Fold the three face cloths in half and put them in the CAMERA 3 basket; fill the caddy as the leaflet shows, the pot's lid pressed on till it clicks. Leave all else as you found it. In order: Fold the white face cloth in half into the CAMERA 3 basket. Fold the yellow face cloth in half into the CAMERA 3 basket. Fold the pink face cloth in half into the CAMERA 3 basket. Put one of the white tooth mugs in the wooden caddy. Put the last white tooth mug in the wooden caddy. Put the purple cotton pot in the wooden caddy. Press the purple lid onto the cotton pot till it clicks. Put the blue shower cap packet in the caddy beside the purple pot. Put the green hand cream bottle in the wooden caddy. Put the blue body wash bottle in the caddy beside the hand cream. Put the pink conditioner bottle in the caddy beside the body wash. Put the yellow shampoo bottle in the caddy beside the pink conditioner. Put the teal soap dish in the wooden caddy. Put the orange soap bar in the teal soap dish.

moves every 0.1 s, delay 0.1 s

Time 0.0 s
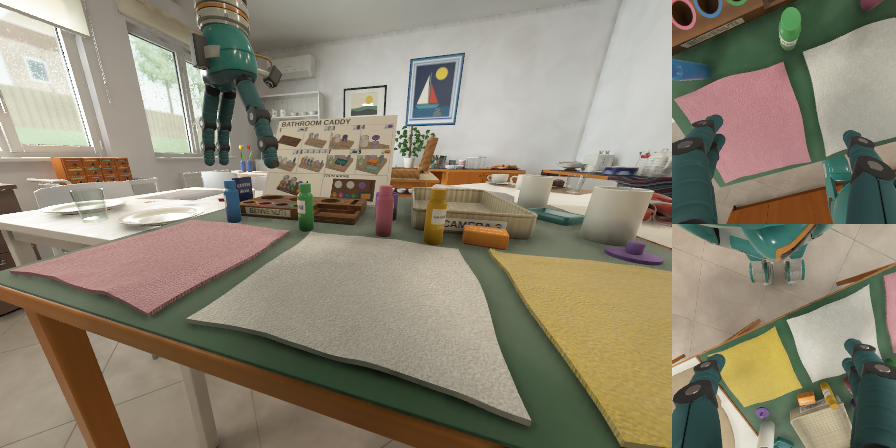C517 R531478269500600500422500563126t500425646i512574647m488574647e598441244 L468503334501600500578500438126t500575645i512426647m488426647e401431303 E539517

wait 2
L502501501499499499500
L506503502499496498500e499510508
L510506502498494497500e498518514
L514507502497493496500e500522518
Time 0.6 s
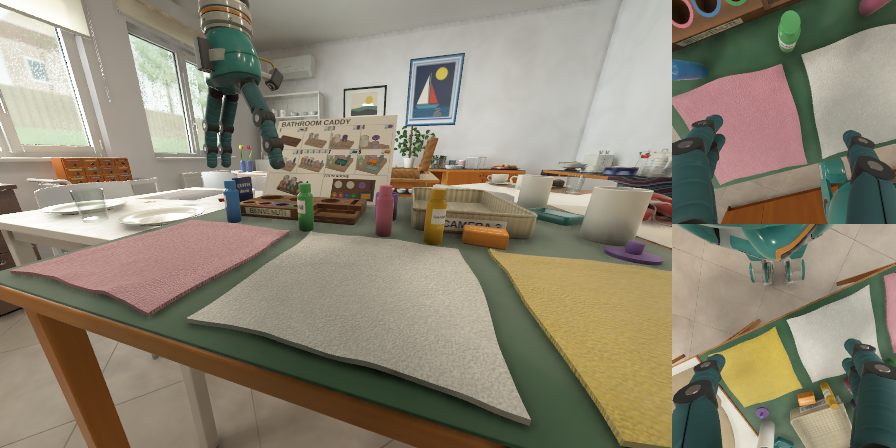C517 R531478269500600500422500563126t500425646i512574647m488574647e598441244 L470504334503600499580497441126t500575645i512426647m488426647e401432305 E539517

L519508502496492496500e504525523
L525509502496492497500e510528528
L530509500495491498500
L534509498496491498500
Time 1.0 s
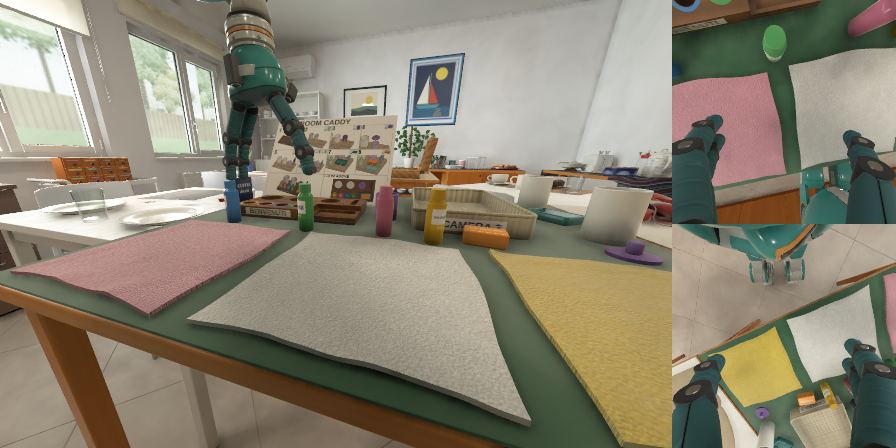C517 R531478269500600500422500563126t500425646i512574647m488574647e598441244 L480508335508599493587490451126t500575645i512426647m488426647e403443315 E539517

L538507497497492500500e528522531
L540505495498494501500e536516530
L545501493500494503500e544513531
L541500492502495504500e545507525
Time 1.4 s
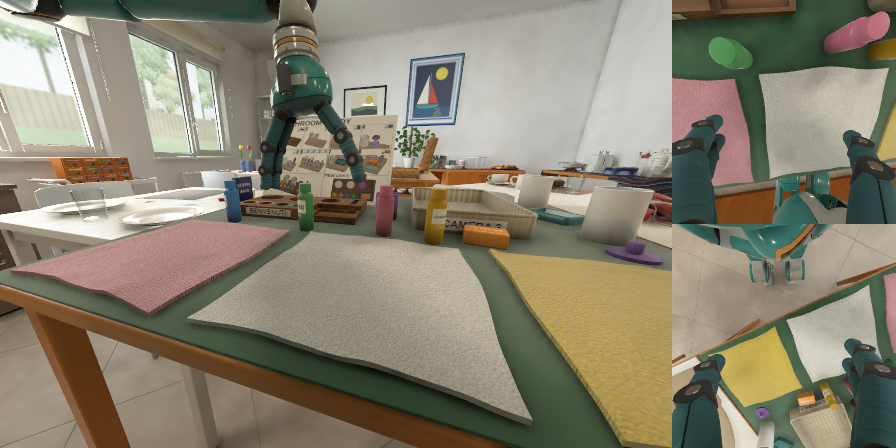C517 R531477269500600500422500563126t500425646i512574647m488574647e598441244 L496510333509599490591488461126t500575645i512426647m488426647e414453328 E539517

L535498491503495504500e540501518
L531496491504496504500e539497514
L526496493505497503500e534497510
L520497495505498502500e526496506
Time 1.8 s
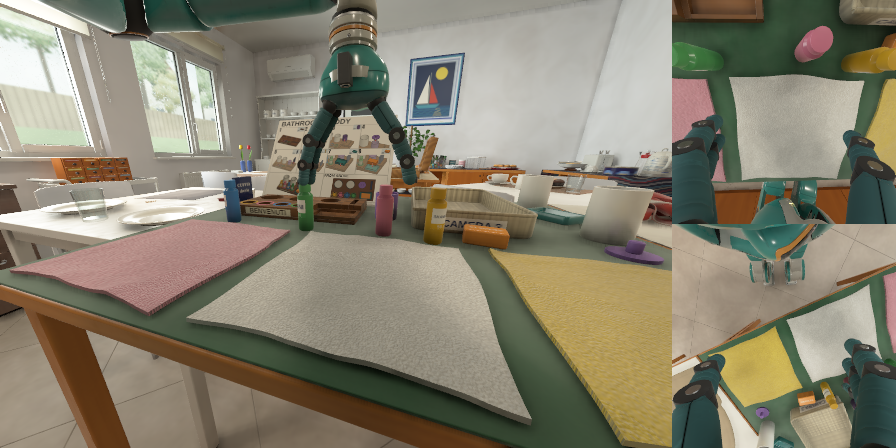C517 R531477269500600500422500563126t500425646i512574647m488574647e598441244 L511509330502600495594496467126t500575645i512426647m488426647e433454337 E539517

L514497496504498502500e519496504
L508497497e511495501
Le504498500
L500500500500500500500
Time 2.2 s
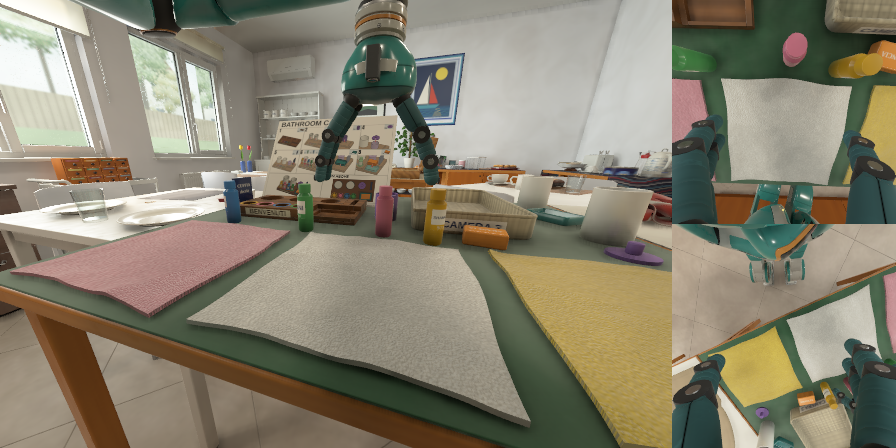C517 R531478269500600500422500563126t500425646i512574647m488574647e598441244 L516509328500600500595500469126t500575645i512426647m488426647e442453339 E539517

hold
hold
R498502502500506500500t500504500i500496500m500496500 L500501500t500496500i500504500m500504500
R496504505500512500500t500512500i500488500m500488500 L500502500t500488500i500512500m500512500
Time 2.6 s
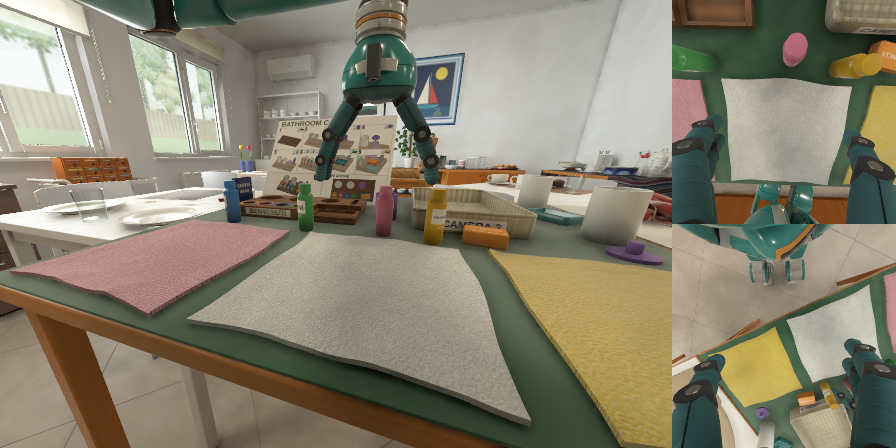C517 R530478269500600500423500564126t500425646i512574647m488574647e598441244 L516508328500600500595500469126t500575645i512426647m488426647e442453339 E539517

R495505506500514500500 L500503500t500488500i500512500m500512500
R495505506500514500500t500510499i500489499m500489499 L500503500t500490500i500511500m500511500
R496505505500514500500t500507499i500490499m500490499 L500502500t500493500i500511500m500511500
R496505505500515500500t500506500i500489500m500489500 L500502500t500494500i500511500m500511500
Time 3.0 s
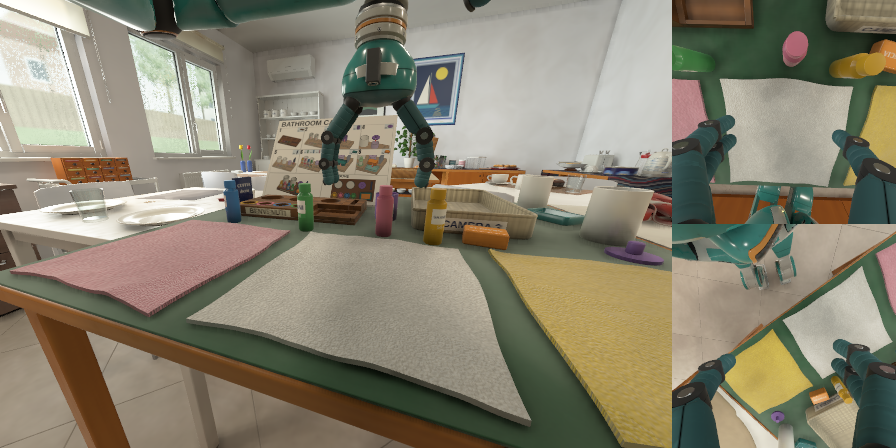C517 R528480271500600500438500578104t500438646i512560647m488560647e597441245 L516509328500600500595500469105t500562646i512440647m488440647e442453339 E539517

R495505506500515500500t500506500i500488500m500488500 L500502500t500494500i500511500m500511500
R495506506500515500500t500506500i500487500m500487500 L500503500t500494500i500511500m500511500
R495506505500516500500t500507500i500488500m500488500e495494501 L500503501t500493500i500511500m500511500
R495506505500516500500t500508500i500495500m500495500 L500502500t500492500i500511500m500511500
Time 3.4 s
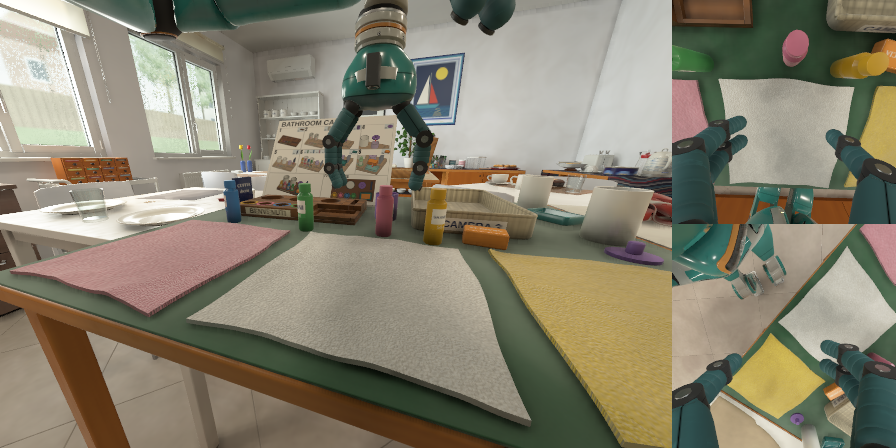C517 R526482274500600500458500591083t500445645i512546646m488546646e595440246 L516510328500600500595500469085t500555646i512453647m488453647e442454339 E539517

R495506506501516500500t500509500i500495500m500495500 L500502500t500491500i500505500m500505500
R495508506501516500500t500509500i500496500m500496500 L500503500t500491500i500504500m500504500
R495508506500517500500t500509500 L500503500t500491500i500502500m500502500
R495507506500517500500t500501500i500497500m500497500 L500503500t500501500i500503500m500503500
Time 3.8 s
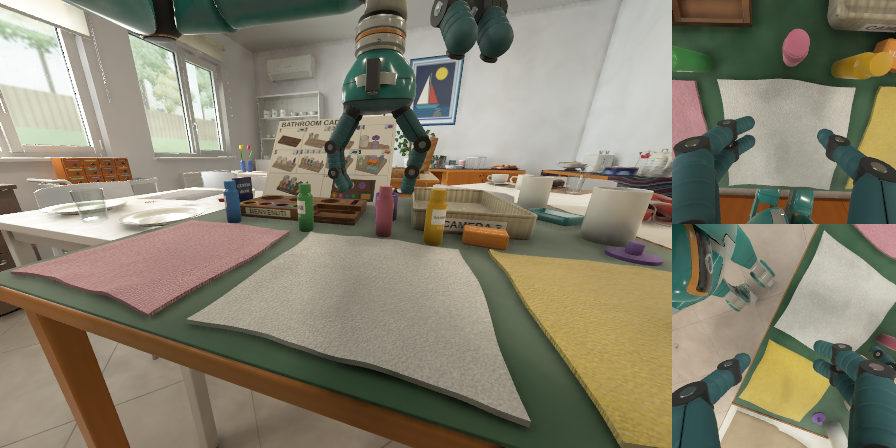C517 R524486276500600500481500598067t500455646i512539647m488539647e593439247 L516512328500600500595500469067t500545646i512460647m488460647e442454339 E539517

R494507506500517500500t500512499i500488499m500488499 L500503500t500490498i500512498m500512498
R494508506500517500500t500502500i500499500m500499500 L500502500t500498499i500502499m500502499
R494508506500518500500t500512498i500493499m500493499 L500503501t500486498i500508499m500508499
R494509505501519500500t500498500i500505500m500505500e494496502 L500503501t500500501i500495501m500495501
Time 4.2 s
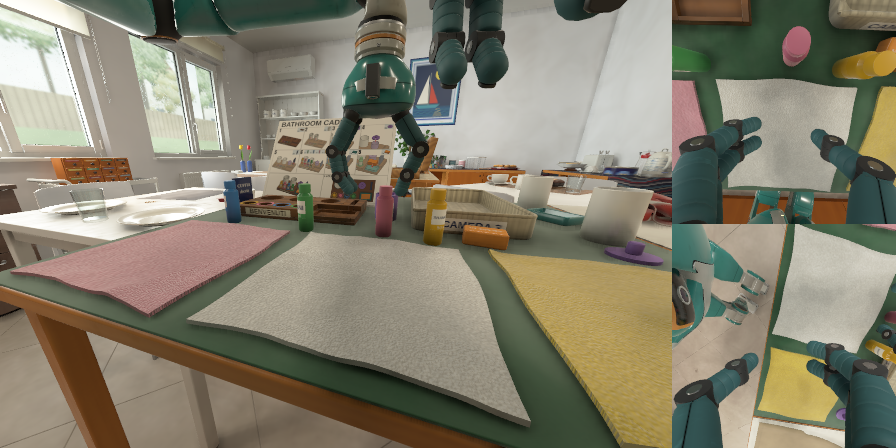C517 R522489279500600500508500600053t500463645i512533646m488533646e590439249 L516513328500600500595500469054t500538645i512467646m488467646e442454339 E539517

R494509505501518500500e494496502 L501503500
R494509506500518500500e494498503 L501503500t500505501
R494509506500519501500 L500503500i500497500m500497500
R494510506500519501500 L500503501
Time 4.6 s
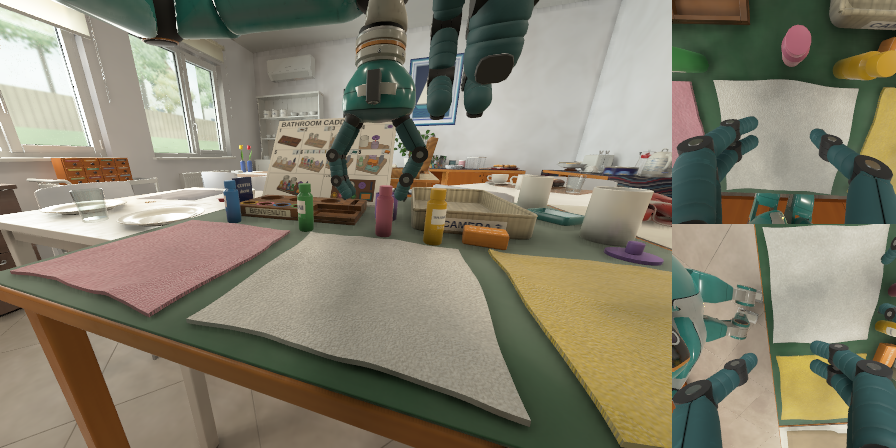C517 R519493281500600500535500594058t500462645i512537646m488537646e587437250 L516514329500600500595500469057t500538646i512463647m488463647e442455339 E539517

R494510505500518500500 L500502501
R493510505500519500500 L500503500
R494510505501519500500 L500503500
R494511505500519500500 L500503500
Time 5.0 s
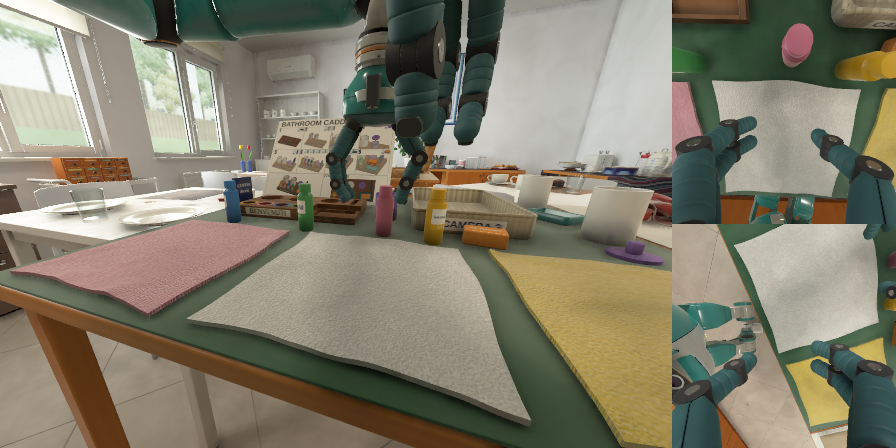C517 R516497284500600500561500579058t500461645i512537646m488537646e585438252 L516515329500600500595500469059t500539646i512462647m488462647e442456339 E539517

R494511505500518500500 L500503500
R494511505500518500500e492497503 L500503500
R494511504500518500500 L501503500
R494511504500518500500 L501503500
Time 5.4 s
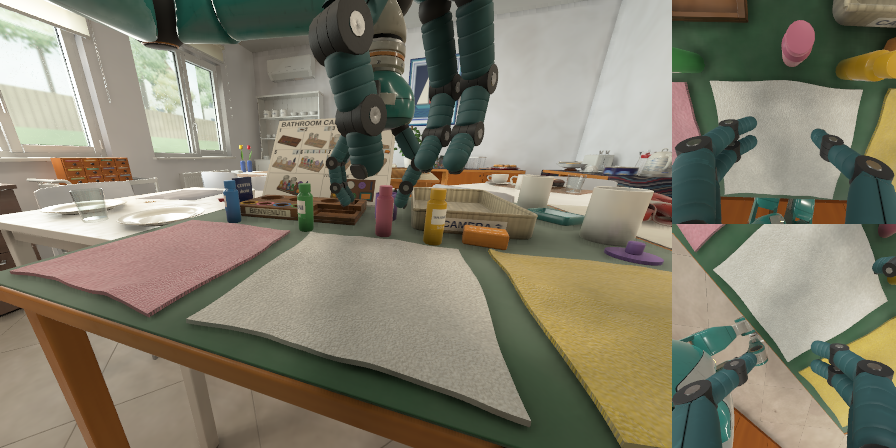C517 R514502286500600499580500560058t500461645i512537646m488537646e581438254 L516517329500600500595500469059t500539646i512462647m488462647e442456339 E539517

R494511505501518500500 L500503501
R494511505501517500500 L500502501
R494510504500516500500 L500502500
R495511504500517500500 L500503500
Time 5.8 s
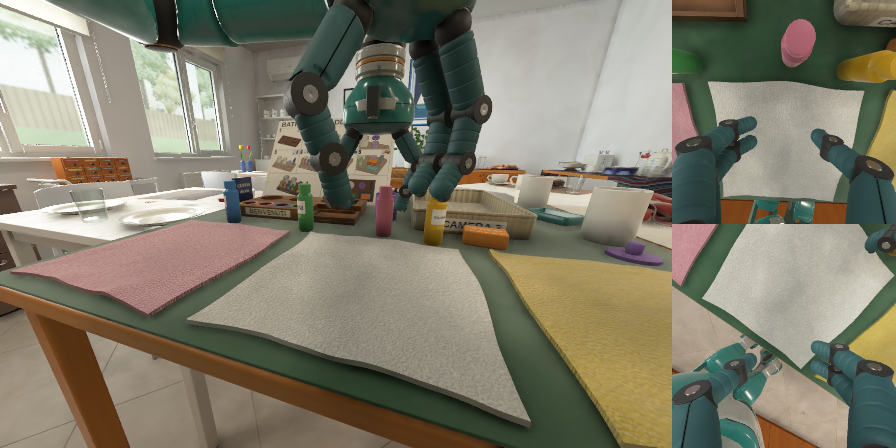C517 R511507288500600500593500536058t500461645i512537646m488537646e578438255 L517518329500600500595500469059t500539646i512462647m488462647e442457339 E539517

R495511504500516500500 L500503500
R495511504500515500500 L500502500
R495511503500515500500 L500502500
R494510503501515500500 L500503500
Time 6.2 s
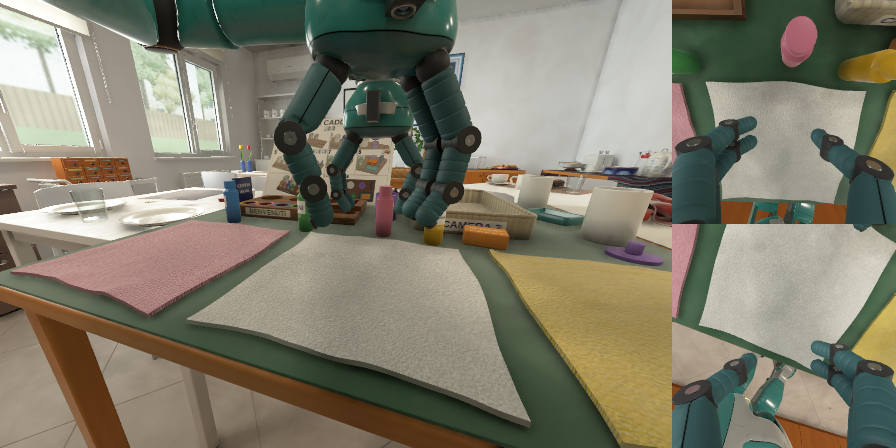C517 R509512290500600499599500513058t500461645i512537646m488537646e575440257 L517519329500600500595500469059t500539646i512462647m488462647e442457340 E539517

R495510503501515500500
R495511503500515500500 L500502500501500500500
R495511503500515500500e491500503 L500502501
R495511503500514500500 L500503501
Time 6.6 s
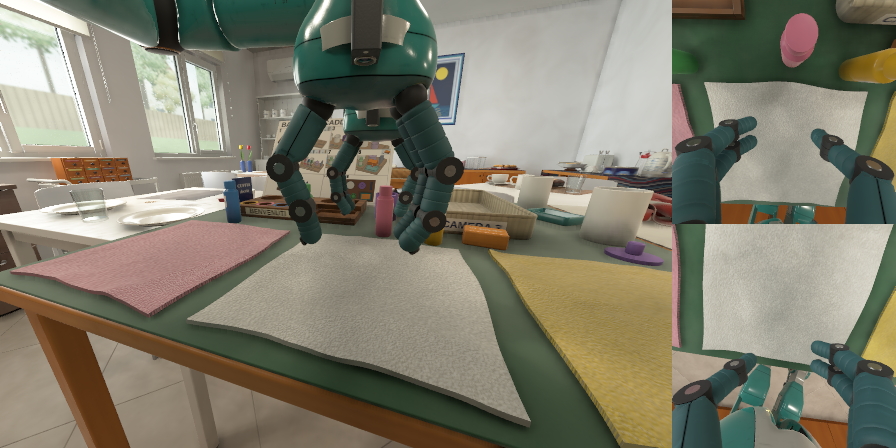C517 R506517291500600500599500490058t500461645i512537646m488537646e572441259 L517520329500600501595500469059t500539646i512462647m488462647e442458340 E539517

R495510503500514500500 L500502500
R496510503500513500500 L500502500
R498506502500508500500
R499502500
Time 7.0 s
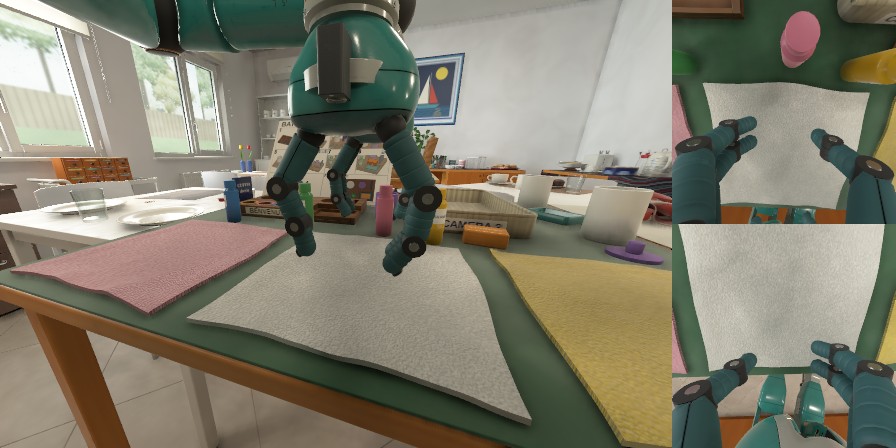C517 R504521292500600500596500470058t500461645i512537646m488537646e569441260 L517521329500600501595500469059t500539646i512462647m488462647e443458340 E539517

hold
hold
R499505500t500504500i500496500m500496500 L501505500t500496500i500504500m500504500
R499509500500501500500t500505500i500495500m500495500 L501510500499501500500t500495500i500505500m500505500
R499512500 L501512500t500495500i500505500m500505500
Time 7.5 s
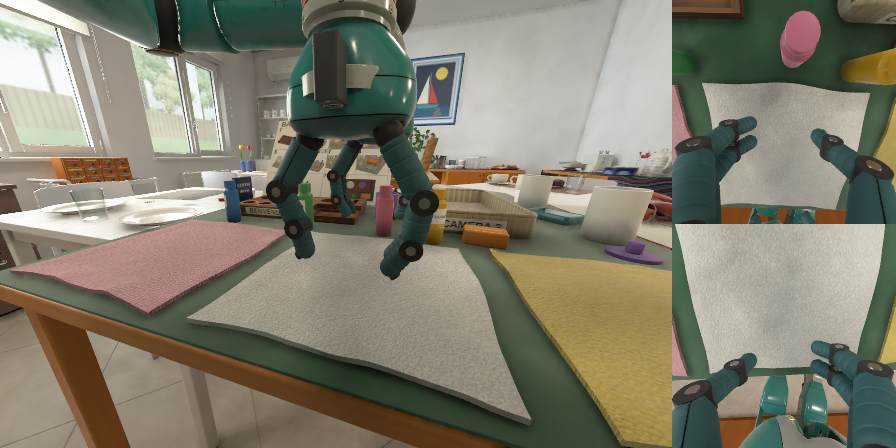C517 R504521292500600500595500470058t500462645i512537646m488537646e569442261 L517521329500600501595500469058t500538646i512463647m488463647e443458340 E539517

R499513500501501501500t500501500i500500501m500500501 L502513500500501500500i500502500m500502500
R499514500501502501500t500507499i500495500m500495500 L502514499500502500500t500489498i500508499m500508499
R499513499t500502500i500498500m500498500 L502513499t500496499i500503499m500503499
R498513499500501500500t500507499i500494499m500494499 L502512500t500490498i500508499m500508499
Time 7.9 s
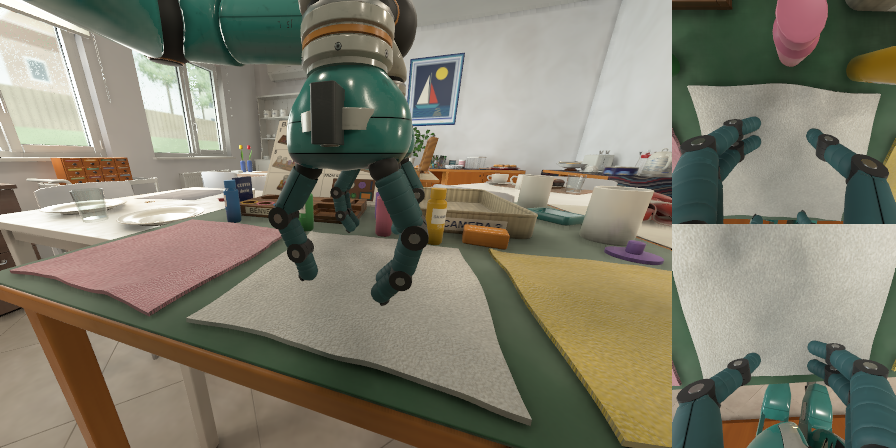C517 R504527292500600500595501467050t500466645i512533647m488533647e568445262 L517527329500600500595500467047t500532646i512468647m488468647e444461340 E539517

R498511499t500499501i500500501m500500501 L501511500500501500500t500504501i500498501m500498501
R499506500i500501500m500501500
L501502500
Ri500501500m500501500 Li500498500m500498500
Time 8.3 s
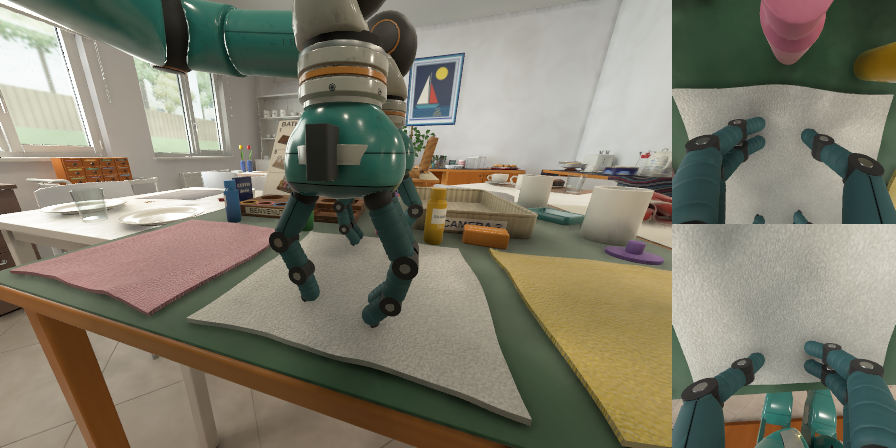C517 R503531292500600500594500466044t500469645i512530647m488530647e567447263 L518532329500600499594500466042t500529645i512471647m488471647e445463341 E539517

L500500500
hold
R500501500 L500501500
R500502500 L500502500
R500503500 L500503500
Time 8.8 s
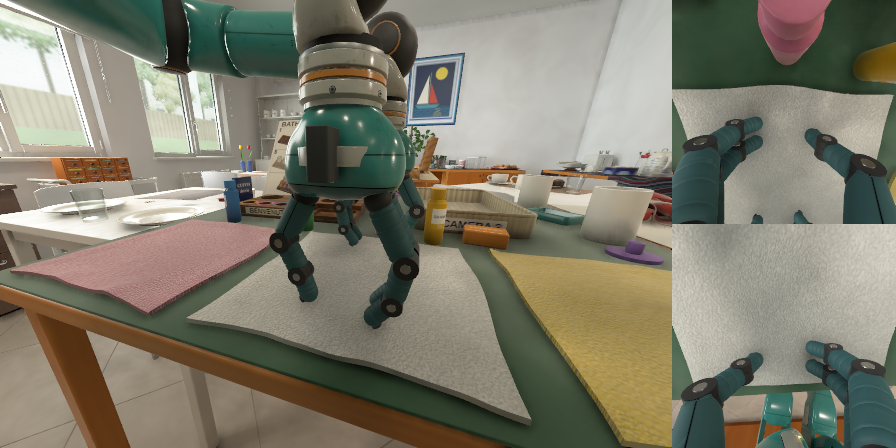C517 R503532292500600500594501467046t500468646i512532647m488532647e567447263 L518532329500600500594500466046t500532646i512469647m488469647e445463341 E539517

R500503500 L500503500
R500503500 L500504500
R500503500 L500504500
R500504500 L500503500
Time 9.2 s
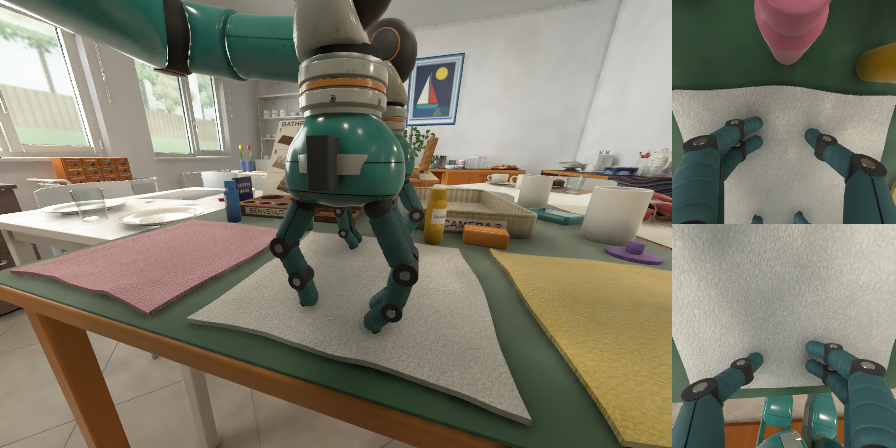C517 R503533292500600500594500467046t500468646i512531647m488532647e567448263 L518533329500600500594500466046t500532646i512469647m488469647e445464341 E539517

R500504500 L500503500
Rm500499500 L500503500
L500503500
R500503500
Ri500499500 Lt500501500i500501500
hold
Rt500499499 Lm500501500
L500503500
hold
Lt500501500
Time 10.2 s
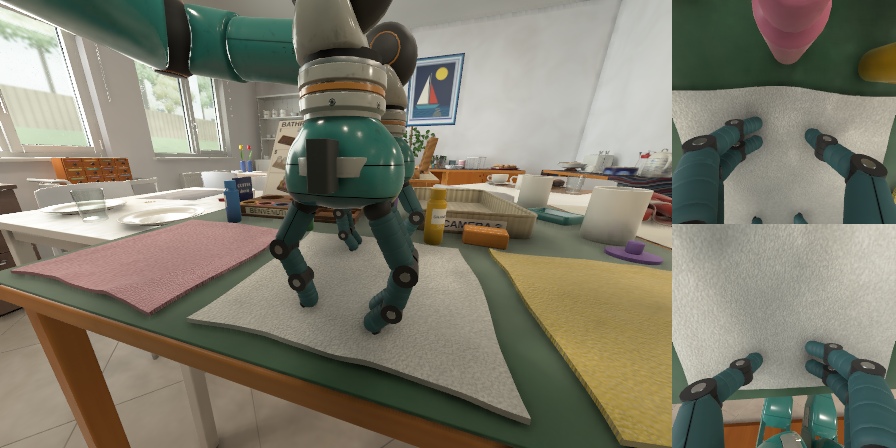C517 R503533292500600500594500466046t500468645i512531646m488531646e567448263 L518534329500600500594500466046t500532645i512469646m488469646e445464341 E539517

hold
Rt500502500i500497500m500497500 Lt500498500i500503500m500503500
Rt500508499i500494499m500494499 Lt500493498i500505499m500505499
Rt500517496i500487497m500487497 Lt500486497i500510498m500511498
Rt500523493i500481495m500481495 Lt500481495i500515497m500515497
Rt500521493i500481495m500481495 Lt500481494i500516496m500516496
Rt500512497i500487498m500487498 L500502500t500486496i500513497m500514497
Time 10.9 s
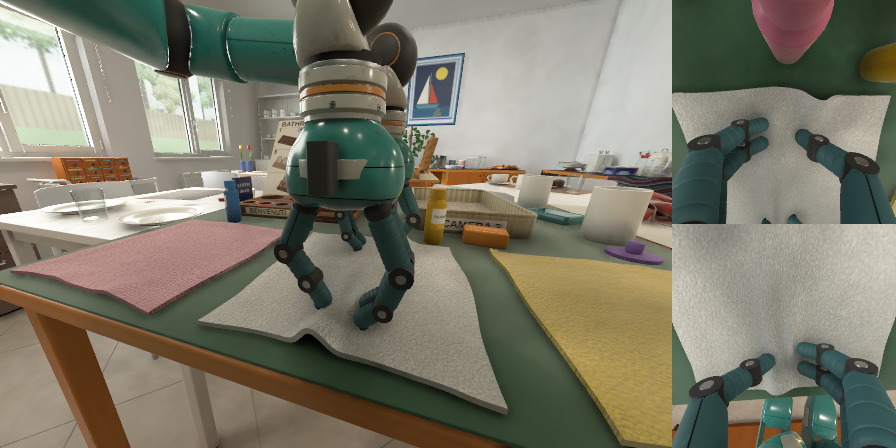C517 R503534292500600500594500466016t500485640i512518643m488519643e567448263 L518534329499600500594500466022t500518642i512478644m488478645e445464341 E539517

R500502500t500502502i500495501m500496501 L500502500t500495500i500507500m500507500
Rt500497504i500499502m500500503 L500502500t500502503i500501502m500502502
R500502500t500496504i500501502m500502503 Lt500504503i500499502m500500502
R500503500t500496503 Lt500504503i500499502
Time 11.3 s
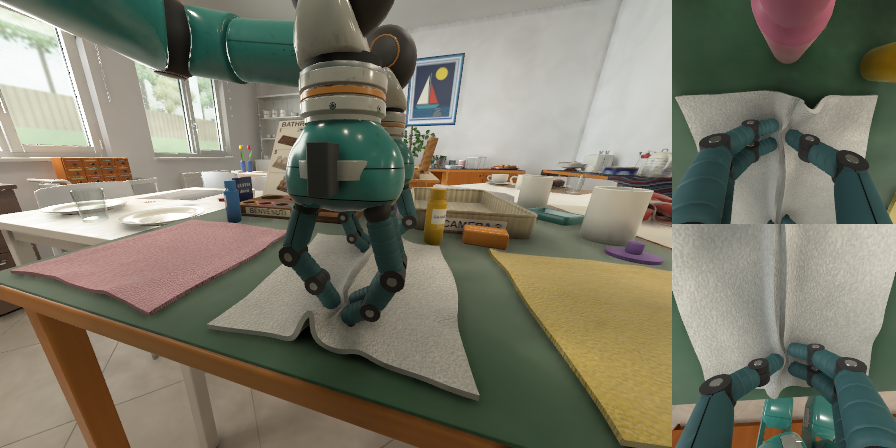C517 R503534292500600500594501466005t500490641i512512644m488512643e567449263 L518535329500600500594500466007t500511641i512486644m488486644e445465341 E539517

Rt500497502 L500503500t500503502i500498501m500499501
Rt500495502i500503502m500504502 Lt500505502i500496501m500497501
Rt500491502i500508502m500508502 Lt500509502i500493502m500494502
Rt500489502i500511502m500511502 Lt500512502i500491502m500491502
Rt500489502i500511502m500512502 Lt500511502i500490502m500491502
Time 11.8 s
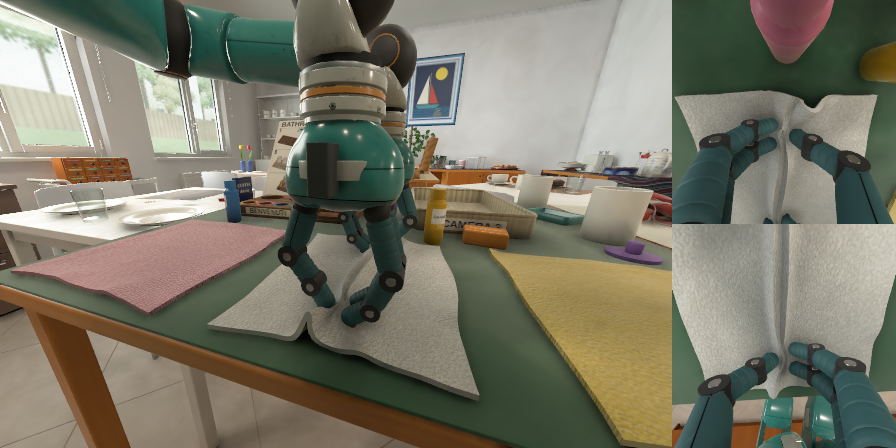C517 R503534292499600500594501466012t500484644i512514645m488514644e567449263 L518534329500600500594500466014t500516643i512485645m488485645e445465341 E539517

Rt500490502i500511502m500511503 Lt500510502i500490502m500490502
Rt500491502i500510502m500510503 L499503501500500500500t500508502i500490502m500491502
Rt500492502i500509502m500510503 Lt500508502m500491502
Rt500496501i500505502m500505502 Lt500501502i500497502m500497502
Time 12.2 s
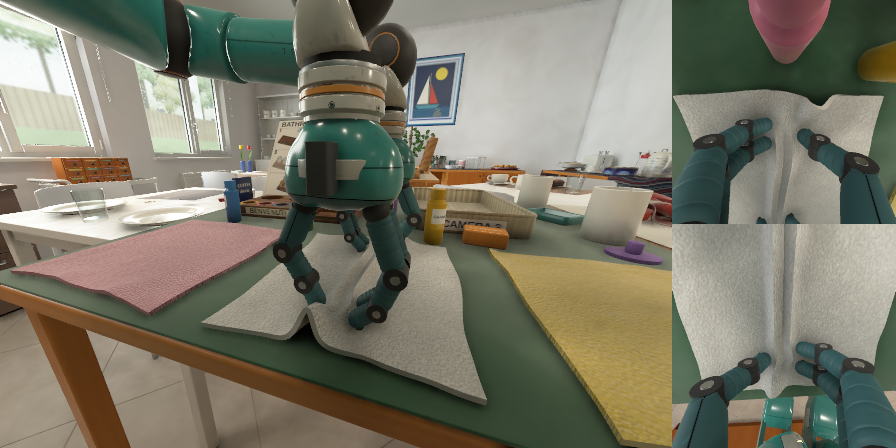C517 R503533292499600501594501467027t500476645i512521646m488520646e567449263 L518534329500600500594500466028t500524645i512479645m488479645e445465341 E539517

Rt500505499i500497500m500498500 Lt500494499i500503500m500503500
Rt500513496i500491498m500492498 Lt500484495i500511498m500511498
R502503500t500520493i500486496m500487496 Lt500476490i500517494m500517494
Rt500521492i500484495m500485495 L500503500t500478490i500518494m500518494
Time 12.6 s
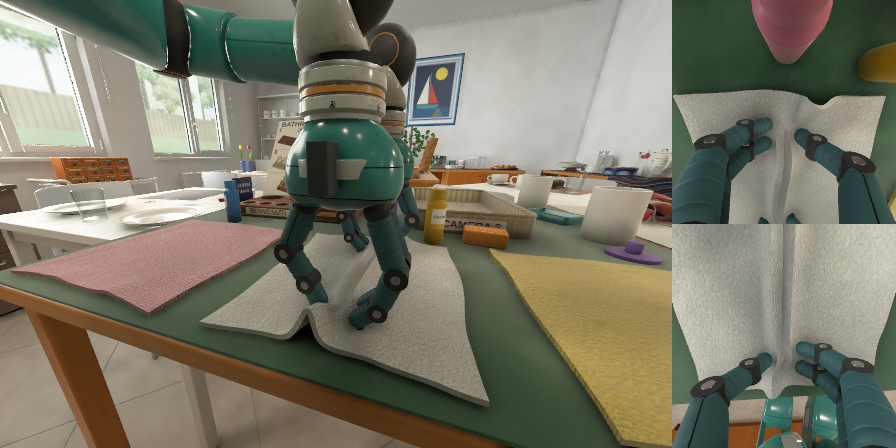C517 R503534292500600500594500466019t500482644i512519645m488518645e567449263 L518534329500600500594500466017t500516643i512482645m488482645e445465341 E539517

R500502500t500517493i500485495m500485495 Lt500487495i500513496
Rt500509497i500491498m500491498 L500501500t500495499i500507499m500507499
R499502500t500503500i500495500m500495500 Lt500499501i500503500m500503500
Rt500500501i500498501m500498501 L500503500t500501502i500502501m500502501
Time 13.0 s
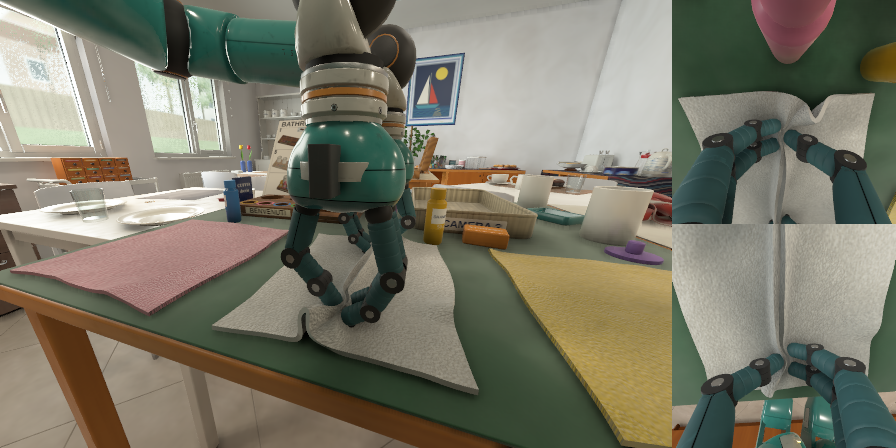C517 R503534292500600500594500466003t500491641i512511644m488511644e567449263 L518535329500600500594500466003t500509641i512489644m488489644e445465341 E539517

R499503500t500499502i500499501m500499501 Lt500502502i500500501m500500501
Rt500498502i500500501m500500501 Lt500504502i500499501m500499501
Rt500498502i500501501 L500503500t500504502i500499501m500499501
R500503500t500498501m500500501
Rt500497501i500501501m500501501 Lt500503502i500498502m500498502
Rt500496502i500503501m500504502 Lt500503502
R500503500t500500501i500500501m500501501 Lt500498500i500501500m500501500
Rt500505499i500497499m500498500 L500503500t500491497i500506498m500506498
Rt500508497i500494498m500495499 Lt500488495i500509497m500509497
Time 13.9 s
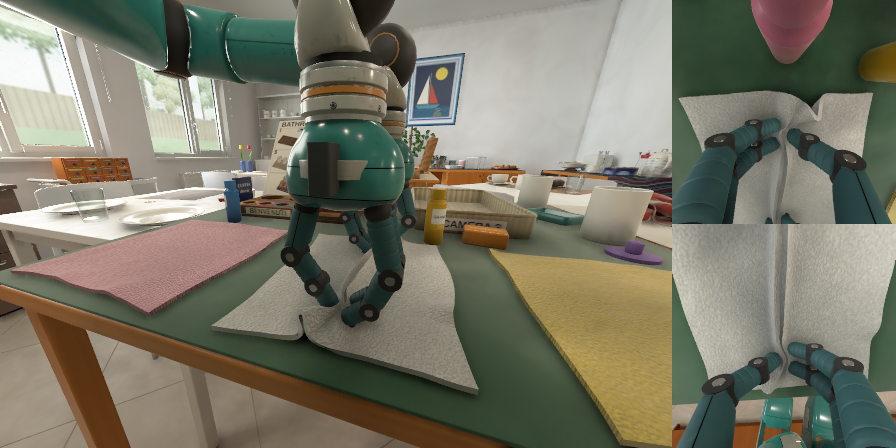C517 R503534292500600500594501467006t500488644i512512645m488512645e567449263 L518534329500600500594500466006t500511644i512489645m488488645e445465341 E539517

R500503499t500510496i500492497m500493498 Lt500487494i500511496m500511496
Rt500516492i500486495m500487495 Lt500482490i500515494m500515494
R500502500t500520489i500483493m500484493 Lt500479488i500518492m500517492
Rt500524486i500480491m500481491 Lt500477486i500519491m500519491
R499503500t500524485i500480490m500480491 Lt500477486i500519491m500519491
Rt500524485i500480490 Lt500477486
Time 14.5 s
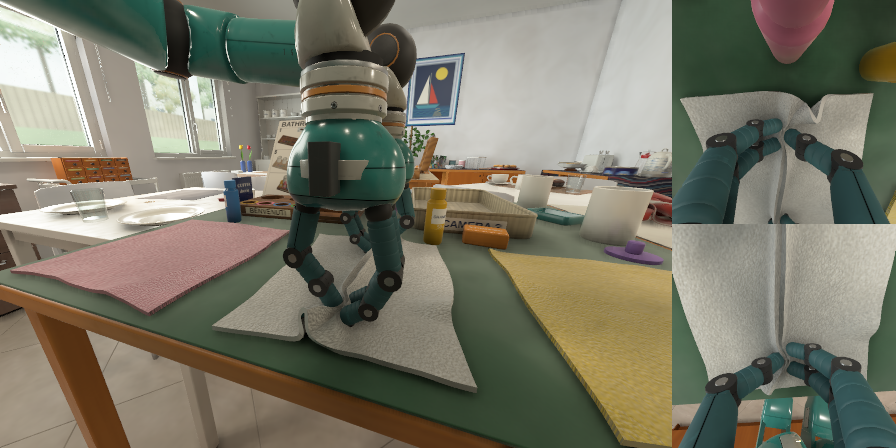C517 R503534292500600500594500467001t500492643i512510645m488510644e567449263 L518534329500600500594500466001t500508643i512490644m488490644e445465341 E539517

hold
hold
L500503501
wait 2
R500496500 L500497501
R500490500500501500500 L499490501
R500485499i500480490 L499485501i500519491m500519491
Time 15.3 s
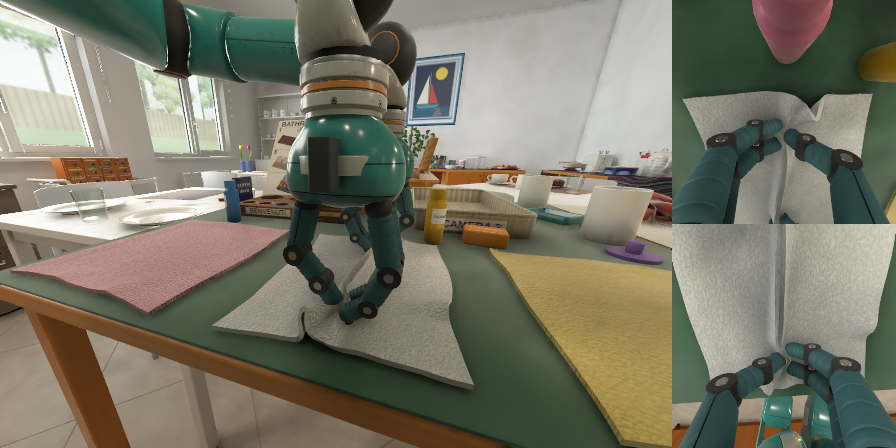C517 R503532292500600500594500466000t500492643i512509645m488509645e567448263 L518533329500600500594500466000t500508643i512490644m488491644e445464341 E539517

R500484499t500524485 L500484500
R500483500 L501483501
R500483500499500500500 L501483501
R500483500 L500483501
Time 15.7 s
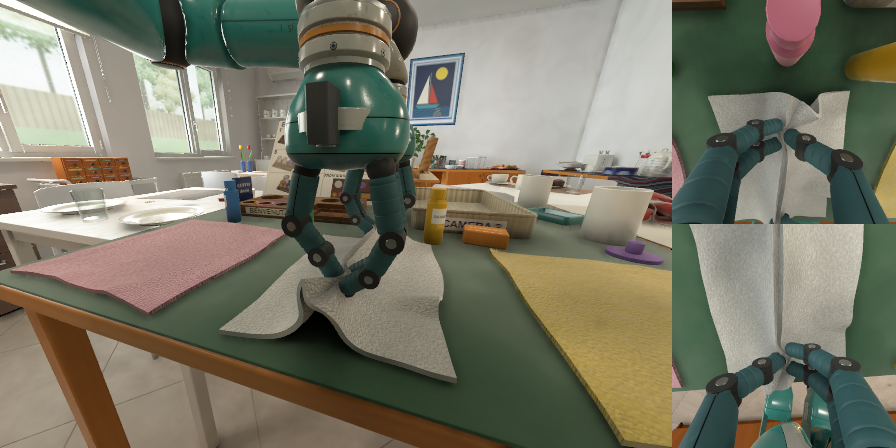C517 R503525292500600500594500466000t500492643i512509645m488509645e568445262 L518526329500600500594500466000t500508643i512491644m488491644e444462341 E539517

R500482499 L500482501
R500481499 L500480501
R500481500 L500480501
R500481500 L500480501
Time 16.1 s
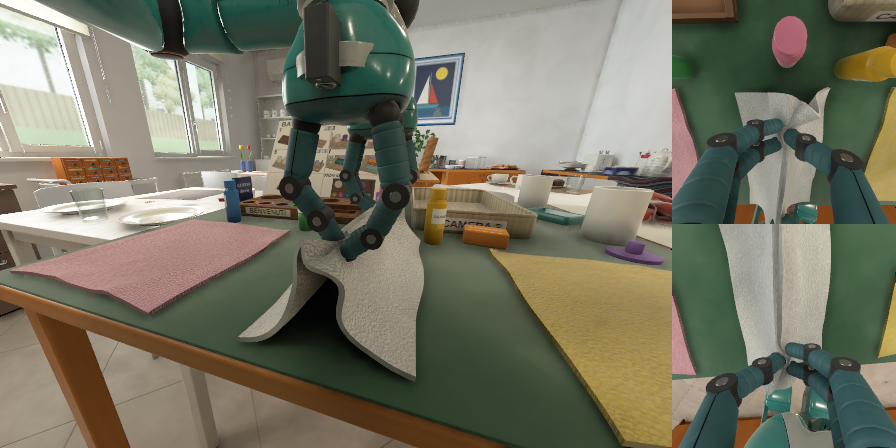C517 R504517292500600500594500466000t500492643i512509645m488509645e569441260 L518518329500600500594500466000t500508643i512491644m488491644e444459340 E539517

R501480500 L500480501
R501480500 L500480501
R500480500 L500480500e502490498
R499480500 L501480501e501489498
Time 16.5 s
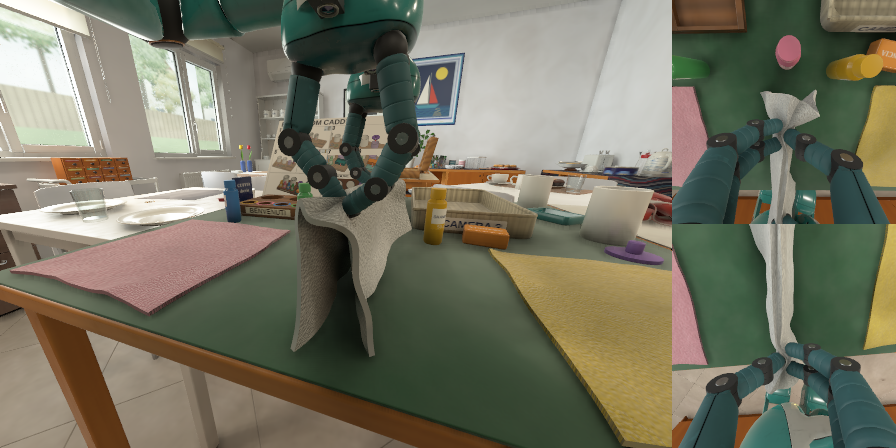C517 R504509292500600500594500466000t500492643i512509645m488509645e569437258 L518510329500600500594500466000t500508643i512491644m488491644e443456339 E539517

R500481499 L500480501
R501482500 L500481500
R501482500 L500481501
R500482500 L501483501
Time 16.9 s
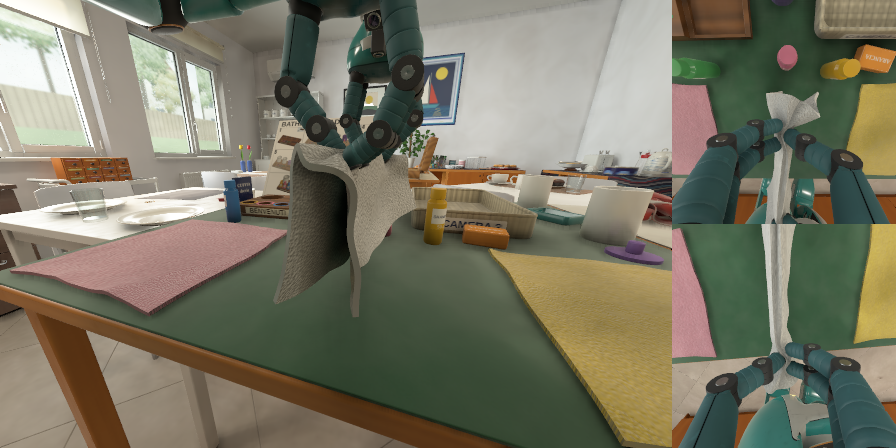C517 R504500292500600500594500466000t500492643i512509645m488509645e569433257 L518501329500600500594500466000t500508643i512491644m488491644e444452339 E539517

R499483500 L500483500
R500484500e498490495 L500484500
R500484500 L500484501
R500485499 L500485500
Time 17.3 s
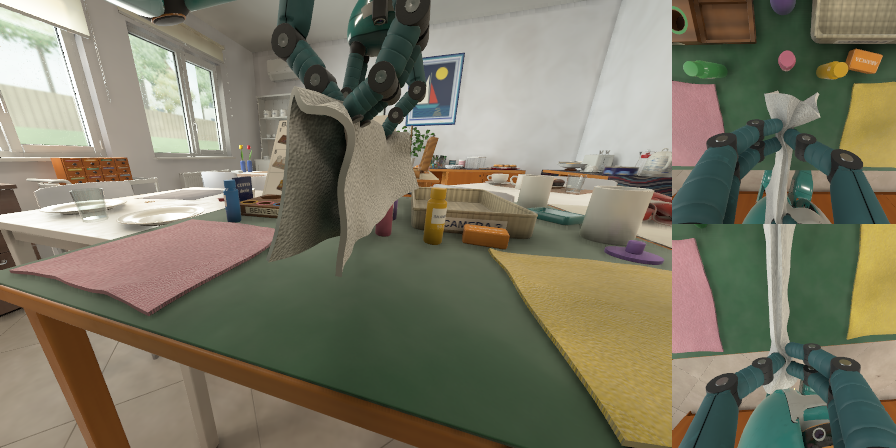C517 R504493292500600500594500466000t500492643i512509645m488509645e569429255 L518494329500600500594500466000t500508643i512491644m488491644e444449338 E539517

R500486500 L500486500
R500491500 L501491500
hold
hold
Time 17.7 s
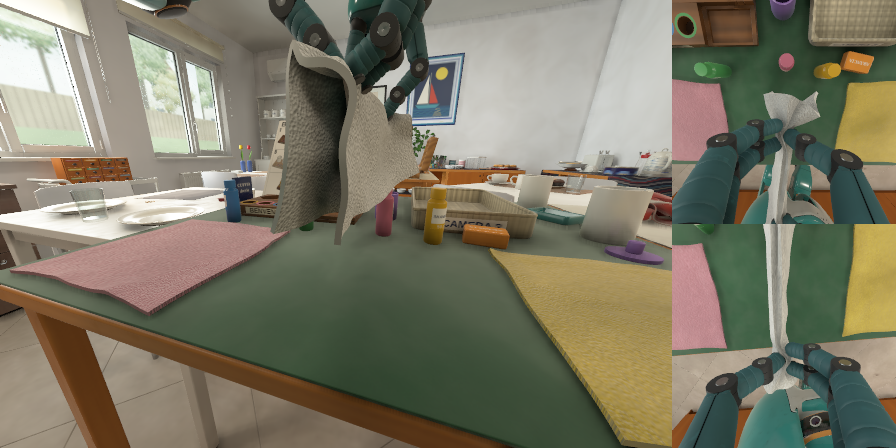C517 R504488292500600500594500466000t500492643i512509645m488509645e568427254 L518488329500600500594500466000t500508643i512491644m488491644e445447338 E539517

L500501501
hold
hold
hold
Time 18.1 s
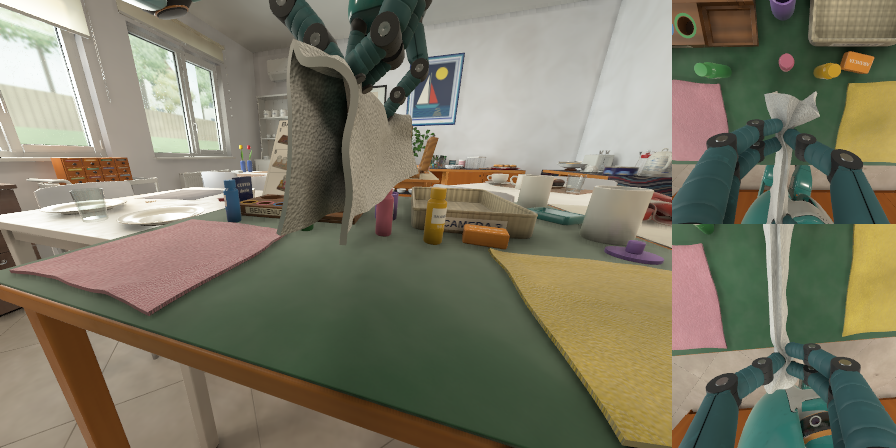C517 R504488292500600500594500466000t500492643i512509645m488509645e568427253 L518489329500600500594500466000t500508643i512491644m488491644e445447338 E539517

hold
hold
hold
hold
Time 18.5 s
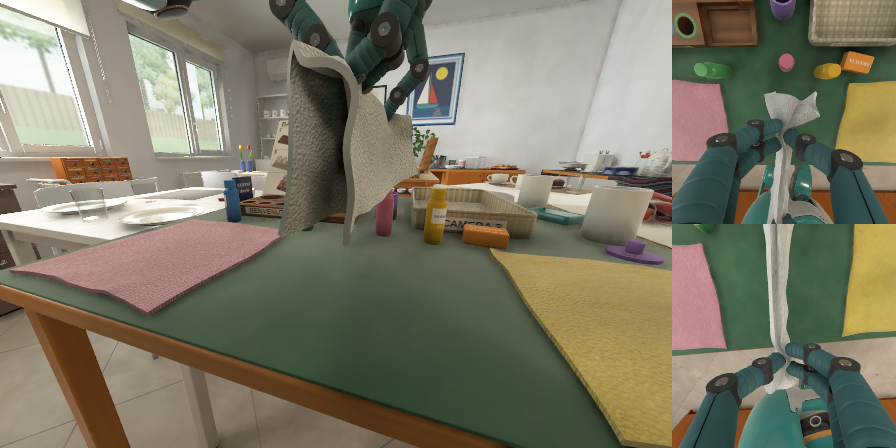C517 R504488292500600500594500466000t500492643i512509645m488509645e568427253 L518489329500600500594500466000t500508643i512491644m488491644e445447338 E539517

hold
hold
hold
hold
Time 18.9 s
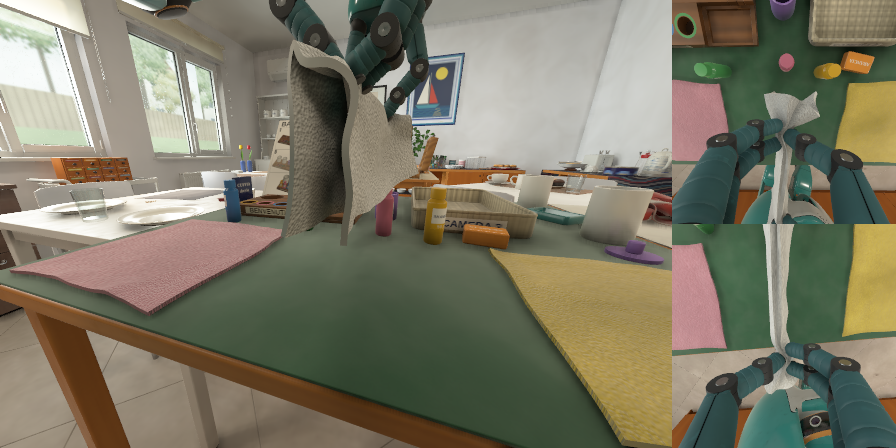C517 R504488292500600500594500466000t500492643i512509645m488509645e568427254 L518489329500600500594500466000t500508643i512491644m488491644e445447338 E539517

hold
hold
hold
hold
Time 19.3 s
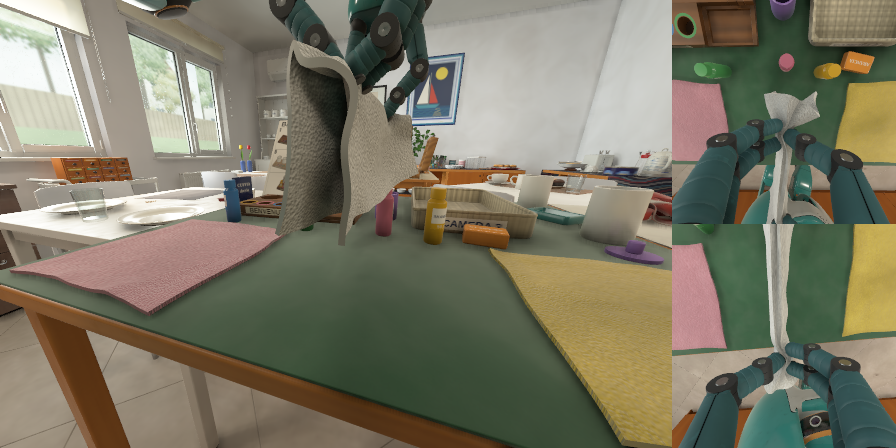C517 R504488292500600500594500466000t500492643i512509645m488509645e568427254 L518489329500600500594500466000t500508643i512491644m488491644e445447338 E539517

hold
hold
hold
hold
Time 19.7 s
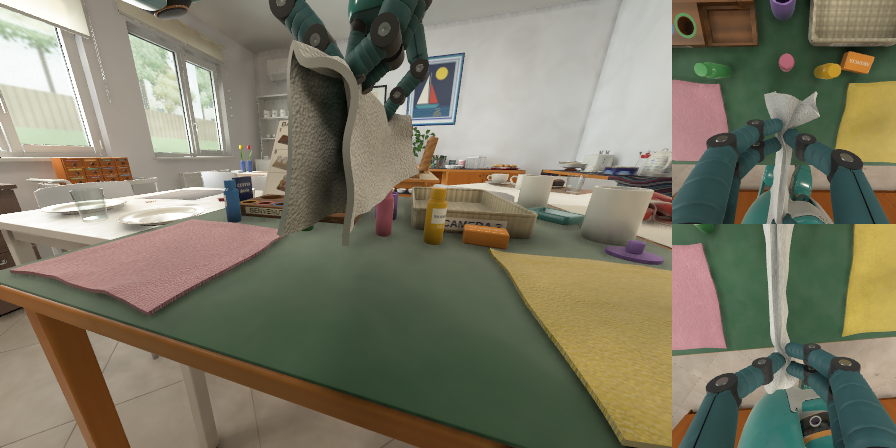C517 R504488292500600500594500466000t500492643i512509645m488509645e568427254 L518489329500600500594500466000t500508643i512491644m488491644e445447338 E539517

hold
R507498497 L507498498
R514496495 L514496496
R519495494 L519495495
R519495493 L519495494
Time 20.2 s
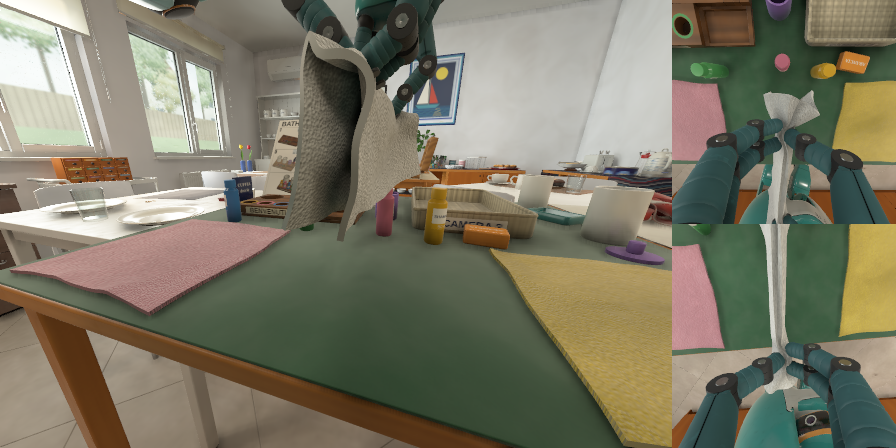C517 R507487291500600500594500466000t500492643i512509645m488509645e571426252 L521488328500600499594500466000t500508643i512491644m488491644e449447338 E539517

R520495493500499500500 L520494494500499500500
R521494493 L521494493e522495499
R521494492 L522494493e522494498
R521494492 L521494493e522494497
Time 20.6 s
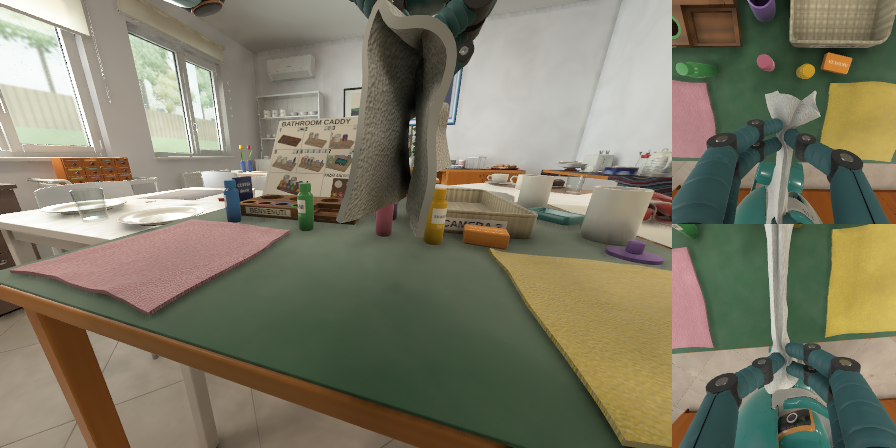C517 R516485288500600500594500467000t500492643i512509645m488509645e579426248 L529486326500600499594500467000t500508643i512491644m488491644e458446338 E539517

R521495493 L520495494
R520495493 L519495495501499500500
R518495494500499499500 L518495495
R516496494 L516496495
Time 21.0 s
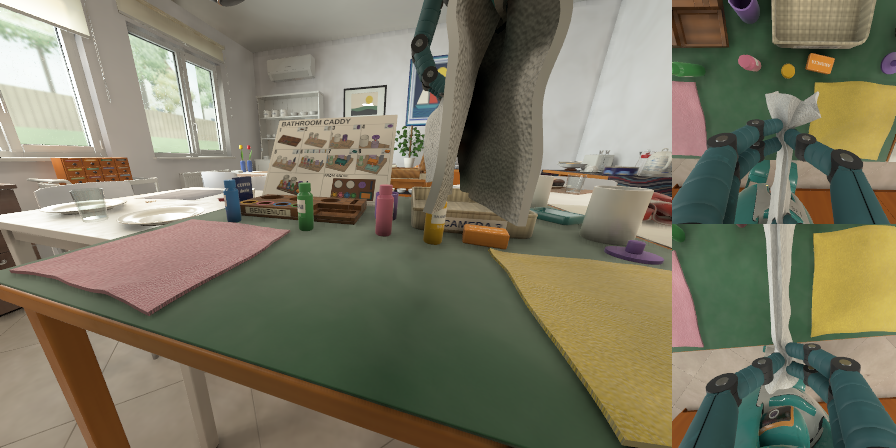C517 R525482285500600500594500467000t500492643i512509645m488509645e587425243 L538483323500600500594500467000t500508643i512491644m488491644e467444337 E539517

R509497496 L510497497
R502499499
hold
hold
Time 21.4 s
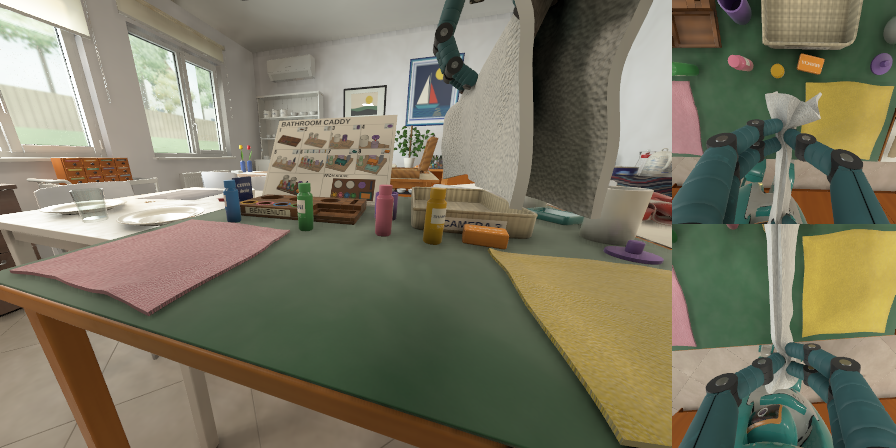C517 R529481284500600500595500468000t500492643i512509645m488509645e590425240 L543482321500600500595501468000t500508643i512491644m488491644e472443336 E539517

hold
hold
B505497500
B516492500
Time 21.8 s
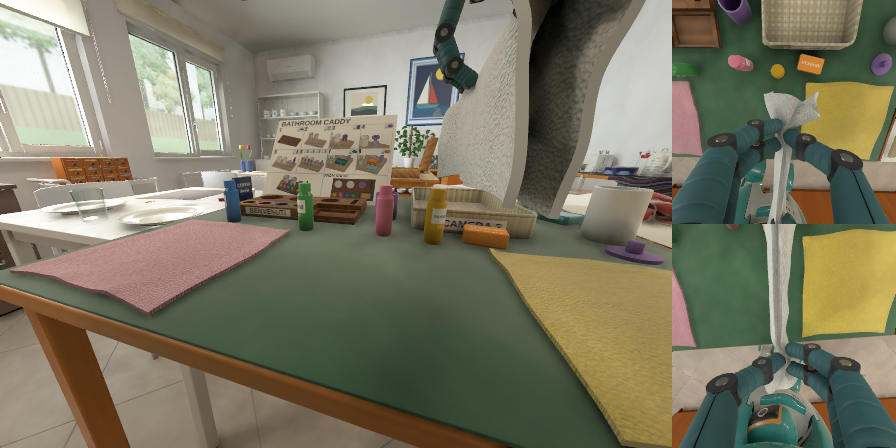C517 R529481284501600500595499468000t500492643i512509645m488509645e590425241 L543482321500600500595500468000t500508643i512491644m488491644e472443336 E539517

B529485500
B540479500
B547475500
B550474500
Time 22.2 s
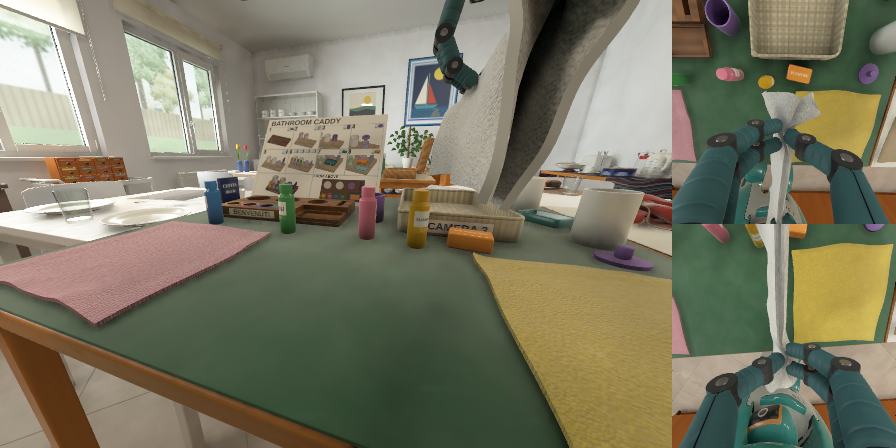C517 R529478287501600500595499468000t500492643i512509645m488509645e590422244 L543478324500600500595500467000t500508643i512491644m488491644e473440339 E539517

B548475500
B541479500
B531484499
B517491499
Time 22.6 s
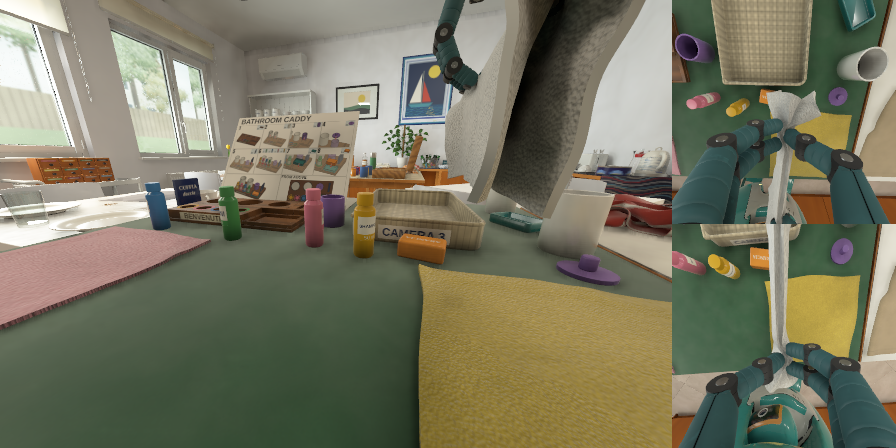C516 R528480287500600500594500467000t500492643i512509645m488509645e588424243 L542480324499600500594501467000t500508643i512491644m488491644e471442339 E539517

R497499498
hold
hold
hold
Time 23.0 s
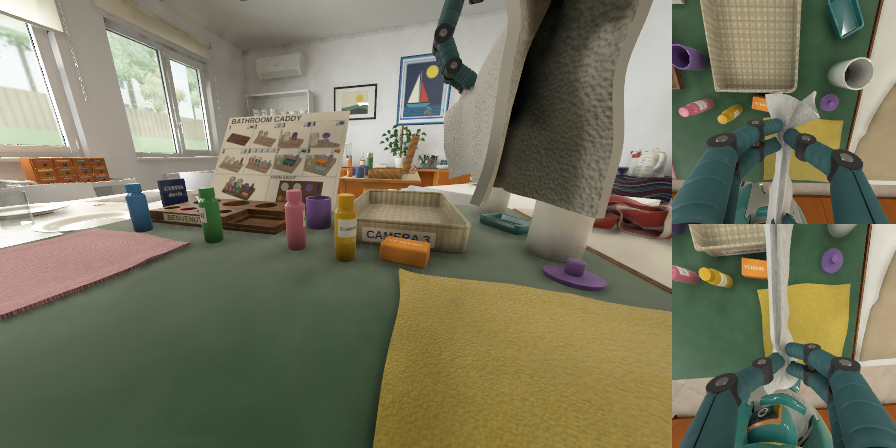C517 R525477286501600500595499467000t500492643i512509645m488509645e586421242 L539478323500600500595500467000t500508643i512491644m488491644e469439338 E539517

hold
hold
hold
hold
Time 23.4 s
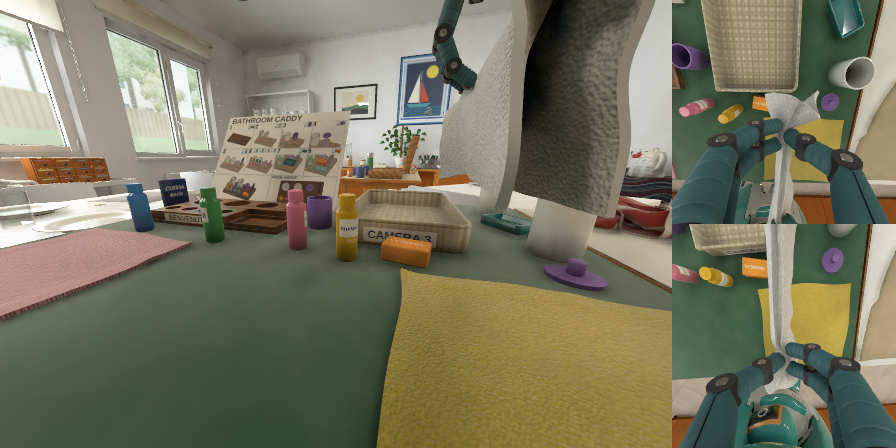C517 R526477286501600500595499467000t500492643i512509645m488509645e587421242 L539478323500600500595500467000t500508643i512491644m488491644e469439338 E539517

hold
hold
R500500500 L500500500
hold
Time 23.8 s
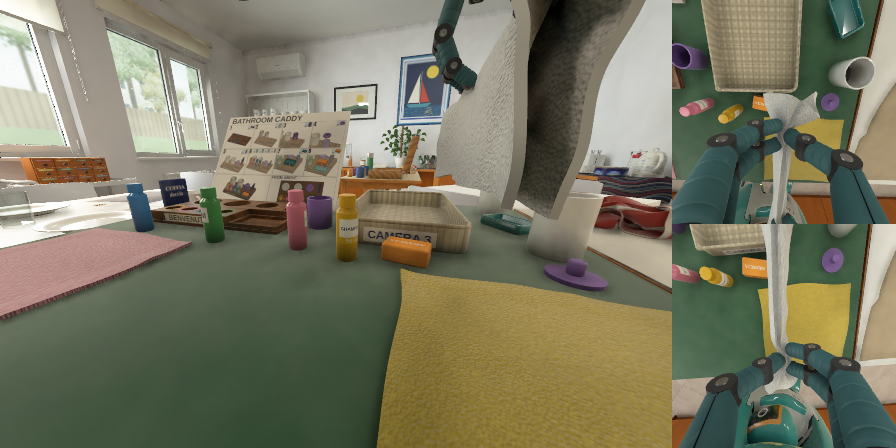C517 R526477286501600500595499467000t500492643i512509645m488509645e587421242 L540478323500600500595500467000t500508643i512491644m488491644e469439338 E539517

hold
hold
hold
hold
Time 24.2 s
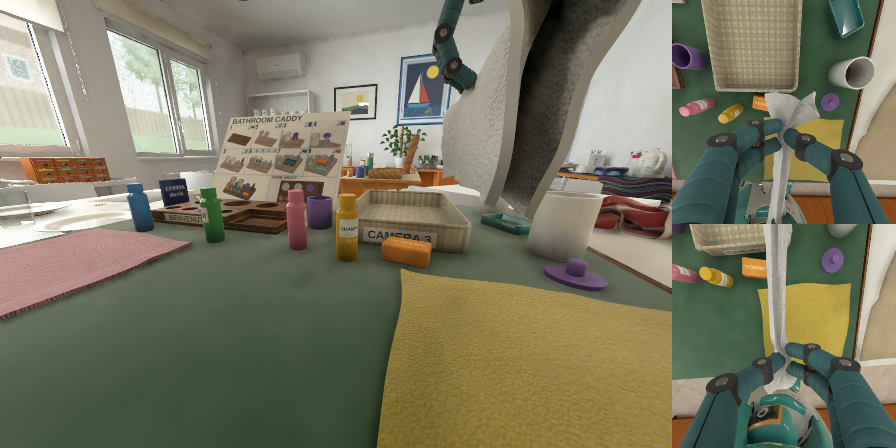C517 R526477286501600500595499467000t500492643i512509645m488509645e587421243 L540478323500600500595500467000t500508643i512491644m488491644e469439338 E539517

hold
hold
hold
hold
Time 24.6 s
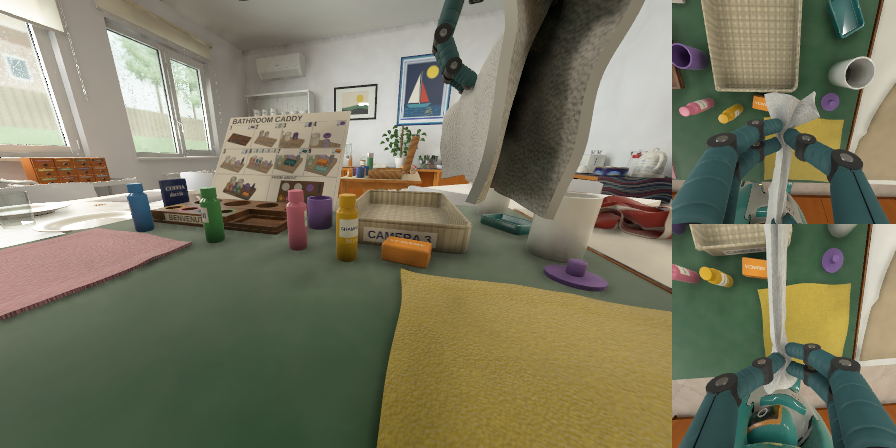C517 R526477286501600500595499467000t500492643i512509645m488509645e587421243 L540478323500600500595500467000t500508643i512491644m488491644e469439338 E539517

hold
hold
hold
hold
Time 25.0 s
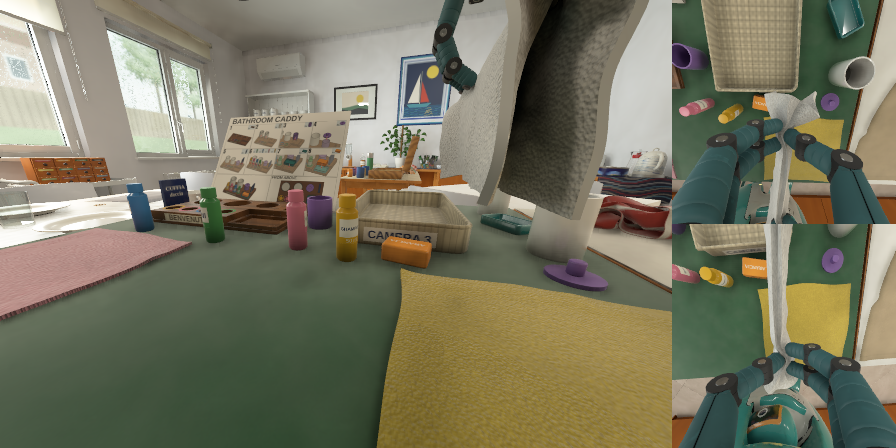C517 R526477286501600500595499467000t500492643i512509645m488509645e587421243 L539478323500600500595500467000t500508643i512491644m488491644e469439338 E539517

hold
hold
hold
hold
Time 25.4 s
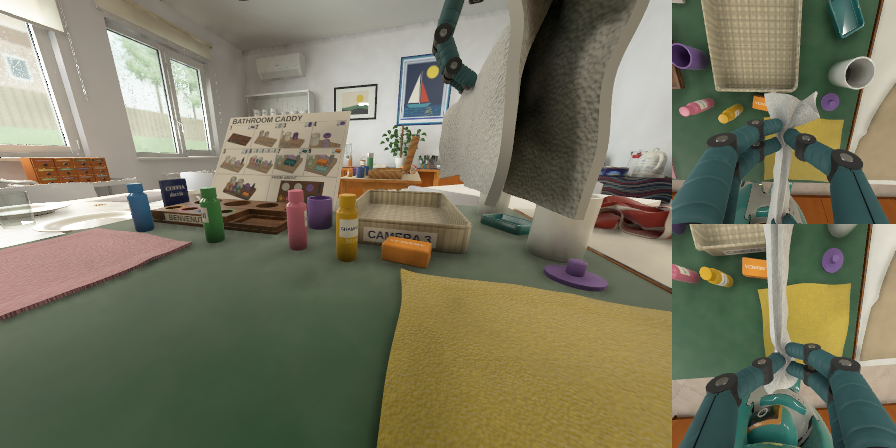C517 R526477286501600500595499467000t500492643i512509645m488509645e587421243 L539478323500600500595500467000t500508643i512491644m488491644e469439338 E539517

hold
hold
hold
hold
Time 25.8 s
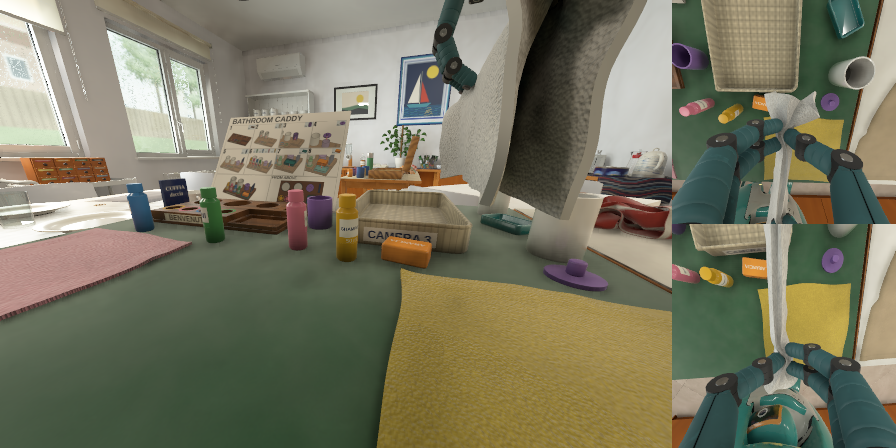C517 R526477286501600500595499467000t500492643i512509645m488509645e587421243 L539478323500600500595500467000t500508643i512491644m488491644e469439338 E539517

R504501507501499500500 L504501508500499499500
R509502514 L507502515501499499500
R511503518501499499500 L509502519502499498500
R511503518502498499500 L510502519502498498500
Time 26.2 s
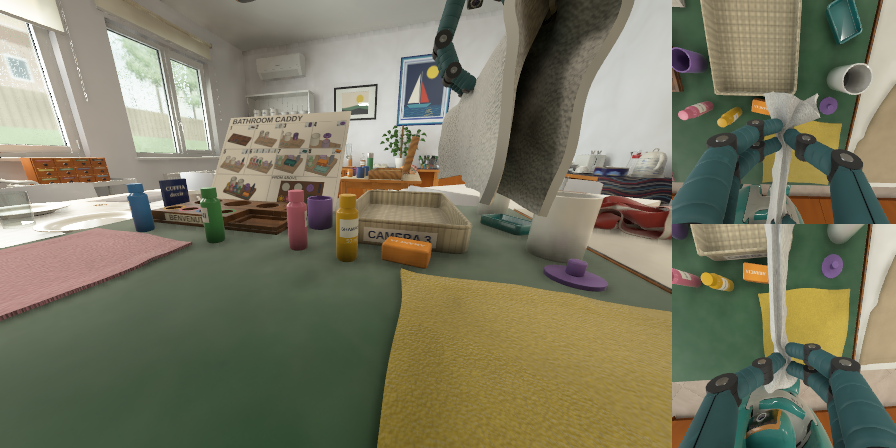C517 R528478289501600501595500468000t500492643i512509645m488509645e587423243 L541478326501600501595500468000t500508643i512491644m488491644e470440338 E539517

R512502518502498499500 L510503520501498498500
R513503519502499499500 L510503520501498498500i500519491
R514504521502498499500 L511504522502498497500
R514505522502498499500 L512505523502498497500
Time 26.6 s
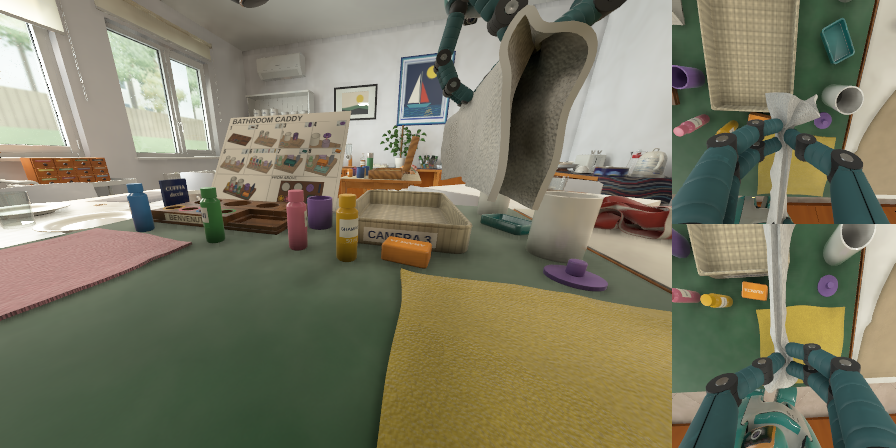C517 R533479297502600504595499470000t500492643i512509645m488509645e587425245 L545480335503600502596498471000t500508643i512491644m488491644e471441338 E539517

R515505523503498499500 L513505524502498497500
R517506524503498499500 L515505525503498497500
R518506524503498499500i500480490 L515506525503498497500
R518506525503498499500e498506505 L516506526502498497500
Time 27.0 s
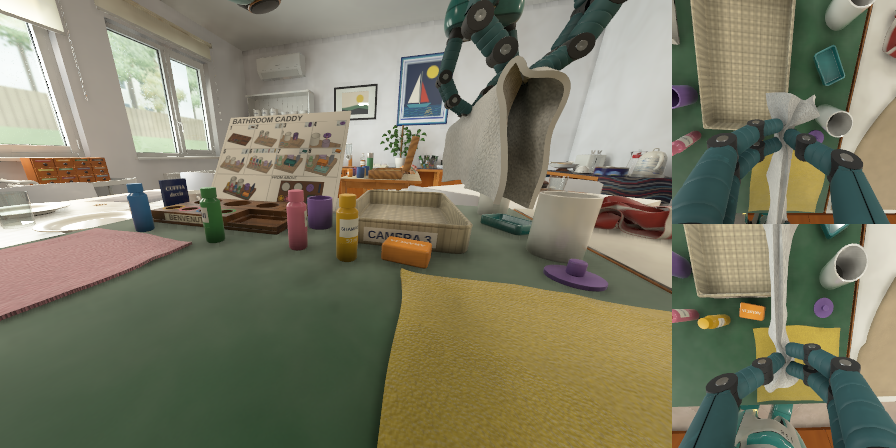C517 R540481308503600507596499473000t500492643i512509645m488509645e587429247 L551482345507600506596494474000t500508643i512491644m488491644e475443338 E539517

R519507526503497499500e498506505 L517506528502497496500i500519491
R521508528503498499500 L518507529503497496500
R523508529504498498500 L520507529503498496500
R524508528504498498500 L522509529503498496500
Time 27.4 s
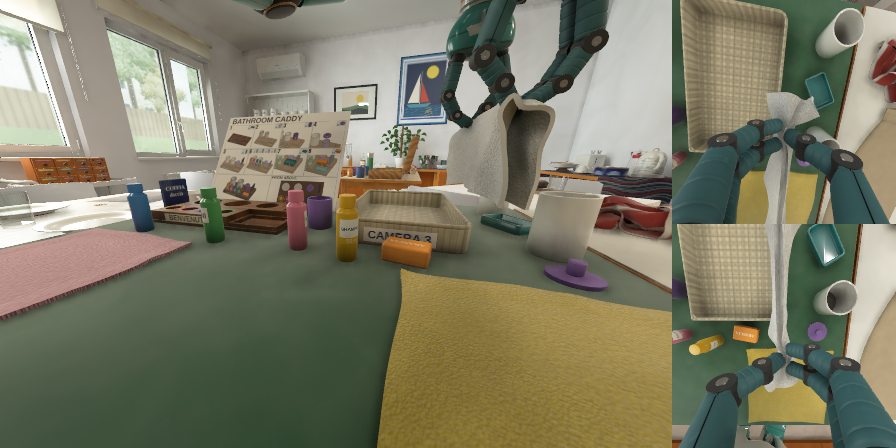C517 R548484319504599511597499476000t500492643i512509645m488509645e587432250 L559484357512599509597490477000t500508643i512491645m488491644e481445337 E539517

R524509526504498498500 L521509528503498496500
R521510524504499499500 L519509526503498496500
R517510521504499499500 L516509522503498496500
R514510516503498498500 L512510518503498496500
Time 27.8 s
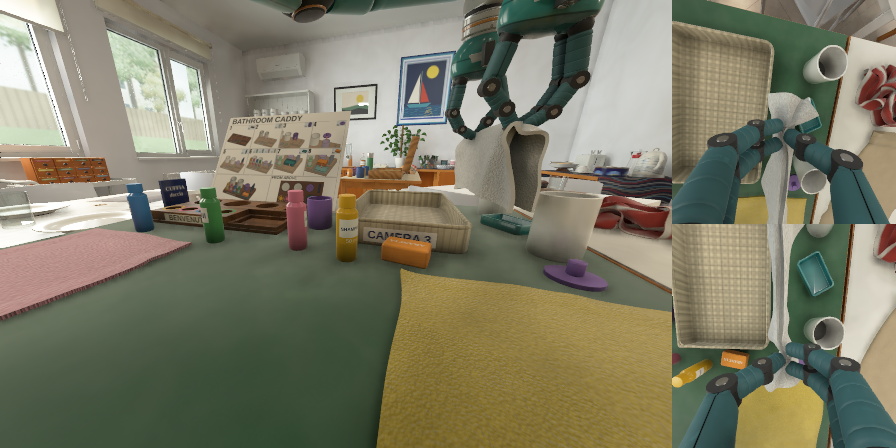C517 R558488331505598517598499478000t500492643i512509645m488508645e585437253 L568488369517598512597486479000t500508643i512491645m488491644e491448333 E539517

R510511512503498498500 L509511513503499497500
R507512508 L506512509502499497500
R505515505 L503514507t500476486
R503518504501499500500 L501518505501499499500
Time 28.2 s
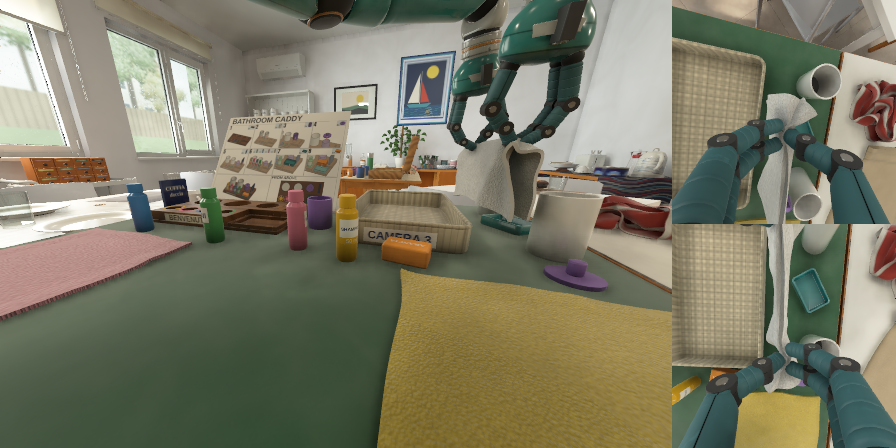C517 R563492337507598521598497480000t500492643i512509645m488508644e585441255 L572493375521597516596482480000t500508643i512491645m488491644e495451331 E539517

R502521502 L501521504
R501521500500499499500 L501520502500499500500m500519491
R500513500 L501513501t500476485i500520490
hold
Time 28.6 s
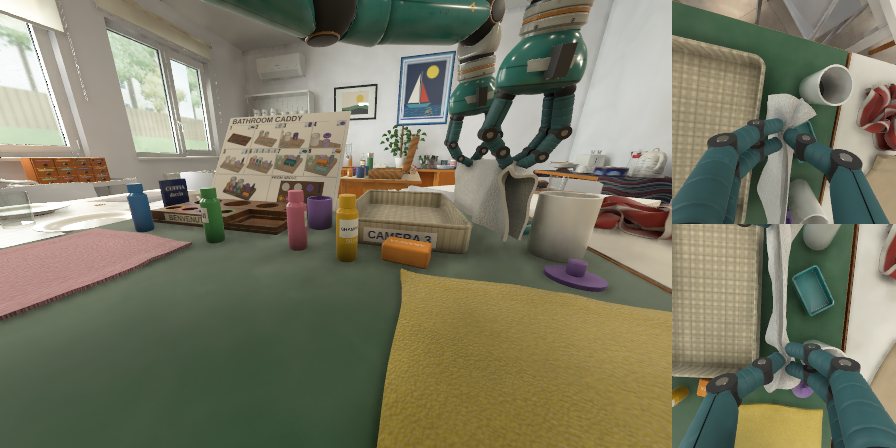C517 R564501338507597521598497481000t500492643i512509645m488508644e586445256 L572502377521596516597482481000t500508643i512491645m488491644e494455332 E539517

hold
hold
hold
hold
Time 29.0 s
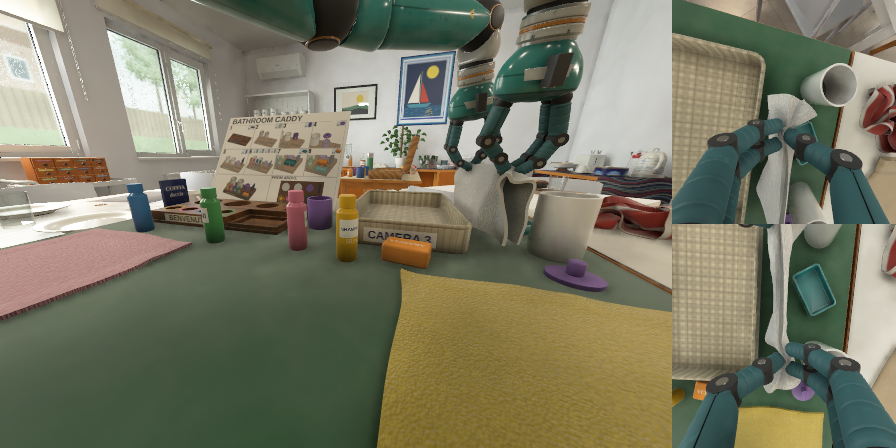C517 R564502339507597521598497481000t500492643i512509645m488508644e586446256 L572503377521596516597482481000t500508643i512491645m488491644e495456332 E539517

hold
hold
hold
hold
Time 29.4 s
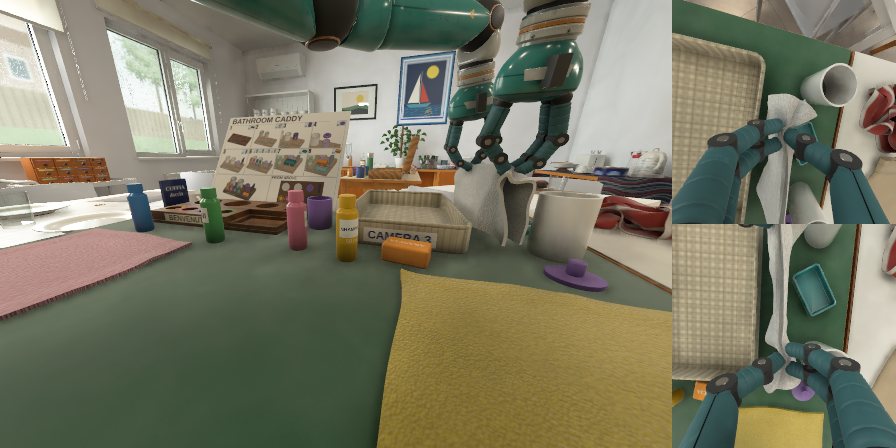C517 R564502339507597521598497481000t500492643i512509645m488508644e586446256 L572503377521596516597482481000t500508643i512491645m488491644e495456332 E539517

hold
hold
hold
hold
R495502501500501501500 L496501502501500499500
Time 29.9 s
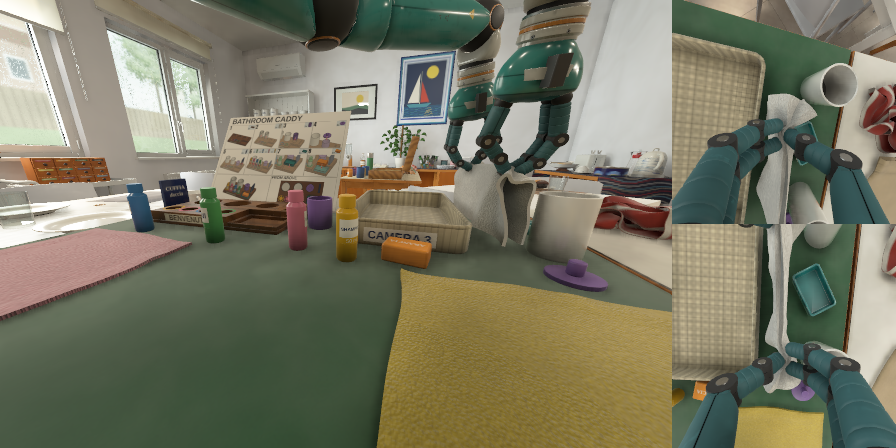C517 R564502339507597521598497481000t500492643i512509645m488508644e586446256 L572503377521596516597482481000t500508643i512491645m488491644e495456332 E539517

R490505503 L493504504501501499500
R487506505501502500500 L491505505501502500500
R487505505501503500500 L492505505501502500500
R487505505501503501500 L492505505501502500500
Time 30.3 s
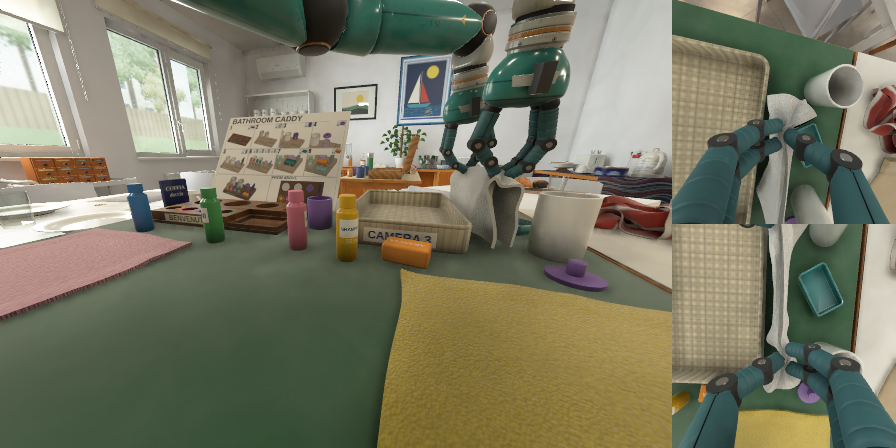C517 R561504340507597522598498479000t500492643i512509645m488508644e584447257 L570504378522596517596482480000t500508643i512491645m488491644e491457334 E539517

R487506505501502501500 L491506505501503500500
R486507505501502500500 L490506505502503500500
R485508505501502500500 L490507505
R485508505500502501500 L489507505501502501500
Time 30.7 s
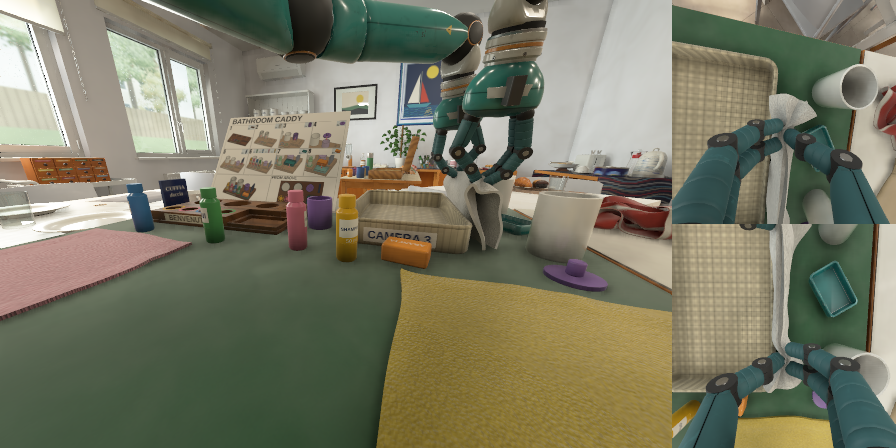C517 R556506343507597523597499475000t500492643i512509645m488508644e579448260 L566507380522596518595483475000t500508643i512491645m488491644e486458337 E539517

R485509505500502501500 L488508505
R484509505500502500500 L488509506501502501500
R484510505500502500500 L487510506501502501500
R483510505501502500500 L486510505501502501500
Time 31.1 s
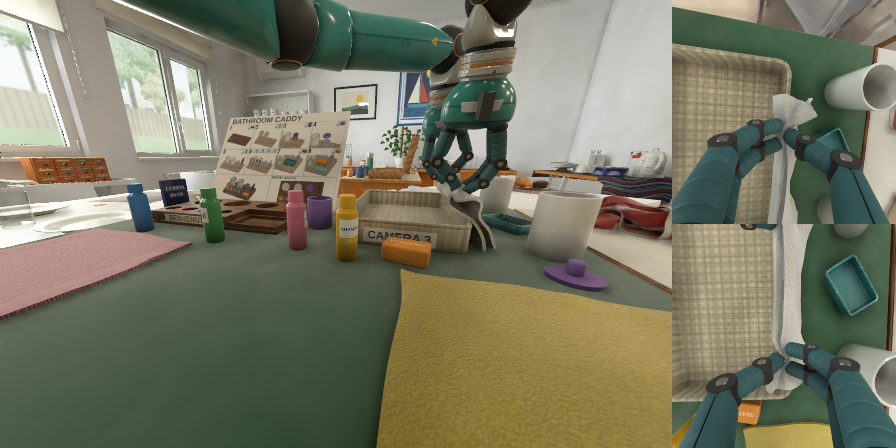C517 R549510345507597523596499472000t500492643i512509645m488508644e574451263 L562511383521596519595484473000t500508643i512491645m488491644e482460339 E539517

R483510505 L485510506
R482510505 L485510505
R483510505 L485510505501500500500
R483510504501501500500 L485510505
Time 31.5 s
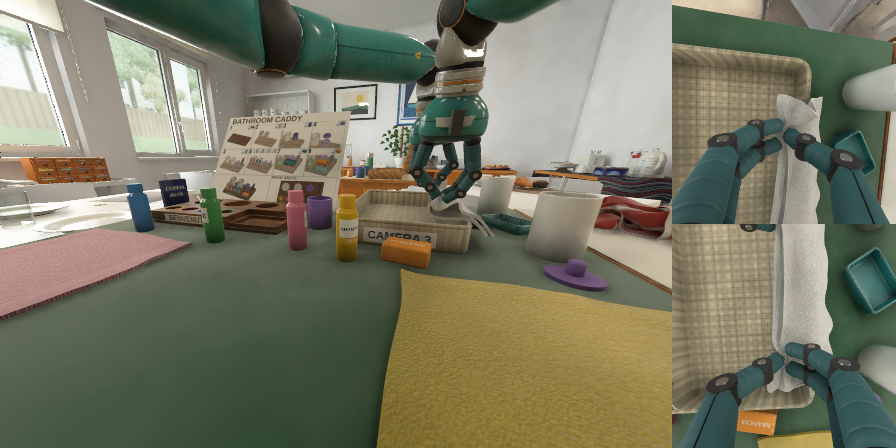C517 R543514348508597524595500470000t500492643i512509645m488509645e568453266 L556515385521596520595485471000t500508643i512491645m488492644e476461341 E539517

R483510504 L485509505501501500500
R483510504 L484509505
R483510504 L484509505
R484509504 L485508505
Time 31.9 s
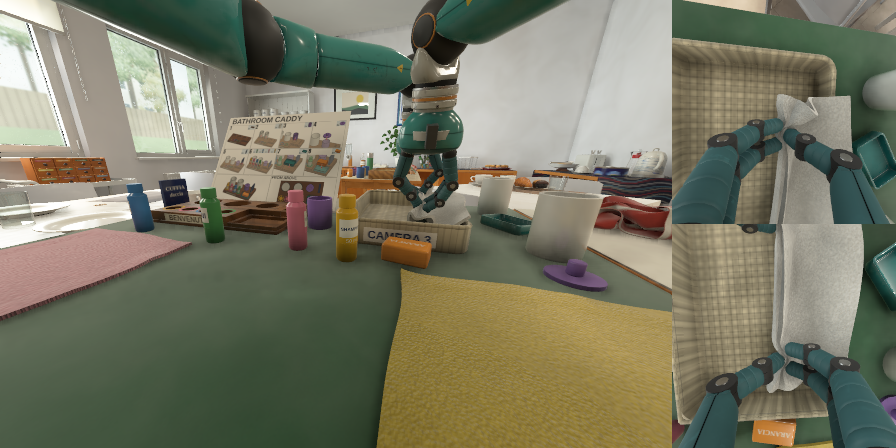C517 R536518350508597524595500469000t500492643i512509645m488509645e562456268 L549519387521596521594486470000t500508643i512491645m488492644e469463343 E539517

R485508504 L486508505
R486508504 L487508504
R486508503 L488507504
R486507503 L488507504
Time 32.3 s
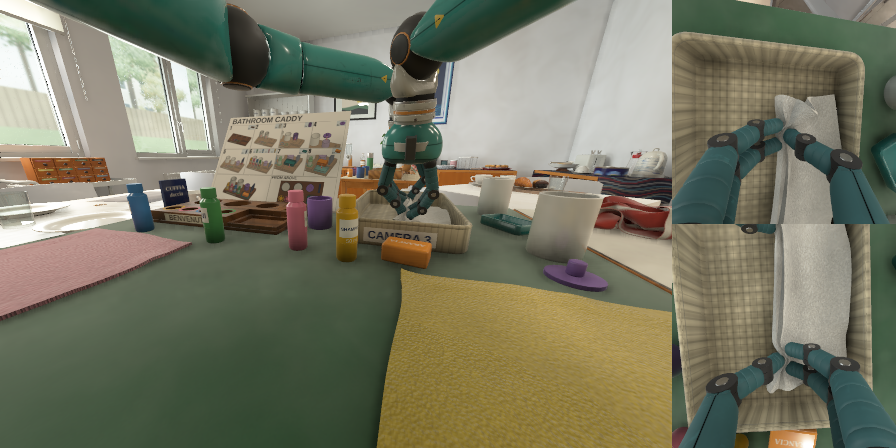C517 R530522352508597524595500469000t500492643i512509645m488509645e554460269 L543523389521596521594486470000t500508643i512491645m488492644e464465344 E539517

R487506503 L489506503
R487506502 L489505503
R488506502 L490505503
R488505503 L490504503
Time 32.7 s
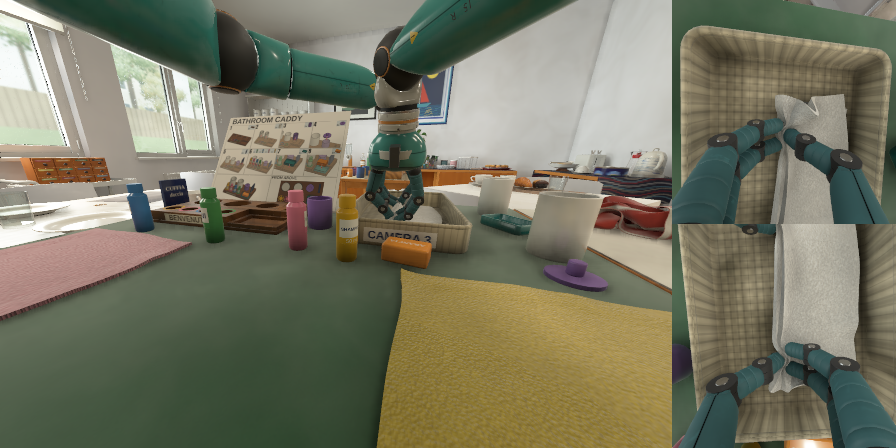C517 R525525354508597524595500469000t500492643i512509645m488509645e548462270 L538526391521596521594486470000t500508643i512491645m488492644e459466344 E539517

R489504503 L490503503
R492503501 L494502502e495497500
hold
hold
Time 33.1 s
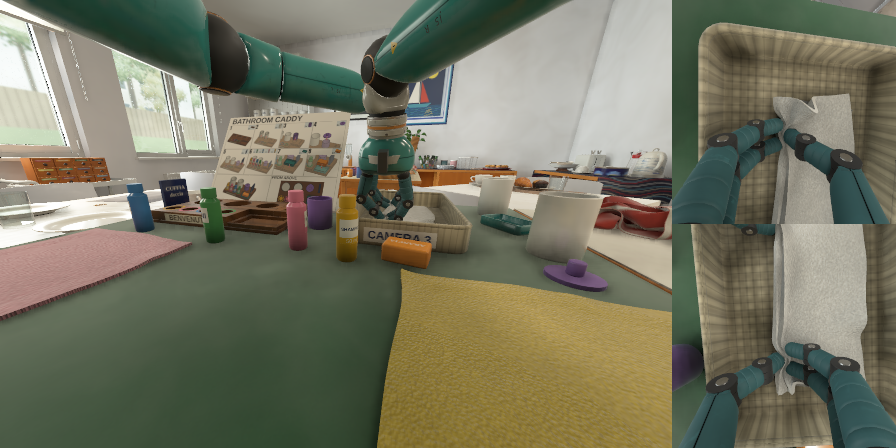C517 R521526355508597524595500469000t500492643i512509645m488509645e541465270 L534527392521596521594486470000t500508643i512491645m488492644e456466344 E539517

hold
R497501500 L499499501
R497501501501500501500t500515491i500488494m500489495 L499498501t500485491i500512494m500511495
R496500501t500498499i500503499m500503500 L499498501t500503499i500497499m500496500
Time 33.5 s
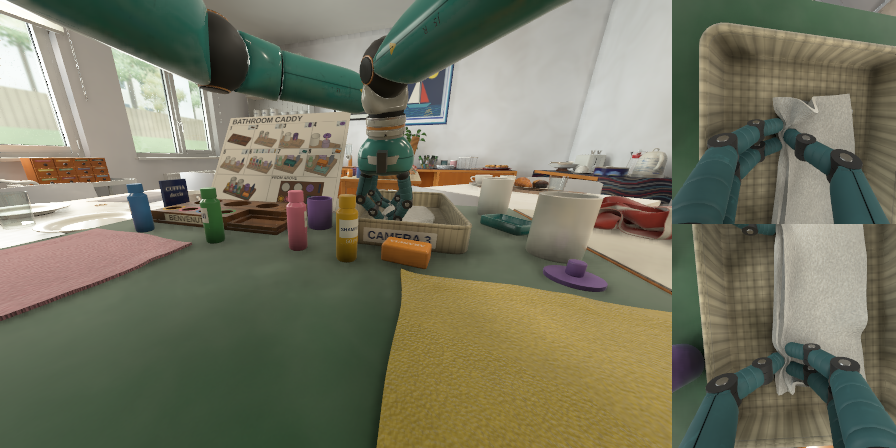C517 R521526355508597524595500469000t500492643i512509645m488509644e540465270 L534527392521596521594486470000t500508643i512491645m488492644e456465344 E539517

Rt500485502i500513501m500514502 L499498501t500515502i500487502m500486502
R497499500t500483502i500515501m500516502 L498497500t500517503i500485502m500484502
R498498500t500483502i500514502m500516502 L498497500t500517503i500486502m500485502
R497497501t500492501i500506501m500512501 L498496500t500507501i500494501m500493501
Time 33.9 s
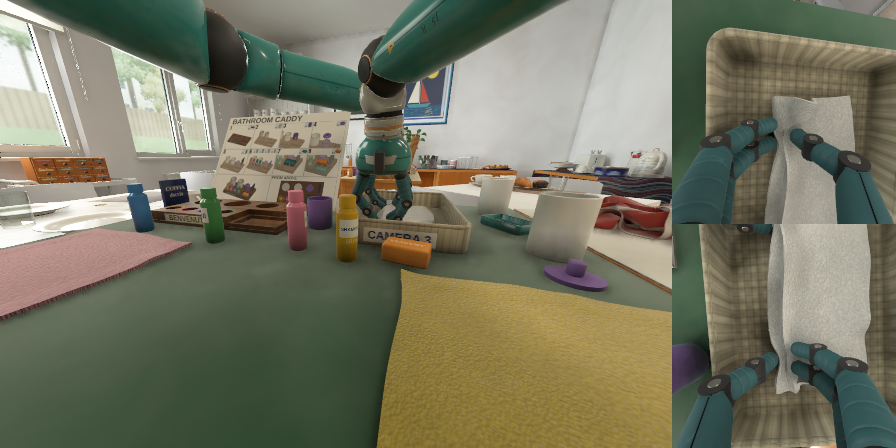C517 R520526355507597525595501469019t500481644i512518646m488518646e541465270 L533527393521596521594486470020t500519644i512482646m488482646e456465344 E539517

R497496501t500498501m500508501 L498495500m500498500
R497493501t500501500m500502500 L497493500t500499500m500501500
R498490500t500498500i500503500m500501500 L497491499t500503500i500497500m500497500
R499486499 L499487498500500501500m500497500
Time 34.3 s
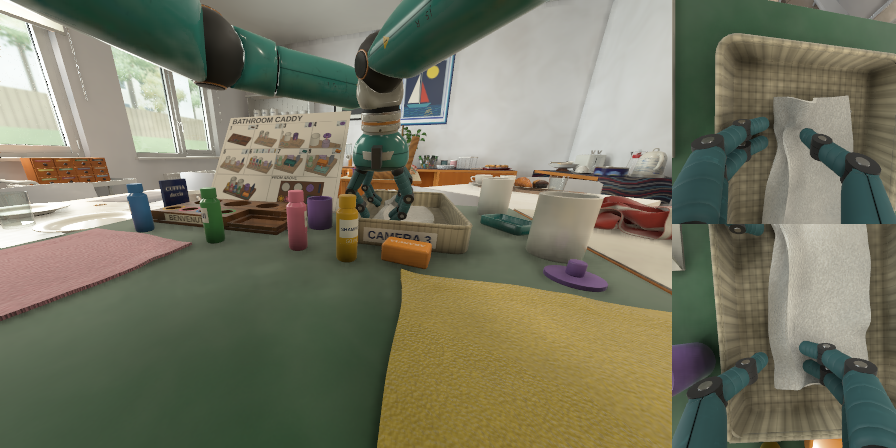C517 R519524356507597525595501469035t500474646i512524647m488529647e538464270 L532524393521596521594486470034t500526646i512476647m488475646e455464344 E539517

R501482498t500495500i500505500m500501500 L500482498500500502500t500504500i500496500m500496500
R503477496t500495500i500505500m500503500 L503477496501500502500t500504500i500495500m500495500
R505473494 L505472494501500502500
R506472492499500500500t500498500 L506472492500500503500
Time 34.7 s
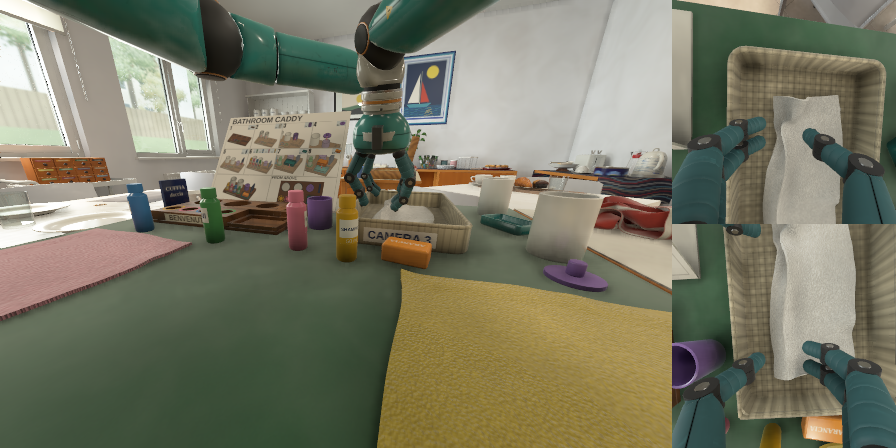C517 R519516355507596525595501469042t500470646i512529647m488529647e542459270 L533517392519596522594488470041t500530646i512472647m488471647e455460344 E539517

R506472491498500501500 L506473491499500503500m500499500
R506476492 L506477492499500503500t500501500
R506482494 L506481494
R503490496 L504490496500500501500
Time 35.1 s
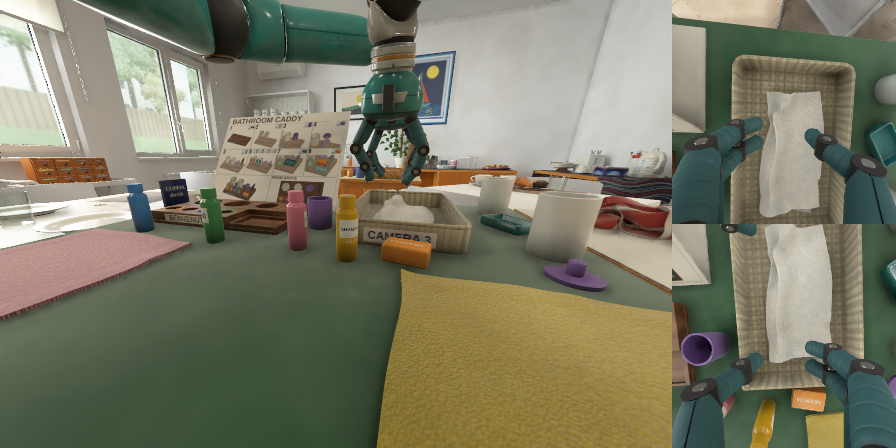C517 R522505351507597524595501469046t500468646i512531647m488531647e548451269 L535505388515597521595492470046t500532646i512469647m488469647e459455343 E539517

hold
L499500500
hold
L500500500
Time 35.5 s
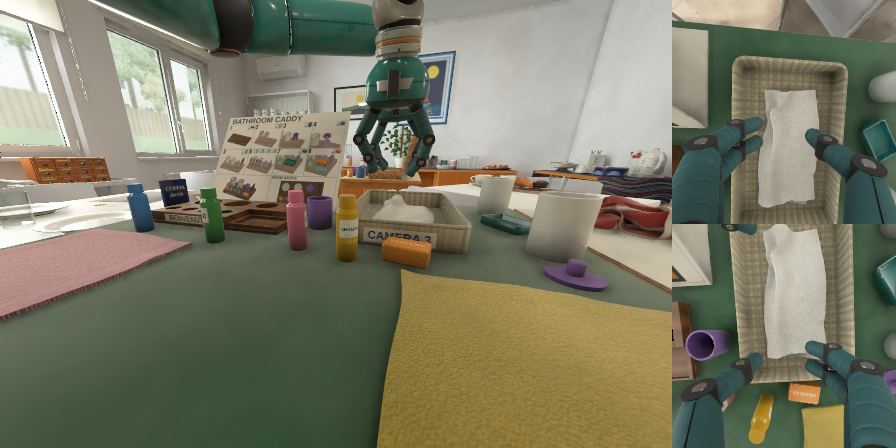C517 R522502350507597524595501469046t500468646i512531647m488531647e550449268 L536502387514597521595492470046t500532646i512469647m488469647e460454343 E539517

hold
L500504501499500501500t500491500i500509500m500508500
L499509502497500503500t500497499i500503499m500502499
L499514503495500504500t500486497i500511498m500510498
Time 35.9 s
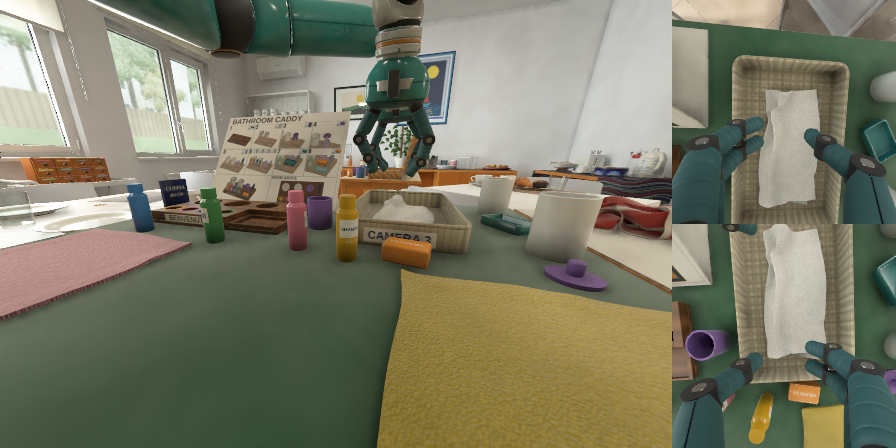C517 R522502350507597524595501469046t500468646i512531647m488531647e550449268 L536503387513597520595493470040t500529646i512472647m488472647e460454343 E539517

L499516503494500505500t500495500i500506500m500505500
L499517503494501505500i500504501m500503501
L499518503494501505500t500499501i500502500m500502501
L500519503494500505500t500496499i500504499m500503499
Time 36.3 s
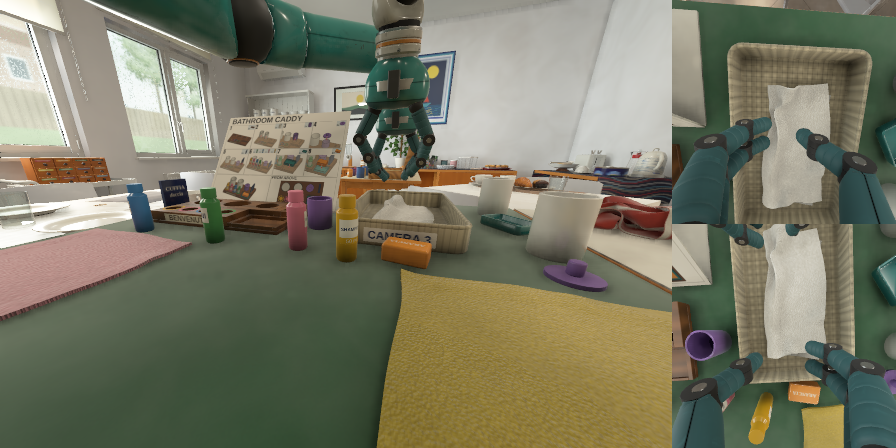C517 R522502350507597524595501469046t500468646i512531647m488531647e550449268 L535511388506599511595497469027t500522645i512479647m488477646e467457343 E539517

L500519502495500504500t500485495i500512496m500512497
L500519501496500503500t500498500i500502500m500502500
L499518501497500502500t500493498i500506499m500506499
L499517501t500508503i500494502m500496502
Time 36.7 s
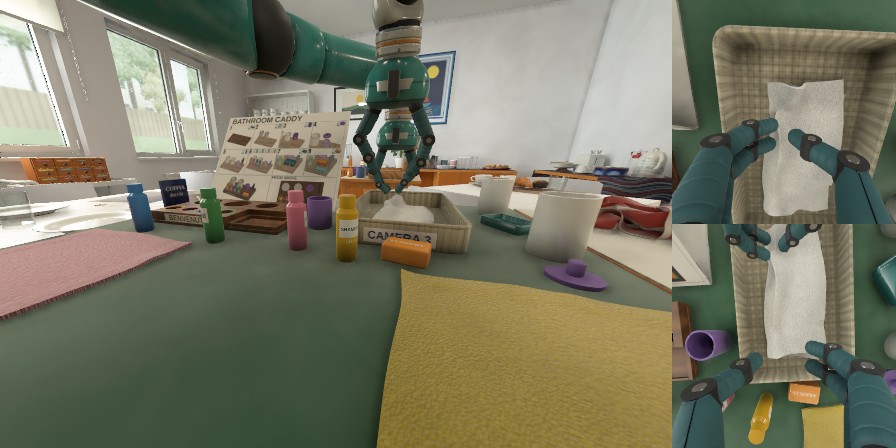C517 R522502350507597524595501469046t500468646i512531647m488531647e550449268 L535519389501600503595500470013t500514643i512485645m488483645e474461341 E539517

L500516501499500500500
L500512501499500500500
L500506500
hold
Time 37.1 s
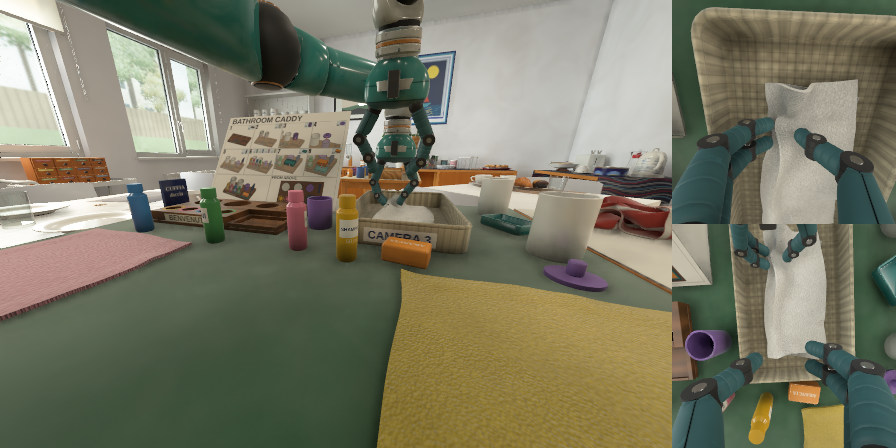C517 R522502350507597524595501469046t500468646i512531647m488531647e550449268 L534525389500600502595500470023t500520645i512481646m488481647e476465341 E539517

hold
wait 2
L500501500
hold
L500502500
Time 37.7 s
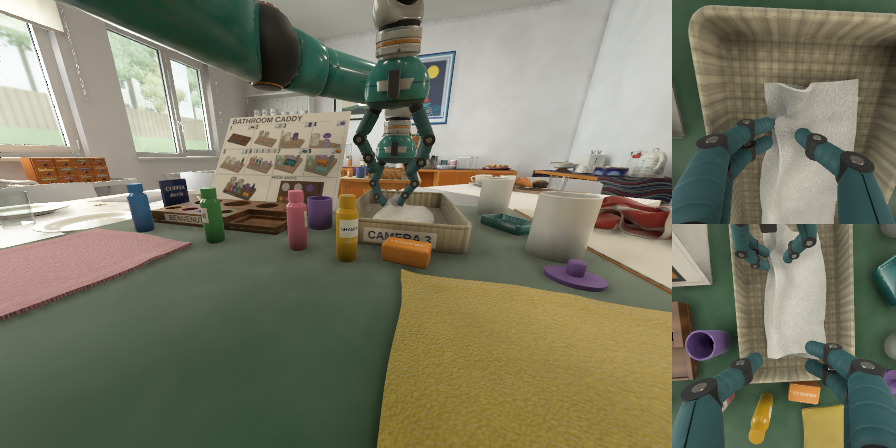C517 R522502350507597524595501469046t500468646i512531647m488531647e550449268 L534525389500600502595500469023t500521645i512480646m488480647e476465341 E539517

L500502500
L500502500
L500502500
L500502500
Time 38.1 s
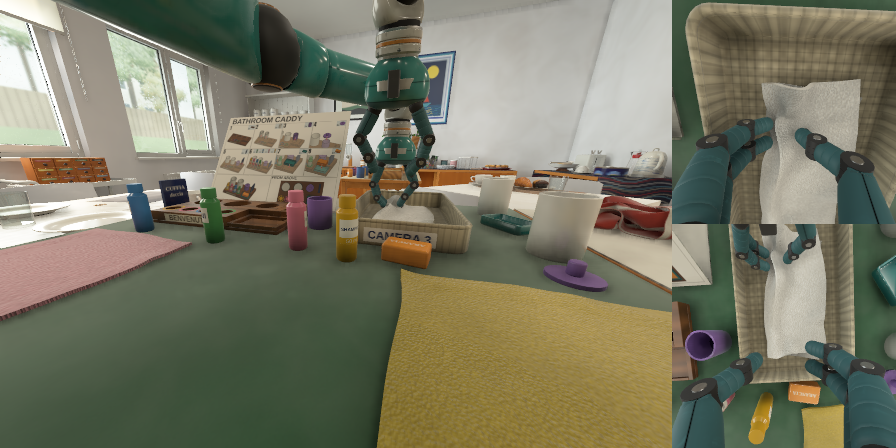C517 R522502350507597524595501469046t500468646i512531647m488531647e550449268 L534526389500600502595500469023t500521645i512480646m488480647e476466341 E539517

L500502500
L501502500
hold
L500501500
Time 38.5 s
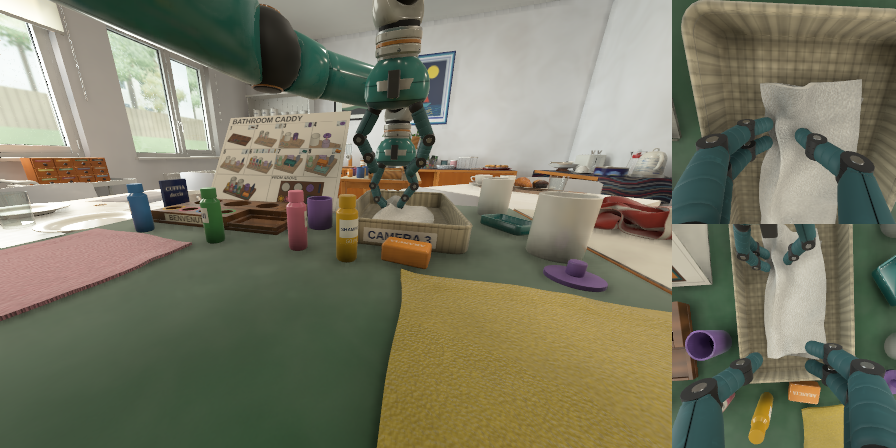C517 R522502350507597524595501469046t500468646i512531647m488531647e550449268 L535527389500600502595500469023t500521645i512480646m488480647e476466341 E539517

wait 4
L500501500
L500502501
hold
L500502500
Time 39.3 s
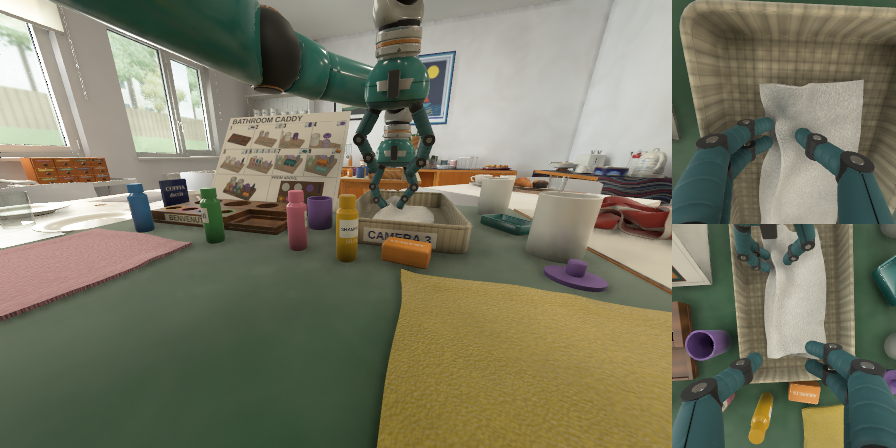C517 R522502350507597524595501469046t500468646i512531647m488531647e550449268 L534527389500600502595500470023t500521645i512480646m488480647e476466341 E539517

hold
hold
L500502500
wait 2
L501501500t500503500i500497501m500497500
L502502499i500496501m500496500
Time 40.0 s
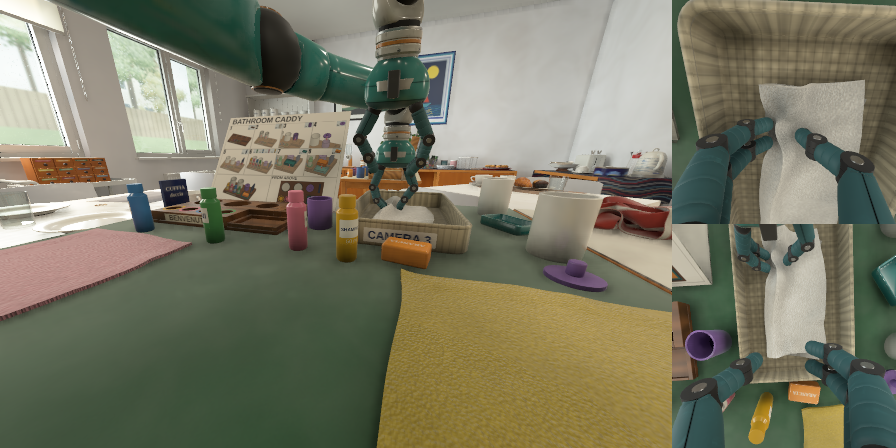C517 R522502350507597524595501469046t500468646i512531647m488531647e550449268 L534527389500600502595500469023t500521645i512480646m488480647e476466341 E539517

L502502499t500505500i500493500m500493500
L502501499i500493500m500494500
L502501500t500506500i500491500m500492500
L503502500i500493500m500494500
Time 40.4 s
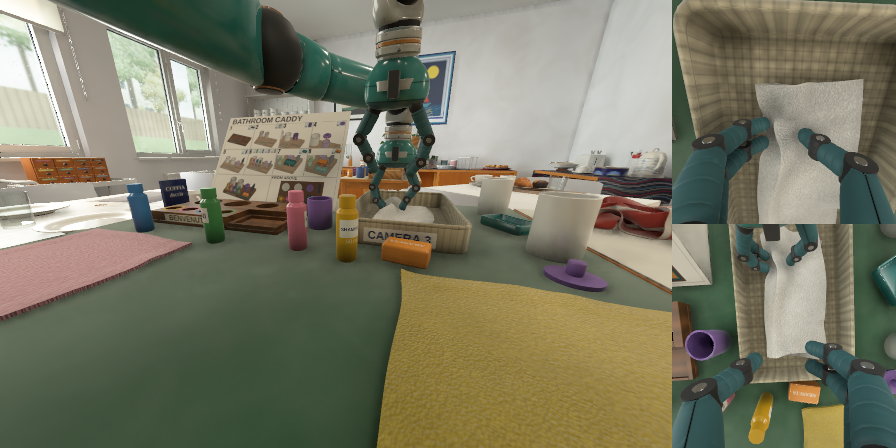C517 R522502350507597524595501469046t500468646i512531647m488531647e550449268 L535528389500600502595500469033t500525645i512475647m488475646e477466341 E539517

L503501499t500507500i500492500m500494500
L502500499t500506500i500497500m500499500
L502501500t500508500i500498500m500498500
L502501500t500507500
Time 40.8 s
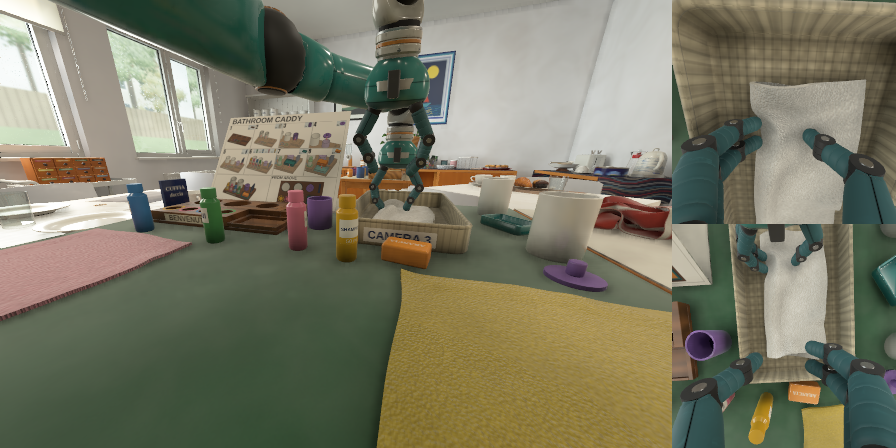C517 R522502350507597524595501469046t500468646i512531647m488531647e550449268 L536528389500600502595500469046t500530645i512467647m488468646e478467341 E539517

L502501499t500506500
Li500501500
Lt500502500
Lt500495500i500503500m500503500
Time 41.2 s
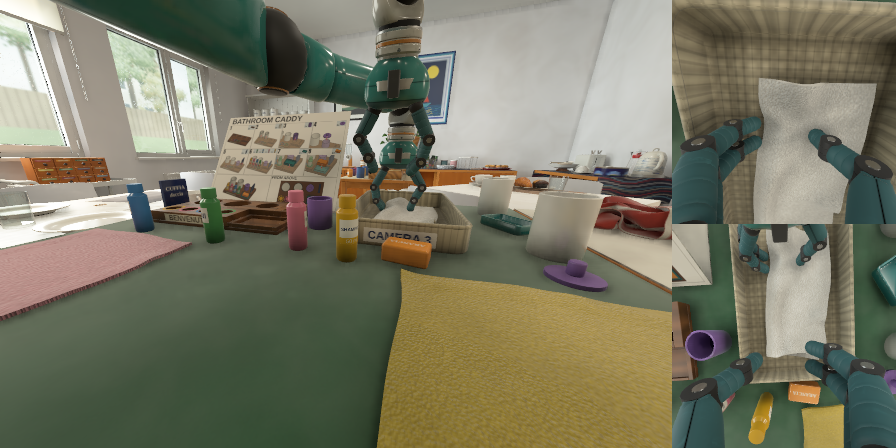C517 R522502350507597524595501469046t500468646i512531647m488531647e550449268 L537528389501600502595500469052t500536645i512467647m488468646e478467340 E539517

Lt500490499i500506499m500507499
R501500499499500500500 L500495500t500499500i500501500m500501500
R501499495498500500500 L500485500501500500500t500494499i500506499m500505499
R501498492498500500500 L500477499t500490498i500510498m500508499
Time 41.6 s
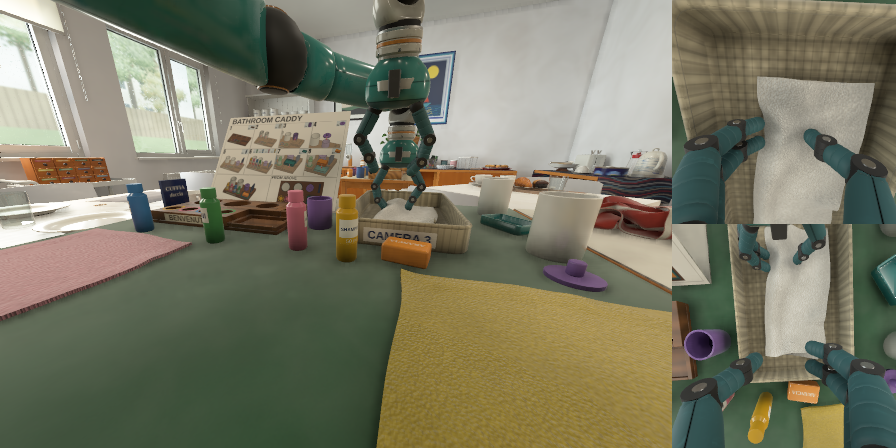C517 R523502349507597523595501469046t500468646i512531647m488531647e550449268 L537527388500600502595500469043t500531645i512471646m488471646e478467340 E539517

R502497491498500501500 L499474497502500500500t500501501i500498501m500498501
R503497491497500501500 L500473495502500499500i500495501
R502498493 L500477495502500499500
R500500496 L500488498
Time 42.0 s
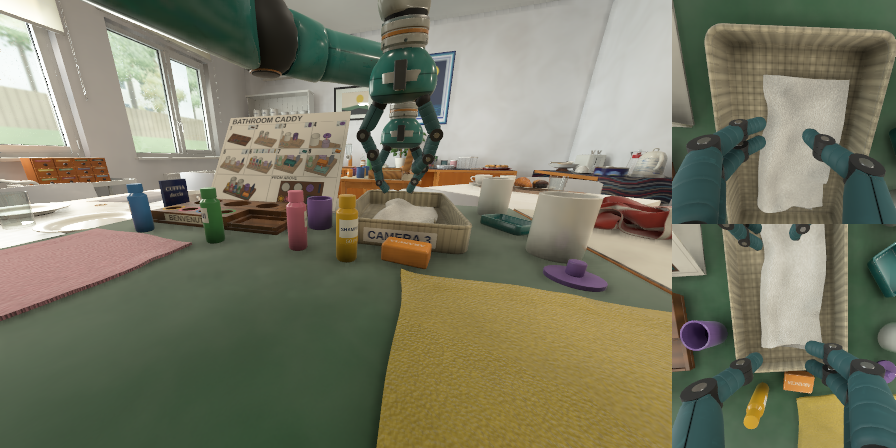C517 R523501346506598519595500469046t500468646i512531647m488531647e554448268 L537515387502600505595500469042t500530645i512471647m488471647e475461341 E539517

R500500499
hold
hold
R503499491499500500500t500502500i500498500m500498500 L504490490501500500500t500498500i500502500m500502500
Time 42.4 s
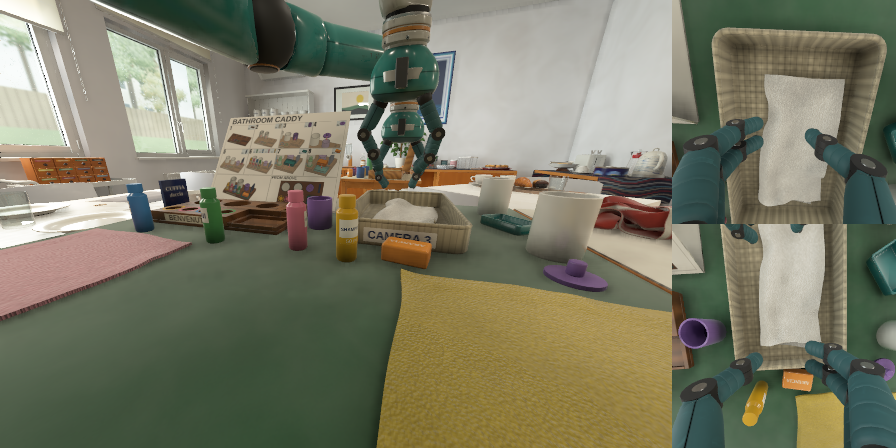C517 R524501345506598519595500469046t500468646i512531647m488531647e555447267 L537514387501600505595500469045t500532646i512470647m488470647e474459341 E539517

R507498482497500501500t500503499 L508481481t500496499m500503499
R509498477496500501500t500513497i500490498m500490498 L510476476502500499500t500488497i500509498m500509498
R508499475496500501500t500503499i500497499m500497499 L510478475502500499500t500497499i500502499m500503499
R508499474496500501500t500512497i500490498m500490498 L509481473t500490497i500509498m500508498
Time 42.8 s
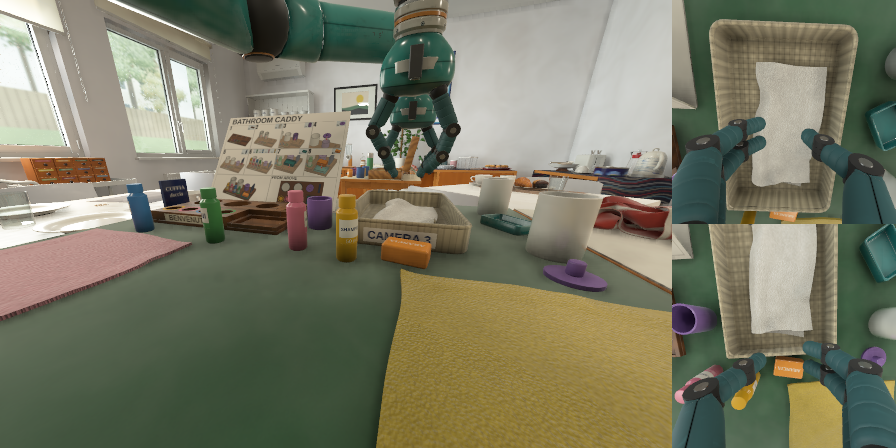C517 R526500337505599515595500470034t500475644i512526646m488526646e562445266 L540506379502600508595500469034t500525644i512474646m488474646e472456341 E539517

R508499472495500502500t500496502i500501501m500501501 L509486471501500500500t500503502i500499501m500498501
R507500469496500502500i500502501 L509492468
R507501466497501501500t500494502 L509497466499500500500
R507502464497501501500 L508500464498500500500
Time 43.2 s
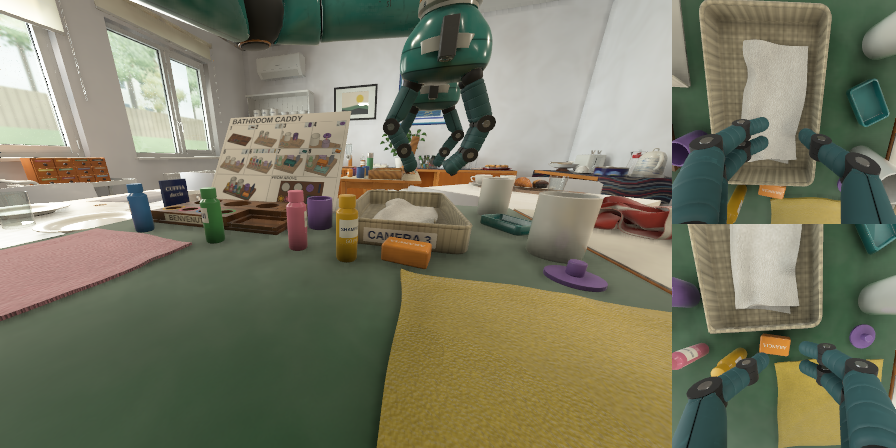C517 R529500324503599510595500469034t500474645i512525646m488525646e574443261 L544501366503599510595500469034t500526645i512475646m488475646e471452341 E539517

R507503463497500501500m500501500 L508501463497500501500
R507505462497500501500 L507503462497500501500t500501500i500499500
R506506462497500501500 L507504462497500501500
R505507463497500501500 L506505463
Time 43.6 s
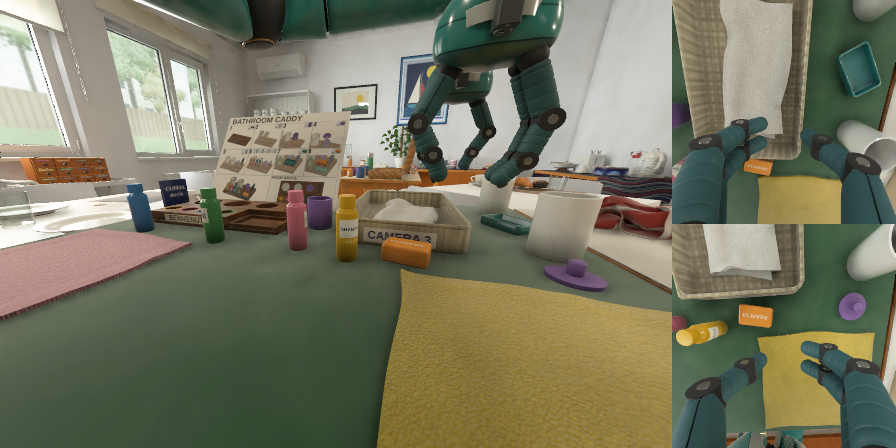C517 R533502308502600507595500469036t500473645i512526646m488526646e586441254 L548501349502600506595500469036t500527646i512474646m488474646e472452341 E539517

R505508463497500501500 L505506463498500501500
R504508465497500501500 L504508465497500501500
R503508467e514498487 L503510466
R502509469498500500500e513499488 L502511469498500500500
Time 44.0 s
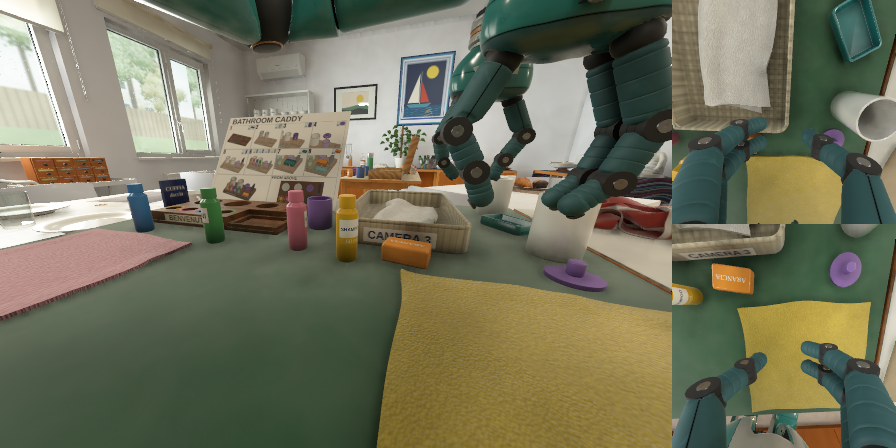C517 R535505292501600504595500469036t500473645i512526646m488526646e595441248 L550504333501600503595500469037t500528646i512474646m488474646e475453340 E539517

R502509471497500500500e510499490 L501511472498500500500
R502509472497500501500e509502491 L500512473498500501500
R501507476 L500511475498500501500
R500505485 L500507485e503500499
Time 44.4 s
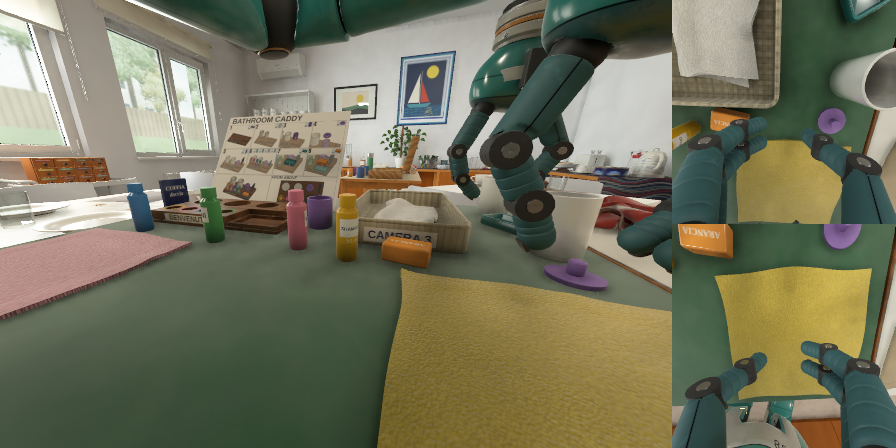C517 R535509279500600501595500469036t500473645i512526646m488526646e600441243 L550509321500600501595500470037t500528646i512474646m488474646e478456340 E539517

L500503495
R500500500499500500500
hold
B499499500
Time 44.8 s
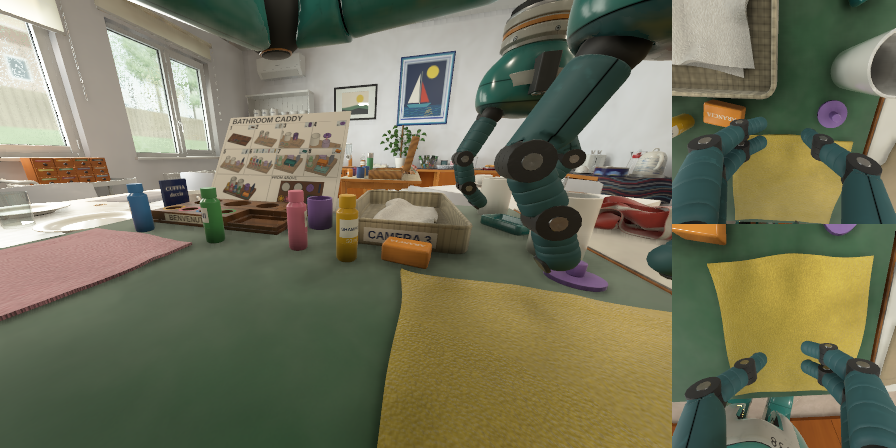C517 R535510277500600500595500469036t500473645i512526646m488526646e601441241 L550511318500600500595500470037t500528646i512474646m488474646e478456340 E539517

B491495500
B478488500
B466482500
B459478500
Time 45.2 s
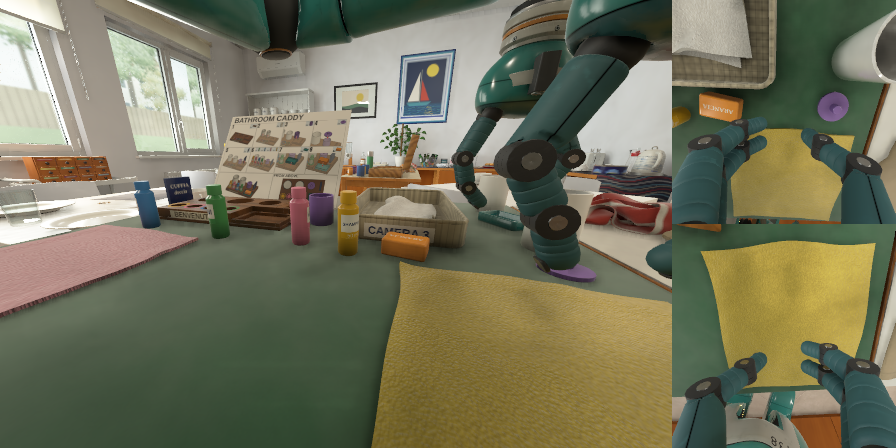C516 R535510275500600499595500469036t500473645i512526646m488526646e601442241 L550511316500600500595500470037t500528646i512474646m488474646e478456339 E539517

B461479500
B472485500
B488493500
hold
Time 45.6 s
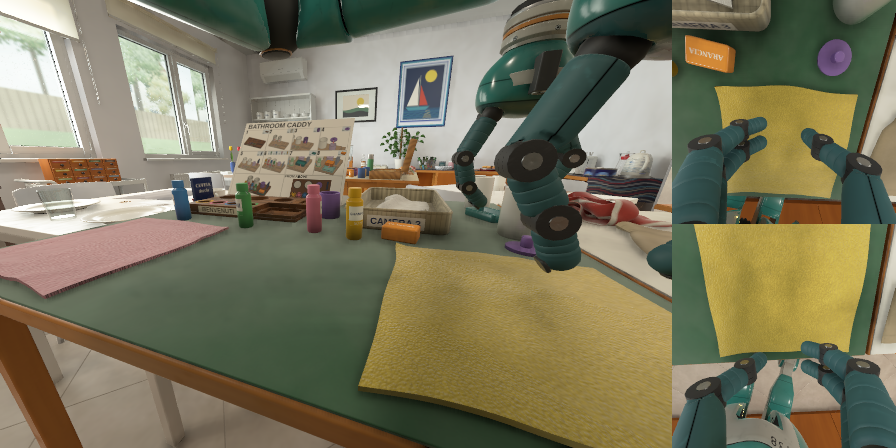C516 R536509275500600500595500470036t500473645i512526646m488526646e602441242 L550509316500600501596500471037t500528646i512474646m488474646e478455339 E539517

hold
hold
hold
hold
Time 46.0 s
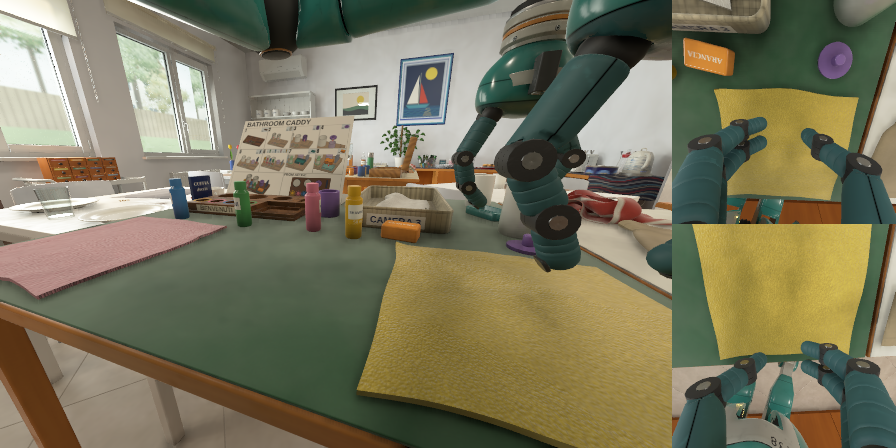C516 R535510278500600500595500469036t500473645i512526646m488526646e600442242 L549511319500600500595500469037t500528646i512474646m488474646e478456340 E539517

hold
hold
hold
hold
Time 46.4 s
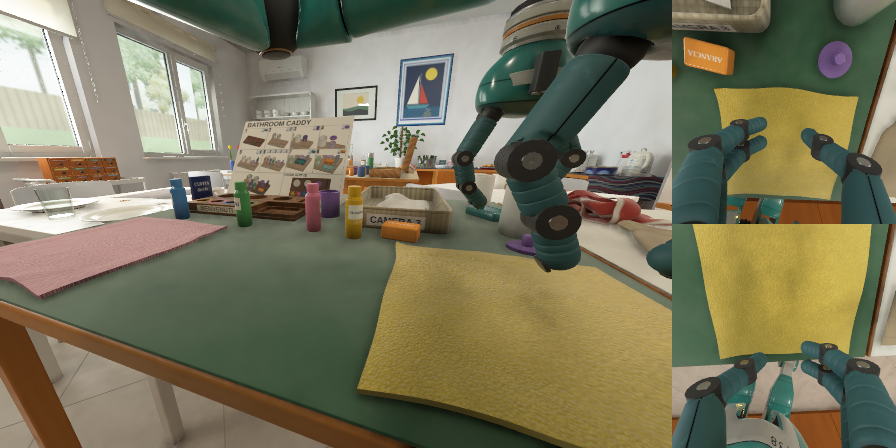C516 R535510278500600500595500469036t500473645i512526646m488526646e600442242 L549511319500600500595500469037t500528646i512474646m488474646e478456341 E539517

R501506499 L502506499
R502513499 L503513498500501500500
R502517499500501500500 L504517497
R501517499 L503517498
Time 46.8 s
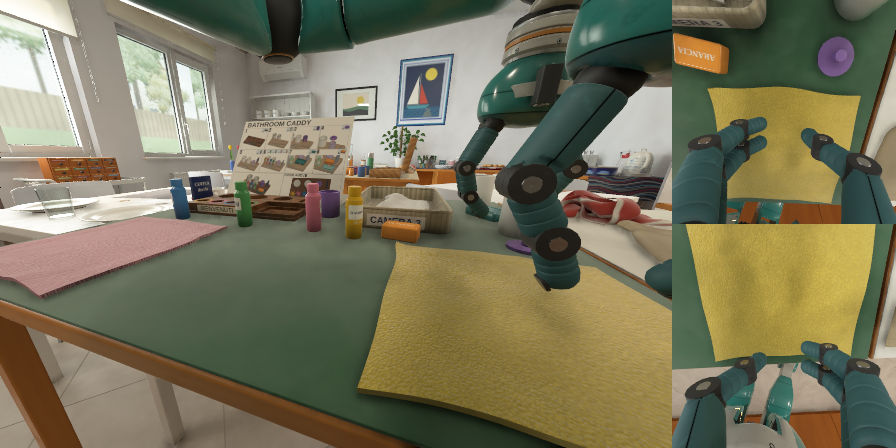C516 R536512275500600500595500470036t500473645i512526646m488526646e602442241 L551513317500600500595500470037t500528646i512474646m488474646e479456338 E539517

R501518499 L502518498500501500500
R501519498 L502519499
R501519499 L501519499
R500518500 L500518500
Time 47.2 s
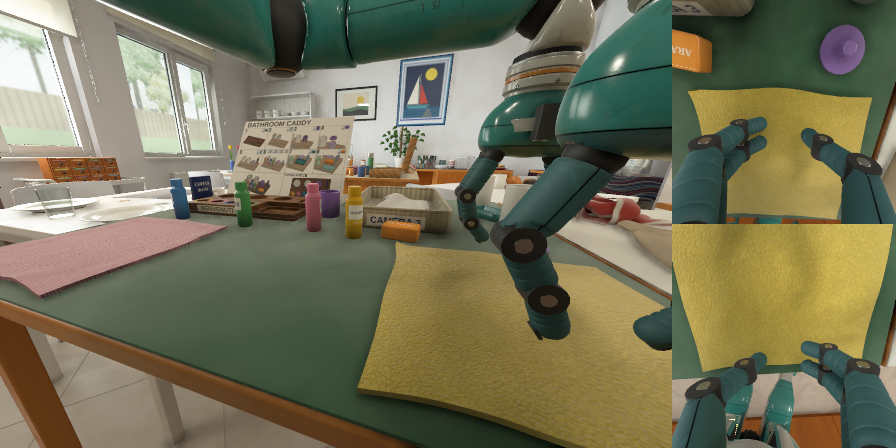C516 R537520275500600500595500469036t500473645i512526646m488526646e603447242 L552521316499600500595501469037t500528646i512474646m488474646e480460338 E539517

R500516500 L500517500
R500514500 L500515500
R500509500 L500509500
hold
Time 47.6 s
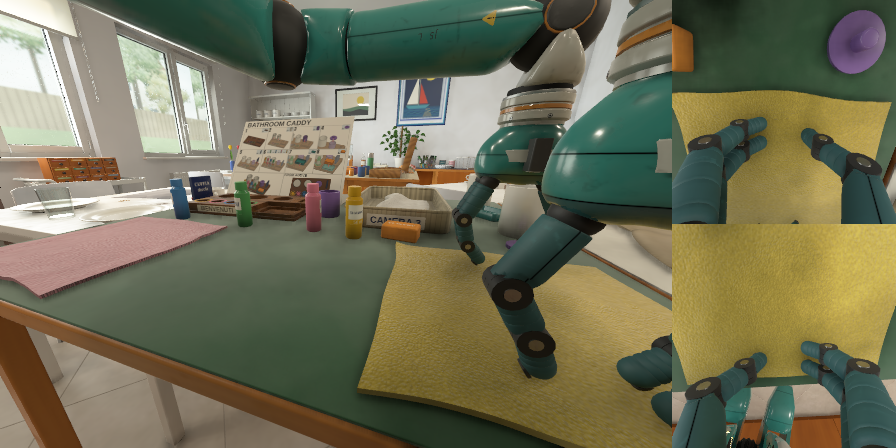C516 R537527275500600500595500469036t500473645i512526646m488526646e603451244 L552528316500600500595500469037t500528646i512474646m488474646e481464338 E539517

hold
hold
R500501500
R500502500 L500502500
R500503500 L500503500
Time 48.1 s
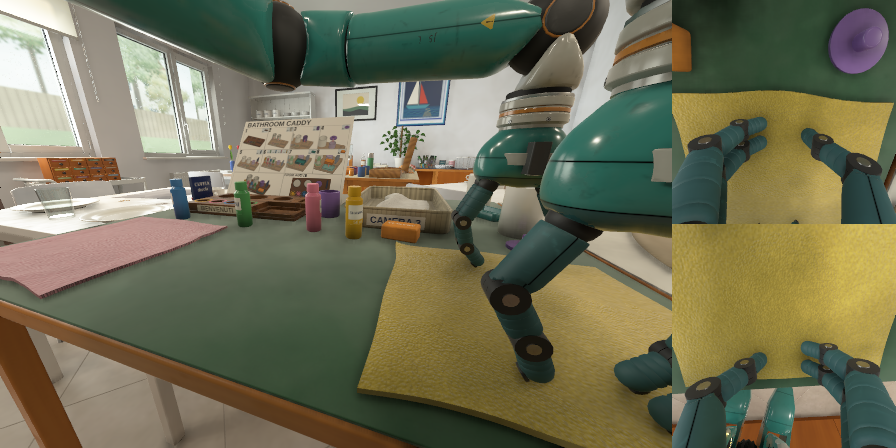C516 R537527275500600500595500469036t500473645i512526646m488526646e603452244 L552528316500600500595500469037t500528646i512474646m488474646e480465338 E539517

R500503500 L500503500
R500503500 L500503500
R500503500 L500504500
L500503500
hold
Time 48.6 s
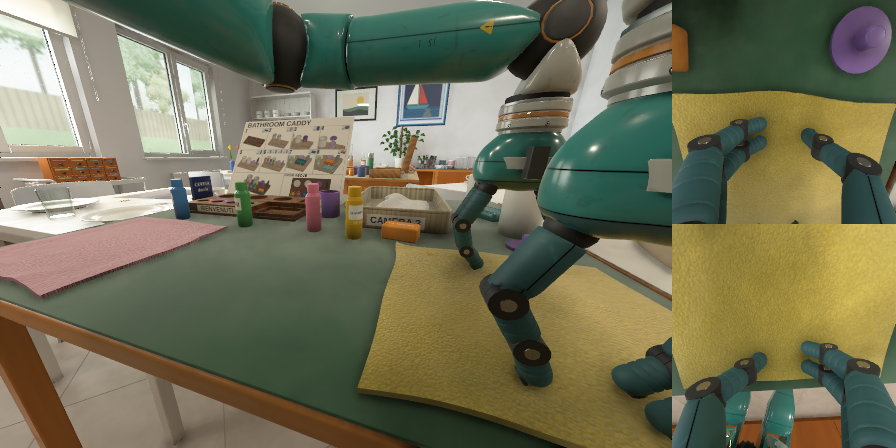C516 R537528275500600500595500469036t500473645i512527646m488526646e603453244 L552529316500600500595500469037t500527646i512473646m488473646e481465338 E539517

L500503500
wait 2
R500503500t500503500i500498500m500498500 Lt500496499i500502500m500502500
Rt500511497i500491498m500492498 Lt500489497i500508498m500508498
Rt500519494i500485496m500485496 Lt500482494i500513497m500513497
Rt500520493i500484496m500484496 Lt500482494i500515496m500515496
Rt500519492i500483495m500483495 Lt500481492i500517495m500517495
Rt500510497i500490498m500490498 L500502500t500489496i500511497m500511497
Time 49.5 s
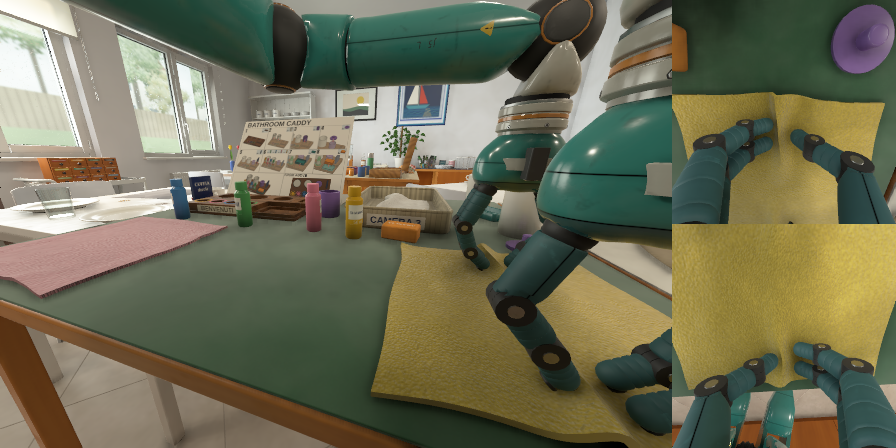C516 R537529275500600500595500469010t500488641i512516644m488516644e603453244 L552529316500600500595501469013t500513641i512483644m488483644e481465338 E539517

R500501500t500501502i500496501m500496501 L500502500t500498501i500504500m500504500
R500502499t500497504i500500502m500500502 Lt500502503i500500502m500500502
R500503499t500496503i500501501 L501502500t500504503i500498502m500499502
Rt500496503i500501501m500501501 L500503500t500504503i500498502m500498502
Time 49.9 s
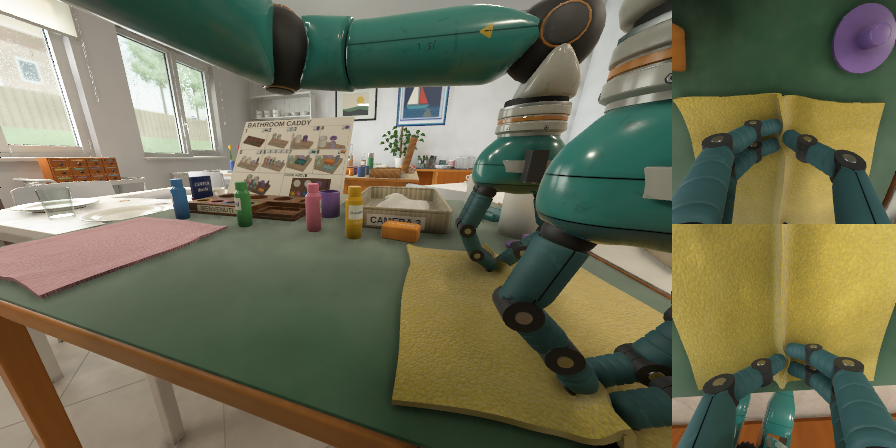C516 R537529275500600500595500469000t500493640i512510644m488510644e603453244 L552530316500600500595500469001t500507640i512489643m488489643e481466338 E539517

Rt500496503i500502502m500502502 Lt500504503i500497502
Rt500496503i500503502 Lt500504503m500497502
Rt500495502m500503502 Lt500505502
Rt500493502i500505502m500505502 Lt500507502i500495502m500495502
R500503500t500491502i500508502m500507502 L500503500t500509502i500493502m500494502
Rt500491502m500508502 Lt500509502m500493502
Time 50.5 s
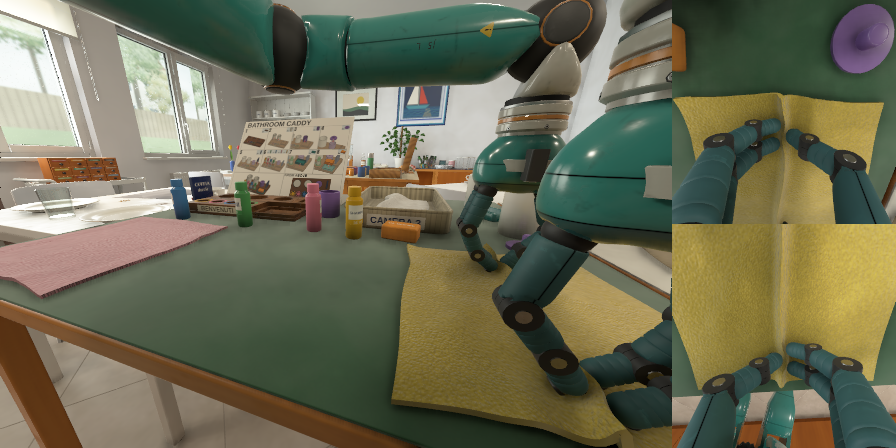C516 R537529275500600500595500469004t500489643i512510645m488511645e603453244 L552530316500600500595500469006t500511643i512488644m488488644e481466338 E539517

R501503499t500491502i500509502m500509502 Lt500509503i500492503m500492503
Rt500491502i500509502m500510502 Lt500508503i500492503m500492503
R501503499t500491503i500509503m500510503 Lt500508503i500492503m500491503
R501503500i500509503m500509503 Lt500508502i500492502m500491502
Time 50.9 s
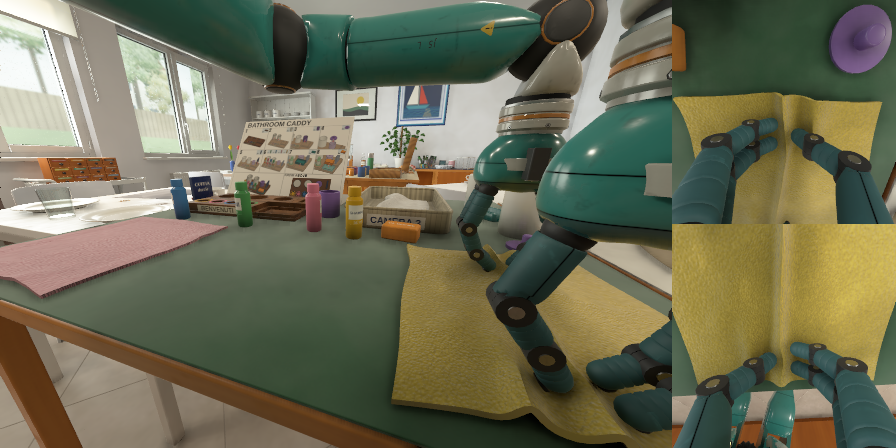C516 R537529275500600500595500469015t500483644i512515645m488515645e603453244 L552529316500600500595500469014t500517644i512485646m488485645e481465338 E539517

R501503500t500500501i500501501m500502501 L499504501t500501501i500499501m500498501
Rt500509497i500494498m500494498 L499503501t500494498i500504499m500504499
R501503500t500517493i500487496m500487496 Lt500488496i500509498m500509498
Rt500518492i500486495m500486495 L499504501500500500500t500484494i500511496m500512496
Rt500520490i500483493m500483493 L500503500t500480491i500516494m500516494
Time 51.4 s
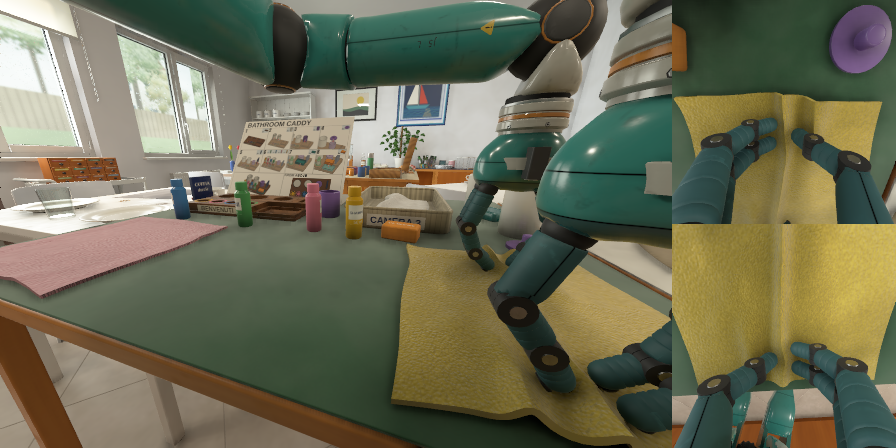C516 R537529275500600500595500469008t500488643i512513645m488513645e603453244 L552529316500600500595500469011t500514644i512486646m488486645e481465338 E539517

R500501500t500514493i500487495m500487495 Li500514494m500514494
R500502500t500512495i500489496m500489496 Lt500488494i500511496m500511496
Rt500509496i500491497m500491497 L500502500t500491496i500508497m500508497
R500502500t500508497i500492498m500492498 L500503500t500494498i500506499m500506499
R500503500t500505498i500494498m500494498 Lt500496499i500505499m500505499
Rt500504499i500496499m500495499 Lt500497499i500504499m500504499
Rt500502500i500497499m500497499 Lt500498500i500503500m500503500
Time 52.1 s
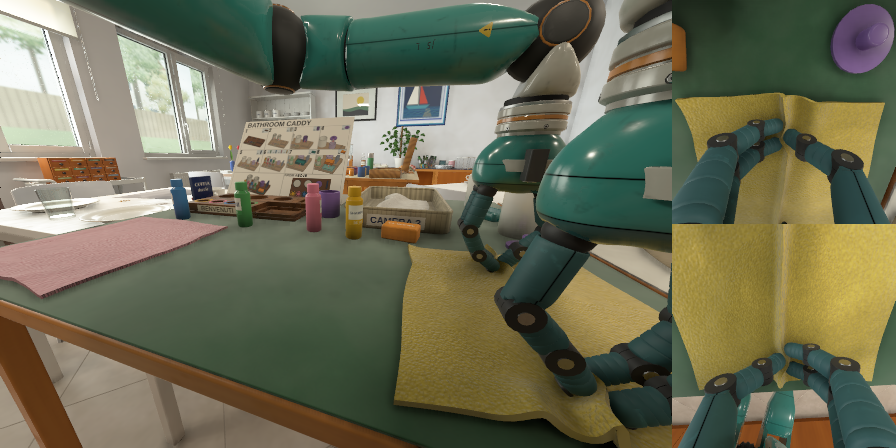C516 R537529275500600500595500469000t500493642i512508644m488509644e603453244 L552530316500600500595500469000t500508643i512491645m488491645e480466338 E539517

Rt500507498i500493498m500493498 Lt500493497i500506498m500507498
R500503500t500511495i500490496m500490496 Lt500489495i500510496m500510496
Rt500519489i500483492m500483492 Lt500481489i500516492m500517492
R500502500t500521487i500481491m500481491 Lt500477487i500519491m500519491
Rt500521487m500481491 Lt500477486m500520490
Ri500481491m500481491 Li500519491
Rt500521487
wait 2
R500495500 L500496500
R500487500 L500488500499500500500
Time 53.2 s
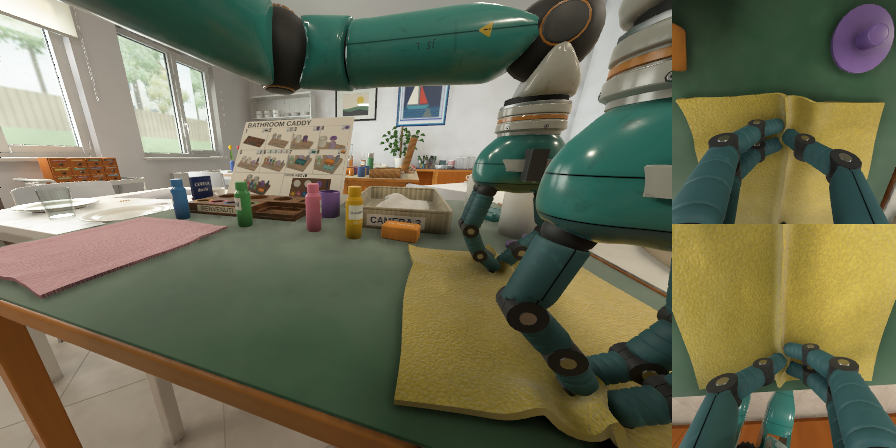C516 R537529275500600500595500469000t500494642i512508645m488508644e603453244 L552529316500600500595500469000t500507642i512492645m488492644e480466338 E539517

R500482500500501500500i500481490 L501482501i500519490
R500480500m500481490 L500480501
R501480500 L500479501
R500479500 L500479501
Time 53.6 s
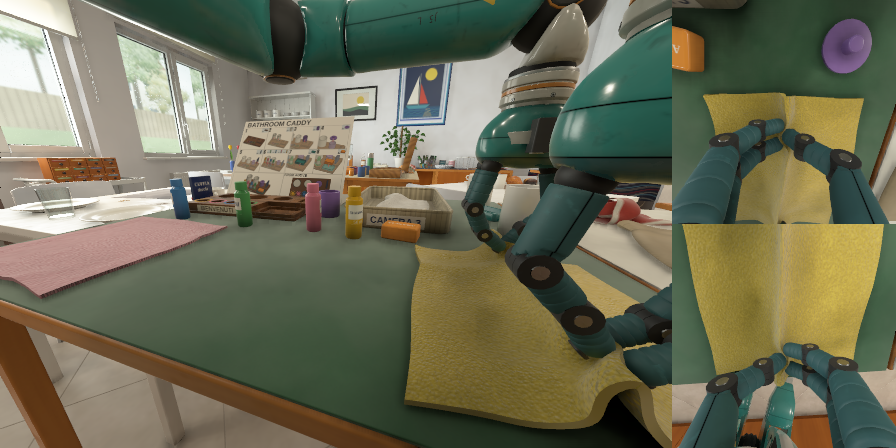C516 R537521275500600500595500468000t500494642i512507645m488508644e603449243 L552522316500600499595500469000t500507642i512492645m488492644e480462338 E539517

R500478500 L500479501
R500477500 L500477500
R500477500 L500476500
R499476500 L499476501
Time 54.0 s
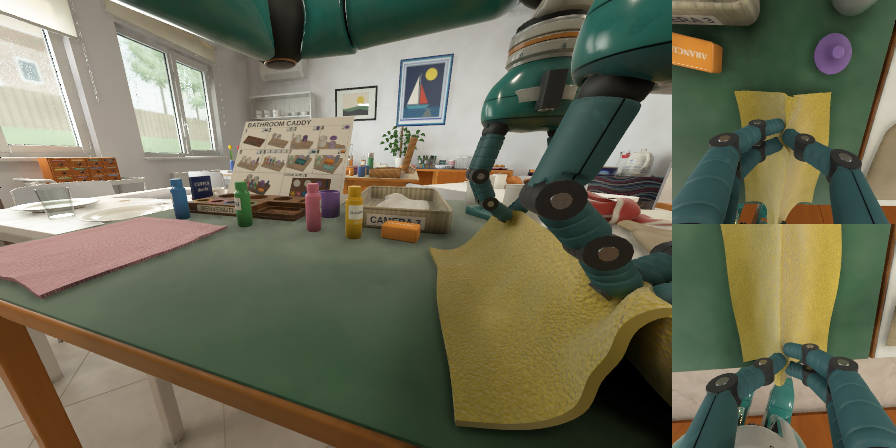C516 R537511275500600500595500468000t500494642i512507645m488508644e603444241 L552512316500600499595500469000t500507642i512492645m488492644e480458338 E539517

R499477500e499485495 L499477501
R499476501e498484495 L499476501
R499477501 L499477501
R499477500500499500500 L499477501
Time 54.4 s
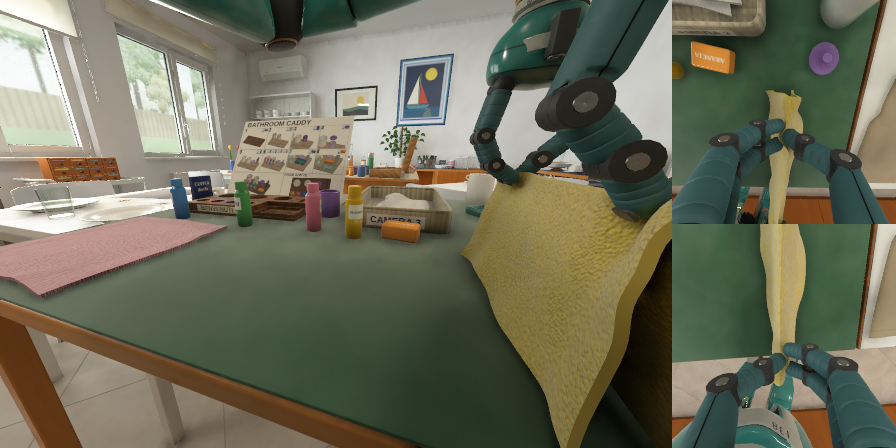C516 R537500275500600500595500468000t500494642i512507645m488508644e602437239 L551501316500600499595500469000t500507642i512492645m488492644e480452337 E539517

R500478500 L500478501
R499479500 L499479501
R499479500 L499480501
R499480501 L498481501
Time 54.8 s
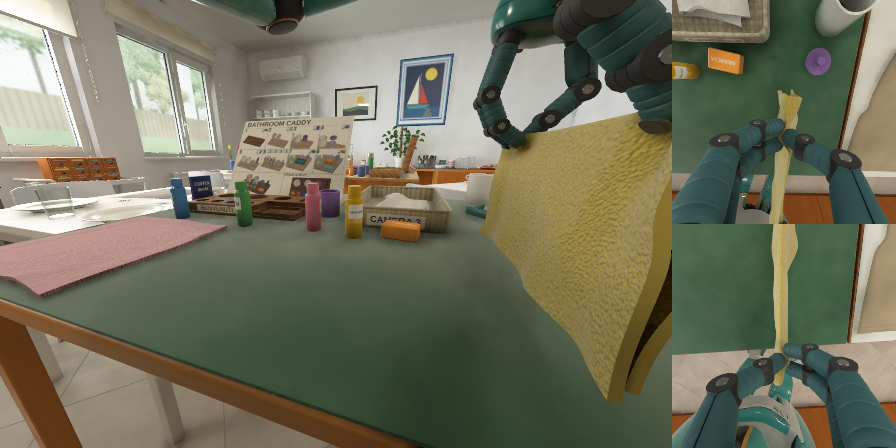C516 R536491275500600500595500469000t500494642i512507645m488508644e601433238 L551492316500600499595500469000t500507642i512492645m488492644e480448336 E539517

R499482501 L499481500
R499484500 L499483501500499501500
R499489500 L500489500
L500497500500500500500
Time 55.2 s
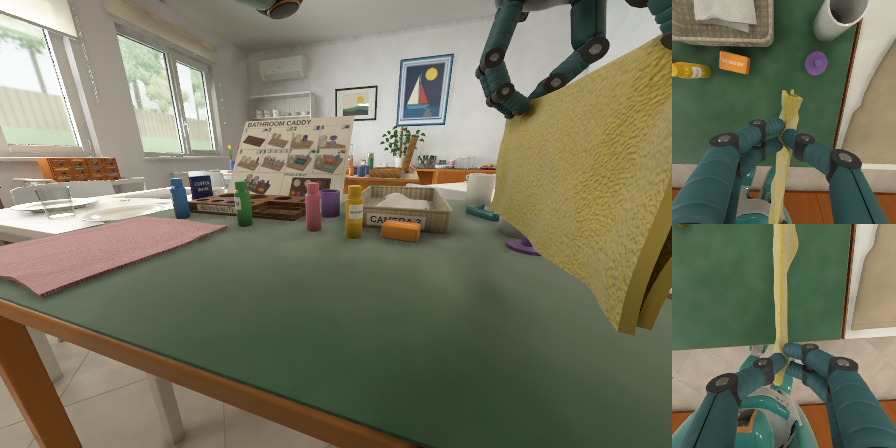C516 R536483275500600500595500469000t500494642i512507645m488508644e600429237 L550484317500600499595500470000t500507642i512492645m488492644e480444335 E539517

hold
hold
hold
hold
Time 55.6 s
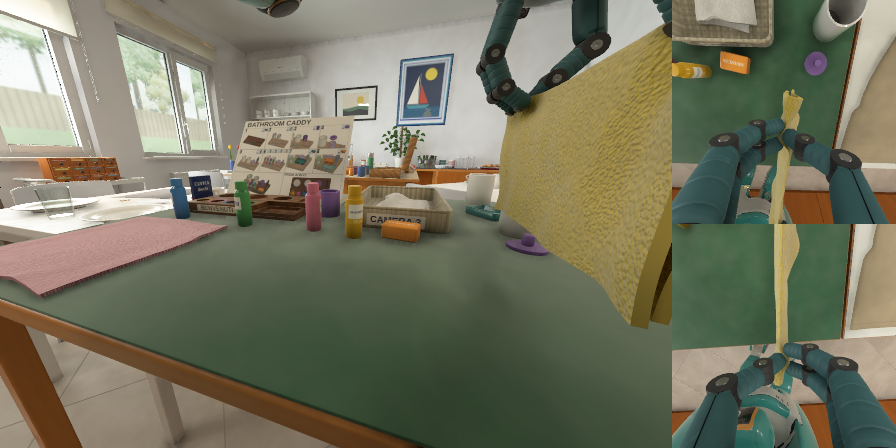C516 R536483275500600500595500469000t500494642i512507645m488508644e600429237 L550484316500600499595500469000t500507642i512492645m488492644e480444335 E539517

hold
hold
hold
hold
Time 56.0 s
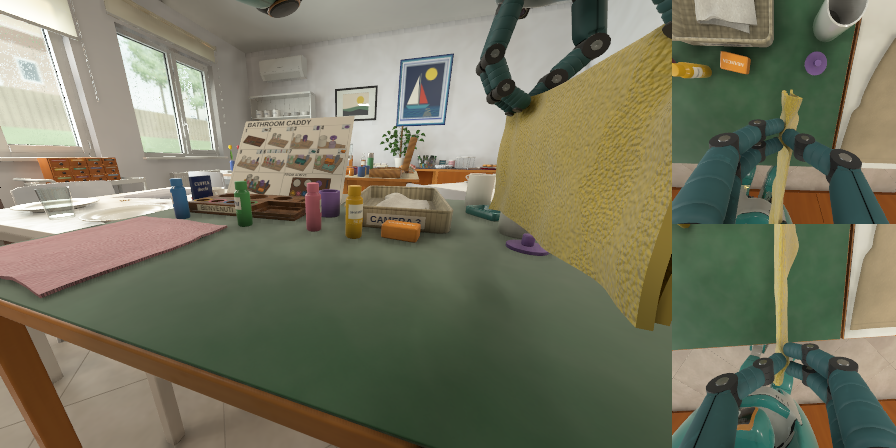C516 R536483275500600500595500469000t500494642i512507645m488508644e600429237 L550484317500600499595500469000t500507642i512492645m488492644e480444335 E539517

hold
B503501500
B514506500
B528512500
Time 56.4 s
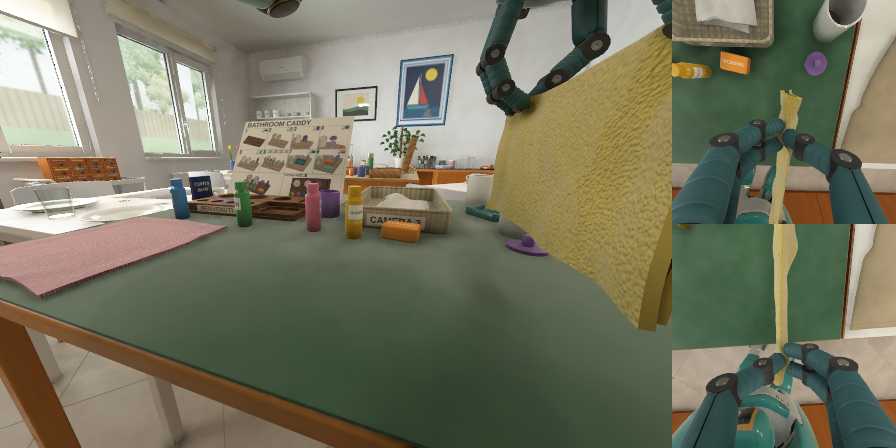C516 R536482276500600500595500469000t500494642i512507645m488508644e600429237 L550483317500600500595500469000t500507642i512492645m488492644e480444335 E539517

B540517500
B546519500
B543518500
B534515500
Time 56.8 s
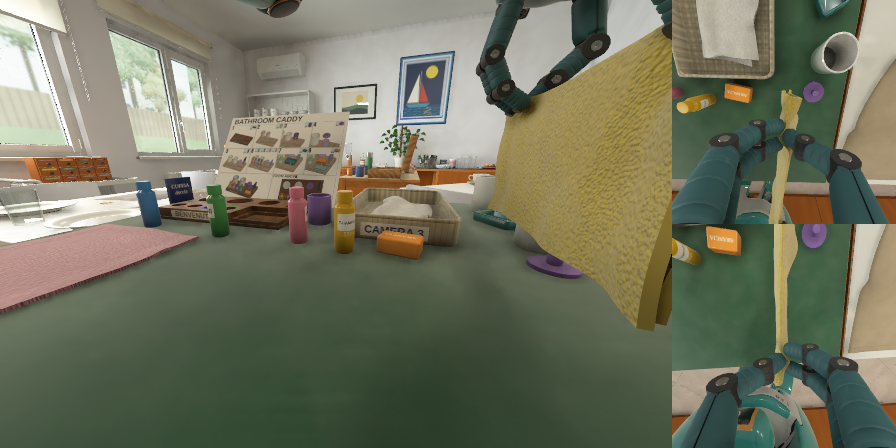C517 R538486279500600500595500468000t500494642i512507645m488508644e601432237 L553487320500600499595500468000t500507642i512492645m488492644e482447337 E539517

B520509500
hold
hold
hold
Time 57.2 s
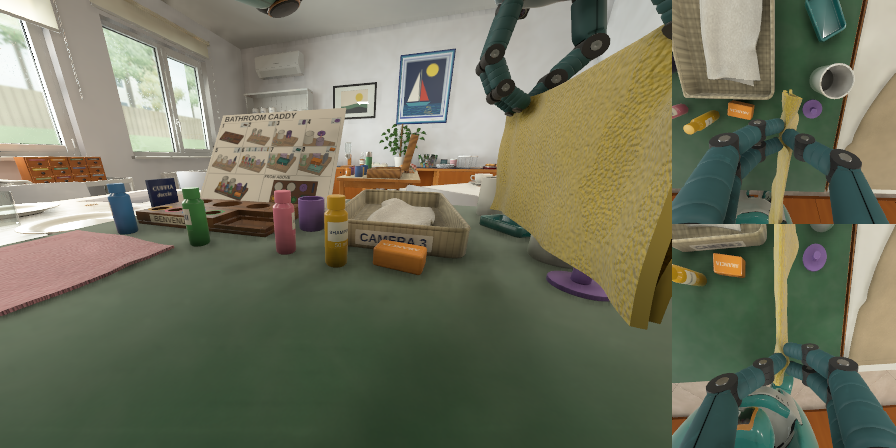C517 R540486272500600500595500469000t500494642i512507645m488508644e604432233 L555487313500600499595500469000t500507642i512492645m488492644e485446332 E539517

hold
hold
hold
hold
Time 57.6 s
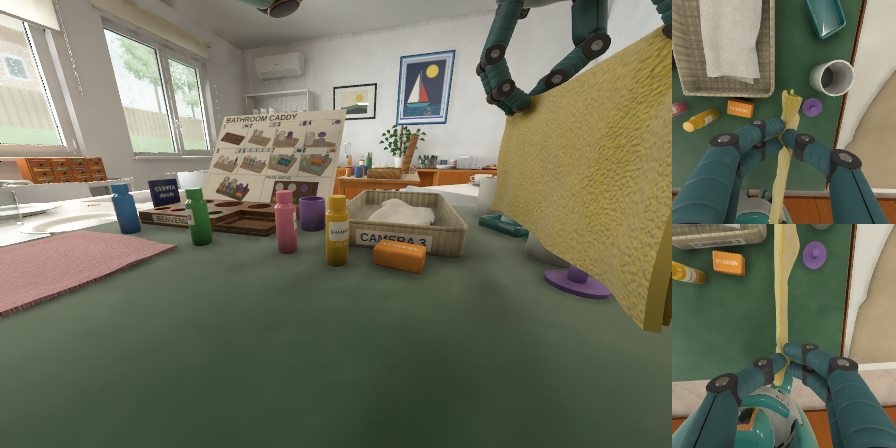C517 R535482276500600500595500470000t500494642i512507645m488508644e599428238 L549483318500600499595500470000t500507642i512492645m488492644e479443335 E539517

hold
hold
hold
hold
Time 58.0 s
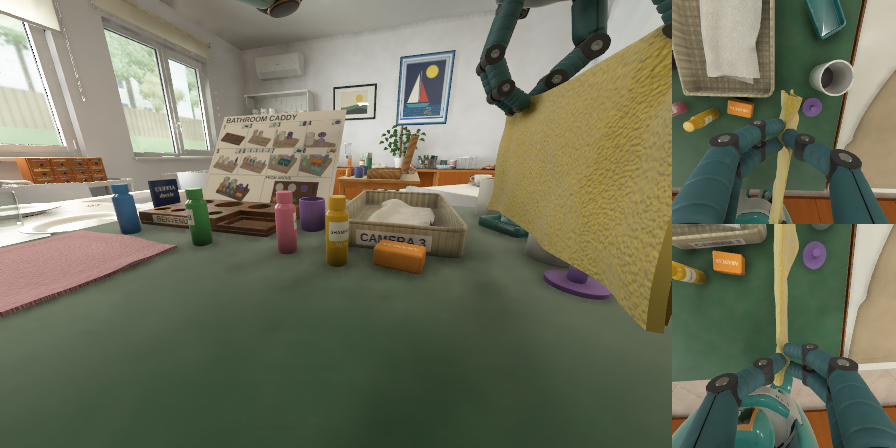C517 R535482276500600500595500470000t500494642i512507645m488508644e599428238 L549483317500600499595500470000t500507642i512492645m488492644e479443336 E539517

hold
hold
hold
hold
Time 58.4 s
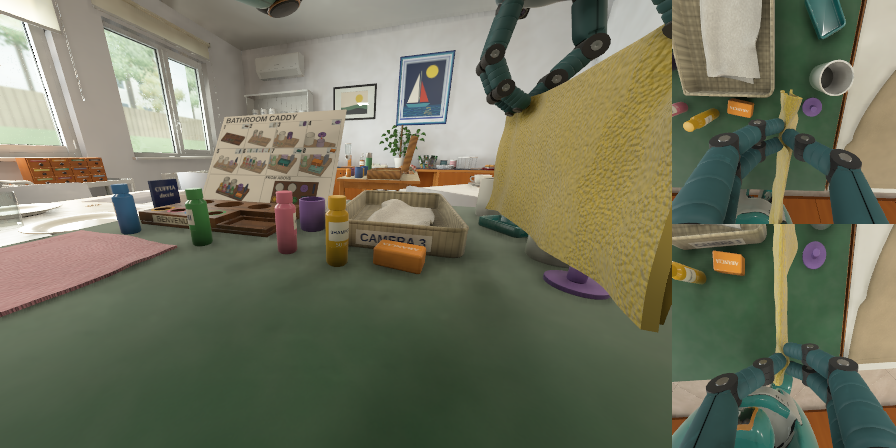C517 R535482276500600500595500470000t500494642i512507645m488508644e599428238 L549483317500600499595500470000t500507642i512492645m488492644e479443336 E539517

hold
hold
hold
hold
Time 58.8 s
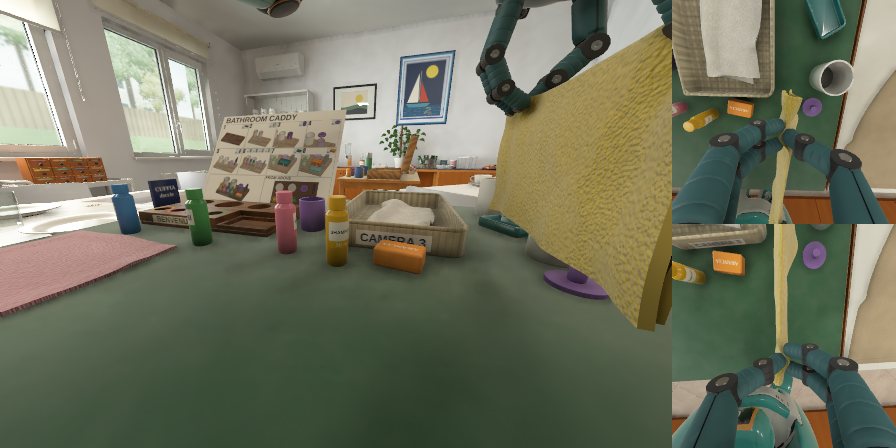C517 R535482276500600500595500470000t500494642i512507645m488508644e599428238 L549483317500600499595500470000t500507642i512492645m488492644e479443336 E539517

hold
hold
hold
R502500506 L502500506
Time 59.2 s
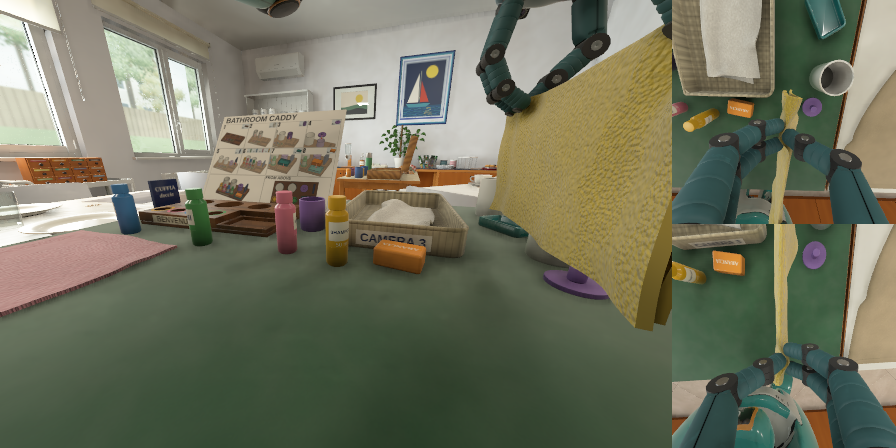C517 R535482276500600500595500470000t500494642i512507645m488508644e599428238 L549483317500600499595500470000t500507642i512492645m488492644e479443336 E539517

R504501512501500500500 L504500512501500499500
R506501515 L505501515
R506501514501500499500 L505501515501499499500
R505501514501499499500 L504501514501499498500
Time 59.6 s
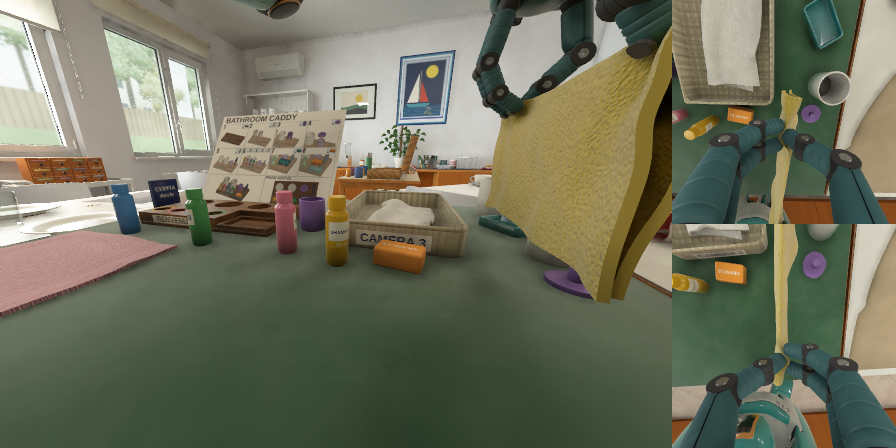C517 R537482281500600501595500470000t500494642i512507645m488508644e599429239 L551483322501600500595499470000t500507642i512492645m488492644e479443336 E539517

R505501514 L504500514501500498500
R506501515502500500500 L505500516
R506501515502500500500 L506501516501500499500
R506502516 L505501515502500498500
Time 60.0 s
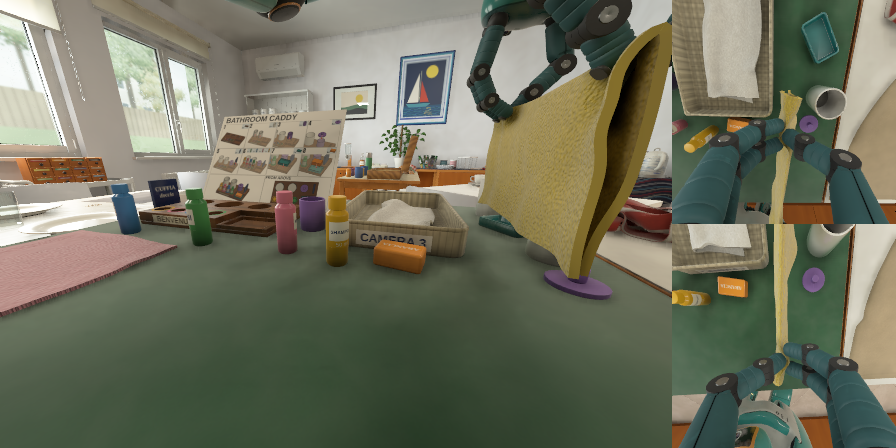C517 R539483288501600503595500470000t500494642i512507645m488508644e598431241 L553483329503600501595498470000t500507642i512492645m488492644e479444336 E539517

R506502516501499499500 L505501516
R505502516502499499500 L505501517501499498500
R506502517 L506502517501499498500
R507502517501500500500 L506502518
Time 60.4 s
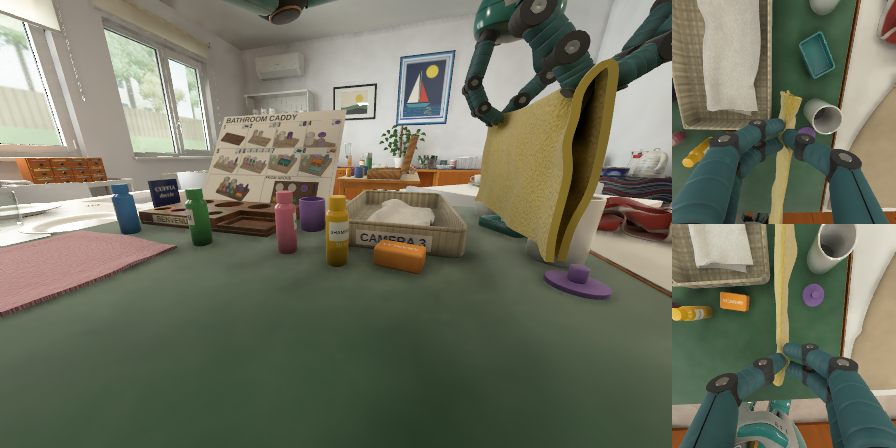C517 R541484295501600505596500471000t500494642i512507645m488508644e597432243 L555484336505600503596496471000t500507642i512492645m488492644e480445336 E539517

R507503518502500499500 L506502518502500499500
R506503519 L506502518502500498500
R506503518502500500500 L506503519
R507503519502500500500 L507503520501499498500
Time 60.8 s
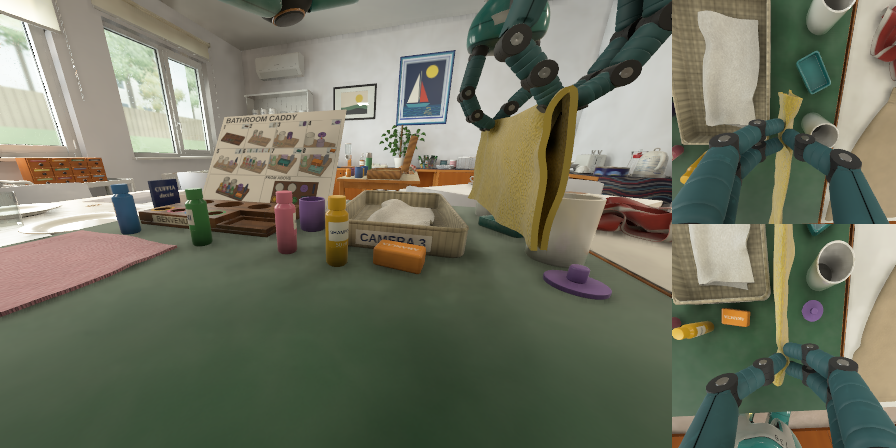C517 R544485303502600506596500471000t500494642i512507645m488508644e595434246 L558485344507600505596494471000t500507642i512492645m488493644e481445336 E539517

R508503520502499499500 L507503520502499498500
R508503521502499499500 L507503521502499497500
R508503521502500499500e494501505 L507503522502500497500
R508504522502500499500 L508503523502500497500
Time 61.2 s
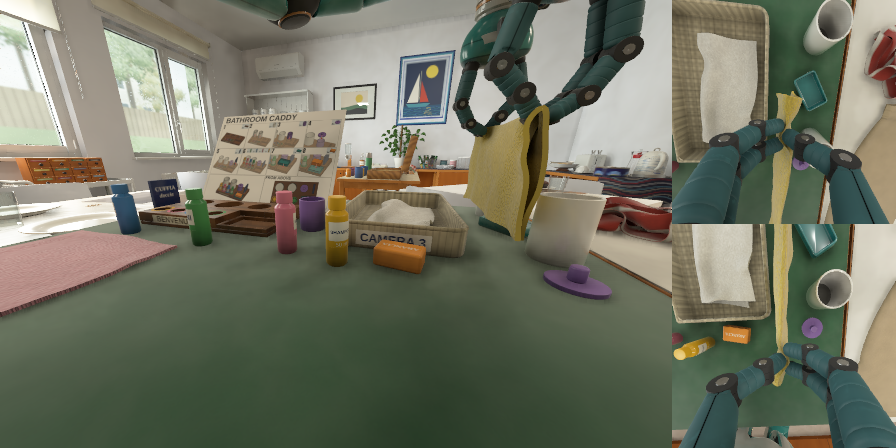C517 R547486312502600509596500472000t500494642i512507645m488508644e593436248 L561486353511599507596492472000t500507642i512492645m488493644e483446335 E539517

R509503524503500499500 L508504524502499497500
R509505524 L508505524502499497500
R509506523502499499500 L508505524502500497500
R508506523503499499500 L508506524502500497500
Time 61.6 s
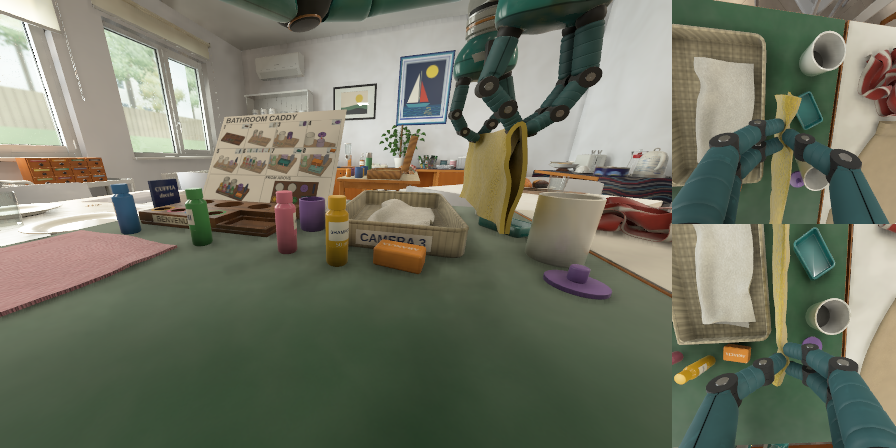C517 R551488323503599512596500472000t500494642i512507645m488508644e589438252 L564488364514599509596489473000t500507642i512492645m488493644e486448334 E539517

R508507522503500499500 L508507522502499497500
R507508519502500499500 L507508520502499497500
R506510517502500499500 L506509518502499497500
R504513515502500499500 L505513516
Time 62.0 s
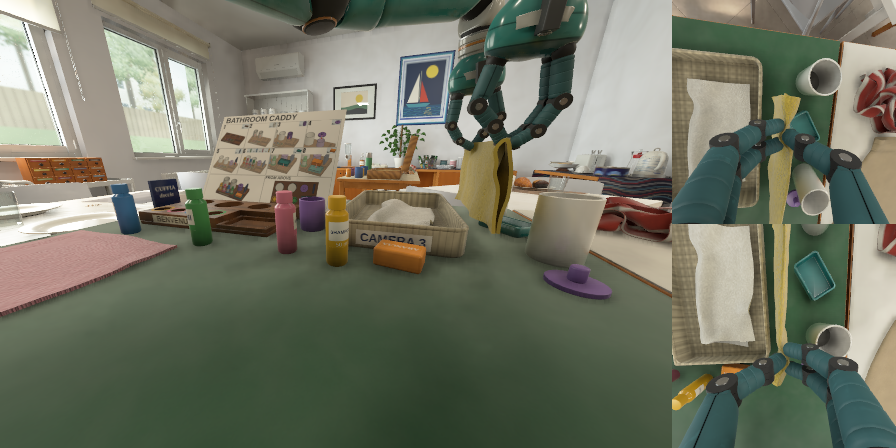C517 R554491332505599515596500473000t500494642i512507645m488508644e585441256 L567492373518598512595485473000t500507642i512492645m488493644e491450332 E539517

R502517514 L504517514501501499500
R497518510501500500500 L499518510
R491517506501501501500 L494517506501501500500
R484514506 L486514506501501501500
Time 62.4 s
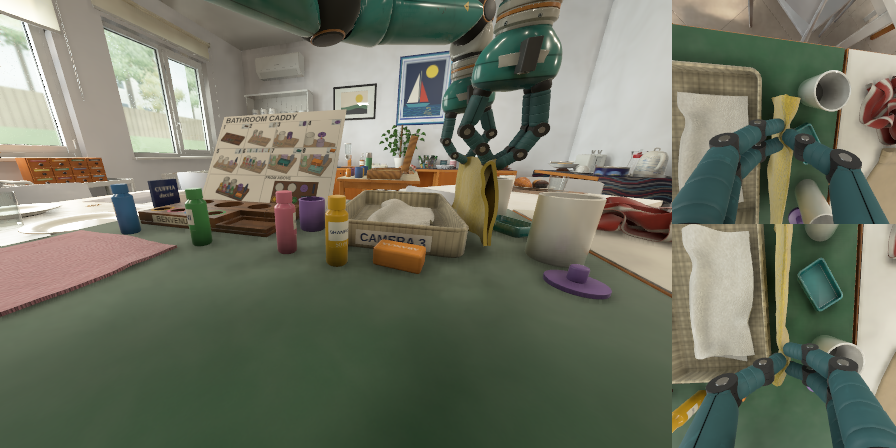C517 R554498337505599516596500472000t500494642i512507645m488507644e582445259 L567499378519597512595485472000t500507642i512492645m488493644e494453331 E539517

R479513507500501500500 L481513506501501501500
R479512506 L480513506
R481512506 L481512506
R483512505 L483511506
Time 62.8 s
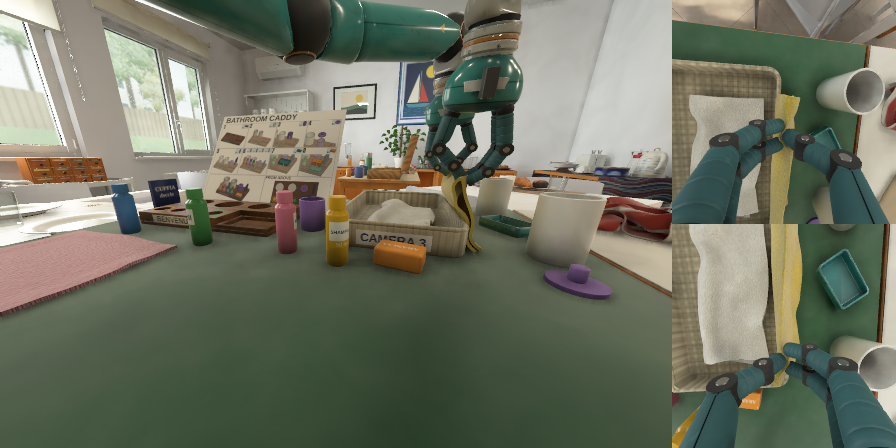C517 R546504340505599516596500471000t500494642i512507645m488508644e576448262 L560505381519597513595486471000t500507642i512492645m488493644e485456336 E539517

R483512505 L483512505
R482511505 L483511505
R483511505 L483511506
R484510505 L484510506
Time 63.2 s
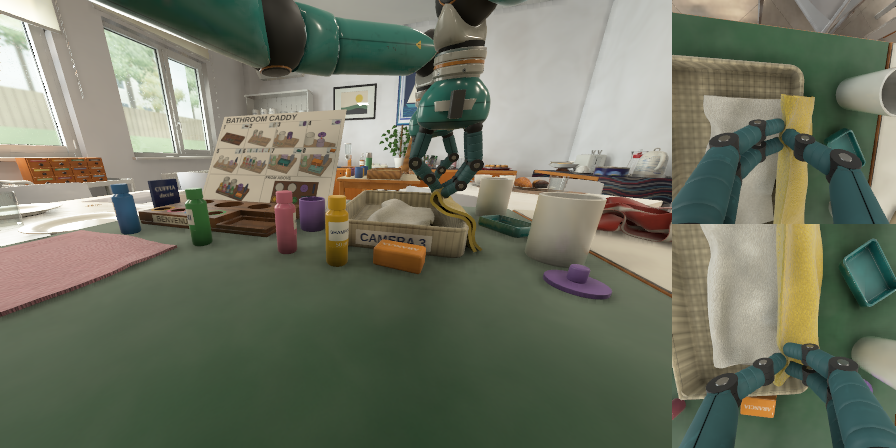C517 R538509342505599516596500471000t500494642i512507645m488508644e570451265 L552509383519597513595486471000t500507642i512492645m488493644e477459339 E539517

R484509505 L484510505
R484508505 L484509505
R484508505 L484508505
R485508505 L485507505
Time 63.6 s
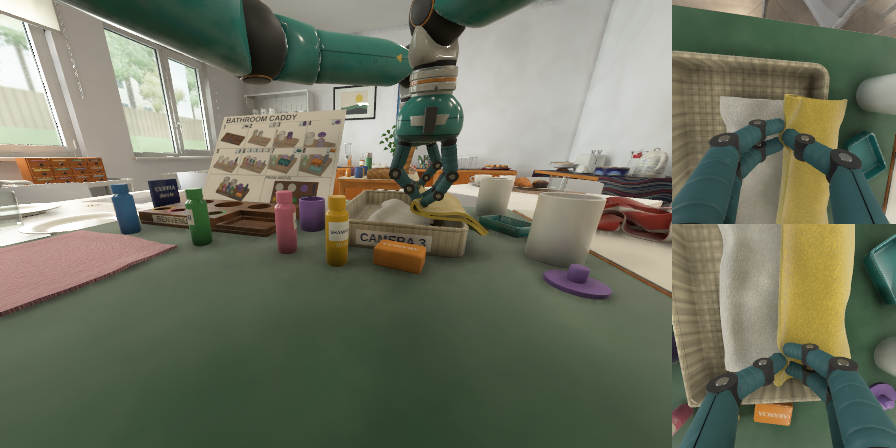C517 R531513344505599516596500471000t500494642i512507645m488508644e563454268 L545514385519597513595486471000t500507642i512492645m488493644e469461341 E539517

R485507505 L485507505
R485506505 L486507505
R486505505 L486506505
R486505504 L486506504
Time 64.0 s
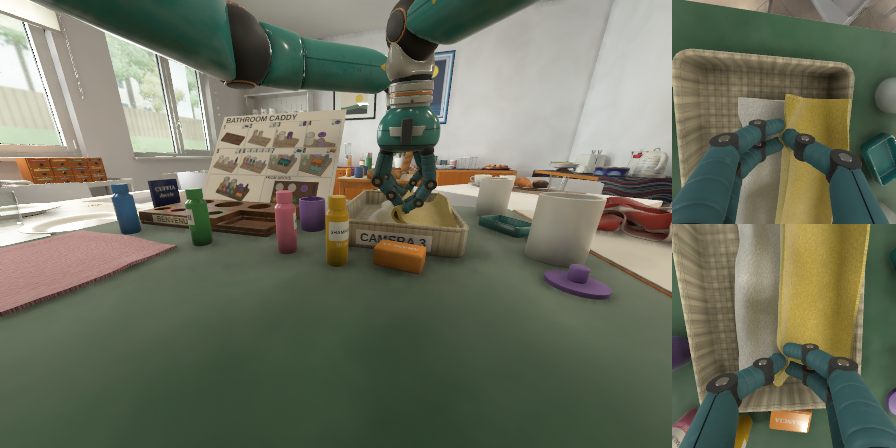C517 R525516347505599516596500471000t500494642i512507645m488508644e555457269 L539517387519597513595486471000t500507642i512492645m488493644e463462342 E539517

R486505504 L486505504
R486505504 L487504504
R486505504 L487505505
R487504505 L487505505
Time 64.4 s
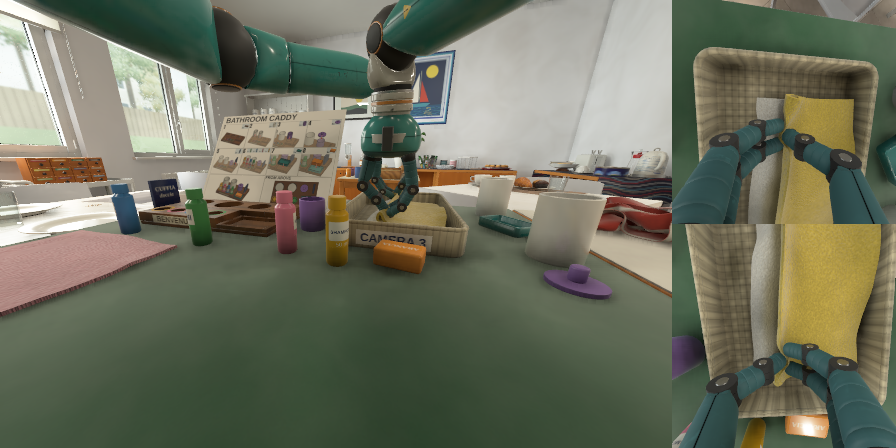C517 R519518348505599516596500471000t500494642i512507645m488508644e547459270 L533519389519597513595486471000t500507642i512492645m488493644e458463343 E539517

R488503505 L488503504
R492501502 L492501502
hold
R500500500
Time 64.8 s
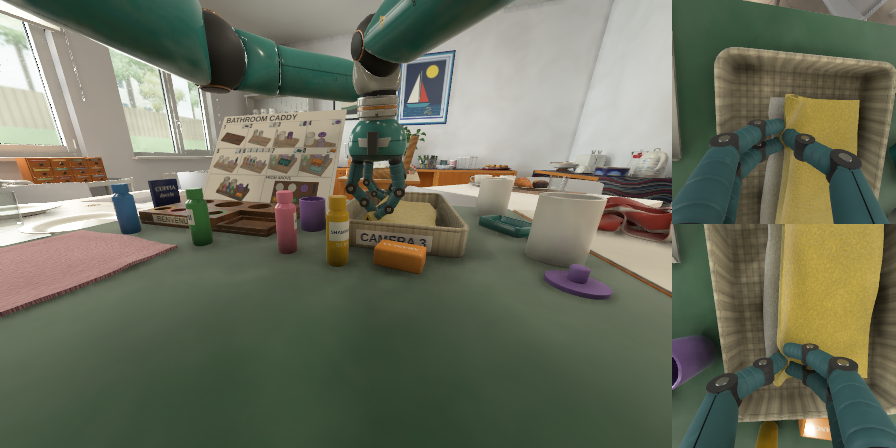C517 R515519349505599516596500471000t500494642i512507645m488507644e538461270 L528520390519597513595486471000t500507642i512492645m488493644e454463343 E539517

L501501500
hold
hold
R499500501502500499500t500518489i500484492m500484492 L499500501501500500500t500481488i500516492m500516492
R498499501504500498500t500503497i500498498m500498498 L497500502502500500500t500496497i500503498m500502498
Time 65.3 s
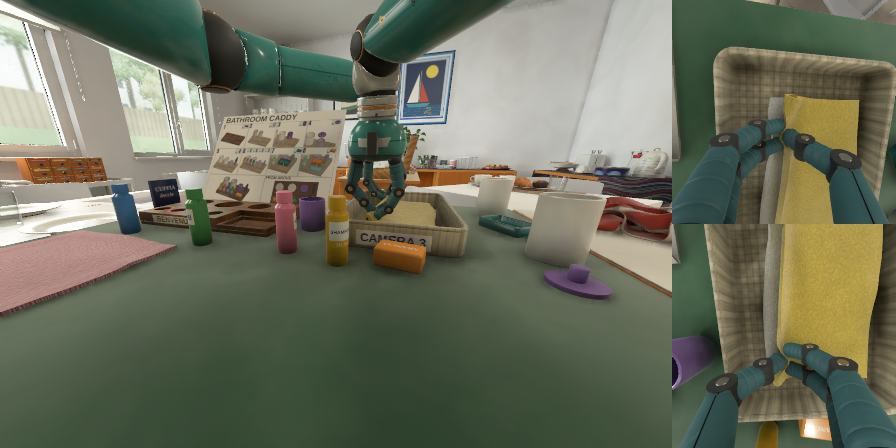C517 R515520349505599516596500471000t500494642i512507645m488507644e538461270 L528520390519597513595486471000t500507642i512492645m488493644e454463343 E539517

R497499501t500485502i500513501m500513501 L496500502t500514502i500487501m500487502
R496499501t500479504i500519502m500519502 L496499501t500520503i500481502m500481502
R495498502t500477504i500521502m500520502 L496498501t500522503i500480502m500480502
R495497502t500487502i500512501m500511501 L495498502t500513502i500488501m500488501
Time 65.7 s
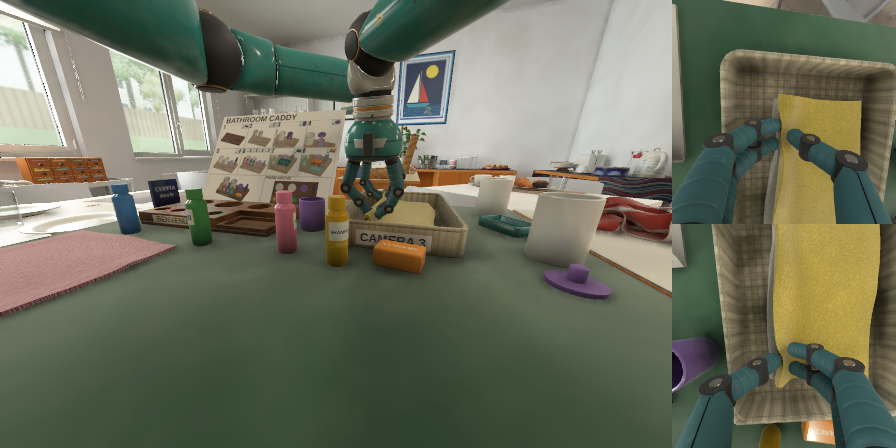C517 R513519350506598520596500471015t500484643i512516645m488516645e540460270 L527520391519597515595486471015t500516644i512484645m488484645e452463343 E539517

R496497501501501500500t500496500i500504500 L496497501501500500500t500504500i500496500m500496500
R496496501502500500500 L497495501502500500500
R498493500503500499500i500499500 L498493500502500499500t500499500i500501500
R498491499503500499500t500501500 L498491499502499499500
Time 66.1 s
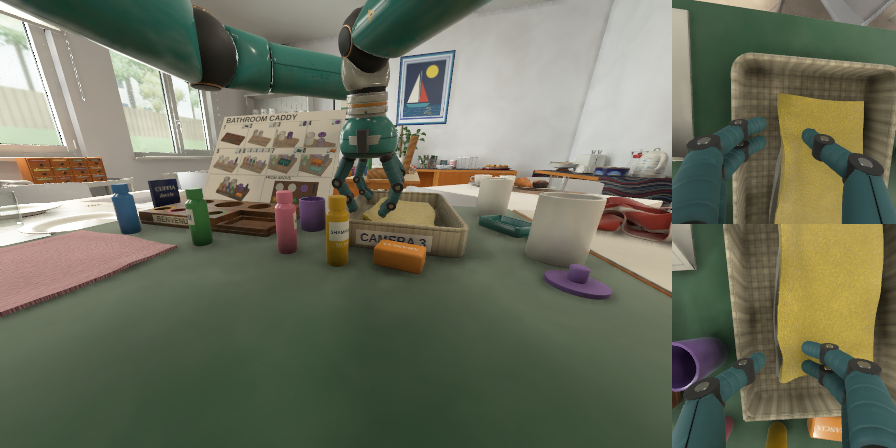C517 R511518351506598521596500471038t500471645i512527646m488527646e538459270 L525518392519597516595487471038t500528645i512473646m488473646e451462343 E539517

R499486498 L498486498502499499500
R500481497502500500500 L501481496502500499500
R504477494 L504477494
R507475491 L506474492
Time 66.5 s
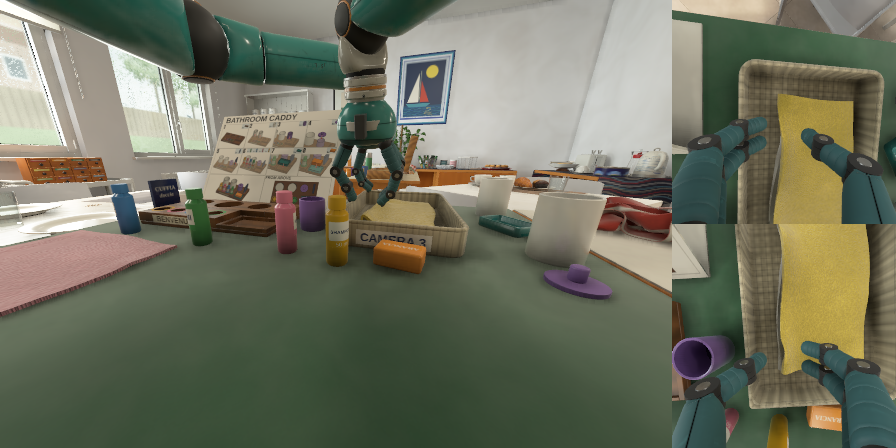C517 R511512350508597525596500471037t500472645i512526646m488527646e543455270 L525513391520596520595486471037t500528645i512474646m488473646e448460342 E539517

R508475489499500500500 L508474490e505486499
R509477488498500500500 L509477488499500501500
R509482489 L509482489
R507487491 L508488491
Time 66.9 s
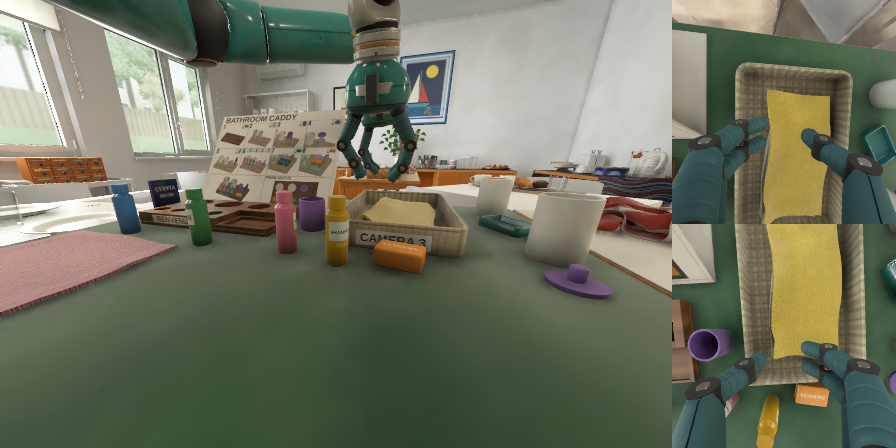C517 R514501345508597524596500471037t500472645i512526646m488527646e551447268 L528502387520596519595486471037t500528645i512474646m488473646e450455342 E539517

R504493494 L504494494
R501498498
hold
hold
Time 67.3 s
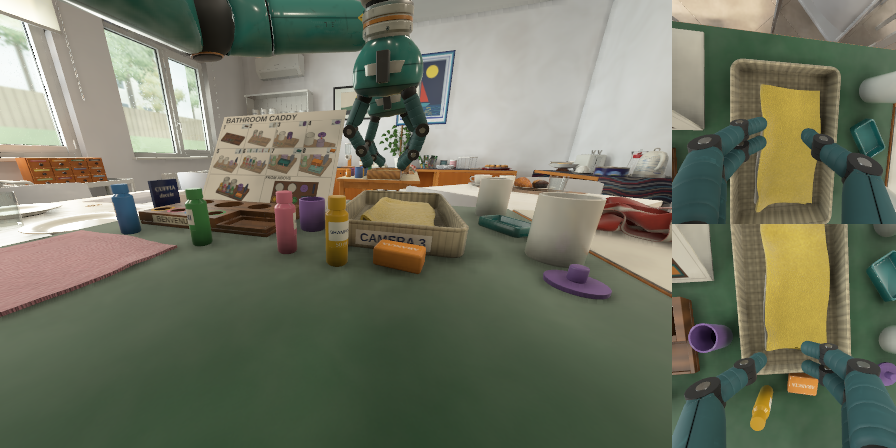C517 R516498343508597524596500471037t500472645i512526646m488527646e555444267 L530498384519596519595487471037t500528645i512474646m488473646e451453342 E539517

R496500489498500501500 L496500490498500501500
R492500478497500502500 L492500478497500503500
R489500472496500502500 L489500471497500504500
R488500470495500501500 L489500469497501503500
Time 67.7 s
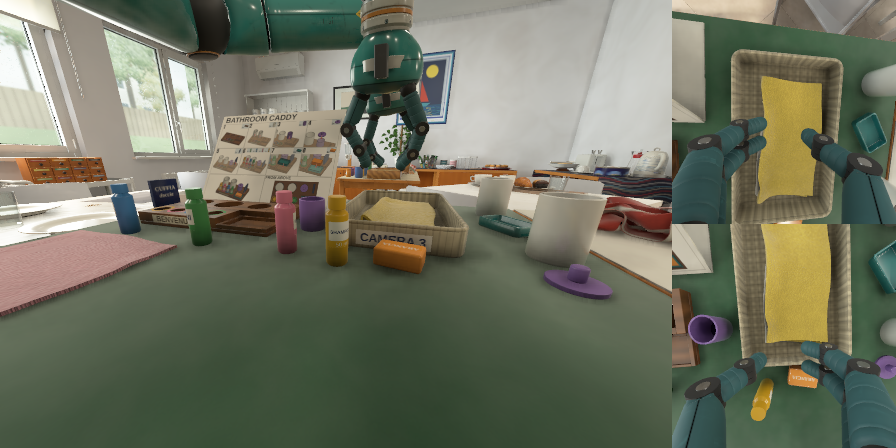C516 R520501334507597522595500470037t500472645i512526646m488527646e563447263 L535502376518597517595488470037t500528645i512474646m488473646e455456339 E539517

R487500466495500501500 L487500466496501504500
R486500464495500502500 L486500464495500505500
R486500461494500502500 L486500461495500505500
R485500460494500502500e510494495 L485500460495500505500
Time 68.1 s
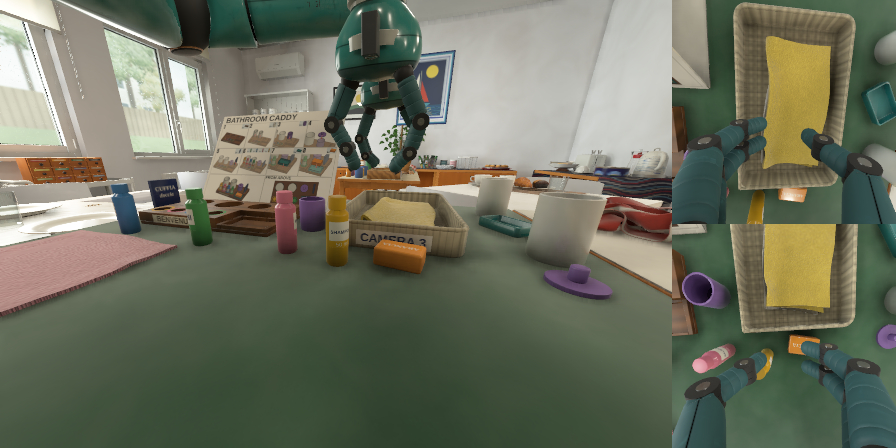C517 R509498323505599515596500471037t500472645i512526646m488527646e563441265 L523498364512599512595492471037t500528645i512474646m488473646e444452341 E539517

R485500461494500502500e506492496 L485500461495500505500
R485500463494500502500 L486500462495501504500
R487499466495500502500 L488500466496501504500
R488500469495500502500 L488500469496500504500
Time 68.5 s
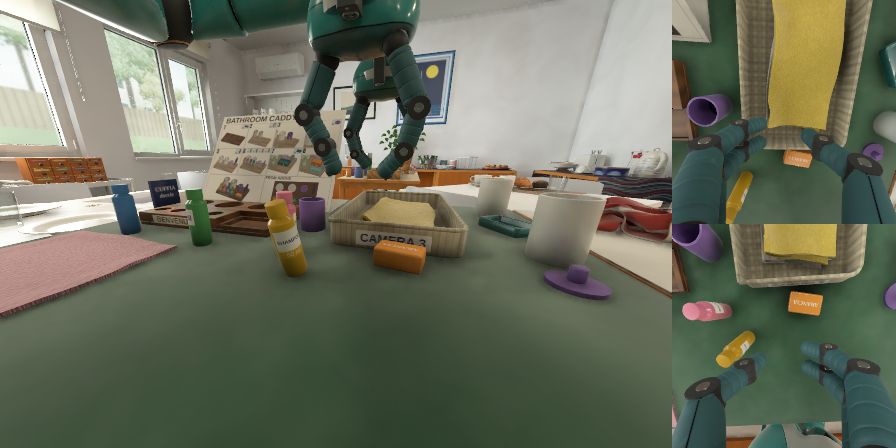C517 R503498306502600507596500471037t500472645i512526646m488527646e566439263 L517498347506600505596496471037t500528645i512474646m488473646e439450340 E539517

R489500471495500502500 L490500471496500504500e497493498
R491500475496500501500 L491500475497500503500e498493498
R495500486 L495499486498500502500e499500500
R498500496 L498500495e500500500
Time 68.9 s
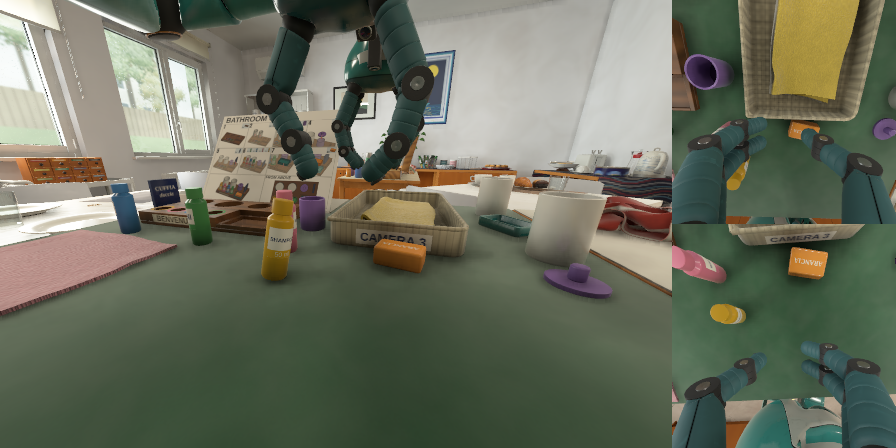C517 R499498293500600501596500471037t500472645i512526646m488527646e568438263 L512498334501600501596500471037t500528645i512474646m488473646e438448340 E539517

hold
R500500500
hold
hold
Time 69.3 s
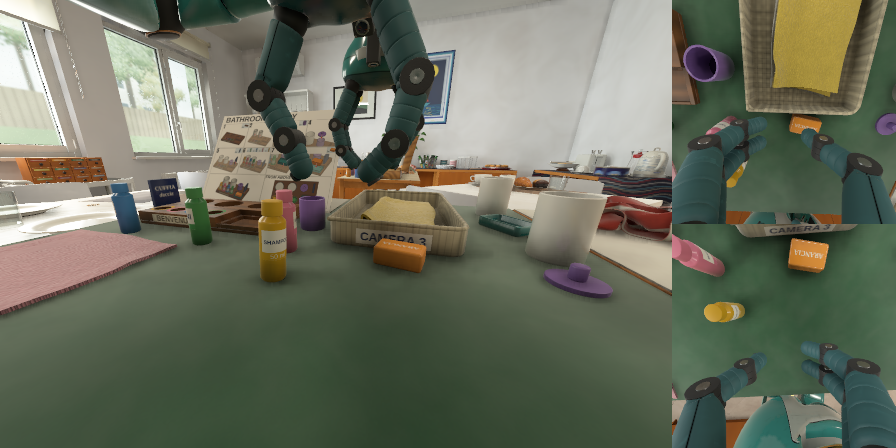C517 R498497292500600500596500471037t500472645i512526646m488527646e567438263 L512498333500600500596500471037t500528645i512474646m488473646e438448339 E539517

hold
B499501500
B497503500
B494507500
B491511500
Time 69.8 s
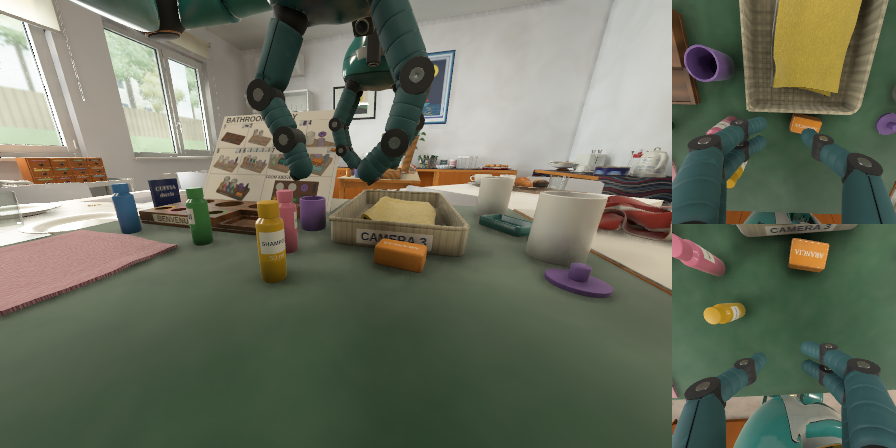C517 R498497292500600500596500471037t500472645i512526646m488527646e567438263 L512498333500600500596500471037t500528645i512474646m488473646e437448339 E539517

B488515500
B485518500
B483521501
B481524501
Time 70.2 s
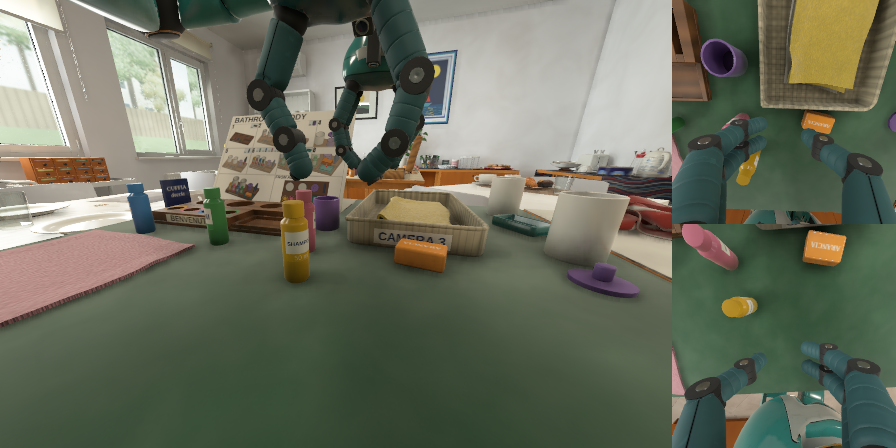C517 R499498290500600500595500469037t500472645i512526646m488527646e568438260 L514499331500600500595500469037t500528645i512474646m488473646e440448339 E539517

B478527500
B476530500
B474532500
B473534501
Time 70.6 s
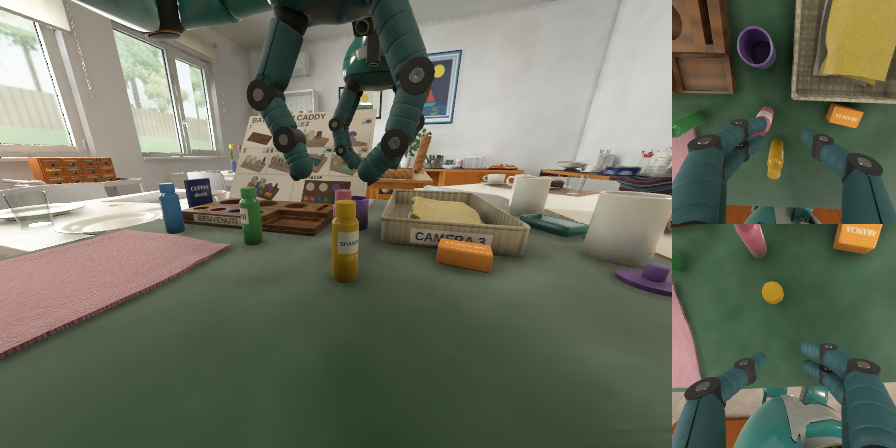C516 R497499293500600500595500469037t500472645i512526646m488527646e566439263 L511499334500600500595500469037t500528645i512474646m488473646e437449342 E539517

B471535501
B470537501
L499499500 B469538500
B469539500
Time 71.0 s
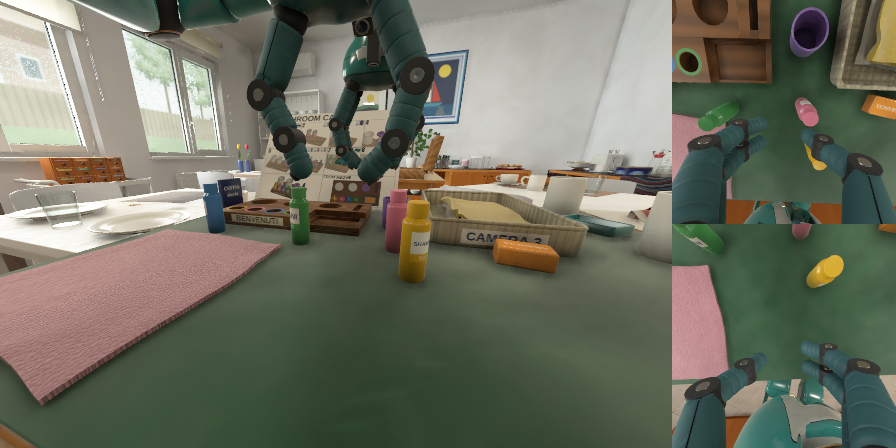C516 R497500293500600500595500470037t500472645i512526646m488527646e566440263 L512500334500600500595500470037t500528645i512474646m488473646e438450341 E539517

B469538500
B469538501
B469538501
B470537501
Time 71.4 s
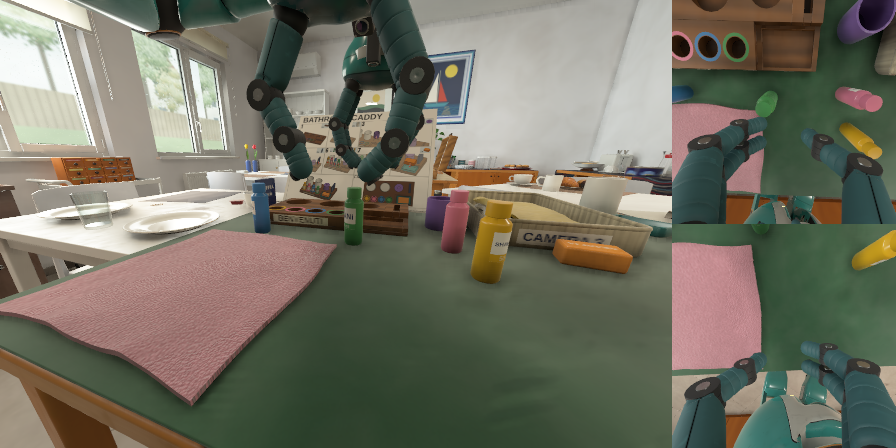C517 R493500290500600500595500469037t500472645i512526646m488527646e562440260 L508500332500600500595500469037t500528645i512474646m488473646e433450339 E539517

B472535500
B472534500
B474532500
B476530501
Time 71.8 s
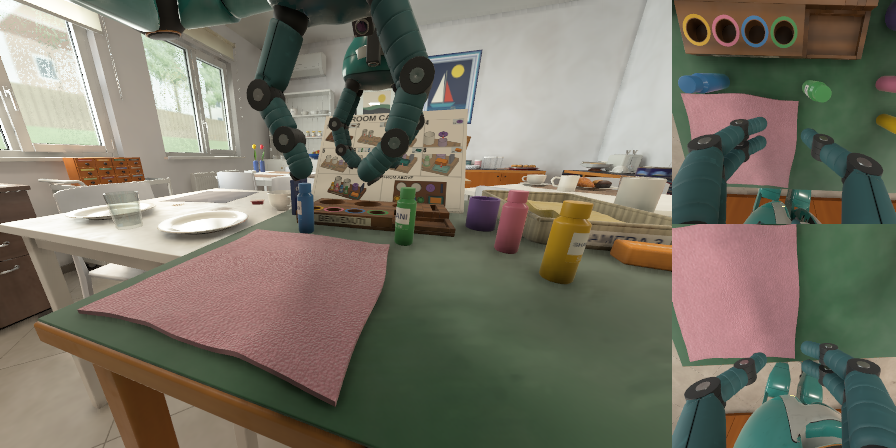C517 R499497295500600500595500469037t500472645i512526646m488527646e568437265 L514498336500600500595500469037t500528645i512474646m488473646e440447344 E539517

B478527501
B480524500
B483522500
B485519500
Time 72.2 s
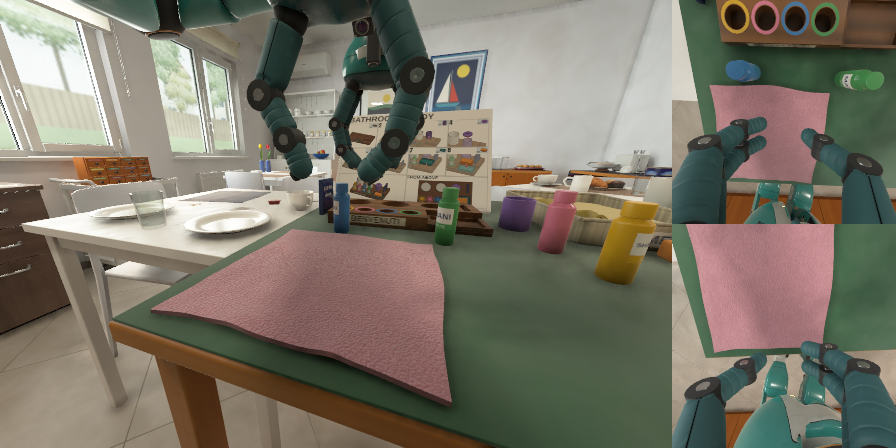C516 R498499288500600500596500471037t500472645i512526646m488527646e568439259 L512500330500600500596500471037t500528645i512474646m488473646e438449336 E539517

B488515500
B491511500
B494507500
B497504500
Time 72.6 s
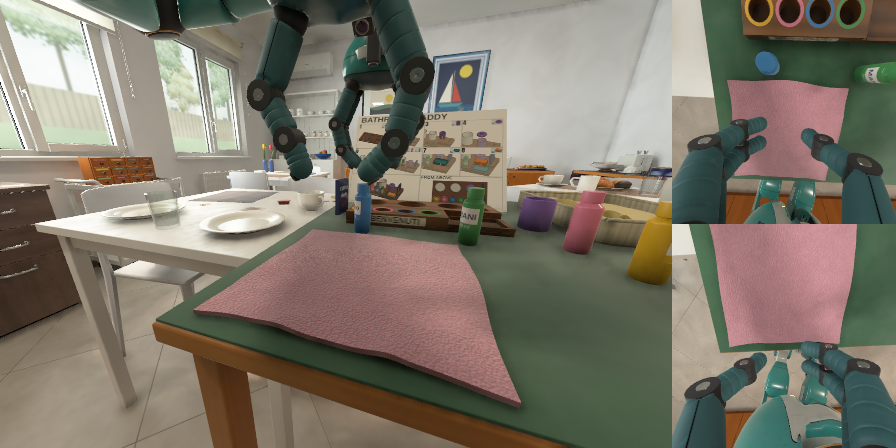C518 R499502292500600500596500471037t500472645i512526646m488527646e569442263 L513503333500600500596500471037t500528645i512474646m488473646e439452339 E539517

hold
hold
hold
hold
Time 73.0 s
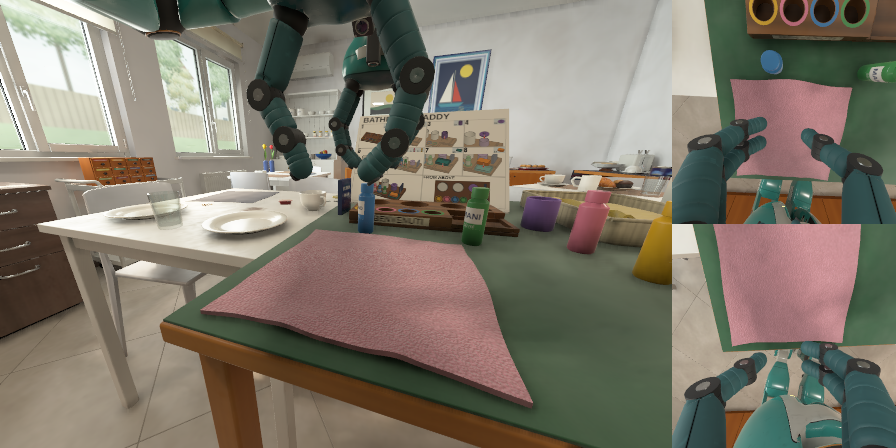C517 R500501293500600500595500470037t500472645i512526646m488527646e569441263 L514502334500600500595500470037t500528645i512474646m488473646e440451341 E539517

hold
R502507500 L503507500
R505514501 L506514500
R506517501500501500500 L508517501500501500500
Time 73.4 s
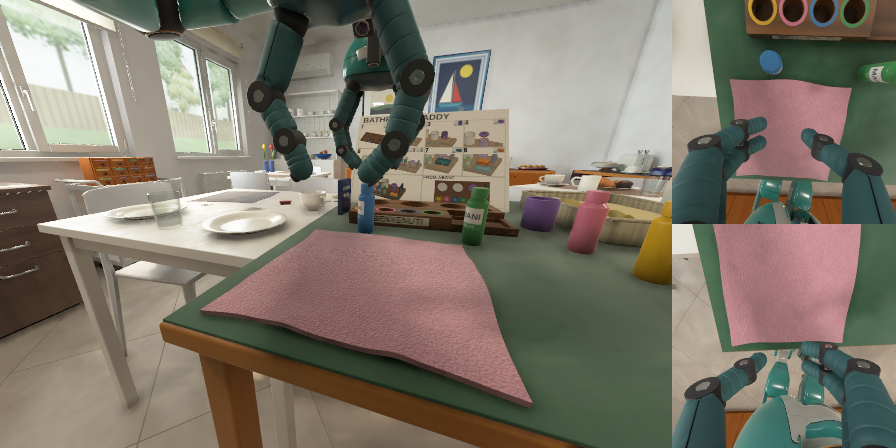C517 R500502293500600500595500470037t500472645i512526646m488527646e569442263 L515503334500600500595500470037t500528645i512474646m488473646e441452341 E539517

R505518501 L508517501
R504519500500501500500 L506519500500501500500
R504520500 L506520501
R504521500500501500500 L506521500500501500500
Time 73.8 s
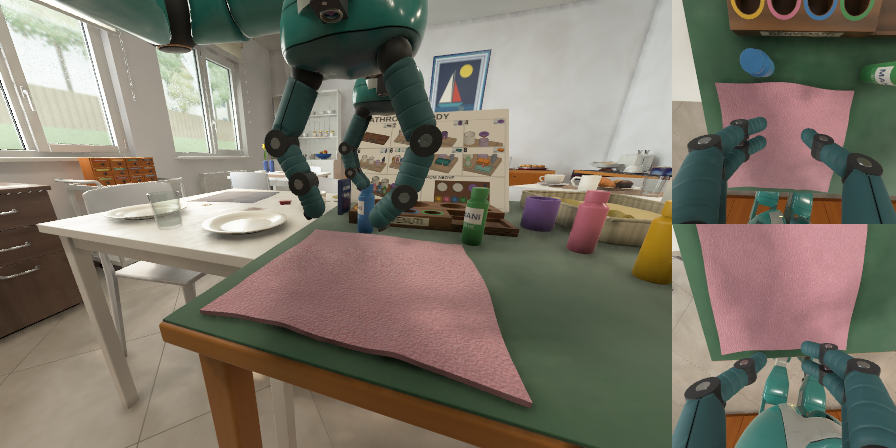C517 R502510293500600500595500468037t500472645i512526646m488527646e571446264 L518510334500600500595500468037t500528645i512474646m488473646e444455343 E539517

R503521501 L505521500
R502521500500501500500 L503521500500501499500
R501520500 L502521500
R501519499 L501520500
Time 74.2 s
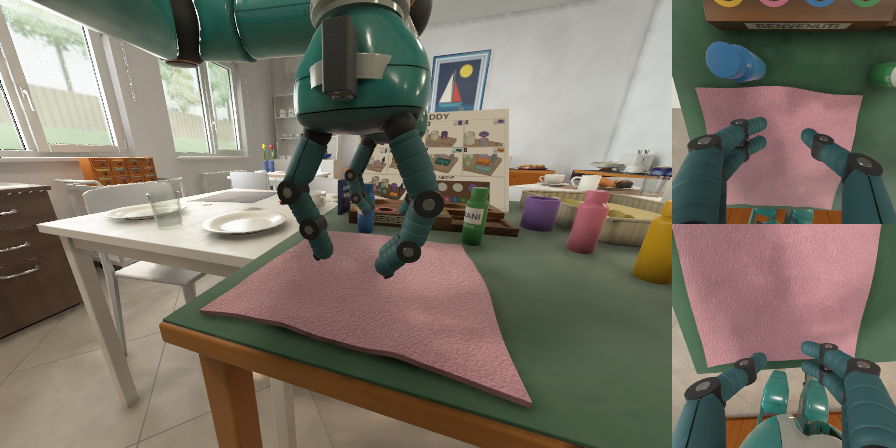C517 R504519293500600500594500467037t500472645i512526646m488527646e572451264 L520520334500600500594500467037t500528645i512474646m488473646e445460343 E539517

R501519500 L500519500
R500518500 L500518500
R499516500 L500516500
R500509500 L500509500
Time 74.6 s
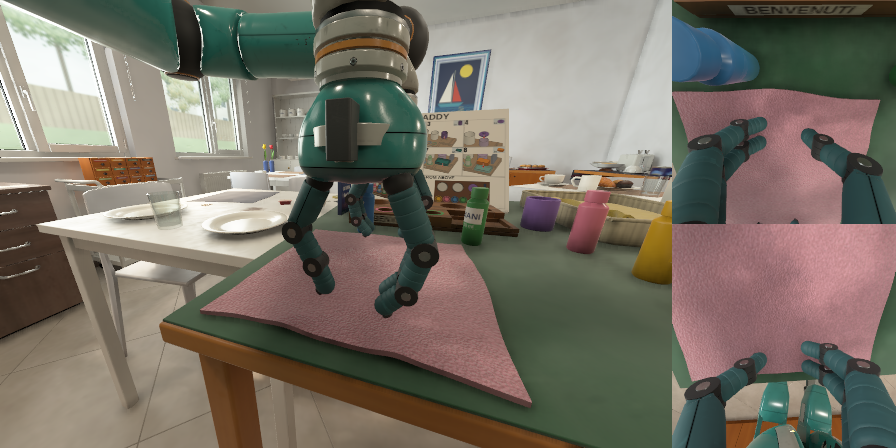C517 R504528293500600500594500467037t500472645i512526646m488527646e572456265 L520528334500600500594500467037t500528645i512474646m488473646e446464344 E539517

hold
L500500500
hold
hold
R500501500 L500501500
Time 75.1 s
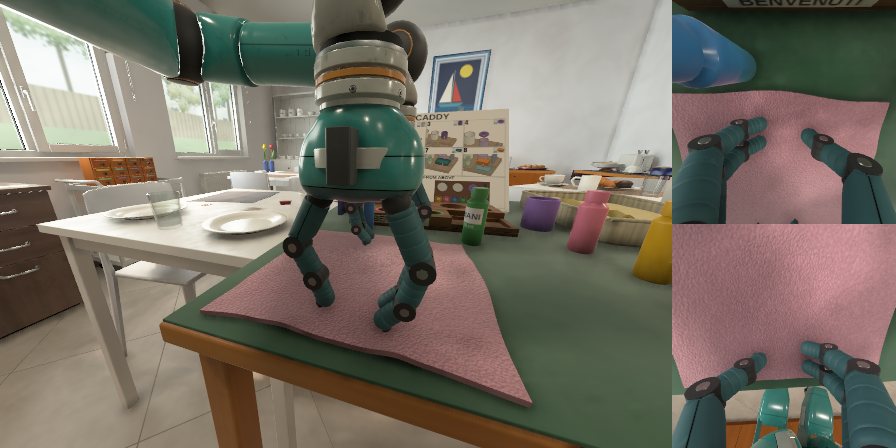C517 R504530293500600500594500467037t500472645i512526646m488527646e572457265 L520531334500600500594500467037t500528645i512474646m488473646e446465344 E539517

R500502500 L500503500
R500503500 L500504500
R500503500 L500503500
R499503500 L500503500
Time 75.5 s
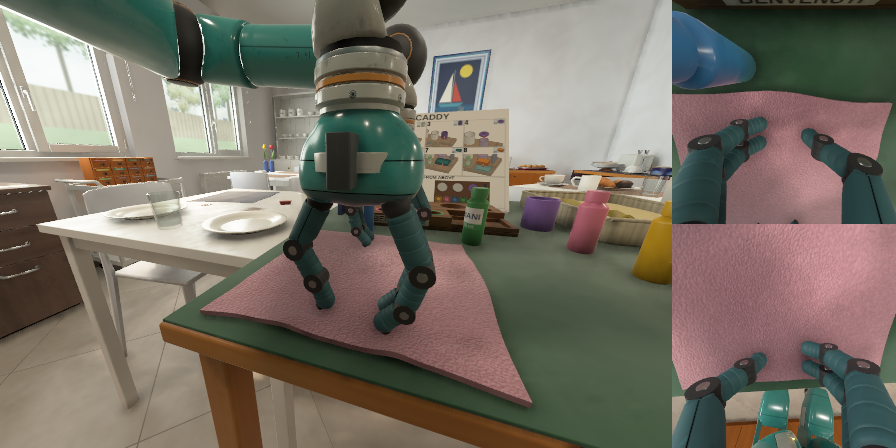C517 R504531293500600500594500467037t500472645i512526646m488527646e572458266 L520531334500600500594500467037t500528645i512474646m488473646e446465344 E539517

R499503500 L500504500
R500503500m500499501
L500503500m500501501
hold
Rt500500501 Li500500501
Ri500500501
hold
Rt500502500i500497500m500497500 L500503500500500500500t500498500i500502500m500503500
Rt500508498i500495499m500494499 Lt500493499i500505499m500506499
Rt500515495i500490497m500489497 Lt500486496i500510497m500511497
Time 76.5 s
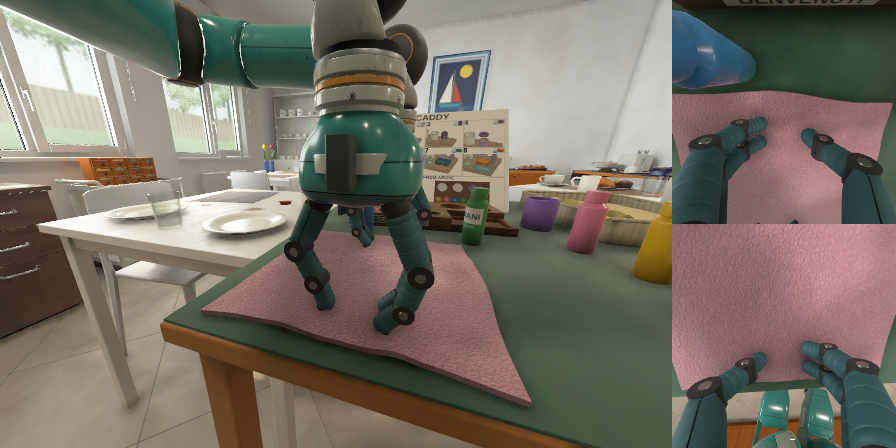C517 R504531293500600500594500467036t500473646i512526647m488527647e572458266 L520531334500600500594500467036t500527645i512474647m488474647e446465344 E539517

Rt500517494i500487496m500487496 Lt500482494i500514496m500515496
R499502500t500515495i500487497m500487497 L500503500t500483494i500515496m500515496
Rt500510497i500489498m500489498 Lm500511497
R499501499t500504500i500495500m500494500 L500502500t500496500i500505500m500507499
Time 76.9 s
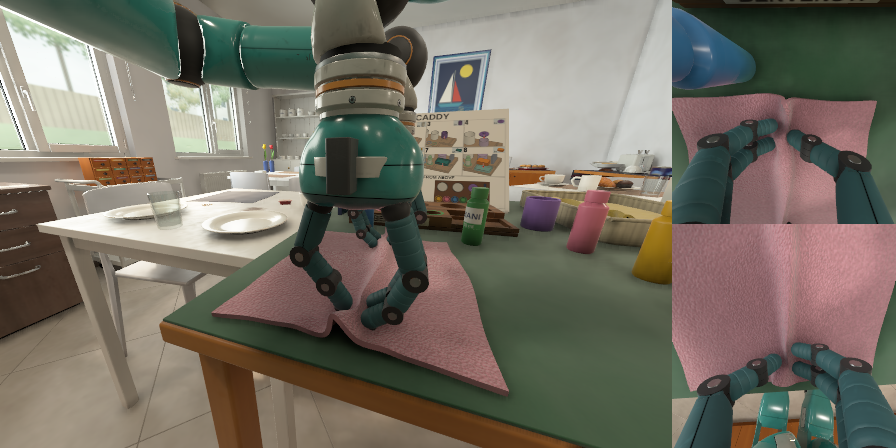C517 R504531293500600500594500467007t500490640i512514643m488515643e572458266 L520532334500600500594500467009t500511641i512487643m488484644e446465344 E539517

R500502499t500499502i500499501m500498501 Lt500501502i500500502m500505500
R500502500t500498502m500500501 Lt500503503m500501501
Rt500497502i500502501m500501501 L500503500t500504503i500498502
R499503500t500497502i500503502m500502502 Li500497502m500500501
Rt500496502 Lt500503502
Rt500496502i500503502m500502502
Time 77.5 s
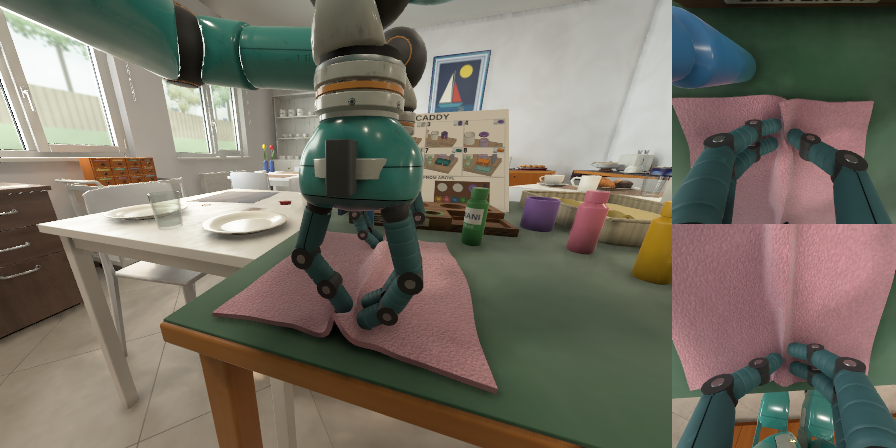C517 R504531293500600500594500467006t500489643i512512644m488513645e572458266 L520532334500600500594500467008t500512643i512489644m488486645e446465344 E539517

Rt500495502i500504502m500503502 L500503500t500504501i500496502m500499501
R500503500t500493503i500505502m500504502 Lt500505501i500494502m500497501
Rt500492503i500506502m500505502 Lt500507501i500493502m500495501
Rt500492502i500507502m500506502 L500503500i500492502
R501503499t500491502i500507502 Lt500506502i500492503m500494502
Rt500491502i500507502m500507502 Li500491503
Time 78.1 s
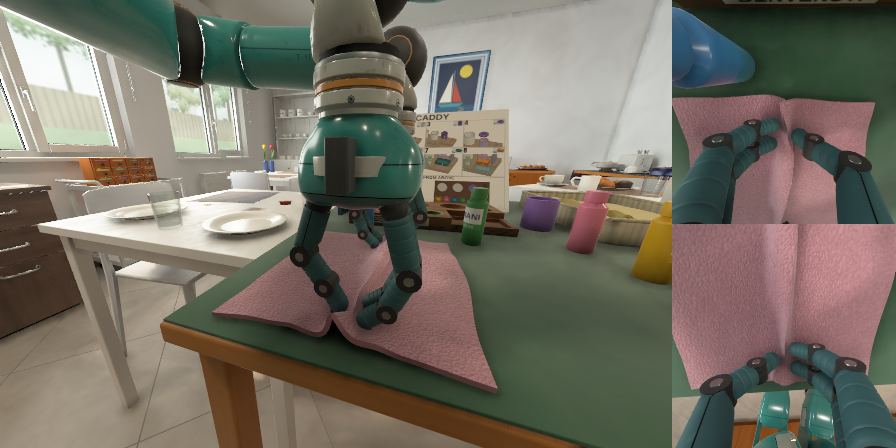C517 R504531293500600500594500467010t500486644i512514645m488514645e572458266 L520532334500600500594500467014t500517644i512487645m488485645e446465344 E539517

R500503500t500492502i500507502m500508502 Lt500504502i500491503m500494502
R500503500t500496502i500504502m500504502 Lt500500501i500496502m500498502
Rt500504499i500498500m500498500 Lt500495499i500502500m500502500
R501503500t500512496i500492498m500491498 Lt500488496i500507498m500508498
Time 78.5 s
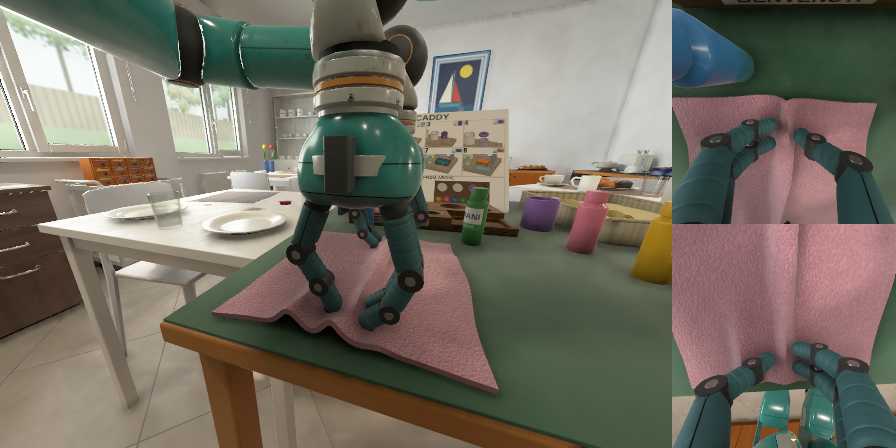C517 R504531293500600500594500467018t500481645i512517646m488516646e572458266 L520532334501600500594500467017t500519645i512485645m488484646e446465344 E539517

Rt500519492i500487495m500486495 L499503501t500484493i500510496m500511496
Rt500519491i500485494m500485494 Lt500485493i500511496m500512496
Rt500517492i500485494m500485494 Lt500486493i500512496m500513495
Rt500513494i500490496m500487495 L500502500t500489495i500510497m500511496
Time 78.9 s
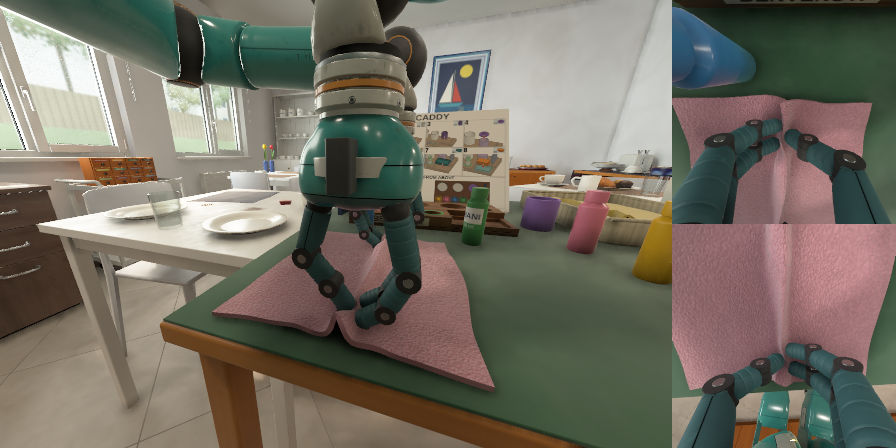C517 R504531293500600500594500467001t500492641i512509643m488511644e572458266 L520532334500600500594500467003t500509642i512490644m488489644e446465344 E539517

R500502500t500511495i500492497m500489496 L500503500
Rt500509497i500493498m500492498 Lt500490496m500509497
R500503500t500506498i500494499m500493499 Lt500491497i500508498m500508498
Rt500505498i500495499m500495499 L501503500t500492497i500507498m500507498
Rt500503499i500497499m500496499 Lt500493497i500506498
R500503500t500504499i500496499m500495499 Lt500491496i500508497m500508497
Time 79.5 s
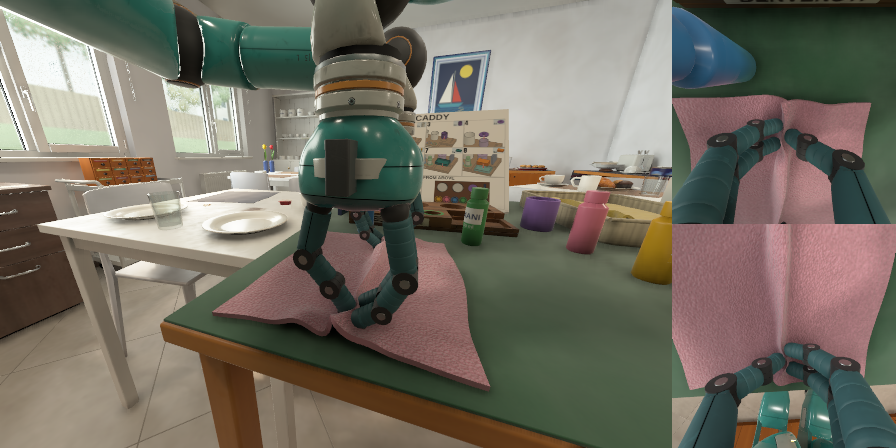C517 R504531293500600500594500467000t500493642i512508644m488508644e572458266 L520532334500600500594500467001t500509643i512491644m488490645e446465344 E539517

Rt500510496i500492497m500491497 Lt500486493i500513495m500513495
Rt500513493i500489495m500488495 Lt500482490i500516493m500516493
Rt500521487i500482491m500481491 Lt500478487i500519491m500519491
R500502500t500522486i500481491 Lt500477487i500519491m500520491
Rm500481491
Rm500481491 Lt500477486m500520490
L500503500
hold
R500501500 L501502500
R500494500 L501495500
R500487500 L500487500
R500482501 L500482500500501500500i500520491
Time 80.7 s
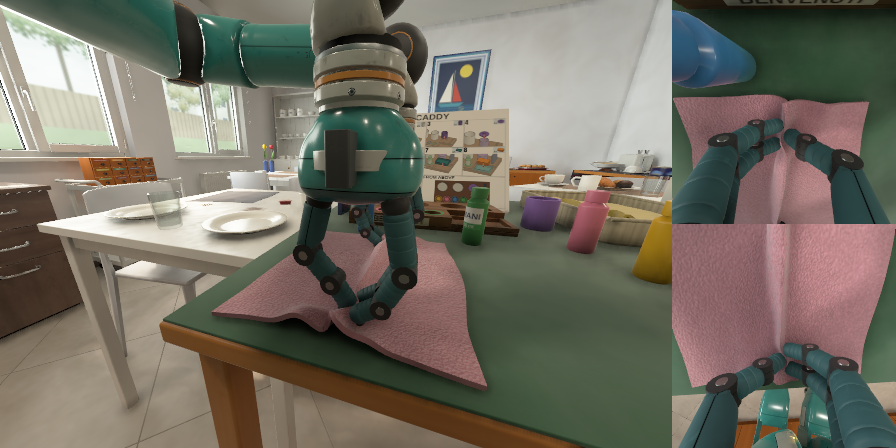C517 R504529293500600500594500467000t500493642i512507644m488507644e572458266 L520530334500600500594500467000t500508643i512492644m488490645e446465344 E539517

R501480500500501500500 L500480499
R501479500 L501479500
R501479500 L501479500m500520490
R502478500 L502478500
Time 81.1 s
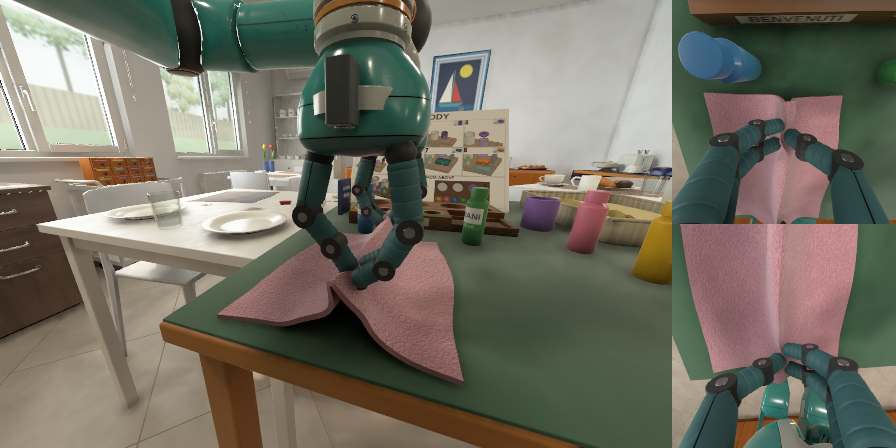C517 R504521293500600500594500466000t500493642i512507644m488507644e573453265 L520522334500600500594500466000t500508643i512492645m488490645e446462344 E539517

R503477499 L503478499
R504477499 L504477499
R505476499 L504476498
R505476499 L504476498500499500500
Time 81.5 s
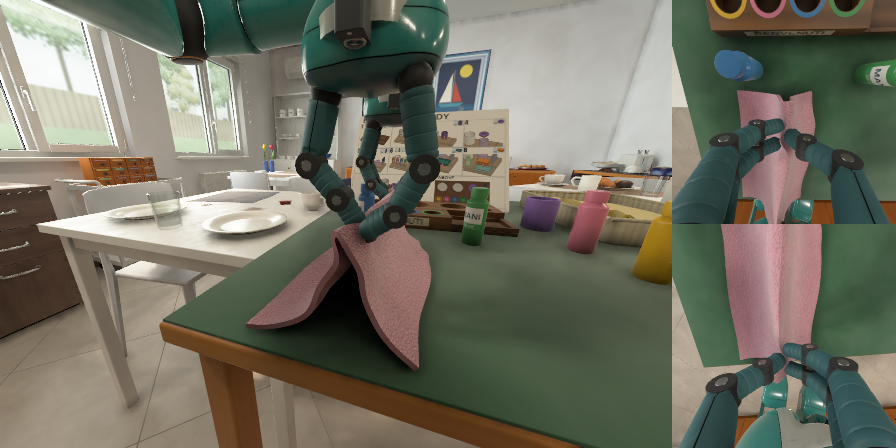C517 R506511293500600500594500466000t500493642i512507644m488507644e574448263 L522512334500600500594500466000t500508643i512492645m488490645e447458343 E539517

R505476498499499500500 L505477498
R506477498 L506477498
R507478498 L506477498e507488498
R508478497 L507479498
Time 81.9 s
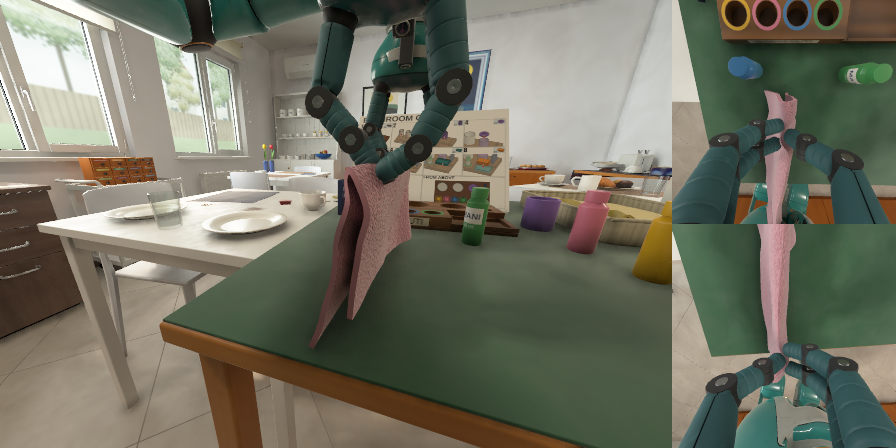C517 R508500292500600499594500467000t500493642i512507644m488507644e576443261 L524501333500600500594500467000t500508643i512492645m488490645e450454343 E539517

R509479497 L508480497
R510481497 L510481497
R512482496 L512481497
R513482496 L513482496
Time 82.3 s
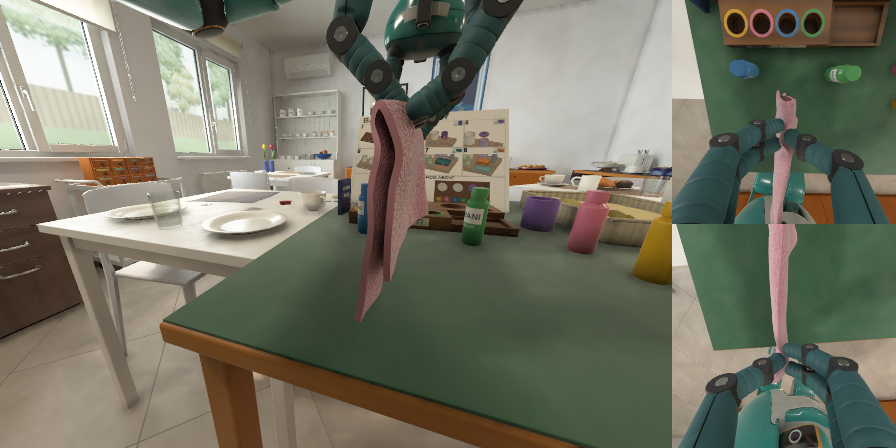C517 R512491290500600499594500467000t500493642i512507644m488507644e579438258 L528492331500600500594500467000t500508642i512493644m488492644e454450342 E539517

R514483495 L514483495t500477486
R515484495 L515484495m500519491
R516485495 L515485495500499500500e516487495
R516486495 L516486495e516482493
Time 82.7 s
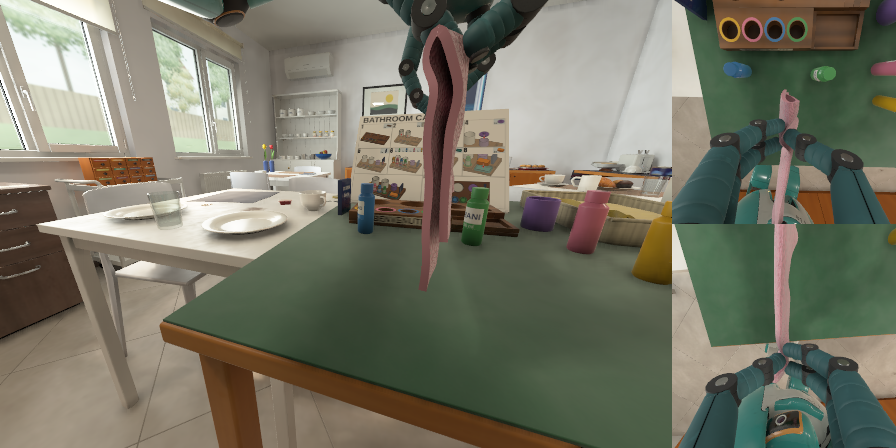C517 R519484288500600500594500467000t500493642i512507644m488507644e584435254 L534485329500600500594500467000t500508643i512493644m488492644e462447341 E539517

R515487494 L516487495e515487494
R516488494 L516487495e516492495
R515490495 L515489496e516494495
R510493497 L510493498
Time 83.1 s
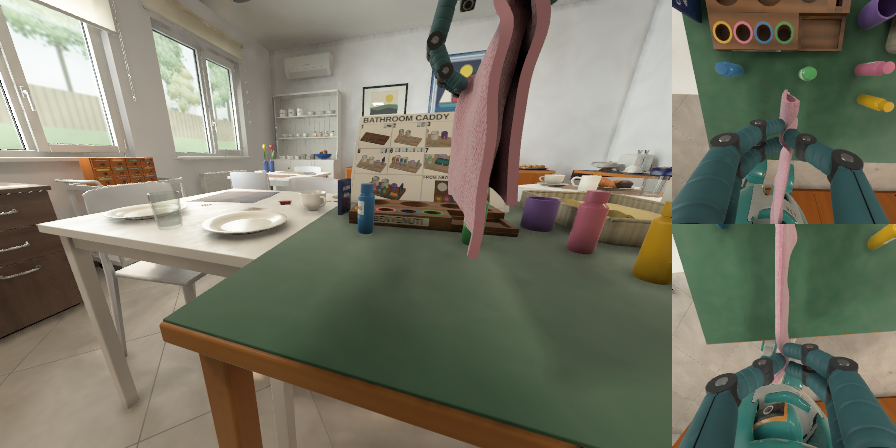C517 R525478286500600500594500467000t500493642i512507644m488507644e589433249 L541479327500600500595500468000t500508643i512493644m488492645e469442339 E539517

hold
hold
L499500500
hold
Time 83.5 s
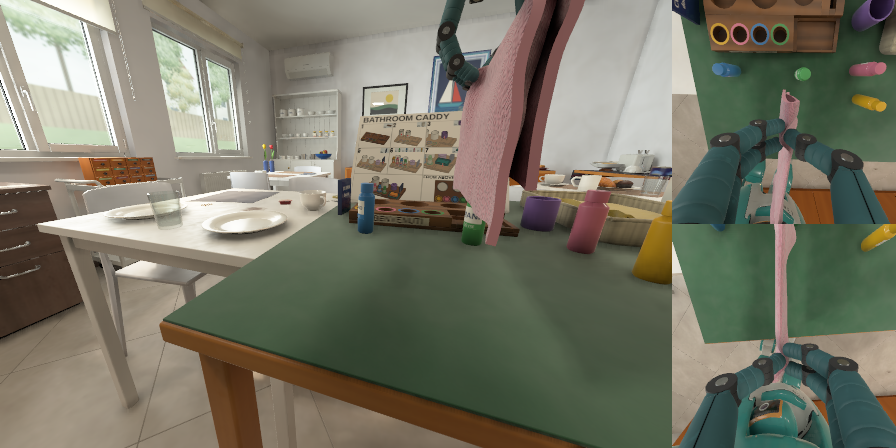C517 R527477286500600499594500467000t500493642i512507644m488507644e591433248 L542478327500600500595500468000t500508643i512493644m488492645e471440338 E539517

hold
hold
R500500500500499500500
hold
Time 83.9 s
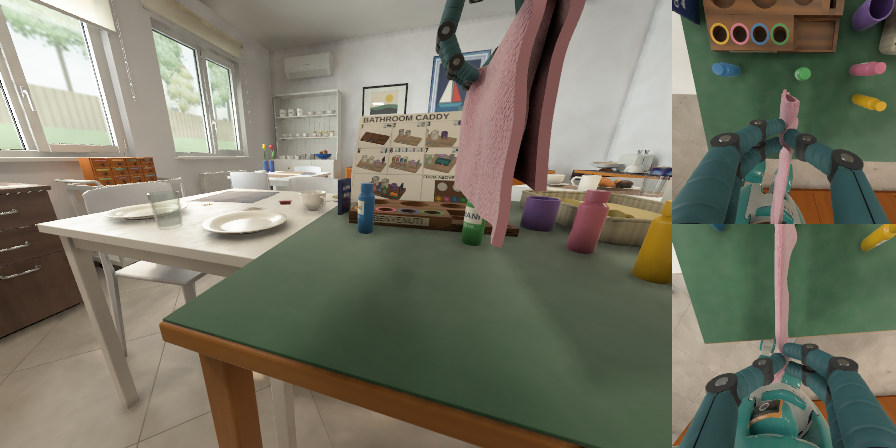C517 R527477286500600499595500467000t500493642i512507644m488507644e590433248 L542478327500600500595500468000t500508643i512493644m488492645e471440338 E539517

hold
B501498500
B504495500
B507492500
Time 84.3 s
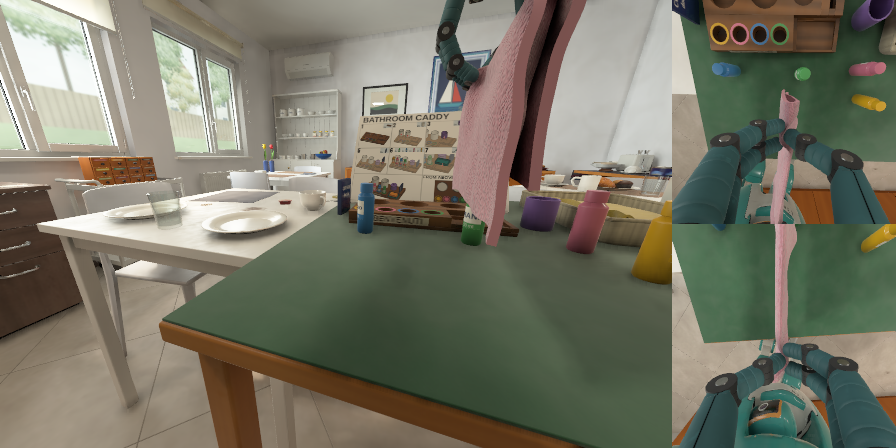C517 R527477286500600499595500468000t500493642i512507644m488507644e591433248 L542478327500600500595500468000t500508643i512493644m488492645e471440338 E539517

B510488500
B512484500
B515480500
B518477500
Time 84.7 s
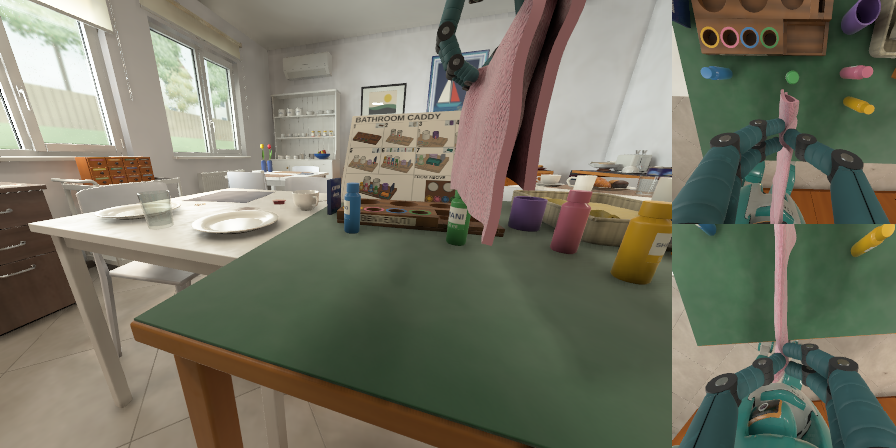C517 R528475285500600499595500468000t500493642i512507644m488507644e590431247 L542476326500600500595500468000t500508643i512493644m488492645e470438337 E539517

B521474501
B522472501
B524470500
B526467500
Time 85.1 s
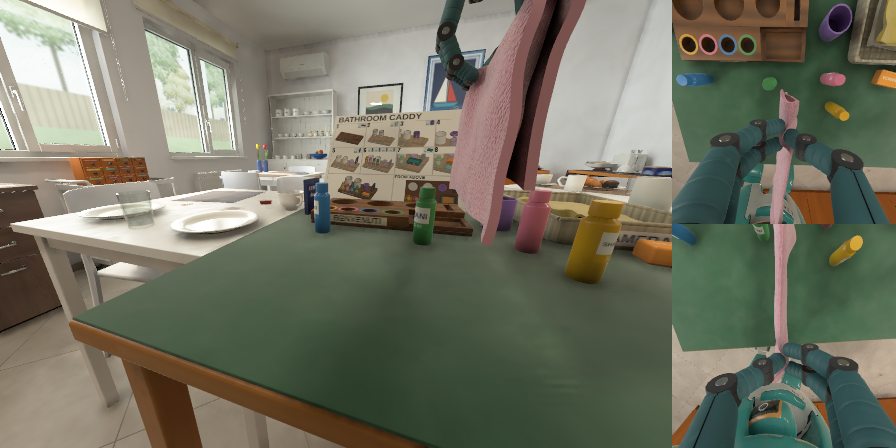C516 R527474286500600499595500468000t500493642i512507644m488507644e588430247 L542475327500600500595500467000t500508643i512493644m488492645e469438338 E539517

B527465501
B529464501
B529463500
B530462500
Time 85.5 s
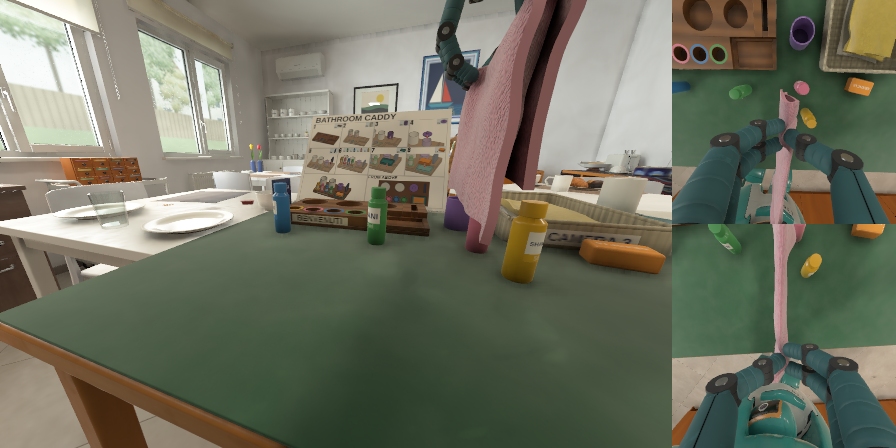C517 R528476285500600499595500468000t500493642i512507644m488507644e589431248 L543477326500600500595500468000t500508643i512493644m488492645e469439338 E539517

B530462500
R500500500 B530462501
B530462501
B529463500
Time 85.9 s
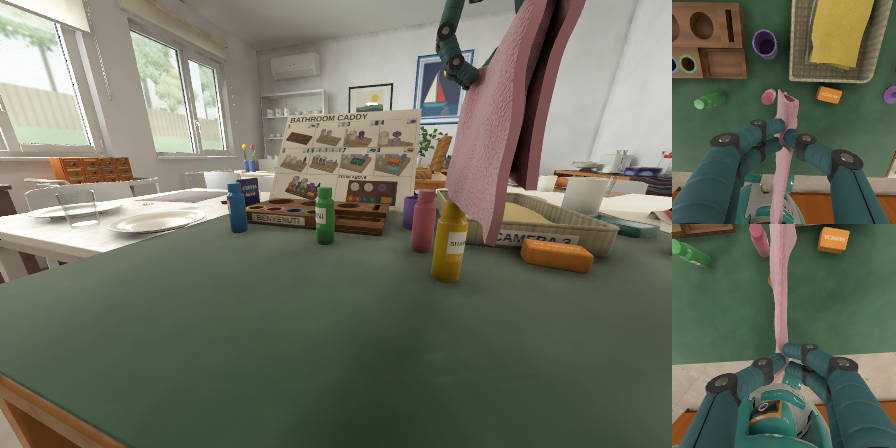C517 R529477285500600499594500467000t500493642i512507644m488507644e589432246 L544478326500600500594500467000t500508643i512493644m488492645e471440338 E539517

B528464500
B527466500
B526468501
B524470501
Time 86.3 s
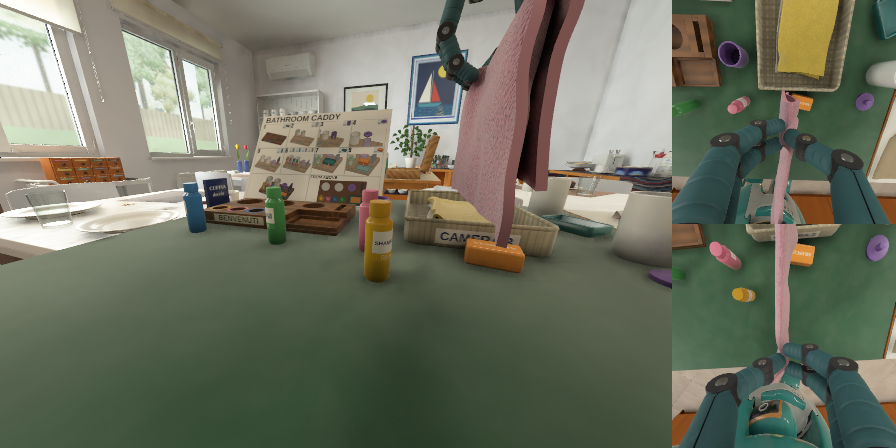C516 R530477286500600499594500467000t500493642i512507644m488507644e590432247 L546478327500600500594500467000t500508643i512493644m488492645e472440339 E539517

B522472500
B519475500
B517478500
B515481500
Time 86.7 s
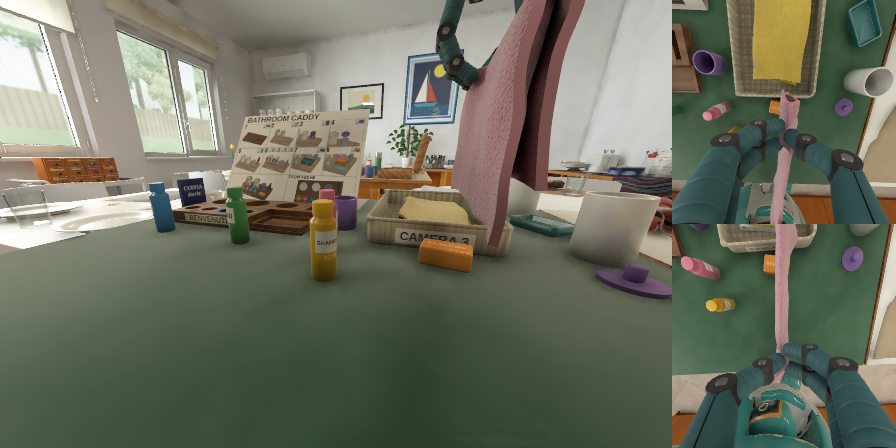C517 R528476285500600499595500468000t500493642i512507644m488507644e589431248 L543477326500600500595500468000t500508643i512493644m488492645e470439338 E539517

B512485500
B509489500
B506493500
B503496500
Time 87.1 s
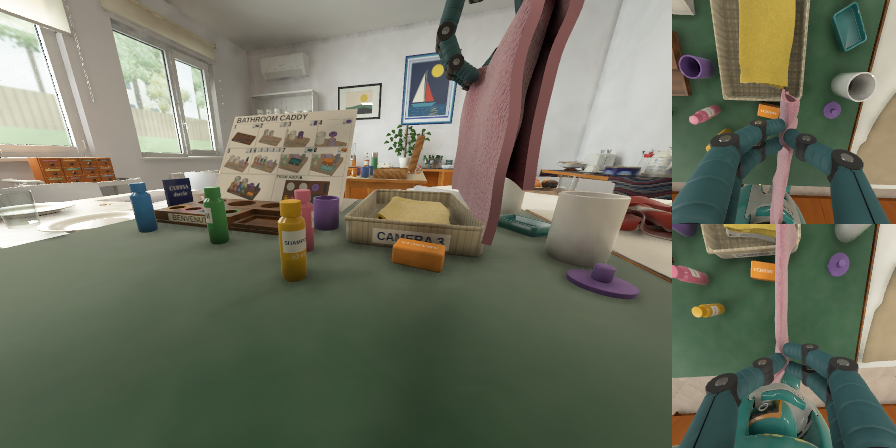C517 R528478285500600499595500468000t500493642i512507644m488507644e590433247 L543479326500600500595500467000t500508643i512493644m488492645e471441338 E539517

hold
hold
hold
hold
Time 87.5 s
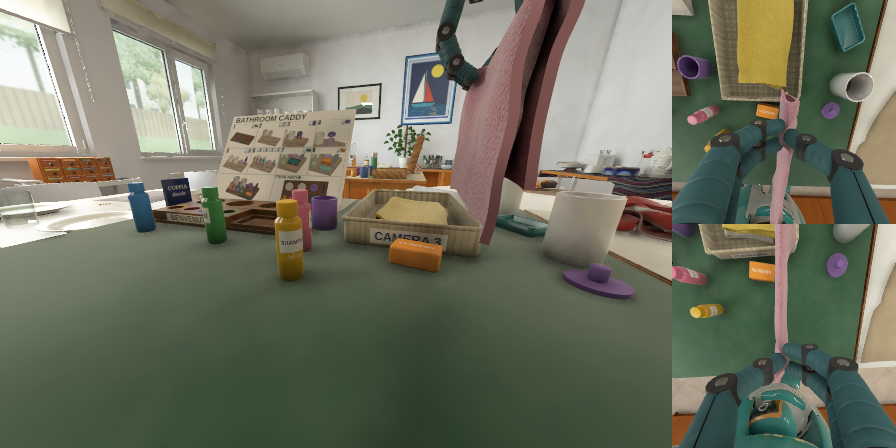C517 R527478285500600499595500468000t500493642i512507644m488507644e590433247 L542479326500600500595500467000t500508643i512493644m488492645e471441338 E539517

hold
hold
hold
hold
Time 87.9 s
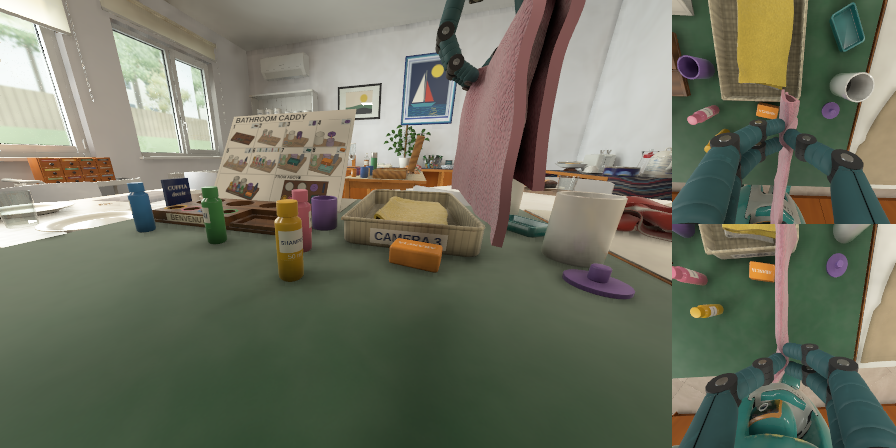C517 R527478285500600499595500468000t500493642i512507644m488507644e590433247 L543479326500600500595500467000t500508643i512493644m488492645e471441338 E539517

hold
hold
hold
hold
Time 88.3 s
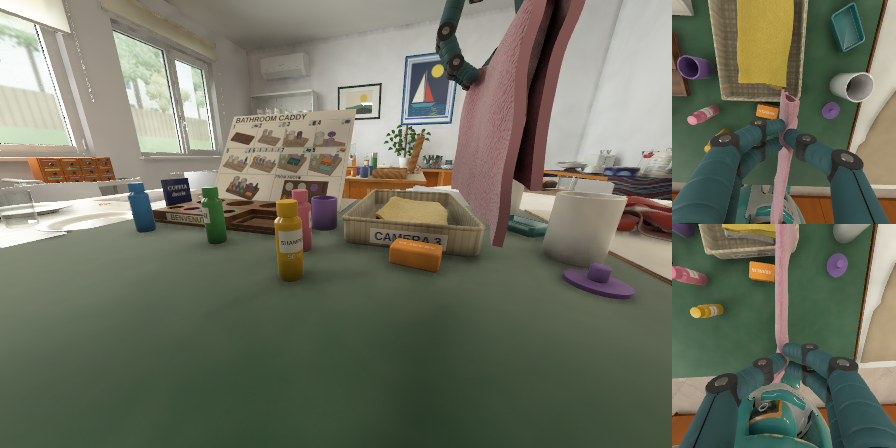C517 R527478285500600499595500468000t500493642i512507644m488507644e590433247 L543479326500600500595500467000t500508643i512493644m488492645e471441338 E539517

hold
hold
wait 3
R504501505 L504501505
R509503509501500500500 L508502510501500499500
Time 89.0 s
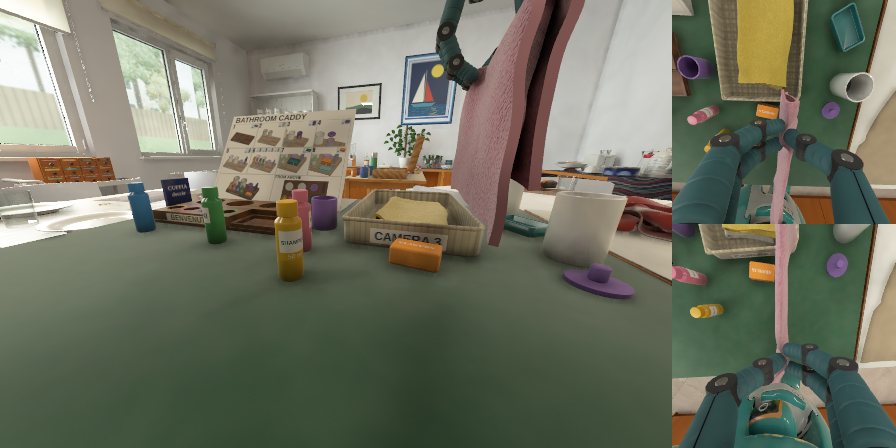C517 R527478285500600500595500468000t500493642i512507644m488507644e590433247 L543479326500600500595500467000t500508643i512493644m488492645e471441338 E539517

R511504511502500499500 L510504512501500498500
R510503511 L510503511501499498500
R510503511501499499500 L509503511
R510504511501499500500 L509503512501500499500
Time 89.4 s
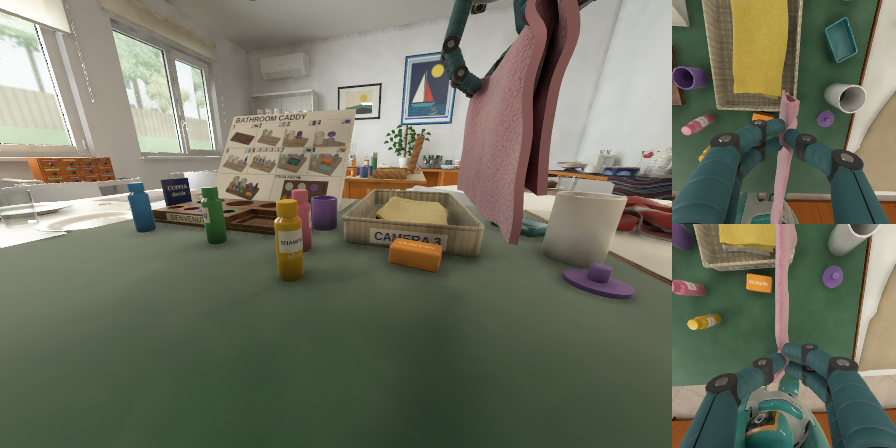C517 R532479290501600501595500468000t500493642i512507644m488507644e591435247 L547480331502600501595498468000t500508643i512493644m488492645e474442337 E539517

R510504512502500500500 L510504512502500498500
R511504512502500499500 L510504513
R511504512502500499500 L510504513501500498500
R511504513502500499500 L510504513502499498500
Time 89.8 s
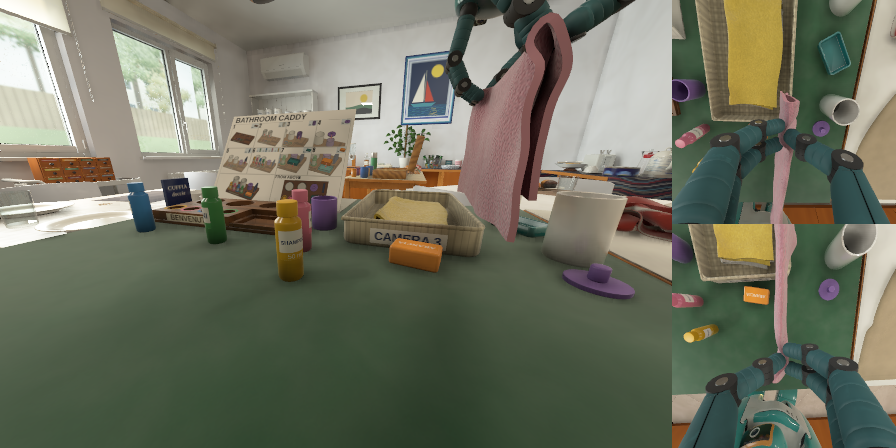C517 R536481295501600504595500468000t500493642i512507644m488507644e593437247 L551482337504600503595497468000t500508643i512493644m488492645e476443337 E539517

R511504513 L511504513502499498500
R511504514502499499500 L511504514
R511505514 L511504515501500498500
R511505515502500499500 L511504515502500498500
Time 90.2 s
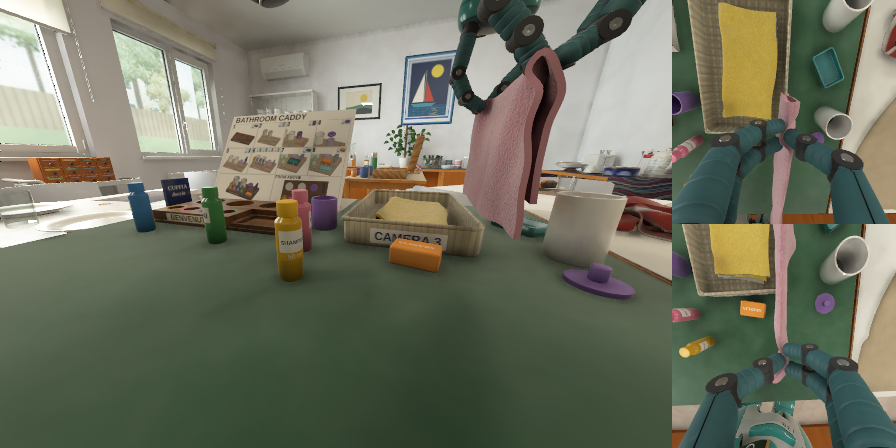C517 R541483302502600506595500469000t500493642i512507644m488507644e593439247 L556483342506600504595495469000t500508643i512493644m488492645e479445337 E539517

R512505515502500500500 L511505516502500498500
R512505515502499500500 L512505516502500498500
R513506516502499499500 L512505517502499497500
R513506517503500499500 L512505517502499497500
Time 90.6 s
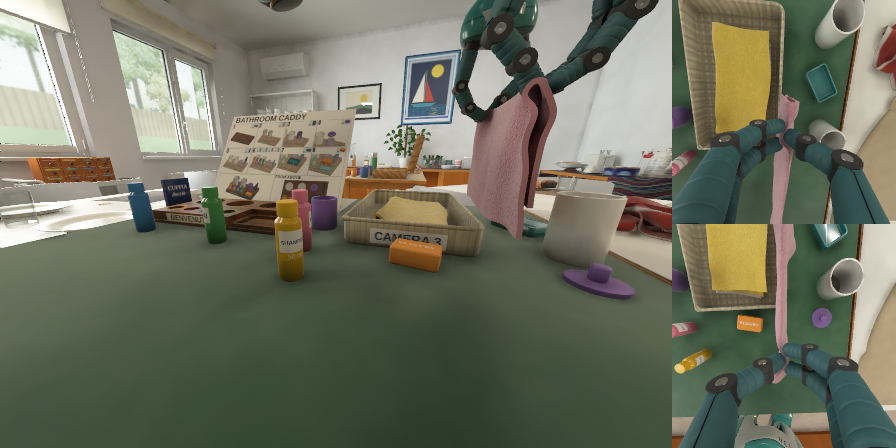C517 R547485308503600509595500470000t500493642i512507644m488507644e594441248 L561485349509599507595493469000t500508643i512493644m488492645e483446336 E539517

R513506517503500499500 L513506518502500497500
R514505518502500499500 L514506519502500497500
R514505520502500499500 L514505520502499497500
R515506521503500499500 L514505521502499497500
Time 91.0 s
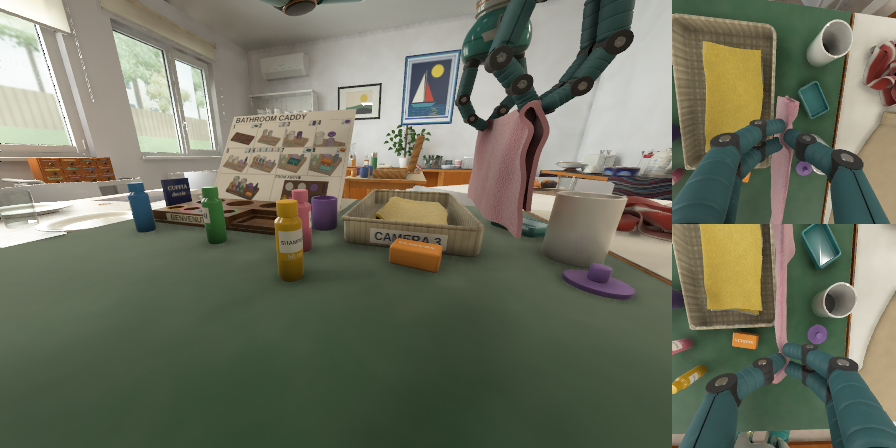C517 R553487316504599512595500469000t500493642i512507644m488507644e593443249 L567488358513599510595490470000t500508643i512493644m488492645e488448334 E539517

R515506520503500499500 L515506521502500496500
R515506520503500499500 L515506521502500496500
R513507520503500499500 L514507521502499496500
R512508519503500499500 L513507520502499496500
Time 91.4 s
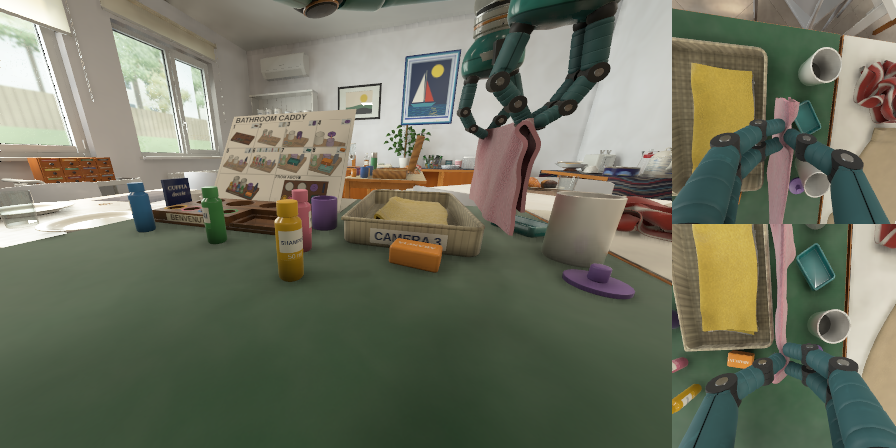C517 R559490326505599516595500470000t500493642i512507644m488507644e592446251 L573491367518598512594486470000t500508643i512493644m488492645e495450331 E539517

R510509517503499499500 L510509518502500496500
R508510516503499499500 L508510516502500497500
R505515514502500499500 L506515515502500498500
R502519512 L504518513
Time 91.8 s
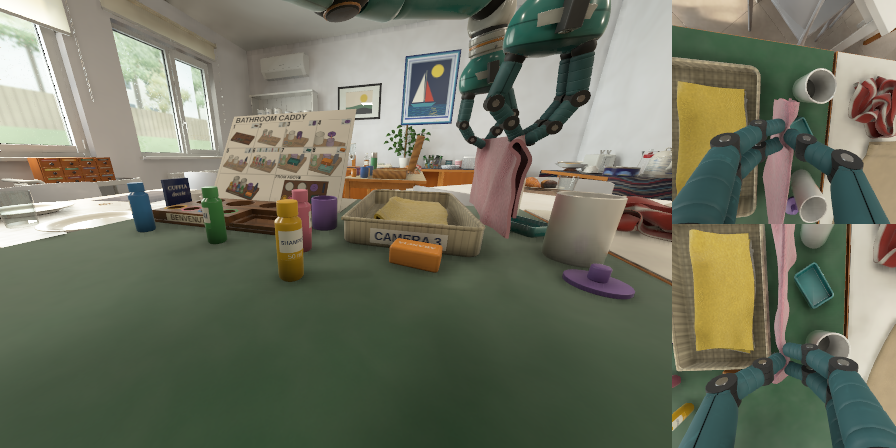C517 R563494333506598519595500470000t500493642i512507644m488507644e590448254 L577495374522596514594482470000t500508643i512493644m488493645e501452328 E539517

R498519509500501500500 L500520510
R492517506 L495518506501501501500
R484516506500501500500 L487515506501501502500
R479514507501501500500 L481513506501501503500
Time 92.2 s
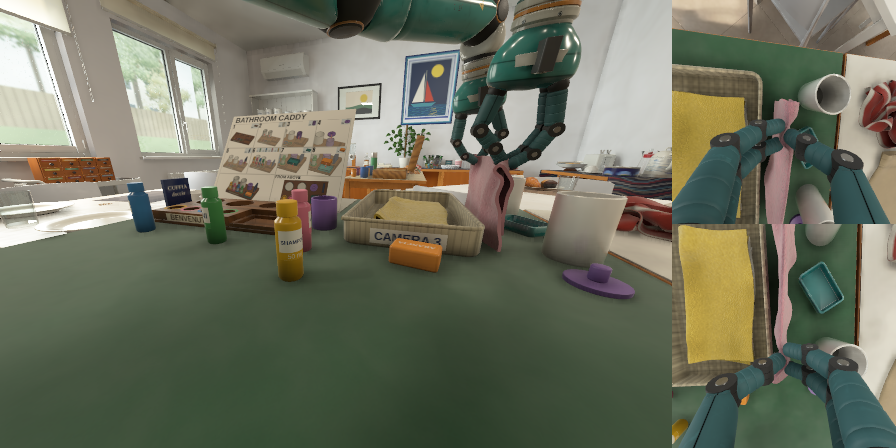C517 R562502337507598519595500469000t500493642i512507644m488507644e587453257 L576503378522596515594484469000t500508643i512493644m488492645e502457328 E539517

R478513507 L480513507
R481512505 L481513506
R482512505 L482512506
R482511506 L483511506
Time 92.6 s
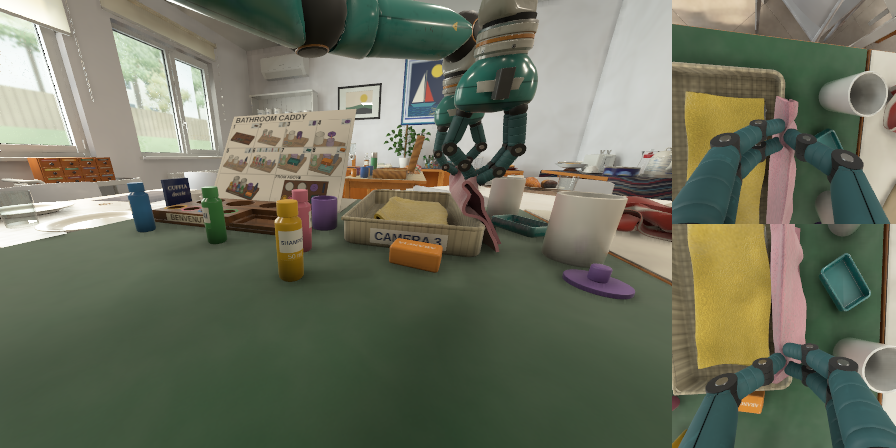C517 R553508340507598520595500468000t500493642i512507644m488507644e582456260 L568509381520597516594486468000t500508643i512493644m488492645e493459334 E539517

R482510506 L483510506
R483509505 L482510506
R483509505 L483509506
R483509506 L484509505
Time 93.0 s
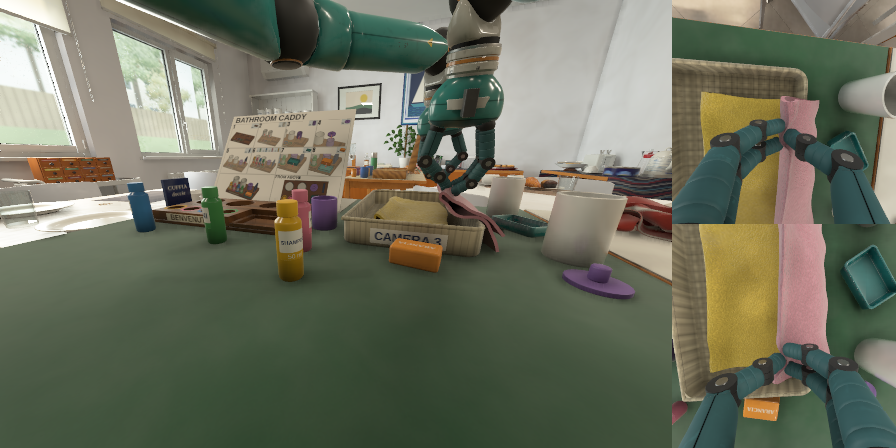C517 R545512342507598520595500468000t500493642i512507644m488507644e575458263 L560513383520597516594486468000t500508643i512493644m488492645e484462338 E539517

R484508506 L484508505
R484507505 L483508506
R484506505 L484507505
R485506505 L485506505
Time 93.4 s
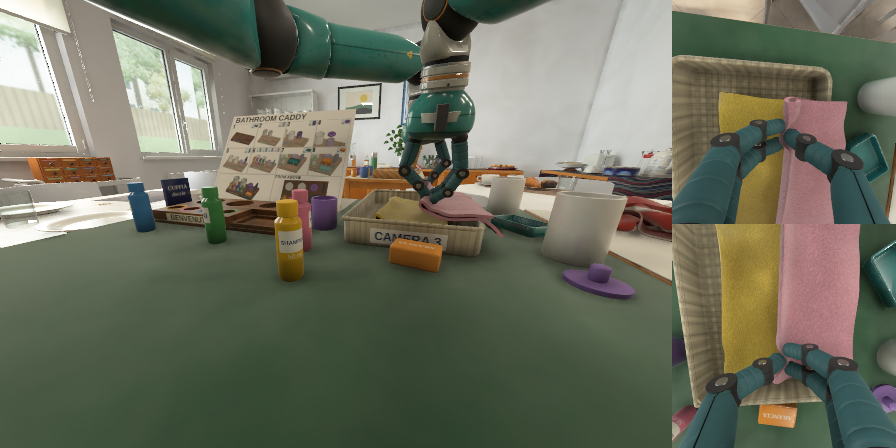C517 R538516345507598520595500468000t500493642i512507644m488507644e569460266 L553517386520597516594486468000t500508643i512493644m488493645e476463341 E539517

R485506505 L486506505
R486505505 L486506505
R486505505 L486505505
R486505504 L486505505
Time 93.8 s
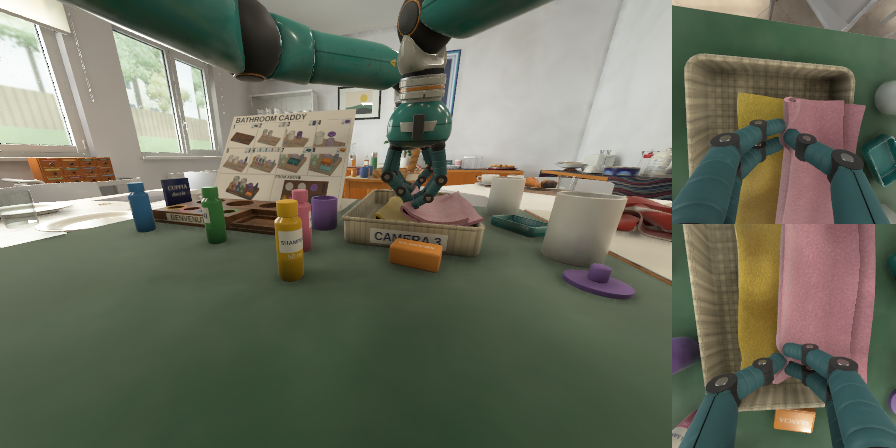C517 R532519347507598520595500468000t500493642i512507644m488507644e562462268 L547519388520597516594486468000t500508643i512493644m488493645e470464343 E539517

R486504504 L487504505
R486503505 L487504505
R486503505 L487503504
R487503504 L487503504
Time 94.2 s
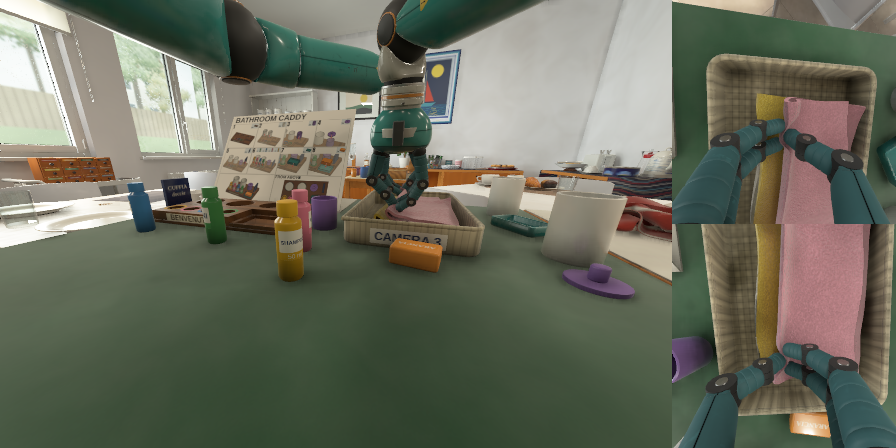C517 R526520349507598520595500468000t500493642i512507644m488507644e554463269 L541521390520597516594486468000t500508643i512493644m488493645e465465343 E539517

R492502502 L492502503
hold
hold
hold
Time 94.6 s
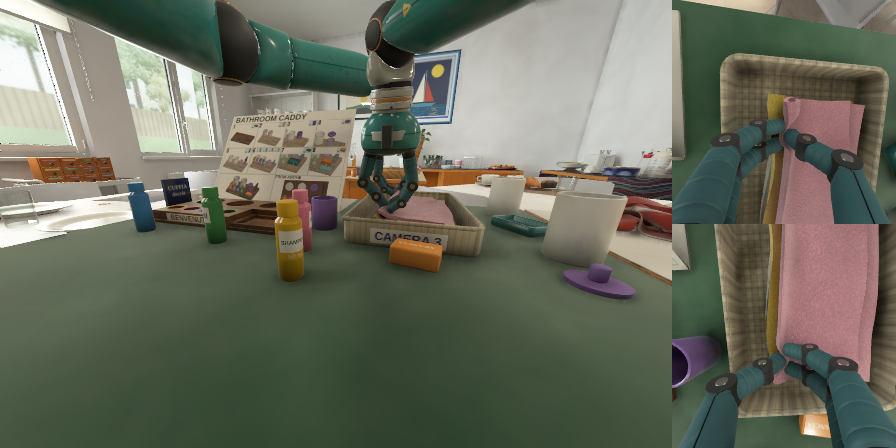C517 R523521350507598520595500468000t500493642i512507644m488507644e549464270 L538522391520597516594486468000t500508643i512493644m488493645e462465344 E539517

R498499501502501499500t500522487 L498499500501500500500
R497499501503501499500t500513493i500491495m500490495 L496499501503500500500t500486492i500510495m500510495
R496499501t500494500i500507500m500506500 L495499502t500504500i500493500m500494500
R496499501501500500500t500481503i500518502m500518502 L496499501t500518503i500482502m500482502
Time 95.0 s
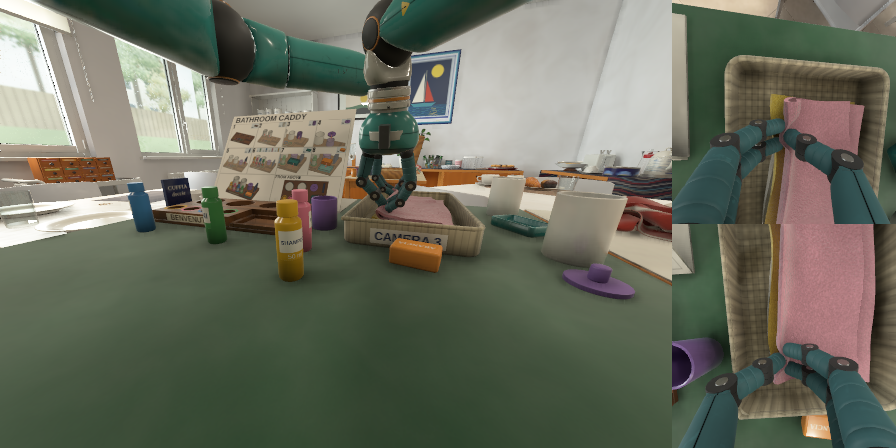C517 R522521350508597522594500467000t500493642i512507644m488507644e550464270 L537521391520596518594487468000t500508643i512493644m488492645e461465344 E539517

R495498501t500478503i500520502m500520502 L496498501t500520503i500480502m500480502
R496497502t500482503i500516502 L496498501t500518503i500483502
R496496502501500500500t500492501i500507501m500507501 L496497501501500499500t500507501i500492501m500493501
R496495501502500499500t500499500 L496496501502500499500i500498500
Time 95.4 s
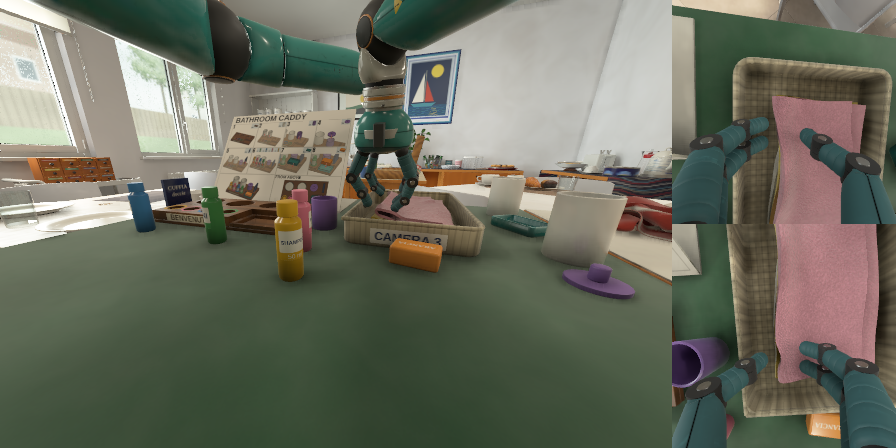C517 R520520351508597523594500467036t500472645i512526646m488526646e548463270 L536521392520596518594486468037t500528646i512474646m488474646e459465344 E539517

R497494500502500499500 L497494501502500499500e495492500
R498491500502500499500t500501500 L498491500502500499500e496491500
R500486498502500499500 L499485498502499500500m500501500
R501481496502500500500 L501481496502499500500
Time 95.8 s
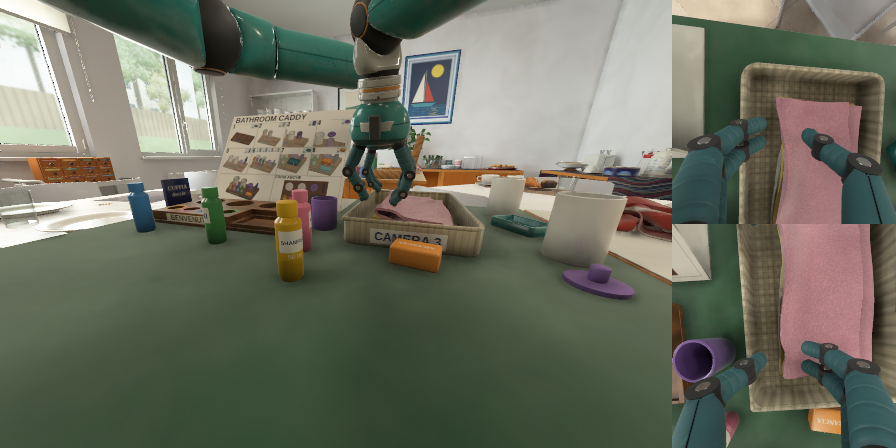C517 R519516351509596526595500467037t500472645i512527647m488527647e548462270 L534517392521595521594486468038t500528646i512473646m488473647e456462344 E539517

R503477494502500500500 L503477493
R506475491 L506474491
R508475489499500500500 L508474489499500500500
R509477488498500501500 L510477488498501500500
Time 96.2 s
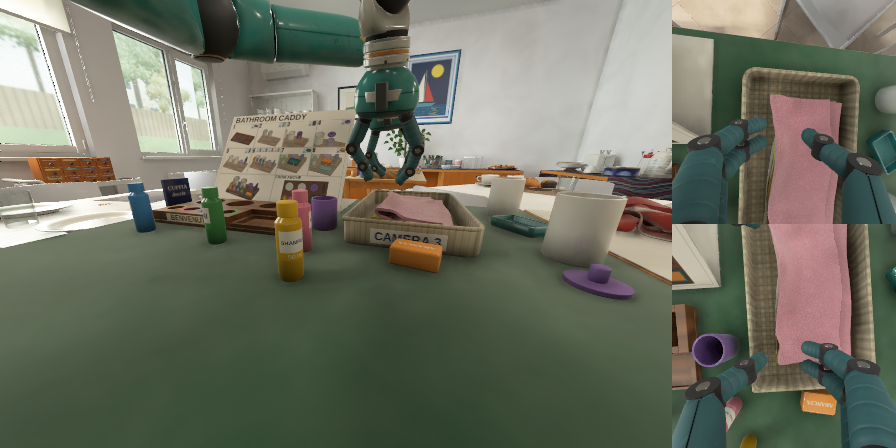C517 R521506348510595528595500467037t500472645i512527647m488527647e555456268 L536507389522595523594486468038t500528646i512473646m488474647e456458343 E539517

R509482489498500501500 L509482489
R507487491 L507487491
R503493494 L504493495
R501498498 L501498498
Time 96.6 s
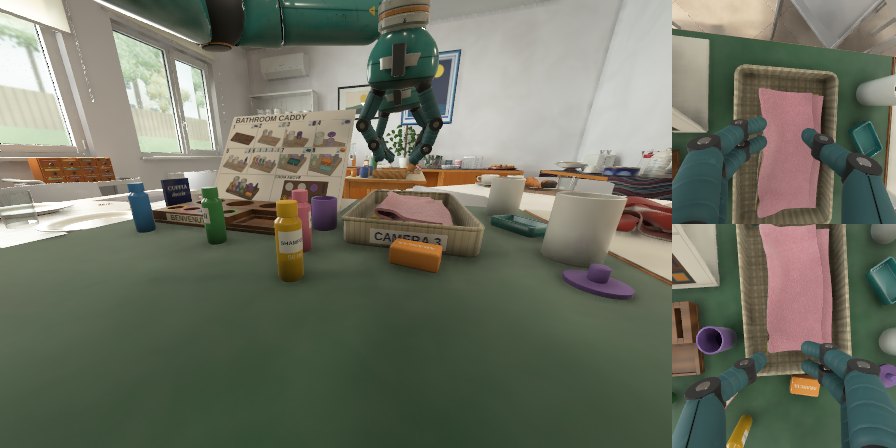C517 R524499343509596526595500467037t500472645i512527647m488527647e561451266 L539500384522595521594486468038t500528646i512473646m488474647e458455343 E539517

hold
hold
R505506504498500500500t500504500i500496500m500496500 L505506502499500502500t500495500i500504501m500505500
R511512509497500501500t500511500i500488500m500489500 L510512504498500504500t500488500i500511501m500511500
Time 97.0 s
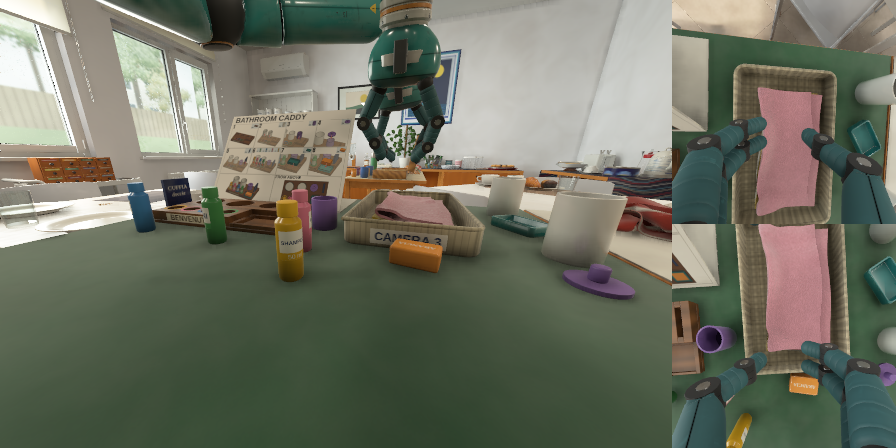C517 R525499343509596526595500467037t500473645i512527647m488527647e562450266 L540500384521595521594486468037t500528646i512473646m488474647e458455343 E539517

R514516511496500501500t500507498i500494498m500494498 L512516505498500505500t500492498i500505499m500506499
R515517511496500501500t500502500i500498500m500497500 L512517505498500506500t500497500i500503500m500503500
R513520510496500501500t500501500i500499500m500498500 L511519504498500506500t500497499i500503499m500502499
R512521509496500501500t500513496i500490497m500490497 L510521504498500506500t500487496i500512497m500511497
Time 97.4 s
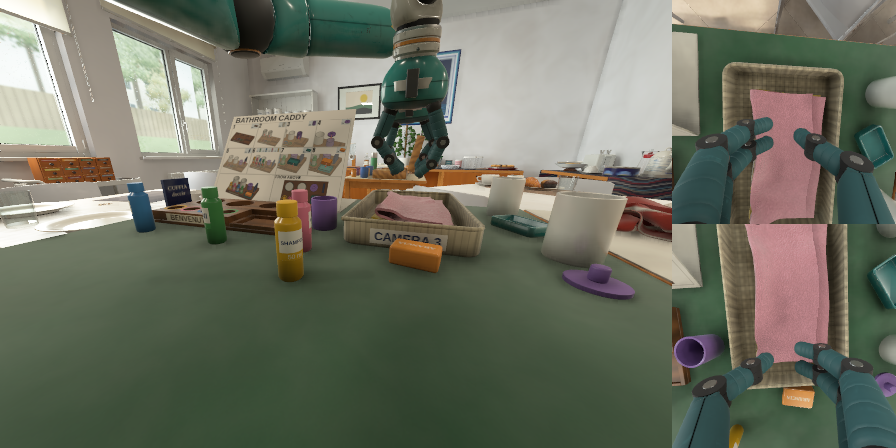C517 R531506348507598520595500467023t500480645i512520646m488520646e558455268 L545507386514598517594493468022t500520645i512480647m488481646e469457342 E539517

R509522506495500502500t500501500i500498500m500498500 L508523503497500507500t500498500i500503500m500503500
R506522504495500502500t500501500i500499500m500498500 L507523502497500506500t500494498i500505499m500505499
R504522502t500508497i500493498m500492498 L505522501498500504500t500488495i500510497m500510497
R502521500499500500500t500500501i500499501m500500501 L502520500t500503502i500499501m500498501
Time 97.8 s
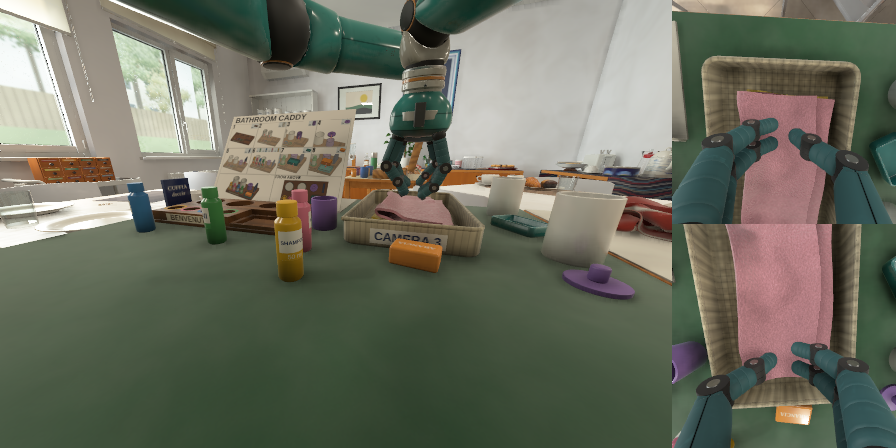C517 R534516350504599513595500467015t500484644i512516646m488516646e549461270 L548517387505599513595500468009t500513644i512486646m488487645e481461339 E539517

R502519500499500500500t500505499i500496499m500496499 L501519500t500506503
R500516500t500495503i500503502m500504502 L501517500499500500500
R500510500t500496502 L500510500m500497501
hold
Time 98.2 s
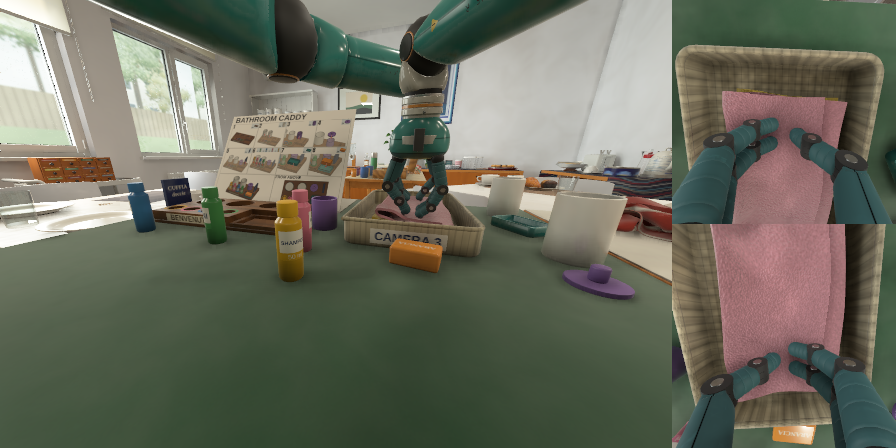C517 R534524350504599512595500468009t500487644i512513645m488513646e547466270 L548525387504599512595500468013t500515645i512486646m488486646e483466339 E539517

Rm500503501
Rt500498501
R500500500499500500500m500503501 Lt500501500
R502501500t500498501m500503501 L503501499
R503501499m500503501 L505501498t500502500m500499501
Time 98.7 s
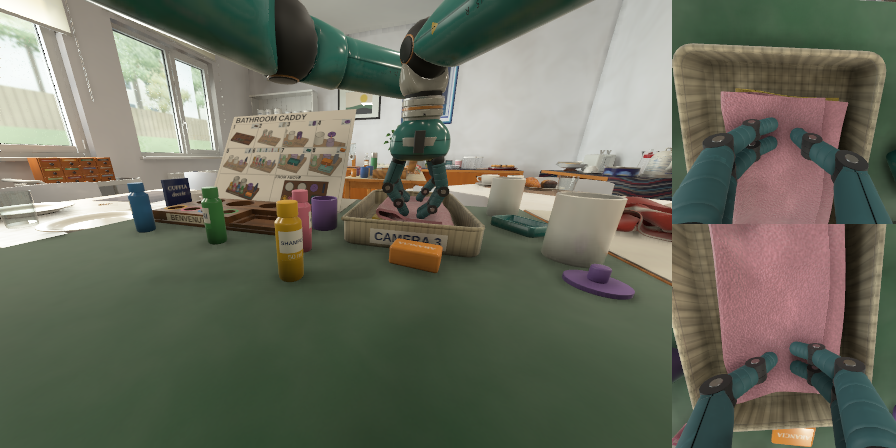C517 R535524350504599511595500468013t500484645i512514646m488514646e546467270 L548525387504599512595500468013t500516645i512485646m488485646e483466339 E539517

R504501498m500503501 L506501498
R505501499 L506501499m500499501
R504501499m500503501 L506501498t500501501
R504501499m500503501 L506501498
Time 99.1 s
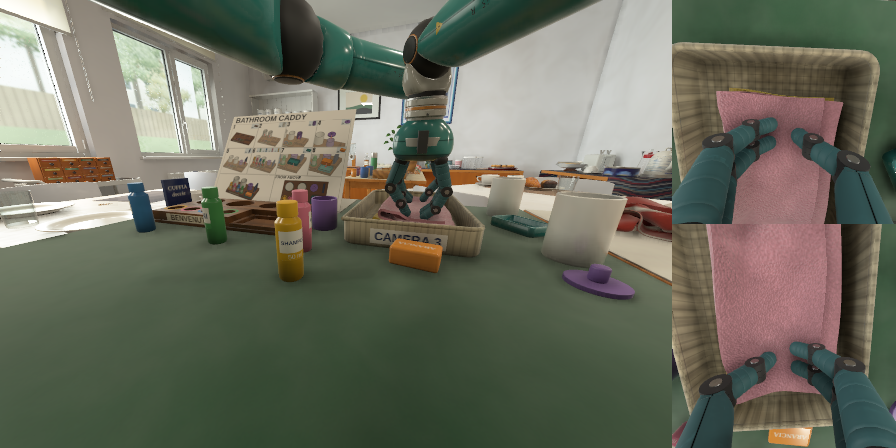C517 R536524350504599511595500468014t500483646i512514646m488515646e549467270 L550525386504599512595500468015t500517645i512485647m488484647e486466338 E539517

R505501498 L506501498m500501499
R505502498i500501501 L506501498
Rt500500499
Ri500502501 Lm500502499
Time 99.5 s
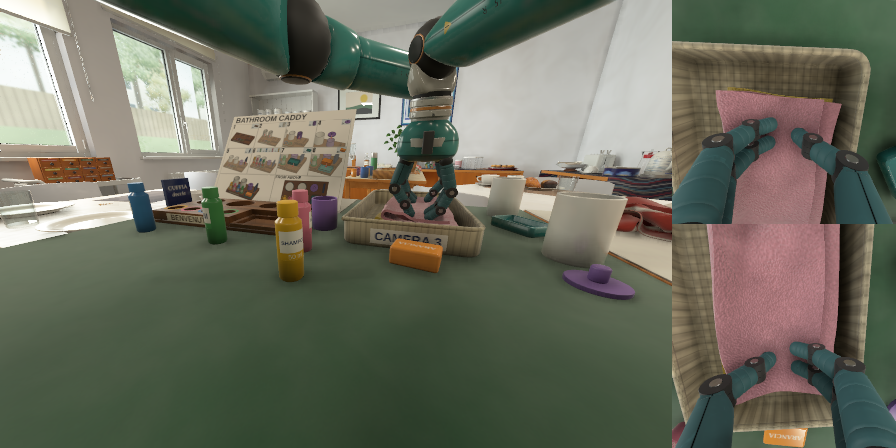C517 R538524349504599511595500468014t500483646i512514646m488515646e553466270 L553525385504599512595500468015t500516646i512485647m488483647e488467337 E539517

Rt500501499m500504501
Lm500502499
R500499500t500501500 L501499500m500502499
R500493500501500500500 L501494500
R501486500i500502500 L501487500m500502500
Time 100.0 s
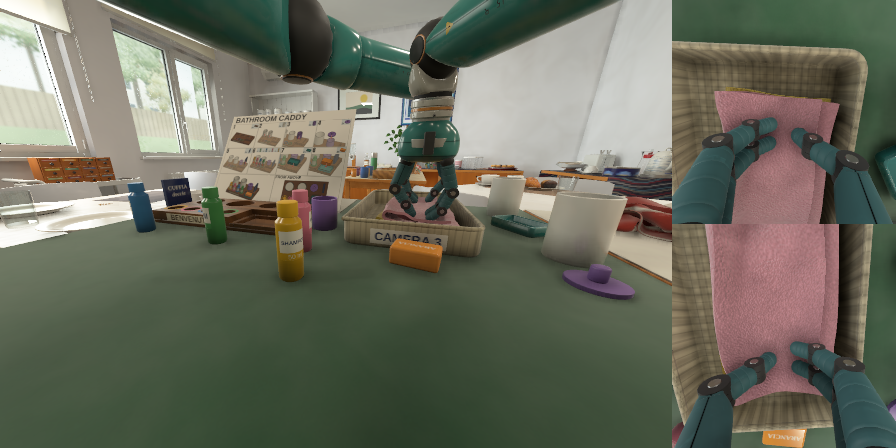C517 R538524349504599511595500468015t500483645i512515647m488516647e553466270 L553525385504599512595500468015t500517646i512485647m488484646e488466337 E539517

R501481499502499500500i500501500m500502501 L500482500
R500479497t500495501i500504500m500503500 L500481499500500499500t500504500i500496500m500496501
R501478494500501501500t500487500i500512499m500510499 L500480497t500512500i500487500m500487501
R503478490499503501500t500479500i500520500m500518499 L501480494t500520499i500480500m500478500
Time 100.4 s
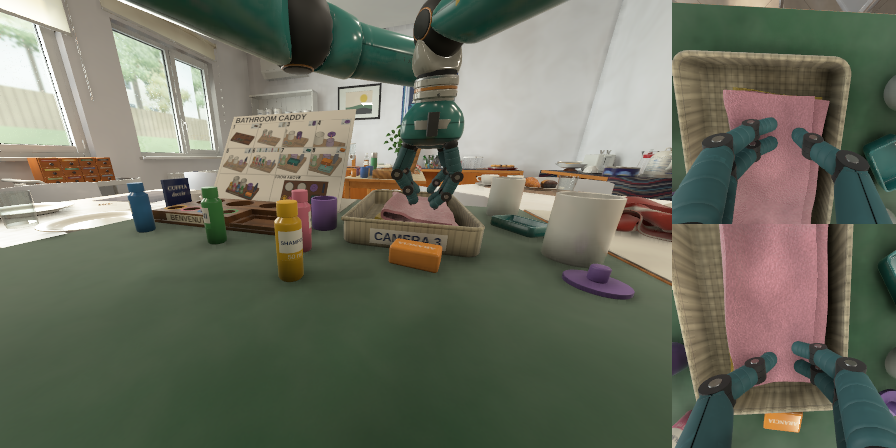C517 R538517348504599513595500468017t500483645i512517647m488519648e557462269 L553518385504599512595500468016t500518646i512484647m488485646e488463337 E539517

R507478482498503501500t500474500i500526500m500525500 L502480491501500500500t500525499i500474500m500473500
R509478475498503501500t500474500i500527500m500526500 L503479487t500526500i500473500m500472500
R511478470498503501500 L504480484
R512479468498502501500 L505482483500500500500t500511500
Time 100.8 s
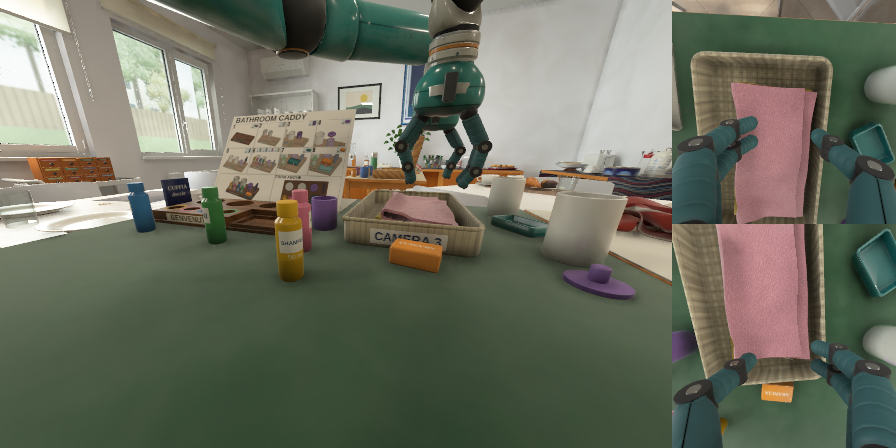C517 R541507341503599511593501464067t500457646i512542647m488542647e568456266 L554509381505599513595500468067t500543646i512459647m488459647e486458337 E539517

R514482467498503501500 L505486482m500496499
R515486468498503501500 L506490482500500500500
R516489470498504502500 L507493482
R517491470498506502500m500501500 L508496482499500500500
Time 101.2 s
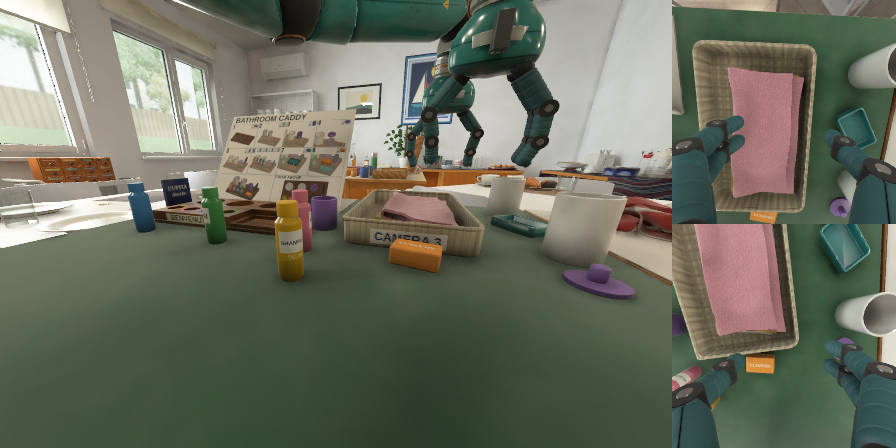C517 R546499327503599510592501460087t500447646i512552647m488551647e584451258 L556503373505599513595500468088t500553646i512448647m488448647e485455337 E539517

R519492470497507501500 L509498481
R520492469497507501500 L510498480499500501500
R522492469498506501500 L511498480498500501500
R524493468498506501500e526494473 L512498479
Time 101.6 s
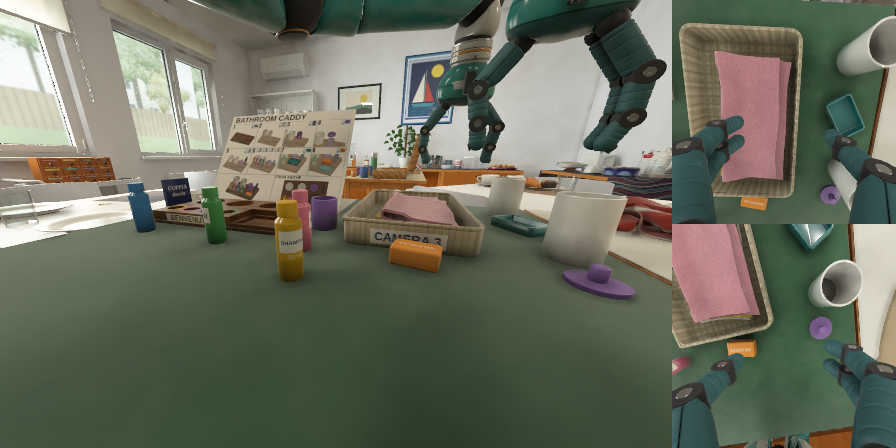C517 R554495313502600507588502452087t500447646i512552647m488552647e596449249 L560501365504599512595500468088t500553646i512448647m488448646e486454336 E539517

R526493467498507501500e525493471 L512498479499500500500
R526493467498507501500 L513498478499500500500
R526495467498506501500 L513498478498500500500
R527496467497506501500 L513499478498500501500
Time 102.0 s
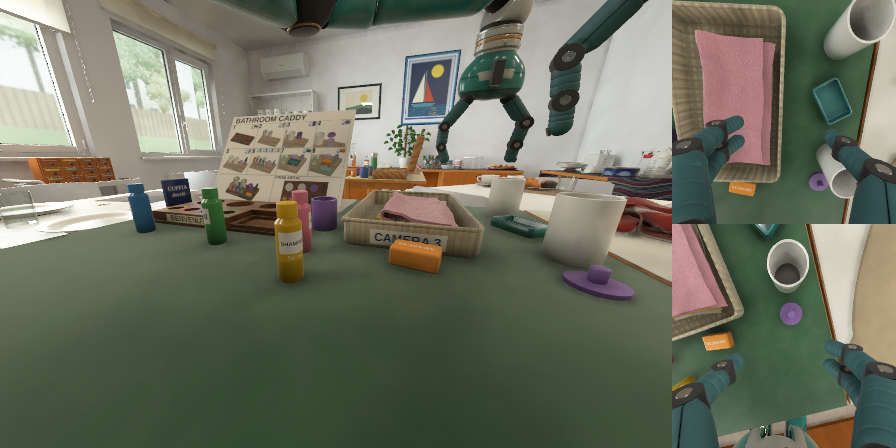C517 R565492299501600505582502443087t500447646i512552647m488552647e608447236 L565501356504599510595499468088t500553646i512448647m488448646e490453334 E539517

R527496467498507501500 L513499479
R526497467498507501500 L513499480499500500500
R525498468498506500500 L511499481498500500500
R524498468498506500500 L511500482
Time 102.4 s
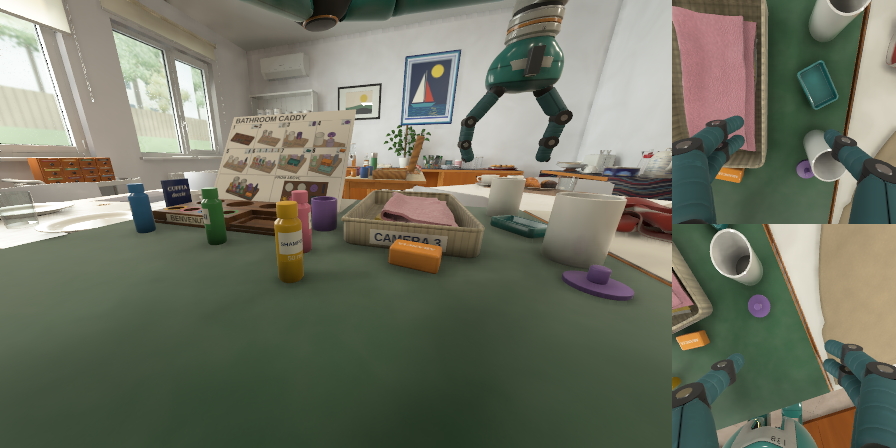C517 R577491284500600502576502435087t500447646i512552647m488552647e616447221 L571500346503600508595500468088t500553646i512448647m488448646e495453331 E539517

R524500468498507501500 L510501484499500501500
R525501466499508501500e510499459 L510501483499500501500
R526500465500508500500e508498456 L510502483498500500500
R526499463499507500500e505498456 L510503483498500500500
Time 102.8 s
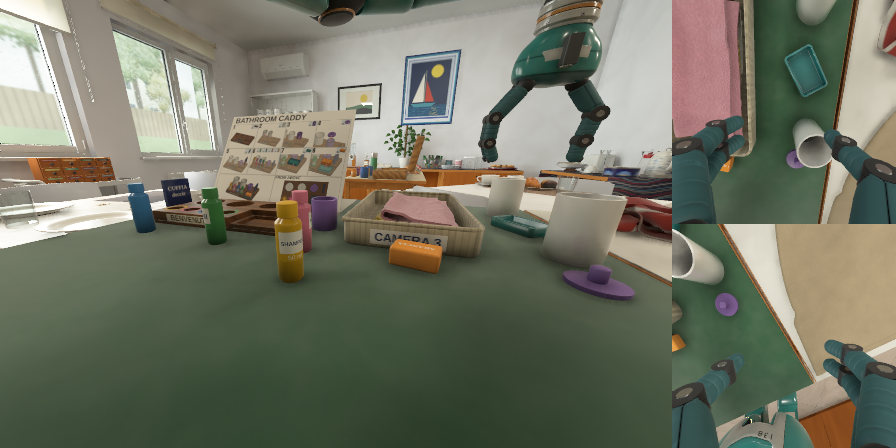C517 R588491270499600501569501428087t500447646i512552647m488552647e622447204 L575500339502600506595500468088t500553646i512448647m488448646e500453328 E539517

R526499463499507500500 L510504484
R526501463499508500500 L509506483499500501500
R526500465500508500500 L509505484498500501500
R524500467500507500500 L508505486
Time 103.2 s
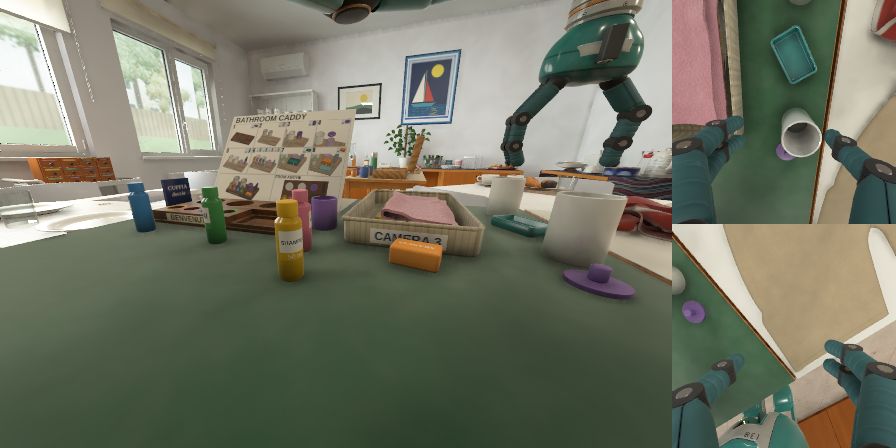C517 R599490254499600500560501420087t500447646i512552647m488552647e623447184 L580502331502600504595500468088t500553646i512448647m488448646e504454326 E539517

R521500470499507500500 L507505488498500500500
R519500473499508500500 L507505489
R516500478499508499500 L506504492499500501500
R512500484500507499500 L504503494499500501500
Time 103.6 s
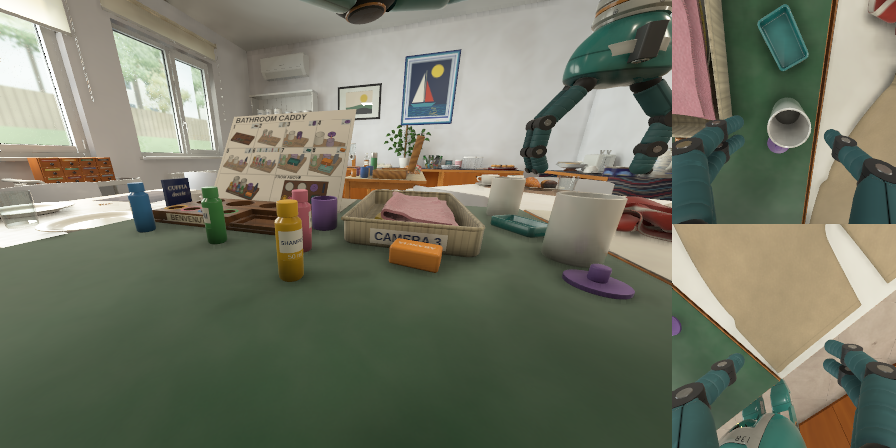C517 R609490241499600501551501414087t500447646i512552647m488552647e620447168 L583504326501600502595499468088t500553646i512448647m488448646e508455323 E539517

R506500492500504500500 L502502497499500500500
hold
hold
R500500500
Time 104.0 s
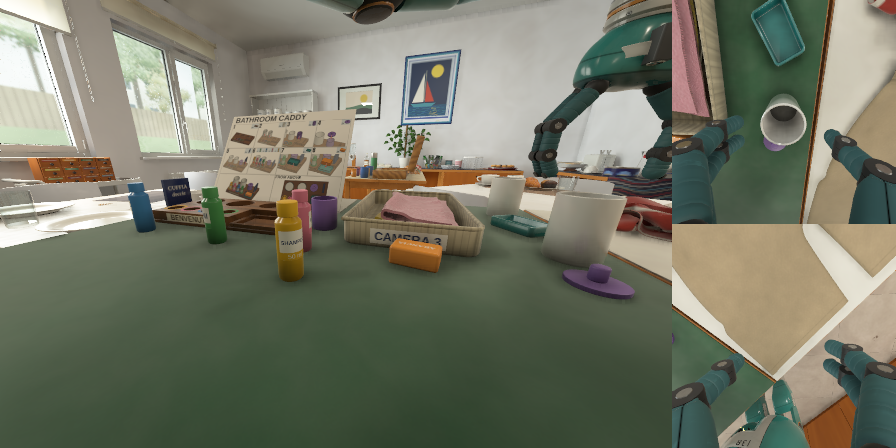C517 R612490236499600500545501411087t500447646i512552647m488552647e619446163 L584505324501600500595500468088t500553646i512448647m488448646e509456322 E539517

Lt500495500i500503500m500504500
L500505500
L499510500t500485499i500510500m500510500
L499515499t500499500i500502500m500503500
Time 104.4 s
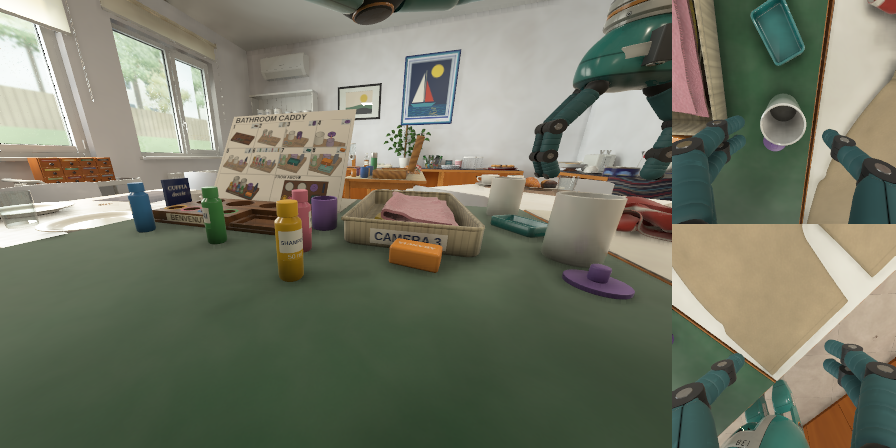C517 R612490236499600500545501411087t500447646i512552647m488552647e619446163 L584506324501600500595499468083t500550646i512450647m488450646e509456322 E539517

L500517499t500490500i500509500m500510500
L500518500t500505500i500498500m500497500
L499517500499501500500m500497500
L499514499
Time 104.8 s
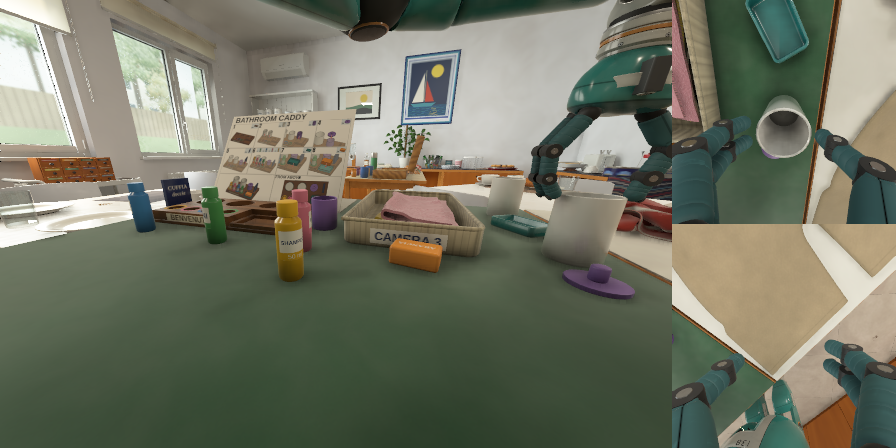C517 R612490236499600500545501411087t500447646i512552647m488552647e619446163 L584513324501600500595500468068t500543646i512457647m488458647e509460323 E539517

L500511499
hold
L500501500
hold
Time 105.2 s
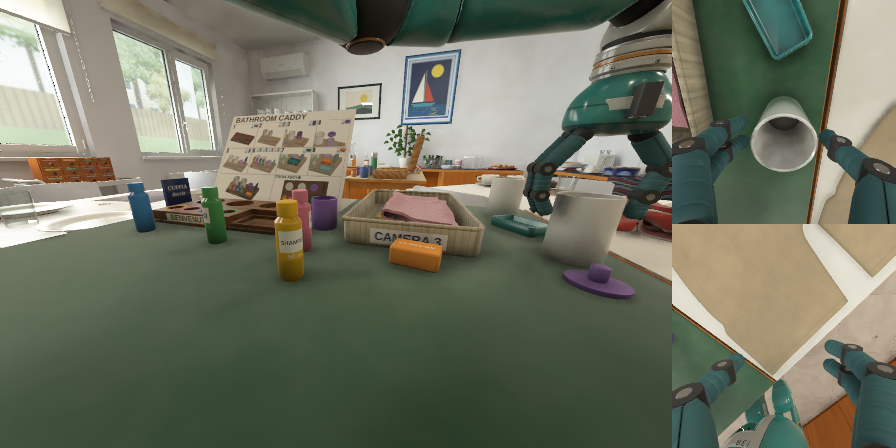C517 R612490236499600500545501411087t500447646i512552647m488552647e619446163 L584517323500600500595499467078t500548645i512453647m488453646e509462323 E539517

hold
Lt500494500i500505500m500505500
hold
Lm500505500
Lt500495500i500505500m500505500
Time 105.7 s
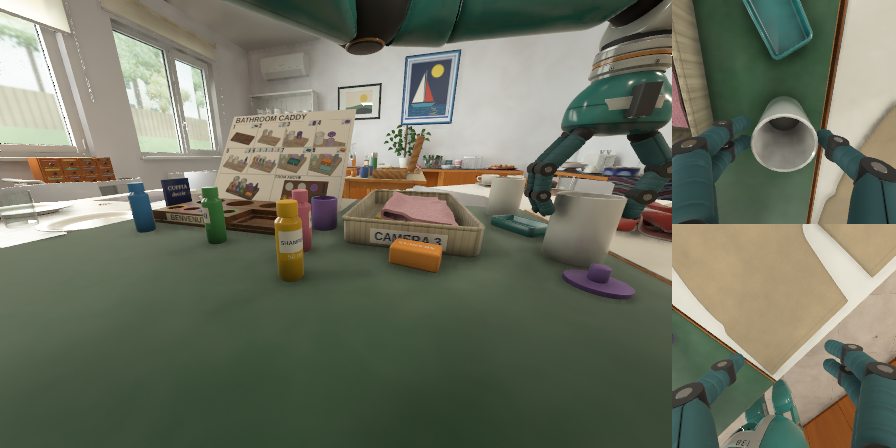C517 R612490236499600500545501411087t500447646i512552647m488552647e619446163 L584517323501600500595499467070t500544645i512457647m488456646e508462324 E539517

Lt500496500i500505500m500505500
Lt500496500i500505500m500505500
Lt500495500i500505500m500505500
Lt500501500i500505500m500505500
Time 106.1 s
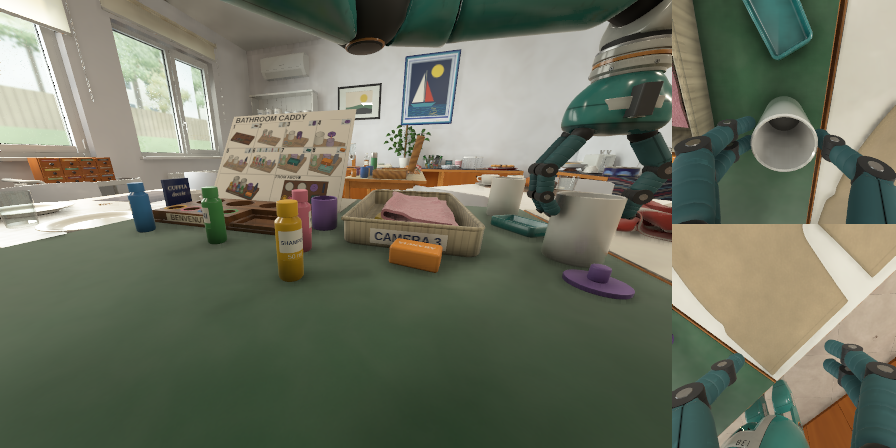C517 R612490236499600500545501411087t500447646i512552647m488552647e619446163 L584517323501600500595499467061t500540645i512461647m488462646e508462324 E539517

Lt500501500i500505500m500505500
Li500505500m500505500
Lt500499500i500501500m500501500
Lt500491499i500505499m500505499
Lt500483497i500510498m500510498
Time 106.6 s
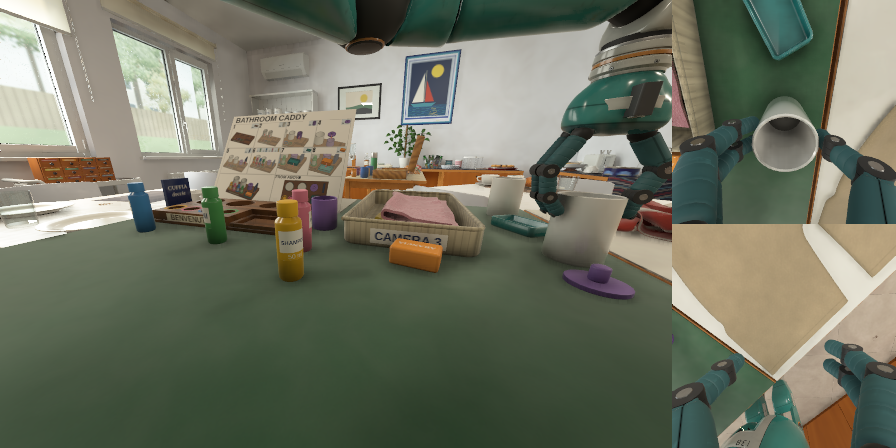C517 R612490236499600500545501411087t500447646i512552647m488552647e619446163 L584517323500600500595499467058t500541646i512466647m488466647e508462324 E539517

Lt500478495i500515496m500515497
hold
L500500500t500479496i500517497m500516497
Li500517497
hold
Lm500516497
L500498500
L500494500
L500489500
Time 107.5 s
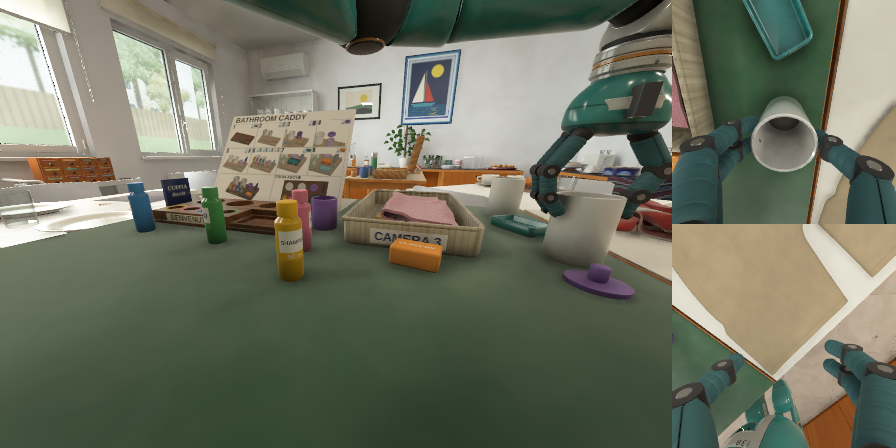C517 R612490236499600500545501411087t500447646i512552647m488552647e619446163 L584517323500600500595499467054t500538645i512466647m488466646e509462324 E539517

L500486500
L500484500
L500483500
L500483500
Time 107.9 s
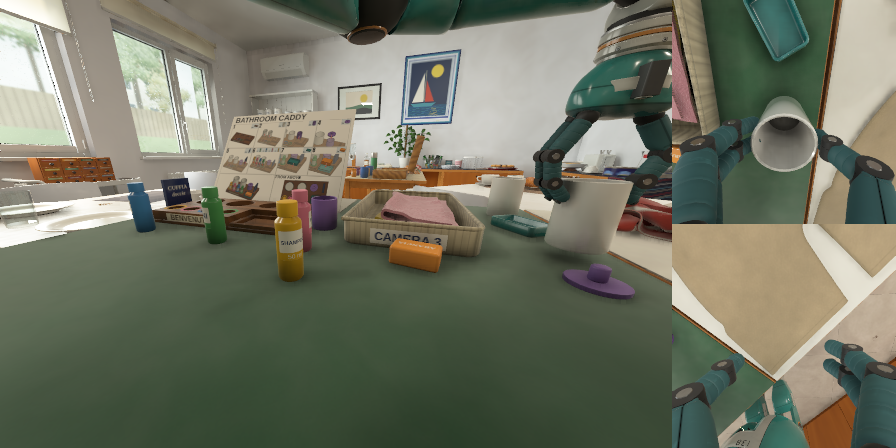C517 R612490236499600500545501411087t500447646i512552647m488552647e619446163 L584512323501600499595499467054t500538645i512466647m488466646e509460323 E539517

L500483500
L498483500500498501500
L495481500500495500500
L489480500500493500500
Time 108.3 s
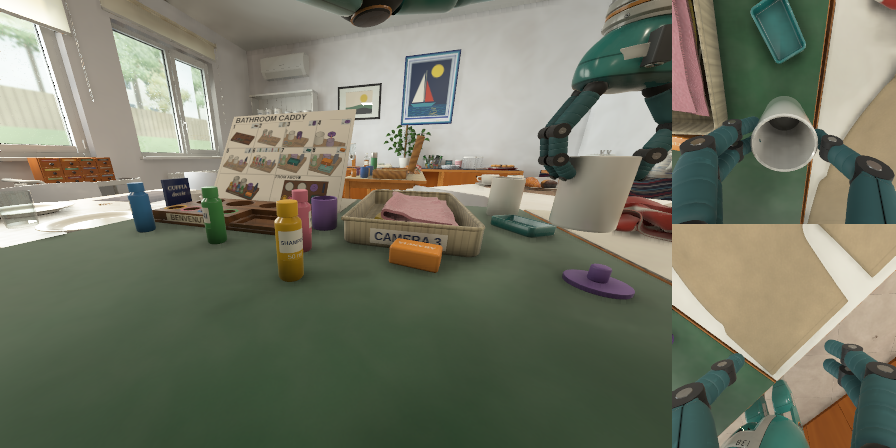C517 R612490236499600500545501411087t500447646i512552647m488552647e619446163 L583505323500600500595500468054t500537645i512466647m488466646e509456322 E539517

L483479500500493500500
L479479499500493500500
Re500500500 L475480499500493500500e477486513
L474483499500493500500
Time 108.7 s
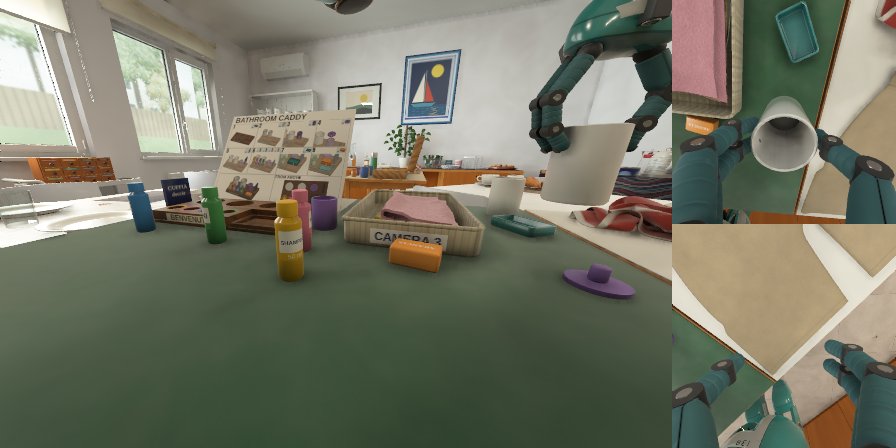C517 R612490236499600500545501411087t500447646i512552647m488552647e619446163 L577496323501600500598499478054t500537645i512466647m488466646e503451326 E539517

L474488500500493501500
L473491500500492501500
L472494500500491500500
L470496500499490500500
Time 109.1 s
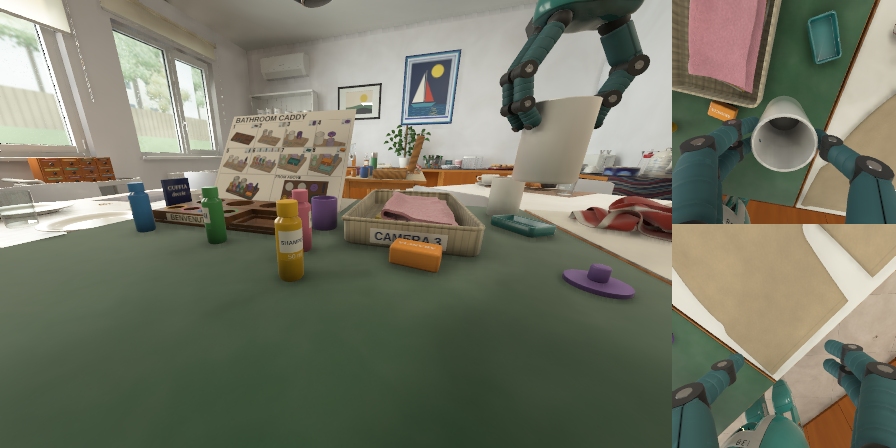C517 R612490236499600500545501411087t500447646i512552647m488552647e619446163 L565490323500600500599500490054t500537645i512466647m488466646e492447332 E539517

L467497500499489501500
L465497500500489501500
L464497500500489500500
L465498500499489500500
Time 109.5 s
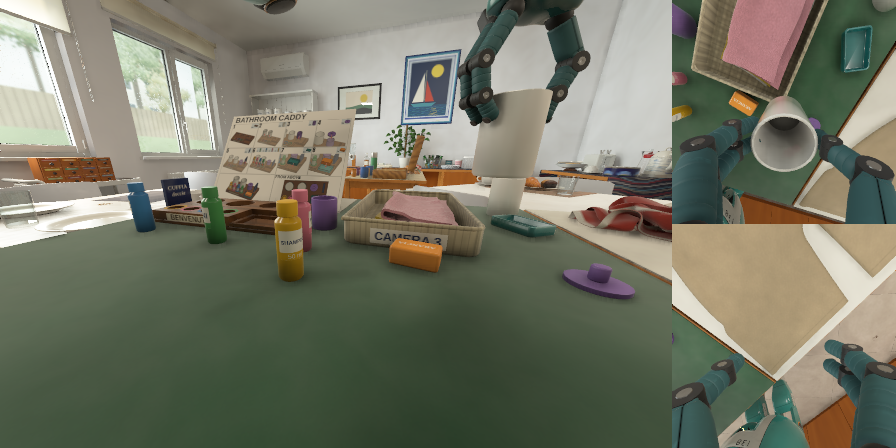C517 R612490236499600500545501411087t500447646i512552647m488552647e619446163 L551489323501600500600499506054t500537645i512466647m488466646e479446337 E539517

L465498500499488501500
L467498500500489501500
L470498500500489501500
L474499500499489500500
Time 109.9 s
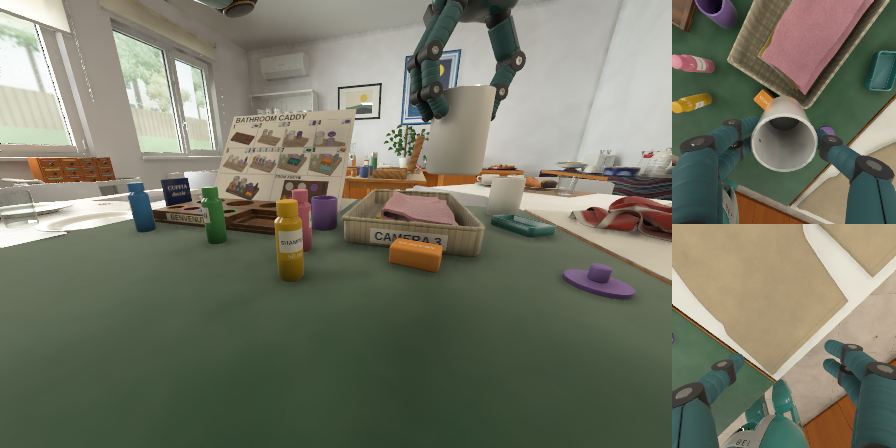C517 R612490236499600500545501411087t500447646i512552647m488552647e619446163 L536488323501600500597499523054t500537645i512466647m488466646e465445340 E539517

L479499500500489500500
L486499500500492501500
L494499500500496501500
hold
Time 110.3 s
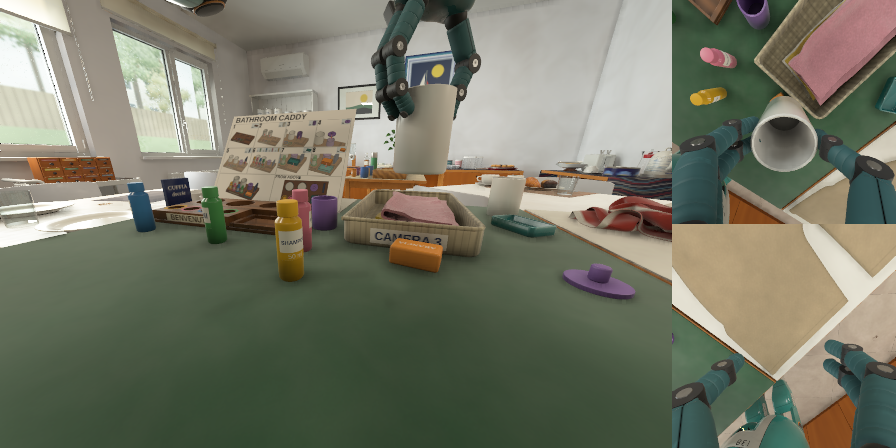C517 R612490236499600500545501411087t500447646i512552647m488552647e619446163 L527487323500600500593500537054t500537645i512466647m488466646e456445341 E539517

hold
B500500501
B500500508
B500499521
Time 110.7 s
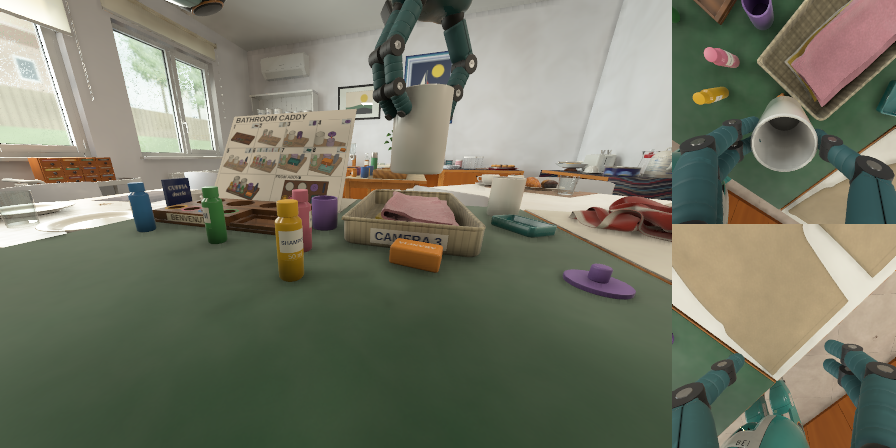C517 R612490237499600500545501411087t500447646i512552647m488552647e619446163 L526488323500600500592500538054t500537645i512466647m488466646e455445341 E539517

B501499536
B502498550
B502498560
B502497567
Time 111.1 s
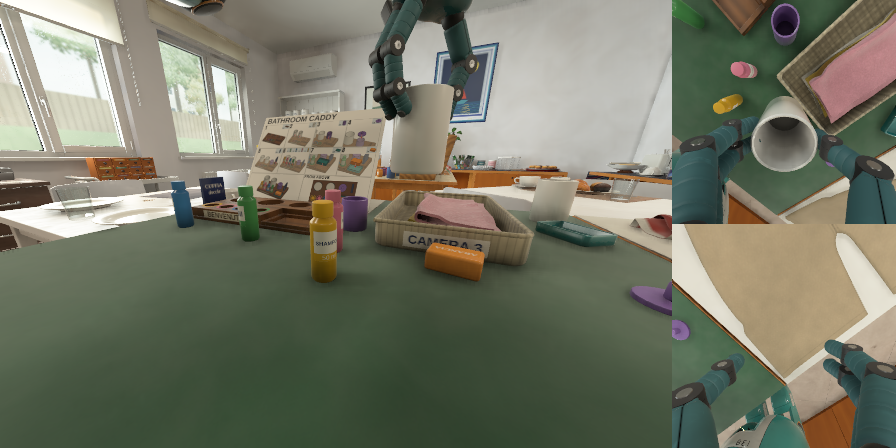C517 R612487237499600500547501412087t500447646i512552647m488552647e619443161 L525484322500600500592500540054t500537645i512466647m488466646e456441339 E539517

B502497571
B502497571
B502497567
B502498561
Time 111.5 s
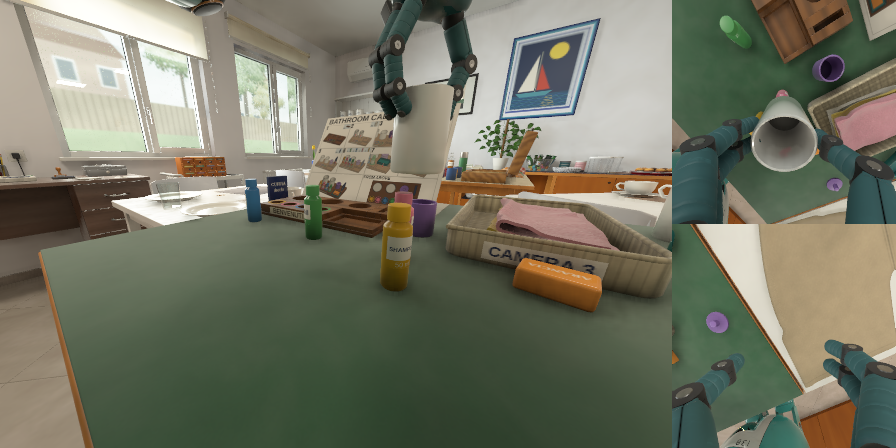C517 R607487238499600500547500412087t500447646i512552647m488552647e615443161 L520484323500600500592500540054t500537645i512466647m488466646e452442339 E539517

B502498553
B501498539
B501499525
B501500510
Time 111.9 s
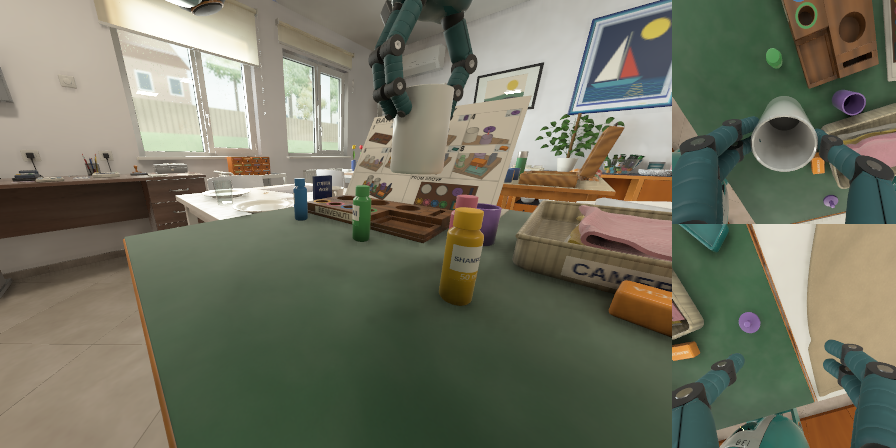C516 R610489239499600500547500412087t500447646i512552647m488552647e618445164 L523487324500600500592500540054t500537645i512466647m488466646e453444340 E539517

B500500502
B500500501
B500500504
B500500505
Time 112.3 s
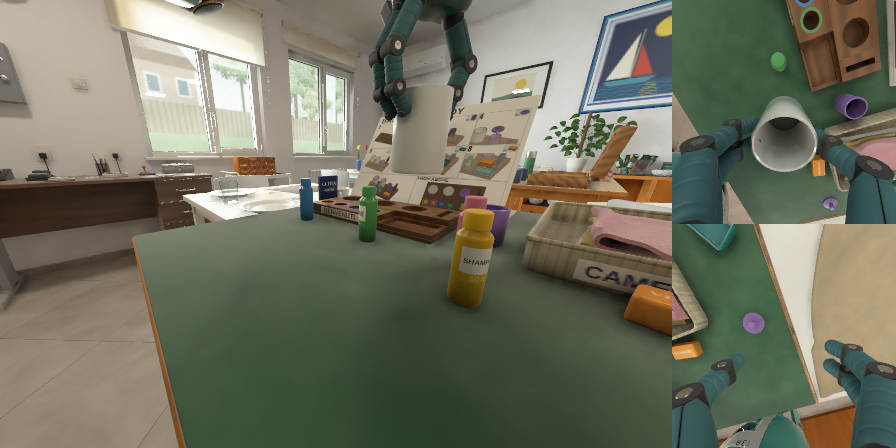C517 R608489239499600500545501411087t500447646i512552647m488552647e615445166 L523486326500600500592500538054t500537645i512466647m488466646e452443343 E539517

B500500507
B500499508
B500499510
B501500511
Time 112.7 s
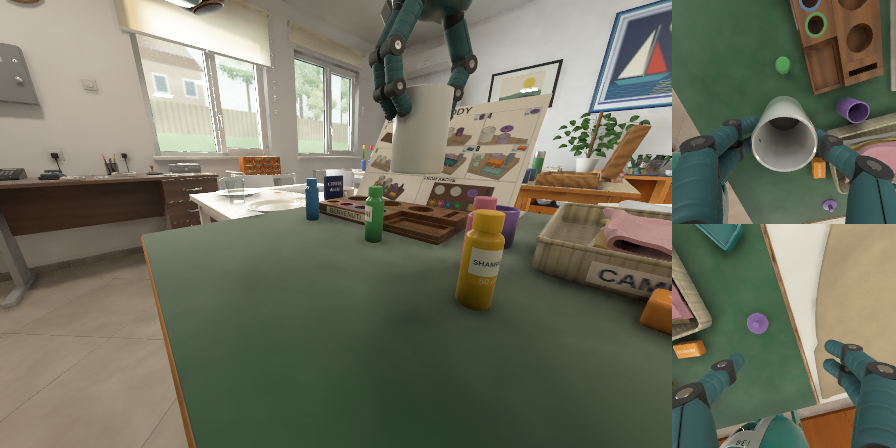C517 R608489239499600500545501411087t500447646i512552647m488552647e615445166 L523486326500600500592500539054t500537645i512466647m488466646e452443343 E539517

B501500512
B500499513
B500499514
B500499515
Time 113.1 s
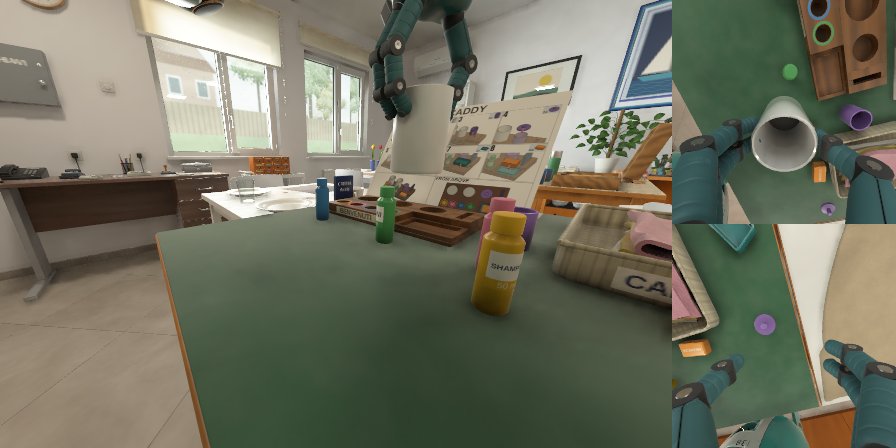C517 R609488238499600500546500411087t500447646i512552647m488552647e616443163 L523485324500600500592500539054t500537645i512466647m488466646e452442340 E539517

B501500515
B501500516
B501499517
B500499517
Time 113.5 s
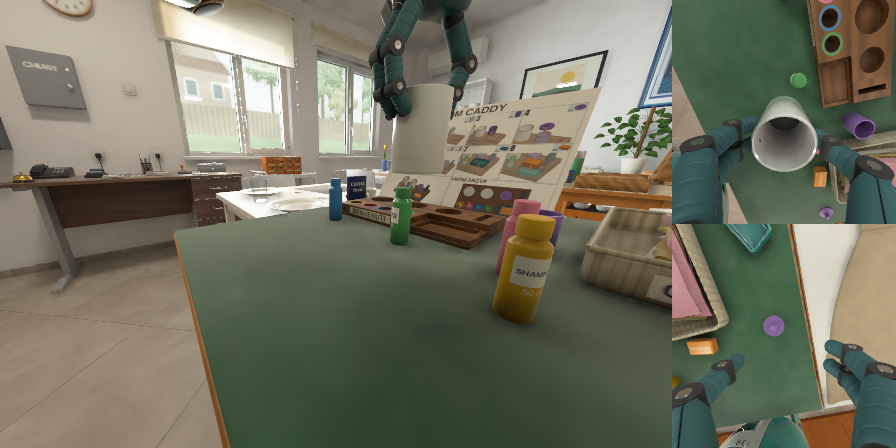C517 R609488238499600500546500411087t500447646i512552647m488552647e616444164 L523485324500600500592500539054t500537645i512466647m488466646e452442341 E539517

B500499518
B500499518
B501500518
B501500517
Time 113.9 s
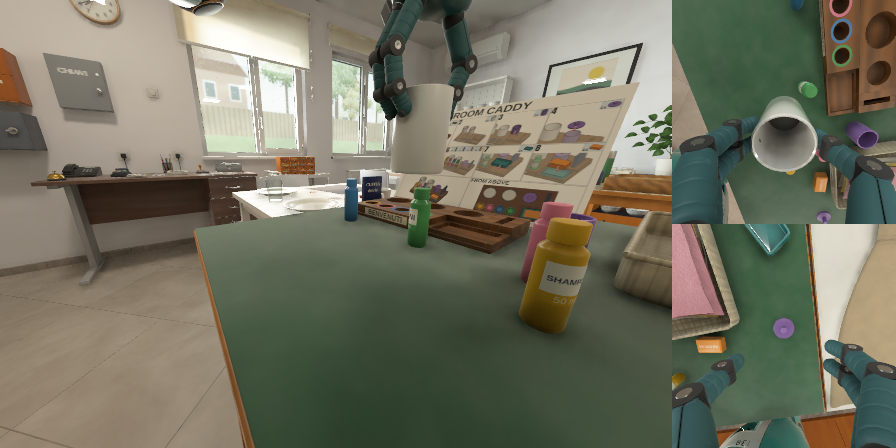C517 R616485237499600500546500411087t500447646i512552647m488552647e623441163 L529482323500600500592500540054t500537645i512466647m488466646e458439339 E539517

B501499517
B500499517
B500499516
B500499515
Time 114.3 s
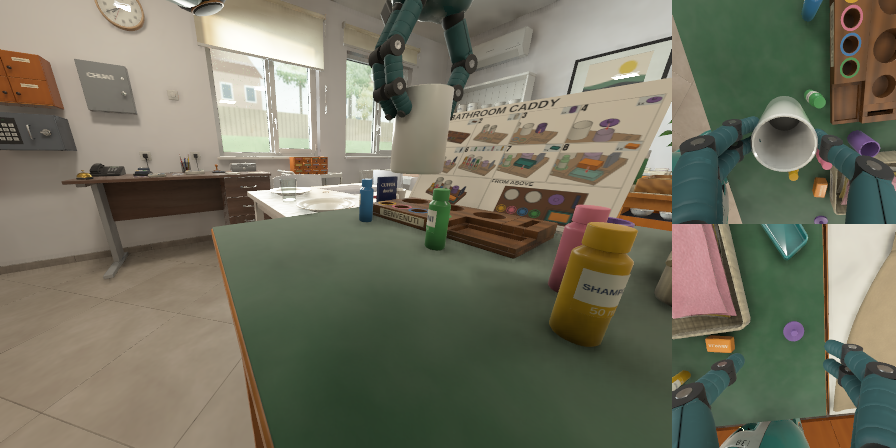C516 R612489237499600500545501411087t500447646i512552647m488552647e618445163 L527486324500600500592500538054t500537645i512466647m488466646e456444342 E539517

B501500515
B501500514
B500499513
B500499511
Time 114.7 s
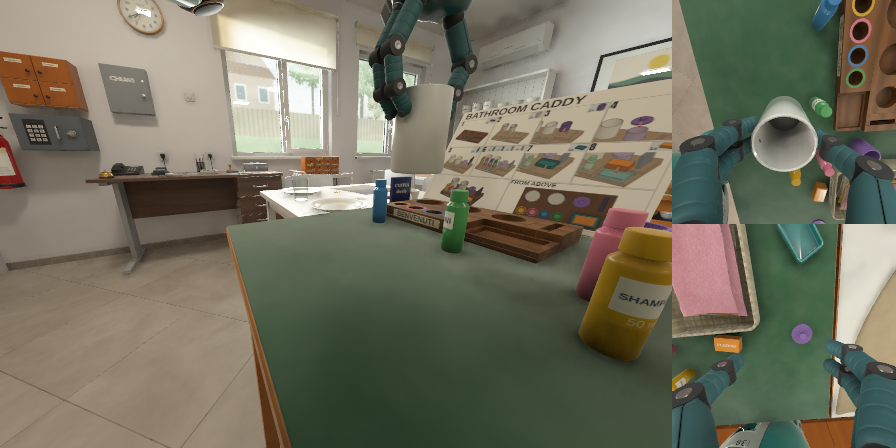C516 R612489237499600500545500411087t500447646i512552647m488552647e618445163 L527486324500600500592500538054t500537645i512466647m488466646e456444342 E539517

B500500510
B500500509
B501500508
B501500507
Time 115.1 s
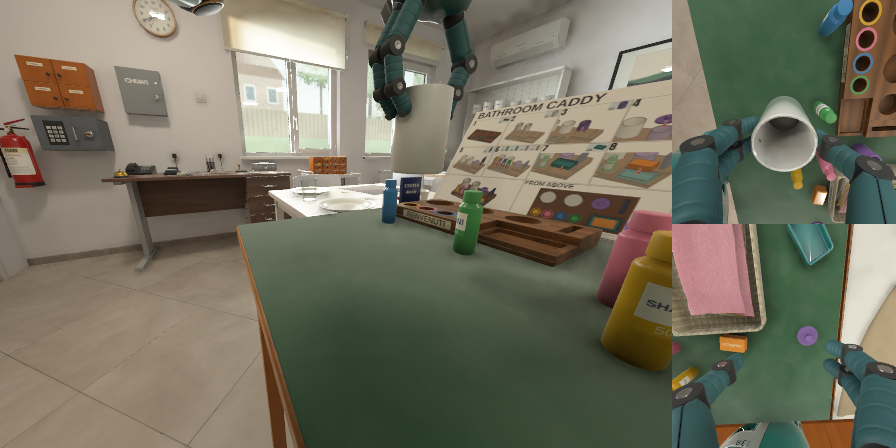C516 R610488238499600500545500411087t500447646i512552647m488552647e617444164 L525485325500600500592500538054t500537645i512466647m488466646e454443342 E539517

B500500505
B500499503
hold
hold
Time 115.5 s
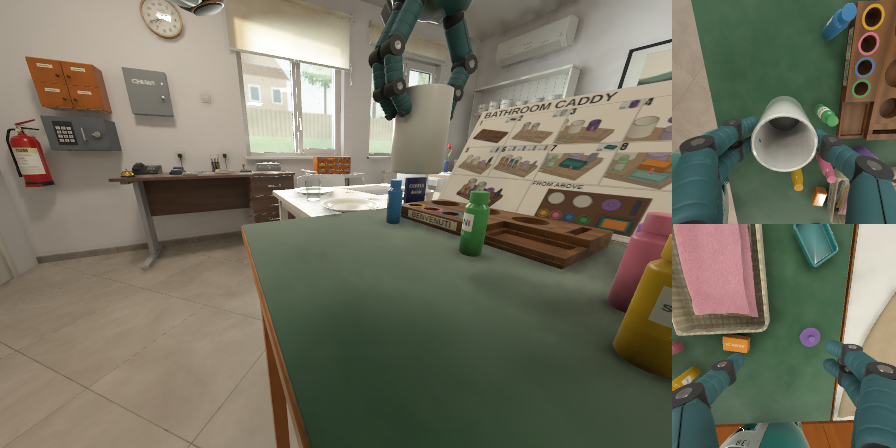C516 R610488237499600500545500411087t500447646i512552647m488552647e617444164 L525485324500600500592500538054t500537645i512466647m488466646e454443342 E539517

hold
hold
hold
hold
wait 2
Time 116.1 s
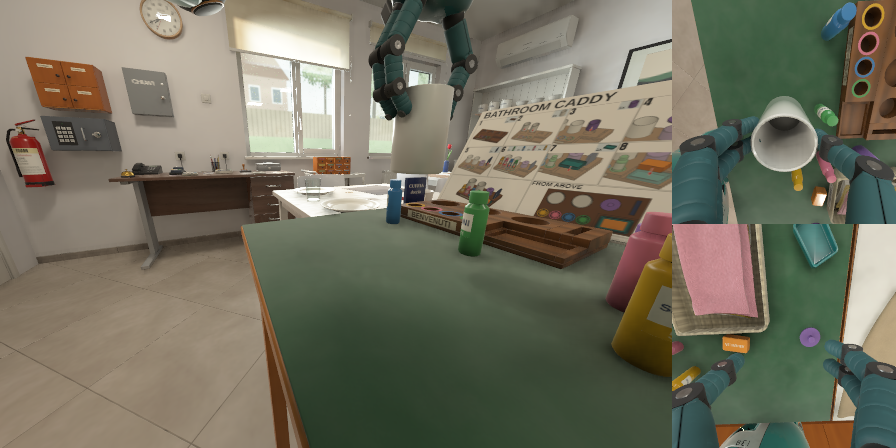C516 R610488237499600500545501411087t500447646i512552647m488552647e617444164 L525485325500600500593500538054t500537645i512466647m488466646e454443342 E539517

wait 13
R512501502
R526502504500500499500
R534503505501500498500
R538503506
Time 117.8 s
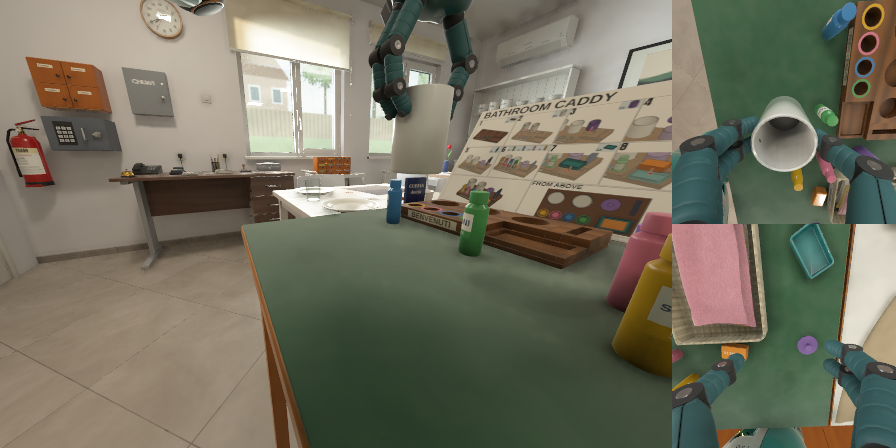C516 R618489238500600500545500411087t500447646i512552647m488552647e617444164 L525485324500600500593500538054t500537645i512466647m488466646e454443342 E539517

R541504507500501499500
R543505507500501498500
R543505507
R542505507501500498500
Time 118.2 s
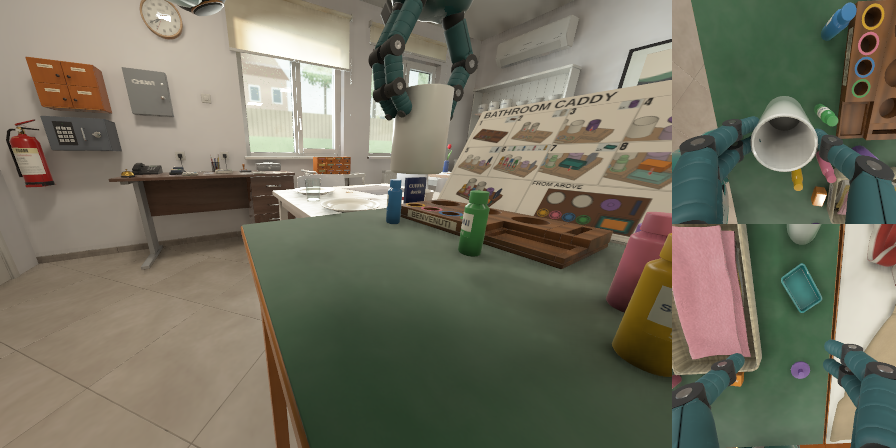C516 R636490242502600501544500410087t500447646i512552647m488552647e619447168 L525485325500600500593500538054t500537645i512466647m488466646e454443342 E539517

R539505507501500498500
R536505508501500498500
R533506507
R531507507501500498500
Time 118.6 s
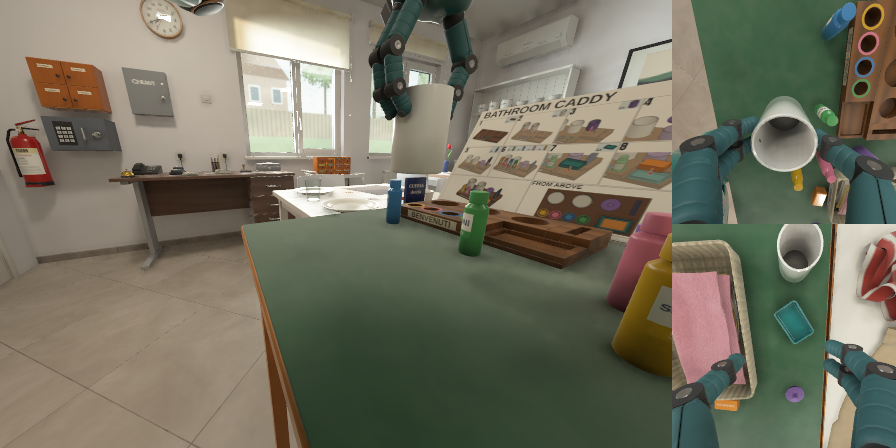C516 R653492245503600502544501410087t500447646i512552647m488552647e621449175 L525485325500600500593500538054t500537645i512466647m488466646e454442342 E539517

R530508507e503503517
R530509507500501498500e502503518
R529509507e502504520
R528510507
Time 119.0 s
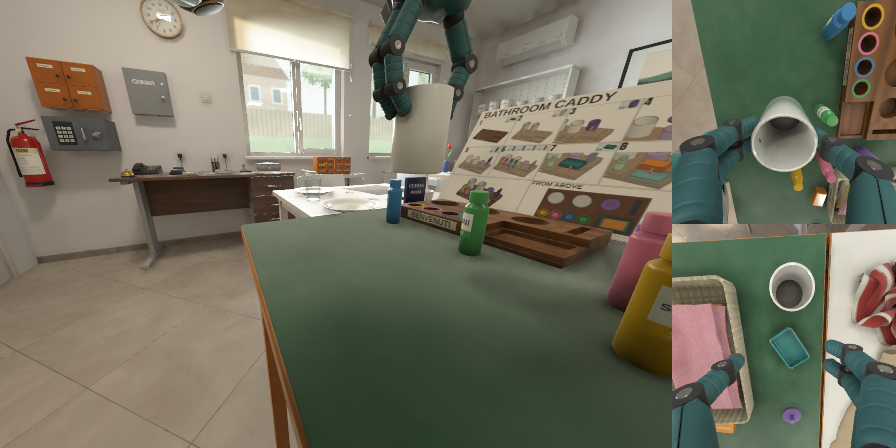C516 R666496248505600503543501410087t500447646i512552647m488552647e623451183 L525485324500600500593500538054t500537645i512466647m488466646e454442342 E539517

R526510506
R524510506501500498500
R522509505
R519508505
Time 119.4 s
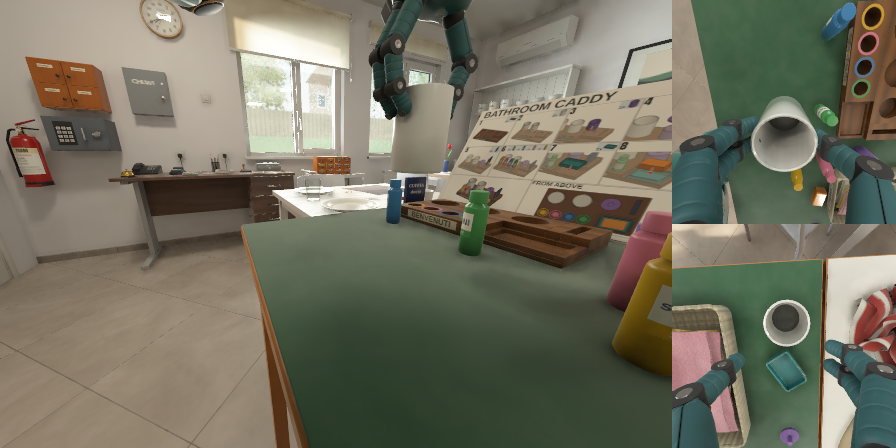C516 R677500251506600504543501410087t500447646i512552647m488552647e624454193 L525485324500600500593500538054t500537645i512466647m488466646e454442342 E539517

R514506504500500499500
R510505503
R506503501
R502501501500500499500
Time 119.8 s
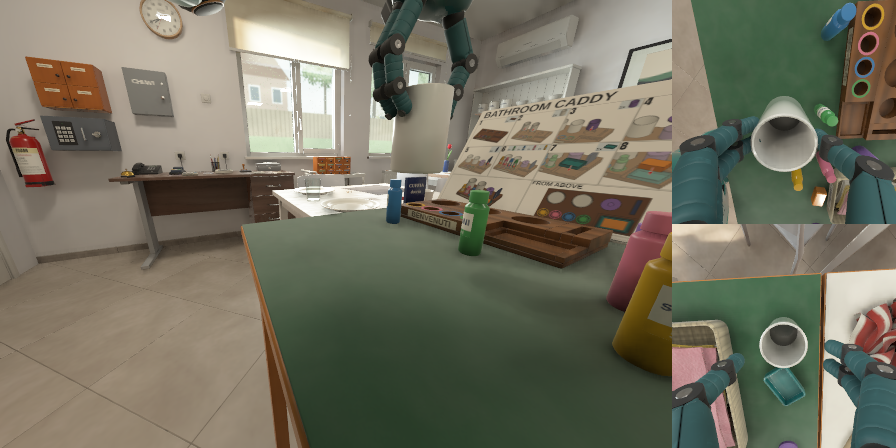C516 R683503252507600504543501410087t500447646i512552647m488552647e623455201 L525485324500600500593500538054t500537645i512466647m488466646e454442342 E539517

hold
hold
R500505500500500501500t500504500i500496500m500497500
R501510500499500502500t500505500i500497500
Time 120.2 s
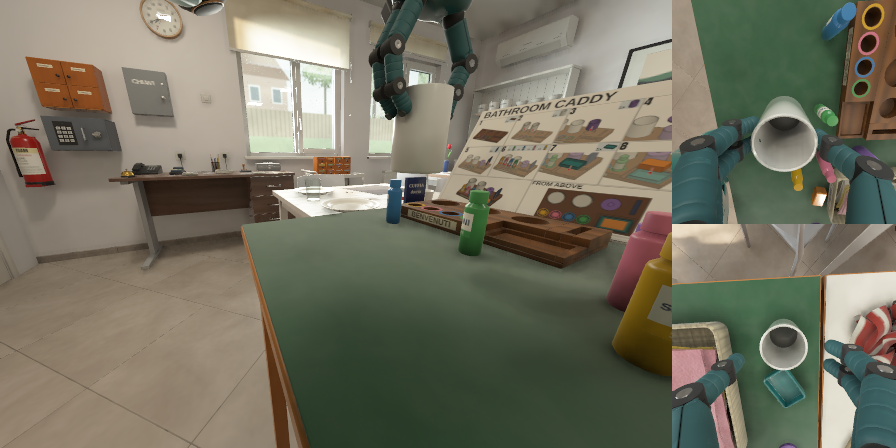C516 R683503252507600504543500410087t500447646i512552647m488552647e623456201 L525485324500600500593500538054t500537645i512466647m488466646e454442342 E539517

R501513501499500502500t500515500i500489500m500489500
R501515501499500502500t500501500i500498500m500499500
R501516501499500502500t500510500i500490500m500491500
R501515501499500502500t500494500i500503500m500502500
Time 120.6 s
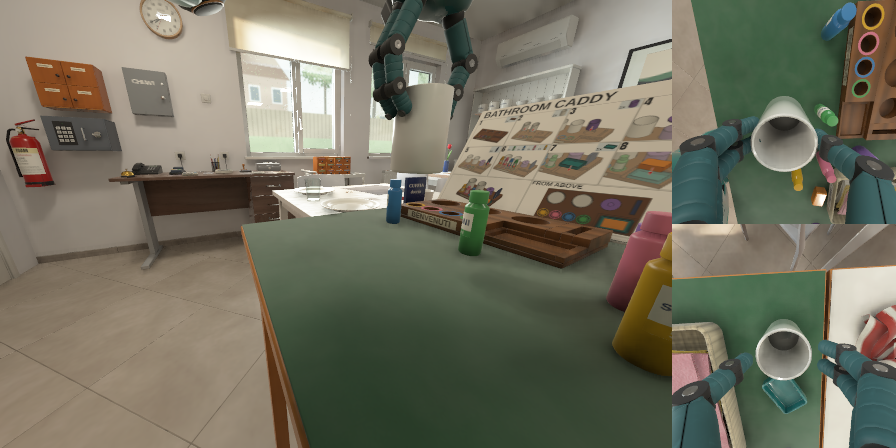C516 R684509253504600502543501410072t500456646i512545647m488546647e623458204 L525485324500600500593500538054t500537645i512466647m488466646e454442342 E539517

R501513501499500502500
R501510501500500502500i500505500
hold
R500501500
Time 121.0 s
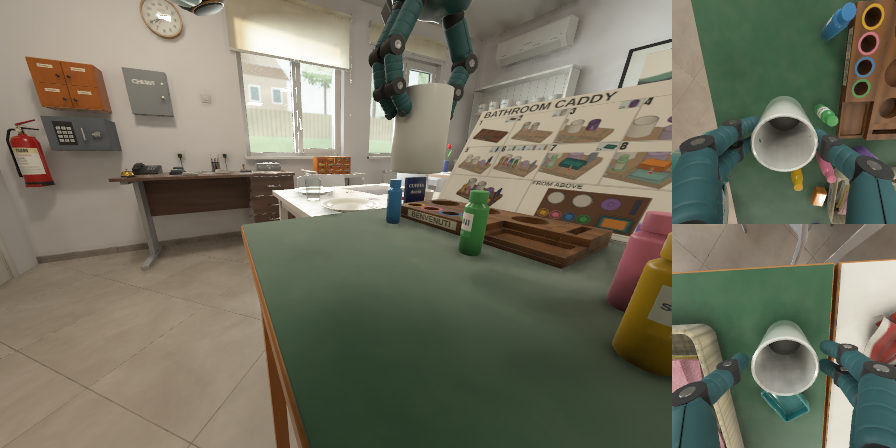C516 R684514253501600502543501410078t500452646i512547647m488547647e622461209 L525485325500600500593500538054t500537645i512466647m488466646e454442342 E539517

hold
hold
Rt500505500i500496500m500496500
Rt500506500i500495500
Rm500496500
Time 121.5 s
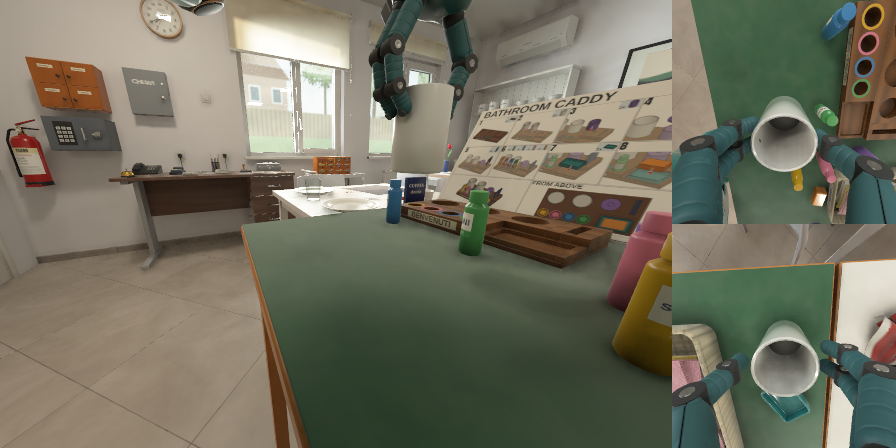C516 R684514253501600502543501410075t500453646i512546647m488546647e622461209 L525485325500600500593500538054t500537645i512466647m488466646e454442342 E539517

Ri500495500m500495500
Rt500504500i500495500m500495500
Rt500504500i500495500m500495500
Rt500504500i500495500m500495500
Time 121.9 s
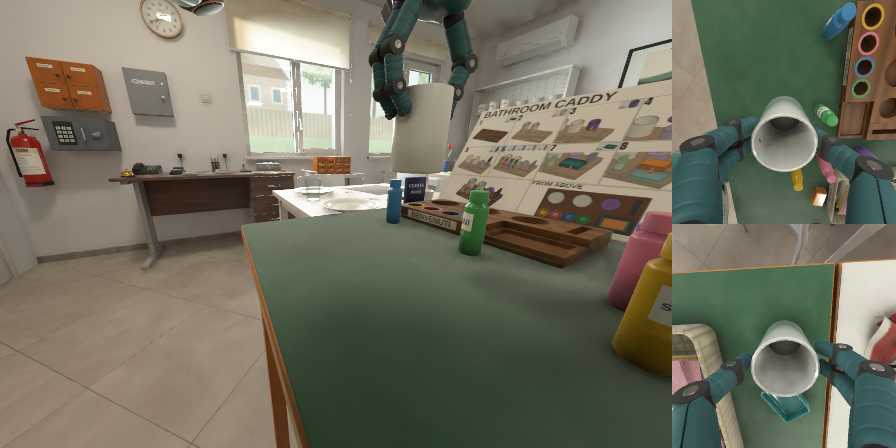C516 R684514253501600502543501410065t500458646i512540647m488540647e622461209 L525485325500600500593500538054t500537645i512466647m488466646e454442342 E539517

Rt500505500i500495500m500495500
Rt500505500i500495500m500495500
Rt500505500i500500499m500495500
Rt500504499i500497499m500497499
Rt500512497i500491498m500491498
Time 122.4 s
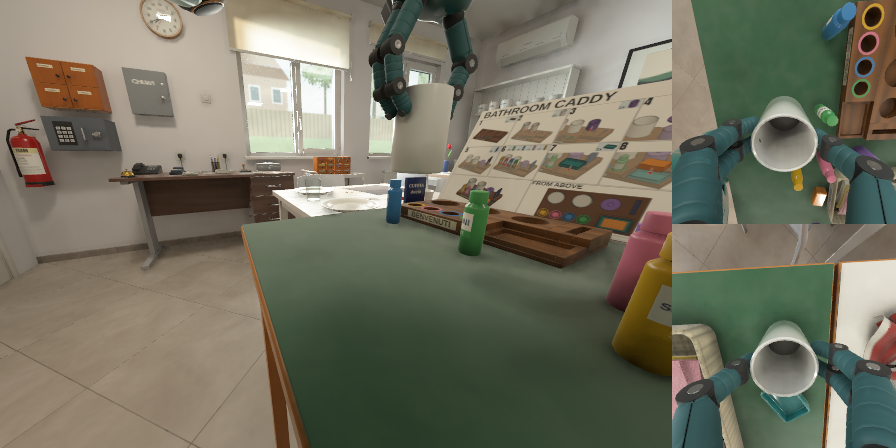C516 R684515253501600502543501410056t500463646i512537646m488536647e622461209 L525485325500600500593500538054t500537645i512466647m488466646e454442342 E539517

Rt500519496i500484498m500485497
R500500500t500520495i500484498m500484497
Rt500521495i500483497m500483497
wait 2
R500496500
R499493500
R498489500499500500500
R497487500
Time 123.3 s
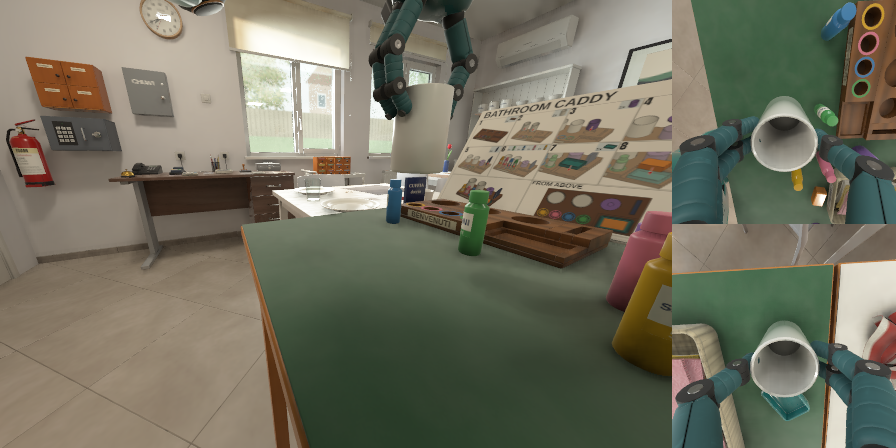C516 R684513253501600502543501410054t500464645i512536646m488535647e622461209 L525485325500600500593500538054t500537645i512466647m488466646e454442342 E539517

R495486500
R494486500
R491485500500498500500
R488484502500497500500
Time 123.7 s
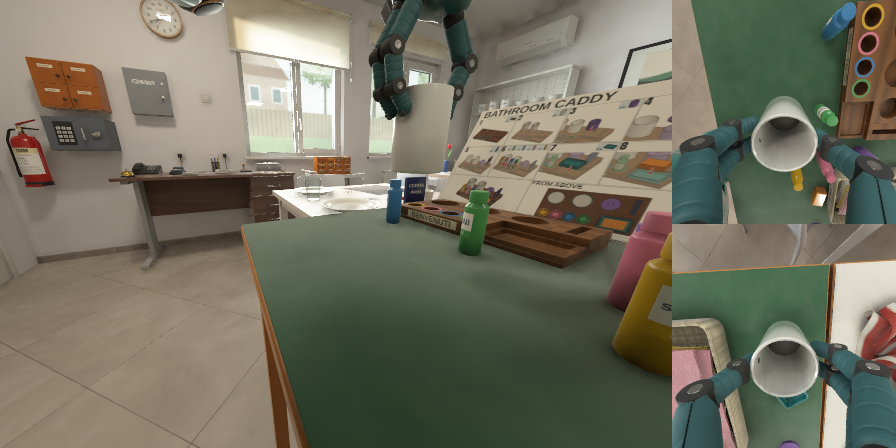C516 R682508253501600501543500410054t500464645i512536646m488535647e622458207 L525485324500600500593500538054t500537645i512466647m488466646e454442342 E539517

R483482503500497500500
R477481504
R473481505500498500500
R471482506501497501500
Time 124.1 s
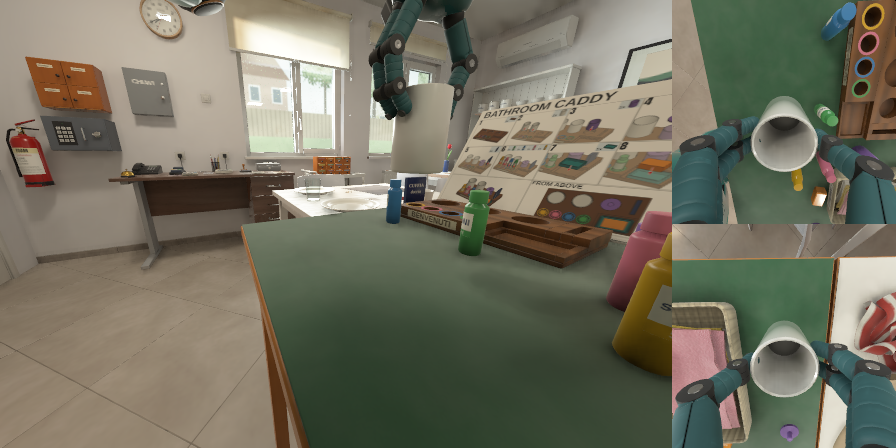C516 R675500254501600501547500412054t500464645i512536646m488535647e623454200 L525485325500600500593500538054t500537645i512466647m488466646e454442342 E539517

R470485506501497501500
R470488506500497500500
R470491507500496501500
R468493509500496501500
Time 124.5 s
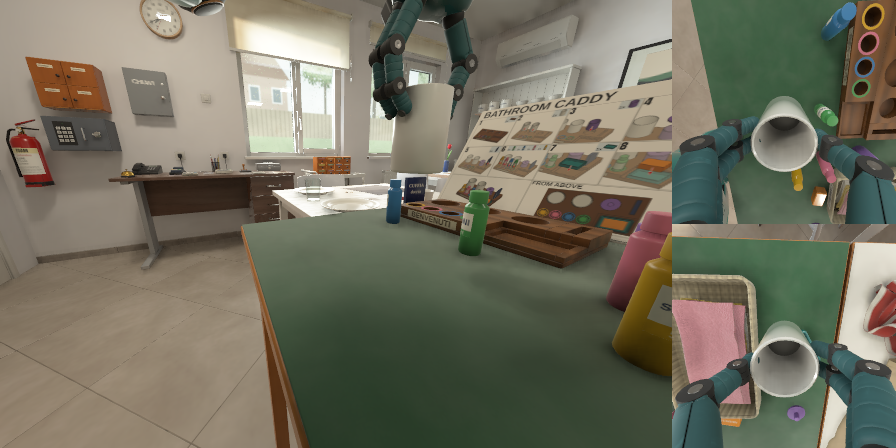C516 R662494257502600501551500414054t500464645i512536646m488535647e623451193 L525485325500600500593500538054t500537645i512466647m488466646e454442342 E539517

R466494511500496501500
R463493512500496501500
R461493513500496501500
R459494513500496500500e499494505
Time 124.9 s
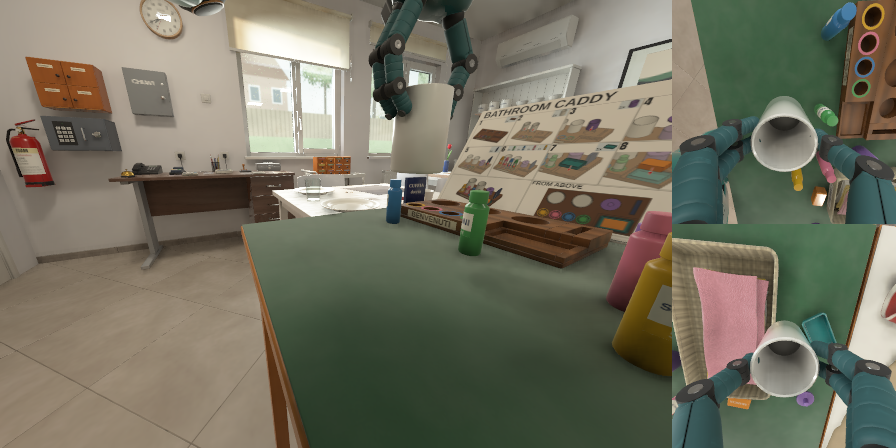C516 R647491261501600501556501417054t500464645i512536646m488535647e623450191 L525485325500600500592500538054t500537645i512466647m488466646e454442342 E539517

R457495514500496501500e499495507
R457495515500496501500e499497511
R457495516500496501500e498495514
R456496516500496501500
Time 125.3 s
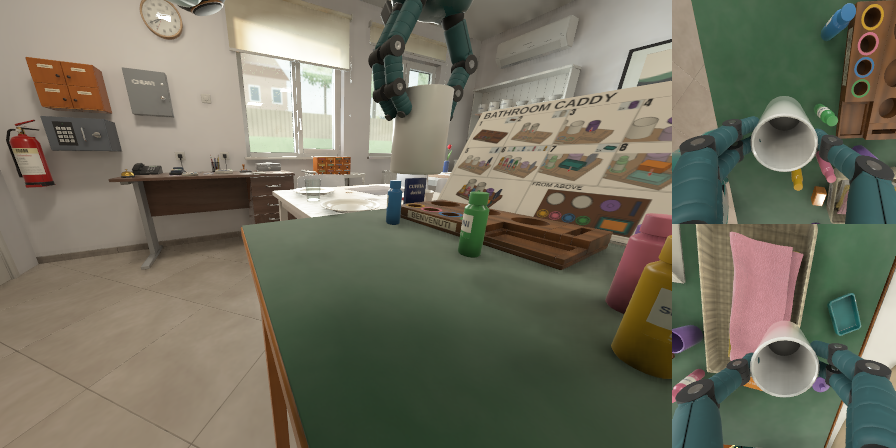C516 R629489267501600501561501421054t500464645i512536646m488535647e623449194 L525485324500600500593500538054t500537645i512466647m488466646e454443342 E539517

R456495516500496500500
R458496516500496500500
R459496516500495501500
R461496515500495501500
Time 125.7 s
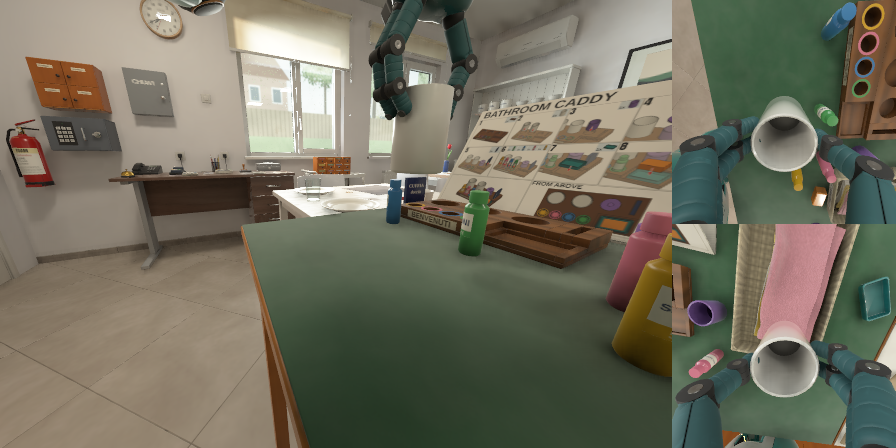C516 R609487274501600501566500424054t500464645i512536646m488535647e621447202 L525485324500600500593500538054t500537645i512466647m488466646e454442342 E539517

R463497514500496501500
R465497514500496501500
R469497512500496500500
R472498511500496500500
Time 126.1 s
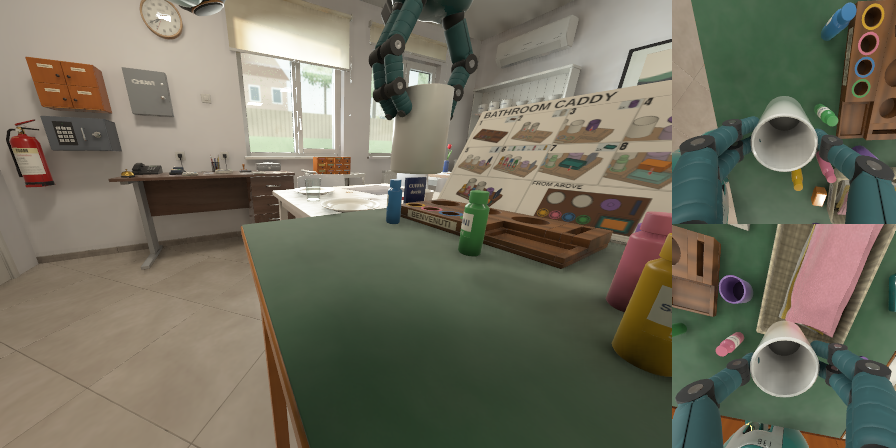C516 R593486281500600501571501429054t500464645i512536646m488535647e619446212 L525485324500600500593500538054t500537645i512466647m488466646e454442342 E539517

R477499509500496501500e493496516
R481499508500496501500e494495512
R490499504
hold
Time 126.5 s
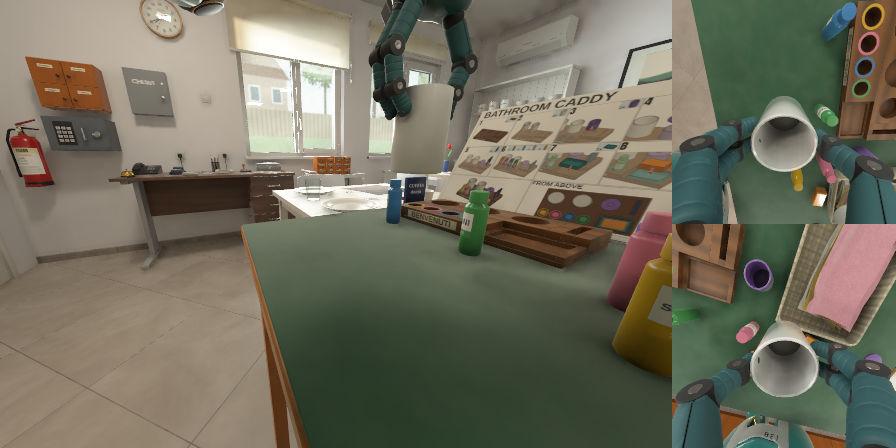C516 R583485285499600500575500433054t500464645i512536646m488535647e616445219 L525485324500600500592500538054t500537645i512466647m488466646e454442342 E539517

hold
hold
hold
B501502499
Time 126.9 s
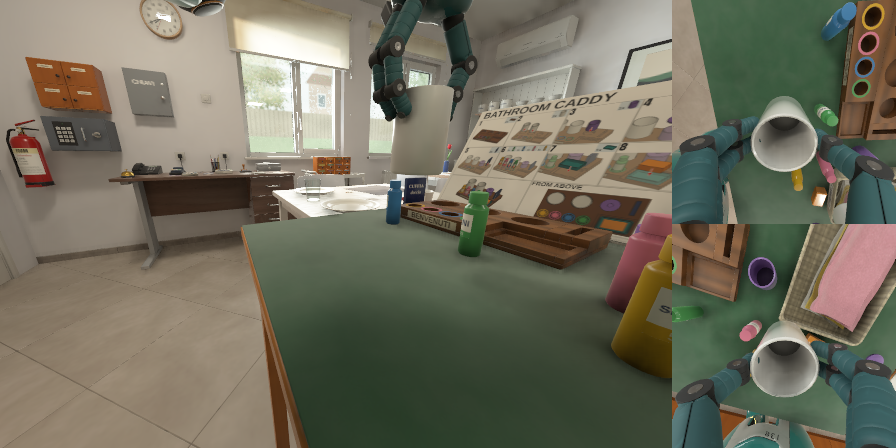C516 R582485285499600500575501434054t500464645i512536646m488535647e616445220 L525485324500600500593500538054t500537645i512466647m488466646e454443342 E539517

B501507497
B502512494
B504516492
B505520490
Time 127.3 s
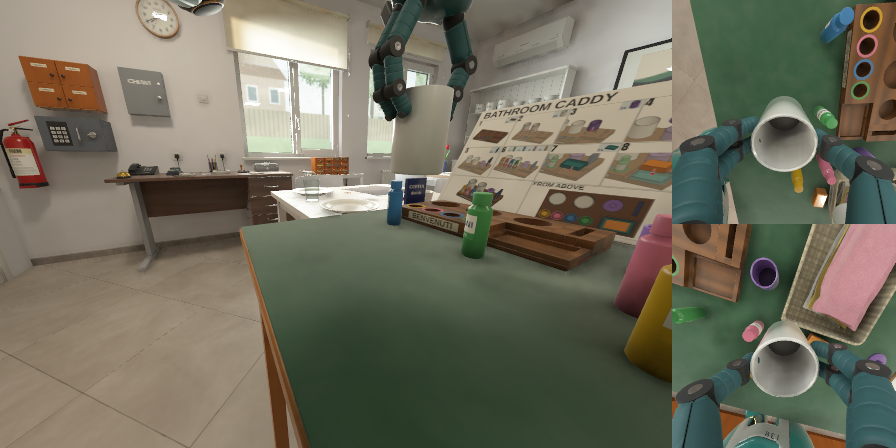C517 R586488286499600500575501434054t500464645i512536646m488535647e621448221 L530488325500600500593500538054t500537645i512466647m488466646e459445342 E539517

R500500501 B506524489
B506527487
B507530485
B508533484
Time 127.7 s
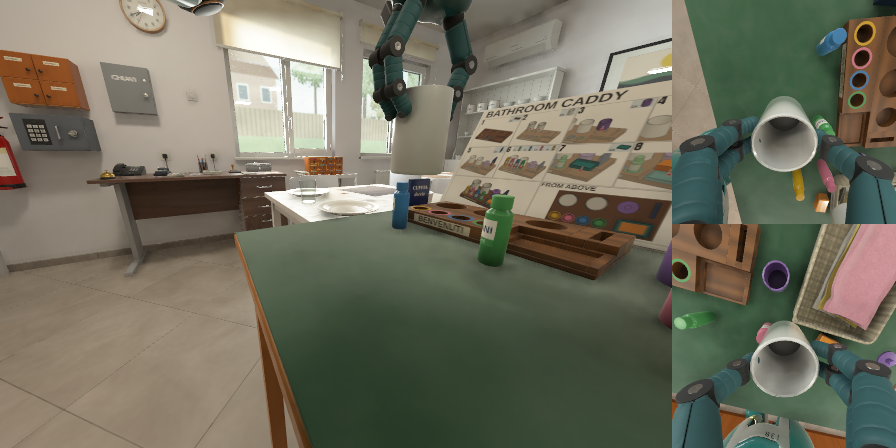C517 R581490284499600500575501434054t500464645i512536646m488535647e616449219 L524490324500600500592500538054t500537645i512466647m488466646e453447339 E539517

B508535483
B508536482
B509537482
B509537482
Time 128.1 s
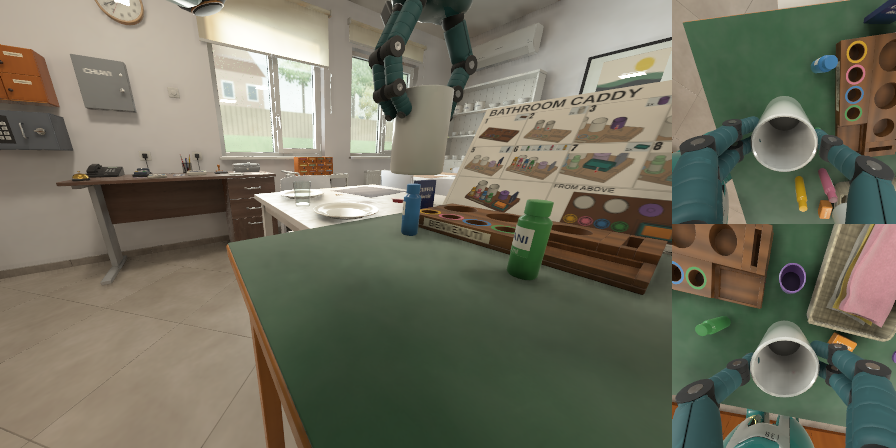C516 R580481281499600500574501433054t500464645i512536646m488535647e615440215 L525481321500600500593500536054t500537645i512466647m488466646e454438338 E539517

B509536482
B508535482
B508534483
B507532484
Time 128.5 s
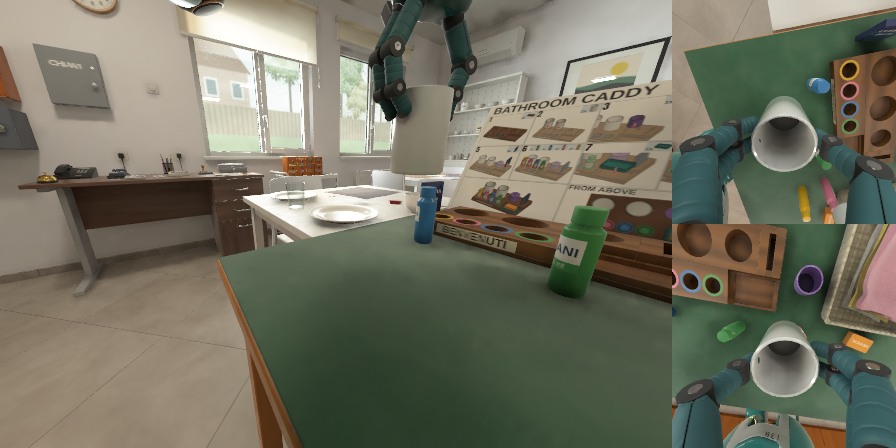C516 R578488289499600500575501434054t500464645i512536646m488535647e613447224 L521488329500600500592500538054t500537645i512466647m488466646e450445344 E539517

B507529486
B506526487
B505523489
B504519491
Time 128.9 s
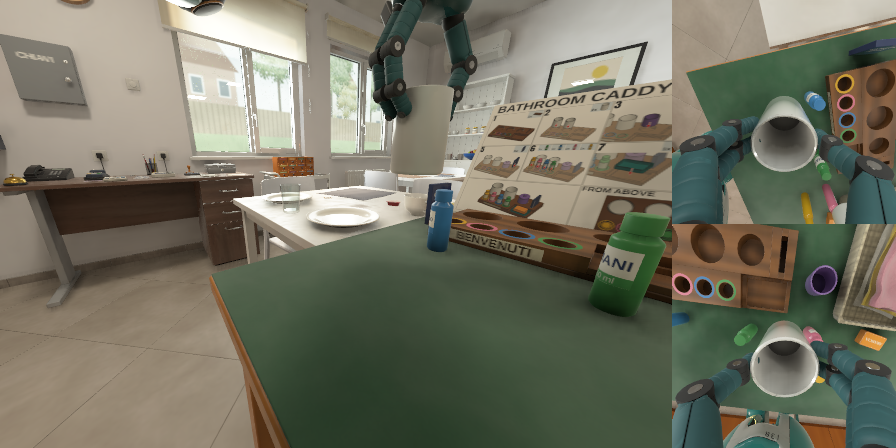C517 R582486283499600500574501433054t500464645i512536646m488535647e616445217 L526486323500600500593500537054t500537645i512466647m488466646e455443340 E539517

B503514493
B502510495
B501505498
hold
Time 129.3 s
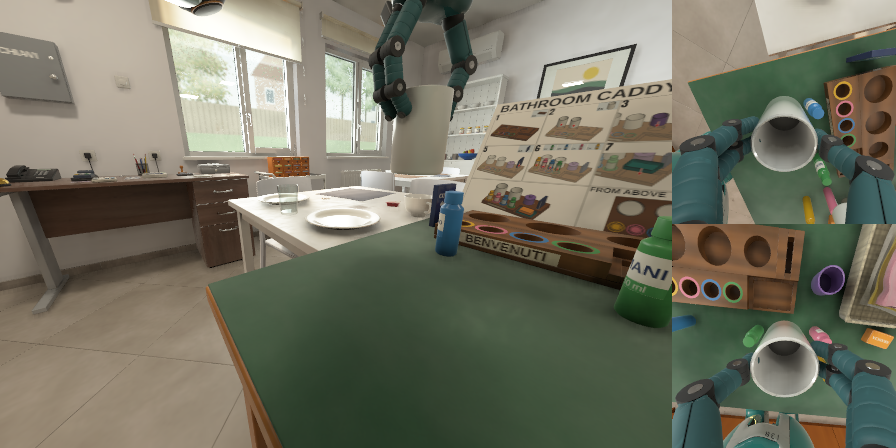C517 R584485280499600500575501434054t500464645i512536646m488535647e618445215 L527485319500600500592500538054t500537645i512466647m488466646e456443336 E539517

B501501499
hold
B501503499
B501504499
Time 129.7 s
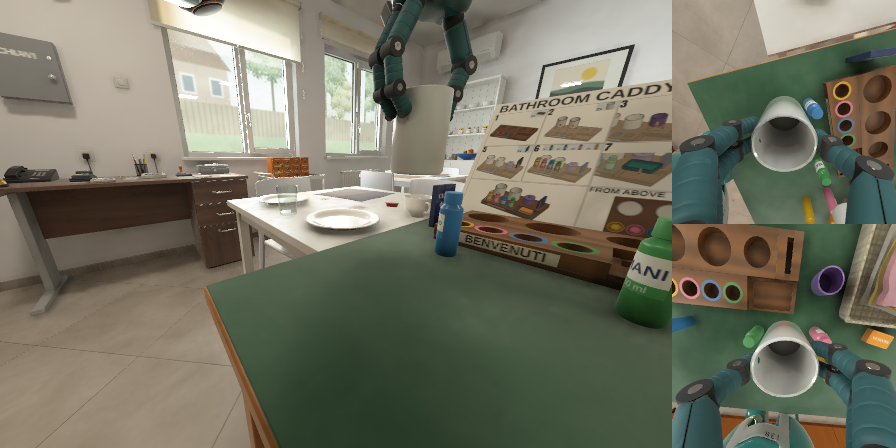C517 R584486280499600500575501434054t500464645i512536646m488535647e618445215 L527485319500600500592500538054t500537645i512466647m488466646e456443336 E539517

B501505498
B501505497
B501506497
B501507497
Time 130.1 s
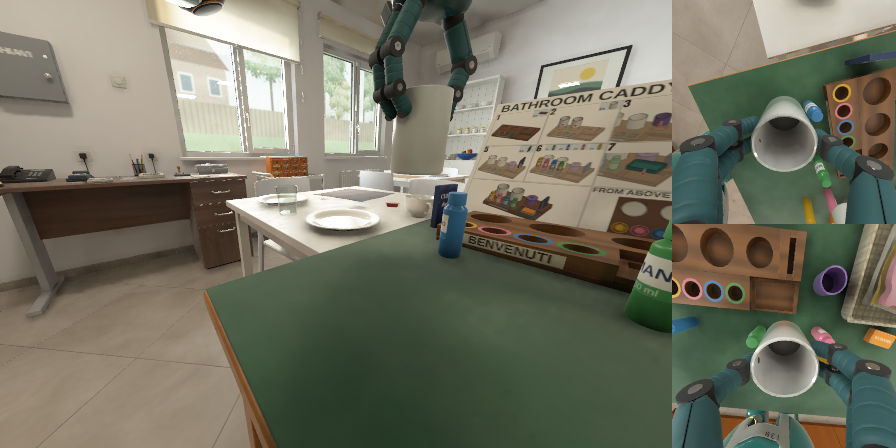C516 R583483285499600500575501434054t500464645i512536646m488535647e617443220 L526483325500600500593500538054t500537645i512466647m488466646e455440342 E539517

B502508496
B502508496
B502508496
B502509495
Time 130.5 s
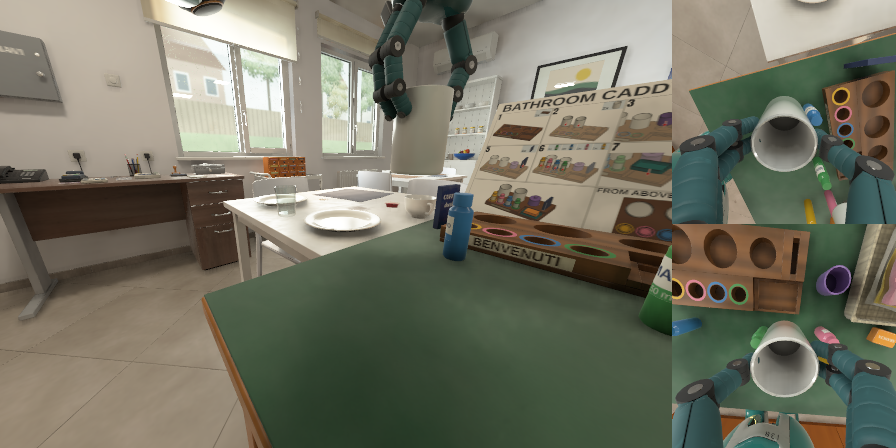C517 R583485284499600500576501434054t500464645i512536646m488535647e618444219 L526485324500600500592500539054t500537645i512466647m488466646e455442340 E539517

B502510495
B502510495
B502510495
B502510495
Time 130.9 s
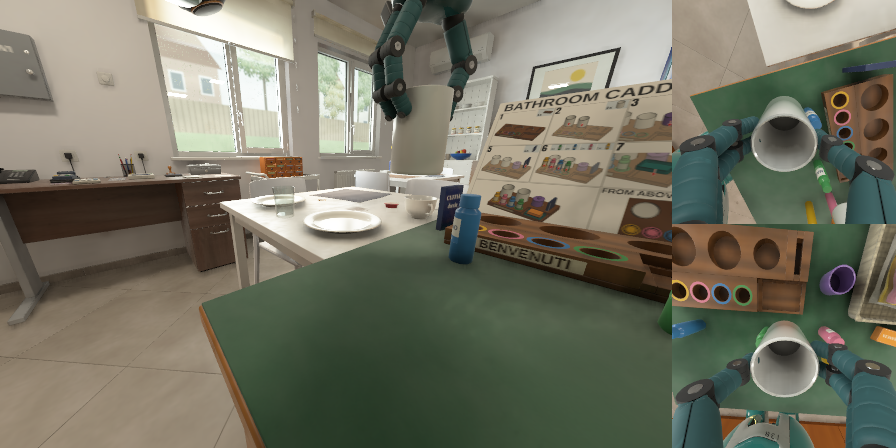C516 R582485287499600500575501434054t500464645i512536646m488535647e616444222 L525485326500600500592500538054t500537645i512466647m488466646e454442342 E539517

B502510495
B503510495
B503511495
B502511495
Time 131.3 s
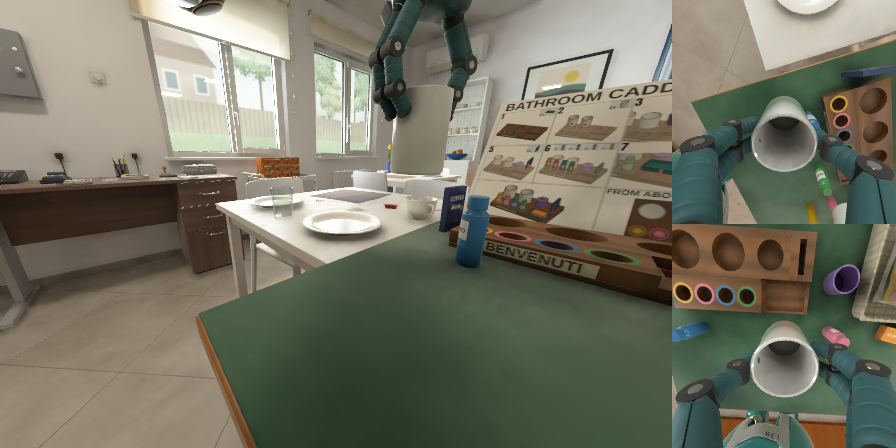C516 R582486283499600500575501433054t500464645i512536646m488535647e616446218 L526486323500600500593500537054t500537645i512466647m488466646e455443340 E539517

B502510495
B502510495
B502509495
B502509496
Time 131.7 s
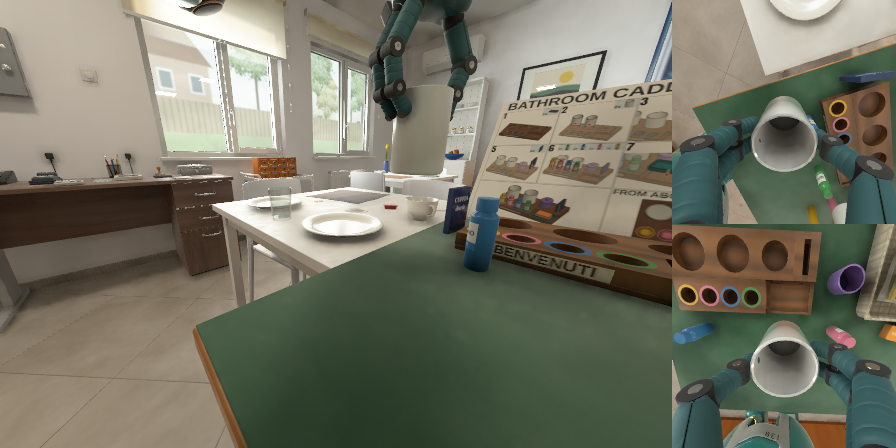C516 R582485284499600500575501434054t500464645i512536646m488535647e616445219 L525485323500600500593500538054t500537645i512466647m488466646e454443340 E539517

B502508496
B502508496
B502507496
B501507497
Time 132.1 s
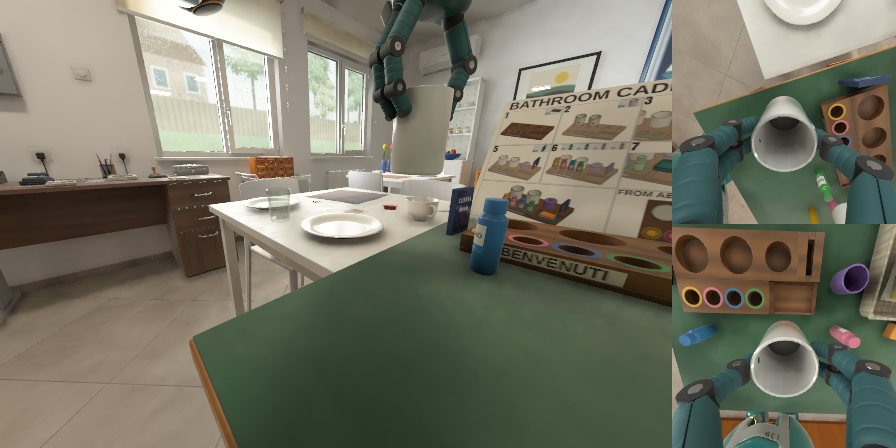C517 R583488285499600500575501434054t500464645i512536646m488535647e617448220 L526488324500600500592500539054t500537645i512466647m488466646e455445340 E539517

B501506498
B501505498
B501504498
B501503498
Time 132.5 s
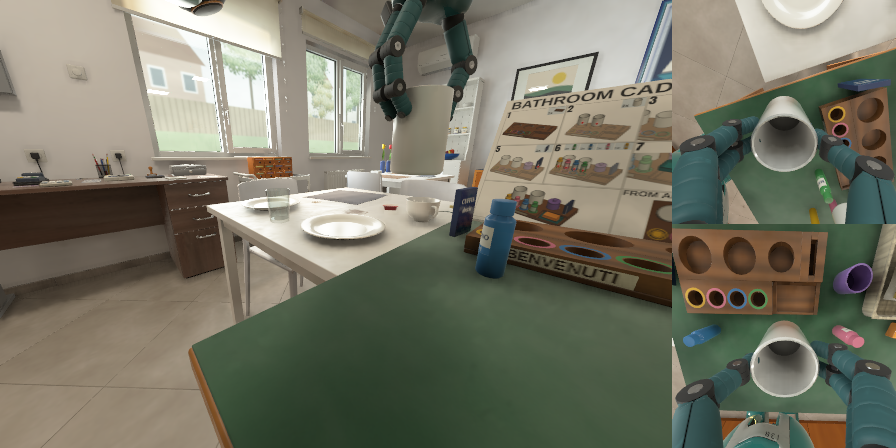C516 R585484285499600500575501434054t500464645i512536646m488535647e620444220 L529484325500600500592500538054t500537645i512466647m488466646e457442341 E539517

B501502498
B500502499
hold
hold
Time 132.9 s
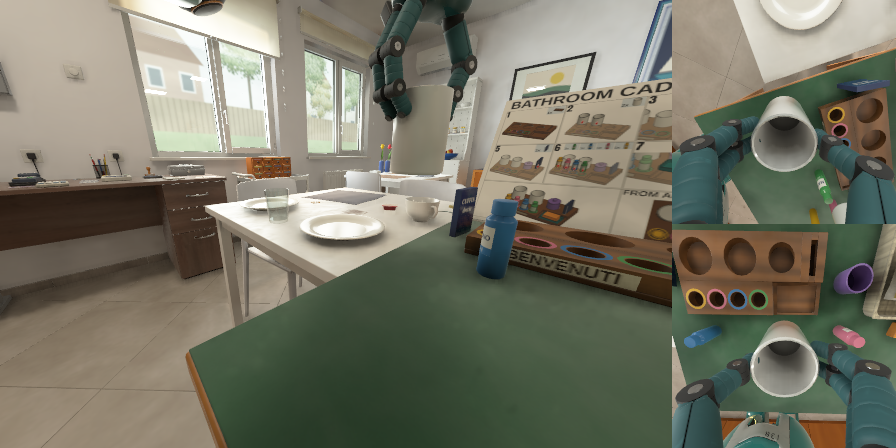C516 R585485285499600500575501434054t500464645i512536646m488535647e620444220 L528484324500600500592500538054t500537645i512466647m488466646e457442341 E539517

hold
hold
hold
hold
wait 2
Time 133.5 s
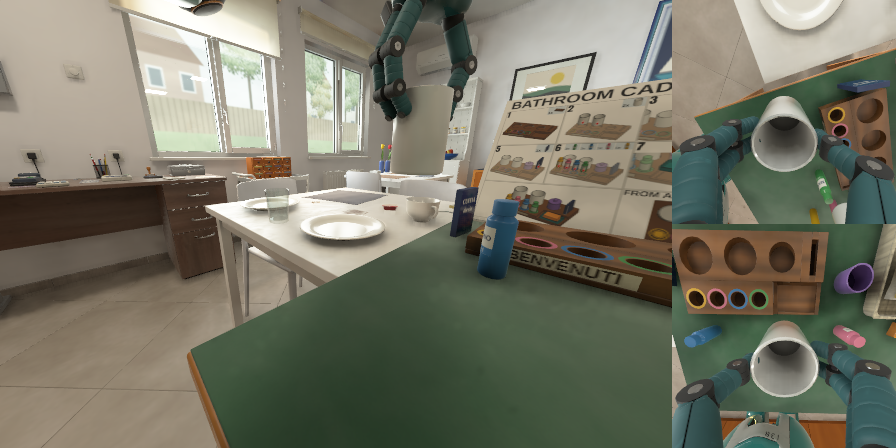C516 R585485285499600500575501434054t500464645i512536646m488535647e620444220 L529484324500600500592500538054t500537645i512466647m488466646e457442341 E539517

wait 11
E493500
E471500
E439501
E406501
E384501
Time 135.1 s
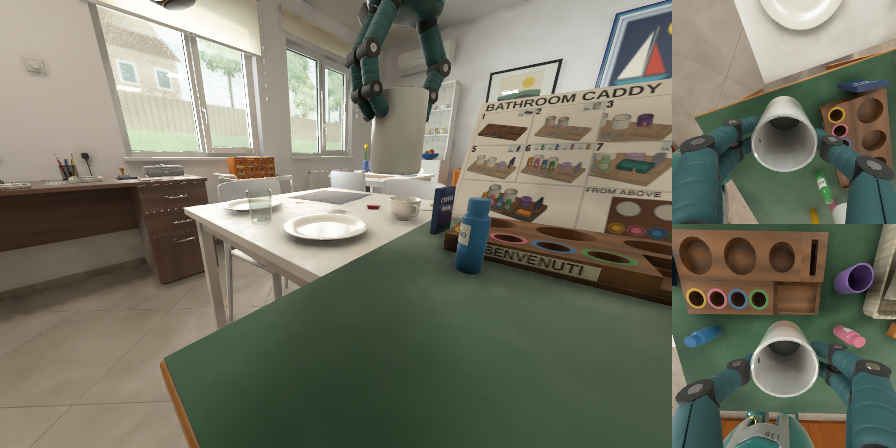C516 R582484290499600500579501439054t500464645i512536646m488535647e620444228 L522484326500600500590500544054t500537645i512466647m488466646e450442338 E533517

E379501
E392501
E421500
hold
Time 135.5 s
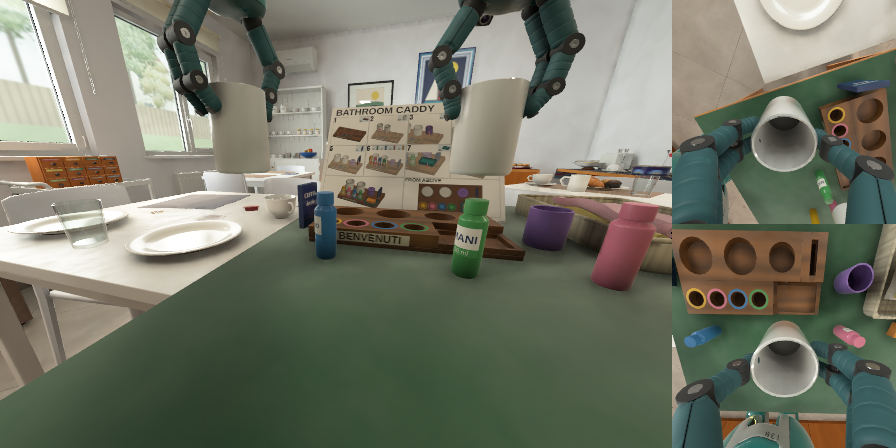C517 R540485319499600500598501482054t500464645i512536646m488535647e602445280 L471485323500600500560500580054t500537645i512466647m488466646e401442301 E505517

hold
hold
hold
hold
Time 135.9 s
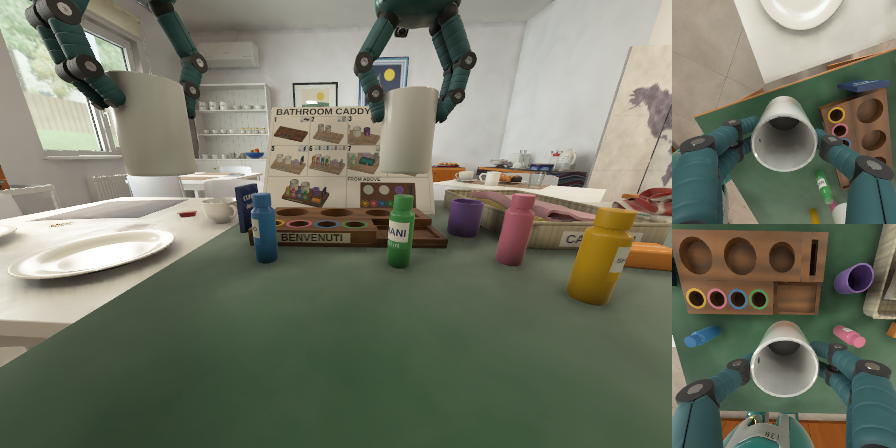C516 R520483324499600500600501504054t500464645i512536646m488535647e589442301 L452483314500600500541500591054t500537645i512466647m488466646e388440277 E496517

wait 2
R495500509
R489501519
R484502525
R483503528501499500500
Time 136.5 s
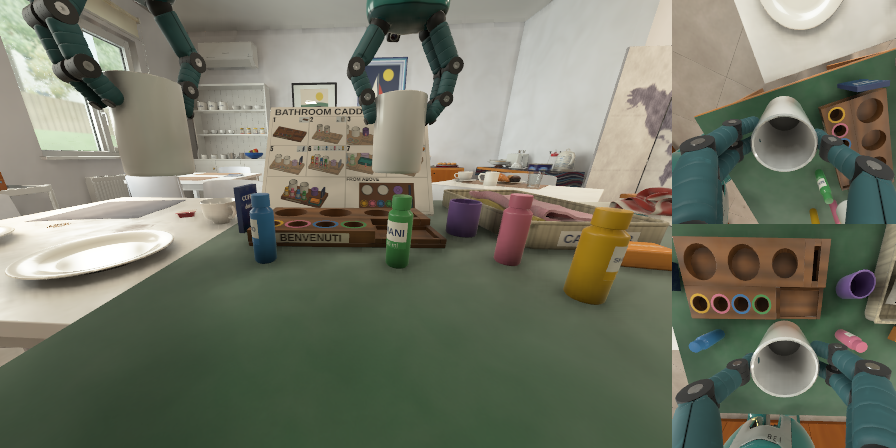C516 R517483328499600499600501504054t500464645i512536646m488535647e586443302 L451483313500600500540500591054t500537645i512466647m488466646e388440277 E496517

R484503528
R484503526
R485504523501500499500
R487506522
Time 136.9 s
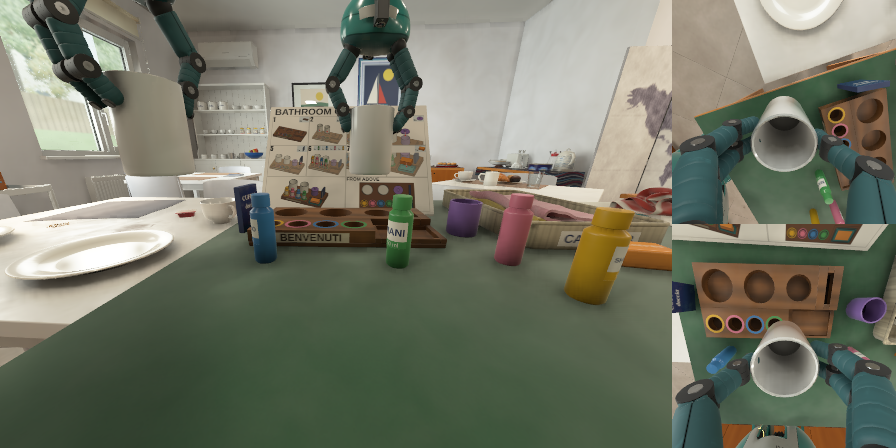C516 R510485340499600500600501505054t500464645i512536646m488535647e575444306 L452483313500600500540500591054t500537645i512466647m488466646e388440277 E496517

R488508521
R488509520
R488510518
R489510517
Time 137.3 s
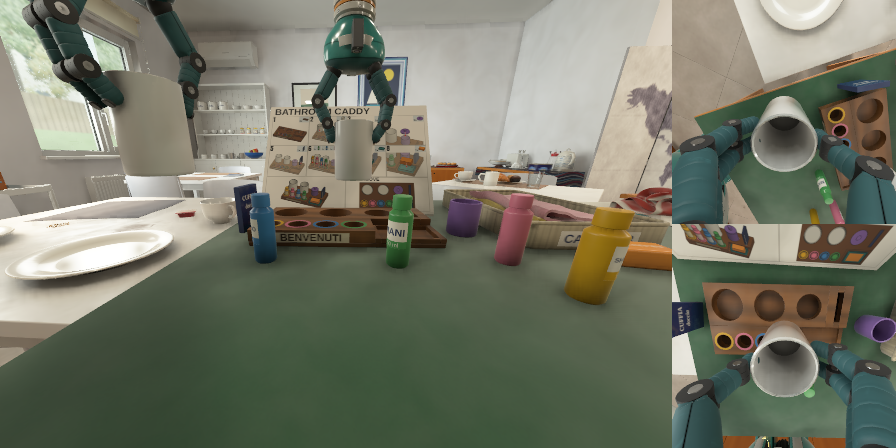C516 R504488349500600500600500505054t500464645i512536646m488535647e565446308 L452483313500600500540500591054t500537645i512466647m488466646e388440277 E496517

R491510515
R492510513
R493511510
R494512508
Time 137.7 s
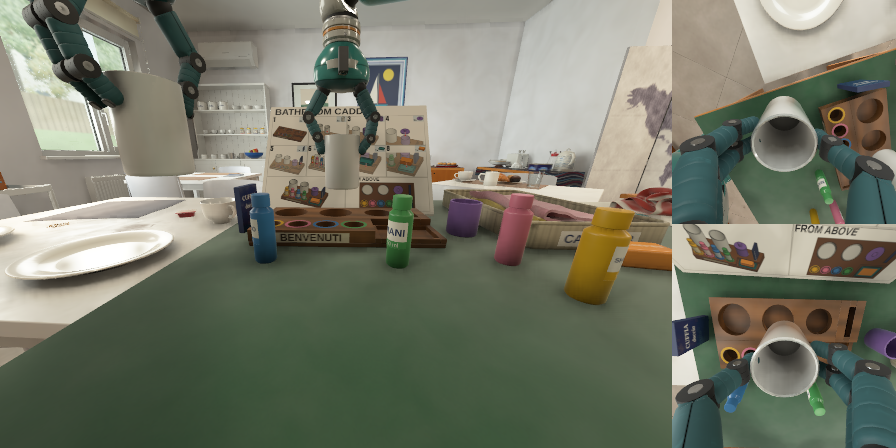C516 R500493356500600500600500505054t500464645i512536646m488535647e557448309 L452483313500600500540500591054t500537645i512466647m488466646e388440277 E496517

R495513508
R496512507
R497510505
R498508503
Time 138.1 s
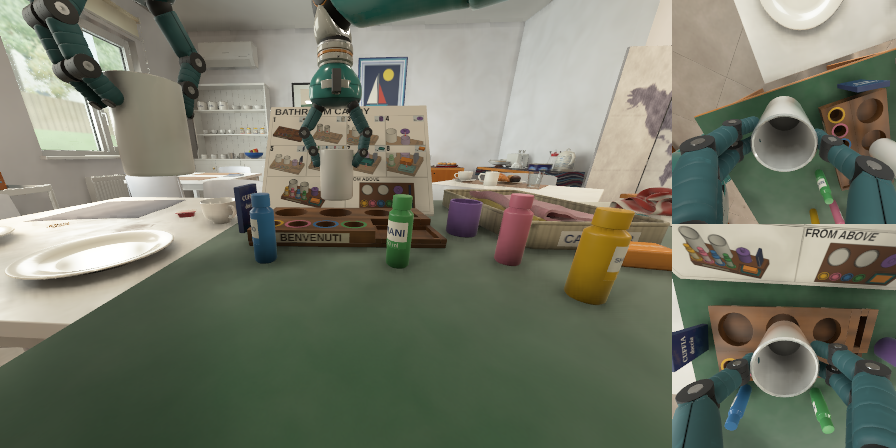C516 R498498360500600500600500505054t500464645i512536646m488535647e552451309 L451483313500600500540500591054t500537645i512466647m488466646e388440277 E496517

R499504501
hold
hold
R500501500
R500503500
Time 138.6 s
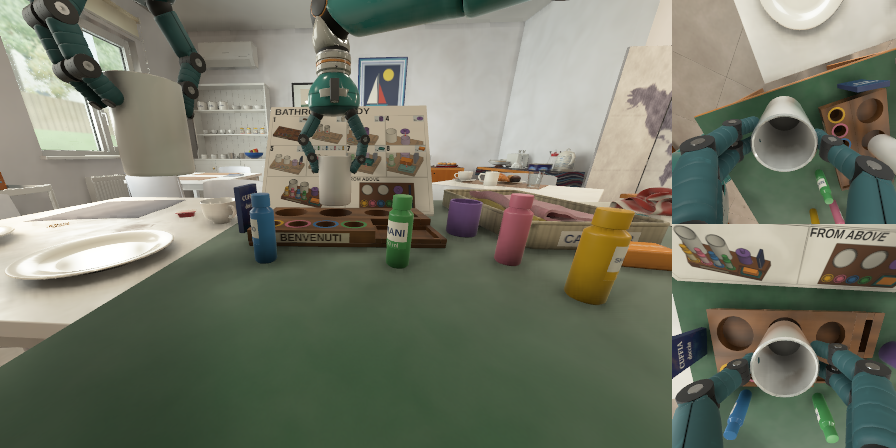C516 R497501361500600501600500505054t500464645i512536646m488535647e551452309 L451483313500600500540500591054t500537645i512466647m488466646e388440277 E496517

R500504500500499500500
R501505500
R501505500
R500505500
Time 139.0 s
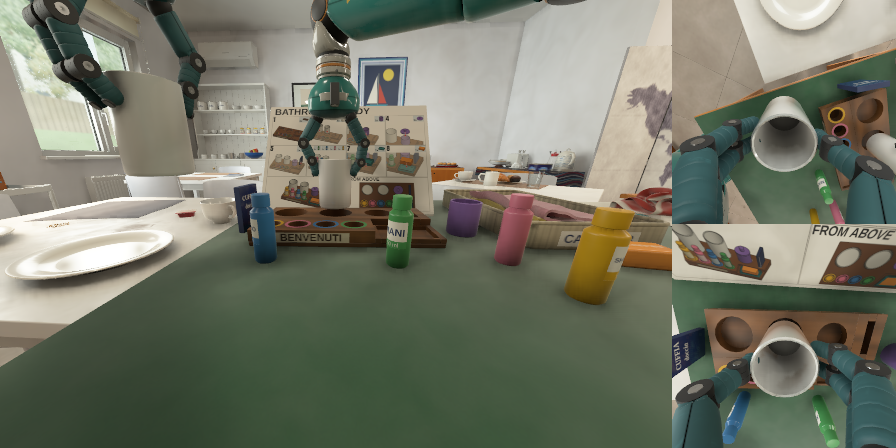C516 R497502361500600501600500506054t500464645i512536646m488535647e551453309 L451483313500600500540500591054t500537645i512466647m488466646e388440277 E496517

R500504500
R500504499
R500504500
R500505500
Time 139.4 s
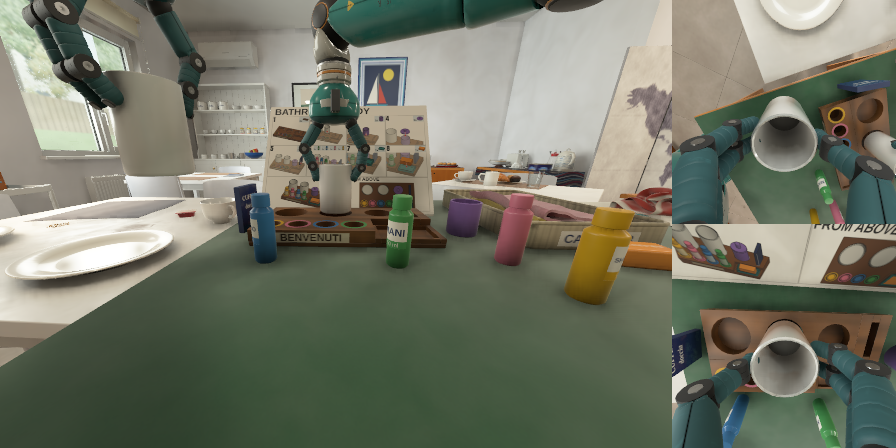C516 R497505361500600501600500506054t500464645i512536646m488535647e552454309 L451483313500600500540500591054t500537645i512466647m488466646e388440277 E496517

R500505500
R500505500
R500505500
R500505500
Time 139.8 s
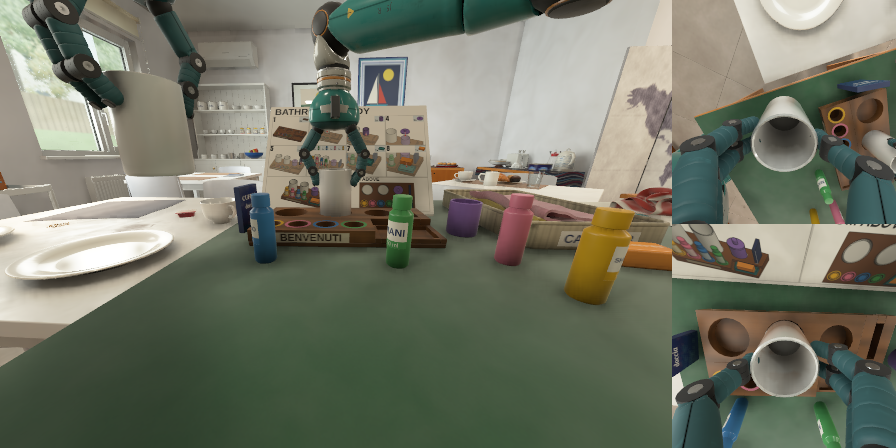C516 R497507361500600501600500506054t500464645i512536646m488535647e552456310 L451483313500600500540500591054t500537645i512466647m488466646e388440277 E496517

R500504500
R500504500
R500505500
R500505500
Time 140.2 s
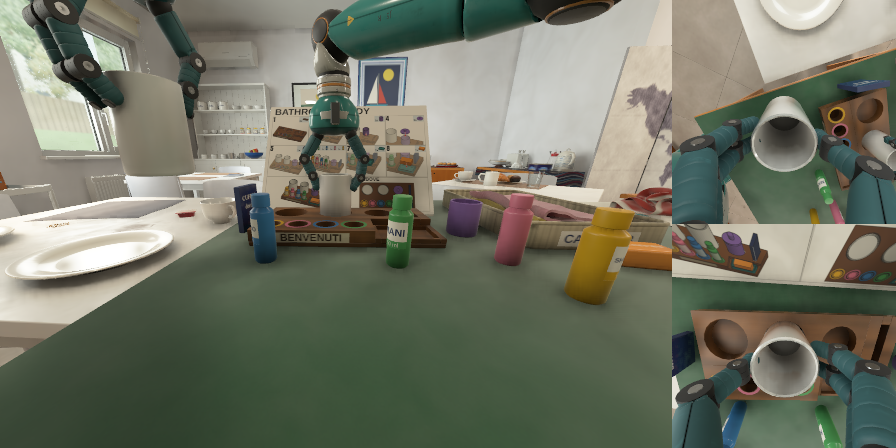C516 R497509361500600501600500506054t500464645i512536646m488535647e552457310 L451483313500600500540500591054t500537645i512466647m488466646e388440277 E496517

R500505499
R500506500
R500499500
R500499500
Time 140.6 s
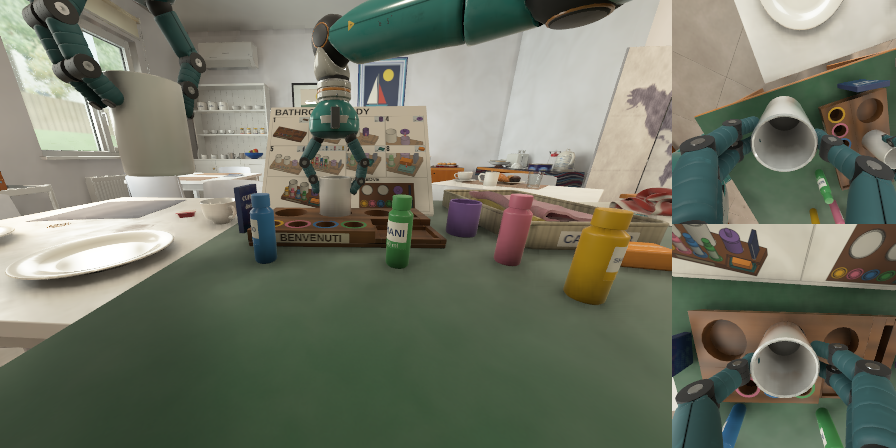C516 R497510361500600501600500506054t500464645i512536646m488535647e553458310 L452483313500600500540500591054t500537645i512466647m488466646e388440277 E496517

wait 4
Rt500513497i500489498m500489498
Rt500503500i500497500m500497500
Rt500499500i500501500m500501500
Rt500498500i500503500m500503500
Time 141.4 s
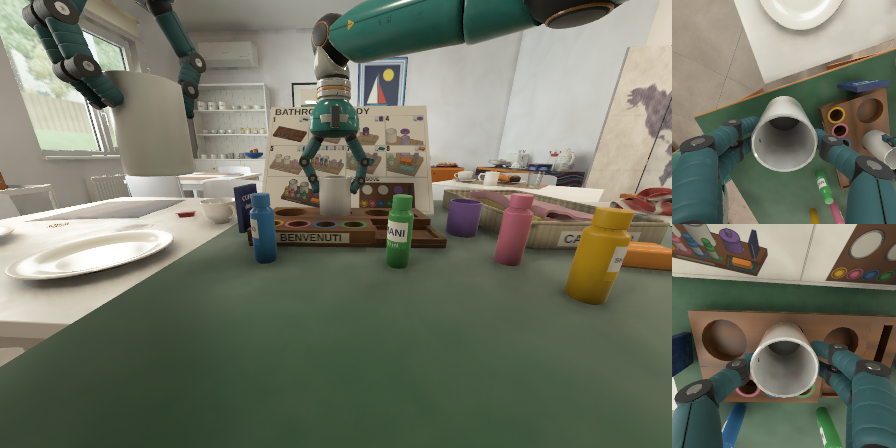C516 R497510361500600501600500506057t500462645i512537646m488537647e552457310 L452483313500600500540500591054t500537645i512466647m488466646e388440277 E496517

Rt500497500i500503500m500504500
Rt500495500i500505500m500505500
Rt500491500i500509500m500509500
Ri500507500m500507500
hold
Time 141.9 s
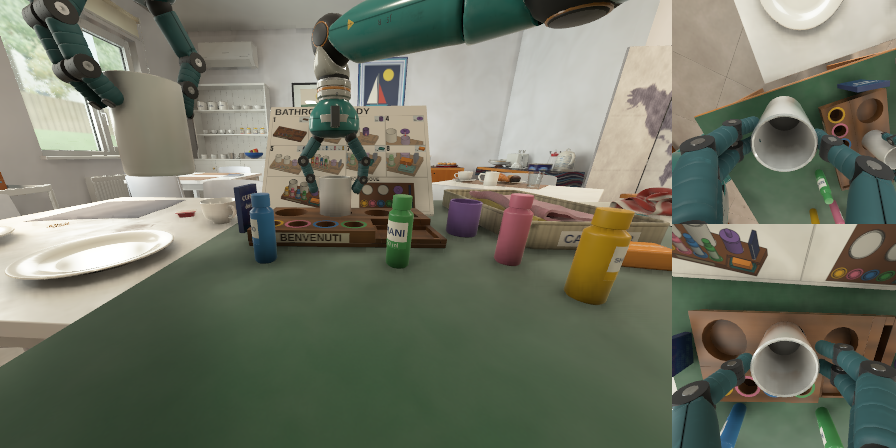C516 R497510361500600501600500506070t500456645i512543646m488543647e552457310 L451483313500600500540500591054t500537645i512466647m488466646e388440277 E496517

hold
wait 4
R500499500
R500498500
R500495500
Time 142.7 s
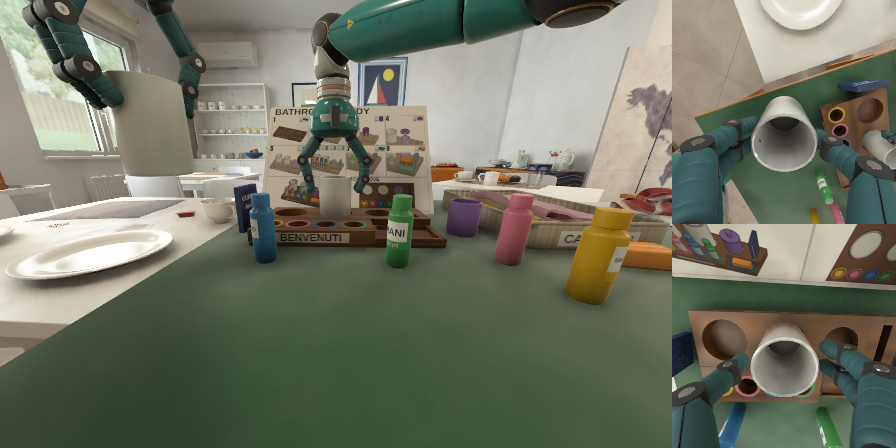C516 R497510361500600501600500506076t500453645i512546646m488546647e552457310 L451483313500600500540500591054t500537645i512466647m488466646e388440277 E496517

R501491500
R501486500
R502482499 L500499501
R502480499
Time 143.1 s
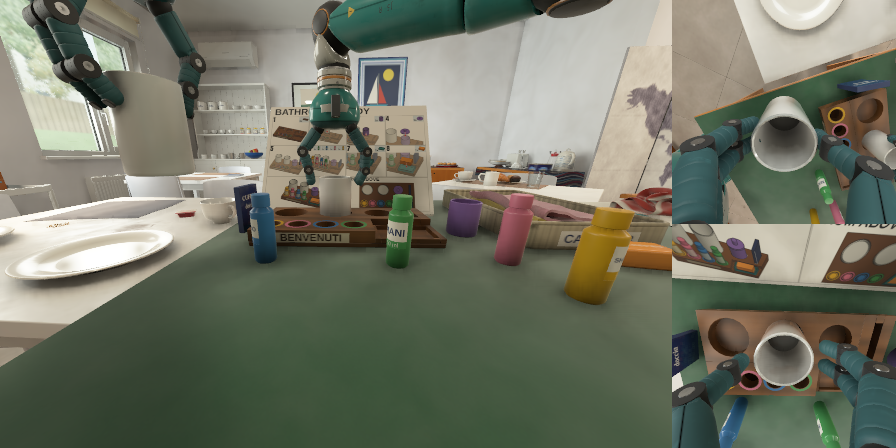C516 R497505361500600501600500506076t500453645i512546646m488546647e552455310 L451483313500600500540500591054t500537645i512466647m488466646e388440277 E496517

R502482499 L501500503500498500500
R503486499500503500500 L503500506500497500500
R506491498500509500500 L504500510500496500500m500517496
R510494498500515500500 L506500513500496500500
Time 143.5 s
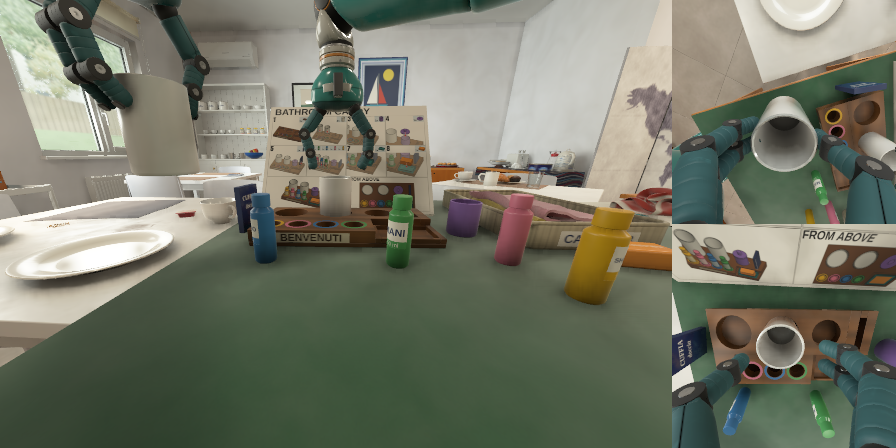C516 R499498360500600501600500502076t500453645i512546646m488546647e553451309 L452483316500600500538500593054t500537645i512466647m488466646e389440277 E496517

R514495497500517500500 L507500516500496500500
R518496496500518501500 L509501519500497500500
R521497496499518501500 L510501522501497500500
R524498496499518500500 L511501523501496500500
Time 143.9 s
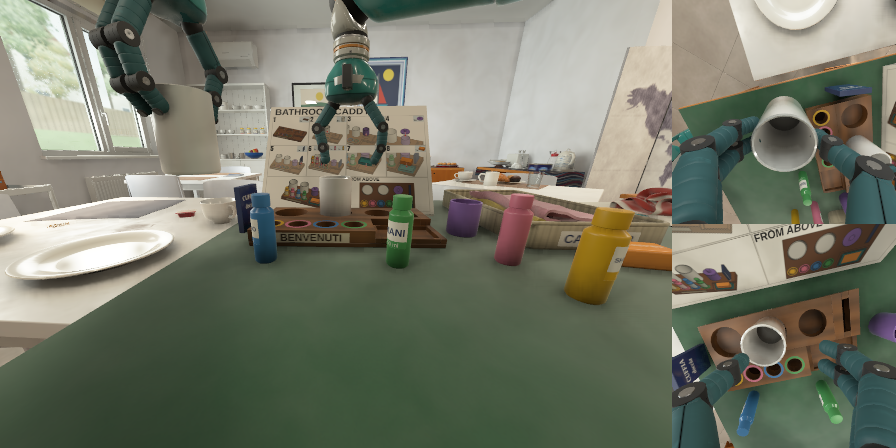C516 R506496359499600501597501476076t500453645i512546646m488546647e560450309 L456483323500600500532500595054t500538645i512466647m488467646e394441282 E496517

R526498495500517500500 L511501524500496500500
R527497495500517500500 L511501524500497499500
R527498495499517500500 L512502524501497499500
R526499495499518500500 L512502524501496500500
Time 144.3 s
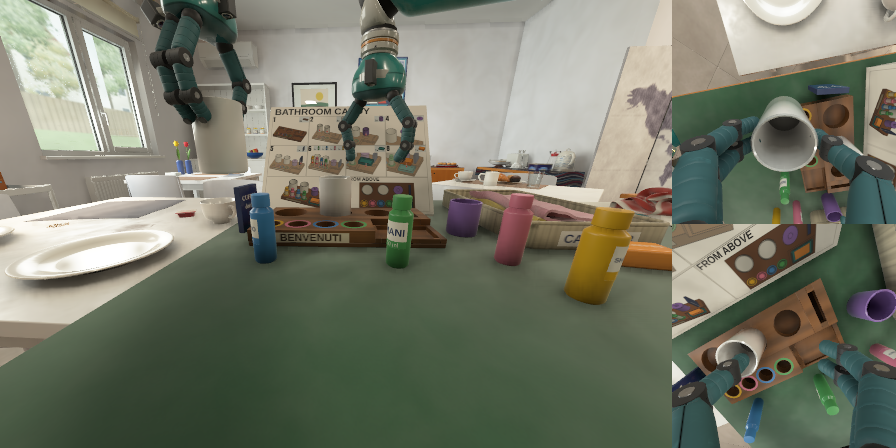C516 R517495357499600500588501452076t500453645i512546646m488546647e571450308 L460484334501600500527500596054t500538645i512466647m488467646e402442287 E496517

R525500495500518500500 L511502523500496500500
R524500495500517500500 L511502522500497500500
R522501495499516500500 L512504521501496500500
R521502495499516500500 L513505522501495500500
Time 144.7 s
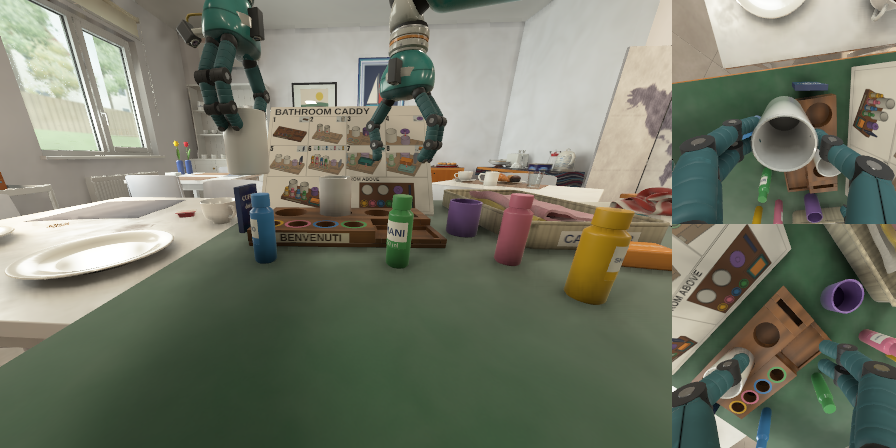C516 R528495355499600500572501431076t500453645i512546646m488546647e582450305 L465485344501600499522500598054t500538645i512466647m488467646e411443292 E496517

R522504495500516500500 L513508523501495500500
R523506496500516500500 L514510523501496500500
R523508495500516500500 L514512522500496500500
R523509495500516500500 L513512520500495500500
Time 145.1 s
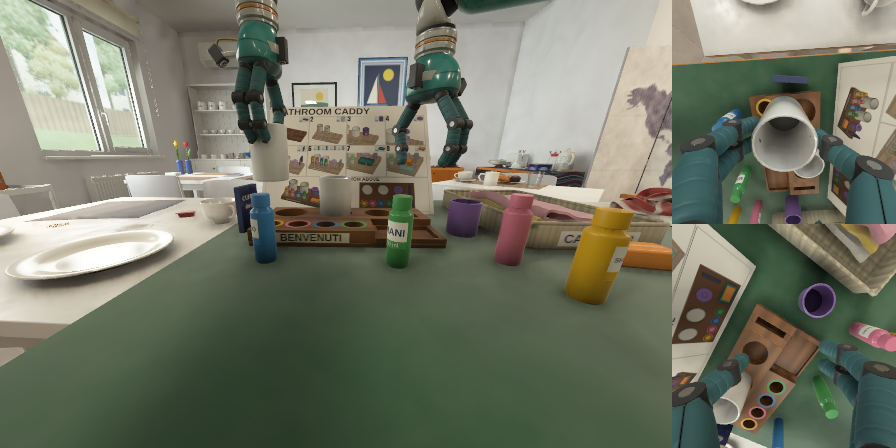C516 R537497353499600500553501415076t500453645i512546646m488546647e591450302 L471489354501600500515500599054t500538645i512466647m488467646e422444297 E496517

R523509495500516500500 L510512516501495500500
R521510495499516500500 L507511512501496500500
R520510495499516500500 L505511508
R519510496500516499500 L504511506500498500500
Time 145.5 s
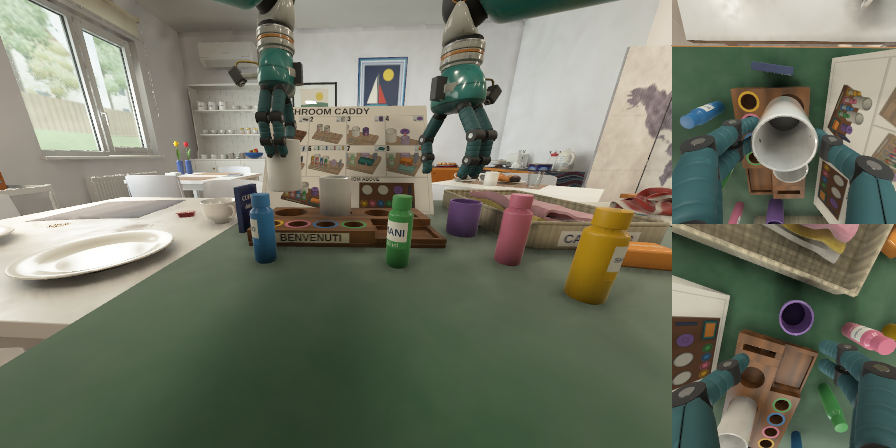C516 R547502351499600500530500405076t500453645i512546646m488546647e599452298 L475495360501600500508500600054t500538645i512466647m488467646e431447299 E496517

R517509496500516499500 L503510505
R514508496500516500500 L503510503501498500500
R511507497500516500500 L501509502
R508505498500513500500e505497496 L500506501500499500500
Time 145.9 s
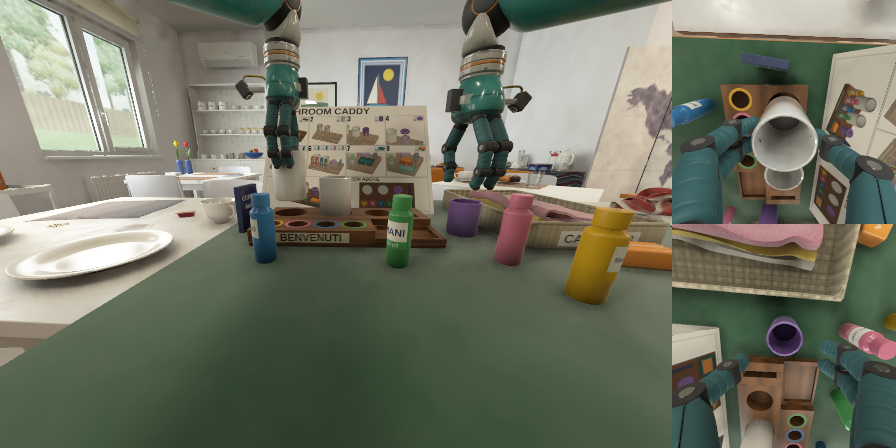C516 R554505349499600500506500400076t500453645i512546646m488546647e605453295 L476499362501600501506499600054t500538645i512466647m488467646e434450300 E496517

R504503499500507500500 L500503501
hold
hold
R500499500500500500500
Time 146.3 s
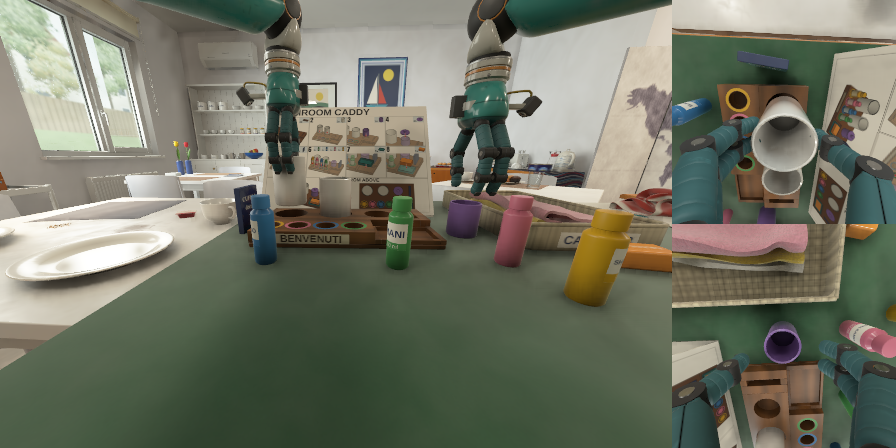C516 R555507349499600500497500400076t500453645i512546646m488546647e606453293 L476501362501600500505500600054t500538645i512466647m488467646e435451300 E496517

R500500500t500501500i500499500
R500502500t500507500i500495500m500495500 L500501500
R500505500t500504500i500496500m500496500 L500503499
R500506500t500508500i500494500m500494500 L500504499
R500506500t500499500i500499500m500499500 L500504500
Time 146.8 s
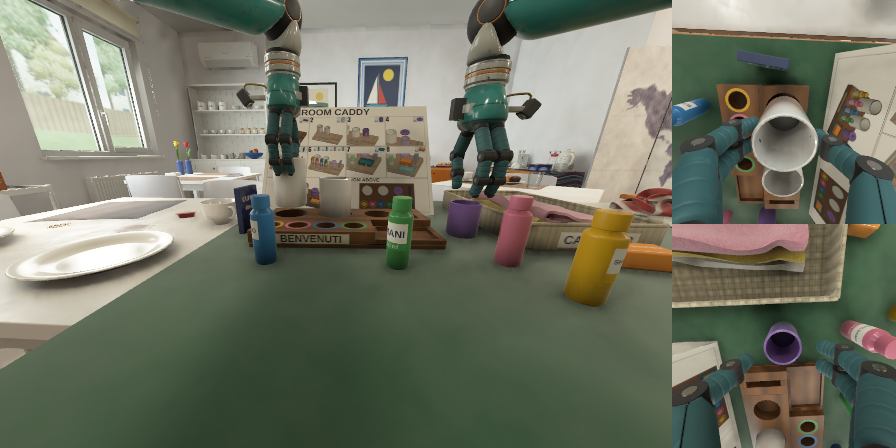C516 R555508349499600500497500400068t500457645i512543646m488543647e606453293 L476502362501600500505500600054t500538645i512466647m488467646e434451300 E496517

R500506500t500499500 L500504500
R500506501 L500504499
R500506501 L500504499
R500506500 L500504500
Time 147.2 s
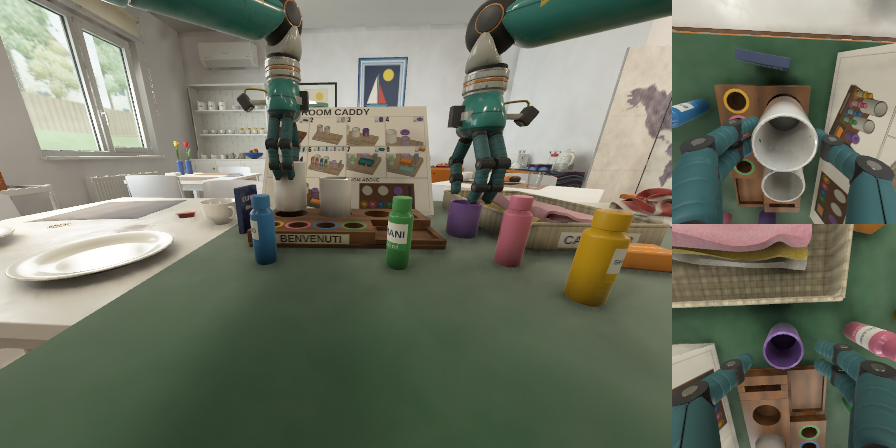C516 R555511349499600500497500400067t500457645i512542646m488542647e606454293 L476504362500600500505500600054t500538645i512466647m488467646e434452300 E496517

R501505500 L500503500
R501505500 L500503500
R500506500 L500504500
R500506500 L500504500
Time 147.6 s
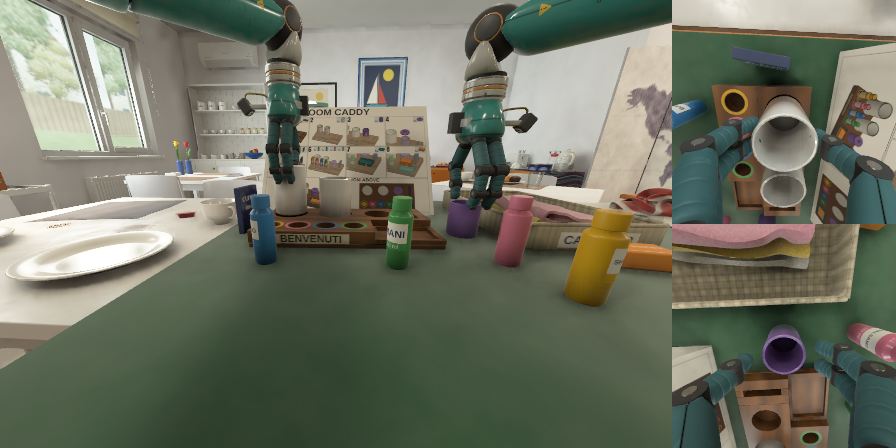C516 R556513349499600500497500400067t500457645i512542646m488542647e606455294 L476506362501600500505500600054t500538645i512466647m488467646e433453300 E496517

R500506500 L500504500
R500505500 L500503500
R500505500 L500504499
R500506500 L500504499
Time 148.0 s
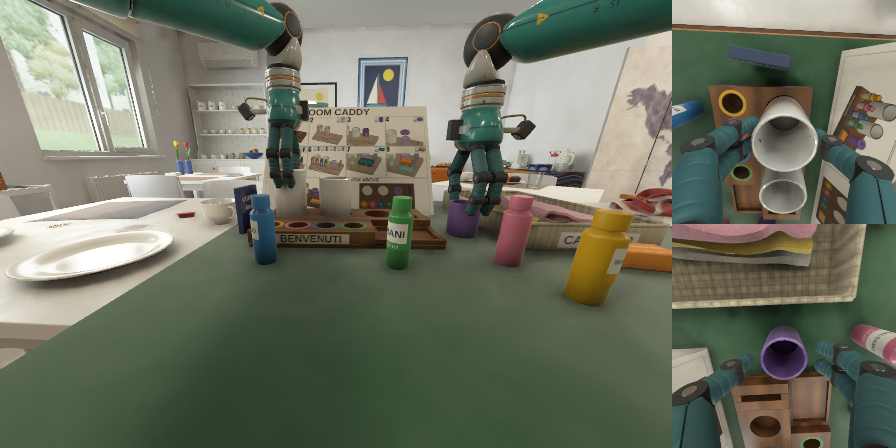C516 R556516349499600500497500400067t500457645i512542646m488542647e606456294 L476508362501600500505500600054t500538645i512466647m488467646e433454300 E496517

R500506500 L500504500
R500505500 L500503501
R500505500 L500504500
L500504500
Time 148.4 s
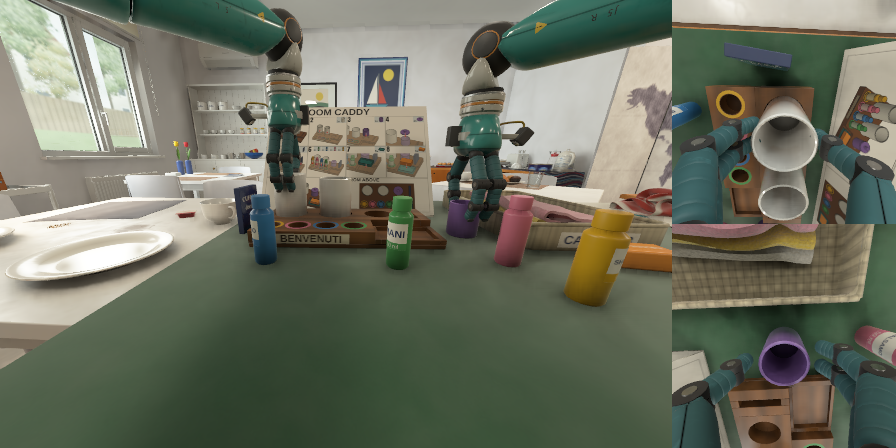C516 R556518349499600500497500400067t500457645i512542646m488542647e606457294 L476510362501600500505500600054t500538645i512466647m488467646e433455300 E496517

R500501500 L500504500
L500504500
L500505500
hold
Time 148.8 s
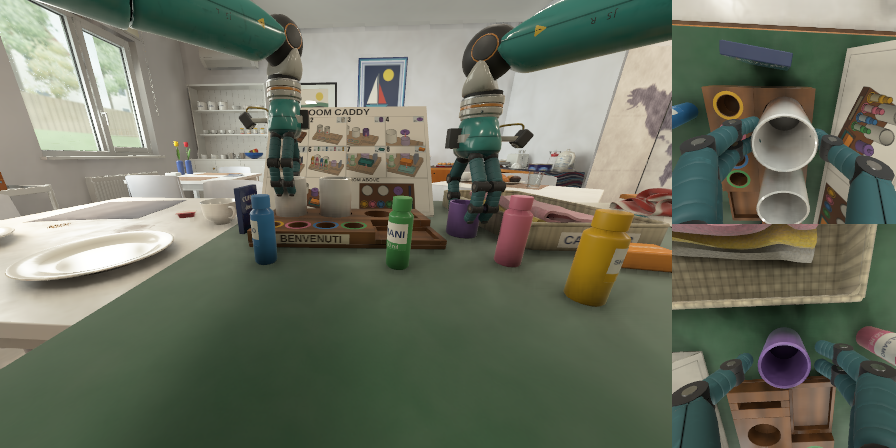C516 R556519349499600500497500400067t500457645i512542646m488542647e606458294 L476511362501600501505499600054t500538645i512466647m488467646e433456300 E496517

L500499500
hold
L500500500
hold
hold
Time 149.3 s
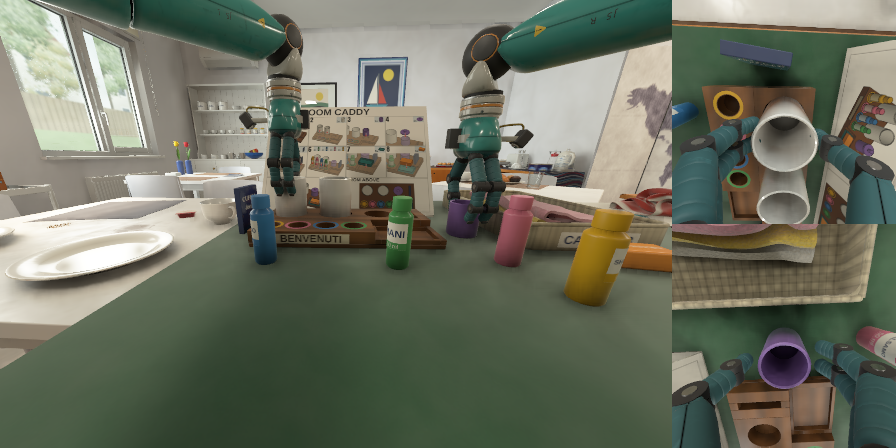C516 R556519349499600500497500400067t500457645i512542646m488542647e606458294 L476511362501600500505500600054t500538645i512466647m488467646e433456300 E496517

hold
Rt500505500i500495500m500495500 Lt500487498i500510498m500510498
Lt500498500i500502500m500502500
Rt500505500i500495500m500495500 Lt500501500i500499500m500499500
Rt500505500i500495500m500495500 Lt500502500i500497500m500498500
Rt500505500i500495500m500495500 Lt500503500i500496500m500497500
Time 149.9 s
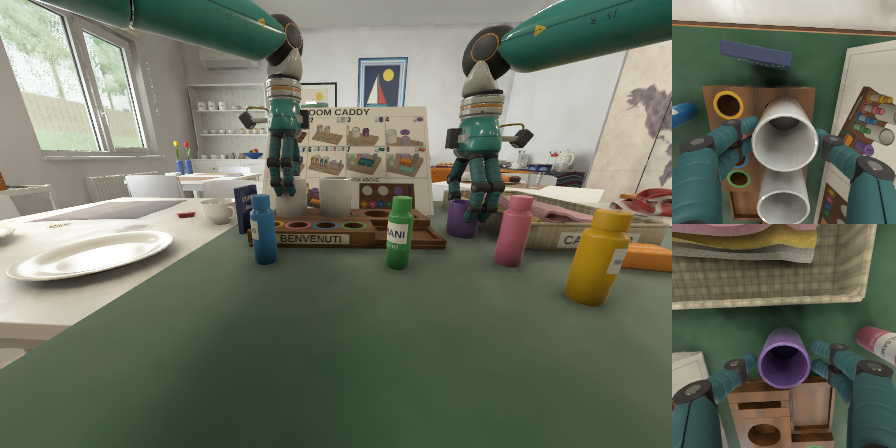C516 R556519349499600500497500400058t500462645i512537646m488537647e606458294 L476511362501600500505500600057t500540645i512465647m488465646e433456300 E496517

Rt500505500i500495500m500495500 Lt500506500i500492500m500492500
Rt500505500i500495500m500495500 Lt500510500i500490500m500489500
Rt500505500i500495500m500495500 Lt500506500m500491500
Rt500505500i500495500m500495500
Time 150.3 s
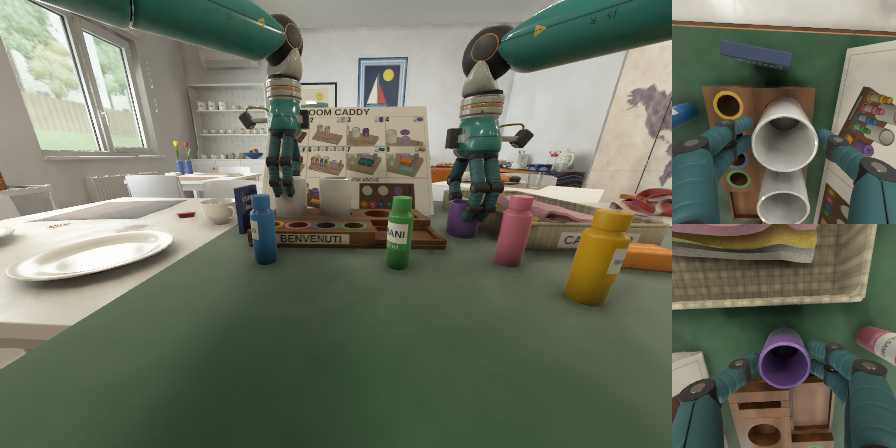C516 R556519349499600500497500400047t500467645i512532646m488532647e606458294 L476511362501600500505500600073t500547646i512457647m488457647e433456300 E496517

Rt500499500i500501500m500495500
Rt500502500i500498500m500498500 Lt500499500
Rt500509498i500493499m500494499
Rt500517496i500488498m500490497
Rt500518495i500487497m500488497
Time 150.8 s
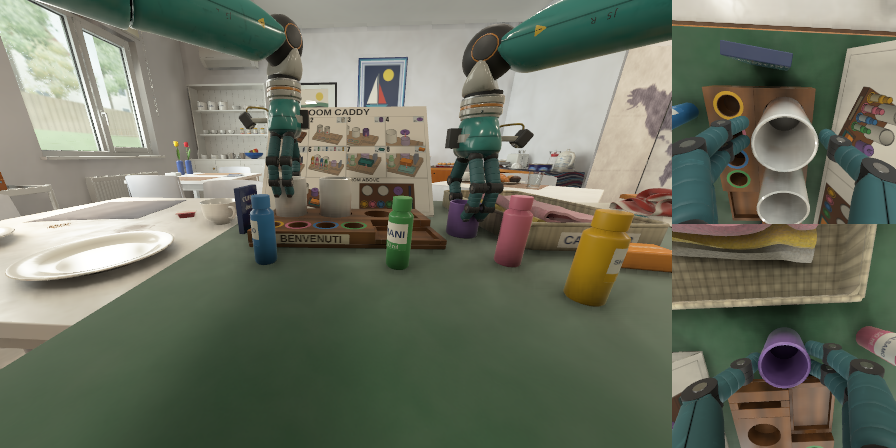C516 R556519349499600500497500400044t500469646i512530647m488529647e606458294 L476511362501600500505500600077t500548646i512454647m488454646e433456300 E496517

Rt500518495i500486497m500486497
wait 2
R500497500 L500495500
R500494500 L500490500
R500491500 L500486500
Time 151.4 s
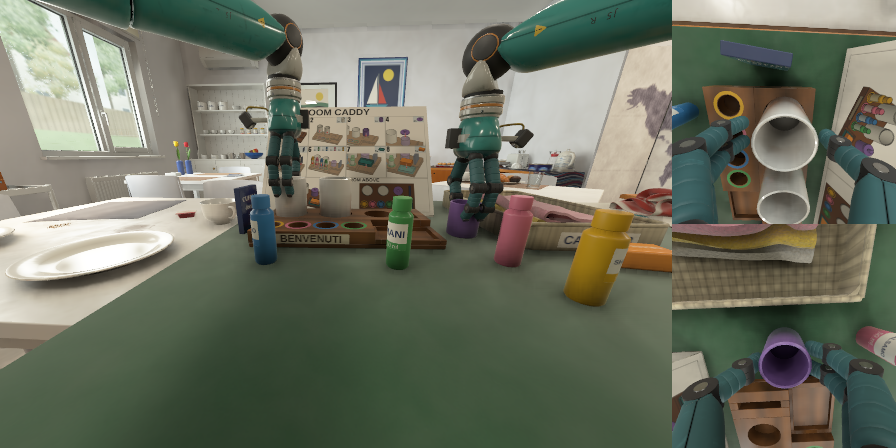C516 R556519349499600500497500400042t500470645i512530647m488529647e606458294 L476511362500600500505500600076t500547646i512454647m488454646e433456300 E496517

R500490500 L500484500
R500489500 L499482500500504500500
R500488500 L498481499500509500500t500496500i500504500m500504500
R499486501 L496482499500511500500t500488500i500512500m500512500
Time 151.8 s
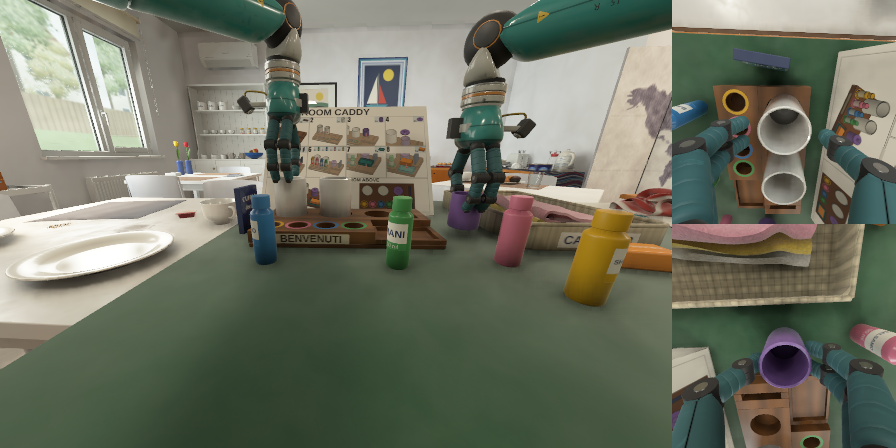C516 R555514349499600500497500400042t500470645i512530647m488529647e606456294 L476504362501600500508500600076t500547646i512454647m488454646e434452300 E496517

R496485502 L495486498500512500500m500512500
R492483503 L495490498501515501500t500489500i500512500m500512500
R490483503 L495495498502517501500t500488500i500512500m500512500
R488486503 L494497498502518501500t500488500i500512500m500512500
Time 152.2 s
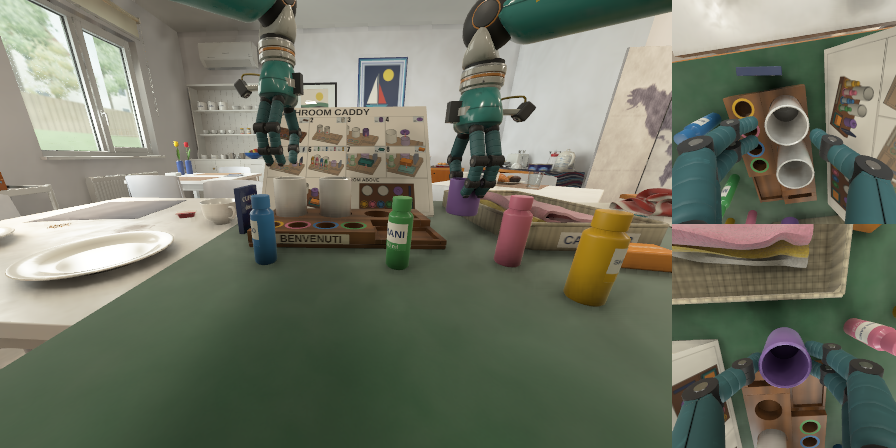C516 R554508350499600500497500400042t500470645i512530647m488529647e605454295 L474497361500600501527499596054t500536646i512465647m488465646e432449299 E496517

R487490504 L493498497502518501500t500495500i500504500m500504500
R487495504 L492498497503518501500t500495499i500505499m500504499
R487498504 L491498497503518501500t500496500i500504500m500503500
R485500504 L492498496502517501500t500495499i500504499
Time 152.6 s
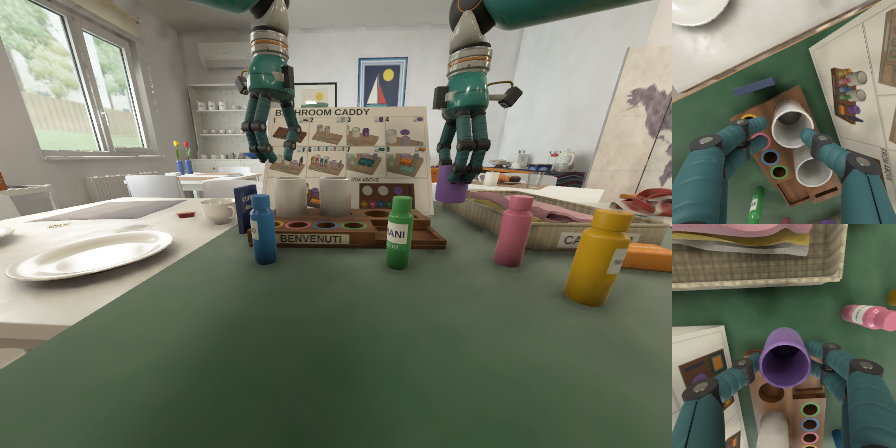C516 R548503351499600500497500400042t500470645i512530647m488529647e600452297 L471496360499600505552496585036t500527646i512474647m488474646e426448298 E496517

R484500505 L492498496502518501500t500490497i500507498m500507498
R483500506 L491499496503518501500t500499500i500501500m500501500
R482500505 L490500496503518501500t500495499i500504499m500504499
R481500505 L491500496502517501500t500504502i500499501m500499501
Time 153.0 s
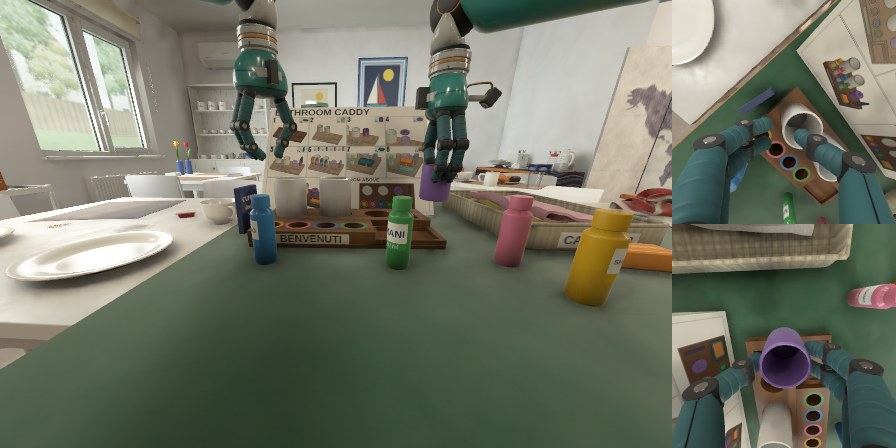C516 R542503354499600500497500400042t500470645i512530647m488529647e594453301 L468495358500600509573494568022t500519644i512480645m488479645e420448297 E496517

R481500506 L491499496502517502500t500498500i500502500m500502500
R481500506 L492499497502518502500t500503501i500499501m500499501
R482500505 L493500498502518501500
R483500505 L493501498502516501500
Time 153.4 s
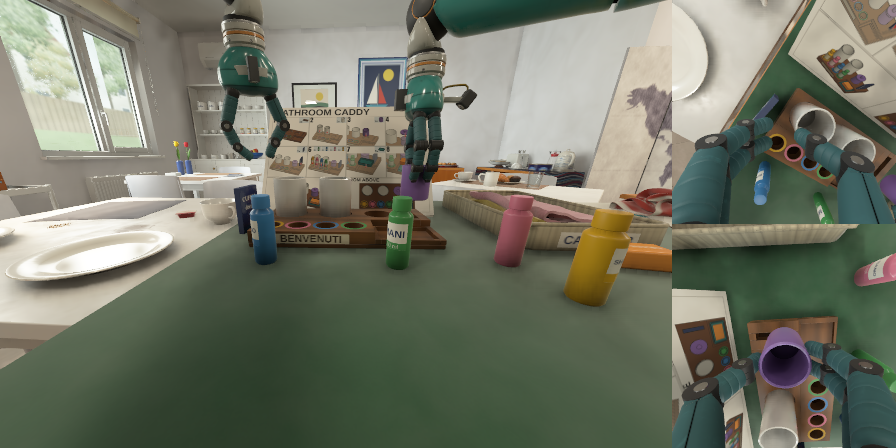C516 R533503356499600499497499400042t500470645i512530647m488529647e587453304 L464495357500599513589494546023t500520645i512480646m488480646e414448295 E496517

R484500505501500500500 L492503498502515502500i500499500
R485500505 L492505498502514502500
R486500504 L493507497502514502500
R488501504 L493508497502514503500
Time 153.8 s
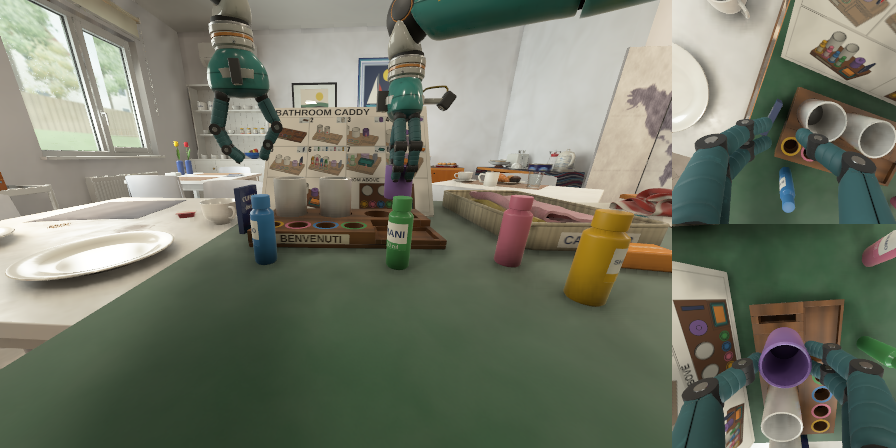C516 R526503358499600500497500400042t500470645i512530647m488529647e580453306 L461496356501599516597495524026t500522645i512479646m488479647e409449293 E496517

R489503504 L493509498502514503500
R490507503 L494510499502514502500
R491508503 L494509499502514502500
R492508503 L495507498502514502500
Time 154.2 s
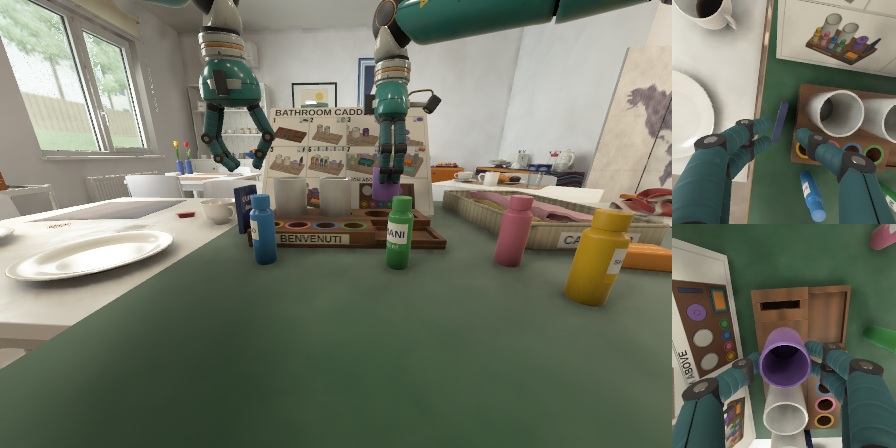C516 R521505360499600500497500400042t500470645i512530647m488529647e575454308 L458500355501598519600499502026t500522645i512479646m488479647e405451291 E496517

R494506502 L496505499502513502500
R497504501 L499503500501509502500
L500501500500503501500
hold
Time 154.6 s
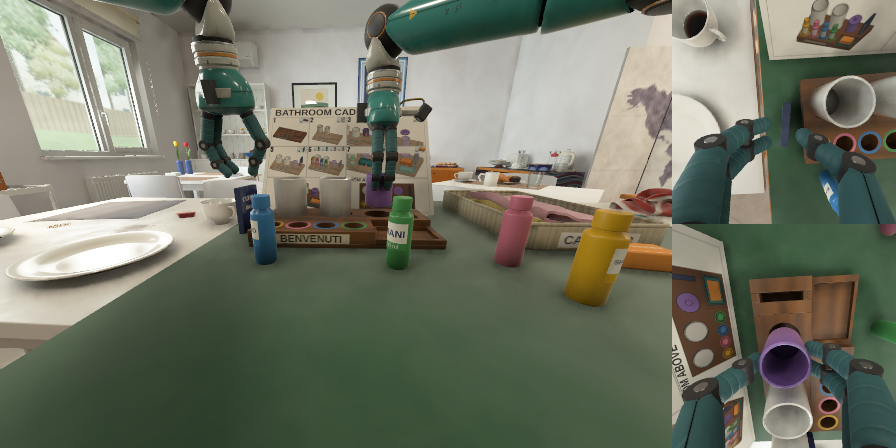C516 R518507360499600500497500400042t500470645i512530647m488529647e573456308 L456503355501598521599502484026t500522645i512479646m488479647e402452290 E496517

hold
hold
R500501500 L501502500t500496499i500503499m500503499
R500503499 L501505500t500499500i500502500m500502500
R500505499 L500507500500501500500t500495499i500503499m500504499
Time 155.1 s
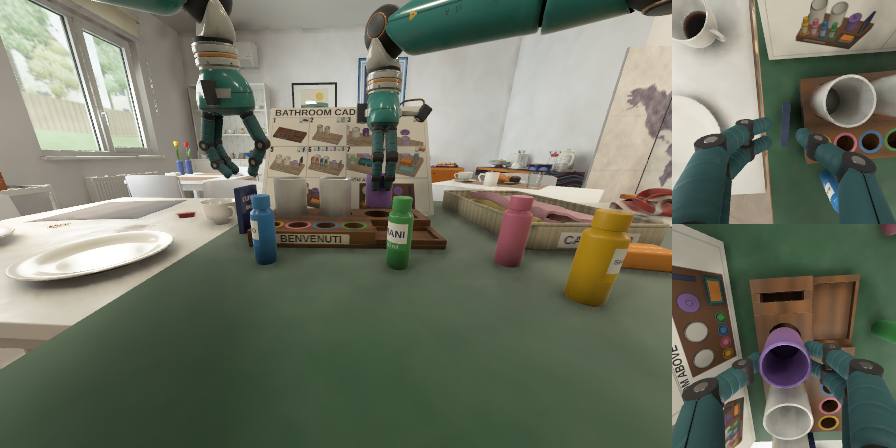C516 R519508360499600500497500400042t500470645i512530647m488529647e573456308 L456503355501598521599502484025t500521645i512479646m488479646e402453290 E496517

R501505500 L500506501t500501501i500500501m500500501
R500505500 L500505501t500497500i500502500m500502500
R500504500 L501505501t500502501i500500501m500499501
R500504500 L500506501
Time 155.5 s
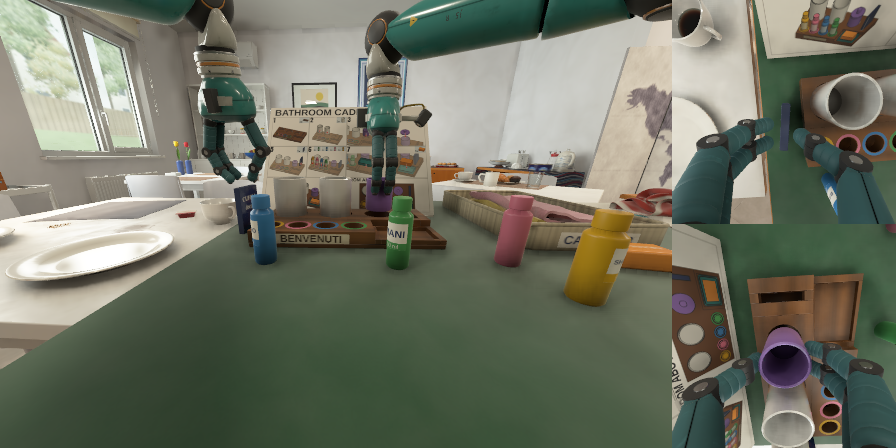C516 R519510360499600500497500400042t500470645i512530647m488529647e573457308 L456505355501598521599502483021t500519645i512481646m488481647e402454290 E496517

R500505500 L500506501m500499500
R500505500 L500505501
R500504500 L500505500
R500504500 L500506500
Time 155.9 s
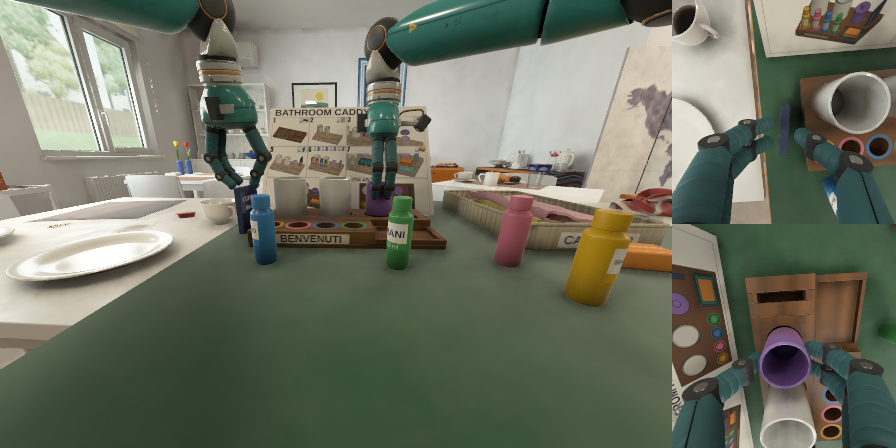C516 R519512360499600500497500400042t500470645i512530647m488529647e573458308 L456508356502598521599502483022t500520646i512481647m488481647e402455291 E496517

R500505500 L500506501
R500505500 L500506501
R500504500 L500505501
R500504500 L501505500
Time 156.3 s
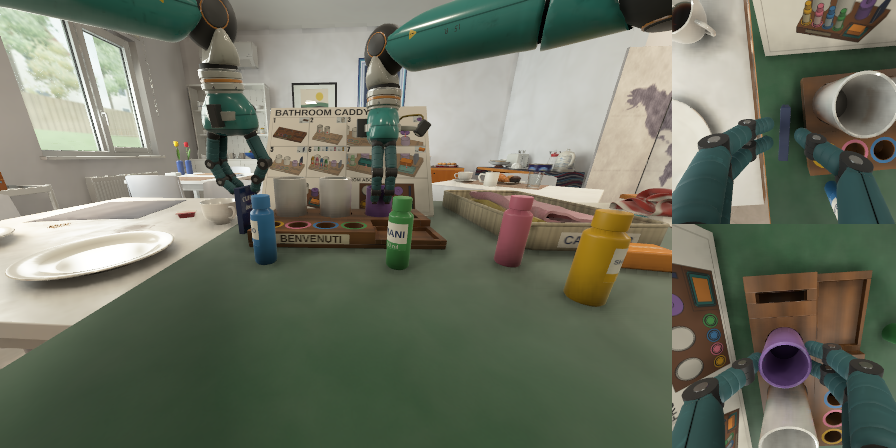C516 R519514360499600500497500400042t500470645i512530647m488529647e573459308 L456510356501598521599502483022t500520646i512481647m488481647e402456291 E496517

R500504500 L501504500
R500505500
R500505500
R500505500
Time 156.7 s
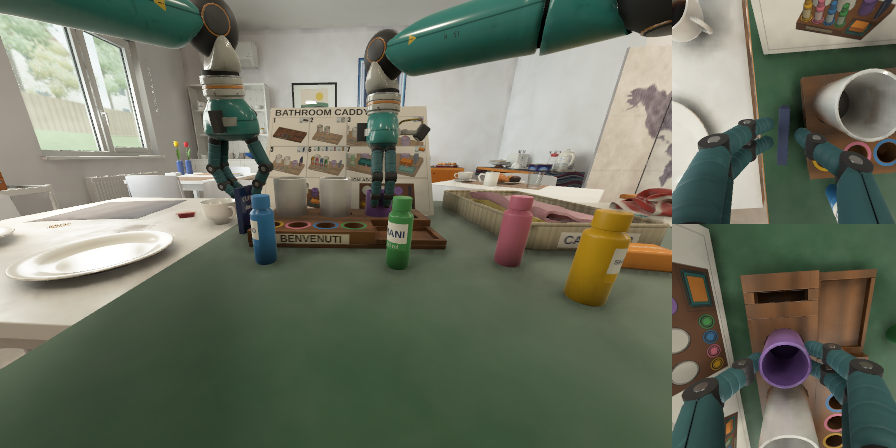C516 R519516360499600500497500400042t500470645i512530647m488529647e573460308 L457512356502598521599502483022t500520646i512481647m488481647e403457291 E496517

R500505500
R500505500
R500500500
hold
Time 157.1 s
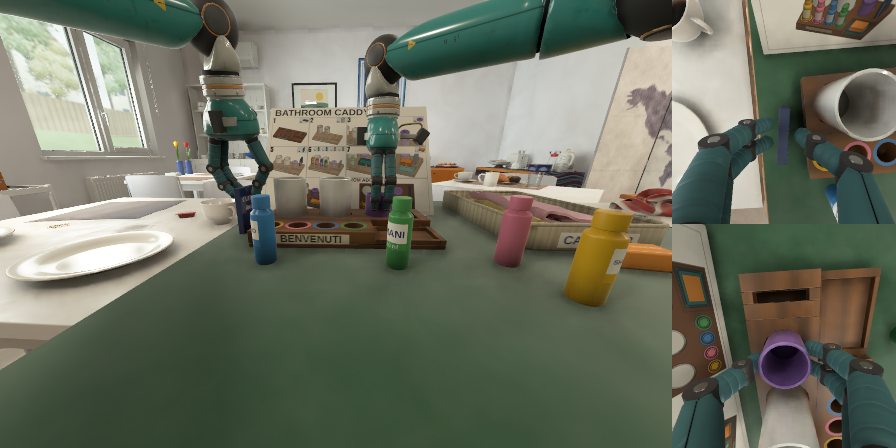C516 R519517360499600500497500400042t500470645i512530647m488529647e573460309 L457512356502598521599502483022t500520646i512481647m488481647e403457291 E496517

hold
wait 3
Rt500513497i500490498m500490498 Lt500495500i500505500m500504500
Rt500504499i500496499m500496499 Lm500505500
Rt500499500i500501500m500501500 Lt500494500i500506500
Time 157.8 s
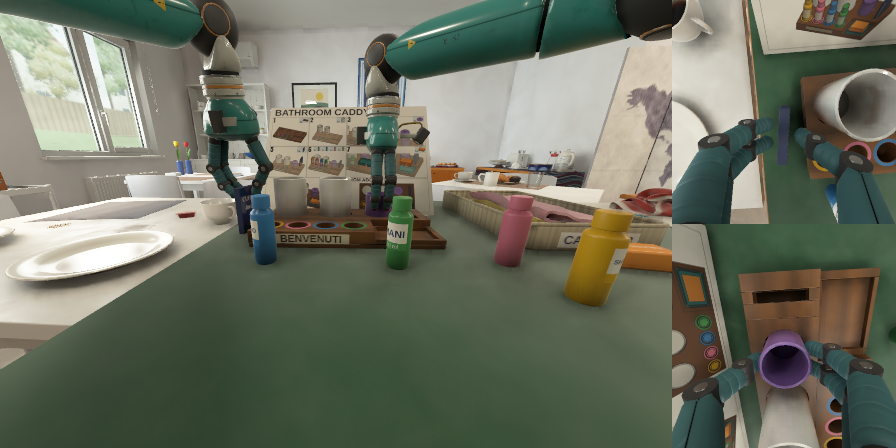C516 R519517360499600500497500400042t500470645i512530647m488529647e573460309 L457512356501598521599502483021t500520646i512482647m488481647e403457291 E496517

Rt500498500i500502500m500502500 Lt500494500i500506500m500505500
Rt500497500i500503500m500503500 Lt500495500i500506500m500505500
Rt500496500i500504500m500504500 Lt500494500i500506500m500505500
Rt500495500i500505500m500506500 Lt500498499i500502499m500501500
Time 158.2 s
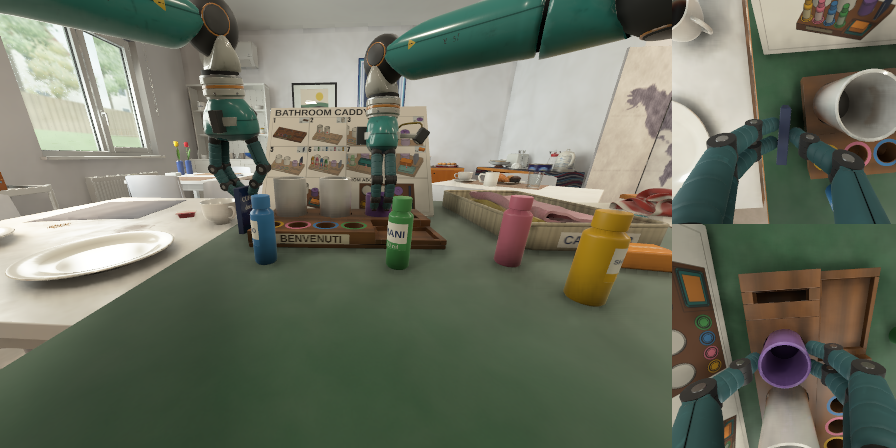C516 R519517360499600500497500400047t500467645i512532647m488531647e573460309 L457512356501598521599502483009t500513646i512488647m488487647e403457291 E496517

Rt500497500i500503500m500504500 Lt500494497i500504497m500503498
Lt500490495i500508496m500506497
Lt500488494i500510496m500508496
Lt500489495m500508497
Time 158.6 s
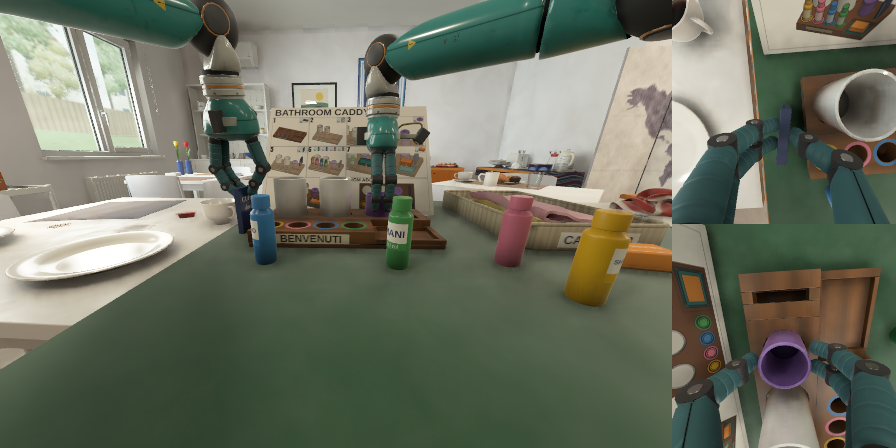C516 R519517360499600500497500400055t500463645i512535647m488535647e573460308 L457512356501598521599502483007t500512646i512488647m488487647e403457291 E496517

hold
hold
R500495500 L500497500
R500490500 L500494500
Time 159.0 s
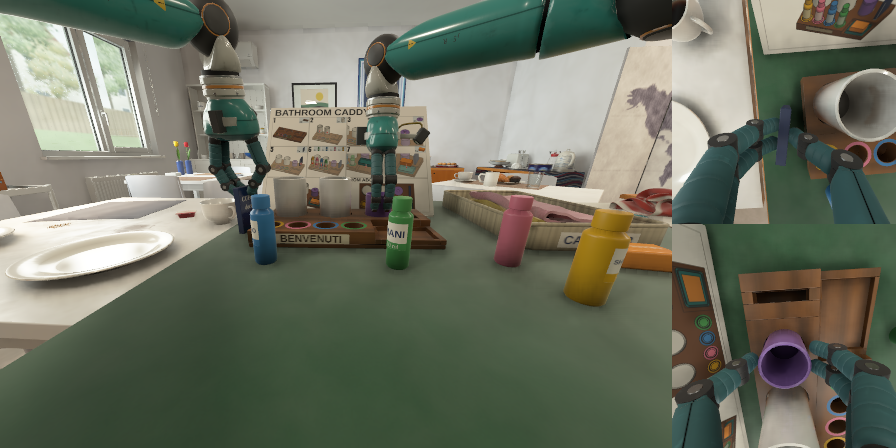C516 R519517360499600500497500400055t500463645i512535647m488535647e573460308 L457512356501598521599502483006t500511645i512489647m488488646e403457291 E496517

R500486500 L500491500
R501483499 L499490500
R503479499 L499489500
R506477498 L499489500
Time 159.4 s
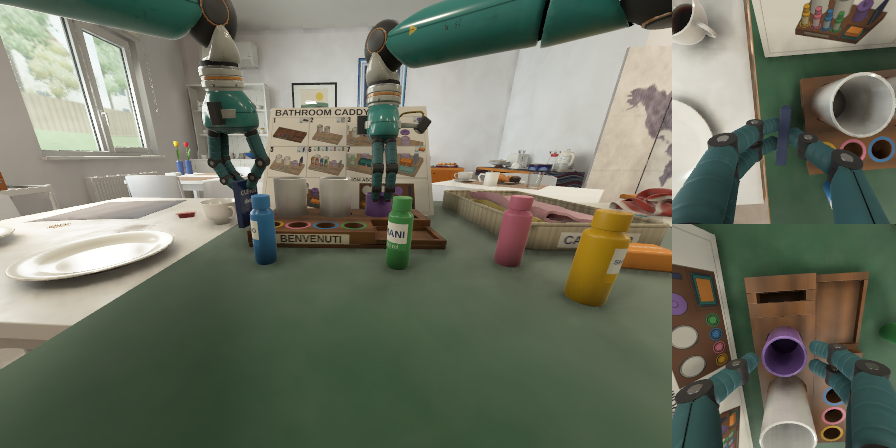C516 R519511360499600500497500400055t500463645i512535647m488535647e574458308 L456509356502598521599502483006t500511645i512489647m488488646e403456291 E496517

R511477497 L499488499
R514479496t500504500i500496500m500495500 L499487498
R518485493t500512500i500488500m500488500 L499486497
R522490490t500512500 L498485496
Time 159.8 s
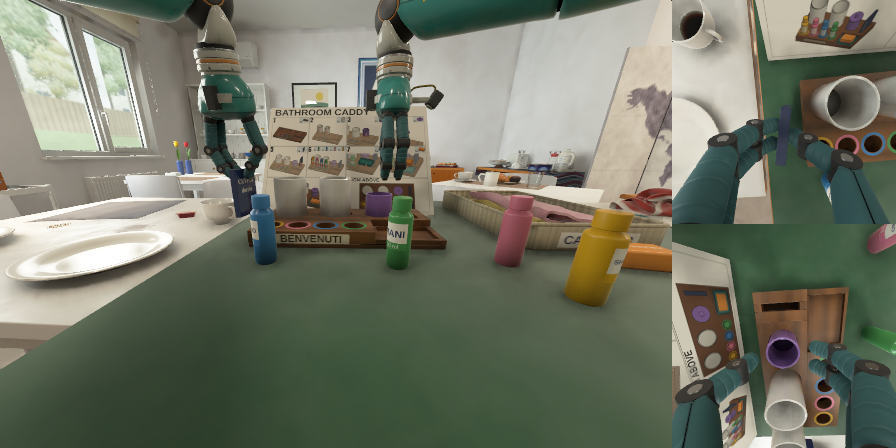C516 R523501359499600500497500400054t500464645i512535647m488535647e577453307 L456503356502598521599502483006t500511645i512489647m488488646e402453290 E496517

R528492487499501500500t500504499i500497499m500497499 L497484495
R534493484t500502500i500498500m500497500 L497484494
R538494481t500503499i500498499m500497499 L496484493
R539495480t500508499i500494499m500493499 L497486492
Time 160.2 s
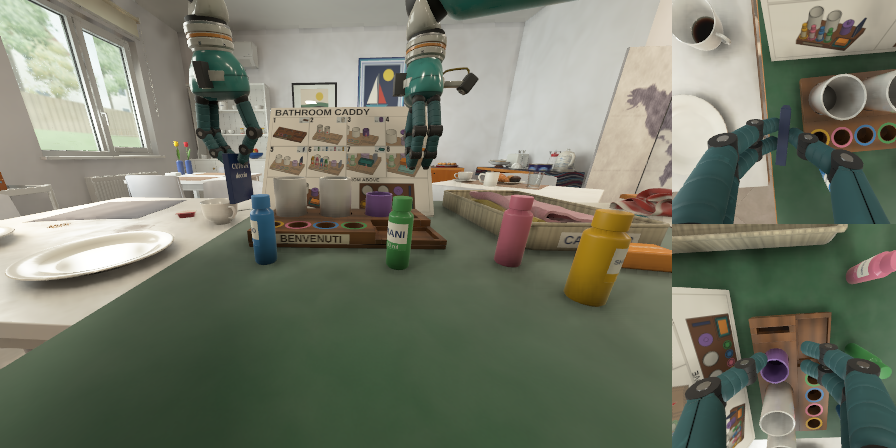C516 R535497354499600500496500400036t500473645i512527646m488526647e590451303 L455497353502598521599502483006t500511645i512489647m488488646e401450289 E496517

R541496479t500501500i500499500m500499500 L497488492
R542497478t500504500i500497500m500497500 L496490492
R541497478499501500500t500498501i500500501m500502501 L497492492500499500500
R539499480 L497493491500498500500
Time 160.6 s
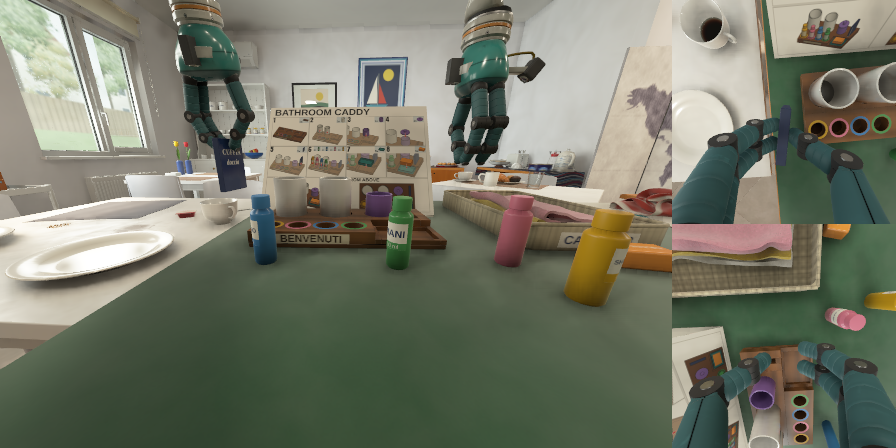C516 R553496345499600500496500400028t500477645i512523646m488522646e607450292 L453491350502598521599502483006t500511645i512489647m488488646e399447287 E496517

R538500481 L496494490499497499500
R537502481 L496494489499497499500
R538503481 L497495488500497500500
R538505481 L497494487500497500500
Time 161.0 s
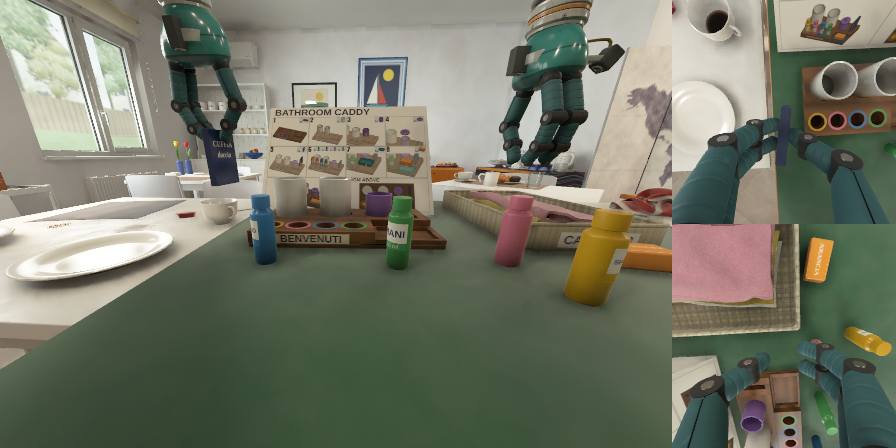C516 R570496336499600500495500400030t500476645i512523647m488523647e619449280 L452488346502598521599501487006t500511645i512489647m488488646e396446285 E496517

R537506481499501500500 L496495487500497499500
R537507481 L496495487500497499500
R536508481 L497496487499497499500
R535509481 L497496487499497500500
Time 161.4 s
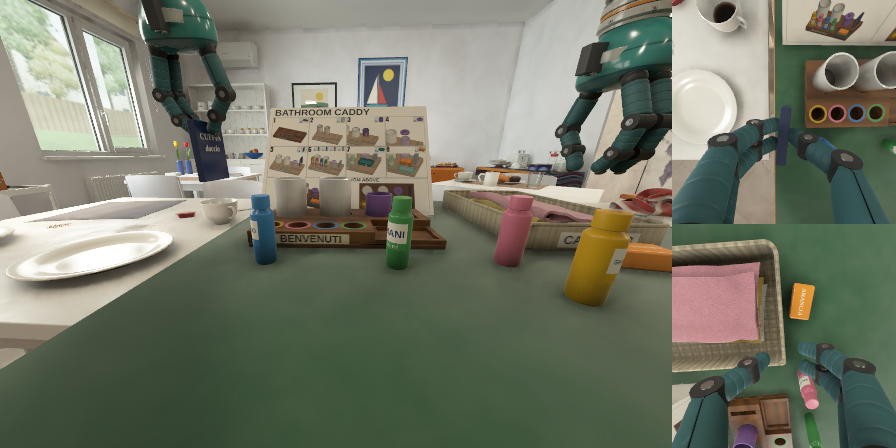C516 R586498328499600499494499400030t500476645i512523647m488523647e628447266 L450486340502598521600500491006t500511645i512489647m488488646e392445282 E496517

R533510483500501500500 L497497489500497500500
R531510484 L497498490500497499500
R530511484 L498499492500497499500
R530513484 L499499494
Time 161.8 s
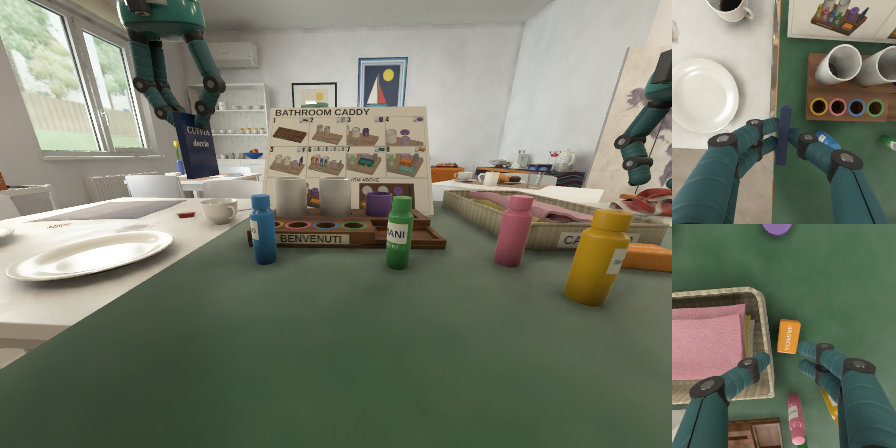C516 R601503321499600500493500400030t500476645i512523647m488523647e633444253 L449485335501598521600499496006t500511645i512489647m488488646e389444279 E496517

R529514484 L499500496499499500500
R527515485
R522514487
R516510491
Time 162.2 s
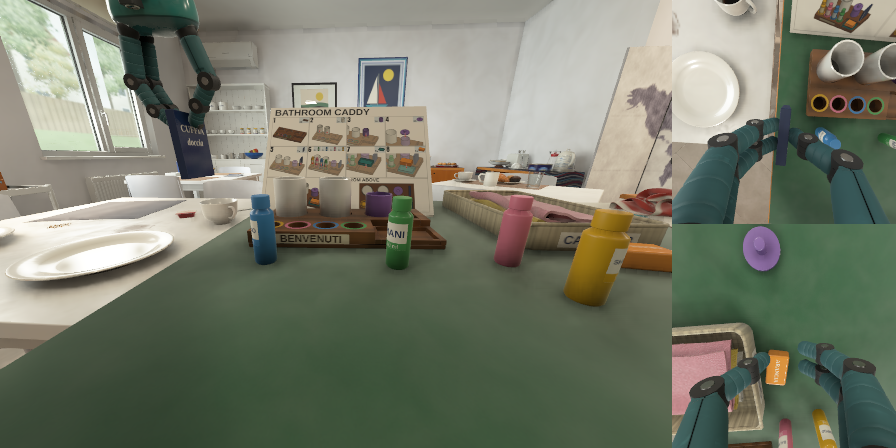C516 R614509314499600500493500400030t500476645i512523647m488523647e634441243 L449485333501598521600499498006t500511645i512489647m488488646e389444278 E496517

R509506495
hold
L500500500501500500500
hold
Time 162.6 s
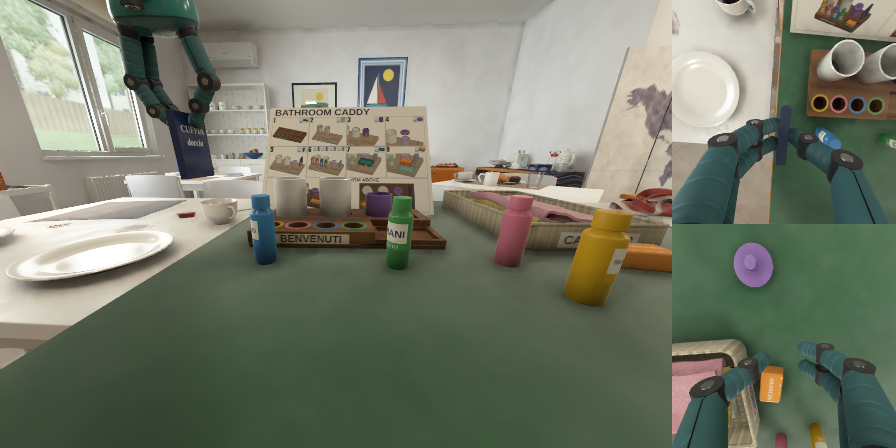C516 R618512312499600500493500400030t500476645i512523647m488523647e634439240 L449485333501598520600499498006t500511645i512489647m488488646e389444278 E496517

hold
hold
B500496501
B500490502
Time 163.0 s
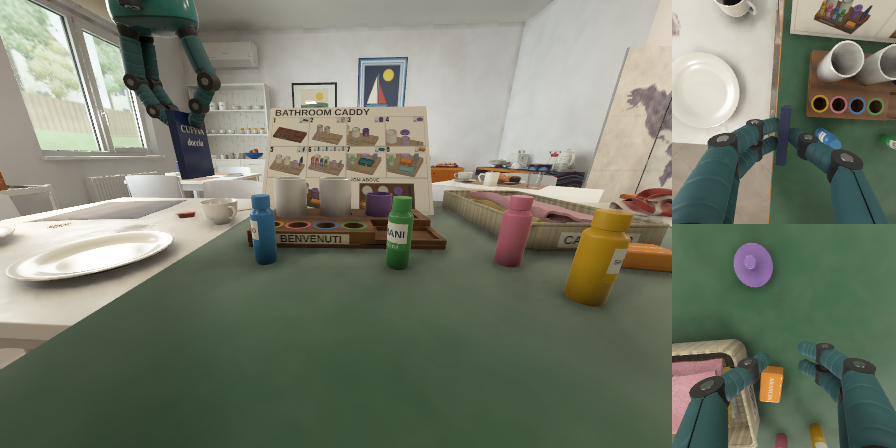C516 R618512312499600500493500400030t500476645i512523647m488523647e635439240 L449485333501598521600499498006t500511645i512489647m488488646e388444278 E496517

B499483502
B499477503
L502499500 B499472504
B499468505
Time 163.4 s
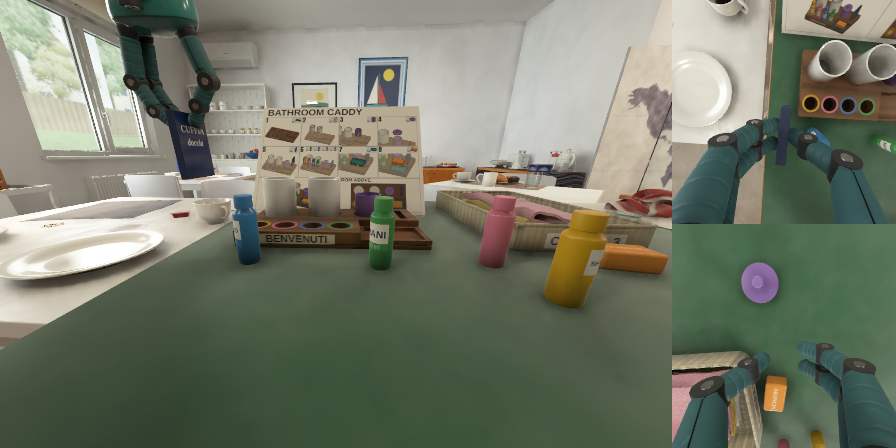C516 R616512310499600500494500400030t500476645i512523647m488523647e631440238 L446485331501598521600499499006t500511645i512489647m488488646e385444276 E496517

B499466505
B499467505
B499469505
B499473504
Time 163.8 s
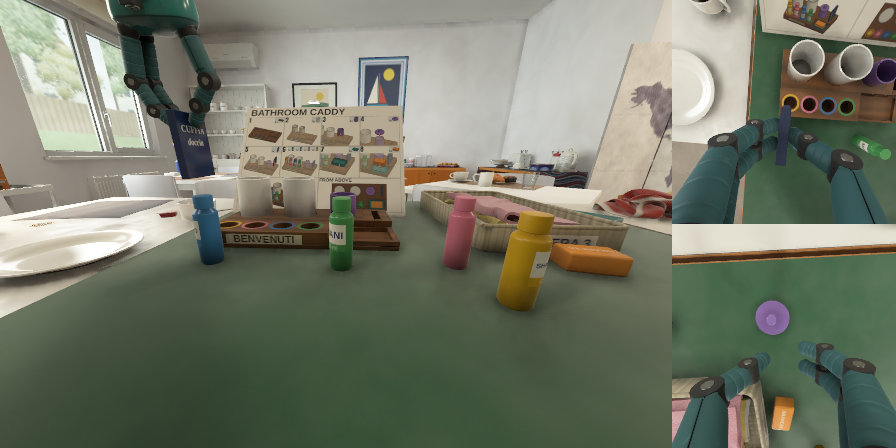C517 R616516313499600500493500400030t500476645i512523647m488523647e630443241 L447488336501598521600499498006t500511645i512489647m488488646e384447281 E496517

B499477503
B500483503
B500490502
hold
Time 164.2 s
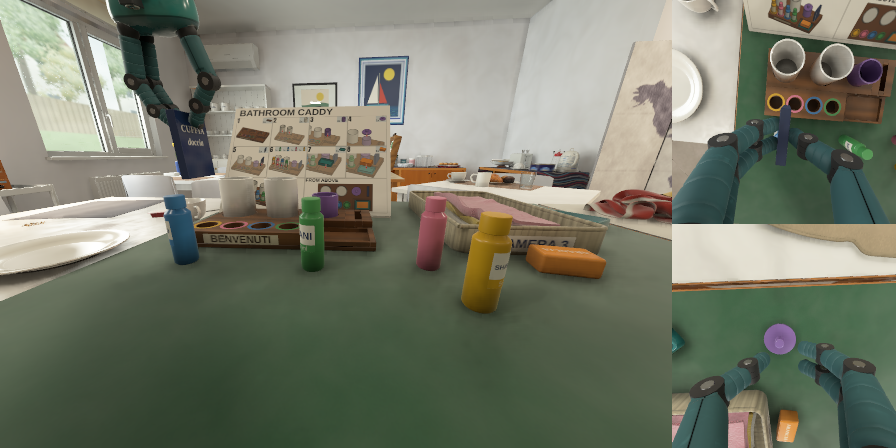C516 R620513312499600500492500400030t500476645i512523647m488523647e634441240 L451485336501598521600499497006t500511645i512489647m488488646e389445281 E496517

hold
hold
hold
hold
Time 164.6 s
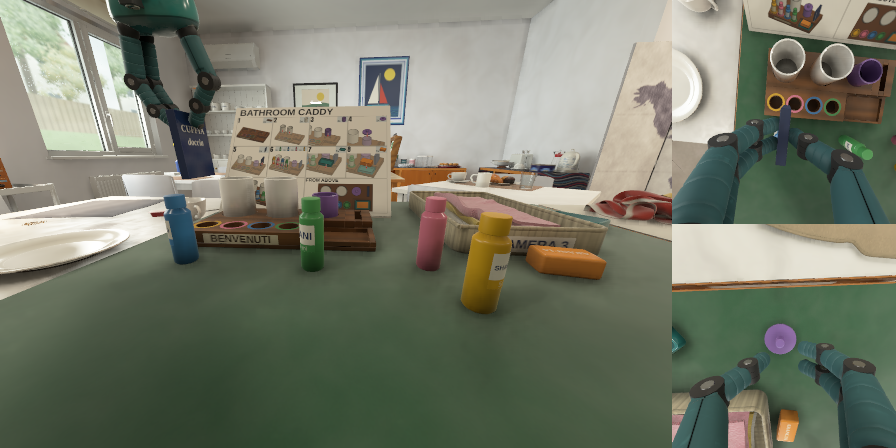C516 R619513312499600500492500400030t500476645i512523647m488523647e635441240 L450486336502598521600499497006t500511645i512489647m488488646e389445281 E496517

Rt500499500i500501500m500501500
Rt500490504i500510503m500510503
Rt500476505i500523504m500525504
Rt500458502i500539503m500540502
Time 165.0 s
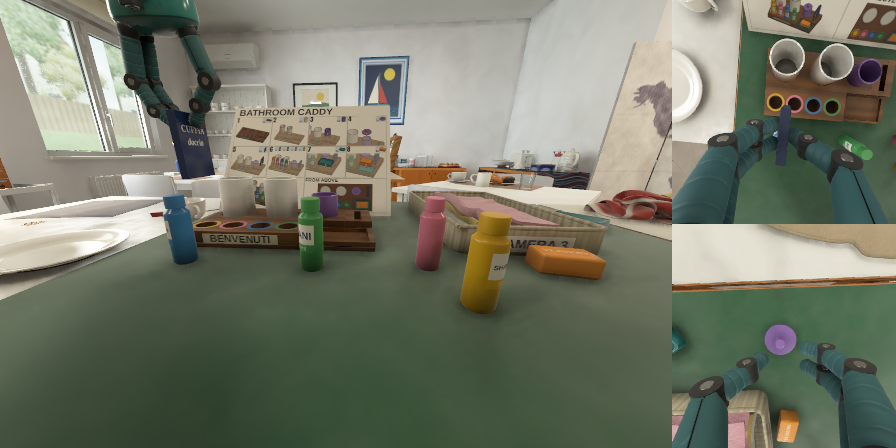C516 R619513312499600500492500400039t500471648i512528648m488528648e635441240 L450486336502598521600499497006t500511645i512489647m488488646e389445281 E496517

Rt500458497i500538499m500539498
Rt500472495i500527496m500529495
Rt500487496i500517496
Rt500495498i500509497
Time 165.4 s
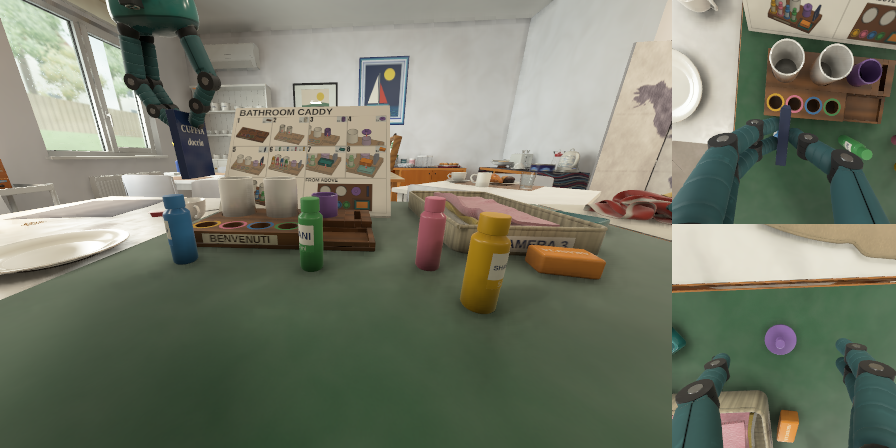C516 R619513312499600500492500400123t500428647i512567649m488570648e635441240 L450486336502598521600499497006t500511645i512489647m488488646e389445281 E496517

hold
Rt500498499
Rt500506500i500494500m500494500
R500501500t500512500i500488500m500488500
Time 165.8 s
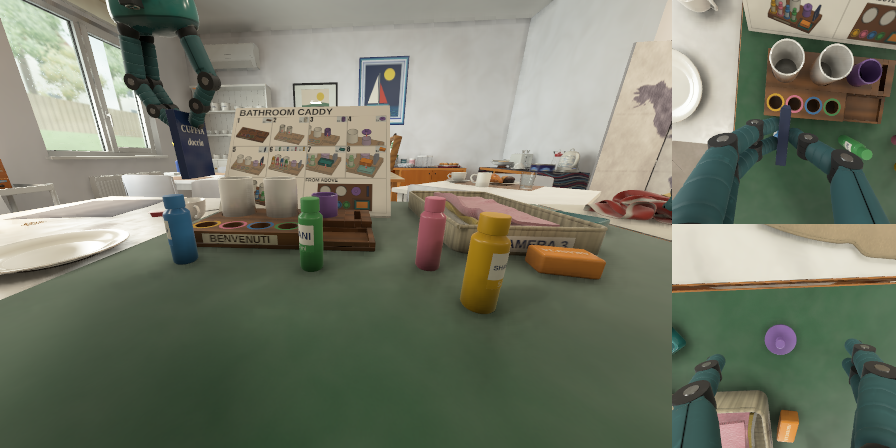C516 R619513312499600500492500400126t500425645i512574647m488573646e635441240 L450486336502598521600499497006t500511645i512489647m488488646e389445281 E496517

R500502500t500512500i500488500m500488500
R500503500t500510500i500490500m500489500
R500503501t500507500i500489500m500489500 Lt500491496m500509496
R500503501t500505500i500489500m500488500
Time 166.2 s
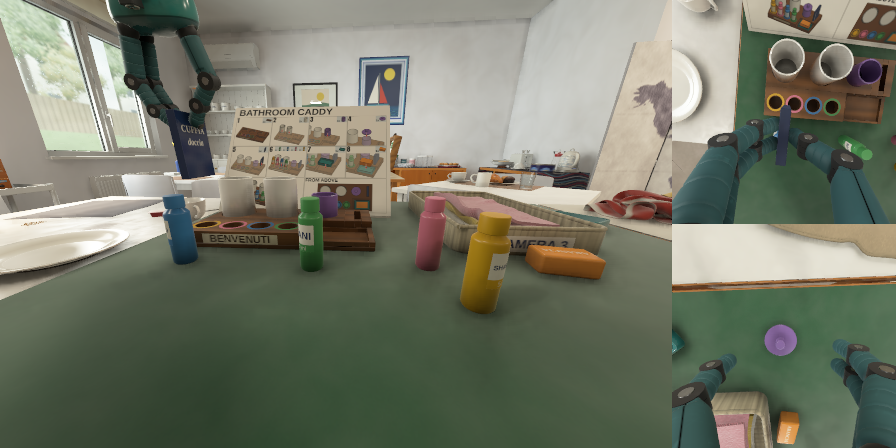C516 R619514312499600500492500400103t500439646i512560647m488559647e635441240 L450486336502598521600499497006t500511645i512489647m488488646e389445281 E496517

R499503500t500505500i500489500m500489500
R499503500t500506500i500489500m500489500
R500504501t500507500i500489500m500488500
R500504501t500508500i500489500m500488500
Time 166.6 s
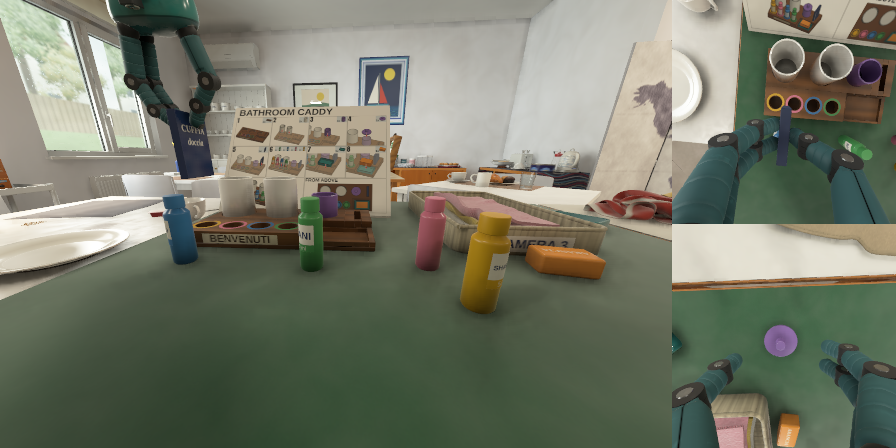C516 R619515312499600500492500400083t500446646i512547647m488546647e635441241 L450486336502598521600499497006t500512645i512489647m488488646e389445281 E496517

R499504501t500509500i500489500m500488500
R499504501t500509500i500488500m500488500
R500504501t500509500i500488500m500488500
R500504500t500509500i500488500m500495500
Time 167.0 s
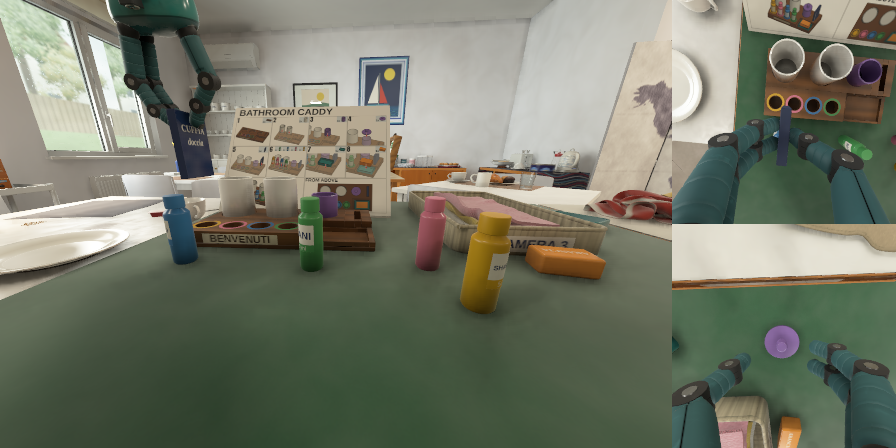C516 R619517313499600500492500400060t500456646i512534647m488532647e635441242 L450486336502598521600499497006t500512645i512489647m488488646e389445281 E496517

R500504500t500511500i500494500m500494500
R500505501t500512500i500495500
R500505501t500512500
R500504501t500503499i500496499m500496499
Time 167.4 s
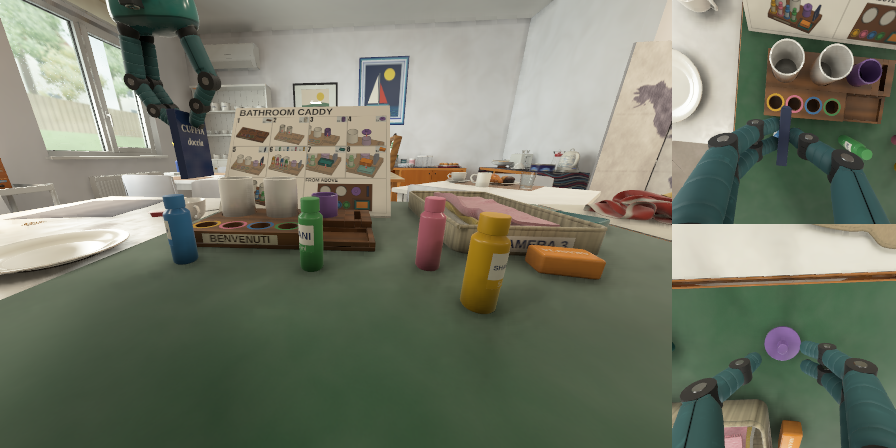C516 R619519313499600500492500400039t500468646i512525647m488525647e635442242 L450486336502598521600499497006t500512645i512489647m488488646e389445281 E496517

R499504500t500502500i500499500m500499500 Lt500490496m500507497
R499504500t500503500
R500504501t500504500i500501500
R500504501
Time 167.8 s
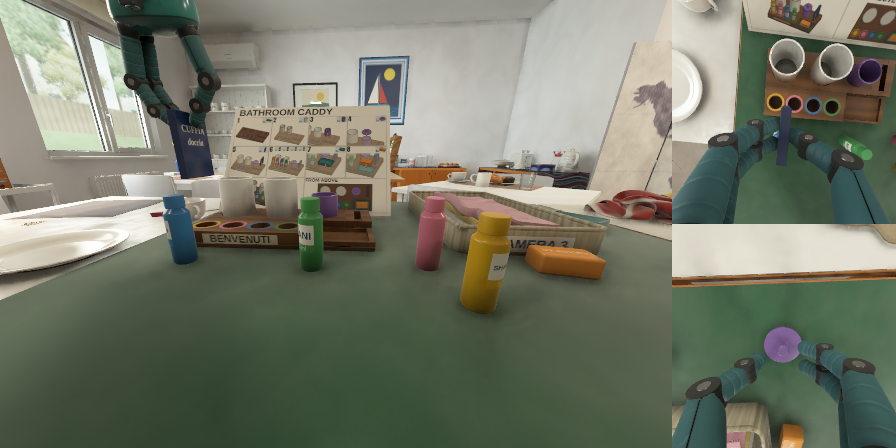C516 R619521313499600500492500400033t500473646i512523647m488524647e635442243 L450486336502598521600499497006t500512645i512489647m488488646e389445281 E496517

R500503501501500500500
R500503500
R500503500
hold
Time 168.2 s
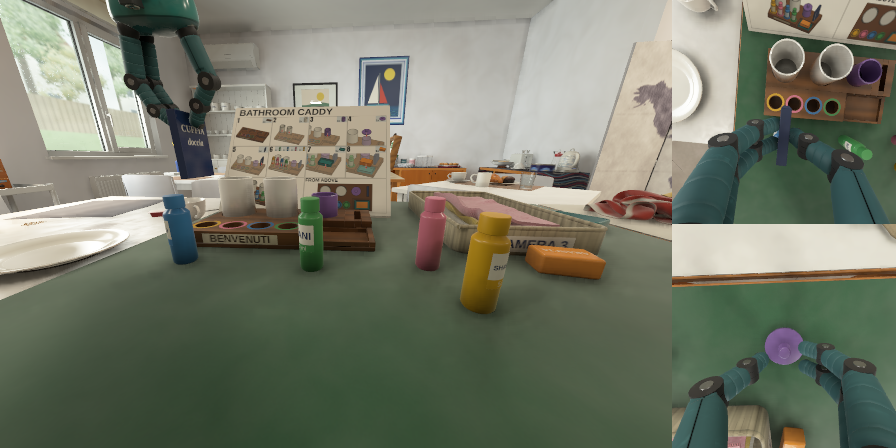C516 R619522314499600501492501400032t500475646i512524647m488524647e635442243 L450486336502598521600499497006t500512645i512489647m488488646e389445281 E496517

R499502501
R499502500
R500502500
hold
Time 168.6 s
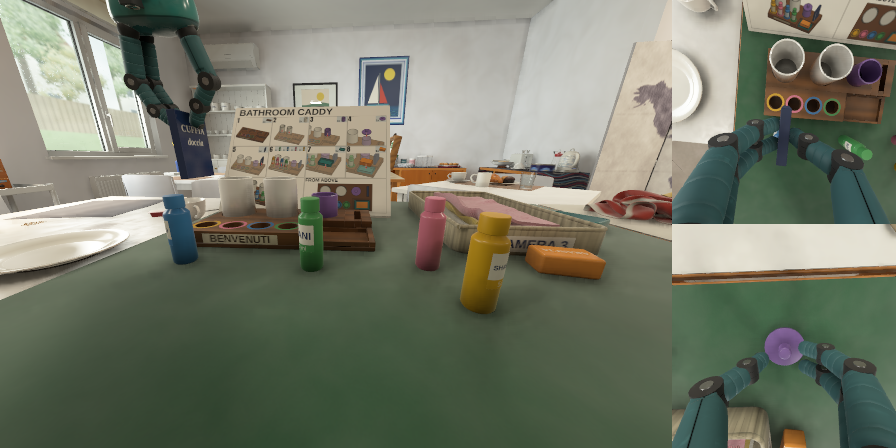C516 R618523314499600501492500400032t500475646i512524647m488524647e635443244 L450486336502598521600499497006t500512645i512489647m488488646e389445281 E496517

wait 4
Rt500502500i500499500m500499500
R500502500t500505499i500497499m500497499
R500505501t500505500i500496500m500496500
R500506501t500504499i500497499m500496499
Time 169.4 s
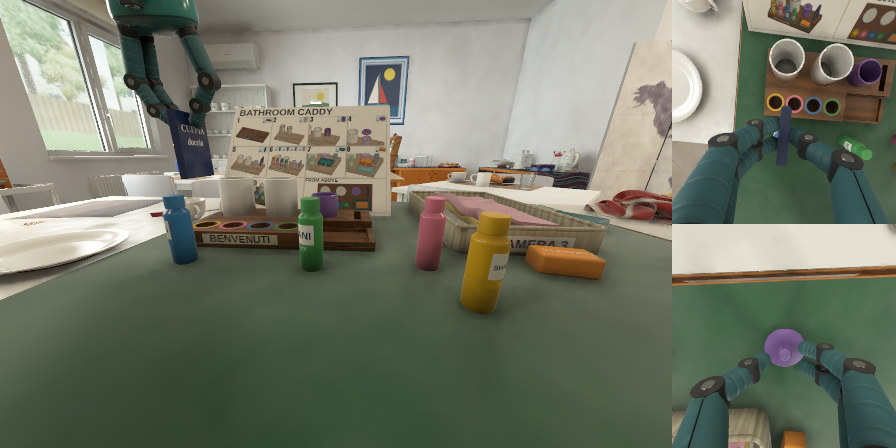C516 R619524314499600501492501400028t500477645i512522646m488522646e635443244 L450486336502598521600499497006t500512645i512489647m488488646e389445281 E496517

R500506501t500501500i500500501m500500501
R500505501t500502500i500499500m500499500
R500505501t500506498i500496499m500496499
Rt500502500i500498500m500498500
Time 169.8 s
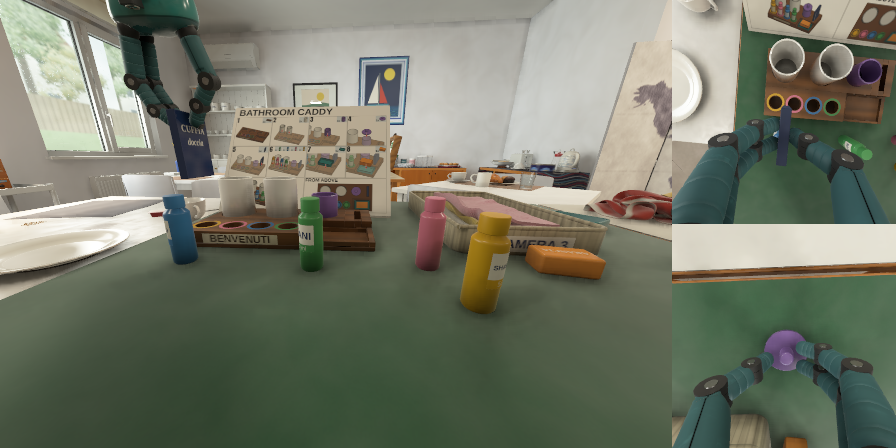C516 R618526314499600501492500400023t500480645i512521647m488521647e635444245 L450486336502598521600499497006t500512645i512489647m488488646e389445281 E496517

R500501500t500498500
hold
Rt500497501
Rt500499501i500499500m500499500
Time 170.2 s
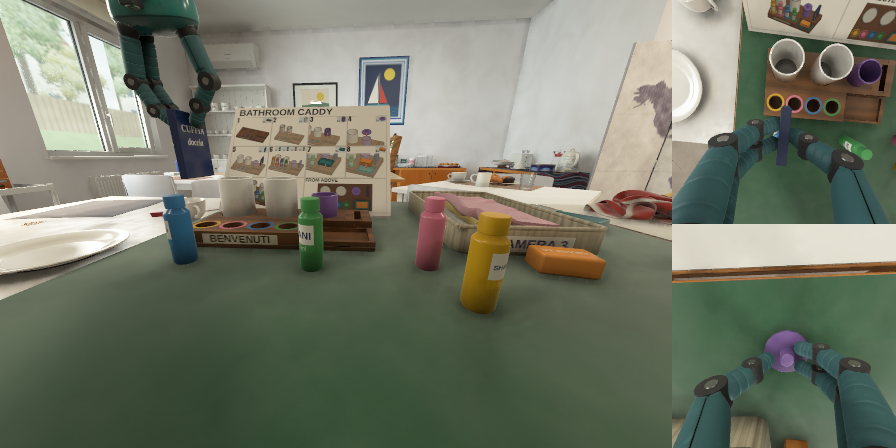C516 R618527314499600501492500400022t500480645i512519647m488519647e635444245 L450486336502598521600499497006t500512645i512489647m488488646e389445281 E496517

Rt500504500i500495500m500495500
Rt500505500
Rt500505500i500495500m500495500
Rt500505500i500495500m500495500
Rt500505500i500495500m500495500
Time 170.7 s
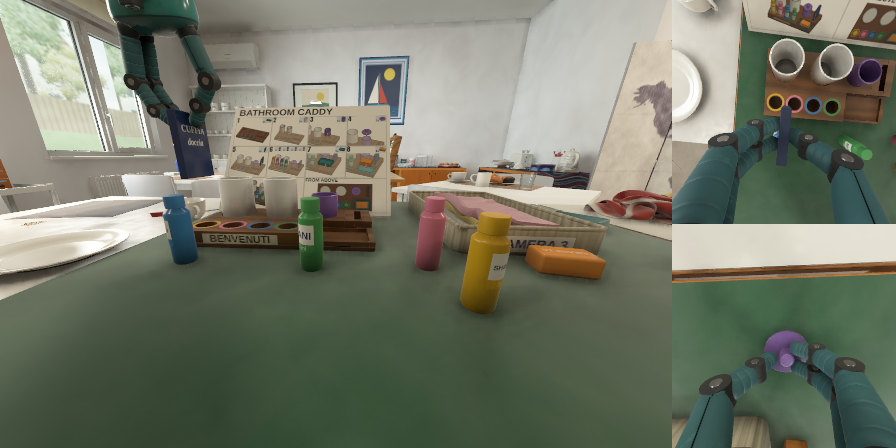C516 R618527314499600501492500400012t500484645i512514647m488514647e635444245 L450486336502598521600499497006t500512645i512489647m488488646e389445281 E496517

Rt500505500i500495500m500495500
Rt500499500i500499500m500494500
Rt500503499i500497499m500498499
Rt500507497i500494498m500495498
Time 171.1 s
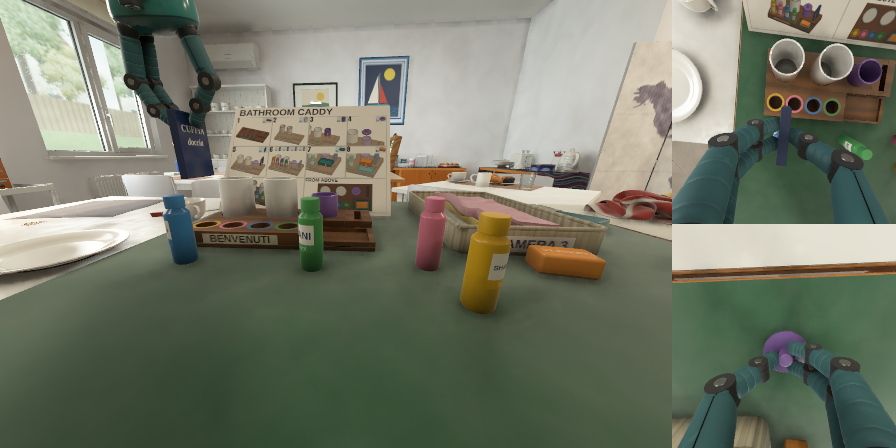C516 R618527314499600501492500400008t500486646i512512647m488510648e635444245 L450486336502598521600499497006t500512645i512489647m488488646e389445281 E496517

Rt500512495i500492497m500495497
Rt500509496i500494497
Ri500493498
Rt500508497m500494498
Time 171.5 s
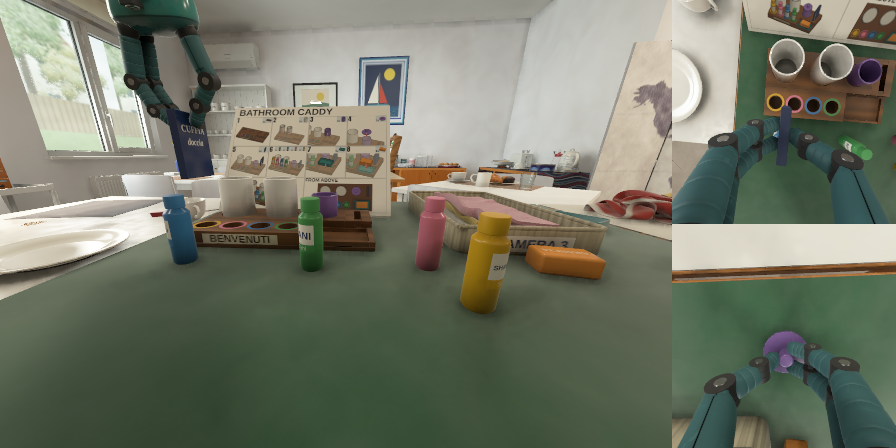C516 R618527314499600501492501400005t500488645i512511647m488510647e635444245 L450486336502598521600499497006t500512645i512489647m488488646e389445281 E496517

Ri500493498
Ri500492497
R500499500t500509497
R500496500m500494497
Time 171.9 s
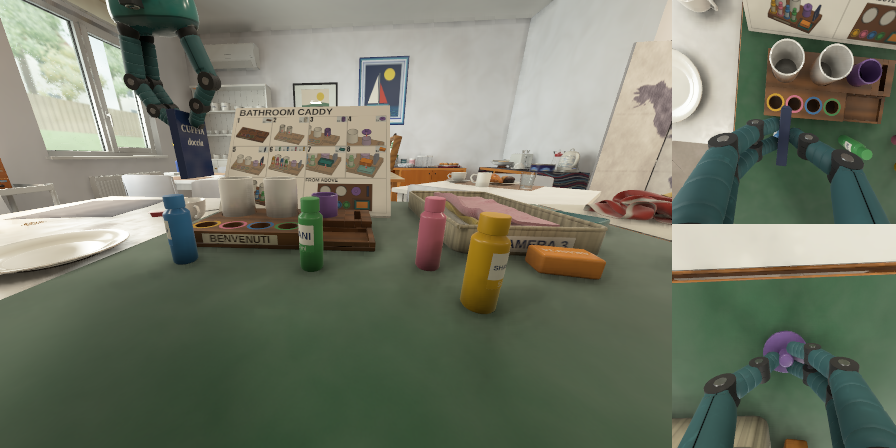C516 R618527314499600501492500400005t500488645i512511647m488510647e635444245 L450486336502598521600499497006t500512645i512489647m488488646e389445281 E496517

R500493500t500509496
R500491500t500510496m500493497
R500489500
R500488500i500492496
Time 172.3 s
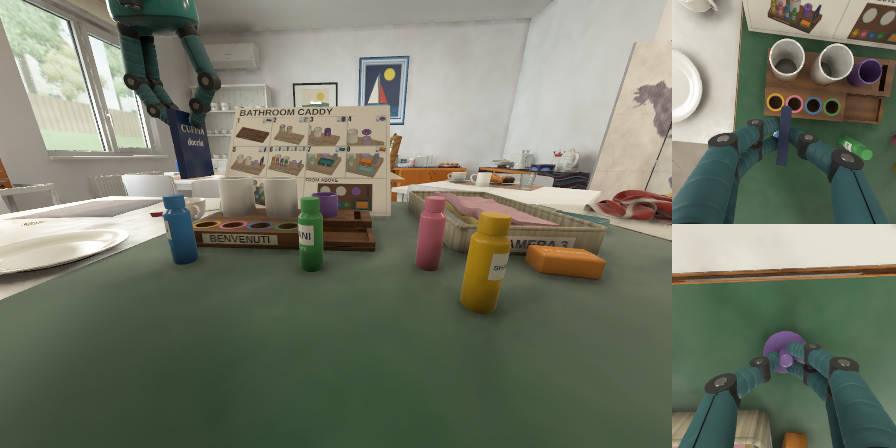C516 R618524314499600501492501400005t500488645i512511647m488510646e635443244 L450486336502598521600499497006t500512645i512489647m488488646e389445281 E496517

R499487501i500491496
R497486502
R493485505
R489483507t500511495
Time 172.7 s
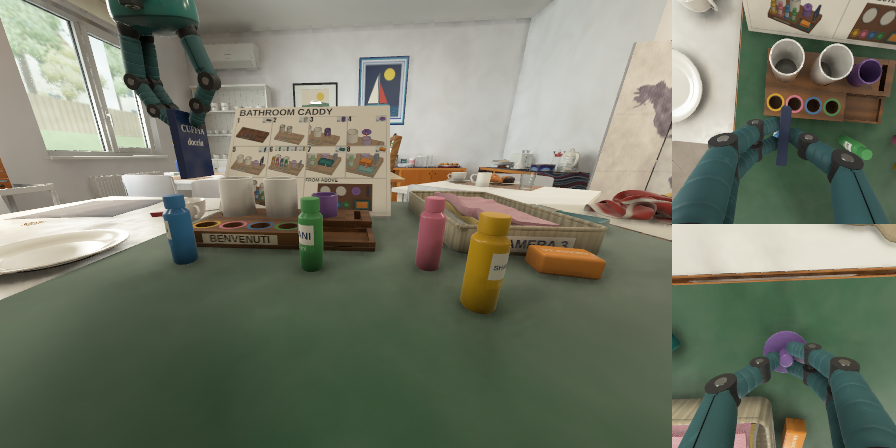C516 R618518315499600501492501400005t500488645i512511647m488510646e635442243 L450486336502598521600499497006t500512645i512489647m488488646e389445281 E496517

R486482509m500492497
R484482510
R481483511
R479486511
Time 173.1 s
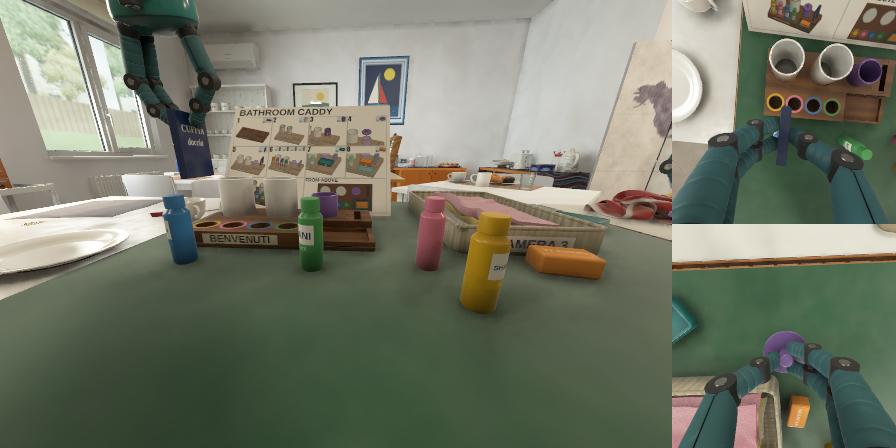C516 R611510319499600501492501400004t500488645i512511647m488510646e634443247 L450486336502598521600499497006t500512645i512489647m488488646e389445281 E496517

R477489511
R475490512
R470491513
R464492515
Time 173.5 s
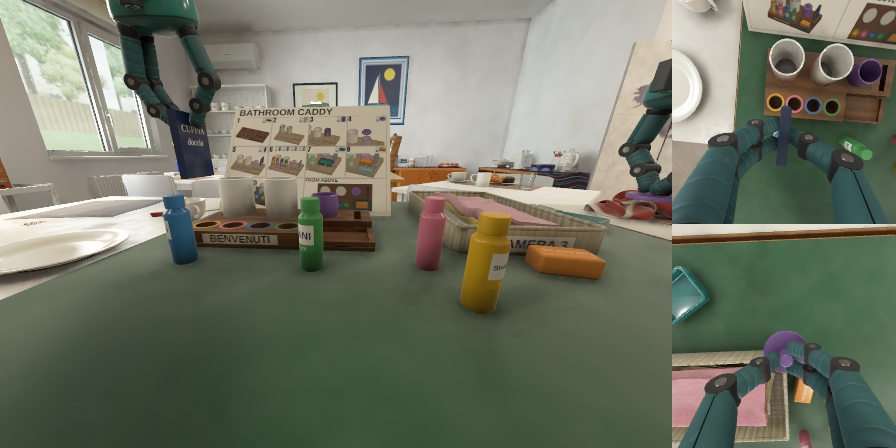C516 R601505324499600500492500400004t500488645i512511647m488510646e633446254 L450486336502598521600499497006t500512645i512489647m488488646e389445281 E496517

R458493516e488507532
R455493517
R453493517
R451495517
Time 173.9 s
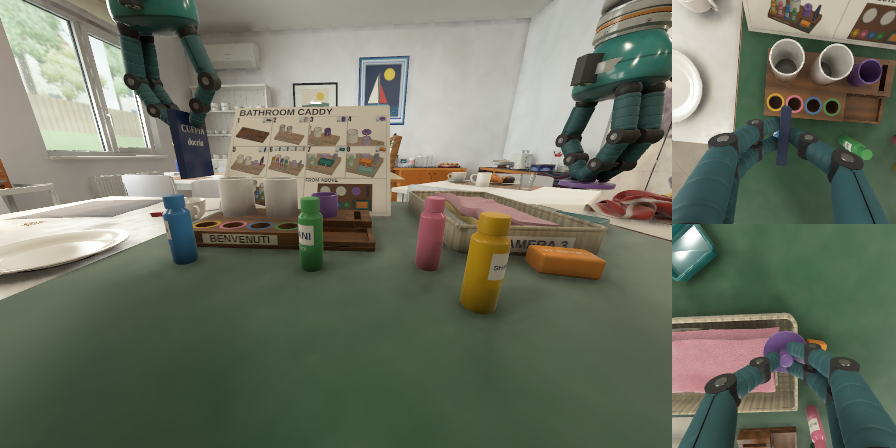C516 R582501331499600500492500400004t500488645i512511647m488510646e628449268 L450485336501598521600499497006t500512645i512489647m488488646e389445281 E496517

R450495517
R451496517
R453497517
R456498516501500500500e469501529
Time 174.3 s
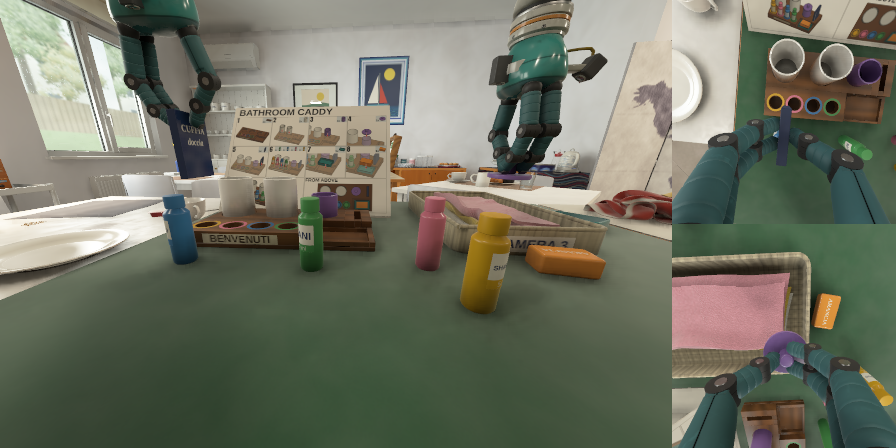C516 R561499338499600500492500400004t500488645i512511647m488510646e617453285 L450486336501598521600499497006t500512645i512489647m488488646e389445281 E496517

R458499515e468500526
R459500514e467500524
R460501514
R459501515
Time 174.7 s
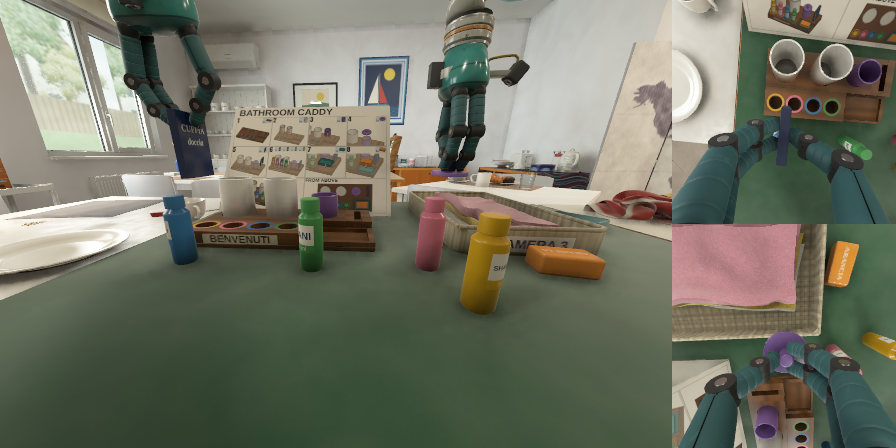C516 R542499345499600500492500400004t500488645i512511647m488510646e602454297 L450486336502598521600499497006t500512645i512489647m488488646e389445281 E496517

R459501515
R460501514
R461502514
R462502514
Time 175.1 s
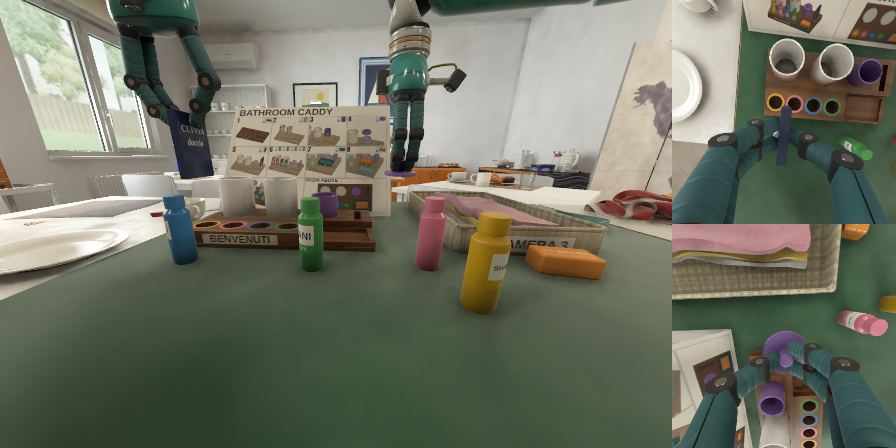C516 R525500351499600500492500400004t500488645i512511647m488510646e586455306 L450486336501598521600499497006t500512645i512489647m488488646e389445281 E496517

R465503513
R468502511
R472503509
R475502508
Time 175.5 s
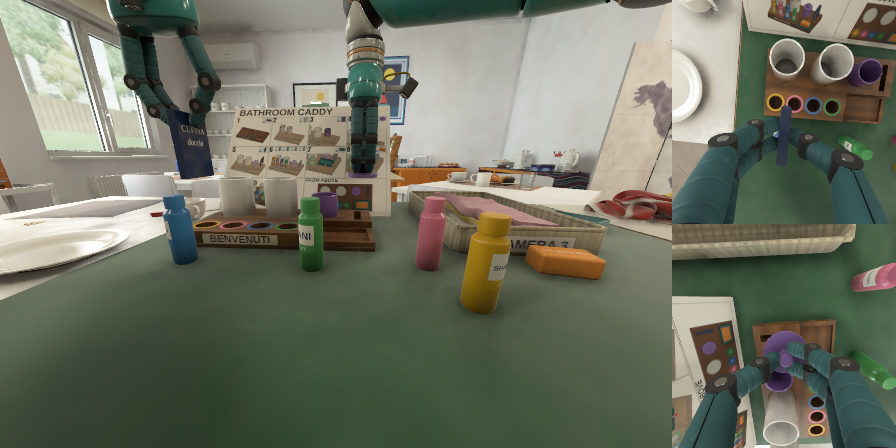C516 R510501356499600500492500400004t500488645i512511647m488510646e570455310 L450486336501598521600499497006t500512645i512489647m488488646e389445281 E496517

R479503507
R482504506
R484506505
R484506505 Li500510496m500507498
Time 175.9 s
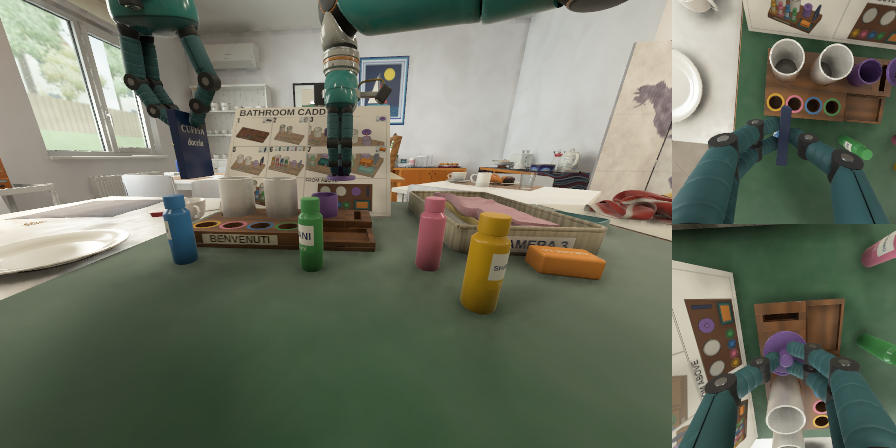C516 R501502359499600500492500400004t500488645i512511647m488510646e558455311 L450486336502598521600499497006t500512645i512489647m488488646e389445281 E496517

R486507504
R488507503
R491507503
R494505502
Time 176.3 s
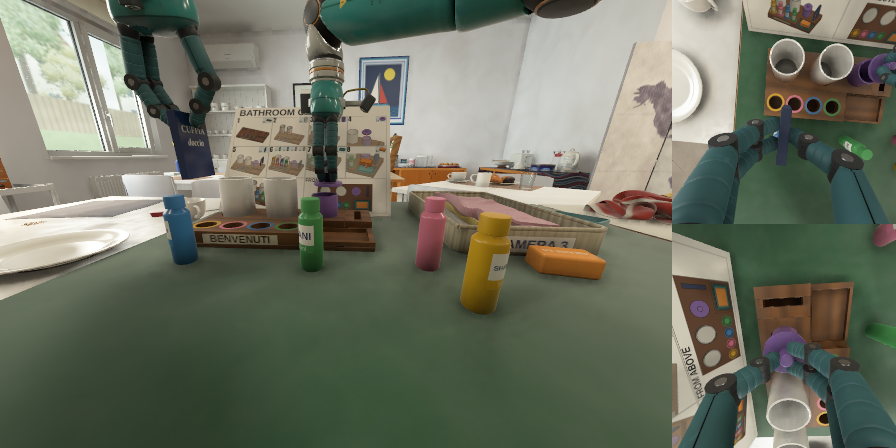C516 R495505361499600500492500400004t500488645i512511647m488510646e551457311 L450486336502598521600499497006t500512645i512489647m488488646e389445281 E496517

R497503501
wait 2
R500500500
R500501500
R500502500
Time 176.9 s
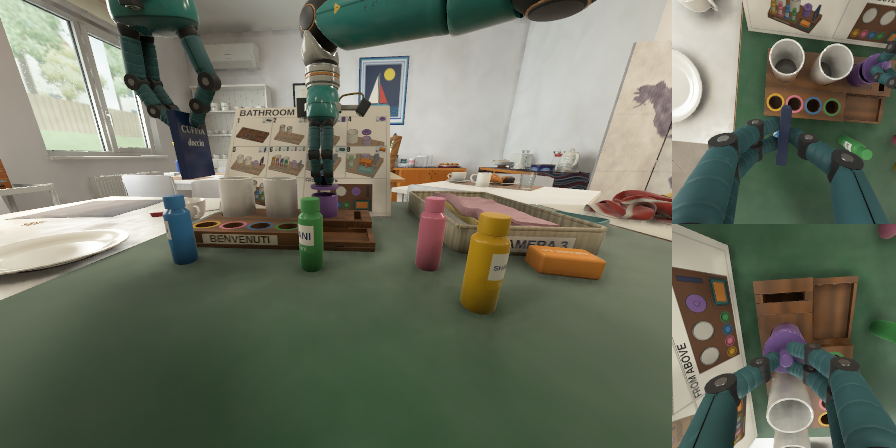C516 R494507361499600500492500400004t500488645i512511647m488510646e549457310 L450486336502598521600499497006t500512645i512489647m488488646e389445281 E496517

R500503499
R500503499
R500503500
R500503500
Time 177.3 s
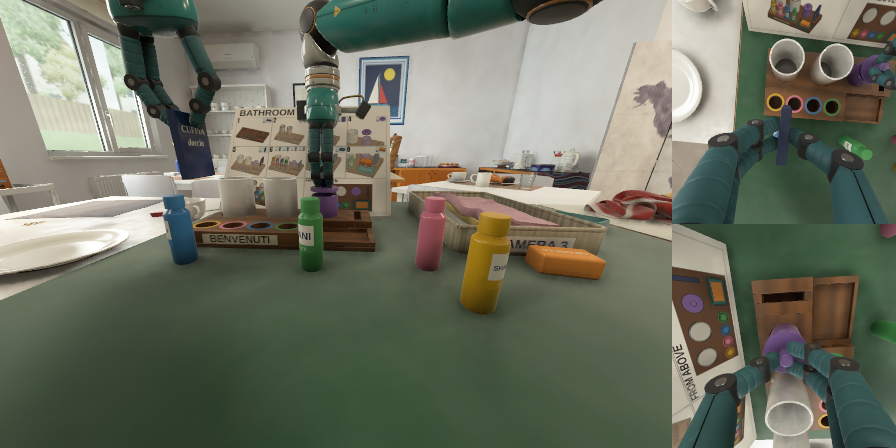C516 R494508361499600500492500400004t500488645i512511647m488510646e549458310 L450486336502598521600499497006t500512645i512489647m488488646e389445281 E496517

R500503500
R500503500
R500503500
R500503500
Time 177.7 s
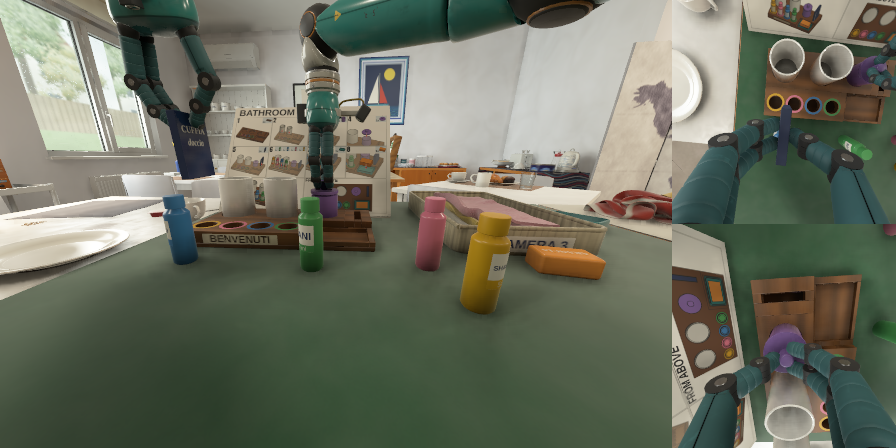C516 R494509361499600500492500400004t500488645i512511647m488510646e549459311 L450486336502598521600499497006t500512645i512489647m488488646e389445281 E496517

R500503500
R500504499
R500500500
hold
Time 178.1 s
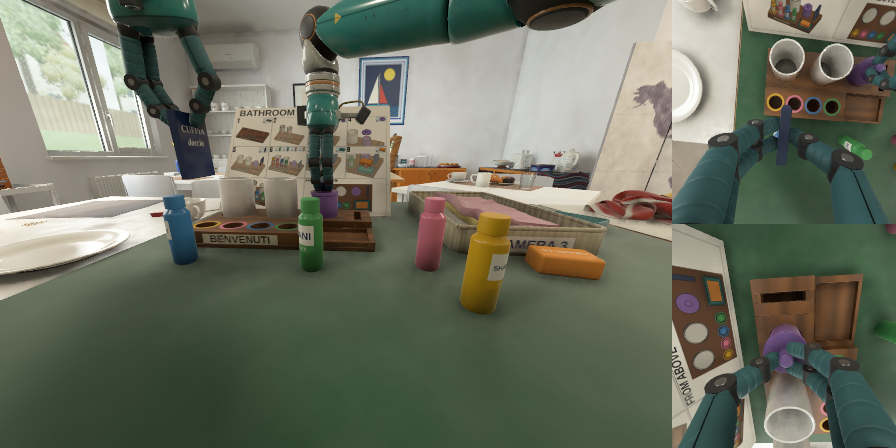C516 R494510361499600501492500400004t500488645i512511646m488509646e549459311 L450486336502598521600499497006t500512645i512489647m488488646e389445281 E496517

hold
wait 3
R500501500
R500504500
R500506500
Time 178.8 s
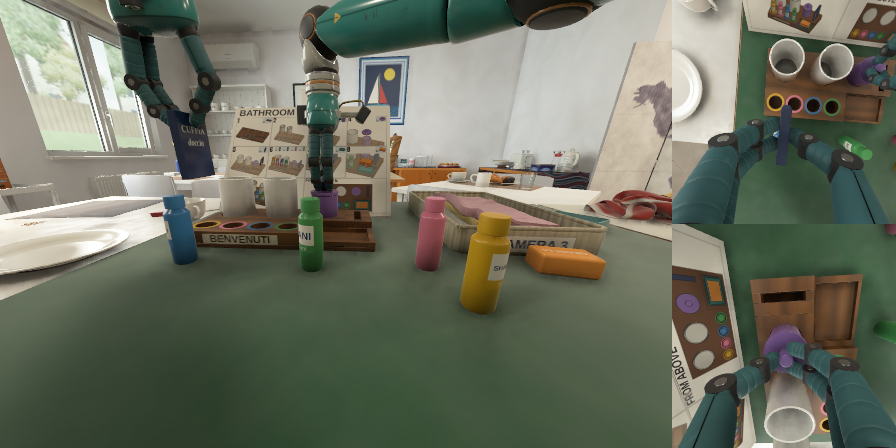C516 R494509361499600500492500400004t500488645i512511646m488509646e549459311 L450486336502598521600499497006t500512645i512489647m488488646e389445281 E496517

R500508499
R500509499
R500509500
R500510500
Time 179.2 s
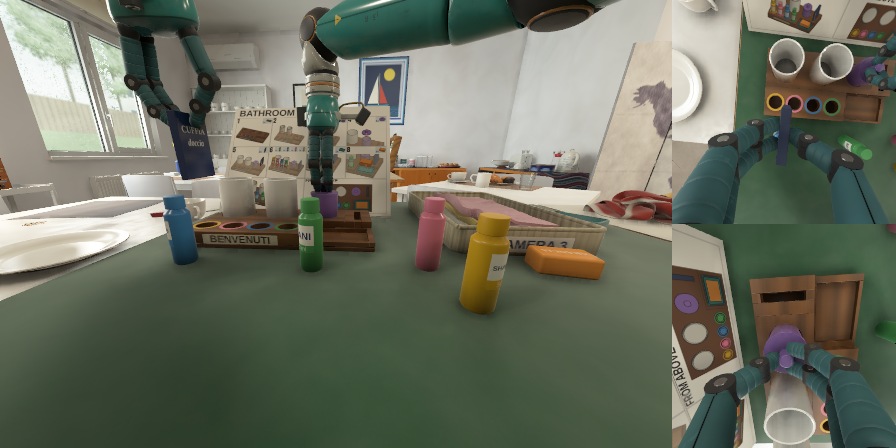C516 R494510361499600501492501400004t500488645i512511646m488509646e549459311 L450486336502598521600499497006t500512645i512489647m488488646e389445282 E496517

hold
hold
R500511500
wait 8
R500503501
R500505500
R500505500
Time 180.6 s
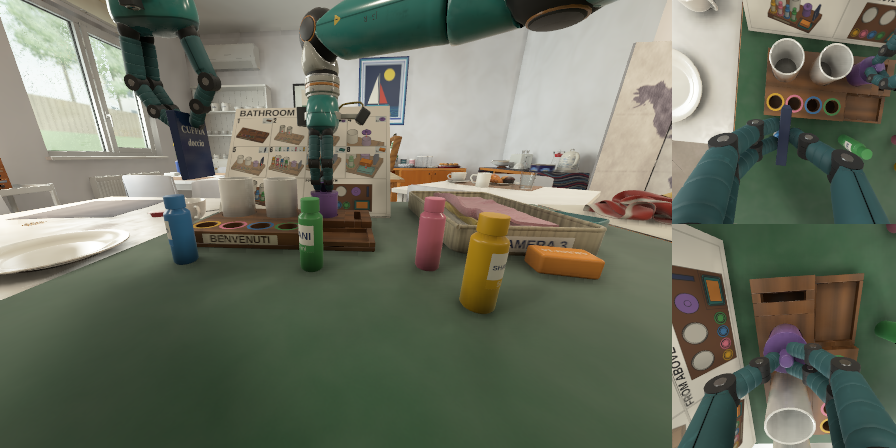C516 R494510362499600500492500400004t500488645i512511646m488509646e549459311 L450486336502598521600499497006t500512645i512489647m488488646e389445282 E496517

R500503499
R500501500
R500500500
hold
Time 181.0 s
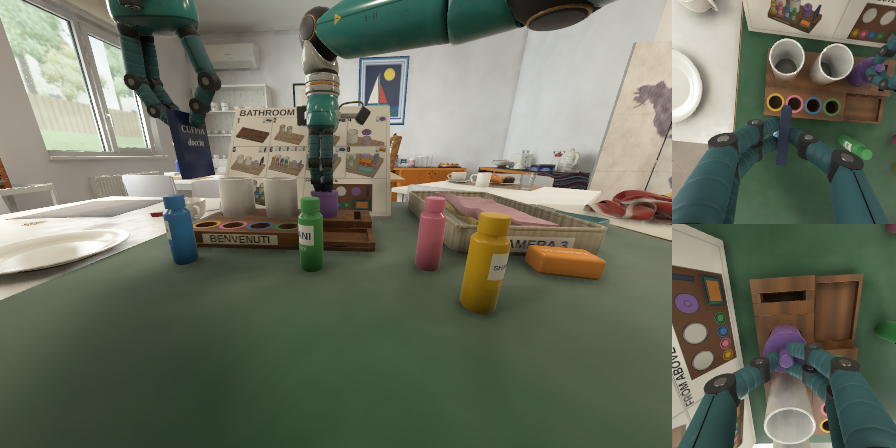C516 R494510361499600500492500400004t500488645i512511646m488509646e549459311 L450486336502598521600499497006t500512645i512489647m488488646e389445281 E496517

hold
hold
R500499500
R500498500
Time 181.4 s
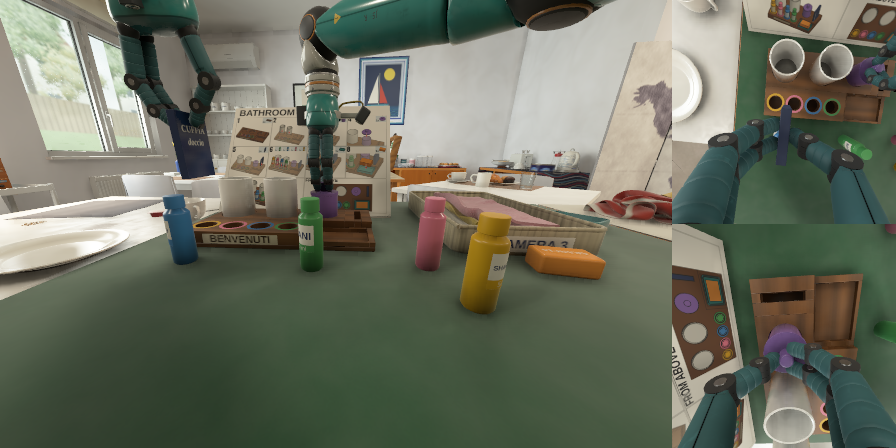C516 R494510361499600500492500400004t500488645i512511646m488509646e549459311 L450485336502598521600499497006t500512645i512489647m488488646e389445281 E496517

R500497500
R500497500
hold
hold
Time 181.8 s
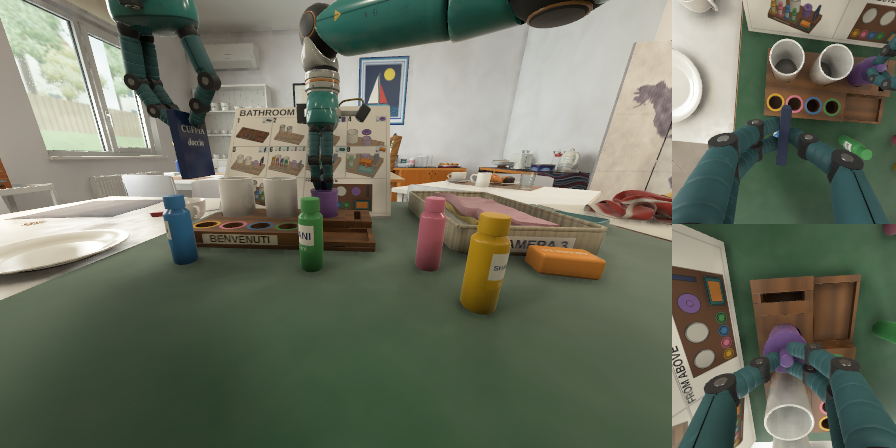C516 R494509361499600500492500400004t500489645i512511646m488509646e549459311 L450485336502598521600499497006t500512645i512489647m488488646e389445281 E496517

hold
R500502500
R500503500t500508497i500493497m500494497
Rt500503499i500498499m500498499
R500501500t500499500i500501500m500501500
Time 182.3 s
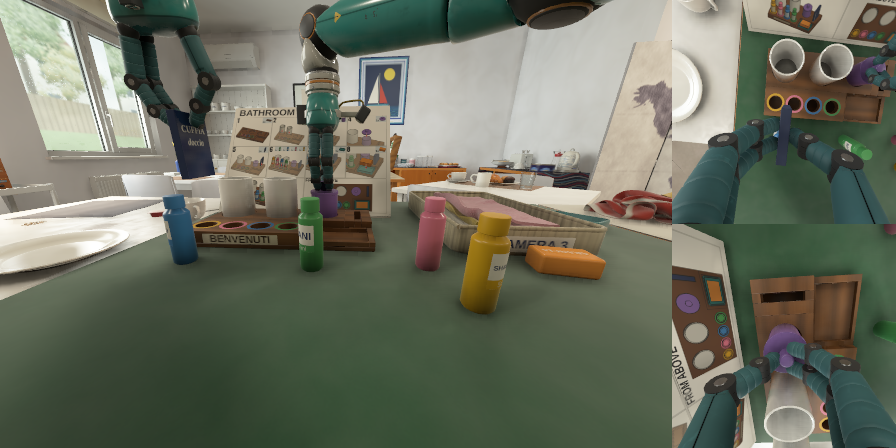C516 R494509361499600500492500400004t500488645i512511646m488509646e549459311 L450486336502598521600499497006t500512645i512489647m488488646e389445281 E496517

Rt500498500i500502500m500502500
Rt500497500i500503500m500503500
Rt500496500i500504500m500504500
Rt500492500i500509500m500511500
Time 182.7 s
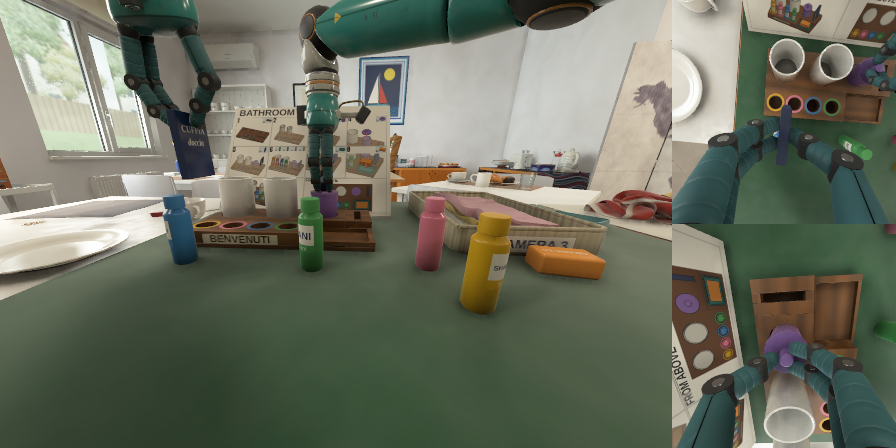C516 R494510361499600500492500400010t500486645i512514647m488512646e549459311 L450486336502598521600499497006t500512645i512489647m488488646e389445281 E496517

Ri500507500
Rm500507500
hold
Rt500499500
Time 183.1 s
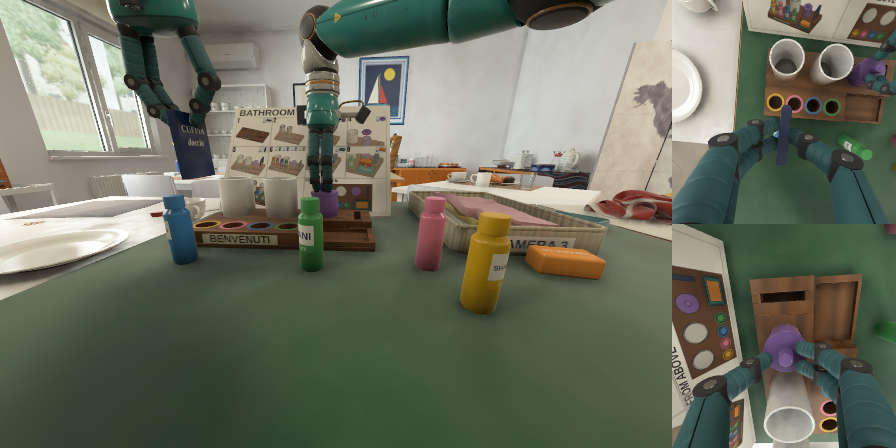C516 R494509361499600500492500400026t500478645i512521647m488521646e549459311 L450486336502598521600499497006t500512645i512489647m488488646e389445281 E496517

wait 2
R500499500
R500498500
R500497500
R500495500
R502490500
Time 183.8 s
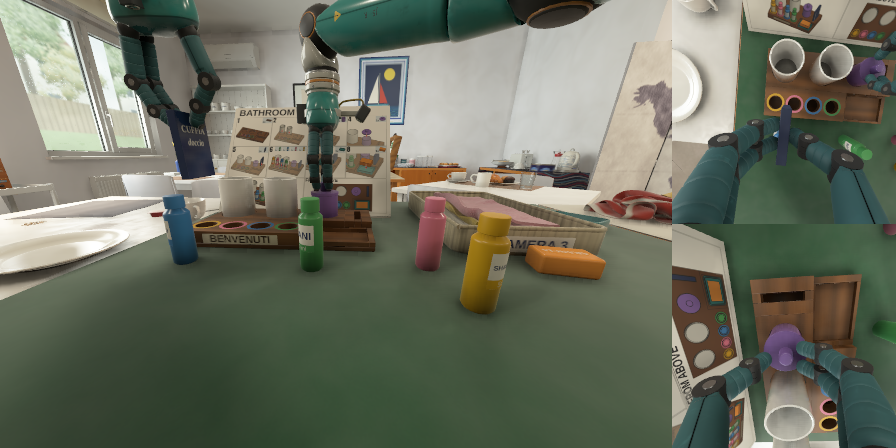C516 R494509361499600500492500400026t500478645i512521647m488521646e549459311 L450486336502598521600499497006t500512645i512489647m488488646e389445281 E496517

R504486500
R507483500
R509481499
R512483499
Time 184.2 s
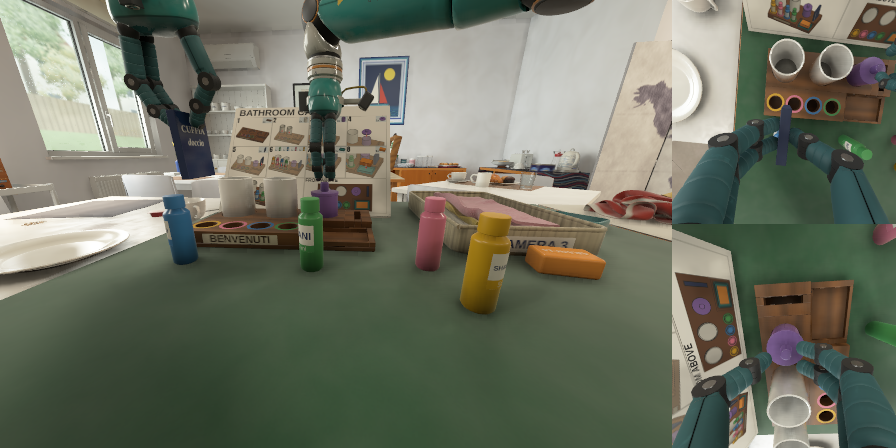C516 R495503361499600500492500400026t500478645i512521647m488521646e550456310 L450486336502598521600499497006t500512645i512489647m488488646e389445281 E496517

R514487499
R518493499500504499500 Li500509496m500508497
R522497498500507499500 L501500501
R529499499500508500500 L503500502
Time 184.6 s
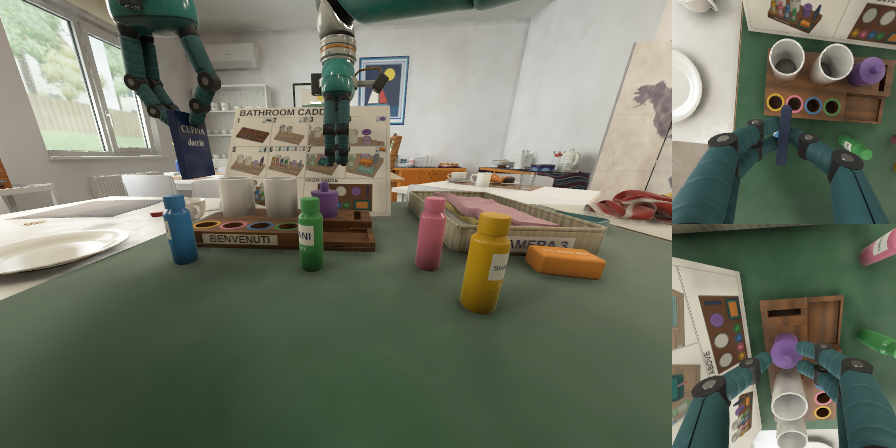C516 R502497361500600501490501401026t500478645i512521647m488521646e556453310 L450486336502598521600499497006t500512645i512489647m488488646e389445281 E496517

R536499500500509500500 L506500502
R542499500499509500500 L511499504500499501500
R547499499499508500500 L517499506
R551499499500508500500 L522499507500500501500
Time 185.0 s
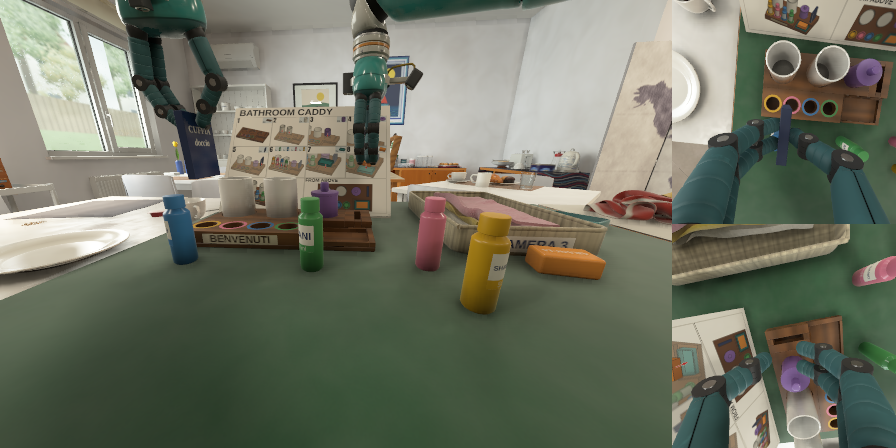C516 R517497360500600501477501403026t500478645i512521647m488521646e570453309 L453485337501598521600499498006t500512645i512489646m488488646e392445283 E496517

R553500500500509500500 L524500508
R553500500499509500500 L527500509500500501500
R553500500499508500500 L529500510
R552499500500508500500 L531499511500499500500
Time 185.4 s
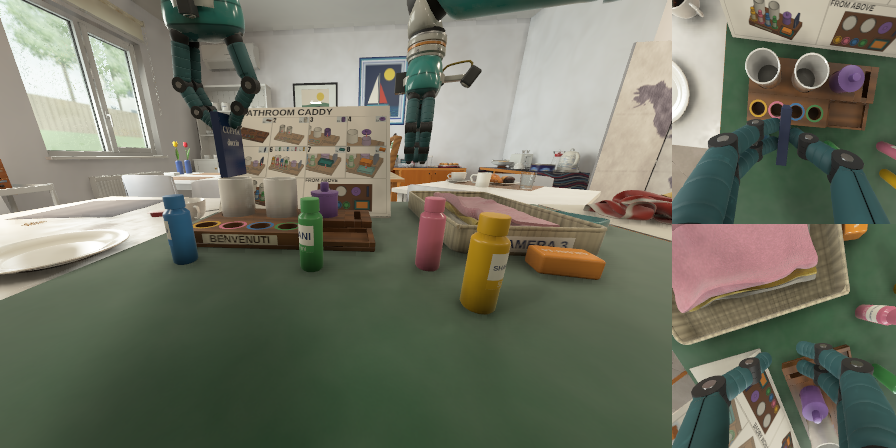C516 R539497360500600500465500406026t500478645i512521647m488521646e588453305 L463485340500598521600501498006t500512645i512489646m488488646e401445290 E496517

R550500500500509500500 L531499511
R546500501499508500500 L529499510
R543500501499508499500 L528500510501500501500
R538501501500509499500 L529501509
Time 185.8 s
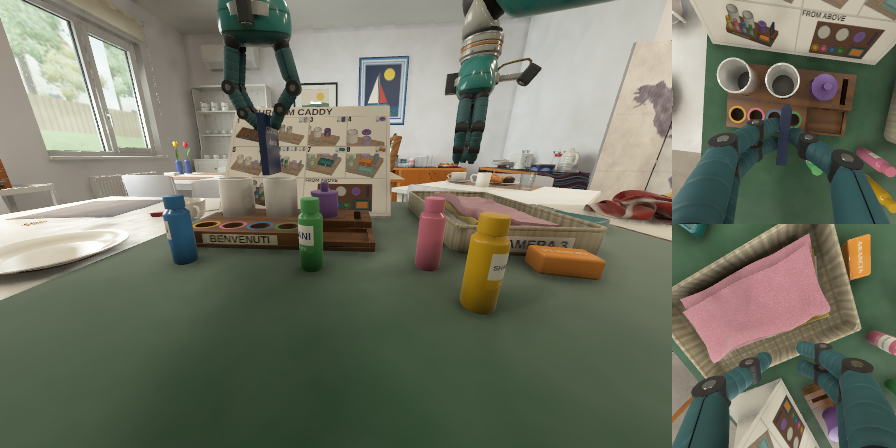C516 R561497360499600500453500412026t500478645i512521647m488521646e601453298 L476485345499598521600501499006t500512645i512489646m488488646e413444296 E496517

R537503501500510500500 L530501509
R537506501500510500500 L532502510500500500500
R536508501500509500500 L533503510
R537511501500510499500 L533504510
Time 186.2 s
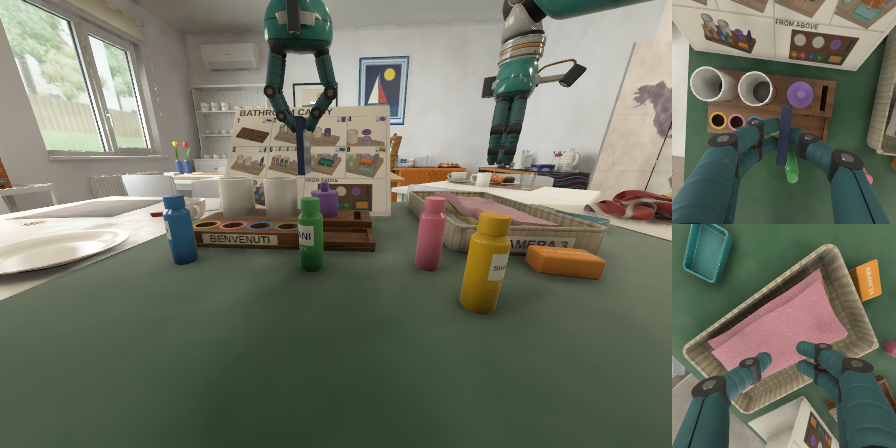C516 R578498361499600500441499419026t500478645i512521647m488521646e608454293 L490486349498598521600502499006t500512645i512489646m488488646e427444300 E496517

R537511501500510499500 L530505509
R535513501500509500500 L526506509
R534514501500509500500 L521506509
R533515502500510500500 L517507509
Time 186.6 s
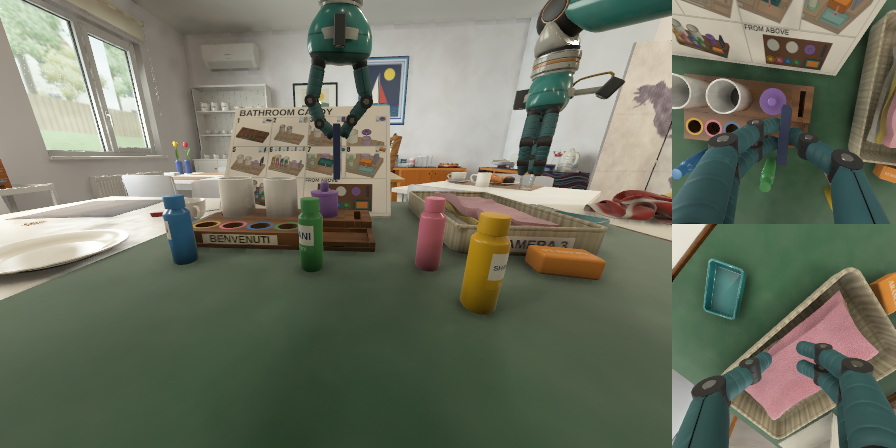C516 R593503361499600500430499428026t500478645i512521647m488521646e613456290 L503488353498598520600502499006t500512645i512489646m488488646e442445301 E496517

R532515502501510499500 L513509508
R529515501500510499500 L510512508
R526514501500510500500 L508514508
R523514501500509500500 L506514507
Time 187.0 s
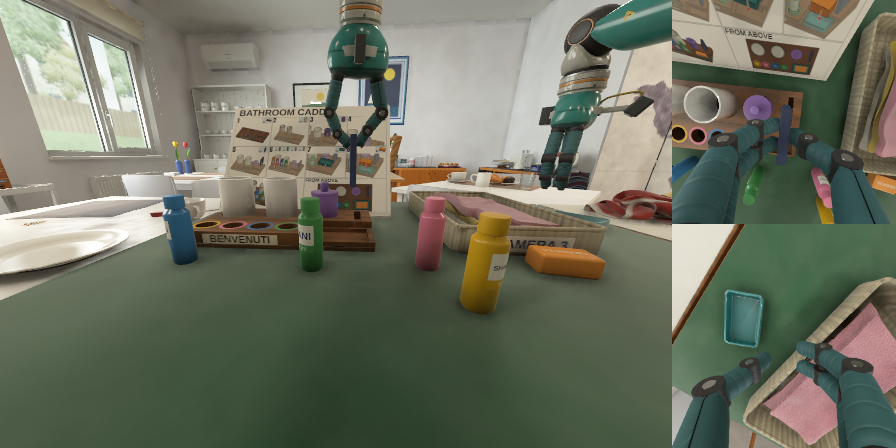C516 R607509362500600500420500440026t500478645i512521647m488521646e615458288 L509492356498598521600502499006t500512645i512489646m488488646e450447301 E496517

R520512501501509500500 L505514505
R515510501500510499500 L503514504
R511507501500509499500 L502514503
R506505501500505500500 L501512503
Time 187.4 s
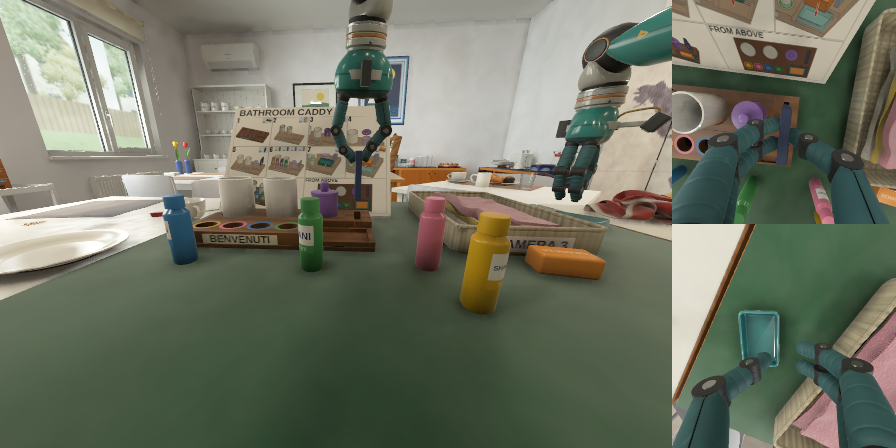C516 R616515362499600500412499452026t500478645i512521647m488521646e615460288 L511498359498598521600502499006t500512645i512489646m488488646e453450302 E496517

R502502500500502500500 L500510502
L500506500500501500500
hold
hold
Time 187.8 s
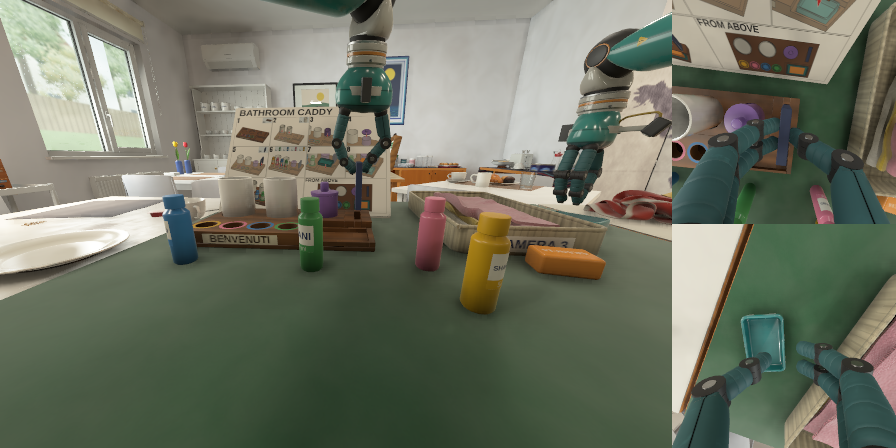C516 R618516362500600500410499457026t500478645i512521647m488521646e615461288 L511502360498598521600502498006t500512645i512489646m488488646e453453302 E496517

Rt500504500i500496500m500496500 L500500500
R500502500501500500500t500503499i500497499m500498499 L500502500
R500505500t500503500i500497500m500497500 L499503500
R501506500t500503499i500498499 L499504500
R500506500t500500501i500499501m500500501 L500504500
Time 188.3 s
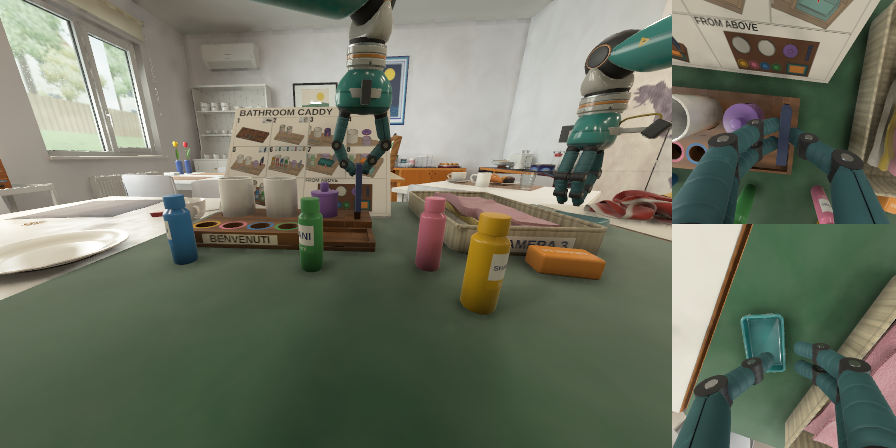C516 R618517362500600501410500457021t500481645i512519646m488519646e616461287 L511503359498598521600502498006t500512645i512489646m488488646e453453302 E496517

R500506500t500502500i500498500m500499500 L500504500
R500506500t500505499i500495499m500495499 L500504499
R500506500t500500501i500499500m500499500 L500504500
R500506500t500499500 L500505500
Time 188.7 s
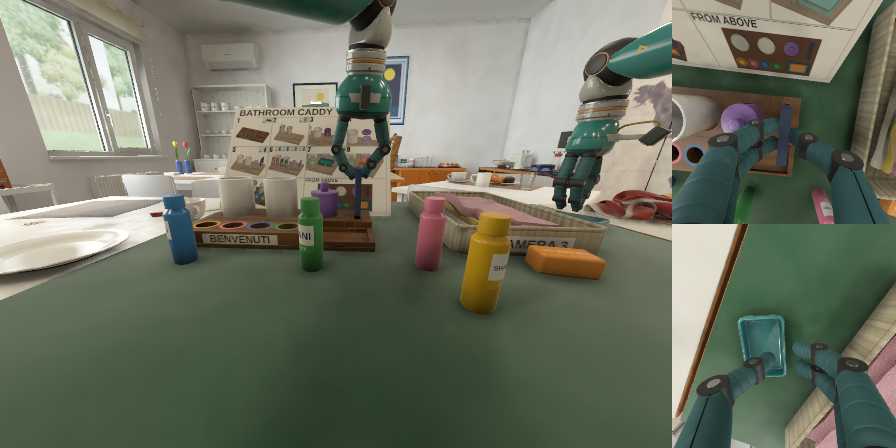C516 R618520363500600501410500457017t500483645i512517646m488518646e616462287 L511505359498598521600502498006t500512645i512489646m488488646e452454302 E496517

R500506500t500497501 L500505500
R501506500 L500504500
R501505500i500501500 L500504500
R500505500 L500504500
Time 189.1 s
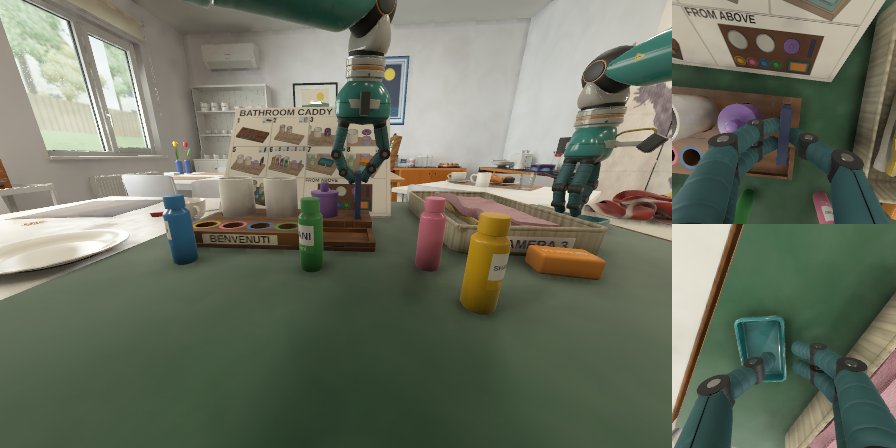C516 R618522363500600501410500457017t500482646i512516647m488517647e616463287 L511507360498598521600502498006t500512645i512489646m488488646e452455302 E496517

R500506500 L500504500
R500506500 L500504500
R501506500 L500505500
R501506500 L500504500
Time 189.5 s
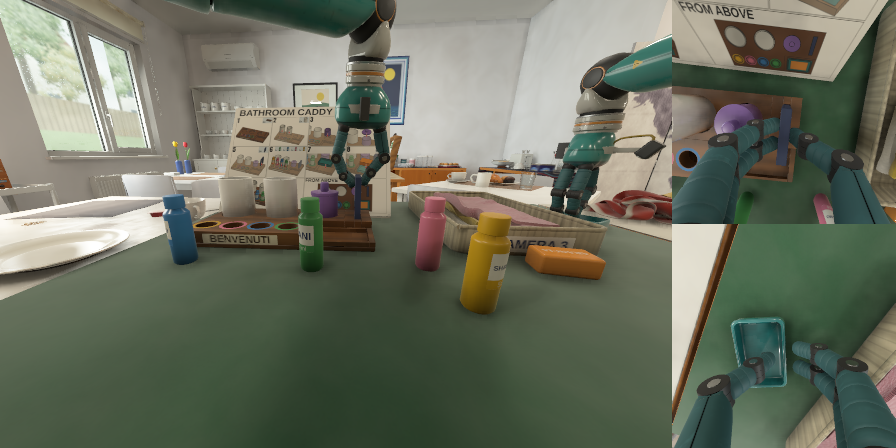C516 R618525363500600501410500457018t500482646i512517647m488517647e616464287 L511509359498598521600502498006t500512645i512489646m488488646e452456303 E496517

R500506500 L500504500
R500504500 L500504500
L500505500i500508497m500509496
L500505500
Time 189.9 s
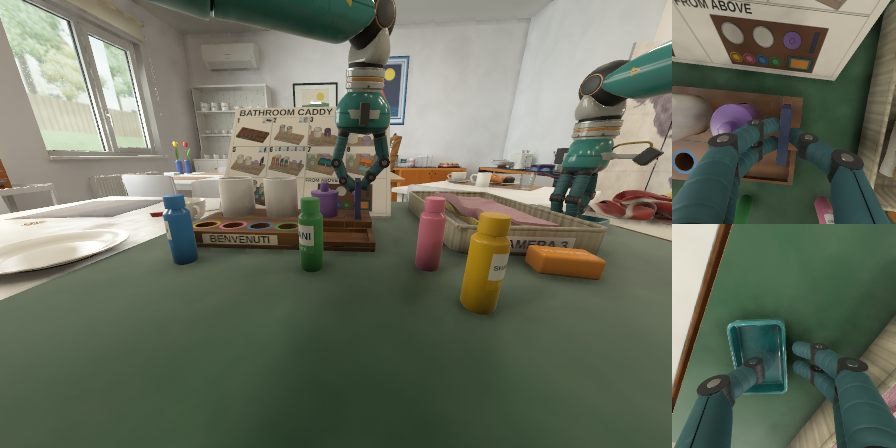C516 R618527363500600501410500457018t500482646i512517647m488517647e616465287 L511511359498598521600502498006t500512645i512489646m488488646e452457303 E496517

L500505500
R500500500 L500500500
hold
hold
hold
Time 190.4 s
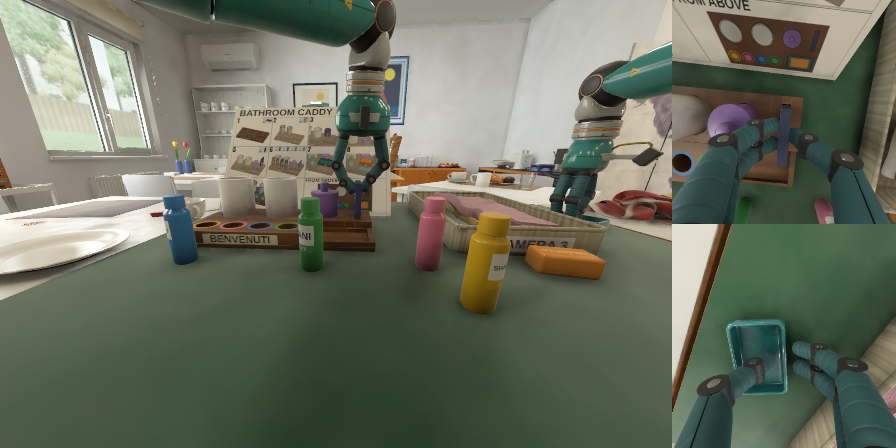C516 R618527363500600501410500457018t500482646i512517647m488517647e616466287 L511511360498598521600502498006t500512645i512489647m488488646e452457303 E496517

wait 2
Lt500492497i500507498m500506498
Lt500497499i500503499m500502499
Lt500501500i500499500m500499500
Lt500502500i500498500m500498500
Lt500503500i500497500m500497500
Lt500504500i500496500m500496500
hold
Lt500503500i500497500m500498500
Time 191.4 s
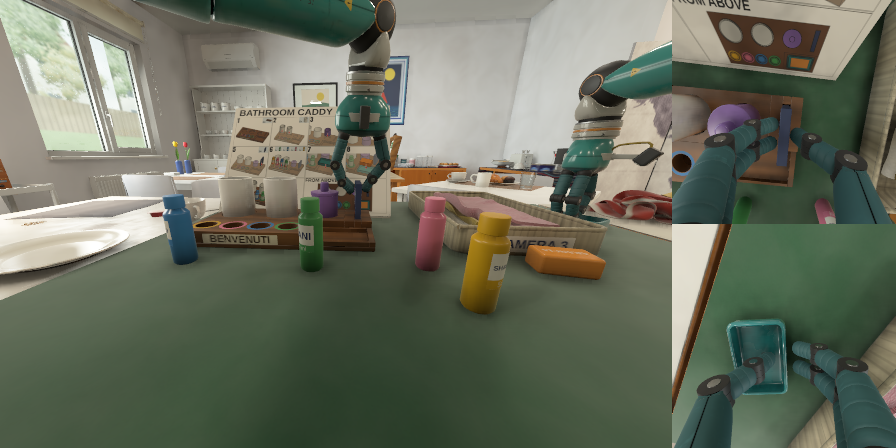C516 R618527363500600501410500457018t500482646i512517647m488517647e616466287 L511511360498598521600502498014t500516646i512485647m488484646e452457303 E496517

hold
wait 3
L500499500
L500494500
L500488499
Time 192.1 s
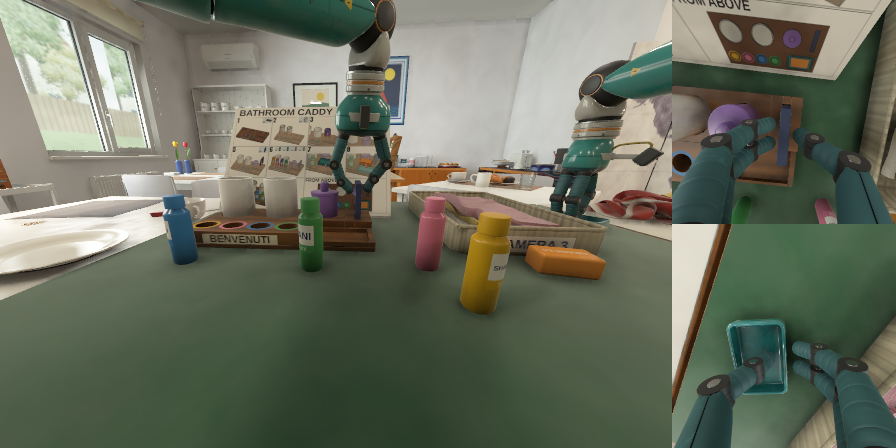C516 R618527363500600501410500457018t500482646i512517647m488517647e616466287 L511511359498598521600502498018t500518646i512483647m488483646e452457303 E496517

L500484499
L499482498t500503500i500497500m500497501
L498482496499497499500t500511500i500489500m500489501
L497484493497493497500t500510500
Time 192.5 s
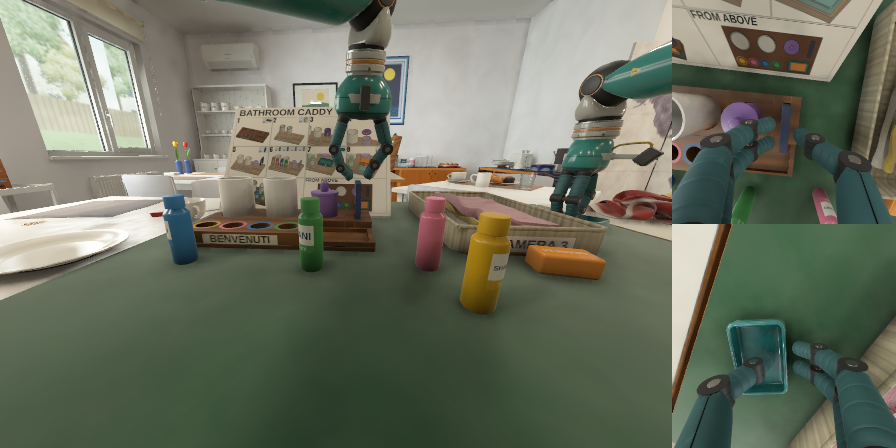C516 R618527363500600501410500457018t500482646i512517647m488517647e616465287 L511504359498598521600502498021t500520646i512482647m488482647e452454302 E496517

L495486488497492497500m500492500
L493488484497492497500
L492490482497492497500
L492494481497492497500
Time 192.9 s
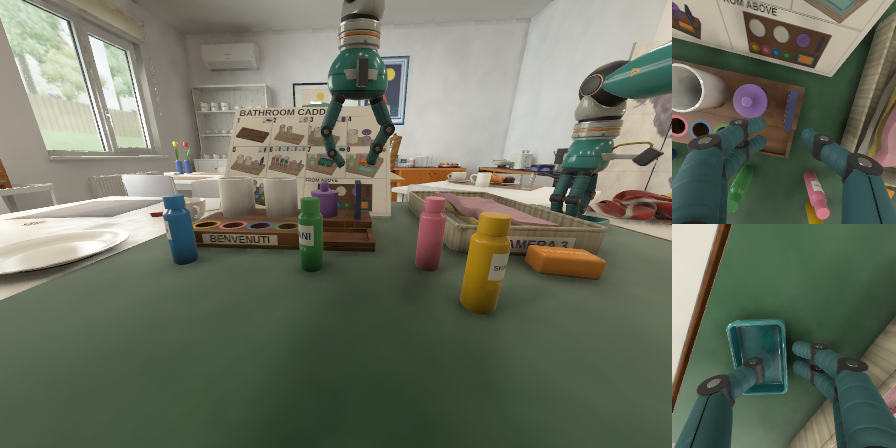C516 R618527363500600501410500457018t500482646i512517647m488517647e616466287 L509498353501599517599497510039t500529646i512472647m488473647e447451302 E496517

L491498480496490498500
L490500479496489499500
L489501477496488499500
L488502476496488499500
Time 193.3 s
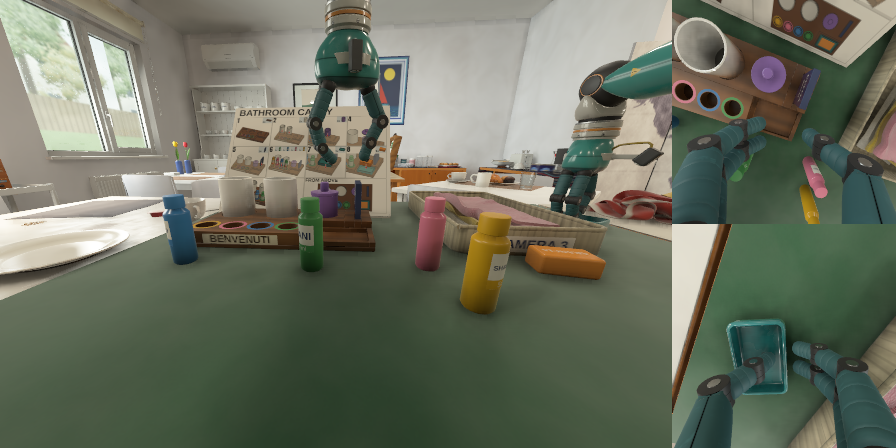C516 R618527363500600501410500457018t500482646i512517647m488517647e616466287 L505497344502599512597495525039t500529646i512472647m488473647e439450302 E496517

L486503475496488500500
L486503474496488500500
L487503474496488499500
L488503476496489499500
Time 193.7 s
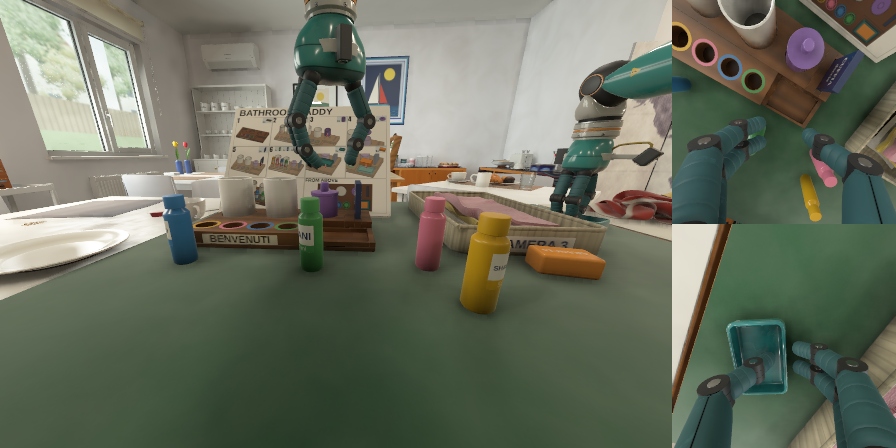C516 R618527363500600501410500457018t500482646i512517647m488517647e616466287 L499498333501600507590496543039t500529646i512472647m488473647e430451302 E496517

L489504479496489500500
L491504481496488500500
L493505483497490500500
L495507485498492500500
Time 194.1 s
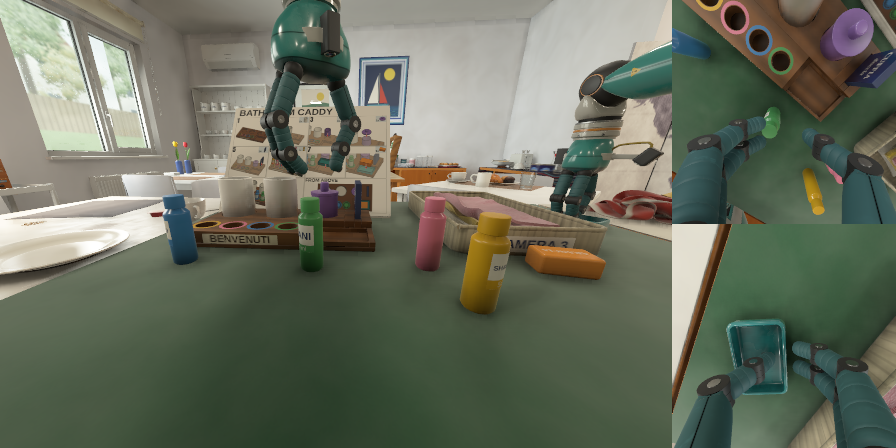C516 R618527363500600501410500457018t500482646i512517647m488517647e616466287 L494500324501600502581498558039t500529646i512472647m488473647e423452301 E496517

L496507489498493500500
L497506492499494500500
L498504495499496500500
hold
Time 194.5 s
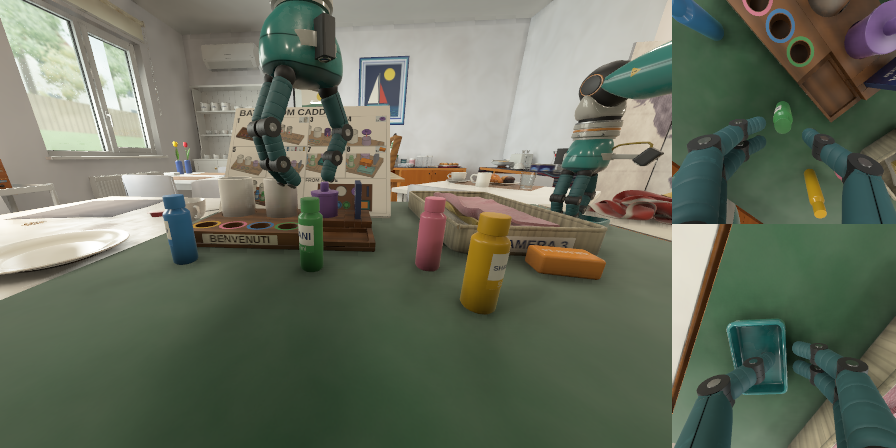C516 R618527363500600501410500457018t500482646i512517647m488517647e616466287 L493503319501600501575499566039t500529646i512472647m488473647e420453300 E496517

hold
hold
L501505500t500497499i500502499m500502499
L501509501t500494499i500505499m500505499
L501512501t500497499i500502499m500502499
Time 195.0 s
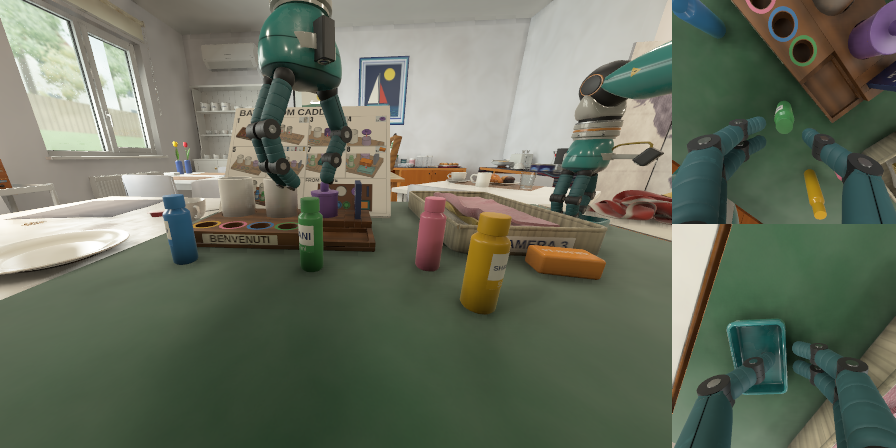C516 R618527363500600501410500457018t500482646i512517647m488517647e616465287 L493504319501600500575499566039t500528646i512472647m488473647e420454300 E496517

L501513501t500494499i500505499m500505499
L501512500t500502501i500500501m500499501
L501509500t500502501i500499501m500499501
L501505501
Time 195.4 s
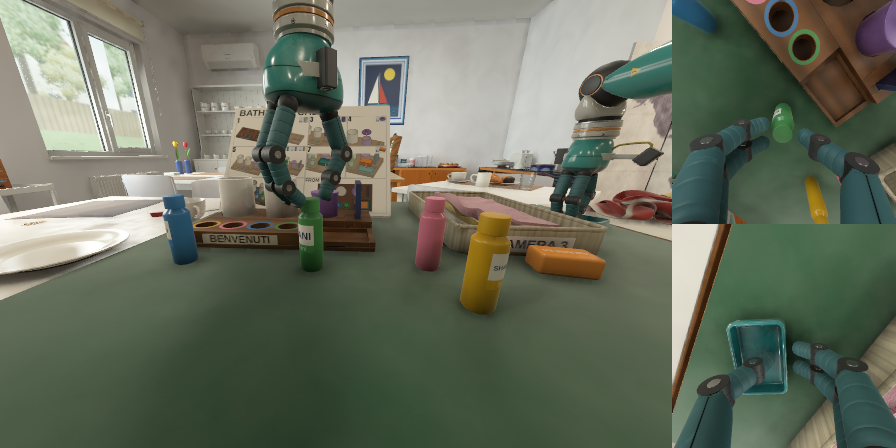C516 R618527363500600501410500457018t500482646i512517647m488517647e616466287 L493509319501600500575500566029t500523645i512477646m488477646e420457301 E496517

L500502501
hold
hold
Lt500495500i500505500m500504500
Lm500505500
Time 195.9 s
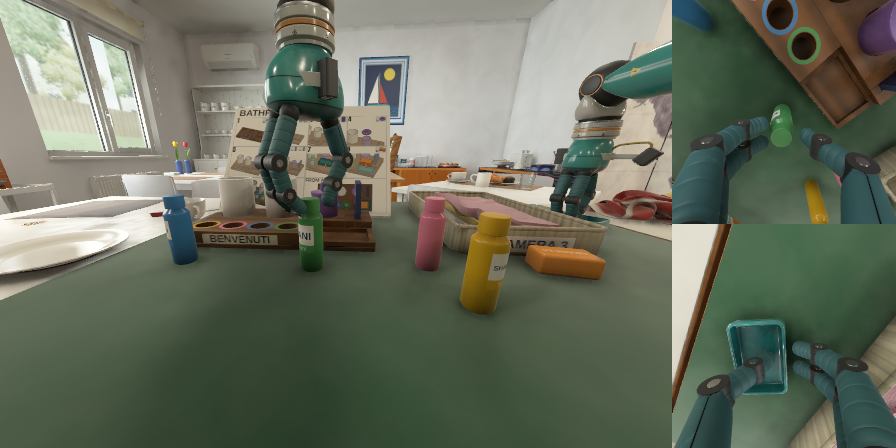C516 R618527363500600501410500457018t500482646i512517647m488517647e616466287 L493510319501600500575500566034t500526646i512475647m488475647e420458301 E496517

Lt500495500i500506500m500505500
Lt500495500i500506500m500505500
Lt500495500i500505500m500505500
Lt500495500i500506500m500505500
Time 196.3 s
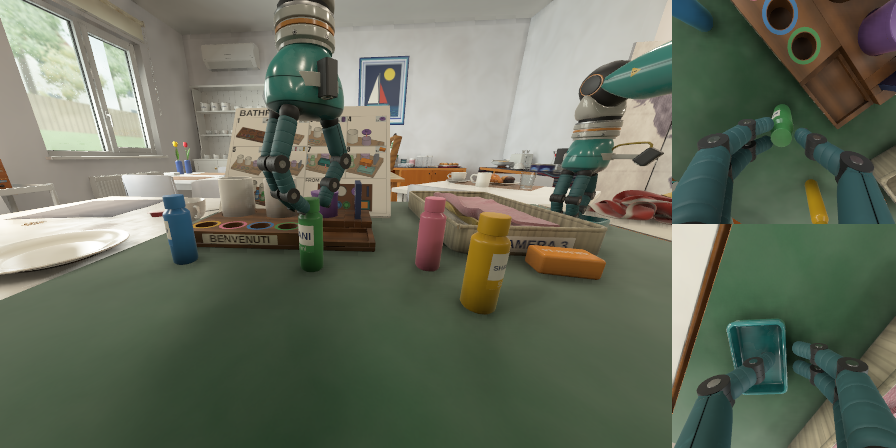C516 R618527363500600501410500457018t500482646i512517647m488517647e616466287 L493510319501600500575500566021t500520646i512482647m488481647e420458301 E496517

Lt500495500i500506500m500505500
Lt500499500i500506500m500501500
Lt500496499i500503499m500503499
Lt500491496i500505497m500507497
Lt500487494i500508496m500509496
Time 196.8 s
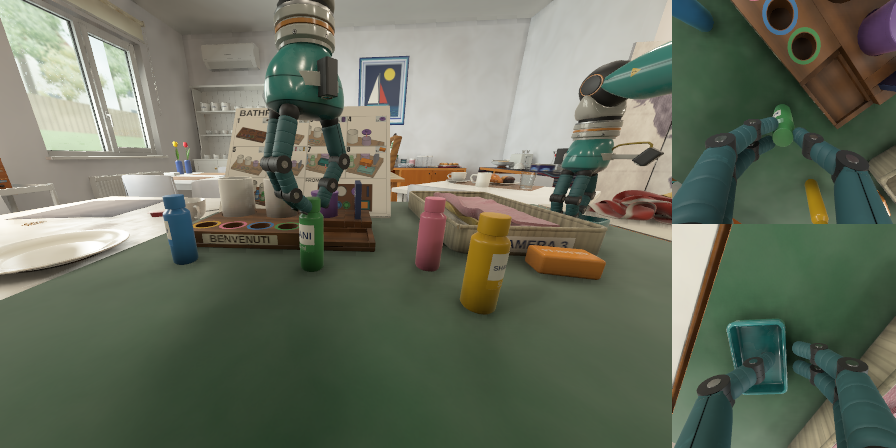C516 R618527363500600501410500457018t500482646i512517647m488517647e616466287 L493510319501600500575500566016t500518646i512486647m488484647e420458301 E496517

Lt500490496i500506497m500507497
Lt500490496i500507497m500508497
Li500508497
hold
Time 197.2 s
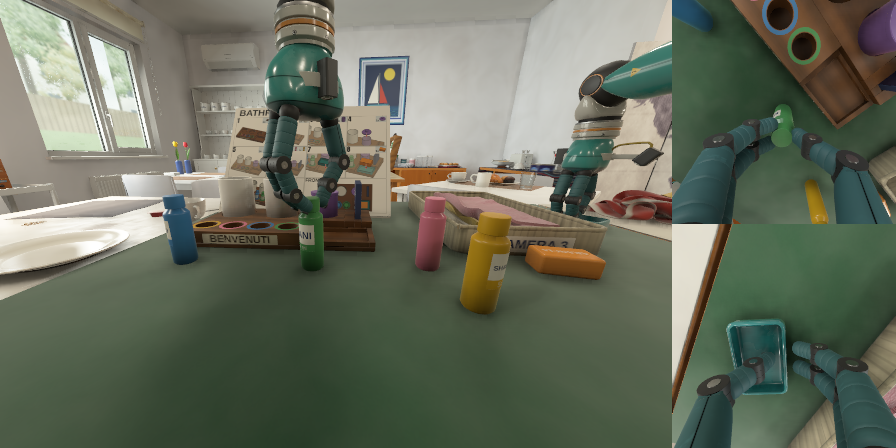C516 R618527363500600501410500457018t500482646i512517647m488517647e616466287 L493510319501600500575500566014t500516645i512485646m488484646e420458301 E496517

hold
L500495500t500489496m500509497
L500490499i500509497
L500487500
L500486501
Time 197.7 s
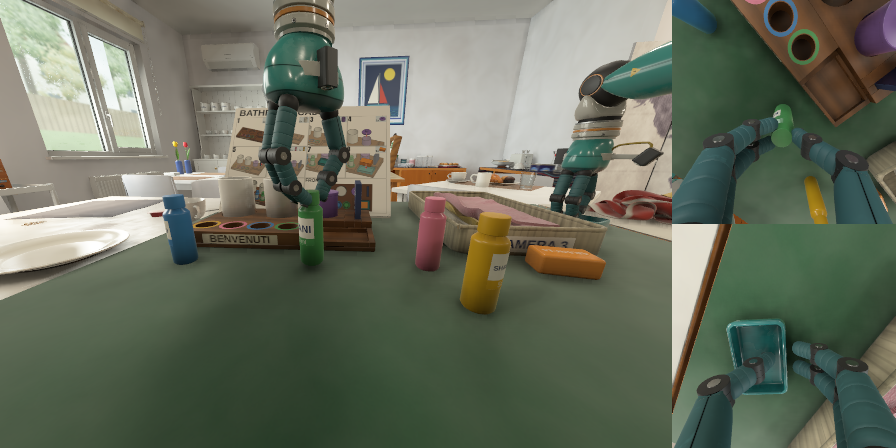C516 R618527363500600501410500457018t500482646i512517647m488517647e616465287 L493508319501600500575500566014t500516645i512486646m488484646e420457301 E496517

L499485502500495500500m500510497
L498486504500491500500t500488496
L496486508500489500500t500487495i500510496m500511496
L494487511500488500500
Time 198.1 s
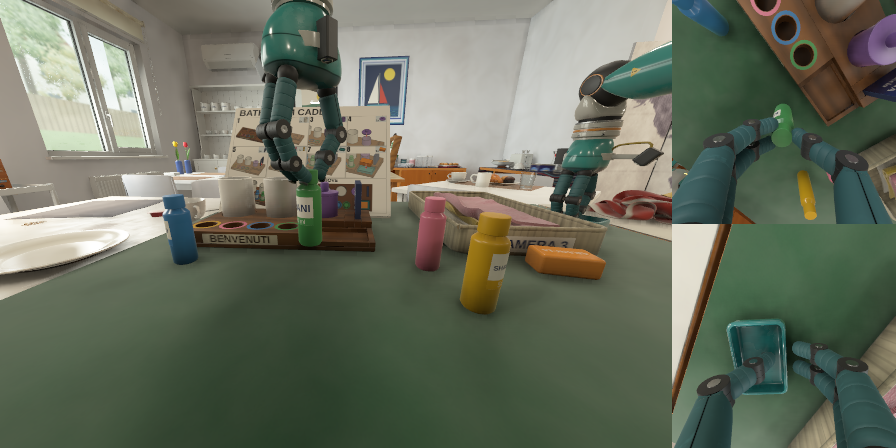C516 R618527363500600501410500457018t500482646i512517647m488517647e616465287 L492501321501600500569499573013t500516645i512486647m488484647e421453300 E496517

L493489512500488500500
L493493513500489500500
L493496514500488500500
L492499515500486501500
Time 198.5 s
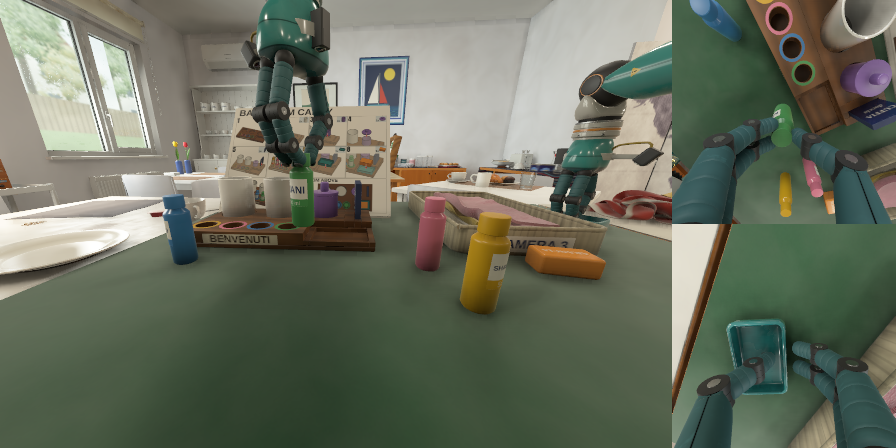C516 R618527363500600501410500457018t500482646i512517647m488517647e616465287 L489497326501600500555500584013t500515645i512486646m488484647e420451300 E496517

L491500517500485501500
L490500519500485500500
L489499518501485500500
L489500517501485500500
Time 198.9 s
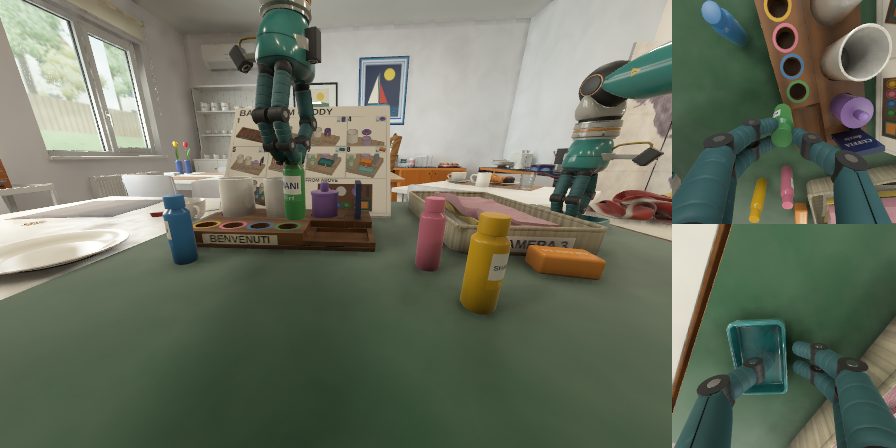C516 R618527363500600501410500457018t500482646i512517647m488517647e616466287 L485497334500600500534500594013t500515645i512486646m488484647e420451299 E496517

L492500515500485500500
L494500513500486500500
L495502510500490500500
L496504507501494500500
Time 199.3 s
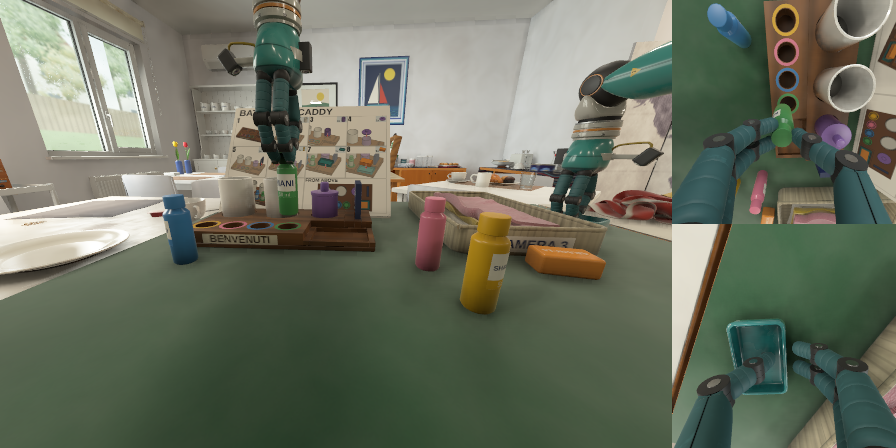C516 R618527363500600501410500457018t500482646i512517647m488517647e616466287 L482497340500600500514500599013t500515645i512486646m488484647e420451299 E496517

L497506505501496500500
L498505503500496500500
L499503502
hold
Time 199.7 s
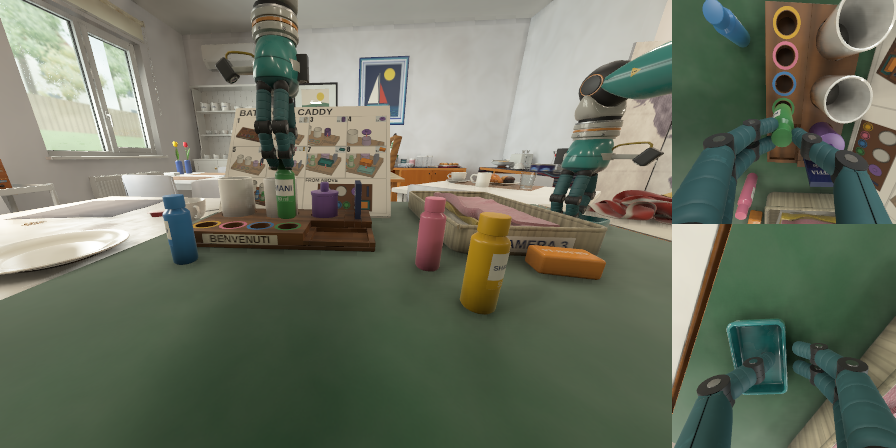C516 R618527363500600501410500457018t500482646i512517647m488517647e616466287 L481499342500600500507500600013t500515645i512486646m488484647e419452300 E496517

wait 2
L500501499
L501503499
L500505500
L500505500
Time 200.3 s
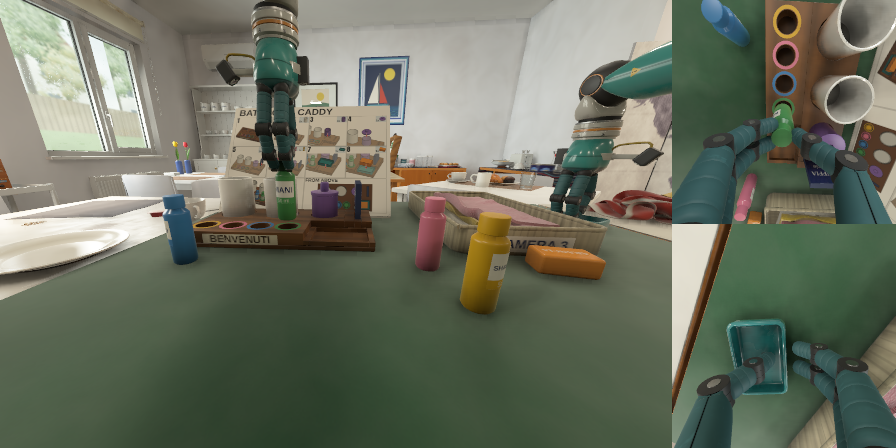C516 R618527363500600501410500457018t500482646i512517647m488517647e616466287 L481500342500600500507500600013t500515645i512486646m488484647e419452300 E496517

L500505500
L500505500
L500505500
L500505500
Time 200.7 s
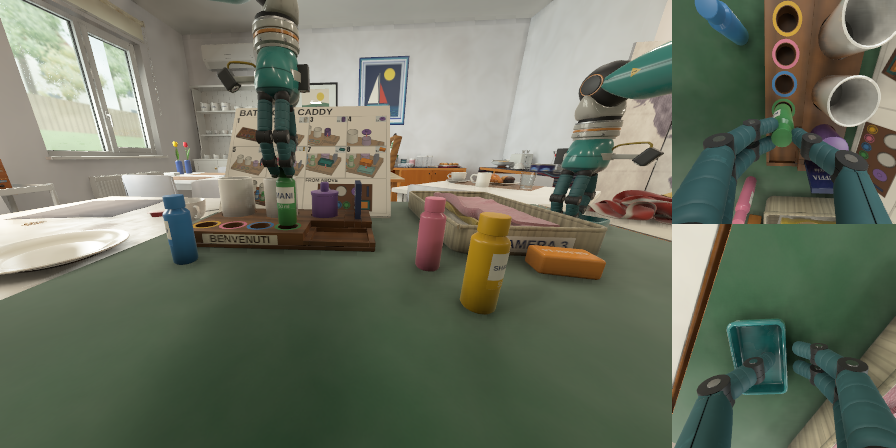C516 R618527363500600501410500457018t500482646i512517647m488517647e616466287 L481503342500600500507500600013t500515645i512486646m488484647e419453300 E496517

L500505500
L500505500
L500504500
L500504500
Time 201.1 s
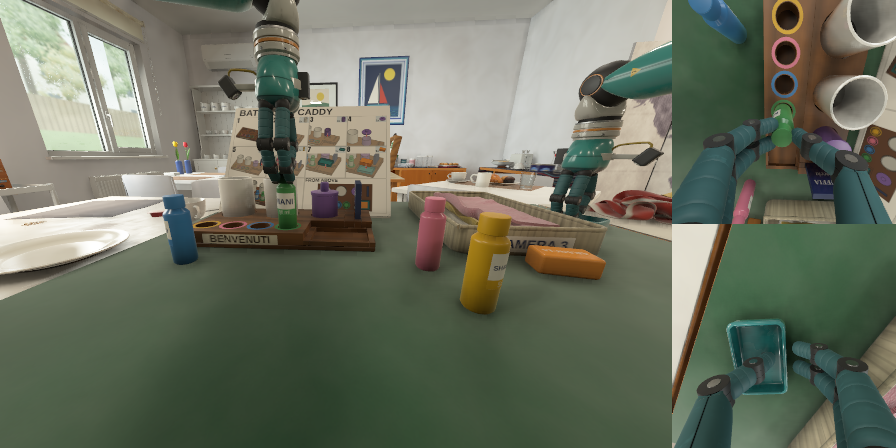C516 R618527363500600501410500457018t500482646i512517647m488517647e616466287 L481505342500600500507500600013t500515645i512486646m488484647e419454300 E496517

L500505500
L500505500
L501505500
L501505500
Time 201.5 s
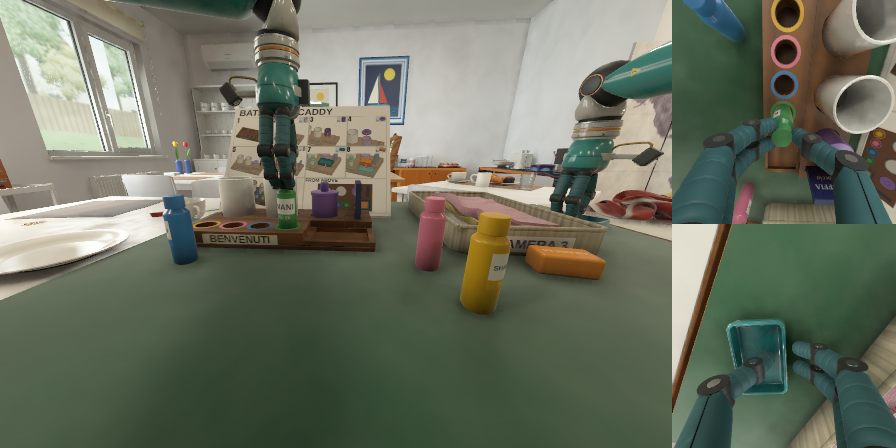C516 R618527363500600501410500457018t500482646i512517647m488517647e616466287 L481507342500600500507500600013t500515645i512486646m488484647e419455300 E496517

L500505500
L500505500
L500504500
L500500500
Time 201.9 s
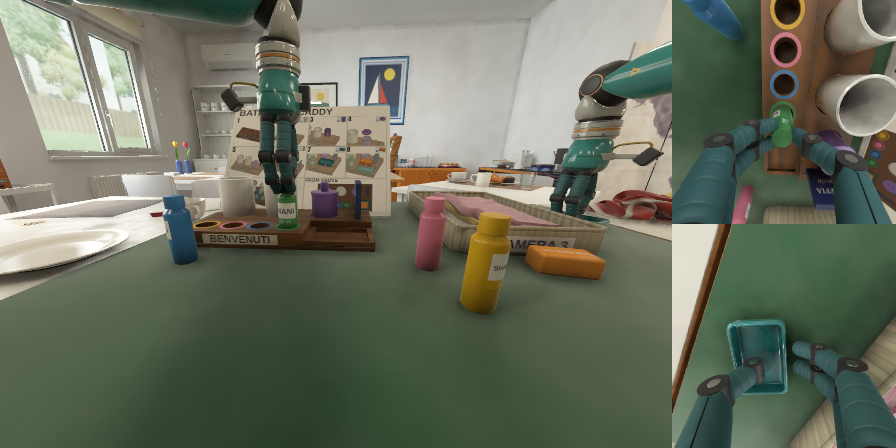C516 R618527363500600501410500457018t500482646i512517647m488517647e616465287 L481509342500600501507499600013t500515645i512486646m488485646e419456300 E496517

hold
L500500500
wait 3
Lt500493498i500505499m500505499
Lt500501500i500501500m500501500
Lt500502500i500499500m500499500
Lt500503500i500497500m500497500
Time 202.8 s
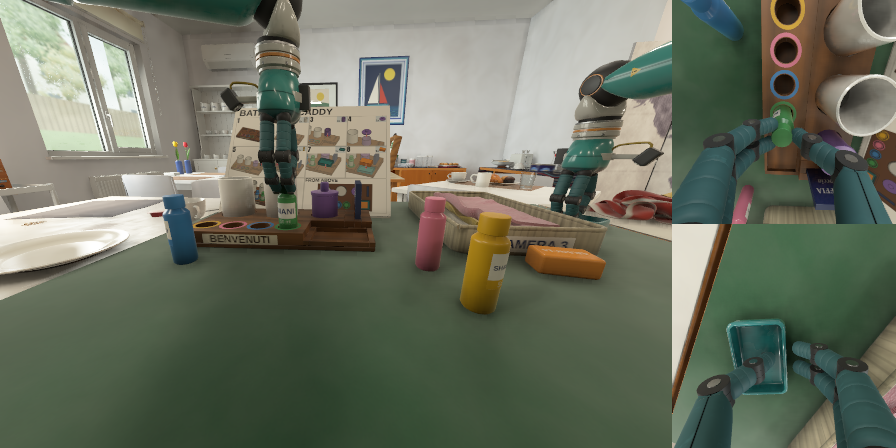C516 R618527363500600501410500457018t500482646i512517647m488517647e616465287 L481508342500600500507500600014t500516646i512485647m488484647e419456300 E496517

Lt500503500i500496500m500496500
Lt500506500i500493500m500493500
Lm500495500
Lm500497500
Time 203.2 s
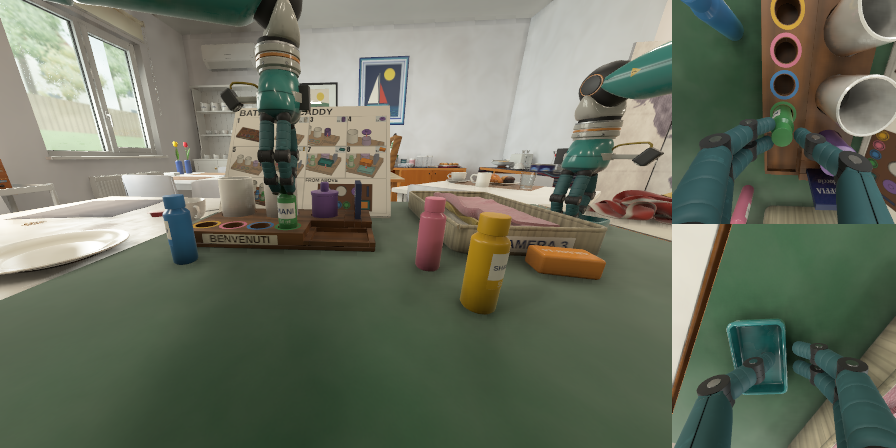C516 R618527363500600501410500457018t500482646i512517647m488517647e616466287 L481508342500600500507500600022t500520646i512482647m488480647e419456300 E496517

Lt500501500
hold
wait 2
L500496500
L500491500
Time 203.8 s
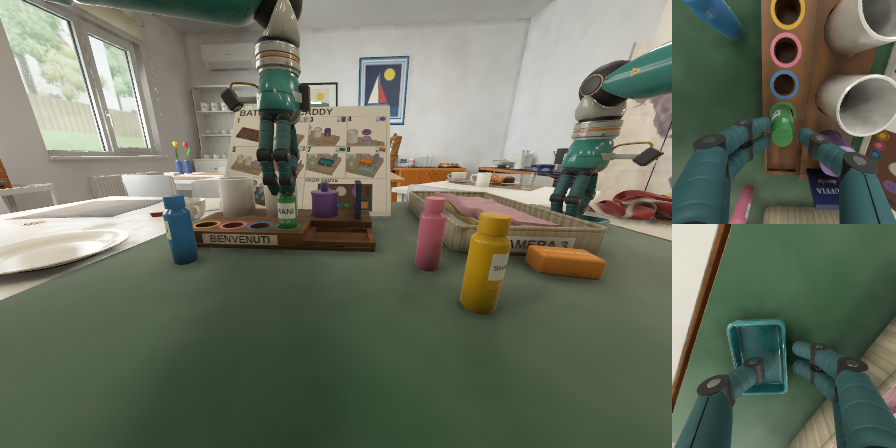C516 R618527363500600501410500457018t500482646i512517647m488517647e616466287 L481508342500600500507500600029t500524646i512478647m488477647e419456300 E496517

L500486500
L500483500
L498485500500504500500t500504500i500496500m500496500
L496490499500510500500
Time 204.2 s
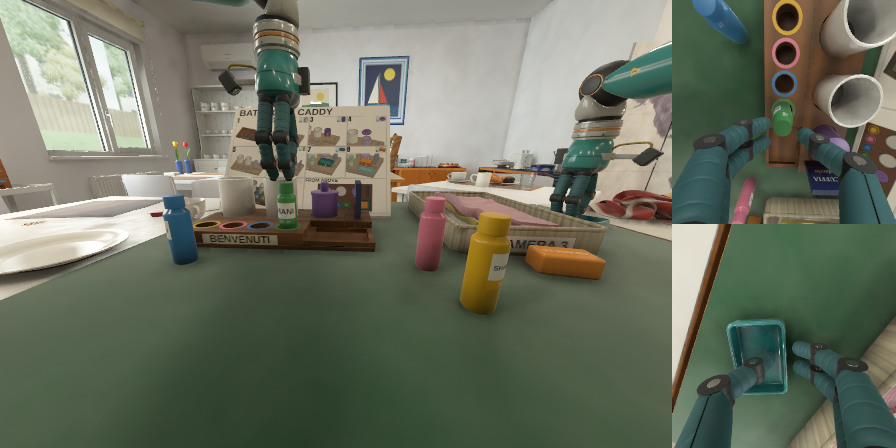C516 R618527363500600501410500457018t500482646i512517647m488517647e616466287 L481502342500600500508500600029t500524646i512477647m488477647e419454300 E496517

L493494496500515500500
L489494494500517500500
L485495492500517500500
L483496491500517500500
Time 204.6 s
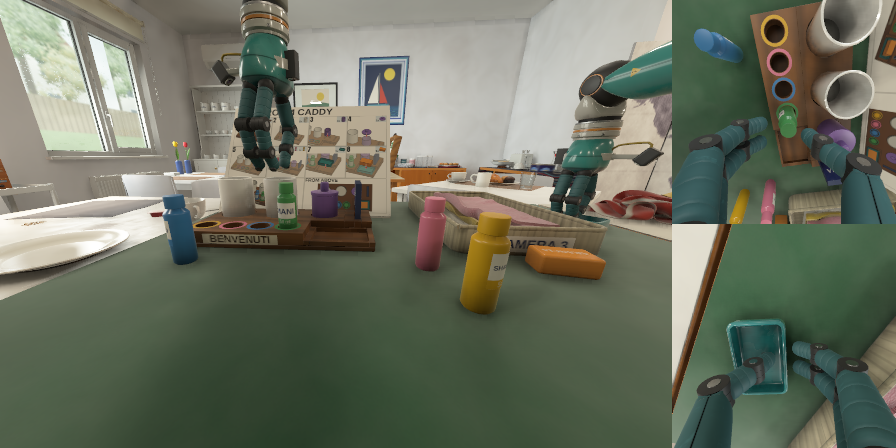C516 R618527363500600501410500457018t500482646i512517647m488517647e616466287 L477499340500600501530499595037t500528646i512474647m488474647e416452299 E496517

L483498490499517500500
L483499490499517500500
L483499491500517500500
L483500491500517500500
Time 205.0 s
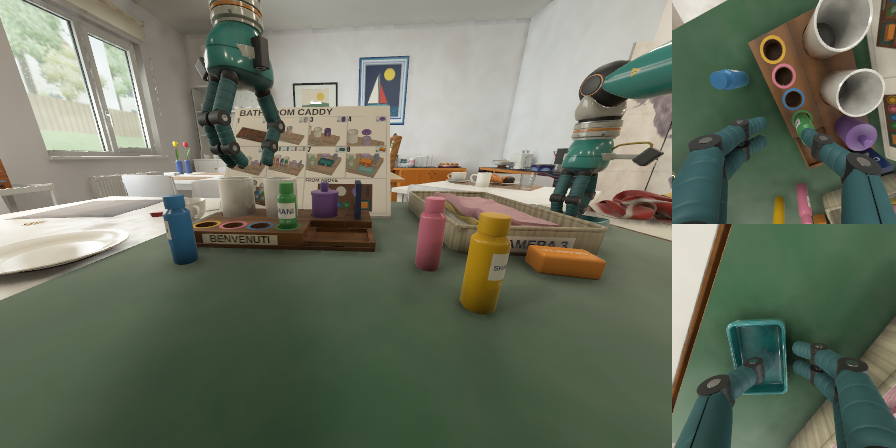C516 R618527363500600501410500457018t500482646i512517647m488517647e616466287 L470498336501600500553499585037t500528646i512474647m488474647e408452296 E496517

L482501490500518500500
L481502489500518500500
L481502489500518500500
L481502489499518500500
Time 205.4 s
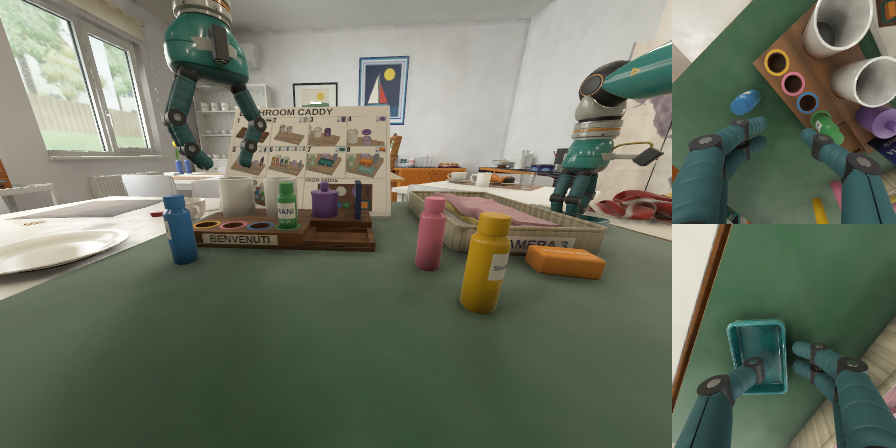C516 R618527363500600501410500457018t500482646i512517647m488517647e616466287 L462499332501600501574499567037t500528646i512474647m488473647e400453291 E496517

L481503489499518501500
L482504490500517501500
L485503492500517500500
L487503493500518500500
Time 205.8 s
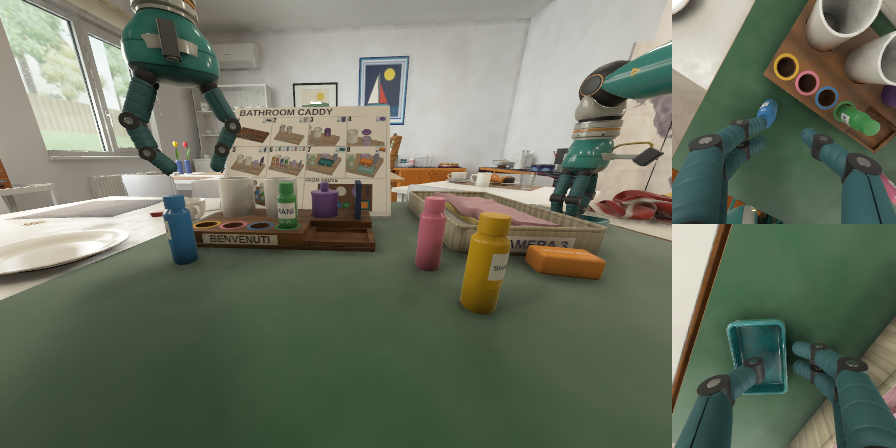C516 R618527363500600501410500457018t500482646i512517647m488517647e616466287 L454500327500600500589500545037t500528646i512474647m488473647e393454287 E496517

L489504494500516500500
L491504495500511500500
L494505496499507500500
L496505497500506500500
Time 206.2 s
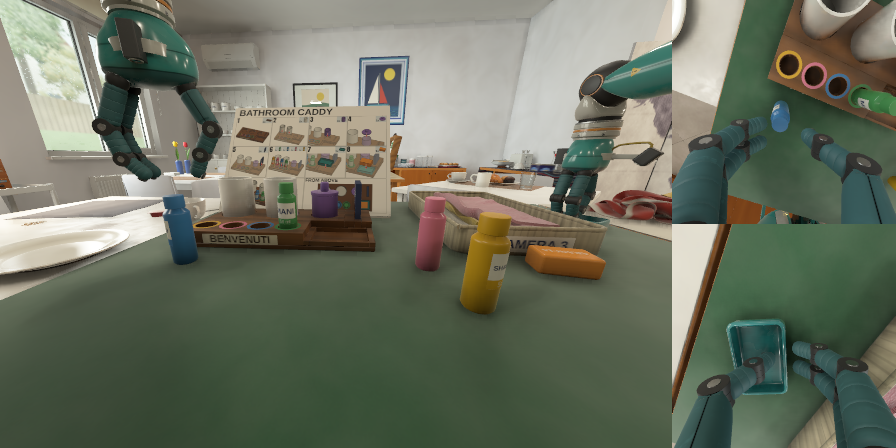C516 R618527363500600501410500457018t500482646i512517647m488517647e616466287 L449502325501600500597499526037t500528646i512474647m488473647e388455283 E496517

L497503499500505500500
hold
L500500500
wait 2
L500505500t500499500i500501500m500501500
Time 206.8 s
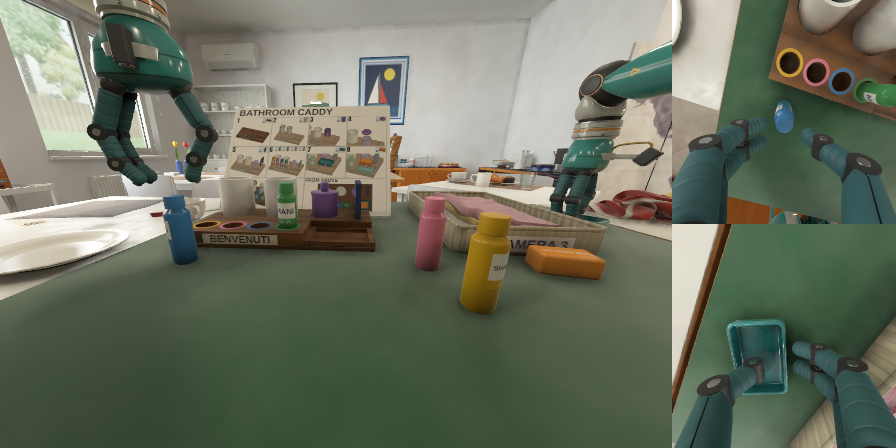C516 R618527363500600501410500457018t500482646i512517647m488517647e616466287 L448503324501600500598499520037t500528646i512474647m488473647e387456282 E496517

L501510500
L501513500
L501513501e501502501
L501512500
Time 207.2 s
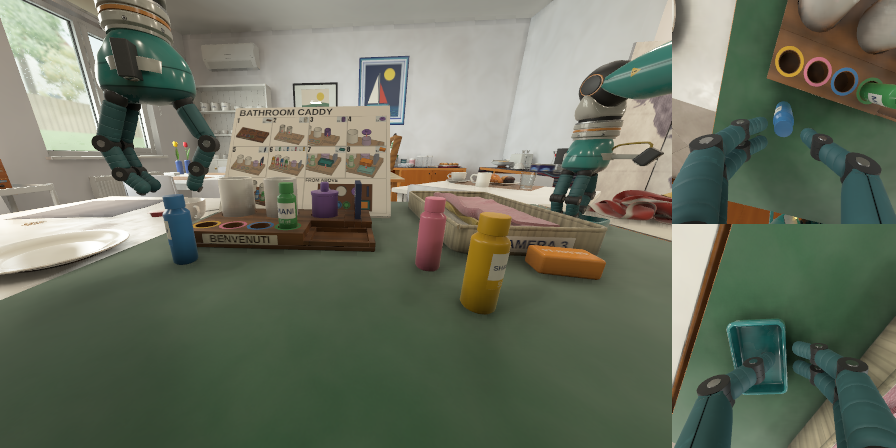C516 R618527363500600501410500457018t500482646i512517647m488517647e616466287 L448506324501600500598499520036t500527646i512474647m488474647e387458282 E496517

L501509500
L501506500
hold
hold
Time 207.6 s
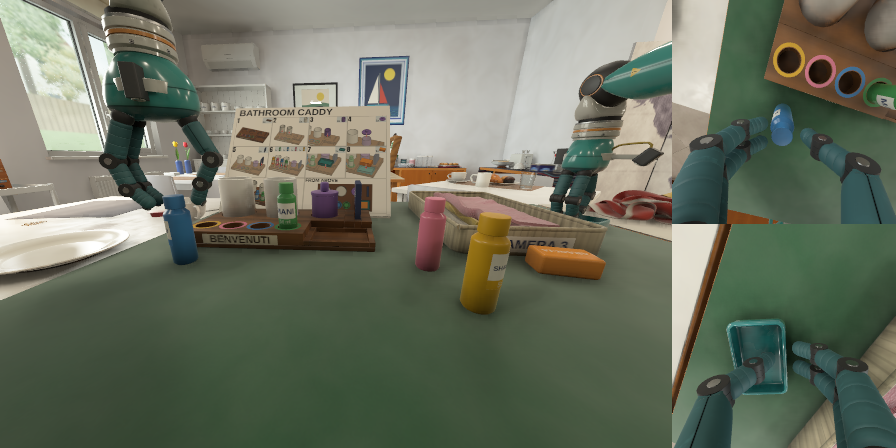C516 R618527363500600501410500457018t500482646i512517647m488517647e616466287 L449510324500600500598500520035t500527646i512474647m488474647e387459282 E496517

hold
Lt500494500i500505500m500506500
hold
Lt500494500i500505500
Lt500494500i500505500m500506500
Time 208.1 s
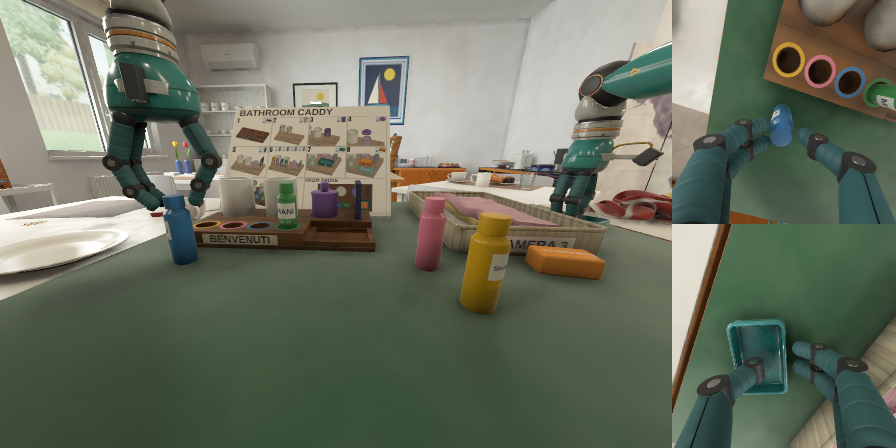C516 R618527363500600501410500457018t500482646i512517647m488517647e616466287 L449510324501600500598500520027t500522646i512478647m488479647e387459282 E496517

Lt500494500i500505500m500506500
Lt500494500i500505500m500506500
Lt500494500i500505500m500506500
Lt500499500i500506500m500501500
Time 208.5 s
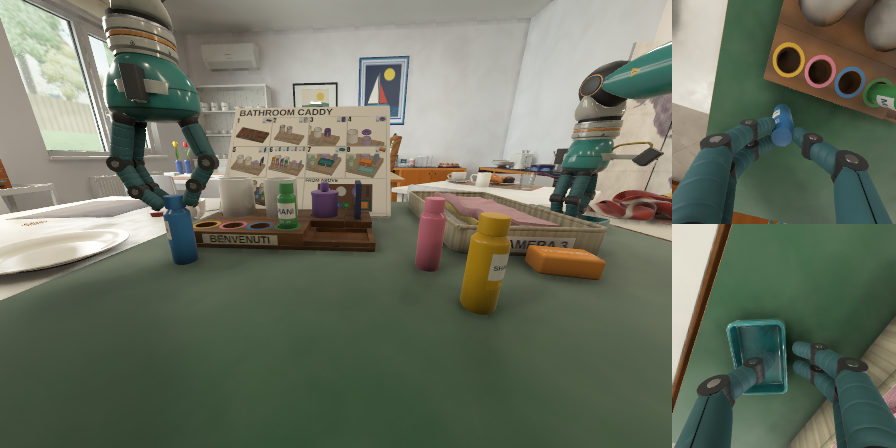C516 R618527363500600501410500457018t500482646i512517647m488517647e616466287 L449510324501600500598500520016t500516646i512483647m488484648e387459282 E496517

Lt500495498i500503499m500504498
Lt500490495i500506497m500508496
Lt500486494i500508496m500510496
Lt500490496i500507497m500508497
hold
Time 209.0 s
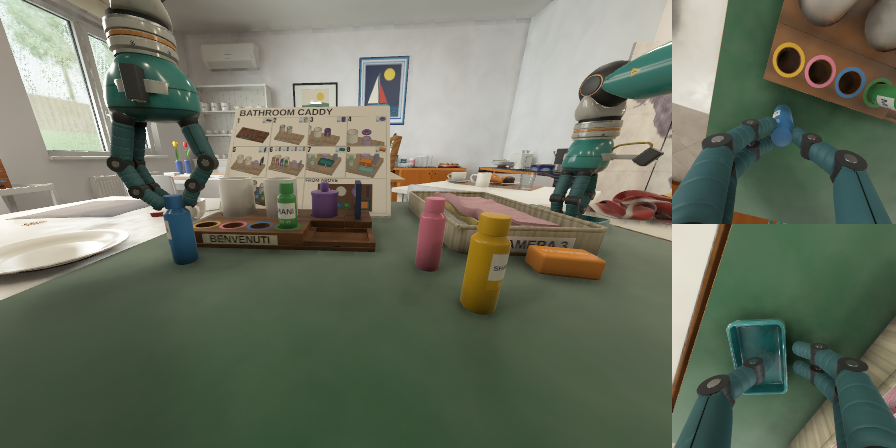C516 R618527363500600501410500457018t500482646i512517647m488517647e616466287 L449510324500600500598500520014t500515646i512484647m488485647e387459282 E496517

hold
L500495500500499500500
L500490500501498500500
L500487500501497500500
L500486500500496500500
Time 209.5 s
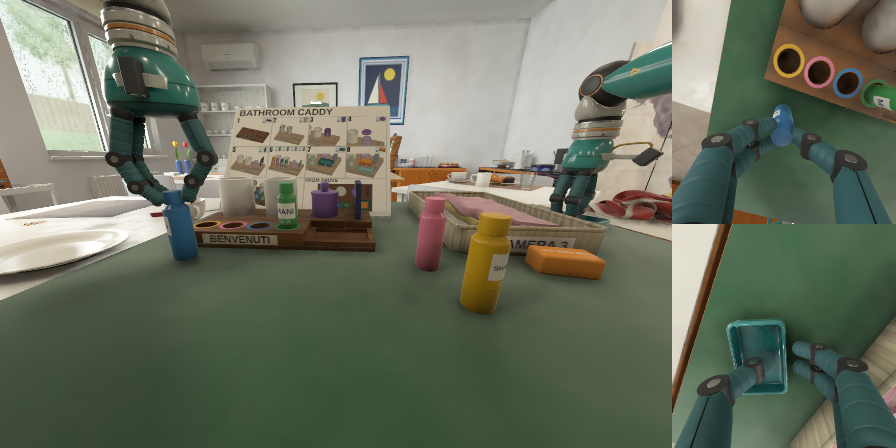C516 R618527363500600501410500457018t500482646i512517647m488517647e616466287 L449508324501600501598499522014t500515646i512484647m488485647e387458282 E496517

L502485502500490500500
L504485504500484500500
L507485507500482500500t500489496i500508497m500509497
L509485509500482500500t500488495i500509497m500510497
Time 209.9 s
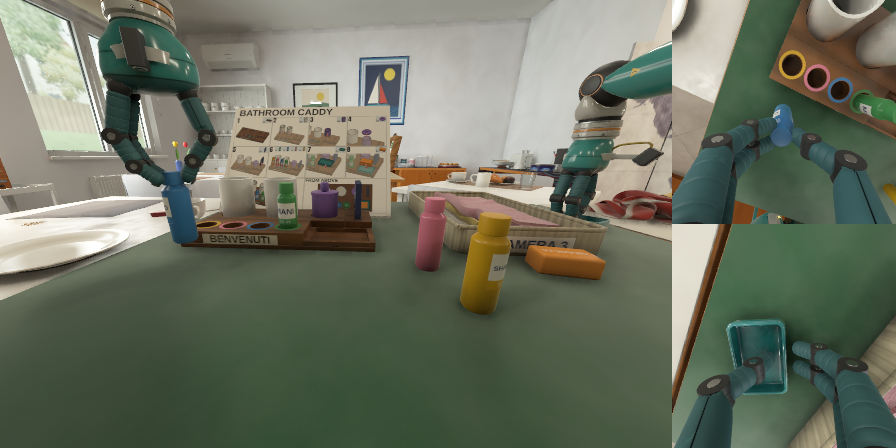C516 R618527363500600501410500457018t500482646i512517647m488517647e616466287 L450502325501600501593499536014t500515646i512484647m488485647e388455283 E496517

L510488510500482500500t500487494i500510496m500511496
L510492510500482500500
L510496510500483500500
L510499510500484500500
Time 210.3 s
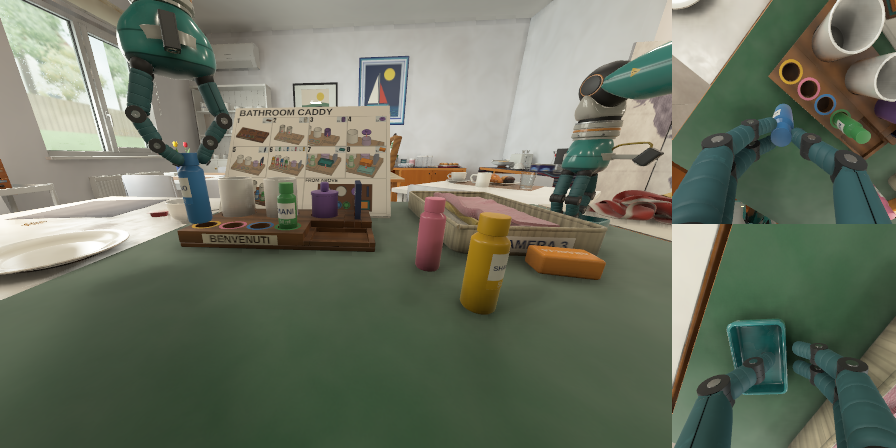C516 R618527363500600501410500457018t500482646i512517647m488517647e616466287 L454497329500600501580499560013t500515645i512484646m488485647e393453287 E496517

L510500509500485500500
L510500510500485500500
L510500510500485500500
L510500510501485500500
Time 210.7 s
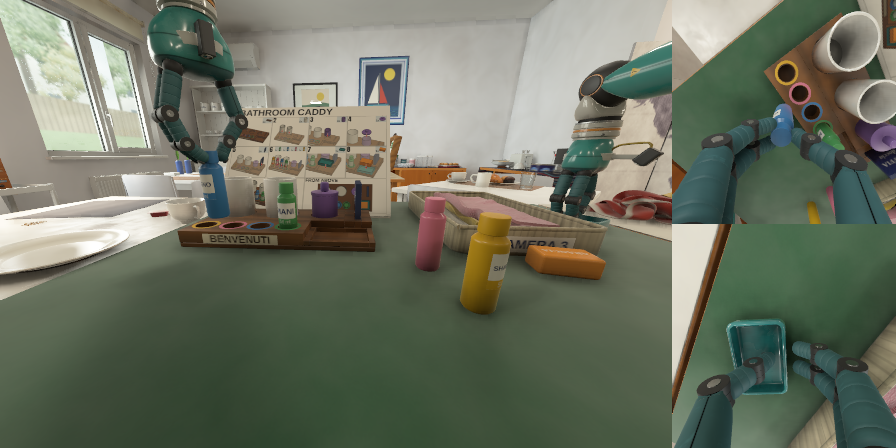C516 R618527363500600501410500457018t500482646i512517647m488517647e616466287 L458497333500600500564500577013t500515645i512484646m488485647e398453290 E496517

L510500510501485500500
L510500509500485499500
L509500509500484499500e510497505
L509500508500485500500e511495505
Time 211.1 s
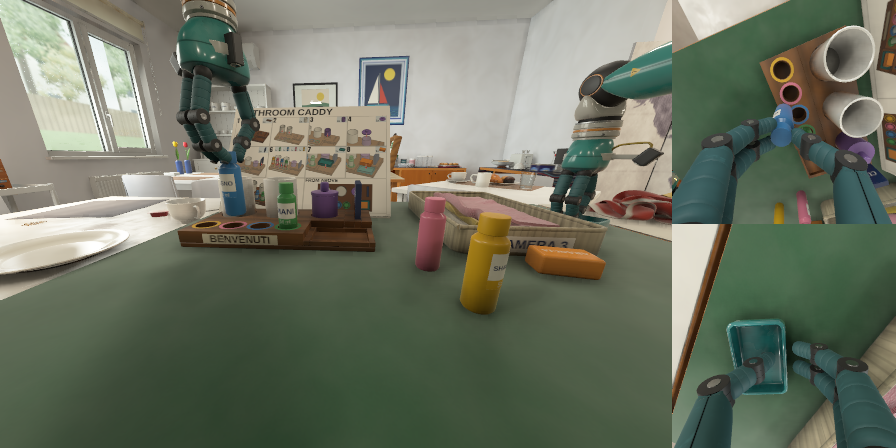C516 R618527363500600501410500457018t500482646i512517647m488517647e616466287 L463497338500600500545499590013t500515645i512484646m488485647e403453293 E496517

L508500508500485500500
L507501507500485500500
L507502506501488500500
L507504505501490500500
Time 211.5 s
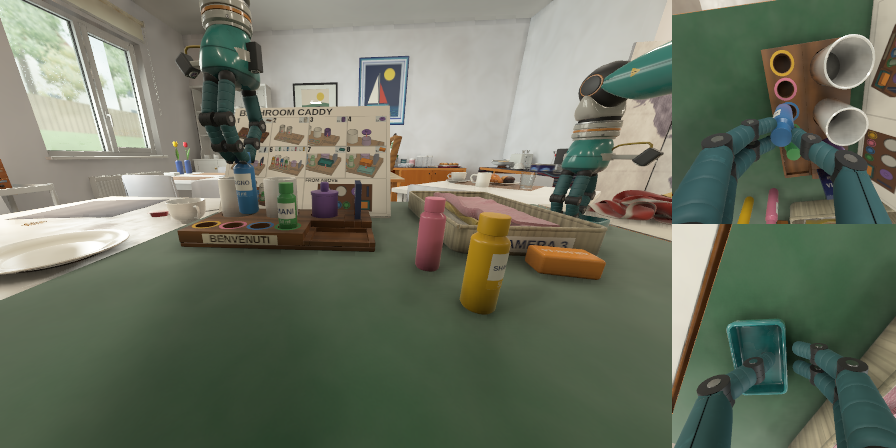C516 R618527363500600501410500457018t500482646i512517647m488517647e616466287 L466497341501600500523500597013t500515645i512484646m488485647e408451295 E496517

L506505504500491500500
L504505503500492500500
L502504502t500490496i500509497m500509497
Lt500492497i500507497m500508497
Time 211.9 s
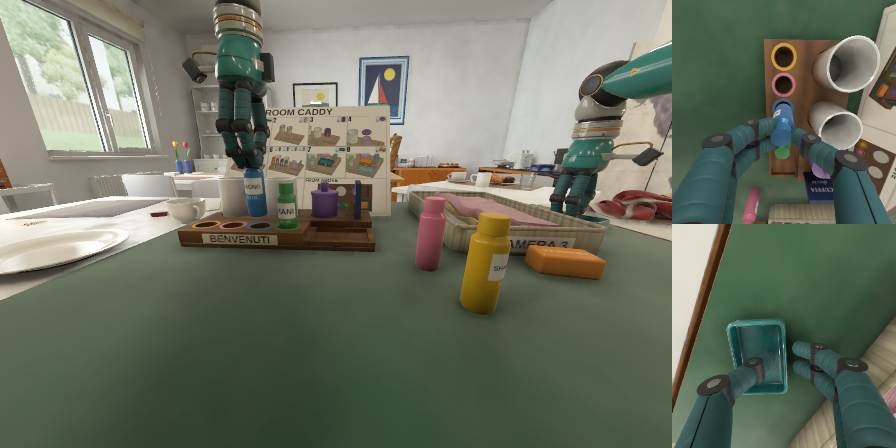C516 R618527363500600501410500457018t500482646i512517647m488517647e616466287 L469499343500600501509499600013t500515645i512484646m488485647e410452296 E496517

L501500500500500500500
Lt500491497
hold
L500501500499500500500
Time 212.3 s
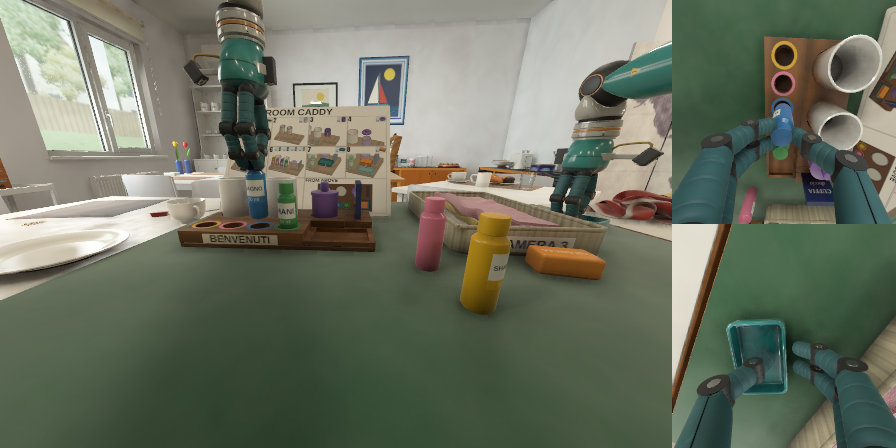C516 R618527363500600501410500457018t500482646i512517647m488517647e616466287 L469500343500600501508499600014t500515645i512484646m488485647e411452297 E496517

L500504500499500499500
L500505500498500499500
L499505500
L500505499
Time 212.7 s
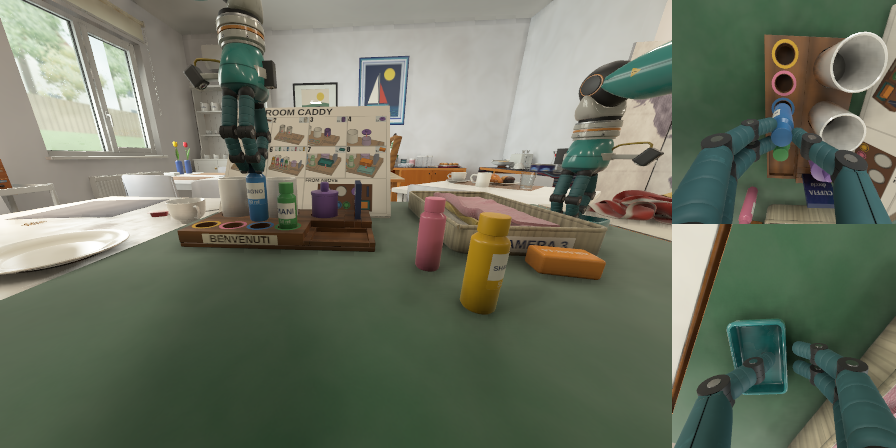C516 R618527363500600501410500457018t500482646i512517647m488517647e616466287 L469501343501600499508501600014t500515646i512484646m488485647e411453297 E496517

L500505499
L500505500
L500505500
L500505500
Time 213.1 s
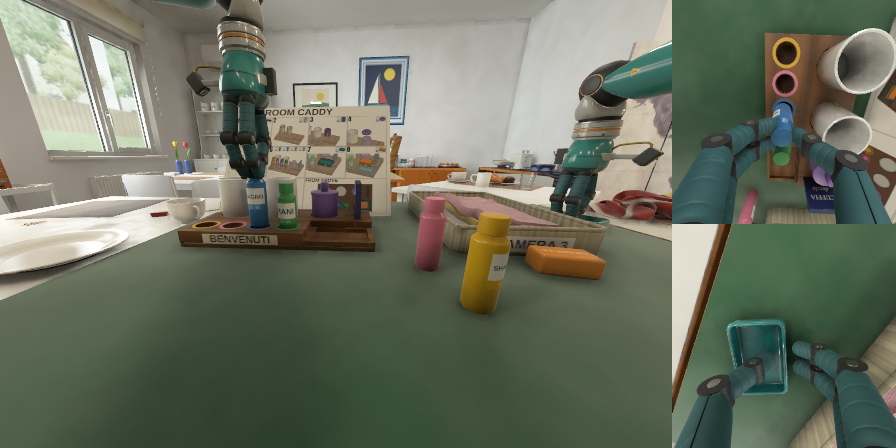C516 R618527363500600501410500457018t500482646i512517647m488517647e616466287 L469503343501600499508501600014t500515646i512484646m488485647e411454297 E496517

L500505500
L500505500
L500505500
L500505500
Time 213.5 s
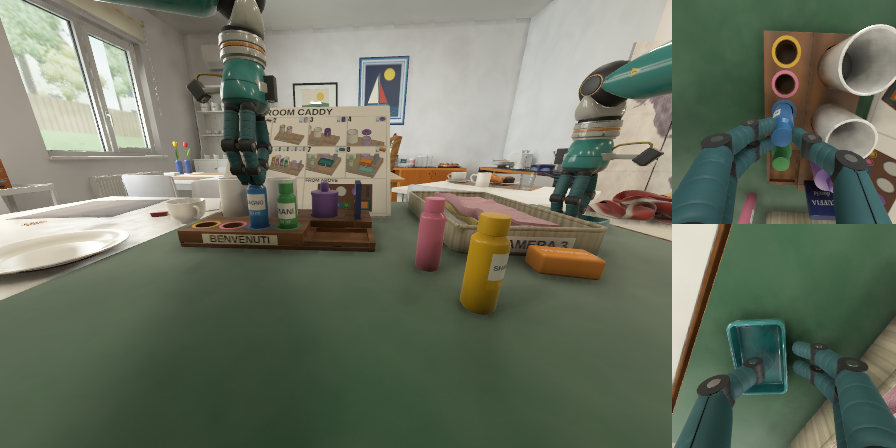C516 R618527363500600501410500457018t500482646i512517647m488517647e616466287 L469505343501600499508501600014t500515646i512484646m488485647e410455297 E496517

L500505500
L500505500
L500505500
L500504500
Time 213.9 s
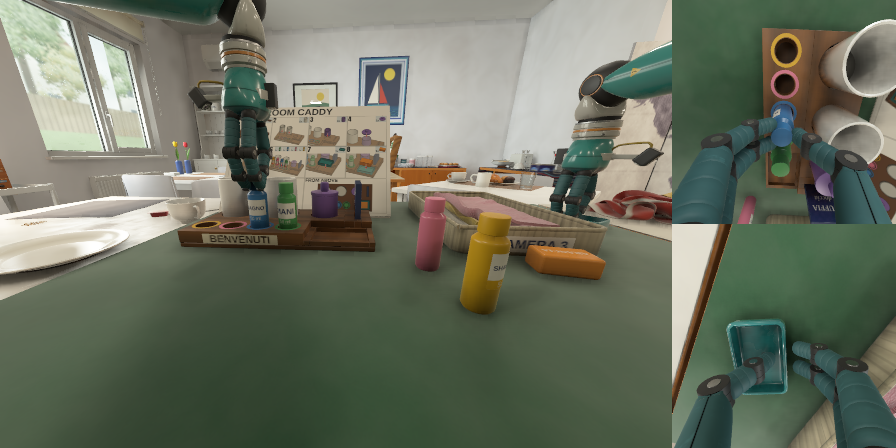C516 R618527363500600501410500457018t500482646i512517647m488517647e616466287 L469508343501600499508501600014t500515646i512484646m488485647e410457297 E496517

L500504500
hold
L500500500t500489496i500508498
Lm500508497
hold
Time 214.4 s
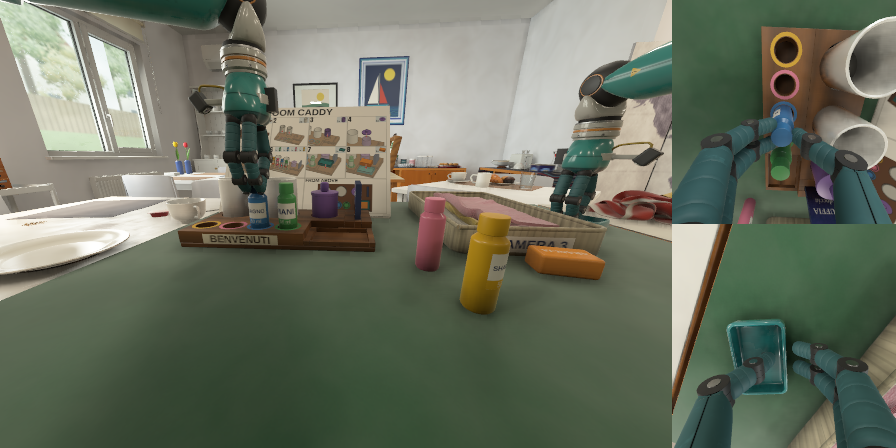C516 R618527363500600501410500457018t500482646i512517647m488517647e616466287 L469509343501600499508501600013t500515646i512484646m488485646e410457297 E496517

Lm500509497
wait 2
Lt500492497i500506498m500507498
Lt500497499i500502499m500502499
Lt500501500i500499500m500499500
Lt500502500i500498500m500498500
Lt500503500i500497500m500497500
Lt500504500i500496500m500496500
Lt500507500i500494500m500494500
Lt500505500i500496500m500496500
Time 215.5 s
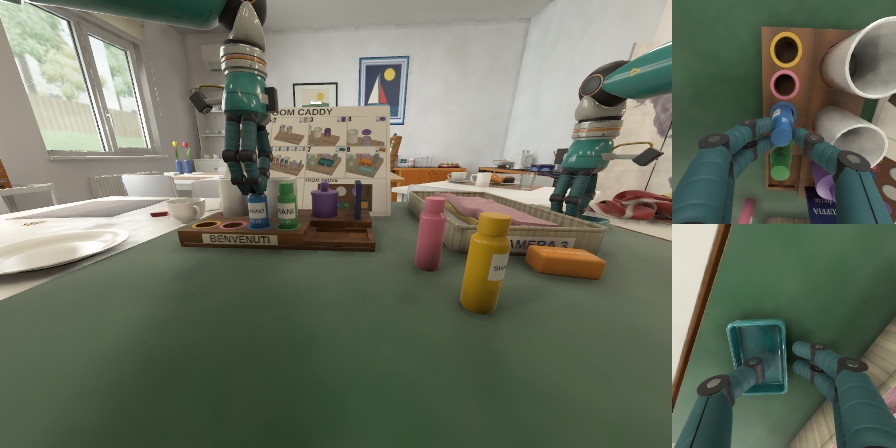C516 R618527363500600501410500457018t500482646i512517647m488517647e616466287 L469509343501600499508501600020t500518646i512481647m488481647e410457297 E496517

Li500498500
hold
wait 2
L500498500
L500494500
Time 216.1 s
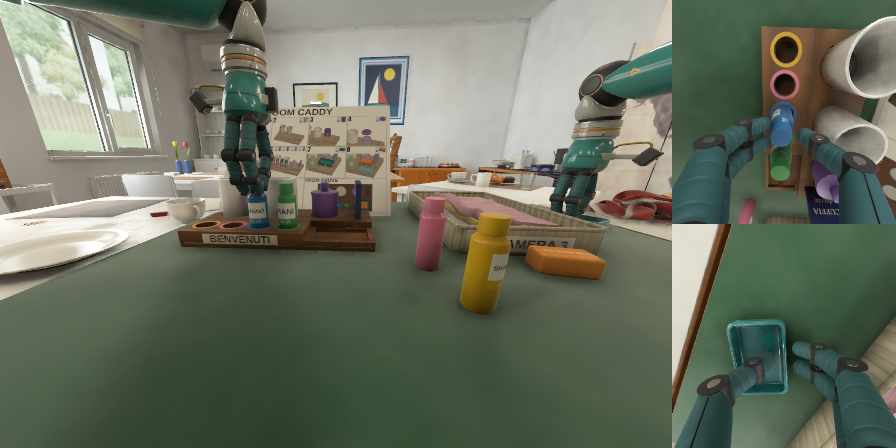C516 R618527363500600501410500457018t500482646i512517647m488517647e616466287 L469509343501600499508501600029t500523646i512477647m488478647e410457297 E496517

L500488500
L500485500
L501484500t500504500i500497500m500496500
L506486497500503500500i500496500
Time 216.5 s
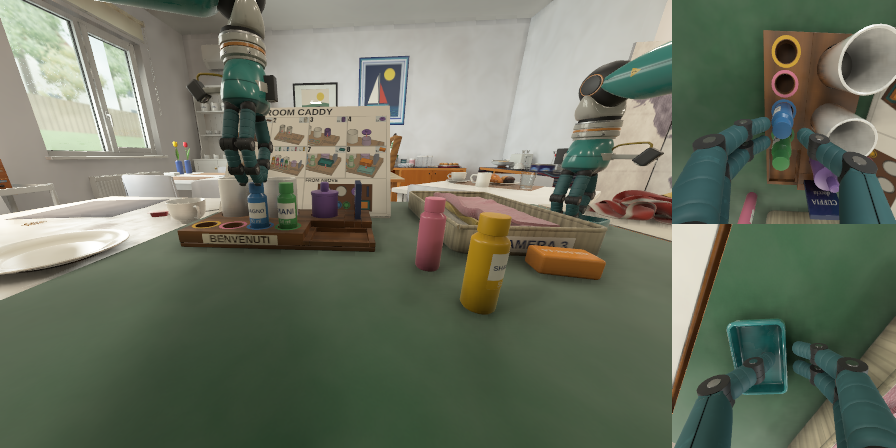C516 R618527363500600501410500457018t500482646i512517647m488517647e616465287 L469504343501600499508501600029t500523646i512477647m488478647e411455297 E496517

L512489494500506500500
L521491490500507500500
L528492487501507500500
L532494485501507500500
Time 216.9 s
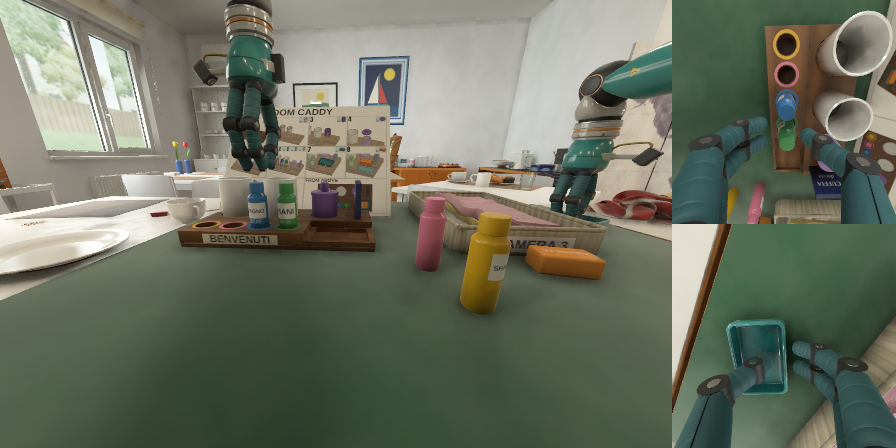C516 R618527363500600501410500457018t500482646i512517647m488517647e616466287 L474499340501600499515501599036t500527646i512474647m488474647e414453298 E496517

L532497485501507500500
L531499487500507500500
L530500488500508500500
L531500489500508500500
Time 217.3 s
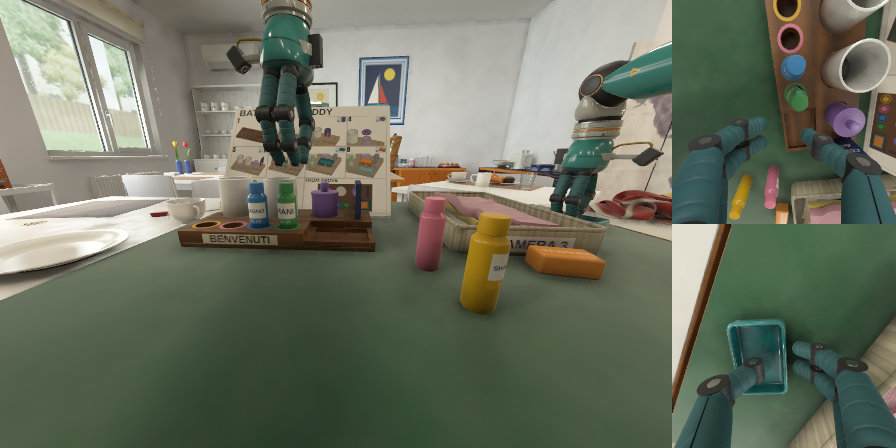C516 R618527363500600501410500457018t500482646i512517647m488517647e616466287 L488497334501600500525500597037t500527646i512473647m488474647e422451300 E496517

L532501489500508500500
L533502488500508500500
L533502488500508500500
L532502489500508500500
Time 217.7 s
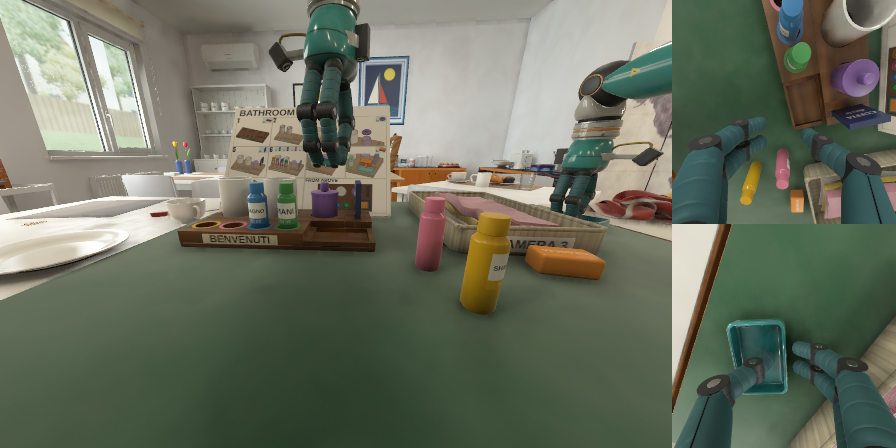C516 R618527363500600501410500457018t500482646i512517647m488517647e616466287 L502498329500600500537500593037t500527646i512473647m488474647e433451302 E496517

L531502489500508499500
L530502490500508499500
L528502491500508500500
L526503491500508500500
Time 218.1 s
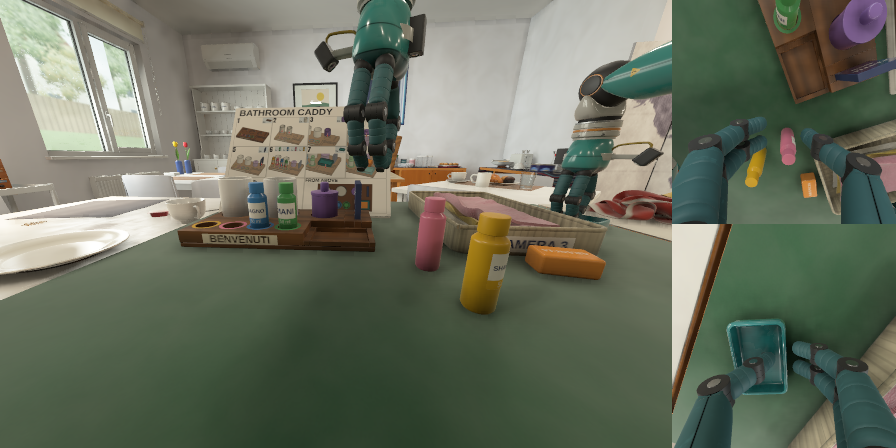C516 R618527363500600501410500457018t500482646i512517647m488517647e616466287 L515499324501600500548500588037t500527646i512473647m488474647e444451303 E496517

L523503493501508500500
L520504494501506500500
L518505494500504499500
L514506496500503499500
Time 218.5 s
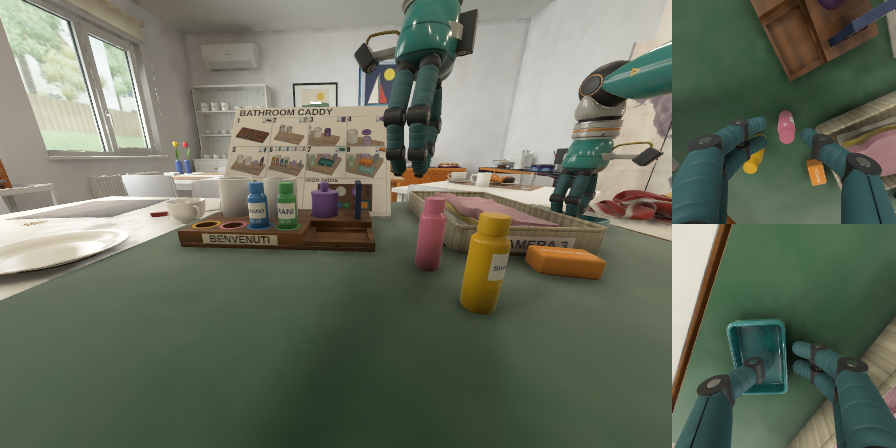C516 R618527363500600501410500457018t500482646i512517647m488517647e616466287 L526500321500600500557500582037t500527646i512473647m488474647e454452302 E496517

L510505497500503500500
L506503499500502500500
hold
hold
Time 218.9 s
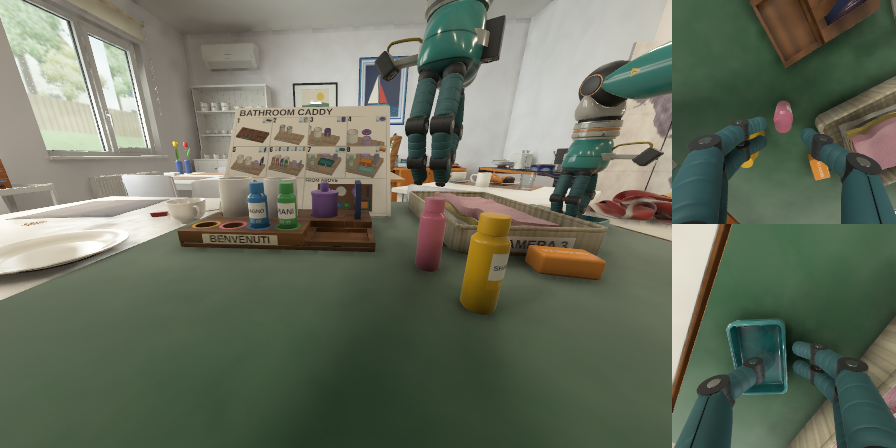C516 R618527363500600501410500457018t500482646i512517647m488517647e616466287 L531502319501600500561500580037t500527646i512473647m488474647e458453301 E496517

hold
L500505499t500499500i500501500m500501500
L500510499
L500514500
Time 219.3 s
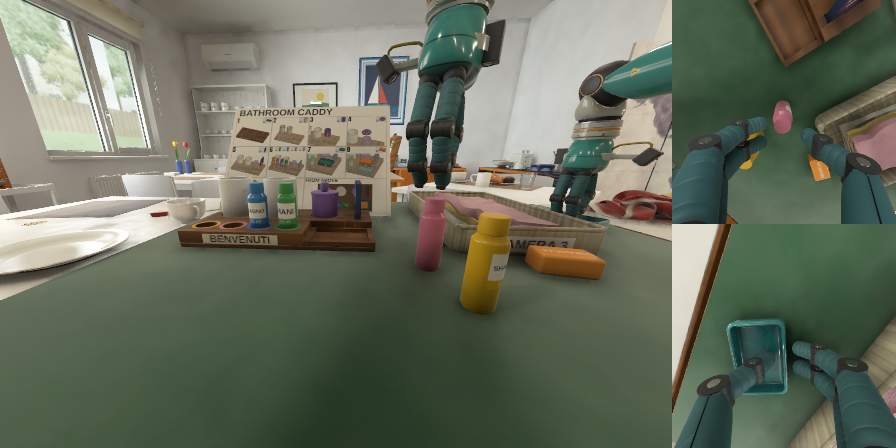C516 R618527363500600501410500457018t500482646i512517647m488517647e616466287 L531504319501600500561500579036t500527646i512474647m488474647e458453301 E496517

L500515500i500501500
L500514500
L500510500
L500506500
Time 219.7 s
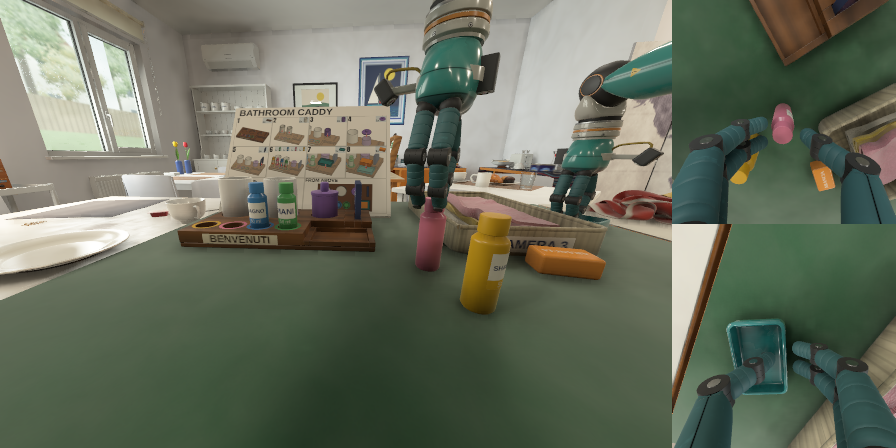C516 R618527363500600501410500457018t500482646i512517647m488517647e616466287 L531510319501600500561500579035t500526646i512474647m488475647e457456302 E496517

hold
L500500499
hold
Lt500495500i500504500m500505500
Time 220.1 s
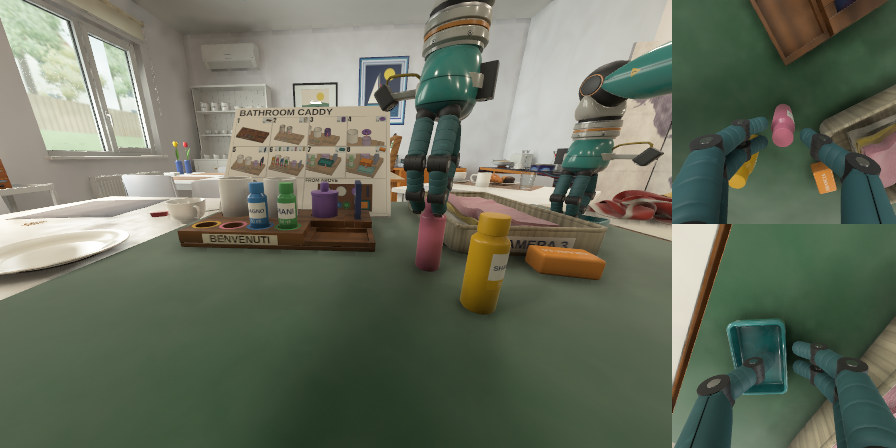C516 R618527363500600501410500457018t500482646i512517647m488517647e616466287 L531510319501600500561500579035t500526646i512475647m488475647e457457302 E496517

Li500505500m500506500
Lt500494500i500505500
Lt500494500i500505500m500506500
Lt500494500i500505500m500506500
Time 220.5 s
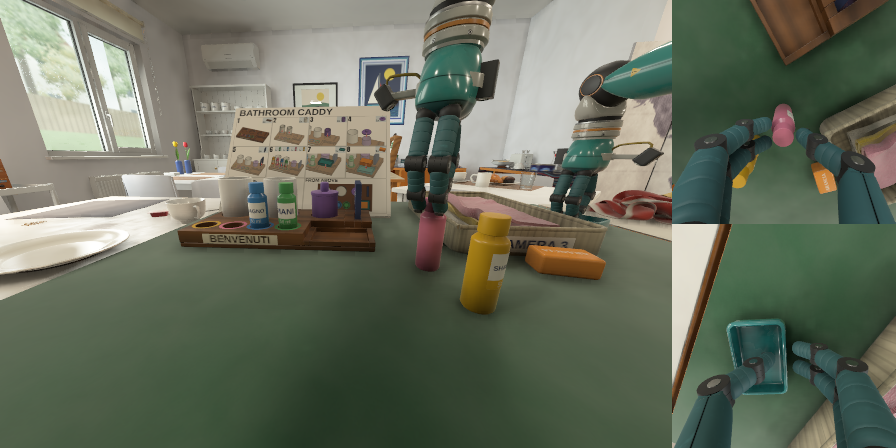C516 R618527363500600501410500457018t500482646i512517647m488517647e616466287 L531510319501600500561500579024t500521646i512479647m488480647e457457302 E496517

Lt500494500i500505500m500506500
Lt500494500i500505500m500506500
Lt500500499i500505500m500501500
Lt500497499i500501500m500503499
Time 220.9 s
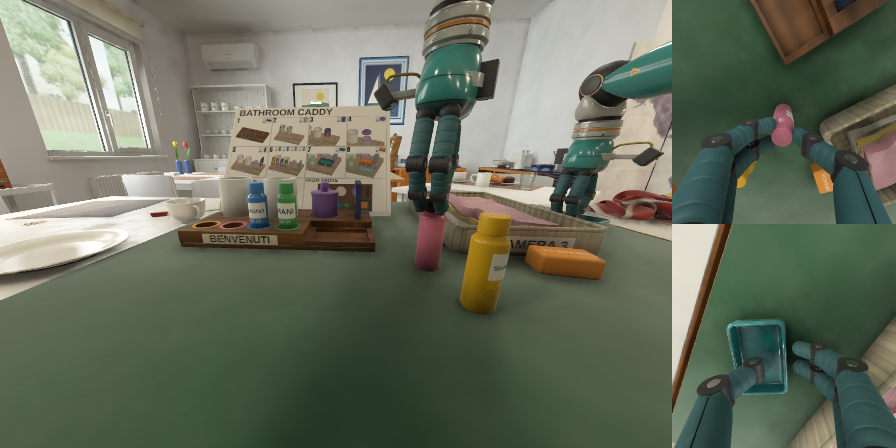C516 R618527363500600501410500457018t500482646i512517647m488517647e616466287 L531510319501600500561500579016t500516646i512484647m488484648e457457302 E496517

Lt500492497i500504498m500506497
Lt500487495i500506497m500509496
hold
Lt500490496
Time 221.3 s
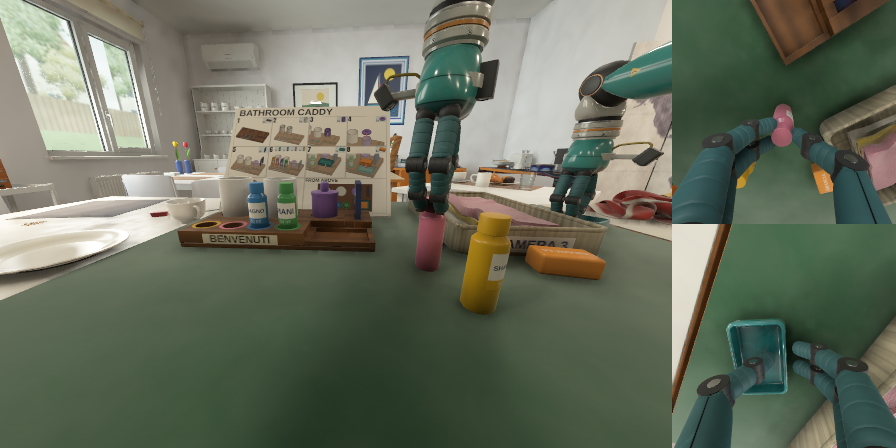C516 R618527363500600501410500457018t500482646i512517647m488517647e616466287 L531510319501600500561500579014t500515646i512485646m488484647e457457302 E496517

Lm500509497
hold
hold
L500495500500503501500
L499490500500506501500
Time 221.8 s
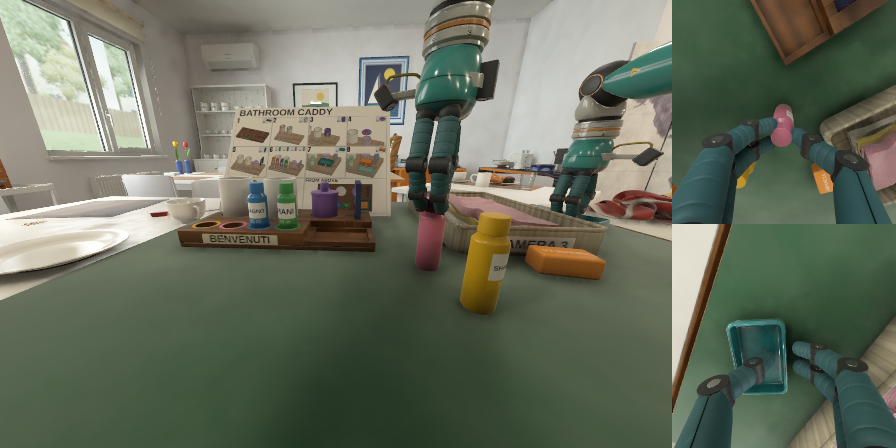C516 R618527363500600501410500457018t500482646i512517647m488517647e616466287 L531510319501600500561500579014t500515645i512485646m488484647e457457302 E496517

L498487500500508500500
L497486501500508500500
L495487501500511500500
L491489501500516500500
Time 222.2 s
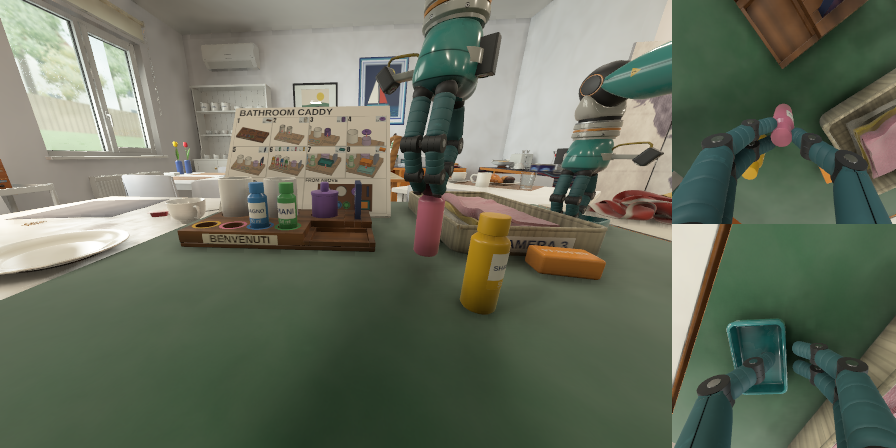C516 R618527363500600501410500457018t500482646i512517647m488517647e616466287 L530505319500600500570500571014t500515645i512485646m488484647e457454302 E496517

L486490502500518500500t500489496i500508497m500510497
L482490502500518500500t500488495i500509497m500511496
L479491502500517500500t500487495m500512496
L477492503500517500500
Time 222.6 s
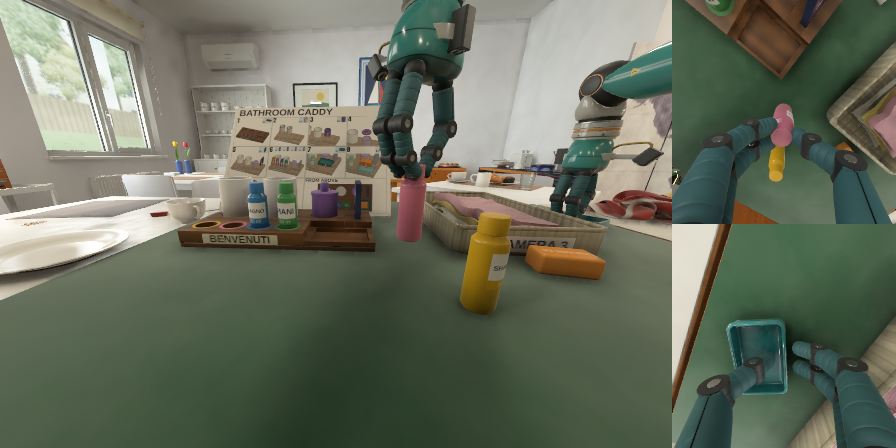C516 R618527363500600501410500457018t500482646i512517647m488517647e616466287 L523500320500600500586500550013t500515645i512485646m488484647e452453302 E496517

L477494503500518501500i500509497
L476496503500518501500
L476497503500518500500
L476498503499518500500
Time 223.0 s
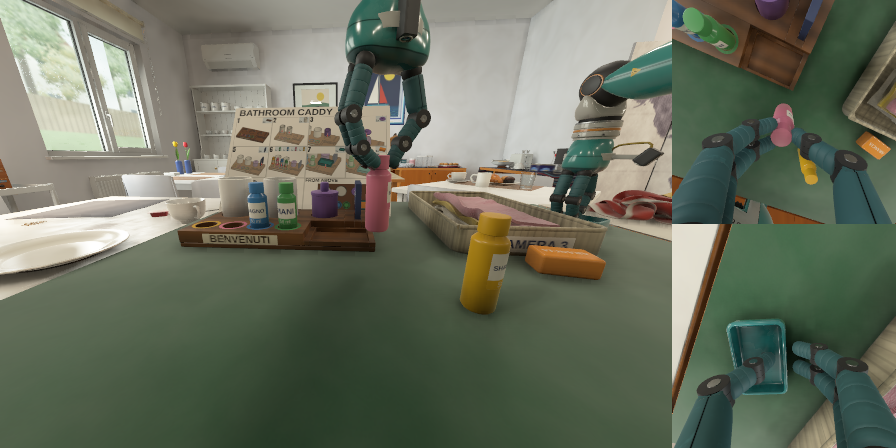C516 R618527363500600501410500457018t500482646i512517647m488517647e616466287 L513498321500600501597500525013t500515645i512485646m488485647e442452303 E496517

L476498503499517500500
L475499503500517500500
L473499503500518500500
L472499503500518501500
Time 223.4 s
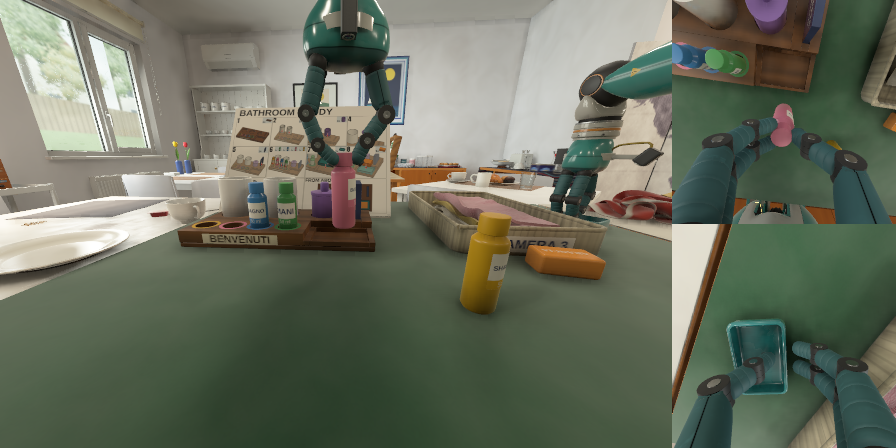C516 R618527363500600501410500457018t500482646i512517647m488517647e616466287 L502497323500600500600500499013t500515645i512485646m488485647e432453302 E496517

L473499503500517501500
L472499503500518500500
L472499503499518500500
L472499504499517500500
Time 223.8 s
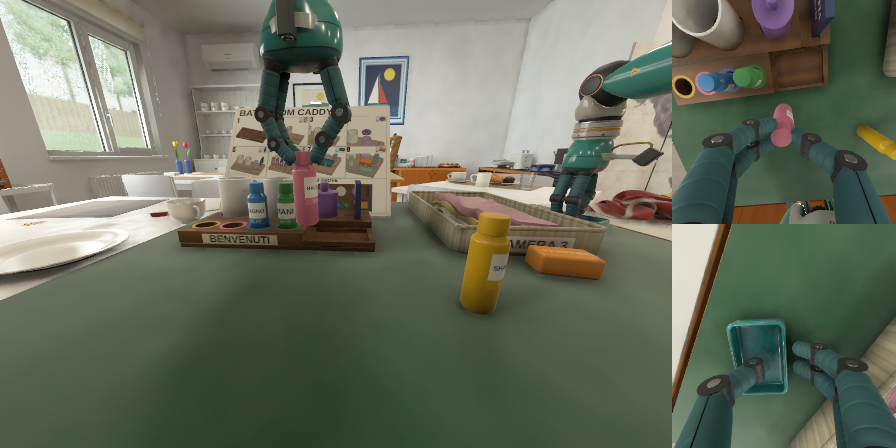C516 R618527363500600501410500457018t500482646i512517647m488517647e616466287 L490497324500600500596500472013t500515645i512485646m488485647e422454301 E496517

L474499504500517500500e476495491
L474500504500518501500e478489490
L476500503500518501500e481493491
L478500503500517500500e482500492
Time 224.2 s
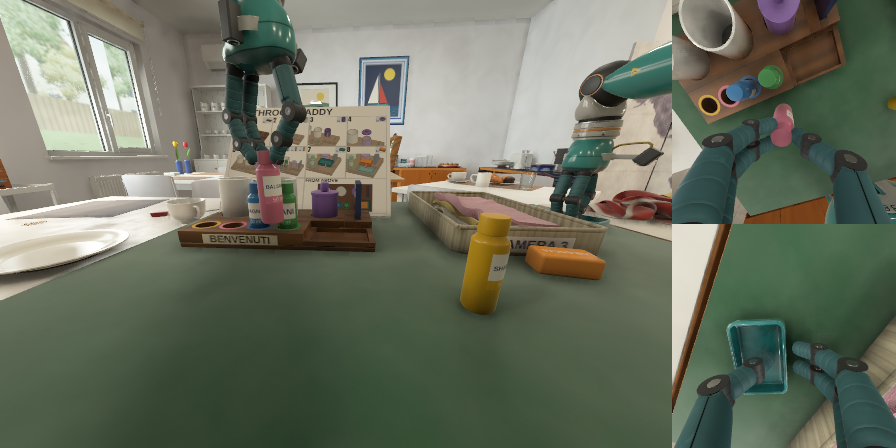C516 R618527363500600501410500457018t500482646i512517647m488517647e616466287 L478497326500600500585500448013t500515645i512485646m488485647e412452297 E496517

L478500505500518500500e483501492
L478500507500518500500
L478500508500517500500
L479501509500517500500
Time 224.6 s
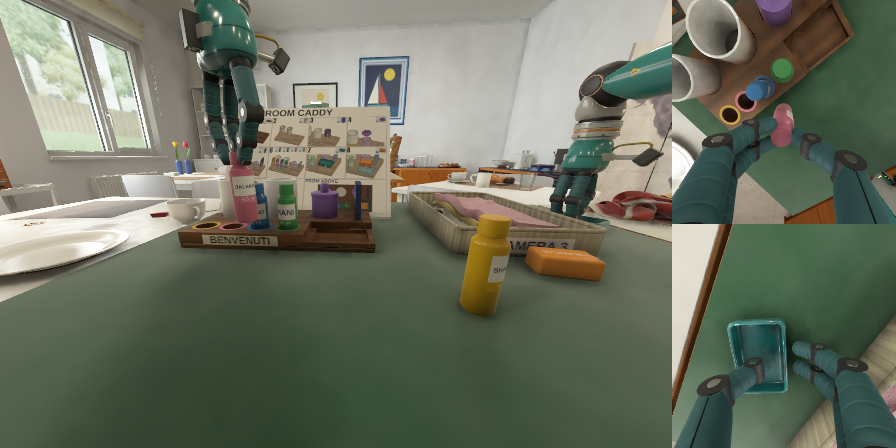C516 R618527363500600501410500457018t500482646i512517647m488517647e616466287 L468497328500600500568500427013t500515645i512485646m488485647e404453294 E496517

L480500511500518500500
L483500512500518501500
L487500511500518501500
L490501511500517500500
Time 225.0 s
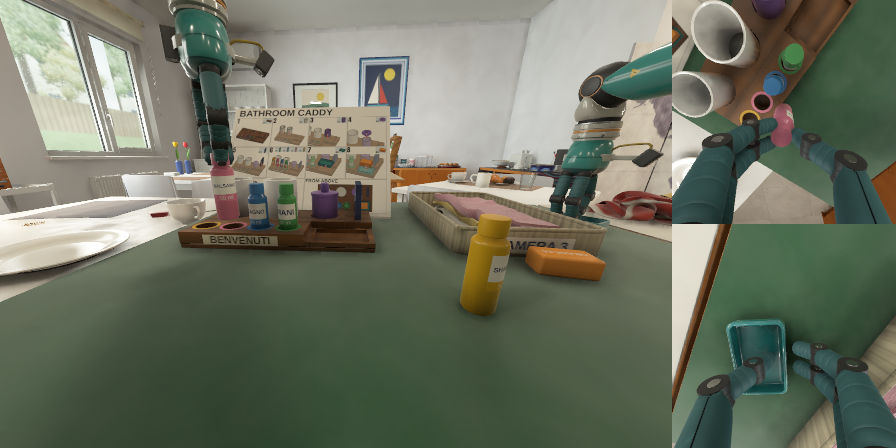C516 R618528363500600501410500457018t500482646i512517647m488517647e616466287 L460497333500600500546500411013t500515645i512485646m488485647e400454291 E496517

L493501510500516500500
L496502510500515500500
L498502511500514500500
L498503511500514500500
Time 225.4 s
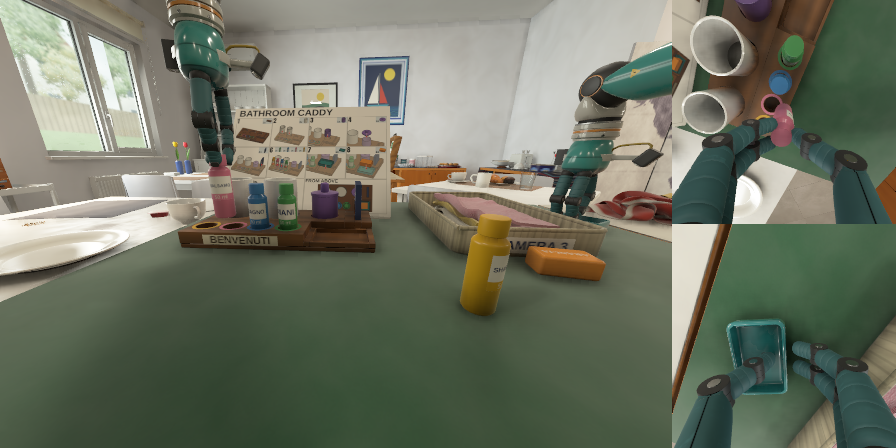C516 R618527363500600501410500457018t500482646i512517647m488517647e616466287 L458498338500600500524500403013t500515645i512485646m488485647e400455292 E496517

L498503511500514500500
L499503510501514500500
L500503508501514500500
L500502506500513500500
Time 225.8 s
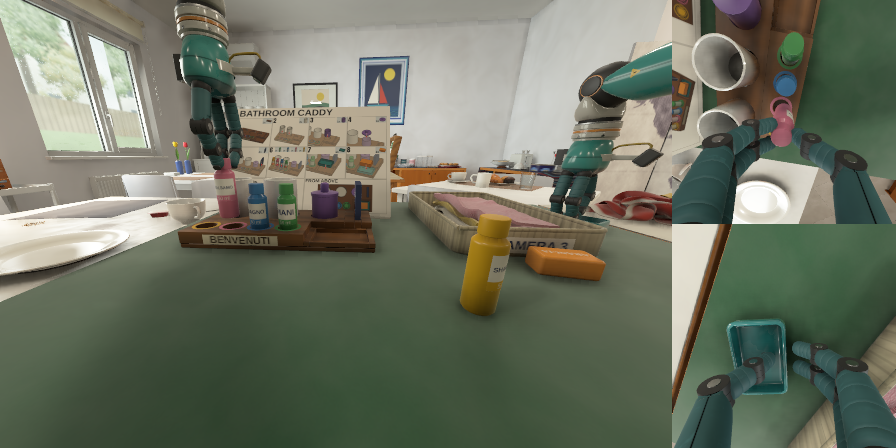C516 R618527363500600501410500457018t500482646i512517647m488517647e616466287 L457499342500600500503500400013t500515645i512485646m488485647e402456293 E496517

L500501503500508500500
hold
hold
L500500500
L500502500
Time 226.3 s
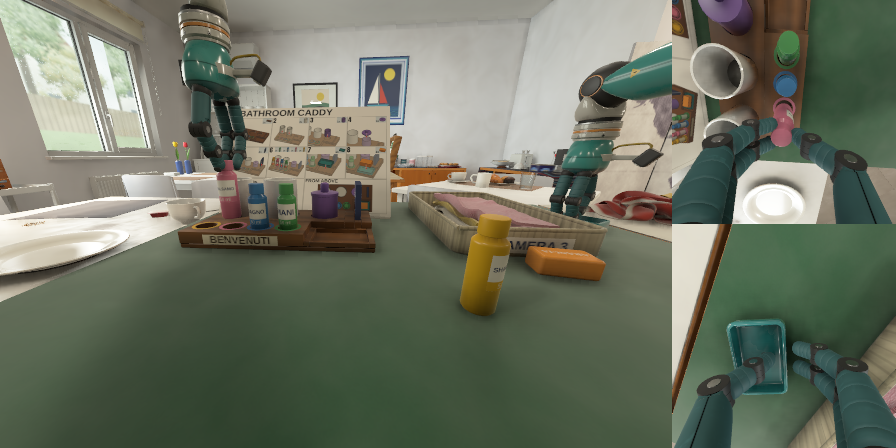C516 R618527363500600501410500457018t500482646i512517647m488517647e616466287 L457500343500600500493500400013t500515645i512485646m488485647e403457293 E496517

L500504499501500501500
L500505498
L500505498
L500505499
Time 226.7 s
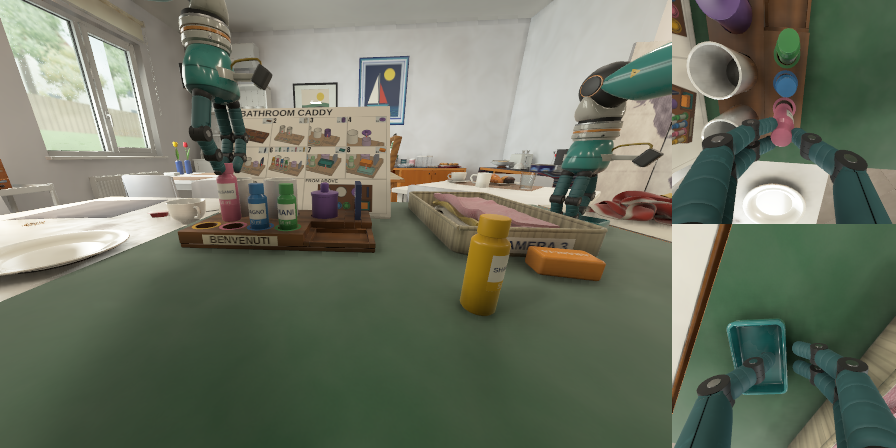C516 R618527363500600501410500457018t500482646i512517647m488517647e616466287 L457501343499600501493501400013t500515645i512485646m488485647e402457293 E496517

L500505500
L500505500
L500505500
L500505500
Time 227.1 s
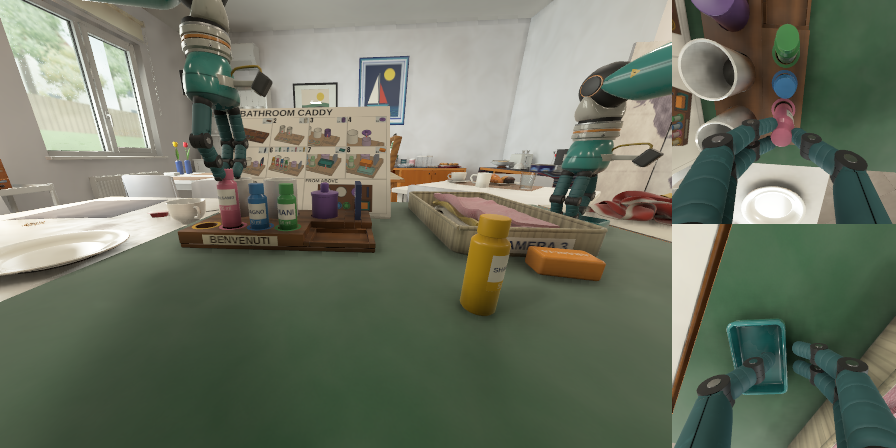C516 R618528363500600501410500457018t500482646i512517647m488517647e616466287 L457504343499600501493501400013t500515645i512485646m488485647e402458293 E496517

L500505500
L500505500
L500505500
L500505500
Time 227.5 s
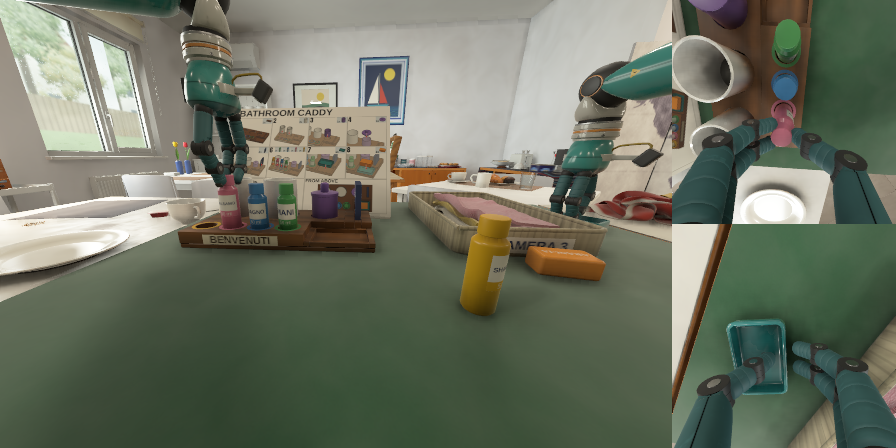C516 R618528363500600501410500457018t500482646i512517647m488517647e616466287 L457506343499600501493501400013t500515645i512485646m488485647e402459293 E496517

L500505500
L500505499
L500505499
L500505500
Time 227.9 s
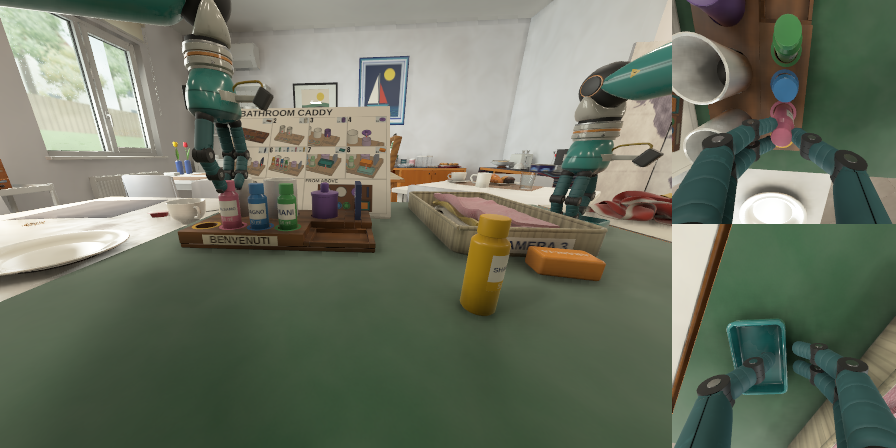C516 R618528363500600501410500457018t500482646i512517647m488517647e616466287 L457508343499600501493501400013t500515645i512485646m488485647e401461293 E496517

L500504501
L500500500
hold
hold
hold
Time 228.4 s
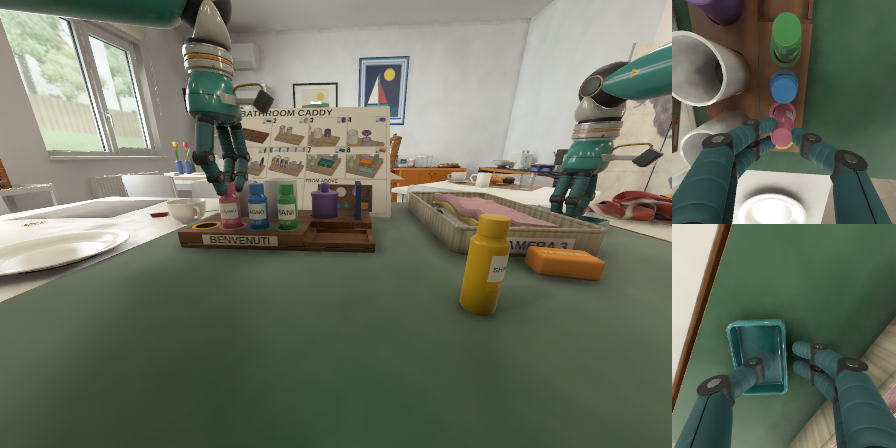C516 R618528363500600501410500457018t500482646i512517647m488517647e616466287 L457509343499600501493501400013t500515645i512485646m488485647e401461293 E496517

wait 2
Lt500493497i500505498m500507498
Lt500499500i500501500m500501500
Lt500501500i500499500m500499500
Lt500502500i500497500m500497500
Lt500503500i500496500m500496500
Lt500507500i500493500m500493500
hold
Li500497500m500497500
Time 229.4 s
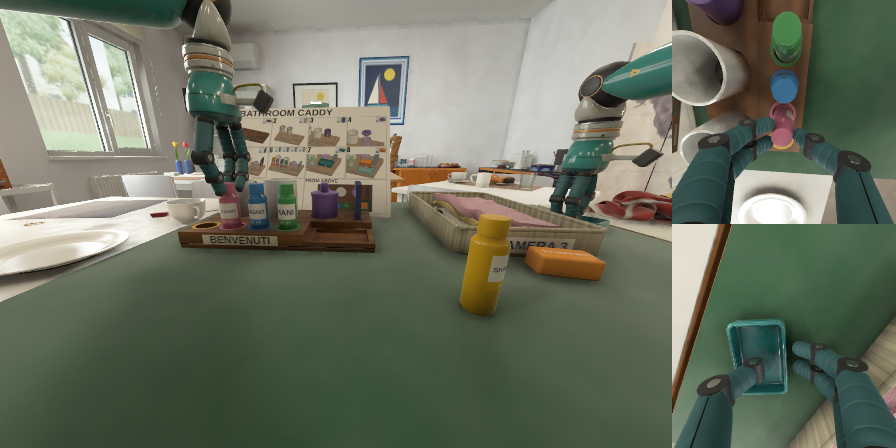C516 R618528363500600501410500457018t500482646i512517647m488517647e616466287 L457509343499600501493501400022t500519646i512481647m488480647e401461293 E496517

Lm500499499
hold
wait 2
L500497500
L500491500
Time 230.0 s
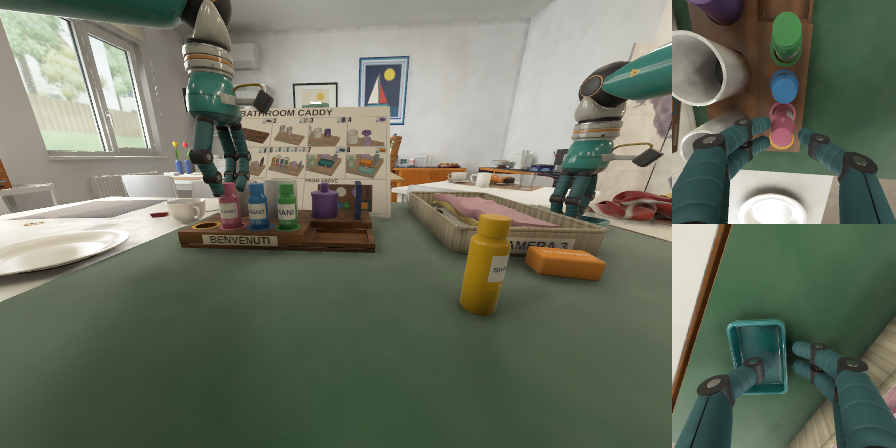C516 R618527363500600501410500457018t500482646i512517647m488517647e616466287 L457509343499600501493501400030t500524646i512477647m488477646e401461293 E496517

L500486500
L500484500
L502485498500498500500t500504499i500496500m500496500
L507487495500495500500
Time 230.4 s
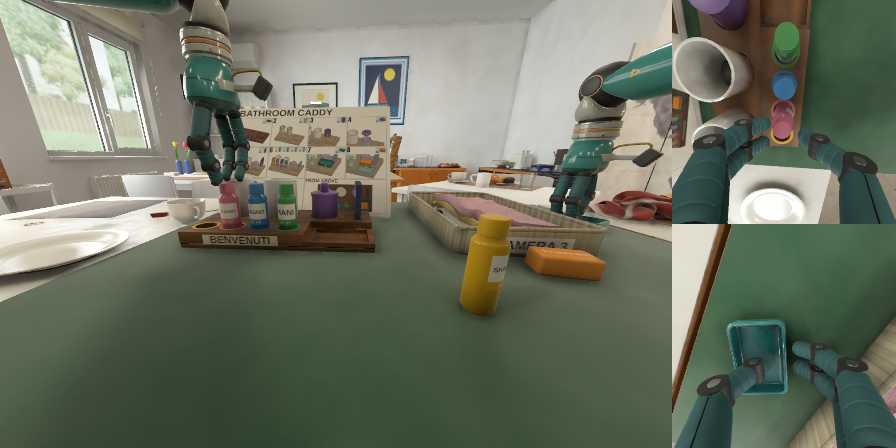C516 R618527363500600501410500457018t500482646i512517647m488517647e616466287 L457504343499600501493501400030t500524646i512477647m488477646e402458293 E496517

L515490489500492500500t500503500
L523492483500490499500m500499500
L529493480499490499500
L532495479499490499500
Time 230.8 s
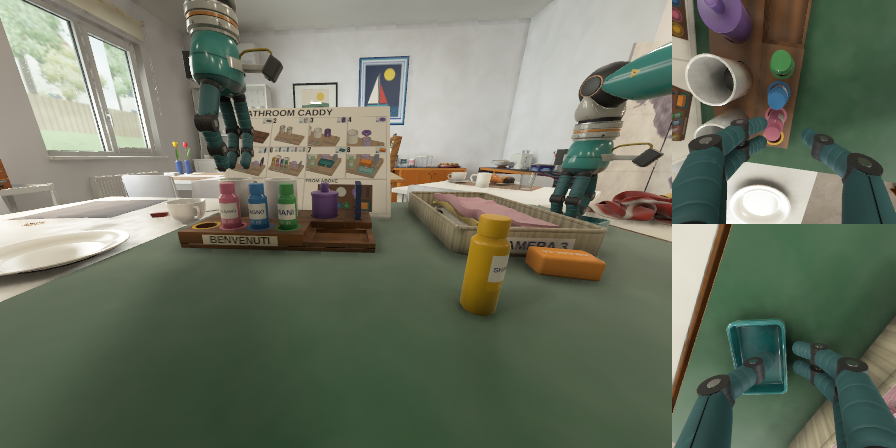C516 R618528363500600501410500457018t500482646i512517647m488517647e616466287 L463499338500600501504501400037t500528645i512474647m488473646e404456294 E496517

L533498479499490499500
L532499479500488500500
L533500480500487500500
L536501480500487500500
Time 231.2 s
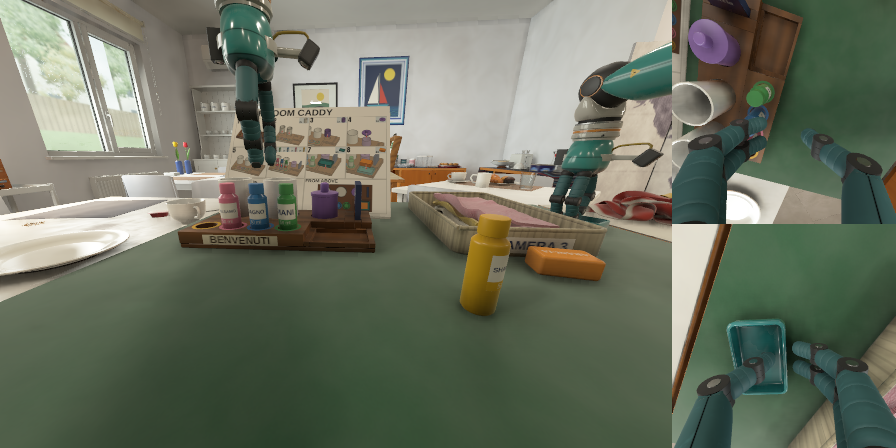C516 R618528363500600501410500457018t500482646i512517647m488517647e616466287 L477498329500600501520501402037t500528646i512474647m488473646e411455297 E496517

L539501479499487500500
L540501478499486499500
L540502478500486499500
L541502478500487500500
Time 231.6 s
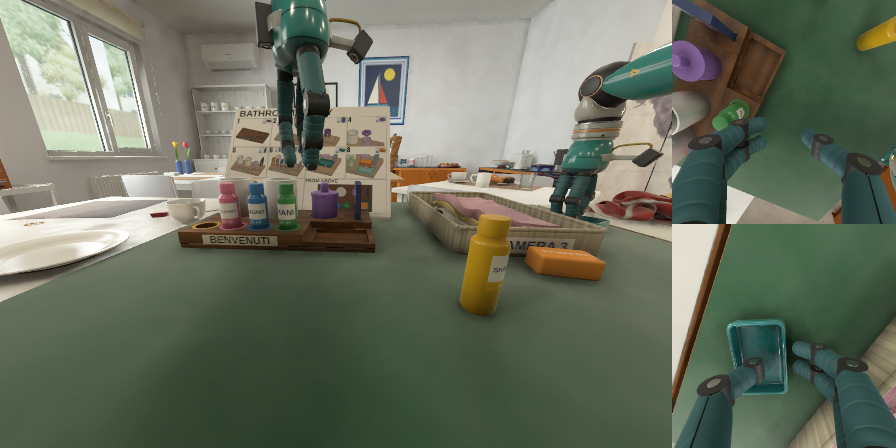C516 R618528363500600501410500457018t500482646i512517647m488517647e616466287 L494498320500600500539500408037t500528646i512474647m488473646e422455301 E496517

L541501479500487500500
L540502480500486499500e536494503
L538502481500486499500e533495501
L535502483500487500500e532495499
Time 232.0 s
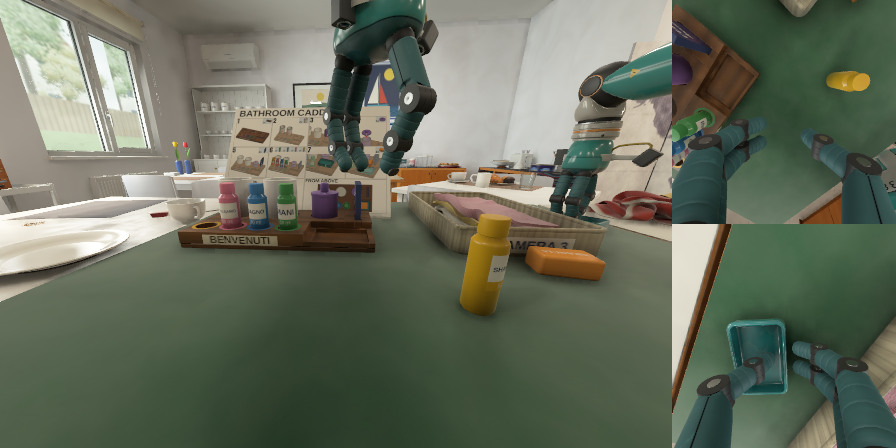C516 R618528363500600501410500457018t500482646i512517647m488517647e616466287 L511499310500600500557500418037t500528646i512474647m488473646e437453303 E496517

L532503485500487500500
L528503487500486499500
L525504488500488499500
L522504491500491500500
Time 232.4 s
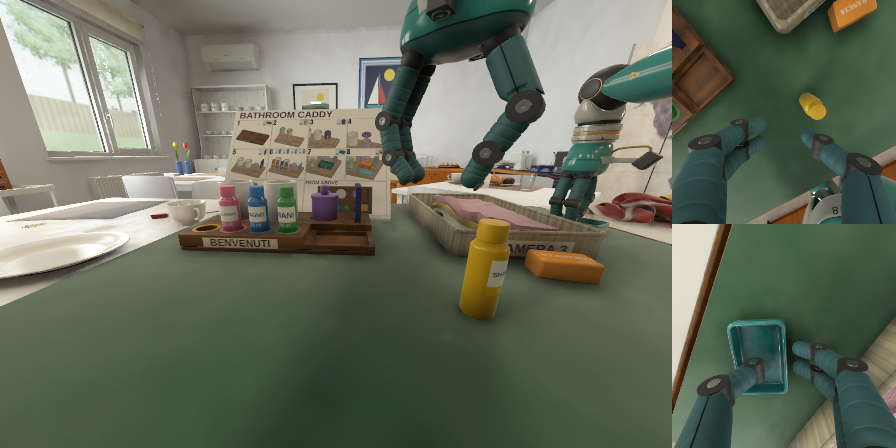C517 R618529363500600501410500456018t500482646i512517647m488517647e616467288 L526502302500600500574500432037t500528646i512474647m488473646e451453301 E496517

L518505492500494500500
L514505494500495499500
L510505496500496499500
L504502498500498500500
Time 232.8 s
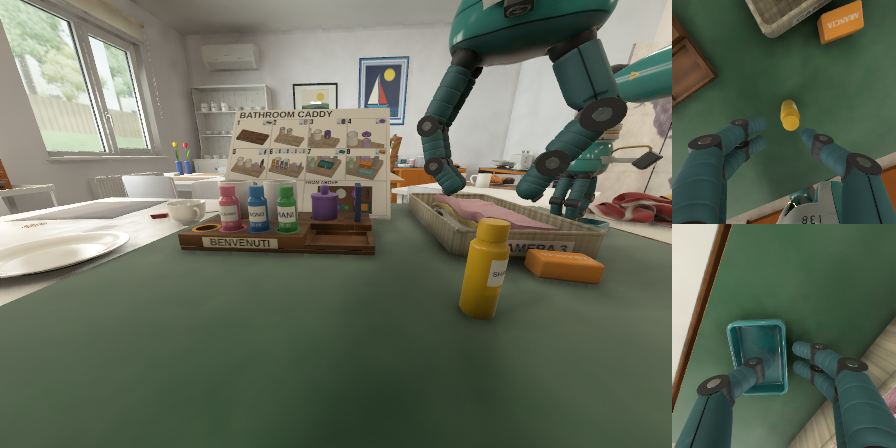C517 R618529363500600501410500456018t500482646i512517647m488517647e616467287 L534504299501600500581500441037t500528646i512474647m488473646e459453299 E496517

hold
L500500500
hold
L500502500t500498500i500501500m500501500
L500507500t500494498i500504499m500503499
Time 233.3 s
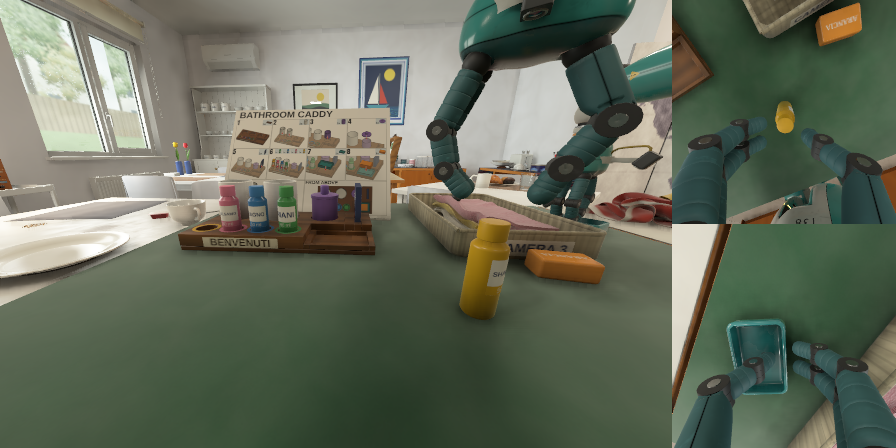C517 R618529363500600501410500456018t500482646i512517647m488517647e616467288 L535504298500600500582500442037t500528646i512474647m488473646e460454299 E496517

L501511499t500498500i500501500m500501500
L502514499t500501500
L502514499500499500500
L501512499
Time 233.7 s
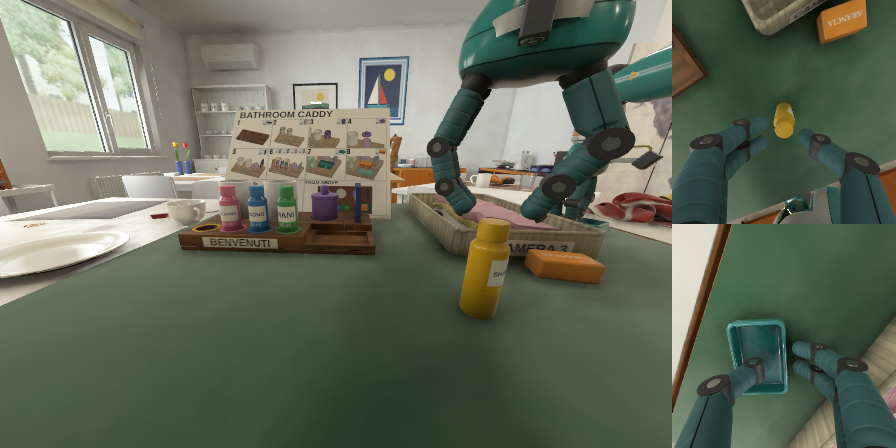C517 R618529363500600501410500456018t500482646i512517647m488517647e616467287 L536509298500600500582500442033t500525645i512475646m488475646e461456299 E496517

L500508499
L500504500
hold
hold
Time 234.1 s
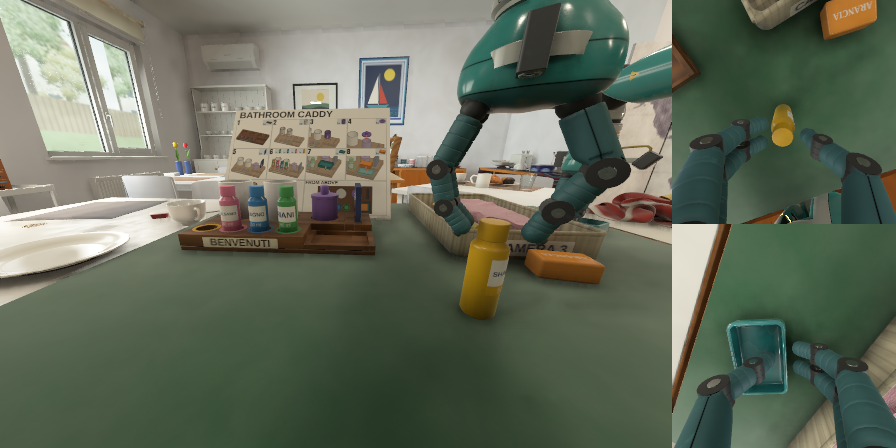C517 R618529363500600501410500456018t500482646i512517647m488517647e616467287 L536512298500600500582500443035t500526645i512475647m488474646e461458300 E496517

hold
Lt500495500i500505500m500504500
hold
Li500505500m500504500
Lt500495500i500505500m500504500
Lt500495500i500505500m500504500
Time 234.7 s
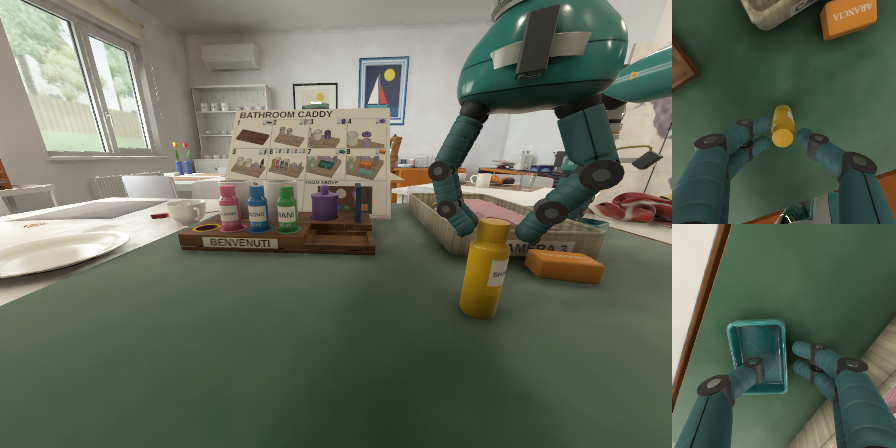C517 R618529363500600501410500456018t500482646i512517647m488517647e616467287 L536512298500600500582500443027t500522645i512479647m488478646e461458300 E496517

Li500505500m500504500
Lt500495500i500505500m500504500
Lt500495500i500505500m500504500
Lt500501500i500502500m500504500
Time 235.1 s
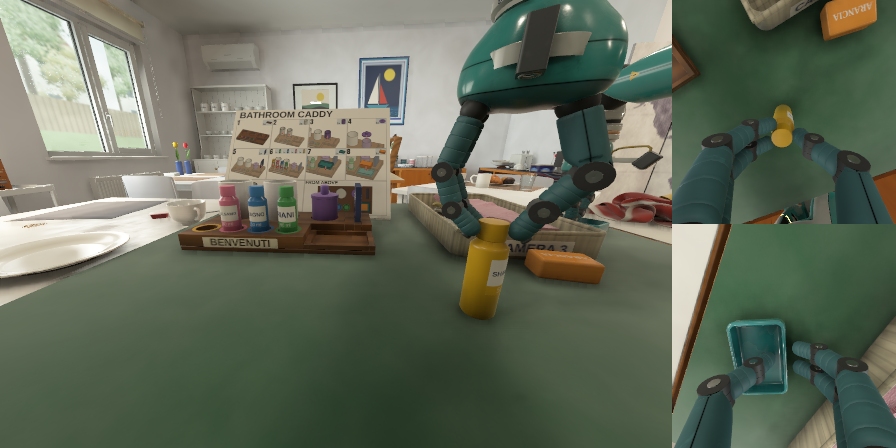C517 R618529363500600501410500456018t500482646i512517647m488517647e616467287 L536512298500600500582500443017t500517646i512484647m488482646e461458300 E496517

Lt500497499i500502499m500502500
Lt500492496i500506497m500505498
Lt500486494i500509496m500507497
Lm500508496
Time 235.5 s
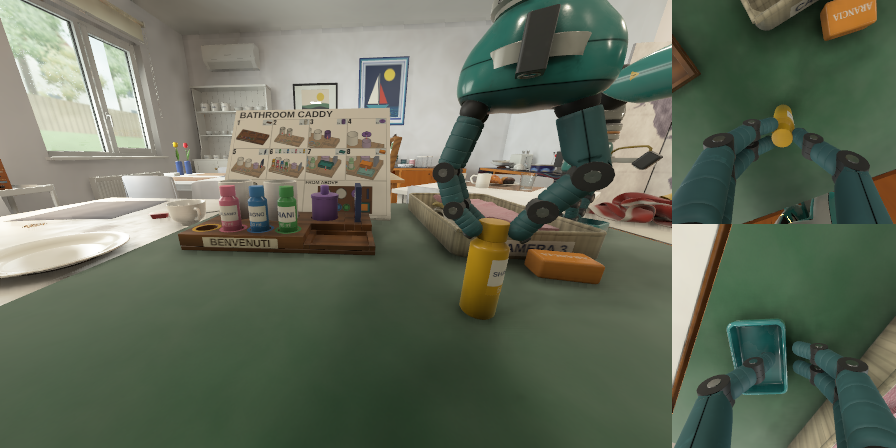C517 R618529363500600501410500456018t500482646i512517647m488517647e616467287 L536512298500600500582500443015t500516645i512486646m488483647e461458300 E496517

Li500509497m500509497
hold
Lm500509497
hold
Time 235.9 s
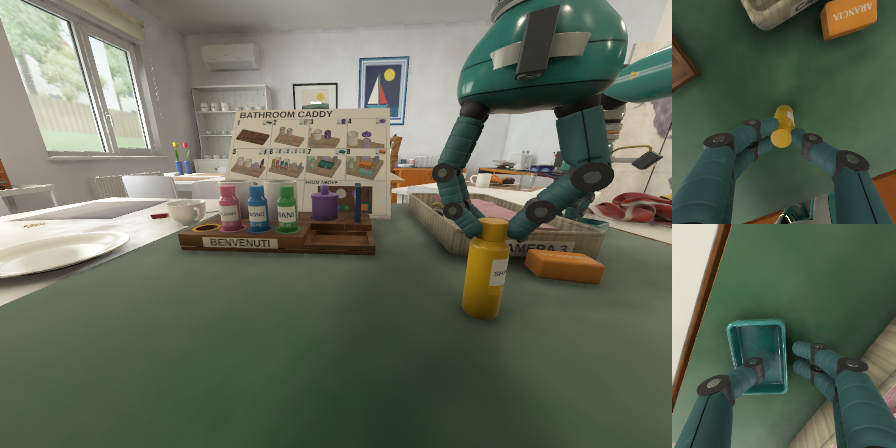C517 R618529363500600501410500456018t500482646i512517647m488517647e616467287 L536512298500600500582500443013t500515645i512486646m488484646e461458300 E496517

L500497500500501500500
L499493500499502500500
L498489501499502500500
L498487501500502500500
L495487501500503500500
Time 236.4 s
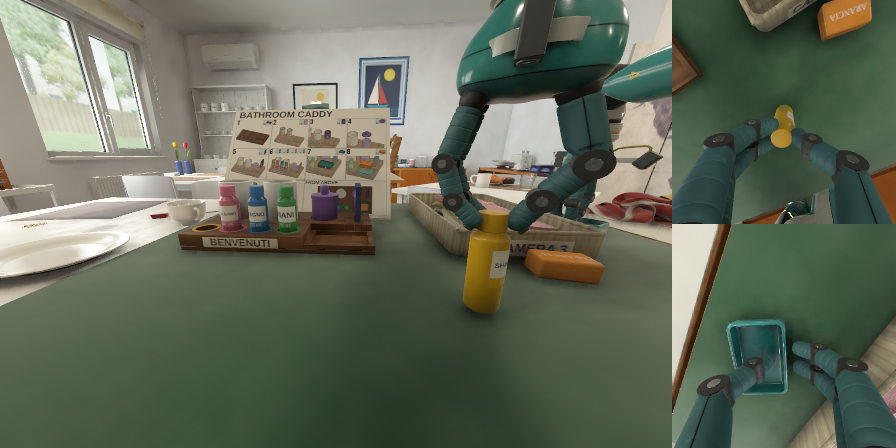C517 R618529363500600501410500456018t500482646i512517647m488517647e616467287 L536510298501600499581499441013t500515645i512486646m488484646e460457300 E496517

L491488502500505500500
L487490505500507500500
L482490506500507500500
L476491507500507500500
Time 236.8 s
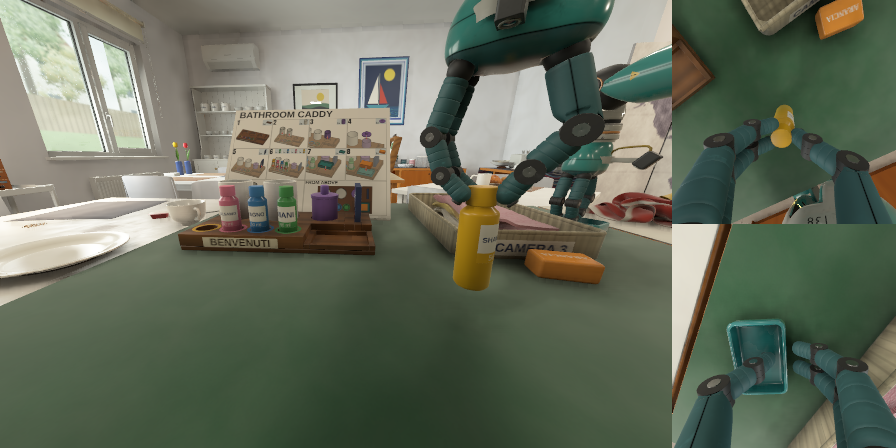C517 R618529363500600501410500456018t500482646i512517647m488517647e616467288 L532505299501600500576499436013t500515645i512486646m488484646e457454300 E496517

L472492508500507500500
L470493508500507500500
L469494509500507500500
L469496510500507501500
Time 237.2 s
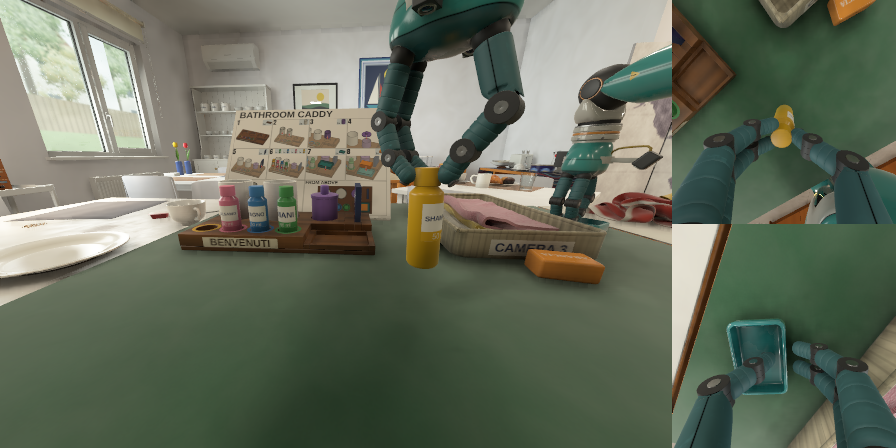C517 R618529363500600501410500456018t500482646i512517647m488517647e616467287 L521501302501600500569499428013t500515645i512486646m488484646e446454301 E496517

L468498510499508501500
L466499510499509500500
L464499512500509500500
L461499513500509501500
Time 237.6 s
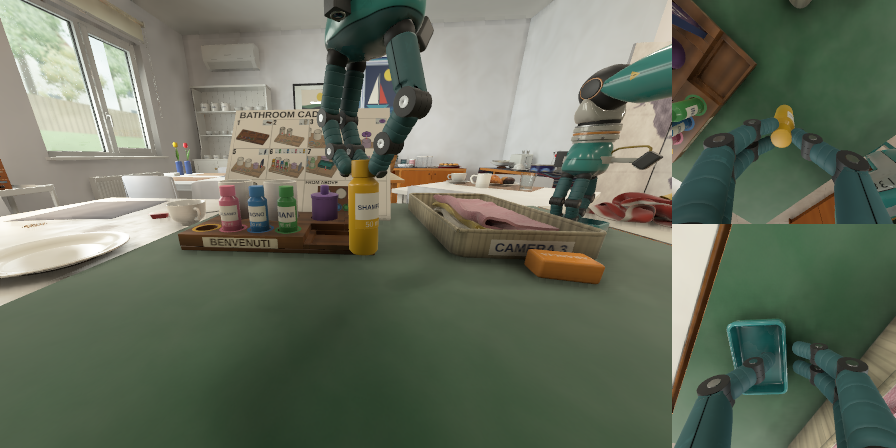C517 R618529363500600501410500456018t500482646i512517647m488517647e616467287 L506500307501600499560499420013t500515645i512486646m488484646e432455300 E496517

L459499514500509501500
L458499515500509500500
L458500515500509500500
L458500515500509500500
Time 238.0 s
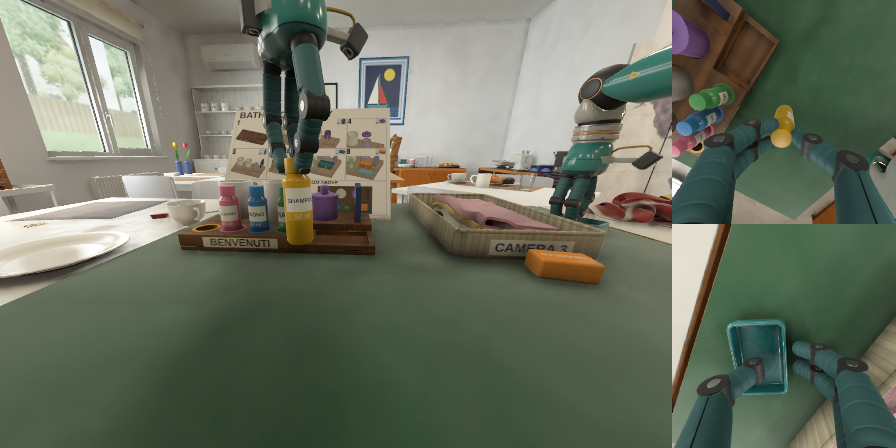C517 R618529363500600501410500456018t500482646i512517647m488517647e616467287 L489499313501600499548499412013t500515645i512486646m488484646e416456297 E496517

L460499516500509500500
L462500516500509501500
L465500516500509501500
L467500516500509500500
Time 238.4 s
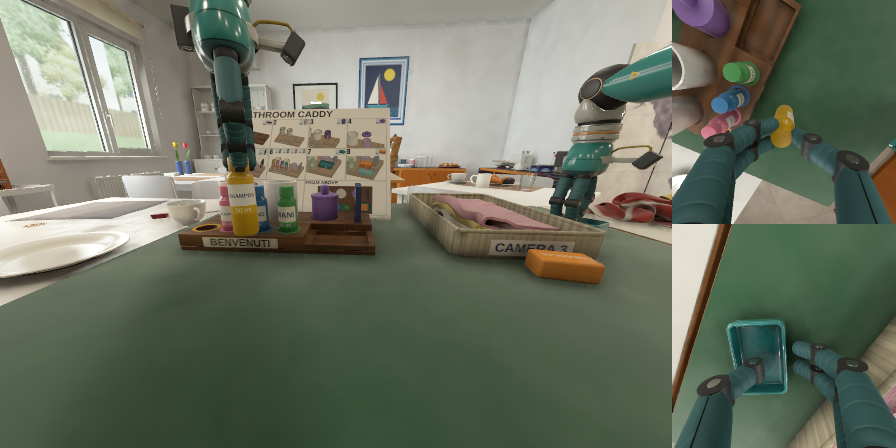C517 R618529363500600501410500456018t500482646i512517647m488517647e616467287 L471499320501600499536499407013t500515645i512486646m488483646e403458291 E496517

L468500517500509500500t500489496m500510496
L468501518500509500500
L470501519500510501500
L474500519501510501500
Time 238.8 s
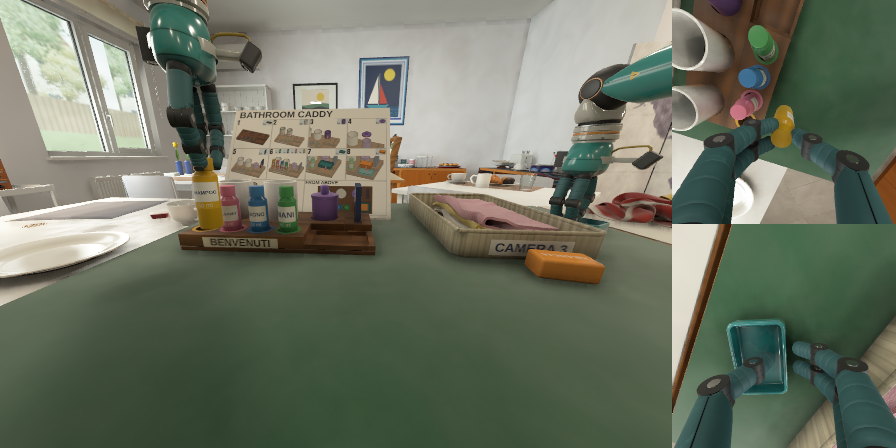C517 R618529363500600501410500456018t500482646i512517647m488517647e616467287 L456500327501600499523499403013t500515645i512486646m488484646e396459286 E496517

L480501518501509500500
L486502517500508500500
L493502516500507500500
L497503515500507500500
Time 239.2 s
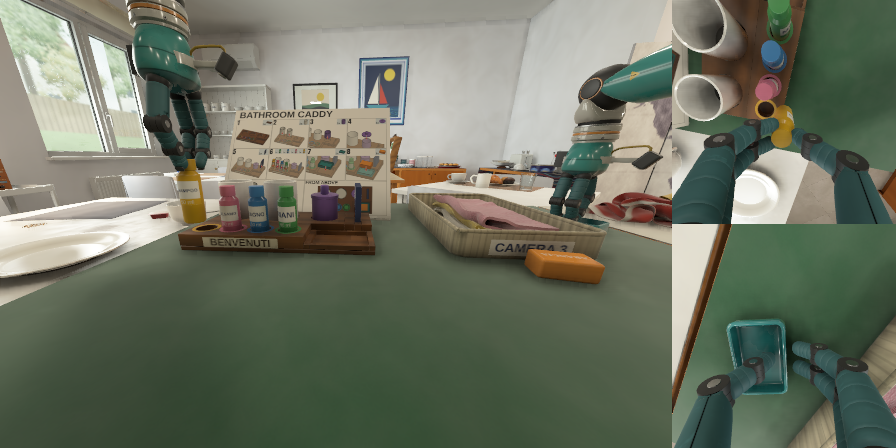C517 R618529363500600501410500456018t500482646i512517647m488517647e616467287 L447500335501600499509499400013t500515645i512487646m488484646e394459285 E496517

L498504514501507500500
L499504513501507500500
L499504510500506500500
L500503507500505500500
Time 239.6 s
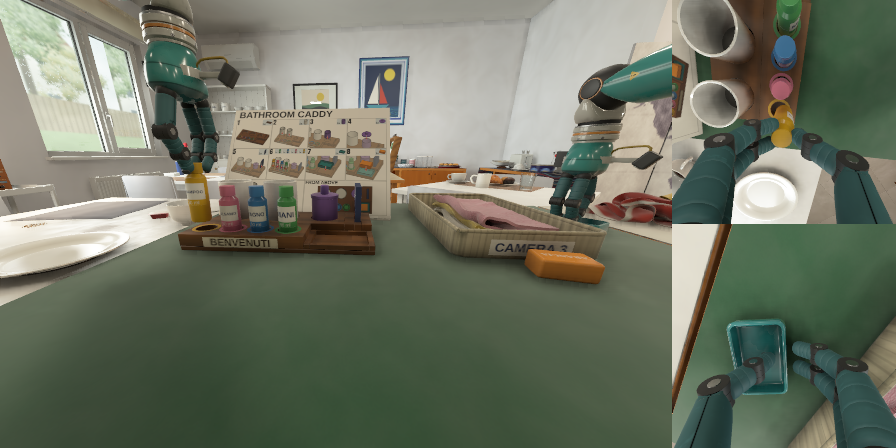C517 R618529363500600501410500456018t500482646i512517647m488517647e616467287 L446502341501600500498500400013t500515645i512487646m488484646e396460287 E496517

L500501503
hold
hold
hold
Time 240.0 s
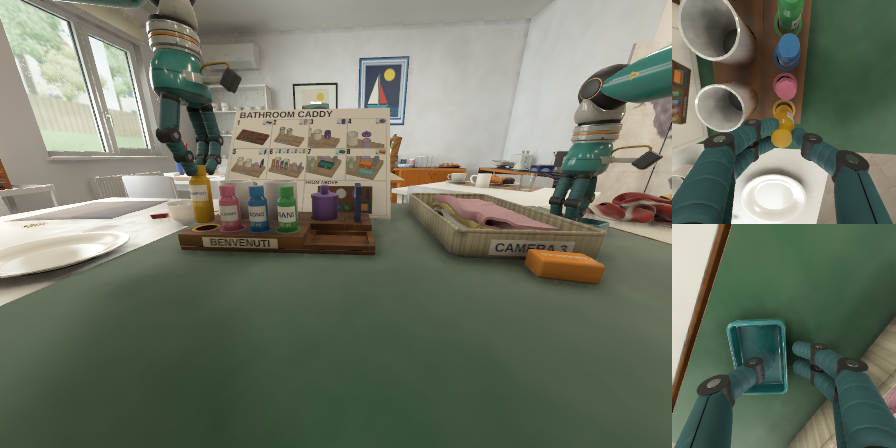C517 R618529363500600501410500456018t500482646i512517647m488517647e616467287 L446503343501600499494500400013t500515645i512487646m488484646e397460288 E496517

L500501500
L500503499501500500500
L500504498
L500504498502500500500
L501504499
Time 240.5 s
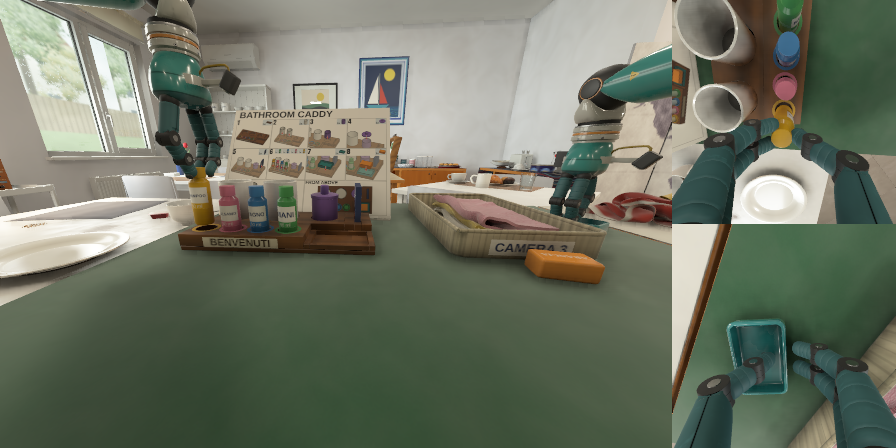C517 R618529363500600501410500456018t500482646i512517647m488517647e616467287 L446504342501600500494500400013t500515645i512487646m488484646e397461287 E496517

L500504500
L500505500
L500505500
L500504500
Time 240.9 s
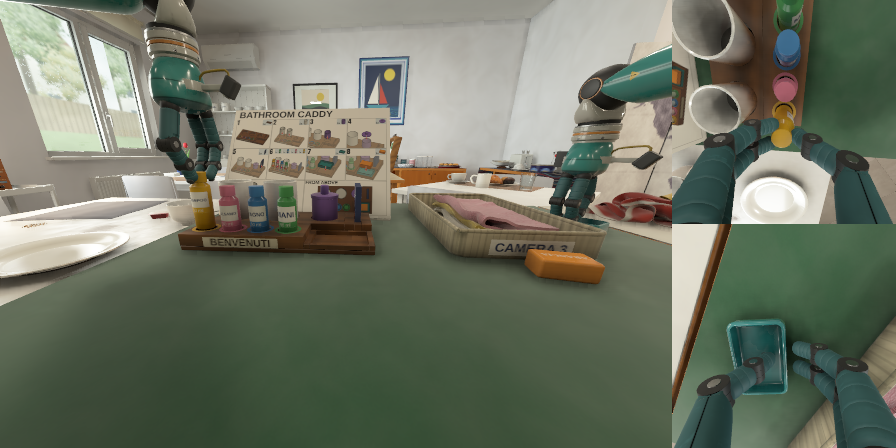C517 R618529363500600501410500456018t500482646i512517647m488517647e616467287 L446506342501600502494502400013t500515645i512487646m488484646e396462287 E496517

L500504500
L500505500
L500505500
L500504500
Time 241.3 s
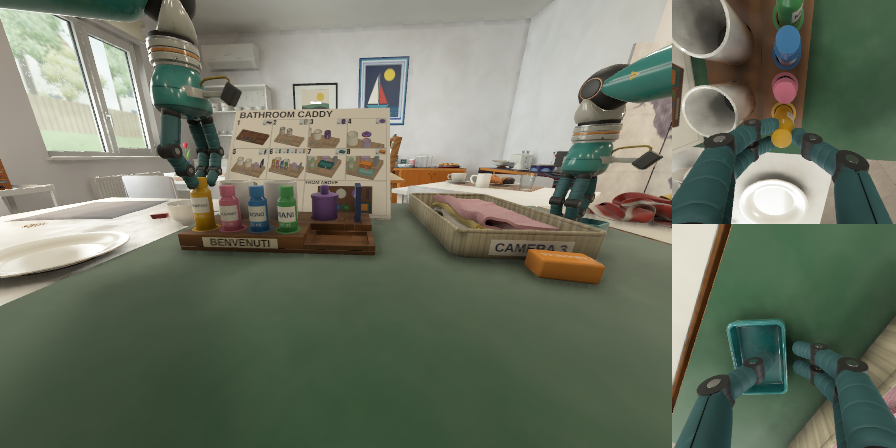C517 R618529363500600501410500456018t500482646i512517647m488517647e616467287 L446508342501600502494502400013t500515645i512487646m488484646e396463287 E496517

L500504500
L500504499
L501504499
L500504500
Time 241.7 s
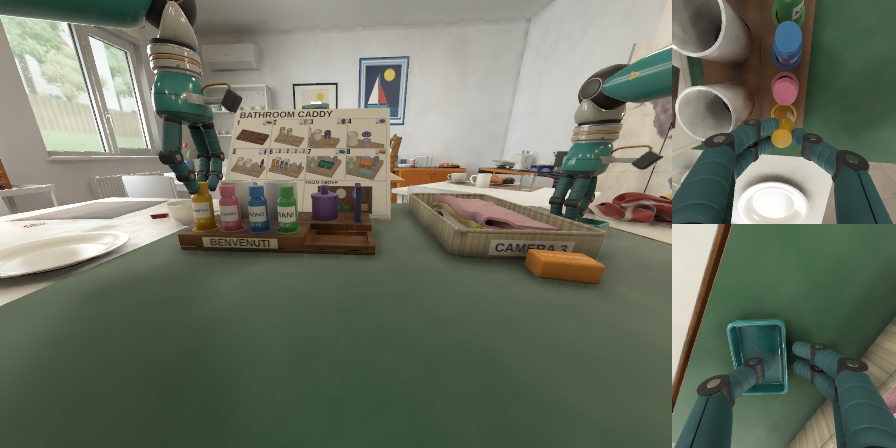C517 R618529363500600501410500456018t500482646i512517647m488517647e616467287 L446510342501600502494502400013t500515645i512487646m488484646e395464287 E496517

L500505500500500499500
L500504500
L500500500500500500500
hold
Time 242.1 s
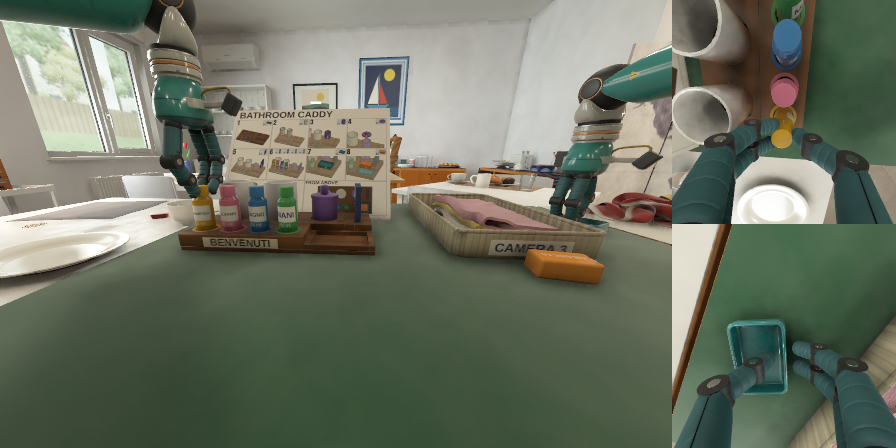C517 R618529363500600501410500456018t500482646i512517647m488517647e616467288 L446511342502600502494502400013t500515645i512487646m488484646e395465287 E496517

hold
hold
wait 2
Rt500505500i500495500m500495500 Lt500493497i500505498m500506498
Lt500498500i500501500m500502500
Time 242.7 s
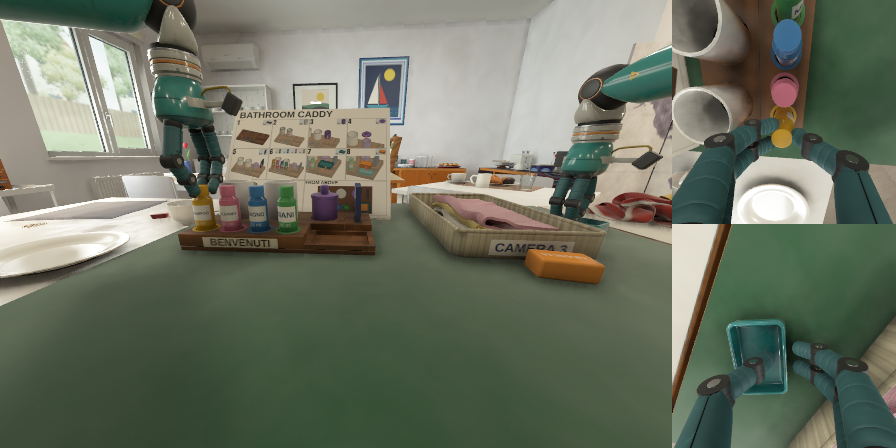C517 R618529363500600501410500456018t500482646i512517647m488517647e616467288 L446511342501600502494502400013t500516645i512487646m488484646e395464287 E496517

Rt500506500i500495500m500495500 Lt500501500i500499500m500499500
Rt500506500i500495500m500495500 Lt500502500i500498500m500498500
Rt500505500i500495500m500495500 Lt500503500i500496500m500496500
Rt500505500i500495500m500495500 Lt500505500i500493500m500494500
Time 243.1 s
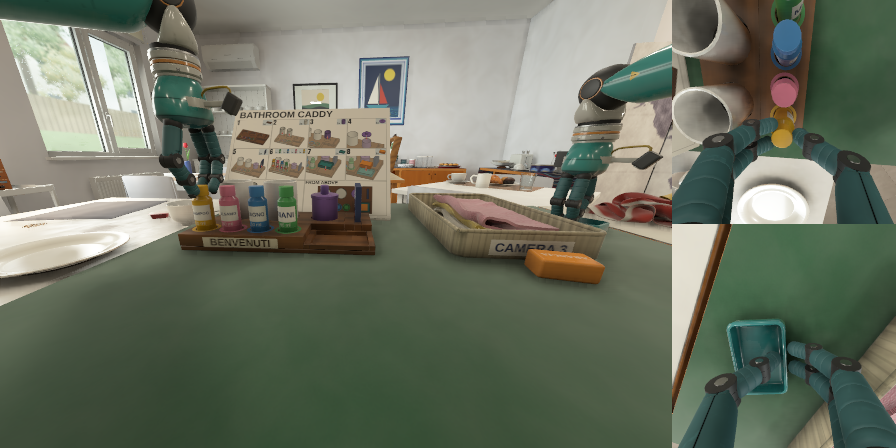C517 R618529363500600501410500456005t500489646i512511647m488511647e616467288 L446511342501600502494502400017t500518645i512485646m488482646e395464287 E496517

Rt500505500i500495500m500495500 Lt500507500i500491500m500493500
Rt500502499i500498499m500498499 Lm500497500
Rt500507496i500494497m500494497 Li500496500m500499500
Rt500513493i500490495m500490495
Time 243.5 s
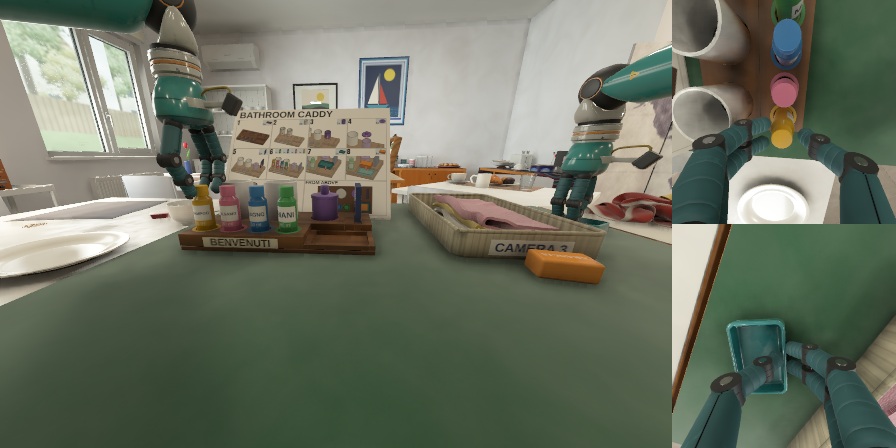C517 R618529363500600501410500456001t500491646i512509647m488509647e616467288 L446511342501600502494502400031t500524645i512477646m488476646e395464287 E496517

Rt500515492i500489495m500489495
hold
Ri500489495m500489495
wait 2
R500497500 L500493500
R500494500 L500487500
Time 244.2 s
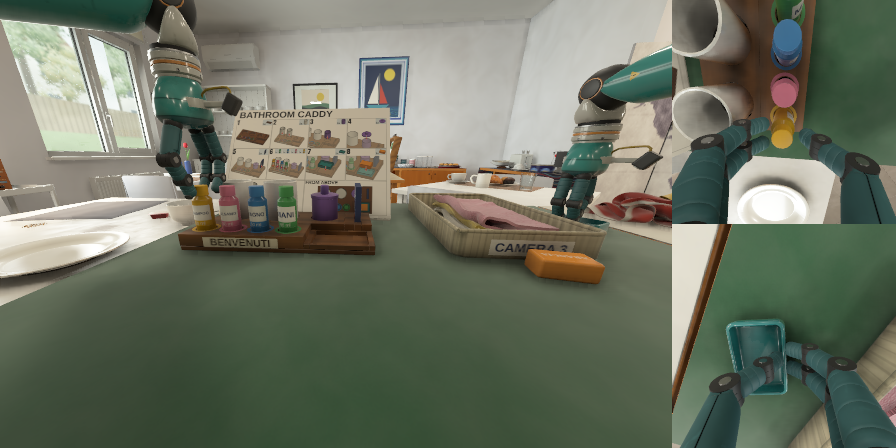C517 R618529363500600501410500456000t500492645i512508646m488508646e616467287 L446511342501600502494502400032t500525645i512476646m488477646e395464287 E496517

R500491500 L500483500
R500490500 L499482499
R500488500 L498481497499497500500
R500487500 L497482494499494500500t500505500i500495500m500495500
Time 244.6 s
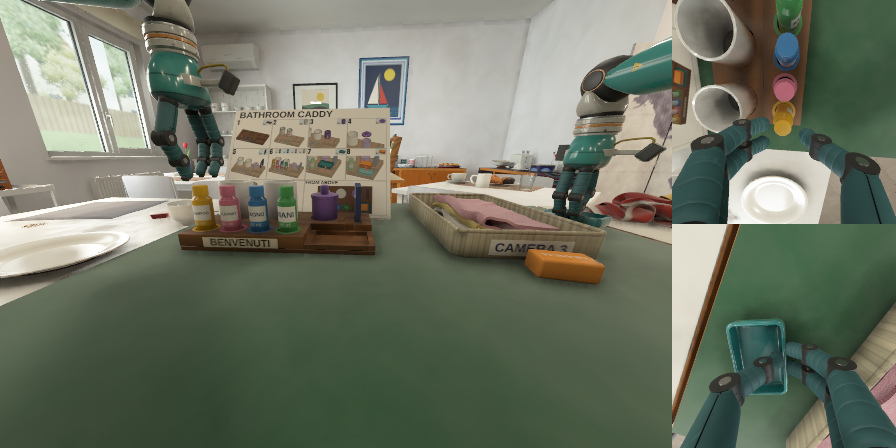C517 R618525363500600501410500456000t500492645i512508646m488508646e616466287 L446503342501600502494502400032t500525645i512476646m488477646e396461287 E496517

R499486499500499500500 L495483490499494500500t500513500i500487500m500486500e494485494
R497485498500497500500 L493484486499494501500t500521500i500479500m500478500e491483491
R494484496500496500500 L493486484499493501500t500526500i500474500m500474500e490486490
R491483495500496500500 L493488484499493500500t500528500i500472500m500472500
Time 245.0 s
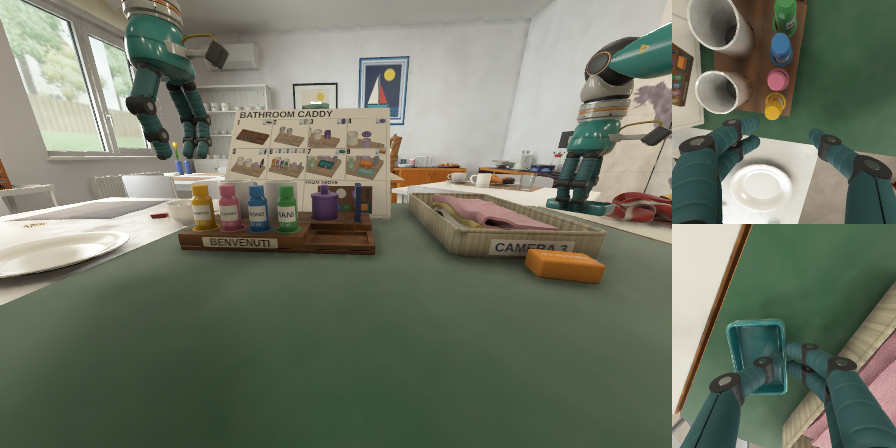C517 R617519362500600501412500453000t500492645i512508646m488508646e617463287 L444496337501600501504501400061t500540646i512462647m488462647e393455284 E496517

R489483494500496500500 L494491485499490500500t500528500i500472500m500476501
R488483493500496500500 L494493486500487500500t500523500i500477500m500477500
R486487492500496500500 L495494485500487500500t500513499
R485490491500496500500 L495494485499487500500i500494499m500492499
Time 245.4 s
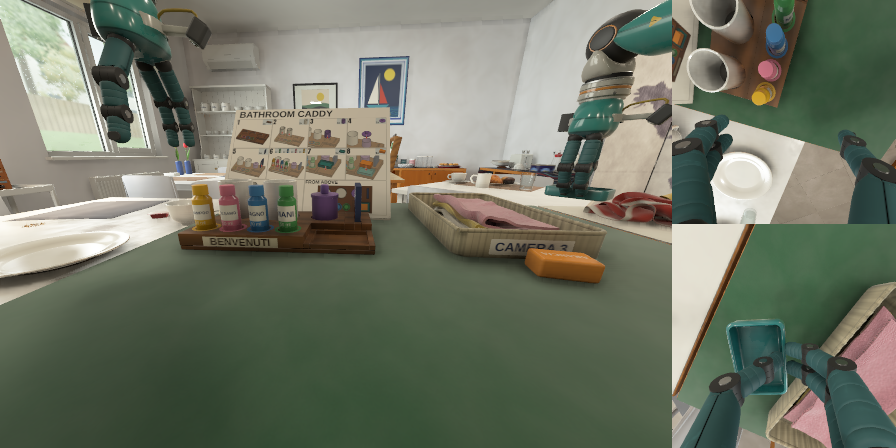C517 R612512359500600501415500448000t500492645i512508646m488508646e619459284 L441491331500600501520501402125t500572646i512429647m488431647e389452280 E496517

R481494491500494500500 L495495484499486500500t500501500
R478496491500491500500 L494495484500486500500
R472497490499490500500 L494495484500486500500t500501500
R466496489499490500500 L495495484500486500500
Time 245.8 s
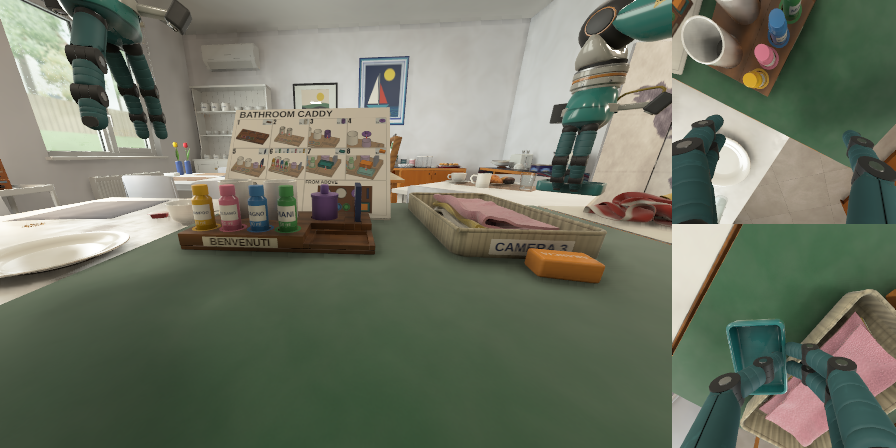C517 R604509355500600501421501439000t500492645i512508646m488508646e621458282 L438489324500600500540500408126t500575646i512426646m488426647e385451276 E496517

R461497489500490501500 L495496484500487500500
R459497488500490501500 L494496484499487500500
R455498487500490500500 L495496484499486500500
R453498487500490500500 L495496485500486500500
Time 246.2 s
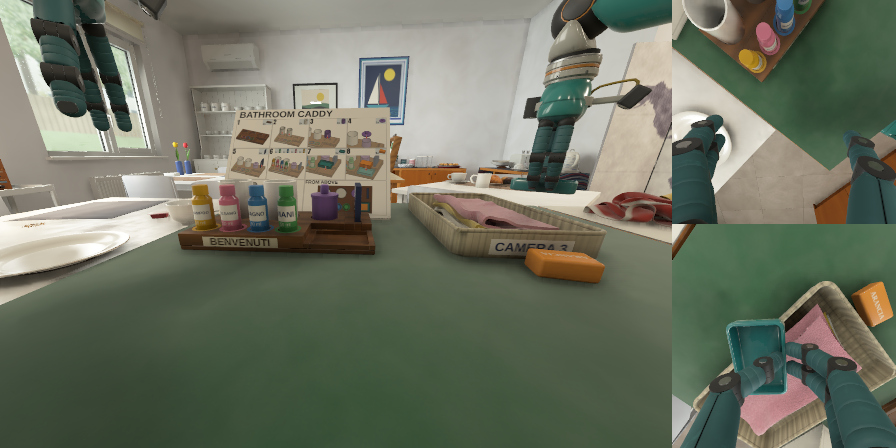C517 R587508350500600501431501428000t500492645i512508646m488508646e621457282 L436487317500600500558500419126t500575645i512426646m488426647e381449271 E496517

R453498487500490501500e490499511 L495497485500486500500
R454498487500490501500e488497512 L496497486500487500500
R455499487500490500500 L497497487500487499500
R457499488500490500500 L497498489499486499500
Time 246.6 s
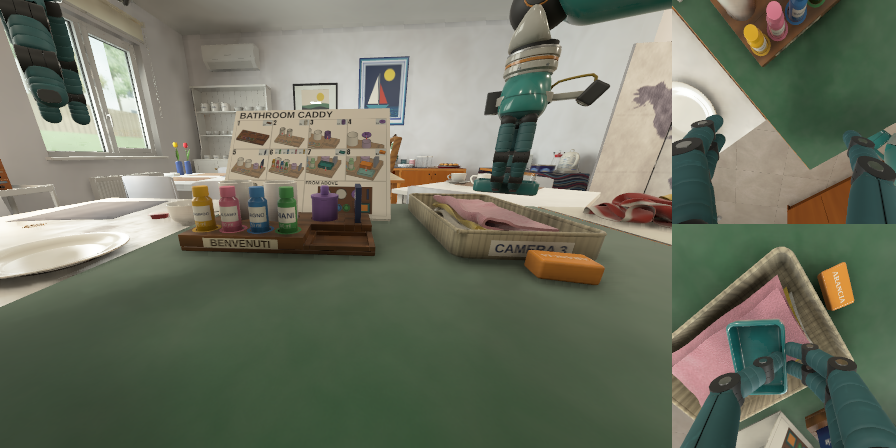C517 R566508343500600501443501418000t500492645i512508646m488508646e617458286 L434486310500600501574500432126t500575645i512426646m488426647e378447266 E496517

R458501489499490500500 L496499490499486500500
R459501489500490501500 L497499491500487500500
R458503488500490501500 L498499492500487500500
R457504487500490500500 L498499493500487500500
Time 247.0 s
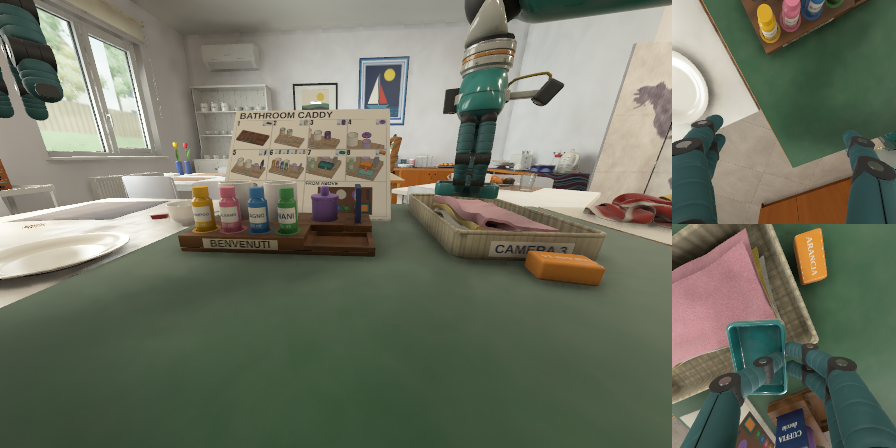C517 R548508338499600501456501410000t500492645i512508646m488508646e609459293 L433486306501600500586499449126t500575645i512426646m488426647e375447261 E496517

R457506487500490500500 L499500497500492500500
R458506488500490501500
R460507490500490501500 L500500500
R462507492500490500500e473502514
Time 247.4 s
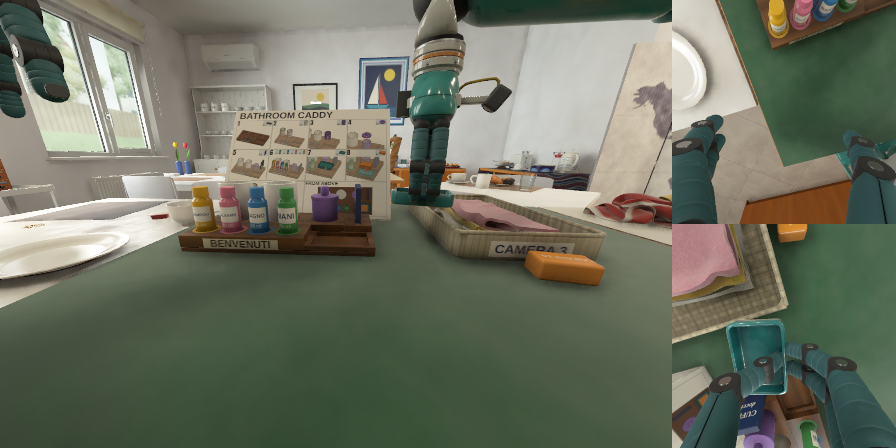C517 R529511333499600501470501405000t500492645i512508646m488508646e599462300 L433486305501600500591499458126t500575645i512426646m488426647e375446260 E496517

R465506495500490500500
R469505497500491500500 L500500500
R472505500500493500500
R474506502501495500500
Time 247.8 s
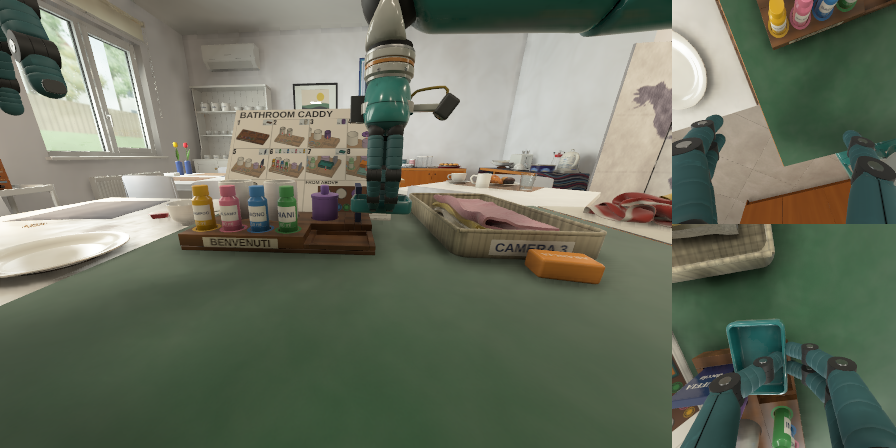C517 R515513330500600501484500401000t500492645i512508646m488508646e587463306 L433485305501600500591499458126t500575645i512426646m488426647e375446260 E496517

R476505504501496501500
R478505504500496501500
R483505503500496500500
R487505502500496500500
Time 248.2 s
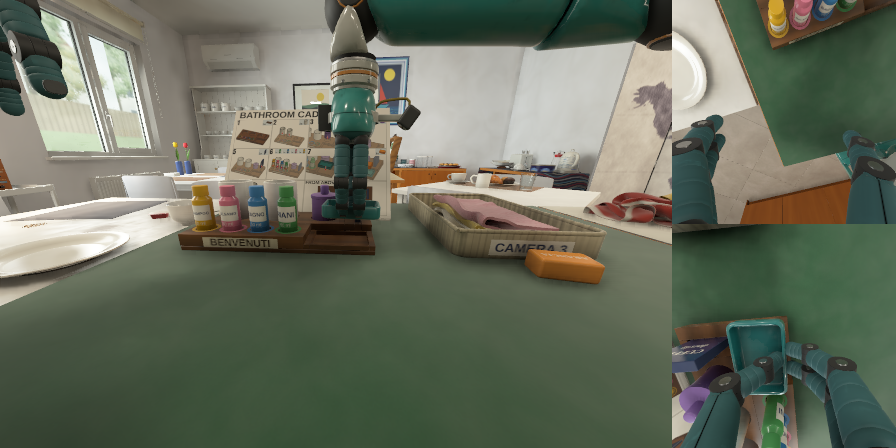C517 R504516332499600501490501400000t500492645i512508646m488508646e577464309 L433485305501600500591499458126t500575645i512426646m488426647e375446260 E496517

R491505502
R495505502501499500500
R497505502
R498504501
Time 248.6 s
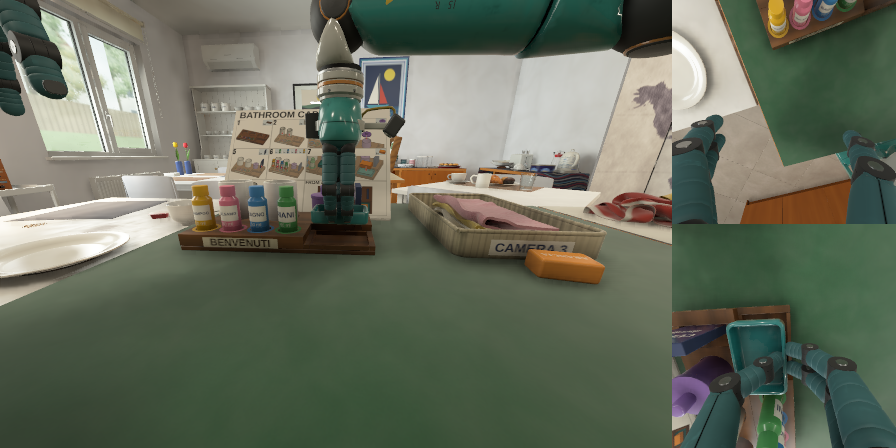C517 R501518333499600501494501400000t500492645i512508646m488508646e573466309 L433485305501600500591499458126t500575645i512426646m488426647e375446260 E496517

hold
hold
hold
R501501500
R501503500499500500500
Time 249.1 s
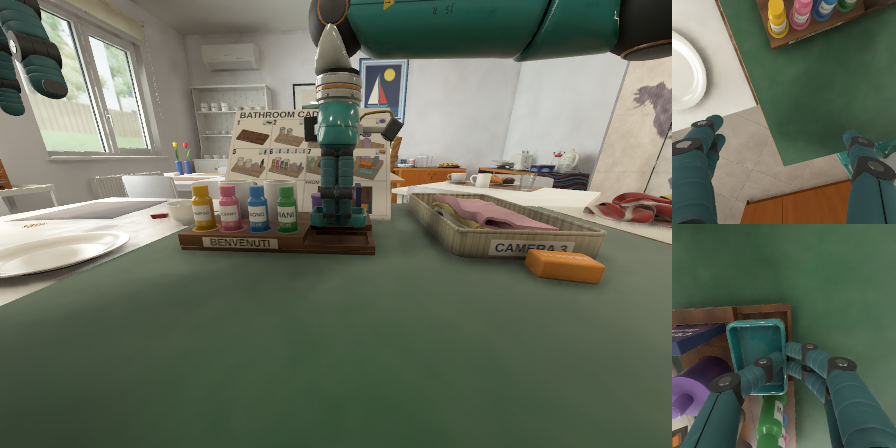C517 R501519333499600501494501400000t500492645i512508646m488508646e572466309 L433485305501600500591499458126t500575645i512426646m488426647e375446260 E496517

R501504499
R501504499
R502504499
R501504499
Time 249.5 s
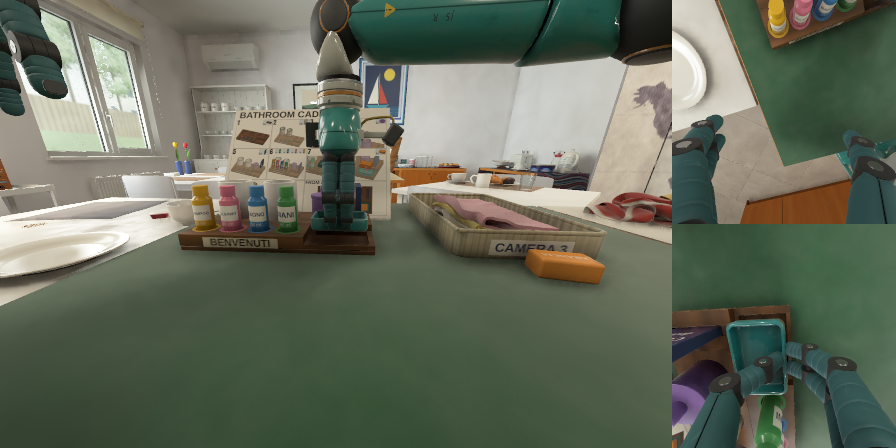C517 R501521333499600500494500400000t500492645i512508646m488508646e573467309 L433485305501600500591499458126t500575645i512426646m488426647e375446260 E496517

R500504500
R499504500
R500505500
R500505500
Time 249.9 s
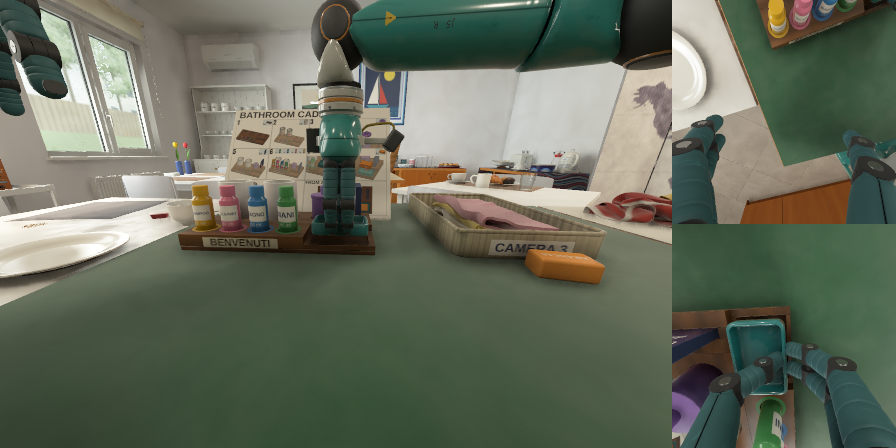C517 R501523333499600500494500400000t500492645i512508646m488508646e573468309 L433485305501600500591499458126t500575645i512426646m488426647e375446260 E496517

R500505500
R500504500
R500504500
R500505500500499500500
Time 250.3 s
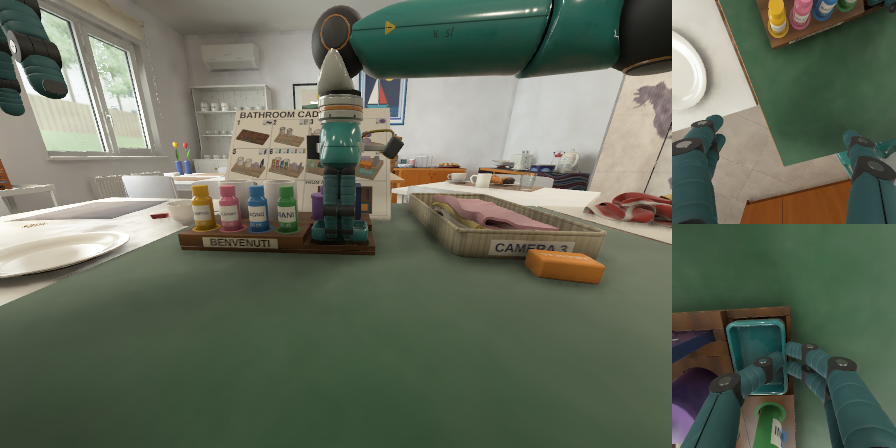C517 R501525333499600500494500400000t500492645i512508646m488508646e573469309 L433485305501600500591499458126t500575645i512426646m488426647e375446260 E496517

R500505500
R500504500
R500504500
R500500500
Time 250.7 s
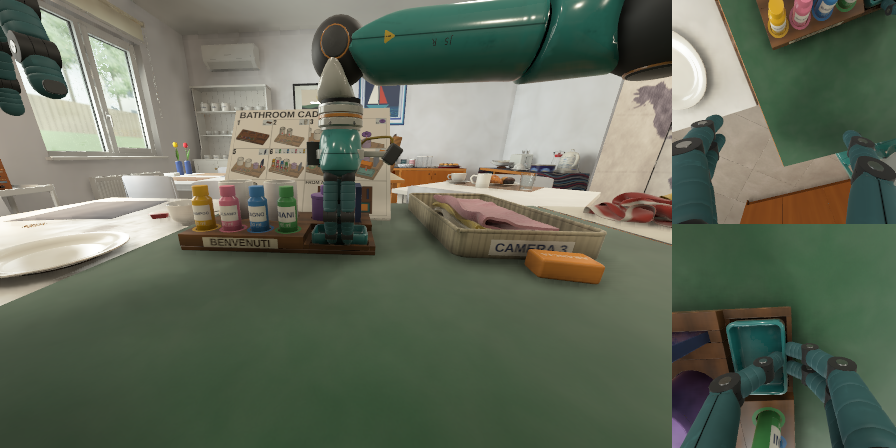C517 R501527333499600500494500400000t500492645i512508646m488508646e573470309 L433485305501600500591499458126t500575645i512426646m488426647e375446260 E496517

hold
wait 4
Rt500513494
Rt500507497i500495498m500495498
Rt500499500i500501500m500501500
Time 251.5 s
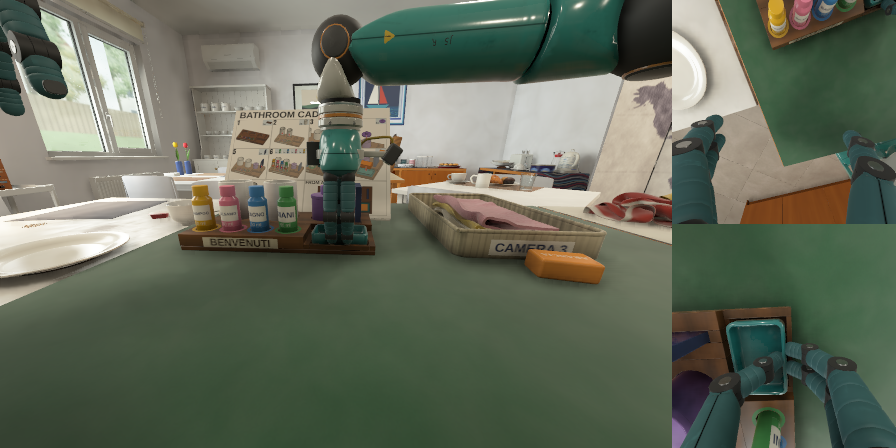C517 R501527333499600500494500400000t500492645i512508646m488508646e573470309 L433485305501600500591499458126t500575645i512426646m488426647e375446260 E496517

Rt500498500i500502500m500502500
Rt500497500i500503500m500503500
Rt500497500i500504500m500504500
Rt500495500i500505500m500505500
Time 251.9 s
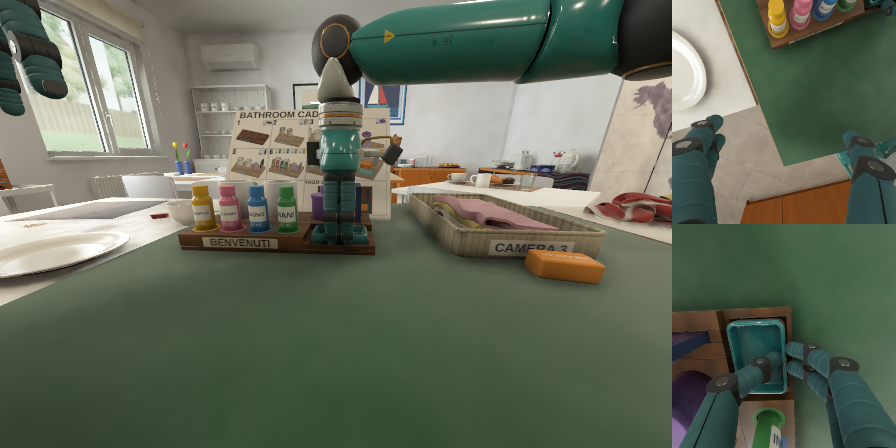C517 R501527333499600500494500400004t500489646i512510646m488510646e573470309 L433485305501600500591499458126t500575645i512426646m488426647e375446260 E496517

hold
hold
hold
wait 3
R500496500
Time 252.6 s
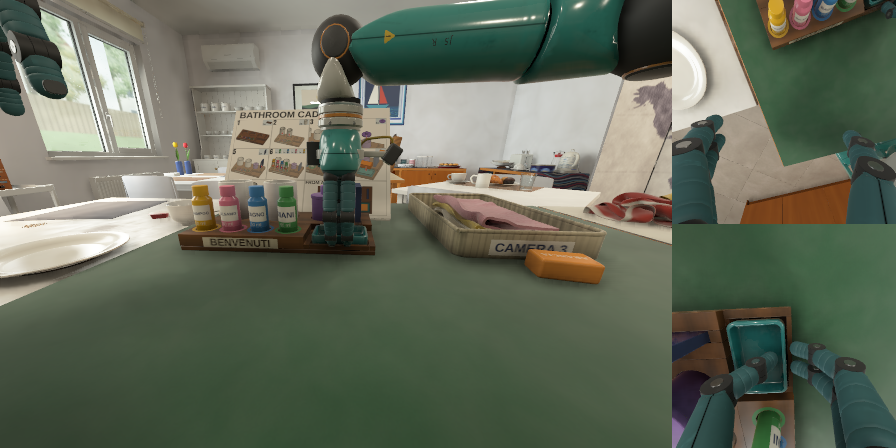C517 R501527333499600500494500400013t500484646i512515646m488515646e573470309 L433485305501600500591499458126t500575645i512426646m488426647e375446260 E496517

R500492500
R500488500
R500485500t500499500i500501500m500501500
R502484500499497500500t500490500i500509500m500509500
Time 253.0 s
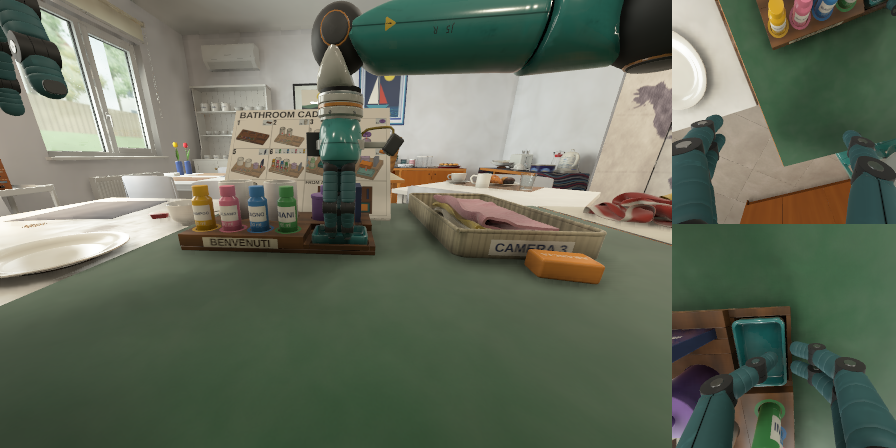C517 R501523333499600500494500400013t500484646i512515646m488515646e573469309 L433485305501600500591499458126t500575645i512426646m488426647e375446260 E496517

R505486499499493500500t500482500i500518500m500518500
R509488497500490500500t500476500i500525501m500525501
R514488495500488500500t500475499i500526500m500526500
R518488494500488500500t500482500
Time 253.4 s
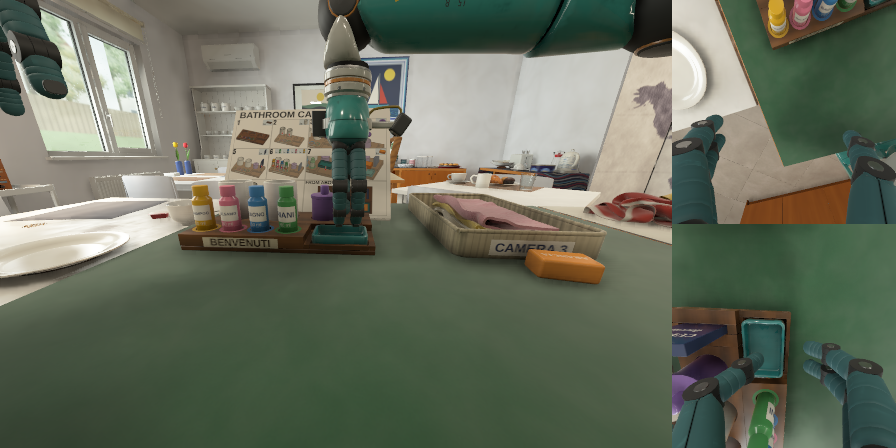C517 R504517332499600500506500400051t500465646i512533647m488533647e575466309 L433485305501600500591499458126t500575645i512426646m488426647e375446260 E496517

R521490493500488500500
R523493493499489499500t500496500
R523495493499489499500
R523497493499487500500
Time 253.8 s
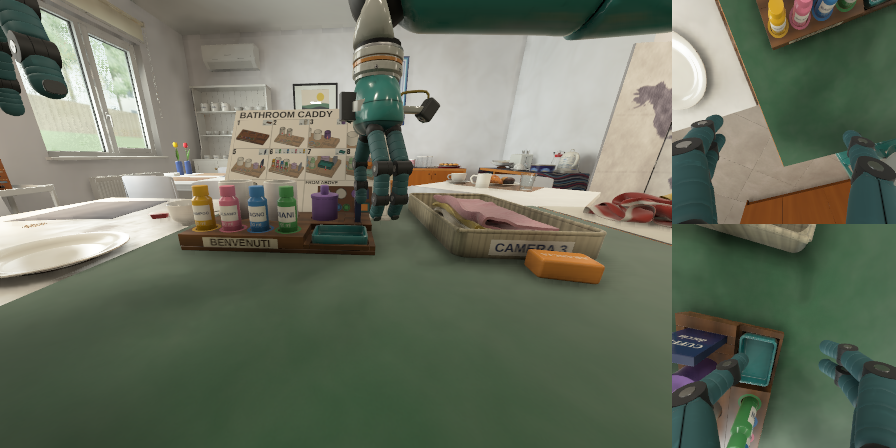C517 R514513329500600500523500403078t500452646i512547646m488547646e584463307 L433485305501600500591499458126t500575645i512426646m488426647e375446260 E496517

R525499493500485500500
R528500492500484500500
R530500492499484500500
R532500492499484500500
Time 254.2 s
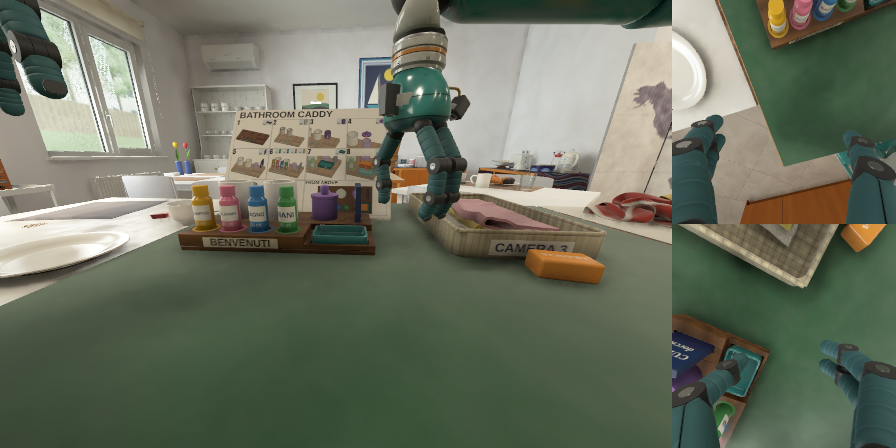C517 R525512326500600500545500411078t500451646i512547646m488547646e594463303 L433485305501600500591499458126t500575645i512426646m488426647e375446260 E496517

R535501491500484500500
R536501491500484500500
R536500491499484500500
R535501491499484500500
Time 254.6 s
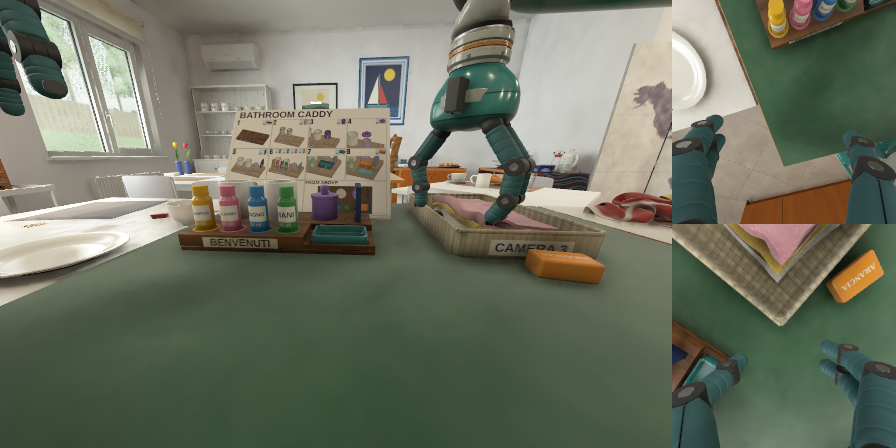C517 R540512322499600500565500424078t500451646i512547646m488547646e608462294 L433485305501600500591499458126t500575645i512426646m488426647e375446260 E496517

R535501492500483500500
R532501493500484499500
R530501493500484499500
R527501494499484500500
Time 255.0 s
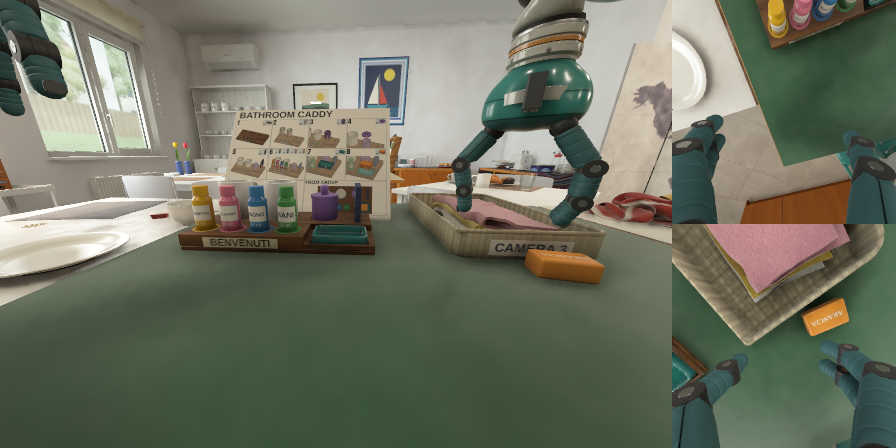C517 R555513319500600500582500442078t500451646i512547646m488547646e619460284 L433485305501600500591499458126t500575645i512426646m488426647e375446260 E496517

R523501495499484500500
R520503496500486500500
R517505496500490500500
R515507497500493500500
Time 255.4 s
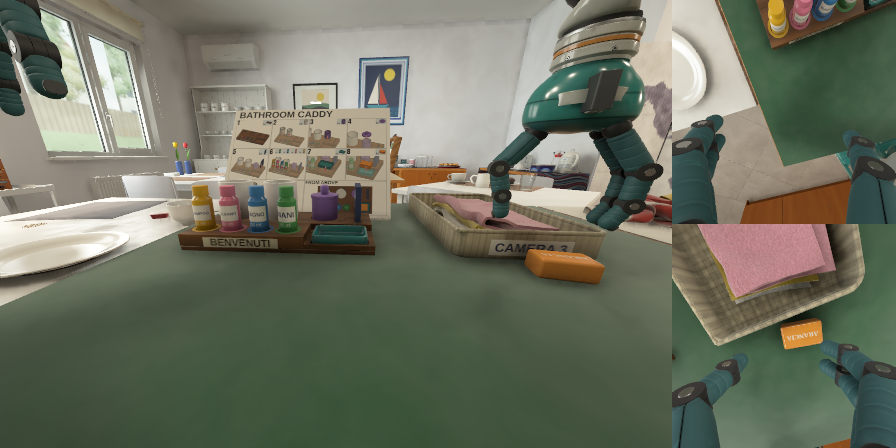C517 R565514317500600500592500462078t500451646i512547646m488547646e626458275 L433485305501600500591499458126t500575645i512426646m488426647e375446260 E496517

R514508497500494500500
R511508498500495500500
R508508499500494500500
R505506499
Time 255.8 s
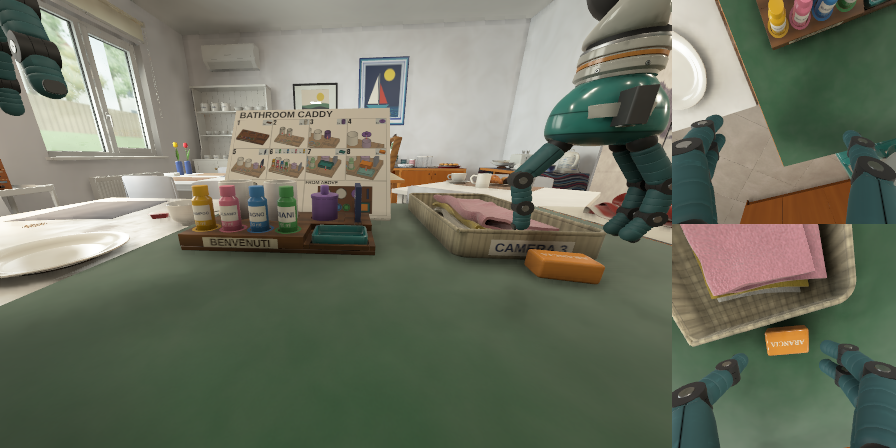C517 R570517316499600500595500470078t500451646i512547646m488547646e629457270 L433485305501600500591499458126t500575645i512426646m488426647e375446260 E496517

R502502499500498500500
hold
hold
hold
R500502500
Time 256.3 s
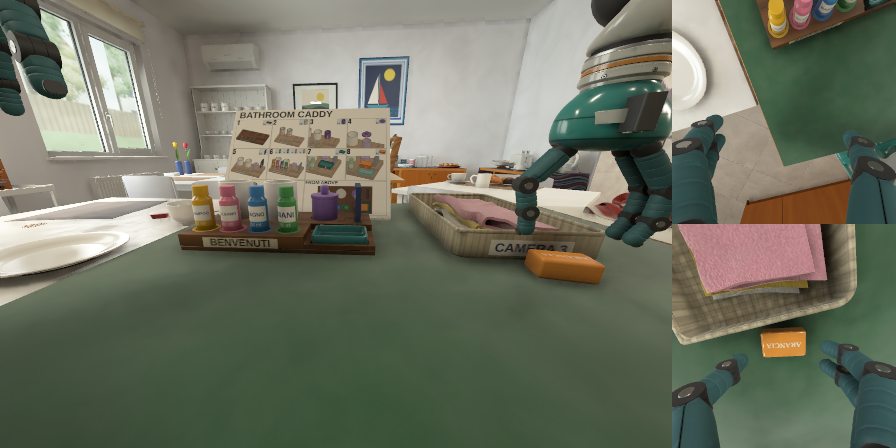C517 R571518315500600500596500473078t500451646i512547646m488547646e630457269 L433485305501600500591499458126t500575645i512426646m488426647e375446260 E496517

R500504501
R500506501
R500506500
R500506500
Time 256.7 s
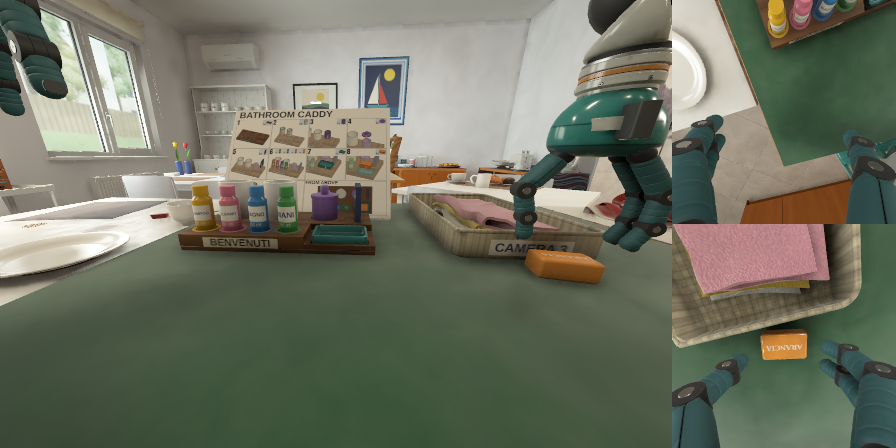C517 R571520316499600499596500473078t500451646i512547646m488547646e630457269 L433485305501600500591499458126t500575645i512426646m488426647e375446260 E496517

R500505500e499499501
R500506500e499499501
R500506500e500500500
R500506500
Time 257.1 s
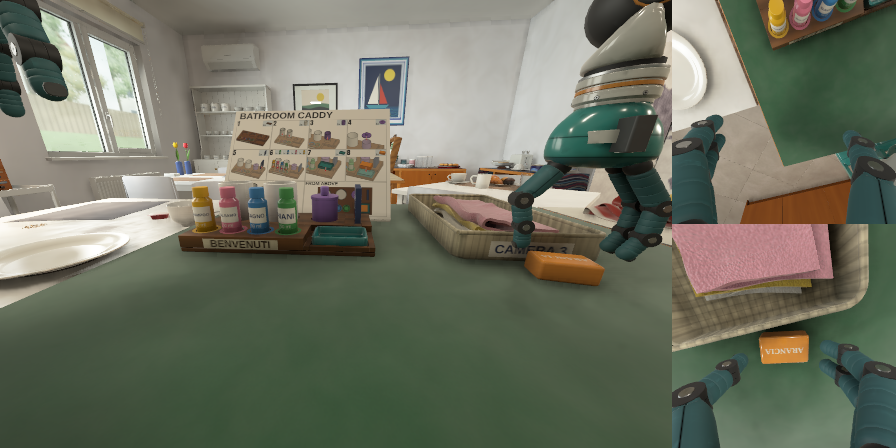C517 R571523315500600499596500473078t500451646i512547646m488547646e630458269 L433486305501600500591499458126t500575645i512426646m488426647e375446260 E496517

R500505501
R500505500
R500506500
R500506500
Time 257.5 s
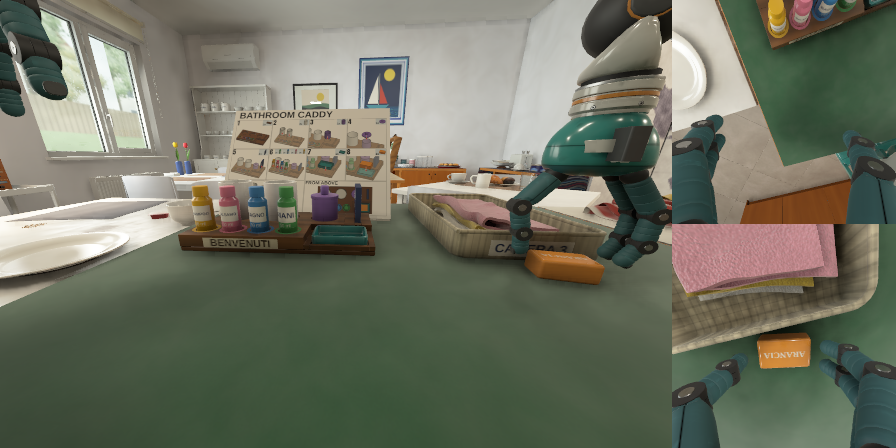C517 R571525316500600500596500473078t500451646i512547646m488547646e630458270 L433485305501600500591499458126t500575645i512426646m488426647e375446260 E496517

R500506500
R500505500
R500505500
R499505500
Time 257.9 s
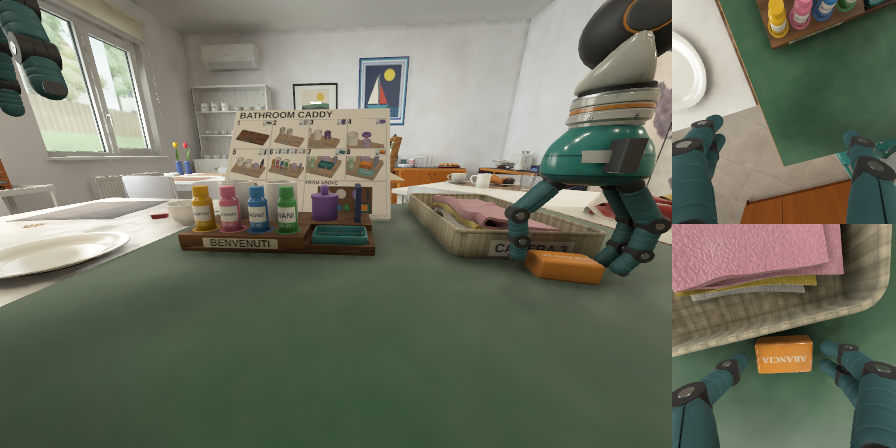C517 R571528316499600500596500473078t500451646i512547646m488547646e630459270 L433485305501600500591499458126t500575645i512426646m488426647e375446260 E496517

R499504500
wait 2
Rt500503500i500498500m500498500
Rt500506500i500495500m500494500
hold
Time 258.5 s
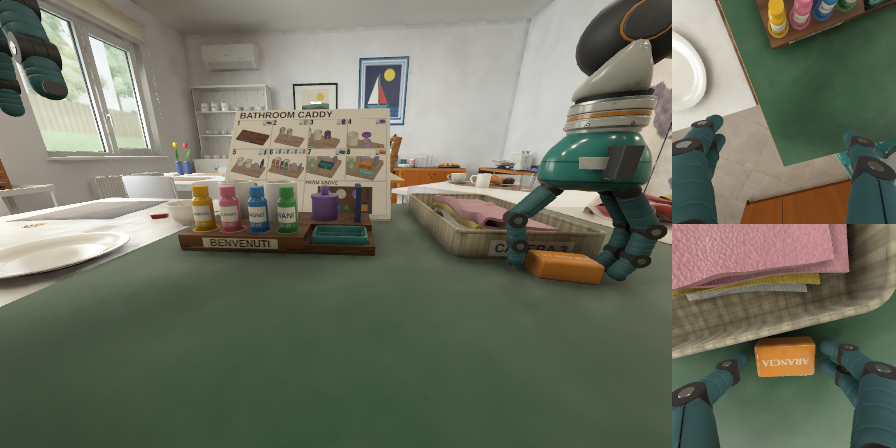C517 R571529316499600500596500473078t500452646i512547646m488547646e629460270 L433485305501600500591499458126t500575645i512426646m488426647e375446260 E496517

Ri500495500m500495500
Rt500504500i500495500m500495500
Rt500504500i500495500m500495500
Rt500504500i500495500m500495500
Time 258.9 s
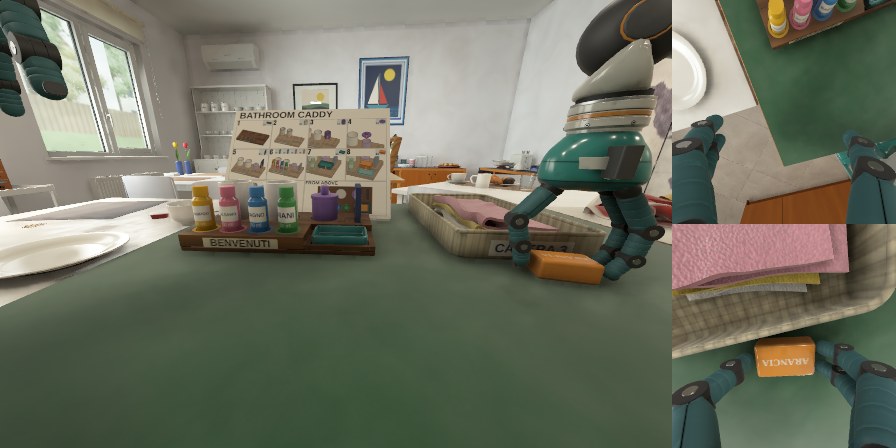C517 R571529316499600500596500473066t500457646i512541646m488541646e629460270 L433485305501600500591499458126t500575645i512426646m488426647e375446260 E496517

Rt500505500i500495500m500495500
Rt500505500i500495500m500495500
Rt500501500i500499500m500499500
Rt500506499i500496500m500496500
Rt500511498i500492499m500492499
Rt500514498i500490499m500489499
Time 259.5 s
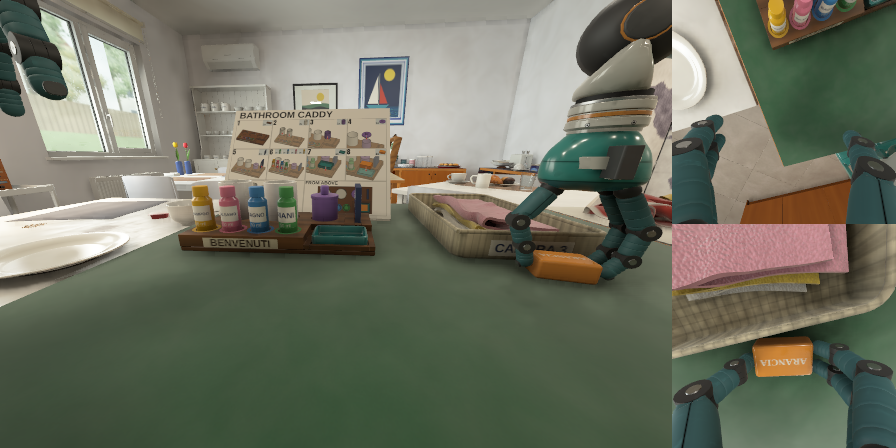C517 R571529316499600500596500473059t500461646i512537647m488537647e629460270 L433485305501600500591499458126t500575645i512426646m488426647e375446260 E496517

hold
Rt500514497i500488498m500488498
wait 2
R500495499
R500489499
R500485499501500500500
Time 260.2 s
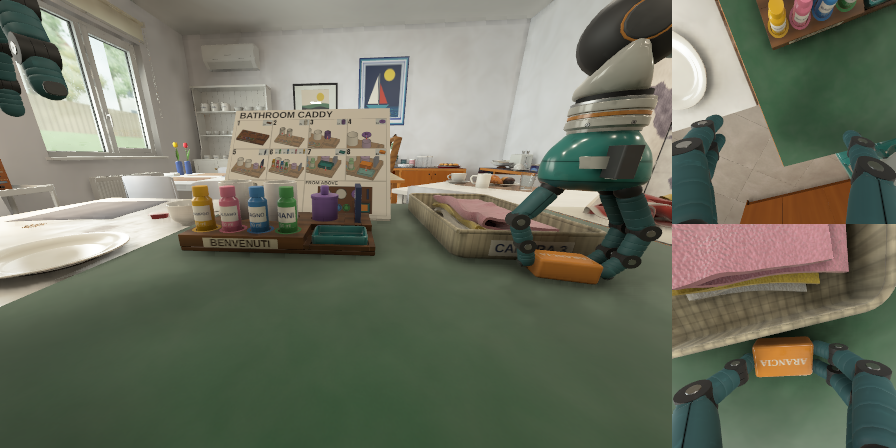C517 R571528315499600499596500473057t500462645i512536646m488536647e630460270 L433485305501600500591499458126t500575645i512426646m488426647e375446260 E496517

R499484499
R499484500
R498484501500499500500
R495485501
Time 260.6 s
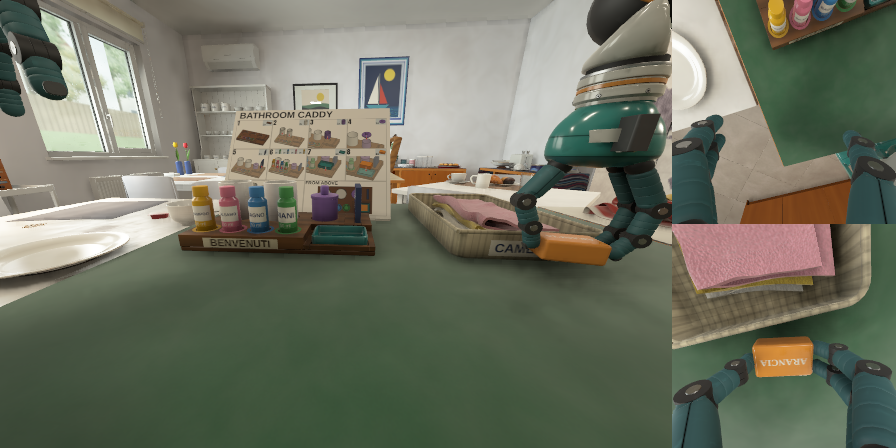C517 R570522315499600500596501473057t500462645i512536646m488536647e630457269 L433485305501600500591499458126t500575645i512426646m488426647e375446260 E496517

R490486502500498500500
R483486504
R477487505500498500500
R473490506500497500500
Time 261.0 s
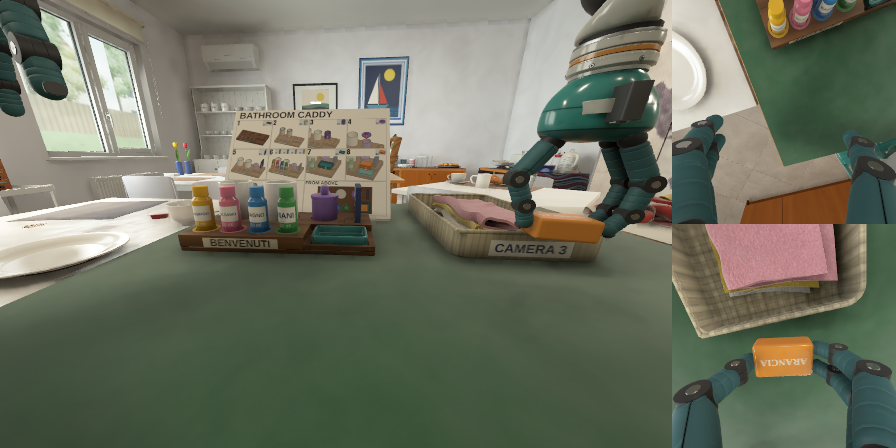C517 R566515316499600501597501475057t500462645i512536646m488536647e628457273 L433485305501600500591499458126t500575645i512426646m488426647e375446260 E496517

R471492507500497500500e482504525
R468494509500497500500e478503527
R465496511500497500500
R460498514500497500500
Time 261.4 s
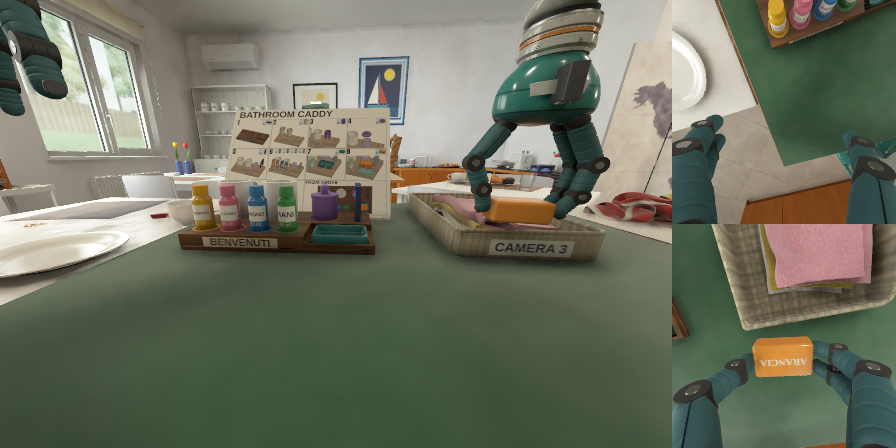C517 R553511319500600500598501480057t500462645i512536646m488536647e620459283 L433485305501600500591499458126t500575645i512426646m488426647e375446260 E496517

R455499516500496500500
R453498518501496500500
R454499518501496500500
R458499517500496500500
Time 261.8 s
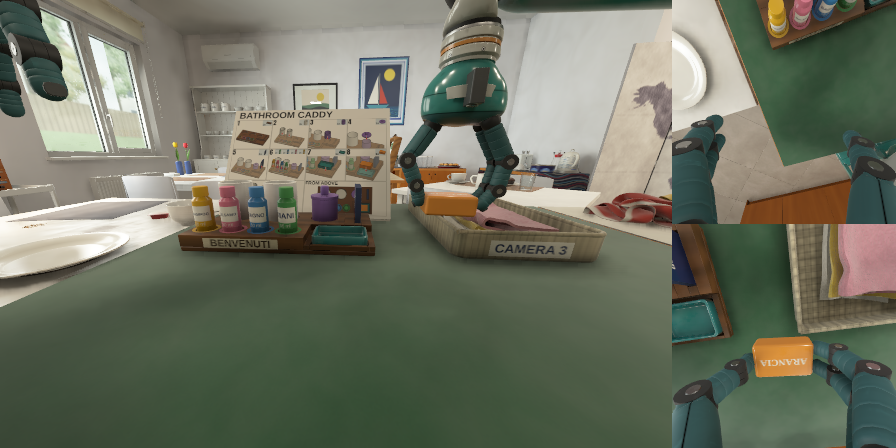C517 R535511326500600500599500485057t500462645i512536646m488536647e604463297 L433486305501600500591499458126t500575645i512426646m488426647e375446260 E496517

R462499516500497501500
R466500515501497501500
R470501514501498500500
R472502513
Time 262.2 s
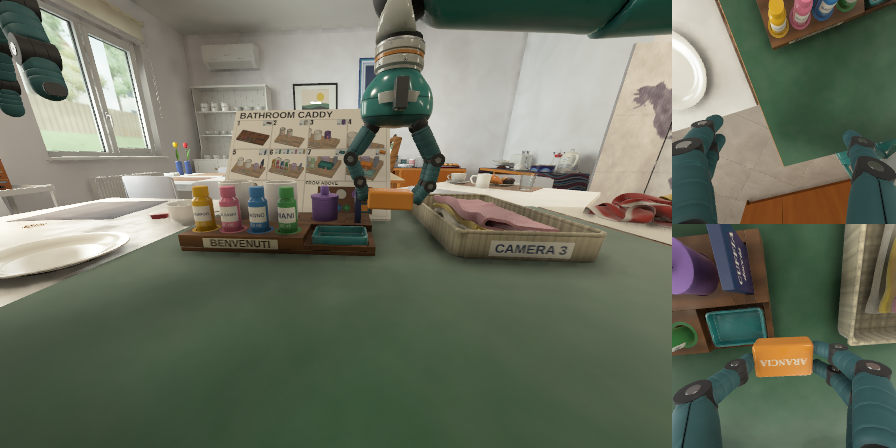C517 R518511333499600500600501490057t500462645i512536646m488536647e587464306 L433486305501600500591499458126t500575645i512426646m488426647e375446260 E496517

R475504512500499500500
R480504510500498500500
R486504508501498501500
R491506505
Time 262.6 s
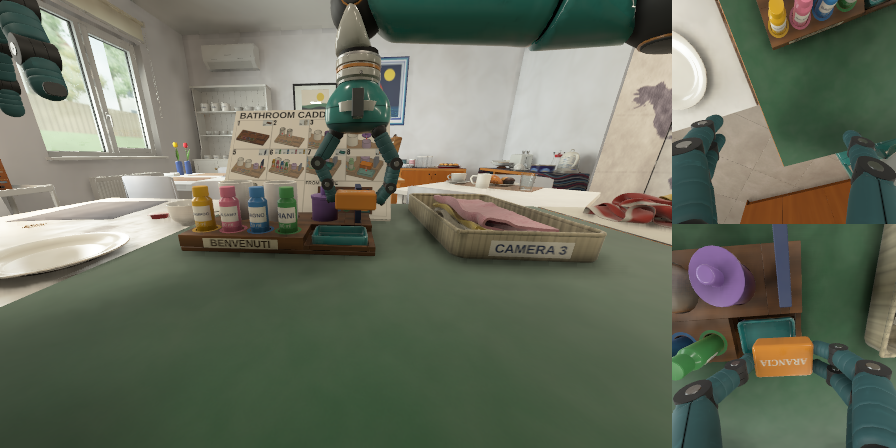C517 R507512338500600500600500493057t500462645i512536646m488536647e575465309 L433486305501600500591499458126t500575645i512426646m488426647e375446260 E496517

R495507502
R497508501
R498509501
R498508501
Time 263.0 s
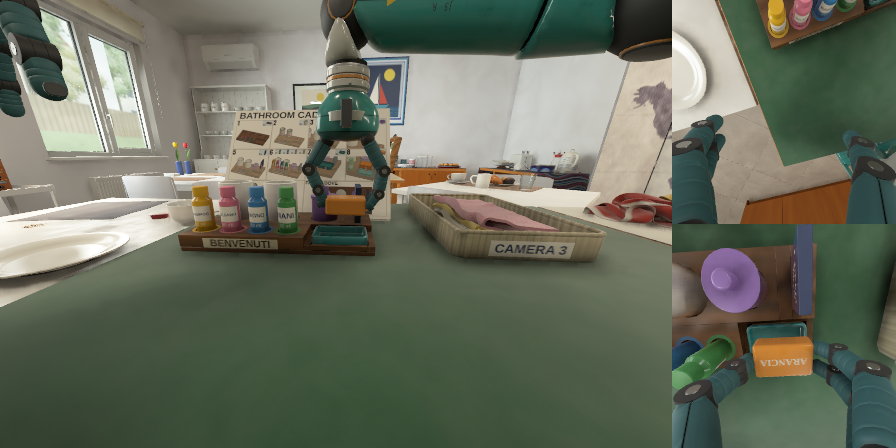C517 R504515339499600501600501493057t500462645i512536646m488536647e572467309 L433486305501600500591499458126t500575645i512426646m488426647e375446260 E496517

R499506501
hold
R500501500
hold
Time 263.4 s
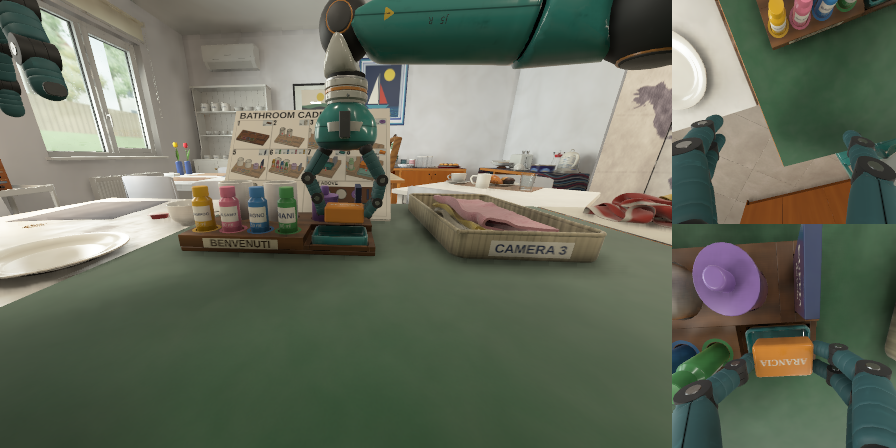C517 R503518340499600500600501493057t500462645i512536646m488536647e572468309 L433486305501600500591499458126t500575645i512426646m488426647e375446260 E496517

hold
R499500500
R498502500
R498504500
R498505500
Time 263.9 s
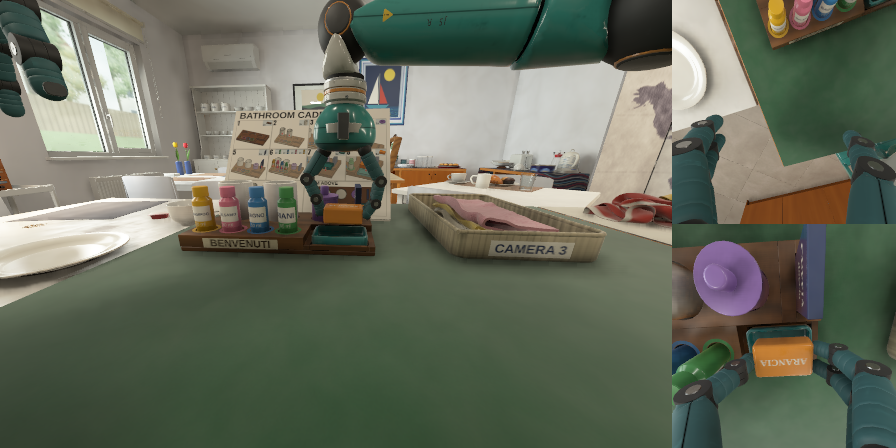C517 R503518340499600501600501493057t500462645i512536646m488536647e572468309 L433486305501600500591499458126t500575645i512426646m488426647e375446260 E496517

R498504500
R499504499
R500505499
R500505500
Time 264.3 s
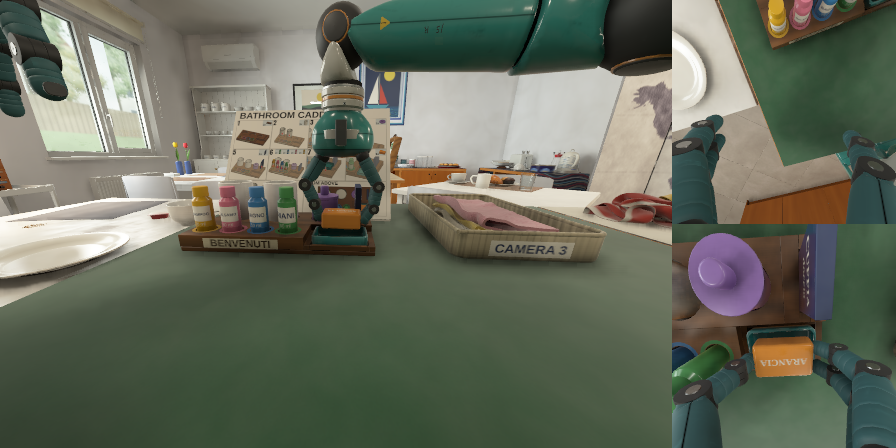C517 R502520339499600501600501493057t500462645i512536646m488536647e571469309 L433486305501600500591499458126t500575645i512426646m488426647e375446260 E496517

R500504500
R500504500
R500504500
R500504500
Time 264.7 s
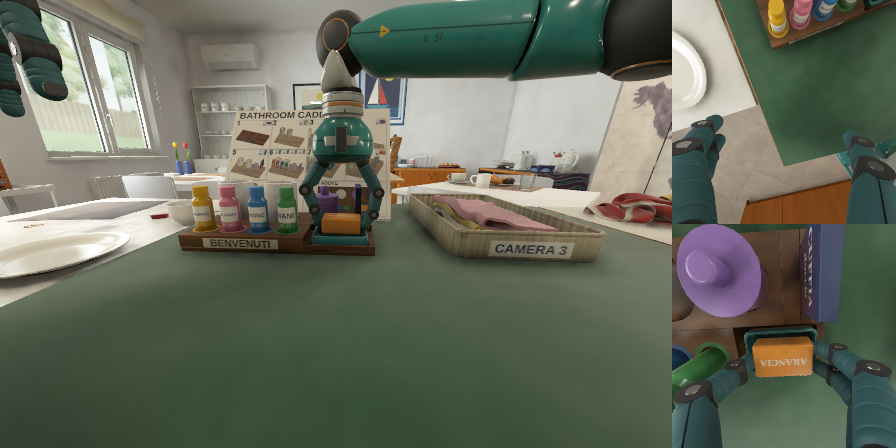C517 R502522339499600501600501493057t500462645i512536646m488536647e571470309 L433486305501600500591499458126t500575645i512426646m488426647e375446260 E496517

R500504500
R500504500
R500504500
R500505500
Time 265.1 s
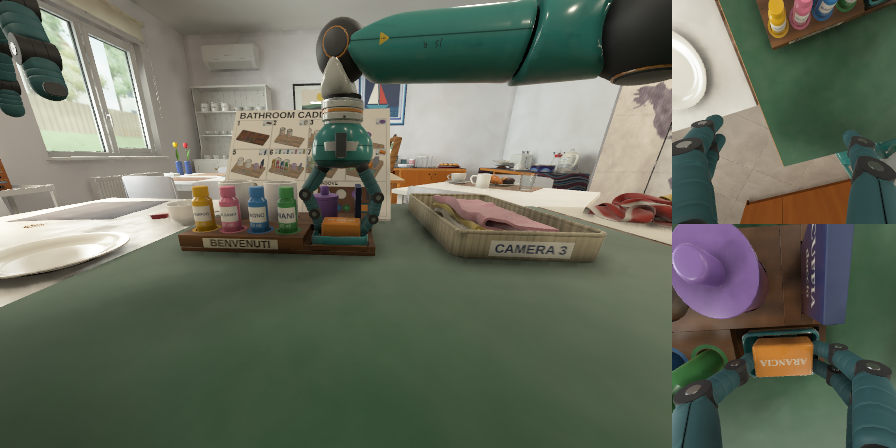C517 R502524339499600501600501493056t500462645i512536646m488536646e571471309 L433486305501600500591499458126t500575645i512426646m488426647e375446260 E496517

R500500500
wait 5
Rt500511499i500491499m500491499
Rt500504500i500497500m500497500
Rt500499500i500501500m500501500
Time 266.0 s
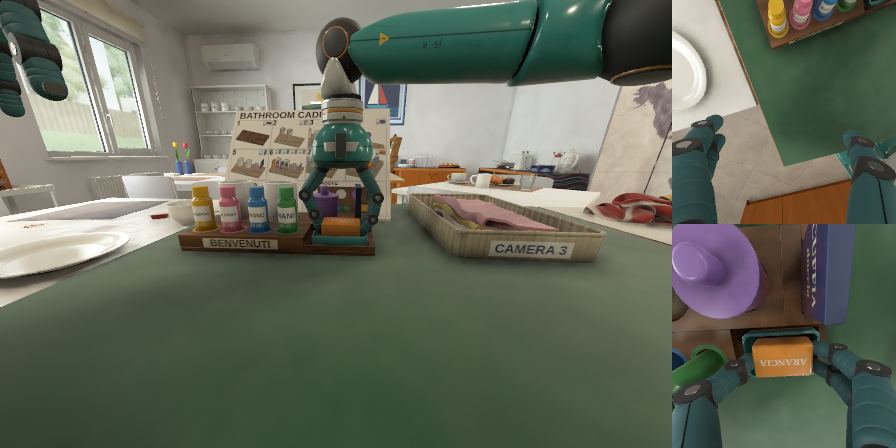C517 R502524339499600501600501493057t500462645i512536646m488536646e571471309 L433486305501600500591499458126t500575645i512426646m488426647e375446260 E496517

Rt500498500i500502500m500502500
Rt500497500i500504500m500503500
Rm500503500
Rm500503500
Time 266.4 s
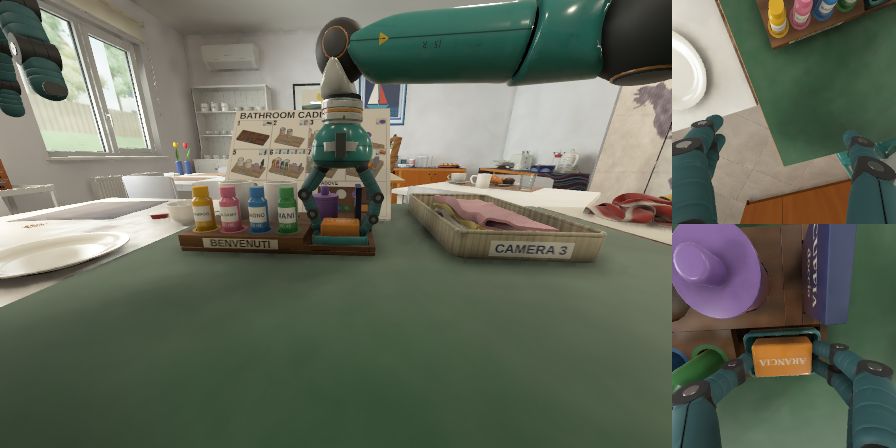C517 R502524339499600501600501493062t500459645i512538646m488537646e571471309 L433486305501600500591499458126t500575645i512426646m488426647e375446260 E496517

Ri500503500m500503500
Ri500503500m500503500
Ri500504500m500504500
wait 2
R501499500m500504500
R501497500i500504500
R500495500i500502500
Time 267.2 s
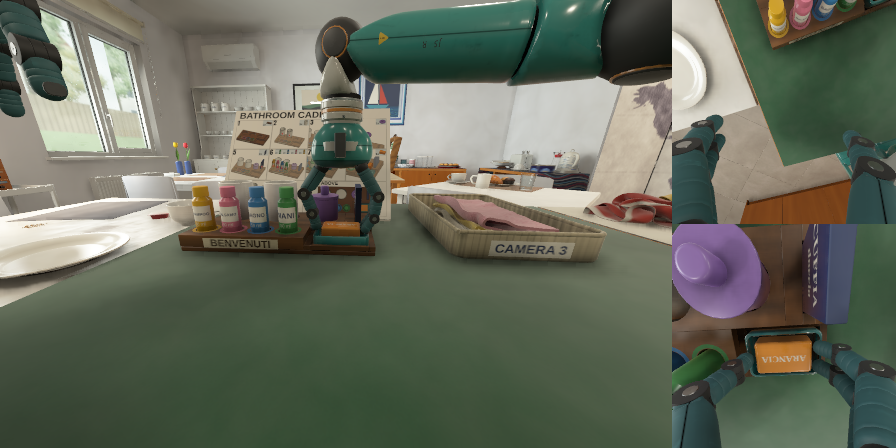C517 R502524339499600501600501493065t500458645i512540646m488539646e571471309 L433486305501600500591499458126t500575645i512426646m488426647e375446260 E496517

R499492500i500499500m500500501
R499486500m500499500
R501481500
R502478499
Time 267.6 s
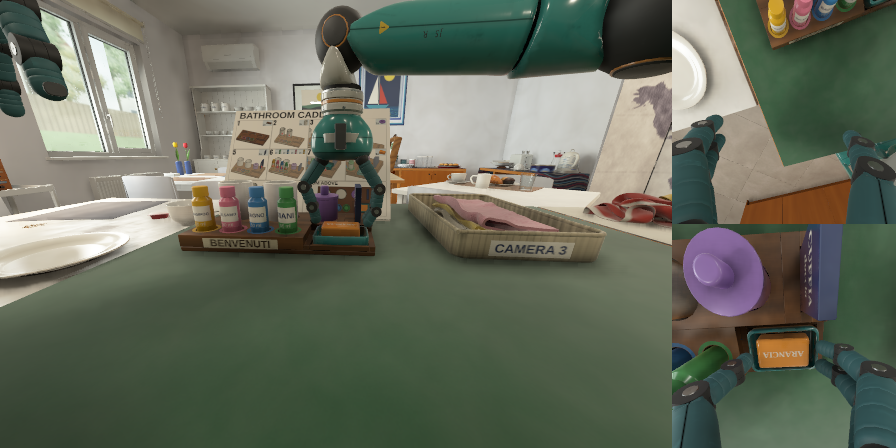C517 R502520339499600501600501493067t500458645i512542646m488542647e571469310 L433486305501600500591499458126t500575645i512426646m488426647e375446260 E496517

R502476499
R503477498
R504480497499500499500t500497500i500503500m500503500
R506481495
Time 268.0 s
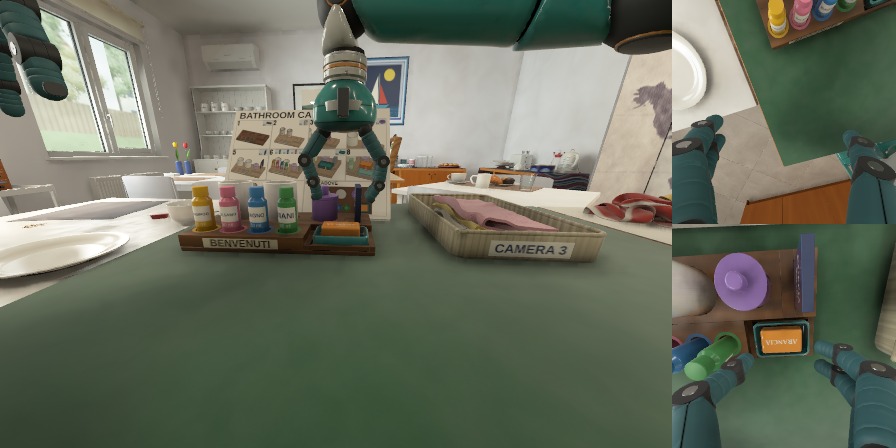C517 R503510339499600501600501493066t500458645i512541646m488541646e572464309 L433486305501600500591499458126t500575645i512426646m488426647e375446260 E496517

R508481494t500496500i500504500m500504500
R511482494t500493500i500507500m500507500e511486497
R512483493t500496500i500504500m500504500e513482496
R512484492t500490500i500510500m500510500e514483495
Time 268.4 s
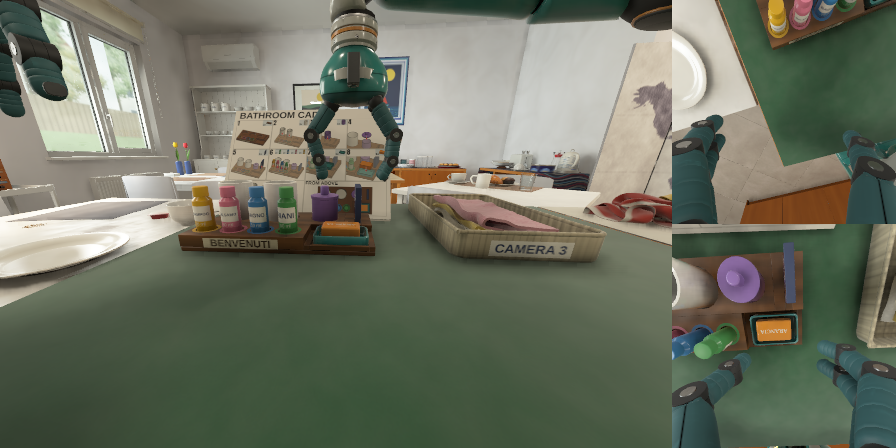C517 R507502336500600500600500493074t500454645i512545646m488545646e575459309 L433486305501600500591499458126t500575645i512426646m488426647e375446260 E496517

R513485492t500497500i500503500m500503500
R515485491499501500500t500490500i500510500m500510500e515486494
R517484489t500498500i500502500m500502500e517482492
R520484488500501500500t500490500i500510500m500510500e522485490
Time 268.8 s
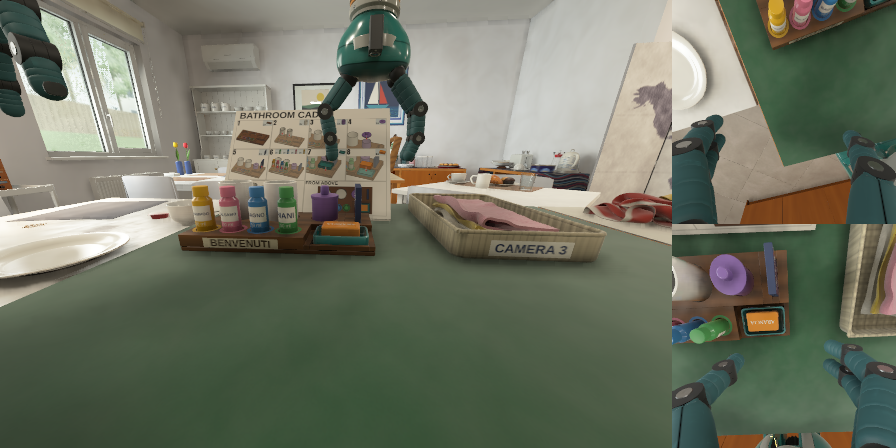C517 R512495333500600500600500493088t500446646i512552646m488552647e581453306 L433486305501600500591499458126t500575645i512426646m488426647e375446260 E496517

R523484487500502500500t500497500i500501500m500501500
R525486486t500491500i500509500m500509500
R525485486499501500500t500497500i500502500m500502500
R524487486499501500500t500491500i500510500m500510500
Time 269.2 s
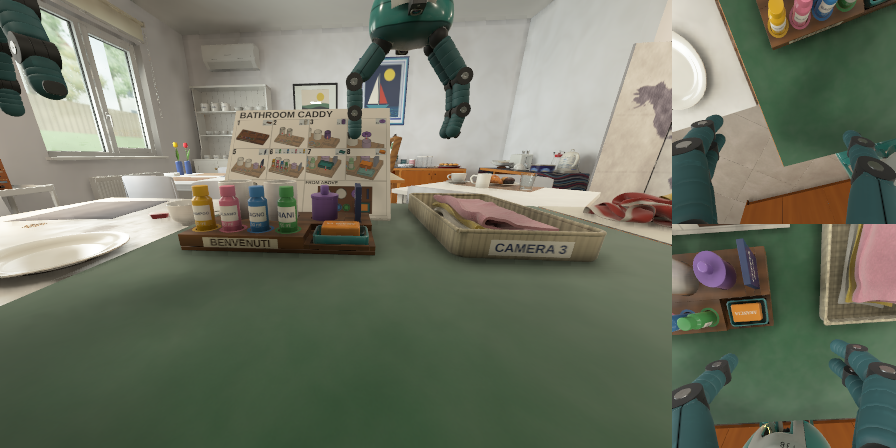C517 R522488327500600500600500491102t500439646i512559647m488559647e591447302 L433485305501600500591499458126t500575645i512426646m488426647e375446260 E496517

R522489487500502500500t500489500i500511500m500512500
R518491489i500511500
R515493492499501499500i500507500
R508496495t500498500
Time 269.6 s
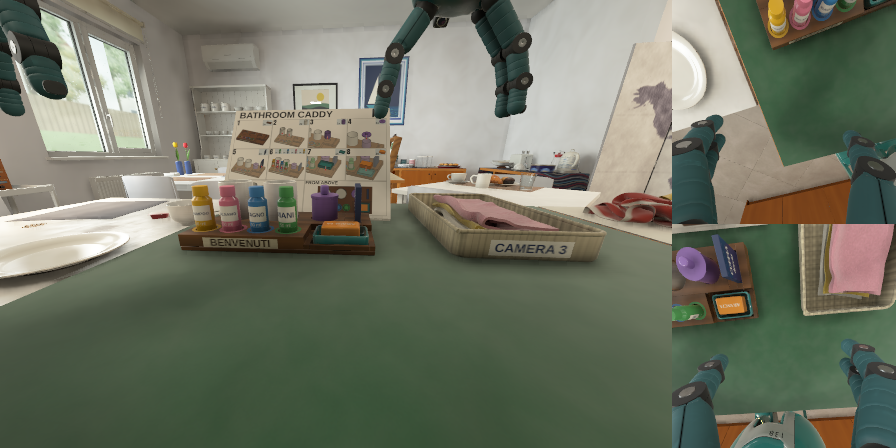C517 R532483322499600500599501489126t500427646i512572647m488572647e600445297 L433485305501600500591499458126t500575645i512426646m488426647e375446260 E496517

hold
R500500500500500500500
hold
hold
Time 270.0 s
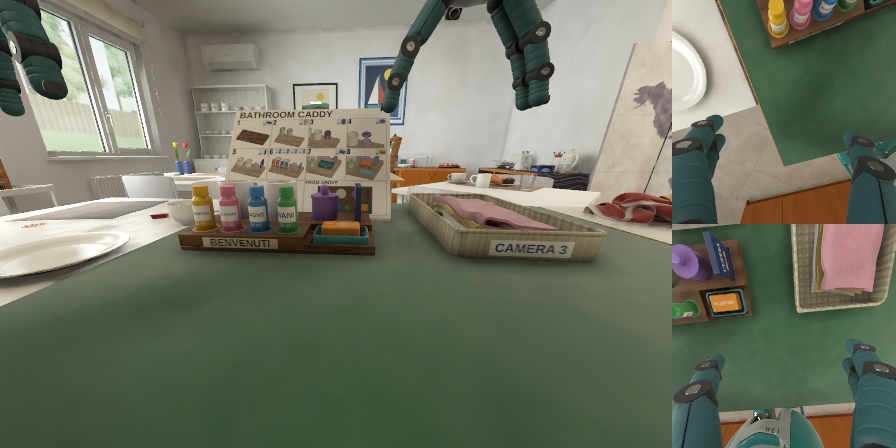C517 R534482320500600499599500488126t500425646i512575647m488574647e602445296 L433485305501600500591499458126t500575645i512426646m488426647e375446260 E496517

hold
hold
hold
hold
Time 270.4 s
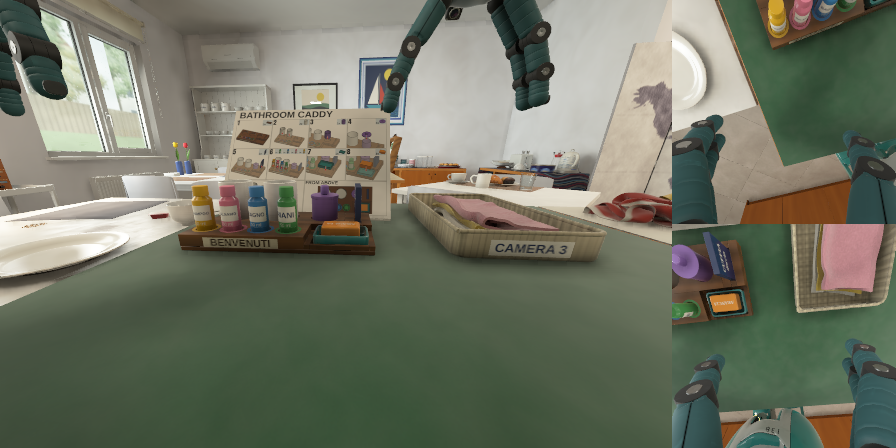C517 R534482320500600499599500488126t500425646i512574647m488574647e602445296 L433485305501600500591499458126t500575645i512426646m488426647e375446260 E496517

hold
hold
hold
hold
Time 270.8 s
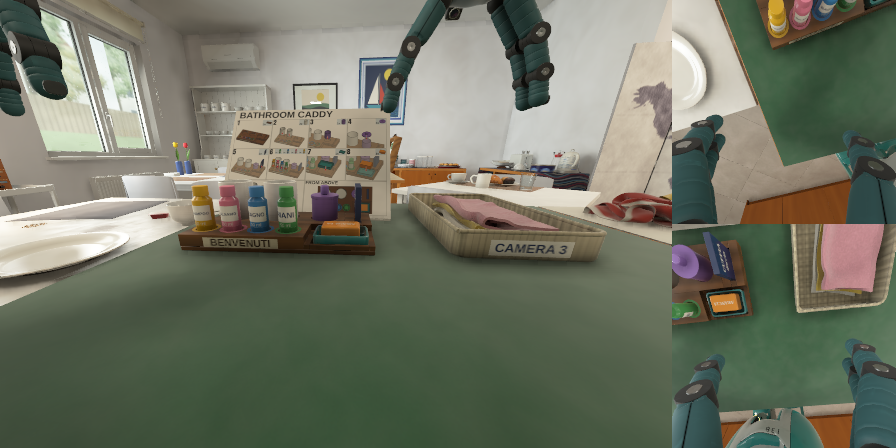C517 R534482320500600499599500488126t500425646i512574647m488574647e602445295 L433485305501600500591499458126t500575645i512426646m488426647e375446260 E496517

done
